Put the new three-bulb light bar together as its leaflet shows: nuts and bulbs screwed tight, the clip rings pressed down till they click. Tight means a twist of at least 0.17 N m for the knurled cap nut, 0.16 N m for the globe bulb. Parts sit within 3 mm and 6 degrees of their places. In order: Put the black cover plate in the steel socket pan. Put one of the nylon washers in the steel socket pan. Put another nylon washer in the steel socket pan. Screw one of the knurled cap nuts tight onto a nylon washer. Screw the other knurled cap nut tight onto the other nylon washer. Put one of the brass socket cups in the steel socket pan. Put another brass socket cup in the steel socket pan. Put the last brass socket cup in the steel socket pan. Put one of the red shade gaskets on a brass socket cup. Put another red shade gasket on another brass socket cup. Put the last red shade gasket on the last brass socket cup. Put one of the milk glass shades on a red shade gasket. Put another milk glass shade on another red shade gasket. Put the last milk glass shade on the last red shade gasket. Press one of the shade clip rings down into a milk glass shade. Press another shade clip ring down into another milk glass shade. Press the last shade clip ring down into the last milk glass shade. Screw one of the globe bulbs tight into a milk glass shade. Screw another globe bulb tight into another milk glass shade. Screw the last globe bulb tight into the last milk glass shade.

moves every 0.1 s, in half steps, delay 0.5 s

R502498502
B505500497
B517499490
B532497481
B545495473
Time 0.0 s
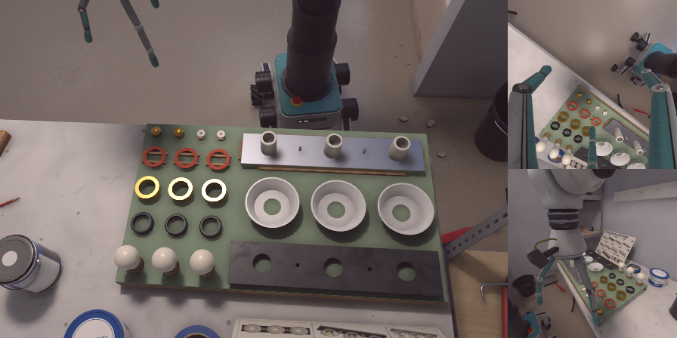C564 R428672416500600500600500509175t500404700i583548700m417548700e416522459

B554494467
B557493466
B554494468
B544495474
B530497482
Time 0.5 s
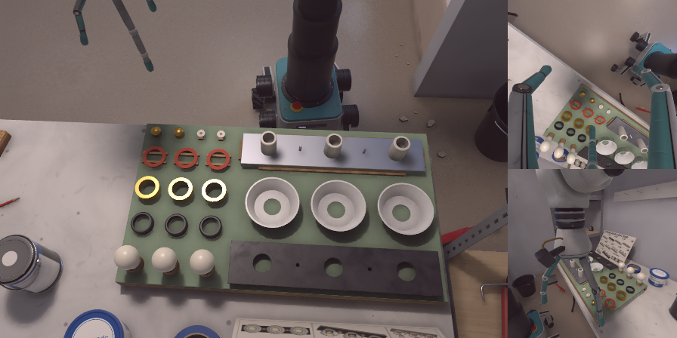C564 R425672410500600500600500504175t500404700i583548700m417548700e414522454

B514499492
hold
hold
hold
hold
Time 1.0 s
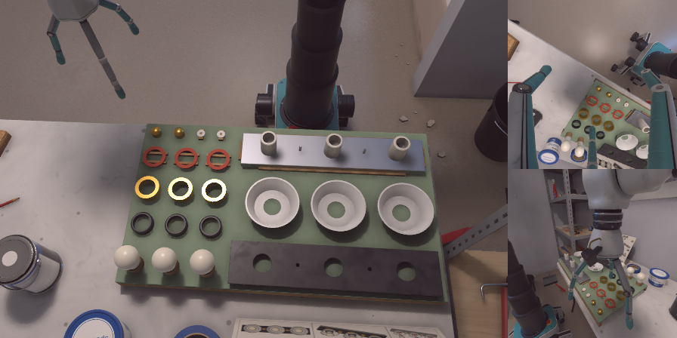C564 R414672397501600501600499494175t500404700i583548700m417548700e409522443

hold
hold
hold
hold
R502500502
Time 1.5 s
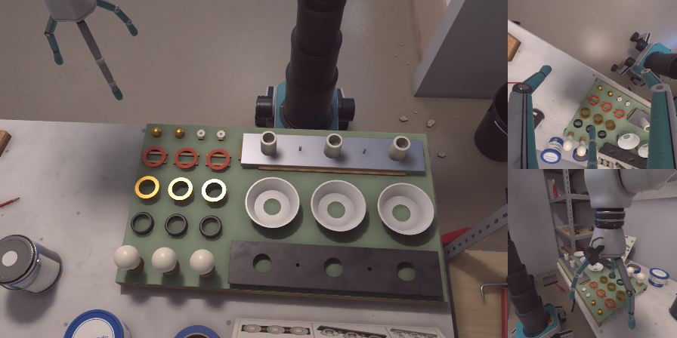C564 R415672397500600500600500494175t500404700i583548700m417548700e409522442

R502508502e496516501
R502524502e501528496
R502542502e504542489
R503558503e502554483
R503564503e502558479
R503560503e504556481
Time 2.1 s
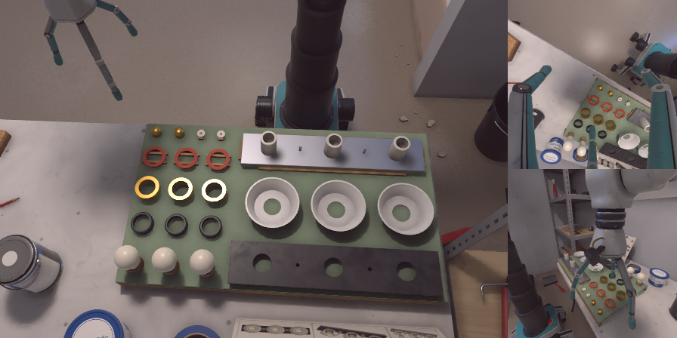C564 R415673397500600500600500494175t500404700i583548700m417548700e409522442

R502548502e508548488
R502530502e511534496
Re506520501
hold
hold
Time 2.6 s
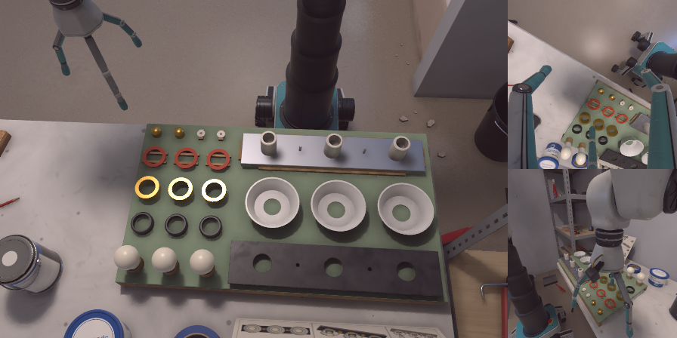C564 R415684397500600500600500494175t500404700i583548700m417548700e411530437

hold
hold
hold
R504498499
R503500497498500498500
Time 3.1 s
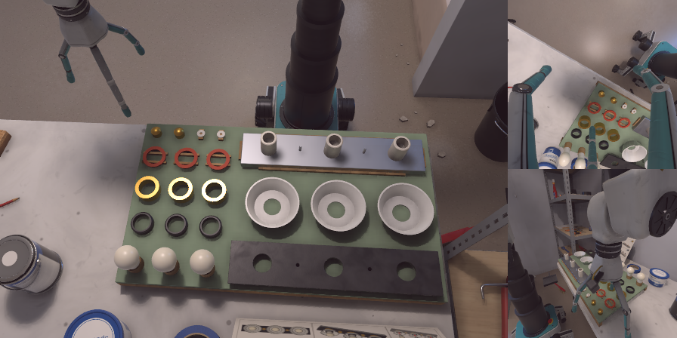C564 R415687397500600500600500494175t500404700i583548700m417548700e413533435

R503502493495500497500
R502504491494500493500
R501506487492500493500e464536541
R502508483492500491500e457544548
R506510478490500490500e454552553
R509512474489500486500e453560555
R512516469486498485500e449570558
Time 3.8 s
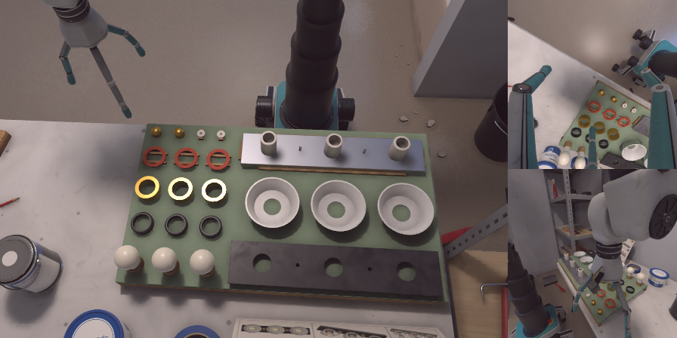C564 R415688396502600499600498494175t500404700i583548700m417548700e412535437

R516518462484498485500e449582558
R521522457484496483500e448592560
R528524451482496481500e449604558
R535524445481494479500e452616553
R544526437479492478500e457626546
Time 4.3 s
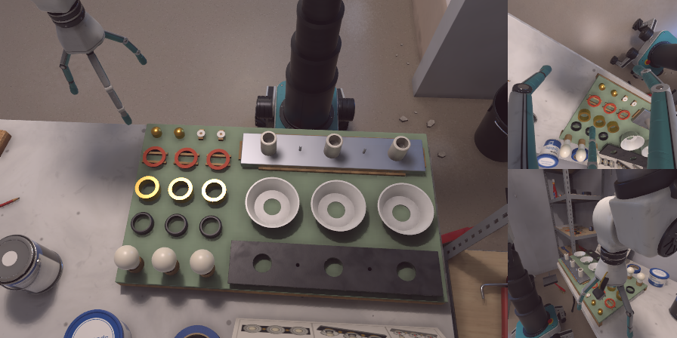C564 R416691391510599492599490495175t500404700i583548700m417548700e404543446

R554526427479490478500e462636535
R564526419478488476500e469644519
R577522410478486476500e477648505
R590518403476484476500e484652491
R602514396476480476500e495656475
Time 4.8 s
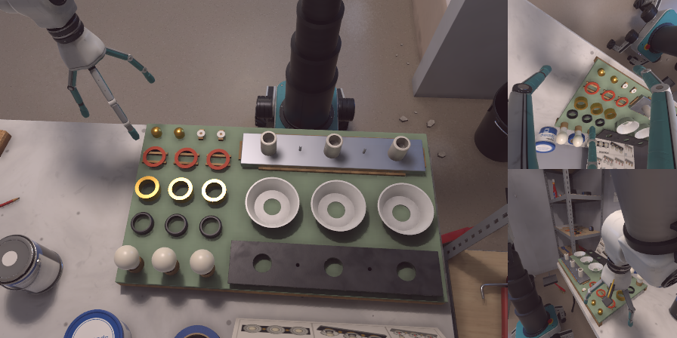C564 R422695380524595481597476500175t500404700i583548700m417548700e394563457

R614508392475476477500e505652458
R625502389477474478500e516644439
R636500393477470480500e527638425
R647498397480466484500e537630408
R654498405483460489500e549620395
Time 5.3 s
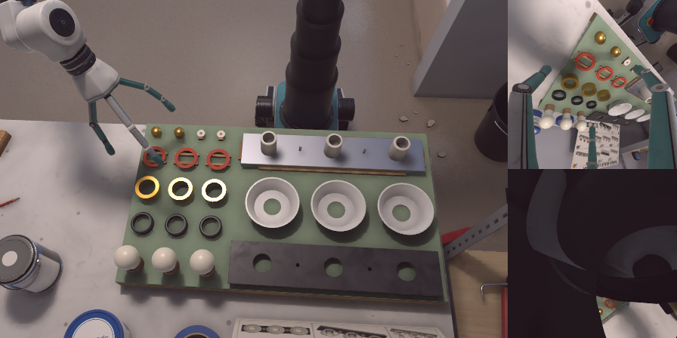C564 R438700361541586471591461514175t500404700i583548700m417548700e390592458

R660498414487456495500e559606383
R664498424487452499500e569588373
R665496432489450504500
R663490440490448510500
R660484445491448514500
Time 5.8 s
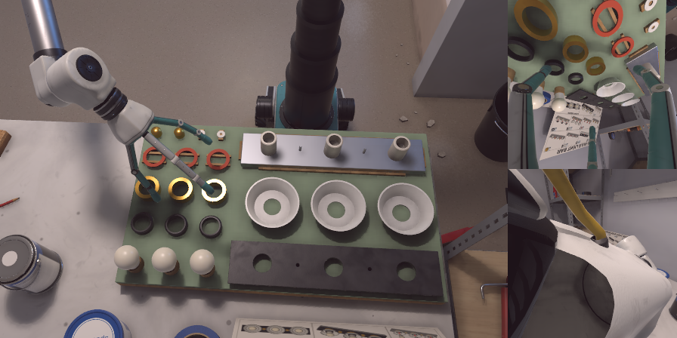C564 R466700340559575470579453539175t500404700i583548700m417548700e395620442

R653478451490448519500
R646472456489450523500
R636468465489450527500
R623464471488450531500
R610464478489452535500
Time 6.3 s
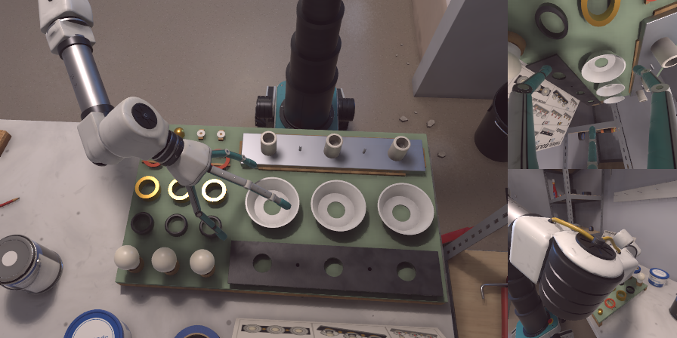C564 R499699326565575487561459568175t500404700i583548700m417548700e411635415

R595462484488454539500
R577462487488456541500
R561462489487460544500
R545462490487464544500
R532464489487470544500
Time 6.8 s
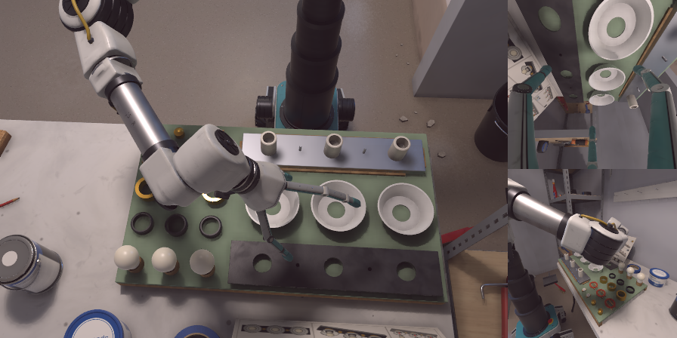C564 R524695320553585502539473588175t500404700i583548700m417548700e432632389

R520464489488474539500
R514466489490480537500
R509468492490482531500
R507472492493486526500
R505476495494490520500
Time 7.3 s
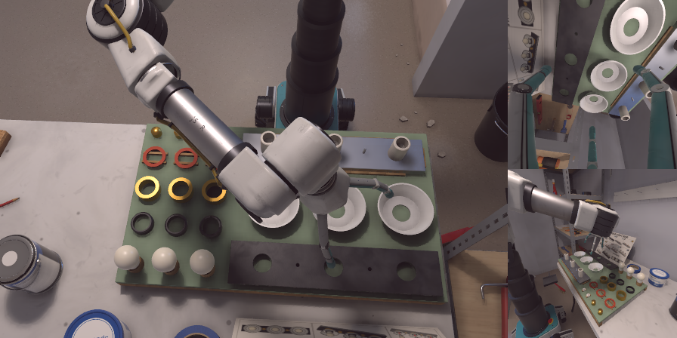C564 R535689317525597506519490598175t500404700i583548700m417548700e450620373

R503482495495494513500
hold
hold
R502498502500500502500
R503498503
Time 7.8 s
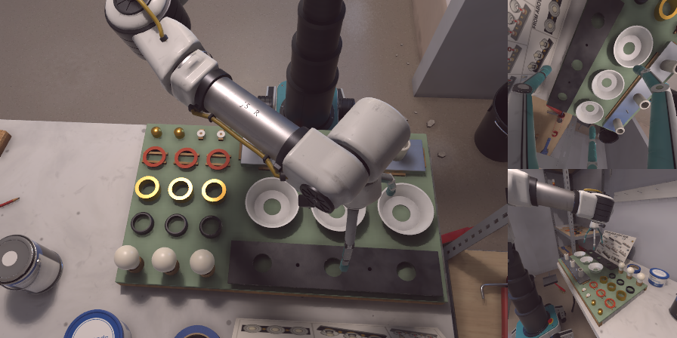C564 R535683315504600501508498600175t500404700i583548700m417548700e460611367

hold
hold
hold
hold
R503496503
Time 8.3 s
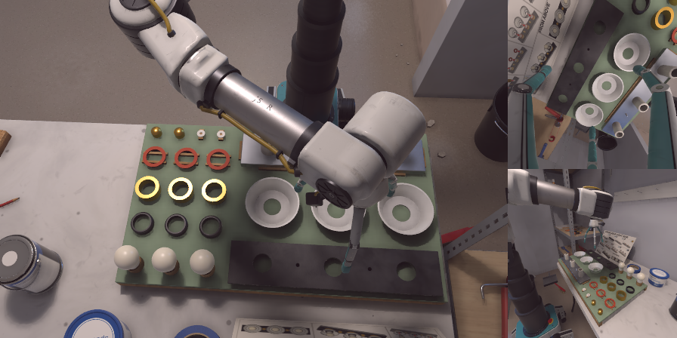C564 R535682314500600500507500600175t500404700i583548700m417548700e462609366

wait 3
R504500501
R503512497t500506500i495497500m505497500
R502532491t500512500i490494500m510494500
R500564482t500512500i490494500m510494500
R500592471t500507500i495497500m505497500
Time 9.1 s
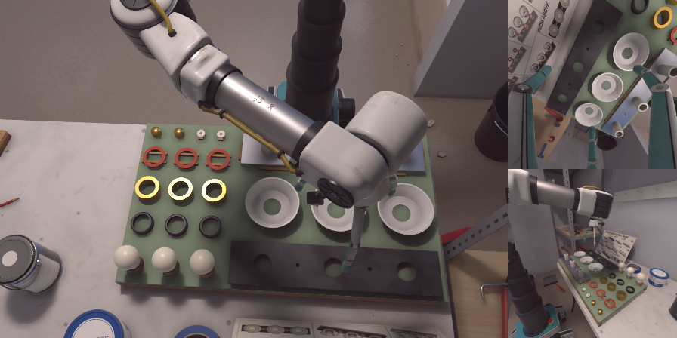C564 R535682314500600500507500600175t500404700i583548700m417548700e462609366

R500620461t500512502i485491503m515491503
R501636457t500501500i499500500m501500500
R500626461t500506501i493496501m507496501
R500604469t500523501i473485501m527485501
R500574482t500505501i493496501m507496501
R500550492t500492498i509505498m491505498
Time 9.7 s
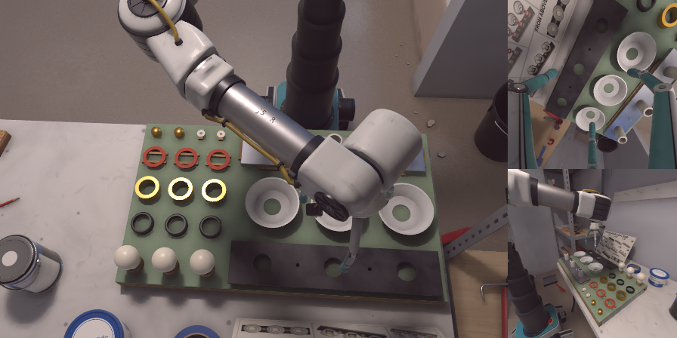C564 R535692311500600501507499600154t500417700i572542700m428542700e466615366

R502530498
R502518500
hold
hold
hold
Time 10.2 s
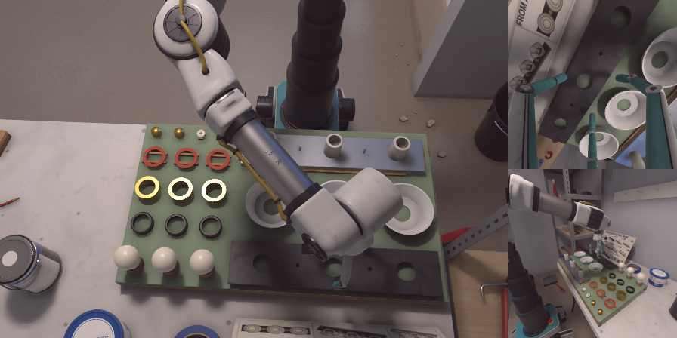C564 R534715304500600501507499600112t500433702i552530703m448530703e474624367

hold
R500506502
R498514502
R498522502
R500524502
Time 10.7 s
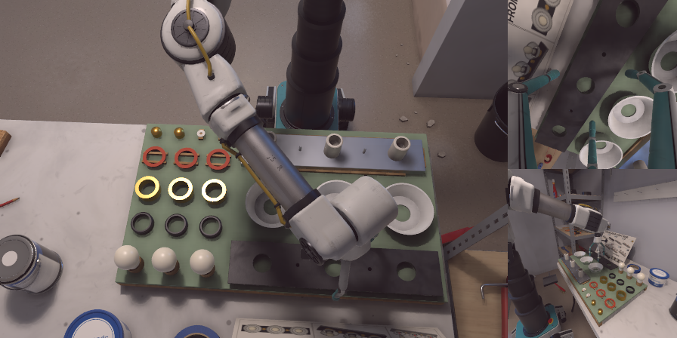C564 R534718304500600500507500600146t500420699i569540700m431540700e475625367

R502522502
R502516502
hold
hold
hold
hold
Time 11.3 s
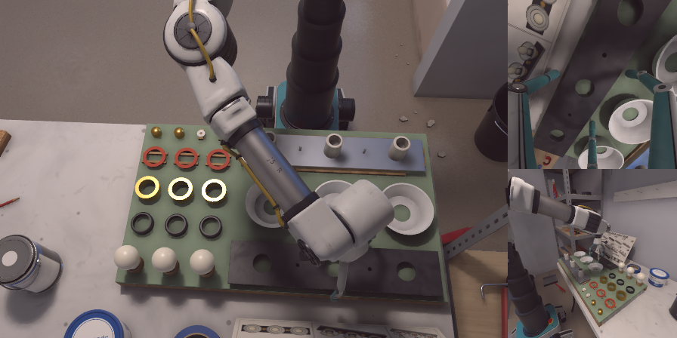C564 R534722304500600500507500600146t500420699i569540700m431540700e476627368

Rt500506500i496498500m504498500
Rt500511500i491495500m509495500
Rt500512500i491495500m509495500
Rt500512500i491495500m509495500
Rt500512500i491495500m509495500
Rt500499500i491494500m509494500
R503498503t500502500i500499500m500499500
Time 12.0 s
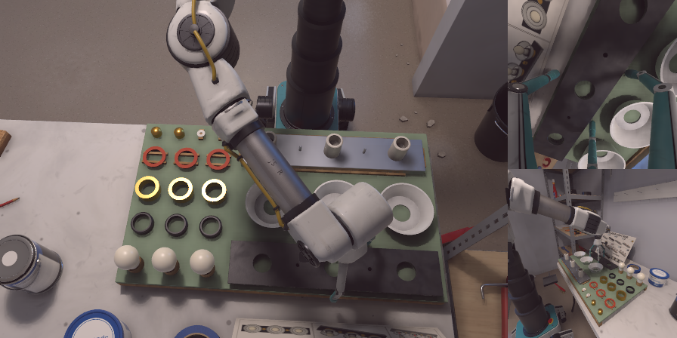C564 R534723304500600500507500600141t500424699i567539700m433539700e477627368

Rt500508501i494495501m506495501
Rt500516500i488492500m512491500
Rt500519500i483489500m517489500
hold
Ri490489500
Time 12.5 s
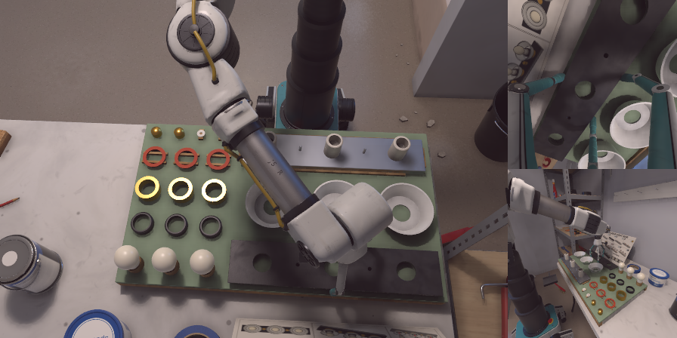C564 R534724304500600500507500600118t500432699i554533700m445533700e477627368

hold
hold
hold
hold
R500494502
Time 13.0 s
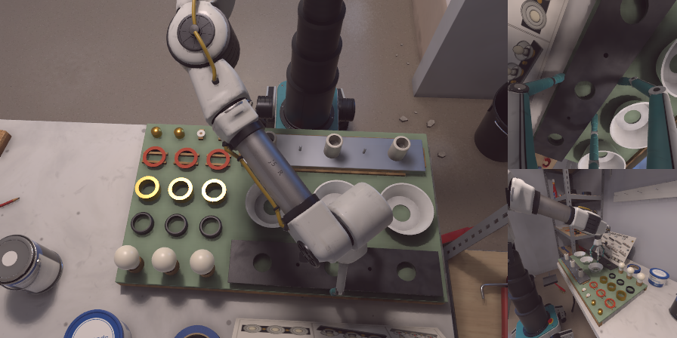C564 R534724304500600500507500600106t500434699i546533700m454533700e477628368

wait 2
R502480502
R503464503
R503438505
R501418516
R504410546
R506416585
R509434627
R511450653
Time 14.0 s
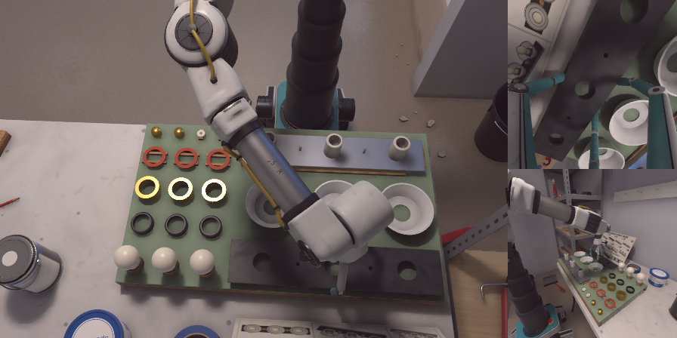C564 R534720304500600500507500600106t500434699i546533700m454533700e475626368

R512462671
R514468677
R514470679
R514474677
R512482669
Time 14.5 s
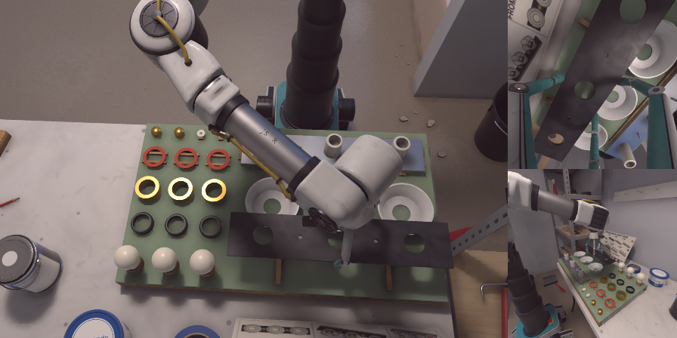C564 R535705320500600499507501600106t500434699i546533700m455533700e461621369

R511492655e484514512
R510510623e494518510
R508524586
R506530548
R505528523
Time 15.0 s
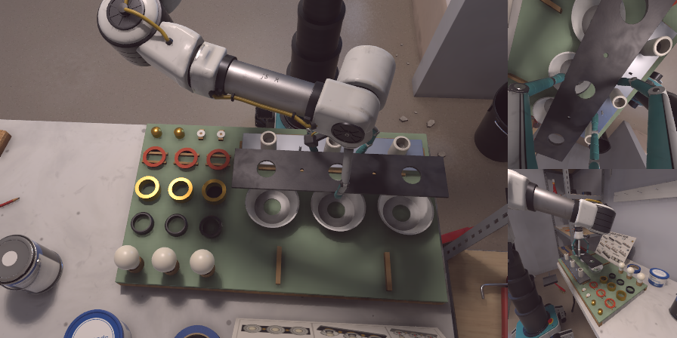C564 R537700355500600499507501600106t500434699i546533700m455533700e450622373

R504520509
R503514505
hold
hold
hold
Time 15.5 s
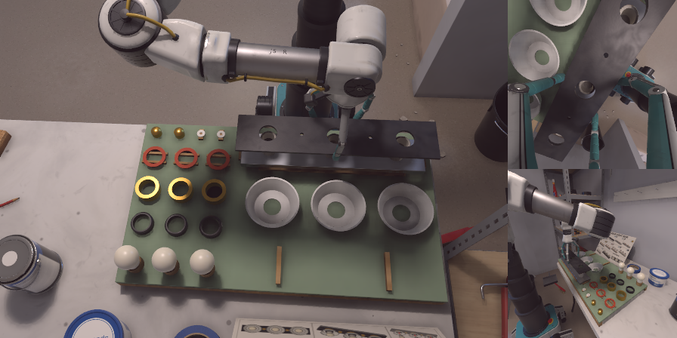C564 R538705372500600500507500600106t500434699i546533700m455533700e450626375

hold
hold
hold
R502498500
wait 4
R500496502498498500500
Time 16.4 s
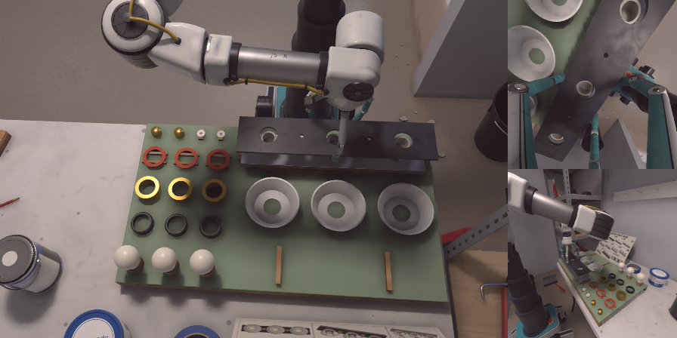C564 R539707372500600500507500600106t500434699i546533700m455533700e450627375

R500498502
R500502500
R502504502
R502508502
R502508502
R502508502
R502504502
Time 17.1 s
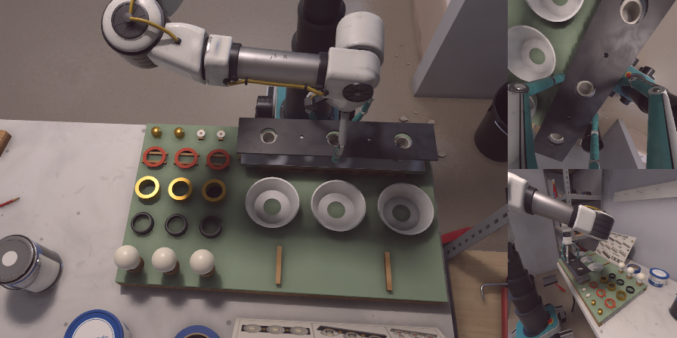C564 R538707372500600500506500600106t500434699i546533700m455533700e450628375

R502502502
hold
hold
hold
R503492503
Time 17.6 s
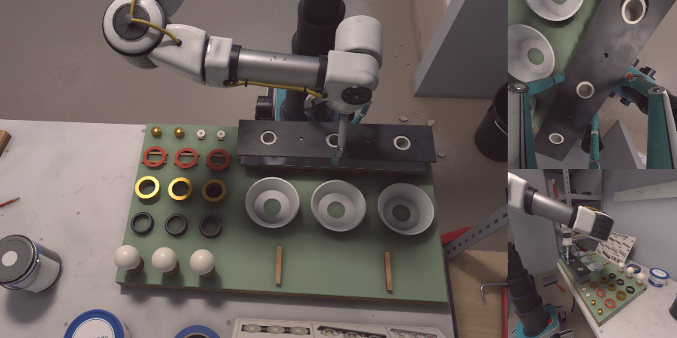C564 R538710372500600500506500600106t500434699i546533700m455533700e450629376

R503486503
R502480502
R502476502
R500478502
R500480502
R500488502
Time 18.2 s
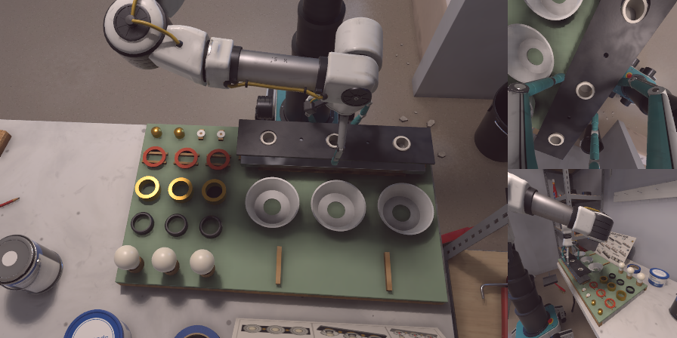C564 R538710372500600500506500600105t500434699i545532700m455533700e450629376

R502494502
R502498502
hold
hold
hold
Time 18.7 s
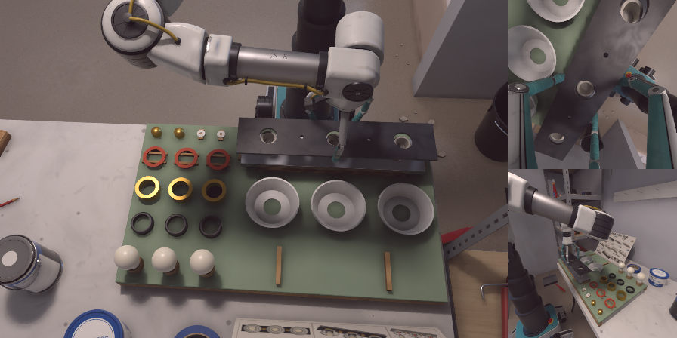C564 R538707372500600500506500600105t500434699i545532700m455533700e450627375

R503500503500502500500
R503504503
R505508503
R502508502
R502508502
R502506502
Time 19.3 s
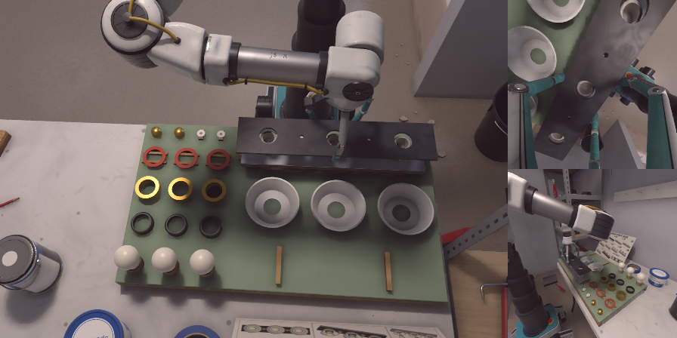C564 R538707372500600500506500600105t500434699i545532700m455533700e450627375

R502506502
R502506502
hold
hold
hold
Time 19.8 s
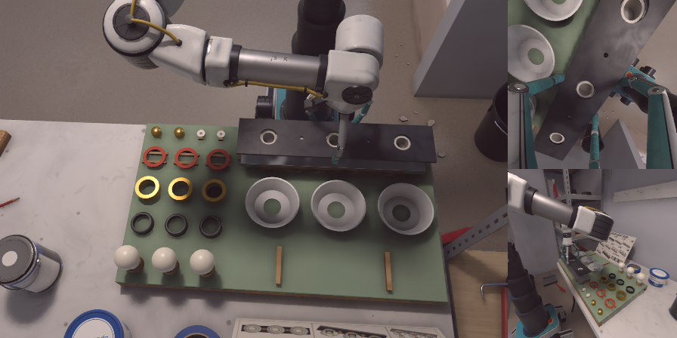C564 R539709372500600500507500600105t500434699i545532700m455533700e450629376

hold
R502500502
R502506502
R503516503
R503524503
R502532502
R500534502
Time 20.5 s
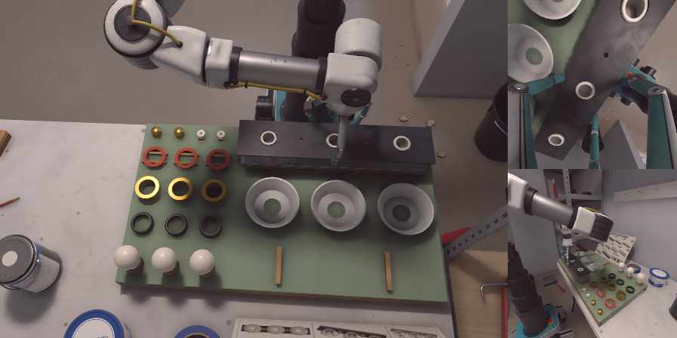C564 R539711372500600500507500600105t500434699i545532700m455533700e450629376

R500532502
R500530502
R502524502
R502518502
R502510502
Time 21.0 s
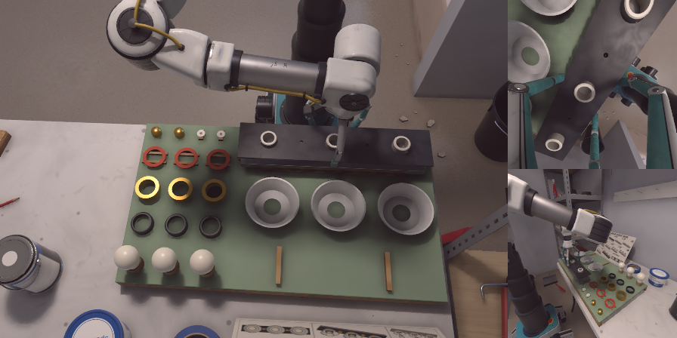C564 R539715372500600500507500600105t500434699i545532700m455533700e451632377

R502504502
hold
hold
hold
Rt500516501i494490500m507490500
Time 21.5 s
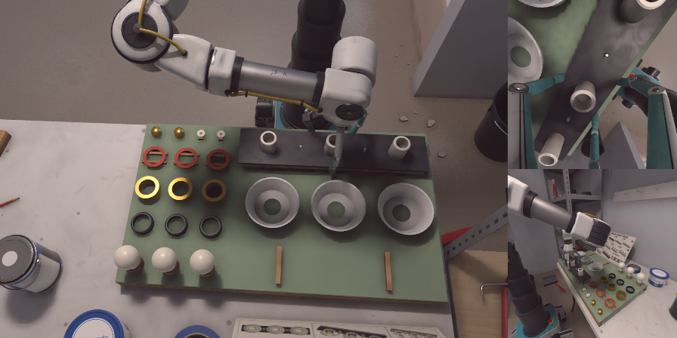C564 R539722372500600500507500600105t500434699i545532700m455533700e451635378

Rt500510501i500494500m500494500
R502488502t500498501i512501500m488501500
R500480502t500490500i520505499m480505499
R502472502t500490500i521506499m479505499
R500468502t500491500i516505499m485504499
R502476502t500497500i505502500m495501500
Ri499500500m501500500
Rt500501500
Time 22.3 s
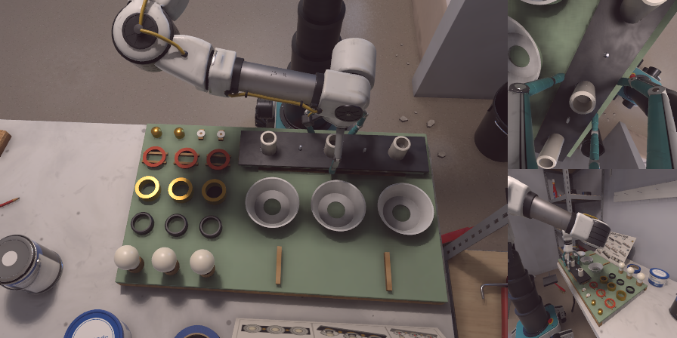C564 R539722372500600500507500600113t500432700i550534700m450534700e451634378

Rt500501500
hold
hold
R500494502t500505500i495497500m505497500
R500488502t500510500i490494500m510494500
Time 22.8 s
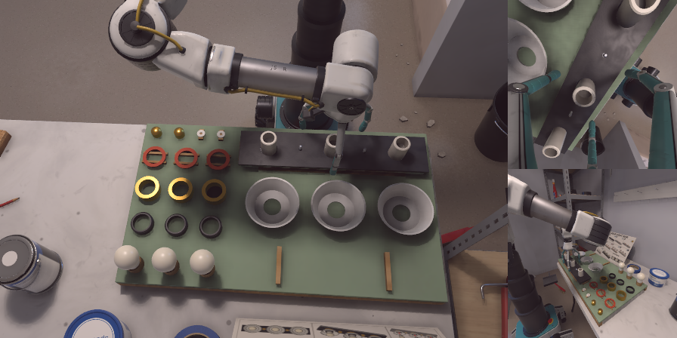C564 R539717372500600500507500600142t500423700i567539700m433539699e451633377

R502478502t500512500i490494500m511494500
R502468502t500512500i490494500m511494500
R502458502t500512500i490494500m511494500
R502450502t500512500i490494500m511493500e496472489
R500446502t500512500i490494500m511493500
R497446503t500512500i490494500m510494500
R485452505t500512500i490494500m510494500
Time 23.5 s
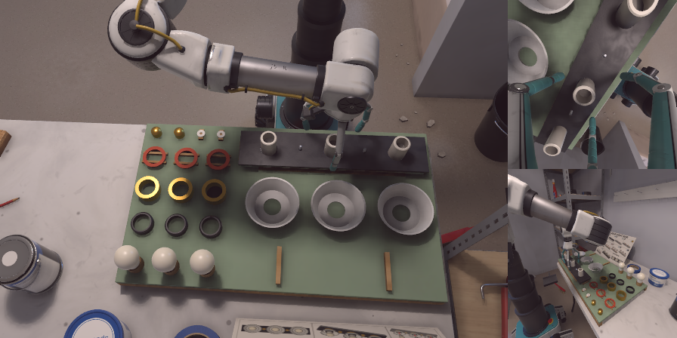C564 R539715372500600500507500600118t500435700i557533699m444533699e451632377

R471458506t500512500i490494500m510494500
R453470510t500512500i490494500m510494500
R439478511t500512500i490494500m510494500
R425488514t500512500i489494500m510494500
R417494514t500511500i489494500m510494500
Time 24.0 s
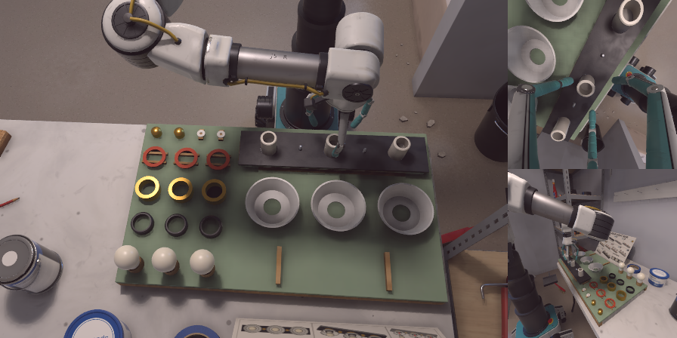C564 R538706372500600500507500600080t500454700i541524699m461523699e449626375

R411500515t500505500i495498500m504498500
R409504515t500503500i496498500m504498500
R407506516t500504499i496498499m504498499
R407506516t500508497i491494497m509495497
R407506516t500501500i499499500m501500500e417472571
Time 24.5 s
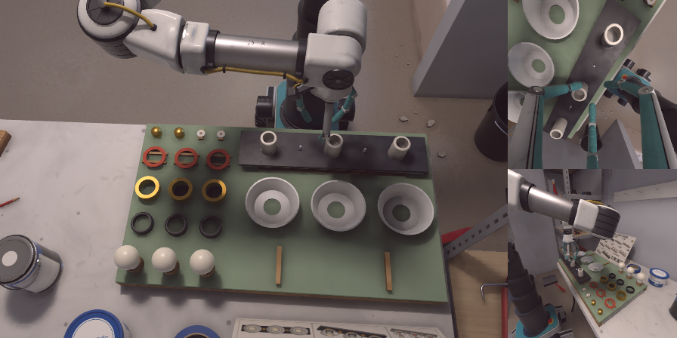C564 R527701374500600500507500600043t500473700i525514700m476514699e437623380

R409506515t500497501m498501501
R409506515
R409508515
R407508516
R407510516
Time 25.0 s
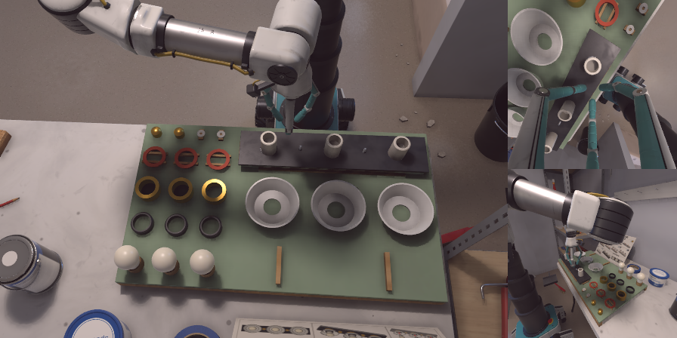C564 R508702376500600500507500600022t500483698i515509698m485509698e420619393

R412512517
R417518516
R427524514
R439532511
R459538507
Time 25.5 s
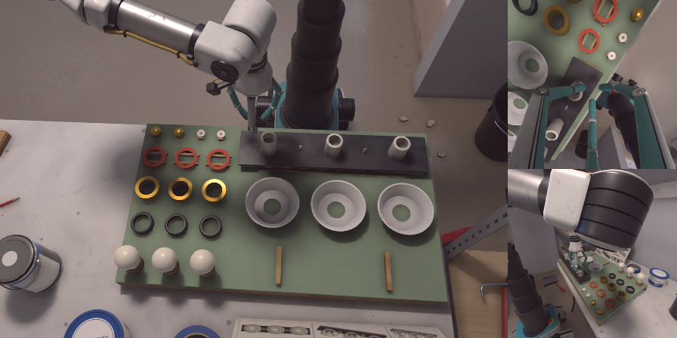C564 R490704379500600500507500600030t500479699i519511699m482510699e406614409

R475542505
R490540502
R497536503e502504500
R501530504
R502522502
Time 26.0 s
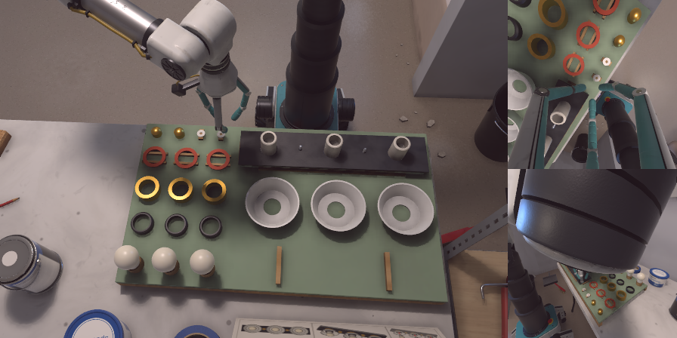C564 R474709382500600500507500600030t500479699i519511699m482510699e399611422

R502518502
R502514502
R502510502
R502506502
R502504502
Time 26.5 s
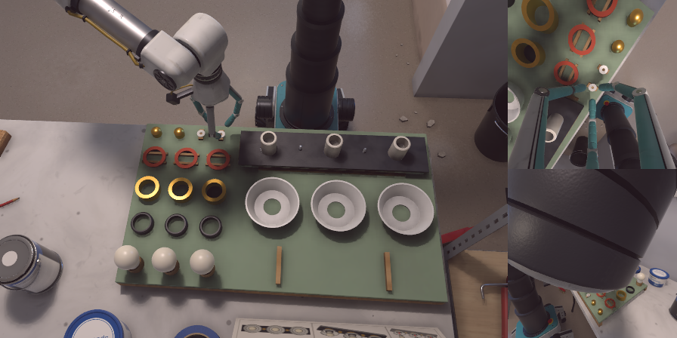C564 R471716382500600500507500600030t500479699i519511699m482510699e399613422

R502504502
hold
hold
hold
hold
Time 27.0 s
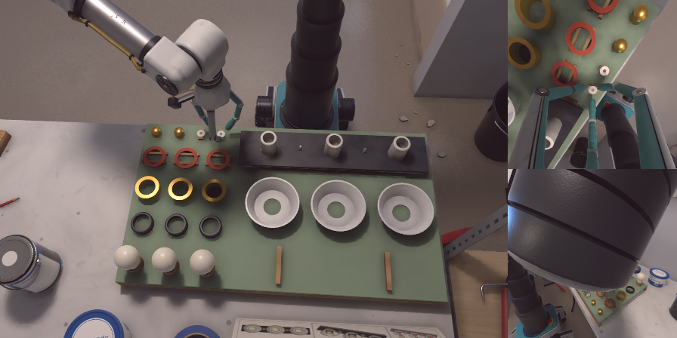C564 R471719382500600500507500600030t500479699i519511699m482510699e399614422

R502502502
R502506502
R502508502
R502510502
R502508502
R502506502
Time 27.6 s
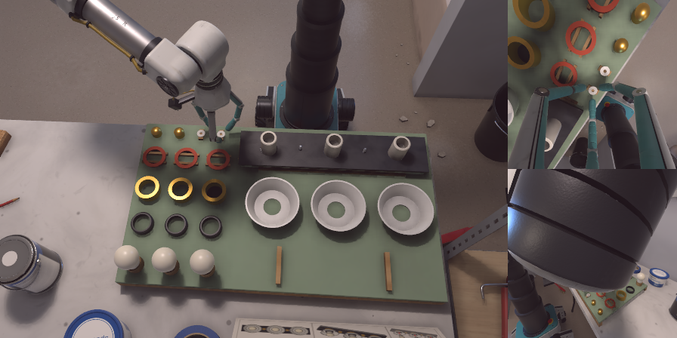C564 R472720382500600500507500600030t500479699i519511699m482510699e399614421

hold
hold
hold
Rt500503500i498499500m502499500
Rt500505500i496498500m504498500
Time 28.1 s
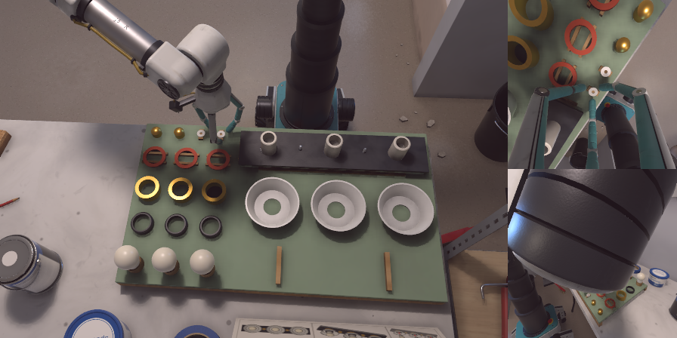C564 R472722382500600500507500600030t500479699i519511699m482510699e400615421

hold
Rt500505500i496498500m504498500
Rt500505500i496498500m504498500
Rt500505500i496498500m504498500
Rt500505500i496498500m504498500
Rt500501500i500500501m499500500
Rt500504498i495497498m504497498
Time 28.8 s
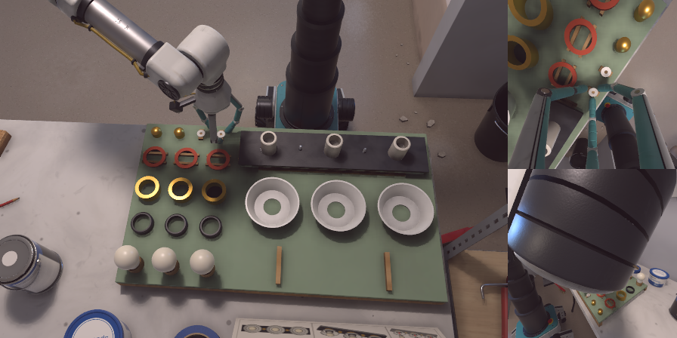C564 R472722382500600500507500600021t500483699i515509699m485509699e400615421

Rt500506497i491495496m508495496
hold
Rt500504499
Rm507497498
hold
hold
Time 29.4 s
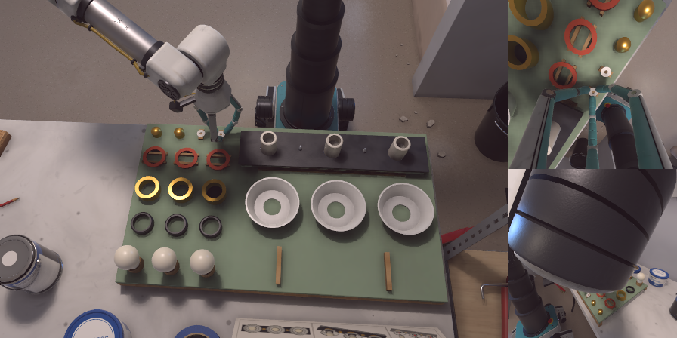C564 R472722382500600500507500600010t500490699i511507699m489506699e400615421

R500486502
R500470502
R502442502
R509422502
R532416497
R561424491
R603444482
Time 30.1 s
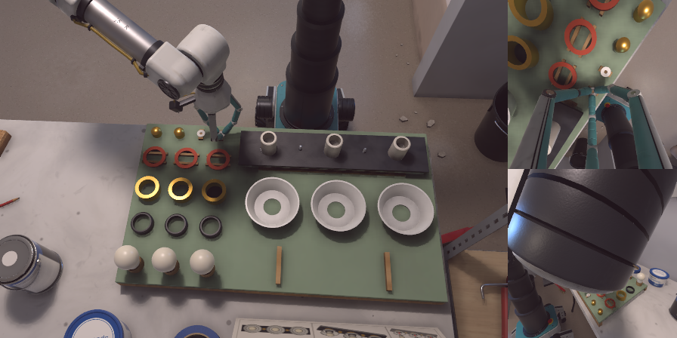C564 R471721382500600500507500600007t500492698i509505698m490505698e400614421

R636462477e572528380
R660476474e599538360
R670484472e617538358
R672490471
R672490473
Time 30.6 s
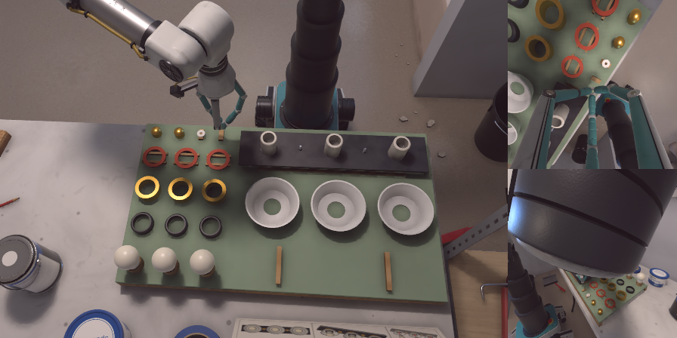C564 R479707380500600500507500600007t500492698i510505698m490505698e401612417

R672490473
R672492473
R672494473
R670498471
R656508474
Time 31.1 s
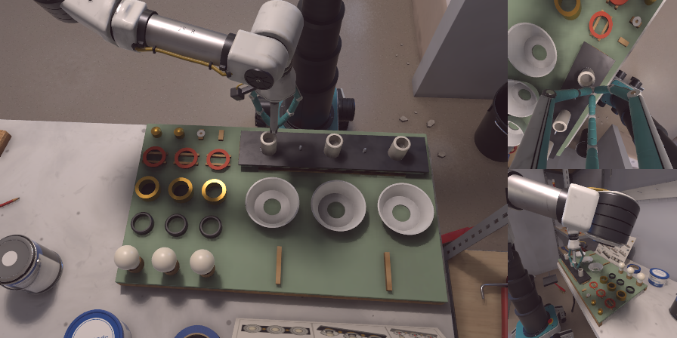C564 R511703374500600500507500600007t500492698i510505698m490505698e425620389

R635524479e626518467
R594540488
R554548494
R522544499
R508536500
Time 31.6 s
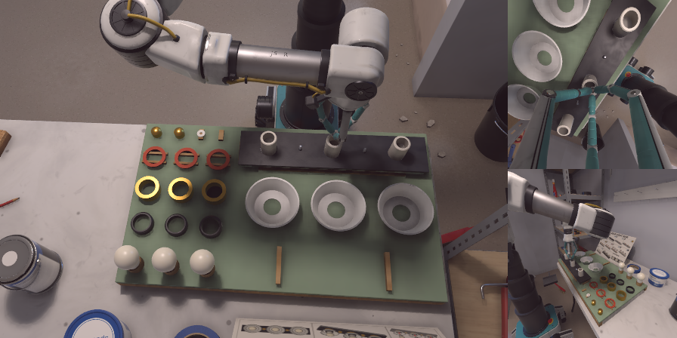C564 R545703368500600501507499600007t500492698i510505698m490505698e457627372

R502524502
R502516502
hold
hold
hold
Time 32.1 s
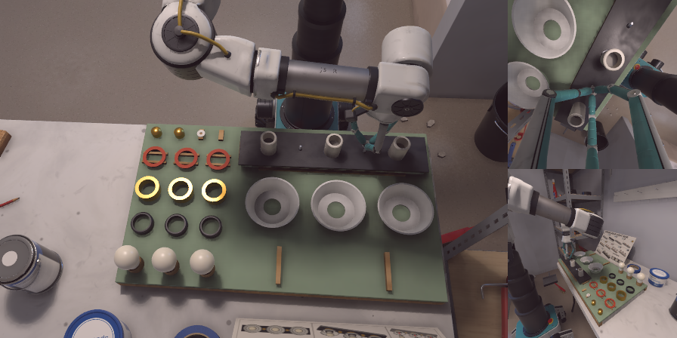C564 R557711367500600500507500600006t500492698i510505698m490505698e469631371

hold
R502500502
R502502502
R502504502
R502506502
hold
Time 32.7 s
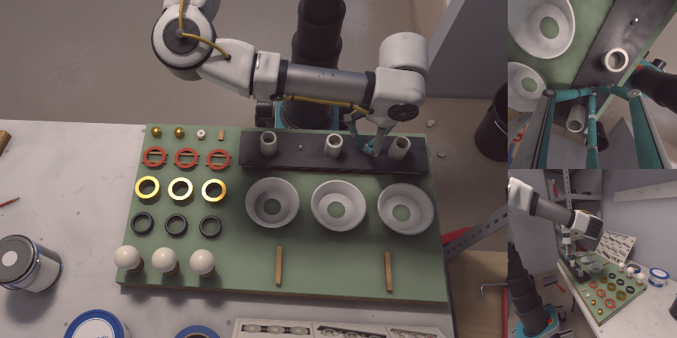C564 R557714367500600500507500600007t500492698i510505698m490505698e469632371

R502506502
R502508502
R502510502
R502512502
R502514502
R502512502
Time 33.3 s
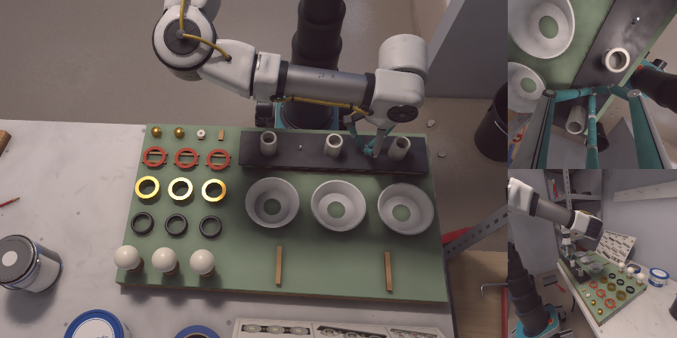C564 R557715366500600500507500600007t500492698i510505698m490505698e469632371

R502510502
hold
hold
hold
R500498502
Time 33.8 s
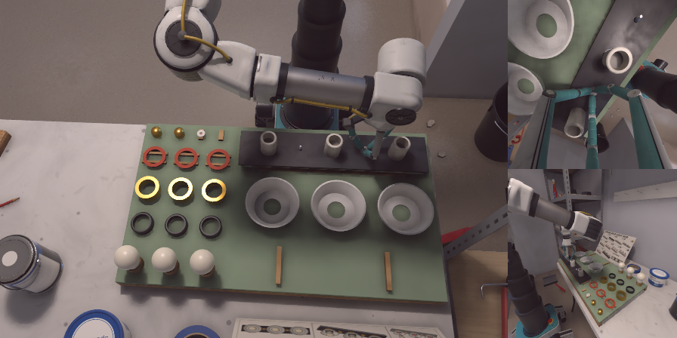C564 R557717366500600500507500600007t500492698i510505698m491505698e469633372

R500494502t500499500i497499499m503499499
R500484502t500492501i504502500m496503500
R502468502t500487501i508505501m491505501
R500444502i509506501m490506501
R495426503i506504501m494504501
R467422507
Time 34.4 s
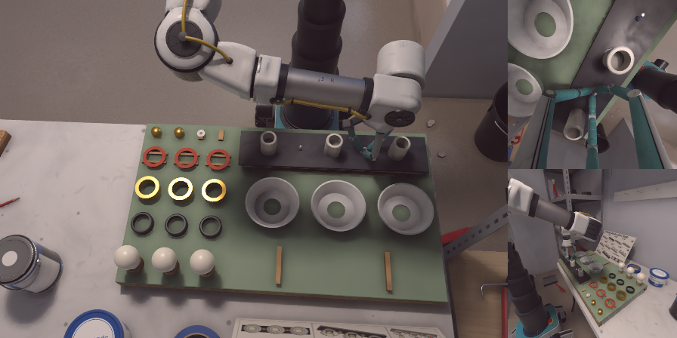C564 R557718366500600500507500600007t500492698i510505698m491505698e469634372

R433434512
R392458519
R360478524
R341492530
R333500532
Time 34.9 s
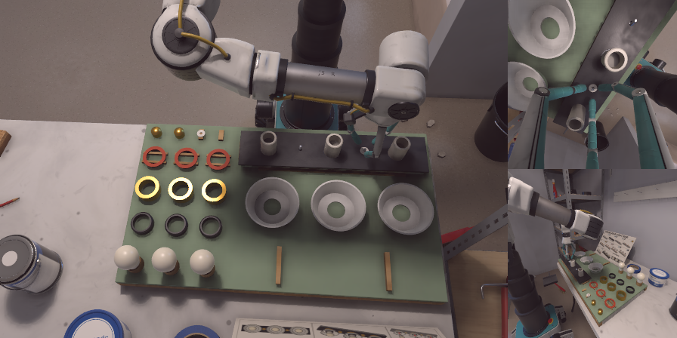C564 R557709366500600500507500600029t500479699i518511699m482511699e467629370

R333504532
R333506532e346462603
R333506530
R333504530
R331504532
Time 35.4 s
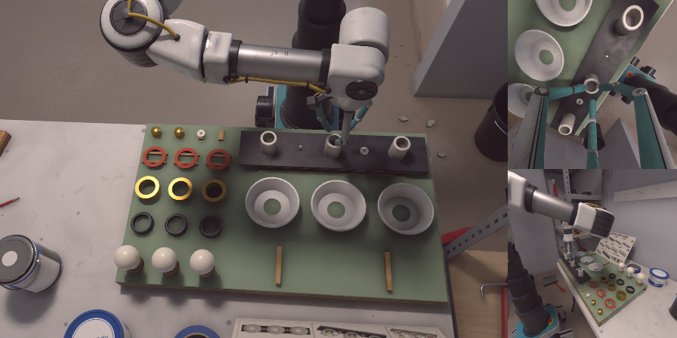C564 R533703370501600499507501600030t500479699i519511699m482511699e440624379

R331506532
R333510532
R338514529
R358528526
R386544521
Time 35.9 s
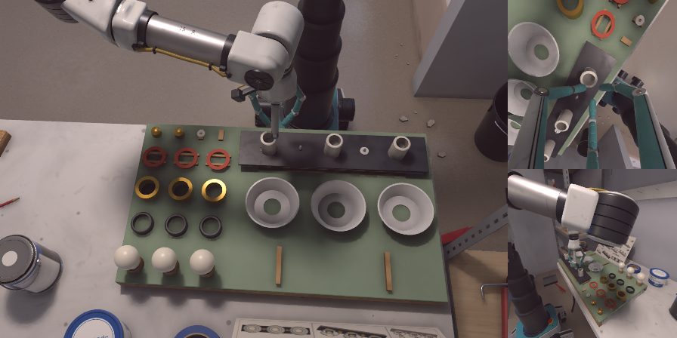C564 R498704376501600500507500600030t500479699i519511699m482511699e411616402

R428556516
R465560508e496500517
R488550503
R500538500
R502524502
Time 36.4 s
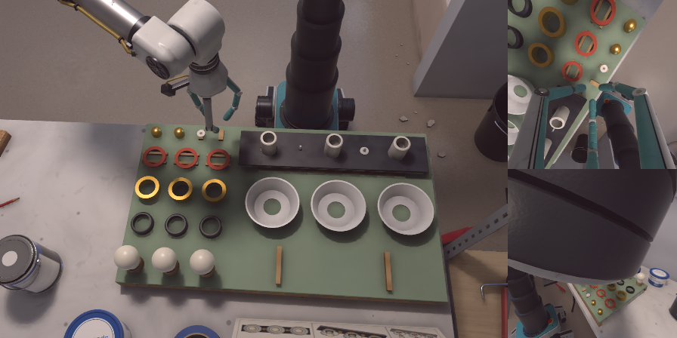C564 R466708382501600500507500600030t500479699i519511699m482511699e395608430

R503514503
R502506502
R502502502
hold
hold
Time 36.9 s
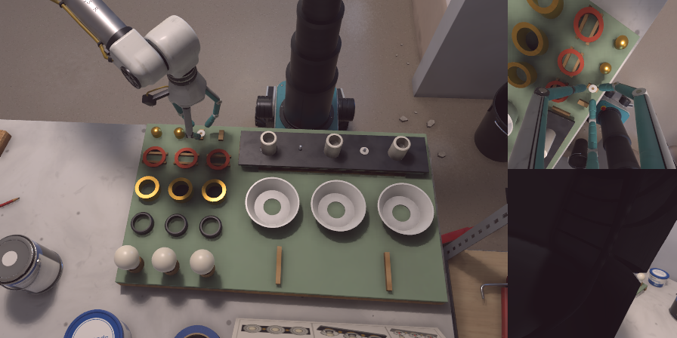C564 R459718383500600500507500600030t500479699i519511699m482511699e395609431

hold
R502502502
R502506502
R502508502
R502510502
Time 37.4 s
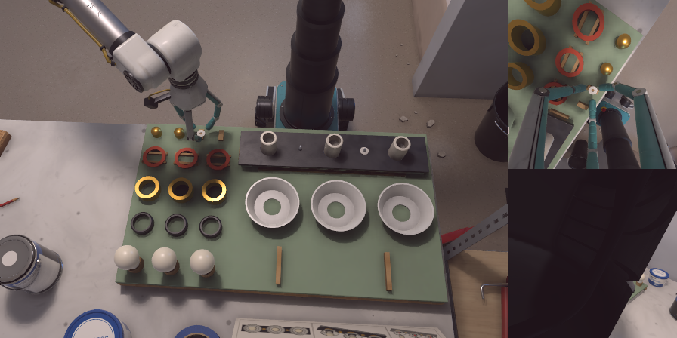C564 R459720383500600500507500600030t500479699i519511699m482511699e395609431

R502508502
R502506502
hold
hold
hold
Rt500502500i498499500m502498500
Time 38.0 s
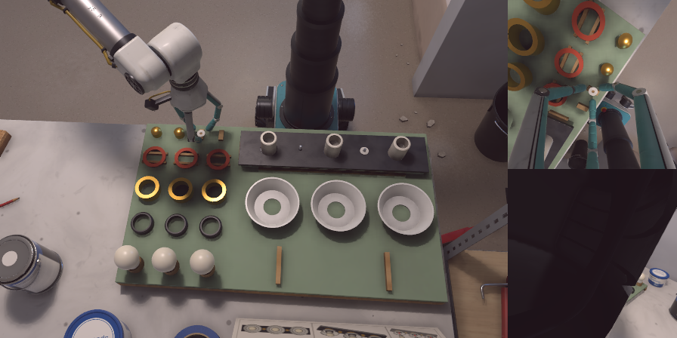C564 R459722383500600500507500600030t500479699i519511699m482511699e395610431

Rt500504500i496498500m504497500
hold
Rt500504500i496498500m504498500
Rt500504500i496497500m504498500
Rt500504500m504498500
Rt500504500i496498500m504498500
Rt500504500i496498500m504498500
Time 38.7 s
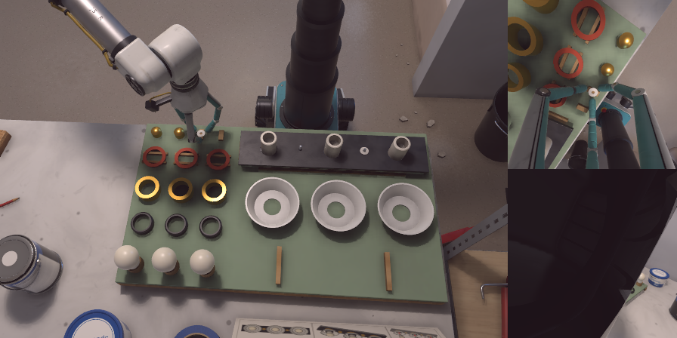C564 R459722383500600500507500600022t500482699i515509699m485509699e395610430

Rt500504500i500501500m499500500
Rt500502499i496498498m504497498
Rt500505498i491495496m509495496
hold
Rt500504499i492495498m508496498
Ri492496498
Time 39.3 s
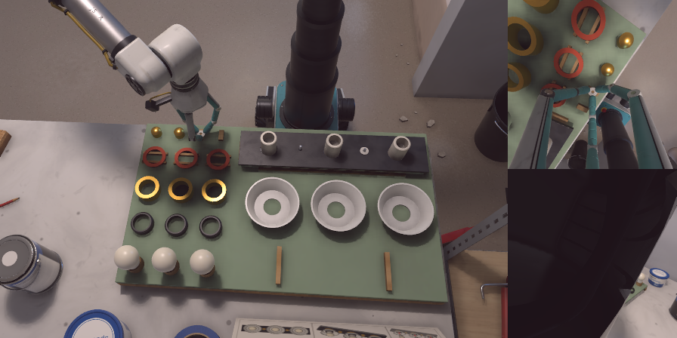C564 R459722383500600500507500600012t500489699i512507700m489507700e395610430

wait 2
R502488502
R504472501
R512448499
R530430496
R567426488
R606432477
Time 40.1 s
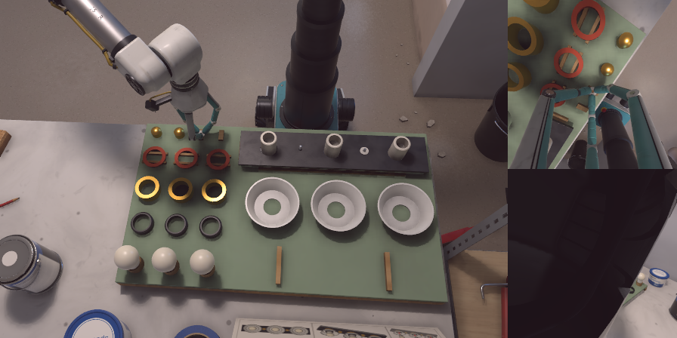C564 R459722383500600500507500600007t500491698i510505699m491504699e395610431

R639446470
R656458466e572534362
R666466464
R669470466
R667474466
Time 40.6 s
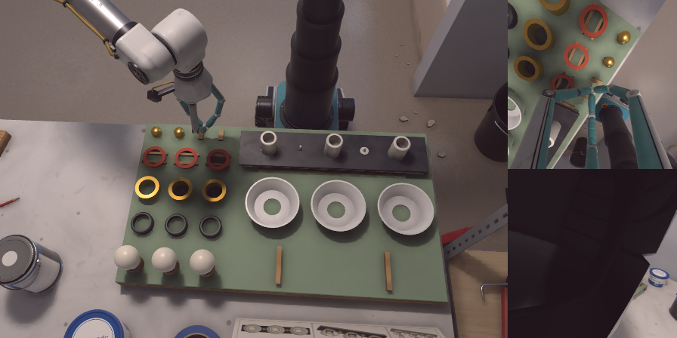C564 R467710381500600500507500600007t500491698i509504699m491504699e397609426

R661482467
R639500472
R610520478e590530433
R569540487
R536550494
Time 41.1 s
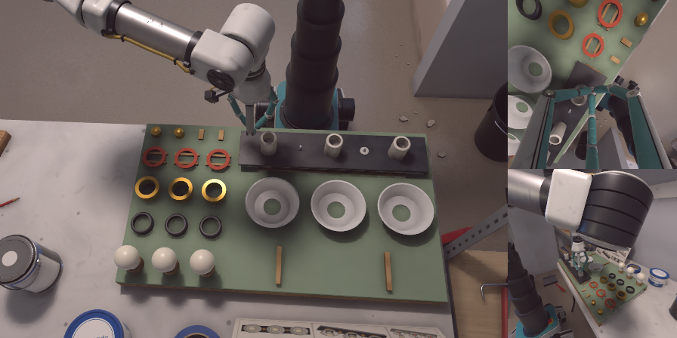C564 R499703374500600500507500600007t500491698i509504699m491504699e415617397

R512548499
R503538503
R500524502
R502516502
R502508502
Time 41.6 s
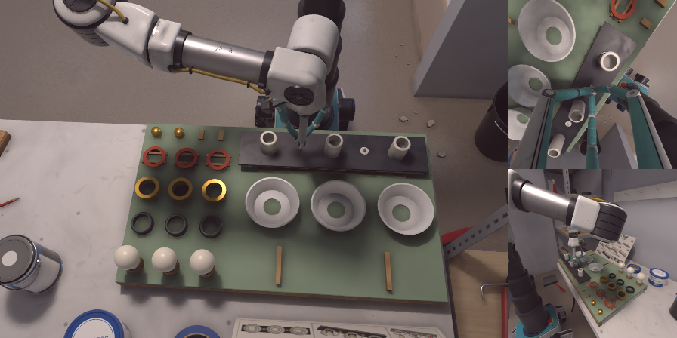C564 R520708369500600500507500600007t500491698i510504699m491504699e433624383

hold
hold
hold
R502500502
R503502503
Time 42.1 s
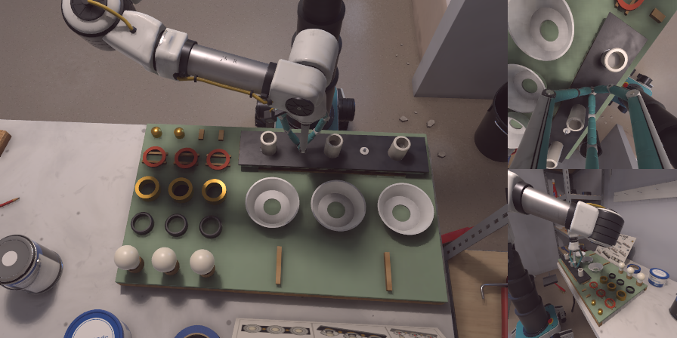C564 R520713369500600500507500600007t500491698i510504699m491504699e434626384

hold
R503504503
R502504502
R502506502
R502506502
R502510502
R502512502
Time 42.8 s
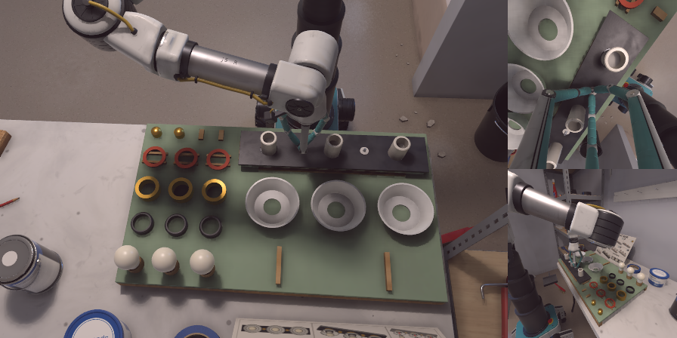C564 R520714369500600500507500600007t500491698i510504699m491504699e434627384

R502514502
R502512502
R502508502
hold
hold
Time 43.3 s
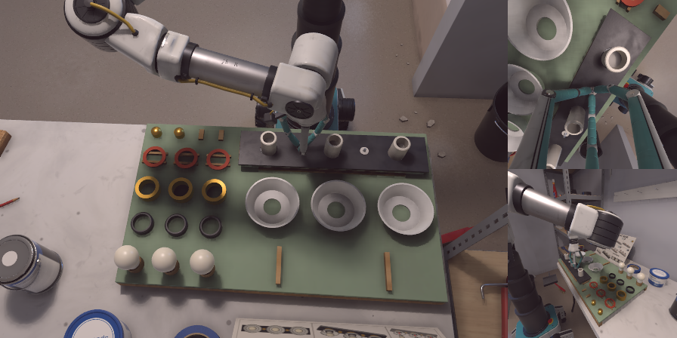C564 R520716369500600500507500600007t500491698i510504699m491504699e434628384

hold
R502498502t500502499i494498498m506498498
R502494502t500495500i501502499m499502499
R502482502t500487501i509506500m491507500
R502466502t500485502i512508501m488508501
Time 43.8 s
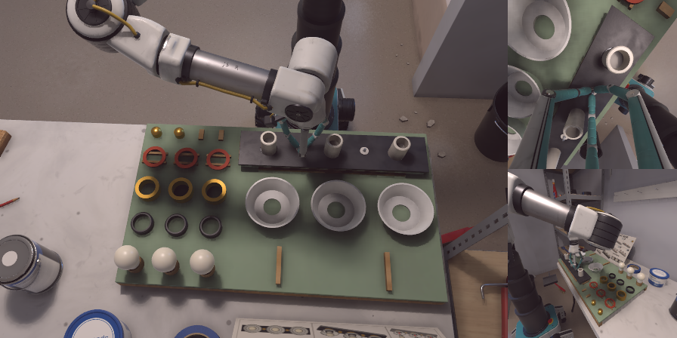C564 R520718369500600500507500600007t500491698i510504699m491504699e434629385

R498442502500496500500t500490501m489506501
R493426504500490500500
R465426508500474500500
R432438517500454502500
R391464524500424502500e399438565
R361484530500398502500e381436593
R346500533500376500500e376436617
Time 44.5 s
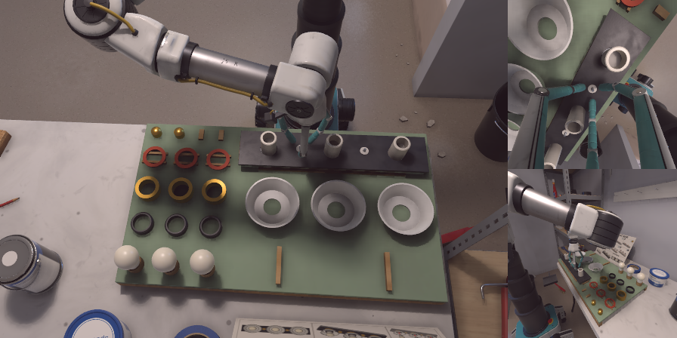C564 R520712369500600500506500600034t500476700i521512700m480512699e433625384

R344508536500366500500e383442630
R348510535500362500500e397448637
R353510532500362500500e413448635
R355510531500364502500
R355512531500368502500
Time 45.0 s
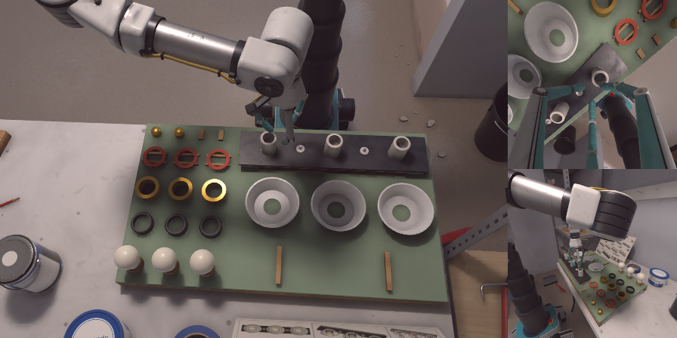C564 R502703372500600500462500593036t500476700i521512700m479512699e415614396

R358518533500378502500
R364526531500390500500
R387536526500412500500
R418542518500436502500
R452542512500460502500
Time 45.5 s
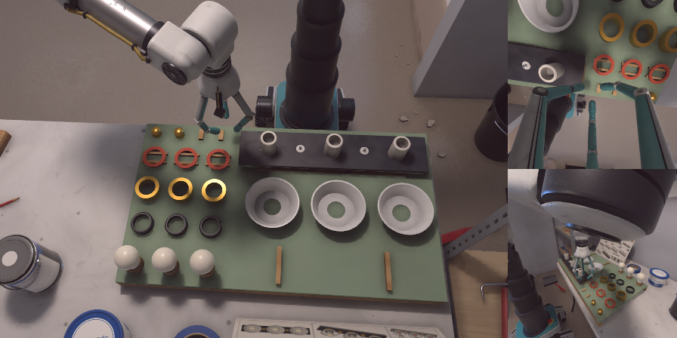C564 R471706379500600500403500524036t500476700i521512700m479512699e397604423

R478536505
R493526504500490500500
R500516502
R502508502
hold
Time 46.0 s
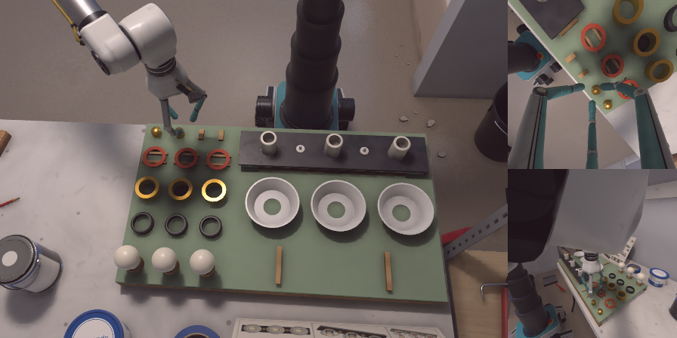C564 R447712384500600500408500461036t500476700i521512700m479512699e392601441

R502500502
hold
hold
R502508502
R502518502
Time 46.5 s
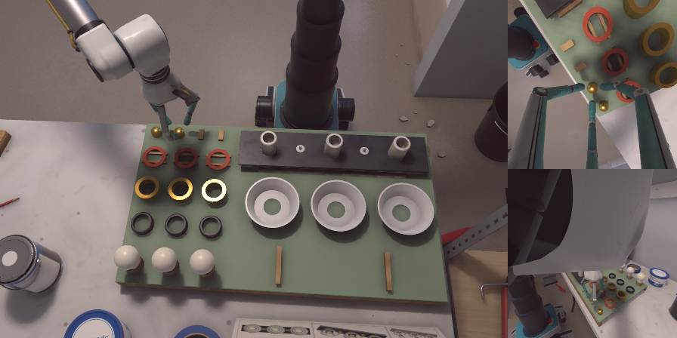C564 R445717384500600500411501454036t500476700i521512700m479512699e392602440

R502528502
R502530502
R502526502
R502518502
hold
hold
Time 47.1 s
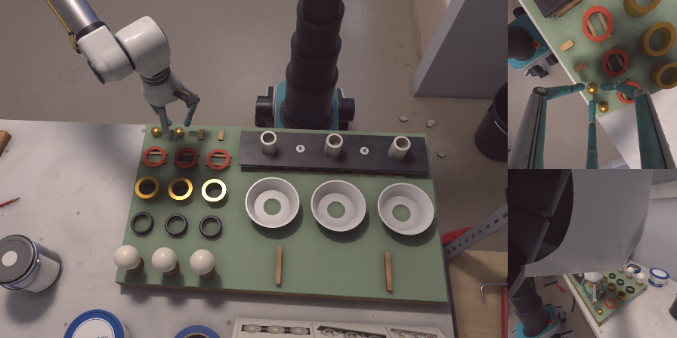C564 R445719384500600500411500455036t500476700i521512700m479512699e392603439

hold
hold
Rt500506500i495497500m505498500
Rt500512500i490494500m509495500
R502498502t500512500i489494500m510494500
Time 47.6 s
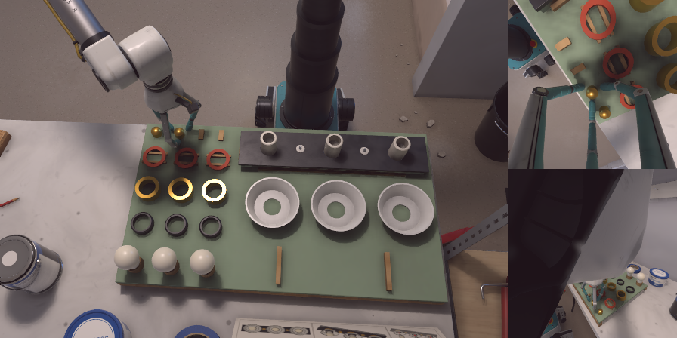C564 R445724384500600500411500455036t500476700i521512700m479512699e393604438

Rt500503499i495497498m504498499
Rt500505497i492495496m507496497
Rt500508496i488493494m511494495
Ri489494496
Ri489494496m511494496
hold
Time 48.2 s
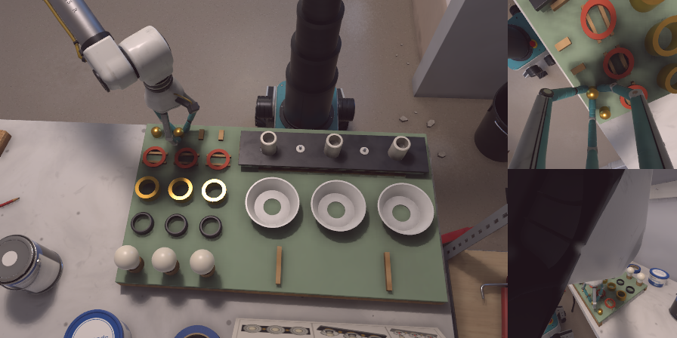C564 R445724384500600500411500454021t500484700i515509701m485509700e393604438

hold
R502484502
R504468501
R504442501498498500500
R511424502500494500500
R538420496500482500500
R572426491500470502500e507488464
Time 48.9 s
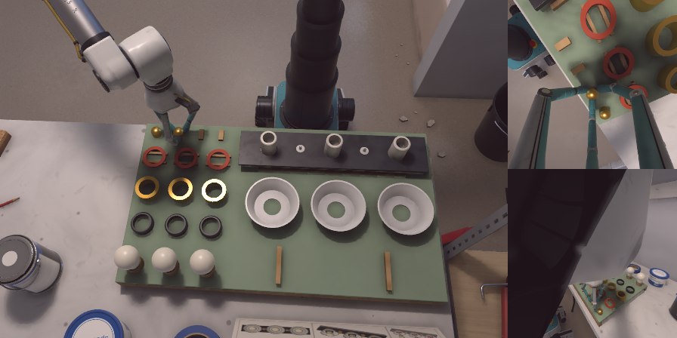C564 R445724384500600500411500454019t500485699i514508699m485508699e393604438

R615444483500452502500m512493495
R645460479500436502500
R663474477500420500500
R671482475500410500500
R673484477500402500500
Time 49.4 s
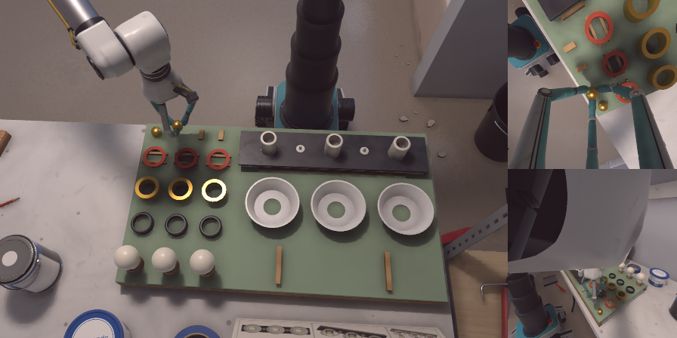C564 R448712384501600500413500450019t500485699i514508699m485508699e392601439

R673486477500398500500e603518341
R673486477500396500500
R673486477500394500500
R673486477500392498500
R673484477500394498500
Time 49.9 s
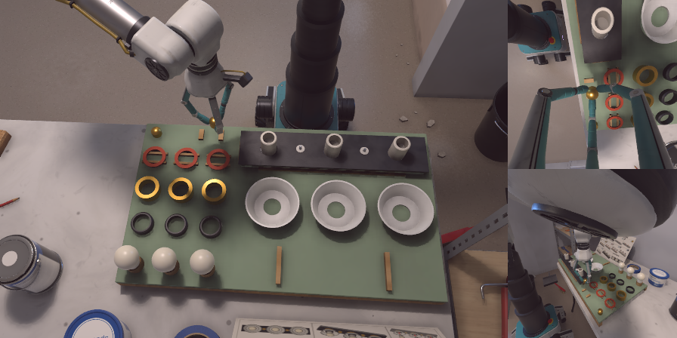C564 R477706379500600500447500415019t500485699i514508699m486508699e403605410

R671484477500398498500
R671486477500404500500
R671490477500410500500
R667496478500420498500
R645514481500434498500
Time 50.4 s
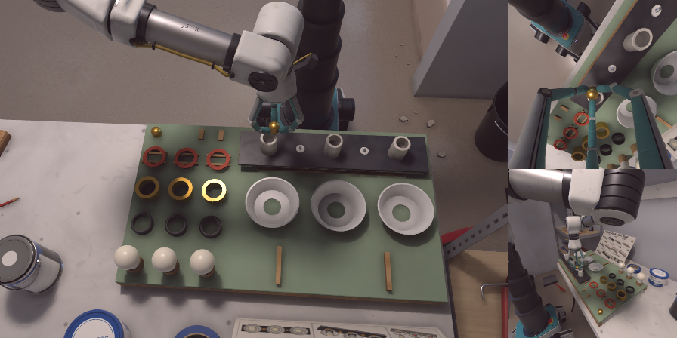C564 R511703374500600500518500402019t500485699i514508699m486508699e430608381

R615532485500450498500
R572548493498470498500i489493496
R536554496498484498500
R512548499t500508497
R502536502
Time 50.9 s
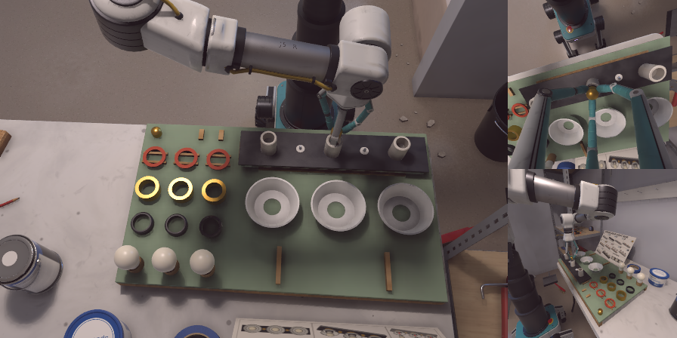C564 R545702369499600501573501432019t500485699i514508699m486508699e462609366

R502524502
R502514502
R503508503
hold
hold
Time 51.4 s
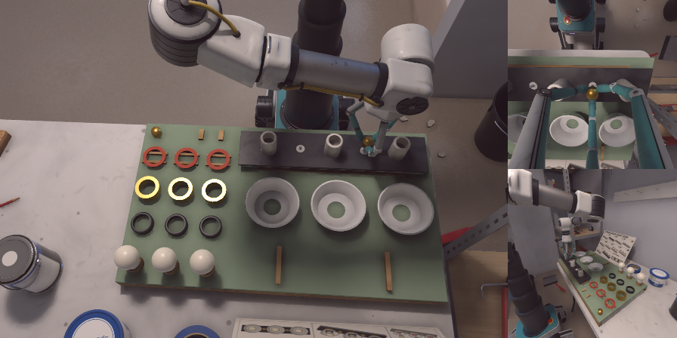C564 R557711367500600500584500446019t500485698i514508699m486508699e472614365

hold
R500500502
R500502502
R500504502
R502506502
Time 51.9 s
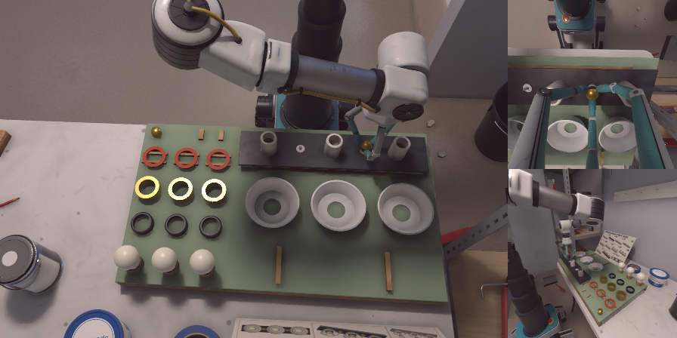C564 R557714367500600500584500446019t500485698i514508699m486508699e472616365

R502506502
R502508502
R502510502t500508498i488494496m512492495
R502510502
hold
Rt500504499i492497498m508495497
Rt500505499i492496497m509495497
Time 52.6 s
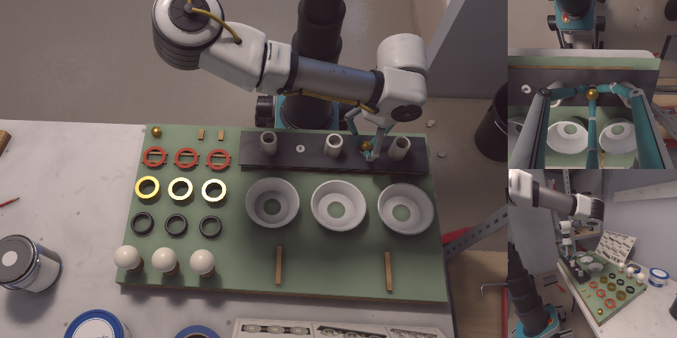C564 R557715367500600500584500446019t500485698i514508699m486508699e472616365

Rt500507498i491495496m510494496
Rt500508498i489494496m512493496
Rm513493495
R500500502500506500500
R500500502500520500500
R500500502500548500500
R502500500500582500500
R502500500500614500500
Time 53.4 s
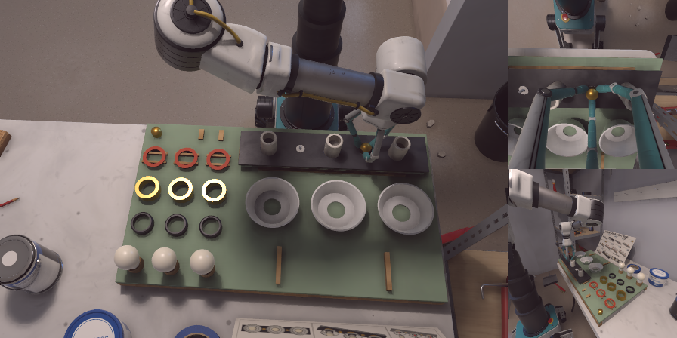C564 R557717367500600500584500446019t500484699i514508699m485508698e472617365

R502500502500638500500
R502500502500650500500i488495496m511492496
R502500502500654500500
R500500502500656500500
R500500502500656500500
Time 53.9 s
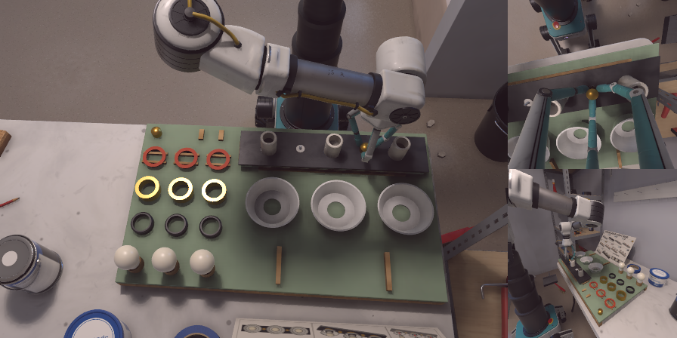C564 R557717367500600500559500419019t500484699i514507699m486508698e472619366

R500500502500658500500
R500500502500658500500
R500500502500658500500
R500500502500658502500i487495496m511491496
R502500502500656502500
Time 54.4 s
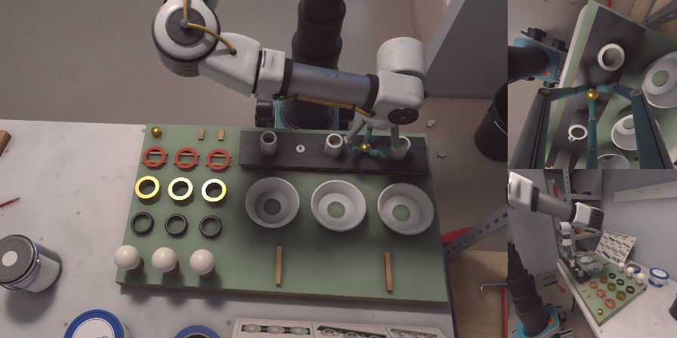C564 R557717367500600500459500409019t500484699i514507699m486508698e470626369

R502500502500656502500
R503500503498656500500
R503500503498658500500
R503500503498658500500
R502500502500658500500
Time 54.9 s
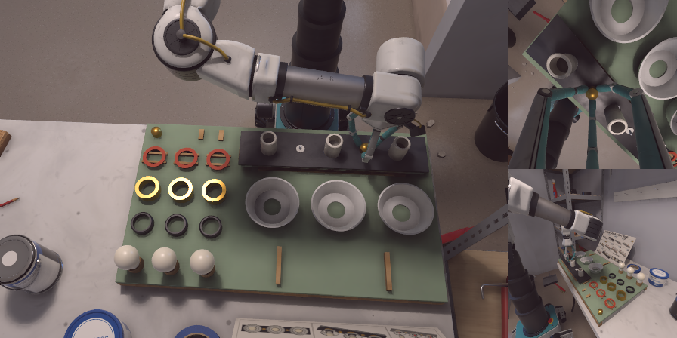C564 R557717367500600500400500494019t500484699i514507699m486508698e469634372

R502500502500656500500
R502500502500656500500
R502500502500656500500
R502500502500658500500
R502500502500658500500e508540529
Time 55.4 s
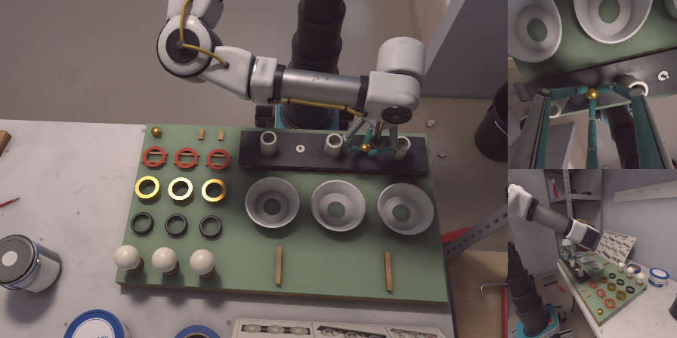C564 R557717367500600500448500586019t500484699i514508699m486508698e469643378

R502500502500658502500e505522515
R502500502500644502500e504510507
R502500500500622500500
R502500500500586500500
R502500502498550500500
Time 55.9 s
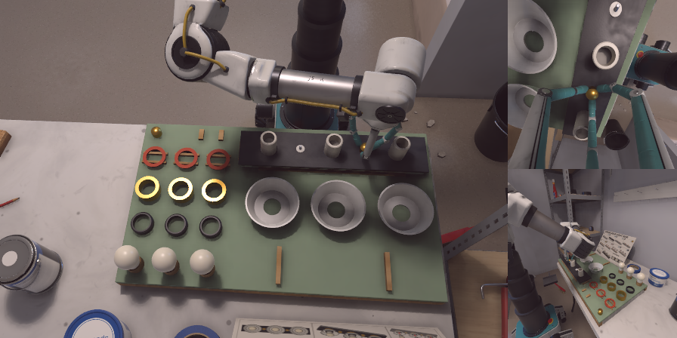C564 R557717367501600500552500586019t500484699i514508699m486508698e470653385

hold
hold
hold
hold
R502500500500494500500t500507498i491496497m508493497
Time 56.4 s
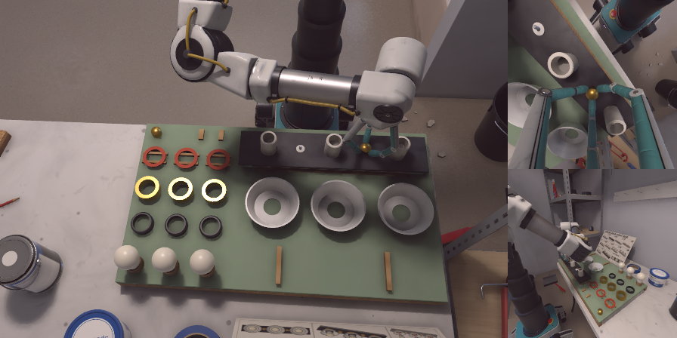C564 R557717367500600500597500525019t500484699i514508699m486508698e471656387

R502500500500484500500t500502499i497499499m503498499
R502500500500458500500t500499500i501500500m499500500
R502500500500428500500t500499500i501501500m499501500
R502498502500394500500t500498500i502501500m498501500
R502498502500370500500t500498500i502501500m498502500
R502498502500354500500t500498500
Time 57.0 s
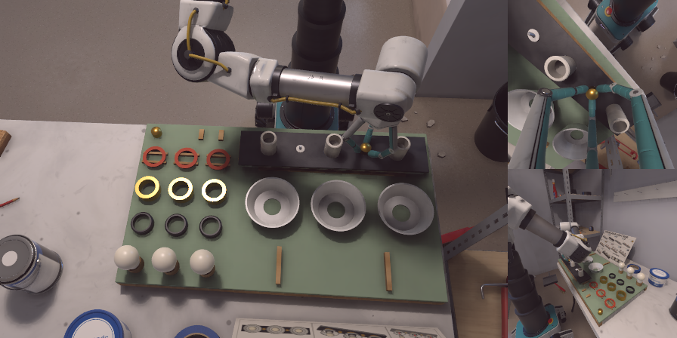C564 R557717367500600500597500523019t500484699i514508699m486508698e471656387

R500498502500348502500t500498500
R500498502500346502500i501501500
R500496502500344500500t500499500
R502498502502344500500i501501500m499501500
R502498502502344500500m499501501
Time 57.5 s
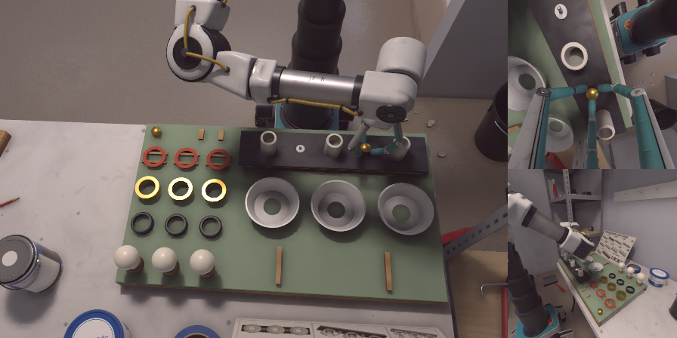C564 R557717367500600500567500574025t500481699i517509699m483509699e469649381

R502498502500344500500
R502496502500344500500
R500498502500344500500
R500498502500344500500
R502498502500344500500
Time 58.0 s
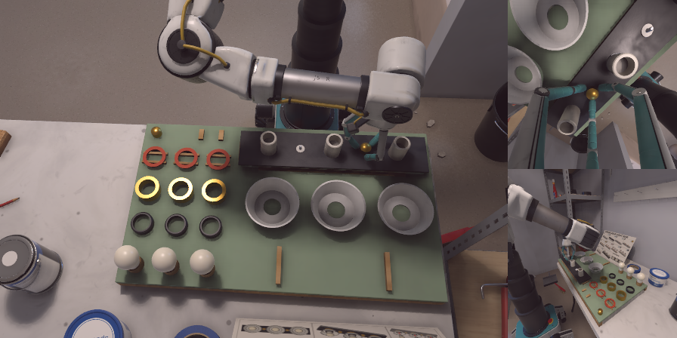C564 R557717367500600500467500594029t500479699i518510699m482510699e469639375

R502498502500344500500
R502498502500346500500
R502498502500346500500
R500498502500344500500
R502496502500344500500
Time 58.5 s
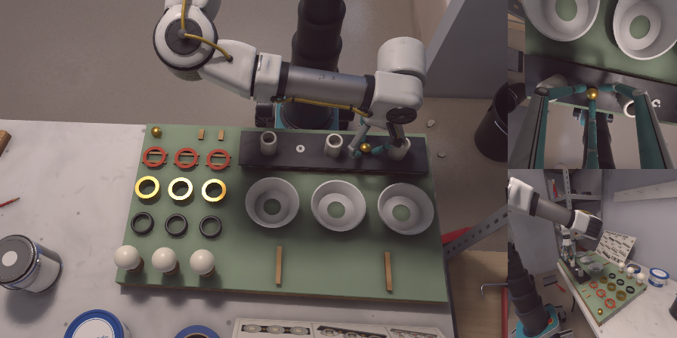C564 R557717367500600500401500516029t500479699i518511699m481511700e470629370

R502498502500344502500
R502498502500344502500
R500498502500344502500
R500498502500348500500
R500498502500362500500
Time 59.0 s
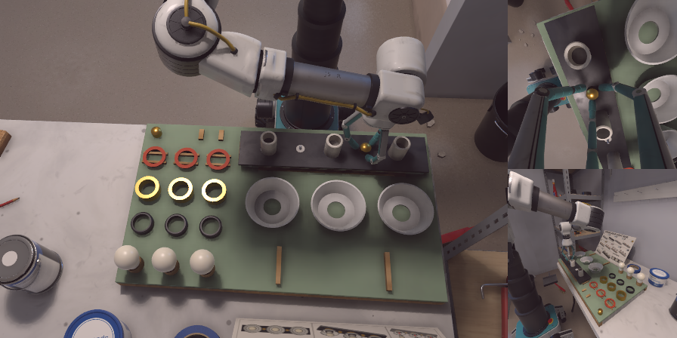C564 R557717367500600500439500421029t500479699i518511699m481511700e471621367

R502498502500384500500
R502498502500424500500
R502498502500460500500
hold
hold
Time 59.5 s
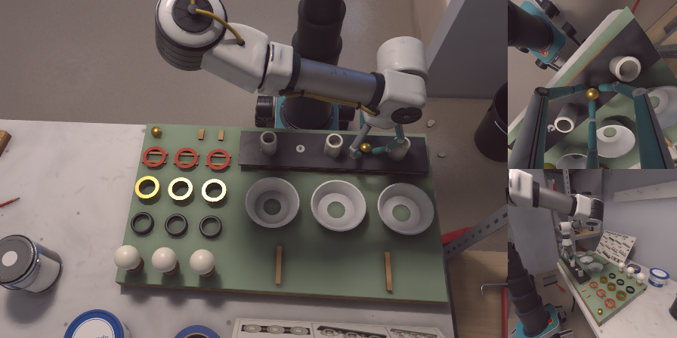C564 R557716367500600499540500409029t500479699i518511699m481511700e473615365

hold
hold
Rt500504501i496497501m505497500
Rt500509501i492495501
R502498502500502502500t500504500i496498500m505497500
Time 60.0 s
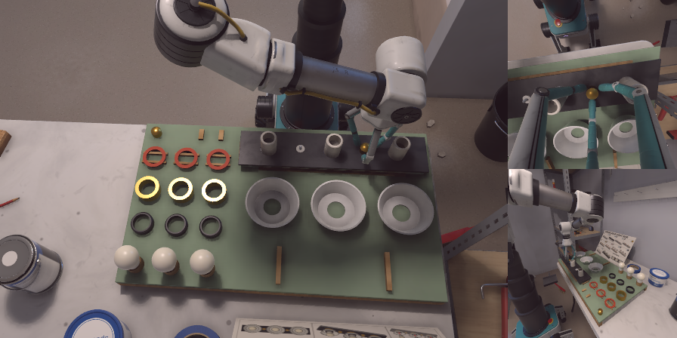C564 R557716367500600500575499434029t500479699i518511699m481511700e474613364

R502498502500506502500m501500500
R502498502500516500500t500505498i493496497m507496498
R502498502500530500500t500510497i488493496m511493496
R500498502500562500500t500512496i487492495m513492495
R500498502500596500500t500509497i490494496m509493496
R502498502500628500500
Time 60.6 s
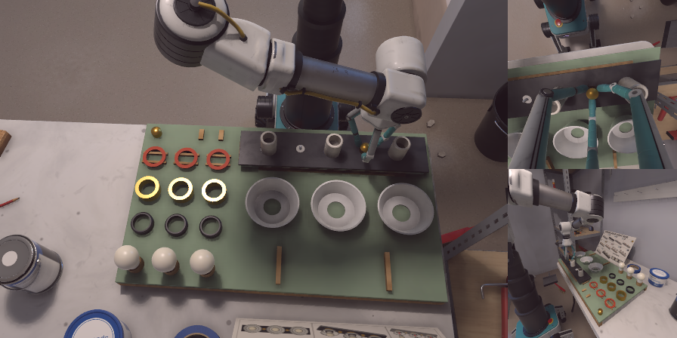C564 R557716367500600500574500433022t500483700i515509700m485509700e474613364

R502498502500644500500
R502498502500654500500
R502498502500656500500
R502498502500658500500t500510497i488493496m510491496
R502498502500658500500t500511497i487492495m512490495e487542515
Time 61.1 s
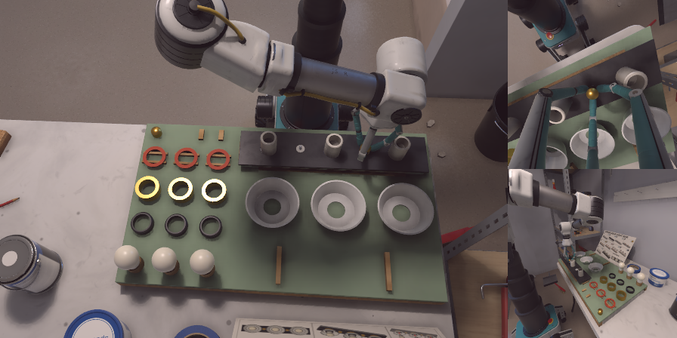C564 R557717367500600500537500407019t500484699i514508700m487509699e473616365

R502498502498658500500t500512496i486491494m513489494
R500498502498658500500
R502498502498658500500i486491495
R502498502500658500500
R502498502500658500500
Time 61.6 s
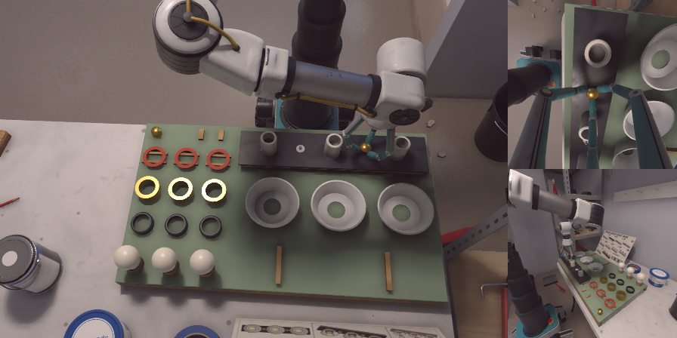C564 R557717367500600500436500423019t500484699i513508699m486509699e471622367

R502498502500658500500
R502498502500658500500
R502498502500658500500
R502498502500658500500
R502498502500658500500
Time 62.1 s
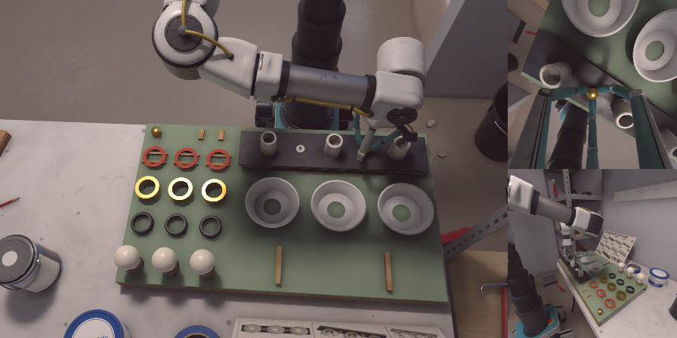C564 R557717367500600500402500521018t500484699i513508699m486508699e469631371

R502498502500656502500
R502498502500656502500
R502498502500658502500
R502498502498658500500
R500498502498658500500e507558543
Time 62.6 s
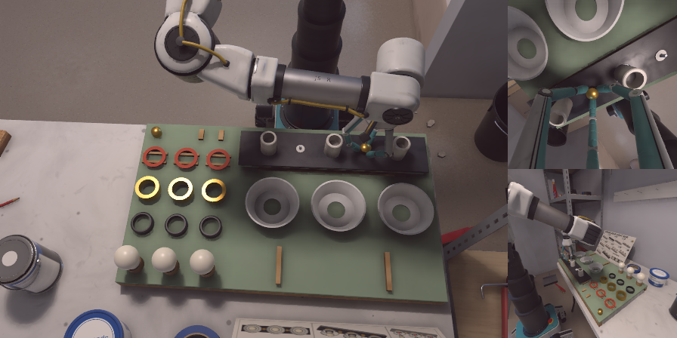C564 R557717367500600500474500597018t500485699i513508700m486509699e468640375

R500498502498654500500
R500498502500634500500i487490495m512488495
R500498502500606500500
R500498502500568500500t500510497i489491495m510490495
Rt500508498i491493497m508491497
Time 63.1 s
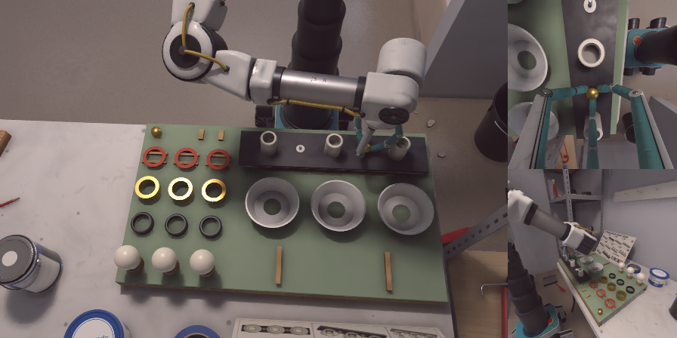C564 R557717367500600500573500568018t500484699i514508700m487508699e469650382

Rm508491496
hold
Rt500509497
Rt500510497i489492496m510490496
R500498502500496502500t500505499i495496498m505495498
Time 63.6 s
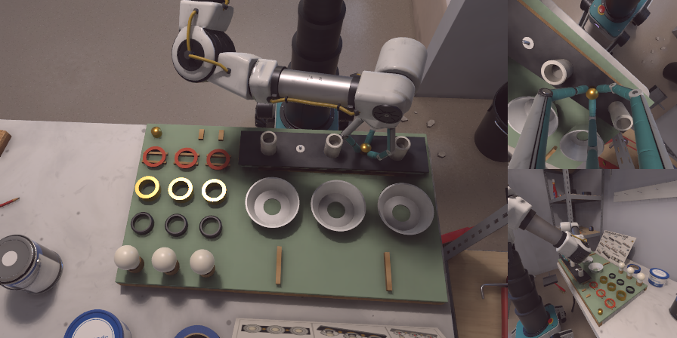C564 R557717367501600500600499506019t500484699i514508700m486508699e471658388

R500498502500492502500t500499500i501500500m501500500
R502498502500472500500m499500500
R502498502500446500500t500498500i502500500m499501500
R502498502500414500500t500498500i502501500m498501500
R502498502498386500500t500497500i503501500m498501500
R502498502500366500500t500497500i503502500m497501500
R500498502500356500500
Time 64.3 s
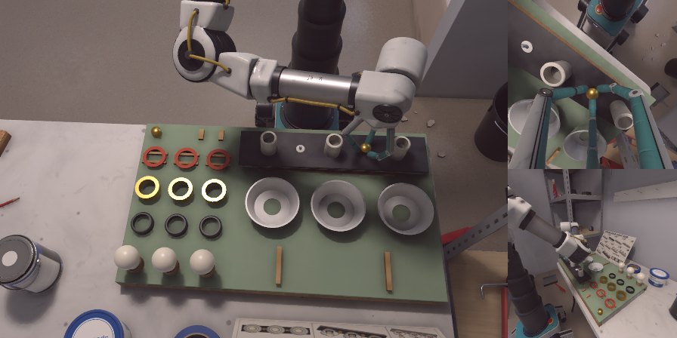C564 R557717367500600500600500507021t500483700i515509700m485509700e471657388

R500498500500354500500
R500498500500354500500
R502498502500354500500
R502498502500352500500
R502498502500352500500
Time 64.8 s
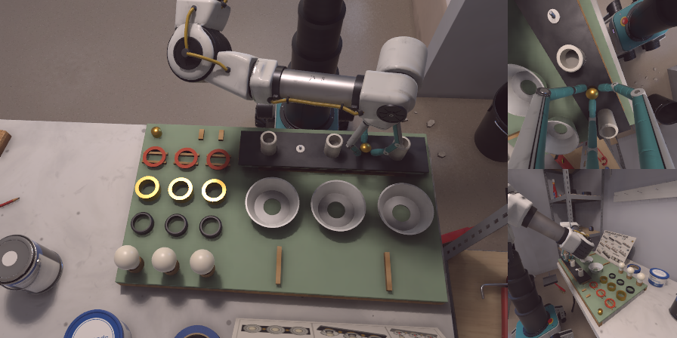C564 R557717367500600500574500568029t500479700i518511700m482510700e469649381

R502498502500352500500
R502498502500352500500
R503498503500352500500
R502498502500352500500
R502498502500352500500
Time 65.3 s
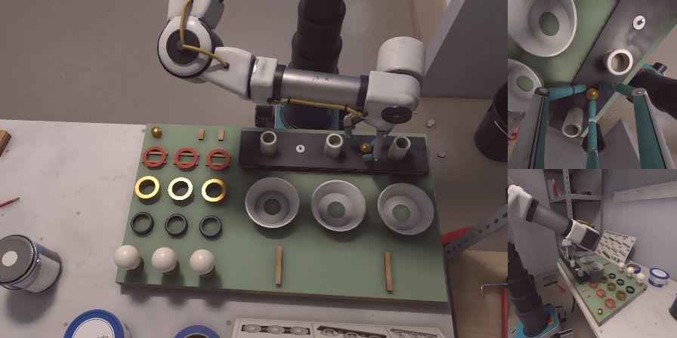C564 R557717367500600500481500598030t500479700i519511700m481511700e469639375

R500498502500354502500
R500498502500354502500
R500498502500354500500
R502498502500352500500
R502500502500352500500
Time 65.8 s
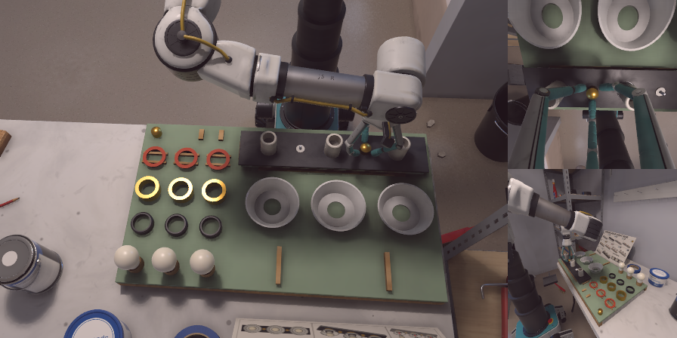C564 R557717367500600500406500535030t500479700i519511700m481511700e469630370

R502498502500352500500
R502498502500352500500
R502498502500352500500
R500498502500352502500
R502498502500352502500
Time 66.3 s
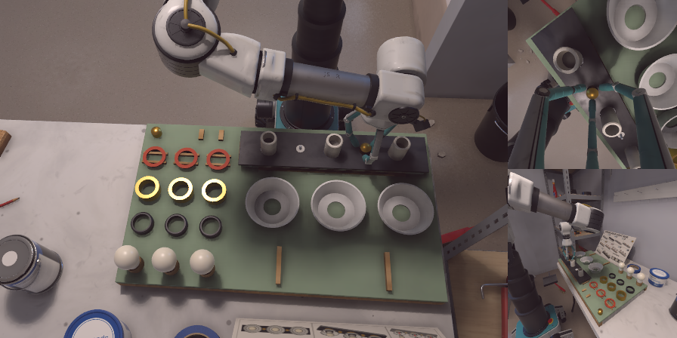C564 R557717367500600499421500439030t500479700i519511700m481511700e471623367

R502498502500360502500
R502498502500376500500
R500498502500406500500
R500498502500444500500
hold
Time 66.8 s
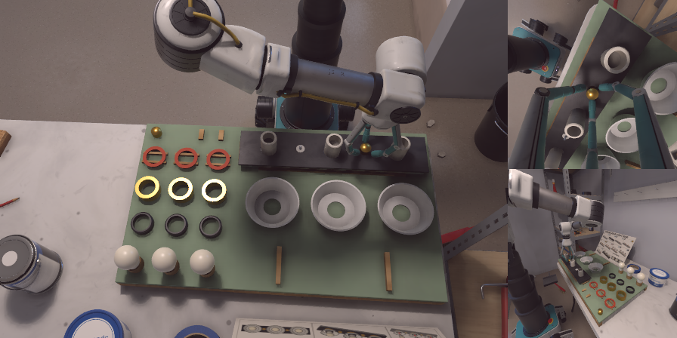C564 R557717367500600499511499401030t500479700i519511700m481511700e473616365

hold
hold
hold
Rt500503500i497498500m503498500
Rt500505500i495497500m505497500
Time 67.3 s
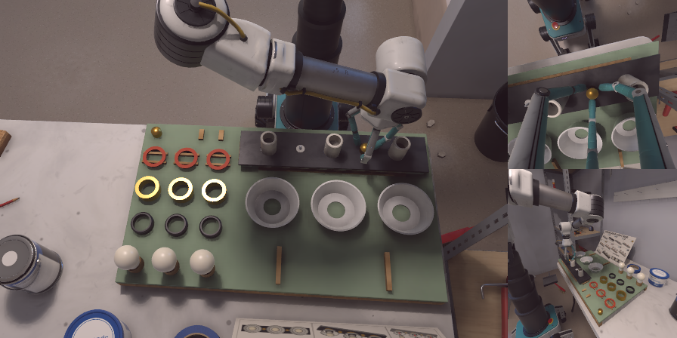C564 R557717367500600500573500432030t500479700i519511700m481511700e474613364

R502498502500502500500t500505500i495497500
R502498502500506500500t500505500i495497500m505497500
R502498502500516500500t500501500i498498499m502499499
R502500502500530500500t500505498i493496497m508496497
R502500502500562500500t500509497i487493495m513493495
R502500502500596500500t500512496i485492494m515491494
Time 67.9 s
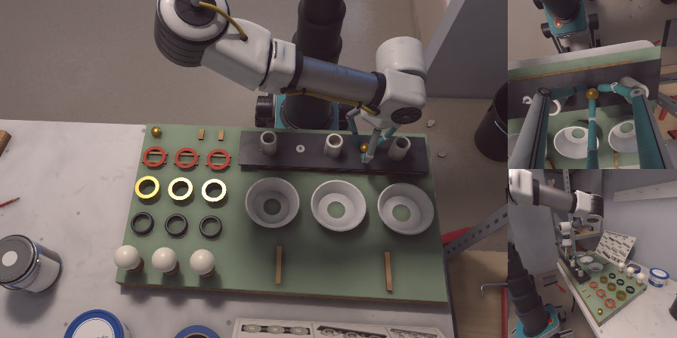C564 R557717367500600500574500433022t500483700i515509700m484509700e474613364

R502498502500628500500
R502498502500644500500i485493495m513490495
R502498502500654500500t500509497i487495496m511491496
R502498502500656500500t500508498i490496497m509492497
R502498502500658500500t500508497i489495496m510492496
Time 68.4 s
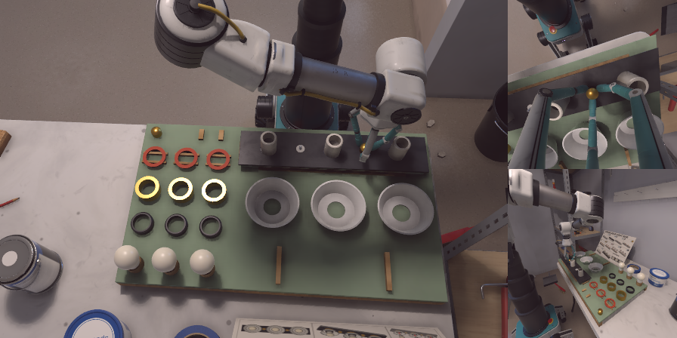C564 R557717367500600500552500414019t500484699i514507700m486509700e473615365

R500498502500658500500t500509497i488494496m512491495
R500498502500658500500t500510497i487493495m514491495
R502498502500658500500t500511496i486492494m514490494
R502498502500658500500
R502498502500658500500i486493495
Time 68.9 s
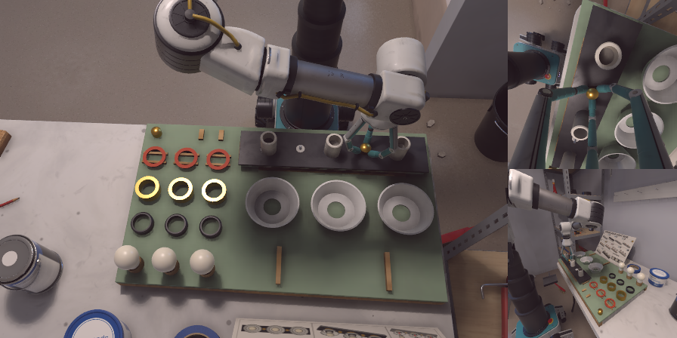C564 R557717367500600500453500412019t500484699i514508700m485508700e471621366

R502498502498658500500e492548522
R502498502498658502500
R502498502500658502500
R500498502500658500500
R500498502500658500500
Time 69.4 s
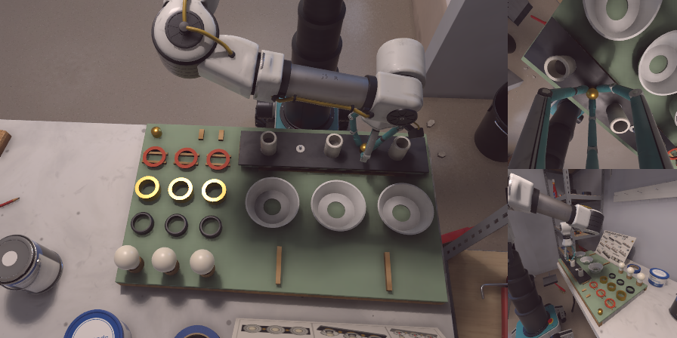C564 R557717367500600500400500501019t500485699i514508699m486508699e469628369

R500498502498656500500
R502498502500656500500
R502498502500658500500
R502498502500658500500
R502498502500658502500
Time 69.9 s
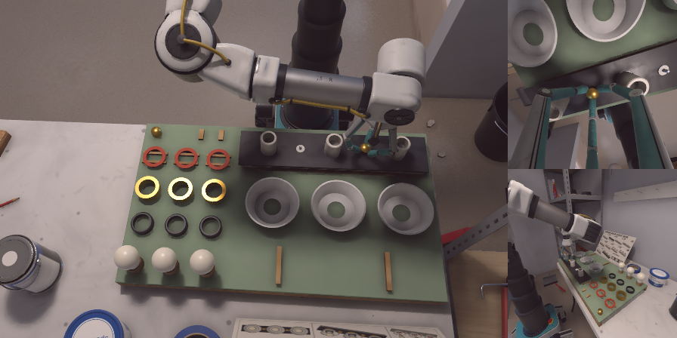C564 R557717367500600500455500589019t500484699i514508699m486508699e468638374

R502498502500658502500
R500498502500654502500
R500498502498634500500
R500498502498606500500
R500498502498568500500
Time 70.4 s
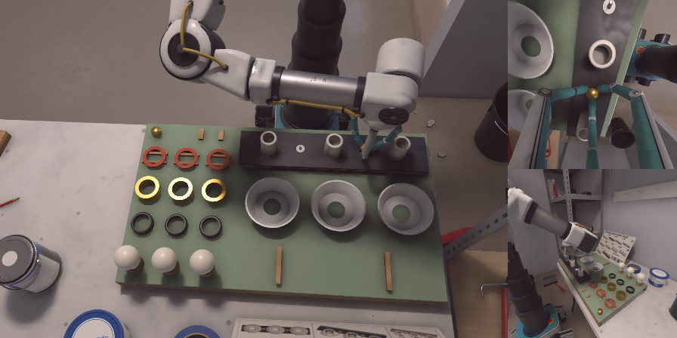C564 R557717367500600500558499581019t500485699i514508699m486508699e469648381

hold
hold
hold
hold
hold
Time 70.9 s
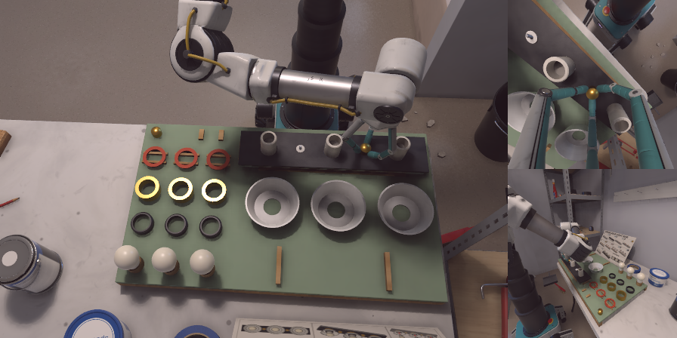C564 R557717367500600500600500508019t500485699i514508700m486508699e471656387

R502498502500494500500t500505499i492496498m507495498
R502498502500484500500t500501500i500500501m500500501
R502498502500458500500t500499500i501500500m499500500
R502498502500430502500t500499500i501501500m499501500
R502498502500398502500t500498499i502501499m499501499
R502498502500374502500t500497499i502501499m498502499
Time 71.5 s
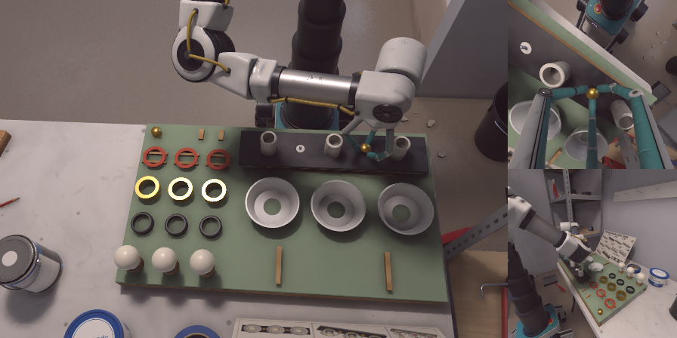C564 R557717367500600500600500503019t500485699i514508700m486508699e471657388

R500498502500360500500
R500498502500354500500m498501500
R500498502500354500500t500500501i502501500
R502498502500352500500t500499501
R502498502502352500500i501500500
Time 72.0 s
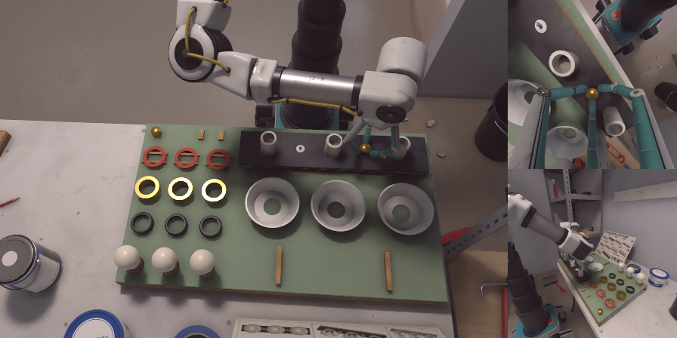C564 R557717367500600500586500551025t500481698i516510700m484509699e470652383

R502498502500352500500
R502498502500352500500
R502498502500352500500
R502498502500352500500
R502498502500352500500
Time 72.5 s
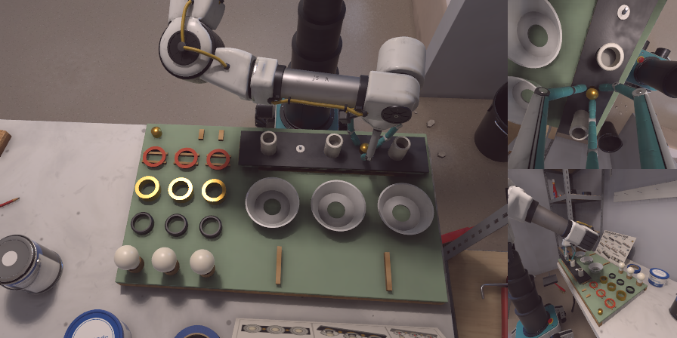C564 R557717367500600500502500600029t500479699i519511699m482510699e469642376

R500498502500352500500
R500498502500352500500
R500498502500352500500
R502498502500352502500
R502498502500352502500
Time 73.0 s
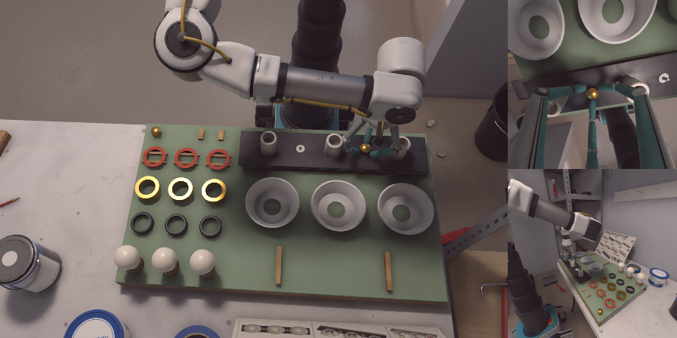C564 R557717367500600500416500554029t500479699i519511699m482510699e469632371

R502498502500352502500
R502498502500352500500
R502498502502350500500
R500498502500350500500
R500498502500352500500
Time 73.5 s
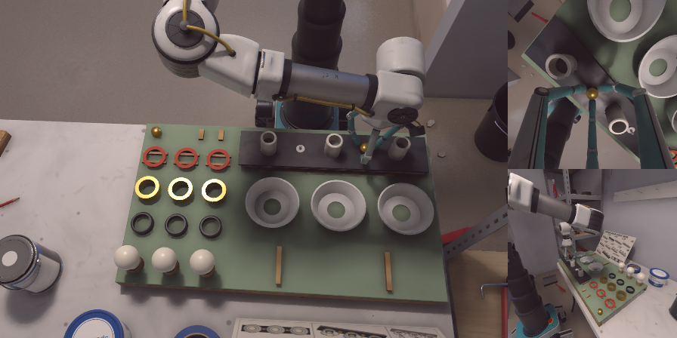C564 R557717367500600500410500456029t500479699i519511699m482510699e471624368

R500498502500352500500
R502500502500354500500
R502498502500366502500
R502500502500388502500
R502498502500424502500
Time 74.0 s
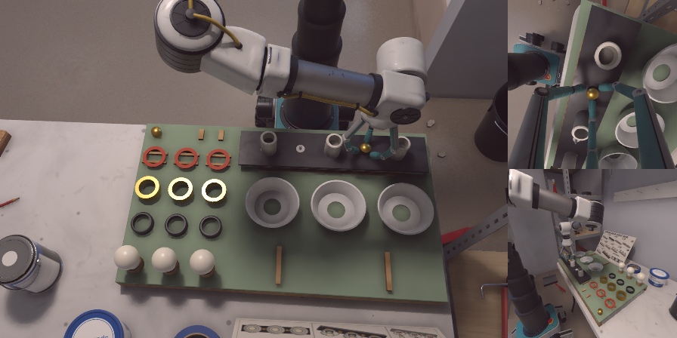C564 R557717367500600499492499400029t500479699i519511699m482510699e472618365

hold
hold
hold
hold
hold
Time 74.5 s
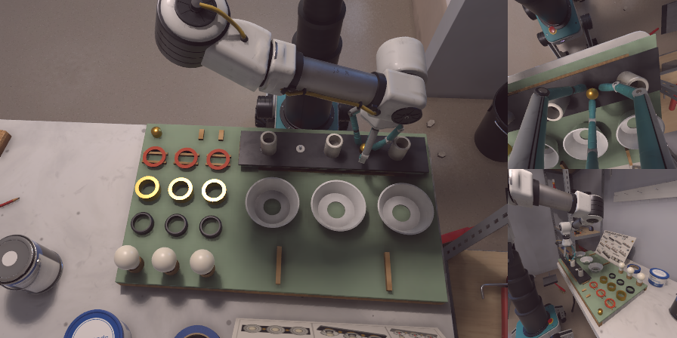C564 R557717367500600500570500429029t500479699i519511699m482510699e474613364

Rt500504500i496497500m504498500
Rt500509500i491495500m508495500
R502498502500504500500t500503500i495497499m505497499
R502498502500506500500t500506498i491495497m510494497
R502498502500516500500t500509496i488493494m514492494
R500498502500530500500m513493495
R500498502500562500500
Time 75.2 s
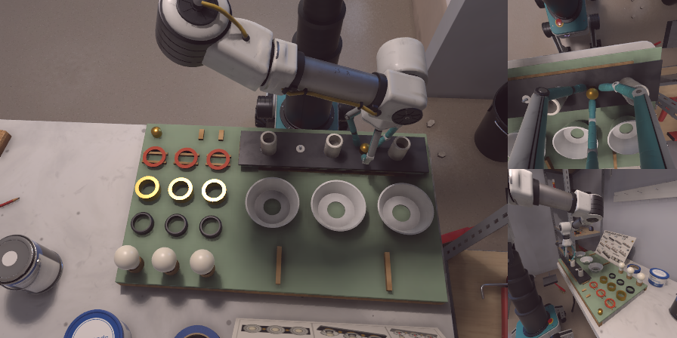C564 R557717367500600500575500434025t500481699i517509699m484509699e474613364

R503498503500596500500m511492495
R503498503500628500500
R503498503500646500500i488495496
R502496502500654500500
R502496502500656500500
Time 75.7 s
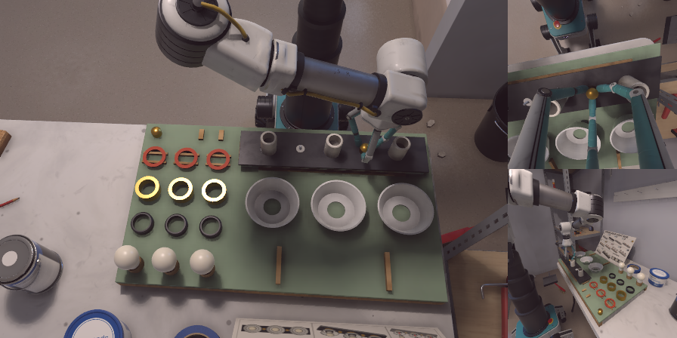C564 R557717367500600500568500426019t500484698i514507699m486509699e474613364

R502496502498656500500
R502498502498658500500
R502498502498658500500
R502498502500658500500e485544517
R502498502500658500500
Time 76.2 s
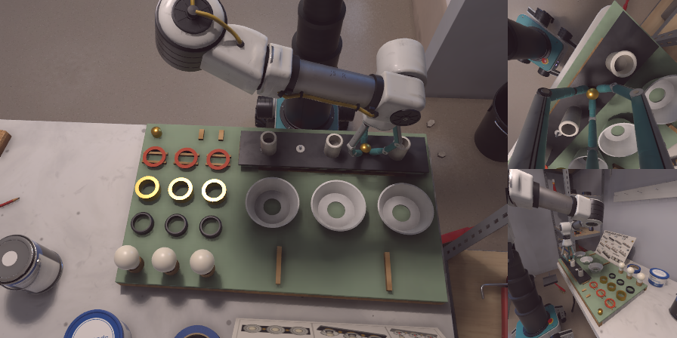C564 R557717367500600501485500401019t500484698i514508699m486509699e472619366

R502496502500658500500
R502496502498658500500
R502496502498658500500
R500498502500658500500
R500498502500658500500
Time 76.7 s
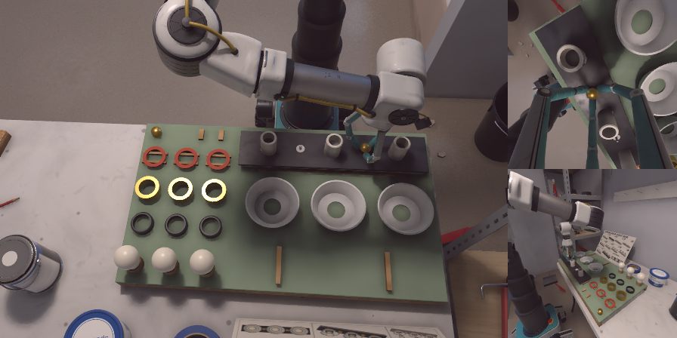C564 R557717367500600500405500468019t500485698i514508699m486509699e470627369

R500498502500658500500
R500498502500658502500
R502498502500658502500
R502498502500658500500
R502498502500656500500
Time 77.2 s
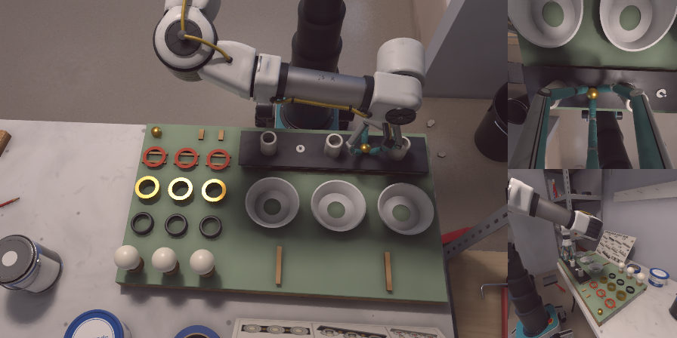C564 R557717367500600500428500569019t500484698i514508699m486509699e469635373

R500496502498656500500
R500496502500658500500m511491496
R500498502500654502500
R500498502500634500500
R500498502500606502500
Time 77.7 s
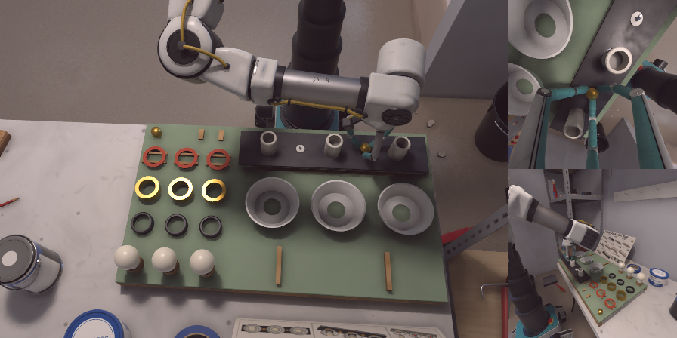C564 R557717367500600500528500596019t500484698i514508699m486508699e469645378

R500498502498568500500
hold
hold
hold
hold
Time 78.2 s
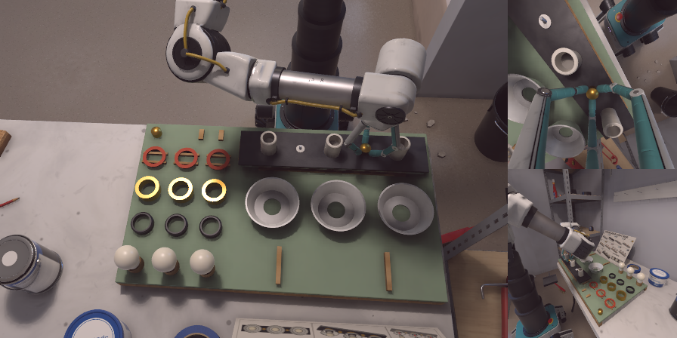C564 R557717367500600500597500526019t500484698i514508699m486508699e470655385

hold
R502498502500494502500t500504499i494497498m506496498
R502498502500484502500t500499500i500500501m501500500
R502496502500460500500i501500500m499500500
R502498502500430500500t500498500i501501500m499501500
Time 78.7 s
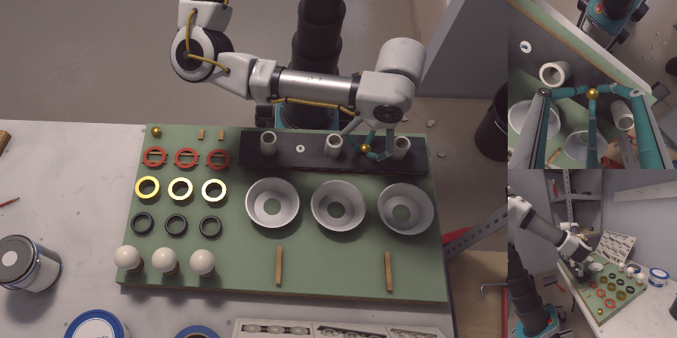C564 R557717367500600500600500504019t500485698i514508699m486508699e471656387

R500498502500396500500t500498500i502501500m498501500
R502498502500370500500i501500500
R502498502500354500500
R502498502500348500500t500499500i501501500m499501500
R500498502500346502500t500499501i502501500m499501500
R500498502500346502500t500498501
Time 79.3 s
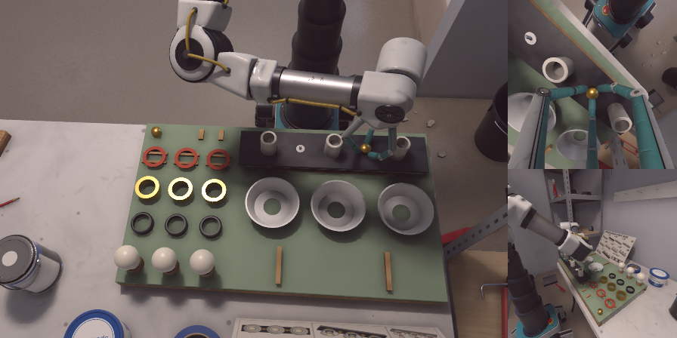C564 R557717367500600500596500528023t500482698i516510699m484509699e470653384

R502498502500346502500
R502498502502346500500
R503498503502346500500
R500498502500344500500
R500498502500344500500
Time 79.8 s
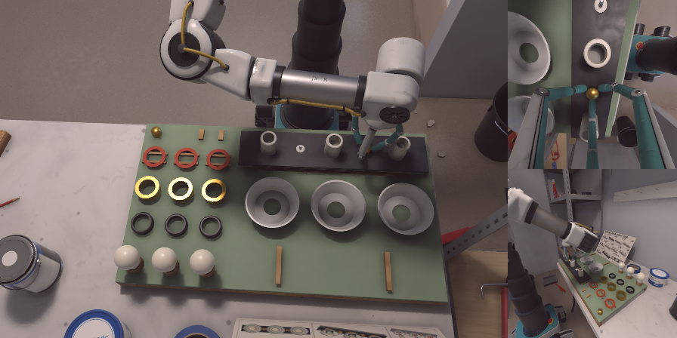C564 R557717367500600500528501596028t500480699i518510699m482510699e469642377

R502498502500344500500
R502498502500346500500
R502498502500346500500
R502498502500346500500
R502498502500346500500
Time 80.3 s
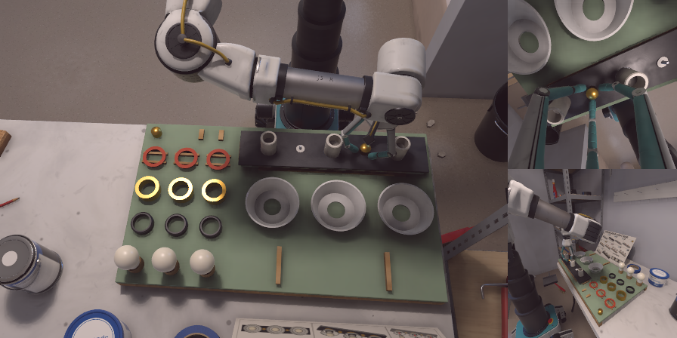C564 R557717367500600500429500570029t500479699i518510699m482510699e469633371

R500498502500346500500
R500498502500346500500
R502498502500344500500
R502498502500344502500
R502498502500344502500
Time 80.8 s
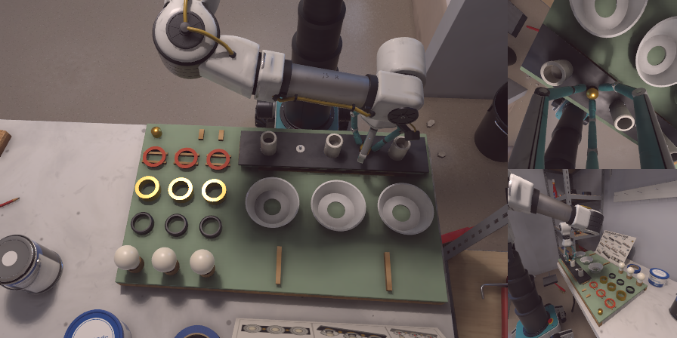C564 R557717367500600500404500471029t500479699i518510699m482510699e471625368

R502498502500346502500
R500498502500346500500
R500500502500348500500
R502498502500362500500
R502498502500384502500
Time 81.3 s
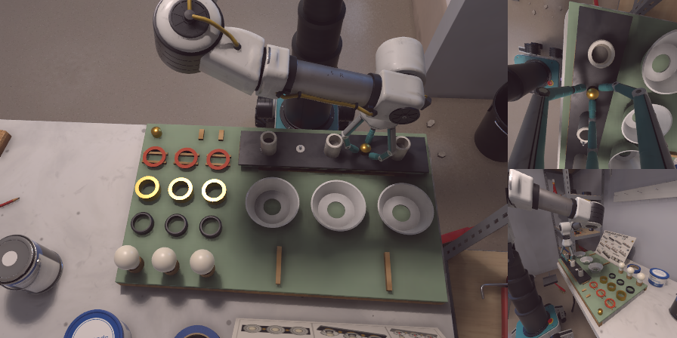C564 R557717367500600499479499402029t500479699i518510699m482510699e473617365

R502498502500424500500
hold
R500500502500484500500
hold
hold
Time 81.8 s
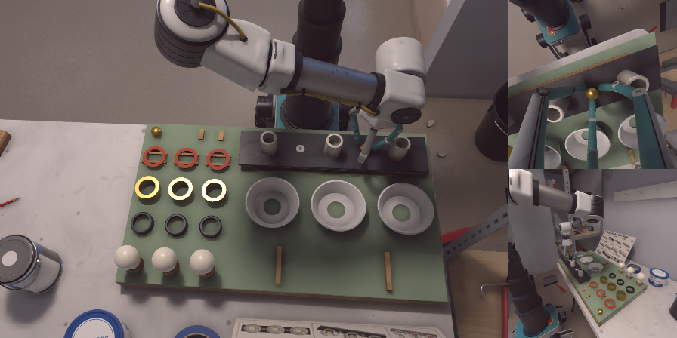C564 R557717367500600500573500432029t500479699i518510699m482510699e474612364

R502498502
Rt500505500i495498500m504498500
R502498502500502500500i492495500
Rt500505500i496498500m504498500
R502498502500504500500t500501500i501500500m504497500
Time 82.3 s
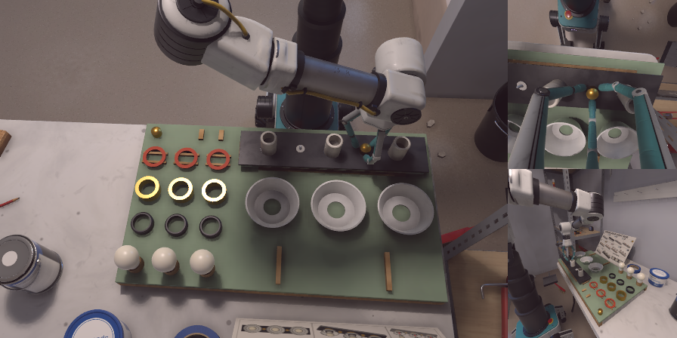C564 R557717367500600500588500453029t500479699i518510699m482510699e475611364

R500498502500510500500t500503499i495497498m504498499
R500498502500520500500t500509497i487492495m511494496
R500498502500546500500t500510496i485492495m511494495
R502498502500580502500t500511496i485491494m513492494
R502498502500614500500t500511496i484491494m513490494
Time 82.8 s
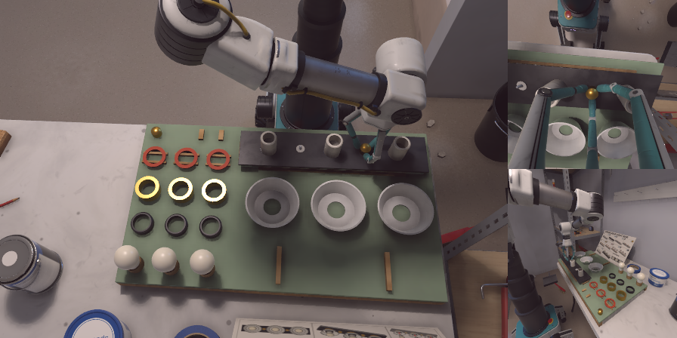C564 R557717367500600500588500452022t500483700i515509700m485509700e475611364

R502498502500638500500m512490495
R502498502500650500500
R500498502500654500500i484492494
R502498502500656500500t500513496i482491493m514489494
R501498504500656500500t500514495i480489492m516487493
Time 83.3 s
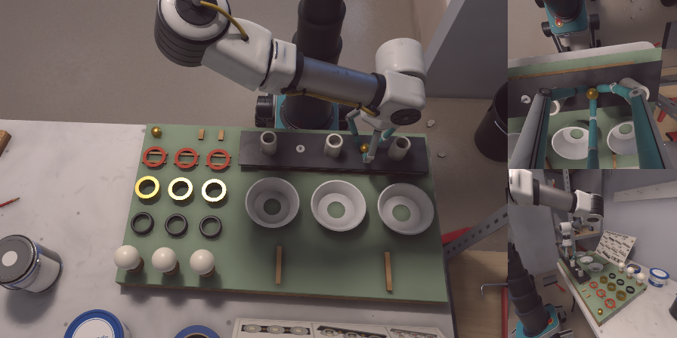C564 R557717367500600500564500423019t500484699i514508699m488509699e474613364

R502498502500658500500t500516495i478488491m518486492
R502498502500658500500
R502498502500658500500
R503498503500656500500
R503498503500656500500
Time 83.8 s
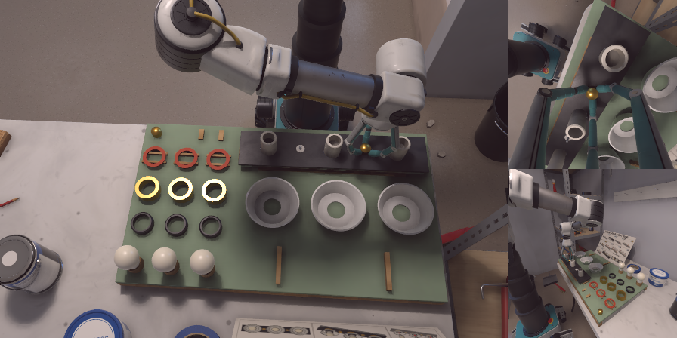C564 R557717367500600500465500406018t500484699i513508699m487509699e472619366

R503498503500656500500
R502498502500658500500e492548522
R502498502500658502500
R502498502500658502500
R502498502500658500500
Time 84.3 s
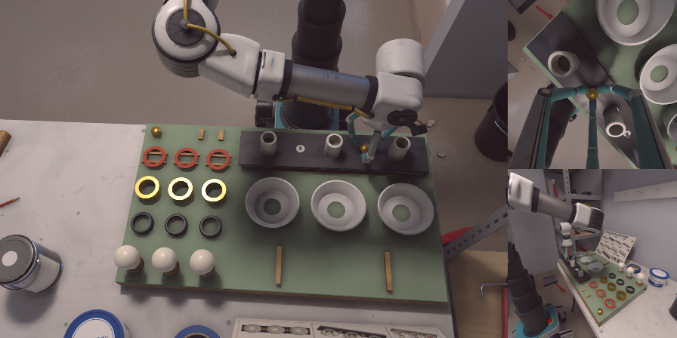C564 R557717367500600500401500487018t500485699i513508699m487509699e470626369

R502498502498656500500m518485492
R502498502498656500500t500514496i481489493m515486493
R502498502500652500500t500510497i485491494m511488495
R502498502500646500500
R502498502500634500500i483493494m510487495
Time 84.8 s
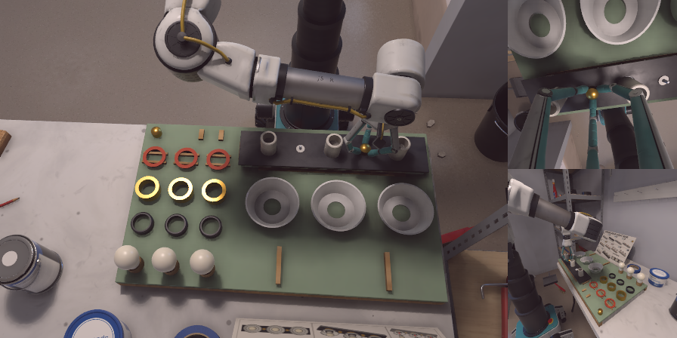C564 R557717367500600500443500582018t500485699i513508699m487509699e469636373

R500498502500620502500t500513496i480494493m511485494
R500498502500604500500t500515495i478494492m512483493
R500498502500590500500t500516494i475493491m514480492
R500498502500578500500i475494491m513479492
R500498502500566502500i474495491m511478492
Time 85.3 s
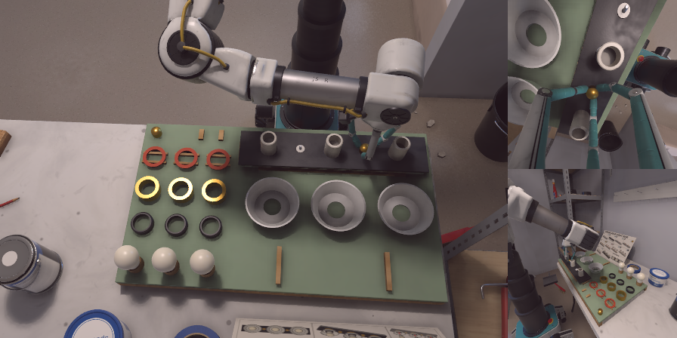C564 R557717367500600500541500591018t500484699i515505699m489510699e469645378

R500498502500556502500t501516495i474496491m510476492
R502496500498546500500t501517495i476499492m510474492
R502498498498536500500t501516495i478501493m512473491
R502498498498526500500
R502498498498518500500t501516495i477503493
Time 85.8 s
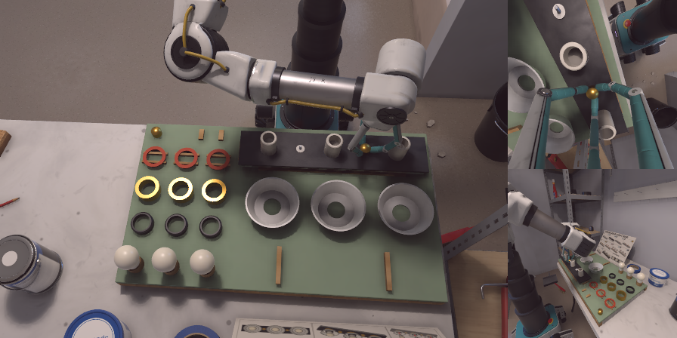C564 R557717367500600501586500550018t500484699i514503699m490512699e469651383

hold
Rt501515495i475504492
R502498500500502500500
hold
hold
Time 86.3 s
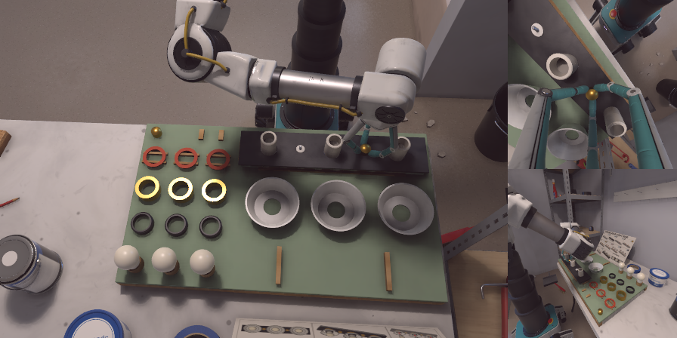C564 R557717367500600500596500528017t500485699i513502699m486509699e470653385

R504496499t501511496i484497494m512483493
R504492499t500504499i493501498m504494498
R504480499t500499500i500501500m499500500
R502464500500500500500t500499500i500502500m499501500
R500438502500496500500t500498500i501501500m498501500
R491422504500492500500t500498500i500501499m498501500
R457426509500478500500t500494500i506505500m495502500
R419440513500462500500t500494500i506507500e414450488
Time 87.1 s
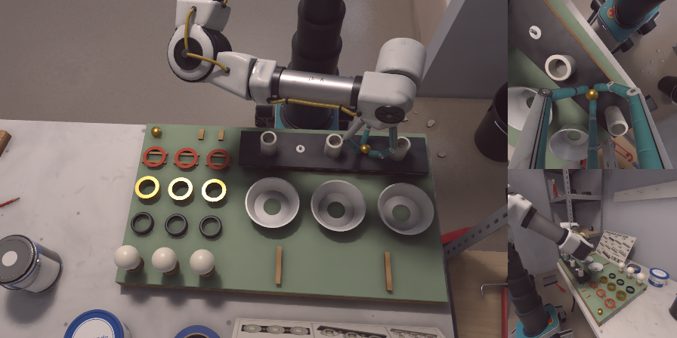C564 R557717367500600500596500526018t500485699i514502699m485510699e470653384

R376464521500442500500i505506501e367434500
R348484525500424502500t500498501i502504501
R330498529500408502500
R324504530502396502500i500501500
R324506530502388502500t500499500
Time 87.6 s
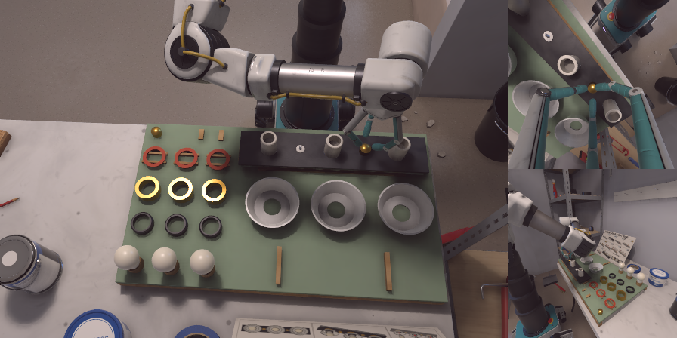C564 R554705367500600500595500532028t500479699i518506699m481512700e465648381

R324508530502380502500
R326506529500376502500
R324506530500372502500
R326506529500372502500
R324506530500372502500
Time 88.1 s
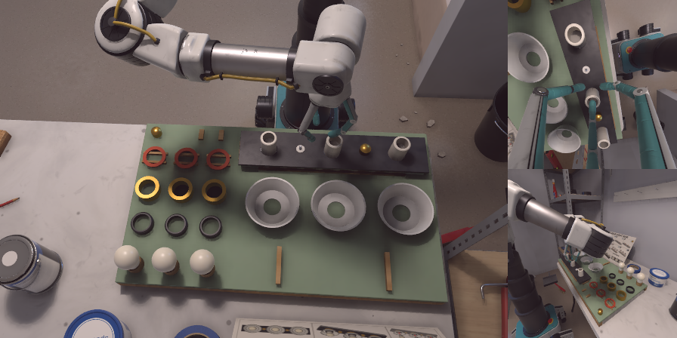C564 R522703372500600499562500579035t500476700i521512700m479512700e432634390

R326506527500374500500
R324506528500378500500
R324506528500386500500
R326508527500394502500
R334516528500406502500
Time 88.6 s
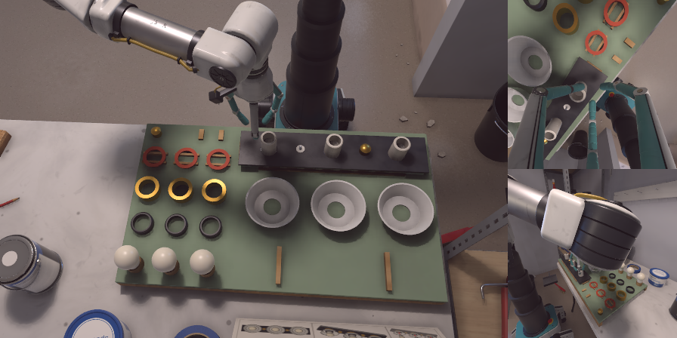C564 R487705377500600500481500598036t500475700i521512700m479512700e404618415

R350524524500420502500
R384536521498440500500
R421542513498458500500
R459542509
R482536504500488500500
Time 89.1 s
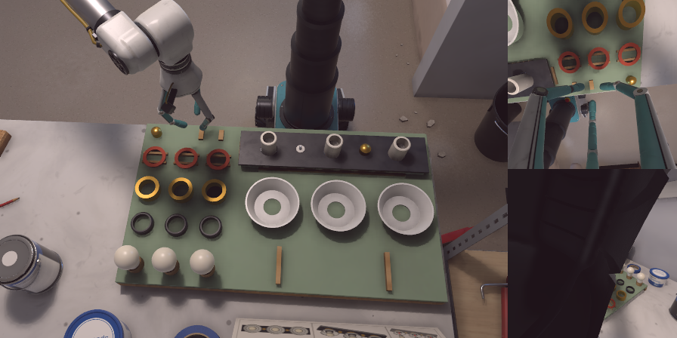C564 R451707382500600500416500555036t500475700i521512700m479512700e391603444

R497526503
R500516502
hold
hold
hold
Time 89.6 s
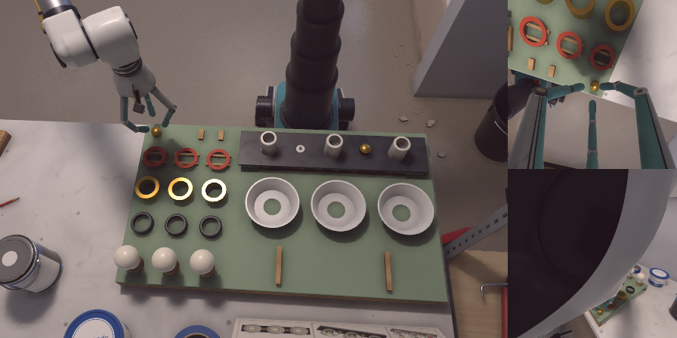C564 R431714385500600500403500523036t500475700i521512700m479512700e390600452

hold
R504508499
R504518499
R504526499
R502528500
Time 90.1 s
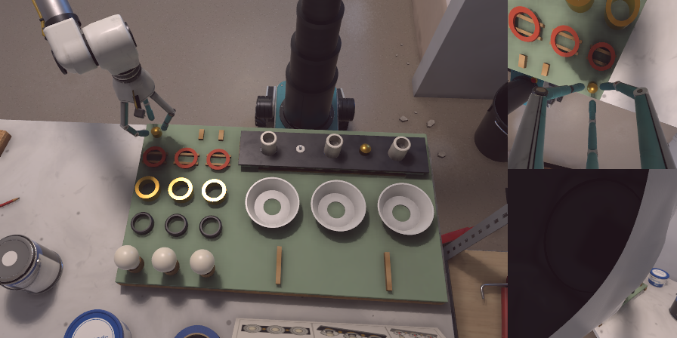C564 R431717385500600500402500521036t500475700i521512700m479512700e390600451

R500524502
R502518502
R502510502
hold
hold
hold
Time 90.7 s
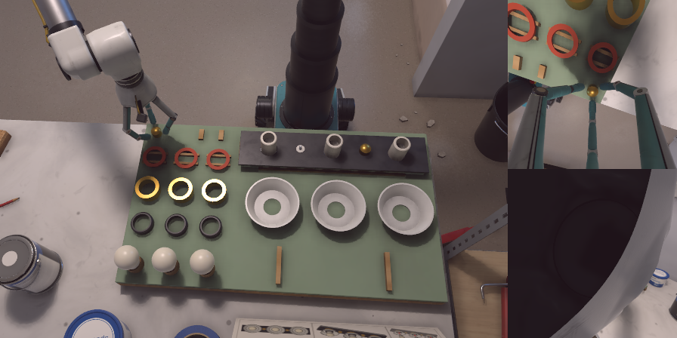C564 R431722385500600500402500521036t500475700i521512700m479512700e391603449

Rt500503500i497499500m502498500
Rt500509500i492496500m507496500
Rt500512500i489494500m510494500
Rt500503499i496498499m504498499
Rt500506498i491495497m509495497
Rt500509496i487493494m512493494
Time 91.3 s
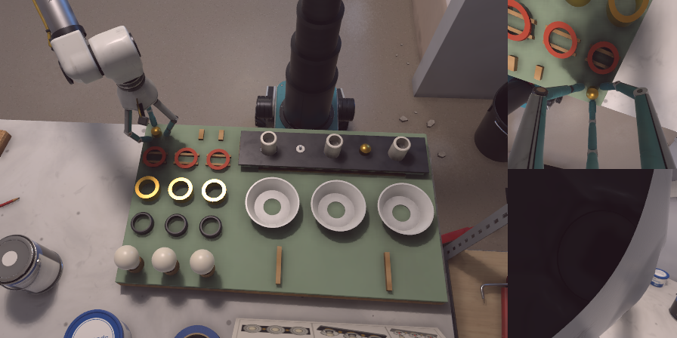C564 R431724385500600500402500521035t500476700i521512700m480512700e391603449

Rm512493496
Ri489494496
Rm512493496
hold
Ri489494496
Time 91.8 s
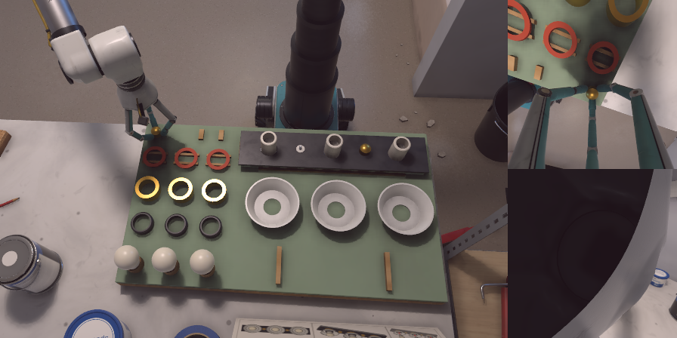C564 R431724385500600500402500521019t500484699i514508699m486508699e391603449

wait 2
R502484502i488494496m513492495
R506468501500498502500t500509498
R520444500500484502500m514492495
R546430494500466500500i488493496
R585430486500436500500
R622442480500408500500
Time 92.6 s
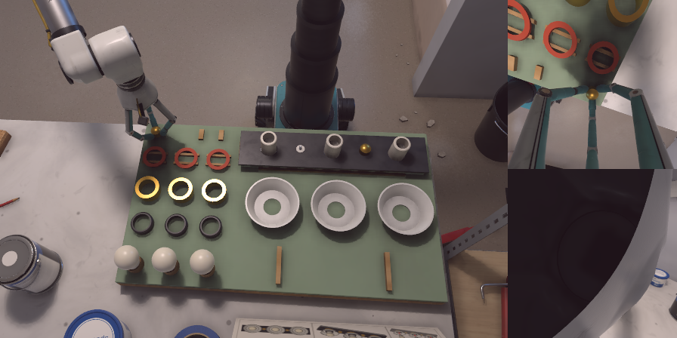C564 R431724385500600500402500521019t500484699i513508699m486508699e391603449

R650456476500384500500e517536410
R658468474500368500500
R656474475500362500500
R650476476500358500500
R648478476500358500500
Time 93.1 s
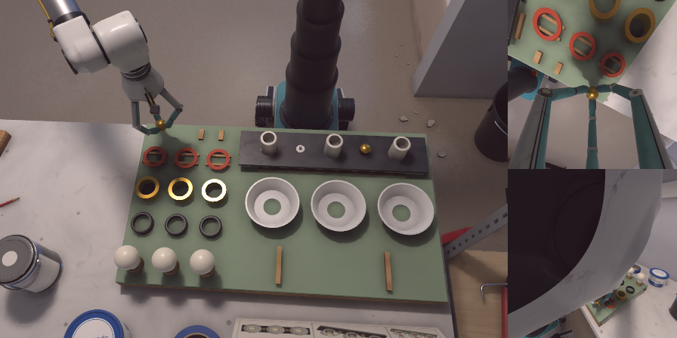C564 R442712383500600500400500493019t500485699i514508699m486508699e391603446

R646478477500356500500
R648478476500356500500e576526369
R650478476500358500500t500509497i487494495
R657478476500360500500
R660482476500366500500
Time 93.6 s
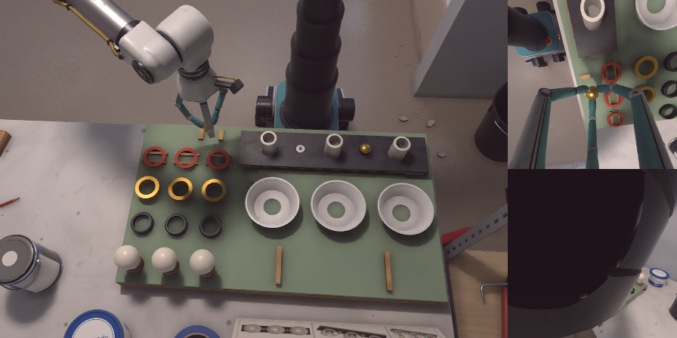C564 R472707378500600500447500415019t500485699i514507699m486508699e399612422

R651496478500386500500
R631514480500410500500
R588536489500440500500
R550548493498464498500
R518548500498482498500
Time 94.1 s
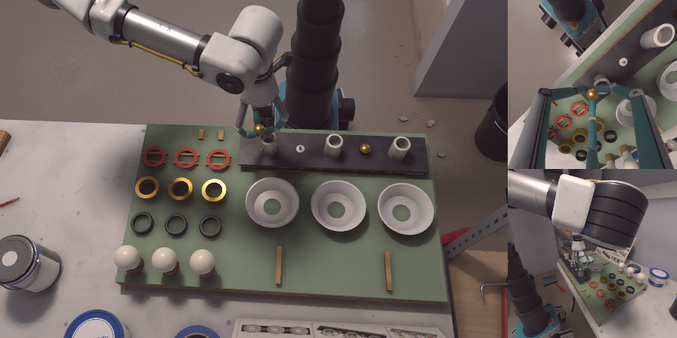C564 R502703372500600500541500409019t500485699i513508699m486508699e418618394

R506538501
R503526503
R502516502
R502508502
hold
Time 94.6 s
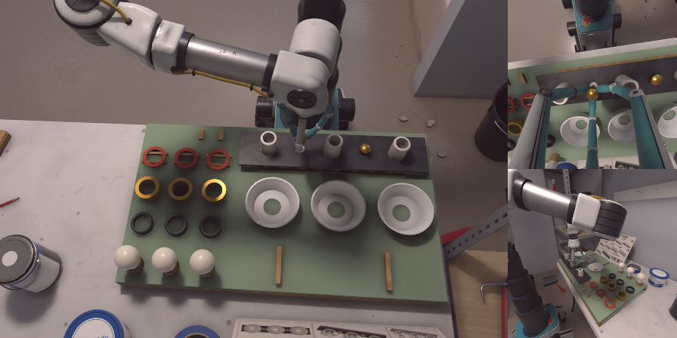C564 R520710369500600500576500435019t500485699i513508699m486508699e433622382

hold
hold
R502500502
R502502502
R502504500
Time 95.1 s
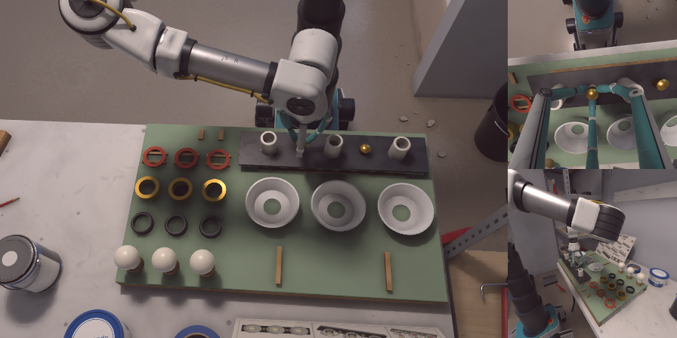C564 R520714369500600500577500436019t500485699i513508699m486508699e434624383

R502504502
R502506502
R502508502
R502510502
R502510502
hold
R502502502
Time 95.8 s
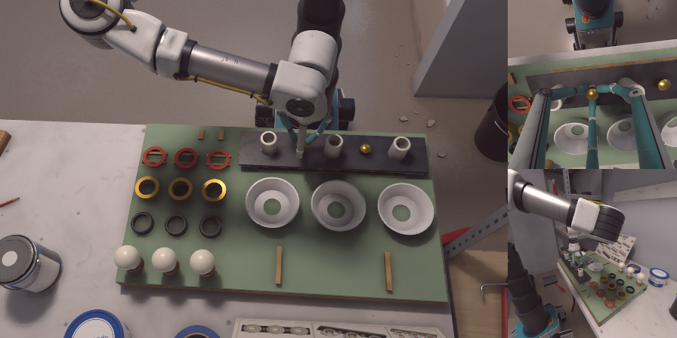C564 R520715369500600500577500436019t500485699i513508699m486508699e434624383

hold
hold
R502500502500514500500
R502500500500532500500
R502500500500566500500
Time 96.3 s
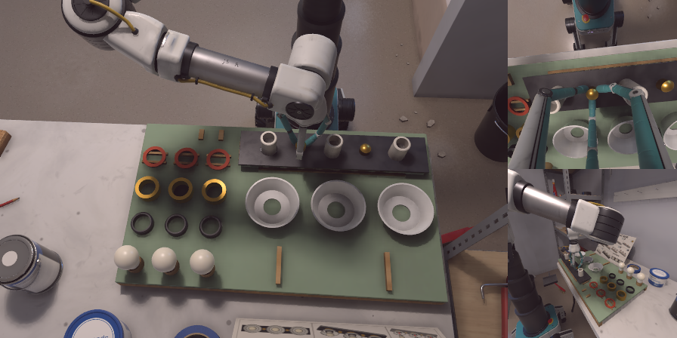C564 R520716369500600500577500436018t500484699i513508699m486508699e434625383

R502500500500600500500i487495496m514491494
R502500500500628500500
R502500500500646500500
R500500502500656500500
R500500502500660500500
R500500502500660500500
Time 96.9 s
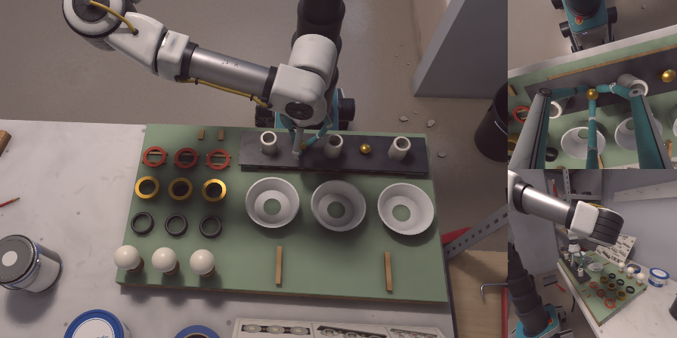C564 R520716369500600500556500417018t500484699i514507699m486508699e434627384

R500500502500660500500
R500500502500660500500
R500500502500660500500
R502500502500660500500
R502500502500660502500
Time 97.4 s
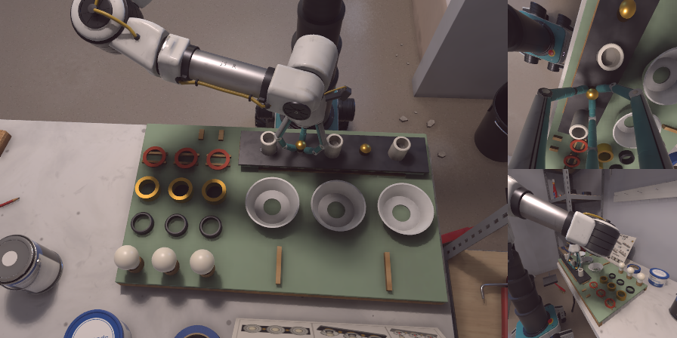C564 R520716369500600500457500410018t500484699i514507699m486508699e434635389

R502500502500658502500
R502500502500658502500e510552539
R502500502498658500500
R503500503498660500500
R503500503498660500500
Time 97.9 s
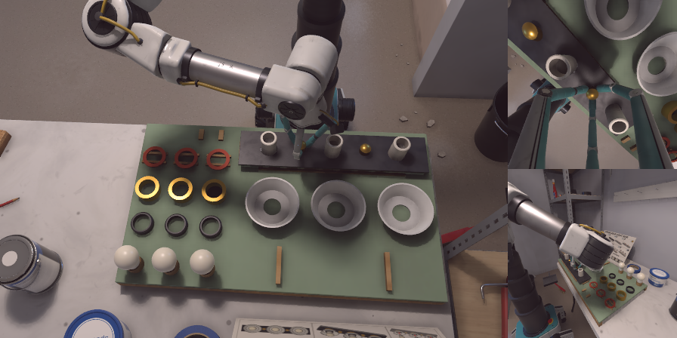C564 R520717369501600500400501498018t500484699i514507699m486508699e434643394

R502500502500660500500e513540532
R502500502500658500500i486496495m513490495e511528522
R502500502500658500500e504512509
R502500502500658500500e498500500
R502498502500658500500e495494497
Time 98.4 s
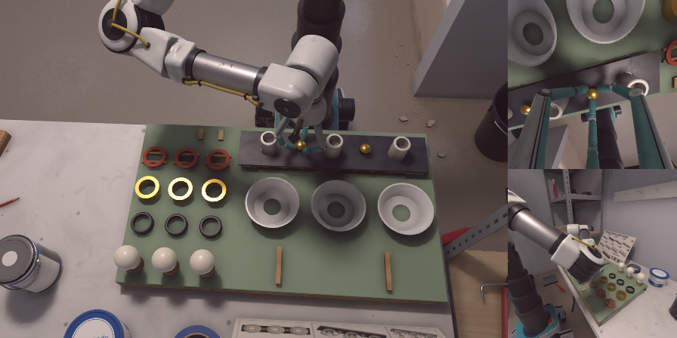C564 R520717369500600500453500588018t500485699i514507699m486508699e437654402

R502498502500660500500e496498501
R502498502500656500500e498498500
R504500501500636500500
R502500502500606500500
R502500502500568500500
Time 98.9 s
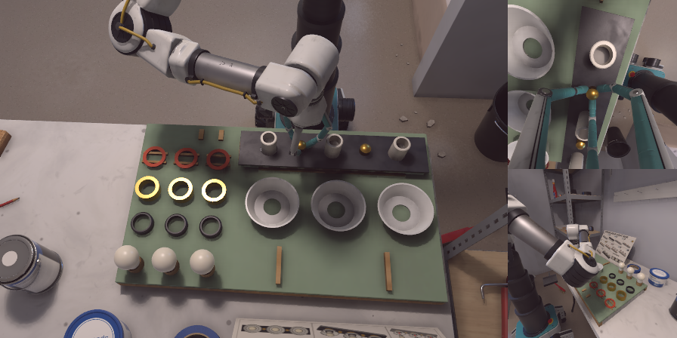C564 R520717369500600500557500582018t500485699i514508699m486508699e439657404

hold
hold
R502498500
hold
hold
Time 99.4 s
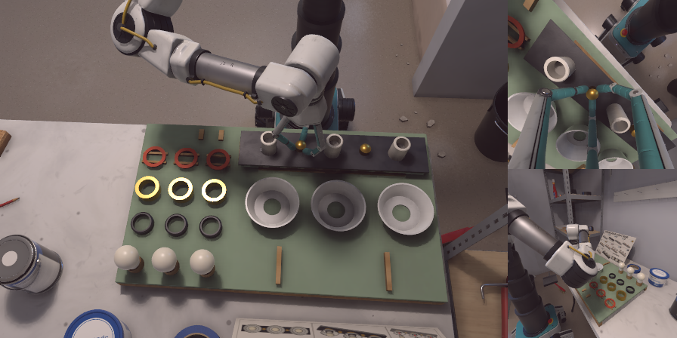C564 R520717369500600500600500509019t500485699i514508699m486508699e440659405

R502500500500494500500t500504499i493498498m507495498
R502500500500484500500t500499500i499500500m500500501
R502498502500458500500i501500500m499500500
R502498502500430500500t500499500i501501500m499501500
R502498502500396500500t500498500i502501500m498501500
R502498502500370500500m498502500
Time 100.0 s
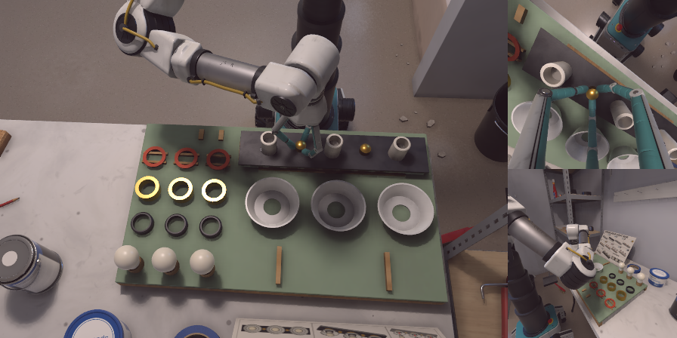C564 R520717369500600500600500504019t500484699i514508699m486508699e440659406

R502498502500354500500
R502498502500348500500t500499500i502501500
R502498502500346500500t500499500
R500498502500346500500t500498500m499500500
R500498502500346500500
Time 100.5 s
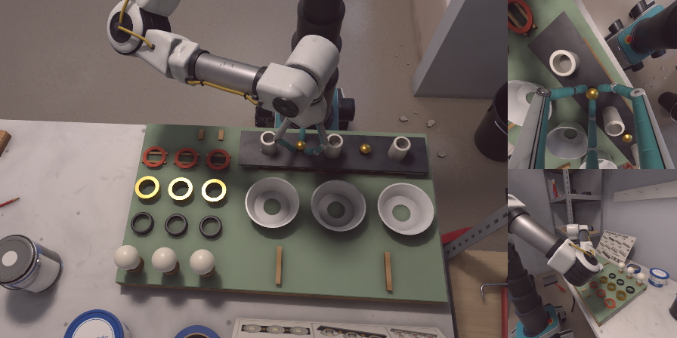C564 R520717369500600500585500552025t500481699i516509699m483509699e438654402

R500498502500346500500e487446468
R502498502500346500500
R502496502500344500500
R502498502500344500500
R502496502500344500500m500501500
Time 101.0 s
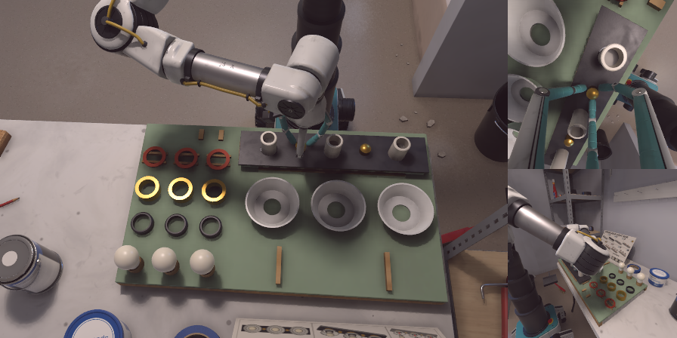C564 R520717369500600500496500600029t500479699i518510699m482510699e435645395

R502498502500346500500
R502496502500346500500
R500498502500346500500
R502498502500344500500
R502498502500344500500
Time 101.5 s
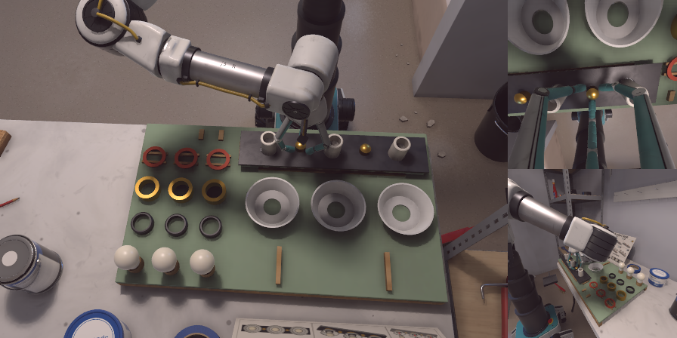C564 R520717369500600500410500544029t500479699i518510699m482510699e434635389

R502498502500344500500
R502496502500346500500
R500498502500346502500
R502498502500346502500
R502498502500348502500
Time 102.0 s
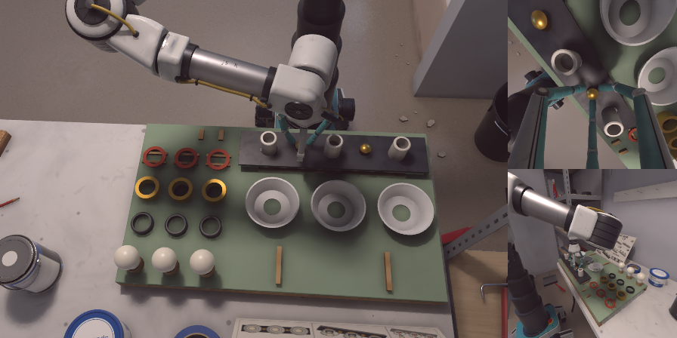C564 R520717369500600500418500442029t500479699i518510699m482511699e434627384

R502498502500362500500
R500498502500384500500
R500498502500424500500
R500498502500458500500
hold
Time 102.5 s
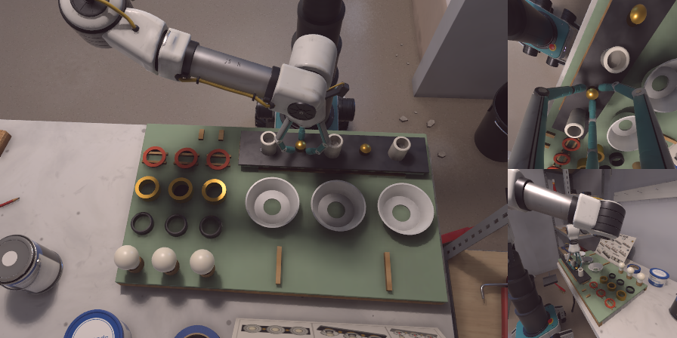C564 R520717369500600500511500401029t500479699i518510699m482511699e435620380

hold
hold
R502498502
Rt500504500i496498500m504497500
R502498502500502502500t500510500m508495500
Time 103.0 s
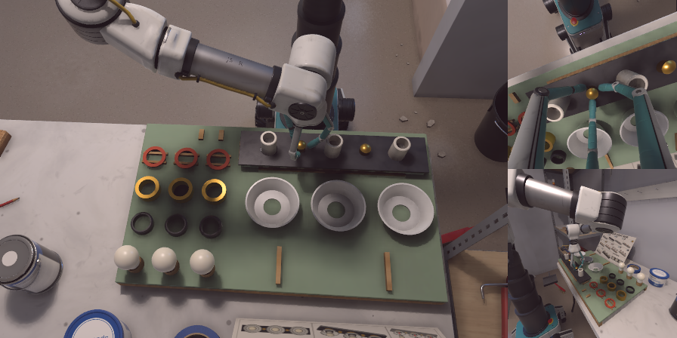C564 R520717369500600500560500420029t500479699i518510699m482511699e436616379

Ri496498500m504497500
R502498502500504500500t500499500i496498500m500499500
R502498502500510500500t500502499i495496499m505496498
R502498502500520500500t500507497i490494496m511493496
R502498502500546500500t500509497i491495496
R502498502500580500500m509494496
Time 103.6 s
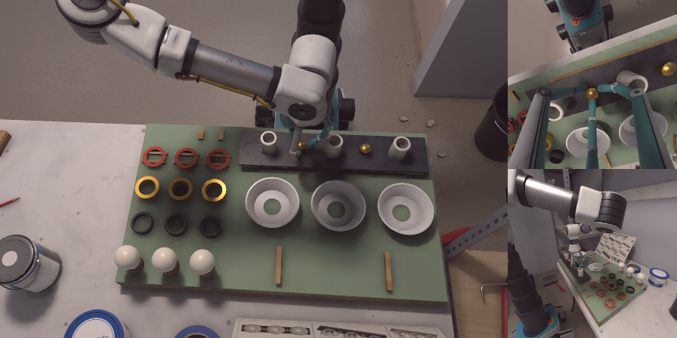C564 R520716369500600500560500420021t500484700i515509700m486509700e436616379

R502498502500614500500t500507498
R502498502500638500500m509493496
R502498502500650500500e490530519
R503498503500656500500
R502498502498656500500t500509497i490494496m510491496
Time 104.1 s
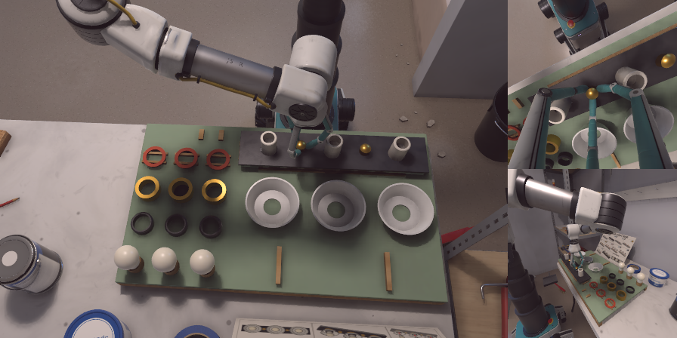C564 R520717369500600500542500409019t500484699i514508699m487509699e436618379

R503498503498656500500t500510497i488494496m512491495
R502498502498656500500i487493496m513490495
R502498502500658500500t500510497
R502498502500658500500
R502498502500658500500i488493495
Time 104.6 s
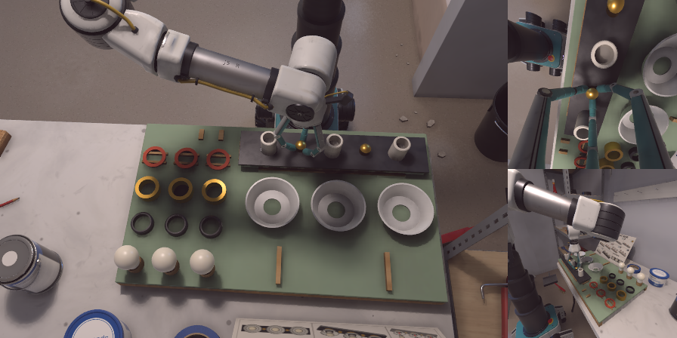C564 R520717369500600500446500416019t500484699i514508699m487509699e434624383

R502498502500656500500
R502498502500658500500
R502498502498658500500
R502498502498658500500m512489495
R502498502500656502500
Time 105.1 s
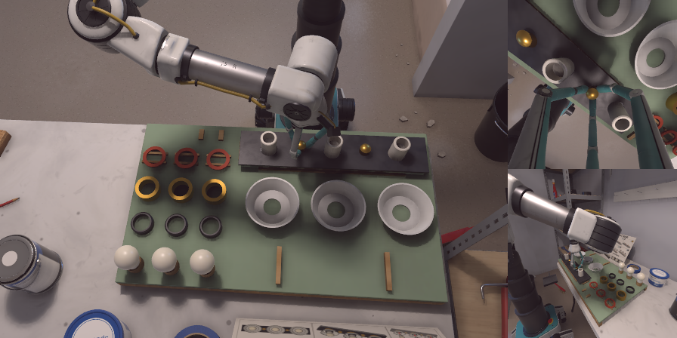C564 R520717369500600500400500508019t500484699i514508699m487509699e434633387

R502498502500656500500
R502498502500656500500
R502498502500658500500
R502498502500658500500e509540531
R502498502500658502500
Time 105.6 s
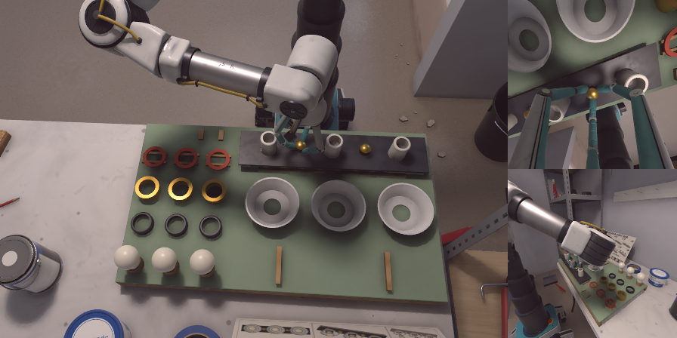C564 R520717369500600500461500592019t500484699i514508699m487508699e434641393

R502498502500658502500
R502498502500658502500
R500498502500644500500
R500498502498620500500
R500498502498586500500
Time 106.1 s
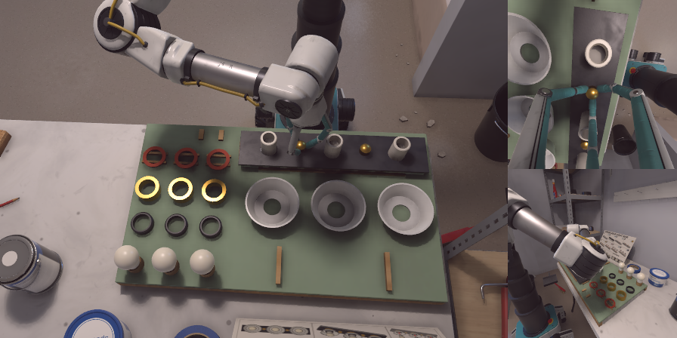C564 R520717369500600500563500577019t500484699i514508699m487508699e436650399

R502498502500550500500m511488495
hold
hold
hold
hold
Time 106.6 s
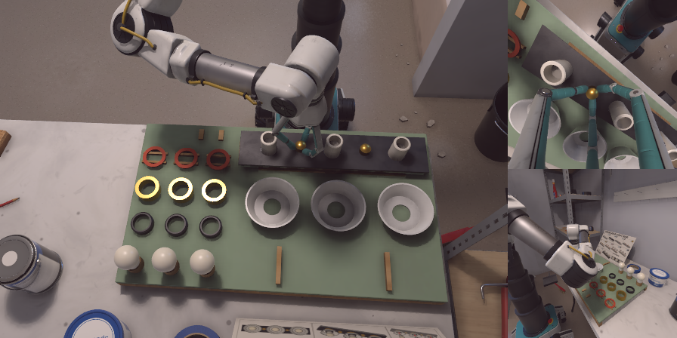C564 R520717369500600500600500495019t500484699i513508699m487508699e440659406

R500498502498494502500t500508498i491494497m509492497
R500498502498484502500t500503499i497498499m503497499
R500498502500458500500t500499500i501500500m499500500
R500498502500430500500t500499500i501500500m499501500
R502498500500398500500t500498500i502500500m499501500
R502498502500376500500t500498500i502500500m499501500
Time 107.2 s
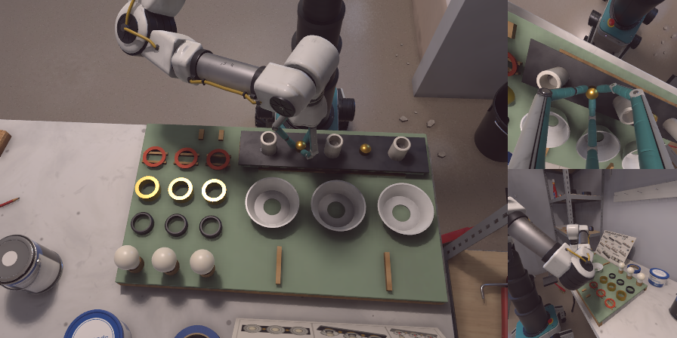C564 R520717369500600500599500486019t500484699i513508699m486508699e440660406

R502498502500362500500t500497500i502501500m498501500
R502498502500356500500t500498500m498501500
R502498502500352500500i502501500m498501500
R502498502500352500500m499501500
R500498502500352502500
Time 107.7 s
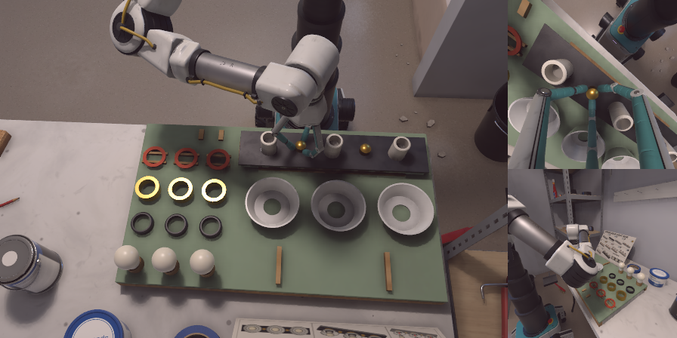C564 R520717369500600500596500526023t500482699i515509699m484509700e438655402

R500498502500354500500t500499500
R502498502500354500500
R502498502500354500500
R502498502500352500500
R500498502500352500500
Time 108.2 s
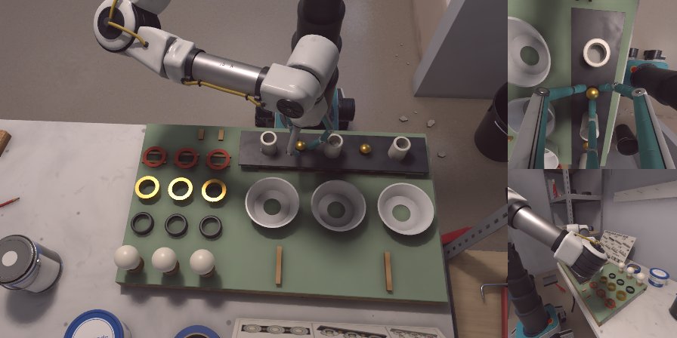C564 R520717369500600500530500595029t500479699i518511699m482510700e435646396

R500498502500352500500
R502498502500352500500
R502498502500352500500
R502496502500352502500
R502496502500354500500
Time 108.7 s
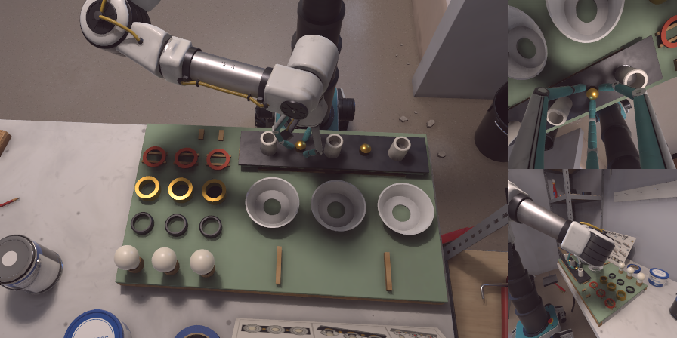C564 R520717369500600500435500576030t500478699i518511699m482510700e434638390

R502498502500354500500
R502498502500354500500
R500498502500352500500
R502498502500352500500
R502498502500352502500
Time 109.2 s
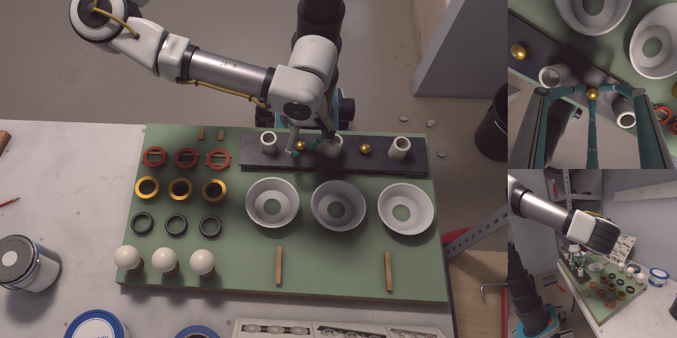C564 R520717369500600500401500483030t500478699i518511699m482510700e434630386

R503498503500352502500e506458480
R502498502500354502500
R500498502500368500500
R500498502500388500500
R500498502500426500500
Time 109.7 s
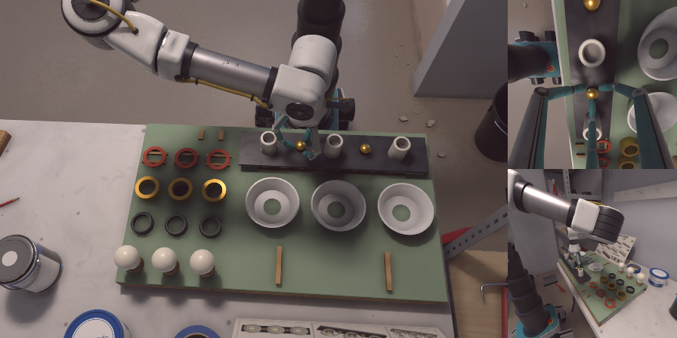C564 R520717369500600500462500407030t500478699i518511699m482510700e435623382

R502498502500460500500
hold
hold
hold
hold
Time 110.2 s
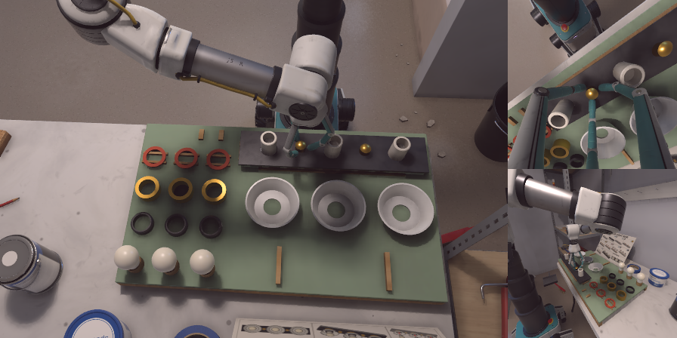C564 R520717369500600500551500414030t500478699i518511699m482510700e436616379

Rt500505500i495497500m505497500
Rt500510500i492495500
R502498502500502500500i496498500m505497500
R502498502500506500500t500500499m502499499
R502498502500516500500t500503498i494496497m508495497
R502498502500530500500t500508497i488493495m513492495
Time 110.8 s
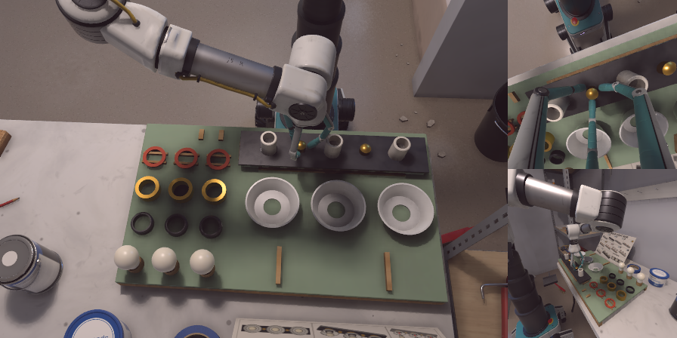C564 R520717369500600500560500420028t500479699i518510699m483510700e436616378

R502498502500564500500t500508498i490494496m510494496
R502498502500598500500i491495497
R502498502500628500500m509493496
R502498502500644500500
R502496502500652500500i490495497m509492496
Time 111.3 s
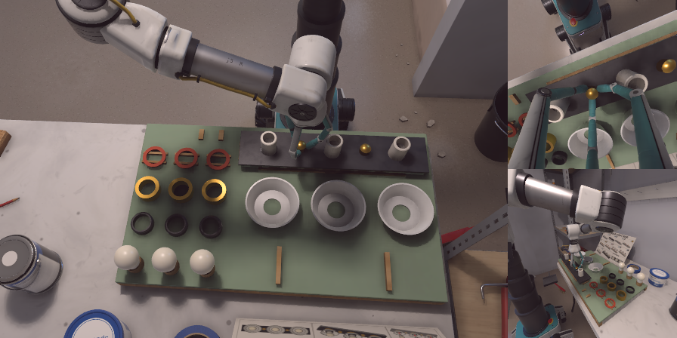C564 R520717369500600500554500416020t500483699i514508699m486508700e436616379

R502498502500656500500
R502498502500656500500m510491496
R503498503500656500500t500509497i489494496m512491495
R503498503500656500500t500510497i487493495m513490495
R503498503498658500500e494534522
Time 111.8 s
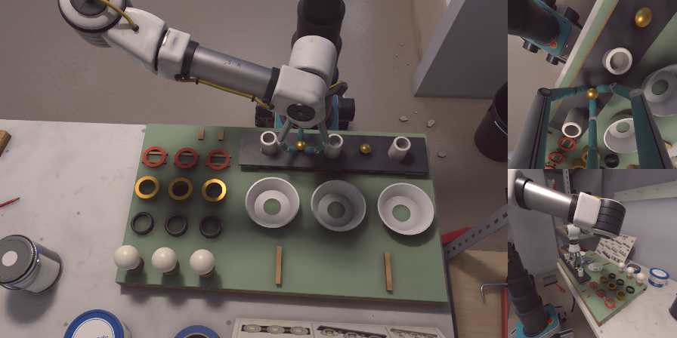C564 R520717369500600500475500403019t500484699i514508699m486509699e435622382

R502498502500658500500i487492495
R502498502500658500500
R502496502500658500500
R502498502500658502500
R502498502500656502500
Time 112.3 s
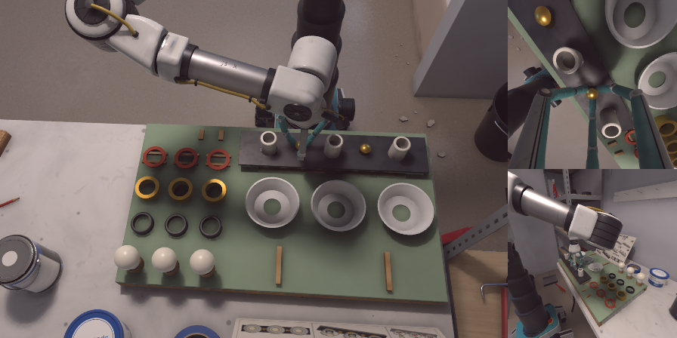C564 R520717369500600500403500476019t500484699i513508699m487509699e434630386

R502498502500656500500
R502498502498656500500
R502498502498658500500
R502498502500658502500
R502498502500658500500m512489495
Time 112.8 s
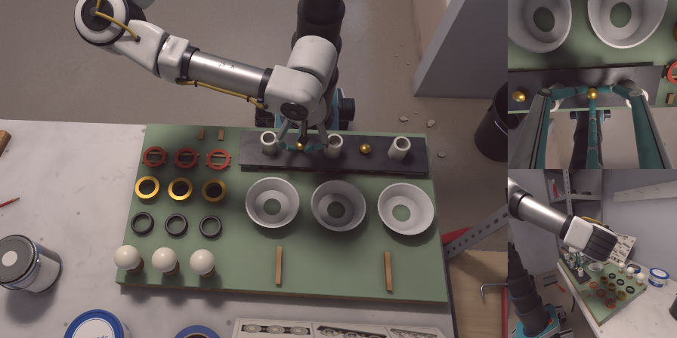C564 R520717369500600501434500575019t500484699i513508699m487508699e434638391

R502498502500658500500
R502498502500656500500
R502498500500656500500
R502498500500652502500
R502498500500634502500
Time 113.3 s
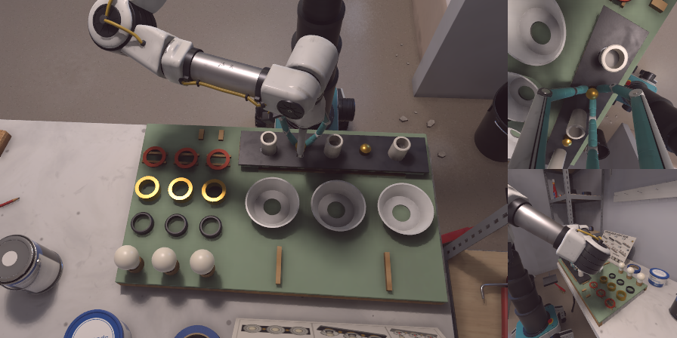C564 R520717369500600500536500593019t500484699i513508699m487508699e435648397

R500498502500608502500
R500498502498568500500
hold
hold
hold
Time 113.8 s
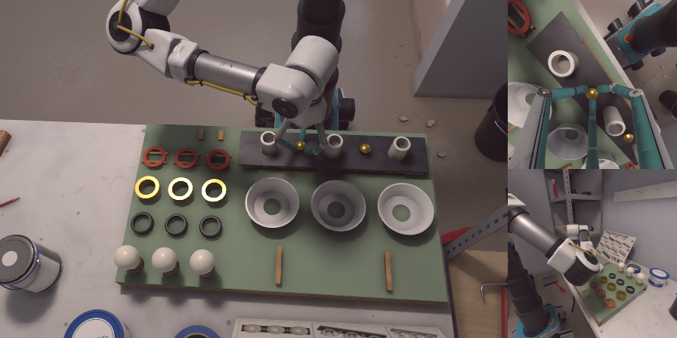C564 R520717369500600500599500515019t500484699i514508699m487508699e439658404

Ri487493495m511488495
hold
R500498502500498500500t500505499i493496498m506494498
R500498502500492500500t500499500i500499500m501500500
R500498502500474502500i501500500m500501500
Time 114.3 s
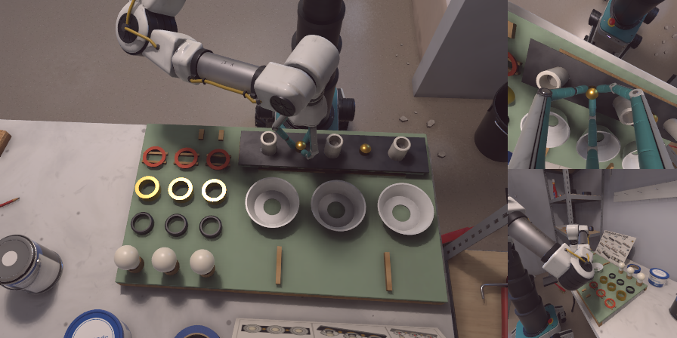C564 R520717369500600500599500485019t500484699i513508699m487508699e441660407

R502498502500446502500t500498500i502500500m499501500
R502498502500412502500t500498500i502500500m498501500
R502498502500384500500t500497500i502500500
R502498502500366500500t500498500m498501500
R502498502500358500500i502501500m498501500
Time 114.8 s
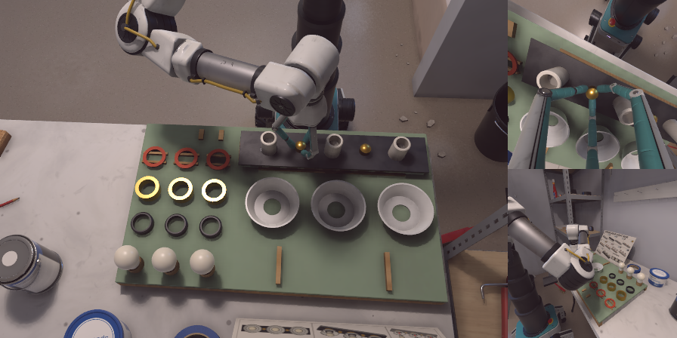C564 R520717369500600500599500490021t500483699i514509700m485509700e440660407

R502498502500354500500t500499500
R502498502500354500500
R500498502502354500500
R500498502502354500500
R500498502500352500500
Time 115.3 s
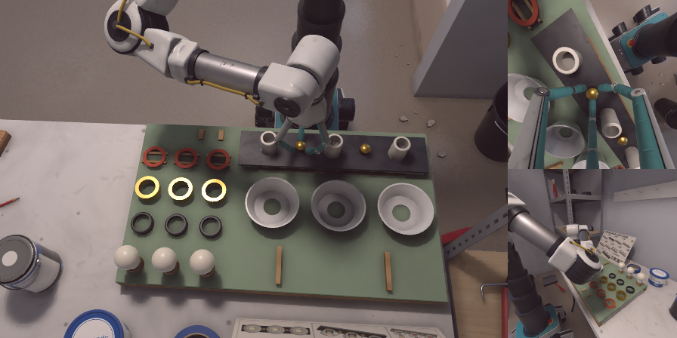C564 R520717369500600500579501561027t500480699i517510700m483510700e437653401

R502498502500352500500
R502498502500352500500e491450469
R502496502500354500500
R502496502500354500500
R502498502500352500500
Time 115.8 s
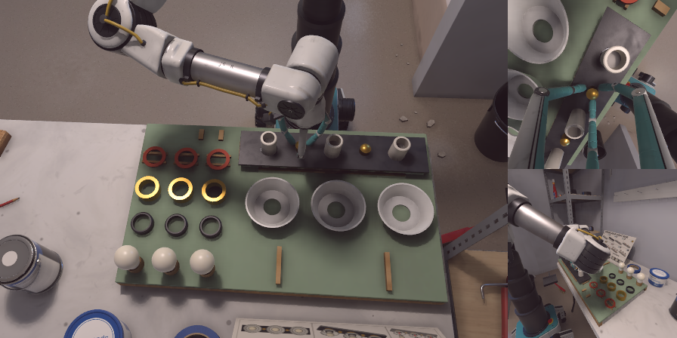C564 R520717369500600500490500600029t500479699i518510700m482511700e435644394

R500498502500352500500
R502498502500352500500
R502498502500354500500
R502498502500354500500
R502498502500352500500
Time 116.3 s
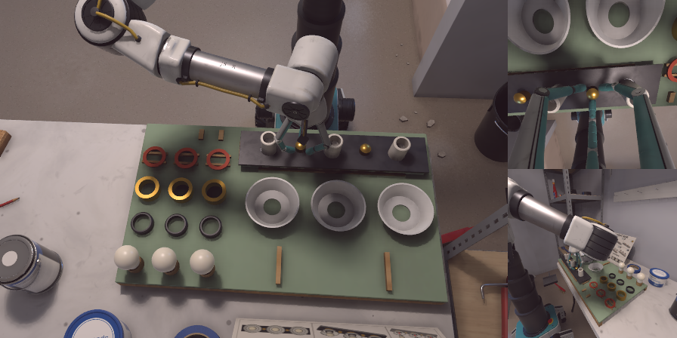C564 R520717369500600500410500544029t500479699i518510700m482511700e434634388

R502498502500352500500
R502498502500352500500
R502498502500352500500
R500498502500352502500
R502498502500352502500
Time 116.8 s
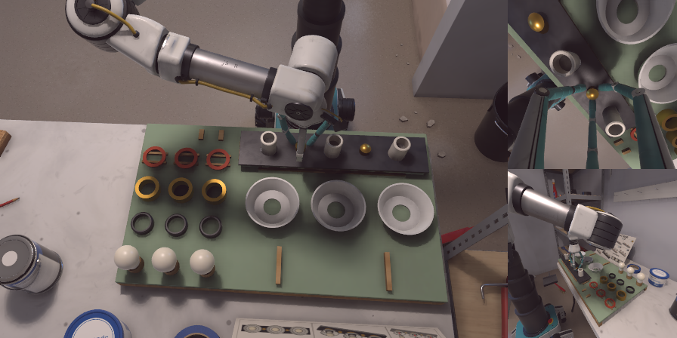C564 R520717369500600500416500447029t500479699i518510700m482511700e434627384

R500498502500362502500
R502498502500376500500
R500496502500406500500
R502498502500442500500
hold
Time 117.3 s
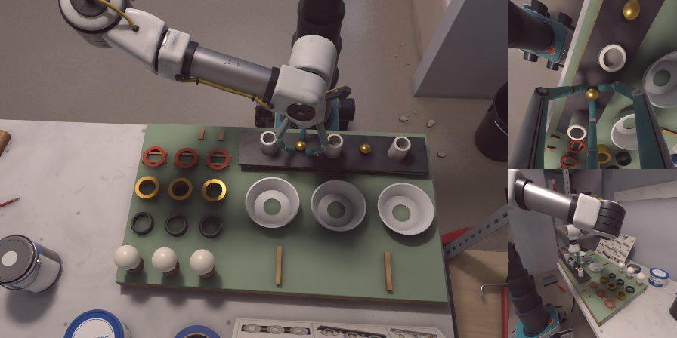C564 R520717369500600500502500400029t500479699i518510700m482511700e435620380

hold
hold
hold
Rt500502501i497499500m503498500
R500498502500502500500t500507501i495497500m505497500
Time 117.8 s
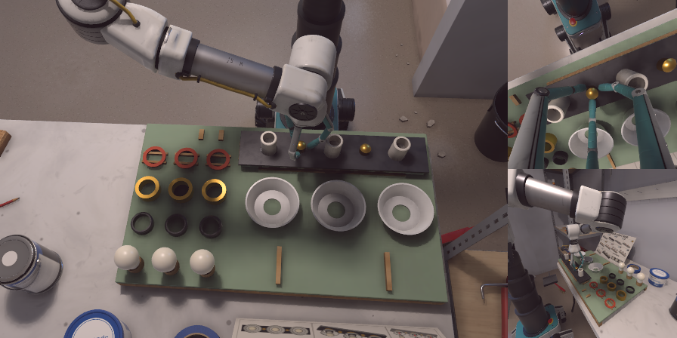C564 R520717369500600500559500419029t500479699i518510700m482511700e436616378

R500498502500504500500t500505500
R500498502500508500500t500506500i495497500m505497500
R502498502500516500500t500504499i497498499m504497499
R502498502500530500500t500508497i492495496m509494496
R502498502500562500500t500512495i486492494m514491494
R502498502500596500500t500513495i485492494m514490493
R502498502500628500500e491524514
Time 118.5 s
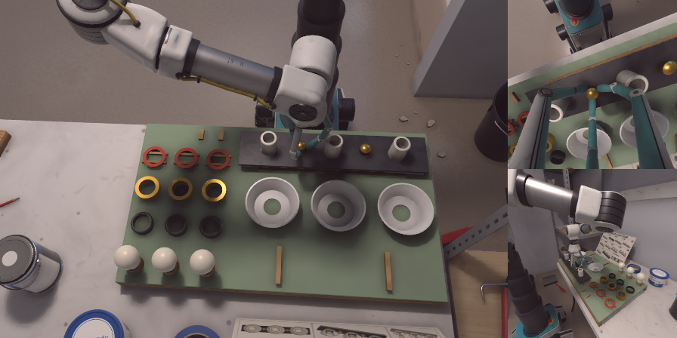C564 R520717369500600500559500419021t500483700i515509700m485509700e436616378

R503498503500644500500m513489494
R502496502500652500500
R502498502500656500500
R502498502500656500500
R502498502498658500500
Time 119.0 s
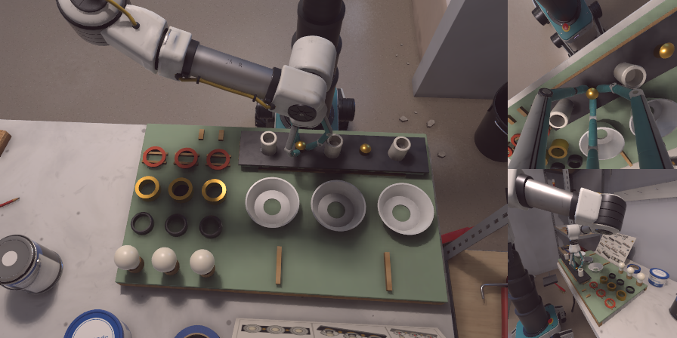C564 R520717369500600500525500403018t500484699i514508699m487509699e435619380

R502496502498658500500
R502496502498658500500
R502496502500658500500
R502498502500656500500
R502498502500656500500
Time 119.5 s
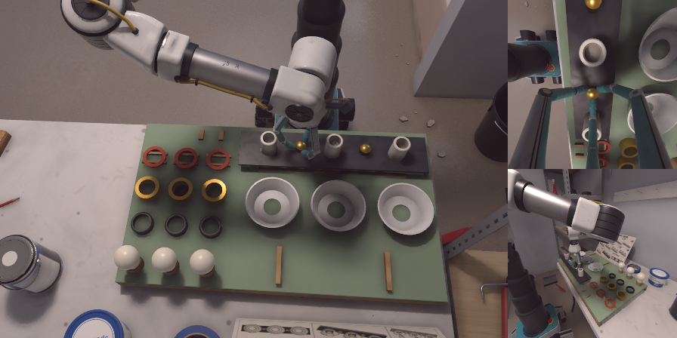C564 R520717369500600500429500430018t500484699i513508699m487509699e434626384

R502498502500656500500
R502496502500658500500
R502496502500658500500
R502498502500658500500t500511497m513488495
R502498502500658502500e504538528
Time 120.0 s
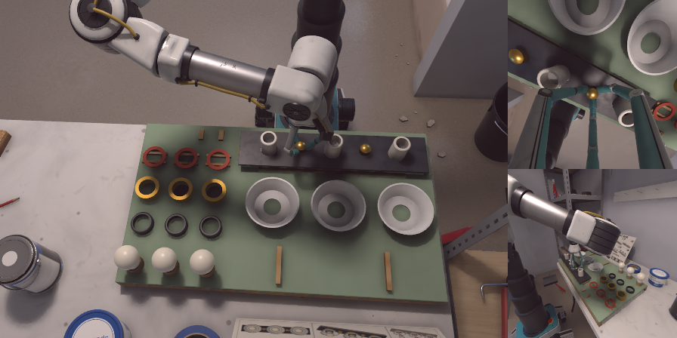C564 R520717369500600500405500531018t500485699i513508699m487509699e434635389

R502498502500658502500
R502498502500656502500
R502498502498656500500
R502498502498656500500
R502498502498658500500
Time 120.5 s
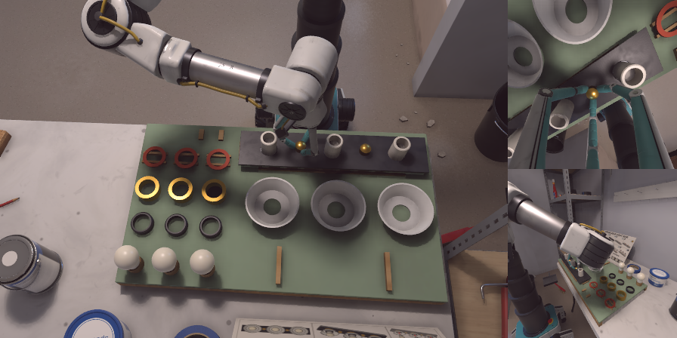C564 R520717369501600500483500599018t500485699i513508699m487509700e434644395

R500498500500654500500
R500498502500634500500
R500498502500606500500
R500498502500568502500
hold
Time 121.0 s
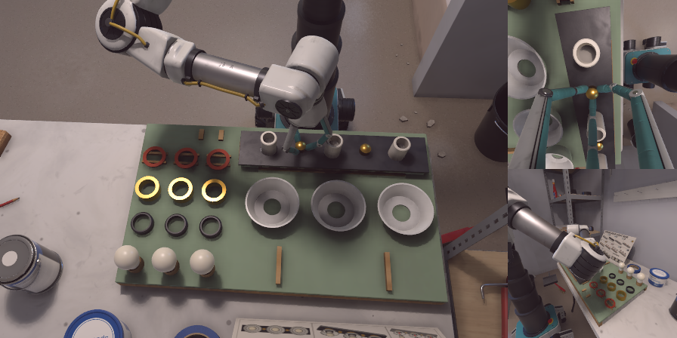C564 R520717369500600500579500561018t500484700i513508699m487508700e437653401

Ri487491495m513488494
hold
hold
hold
R500498502500494500500t500506498i493495497m506494497
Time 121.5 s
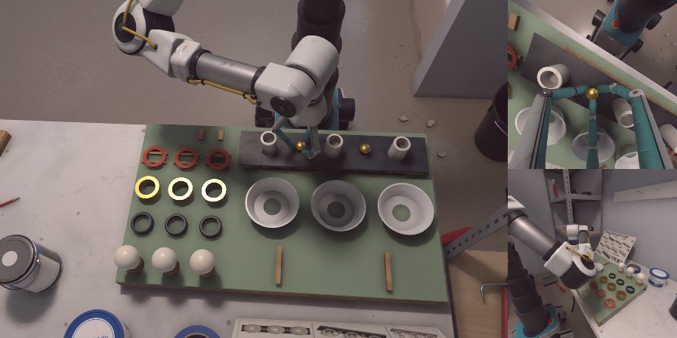C564 R520717369500600500599500487018t500484699i513508699m487509700e440660406

R500498502500484500500t500501500i500500501m500500501
R502498502500458500500t500499500i501500500m499500500
R502498502500430500500t500498500i502500500m499501500
R502498502500396500500t500497500i502500499m499501499
R502498502500372500500t500497500i502501500m498501500
R502498502500356500500t500496500i503502500m497502500
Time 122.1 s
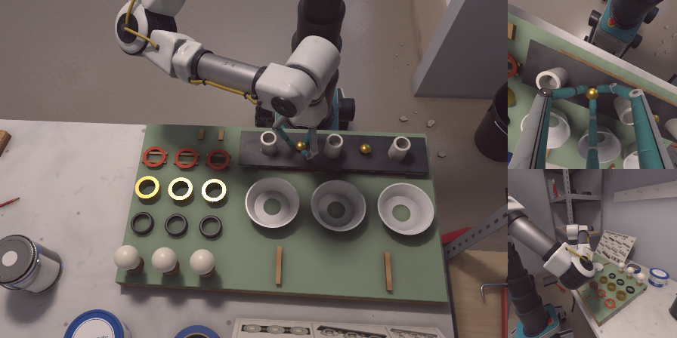C564 R520717369500600500599500486019t500484699i514509699m486509700e440660406

R502498502500350500500t500498500i502501500m497501500
R502498502500346500500
R500498502500346500500
R500498502500346500500
R500498502500346500500
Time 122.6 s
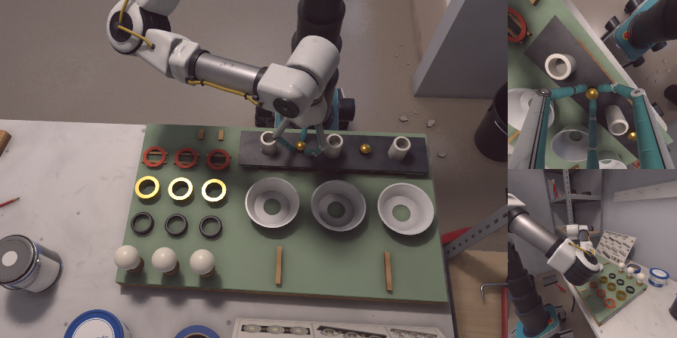C564 R520717369500600500590500544026t500480700i516510699m484510700e437653401

R502496502500346500500
R502498502500346500500
R502498502500346500500
R502498502500346500500
R502496502500346500500
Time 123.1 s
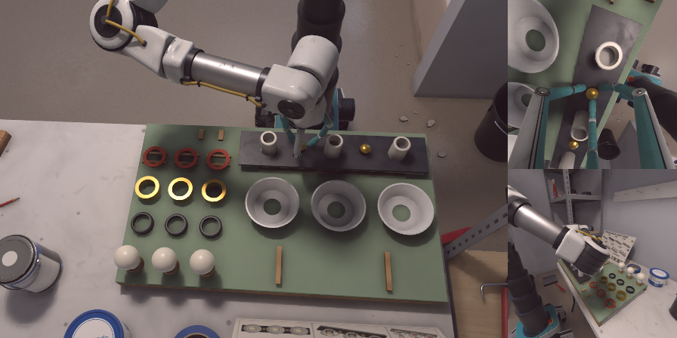C564 R520717369500600500506500600030t500479700i518511699m482511700e435643394

R502496502500346502500
R502498502500348502500
R502498502500346500500
R502498502500346500500
R500498502500346500500
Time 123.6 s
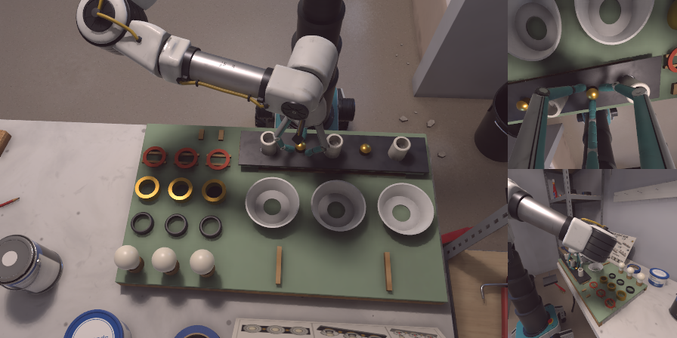C564 R520717369500600500415500553030t500479700i518511699m481511700e434635389

R500498502500346500500e501452477
R502498502500346500500
R502498502500346500500
R502498502500346502500
R500498502500346502500
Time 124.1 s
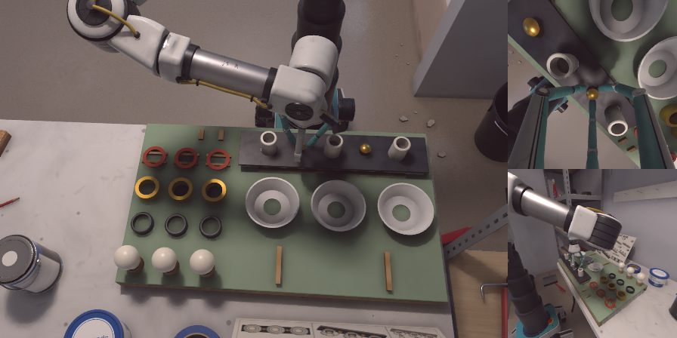C564 R520717369500600500412500452030t500479700i518511699m481511700e434627384

R502498502500350502500
R502498502502364502500
R502498502502386500500
R502498502500424500500
R502496502500460500500
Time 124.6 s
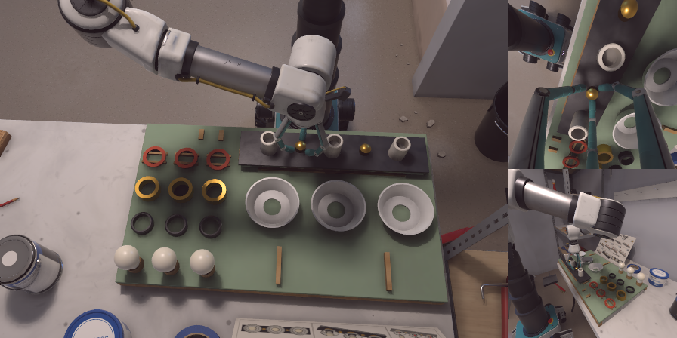C564 R520717369500600499500499400030t500479700i518511699m481511700e436618380

Ri501500500
R500498502
hold
hold
Rt500506500i495497500m505497500
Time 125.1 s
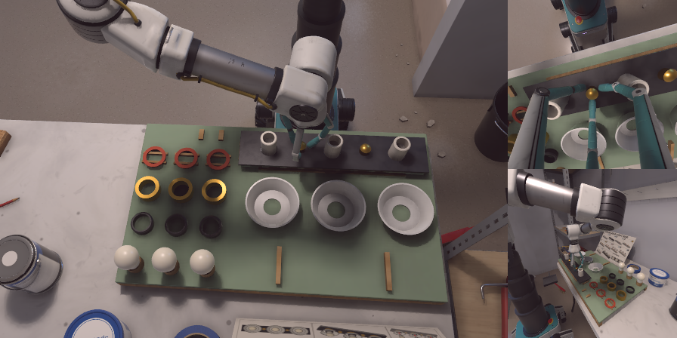C564 R520717369500600500572500431030t500479700i518511699m481511700e437614377

Ri491495500
R502498502500502500500t500506500i496498500m505497500
R502498502500506500500t500501500i501500500m505497500
R502498502500516500500t500507498i493496497m508495497
R502498502500530500500t500513495i484491494m515491494
R502498502500562500500i483491494
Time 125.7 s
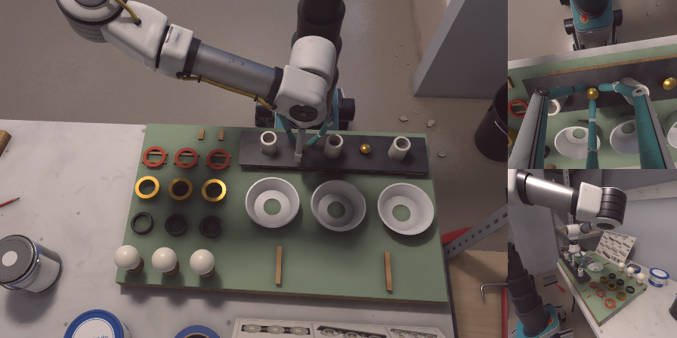C564 R520717369500600500575500433025t500482700i516509699m484510700e437614377

R502498502500596500500m514491494
R502498502500626500500
R502498502500644500500m513490494
R502498502498652500500
R502498502498656500500t500513496i483492494m514489494
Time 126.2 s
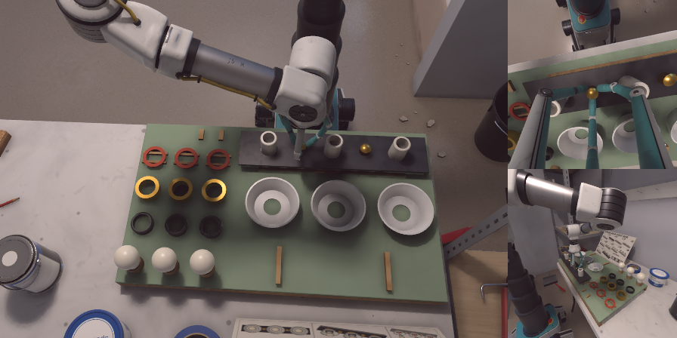C564 R520717369500600500567500426019t500484699i515508699m487509700e437615378

R502498502500656500500
R502498502500656500500t500514495i482490493m517488492
R502498502500656500500t500516495i480489492m519487492
R502498502500656500500t500517494i479488491m520487491
R502498502500658500500m520486491
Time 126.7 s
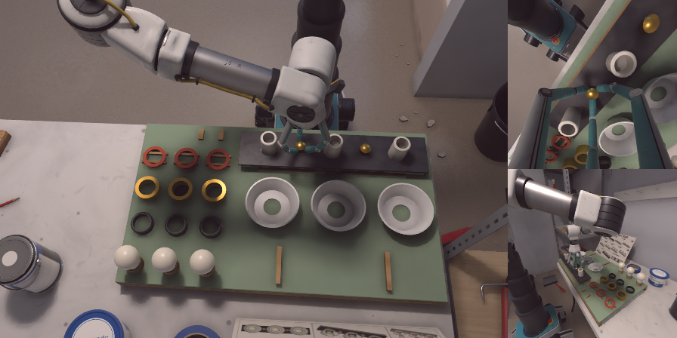C564 R520717369500600500485500401019t500484699i514508699m487508700e435621381

R502498502500658500500
R502498502500656500500
R502498502500656502500
R502498502500656502500e499536523
R502498502498656502500
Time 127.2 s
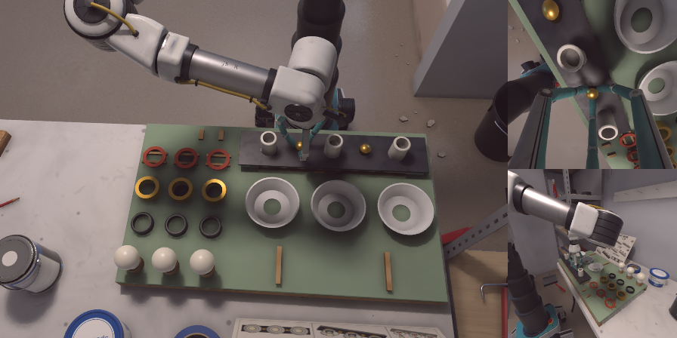C564 R520717369500600500406500467018t500485699i514508699m487509700e434630386

R502496502498656500500
R502496502498656500500
R502498502500656500500
R502498502500656500500
R502498502500650500500t500511497i485492494m512488494
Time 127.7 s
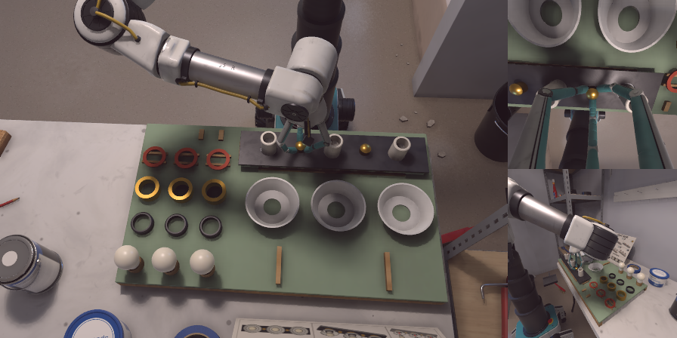C564 R520717369500600501426500568018t500485699i514508699m487509700e434638390

R502498502498640500500i484493494
R500498502500626500500m511487494
R500498502500612500500t500512496i481494494m511486494
R500498502500598500500t500514495i479494493m512483493
R500498502500584502500t500516495i477494492m513481492
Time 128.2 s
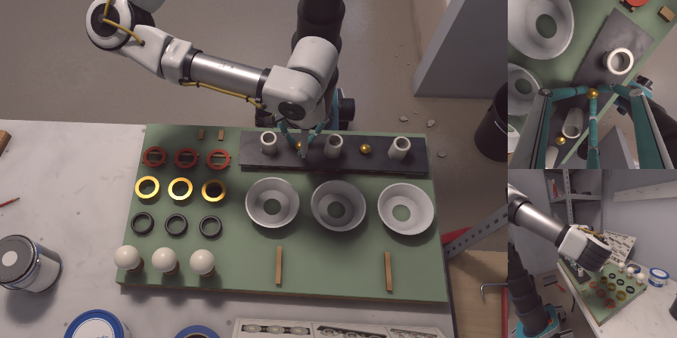C564 R520717369500600500525500597018t500485699i514507699m488509699e435647396

R500498502500570502500t500517494i475494491m513479491
R500498502500560502500i475495491m513477491
R501496504500550500500i474496491m511476491
R501496504500542500500i474497491m510475492
R501496504500532500500
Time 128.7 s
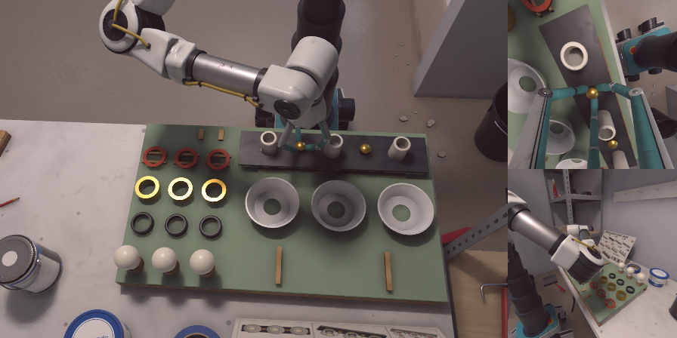C564 R520717369501600500587500548018t500484699i515505699m490511699e437654402

R502496502498522500500t501517494i474498491m510473491
R502496498498514500500i478501493m512473491
hold
hold
Ri477502493
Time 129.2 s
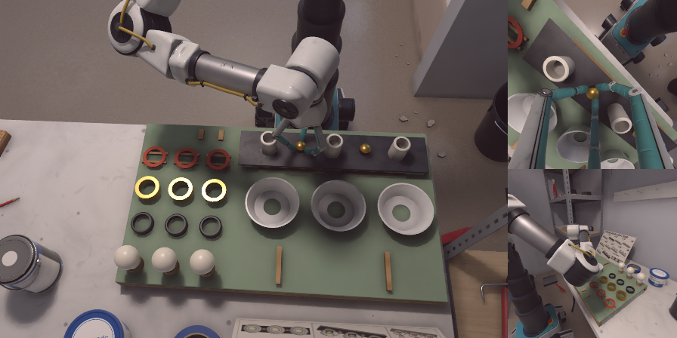C564 R520717370500600501599500513017t500484699i513504698m490512699e439657404

hold
hold
Rt500509497i489500497m508489496
R501492496t500499500i500499500m501500500
R502478498i501500500m499500500
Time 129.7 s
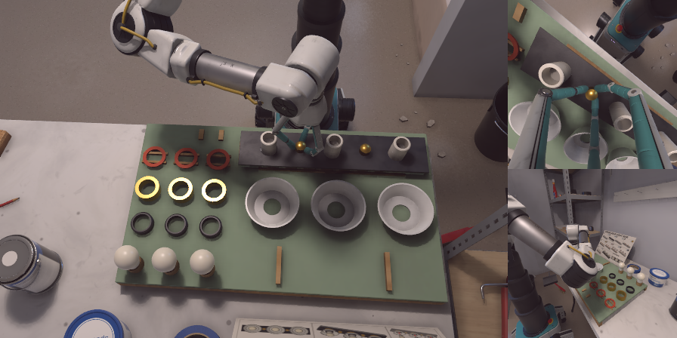C564 R520717370500600500600500505017t500485699i512505698m489513699e439658405

R502462498t500498500i501501500m498500500
R500438498500494500500t500498500i500501499m497499500
R490424494500488500500t500498500i500501499m498500500
R461428480500468500500t500492500i508505500m491502500e455436473
R425446465500446500500t500487500i513509501m486503500e422410482
R386472445500414500500t500483500i516511501m483505500e396396502
R360494432500388500500t500486500i513509500m486505500e391398524
R351508428500372500500i508506500m492503500e397404536
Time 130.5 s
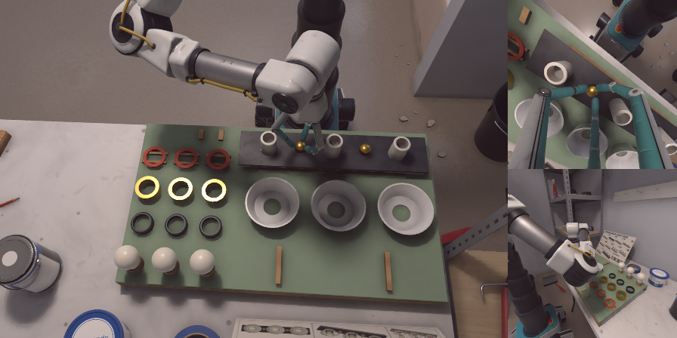C564 R519711369500600500600500506022t500482699i514506699m488514699e439656402

R351514426500366500500m496501500e413416541
R356522429500372500500e431432539
R362530431498382500500
R386540445498406500500
R415546459498430500500
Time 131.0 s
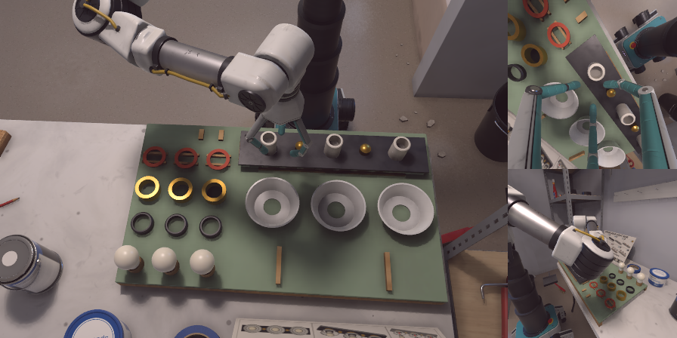C564 R501704360500600500585500553062t500462699i532518699m468519700e421637402

R452546478498458500500
R477538491498476502500
R493526497
R500518500
R502510502
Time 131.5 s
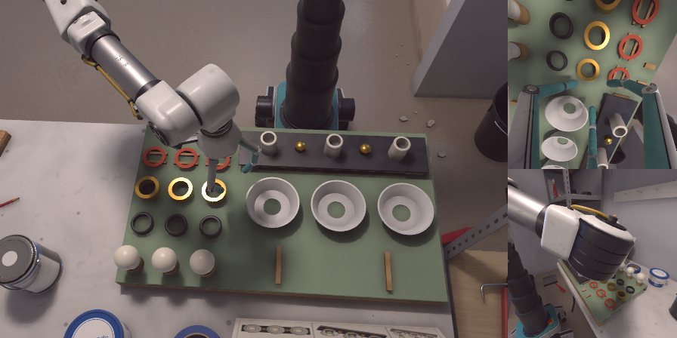C564 R474710346500600500521499598066t500461699i534520699m466520700e411628409

R503504503500500500500
hold
hold
R502498502
hold
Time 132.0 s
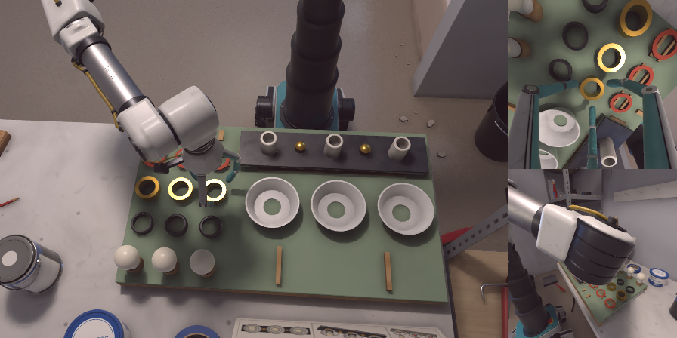C564 R469717344500600500506500600066t500461699i534520699m466520700e411629409

R502500502
R502510502
R502518502
R502526502
R502526502
R502522502
R502514502
hold
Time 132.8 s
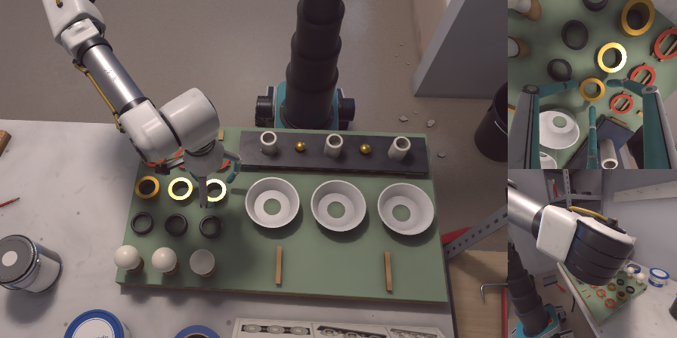C564 R469718344500600500506500600066t500461699i534520699m466520700e412630409

hold
hold
R502498502t500501500i499499500m501499500
Rt500507500i494497500m506496500
Rt500512500i490494500m510494500
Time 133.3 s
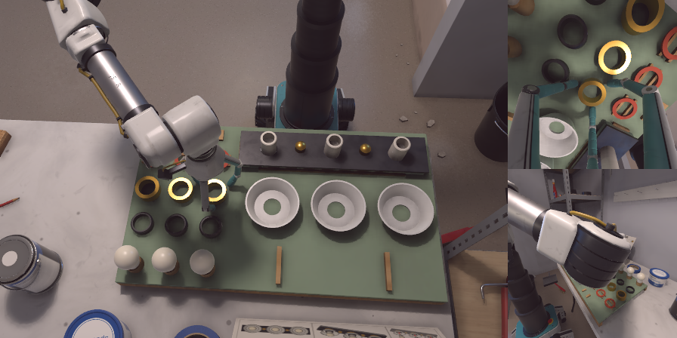C564 R469723344500600500506500600066t500461699i534520699m466520700e412631409

Rt500511500i490494500m510494500
Rt500503499i495497499m505497499
Rt500507498i489494497m511493497
Rt500513496i482490494m518490494
Rt500513497i483490495m517490495
Rm517491495
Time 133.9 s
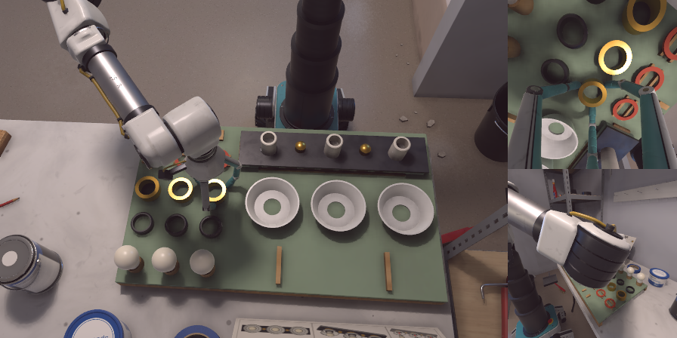C564 R469723344500600500506500600052t500468700i529517700m472516700e412632409

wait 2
R502482502
R507466503
R528444506
R558434514
R601436521
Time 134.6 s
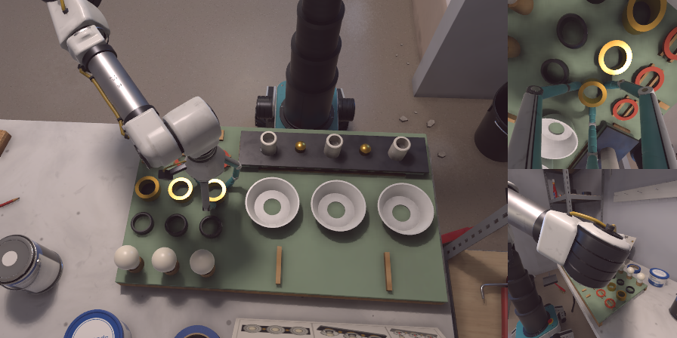C564 R469723344500600500506500600051t500468699i528516699m473516699e412632409

R637444528
R661454533
R672462537
R676464538
R676466538
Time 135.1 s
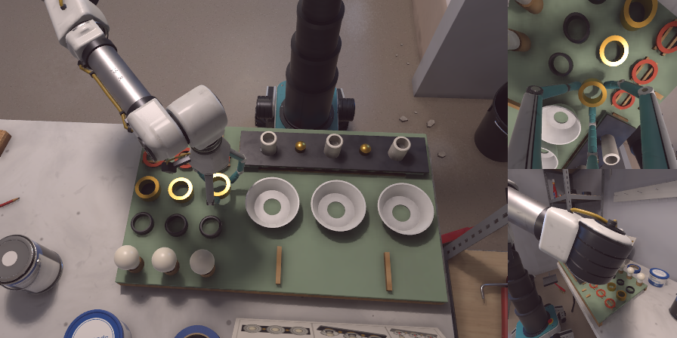C564 R476714345500600500506500600051t500468699i528516699m473516699e413630407

R678466537
R676468538
R676468538
R676468538
R676466538500500498500e647496442
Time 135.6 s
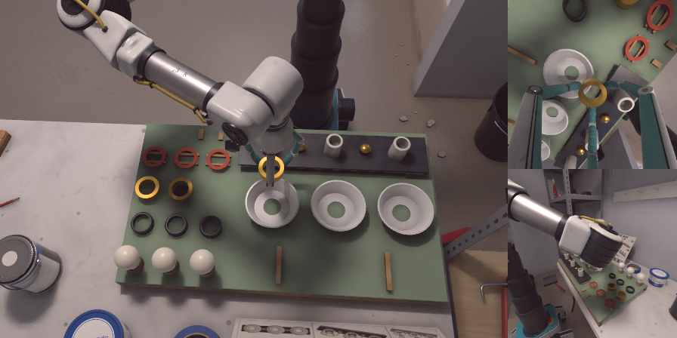C564 R509706352500600500506500600051t500468699i528516699m473516699e431636392

R676468538e647476442
R667474535e643472453
R655486534e639484470
R623506529
R589522522
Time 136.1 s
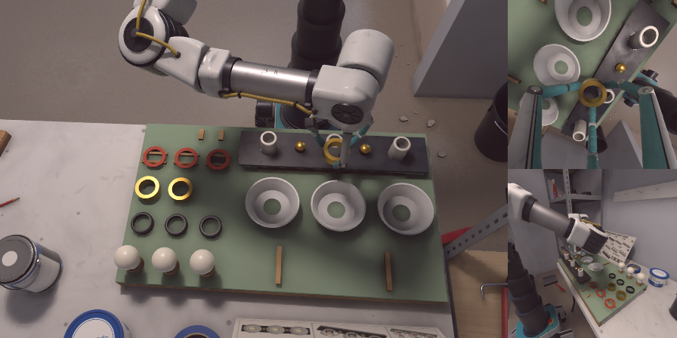C564 R544701359500600500506500600051t500468699i528516699m473516699e459640378

R550530514
R524530507
R509522502
R502516502
hold
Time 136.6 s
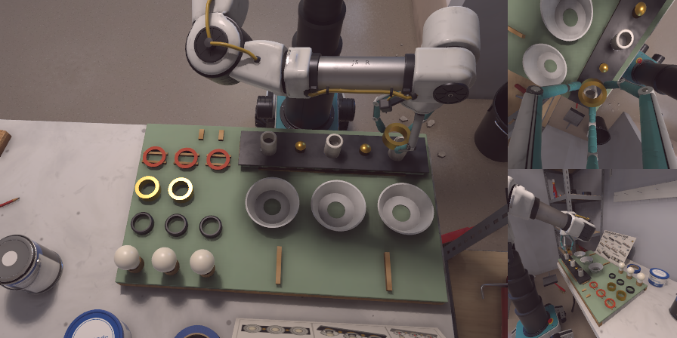C564 R573699365500600500506500600051t500468699i528516699m473516699e485637372

R502504502
Rm516490495
hold
hold
R502500502
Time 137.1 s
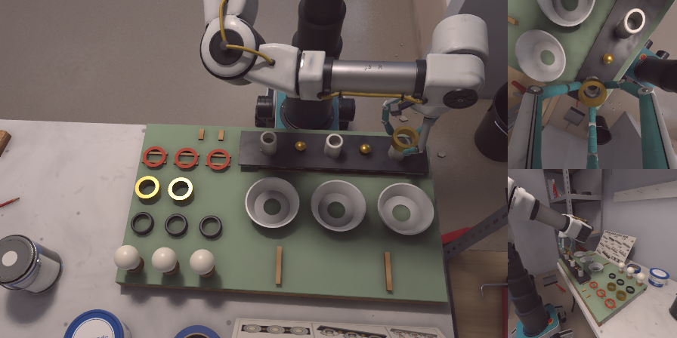C564 R576704365500600500506500600051t500468699i528516699m473516699e487639373

R500502502
R500506502
R500508502
R503512503
R503512503
hold
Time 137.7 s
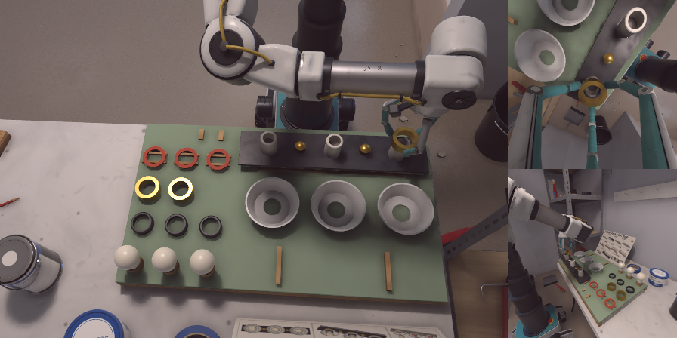C564 R576704365500600500506500600050t500468699i528516699m473515699e487639373

R502504502
hold
hold
hold
R502504502
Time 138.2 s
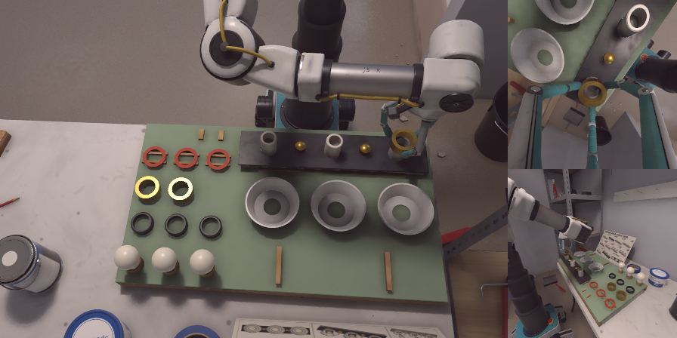C564 R576707366500600500506500600050t500468699i528516699m473515699e487640374

R502510502
R500522502
R500532502
R500538502
R502540502
R502532502
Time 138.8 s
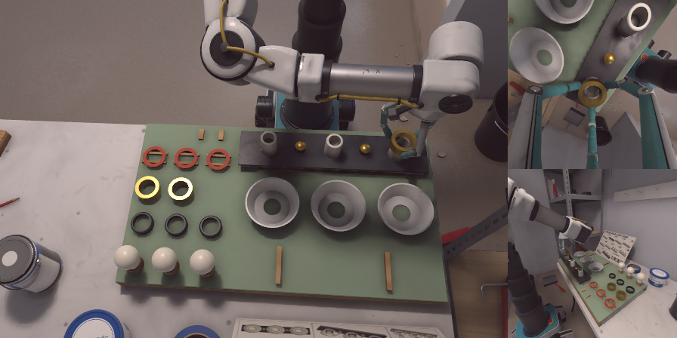C564 R576708365500600500506500600050t500468699i528516699m473515699e487641374

R502524502
R502514502
R500508502
hold
hold
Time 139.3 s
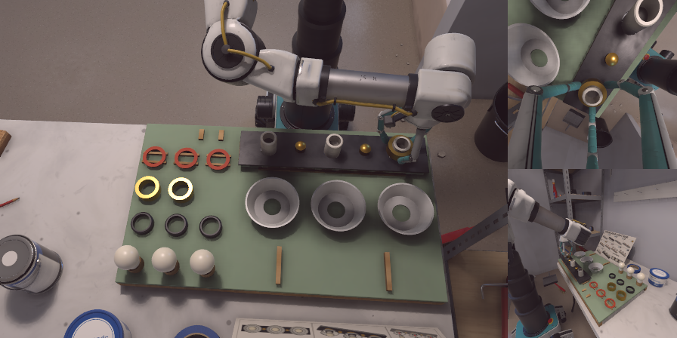C564 R576715365500600500506500600050t500468699i528516699m473515699e487644376

hold
Rt500509499i487492497m512493497
R502494502t500503499i496497499m504498499
R502480502t500499500i501500500m499500500
R502462502t500499500i501501500m499501500
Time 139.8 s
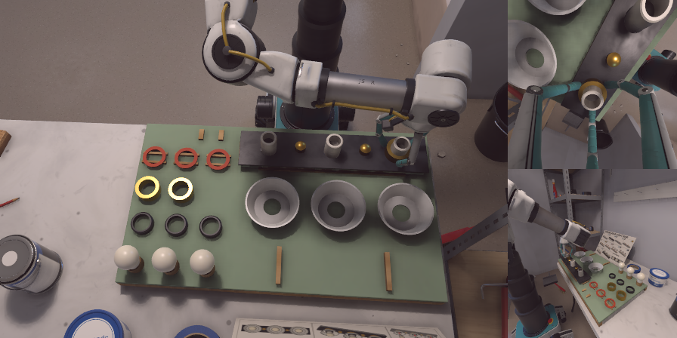C564 R576717365500600500506500600050t500468699i528516699m473515699e487644376

R502436502t500498500i501501500m499501500
R496416501t500498500i502501500m498501500
R473414498t500495500i504503500m495503500
R441426492500500502500
R397452486i503502500
R360476479
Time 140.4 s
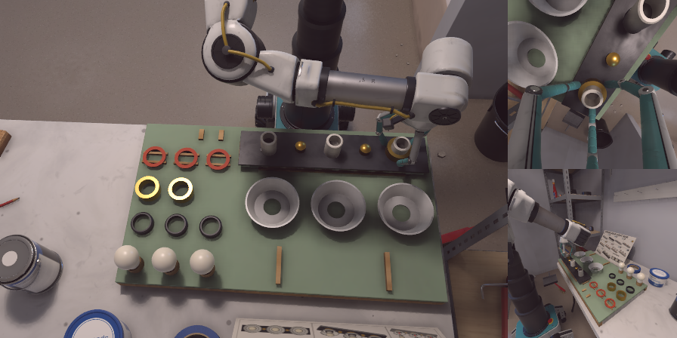C564 R576714365501600500506500600054t500466699i530517699m471516699e487643375

R333496475
R322506473
R320510473
R320512473
R320512473
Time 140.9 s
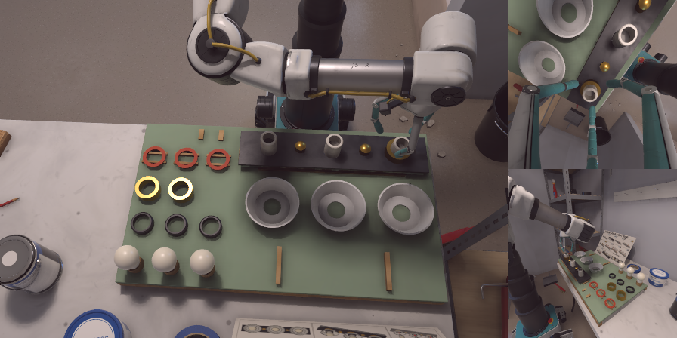C564 R566700364500600500506500600064t500461699i533520699m466519699e474637373

R322512473
R321512475
R320512473
R320512473
R320512471
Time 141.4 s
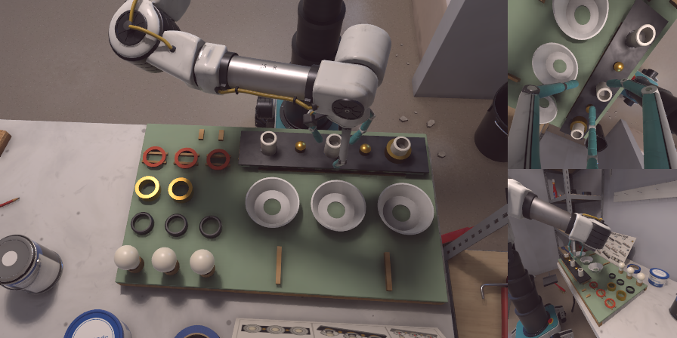C564 R530702358500600500506500600065t500461699i534520699m466519699e441633383

R320512473
R322512473
R329516474
R342524477
R373536482
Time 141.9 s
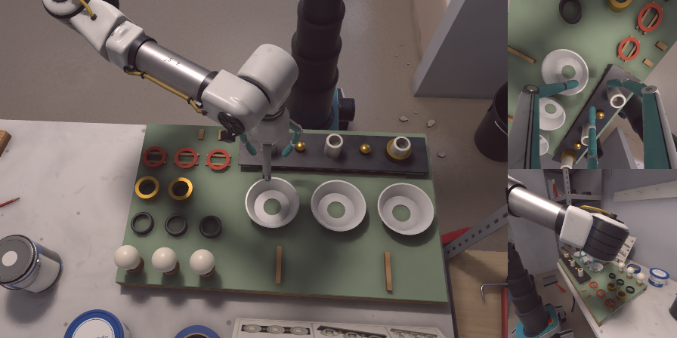C564 R494705352500600500506500600065t500461699i534520699m466519699e416626401

R412542488
R451542492
R479534496
R494526499
R500516502
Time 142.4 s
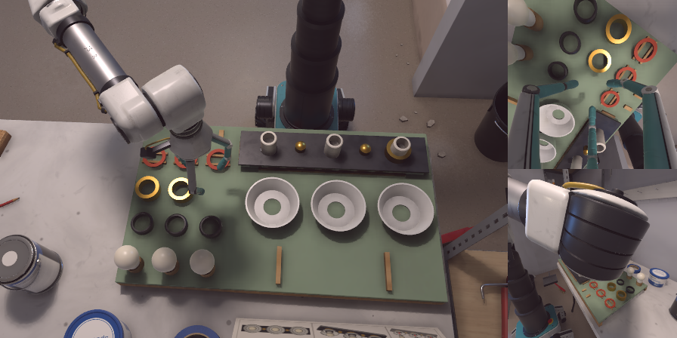C564 R459709346500600500506499600065t500461699i534520699m466519699e404620416

hold
hold
hold
R502498502
hold
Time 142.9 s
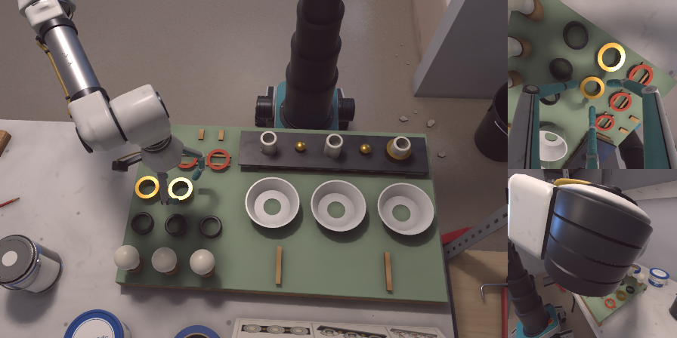C564 R450716345500600500506500600065t500461699i534520699m466519699e403622418

hold
R502508502
R502516502
R503526503
R503526503
R502524502
R500516502
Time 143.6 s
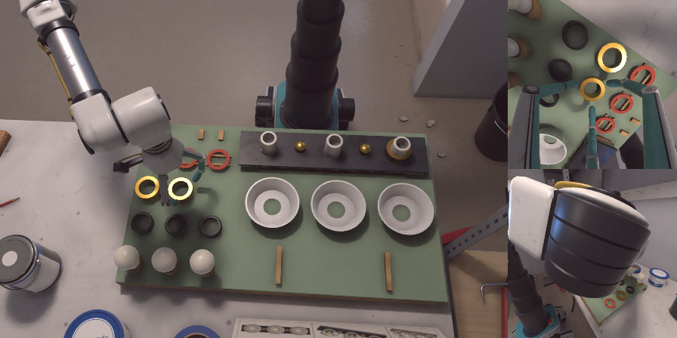C564 R450717345500600500506500600065t500461699i534520699m466519699e404622418

R500510502
hold
R502500502
hold
hold
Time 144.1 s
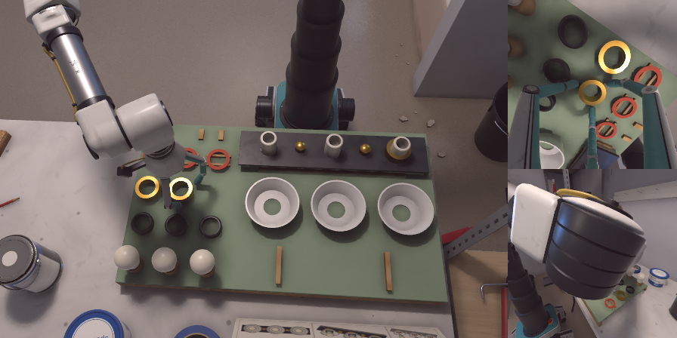C564 R450723345500600500506500600065t500461699i534520699m466519699e405624417

Rt500505500i495497500m505497500
Rt500510500i491494500m510495500
Rt500511500i490494500m510494500
Rt500503500i495497499m505498499
Rt500507498i490494497m510494497
Rt500512497i483490495m517490495
Rt500513497m517490495
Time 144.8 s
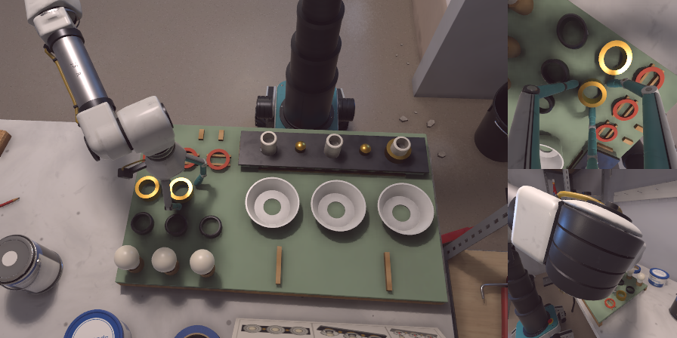C564 R450723345500600500506500600060t500464699i532518699m468518699e405624417

hold
hold
R502482502i483491495
R507466503
R528446508
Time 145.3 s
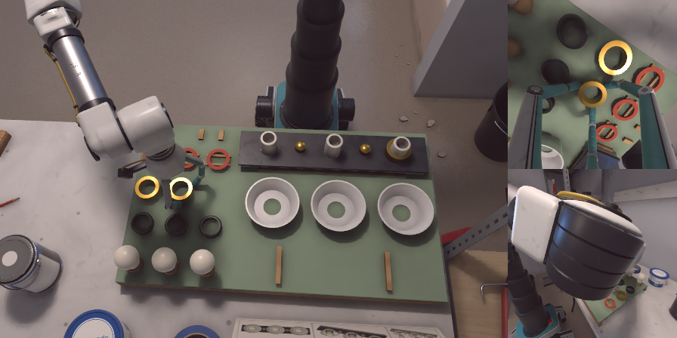C564 R450723345500600500506500600051t500468699i528516699m472516699e405624417

R557434516
R596434526
R628440534
R654450540
R665454542e547520435
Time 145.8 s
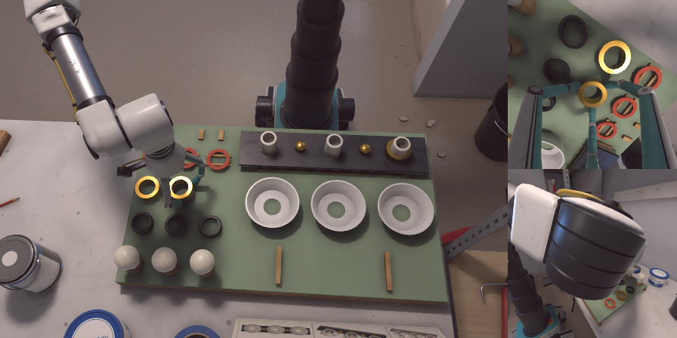C564 R451720345500600500506500600051t500468699i528516699m472516699e404623417

R669460545e558524426
R669460545
R670462547
R669462545
R669462545
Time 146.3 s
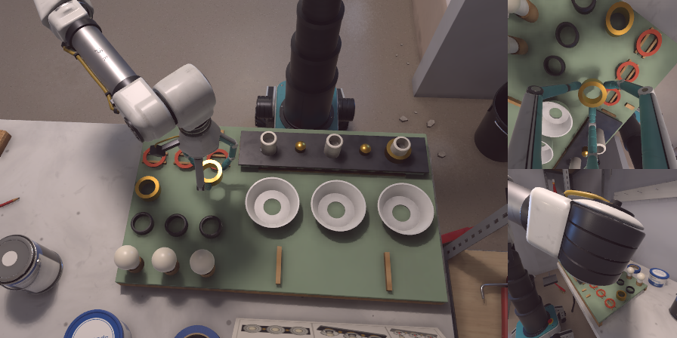C564 R475709351500600500506500600051t500468699i528516699m472516699e409625410

R669464545
R661472543
R648482540
R615502532
R583518525
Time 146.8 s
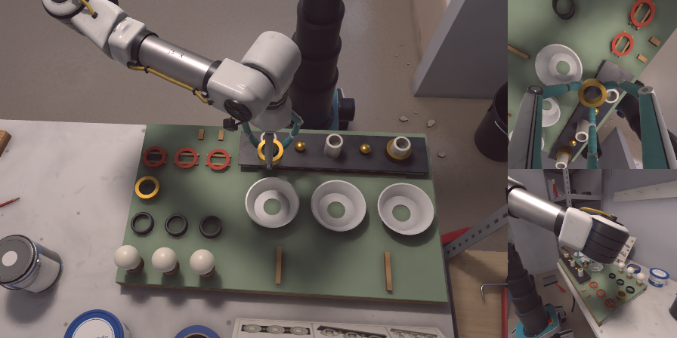C564 R508701360500600500506500600051t500468699i528516699m472516699e426631392

R548528516500500498500
R522528508
R509522504
R502516502
R502508502
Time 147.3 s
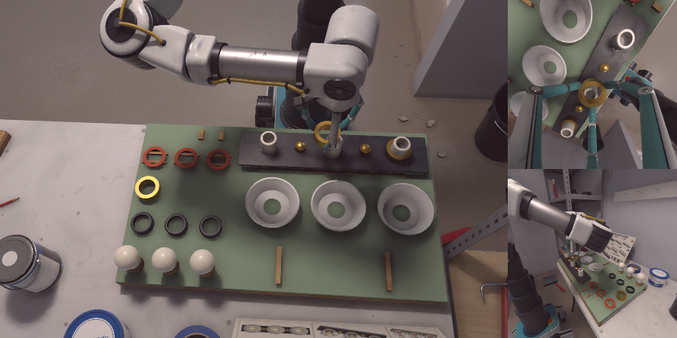C564 R536699367499600500506500600051t500468699i528516699m472516699e449637380

hold
hold
hold
R502502502
R502504502
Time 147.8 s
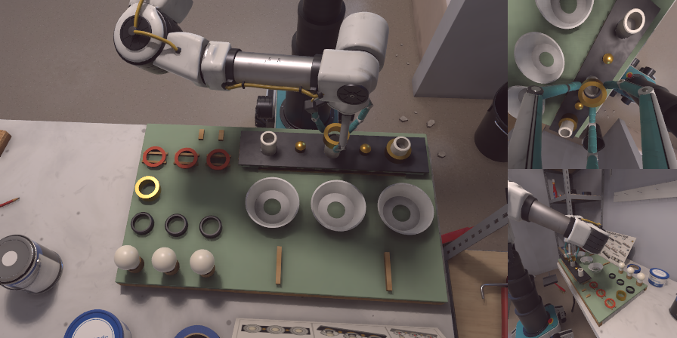C564 R538704368500600500506500600051t500468699i528516699m472516699e451639381

R502508502
R502510502
R502512502t500512497i483492496m516489495
R502512502
hold
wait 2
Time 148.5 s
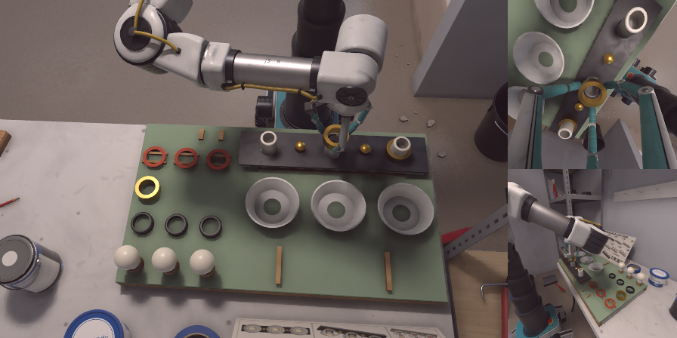C564 R538705368500600500506500600051t500468699i528516699m472516699e451640381

Rm517491495
hold
Ri484490495
R500502502
R500506502
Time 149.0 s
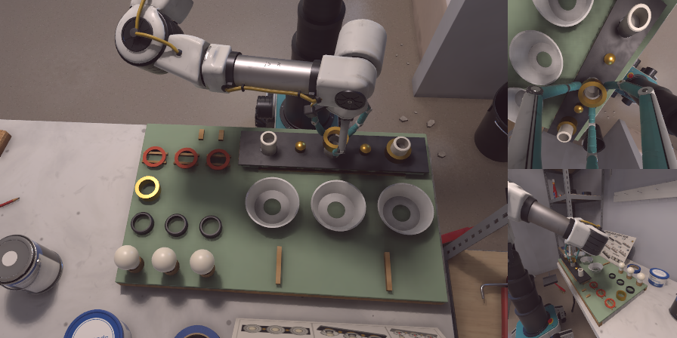C564 R539707368500600500506500600051t500469699i527517699m472515699e451640382

R500516502
R502526502
R502536502
R502540502
R502536502
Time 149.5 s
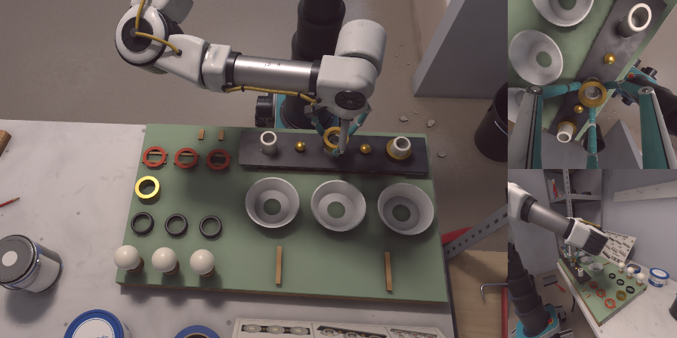C564 R538708368500600500506500600050t500469699i527516699m472516699e451641382

R502528502
R502520502
hold
R502506502
hold
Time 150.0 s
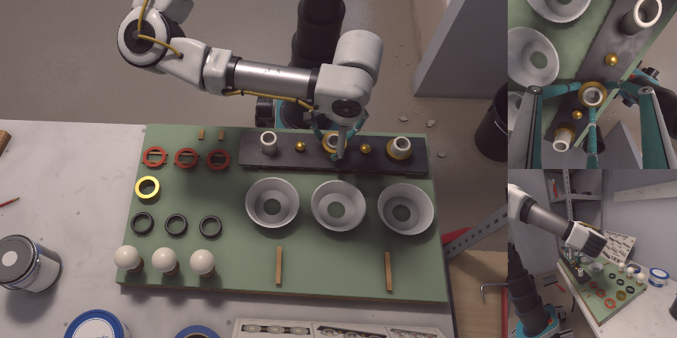C564 R538715368500600500506500600050t500469699i527516699m472516699e451643383

hold
R500498502
hold
hold
hold
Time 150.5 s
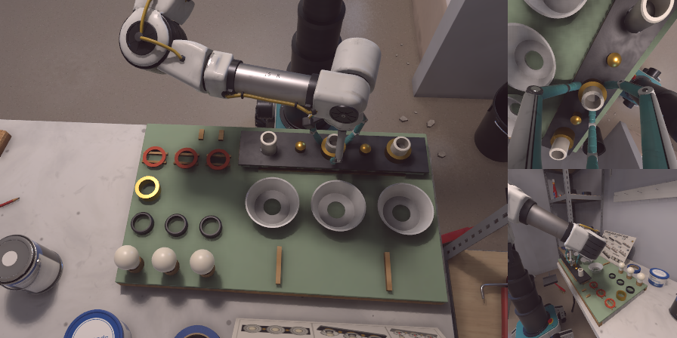C564 R538718368500600500506500600050t500469699i527516699m472516699e451644384

R502498502
Rt500507499i490495498m511495498
R502496502t500501500i498499500m502499500
R502490502t500499500i501500500m499500500
R502476502t500499500i501501500m499500500
R502456502t500498500i501501500m498501500
R502428502t500498500i502501500m498501500
R492414502500500502500t500495500i504502500m496503500
R469414497i504502500
R434432488t500496500m497502500
R389460481
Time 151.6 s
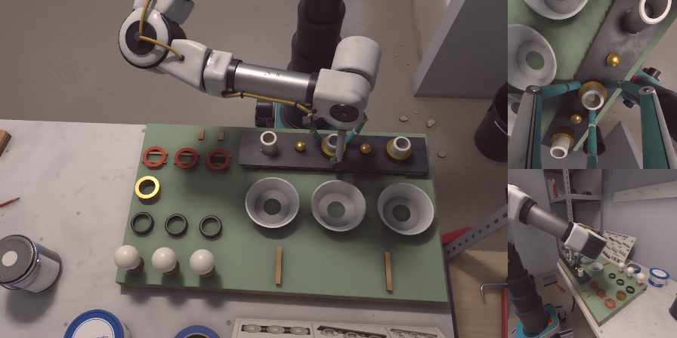C564 R538715368501600500506500600055t500467699i529517699m470517700e451643384

R357482472
R336500470t500500501
R327508468
R325512468
R323514467e385448601
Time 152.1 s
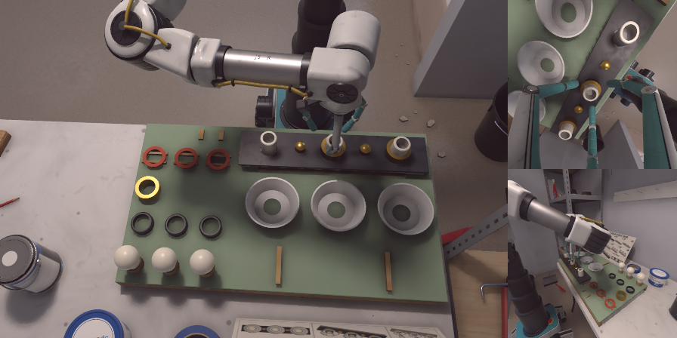C564 R530700366500600500506500600065t500461699i533519699m466519700e443636383

R323514467e399446600
R323514467i501500500
R323514467
R323514467
R323514467
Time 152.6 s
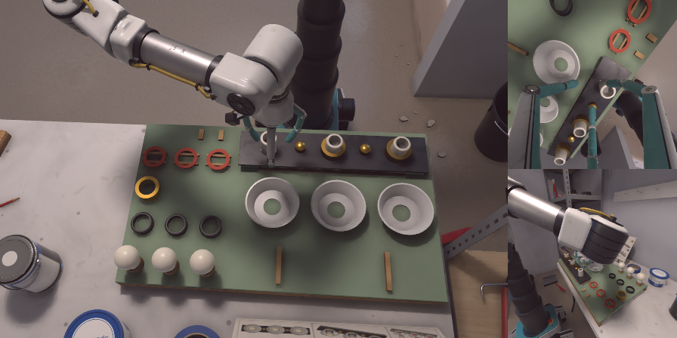C564 R496702359500600500506500600065t500461700i533519699m466520699e417628400

R327516468
R336522468
R355530474
R389538481
R428542487
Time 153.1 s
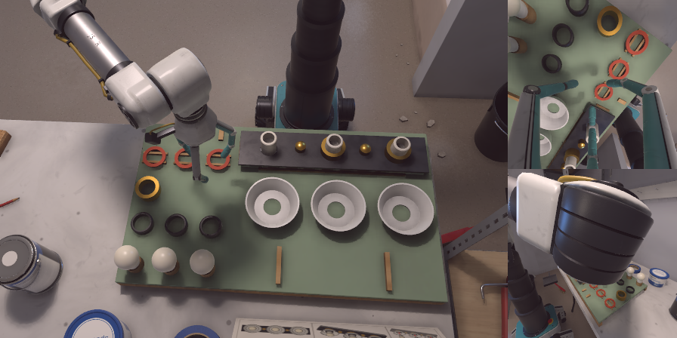C564 R460705352500600501506499600065t500461700i534519699m466520699e402619418

R464538493
R485532499
R498522500
R500514502
R502506502
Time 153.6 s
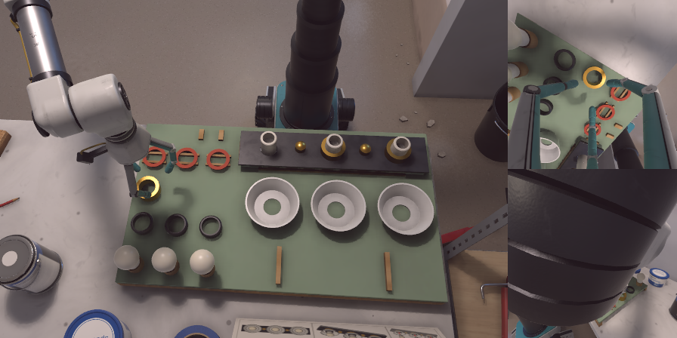C564 R433712347501600501506499600065t500461700i534519699m466520699e399616426

hold
hold
hold
R503506503
R503516503
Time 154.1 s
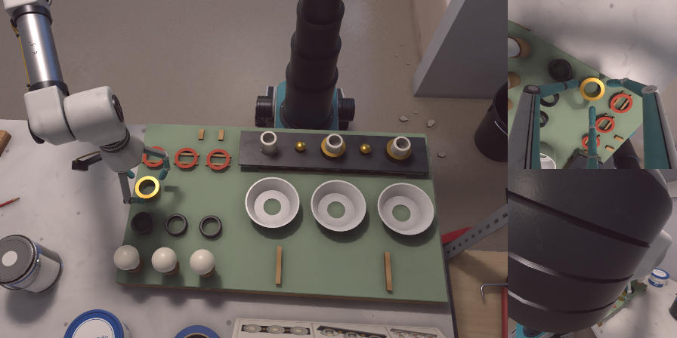C564 R430717346500600500506500600065t500461700i534519699m466520699e399618425

R503524503
R502526502
R502522502
R502516502
R500510502
hold
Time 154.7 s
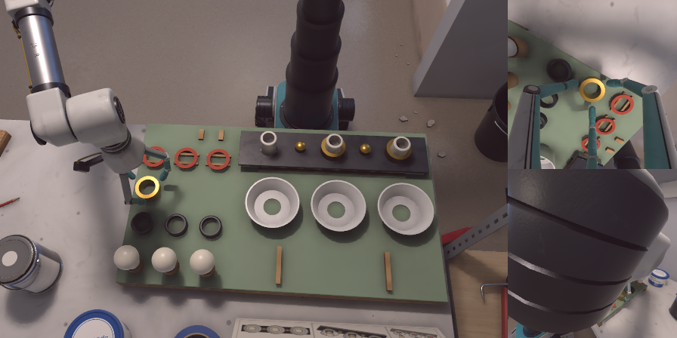C564 R430719346500600500506500600065t500461700i534519699m466520699e399619425

hold
hold
hold
Rt500506500i495498500m505497500
Rt500512500i490495500m510494500
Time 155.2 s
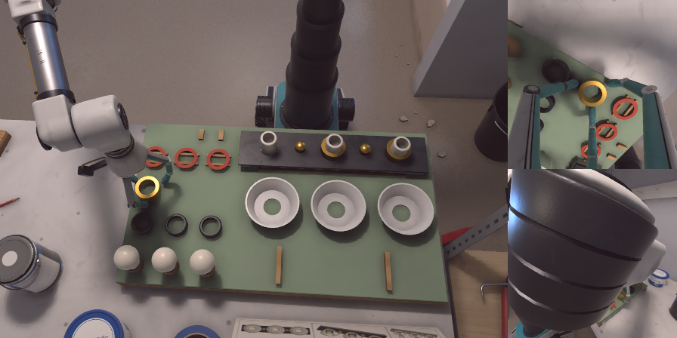C564 R430723346500600500506500600065t500461700i534519699m466520699e400620425

Rt500512500i490494500m510494500
Rt500503499i497498499m503498499
Rt500506497i491495497m509495497
Rt500512496i484491495m516491495
Rm517490495
Ri484491496
hold
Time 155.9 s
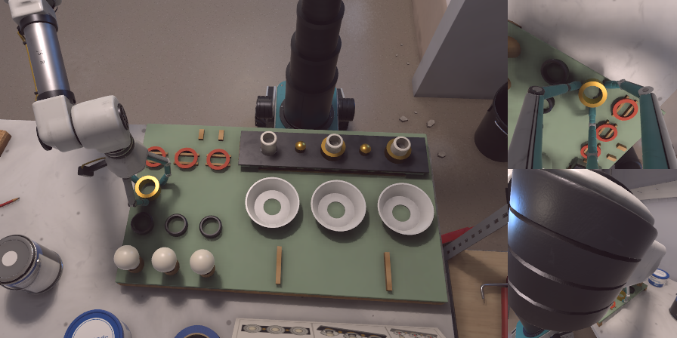C564 R430723346500600500506500600052t500469700i529517700m471517700e400620425

hold
R502482502
R507466503
R526446509
R551434518
R590430530e494478499
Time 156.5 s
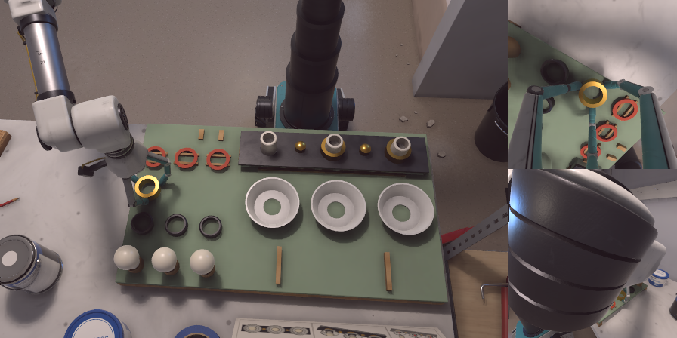C564 R430723346500600500506500600051t500469699i528516699m472516699e400620425

R621434541
R646442550
R657450554
R661452555
R661454555
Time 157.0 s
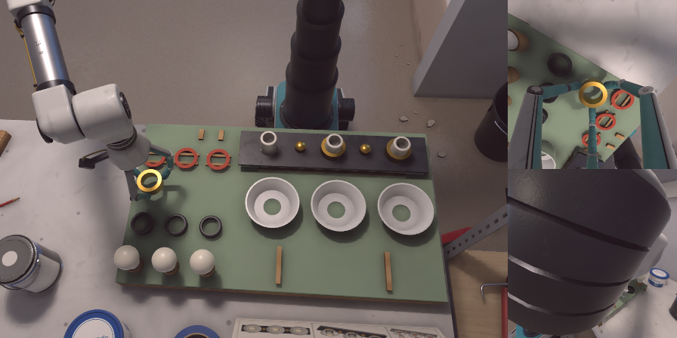C564 R436714348500600500506500600051t500469699i528516699m472516699e399617426

R662454557
R661458555
R653466553e557534424
R640478550e562532425
R609498540
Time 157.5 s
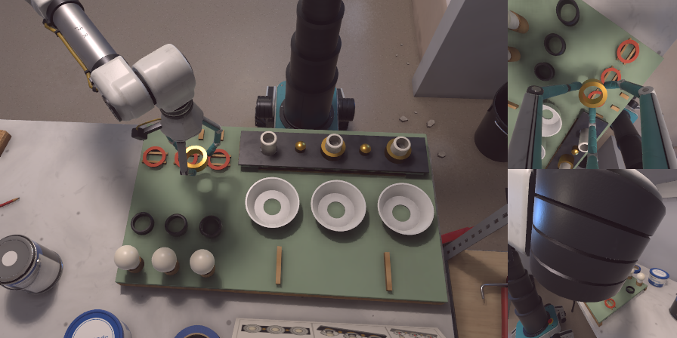C564 R467704358500600500506500600051t500469699i528516699m472516699e402619418

R578516530
R543526517
R521528510
R507522505i483492496
R502516502
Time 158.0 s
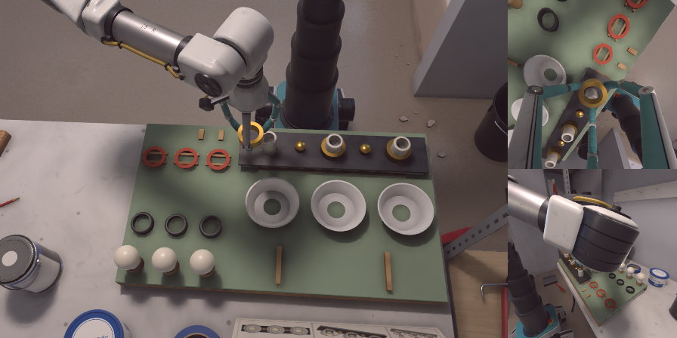C564 R496699368499600500506500600051t500469699i528516699m472516699e415626403

hold
R502502502
hold
hold
hold
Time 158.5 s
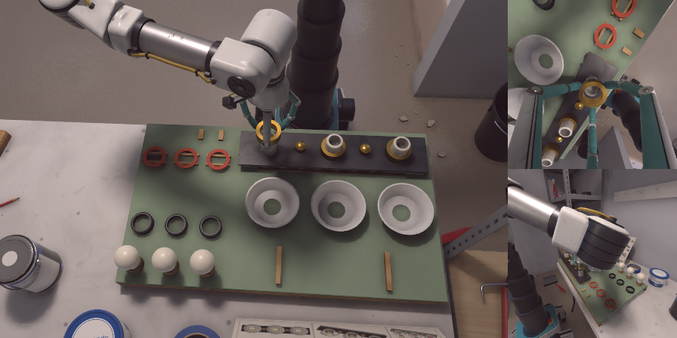C564 R501704370500600500506500600051t500469699i528516699m472516699e418630401

R502500500
R502504500
R502508500m517492496
R502510502
R502510502
R502510502
R502508502
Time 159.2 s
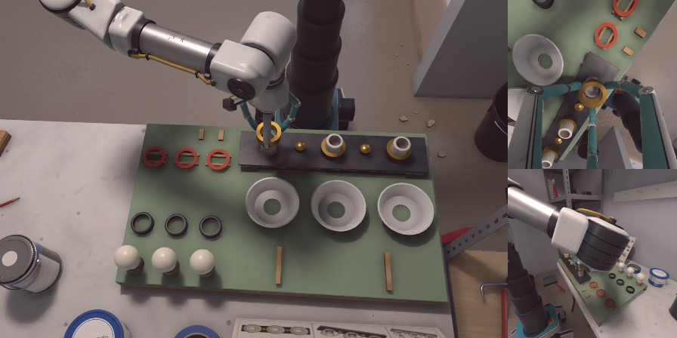C564 R501705370500600500506500600051t500469699i528517699m472516699e418630401

hold
hold
hold
hold
R502504502
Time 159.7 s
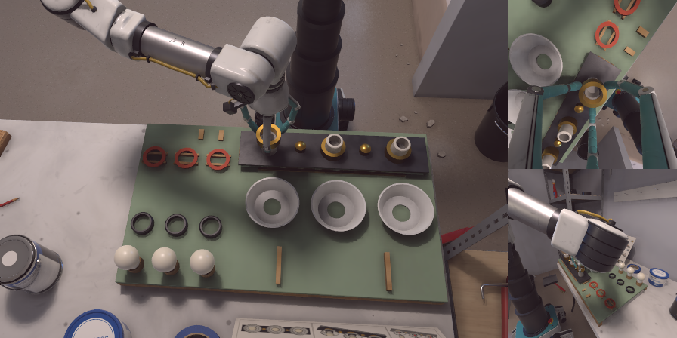C564 R501707370500600500506500600051t500469699i528517699m472516699e418631401

R502510502
R502522502
R502530502
R500538502
R500538502
R503532503
R502524502
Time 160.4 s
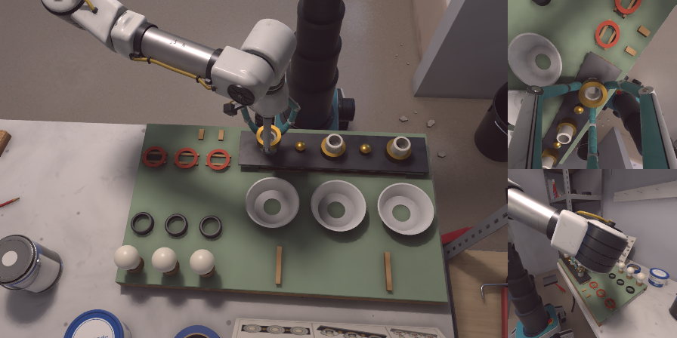C564 R501709370500600500506500600051t500469699i528517699m472516699e419632401

R502514502
R502508502
hold
hold
hold
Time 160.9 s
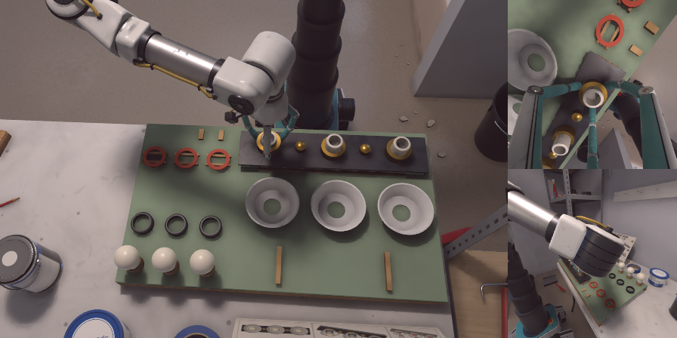C564 R501716370500600500506500600051t500469699i528517699m472516699e419635403

Rt500505499i491496498m508495498
R500494502t500501500i500500501m500500501
R500482502t500499500i501501500m499500500
R502466502t500498500i501501500m499501500
R502438502t500498500i501501499m499501499
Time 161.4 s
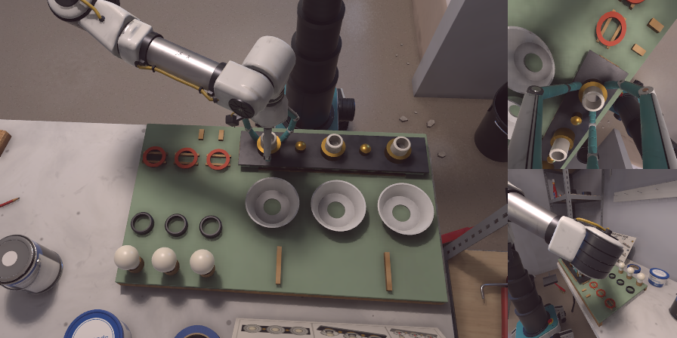C564 R501718370500600500506500600051t500469699i528516699m472516699e419635403

R500416502t500497500i502501500m498501500
R490408500500498500500t500495500i504502500m496502500
R471418500500494500500t500495500
R434444498500488500500i503501500
R395472498500480500500
R362500497500472500500
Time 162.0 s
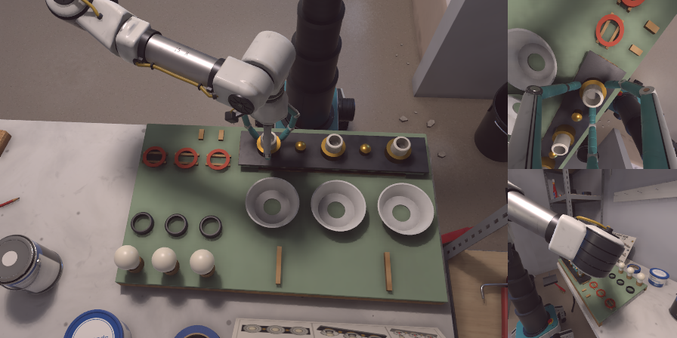C564 R501712370500600500507500600055t500467699i530518699m470518699e418633402

R342518497500466500500m499500500
R334528497500462502500t500499500
R331530495500460502500
R331532495500460502500
R333534495498460500500
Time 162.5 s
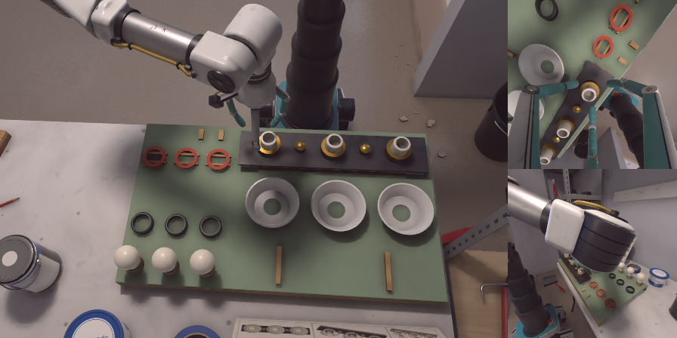C564 R490699369500600500499500600064t500462699i534520699m467519699e408623410

R346540496498464500500
R362544497498470500500
R398548500500478500500
R432550498500486502500
R465544501500492502500e498498502
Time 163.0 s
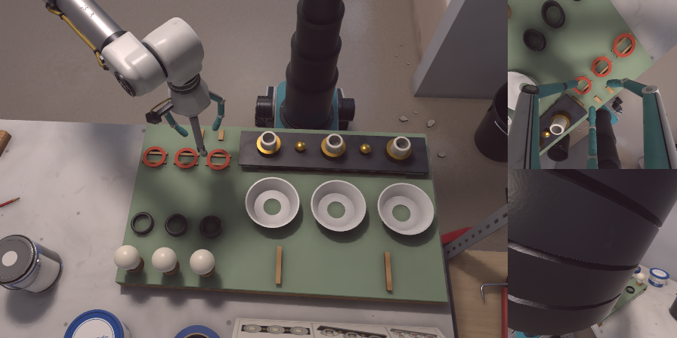C564 R456706368500600500473500596065t500461699i534520699m466519699e395613432

R486534501e501502496
R496520501498498500500
R500514502
hold
hold
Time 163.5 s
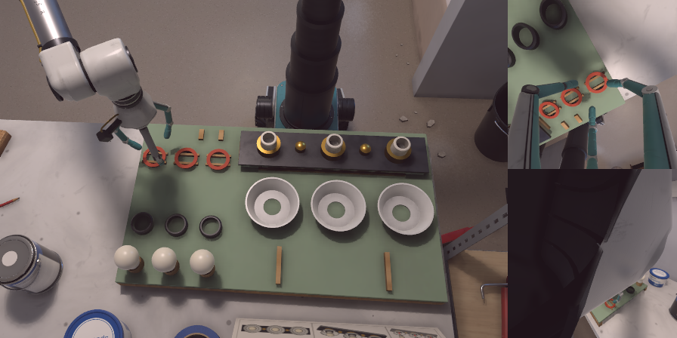C564 R433715367500600501457500590065t500461699i534520699m466519699e393610439

hold
hold
R502502502
R502508502
R502514502
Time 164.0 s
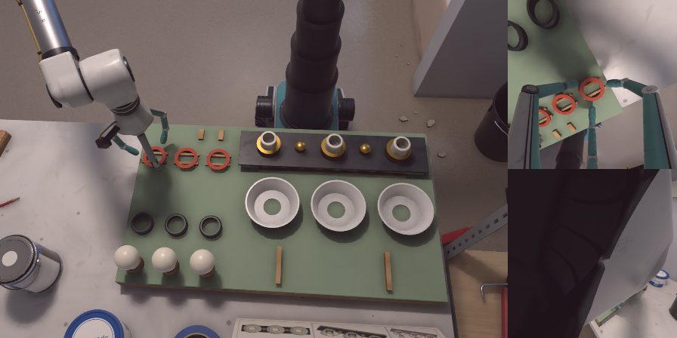C564 R432720367500600500456500590065t500461699i534520699m466519699e393610439

R502516502
R502512502
R502508502
R502504502
hold
hold
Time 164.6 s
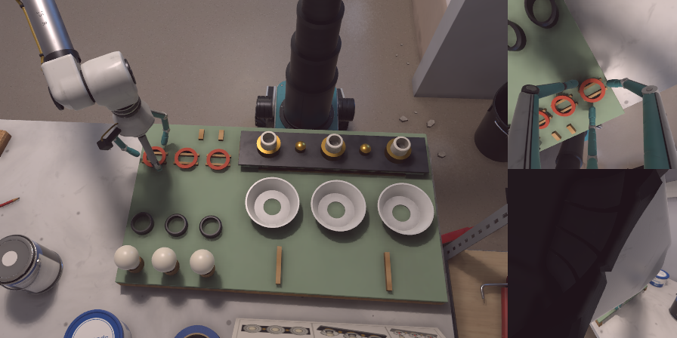C564 R432722367500600500456500590065t500461699i534520699m466519699e394611438

hold
Rt500502500i498499500m502499500
Rt500504500i496498500m504498500
hold
Rt500504500i496498500m504498500
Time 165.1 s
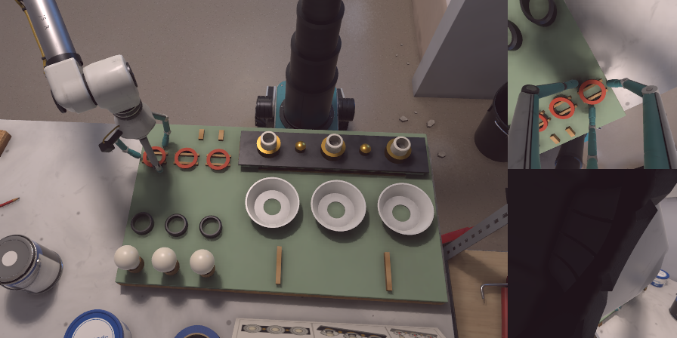C564 R432723367500600500456500590065t500461699i534520699m466519699e394611438

Rt500504500i496498500m504498500
Ri497498500
Rt500500501i499499500m501499500
Rt500499500
hold
Rm501500500
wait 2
R502484502
R504470501
R521448502
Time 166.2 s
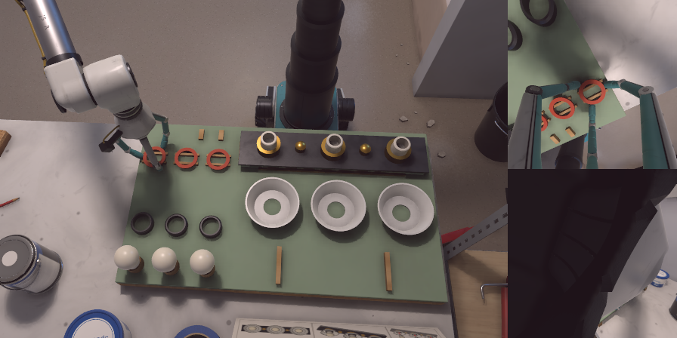C564 R432723367500600500456500590055t500465699i529517699m471516699e394611438

R546436504
R585432506
R618436507
R645444508
R657452507
R663458508
R666460509e546540402
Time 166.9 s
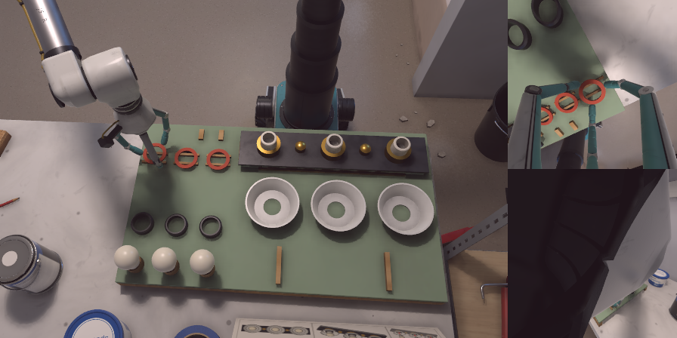C564 R435716367500600500456500590055t500465699i529517699m471517699e393609438

R666460509e559542393
R664462510
R654472510
R635486508
R604504506
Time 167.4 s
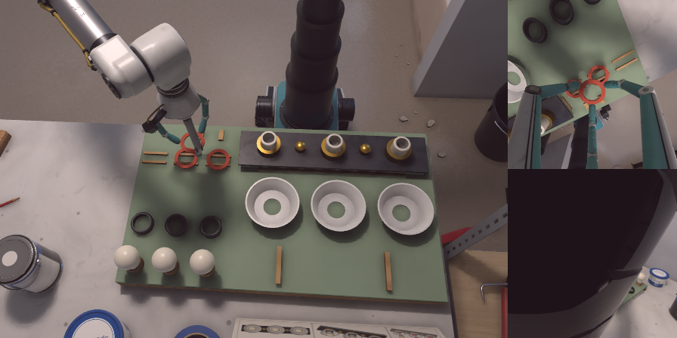C564 R464706369500600500456500590055t500465699i529517699m471517699e400617423

R571520505
R538528504
R517528504
R505520503
R502514502
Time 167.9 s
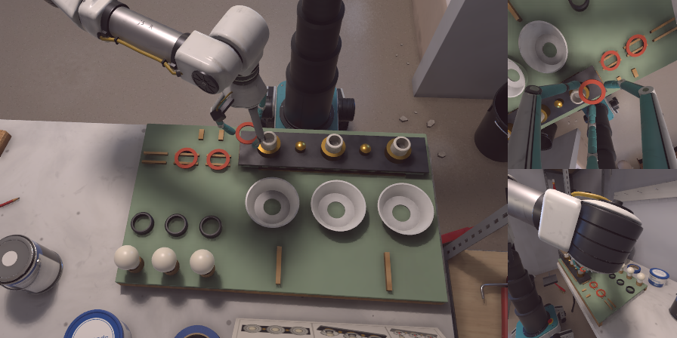C564 R494700370500600500456500590055t500465699i529517699m471517699e414626403

hold
hold
R502500502
hold
hold
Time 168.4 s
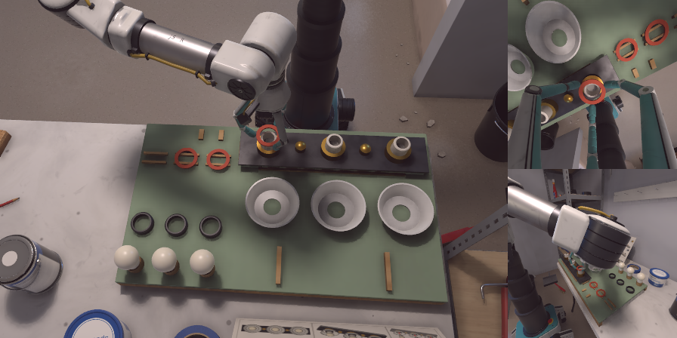C564 R501705370500600500456500590055t500465699i529517699m471517699e418629401

R503500503500506500500
R503502503500514500500
R503504503500532500500
R502504502500552500500
R502504502500572500500
R502502502500584500500
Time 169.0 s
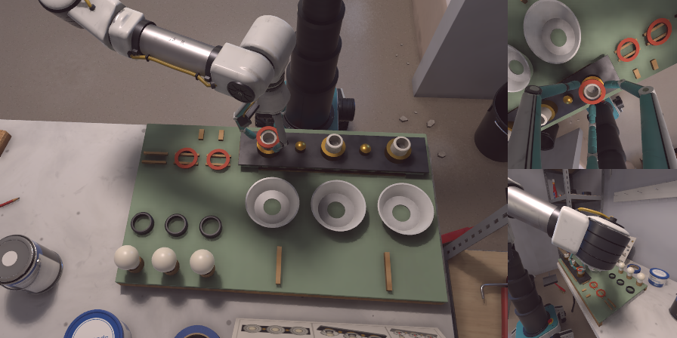C564 R501706370500600500456500590055t500465699i529517699m471517699e418630401

R502502502500594500500
R502502502500596502500
R502502502500596502500e501516512
R502502502498592500500
R502506502498580500500
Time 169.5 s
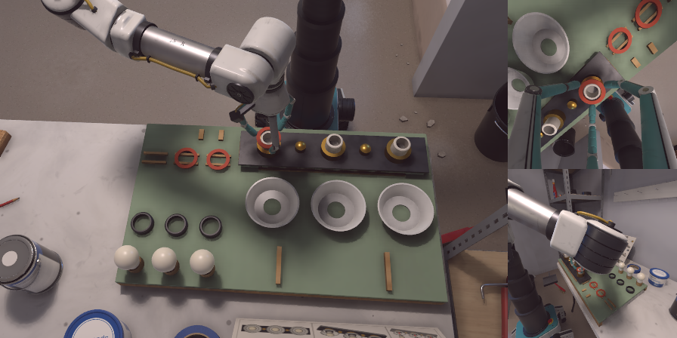C564 R501708370500600500491500600055t500465699i529517699m471517699e418633402

R503510503500566500500
R503516503500548500500
R502520502500532500500
R502522502500518500500
R500520502
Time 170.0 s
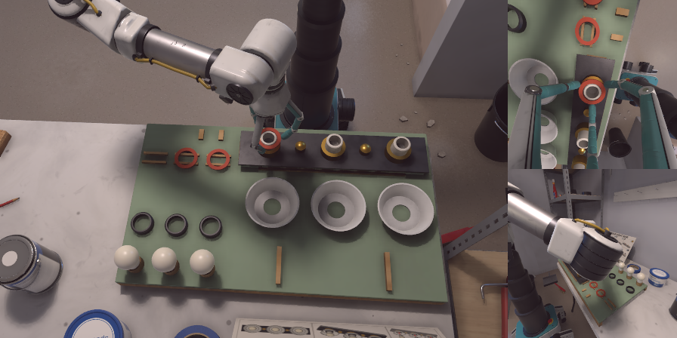C564 R501708370500600500552500585055t500465699i529517699m471517699e419637404

R502514502
R502508502
R502504502
hold
hold
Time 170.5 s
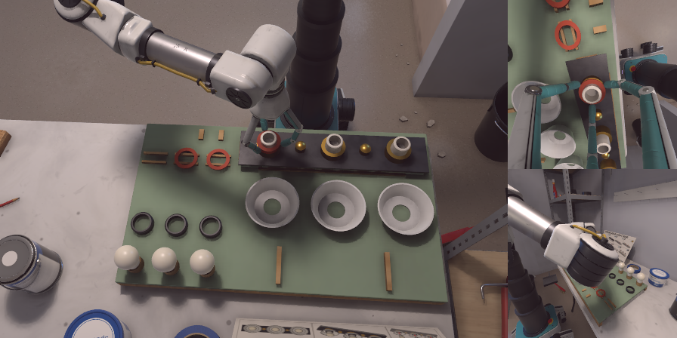C564 R501712370500600500571500571055t500465699i529517699m471517699e420640406

hold
R502496502
R502492502t500499500i501501500m499500500
R502482502t500497500i503502500m497502500
R502466502t500496500i505503500m495503500
R498446502500498500500t500496500
R490430500500490502500
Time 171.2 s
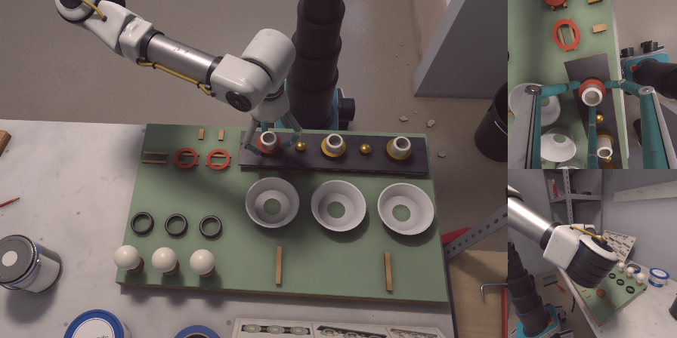C564 R501714370500600500571500571055t500465699i529517699m471517699e420640406

R461436498500474502500
R427456495500454502500
R386486492500428500500
R359510490500402500500
R340526490500384500500
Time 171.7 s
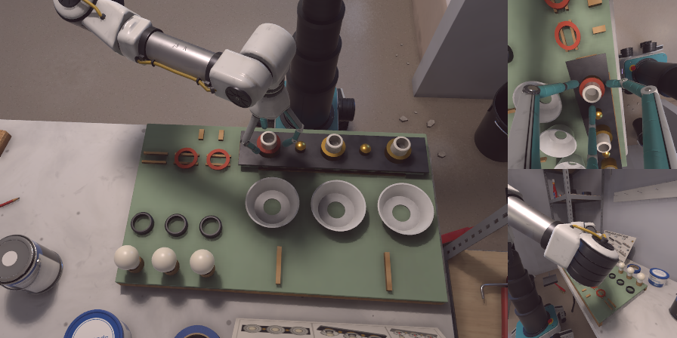C564 R501708371500600500571500571064t500461699i534519699m466519699e419638405

R336536488500374500500
R346544488500382500500
R363550491500398500500
R398554493498424500500
R432552496498448500500
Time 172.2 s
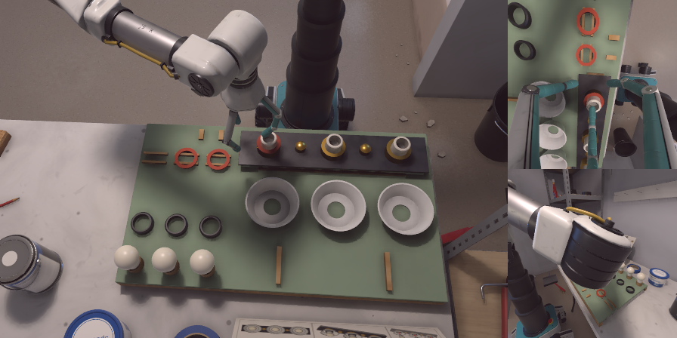C564 R482703369500600500535500594065t500461699i534519699m466519699e405625417

R465544497498470500500
R485534499498484500500
R498522500
R502514502
hold
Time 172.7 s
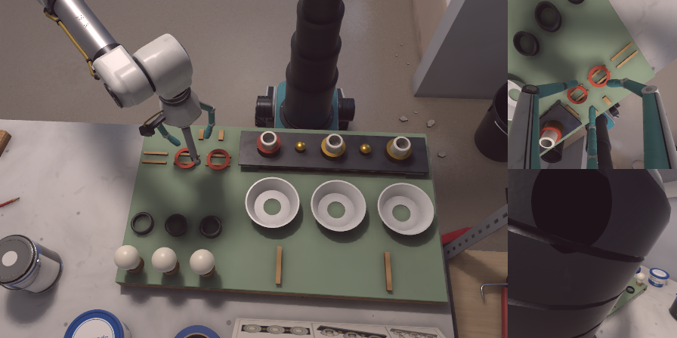C564 R454713366500600501465500594065t500461699i534520699m466519699e397617431

R502502502500500502500
hold
hold
hold
R501504504
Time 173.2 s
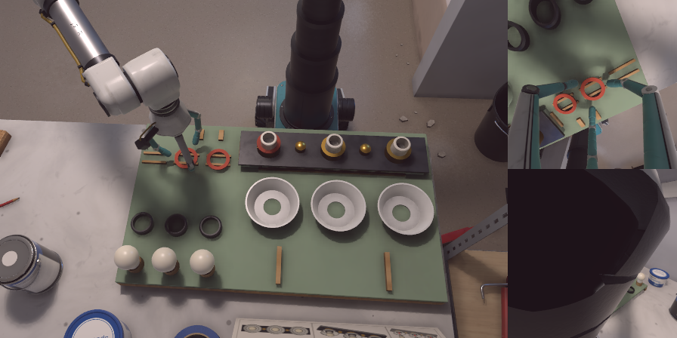C564 R451719366500600500456500590065t500461699i534520699m466519699e397618431

R501508504
R501514504
R502514502
R502512502
R502510502
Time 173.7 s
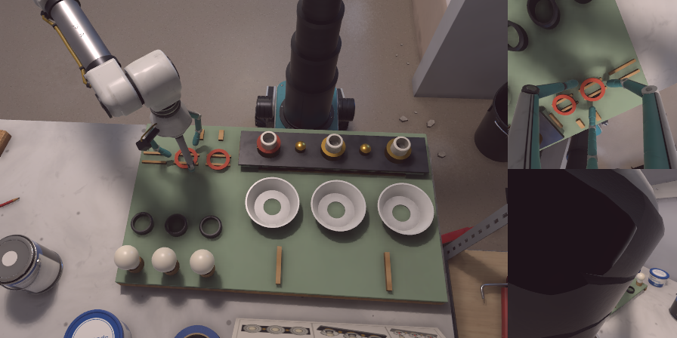C564 R451720366500600500456500590065t500461699i534520699m466519699e398619431

hold
hold
hold
hold
Rt500504500i496498500m504498500
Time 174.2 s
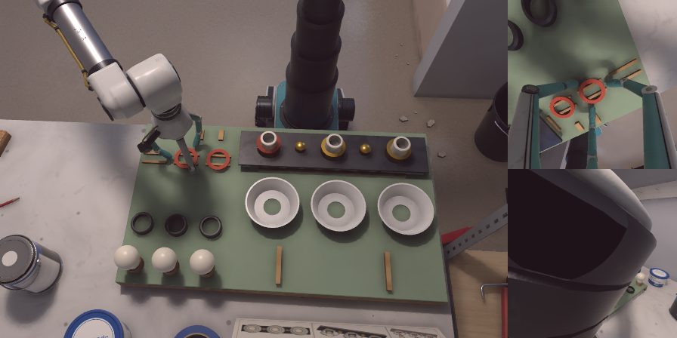C564 R451723366500600500456500590065t500461699i534520699m466519699e398620431

hold
Rt500504500i496498500m504498500
Rt500504500i496498500m504498500
Rt500504500i496498500m504498500
Rt500500501i499499500m501499500
Ri499499500m501499500
hold
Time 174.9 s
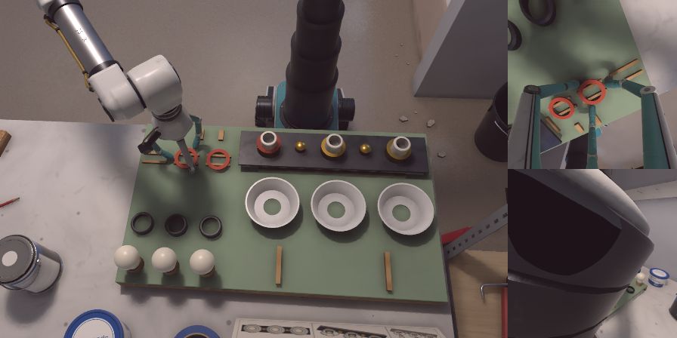C564 R451723366500600500456500590057t500465699i530518699m470517699e398620431

Rt500502499i498499499m503499499
hold
Ri498499500
hold
Rm501499500
hold
R502494502
R502482502
R504466501
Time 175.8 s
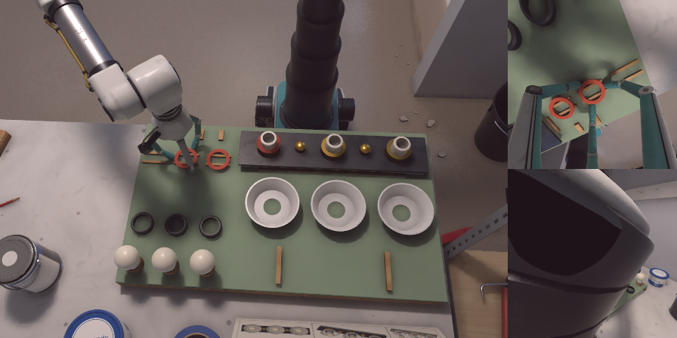C564 R451723366500600500456500590053t500466699i529516699m472516699e398620431

R519444502
R540428504e496480491
R581426505i498499499e507494468
R620434505m502499500
R655446506
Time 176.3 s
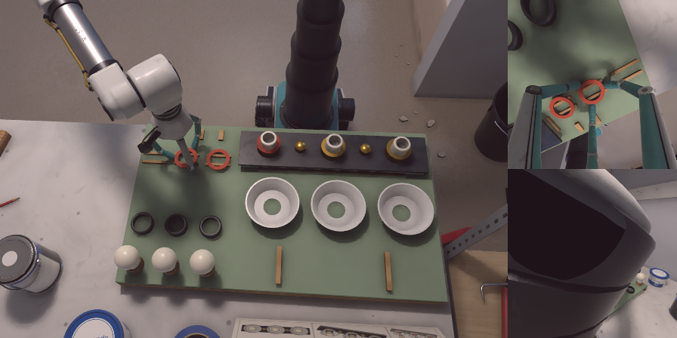C564 R451721366500600500456500590053t500466699i528516700m472516699e398619431

R671456504
R677462505
R677464505
R677464507
R677464507e615544387
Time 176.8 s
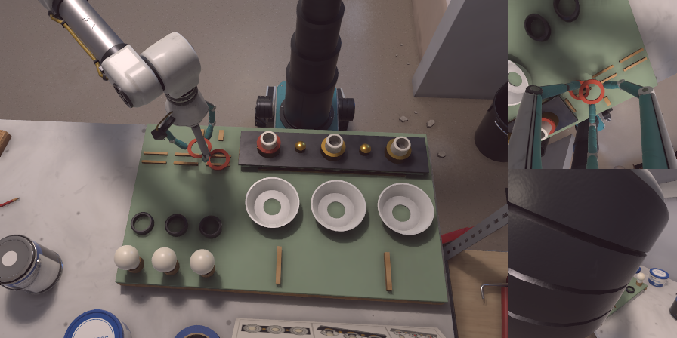C564 R467709367500600500456500590052t500466699i528516699m472516699e401620423

R677466505e628536391
R675470505e638532399
R667480507i499500500e637528413
R651494506500500498500
R612516507
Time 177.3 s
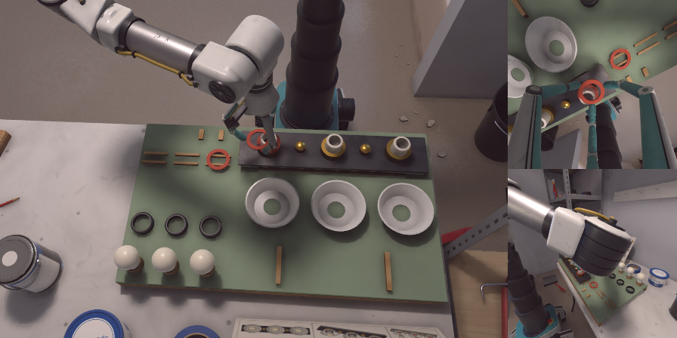C564 R502702367500600500456500590052t500466699i528516699m472516700e420632399

R573534505
R536540505
R515536501
R504526501i498499500
R502516502
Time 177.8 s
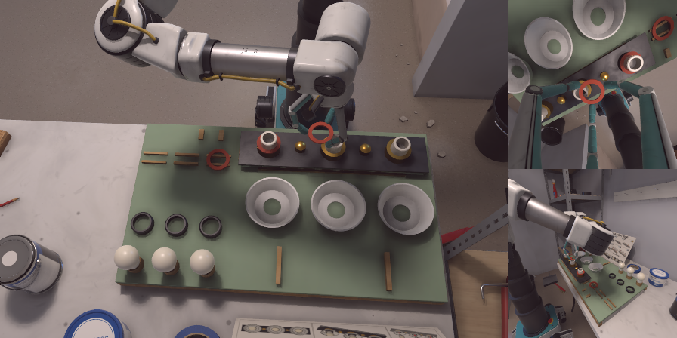C564 R534699368500600500456500590052t500466699i528516699m472516700e447638382

R502508502
hold
hold
hold
R500500502500506500500
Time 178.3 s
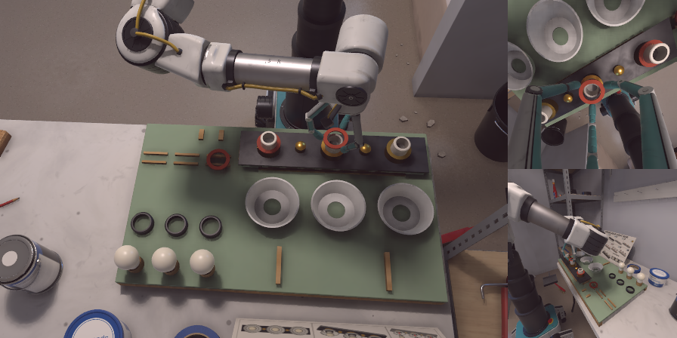C564 R538706368500600500456500590052t500466699i528516699m472516700e451641382

R500502502500514500500
R500504502500532500500
R500504502500552500500
R503504503500572502500
R503504503500584502500
R504502501500594502500
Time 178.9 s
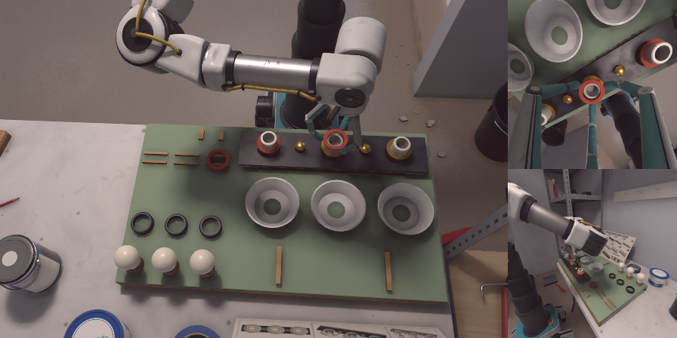C564 R538707368500600500458500591052t500466699i528516699m472516700e451642383

R502502502500596500500e503522514
R502502502498596500500e500510508
R502504502498592500500
R502506502498580500500
R502510502500566500500
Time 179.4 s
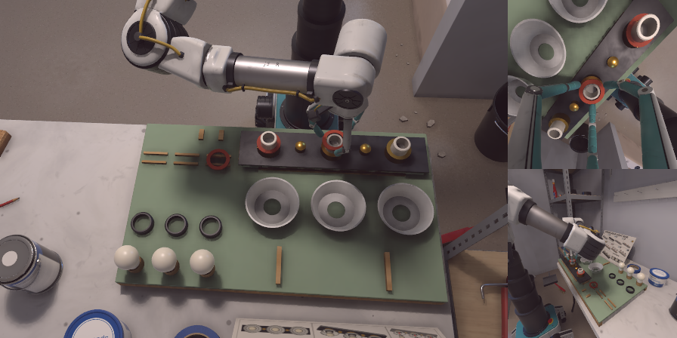C564 R538708368500600500504500600052t500466699i528516699m472516700e452646385

R502516502500548500500
R502520502500532500500
R502522502500518500500
R502520502i499499499
R502514502
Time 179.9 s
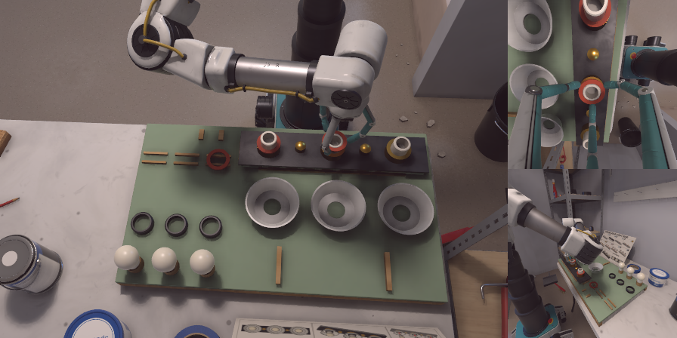C564 R538709368500600500560500580053t500466699i528516699m472516700e453650388

R502508502
R502504502
hold
hold
hold
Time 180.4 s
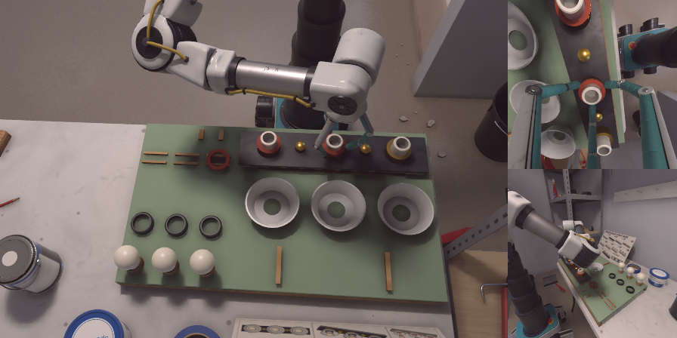C564 R539713368500600500571500571053t500466699i529516699m472516700e453653390

Rt500501500i498499500m501499499
R500494502i499500500m500499500
R500482502t500499500i501500500m499500500
R502466502i501501500m499501500
R502444502t500498500i502501500m499501500e493460469
R496428501500496500500t500497500i503502500m498502500e484432452
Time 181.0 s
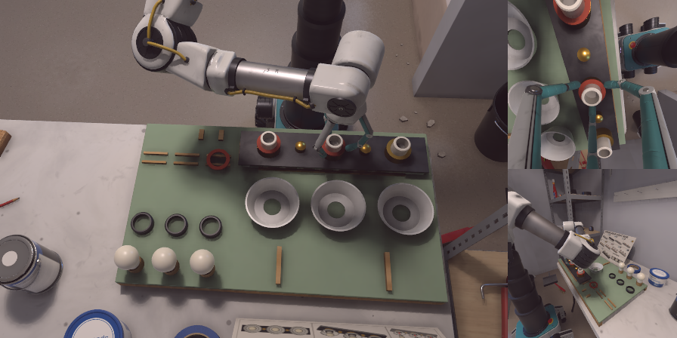C564 R539714368500600500571500571054t500466699i529516699m472516700e453653390

R471428500500486502500t500496500i504502500m495503500e458414456
R440440499500474502500e432422480
R402464499500454500500
R368486496502438500500
R345502495502422500500
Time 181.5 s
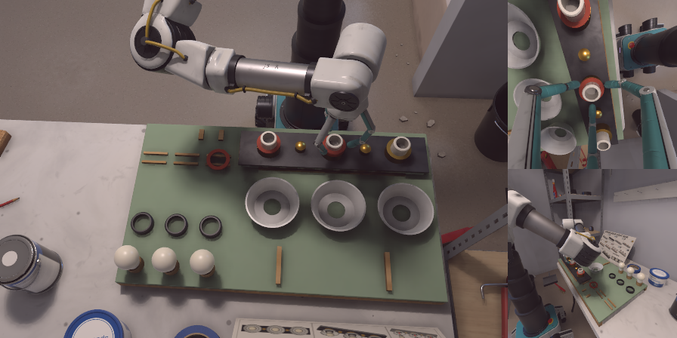C564 R539707368500600500570500571058t500464699i530518699m470517700e452648386

R337512494502410502500
R335516495500404500500
R335520495500400500500
R335524495500404500500
R339530496500412502500
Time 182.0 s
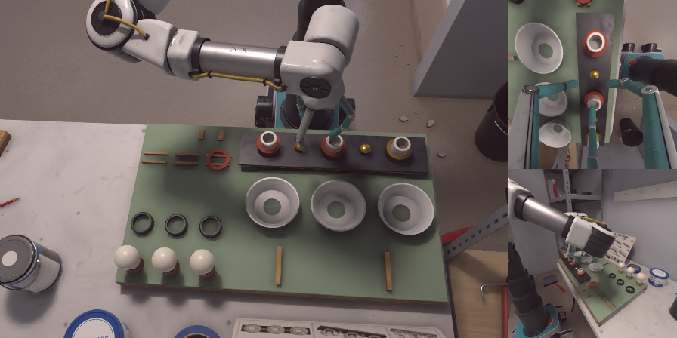C564 R519700367500600500545500589065t500461699i533519699m466520700e433634389

R362542497498426502500
R391554497498444502500
R432562498498464500500
R465560499500480500500
R488550503
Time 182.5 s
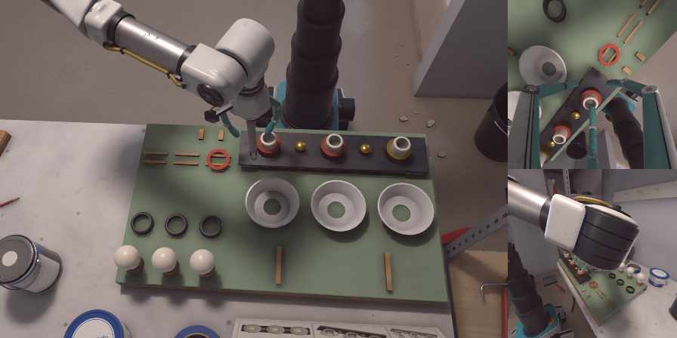C564 R485705365500600500481500598065t500461699i533519699m466520700e409623409

R498536502
R502524502
R504514501
hold
hold
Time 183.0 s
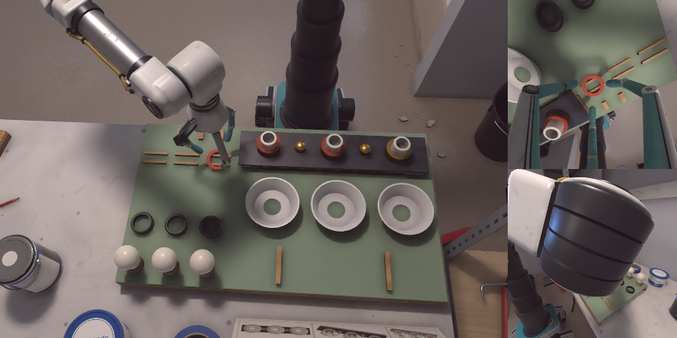C564 R471716365500600500456500590065t500461699i533519699m466520700e403621418

hold
hold
R500504502
R500508502
R500514502
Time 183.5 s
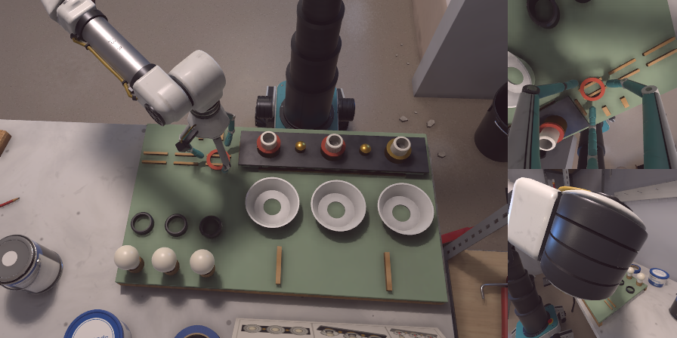C564 R471720365500600500456500590065t500461699i533519699m466520700e404623418

R500514502
R502514502
R502510502
hold
hold
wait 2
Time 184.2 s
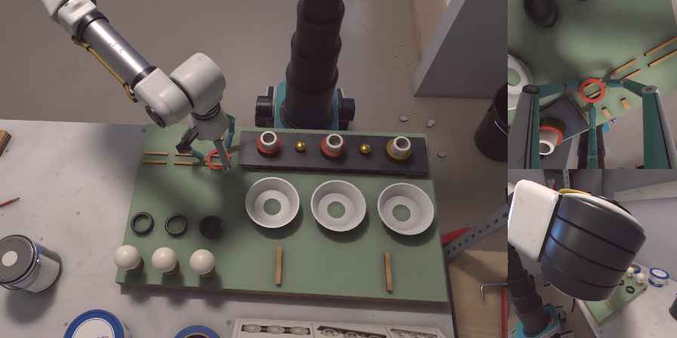C564 R470722365500600500456500590065t500461699i533519699m466520700e404624418

Rt500504500i496498500m504497500
hold
Rt500505500m504497500
Rt500504500i496498500m504498500
Rt500501500i499500500m501499500
Rt500501500i498499500m502499500
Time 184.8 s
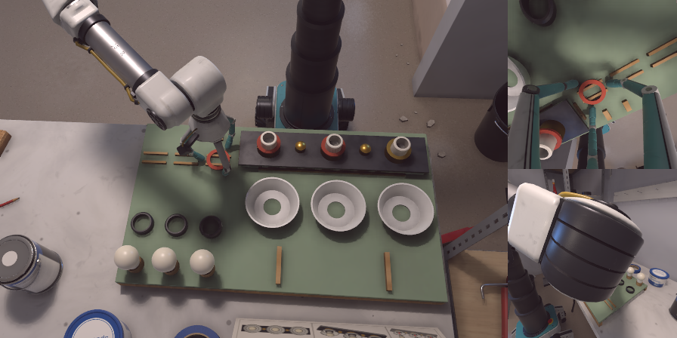C564 R471723365500600500456500590064t500461699i533519699m466520700e404624418

Ri499499500
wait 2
R500484502
R502466502
R502440502
R509420502
R533414501
R566418502
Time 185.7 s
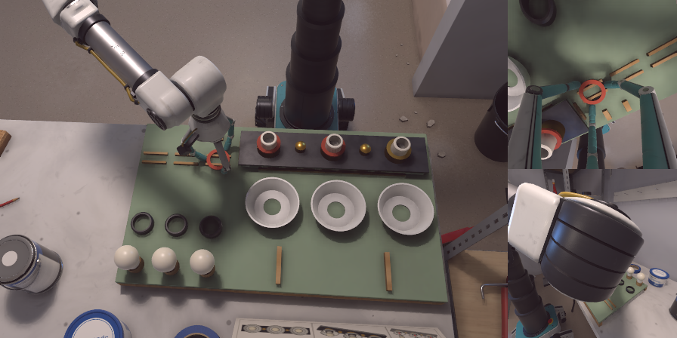C564 R471723365500600500456500590054t500466699i529517699m471516700e404624418

R609436503
R643452500
R664468501i498500500
R674476501
R677480503
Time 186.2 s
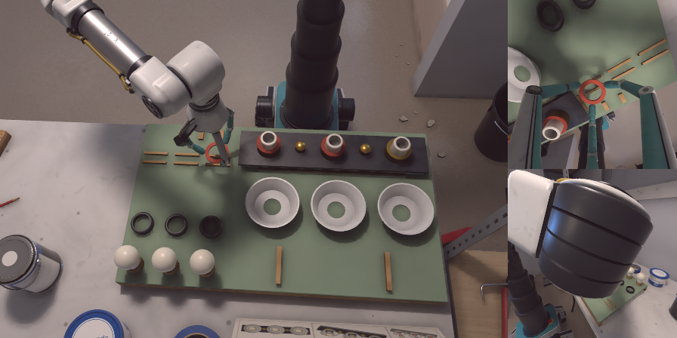C564 R473711365500600500456500590054t500466699i529517699m471516700e404620416

R677480505i499499500e631534394
R677480503
R677480503
R677482505
R677482505
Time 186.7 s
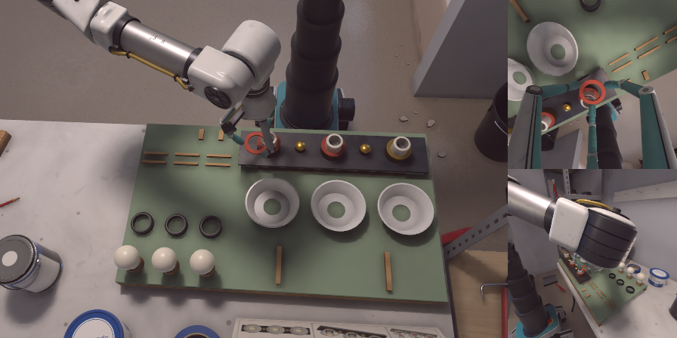C564 R501703365500600500456500590054t500466699i528517699m471516700e422629395

R677482503
R675484503
R664494503
R648506505
R609526503
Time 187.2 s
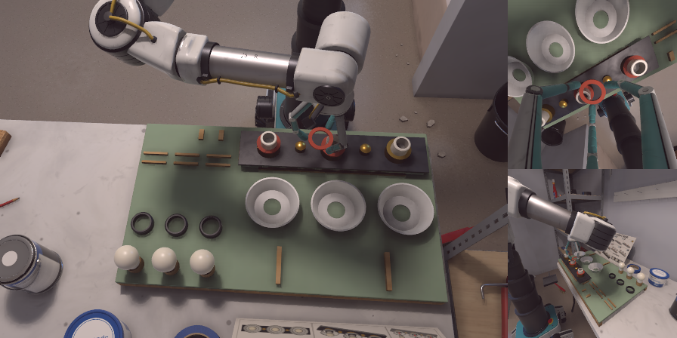C564 R537699365500600500456499590054t500466699i529517700m471516700e453634377

R570538503
R535542503
R515534503
R504524501
R502516502
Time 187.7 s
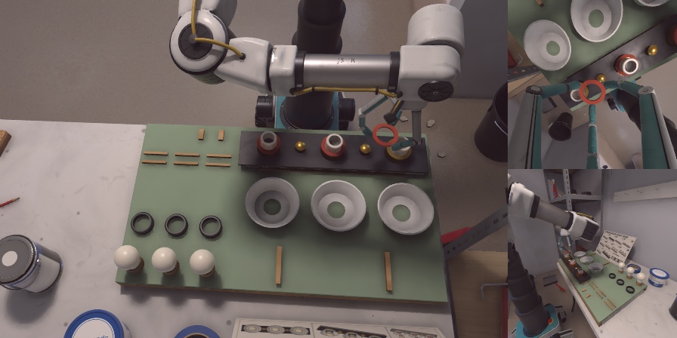C564 R569698365499600501456499590054t500466699i529517700m471516700e484635371

hold
hold
hold
hold
R502502502500506500500
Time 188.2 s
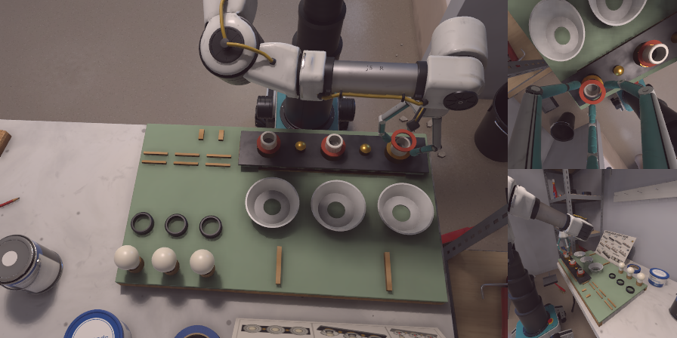C564 R576705365500600500456500590054t500466699i529517700m471516700e487637372

R502504502500514500500
R502506502500532500500
R502504502500552500500
R502504502500572500500
R502502502500584500500i499500500
R502502502500592500500e505534522
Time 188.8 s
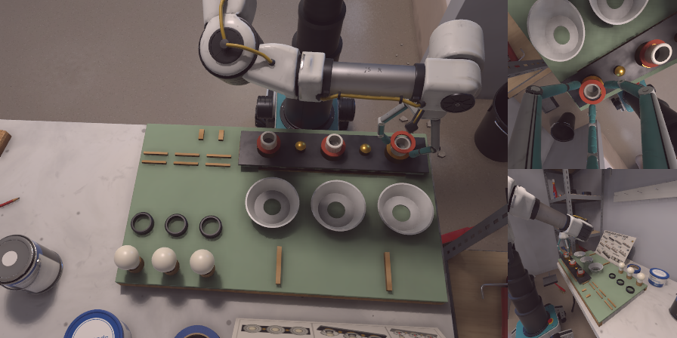C564 R576706365500600500457500590054t500466699i529517700m471516700e487638372

R500502502498596502500
R502502502498596502500i499499500
R500504502498592502500
R502508502500580500500e500512508
R500512502500568500500e497504503
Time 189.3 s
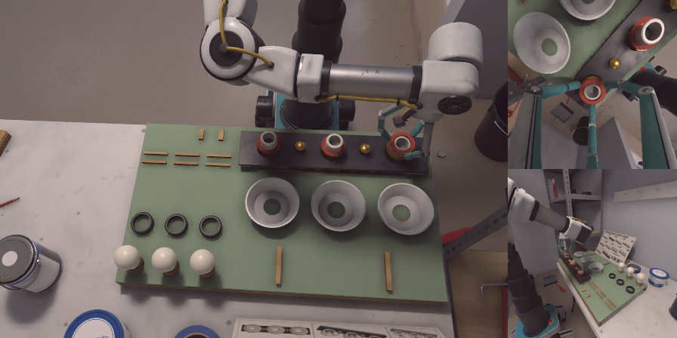C564 R576708365501600500497500600054t500466699i529517700m471516700e487643375

R502516502500548500500
R500520502500532500500
R502522502500518500500
R502520502
R502514502
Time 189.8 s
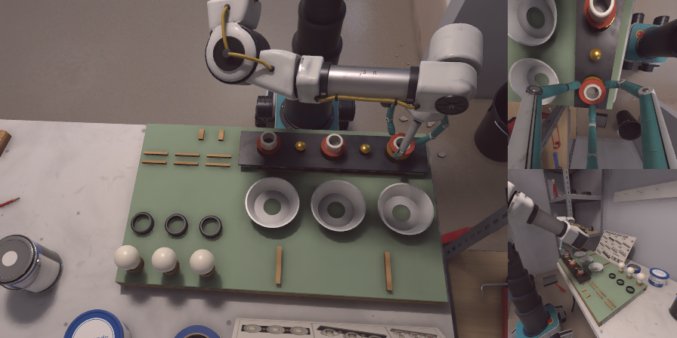C564 R576709365500600500556500583054t500466699i529517700m471517700e488647378

R502510502
Ri498500499
hold
hold
R500498502i499500500
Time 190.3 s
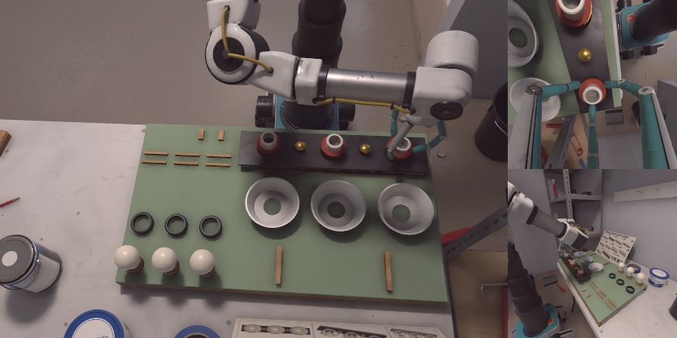C564 R576713365500600500571500570054t500466699i529517700m471517700e488649379

R500494502m501500500
R500490502t500499500i501500500m499500500
R502484500t500498500i501500500m499501500
R502474502t500497500i502501500m498501500
R502464502t500497500i503502500m497502500
R502456500500498500500t500492500i507504500m492504500
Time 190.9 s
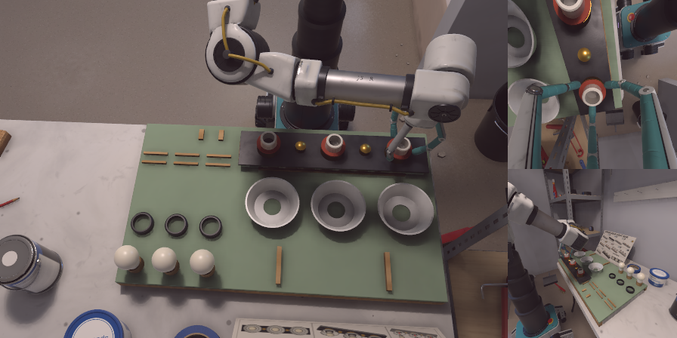C564 R576714365500600500571500570054t500466699i529517699m471517700e488649379

R501450496500494500500t500487500i511506500m489507500
R502452483500488500500t500484500i515508500m486508500
R501460467500482500500t500483500i516509500m485509500
R501472449500472500500t500483500i516509500m484509500
R499484431500464500500t500483500i515509500m484509499
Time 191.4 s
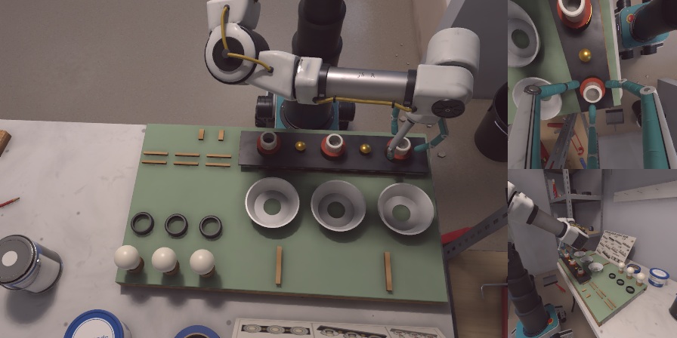C564 R576709365500600500571500571063t500462699i533519699m467519700e488647378

R500494416500452500500t500488500i511506500
R499504408500444500500
R500510404498440500500
R498516406498442500500
R498522415498448500500
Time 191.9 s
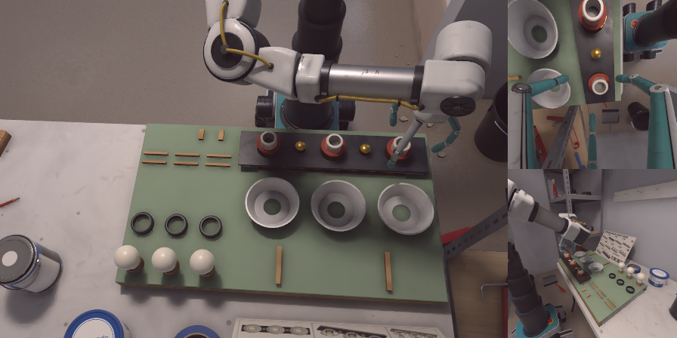C564 R576702358500600500560500580117t500434699i556532700m444532700e489641374

R498526427498456500500
R500530445498466498500
R501530459498476498500
R501530475498484498500
R501526485498488500500
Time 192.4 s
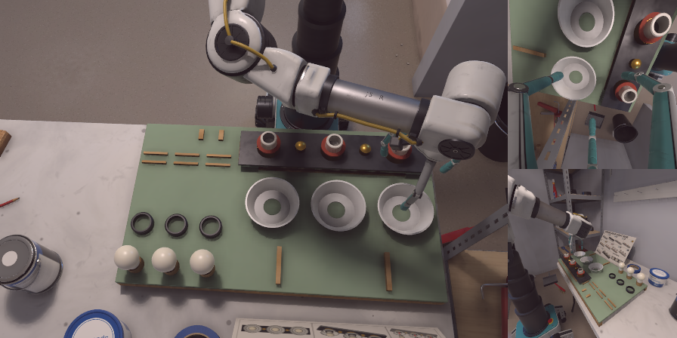C564 R575704339500600501526500597130t500428699i562536700m438535699e492633370

R501522496
R502516500
R502512502
R502510502
hold
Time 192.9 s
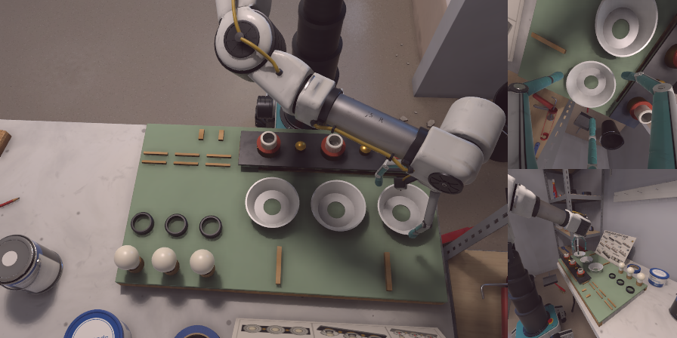C564 R575710330500600500508500600130t500428699i562536700m438535699e495633370

R502504502
R502502502
hold
hold
hold
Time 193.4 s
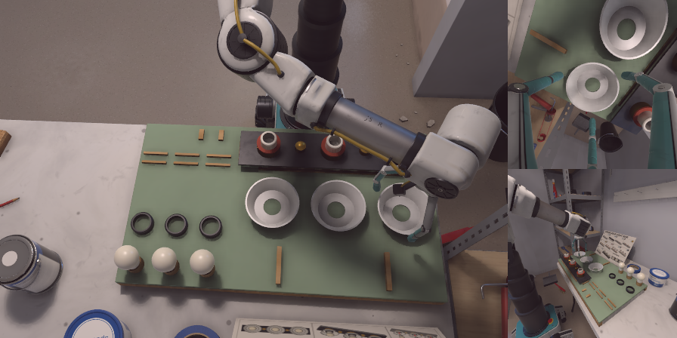C564 R575713330500600500506500600130t500428699i562536700m438535699e495634371

R501504504
R501512504
R501518504
R500520502
R500516502
R500512502
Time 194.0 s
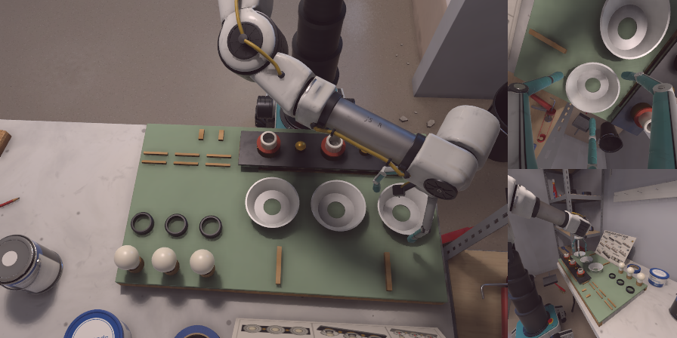C564 R575714330500600500507500600130t500428699i562536700m438535699e496634371

R502506502500500500500
hold
R502500502
hold
hold
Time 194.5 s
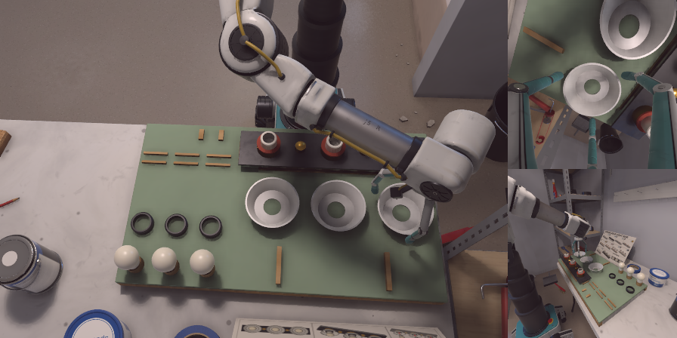C564 R575717330500600500507500600130t500428699i562536700m438535699e496635372

Rt500506500i495497500m506497500
Rt500511500i490495500m511494501
Rt500512500i490494500m506497501
Rt500504500i495497500m506496500
Rt500507501i491494501m512493501
Ri490493500m513492500
Rt500508500m511493500
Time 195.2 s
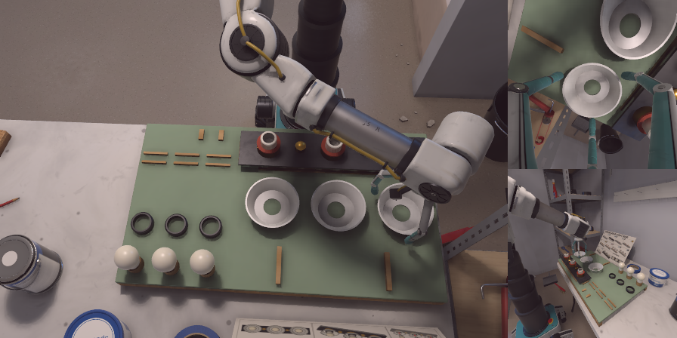C564 R575718330500600500506500600124t500432699i560534700m441534699e496635372

hold
Rt500508500i490495501
hold
hold
R500484502
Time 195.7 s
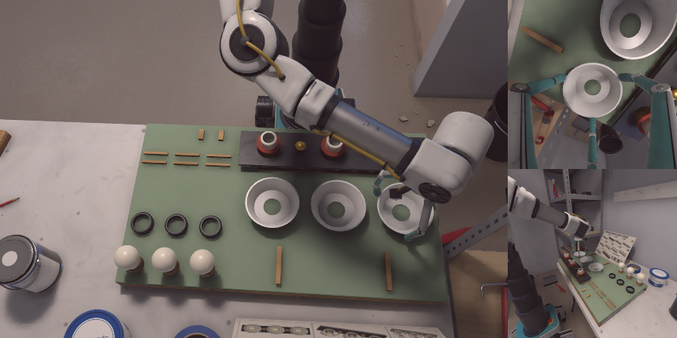C564 R575718330500600500506500600115t500436699i556532699m446532700e496636372

R501466504
R503440512
R504420530
R506406564
R505402599e468490493
R505406628e469500499
R506418642
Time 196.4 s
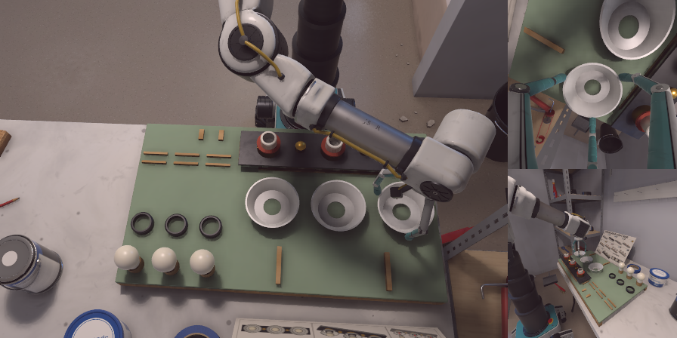C564 R575714330500600500507500600115t500436699i556532700m446532699e495634371

R506440634e486502501
R505466618e493490495
R504500585e495494497
R503524553
R504534526
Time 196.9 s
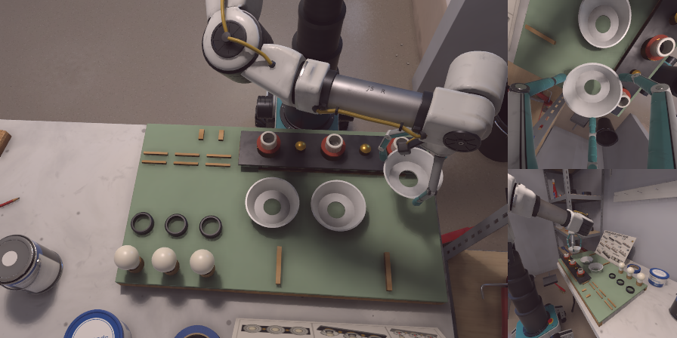C564 R575696349500600499507501600115t500436699i556532700m446532699e489632370

R502532510
R501522504
R502514502
R502508502
hold
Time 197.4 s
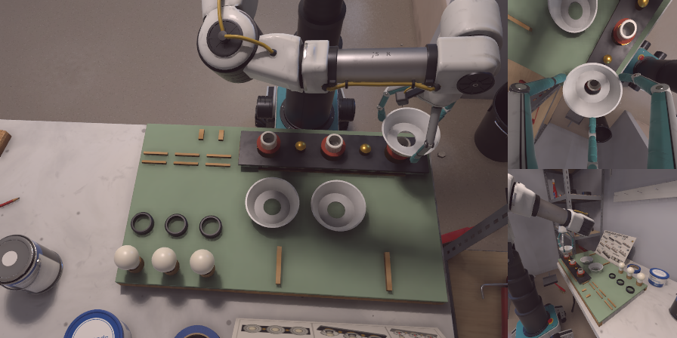C564 R576695365500600499507501600115t500436699i556532700m446532699e488632370

Ri490493500
hold
hold
hold
R500500502
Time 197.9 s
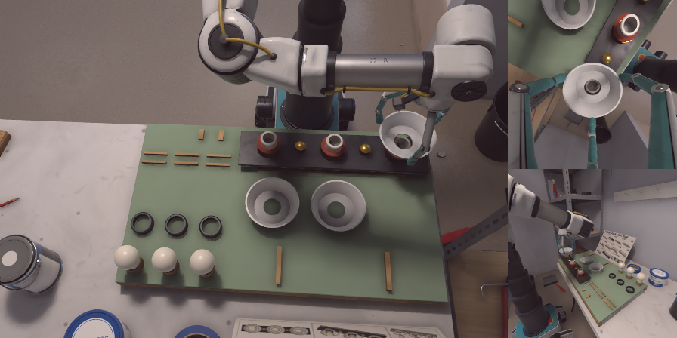C564 R576699365500600500507500600115t500436699i556532700m446532699e487634370

R501504504
R501508504
R503514503
R502518502
R502522502
R502522502
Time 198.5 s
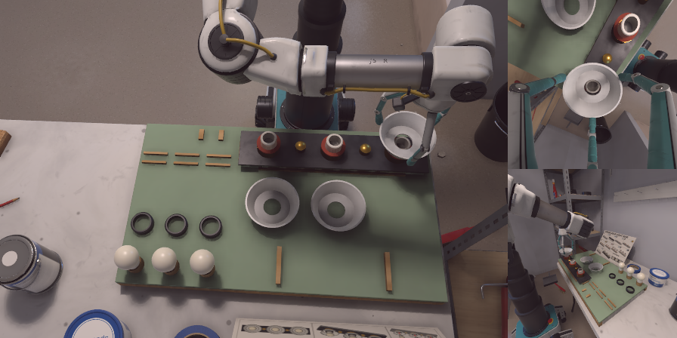C564 R576699365500600500507500600115t500436699i556532700m446531699e487634370

R502520502
R502514502
R502508502
hold
hold
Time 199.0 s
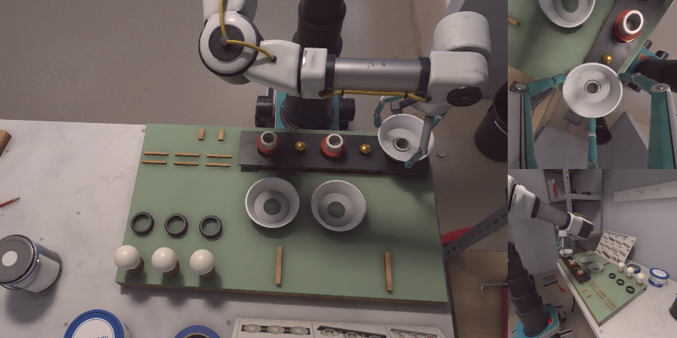C564 R576703365500600500506500600115t500436699i556532700m446531699e487636371

R500498502
hold
hold
Rt500504500i495497500m504497500
R502494502t500499500i500500501m500500501
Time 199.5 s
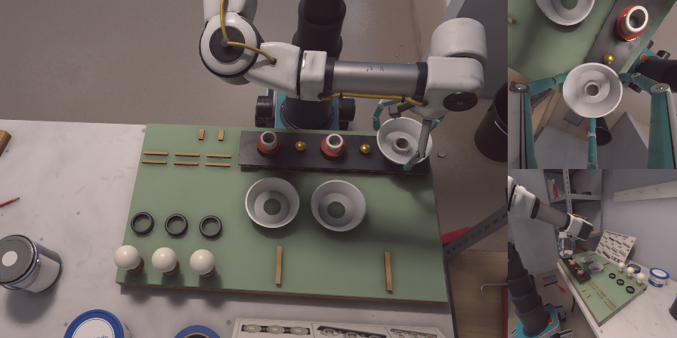C564 R576706365500600500506500600115t500436699i556532700m446531699e487637372

R502480502i501500500m499500500
R498466498t500498500i501501500m499501500
R480454484t500498500i501501500m498501500
R457452462t500497500i502501500
R424468433t500494500i505503500m494504500
R396488408
R376508392t500497500
R369518387
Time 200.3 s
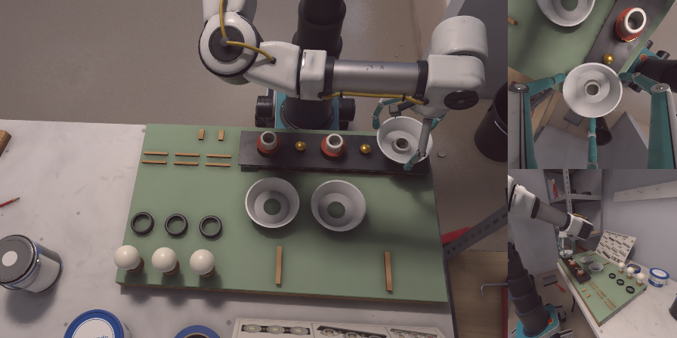C564 R576703365500600500506500600119t500434699i558533700m444532700e486635371

R374530390
R387542402
R417554428
R448560456
R477552480
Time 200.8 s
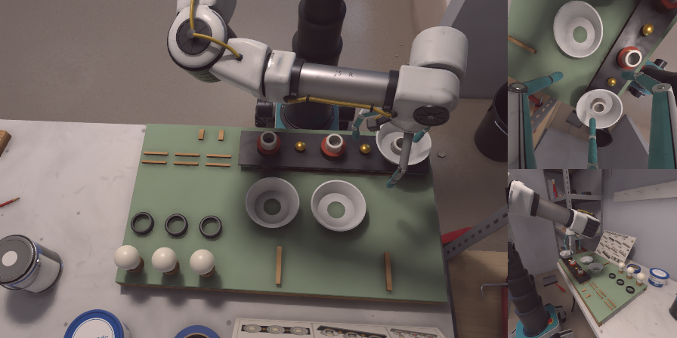C564 R558699349500600500507500600131t500428699i562536700m438536700e469630370

R492540493
R500526498
R502518502
hold
hold
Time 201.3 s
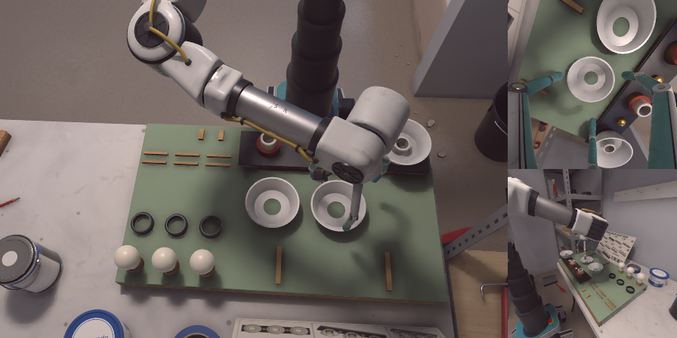C564 R539709333500600501506499600131t500428699i563536700m438536700e460631373

hold
hold
R500504502
R500512502
R500518502
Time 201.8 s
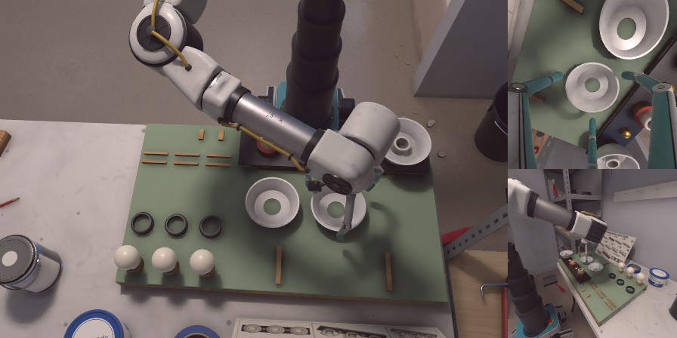C564 R539714332500600500506500600131t500428699i563536700m438536700e460633374

R502520502
R502516502
R502512502
hold
hold
hold
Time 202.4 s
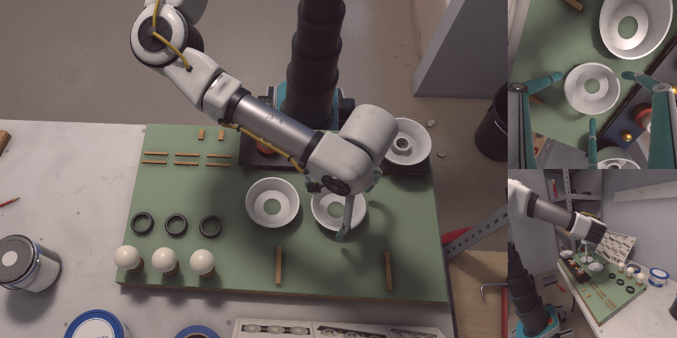C564 R539716332500600500506500600131t500428699i563536700m438536700e460634374

hold
Rt500506501i496498500m504497500
Rt500512501i491495500m509494500
Rt500512500i490495500m510494500
Rt500499500i499500500m501499500
Rt500501500i495497501m505497501
Rt500505500i491494500m510494500
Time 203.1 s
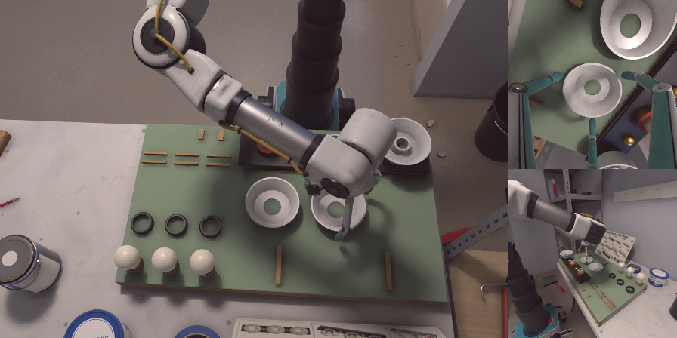C564 R539718332500600500507500600131t500428699i563536700m438536700e461635375

Rt500507500
Rt500509500i489494500m511494500
hold
hold
R500484502i489494500
R501468504
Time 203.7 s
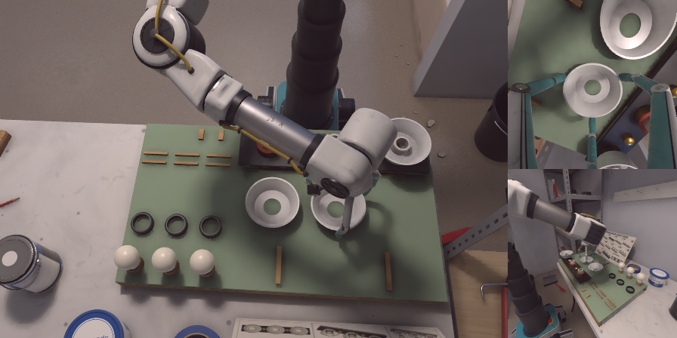C564 R539718332500600500507500600115t500436700i556532700m445531700e461635375

R501440512
R502418528
R503404563
R503400600
R501406629
R502416641
R500440635
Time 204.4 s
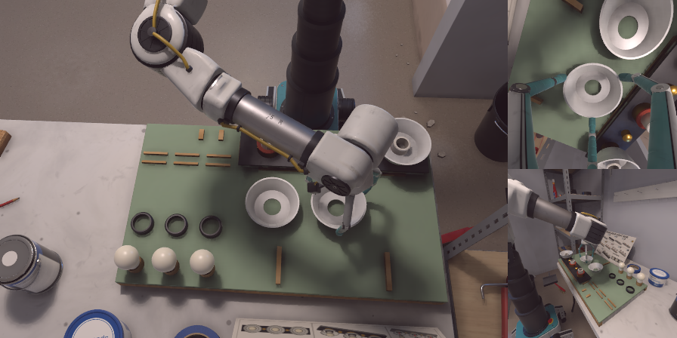C564 R538713333500600500507500600115t500436700i556532700m445531700e459632374

R501466618
R500498586
R501522553
R504534526
R504532509
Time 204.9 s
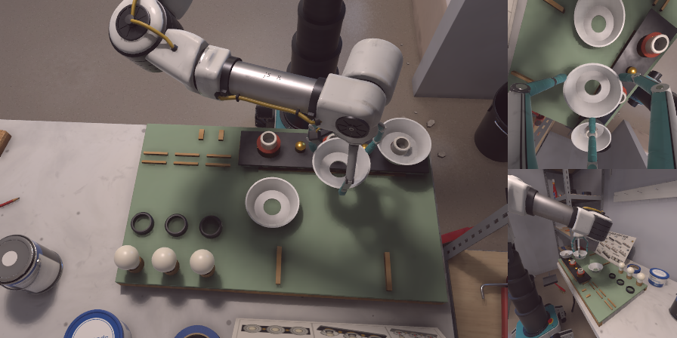C564 R539695354500600499507501600115t500436700i556532700m445531700e452628375

R503524503
R502514502
Ri488495500m511495500
R502502502
hold
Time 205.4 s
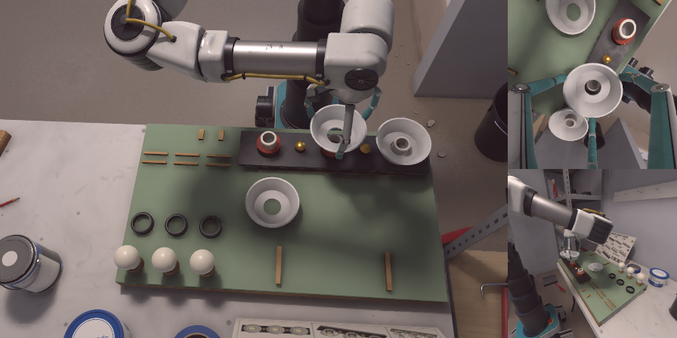C564 R538696368500600500507500600115t500436700i556532700m445531700e451631377

hold
hold
R502500502
R502504502
R502506502
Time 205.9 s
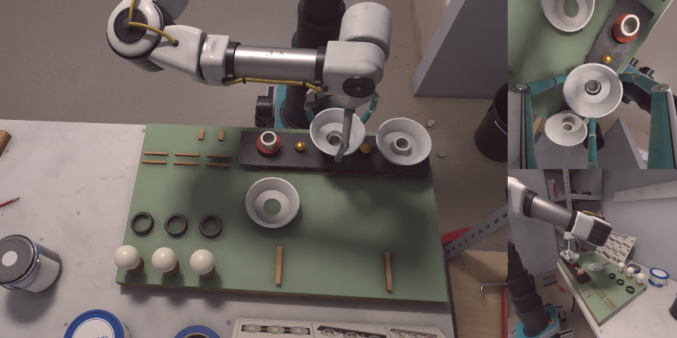C564 R538699368500600500507500600115t500437700i556533700m445532700e451632377

R502508502
R502512502
R503516503
R503522503
R500522502
R500520502
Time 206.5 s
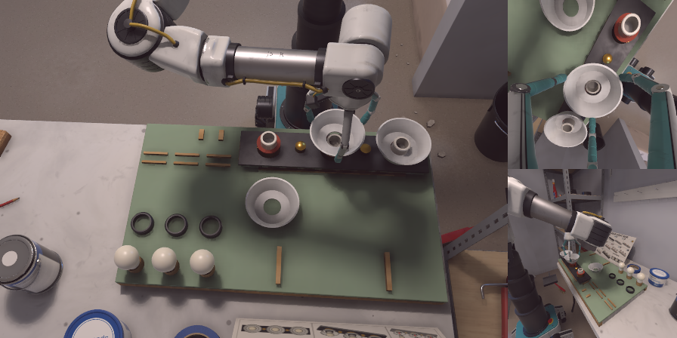C564 R539700368500600500507500600115t500437700i556533700m445532700e451633378

R500514502
R502508502
Rt500507500i489494500m512496500
hold
hold
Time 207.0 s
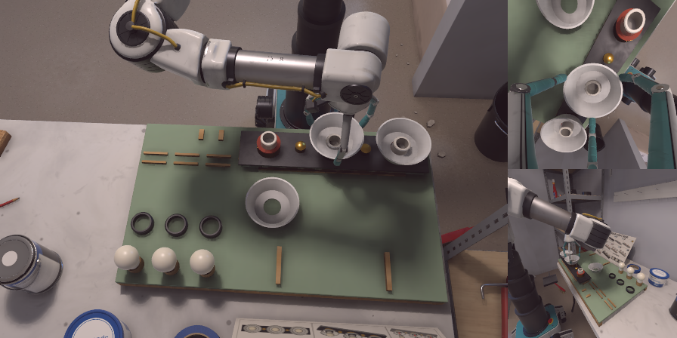C564 R539704368500600500507500600115t500437700i556533700m445532700e451635379

Rt500505500i491495500m508496500
R502494502t500501500i497498500m503498500
R502480502t500499500i500501500m499500500
R498466498t500499500i501501500
R482454483t500498500i501501500m498501500
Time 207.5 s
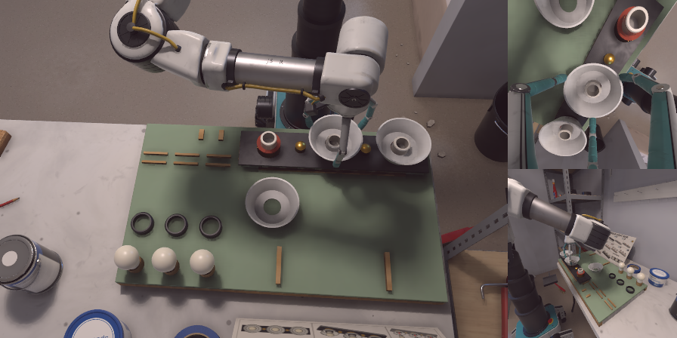C564 R539706368500600500507500600115t500437699i556533699m446533700e451635379

R457452462t500497500i502501500m498501500
R426466432t500494500i505502500m495503500
R398486407t500494500i504502500m495503500
R381504393
R373516386
R376530392m499500500
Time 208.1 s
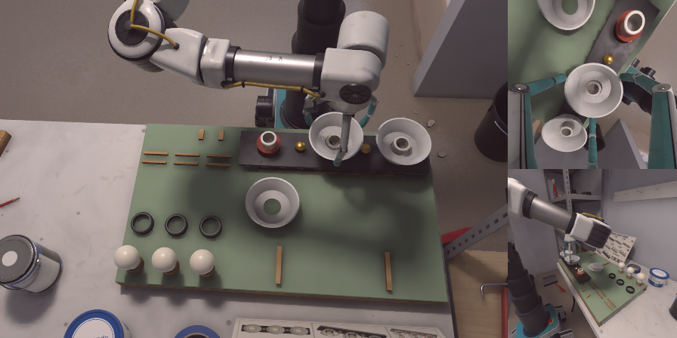C564 R537701366500600500506500600119t500435699i558534699m443533699e448632378

R389544401
R419556427
R450560456
R479552480
R492540493
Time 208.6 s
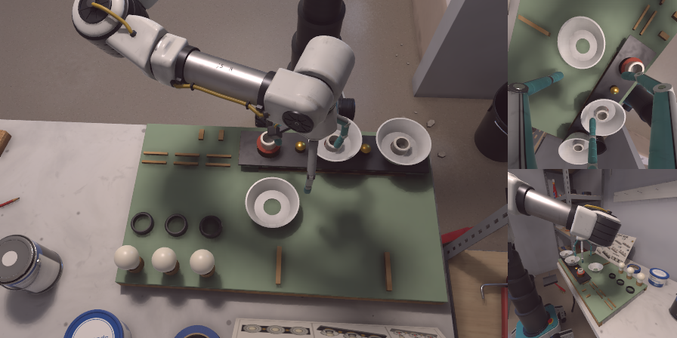C564 R516700347500600500506500600130t500428699i562536699m438536700e434626384

R500526500
R502518502
hold
hold
hold
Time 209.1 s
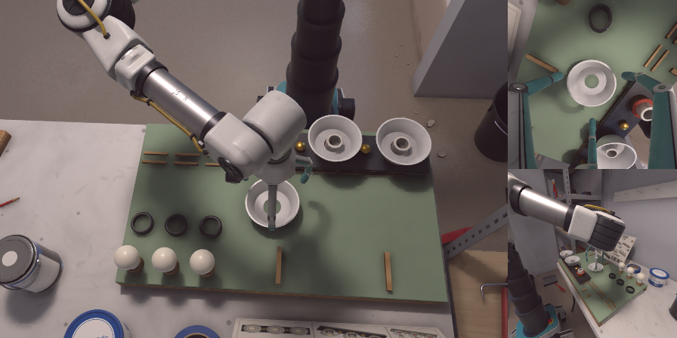C564 R503710335500600500507500600130t500428699i562536699m438536700e431628387

hold
R502504502
R502510502
R503518503
R501518504
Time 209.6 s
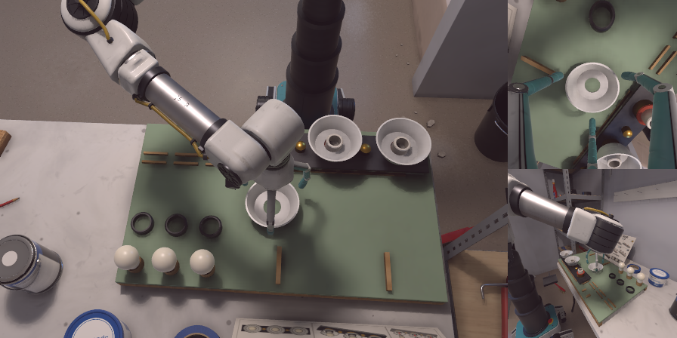C564 R502714335500600500507500600130t500428699i562536699m438536700e432629387

R501516504
R502510502
R502506502
hold
hold
hold
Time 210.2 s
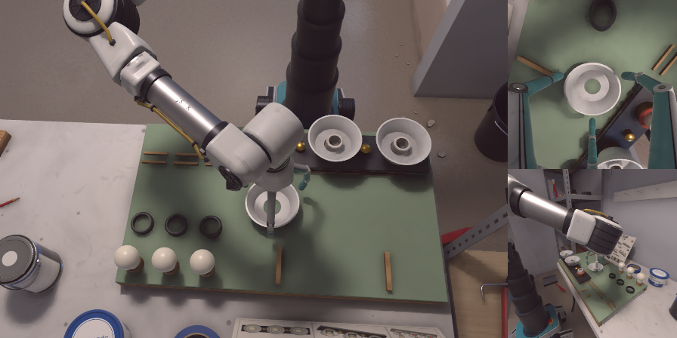C564 R502717335500600500506500600130t500428699i562536699m438536700e432631388

Rt500503500i497498500m502499500
Rt500509500i493495500m507496500
Rt500512500i490494500m510494500
Rt500502500i497498500m502499500
Rt500505501i493496501m506496501
Rt500507501i489493501m510494501
hold
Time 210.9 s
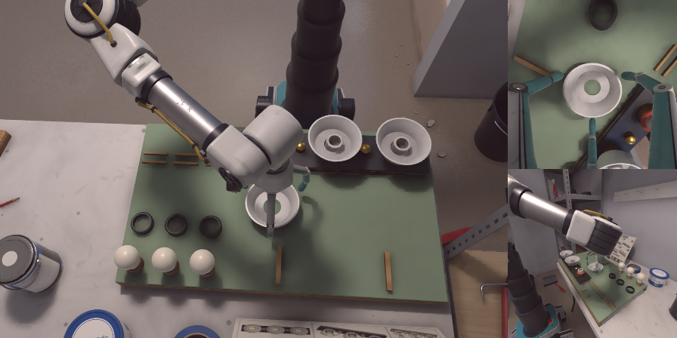C564 R502718335500600500506500600127t500430699i560535699m439535700e432631388

Rt500509500i488493500m511494500
hold
Rt500509500
Rm511494500
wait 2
R502484502
R503466503
R501440514
R500418531
R497404564
R496400597
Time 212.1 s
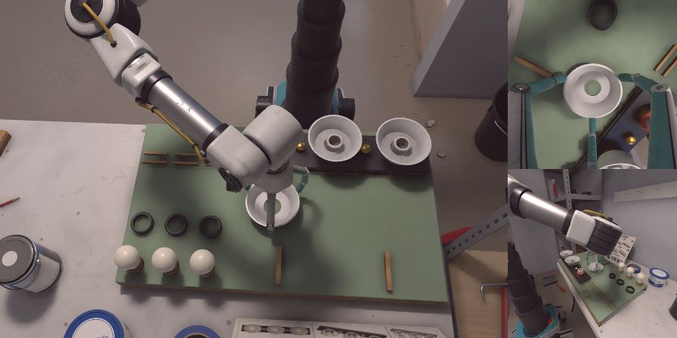C564 R502718335500600500507500600115t500437700i555532700m444532700e432631388

R497406628
R495418640
R497440636
R497466619
R498498586
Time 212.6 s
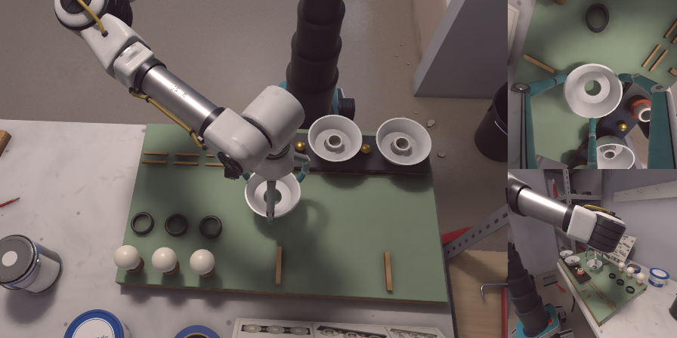C564 R502705340500600499507501600115t500437700i555532700m444532700e426626390

R499522551
R501532524
R503532512
R503522503
R503516503
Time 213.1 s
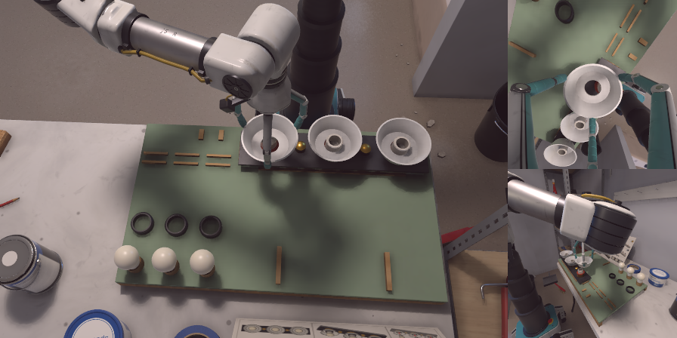C564 R501692366500600499507501600115t500437700i555532700m444532700e418623397

hold
hold
R502498502
hold
hold
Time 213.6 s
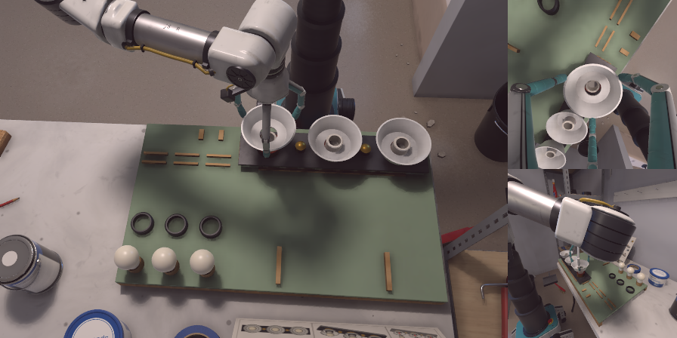C564 R501698370500600500507500600115t500437700i555532700m444532700e417625399

R502500502
R502502500
R502504502
R502506502
R502512502m512495500
R502518502
R502522502
R502522502
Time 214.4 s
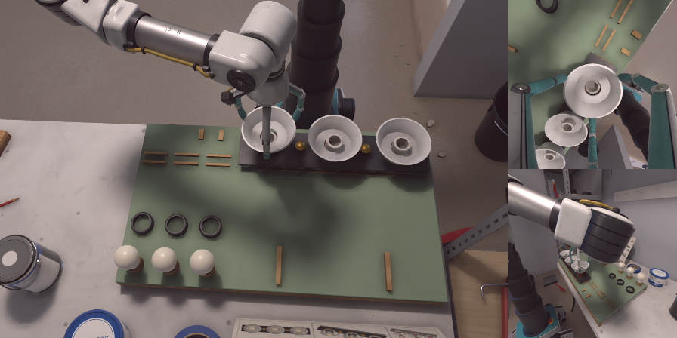C564 R501699370500600500507500600115t500437700i555532700m444532700e417626399

R502520502
R502514502
R502508502
Ri487494500m511494500
hold
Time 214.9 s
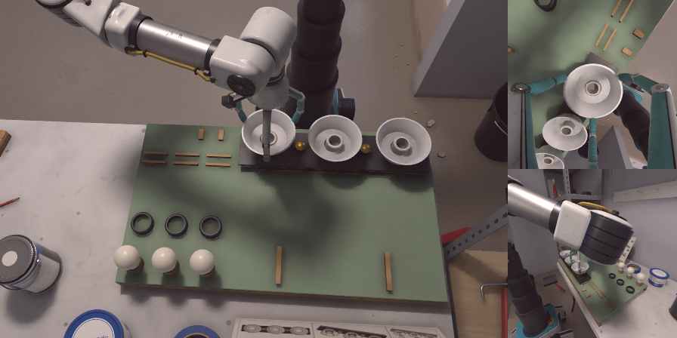C564 R501703370500600500507500600114t500437700i556532700m445533700e418627400

hold
Rt500504500i494497500m506497500
R502494502t500499500i500499500m501500500
R502490502i501500500m499501500
R502484502t500498500i502501500m499501500
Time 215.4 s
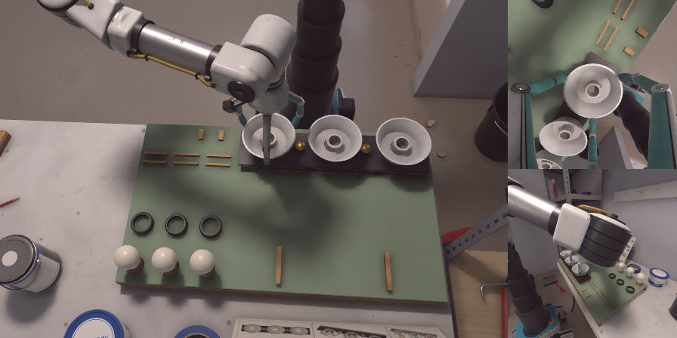C564 R501706370500600500507500600114t500437700i555532700m444533700e418628400

R502478502t500498500m498501500
R503476503t500497500i502502500m498501500
R503480503t500493500i506504500m494503500
Ri505503500m495502500
R500494502i503502500m497501500
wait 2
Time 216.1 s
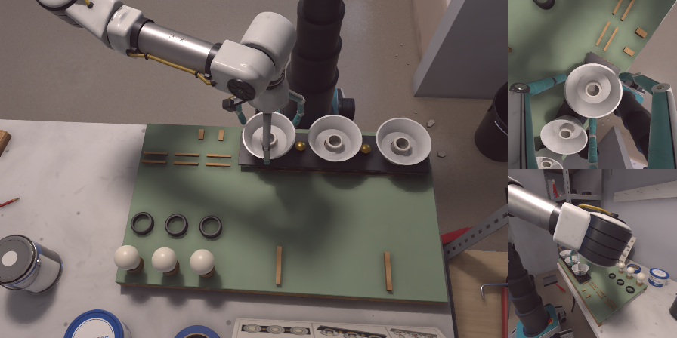C564 R501703370500600500506500600120t500434700i558533699m442534700e418627399

R502498502
R502494502t500506500i495497500m504497500
R502488500500498500500t500511500i491494500m509494500
R497480495500494500500t500512500i490494500m510494500
R490472484500488500500t500512500i490494500m510494500
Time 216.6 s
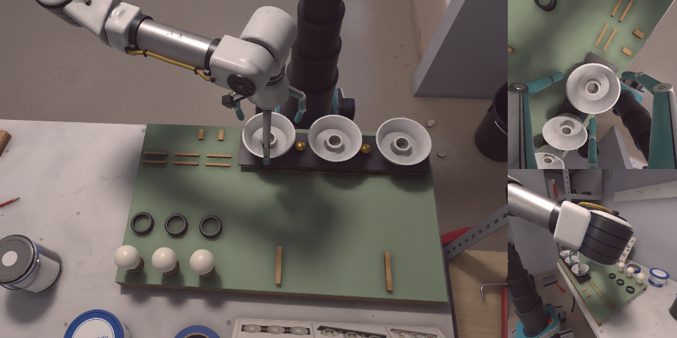C564 R501702370500600500506500600132t500428700i563536700m437536700e417627399

R479470470500482500500t500512500i490494500m510494500
R469474453500476500500t500512500i490494500m510494500e482468504
R458484439500466500500t500512500i489494500m511494500
R449492427500456500500t500512500i489494500m511494500
R441500417500446500500t500511500i489494500m511494500
R438504411498440500500t500505500i496498500m504498500
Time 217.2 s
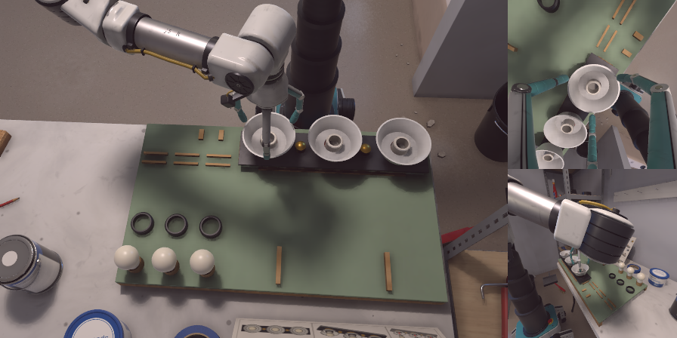C564 R500699368500600500503500600103t500443700i551529699m449529700e417625399

R435508408498436500500t500504500i496498500m505498500
R435508408498434500500t500503499i496498499m504498499
R435510406498432500500t500508498i490494498m510494498
R435512408498434500500t500501500i499499500m501499500
R437518409498438500500t500498501
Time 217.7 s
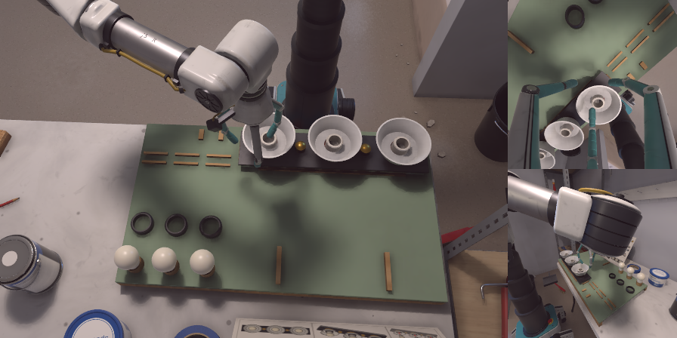C564 R490697355500600501475499597065t500462700i534520700m466520700e414619400

R441522417498446500500i504502501
R450532429498456500500
R462542447498466500500
R477550468498478502500
R488556484498488502500
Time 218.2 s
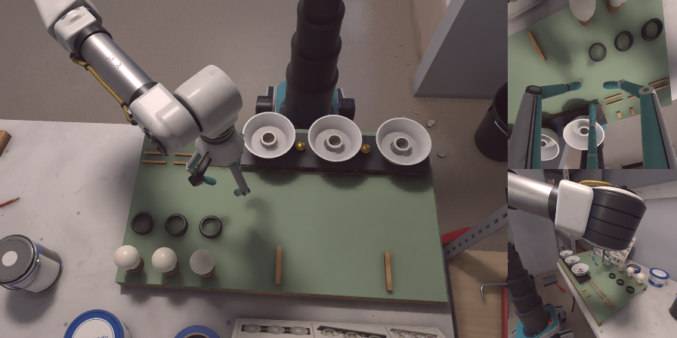C564 R477699336500600501435500576052t500468699i528516699m472516699e415617398

R497554495
R502550500498498500500
R502540502
R502530502
R503522503
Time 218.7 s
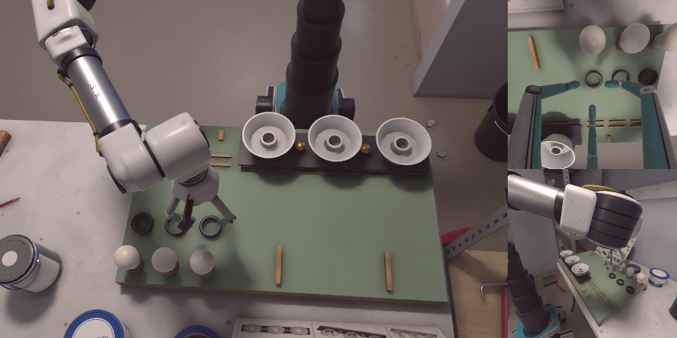C564 R468707323500600501418500557057t500465700i531517699m469518699e418620395

R503516503
R502510502
R502506502
hold
hold
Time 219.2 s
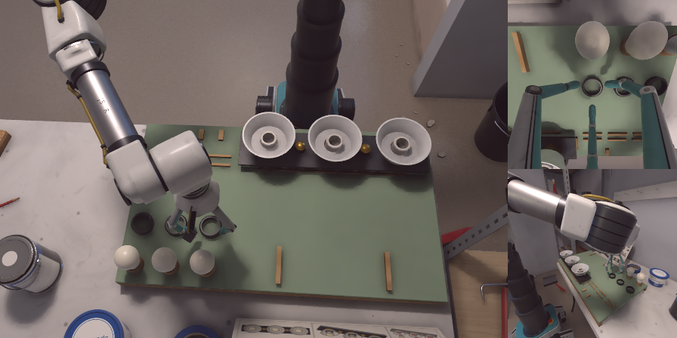C564 R468716323500600500417500555057t500465700i531517699m469518699e420623395

hold
R500506502
R500512502
R500518502
R502520502
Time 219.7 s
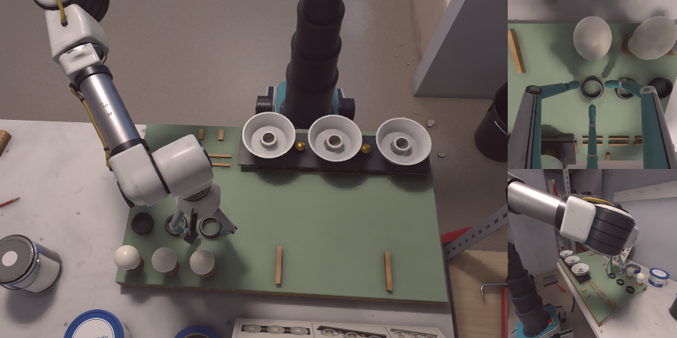C564 R468719323500600500417500555057t500465700i531517699m469518699e420624395

R502518502
R502514502
hold
hold
hold
hold
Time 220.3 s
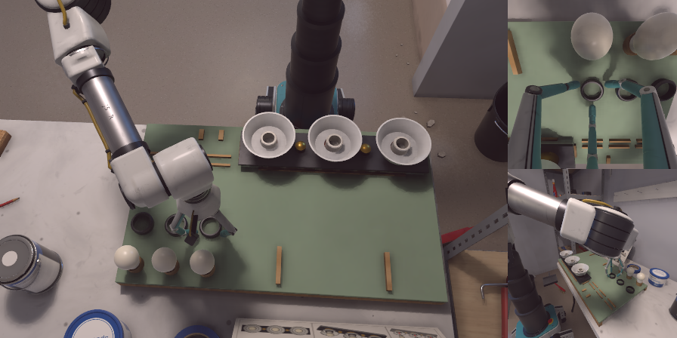C564 R468722323500600500417500555057t500465700i531517699m469518699e421626395

Rt500506500i495498500m505497500
Rt500511500i491495500m509495500
Rt500504499i495497499m505497499
Rt500512496i484490495m516491495
Rt500522492i471483489m529483489
Rt500528491i465481487m534480487
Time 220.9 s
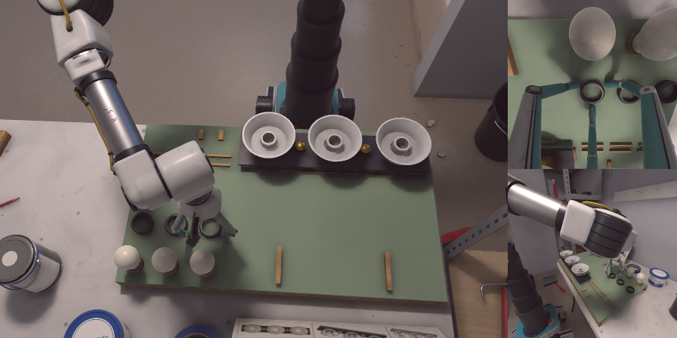C564 R468724323500600500417500555056t500466700i530517699m470517699e421626395

Rt500526492
Rt500524493m534479487
hold
hold
R503482503
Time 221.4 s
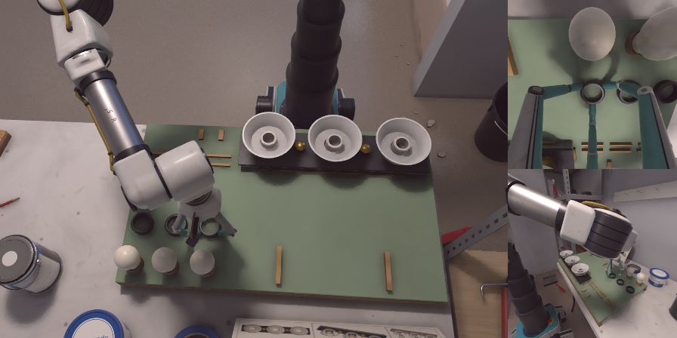C564 R468724323500600500417500555044t500473698i526514699m475515699e421626395

R503464503
R511440506
R527424511i465483487m535480486
R565424527
R605430541
R639446556e530492467
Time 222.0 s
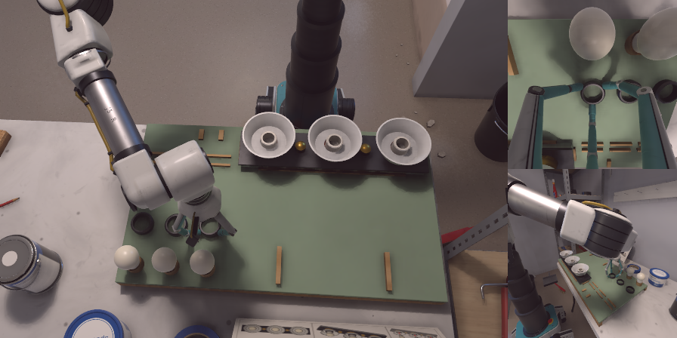C564 R468722323500600500417500555044t500473698i525514699m474515699e421625395

R659458562
R665468565
R668472568
R668472568
R670472568
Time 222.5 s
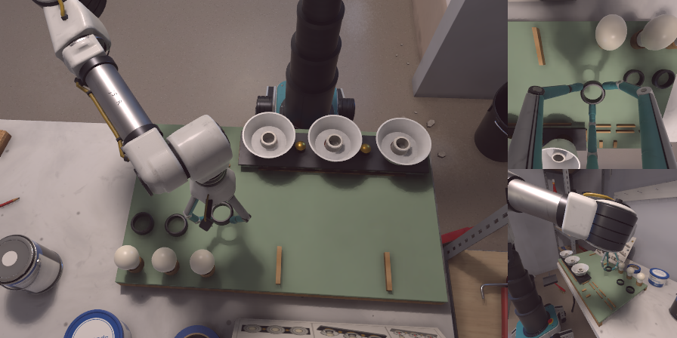C564 R481708328500600499417500555044t500473698i525514699m474515699e421621393

R670472568
R670472568502500500500
R668472568
R668472566t500523494i465484487m536481486
R668474566
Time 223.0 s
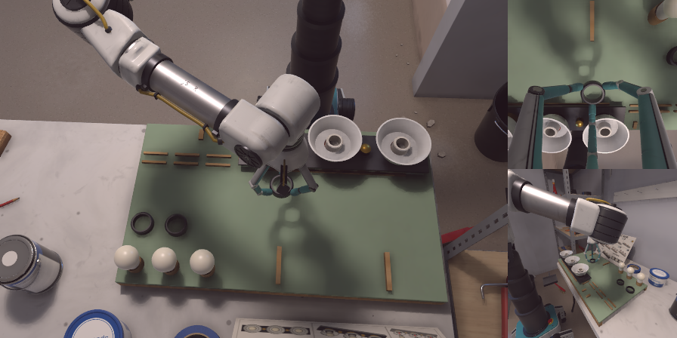C564 R514703341500600500417500555044t500473698i525514699m474515699e436624382

R668476566
R659486566
R646498559
R610520546
R570538530i465481486
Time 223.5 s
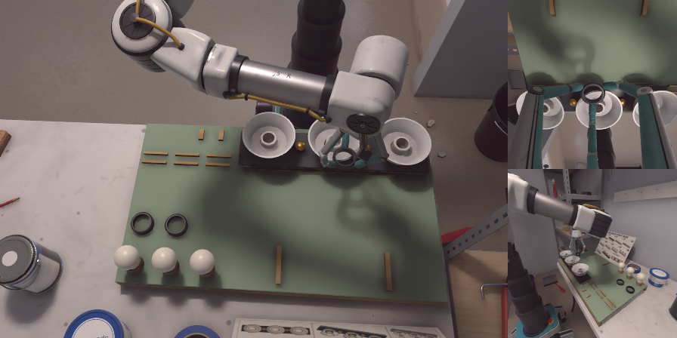C564 R548698354500600500417500555044t500473698i525515699m474515699e461627371

R534544515
R514538507
R505526505
R502516502
R502508500
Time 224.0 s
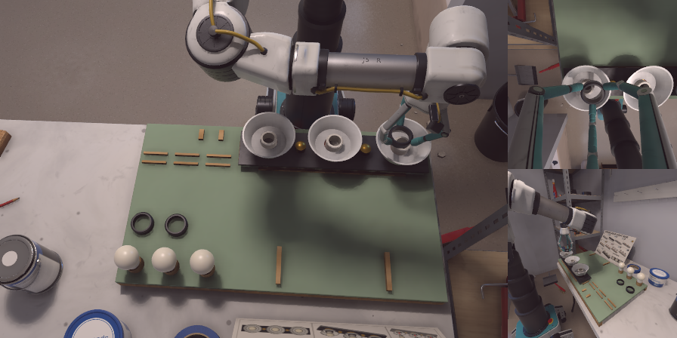C564 R574699365499600501417499555044t500473698i524516699m475515699e486629368

hold
hold
hold
R502500502
R502504502
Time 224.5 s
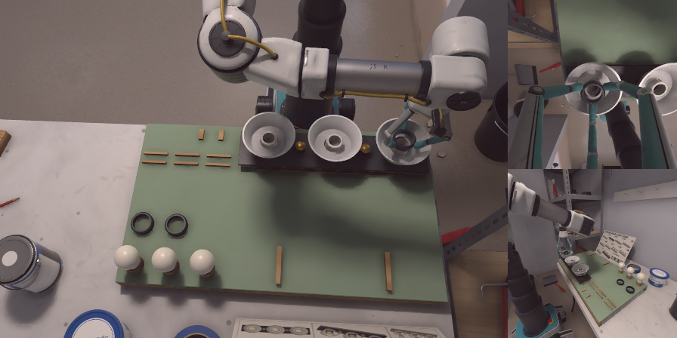C564 R576705365500600501417500555044t500473698i524516699m475515699e487632369

R502506502
R502508502
R502508502
R502512502
R500514502
R501516504
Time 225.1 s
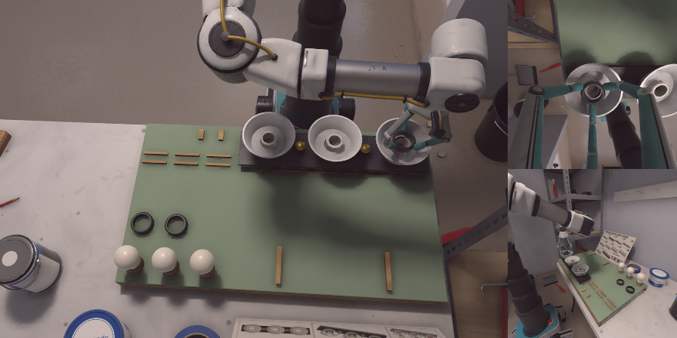C564 R576705365500600500417500555044t500473698i524516699m475515699e487632370

R501514504498500500500i466480486m536481486
R502510502
R502506502
hold
hold
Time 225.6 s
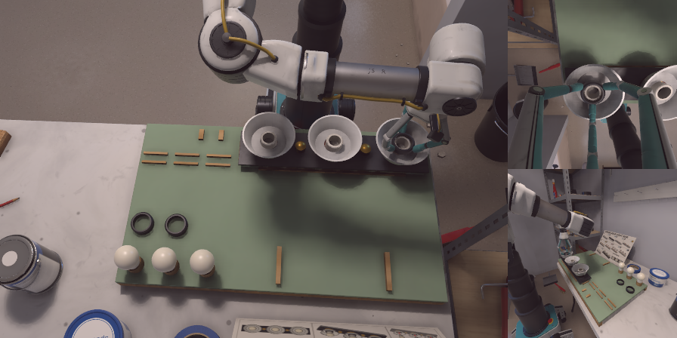C564 R576708365500600500417500555044t500473698i524516699m475515699e487633370

hold
R502504502
R502510502
R502516502
R502518500
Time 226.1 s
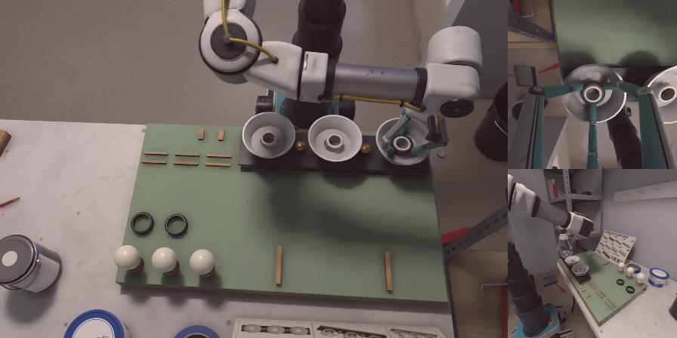C564 R576710365500600500417500555044t500473698i525515699m475515699e487634370

R500522500
R500526500
R500526500t500525492i467480487m533480487
hold
R500518500
R500510500
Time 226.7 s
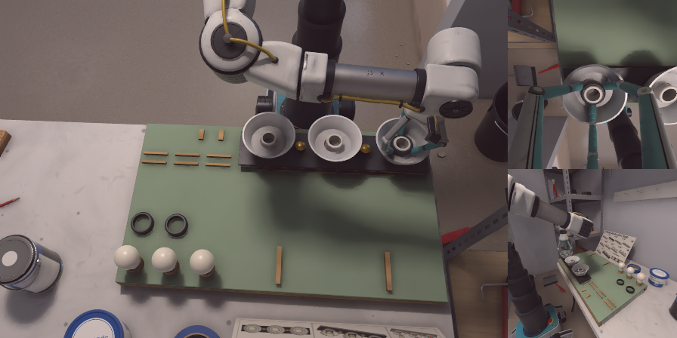C564 R576710365500600500417500555044t500473698i525515698m476516698e487634371

R500504500
R500498500
R500494500
R500492502
hold
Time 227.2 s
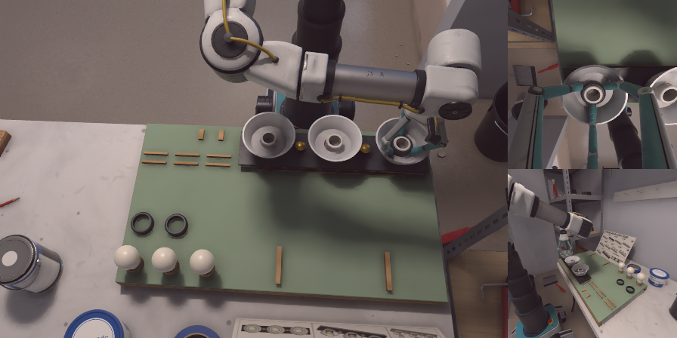C564 R576711365500600500417500555044t500474698i525515698m476516698e488634371

hold
hold
R502492500t500513497i483490495m517490495
R502490500t500501500i500500501m501500500
R502478500t500499500i501501500m499500500
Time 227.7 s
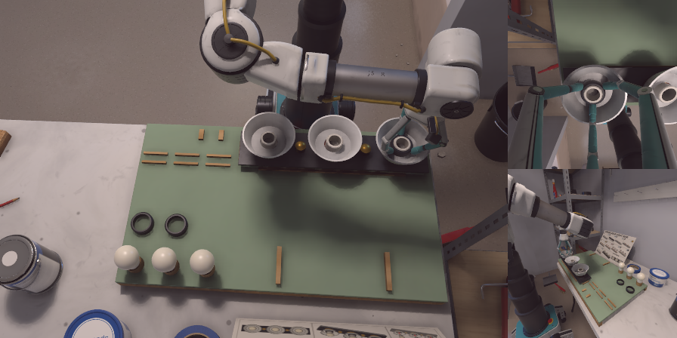C564 R576710365500600500417500555044t500473698i525515698m475515698e488634371

R500462502t500498500i501501500m499500500
R498442502i501501499m500500499
R490430500t500496500i503501500m498501500
R461432490t500495501m497501501
R428446479t500495501i503501501m497501501
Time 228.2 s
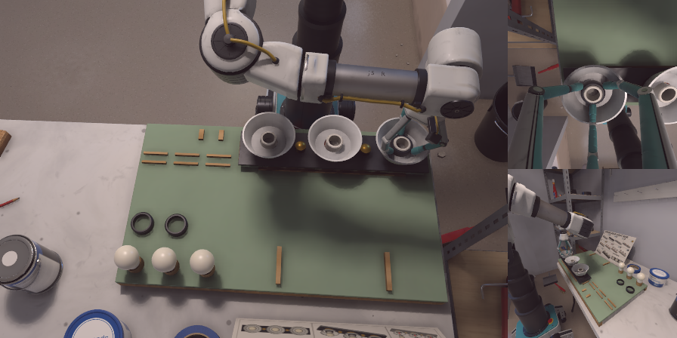C564 R576709365500600500417500555048t500472698i527516699m473517699e487634370

R386472465
R360492457
R344506452
R338512451
R336514450
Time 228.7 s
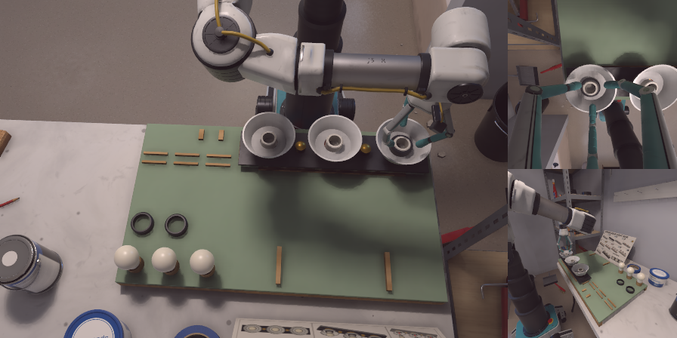C564 R571697363500600499417500555055t500467699i529517699m470517699e482628368

R336516450
R336516450t500499500
R338516451
R338516451
R338516449
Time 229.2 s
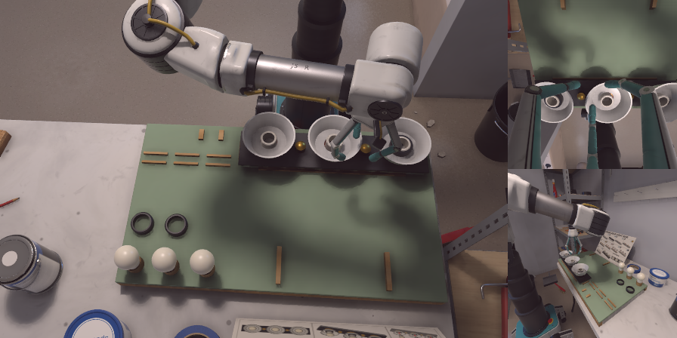C564 R541698354500600499417501555056t500466699i530517699m470518699e454625373

R336516450
R336516450
R336516450
R336516450
R336516450
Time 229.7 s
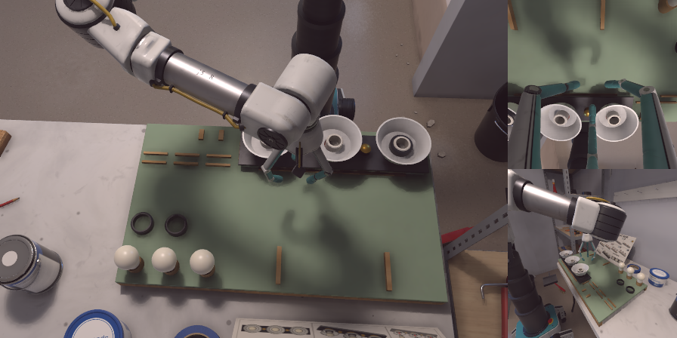C564 R508702343500600500417500555057t500465699i530517699m470518699e430621385

R338518451
R349526455
R369538461
R404548472
R443552482
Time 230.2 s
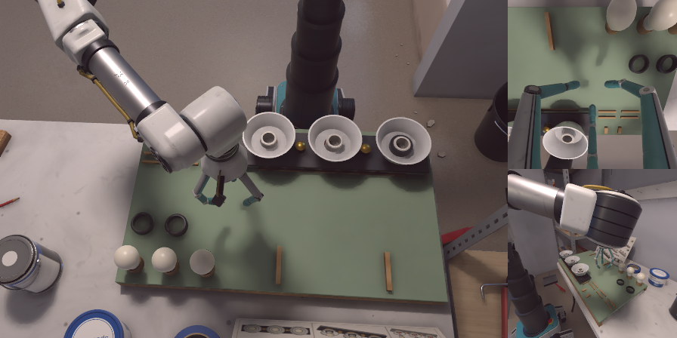C564 R474705332500600500417500555057t500465699i530517699m470518699e415618397

R474544491
R491534498
R500524502
R502514502
hold
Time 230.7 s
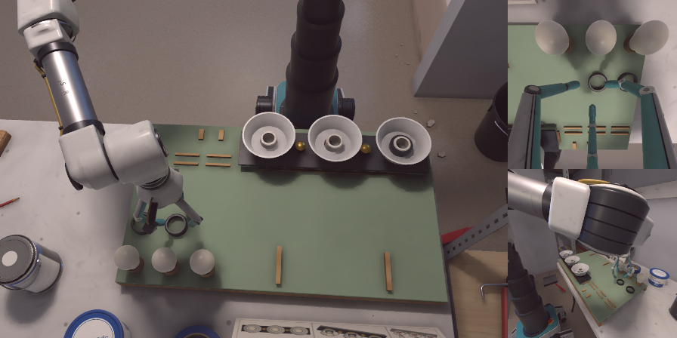C564 R450713325501600500417500555057t500465699i530517699m470518699e412619402

hold
hold
hold
R501506504
R501512504
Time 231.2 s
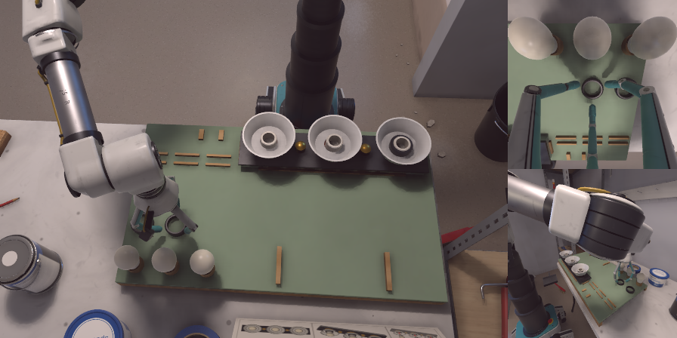C564 R448719324500600500417500555057t500465699i530517699m470518699e413621402

R500518502
R502520502
R502516502
R502512502
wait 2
R502498502
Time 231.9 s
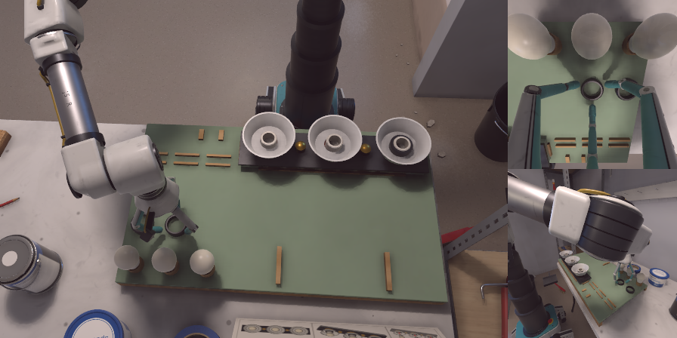C564 R448721324500600500417500555057t500465699i530517699m470518699e413622402

hold
hold
Rt500504501i495497500m505497500
Rt500510501i490494500m509494500
Rt500506500i496498500m504497500
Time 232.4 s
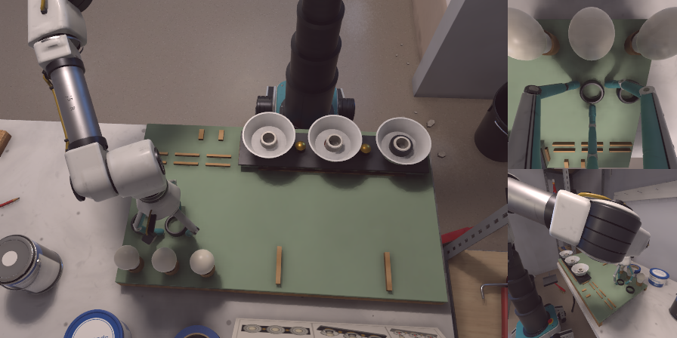C564 R448723324500600500417500555057t500465699i530517699m470518699e414623402

Rt500508498i490494498m510494498
Rt500517494i477487492m523487492
Rt500527491i465479486m535480486
Rm535480485
Ri467479486m533479486
hold
Ri467478486
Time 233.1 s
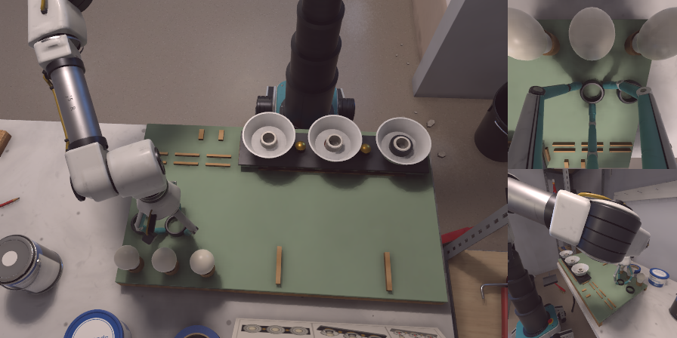C564 R448723324500600500417500555047t500470699i526515700m474515700e414623402

hold
hold
R502482502
R503466503
R510440506
R523422513
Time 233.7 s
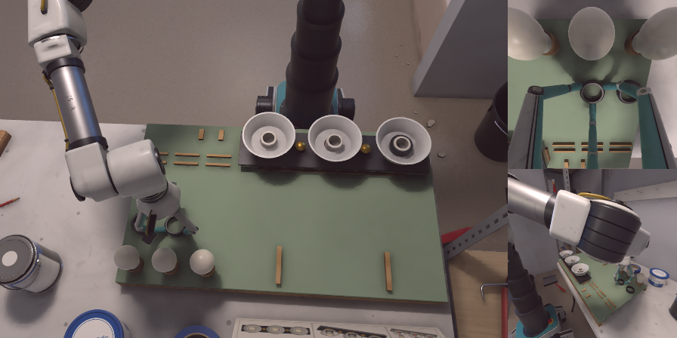C564 R448724324500600500417500555044t500471698i524516699m476515699e414623402

R560418530
R598426548i467477486m533480487
R633442565
R651454574
R660464578502500500500
R662468580
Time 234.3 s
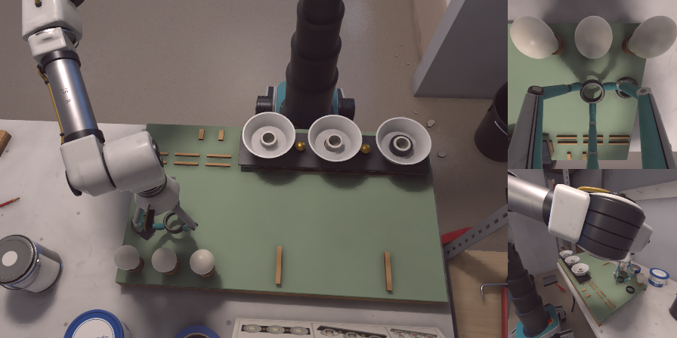C564 R450715325500600500417500555044t500471698i524516699m476515699e411619403

R663468581
R665468581e557514443
R665468581
R663468581
R662468580
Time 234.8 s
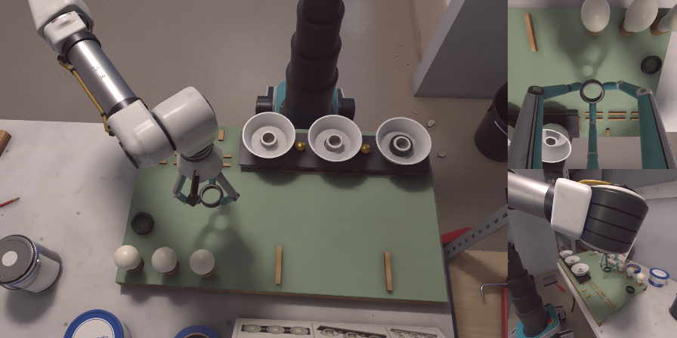C564 R477704338500600499417500555044t500471698i525515699m477515699e415619399

R660472580i467476486m532480487
R653484575
R638498569
R601522552
R564538533
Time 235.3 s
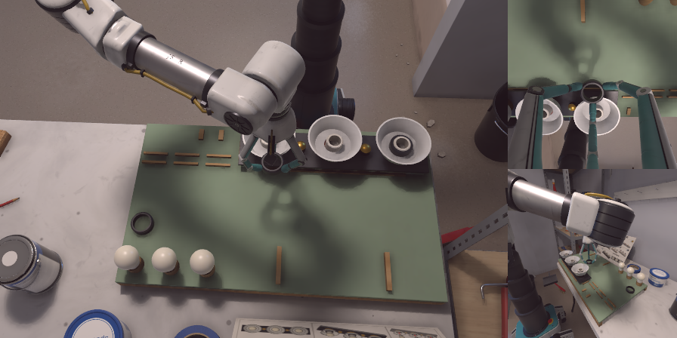C564 R509698354500600500417500556044t500471698i525515699m477515699e429622386

R530544516
R512538508
R503526503
R503516503
hold
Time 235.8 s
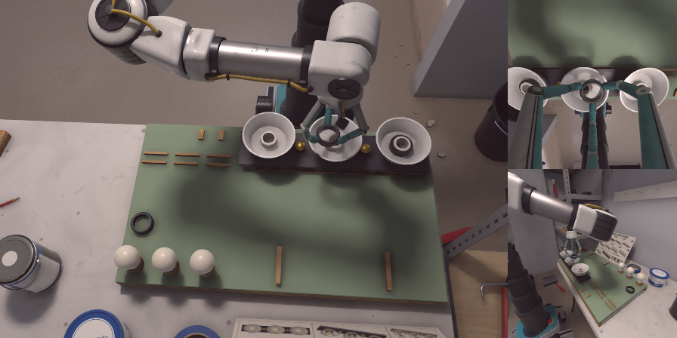C564 R536698367500600500417500555044t500471698i525515699m477515699e449628376

R502504502
hold
hold
hold
R500500502
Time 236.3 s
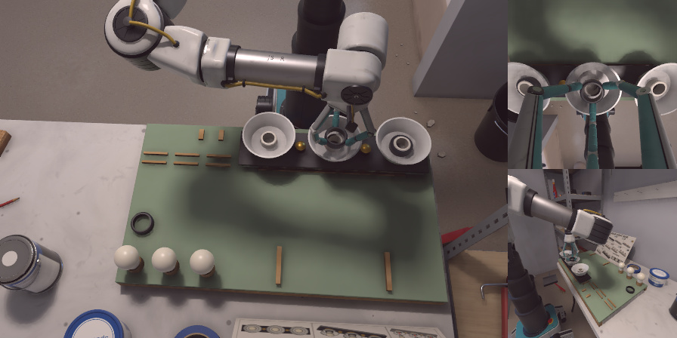C564 R538704368500600500417500555044t500471698i525515699m477515699e450631377

R500502502
R500504502
R502506502
R502508502t500525493i467476485m531479487
R502512502
R502514502
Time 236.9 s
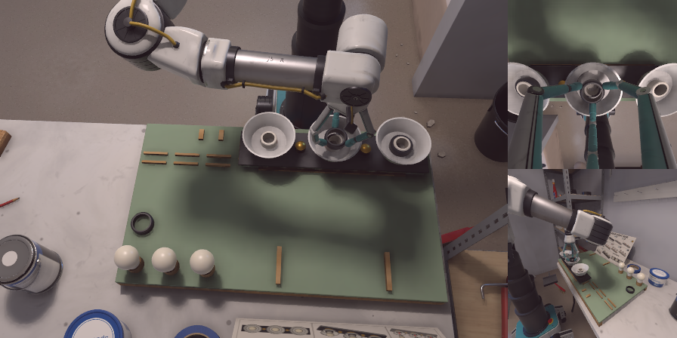C564 R538705368500600500417500555044t500471698i525515699m477515699e450632377

R502516502
R502512502
R502508502
R502504502
hold
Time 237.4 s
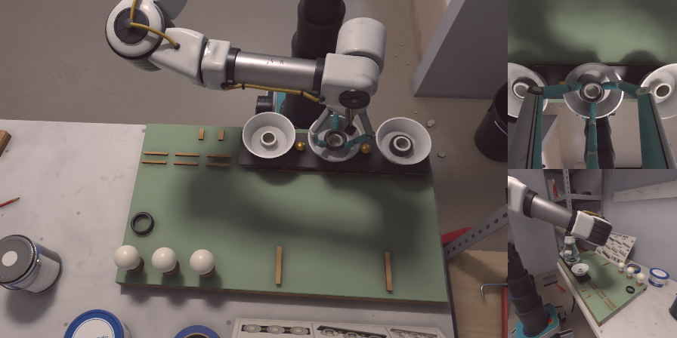C564 R538707368500600500417500555044t500470698i525514699m477514699e450632377

hold
hold
R500504502
R500510502
R502516502
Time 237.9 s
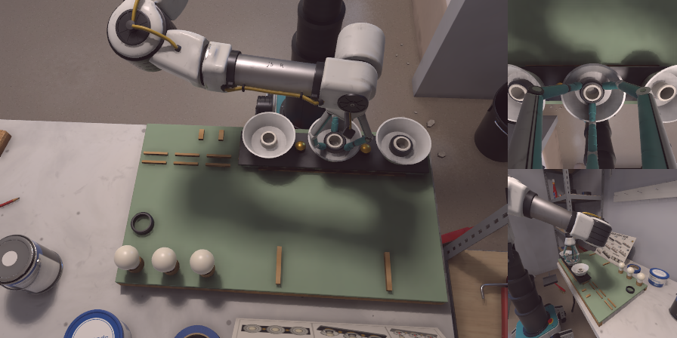C564 R538709368500600500417500555044t500470698i525514699m477514699e450633378

R502518502
R502522502
R502524502
R502526502t500527492i467481487m532481487
hold
R502516502
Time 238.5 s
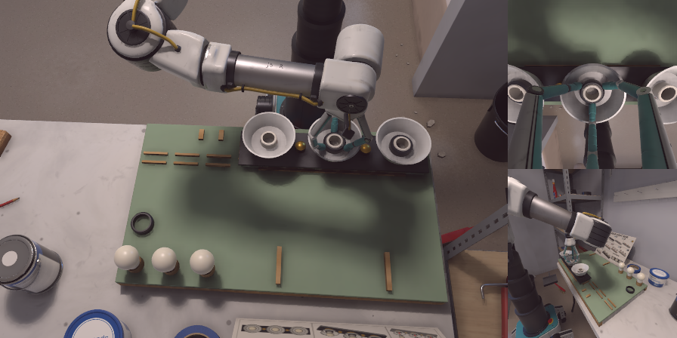C564 R538710368500600500417500555044t500470698i525514699m477514699e450634378

R500508502
R500502502
R500496502
R500494502
R500492502
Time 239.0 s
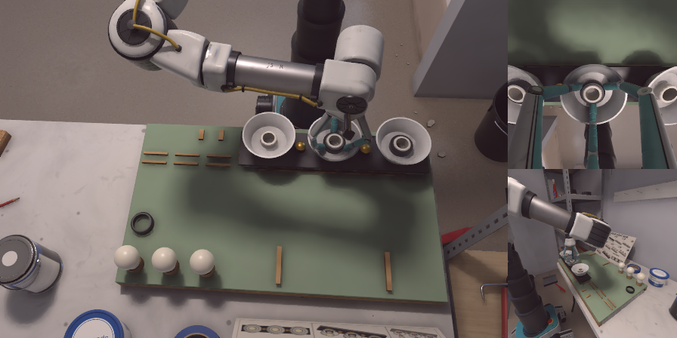C564 R539711368500600500417500555044t500472698i524516698m477515698e451634378

hold
hold
R500492502t500519495i475484492m525485492
R500488502t500507499i491495498m509495498
R500476502t500499500i501500500m500501500
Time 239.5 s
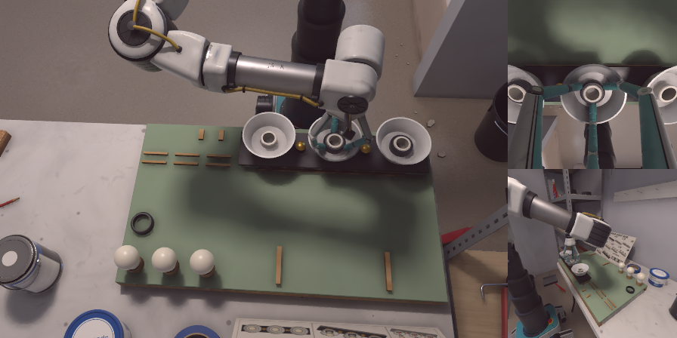C564 R538710368500600500417500555044t500471698i524516698m477515698e451634378

R500462502i501501500m499501500
R498440500t500499499i502501499m499501499
R492430500t500497500i504502500m495502500
R465434487t500496501m495502501
R431448476t500497501i503501501m495501501
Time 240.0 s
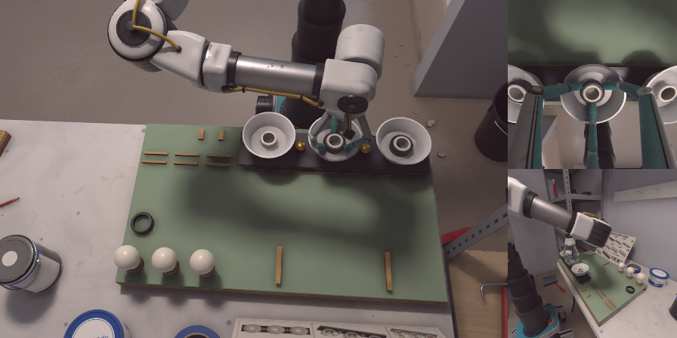C564 R538710368500600500417500555046t500469699i525516699m476515699e450633378

R393472460t500498501i502500501
R364492450i502500501
R350506442
R344514440t500499500
R342518440
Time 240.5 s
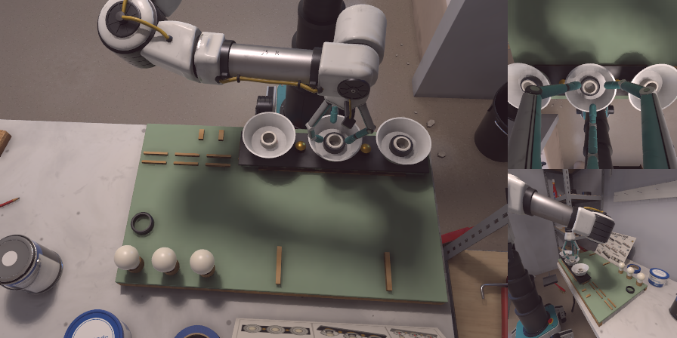C564 R534697366500600500417500555055t500466699i529518699m471518700e445627377

R342518440
R342518442
R342518442
R342518440
R342518440
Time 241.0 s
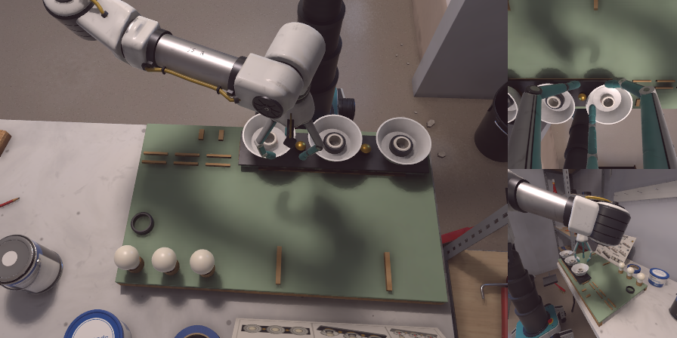C564 R505698355500600500417500555058t500465699i531518700m470517700e423621390

R342518440e461478547
R342518440
R342518440
R344522442
R358530447
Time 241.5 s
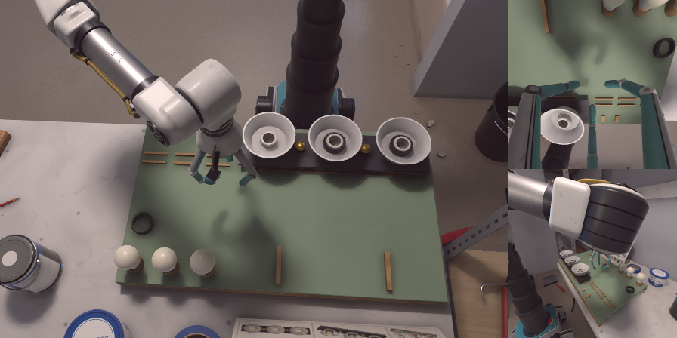C564 R473702342501600501417500555058t500464699i531518700m470517700e410617404

R375540453
R411548468
R447550481
R478544492
R494534499
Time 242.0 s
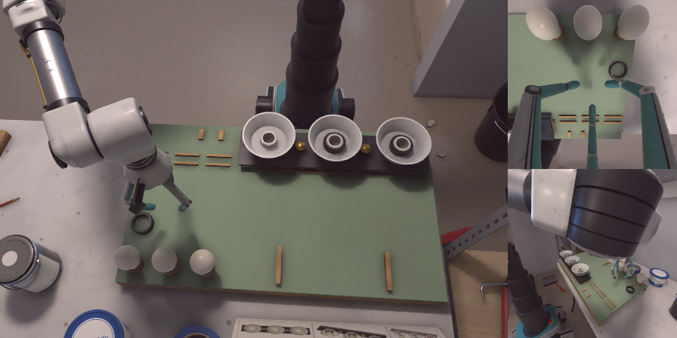C564 R441707330501600501417500555058t500464699i531518700m470517700e406615409

R500522502
R500514502
R502508502
R502502502
hold
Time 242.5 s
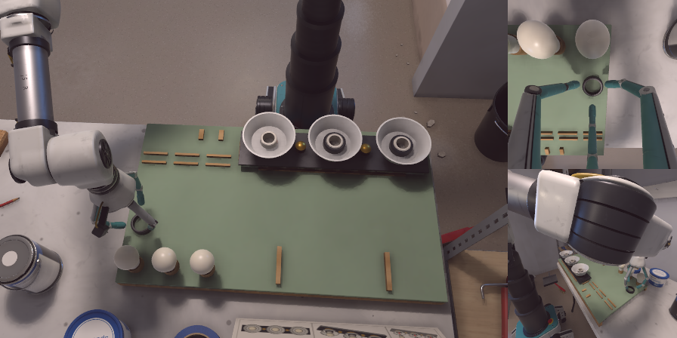C564 R429717325501600501417500555058t500464699i531518700m470517700e407618408

hold
hold
hold
R502504502
R502510502
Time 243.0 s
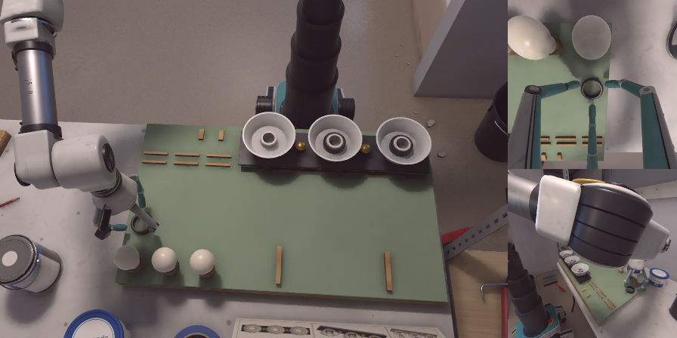C564 R429719325500600500417500555058t500464699i531518700m470517700e408619408

R504516501
R504518501
R504516501
R502512502
hold
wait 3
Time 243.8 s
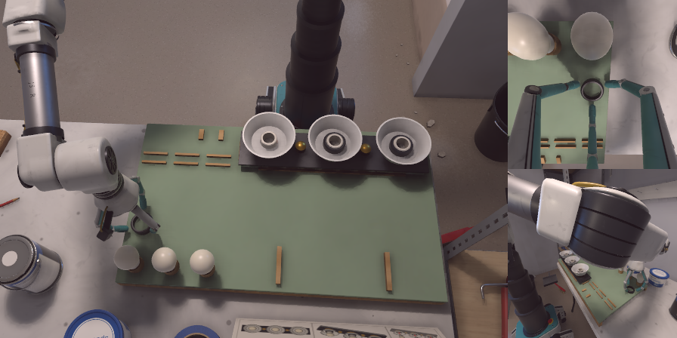C564 R429722325500600500417500555058t500464699i531518700m470517700e409620408

Rt500505500i495497500m505497500
Rt500511500i490494500m510495500
Rt500504499i495497499m505497499
Rt500511497i485492495m515491495
Rt500520494i473484490m527484490
Rt500527492i466480487m534481487
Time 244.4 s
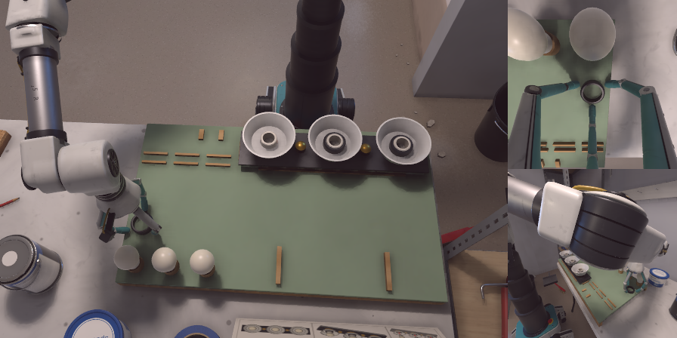C564 R429723325500600500417500555056t500465699i530517700m470517700e409621408

hold
hold
R502482502i466481487m532480487
R503466503
R510440506
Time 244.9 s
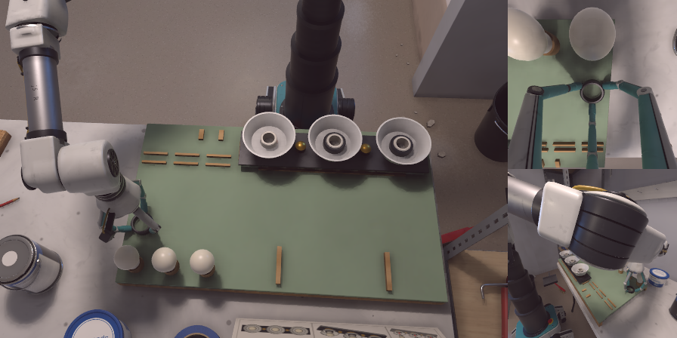C564 R429723325500600500417500555045t500471698i525515699m476514699e409621408

R524424515
R557418535
R590426556
R621438576
R637450587
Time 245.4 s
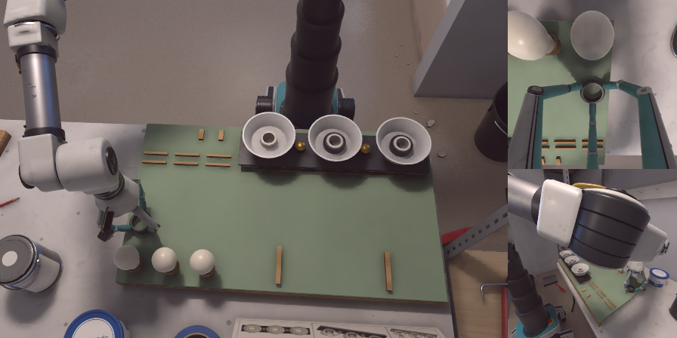C564 R429720326500600500417500556044t500471698i525514699m476515699e408619408

R647460593e497490503
R650464597
R652466596
R652466596
R651466594
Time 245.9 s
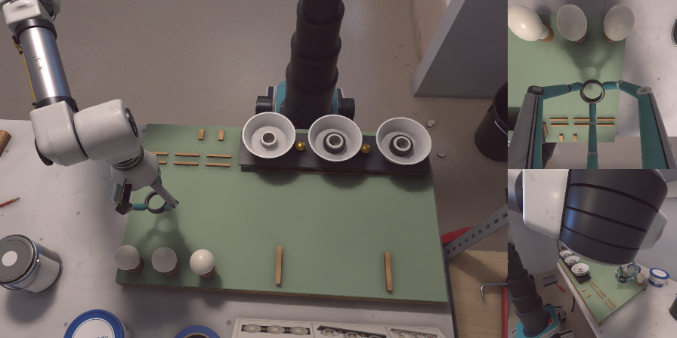C564 R446706336500600499417500555044t500471698i525514699m476515699e404614413

R649468595
R642476590
R630490582
R599514562
R567532543
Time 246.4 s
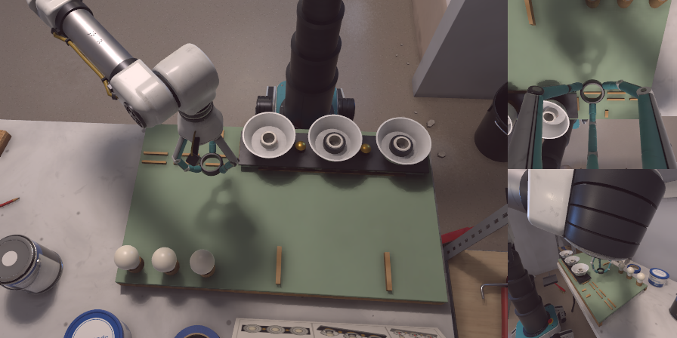C564 R476699355500600499417500556044t500471698i525514699m476515699e406615408

R533538521
R515534511i466482487m531479487
R505524503
R503516503
hold
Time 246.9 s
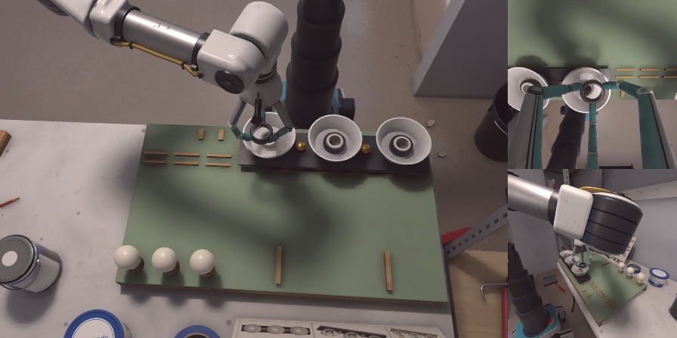C564 R499699369500600500417500556044t500471698i525514699m476515699e416621398

hold
hold
hold
R502502500
R500504500
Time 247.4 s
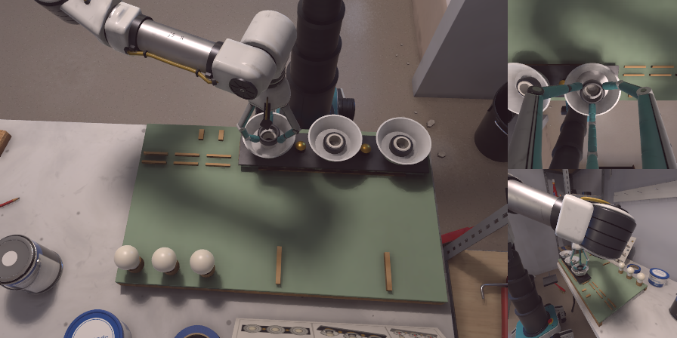C564 R501704371500600500417500555044t500471698i525515699m475514699e417624398

R500506500
R502506502
R502508502
R502512502
R502514502e497498503
R502516502
R502512502
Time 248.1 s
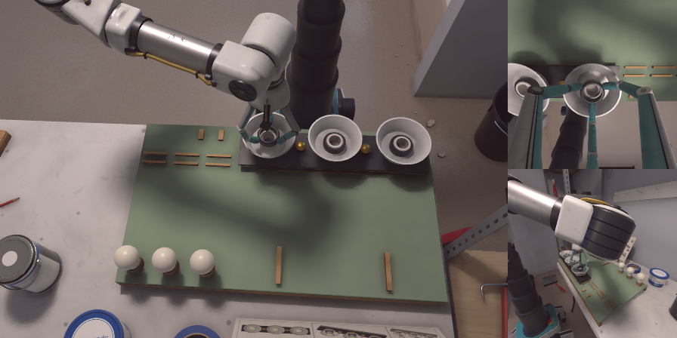C564 R501705370500600500417500555044t500471698i525515699m475514699e417625398

R502510502
hold
hold
hold
hold
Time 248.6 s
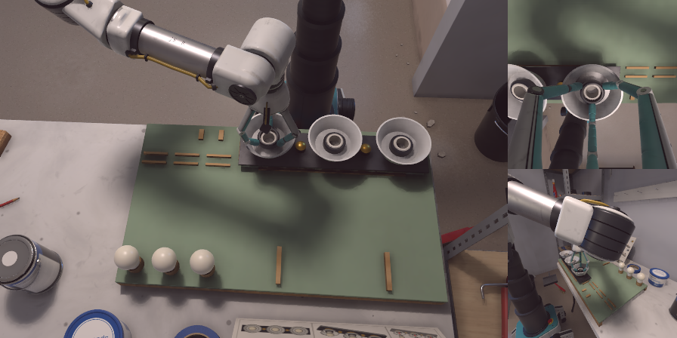C564 R501708370500600500417500555044t500471698i525515699m475514699e418625398

R502504502t500524493i467481487m533480487
R502510502
R502514502
R502518502
R500522502
R500526502
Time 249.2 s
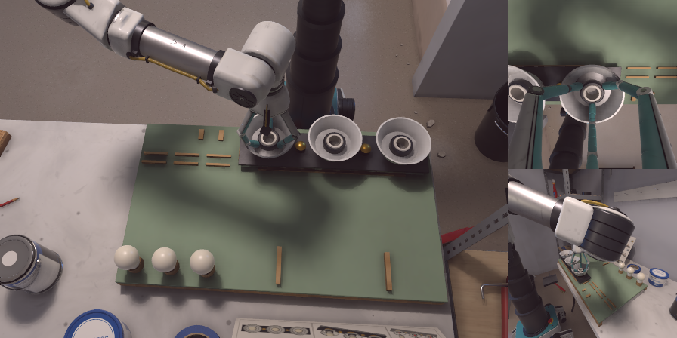C564 R501710370500600500417500555044t500471698i525515699m476514699e418626398

hold
hold
R500518502
R500510502
R500502502
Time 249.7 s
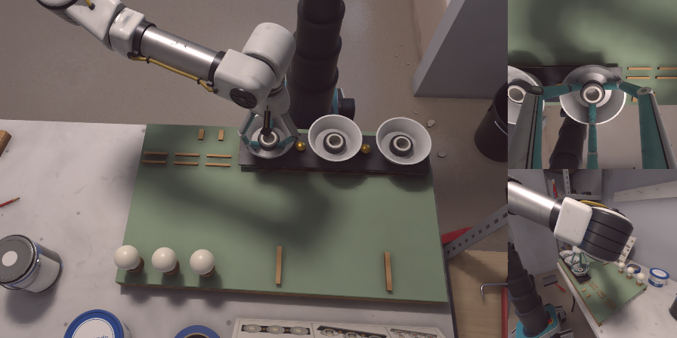C564 R501711370500600500417500555044t500472698i525515698m476515699e418626398

R500498502
R500494502
R500492502t500525493m533481487
hold
hold
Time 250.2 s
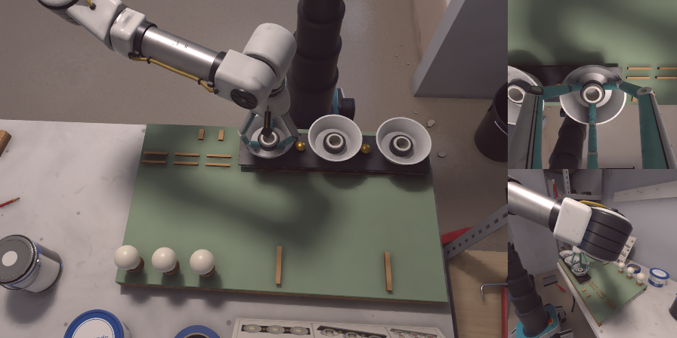C564 R501710370500600500417500555044t500472698i525515698m476514699e418626398

Rt500519495i475486492m525486492
R502490502t500507499i491495498m509495498
R502478502t500499500i501500500m499500500
R502464502t500499500i501501500m499500500
R500440500t500498499i501501499m499501499
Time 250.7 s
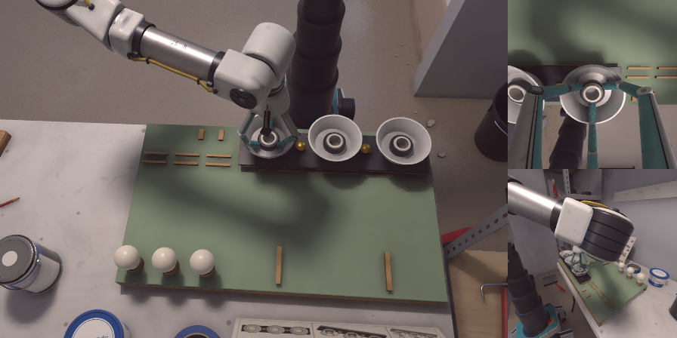C564 R501710370500600500417500555044t500471698i525514699m475514699e418626398

R496428493t500496500i504502500m497502500
R482426465m496503500
R467436431t500497502i503502501
R449454396t500498501
R437470370i501501501
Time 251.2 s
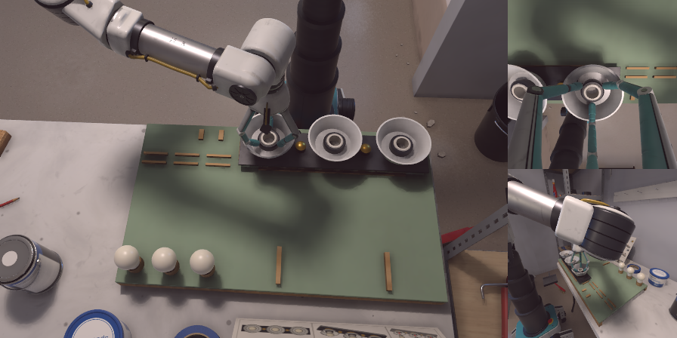C564 R501705370500600500417500555047t500470698i526515699m474515699e417624398

R430480356i501500500
R429486350
R426490348m499500501
R427490350
R425492350
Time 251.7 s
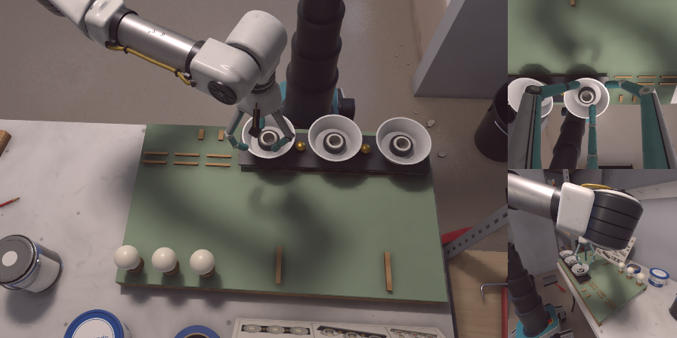C564 R494694356500600500417500555056t500465699i530518700m470517699e416618397

R427494352
R433502361
R440510376
R456524409
R470532439
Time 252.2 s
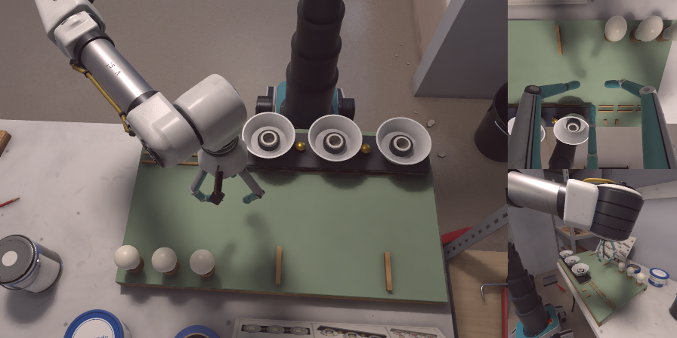C564 R479692325501600501417500555057t500465699i531518699m469518700e420615391

R485534468
R493530487
R500522498
R502514502
R502508502
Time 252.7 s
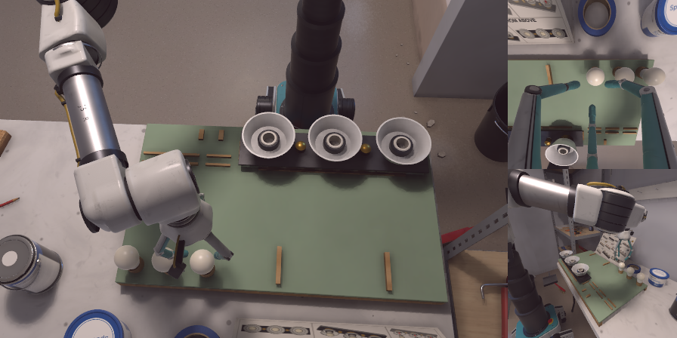C564 R467695302501600501417500555057t500465699i531518699m469517700e430614382

hold
hold
R503498503
hold
hold
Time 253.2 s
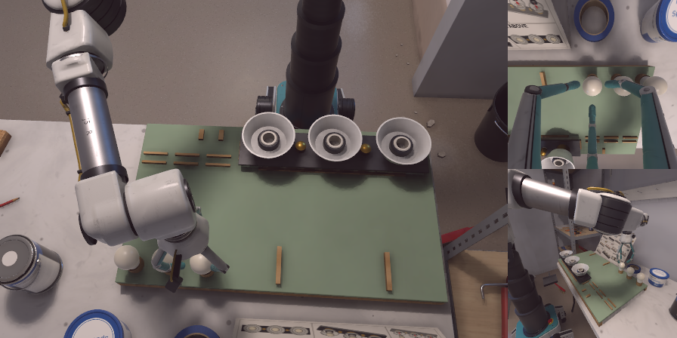C564 R466700300500600500417500555057t500465699i531518699m469517700e432616382

hold
R502506502
R502514502
R502526502
R502532502
R502532502
R502530502
R501522504
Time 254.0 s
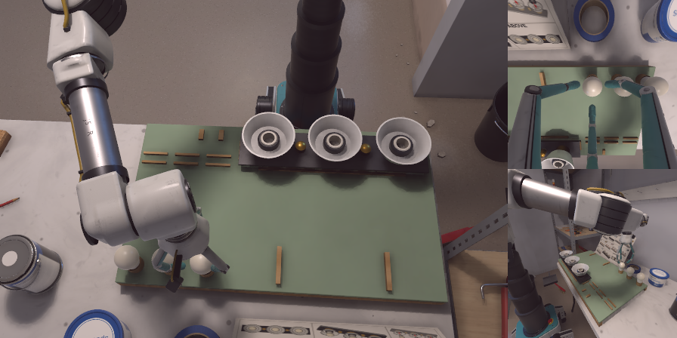C564 R466701300500600500417500555057t500465699i531518699m469517700e432617382

R503516503
hold
R502502502
hold
hold
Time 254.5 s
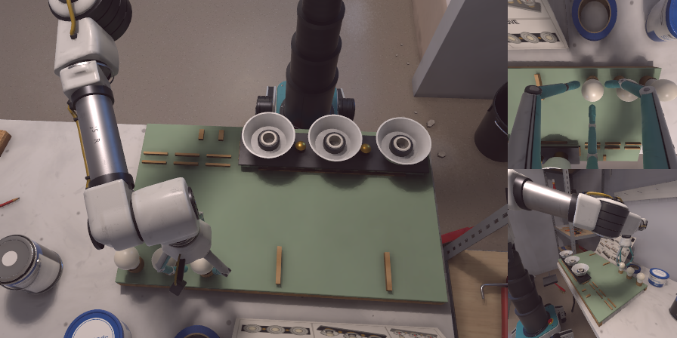C564 R466708300500600500417500555057t500465699i531518699m469517700e433620382

hold
Rt500502500i498499500m503498499
Rt500504500i496498500m505497499
Rm505498500
Rt500504500i496498500m504498500
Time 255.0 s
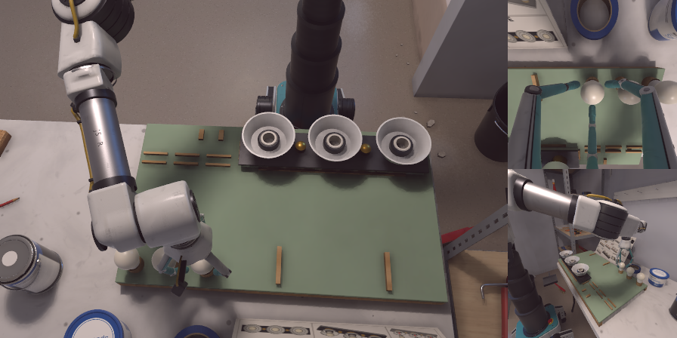C564 R466709300500600500417500555057t500465699i531518699m469517700e434620382

Rt500504500i496497500m504498500
Rt500504500i496497500
Rt500501500i497498499
Rt500505499i492495498m508495498
Rt500510497i486492496m514492496
Rt500511497m514492496
hold
Rt500509498
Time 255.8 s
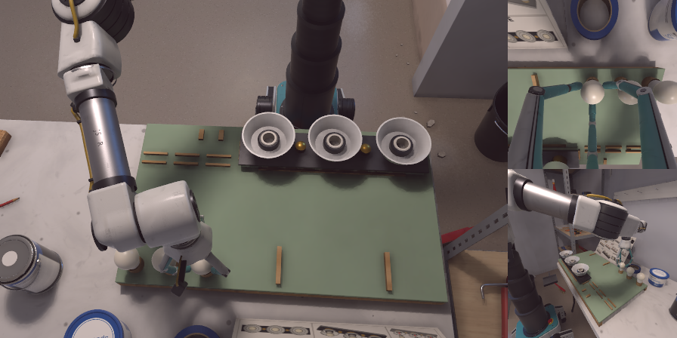C564 R466709300500600500417500555046t500470699i526515699m475514699e434620382

Ri486492496
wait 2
R502494502
R502488502
R502480502
R502474502
R503470503
R503466503
R501460504
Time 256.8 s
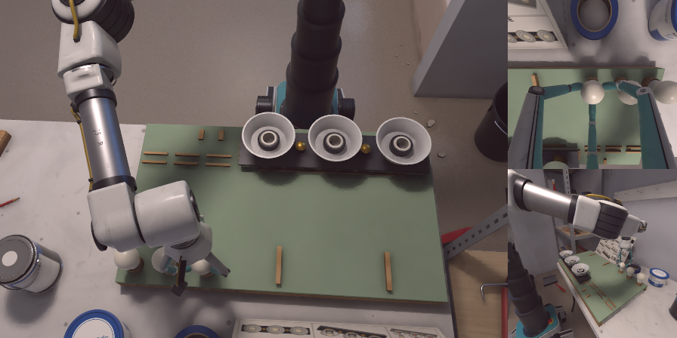C564 R466709300500600500417500555044t500472699i525515699m476514699e434620382

R505454505500496500500
R528444516500484500500
R559438534500468500500
R596442557500446500500
R625452575500426500500
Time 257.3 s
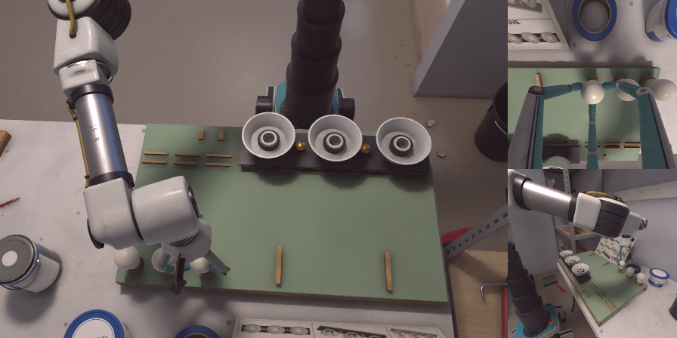C564 R466704300500600500417500555044t500472699i525515699m476514699e432618382

R644466588500410502500
R653474594500396502500
R658478597502386502500
R660478596502378500500
R660480596502372500500
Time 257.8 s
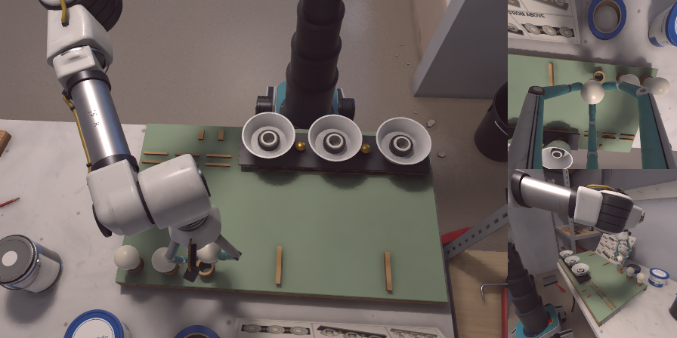C564 R476694305500600500408500538044t500472699i525515699m476514699e430614382

R658480597502370500500
R658480597502368500500
R658480597502368500500
R658480595502370500500
R658480595502374500500
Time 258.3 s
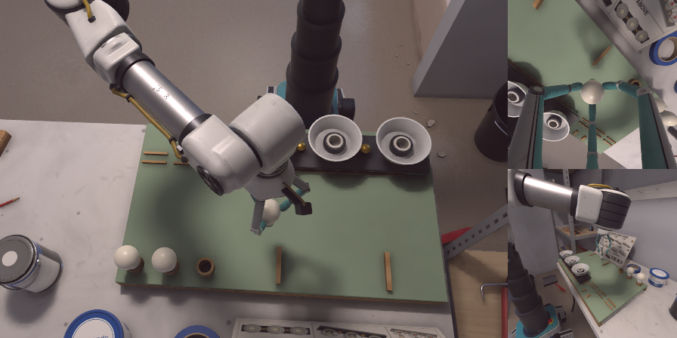C564 R506689324499600499406499465044t500472699i525515699m476514699e437613377

R658480595502380500500
R658482597502388500500
R651486592500402498500
R639496587500416498500
R611514570500438498500
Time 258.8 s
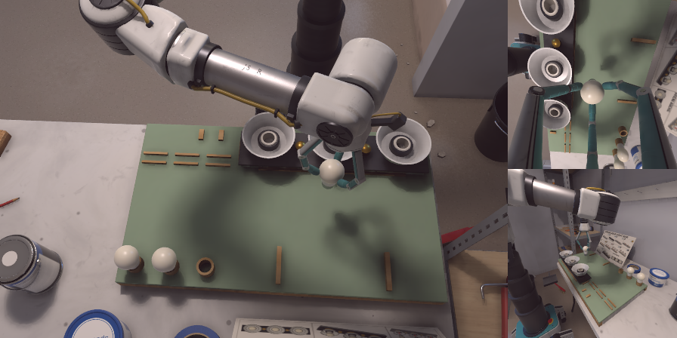C564 R538686342500600500470500404044t500472699i525515699m476514699e456612368

R580528550500456500500
R547534529500474500500
R524532515
R510524506500494498500m514493496
R503516503
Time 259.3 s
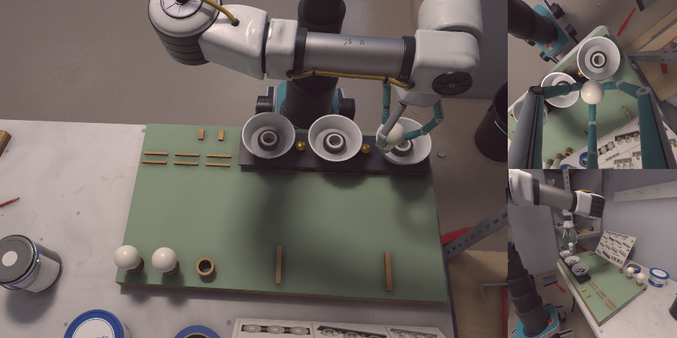C564 R568683360500600500541500409044t500472699i525515699m476514699e481611363

R500508502
hold
hold
hold
R504502501
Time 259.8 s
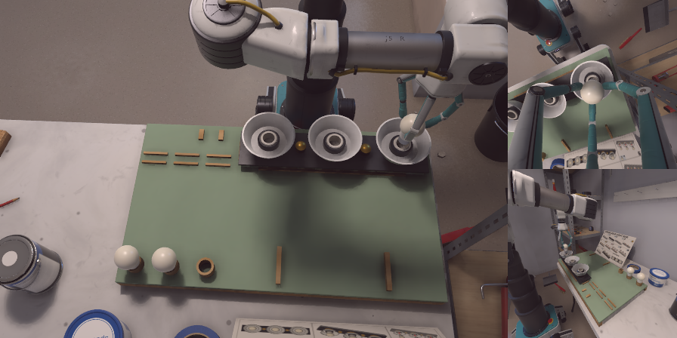C564 R576690365500600500555500416044t500472699i525515699m476514699e487614363

R504506501
R504508501
R502508502
R502510502
R502514502
R502516502
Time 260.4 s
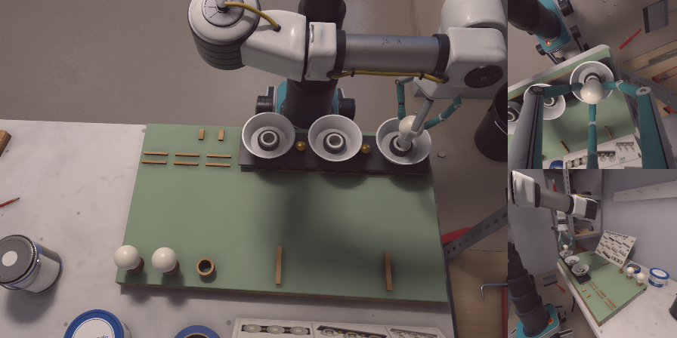C564 R576691365500600500555500416044t500472699i525515699m476514699e487614364

R502514502
R500510502
R500508502
hold
hold
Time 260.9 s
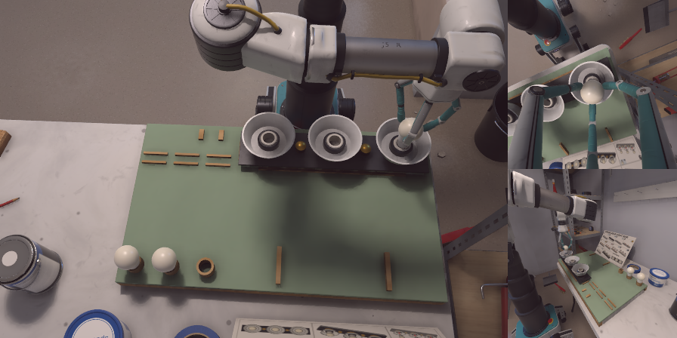C564 R576693365500600500555500416044t500472699i525515699m476514699e487616364

R502504502500514502500
R502504502500532502500
R502504502500566502500
R502504502500600500500
R502504502500626500500
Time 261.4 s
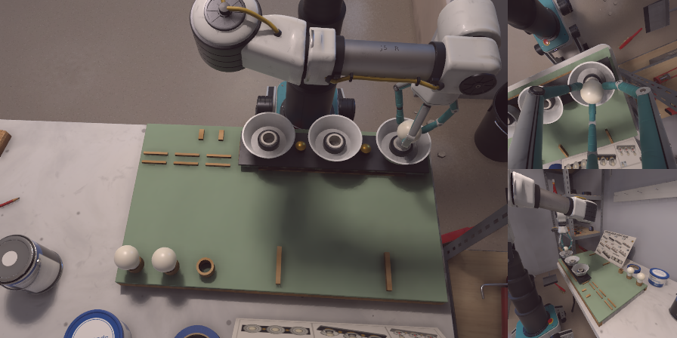C564 R576695365501600500555500416042t500472699i524514699m477514699e487616364

R502504502500642500500
R504504501500650500500
R504504501500654500500e499540513
R504504501500654500500
R502504502500654500500
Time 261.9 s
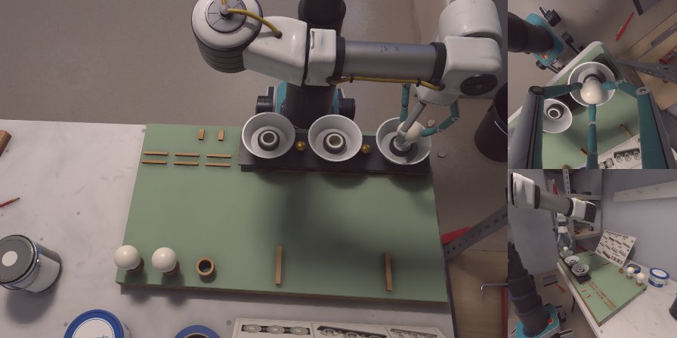C564 R576695365500600500512500401042t500472699i524514699m477514699e487618365

R502504502500654500500
R502504502500654500500
R502504502500654500500e502544518
R502504500500654500500
R502504500500654502500
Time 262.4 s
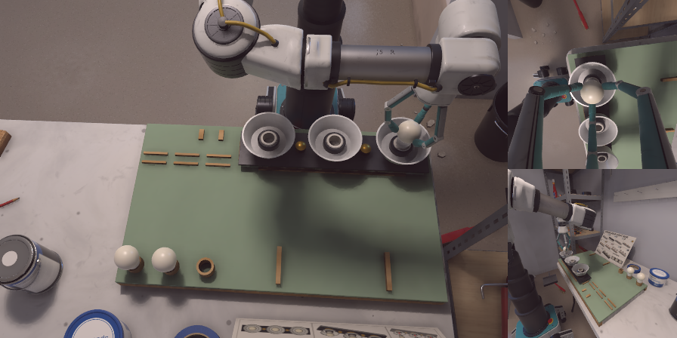C564 R576695365500600500421500439042t500472699i524514699m476514699e487625367

R502504500500654502500e503526512
R502504500500654502500i487493496m512492496
R502504500498654500500e498502500
R502504502498654500500
R502504502498654500500e498500500
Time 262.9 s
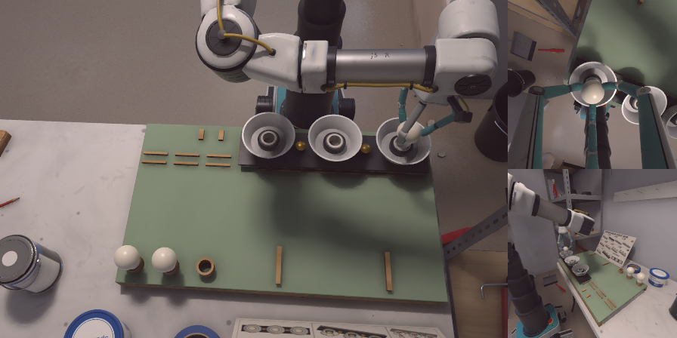C564 R576695365500600500408500539042t500472698i524514699m476514699e487633370

R502504502500654500500e498504502
R500504500500654500500e498496498
R500504500500654500500e498502500
R500504500500650500500
R500502502500632500500
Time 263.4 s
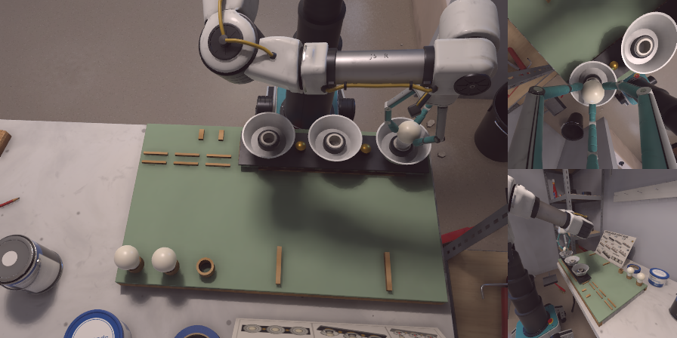C564 R576695365500600500488500599042t500472698i524514699m477514698e488635371

R500502502500606500500
R502502502500568500500
hold
hold
hold
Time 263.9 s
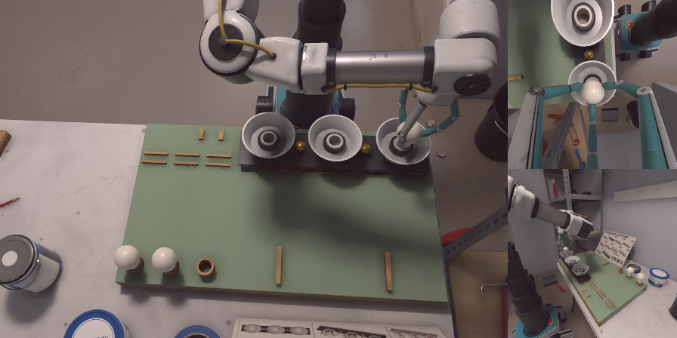C564 R576695365500600500579500562042t500472698i524514699m477514698e488636372

hold
hold
R500502502500496500500t500504499i493497499m506496499
R500502502500486500500t500501500i500500501m500500501
R500502502500460500500t500499500i501500500m499501500
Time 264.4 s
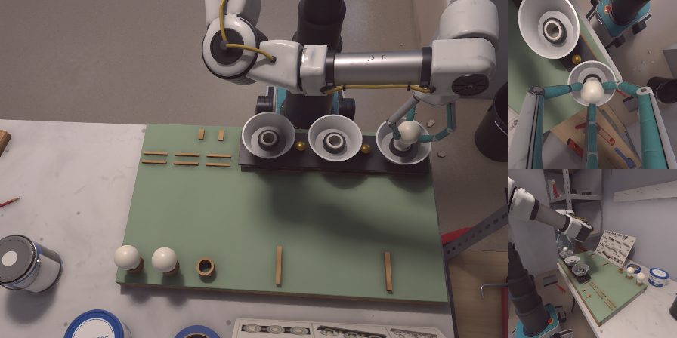C564 R576695365500600500593500536042t500472698i524514698m477514698e489639373

R502502502500430500500t500498500i502500500m499501500
R502502502500394502500t500498500i502500499m499501499
R502502502500368500500
R502498502500352500500t500499500
R500498502500346500500
R500498502500342500500
R502498502500342500500
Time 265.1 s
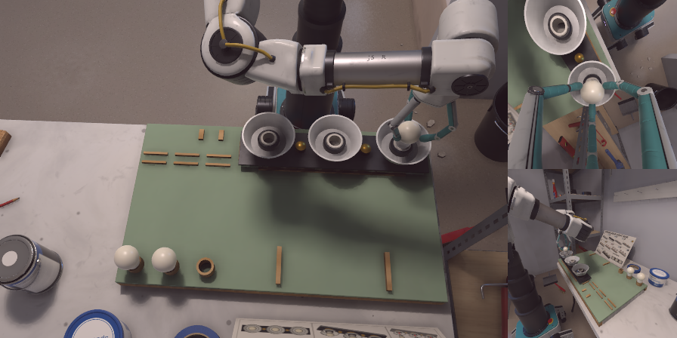C564 R576696365500600500582500557047t500470699i527515699m474515699e488636371

R502500502500342500500t500501500
R502498502500342500500
R502498502500342500500
R502498502500342500500
R500498502500344500500
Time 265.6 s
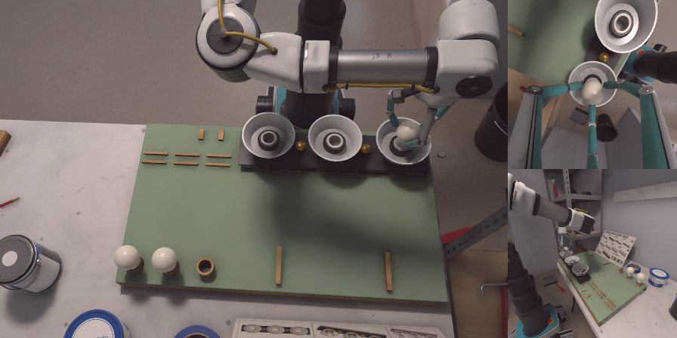C564 R576696365500600500494500600049t500469699i527515698m474515698e487627367

R500500502500344500500
R500500502500342500500
R502498502500342500500e497478495
R502498502500342500500
R502498502500342500500
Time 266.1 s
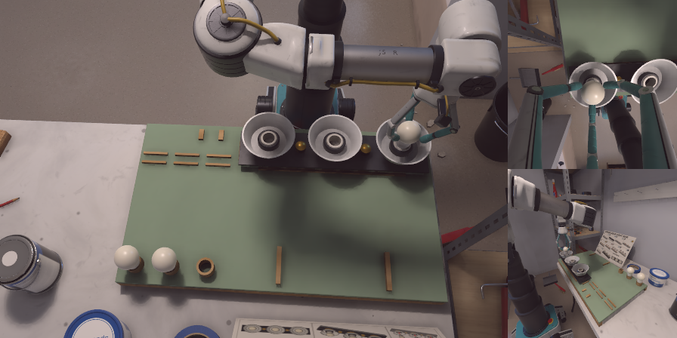C564 R576696365500600500408500540049t500469699i527515698m473515698e487619365

R502498502500342500500
R502500502500342500500
R502498502500342500500
R502500502500346500500
R502498502500360500500
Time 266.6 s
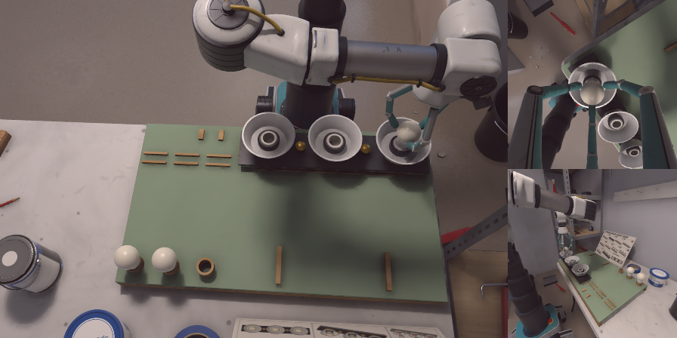C564 R576696365500600500422500438049t500469699i527515698m473515698e488614363

R502498502500384502500
R502498502500422502500
hold
hold
hold
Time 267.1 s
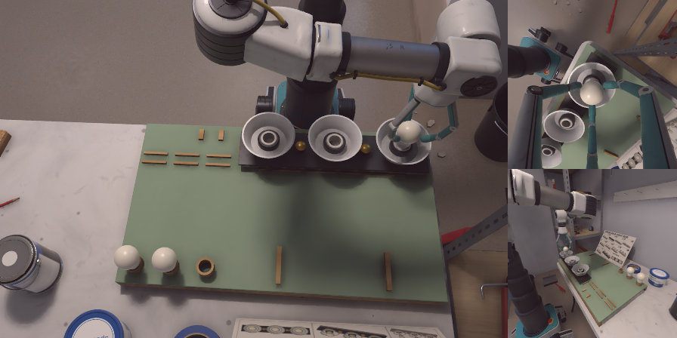C564 R576696365500600500518500402049t500469699i527515698m473515698e488610363

hold
hold
Rt500498501i498499501m502499501
hold
R500500502500504500500i497499501m503499501
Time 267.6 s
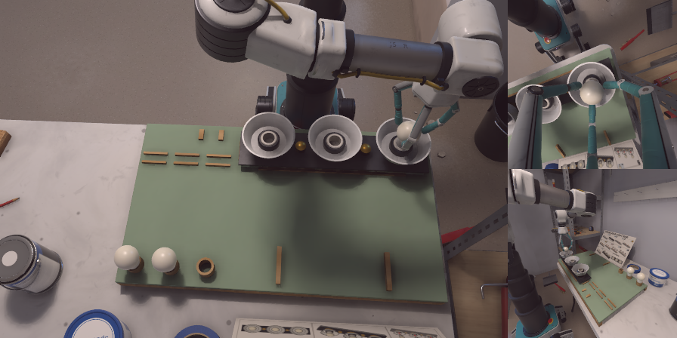C564 R576696365500600500558500419049t500469699i527515698m473515698e489608362

R500500502500506500500i496498500m499501500
R500500502500516500500t500504499i496498499m504498499
R502500502500530500500t500509498i491495497m509494497
R502500502500562500500t500512497i486492496m514491496
R502498502500596500500
R500498502500626500500i486494497m513492497e493520504
R500500502500640500500
R500500502498648500500
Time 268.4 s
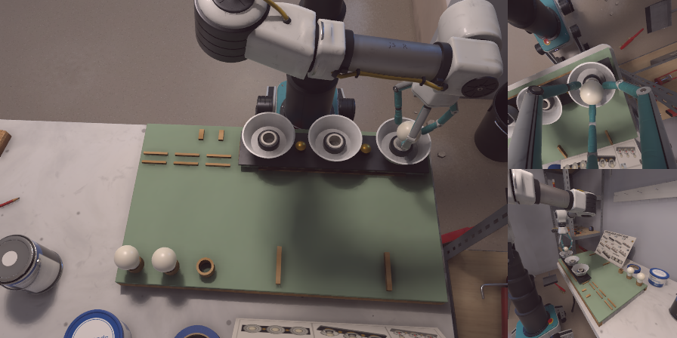C564 R576696365500600500552500415046t500470699i526514699m475515699e489608362

R502500502498650500500
R502500502500652500500
R502500502500652500500
R502500502500652500500e495530507
R502500502500650500500
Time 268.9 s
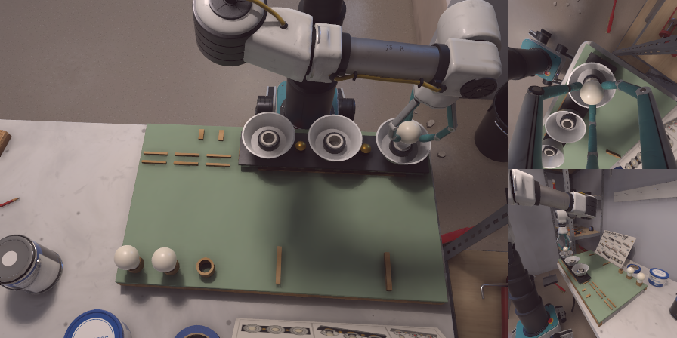C564 R576696365500600500475500403044t500471698i525513699m476515699e488612363

R502500502500650500500
R502500502500650500500
R502500502500652500500
R502500502500652500500
R502500502500652502500e501538512
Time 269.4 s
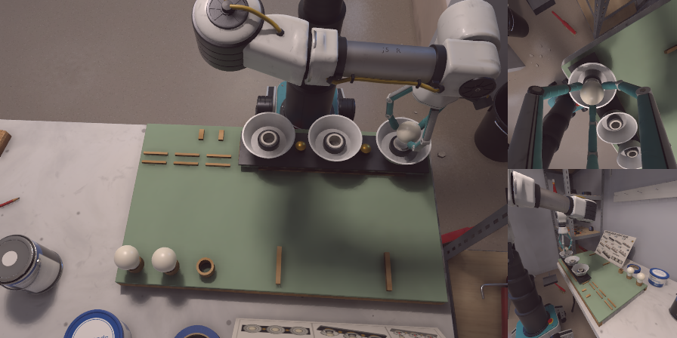C564 R576696365500600500404500473044t500471698i525514699m475515699e487617364

R502500502500650502500
R504500501500650502500t500507499i486494496m514491496
R504500501498650500500
R502500502498652500500
R502500502498652500500
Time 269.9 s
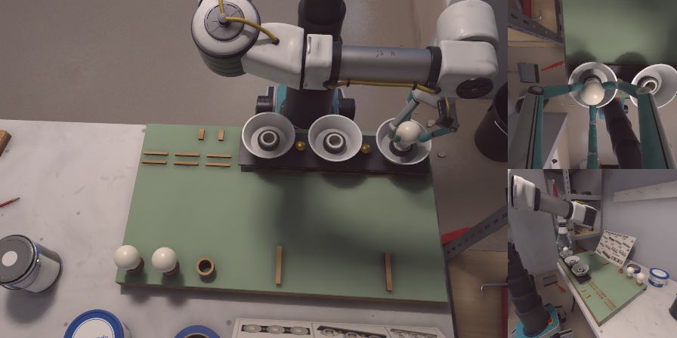C564 R576696365500600500428500570044t500472698i525514699m475515699e487623366

R502500502500652500500
R502502502500648500500
R502500502500628500500i484495496m513490496
R502500502500604500500
R502500500500566500500
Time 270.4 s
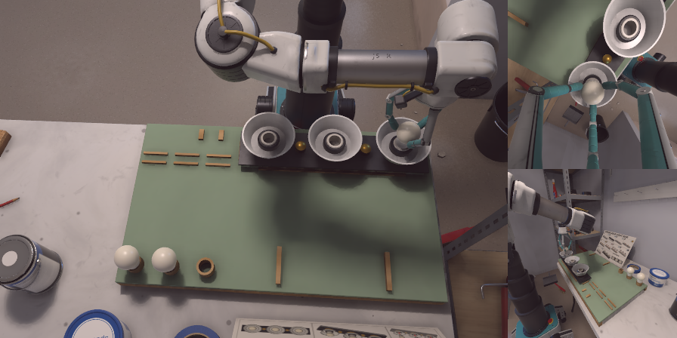C564 R576696365500600500524500597044t500472699i525514699m476516699e487630369

hold
hold
hold
hold
hold
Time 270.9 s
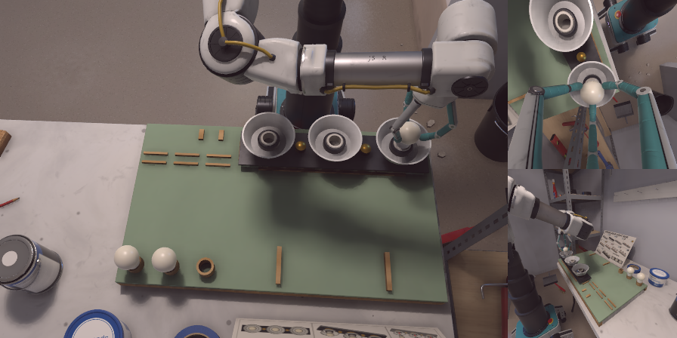C564 R576696365500600500588500547044t500471699i525514699m476515699e488637372

R502500502500494500500t500503499i492497498m507496498
R502500502500484500500t500501500i500500501m500500501
R502500500500458500500t500499500i501501500m499500500
R502500500500430500500t500499500i501501500m499501500e498484492
R502500502500396500500t500498500i502501499m499501499
R503500503500370500500t500498500
R502498502498354500500m499501500
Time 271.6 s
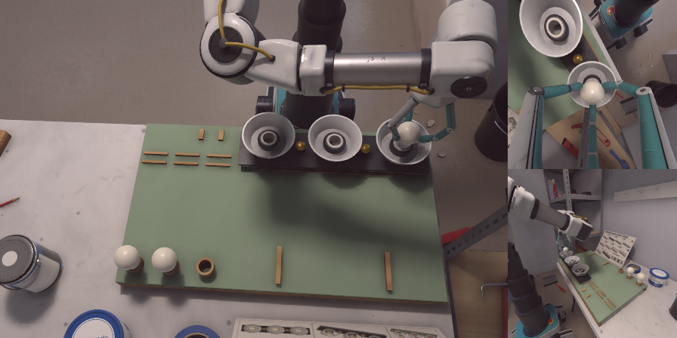C564 R576696365500600500590500543045t500471699i525514699m475515699e488637372

R502498502498346500500i501500500m499501500
R502498502500344500500m498500500
R502498502500344500500t500499501
R500498502500344500500m499500501
R500498502500344500500
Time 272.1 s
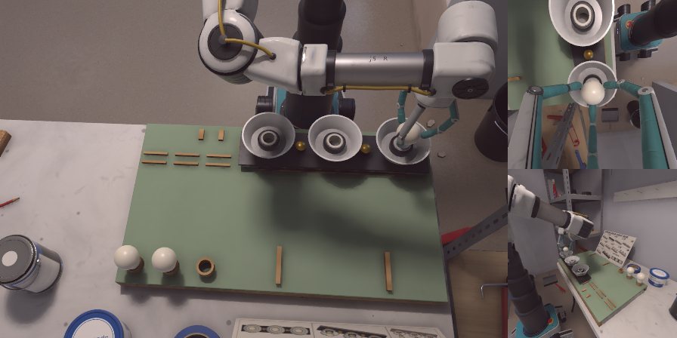C564 R576697365500600500550500587050t500468699i528516699m473516699e487632369

R500498502500344500500
R502498502500346500500
R503500503500346500500
R502498502500344500500e501476494
R502498502500344500500
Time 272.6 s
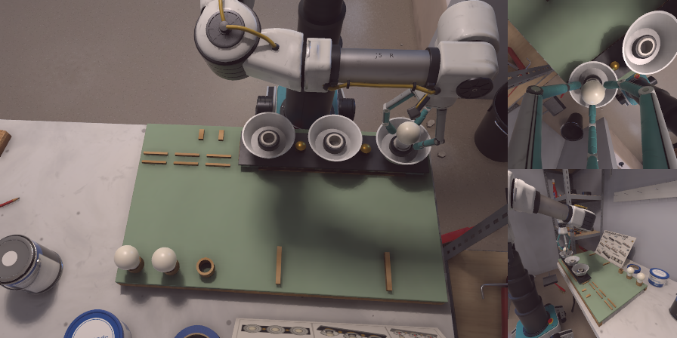C564 R576697365500600500448500585053t500467700i528516699m471517699e487623366

R502498502500344500500
R502500502500344500500
R502498502500344500500
R500498502500344500500
R502498502500344500500
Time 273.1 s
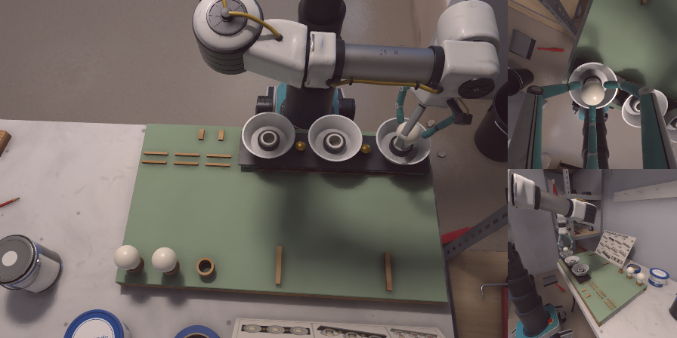C564 R576697365500600500400500495053t500467700i528516699m471517700e487617364

R500498502500344500500
R502498502500348500500
R503498503500362500500
R502498502500384500500
R502498502500422500500
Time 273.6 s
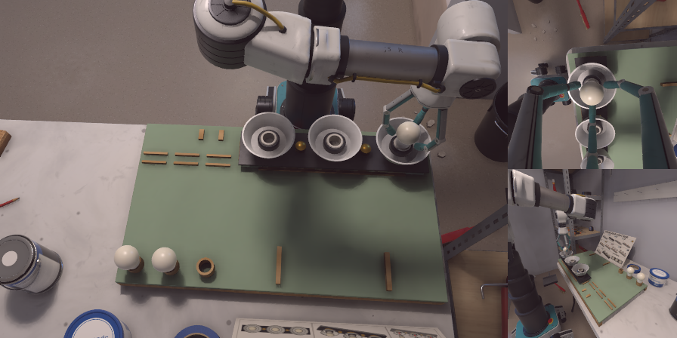C564 R576697365500600500458500409053t500467700i528516699m471517700e488612363

hold
hold
hold
hold
hold
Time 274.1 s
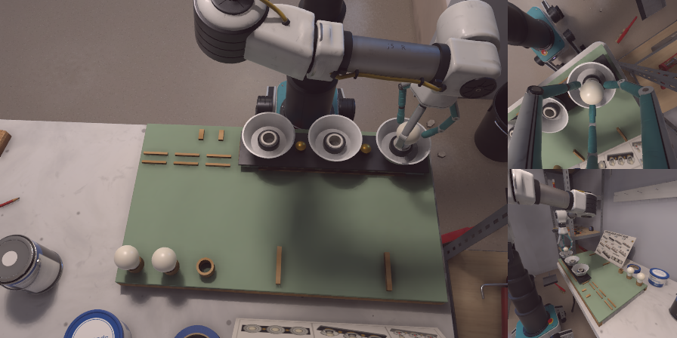C564 R576697365500600500550500413053t500467700i528516699m471517700e488608362

Rt500505500i496498501m505497500
hold
R503500503500504500500t500505500m505497500
R502500502500506500500t500503499i497499499m503498499
R502500502500516500500t500507498i492495497m508495497
R502500502500530500500t500511497i487492496m514491496
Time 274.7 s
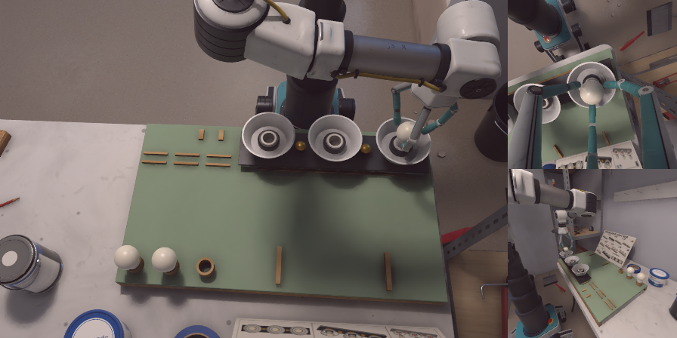C564 R576697365500600500559500419051t500468700i528516699m472516700e488608362

R502498502500564500500t500512497i486492496m514491496
R502498502500596500500
R503498503500624500500e499524504
R502498502500640500500
R502498502500648500500
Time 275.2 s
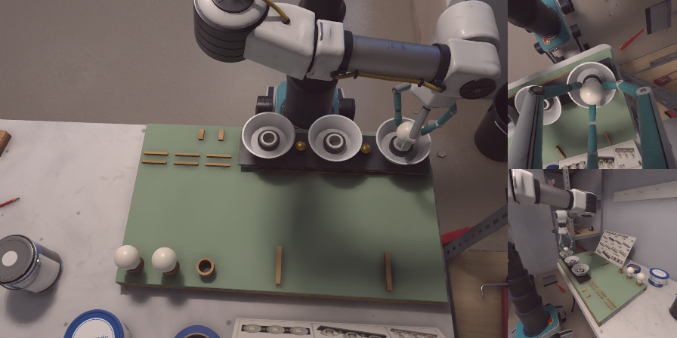C564 R576697365500600500553500415045t500470699i525514699m475515699e488608362

R502498502500650500500
R502500502500652500500
R502500502500652502500
R502498502500652502500
R504498501500650502500
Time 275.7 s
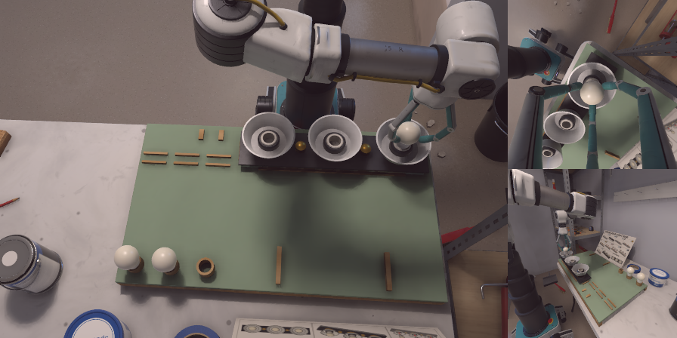C564 R576697365500600500476500403045t500471699i525514699m476515699e488612363

R502498502498650500500
R502500502498650500500
R502500502498652500500
R502500502500652500500e498536511
R502498502500652500500
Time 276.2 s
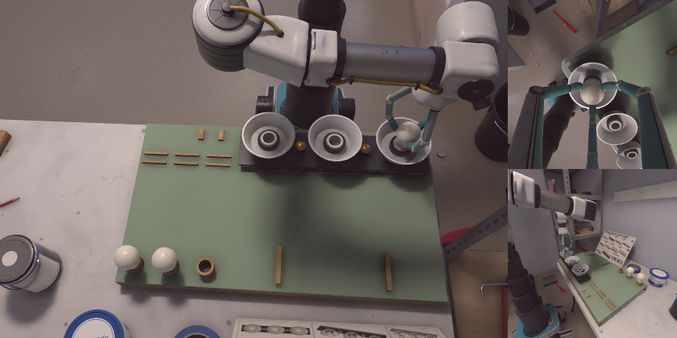C564 R576697365500600501404500472045t500471699i525515699m475515700e487617364

R502498500500650500500
R502498502500650500500
R502500502500650500500
R502500502500652500500t500510498i486491496m514490496
R502500502500652500500e504542518
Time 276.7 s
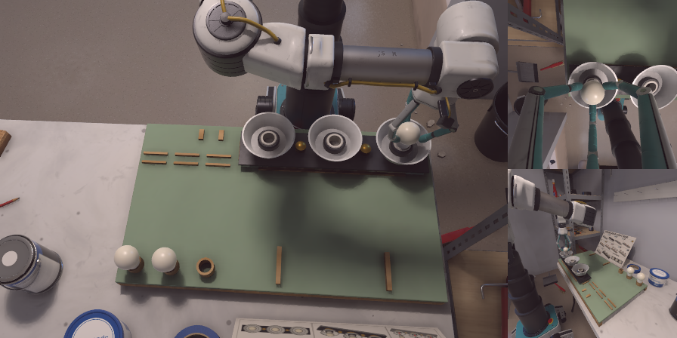C564 R576697365500600500427500569045t500471699i525515699m476515700e487623366

R502500502500652502500
R502500502500648502500
R502498502500628500500
R500500502500604500500
R500498502500566500500
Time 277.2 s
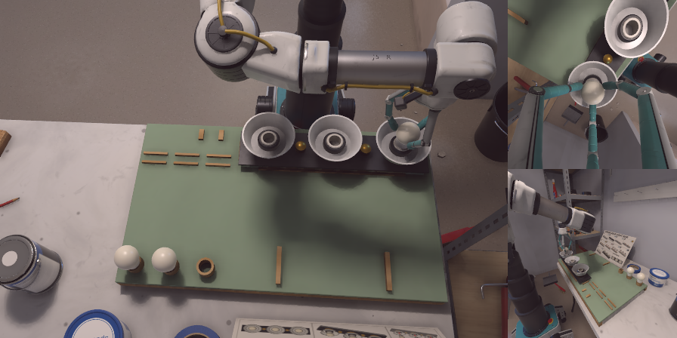C564 R576697365500600500523500597044t500471699i525515699m476515700e487630369

hold
hold
hold
hold
hold
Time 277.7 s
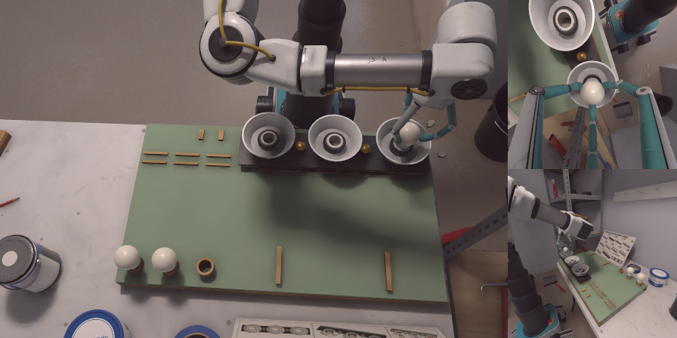C564 R576697365500600500588500548044t500471699i525514699m476515700e488637372

R502498502498496500500t500505499i493496498m507495498
R502498502498486500500t500501500i500500501m500500501
R502498502498460500500t500499500i501500500m499501500
R502498502500430500500t500498500i501500500m499501500
R502500502500398500500t500498499i502500499m499501499
R502498502500374500500t500498500i502501500m498501500
R500500502500362500500i502501500m498501500
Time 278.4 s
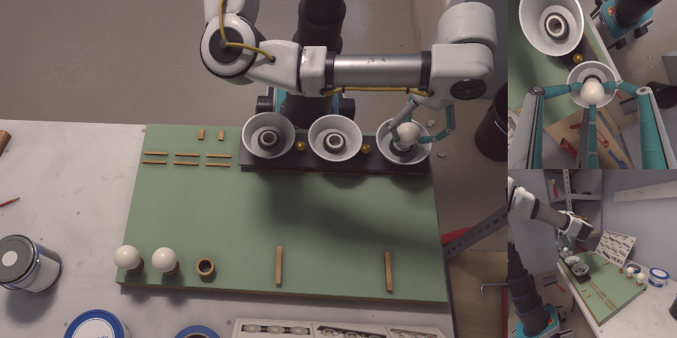C564 R576697365500600500590500545045t500471699i526515699m476515700e488637372

R502498502500356500500m498501500
R500498502500354502500
R502498502500354502500m499500500
R502498502500354500500t500499500e500470490
R502498502500354500500
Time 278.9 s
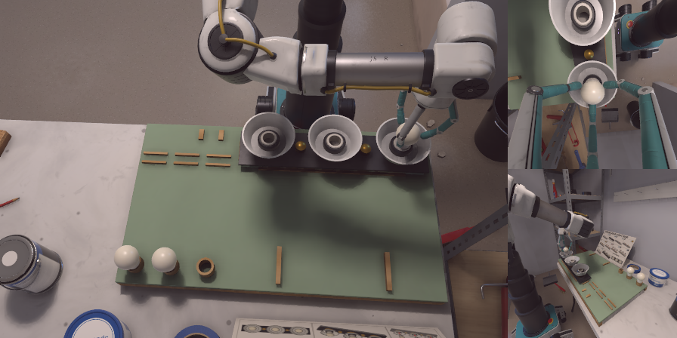C564 R576697365500600500550500587051t500468699i528516699m473516700e487631369

R500500502500354500500
R500498502500354500500
R502498502500354500500
R502498502500354500500
R502498502500354500500
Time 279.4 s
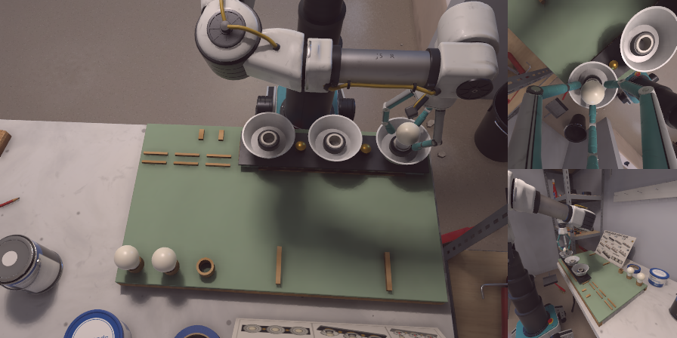C564 R576697365500600500454500589053t500467699i529516700m472517700e487624366

R502498502500354500500
R502498502500352500500
R502498502500352500500
R500498502500352500500
R502498502500354500500
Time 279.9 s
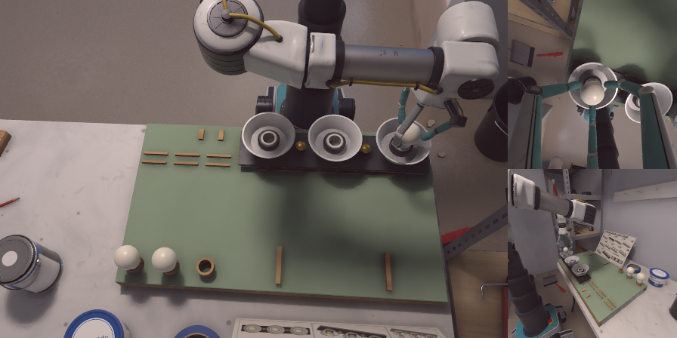C564 R576697365500600500400500508054t500466699i529516700m472517700e487618364

R501500504500354502500e503488497
R502498502500354500500
R502500502500354502500
R502498502500356500500
R502498502500368500500
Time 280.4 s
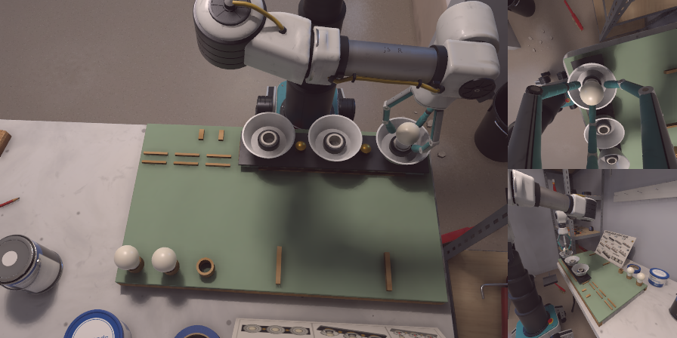C564 R576697365500600500441500419054t500466699i529516700m472517700e488612363

R502498502500388500500
R500498502500424500500
hold
hold
hold
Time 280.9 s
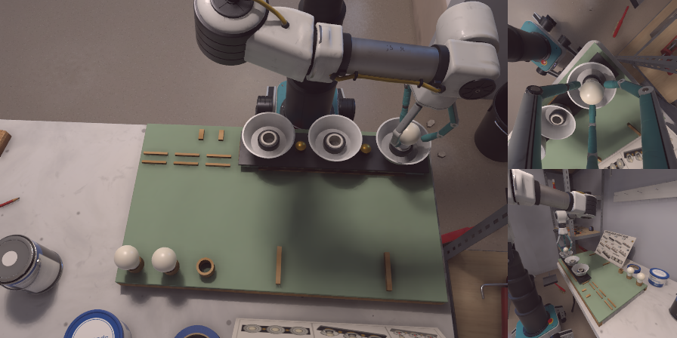C564 R576697365500600500537500407054t500466699i529516700m471517700e488609363

hold
hold
Rt500504500i495498500m504497500
hold
R502500502500504502500t500504500m505497500
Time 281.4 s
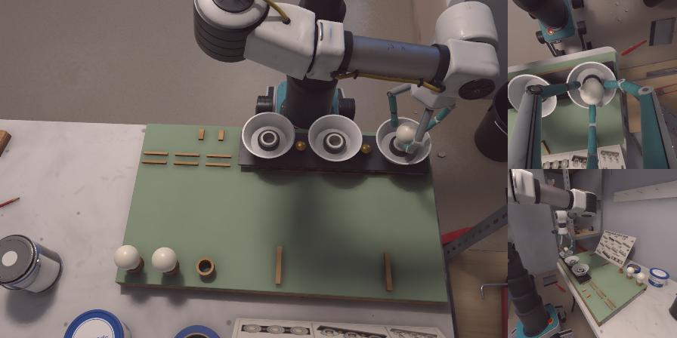C564 R576697365500600500572500430054t500466699i529516700m472517700e488608362

R502500502500506502500t500501500i499499500m501499500
R503500503500516500500t500506499i492495498m508495498
R503500503500530500500t500512497i484491495m515491495
R503498503500564500500t500516496i479489494m520489494
R502498502500596500500m519489494
R502498502500624500500
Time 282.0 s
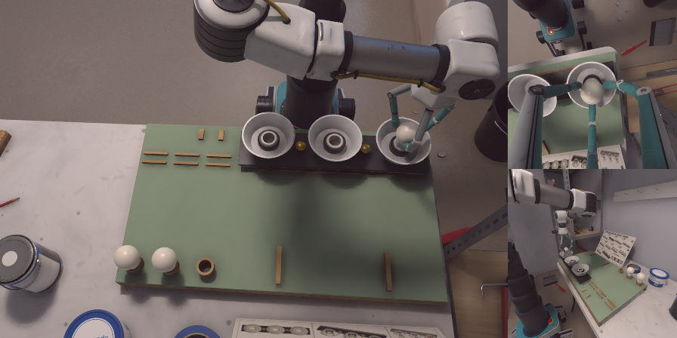C564 R576697365500600500571500429047t500469699i526515700m474515700e489608362

R502498502500638500500i481489494m519489494
R502498502500644500500
R502498502498646500500
R502500502498646500500
R502500502500648500500
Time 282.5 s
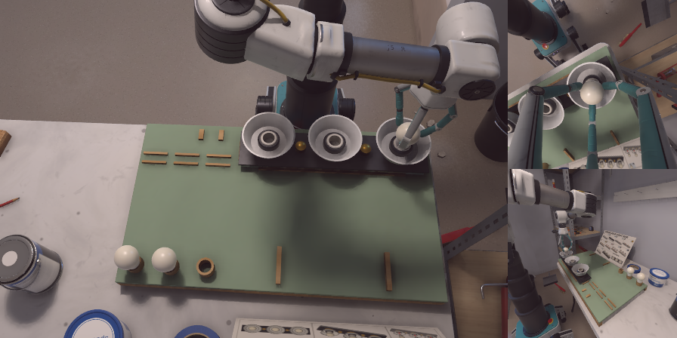C564 R576697365500600500532500405044t500471699i525514699m475514699e488610363

R502500502500648500500e495530507
R502498502500648500500
R502498502500648500500
R504498501500648500500
R502500502500648500500
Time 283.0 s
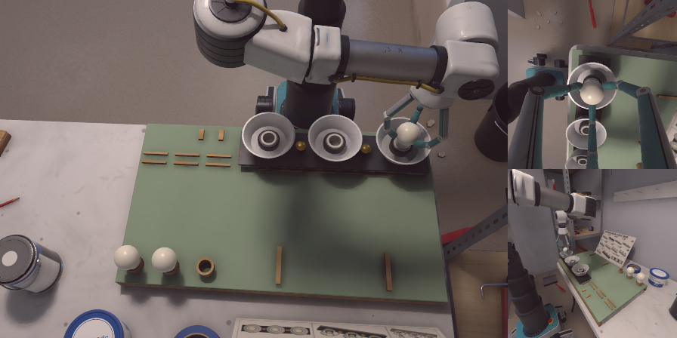C564 R576698365500600500437500422044t500471699i525514699m475514699e488613363

R502500502500646502500
R502500502500646502500
R502498502500646502500
R502500500498648500500
R502498502498648500500e499538513
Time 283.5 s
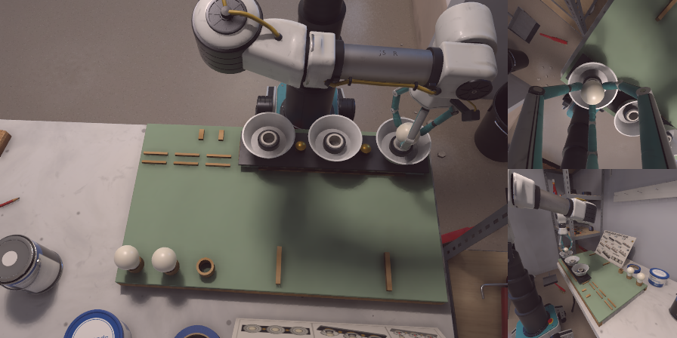C564 R576698365501600500401500513044t500472699i525515699m476514699e487619365

R502500502500648500500
R502498502500646500500
R502500500500636500500
R502500502500622500500
R500498502500604500500t500513497i479491494m518487494
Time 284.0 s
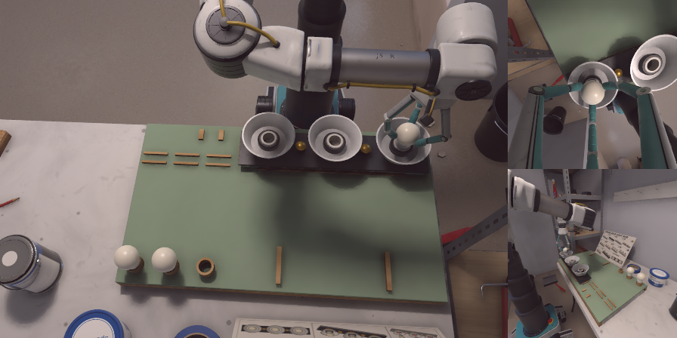C564 R576698365500600500458500591044t500472699i525515699m476515699e487625367

R500500502500588500500i476494494m515484494
R500500502500570502500i475498494m513481494
R502502502500556502500i474500494m512479494
R502502502500544500500
R502502502500534500500i474502494m511478494
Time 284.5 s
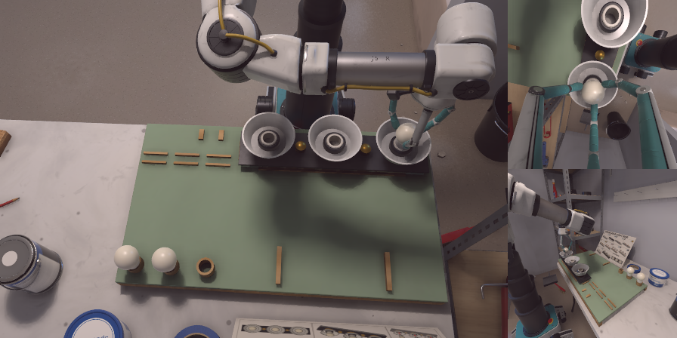C564 R576698365500600500546500589043t500472698i528510699m479518699e487632369

R502504500500526500500i477499494m511477494
R502504500500520500500i478500495m510476494
R502506500500514500500
Ri481495495m512482495
R500506500
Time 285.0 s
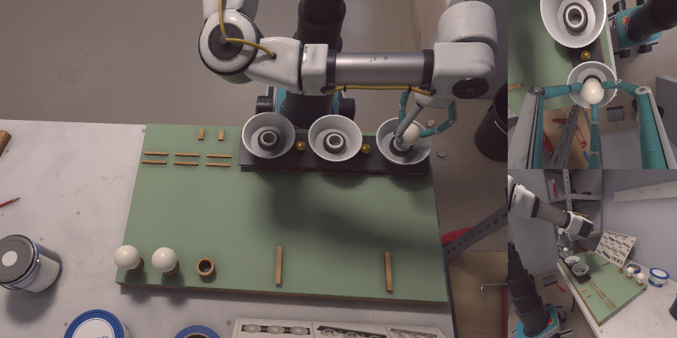C564 R576697365500600500576500565041t500472698i524511699m480518699e488635371

Ri482493495
hold
hold
R500504500t500507499i491497498m506491498
R500500500t500501500i499500500m500500501
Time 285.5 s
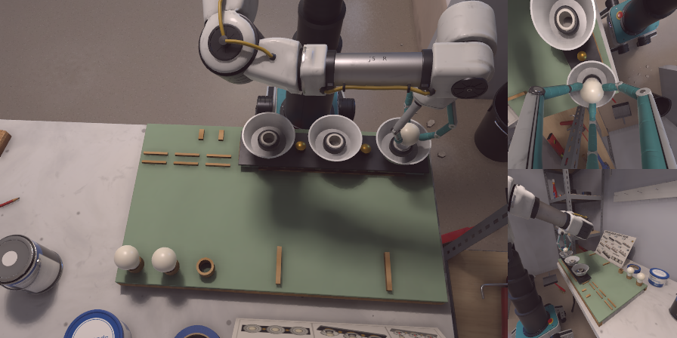C564 R576697365500600500581500558040t500472699i522515698m478513698e488635371

R500488500t500499500i501501500m499500500
R500470500t500498500i501501500m498500500
R498444500500498500500t500497500i501501500m498500500e500458482
R491424498500494500500t500497500i502501500m498501500e490438473
R462426484500486500500t500496500i505502500m495503500e462432474
R427442467500476502500t500496500i506502500m495503500e425426475
R388466446500464502500t500497501i505501501e387436488
R360484432500452500500m498501501
R345498425500442500500
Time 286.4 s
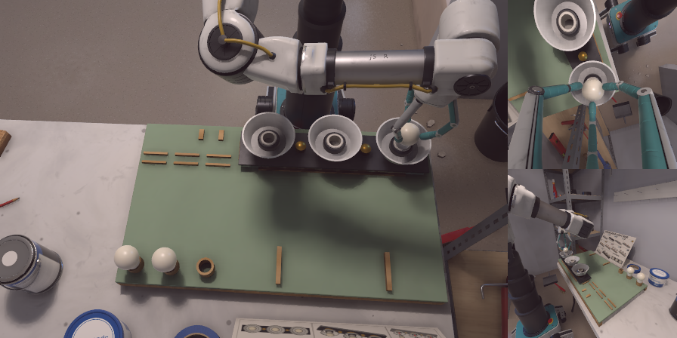C564 R576692365500600500582500558046t500469699i524516699m476514699e487630369

R340506422500434500500m499500500
R338508422500428502500
R340510422500424502500
R340510422500422502500
R340510422500418500500
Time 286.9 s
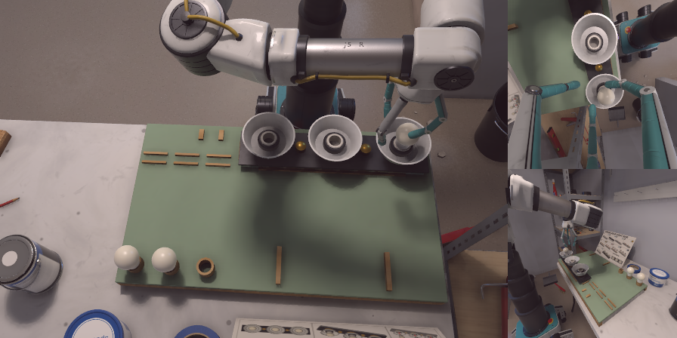C564 R558683356500600500567500574057t500465700i531518700m470518699e466619367

R340510422498416500500
R338510422498416500500
R338510424498416502500
R338510422498418502500e436492546
R340510422500420502500
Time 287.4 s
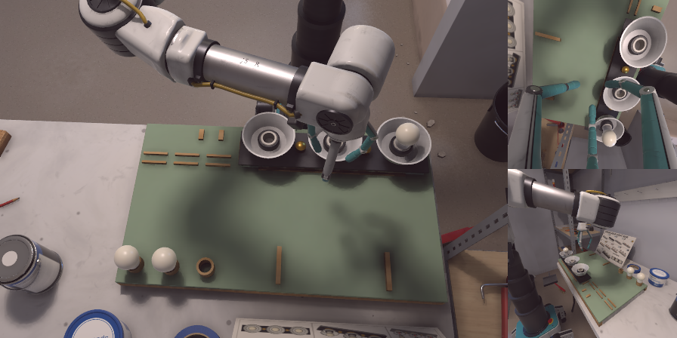C564 R525685340500600500523500597058t500465700i531518700m470518699e441614375

R340510422500422500500
R340508422498426500500
R340508424498432500500
R347514427498440500500
R361524434498450500500
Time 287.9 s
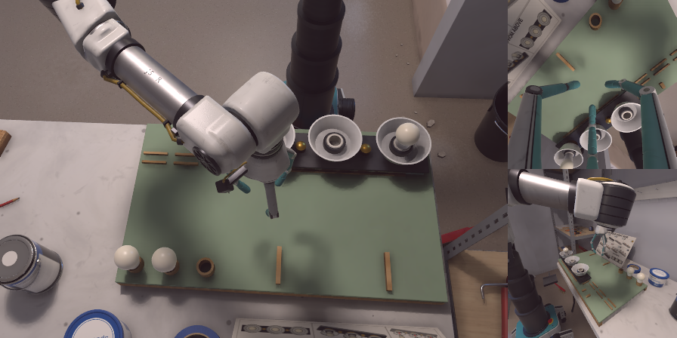C564 R492688324500600500467500594058t500465700i531518700m470518699e426611385

R391534448498460502500
R423542465498472502500
R459540482498482502500
R482534494
R496524499
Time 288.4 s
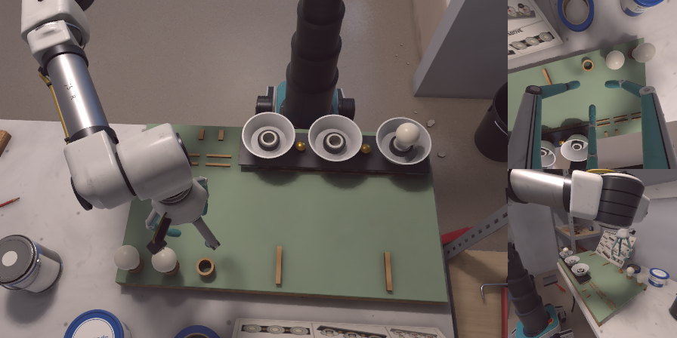C564 R460691308501600501427500569058t500465700i531518700m470518699e422610388

R500514500
R502508502498500500500
hold
hold
hold
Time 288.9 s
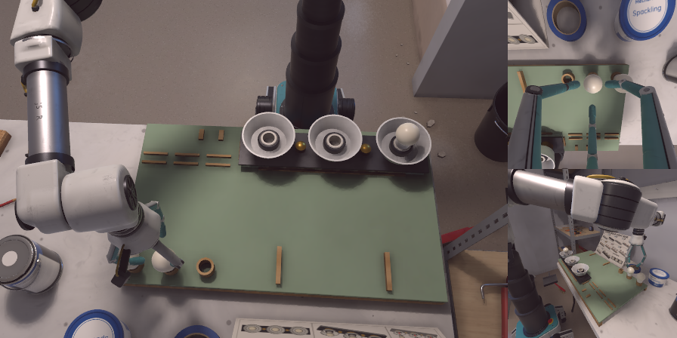C564 R447699302500600501417500556058t500465700i531518700m470518699e424612387

R502506502
R502514502
R502526502
R502532502
R502532502
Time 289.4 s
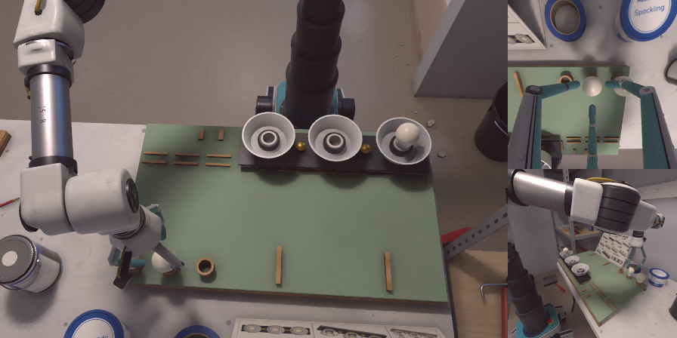C564 R447700301500600500417500556058t500465700i531518700m470518699e424613387

R502530502
R502522502
R500516502
hold
hold
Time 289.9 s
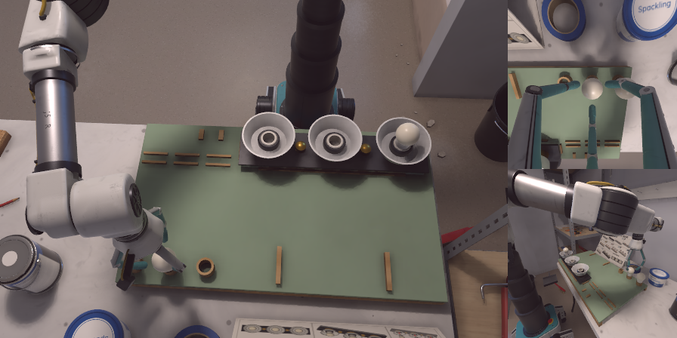C564 R447706301500600500417500556058t500465700i531518700m470518699e425615387

R503498503
hold
hold
hold
hold
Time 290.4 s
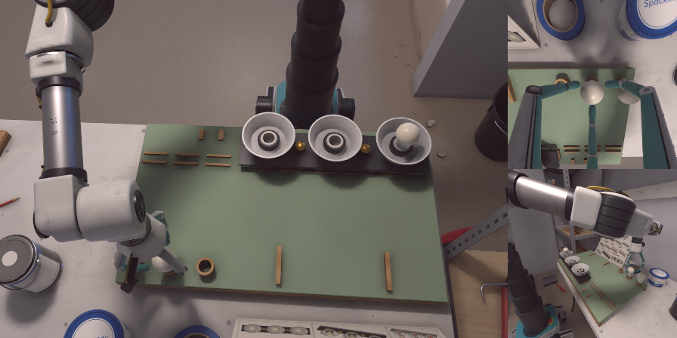C564 R447709301500600500417500556058t500465700i531518700m470518699e426617386

Rt500503500i498498500m502499500
Rt500505500i496497500m504498500
Rt500505500i496497500
Rt500506500i495497500m504498500
Rt500505500i495497500m504498500
Rt500501500i499500500m504498500
Rt500504499i495497499m504497499
Rt500508498i490494497m509494498
Rt500513496i484491495m514492496
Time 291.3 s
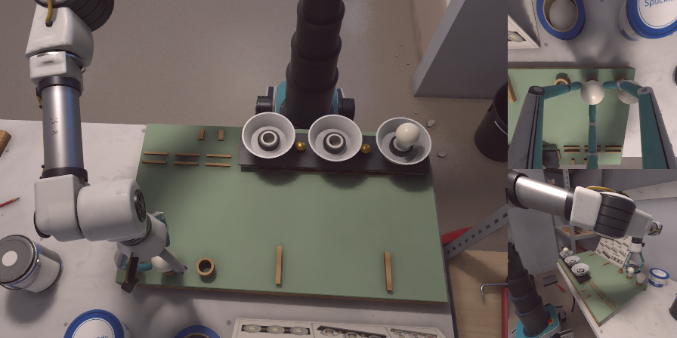C564 R447709301500600500417500556047t500471700i526515700m473516699e426617387

hold
Rt500511497i486491496
Rm514492496
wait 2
R502494502
R502490502
R502482502
R502474502
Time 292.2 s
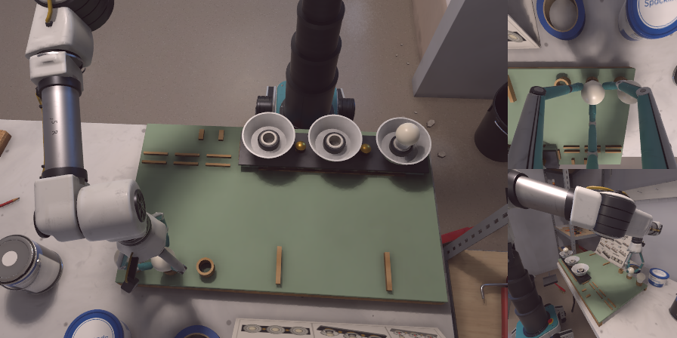C564 R447709301500600500417500556044t500473699i525515699m475515699e426617386

R502468502
R503464503
R503460503500498500500
R508454507500494500500
R527442521500480500500
R554436540500464500500
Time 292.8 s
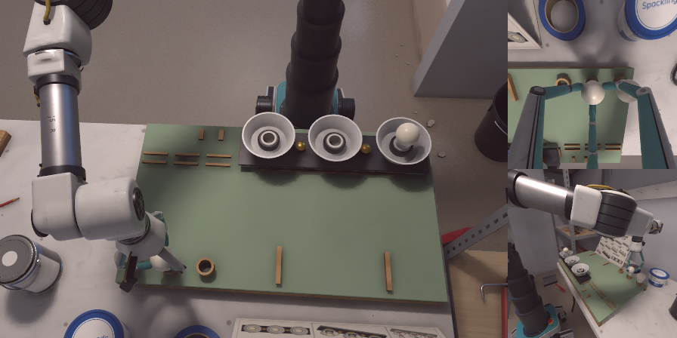C564 R447706301500600500417500556043t500473699i525515699m475515699e425616387

R590440565500440500500
R617452587500418500500
R638464601502396500500
R646472608502382502500
R651476611502370502500
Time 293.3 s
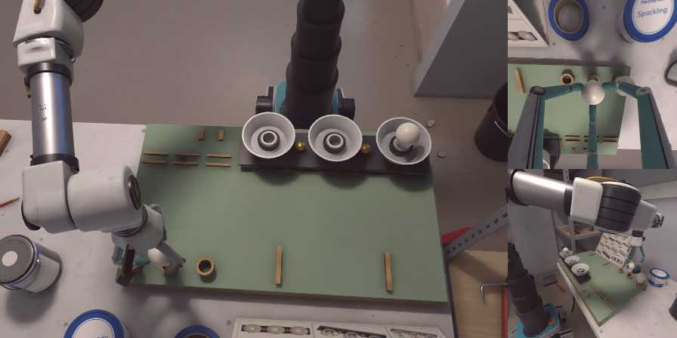C564 R450697303500600500412500548043t500473699i525515699m475515699e422612388

R651478611502362500500
R651478611502356500500
R651478611502354500500e532494469
R651476611502354500500e543494460
R651476611502356500500e557492451
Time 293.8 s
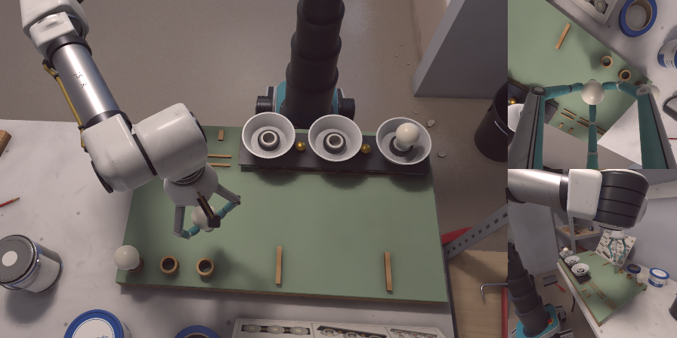C564 R475690322499600499402499481043t500473699i525515699m475515699e419609390

R649478611502364500500
R648478609502372500500
R642486607502388500500
R634494600502404500500t500509498
R608512581502428500500
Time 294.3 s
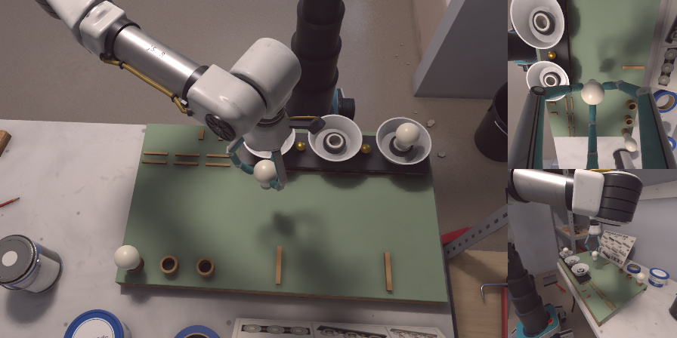C564 R505686344500600499463499407043t500473699i525515699m475515699e427608384

R578526559502448500500
R544532535500470500500
R522532518500484500500
R508524509
R503516503
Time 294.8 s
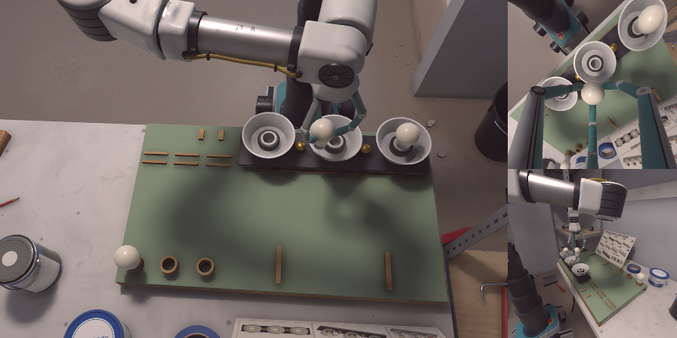C564 R533684364500600500538500408044t500473699i525515699m475515699e445609372

R502508502
hold
hold
hold
R500502502
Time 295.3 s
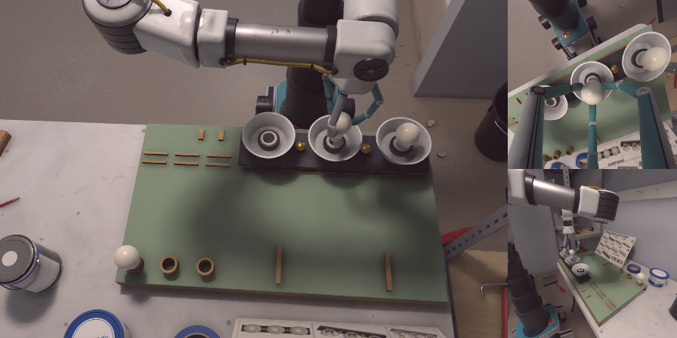C564 R538690368500600500551500414044t500473699i525514699m475515699e450612370

R500504502
R500506502
R502508502
R502510502
R502514502
R502514502
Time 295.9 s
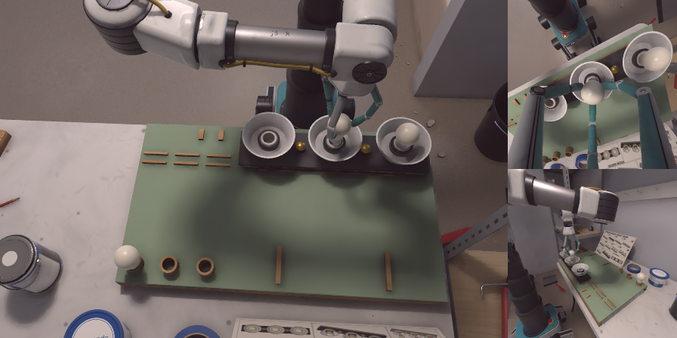C564 R538691368500600500551500414044t500473699i525514699m475515699e450613370

R502514502i485492495m514492495
R502510502
R502508502
hold
hold
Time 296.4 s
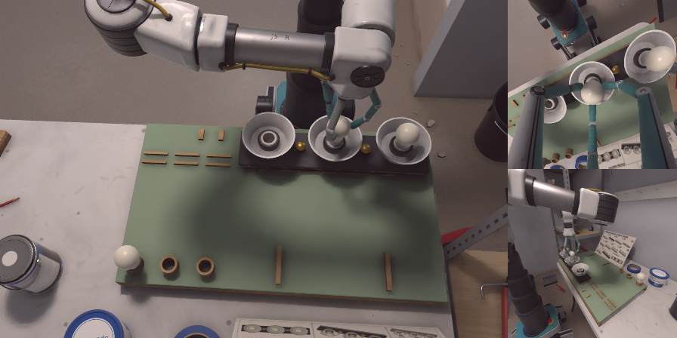C564 R538693368500600500551500414044t500473699i525514699m475515699e450614371

R500502502500512500500
R502502502500530500500
R502504502500566500500
R502504502500600500500
R502504500500628500500
R502504500500644500500
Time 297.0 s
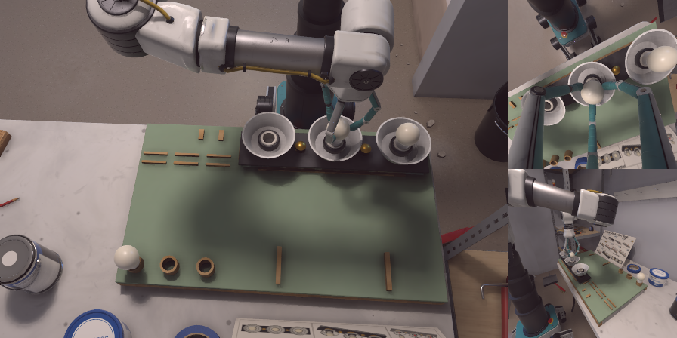C564 R538695368500600500551500414042t500473699i524514699m476514698e450615371

R502504500500650500500
R502502502500652500500
R500502502498654500500
R500504502498654502500
R500504502500654502500
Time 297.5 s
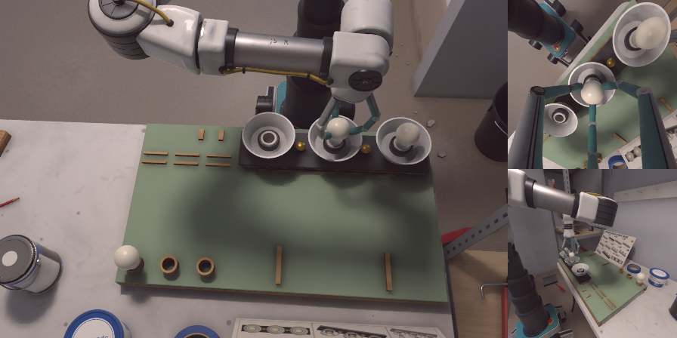C564 R538695368500600500497500400042t500473699i524514699m476514698e450618372

R500504502500654500500
R500502500500654500500
R500502502500654500500
R500504502500654502500m512493497
R500504502500654502500
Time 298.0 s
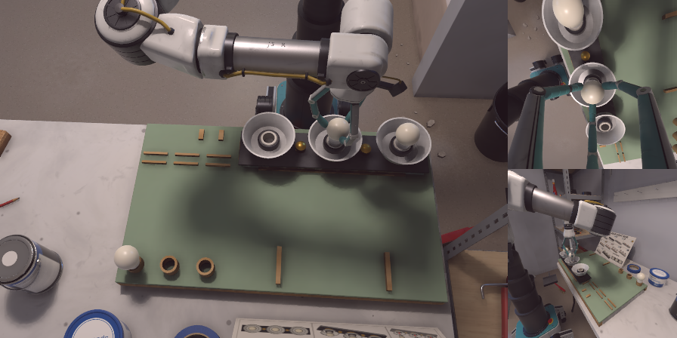C564 R539695368500600500412500452042t500473699i525514699m476514698e450625374

R500502502500654502500e503524512
R500502502500654502500
R500502502500654500500e497502503
R500502502500654500500
R500502502500654500500e494492499
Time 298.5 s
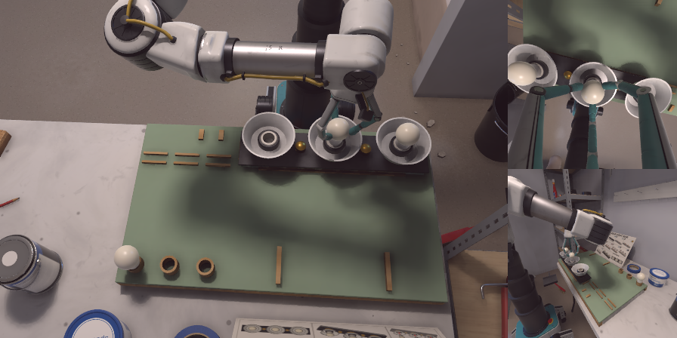C564 R539695368501600500415500552042t500473699i525513699m476514698e451633378

R501502504500654500500
R501502504500652502500e498496500
R501502504500650500500e498502502
R502502502500630500500
R502502502500606500500
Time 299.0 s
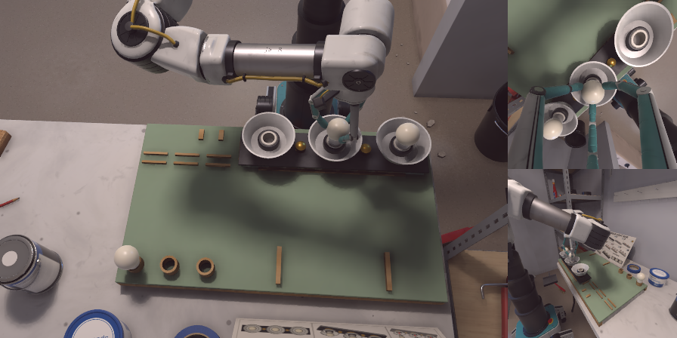C564 R538695368500600500503500600042t500473699i524514698m476514698e451636379

R502502502502568500500
hold
hold
hold
hold
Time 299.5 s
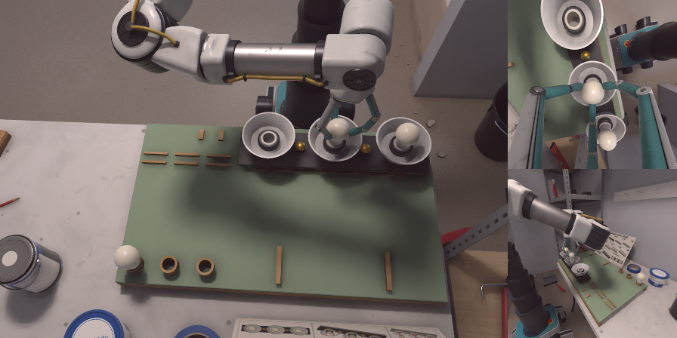C564 R538695368500600499585500552042t500473699i524514698m476514698e452636379

R503502503500496500500t500507499i490495498m509494498
R503502503500486500500t500502499i496498499m503498499
R502502502500460500500t500499500i501500500m500501500
R500502502500430500500t500499500i501501500m499501500
R500502502500394500500t500499500i502501500m499502500
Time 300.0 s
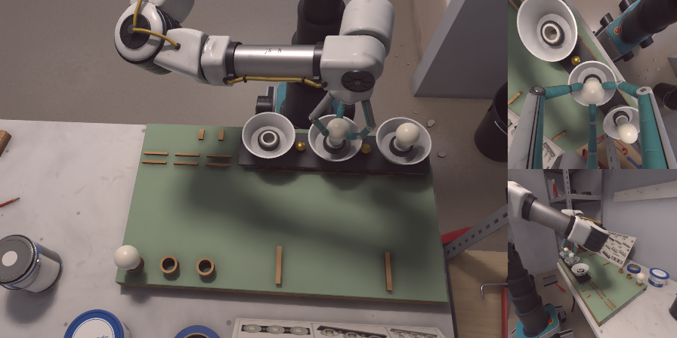C564 R538695368500600500595500532042t500473699i524514698m476514698e452638380

R500500502500368500500t500498500i502501500m499502500
R502498502500352500500m499501500
R502498502500346500500i501500500
R502498502500342500500
R502498502500342500500t500499500
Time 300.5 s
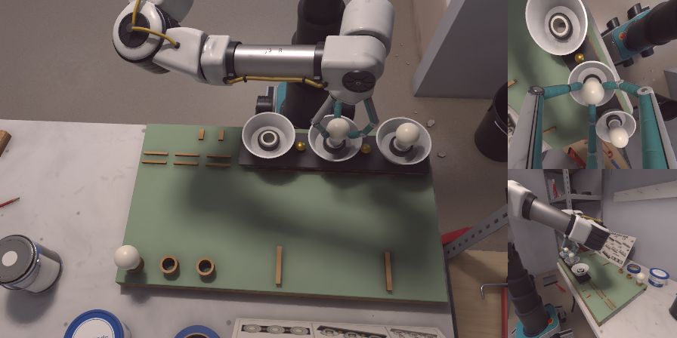C564 R538696368500600500580500560047t500470699i526515699m474515698e451635378

R502498502500342500500t500498500i501501500
R502498502500342500500i501501501m499501501
R502498502500342500500
R502498502500342500500m499501501
R500498502500342500500
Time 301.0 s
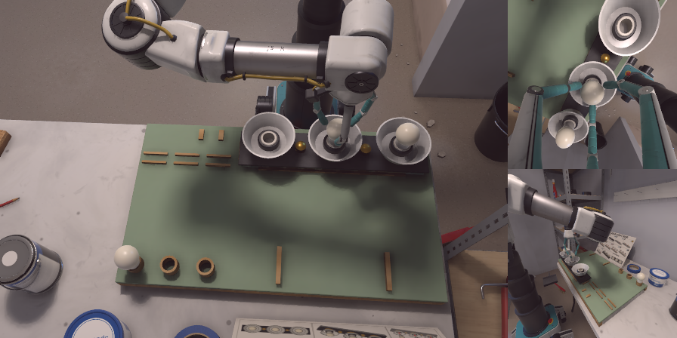C564 R538696368500600500487500599050t500469699i527515699m473516698e450627375

R503498503500342500500
R502498502500342500500
R503500503500344500500
R502498502500344500500
R500500502500342500500
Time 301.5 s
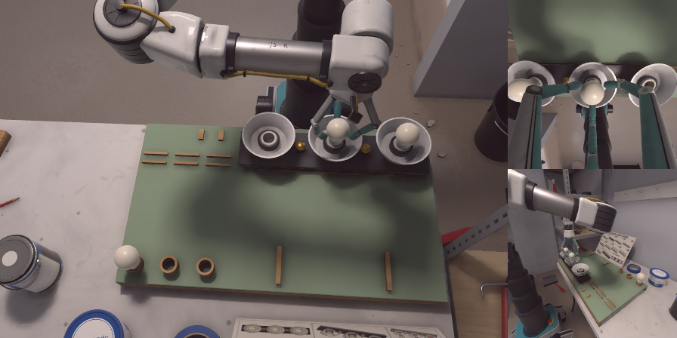C564 R538696368500600500406500535053t500467699i529516700m472517699e450619372

R500498502500342500500
R502498502500342500500
R502498502500342500500e501466494
R502498502500346500500
R502498502500362502500
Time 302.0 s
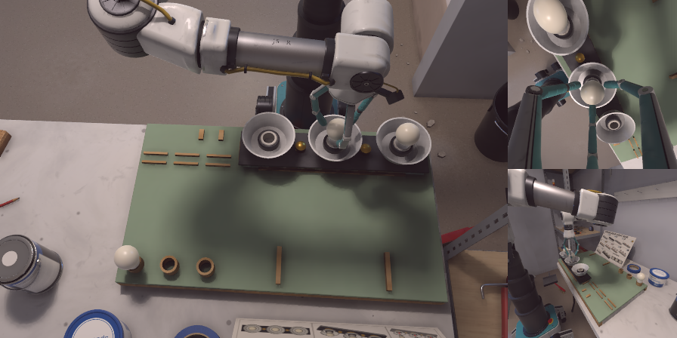C564 R538696368500600500426500433053t500467699i529516700m471517699e451613370

R502498502500384502500
R502498502500422502500
hold
hold
hold
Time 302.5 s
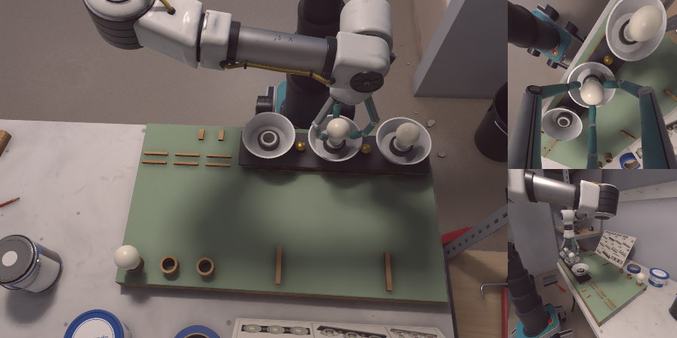C564 R538696368500600500523500403053t500467699i529516700m472517699e451607369

hold
hold
Rt500504501i495498500m504497500
hold
R500498502500504500500t500504500i495497500m504497500
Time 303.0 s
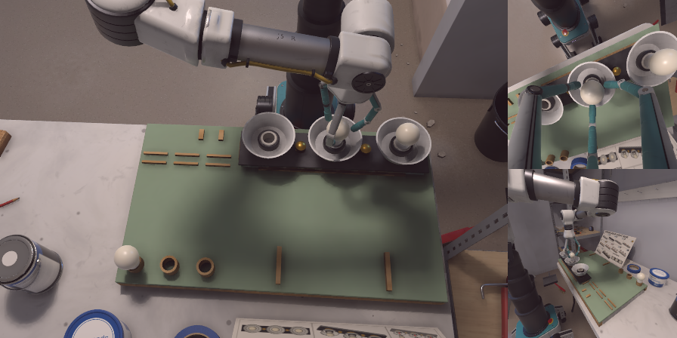C564 R538696368500600500554500416053t500467699i529516700m471517699e452605368

R500498502500506500500i498499499m501499499
R500500502500516500500t500506498i493496498m507496498
R502500502500530500500t500510498i487493496m512493497
R502500502500564500500t500511497i484491495m514491496
R502498502500596500500
R502498502500624500500
R502498502500640500500i485493496
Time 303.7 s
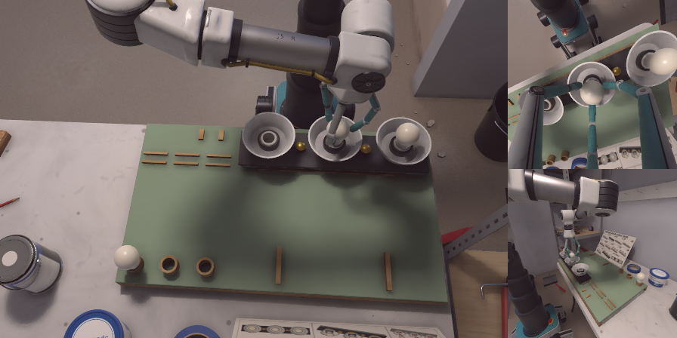C564 R538696368500600500553500415047t500470700i526515700m474515699e452605368

R502500502500648500500
R500500502500650500500
R500500502498650500500
R500500502498652500500
R500500502498652500500
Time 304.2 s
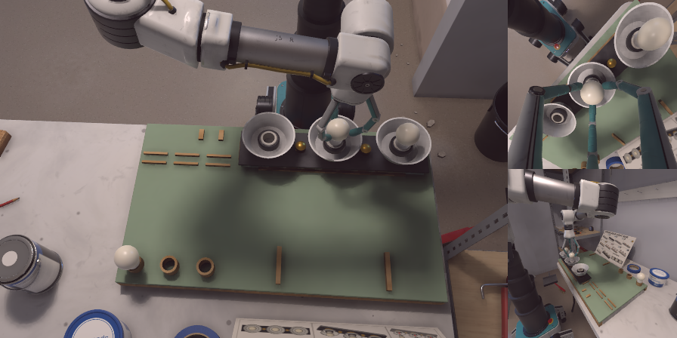C564 R538696368500600500501500400044t500472699i525514699m475515699e451609369

R502500502500652500500
R502500502500650500500e496526509
R502500502500650500500
R500498502500650500500
R500500502500652500500
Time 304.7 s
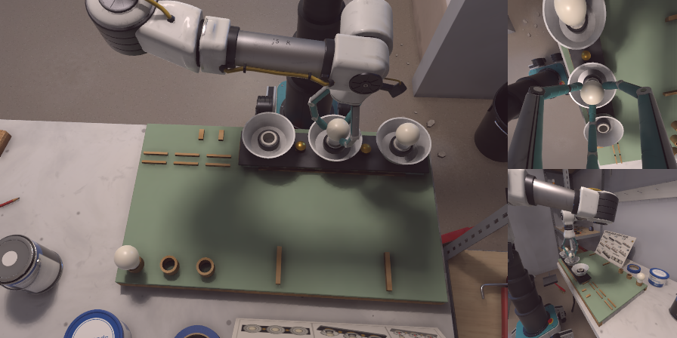C564 R538696368500600500414500449044t500472699i525514699m475514699e450615371

R500500502500652500500
R502500502500652500500
R502500502500650502500
R502500502500650502500
R502500502500650502500
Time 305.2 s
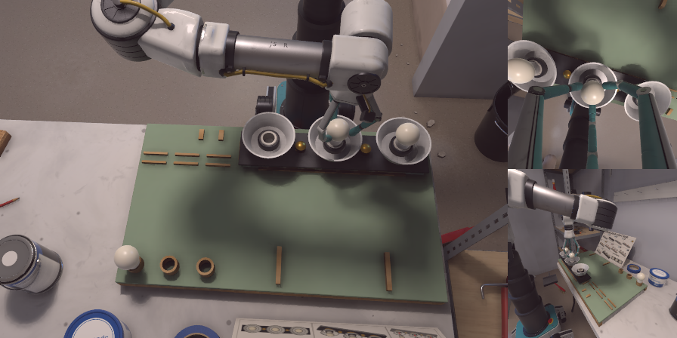C564 R538696368500600500412500548044t500472699i525514699m475514699e450621373

R502500502500652500500
R501500504500652500500
R502500502498648500500
R502500502500630502500
R502500502500604502500
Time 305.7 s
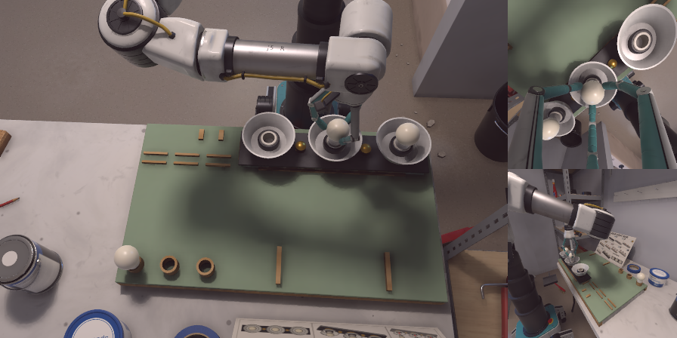C564 R538696368500600500497500600044t500472699i525514699m475514699e450628376

R502500502500566500500
Ri484494496m514493496
hold
hold
hold
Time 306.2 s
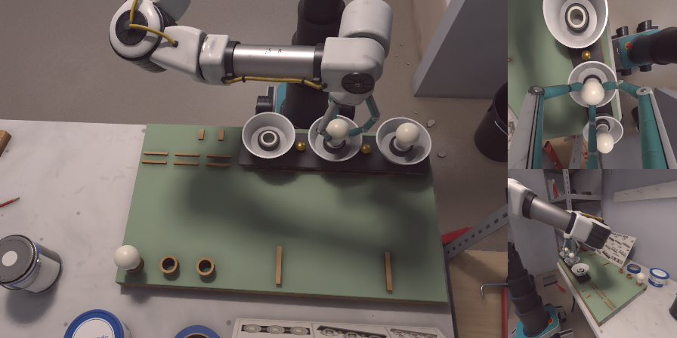C564 R538697368500600500582500557044t500472699i525514699m475514699e451637379

hold
R502498502500496500500t500505499i492497498m507496498
R502498502500486500500t500501500i500500501m501500500
R502498502500460500500t500499500i501500500m499501500
R502498502500430500500t500498500i501501500m499501500
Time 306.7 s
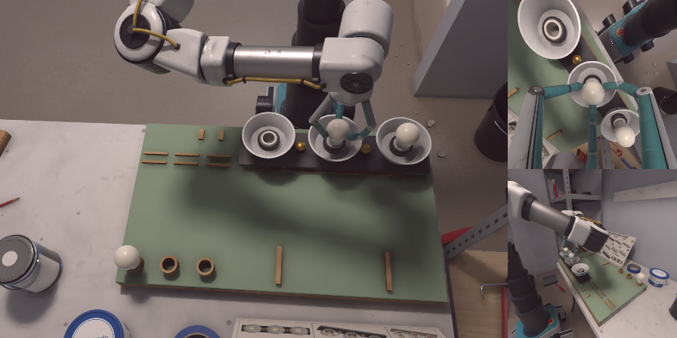C564 R538697368500600500592500538044t500472699i525515699m475515699e451638380

R502500502500394500500t500498500i501501500m499501500
R502498502498370500500i501501500
R503498503500354500500
R502498502498348500500i501500500e491450479
R502498502500346502500t500499500i501500500m499500500
R502498502500346500500
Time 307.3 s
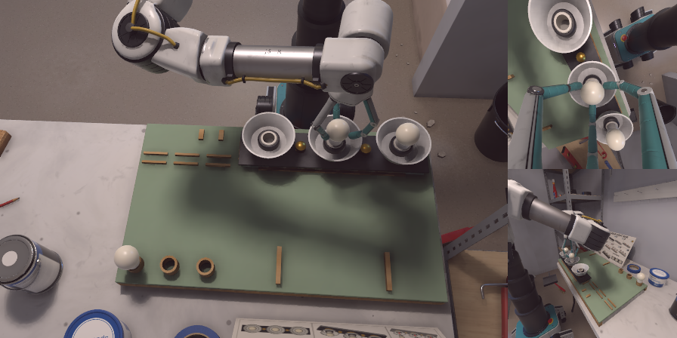C564 R538697368500600500576500565049t500469699i526517699m473516699e451635379

R502498502500344500500t500499500i501500500
R502498502500344500500i501500500
R500498502500344500500t500499501m499501501
R500498502500346500500
R502498502500346500500
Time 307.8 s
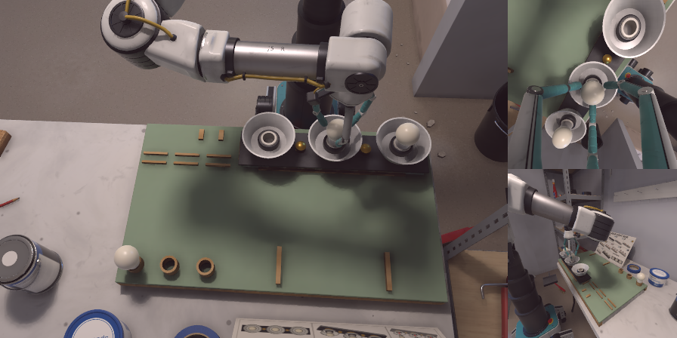C564 R538697368500600500483500598051t500468699i528517700m472516699e450626375

R501498504500346500500
R502498502500344500500
R502498502500344500500
R502498502500344500500
R502498502500344500500
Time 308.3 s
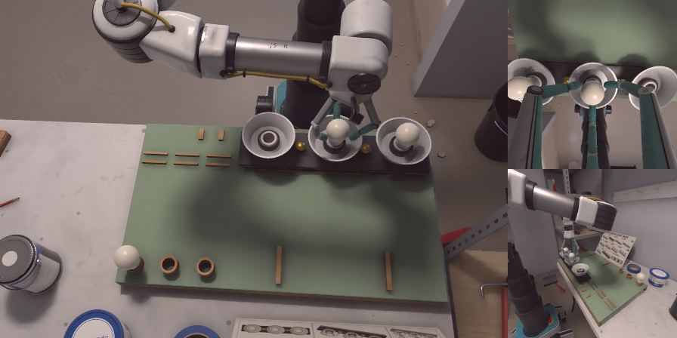C564 R538697368500600500405500532053t500467700i528517700m471517700e450619372

R503498503500344500500
R503498503500344500500
R502498502500346500500
R500498502500348500500
R500498502500364500500
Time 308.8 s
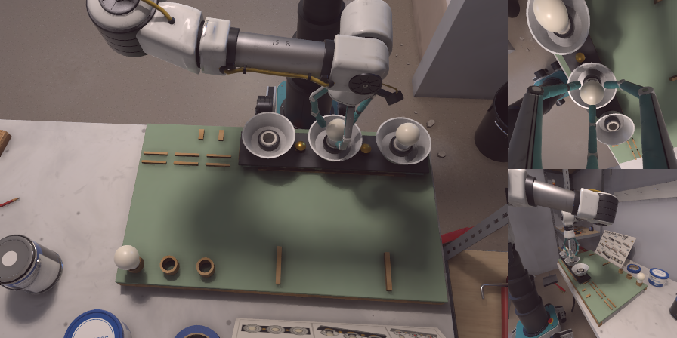C564 R538697368500600500427500432053t500467700i528517700m471517700e451613370

R502498502500384500500
R502498502500424502500
hold
R502498502500484500500
hold
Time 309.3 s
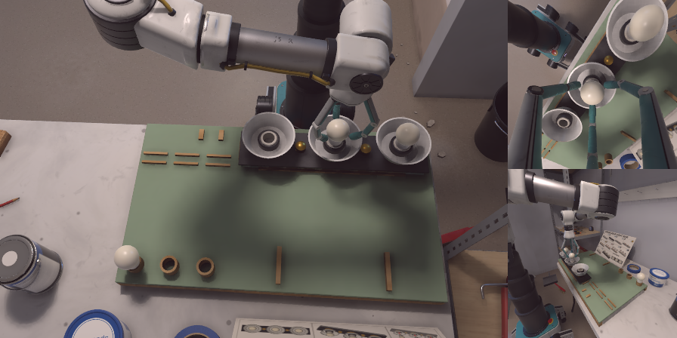C564 R538697368500600500523500403053t500467700i528517700m471517700e451607369

hold
hold
hold
Rt500506500i496497500m505497500
R502498502500502500500
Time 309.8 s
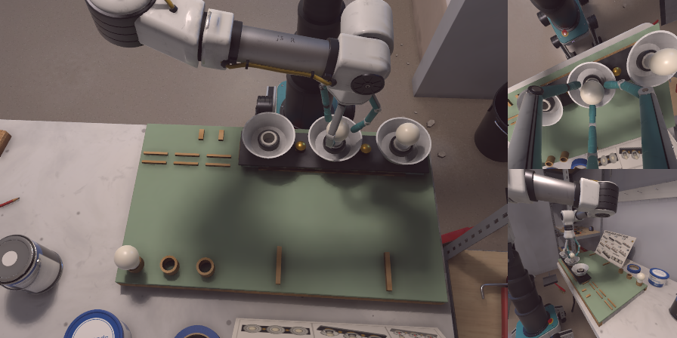C564 R538697368500600500554500416053t500467700i528517700m471517700e452606368

R502498502500504502500t500506500i496497500m505497500
R502498502500508500500t500503499m503498499
R502498502500516500500t500507498i492496498m508494497
R502498502500530500500t500511497i486493496m514491496
R502498502500562500500t500512497i485492496m514491496
R502498502500596500500m514491496e495506503
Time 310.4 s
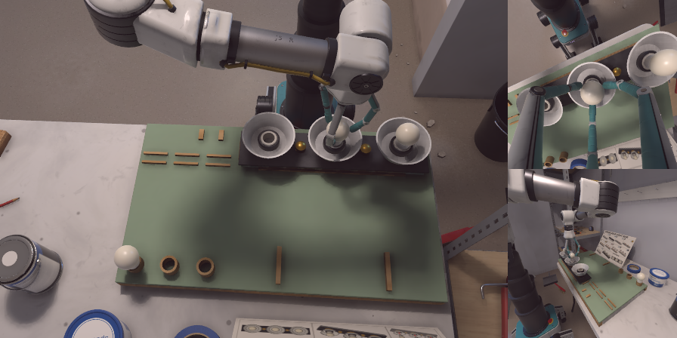C564 R538697368500600500554500416047t500471700i526515700m474516700e451606369

R502498502498624500500
R502498502498640500500
R502500502500648502500
R502500502500650500500
R502500502500652500500
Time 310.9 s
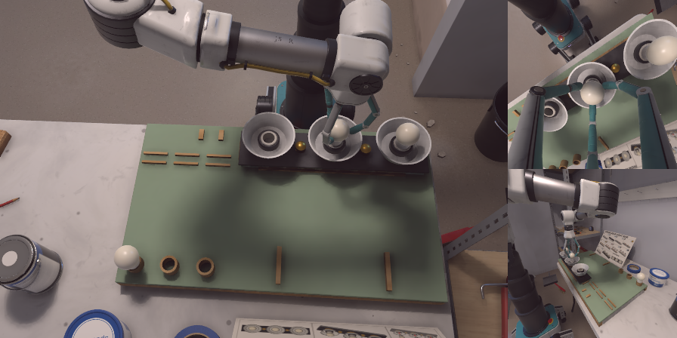C564 R538697368500600500527500404045t500472699i525514699m475515700e451607369

R500498502500652500500
R502498502500652500500
R500498502500650500500
R502500502500650500500
R500500502500650500500
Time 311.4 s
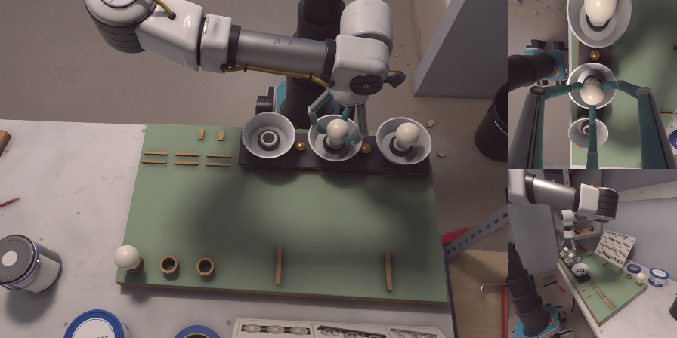C564 R538697368500600500434500425045t500472699i525514699m475515700e451612370

R500500502500652502500
R500498502500652502500
R500498502500652502500
R500498502500650500500
R500498502500650500500
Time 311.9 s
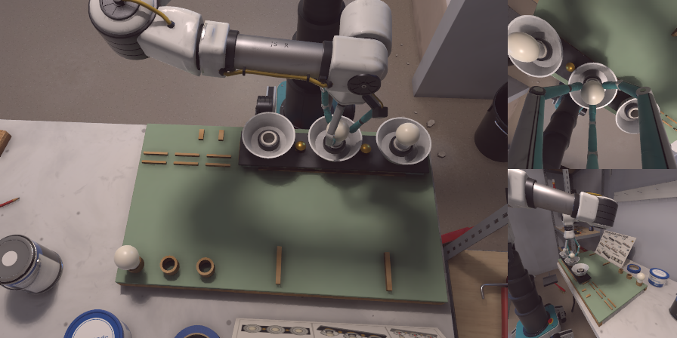C564 R539697368500600500402500519044t500472699i525514699m475515700e450618372

R500500502500650500500
R502500502500652500500
R502500502500652502500
R503498503500652502500
R502498502500648502500
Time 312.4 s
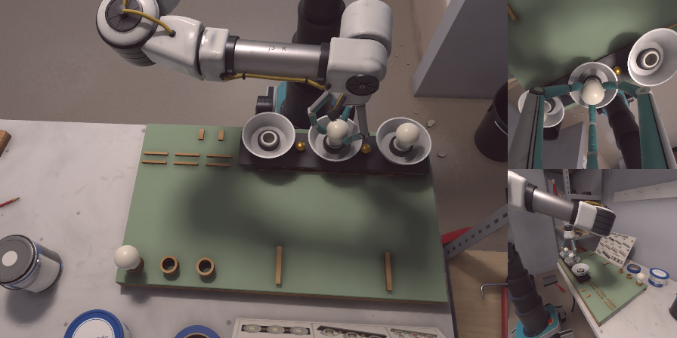C564 R538697368500600500467500594044t500471699i525514699m475514700e450625374

R501498504498628500500
R500500502498604500500
R503498503498566500500
R502498502
R502498502500512500500
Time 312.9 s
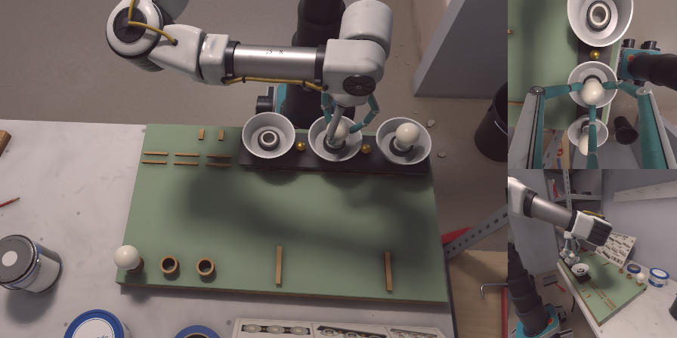C564 R538697368500600501565500576044t500472699i525514699m475515700e451634378

hold
hold
R502498502500494500500t500508498i489495497m510493497
R502498502500486500500t500503499i496498499m503498499
R502498502500460500500t500499500i501500500m500501500
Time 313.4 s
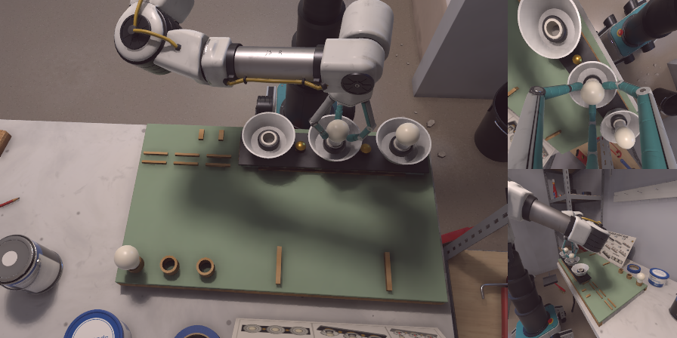C564 R538697368500600500592500538044t500472699i525514699m475515700e452638380

R502498502500430500500t500499500i502500500m499501500
R502498502500398500500t500498500i502500500m499501500
R502498502500374500500t500498500i502501500m498502500
R503498503500362500500t500497500i502501500e490452482
R500498502498356500500
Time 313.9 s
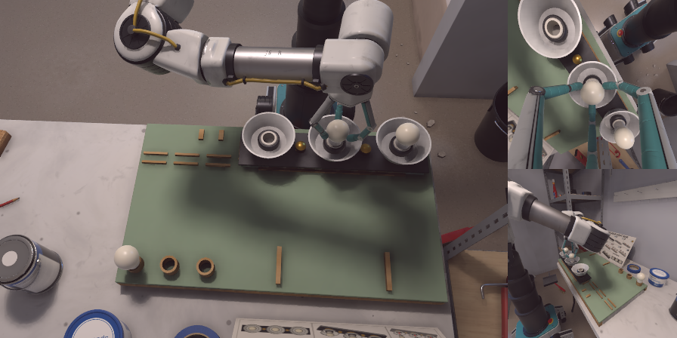C564 R538697368500600500590500545046t500471699i525515699m474515700e451637380

R500498502500354500500
R502498502500354500500
R502498502500354500500
R502498502500354500500
R503498503500354500500
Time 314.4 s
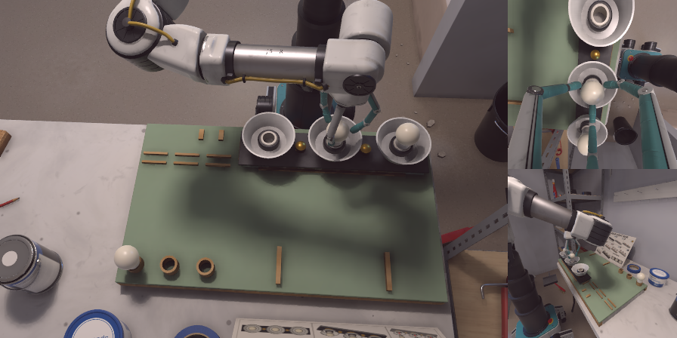C564 R538697368500600500528500596053t500467699i529516700m472517700e450630376

R502498502500352500500
R502498502500352500500
R502498502500352500500
R502498502500354500500
R502498502500354500500
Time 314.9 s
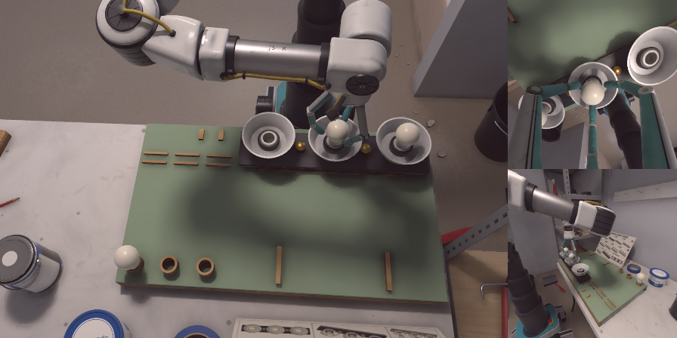C564 R538697368500600500434500575053t500467699i529516700m471517700e450622373

R502498502500354500500
R500498502500354500500
R500498502500354500500
R500498502500354500500
R503498503500354500500
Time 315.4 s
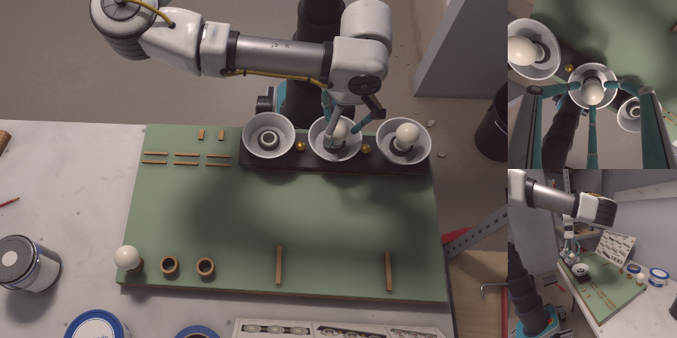C564 R538697368500600500401500483053t500467699i529516700m471517700e451616371

R502498502500354500500
R502498502500352500500
R502498502500356500500
R502498502500368502500
R502498502500388502500
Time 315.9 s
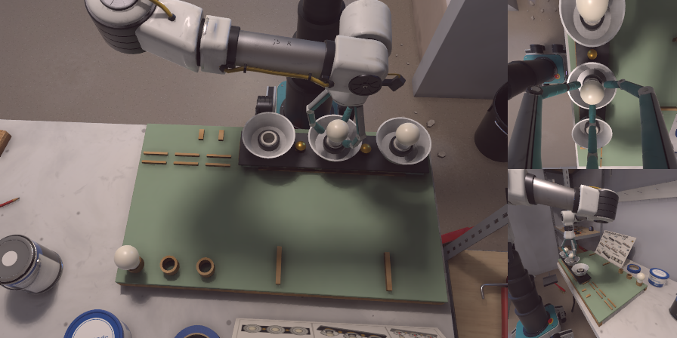C564 R538697368500600500462500407053t500467699i529516700m471517700e451610370

R502498502500424500500
hold
hold
hold
hold
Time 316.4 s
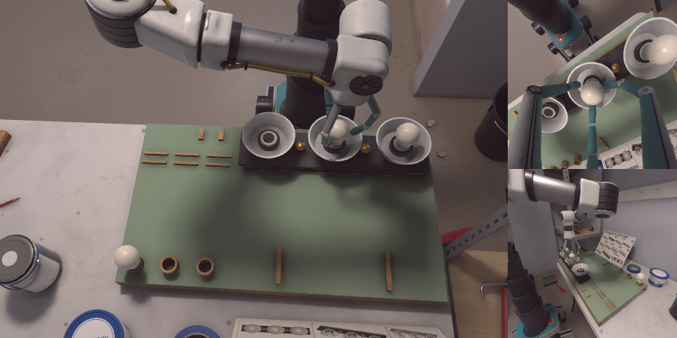C564 R538697368500600500553500415053t500467699i529516700m471517700e452606368

hold
Rt500505500i496498500m505497500
hold
R502498502500502500500i496498500
R502498502500506500500t500501500
R502498502500516500500t500507498i491495497m509494497
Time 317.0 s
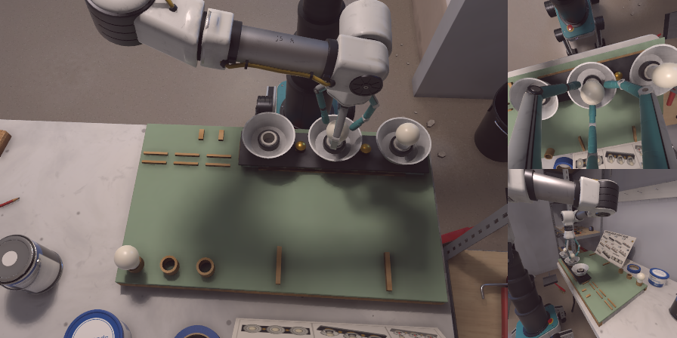C564 R538697368500600500568500426053t500467699i529516700m471517700e452605368

R502498502500530500500t500513497i484491495m517490495
R502498502500564500500t500516496i480489494m520488493
R502498502500596502500e498510502
R502498502500624502500i481491494
R502498502500638500500m519487494
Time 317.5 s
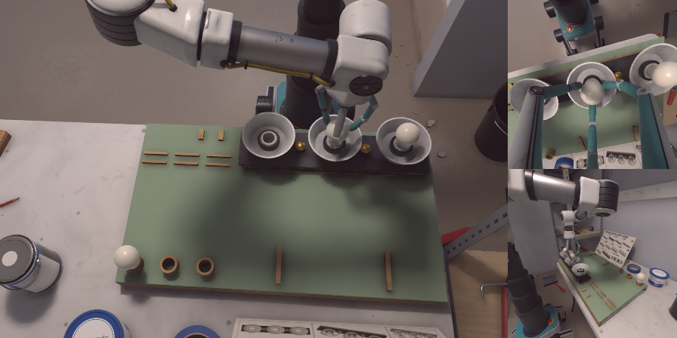C564 R538697368500600500565500424046t500470699i526514700m475515700e452605368

R502500502498644500500
R500500502498646500500
R500500502500648500500
R502498502500648500500
R500498502500648500500
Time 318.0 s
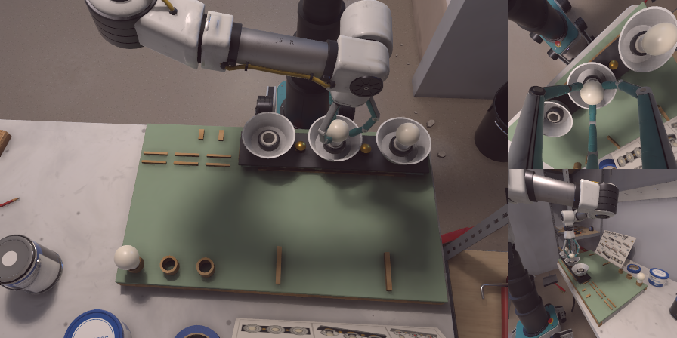C564 R538697368500600501508501400044t500472699i525514699m476515699e452608369

R502498502500646502500
R502500502500646502500
R502500502500648502500
R500500502498648500500
R500498502498648500500e494524510
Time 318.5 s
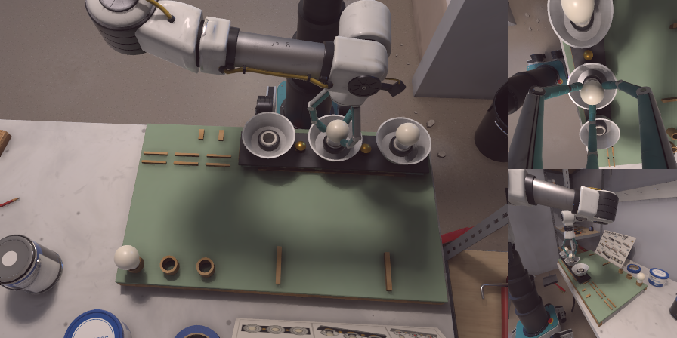C564 R538697368500600500419500441044t500472699i525514699m476515699e450614371

R500498502498648500500
R502498502500648500500i481492495
R502500502500648500500
R500500502500646500500
R502500502500646500500
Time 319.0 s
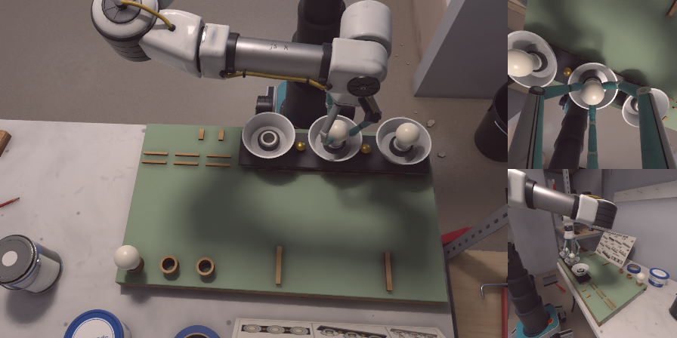C564 R538698368500600500407500538044t500472699i525514699m475514699e450620373

R503498503500644500500
R502500502500636500500
R502498502500622500500
R502498502500604500500
R501500504500588500500i479494494m517484493
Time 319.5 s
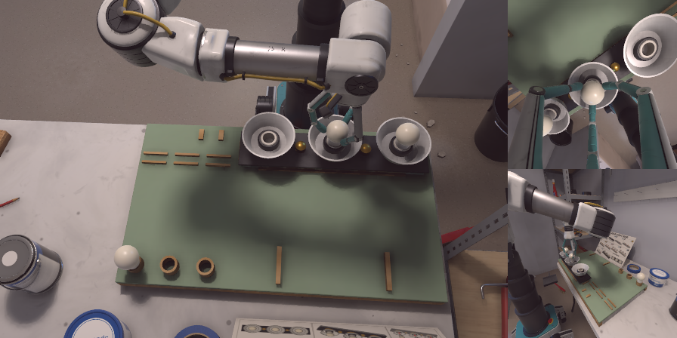C564 R538698368500600500483500599044t500472699i524514699m475514699e450626375

R501500504500570500500i477496494m516482493
R501500504500556500500i476498495m514480494
R502500502500544500500
R500502502500534500500
R502502500500528500500i480499495m513478493
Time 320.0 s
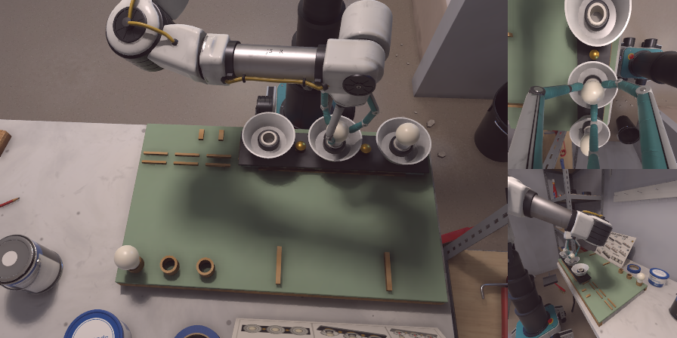C564 R538698368500600500560500580043t500473699i527511699m478518699e451633378

R502504500500520500500i479500495m512478494
R502504502500514500500
hold
Ri478502495m512478494
hold
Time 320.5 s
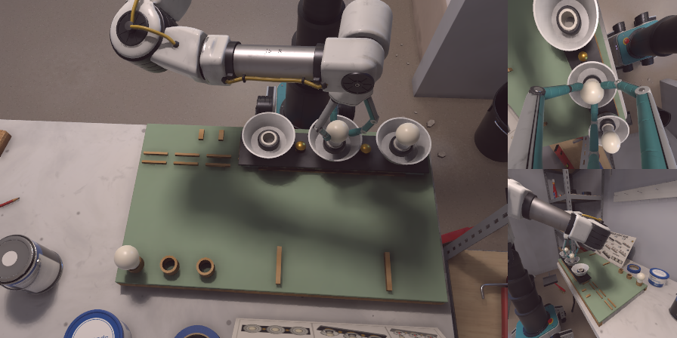C564 R538697368500600500582500558041t500473698i524511699m478517699e451636379

hold
R502504500t500507498i492497498m507490497
R500500500t500501500i503496500m501502500
R500488500t500499500i504496500m500502500
R500470502t500499500i504496500m499502500
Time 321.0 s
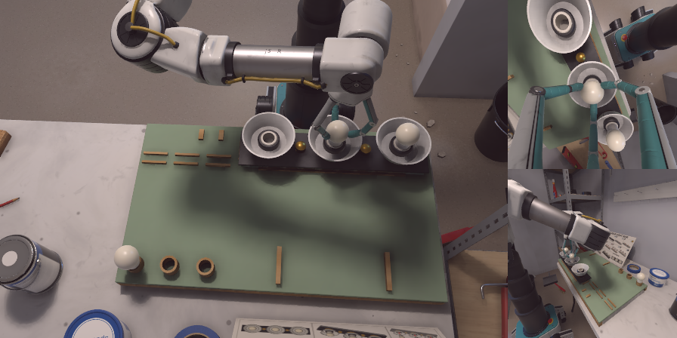C564 R538697368500600500585500553041t500473699i521515699m477515699e451636379

R498444500500498502500t500498500i503498500m498501500e496458480
R493424497500494500500t500497500i503501500m497501500e488434474
R465424479500484500500t500495501i505504501m494502501e462422484
R432440459500472500500t500495501i504504501m494501501
R392466437500456502500
R367486424500444500500i501502500m498499500
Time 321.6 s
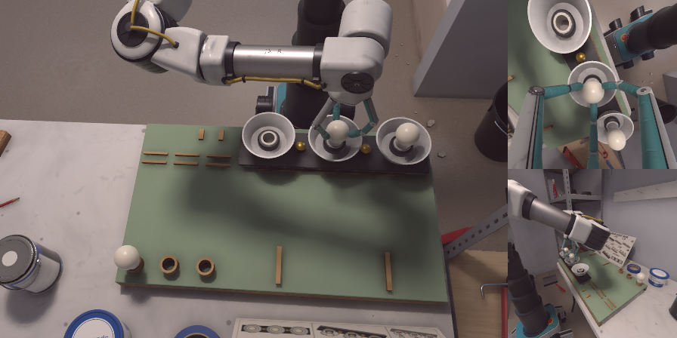C564 R538695368500600500585500553044t500471699i525512699m477517699e451634378

R353500415500432500500t500499500
R346506413500424500500
R346510411500416500500
R346512411498410502500
R346512411498406502500
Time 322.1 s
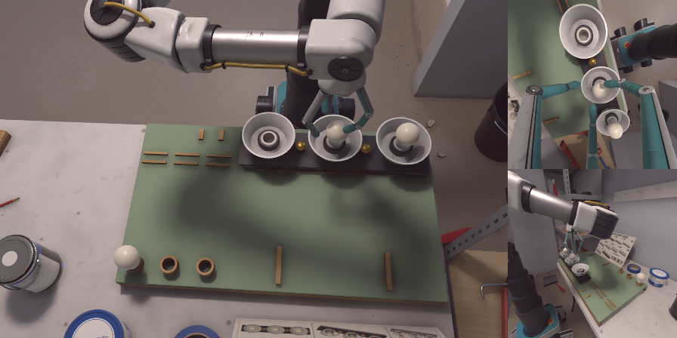C564 R527683361500600500575500566057t500465700i530517700m470518700e438621379

R346510411498404500500
R346510411498404500500
R346510411498404500500
R346510411498406500500
R346510411498408502500
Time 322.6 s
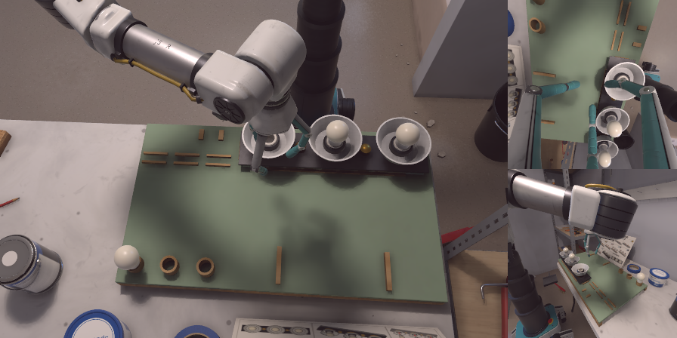C564 R496685343500600501529499596058t500465700i531518699m470518700e420615391

R346510411498414502500
R348512412498420500500
R355518417498430500500
R367524424496440501500
R395534441497454503500
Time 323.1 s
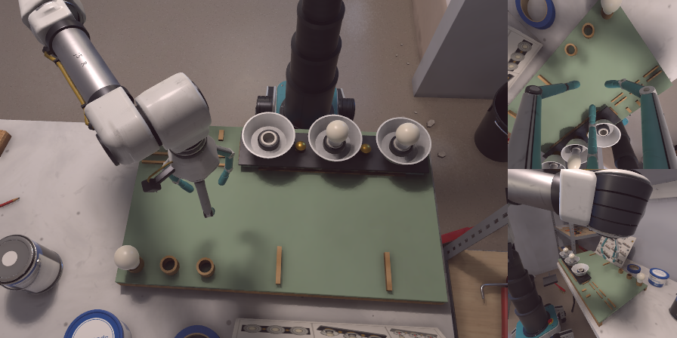C564 R464688324501600501465499594058t500465700i531518699m470518700e413611397

R428542460497468503500
R461542480498480502500
R484536491
R496524499
R502514500
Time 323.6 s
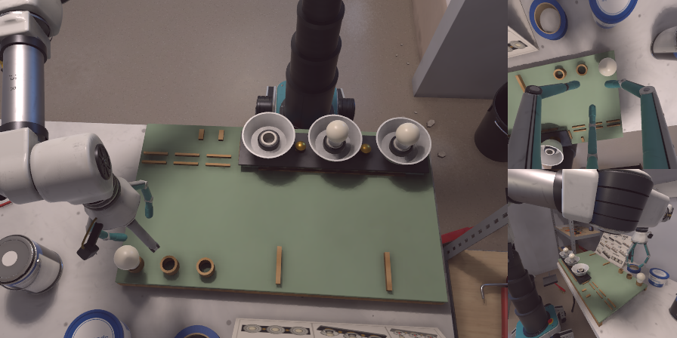C564 R435692307501600501424500565058t500465700i531518699m470518700e417610393

hold
hold
R503498503
R503498503
hold
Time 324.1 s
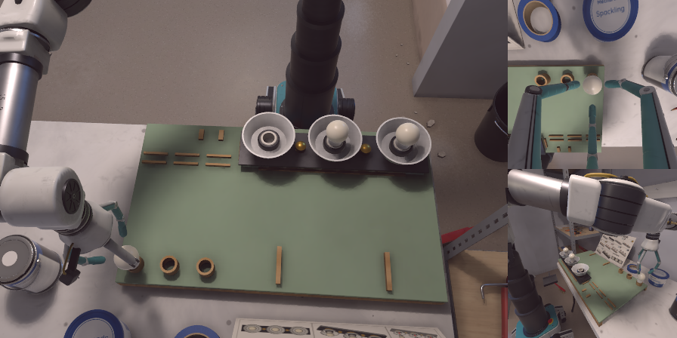C564 R427700303500600501417500556058t500465700i531518699m470518700e420613391

hold
R502506502
R502514502
R502526502
R502532502
R503534503
R503530503
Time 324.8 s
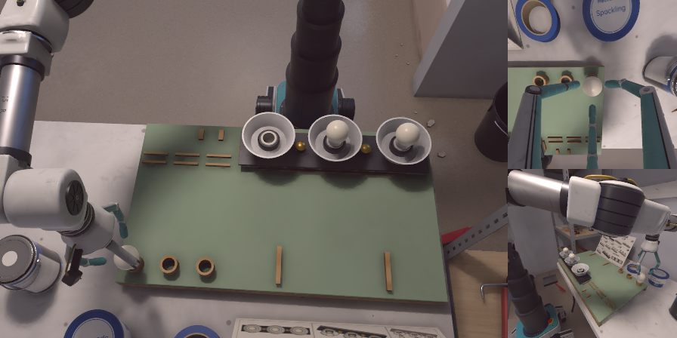C564 R427700302500600500417500556058t500465700i531518699m470518700e420613391

R503522503
R502516502
hold
hold
hold
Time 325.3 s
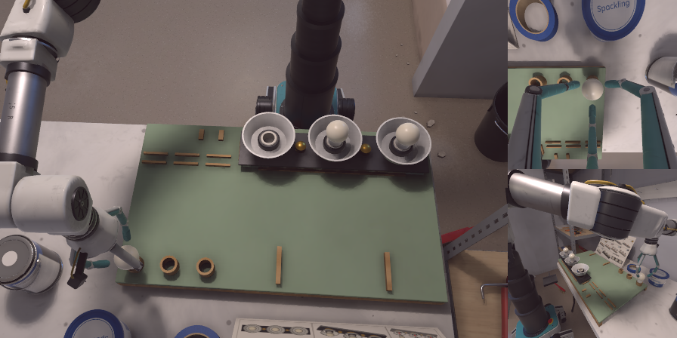C564 R427706302500600500417500556058t500465700i531518699m470518700e421616390

hold
hold
R503496503
hold
hold
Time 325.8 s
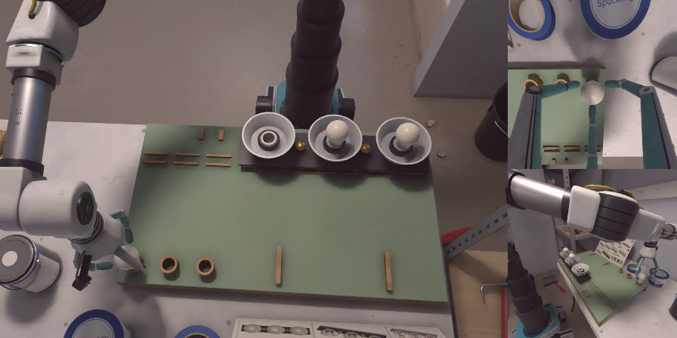C564 R427709302500600500417500556058t500465700i531518699m470518700e422617390

R503496503t500503500i498499500m503498500
Rt500505500i496498500m504497500
Rt500505500i496498500m504497500
Rt500505500i496498500m505497500
Rt500505500i496497500m504498500
Rt500501500i496497500m501500500
Rt500504499i495497499m506497499
Rt500508498i489494497m511493497
Rt500512496i486492495m515491495
Rt500511497i486492496
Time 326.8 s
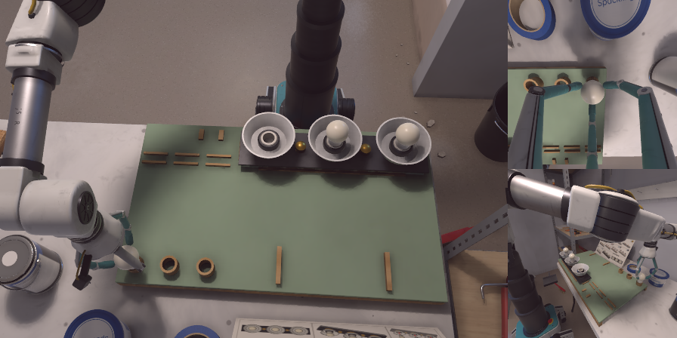C564 R428709303500600500417500556047t500471700i527515700m474515700e422617390

hold
hold
R503492503
R503488503
R502480502
R502474502
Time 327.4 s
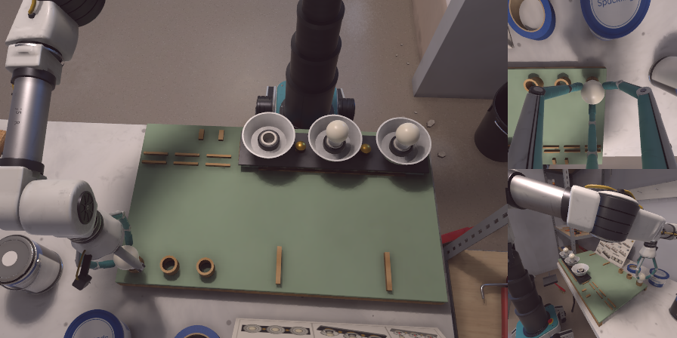C564 R428709303500600500417500556044t500472699i525515699m476514699e422617390

R502468502
R503466503
R501462504500498500500
R505456505500496500500
R520446518500482500500
R541436536500468500500
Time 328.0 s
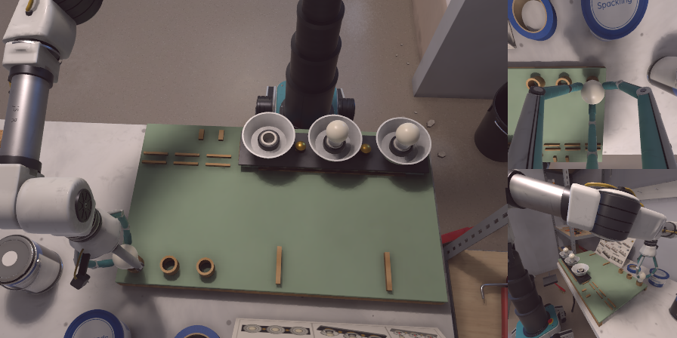C564 R428706302500600500417500556044t500472699i525515699m476514699e421616391

R569440565500444500500
R595446588500424500500
R613460605500402500500
R623468615502388500500
R626474618502374500500
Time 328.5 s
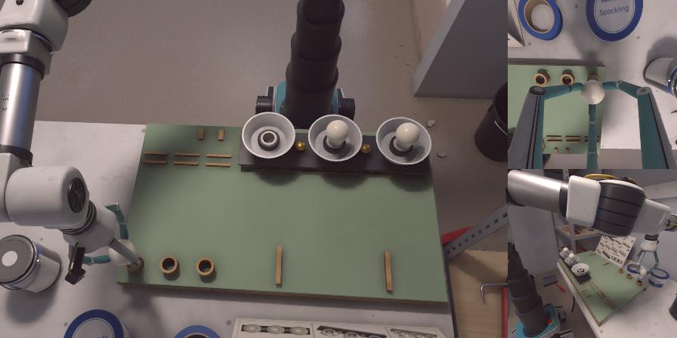C564 R430698304500600500413500549044t500472699i525515699m476514699e418612393

R628476618502368500500
R628476618502362500500
R627476616504362499500
R627476616504362499500
R627476616504364499500
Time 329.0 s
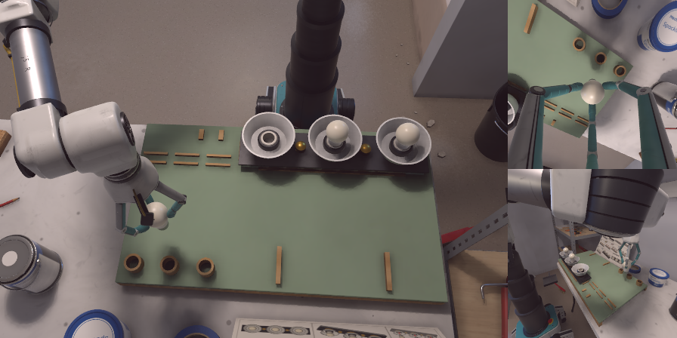C564 R450690324499600499401499487043t500472699i525515699m476514699e409609403

R628476618502370500500
R626478618502380500500
R618488612502398500500e530500461
R605500598502416500500e534508460
R579518573502440500500
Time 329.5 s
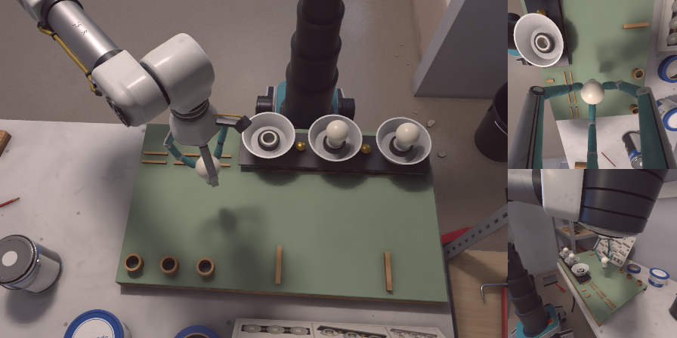C564 R475685347500600499453499411043t500472699i525515699m476514699e408608404

R554530550502458500500
R529536529
R513530514
R505522505
R502514502
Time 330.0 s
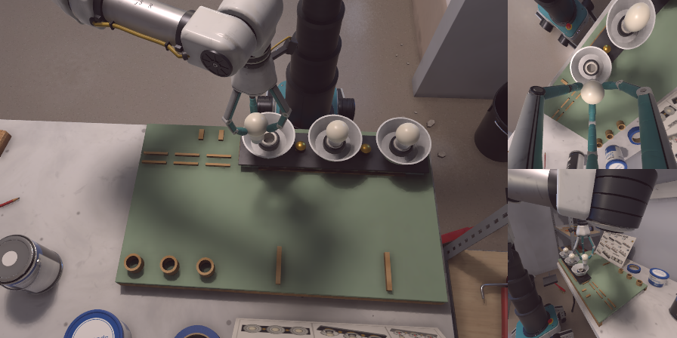C564 R498684367500600499521500402043t500472699i525515699m476514699e414610396

hold
hold
Rt500509498i486493496
hold
hold
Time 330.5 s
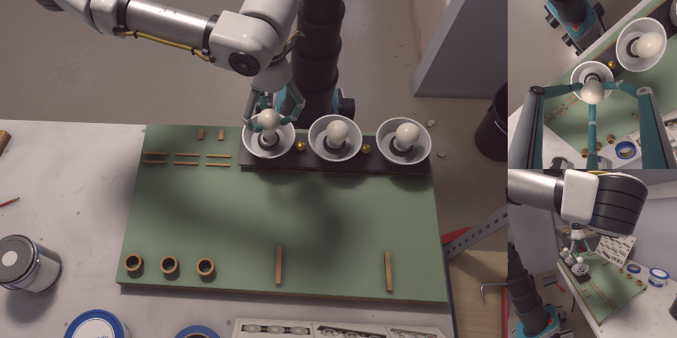C564 R501690371500600500531500405043t500472699i525515699m476514699e416613394

hold
hold
R502500502
hold
hold
R502502502
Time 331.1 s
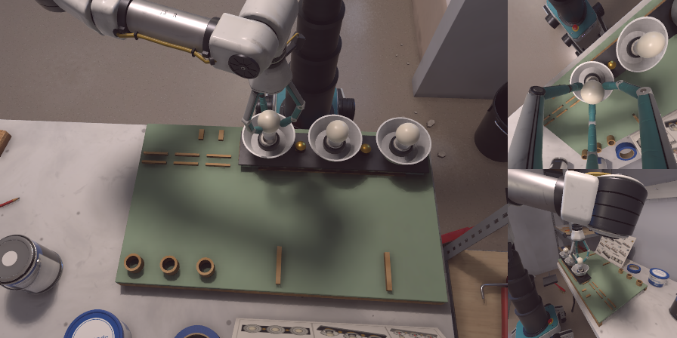C564 R501690370500600500531500405044t500472699i525515699m476514699e416613395

R500506500
R500508500
R500508502
R502510502
R502512502
R502514502
R502514502
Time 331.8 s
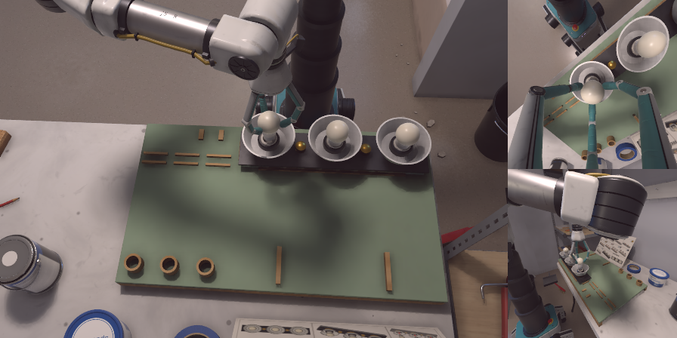C564 R501691370500600500531500405044t500472699i525515699m476514699e416614395

R502510502
R502508502
R502504502498498500500
hold
R502502502
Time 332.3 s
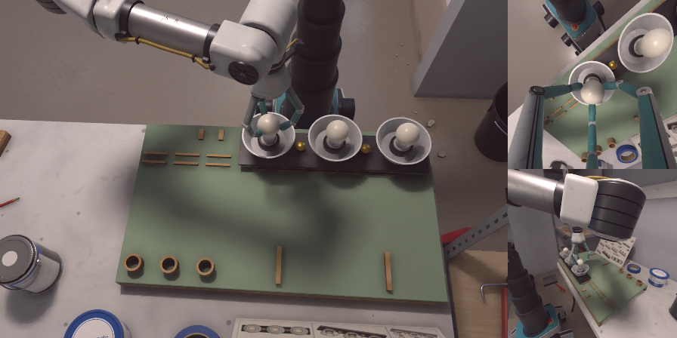C564 R501694370500600500531500405044t500472699i525515699m476514699e416615395

R502502502500500500500
hold
hold
R502502502500514500500
R502502502500532500500
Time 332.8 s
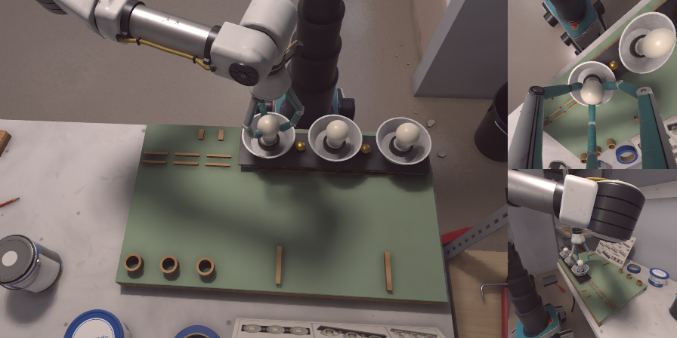C564 R501695370500600500532500405044t500472699i524515699m475513699e417615395

R502502502500568500500
R502502502500600500500
R502502502500628500500i487492496
R502502502500644500500
R504502501500652500500
R502502502500654500500
R502502502500654500500e499520513
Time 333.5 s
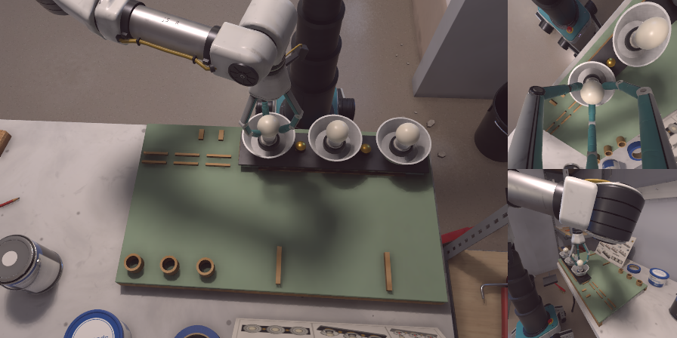C564 R501695370500600500503500400044t500472699i525514699m475513699e417617396

R502502502498654500500
R502502502498654500500
R502502500500656500500
R502502500500656500500
R502502500500656500500
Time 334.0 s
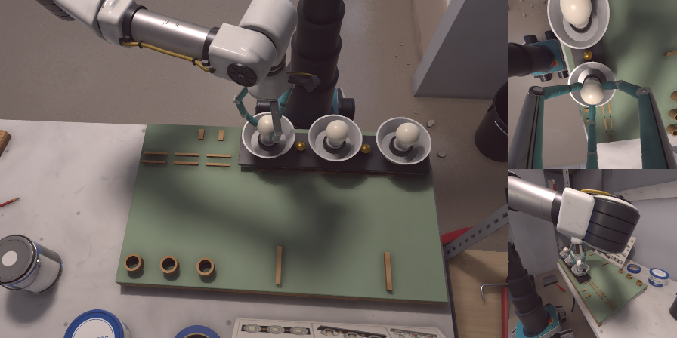C564 R501695370500600500417500444043t500472699i525514699m476514699e417622397

R502502500500656500500
R502502500500656500500
R502502502500654500500
R502502502500654502500
R502502502500654502500
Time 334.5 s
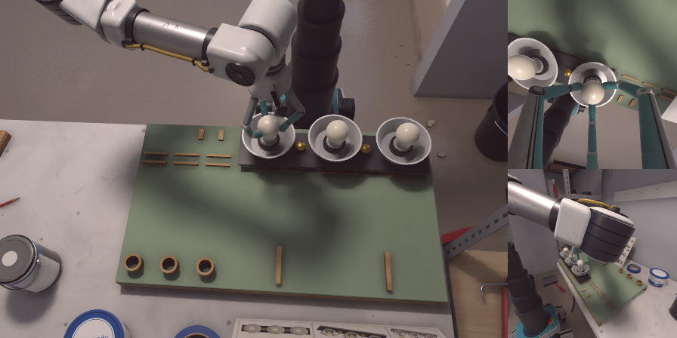C564 R501695370500600500411500545043t500472699i525514699m476514699e418627399

R502502502500656500500
R500502502500656500500e504528518
R500502502500656500500
R500502502500656500500
R502502502500652500500e500512510
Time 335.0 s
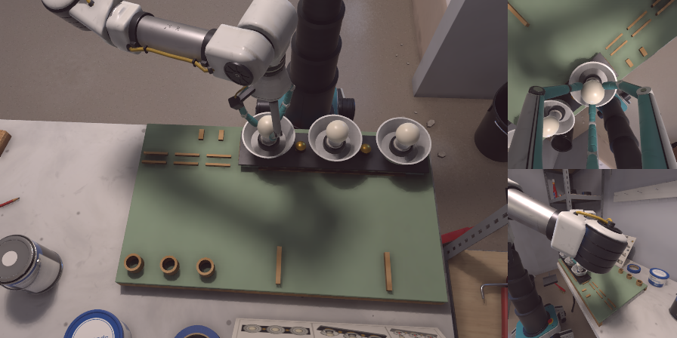C564 R501695370500600500495500600044t500472699i525514699m476514699e419633402

R502502502500632500500i485493496
R502502502500606500500
R502502502500568500500
hold
hold
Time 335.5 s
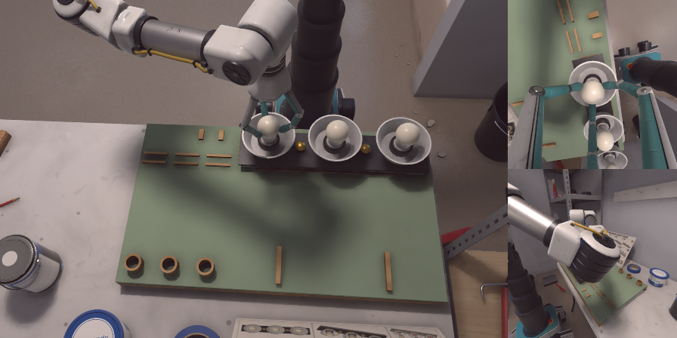C564 R501696370500600500585500552044t500472699i525514699m476514699e421639404

hold
hold
hold
R502502502500496500500t500505499i492497498m506496498
R502502502500486500500t500499500i500500501m500500501
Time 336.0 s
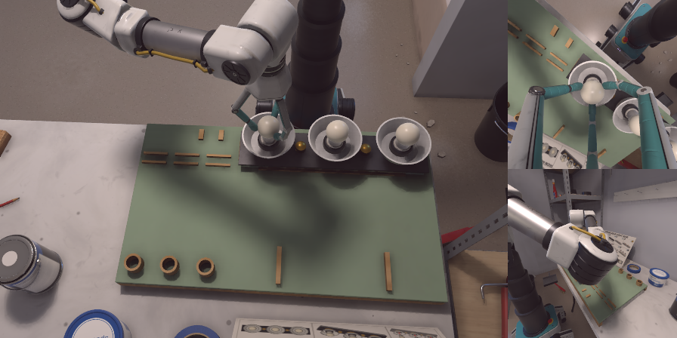C564 R501696370500600500600500507043t500472699i525514699m476514699e421640405

R502502502500460500500i501500500m499501500
R503500503500430500500t500498500i501500500m499501500
R503500503500394500500t500498500i502500499m499501499
R502498502500368500500m499501500
R502498502500352502500
R502498502500346502500m499501500e484458485
R502498502500344500500t500499500m499501500
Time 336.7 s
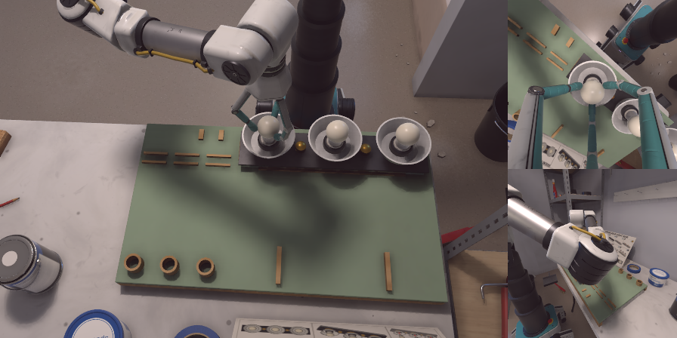C564 R501696370500600500598500519048t500470699i527516699m474514699e421639404

R502498502500344500500i500501501
R500498502500344500500m499501501
R500498502500344500500t500499501
R502498502500342500500m499500500
R502498502500342500500
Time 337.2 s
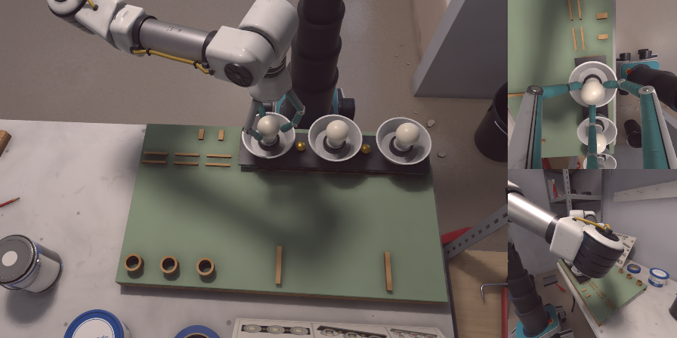C564 R501696370500600500544500590051t500468699i528515699m473516699e419632401

R503496503500342500500
R503498503500344500500
R502498502500344500500
R502498502500344500500
R502498502500342500500
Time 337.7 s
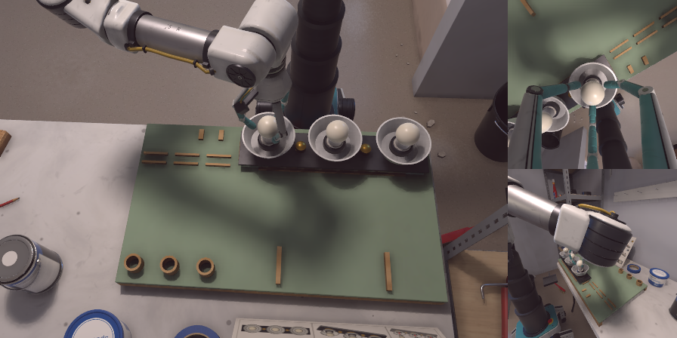C564 R501696370500600500441500581053t500467700i529516699m471517700e418626399

R500496502500342500500e491468496
R500498502500342500500
R502498502500342500500
R502498502500344500500
R502498502500346500500
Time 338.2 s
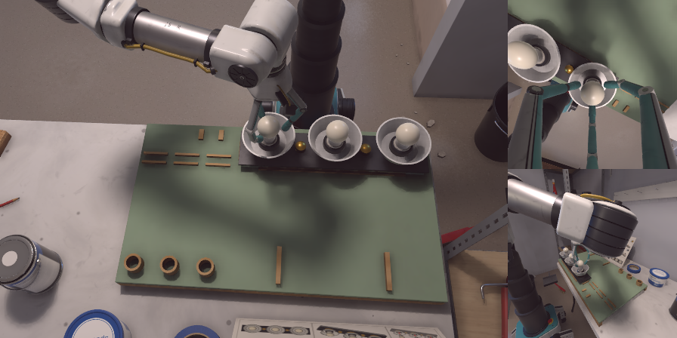C564 R501696370500600500401500486053t500467700i529516699m471516699e417621397

R502498502500362500500
R502498502500384500500
R502498502500424502500
R502498502500458502500
hold
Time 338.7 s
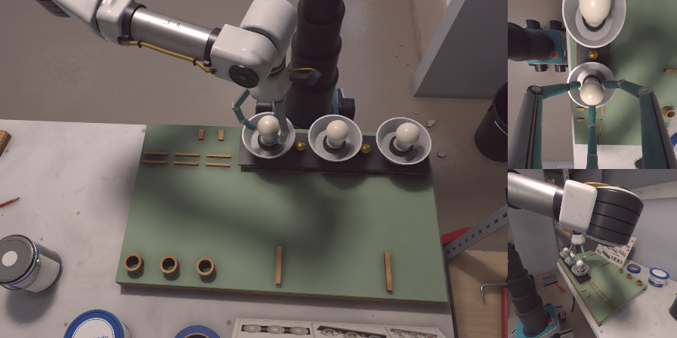C564 R501696370500600500467500406053t500467700i529516699m471516699e417616395

R503498503500496500500
hold
hold
Rt500506500i496498500m504498500
hold
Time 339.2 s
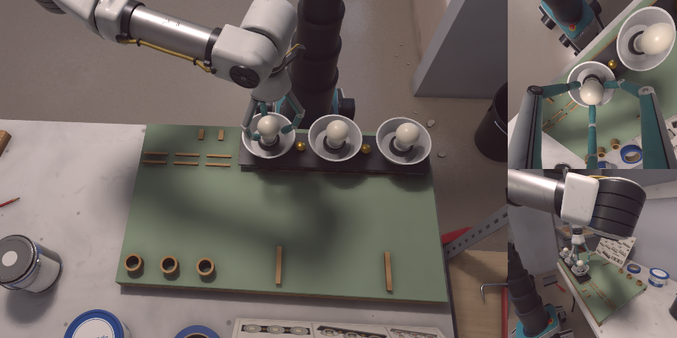C564 R501696370500600500529500404053t500467700i529516699m471516699e417614394

R500498502500502500500t500506500i496497500m504498500
R502498502500506500500t500502499i499499500m501499500
R502498500500516500500t500506498i493496498m507496498
R502498500500530500500t500511497i488493497m512493497
R502498502500564500500t500513497i485492496m514491496e495504507
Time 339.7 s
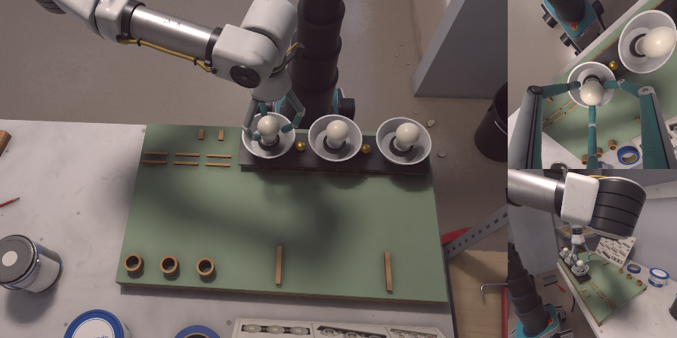C564 R501696370500600500530500405049t500469700i527516699m473516699e417614394

R502498502500596500500
R502498502500626500500i486494496m512491497
R502498502500640500500
R502498502498648500500
R502498502498650500500
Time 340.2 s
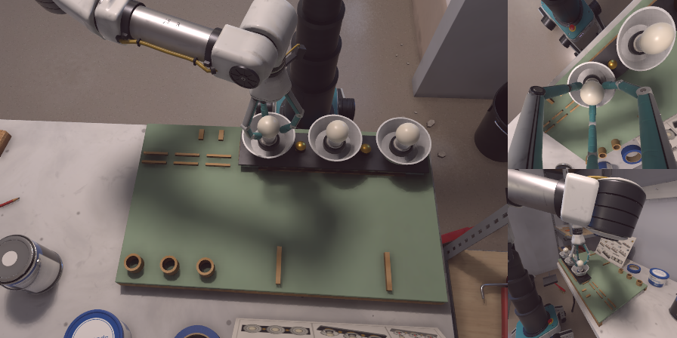C564 R501696370500600500520500402045t500471699i525514699m475515699e417615395

R502498502500650500500
R502498502500650500500e496518511
R500498502500650500500
R500498502500650500500
R502498502500650500500
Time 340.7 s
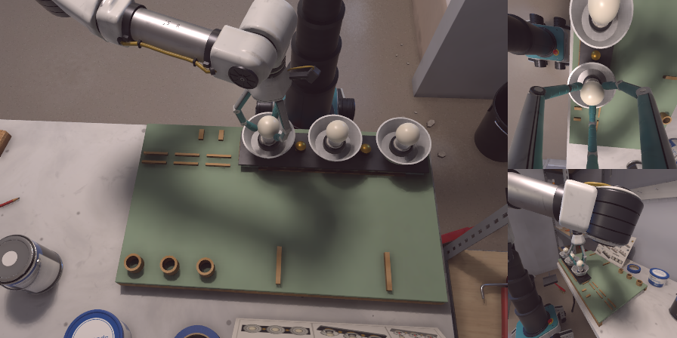C564 R501696370500600500437500422044t500472699i525514699m475515699e417619396

R500498502500650500500
R502498502500650500500
R502498502500652500500
R503498503500652500500
R503498503500650500500
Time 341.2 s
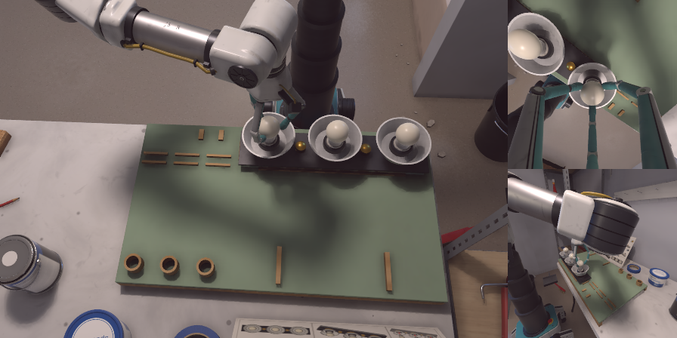C564 R501697370500600500401500514044t500472699i524514699m475515699e417623398

R503498503500650500500
R502498502500650500500e503522514
R502498502500650500500
R502498502500650500500
R504498501500650500500t500511497i486493496m513490496
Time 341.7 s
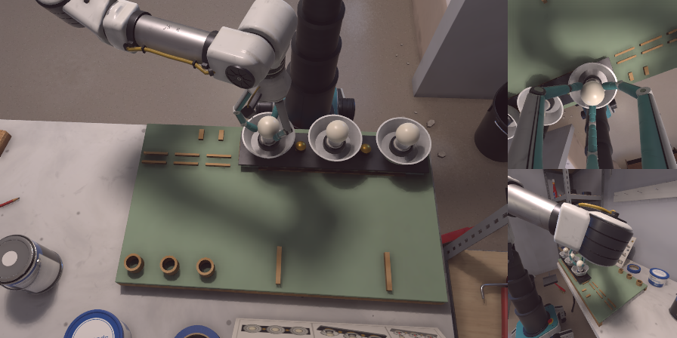C564 R501697370500600500463500593044t500472699i524514699m475515699e418629400

R504498501500648500500
R504498501500630502500
R504498501500604502500
R502496502500566500500
R502496502
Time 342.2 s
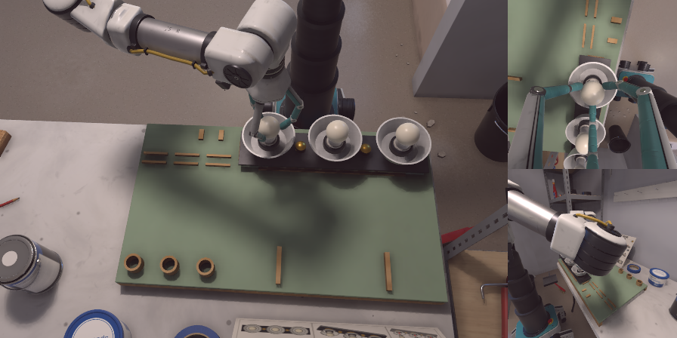C564 R501697370501600500561500580044t500472699i525514699m475515699e419635403

hold
hold
hold
Ri485495496m512490496
R502496502500498502500t500506499i492497498m506495498
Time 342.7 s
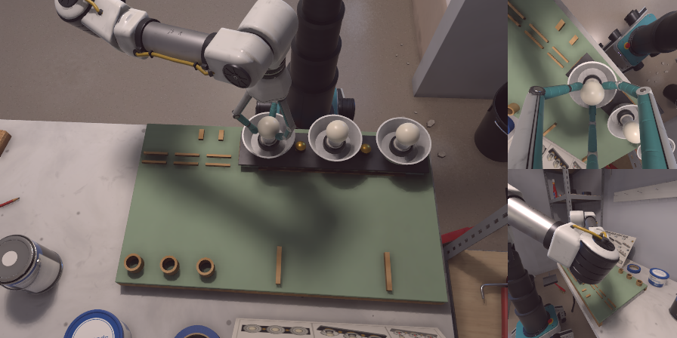C564 R501697370500600500599500516044t500472699i525514699m475515699e421640405

R502496502500492502500t500499500i500499500m501500500
R504496501500474502500i501500500m500501500
R502498502498446500500t500498500i502500500m499501500
R502498502500412500500t500498500i502501500m498501500
R500498502500382500500i502501500m498501500
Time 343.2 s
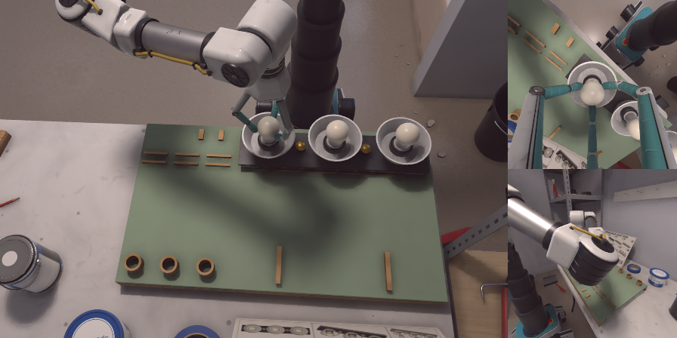C564 R501697370500600500599500514045t500472699i525514699m475515699e421640405

R502498502500362500500
R502498502500350500500t500499500
R502498502500346500500
R502498502500346500500t500499500m499500500
R502498502500346500500e486462491
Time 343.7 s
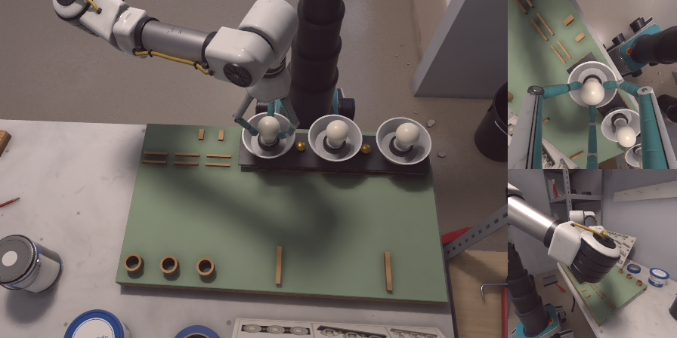C564 R501697370500600500585500552051t500468699i528516699m473516699e420637403

R502498502500346500500
R500498502500344500500
R502498502500344500500
R502498502500344500500
R503498503500346500500
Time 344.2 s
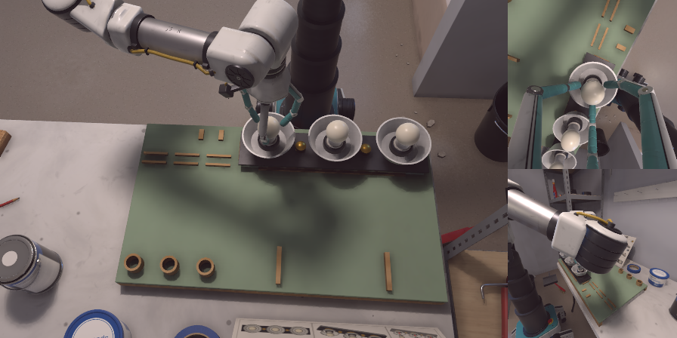C564 R501697370500600500498500600053t500467699i528516699m472516699e418631401

R502498502500346500500
R502498502500346500500
R502498502500344500500
R502496502500344500500
R503498503500344500500e491468496
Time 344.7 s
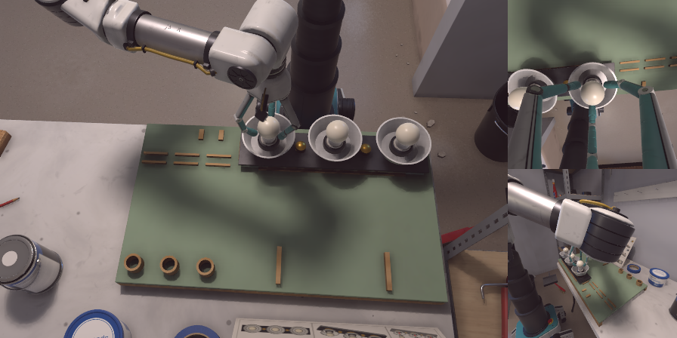C564 R501697370500600500411500546053t500467699i528516699m471516699e417625398

R500498502500346500500
R500498502500346500500
R502498502500346500500
R502498502500354500500
R502496502500372500500
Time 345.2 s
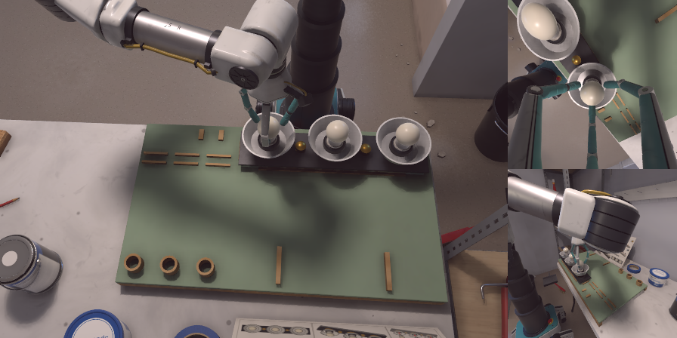C564 R501697370500600500417500444053t500467699i528516699m471516699e417620396

R502498502500404500500
R502498502500442500500
hold
R502498502
hold
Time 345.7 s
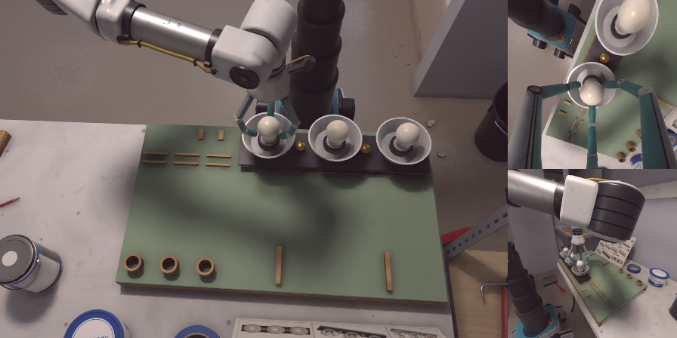C564 R501697370500600500505500400053t500467699i528516699m471516699e417615395

hold
Rt500503500i497499500m502499500
Rt500505500i496498500m504498500
R502498502500504500500i496498500
R502498502500508500500t500499500i496498500m504498500
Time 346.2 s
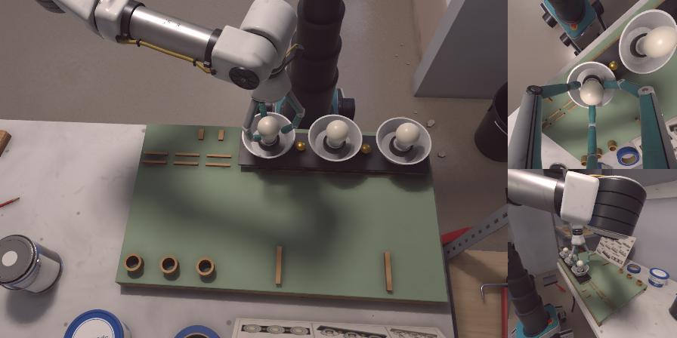C564 R501697370500600500530500405053t500467699i528516699m471516699e417614394

R502498502500516500500t500502499i497498499m502499499
R502498502500530502500t500507498i492496498m507495498
R503498503500562502500t500512497i487493496m512492496
R502498502500596500500t500512497i486493496m513491496
R502498502500624500500
R500498502498640500500t500511498e494514511
R502498502500648500500
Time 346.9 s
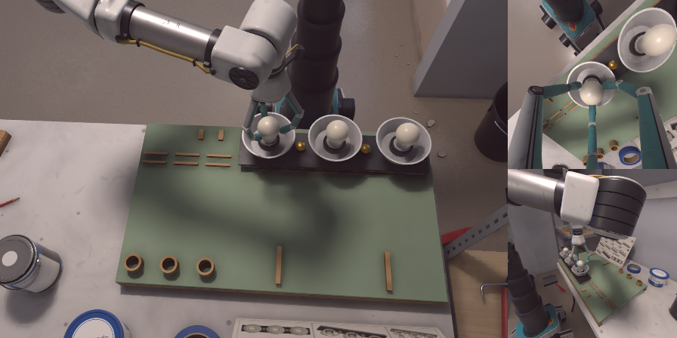C564 R501697370500600500525500403047t500469699i525514700m474515699e417614395

R502498502500650500500
R502498502500650500500
R502498502500650500500
R502498502498650500500
R502496502498652500500
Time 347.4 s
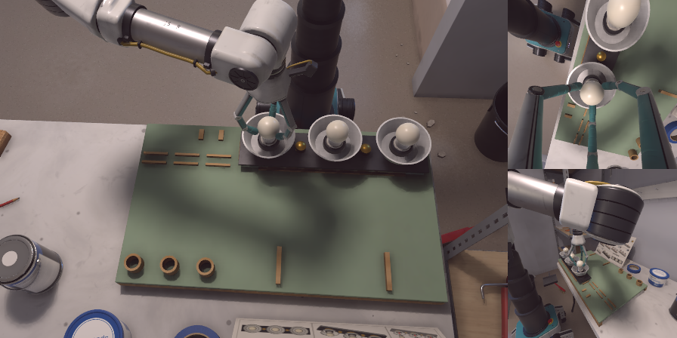C564 R501697370500600500455500410045t500471699i524514699m475515699e417617396

R502498502500652500500
R502498502500650500500
R502498502500650500500i487491496m513490496
R502498502500650500500e501520512
R502498502500650500500
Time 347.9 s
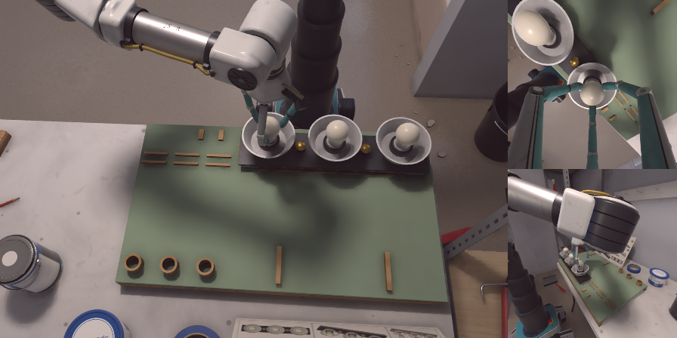C564 R501697370500600500400500493044t500471699i524514699m475515699e417623398

R502498502500650500500
R502496502500650500500
R502498502500652500500
R502498502500652500500
R502498502500652500500t500510498i486492496m512489496
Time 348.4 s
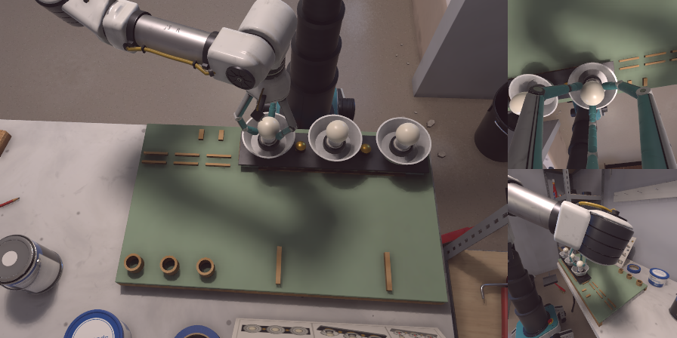C564 R501697370500600500444500583044t500471699i524514699m475515699e418628400

R502498502500650500500
R502498502500646500500
R502496502500628500500
R502498500500604500500
R502498500500566502500
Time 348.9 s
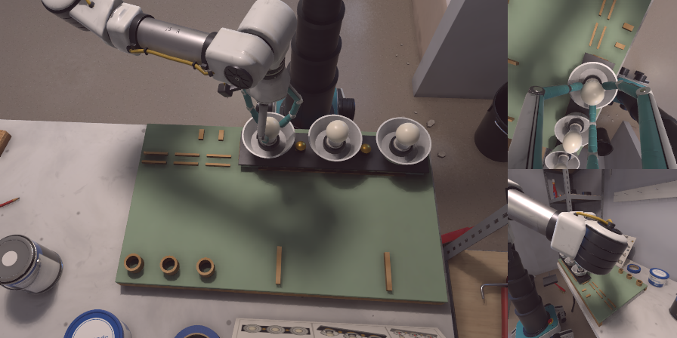C564 R501698370500600500543500590044t500471699i525514699m475515699e419634403

hold
hold
R502496502500504500500
hold
hold
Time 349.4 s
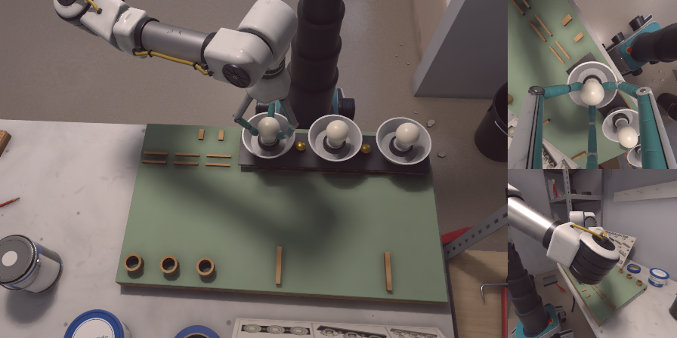C564 R501698370500600500597500523044t500471699i524514699m475514699e421640405

hold
R502496500500494500500t500505499i493496498m506495498e492488500
R502496500500484500500t500501500i500500501m500500501
R502496500500458500500t500499500i501500500m499501500
R502498502500430500500t500498500i501500500m498501500
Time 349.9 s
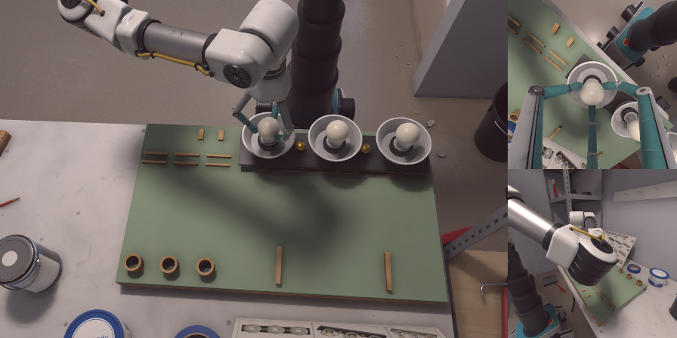C564 R501698370500600500599500513044t500471699i524514699m475514699e421641405

R502498502500394500500t500498499i501500499
R502498502500368500500t500498500
R500498502500350500500t500499500
R501498504500342500500
R503498503500340500500
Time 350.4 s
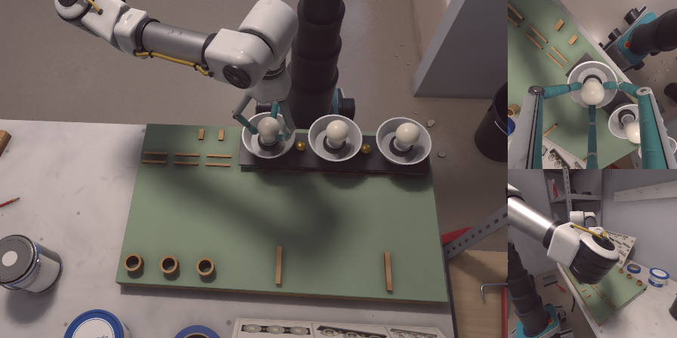C564 R501697370500600500595500531049t500469699i527516700m474515699e421638404

R502498502498340500500i501500500
R502498502500340500500m499501500
R502498502500340500500
R503498503500340500500t500499500
R502498502500340500500i501501500e488464492
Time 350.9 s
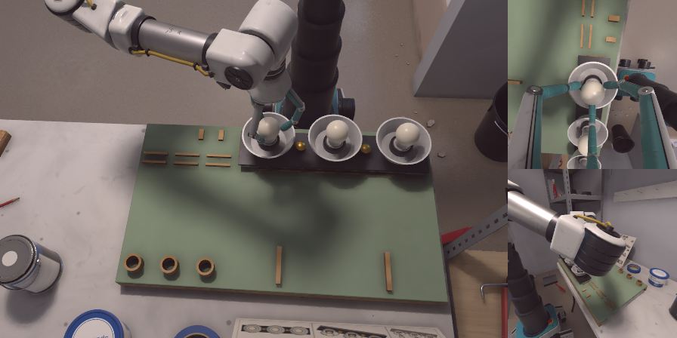C564 R501698370500600500526500596051t500467699i527516699m473515699e419632401

R502496502500340500500
R500498502500338500500
R502498502500338500500
R500498502500340500500
R502498502500340500500
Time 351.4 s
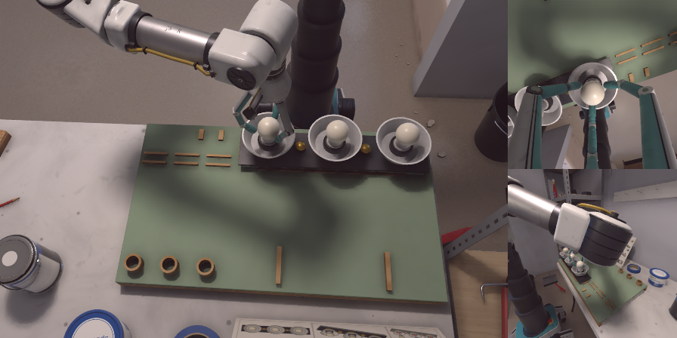C564 R501698370500600500426500567053t500467699i528516699m472516699e418626399

R502498502500340500500
R502498502500340500500
R502498502500340500500
R502496502500340500500e494468493
R503498503500342500500
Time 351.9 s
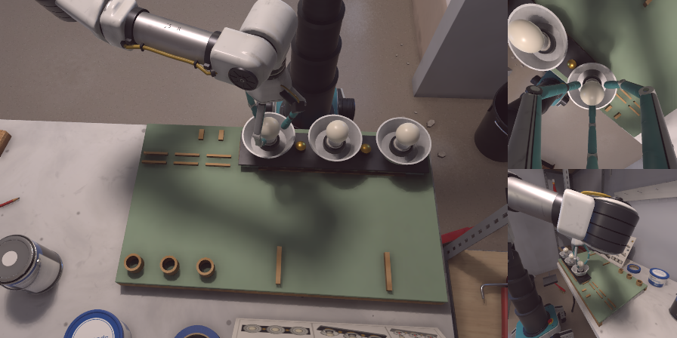C564 R501698370500600500407500463053t500467699i529517699m472516699e417620397

R502496502500358500500
R502498502500382500500
R502498502500422500500
hold
hold
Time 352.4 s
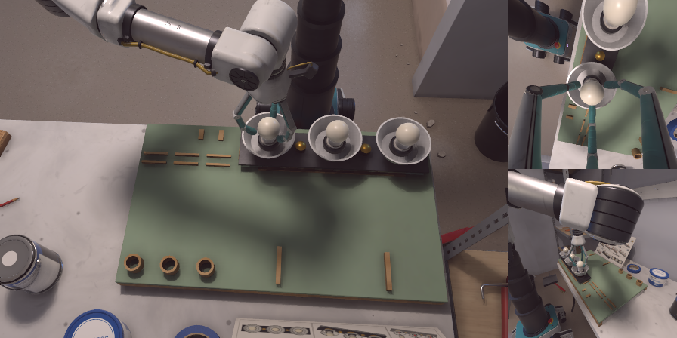C564 R501698370500600500492500400053t500467699i529517699m472516699e417615395

hold
hold
hold
Rt500504500i497498500m504498500
hold
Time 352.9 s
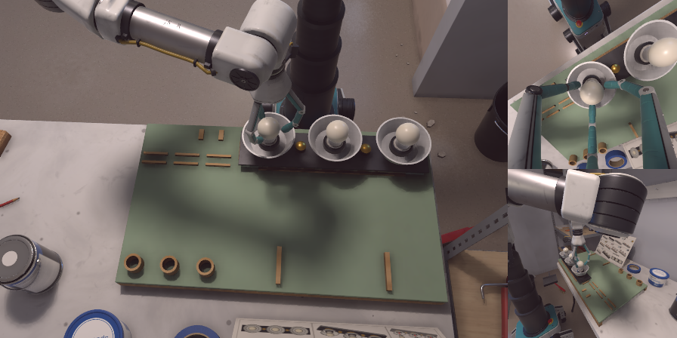C564 R501698370500600500544500410053t500467699i529517699m472516699e417613394

R500498502500504500500i496498500
R502498502500506500500t500499500i497498500m499500500
R502498502500516500500i500500501m500499500
R502498502500530502500t500506499i493496499m507495499
R502498502500564502500t500512497i486492496m515491496
R502498502500596500500t500516496i481489493m520489494
R502498502498624500500
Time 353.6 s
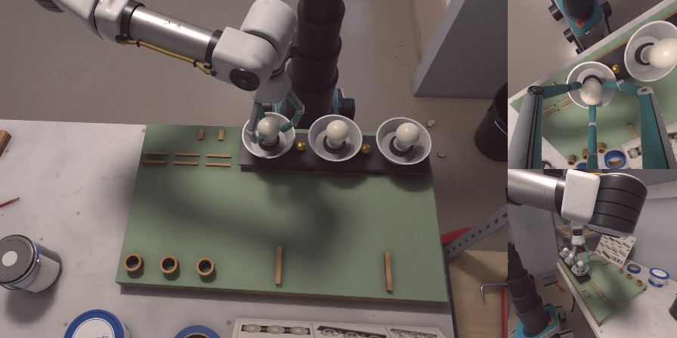C564 R501698370500600500543500410048t500469699i526515699m474515699e417613394

R502498502498638500500i481490494m518488494
R502498502500644500500i481491494
R502498502500646500500
R502498502500646500500e495518513
R502498502498646500500
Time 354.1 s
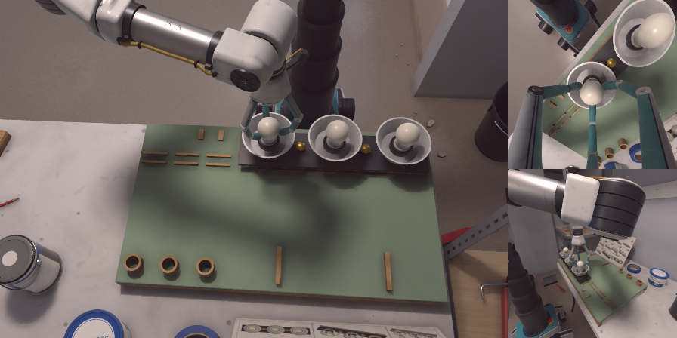C564 R501698370500600500499500400044t500471698i525513699m476515699e417615395

R502496502498646500500
R503498503498646500500
R502496502500646500500
R502498502500648500500
R502498502500648500500
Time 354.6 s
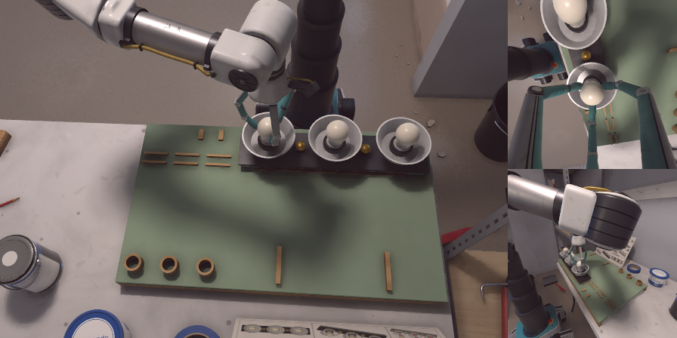C564 R501698370500600500415500447044t500471698i524514699m475515699e417620396

R502498502500648500500e499520513
R502496502500646500500
R502496502500646500500
R502496502500646500500
R502498502500646500500
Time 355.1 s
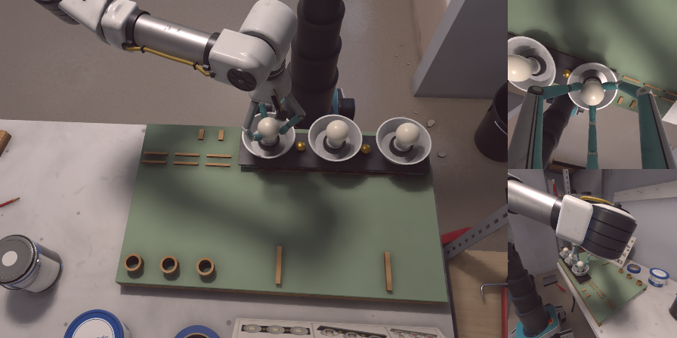C564 R501698370500600500410500544044t500471698i524514699m475515699e417625399

R502498502500646502500
R502498502500644502500
R504496501500636502500
R502496502500622500500
R502496502500604500500i480493495m517485494
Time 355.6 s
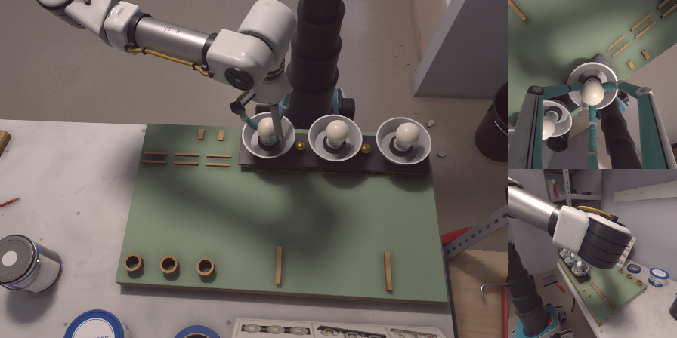C564 R501698370501600500490500599044t500471698i524514699m476515699e418630401

R502498502500588500500i478496494m515483494
R502498502500570500500i476498494m514481494
R502498502500558500500i476499494m513480494
R502496502500544500500i475502494m512478494
R502496500500536500500i477498494m511476494
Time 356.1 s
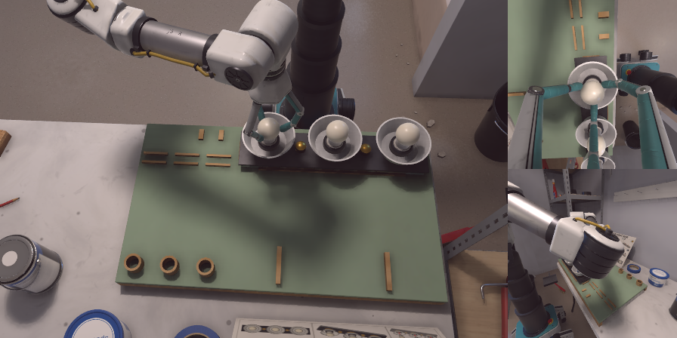C564 R501698370500600500571500570044t500472698i527510699m478518699e419636403

R502496500500526500500
R502496500500522500500i478499494m510474493
Ri479494494m513480493
hold
hold
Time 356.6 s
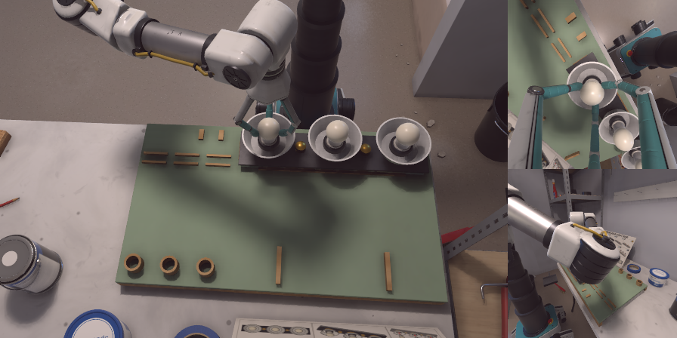C564 R501698371500600500593500538044t500471698i525512699m479520699e420639404

hold
R500498502500520500500
R500498502500538500500e497500507
R500500502500556500500
R502502502500564502500i478493494m515488495
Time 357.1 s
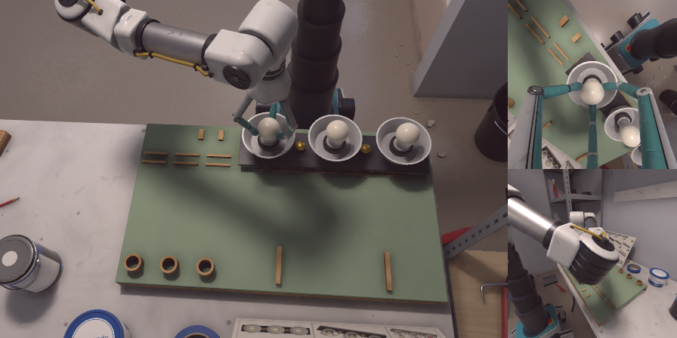C564 R501698370500600500595500530044t500471698i524515699m476515699e421639405

R502502502500560502500
R502504502500550500500t500511498i480492494m517492496
R502504502500538500500
R503504503500528500500i479496495
R503504503500518500500
Ri476498494m514486495
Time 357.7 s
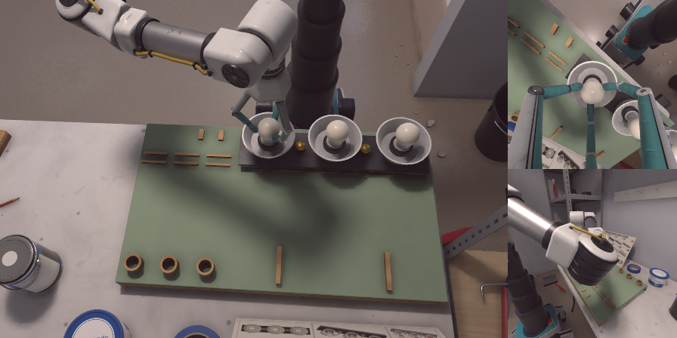C564 R501697370500600500600500502041t500473698i524515699m475509697e421641405

hold
hold
R502504502t500508498i484496496m511489496
R502500502t500503499i494500499m504496499
R502488502t500499500i501500500m499500500
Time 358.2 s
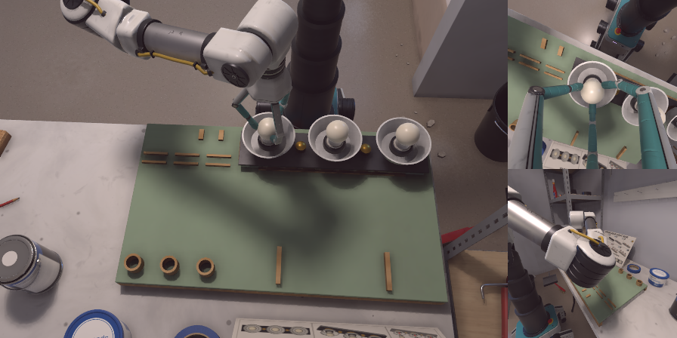C564 R501697370500600500598500481041t500473698i525512699m478514698e422642406

R502470502t500499500i501501500m499501500
R502436502t500498500i501501500m498501500
R498408498t500497500i503502500m497502500e493450469
R484390481t500490501i508506501m491505501e475412462
R465388462t500486501i511508500m487507501e462392467
R455408450i509507500e459396482
R455434450i505504500e462416496
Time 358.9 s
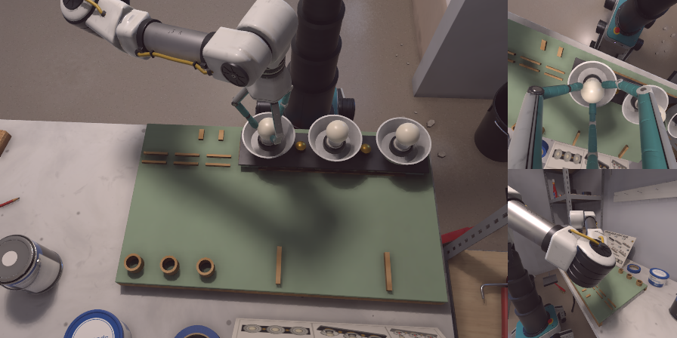C564 R501695370500600500598500479043t500472698i526512699m477514698e422641405

R463462461e471444506
R473478471
R484488481
R489494488
hold
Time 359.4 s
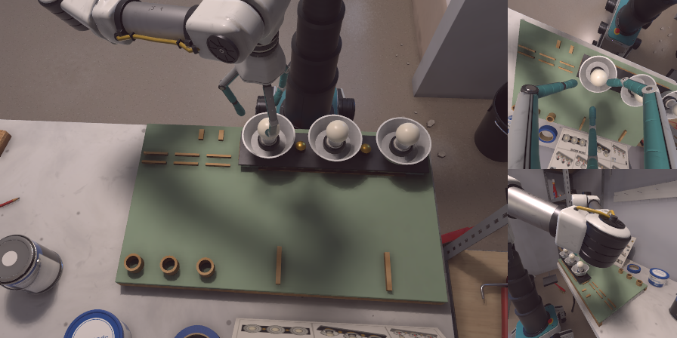C564 R496676364500600500598500479073t500457699i537521699m463522699e417624399

hold
hold
hold
hold
hold
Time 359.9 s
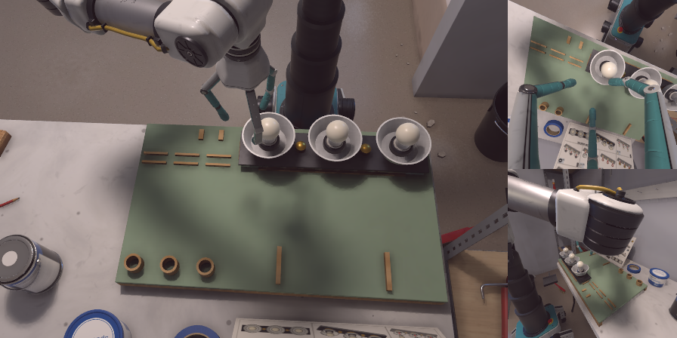C564 R491672359500600500598500479074t500456699i538521699m463522699e414619399

hold
hold
hold
hold
hold
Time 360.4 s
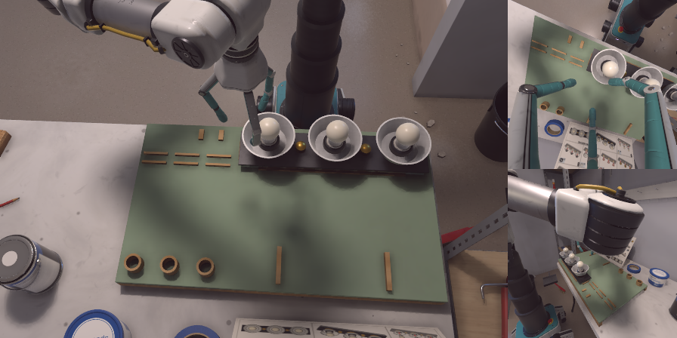C564 R490672358500600500598500479074t500456699i538521699m463522699e414619399

hold
hold
hold
hold
hold
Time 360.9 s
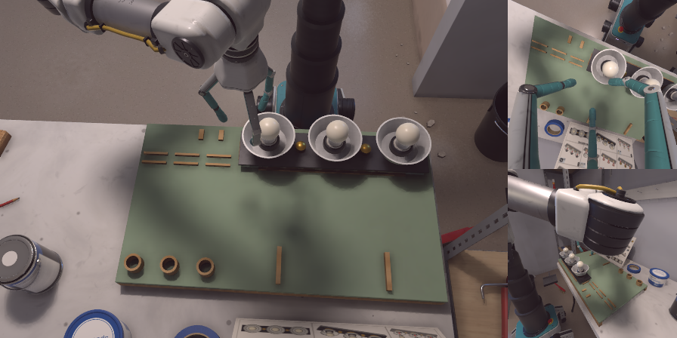C564 R490672358500600500598500479074t500456699i538521699m463522699e414619399

done
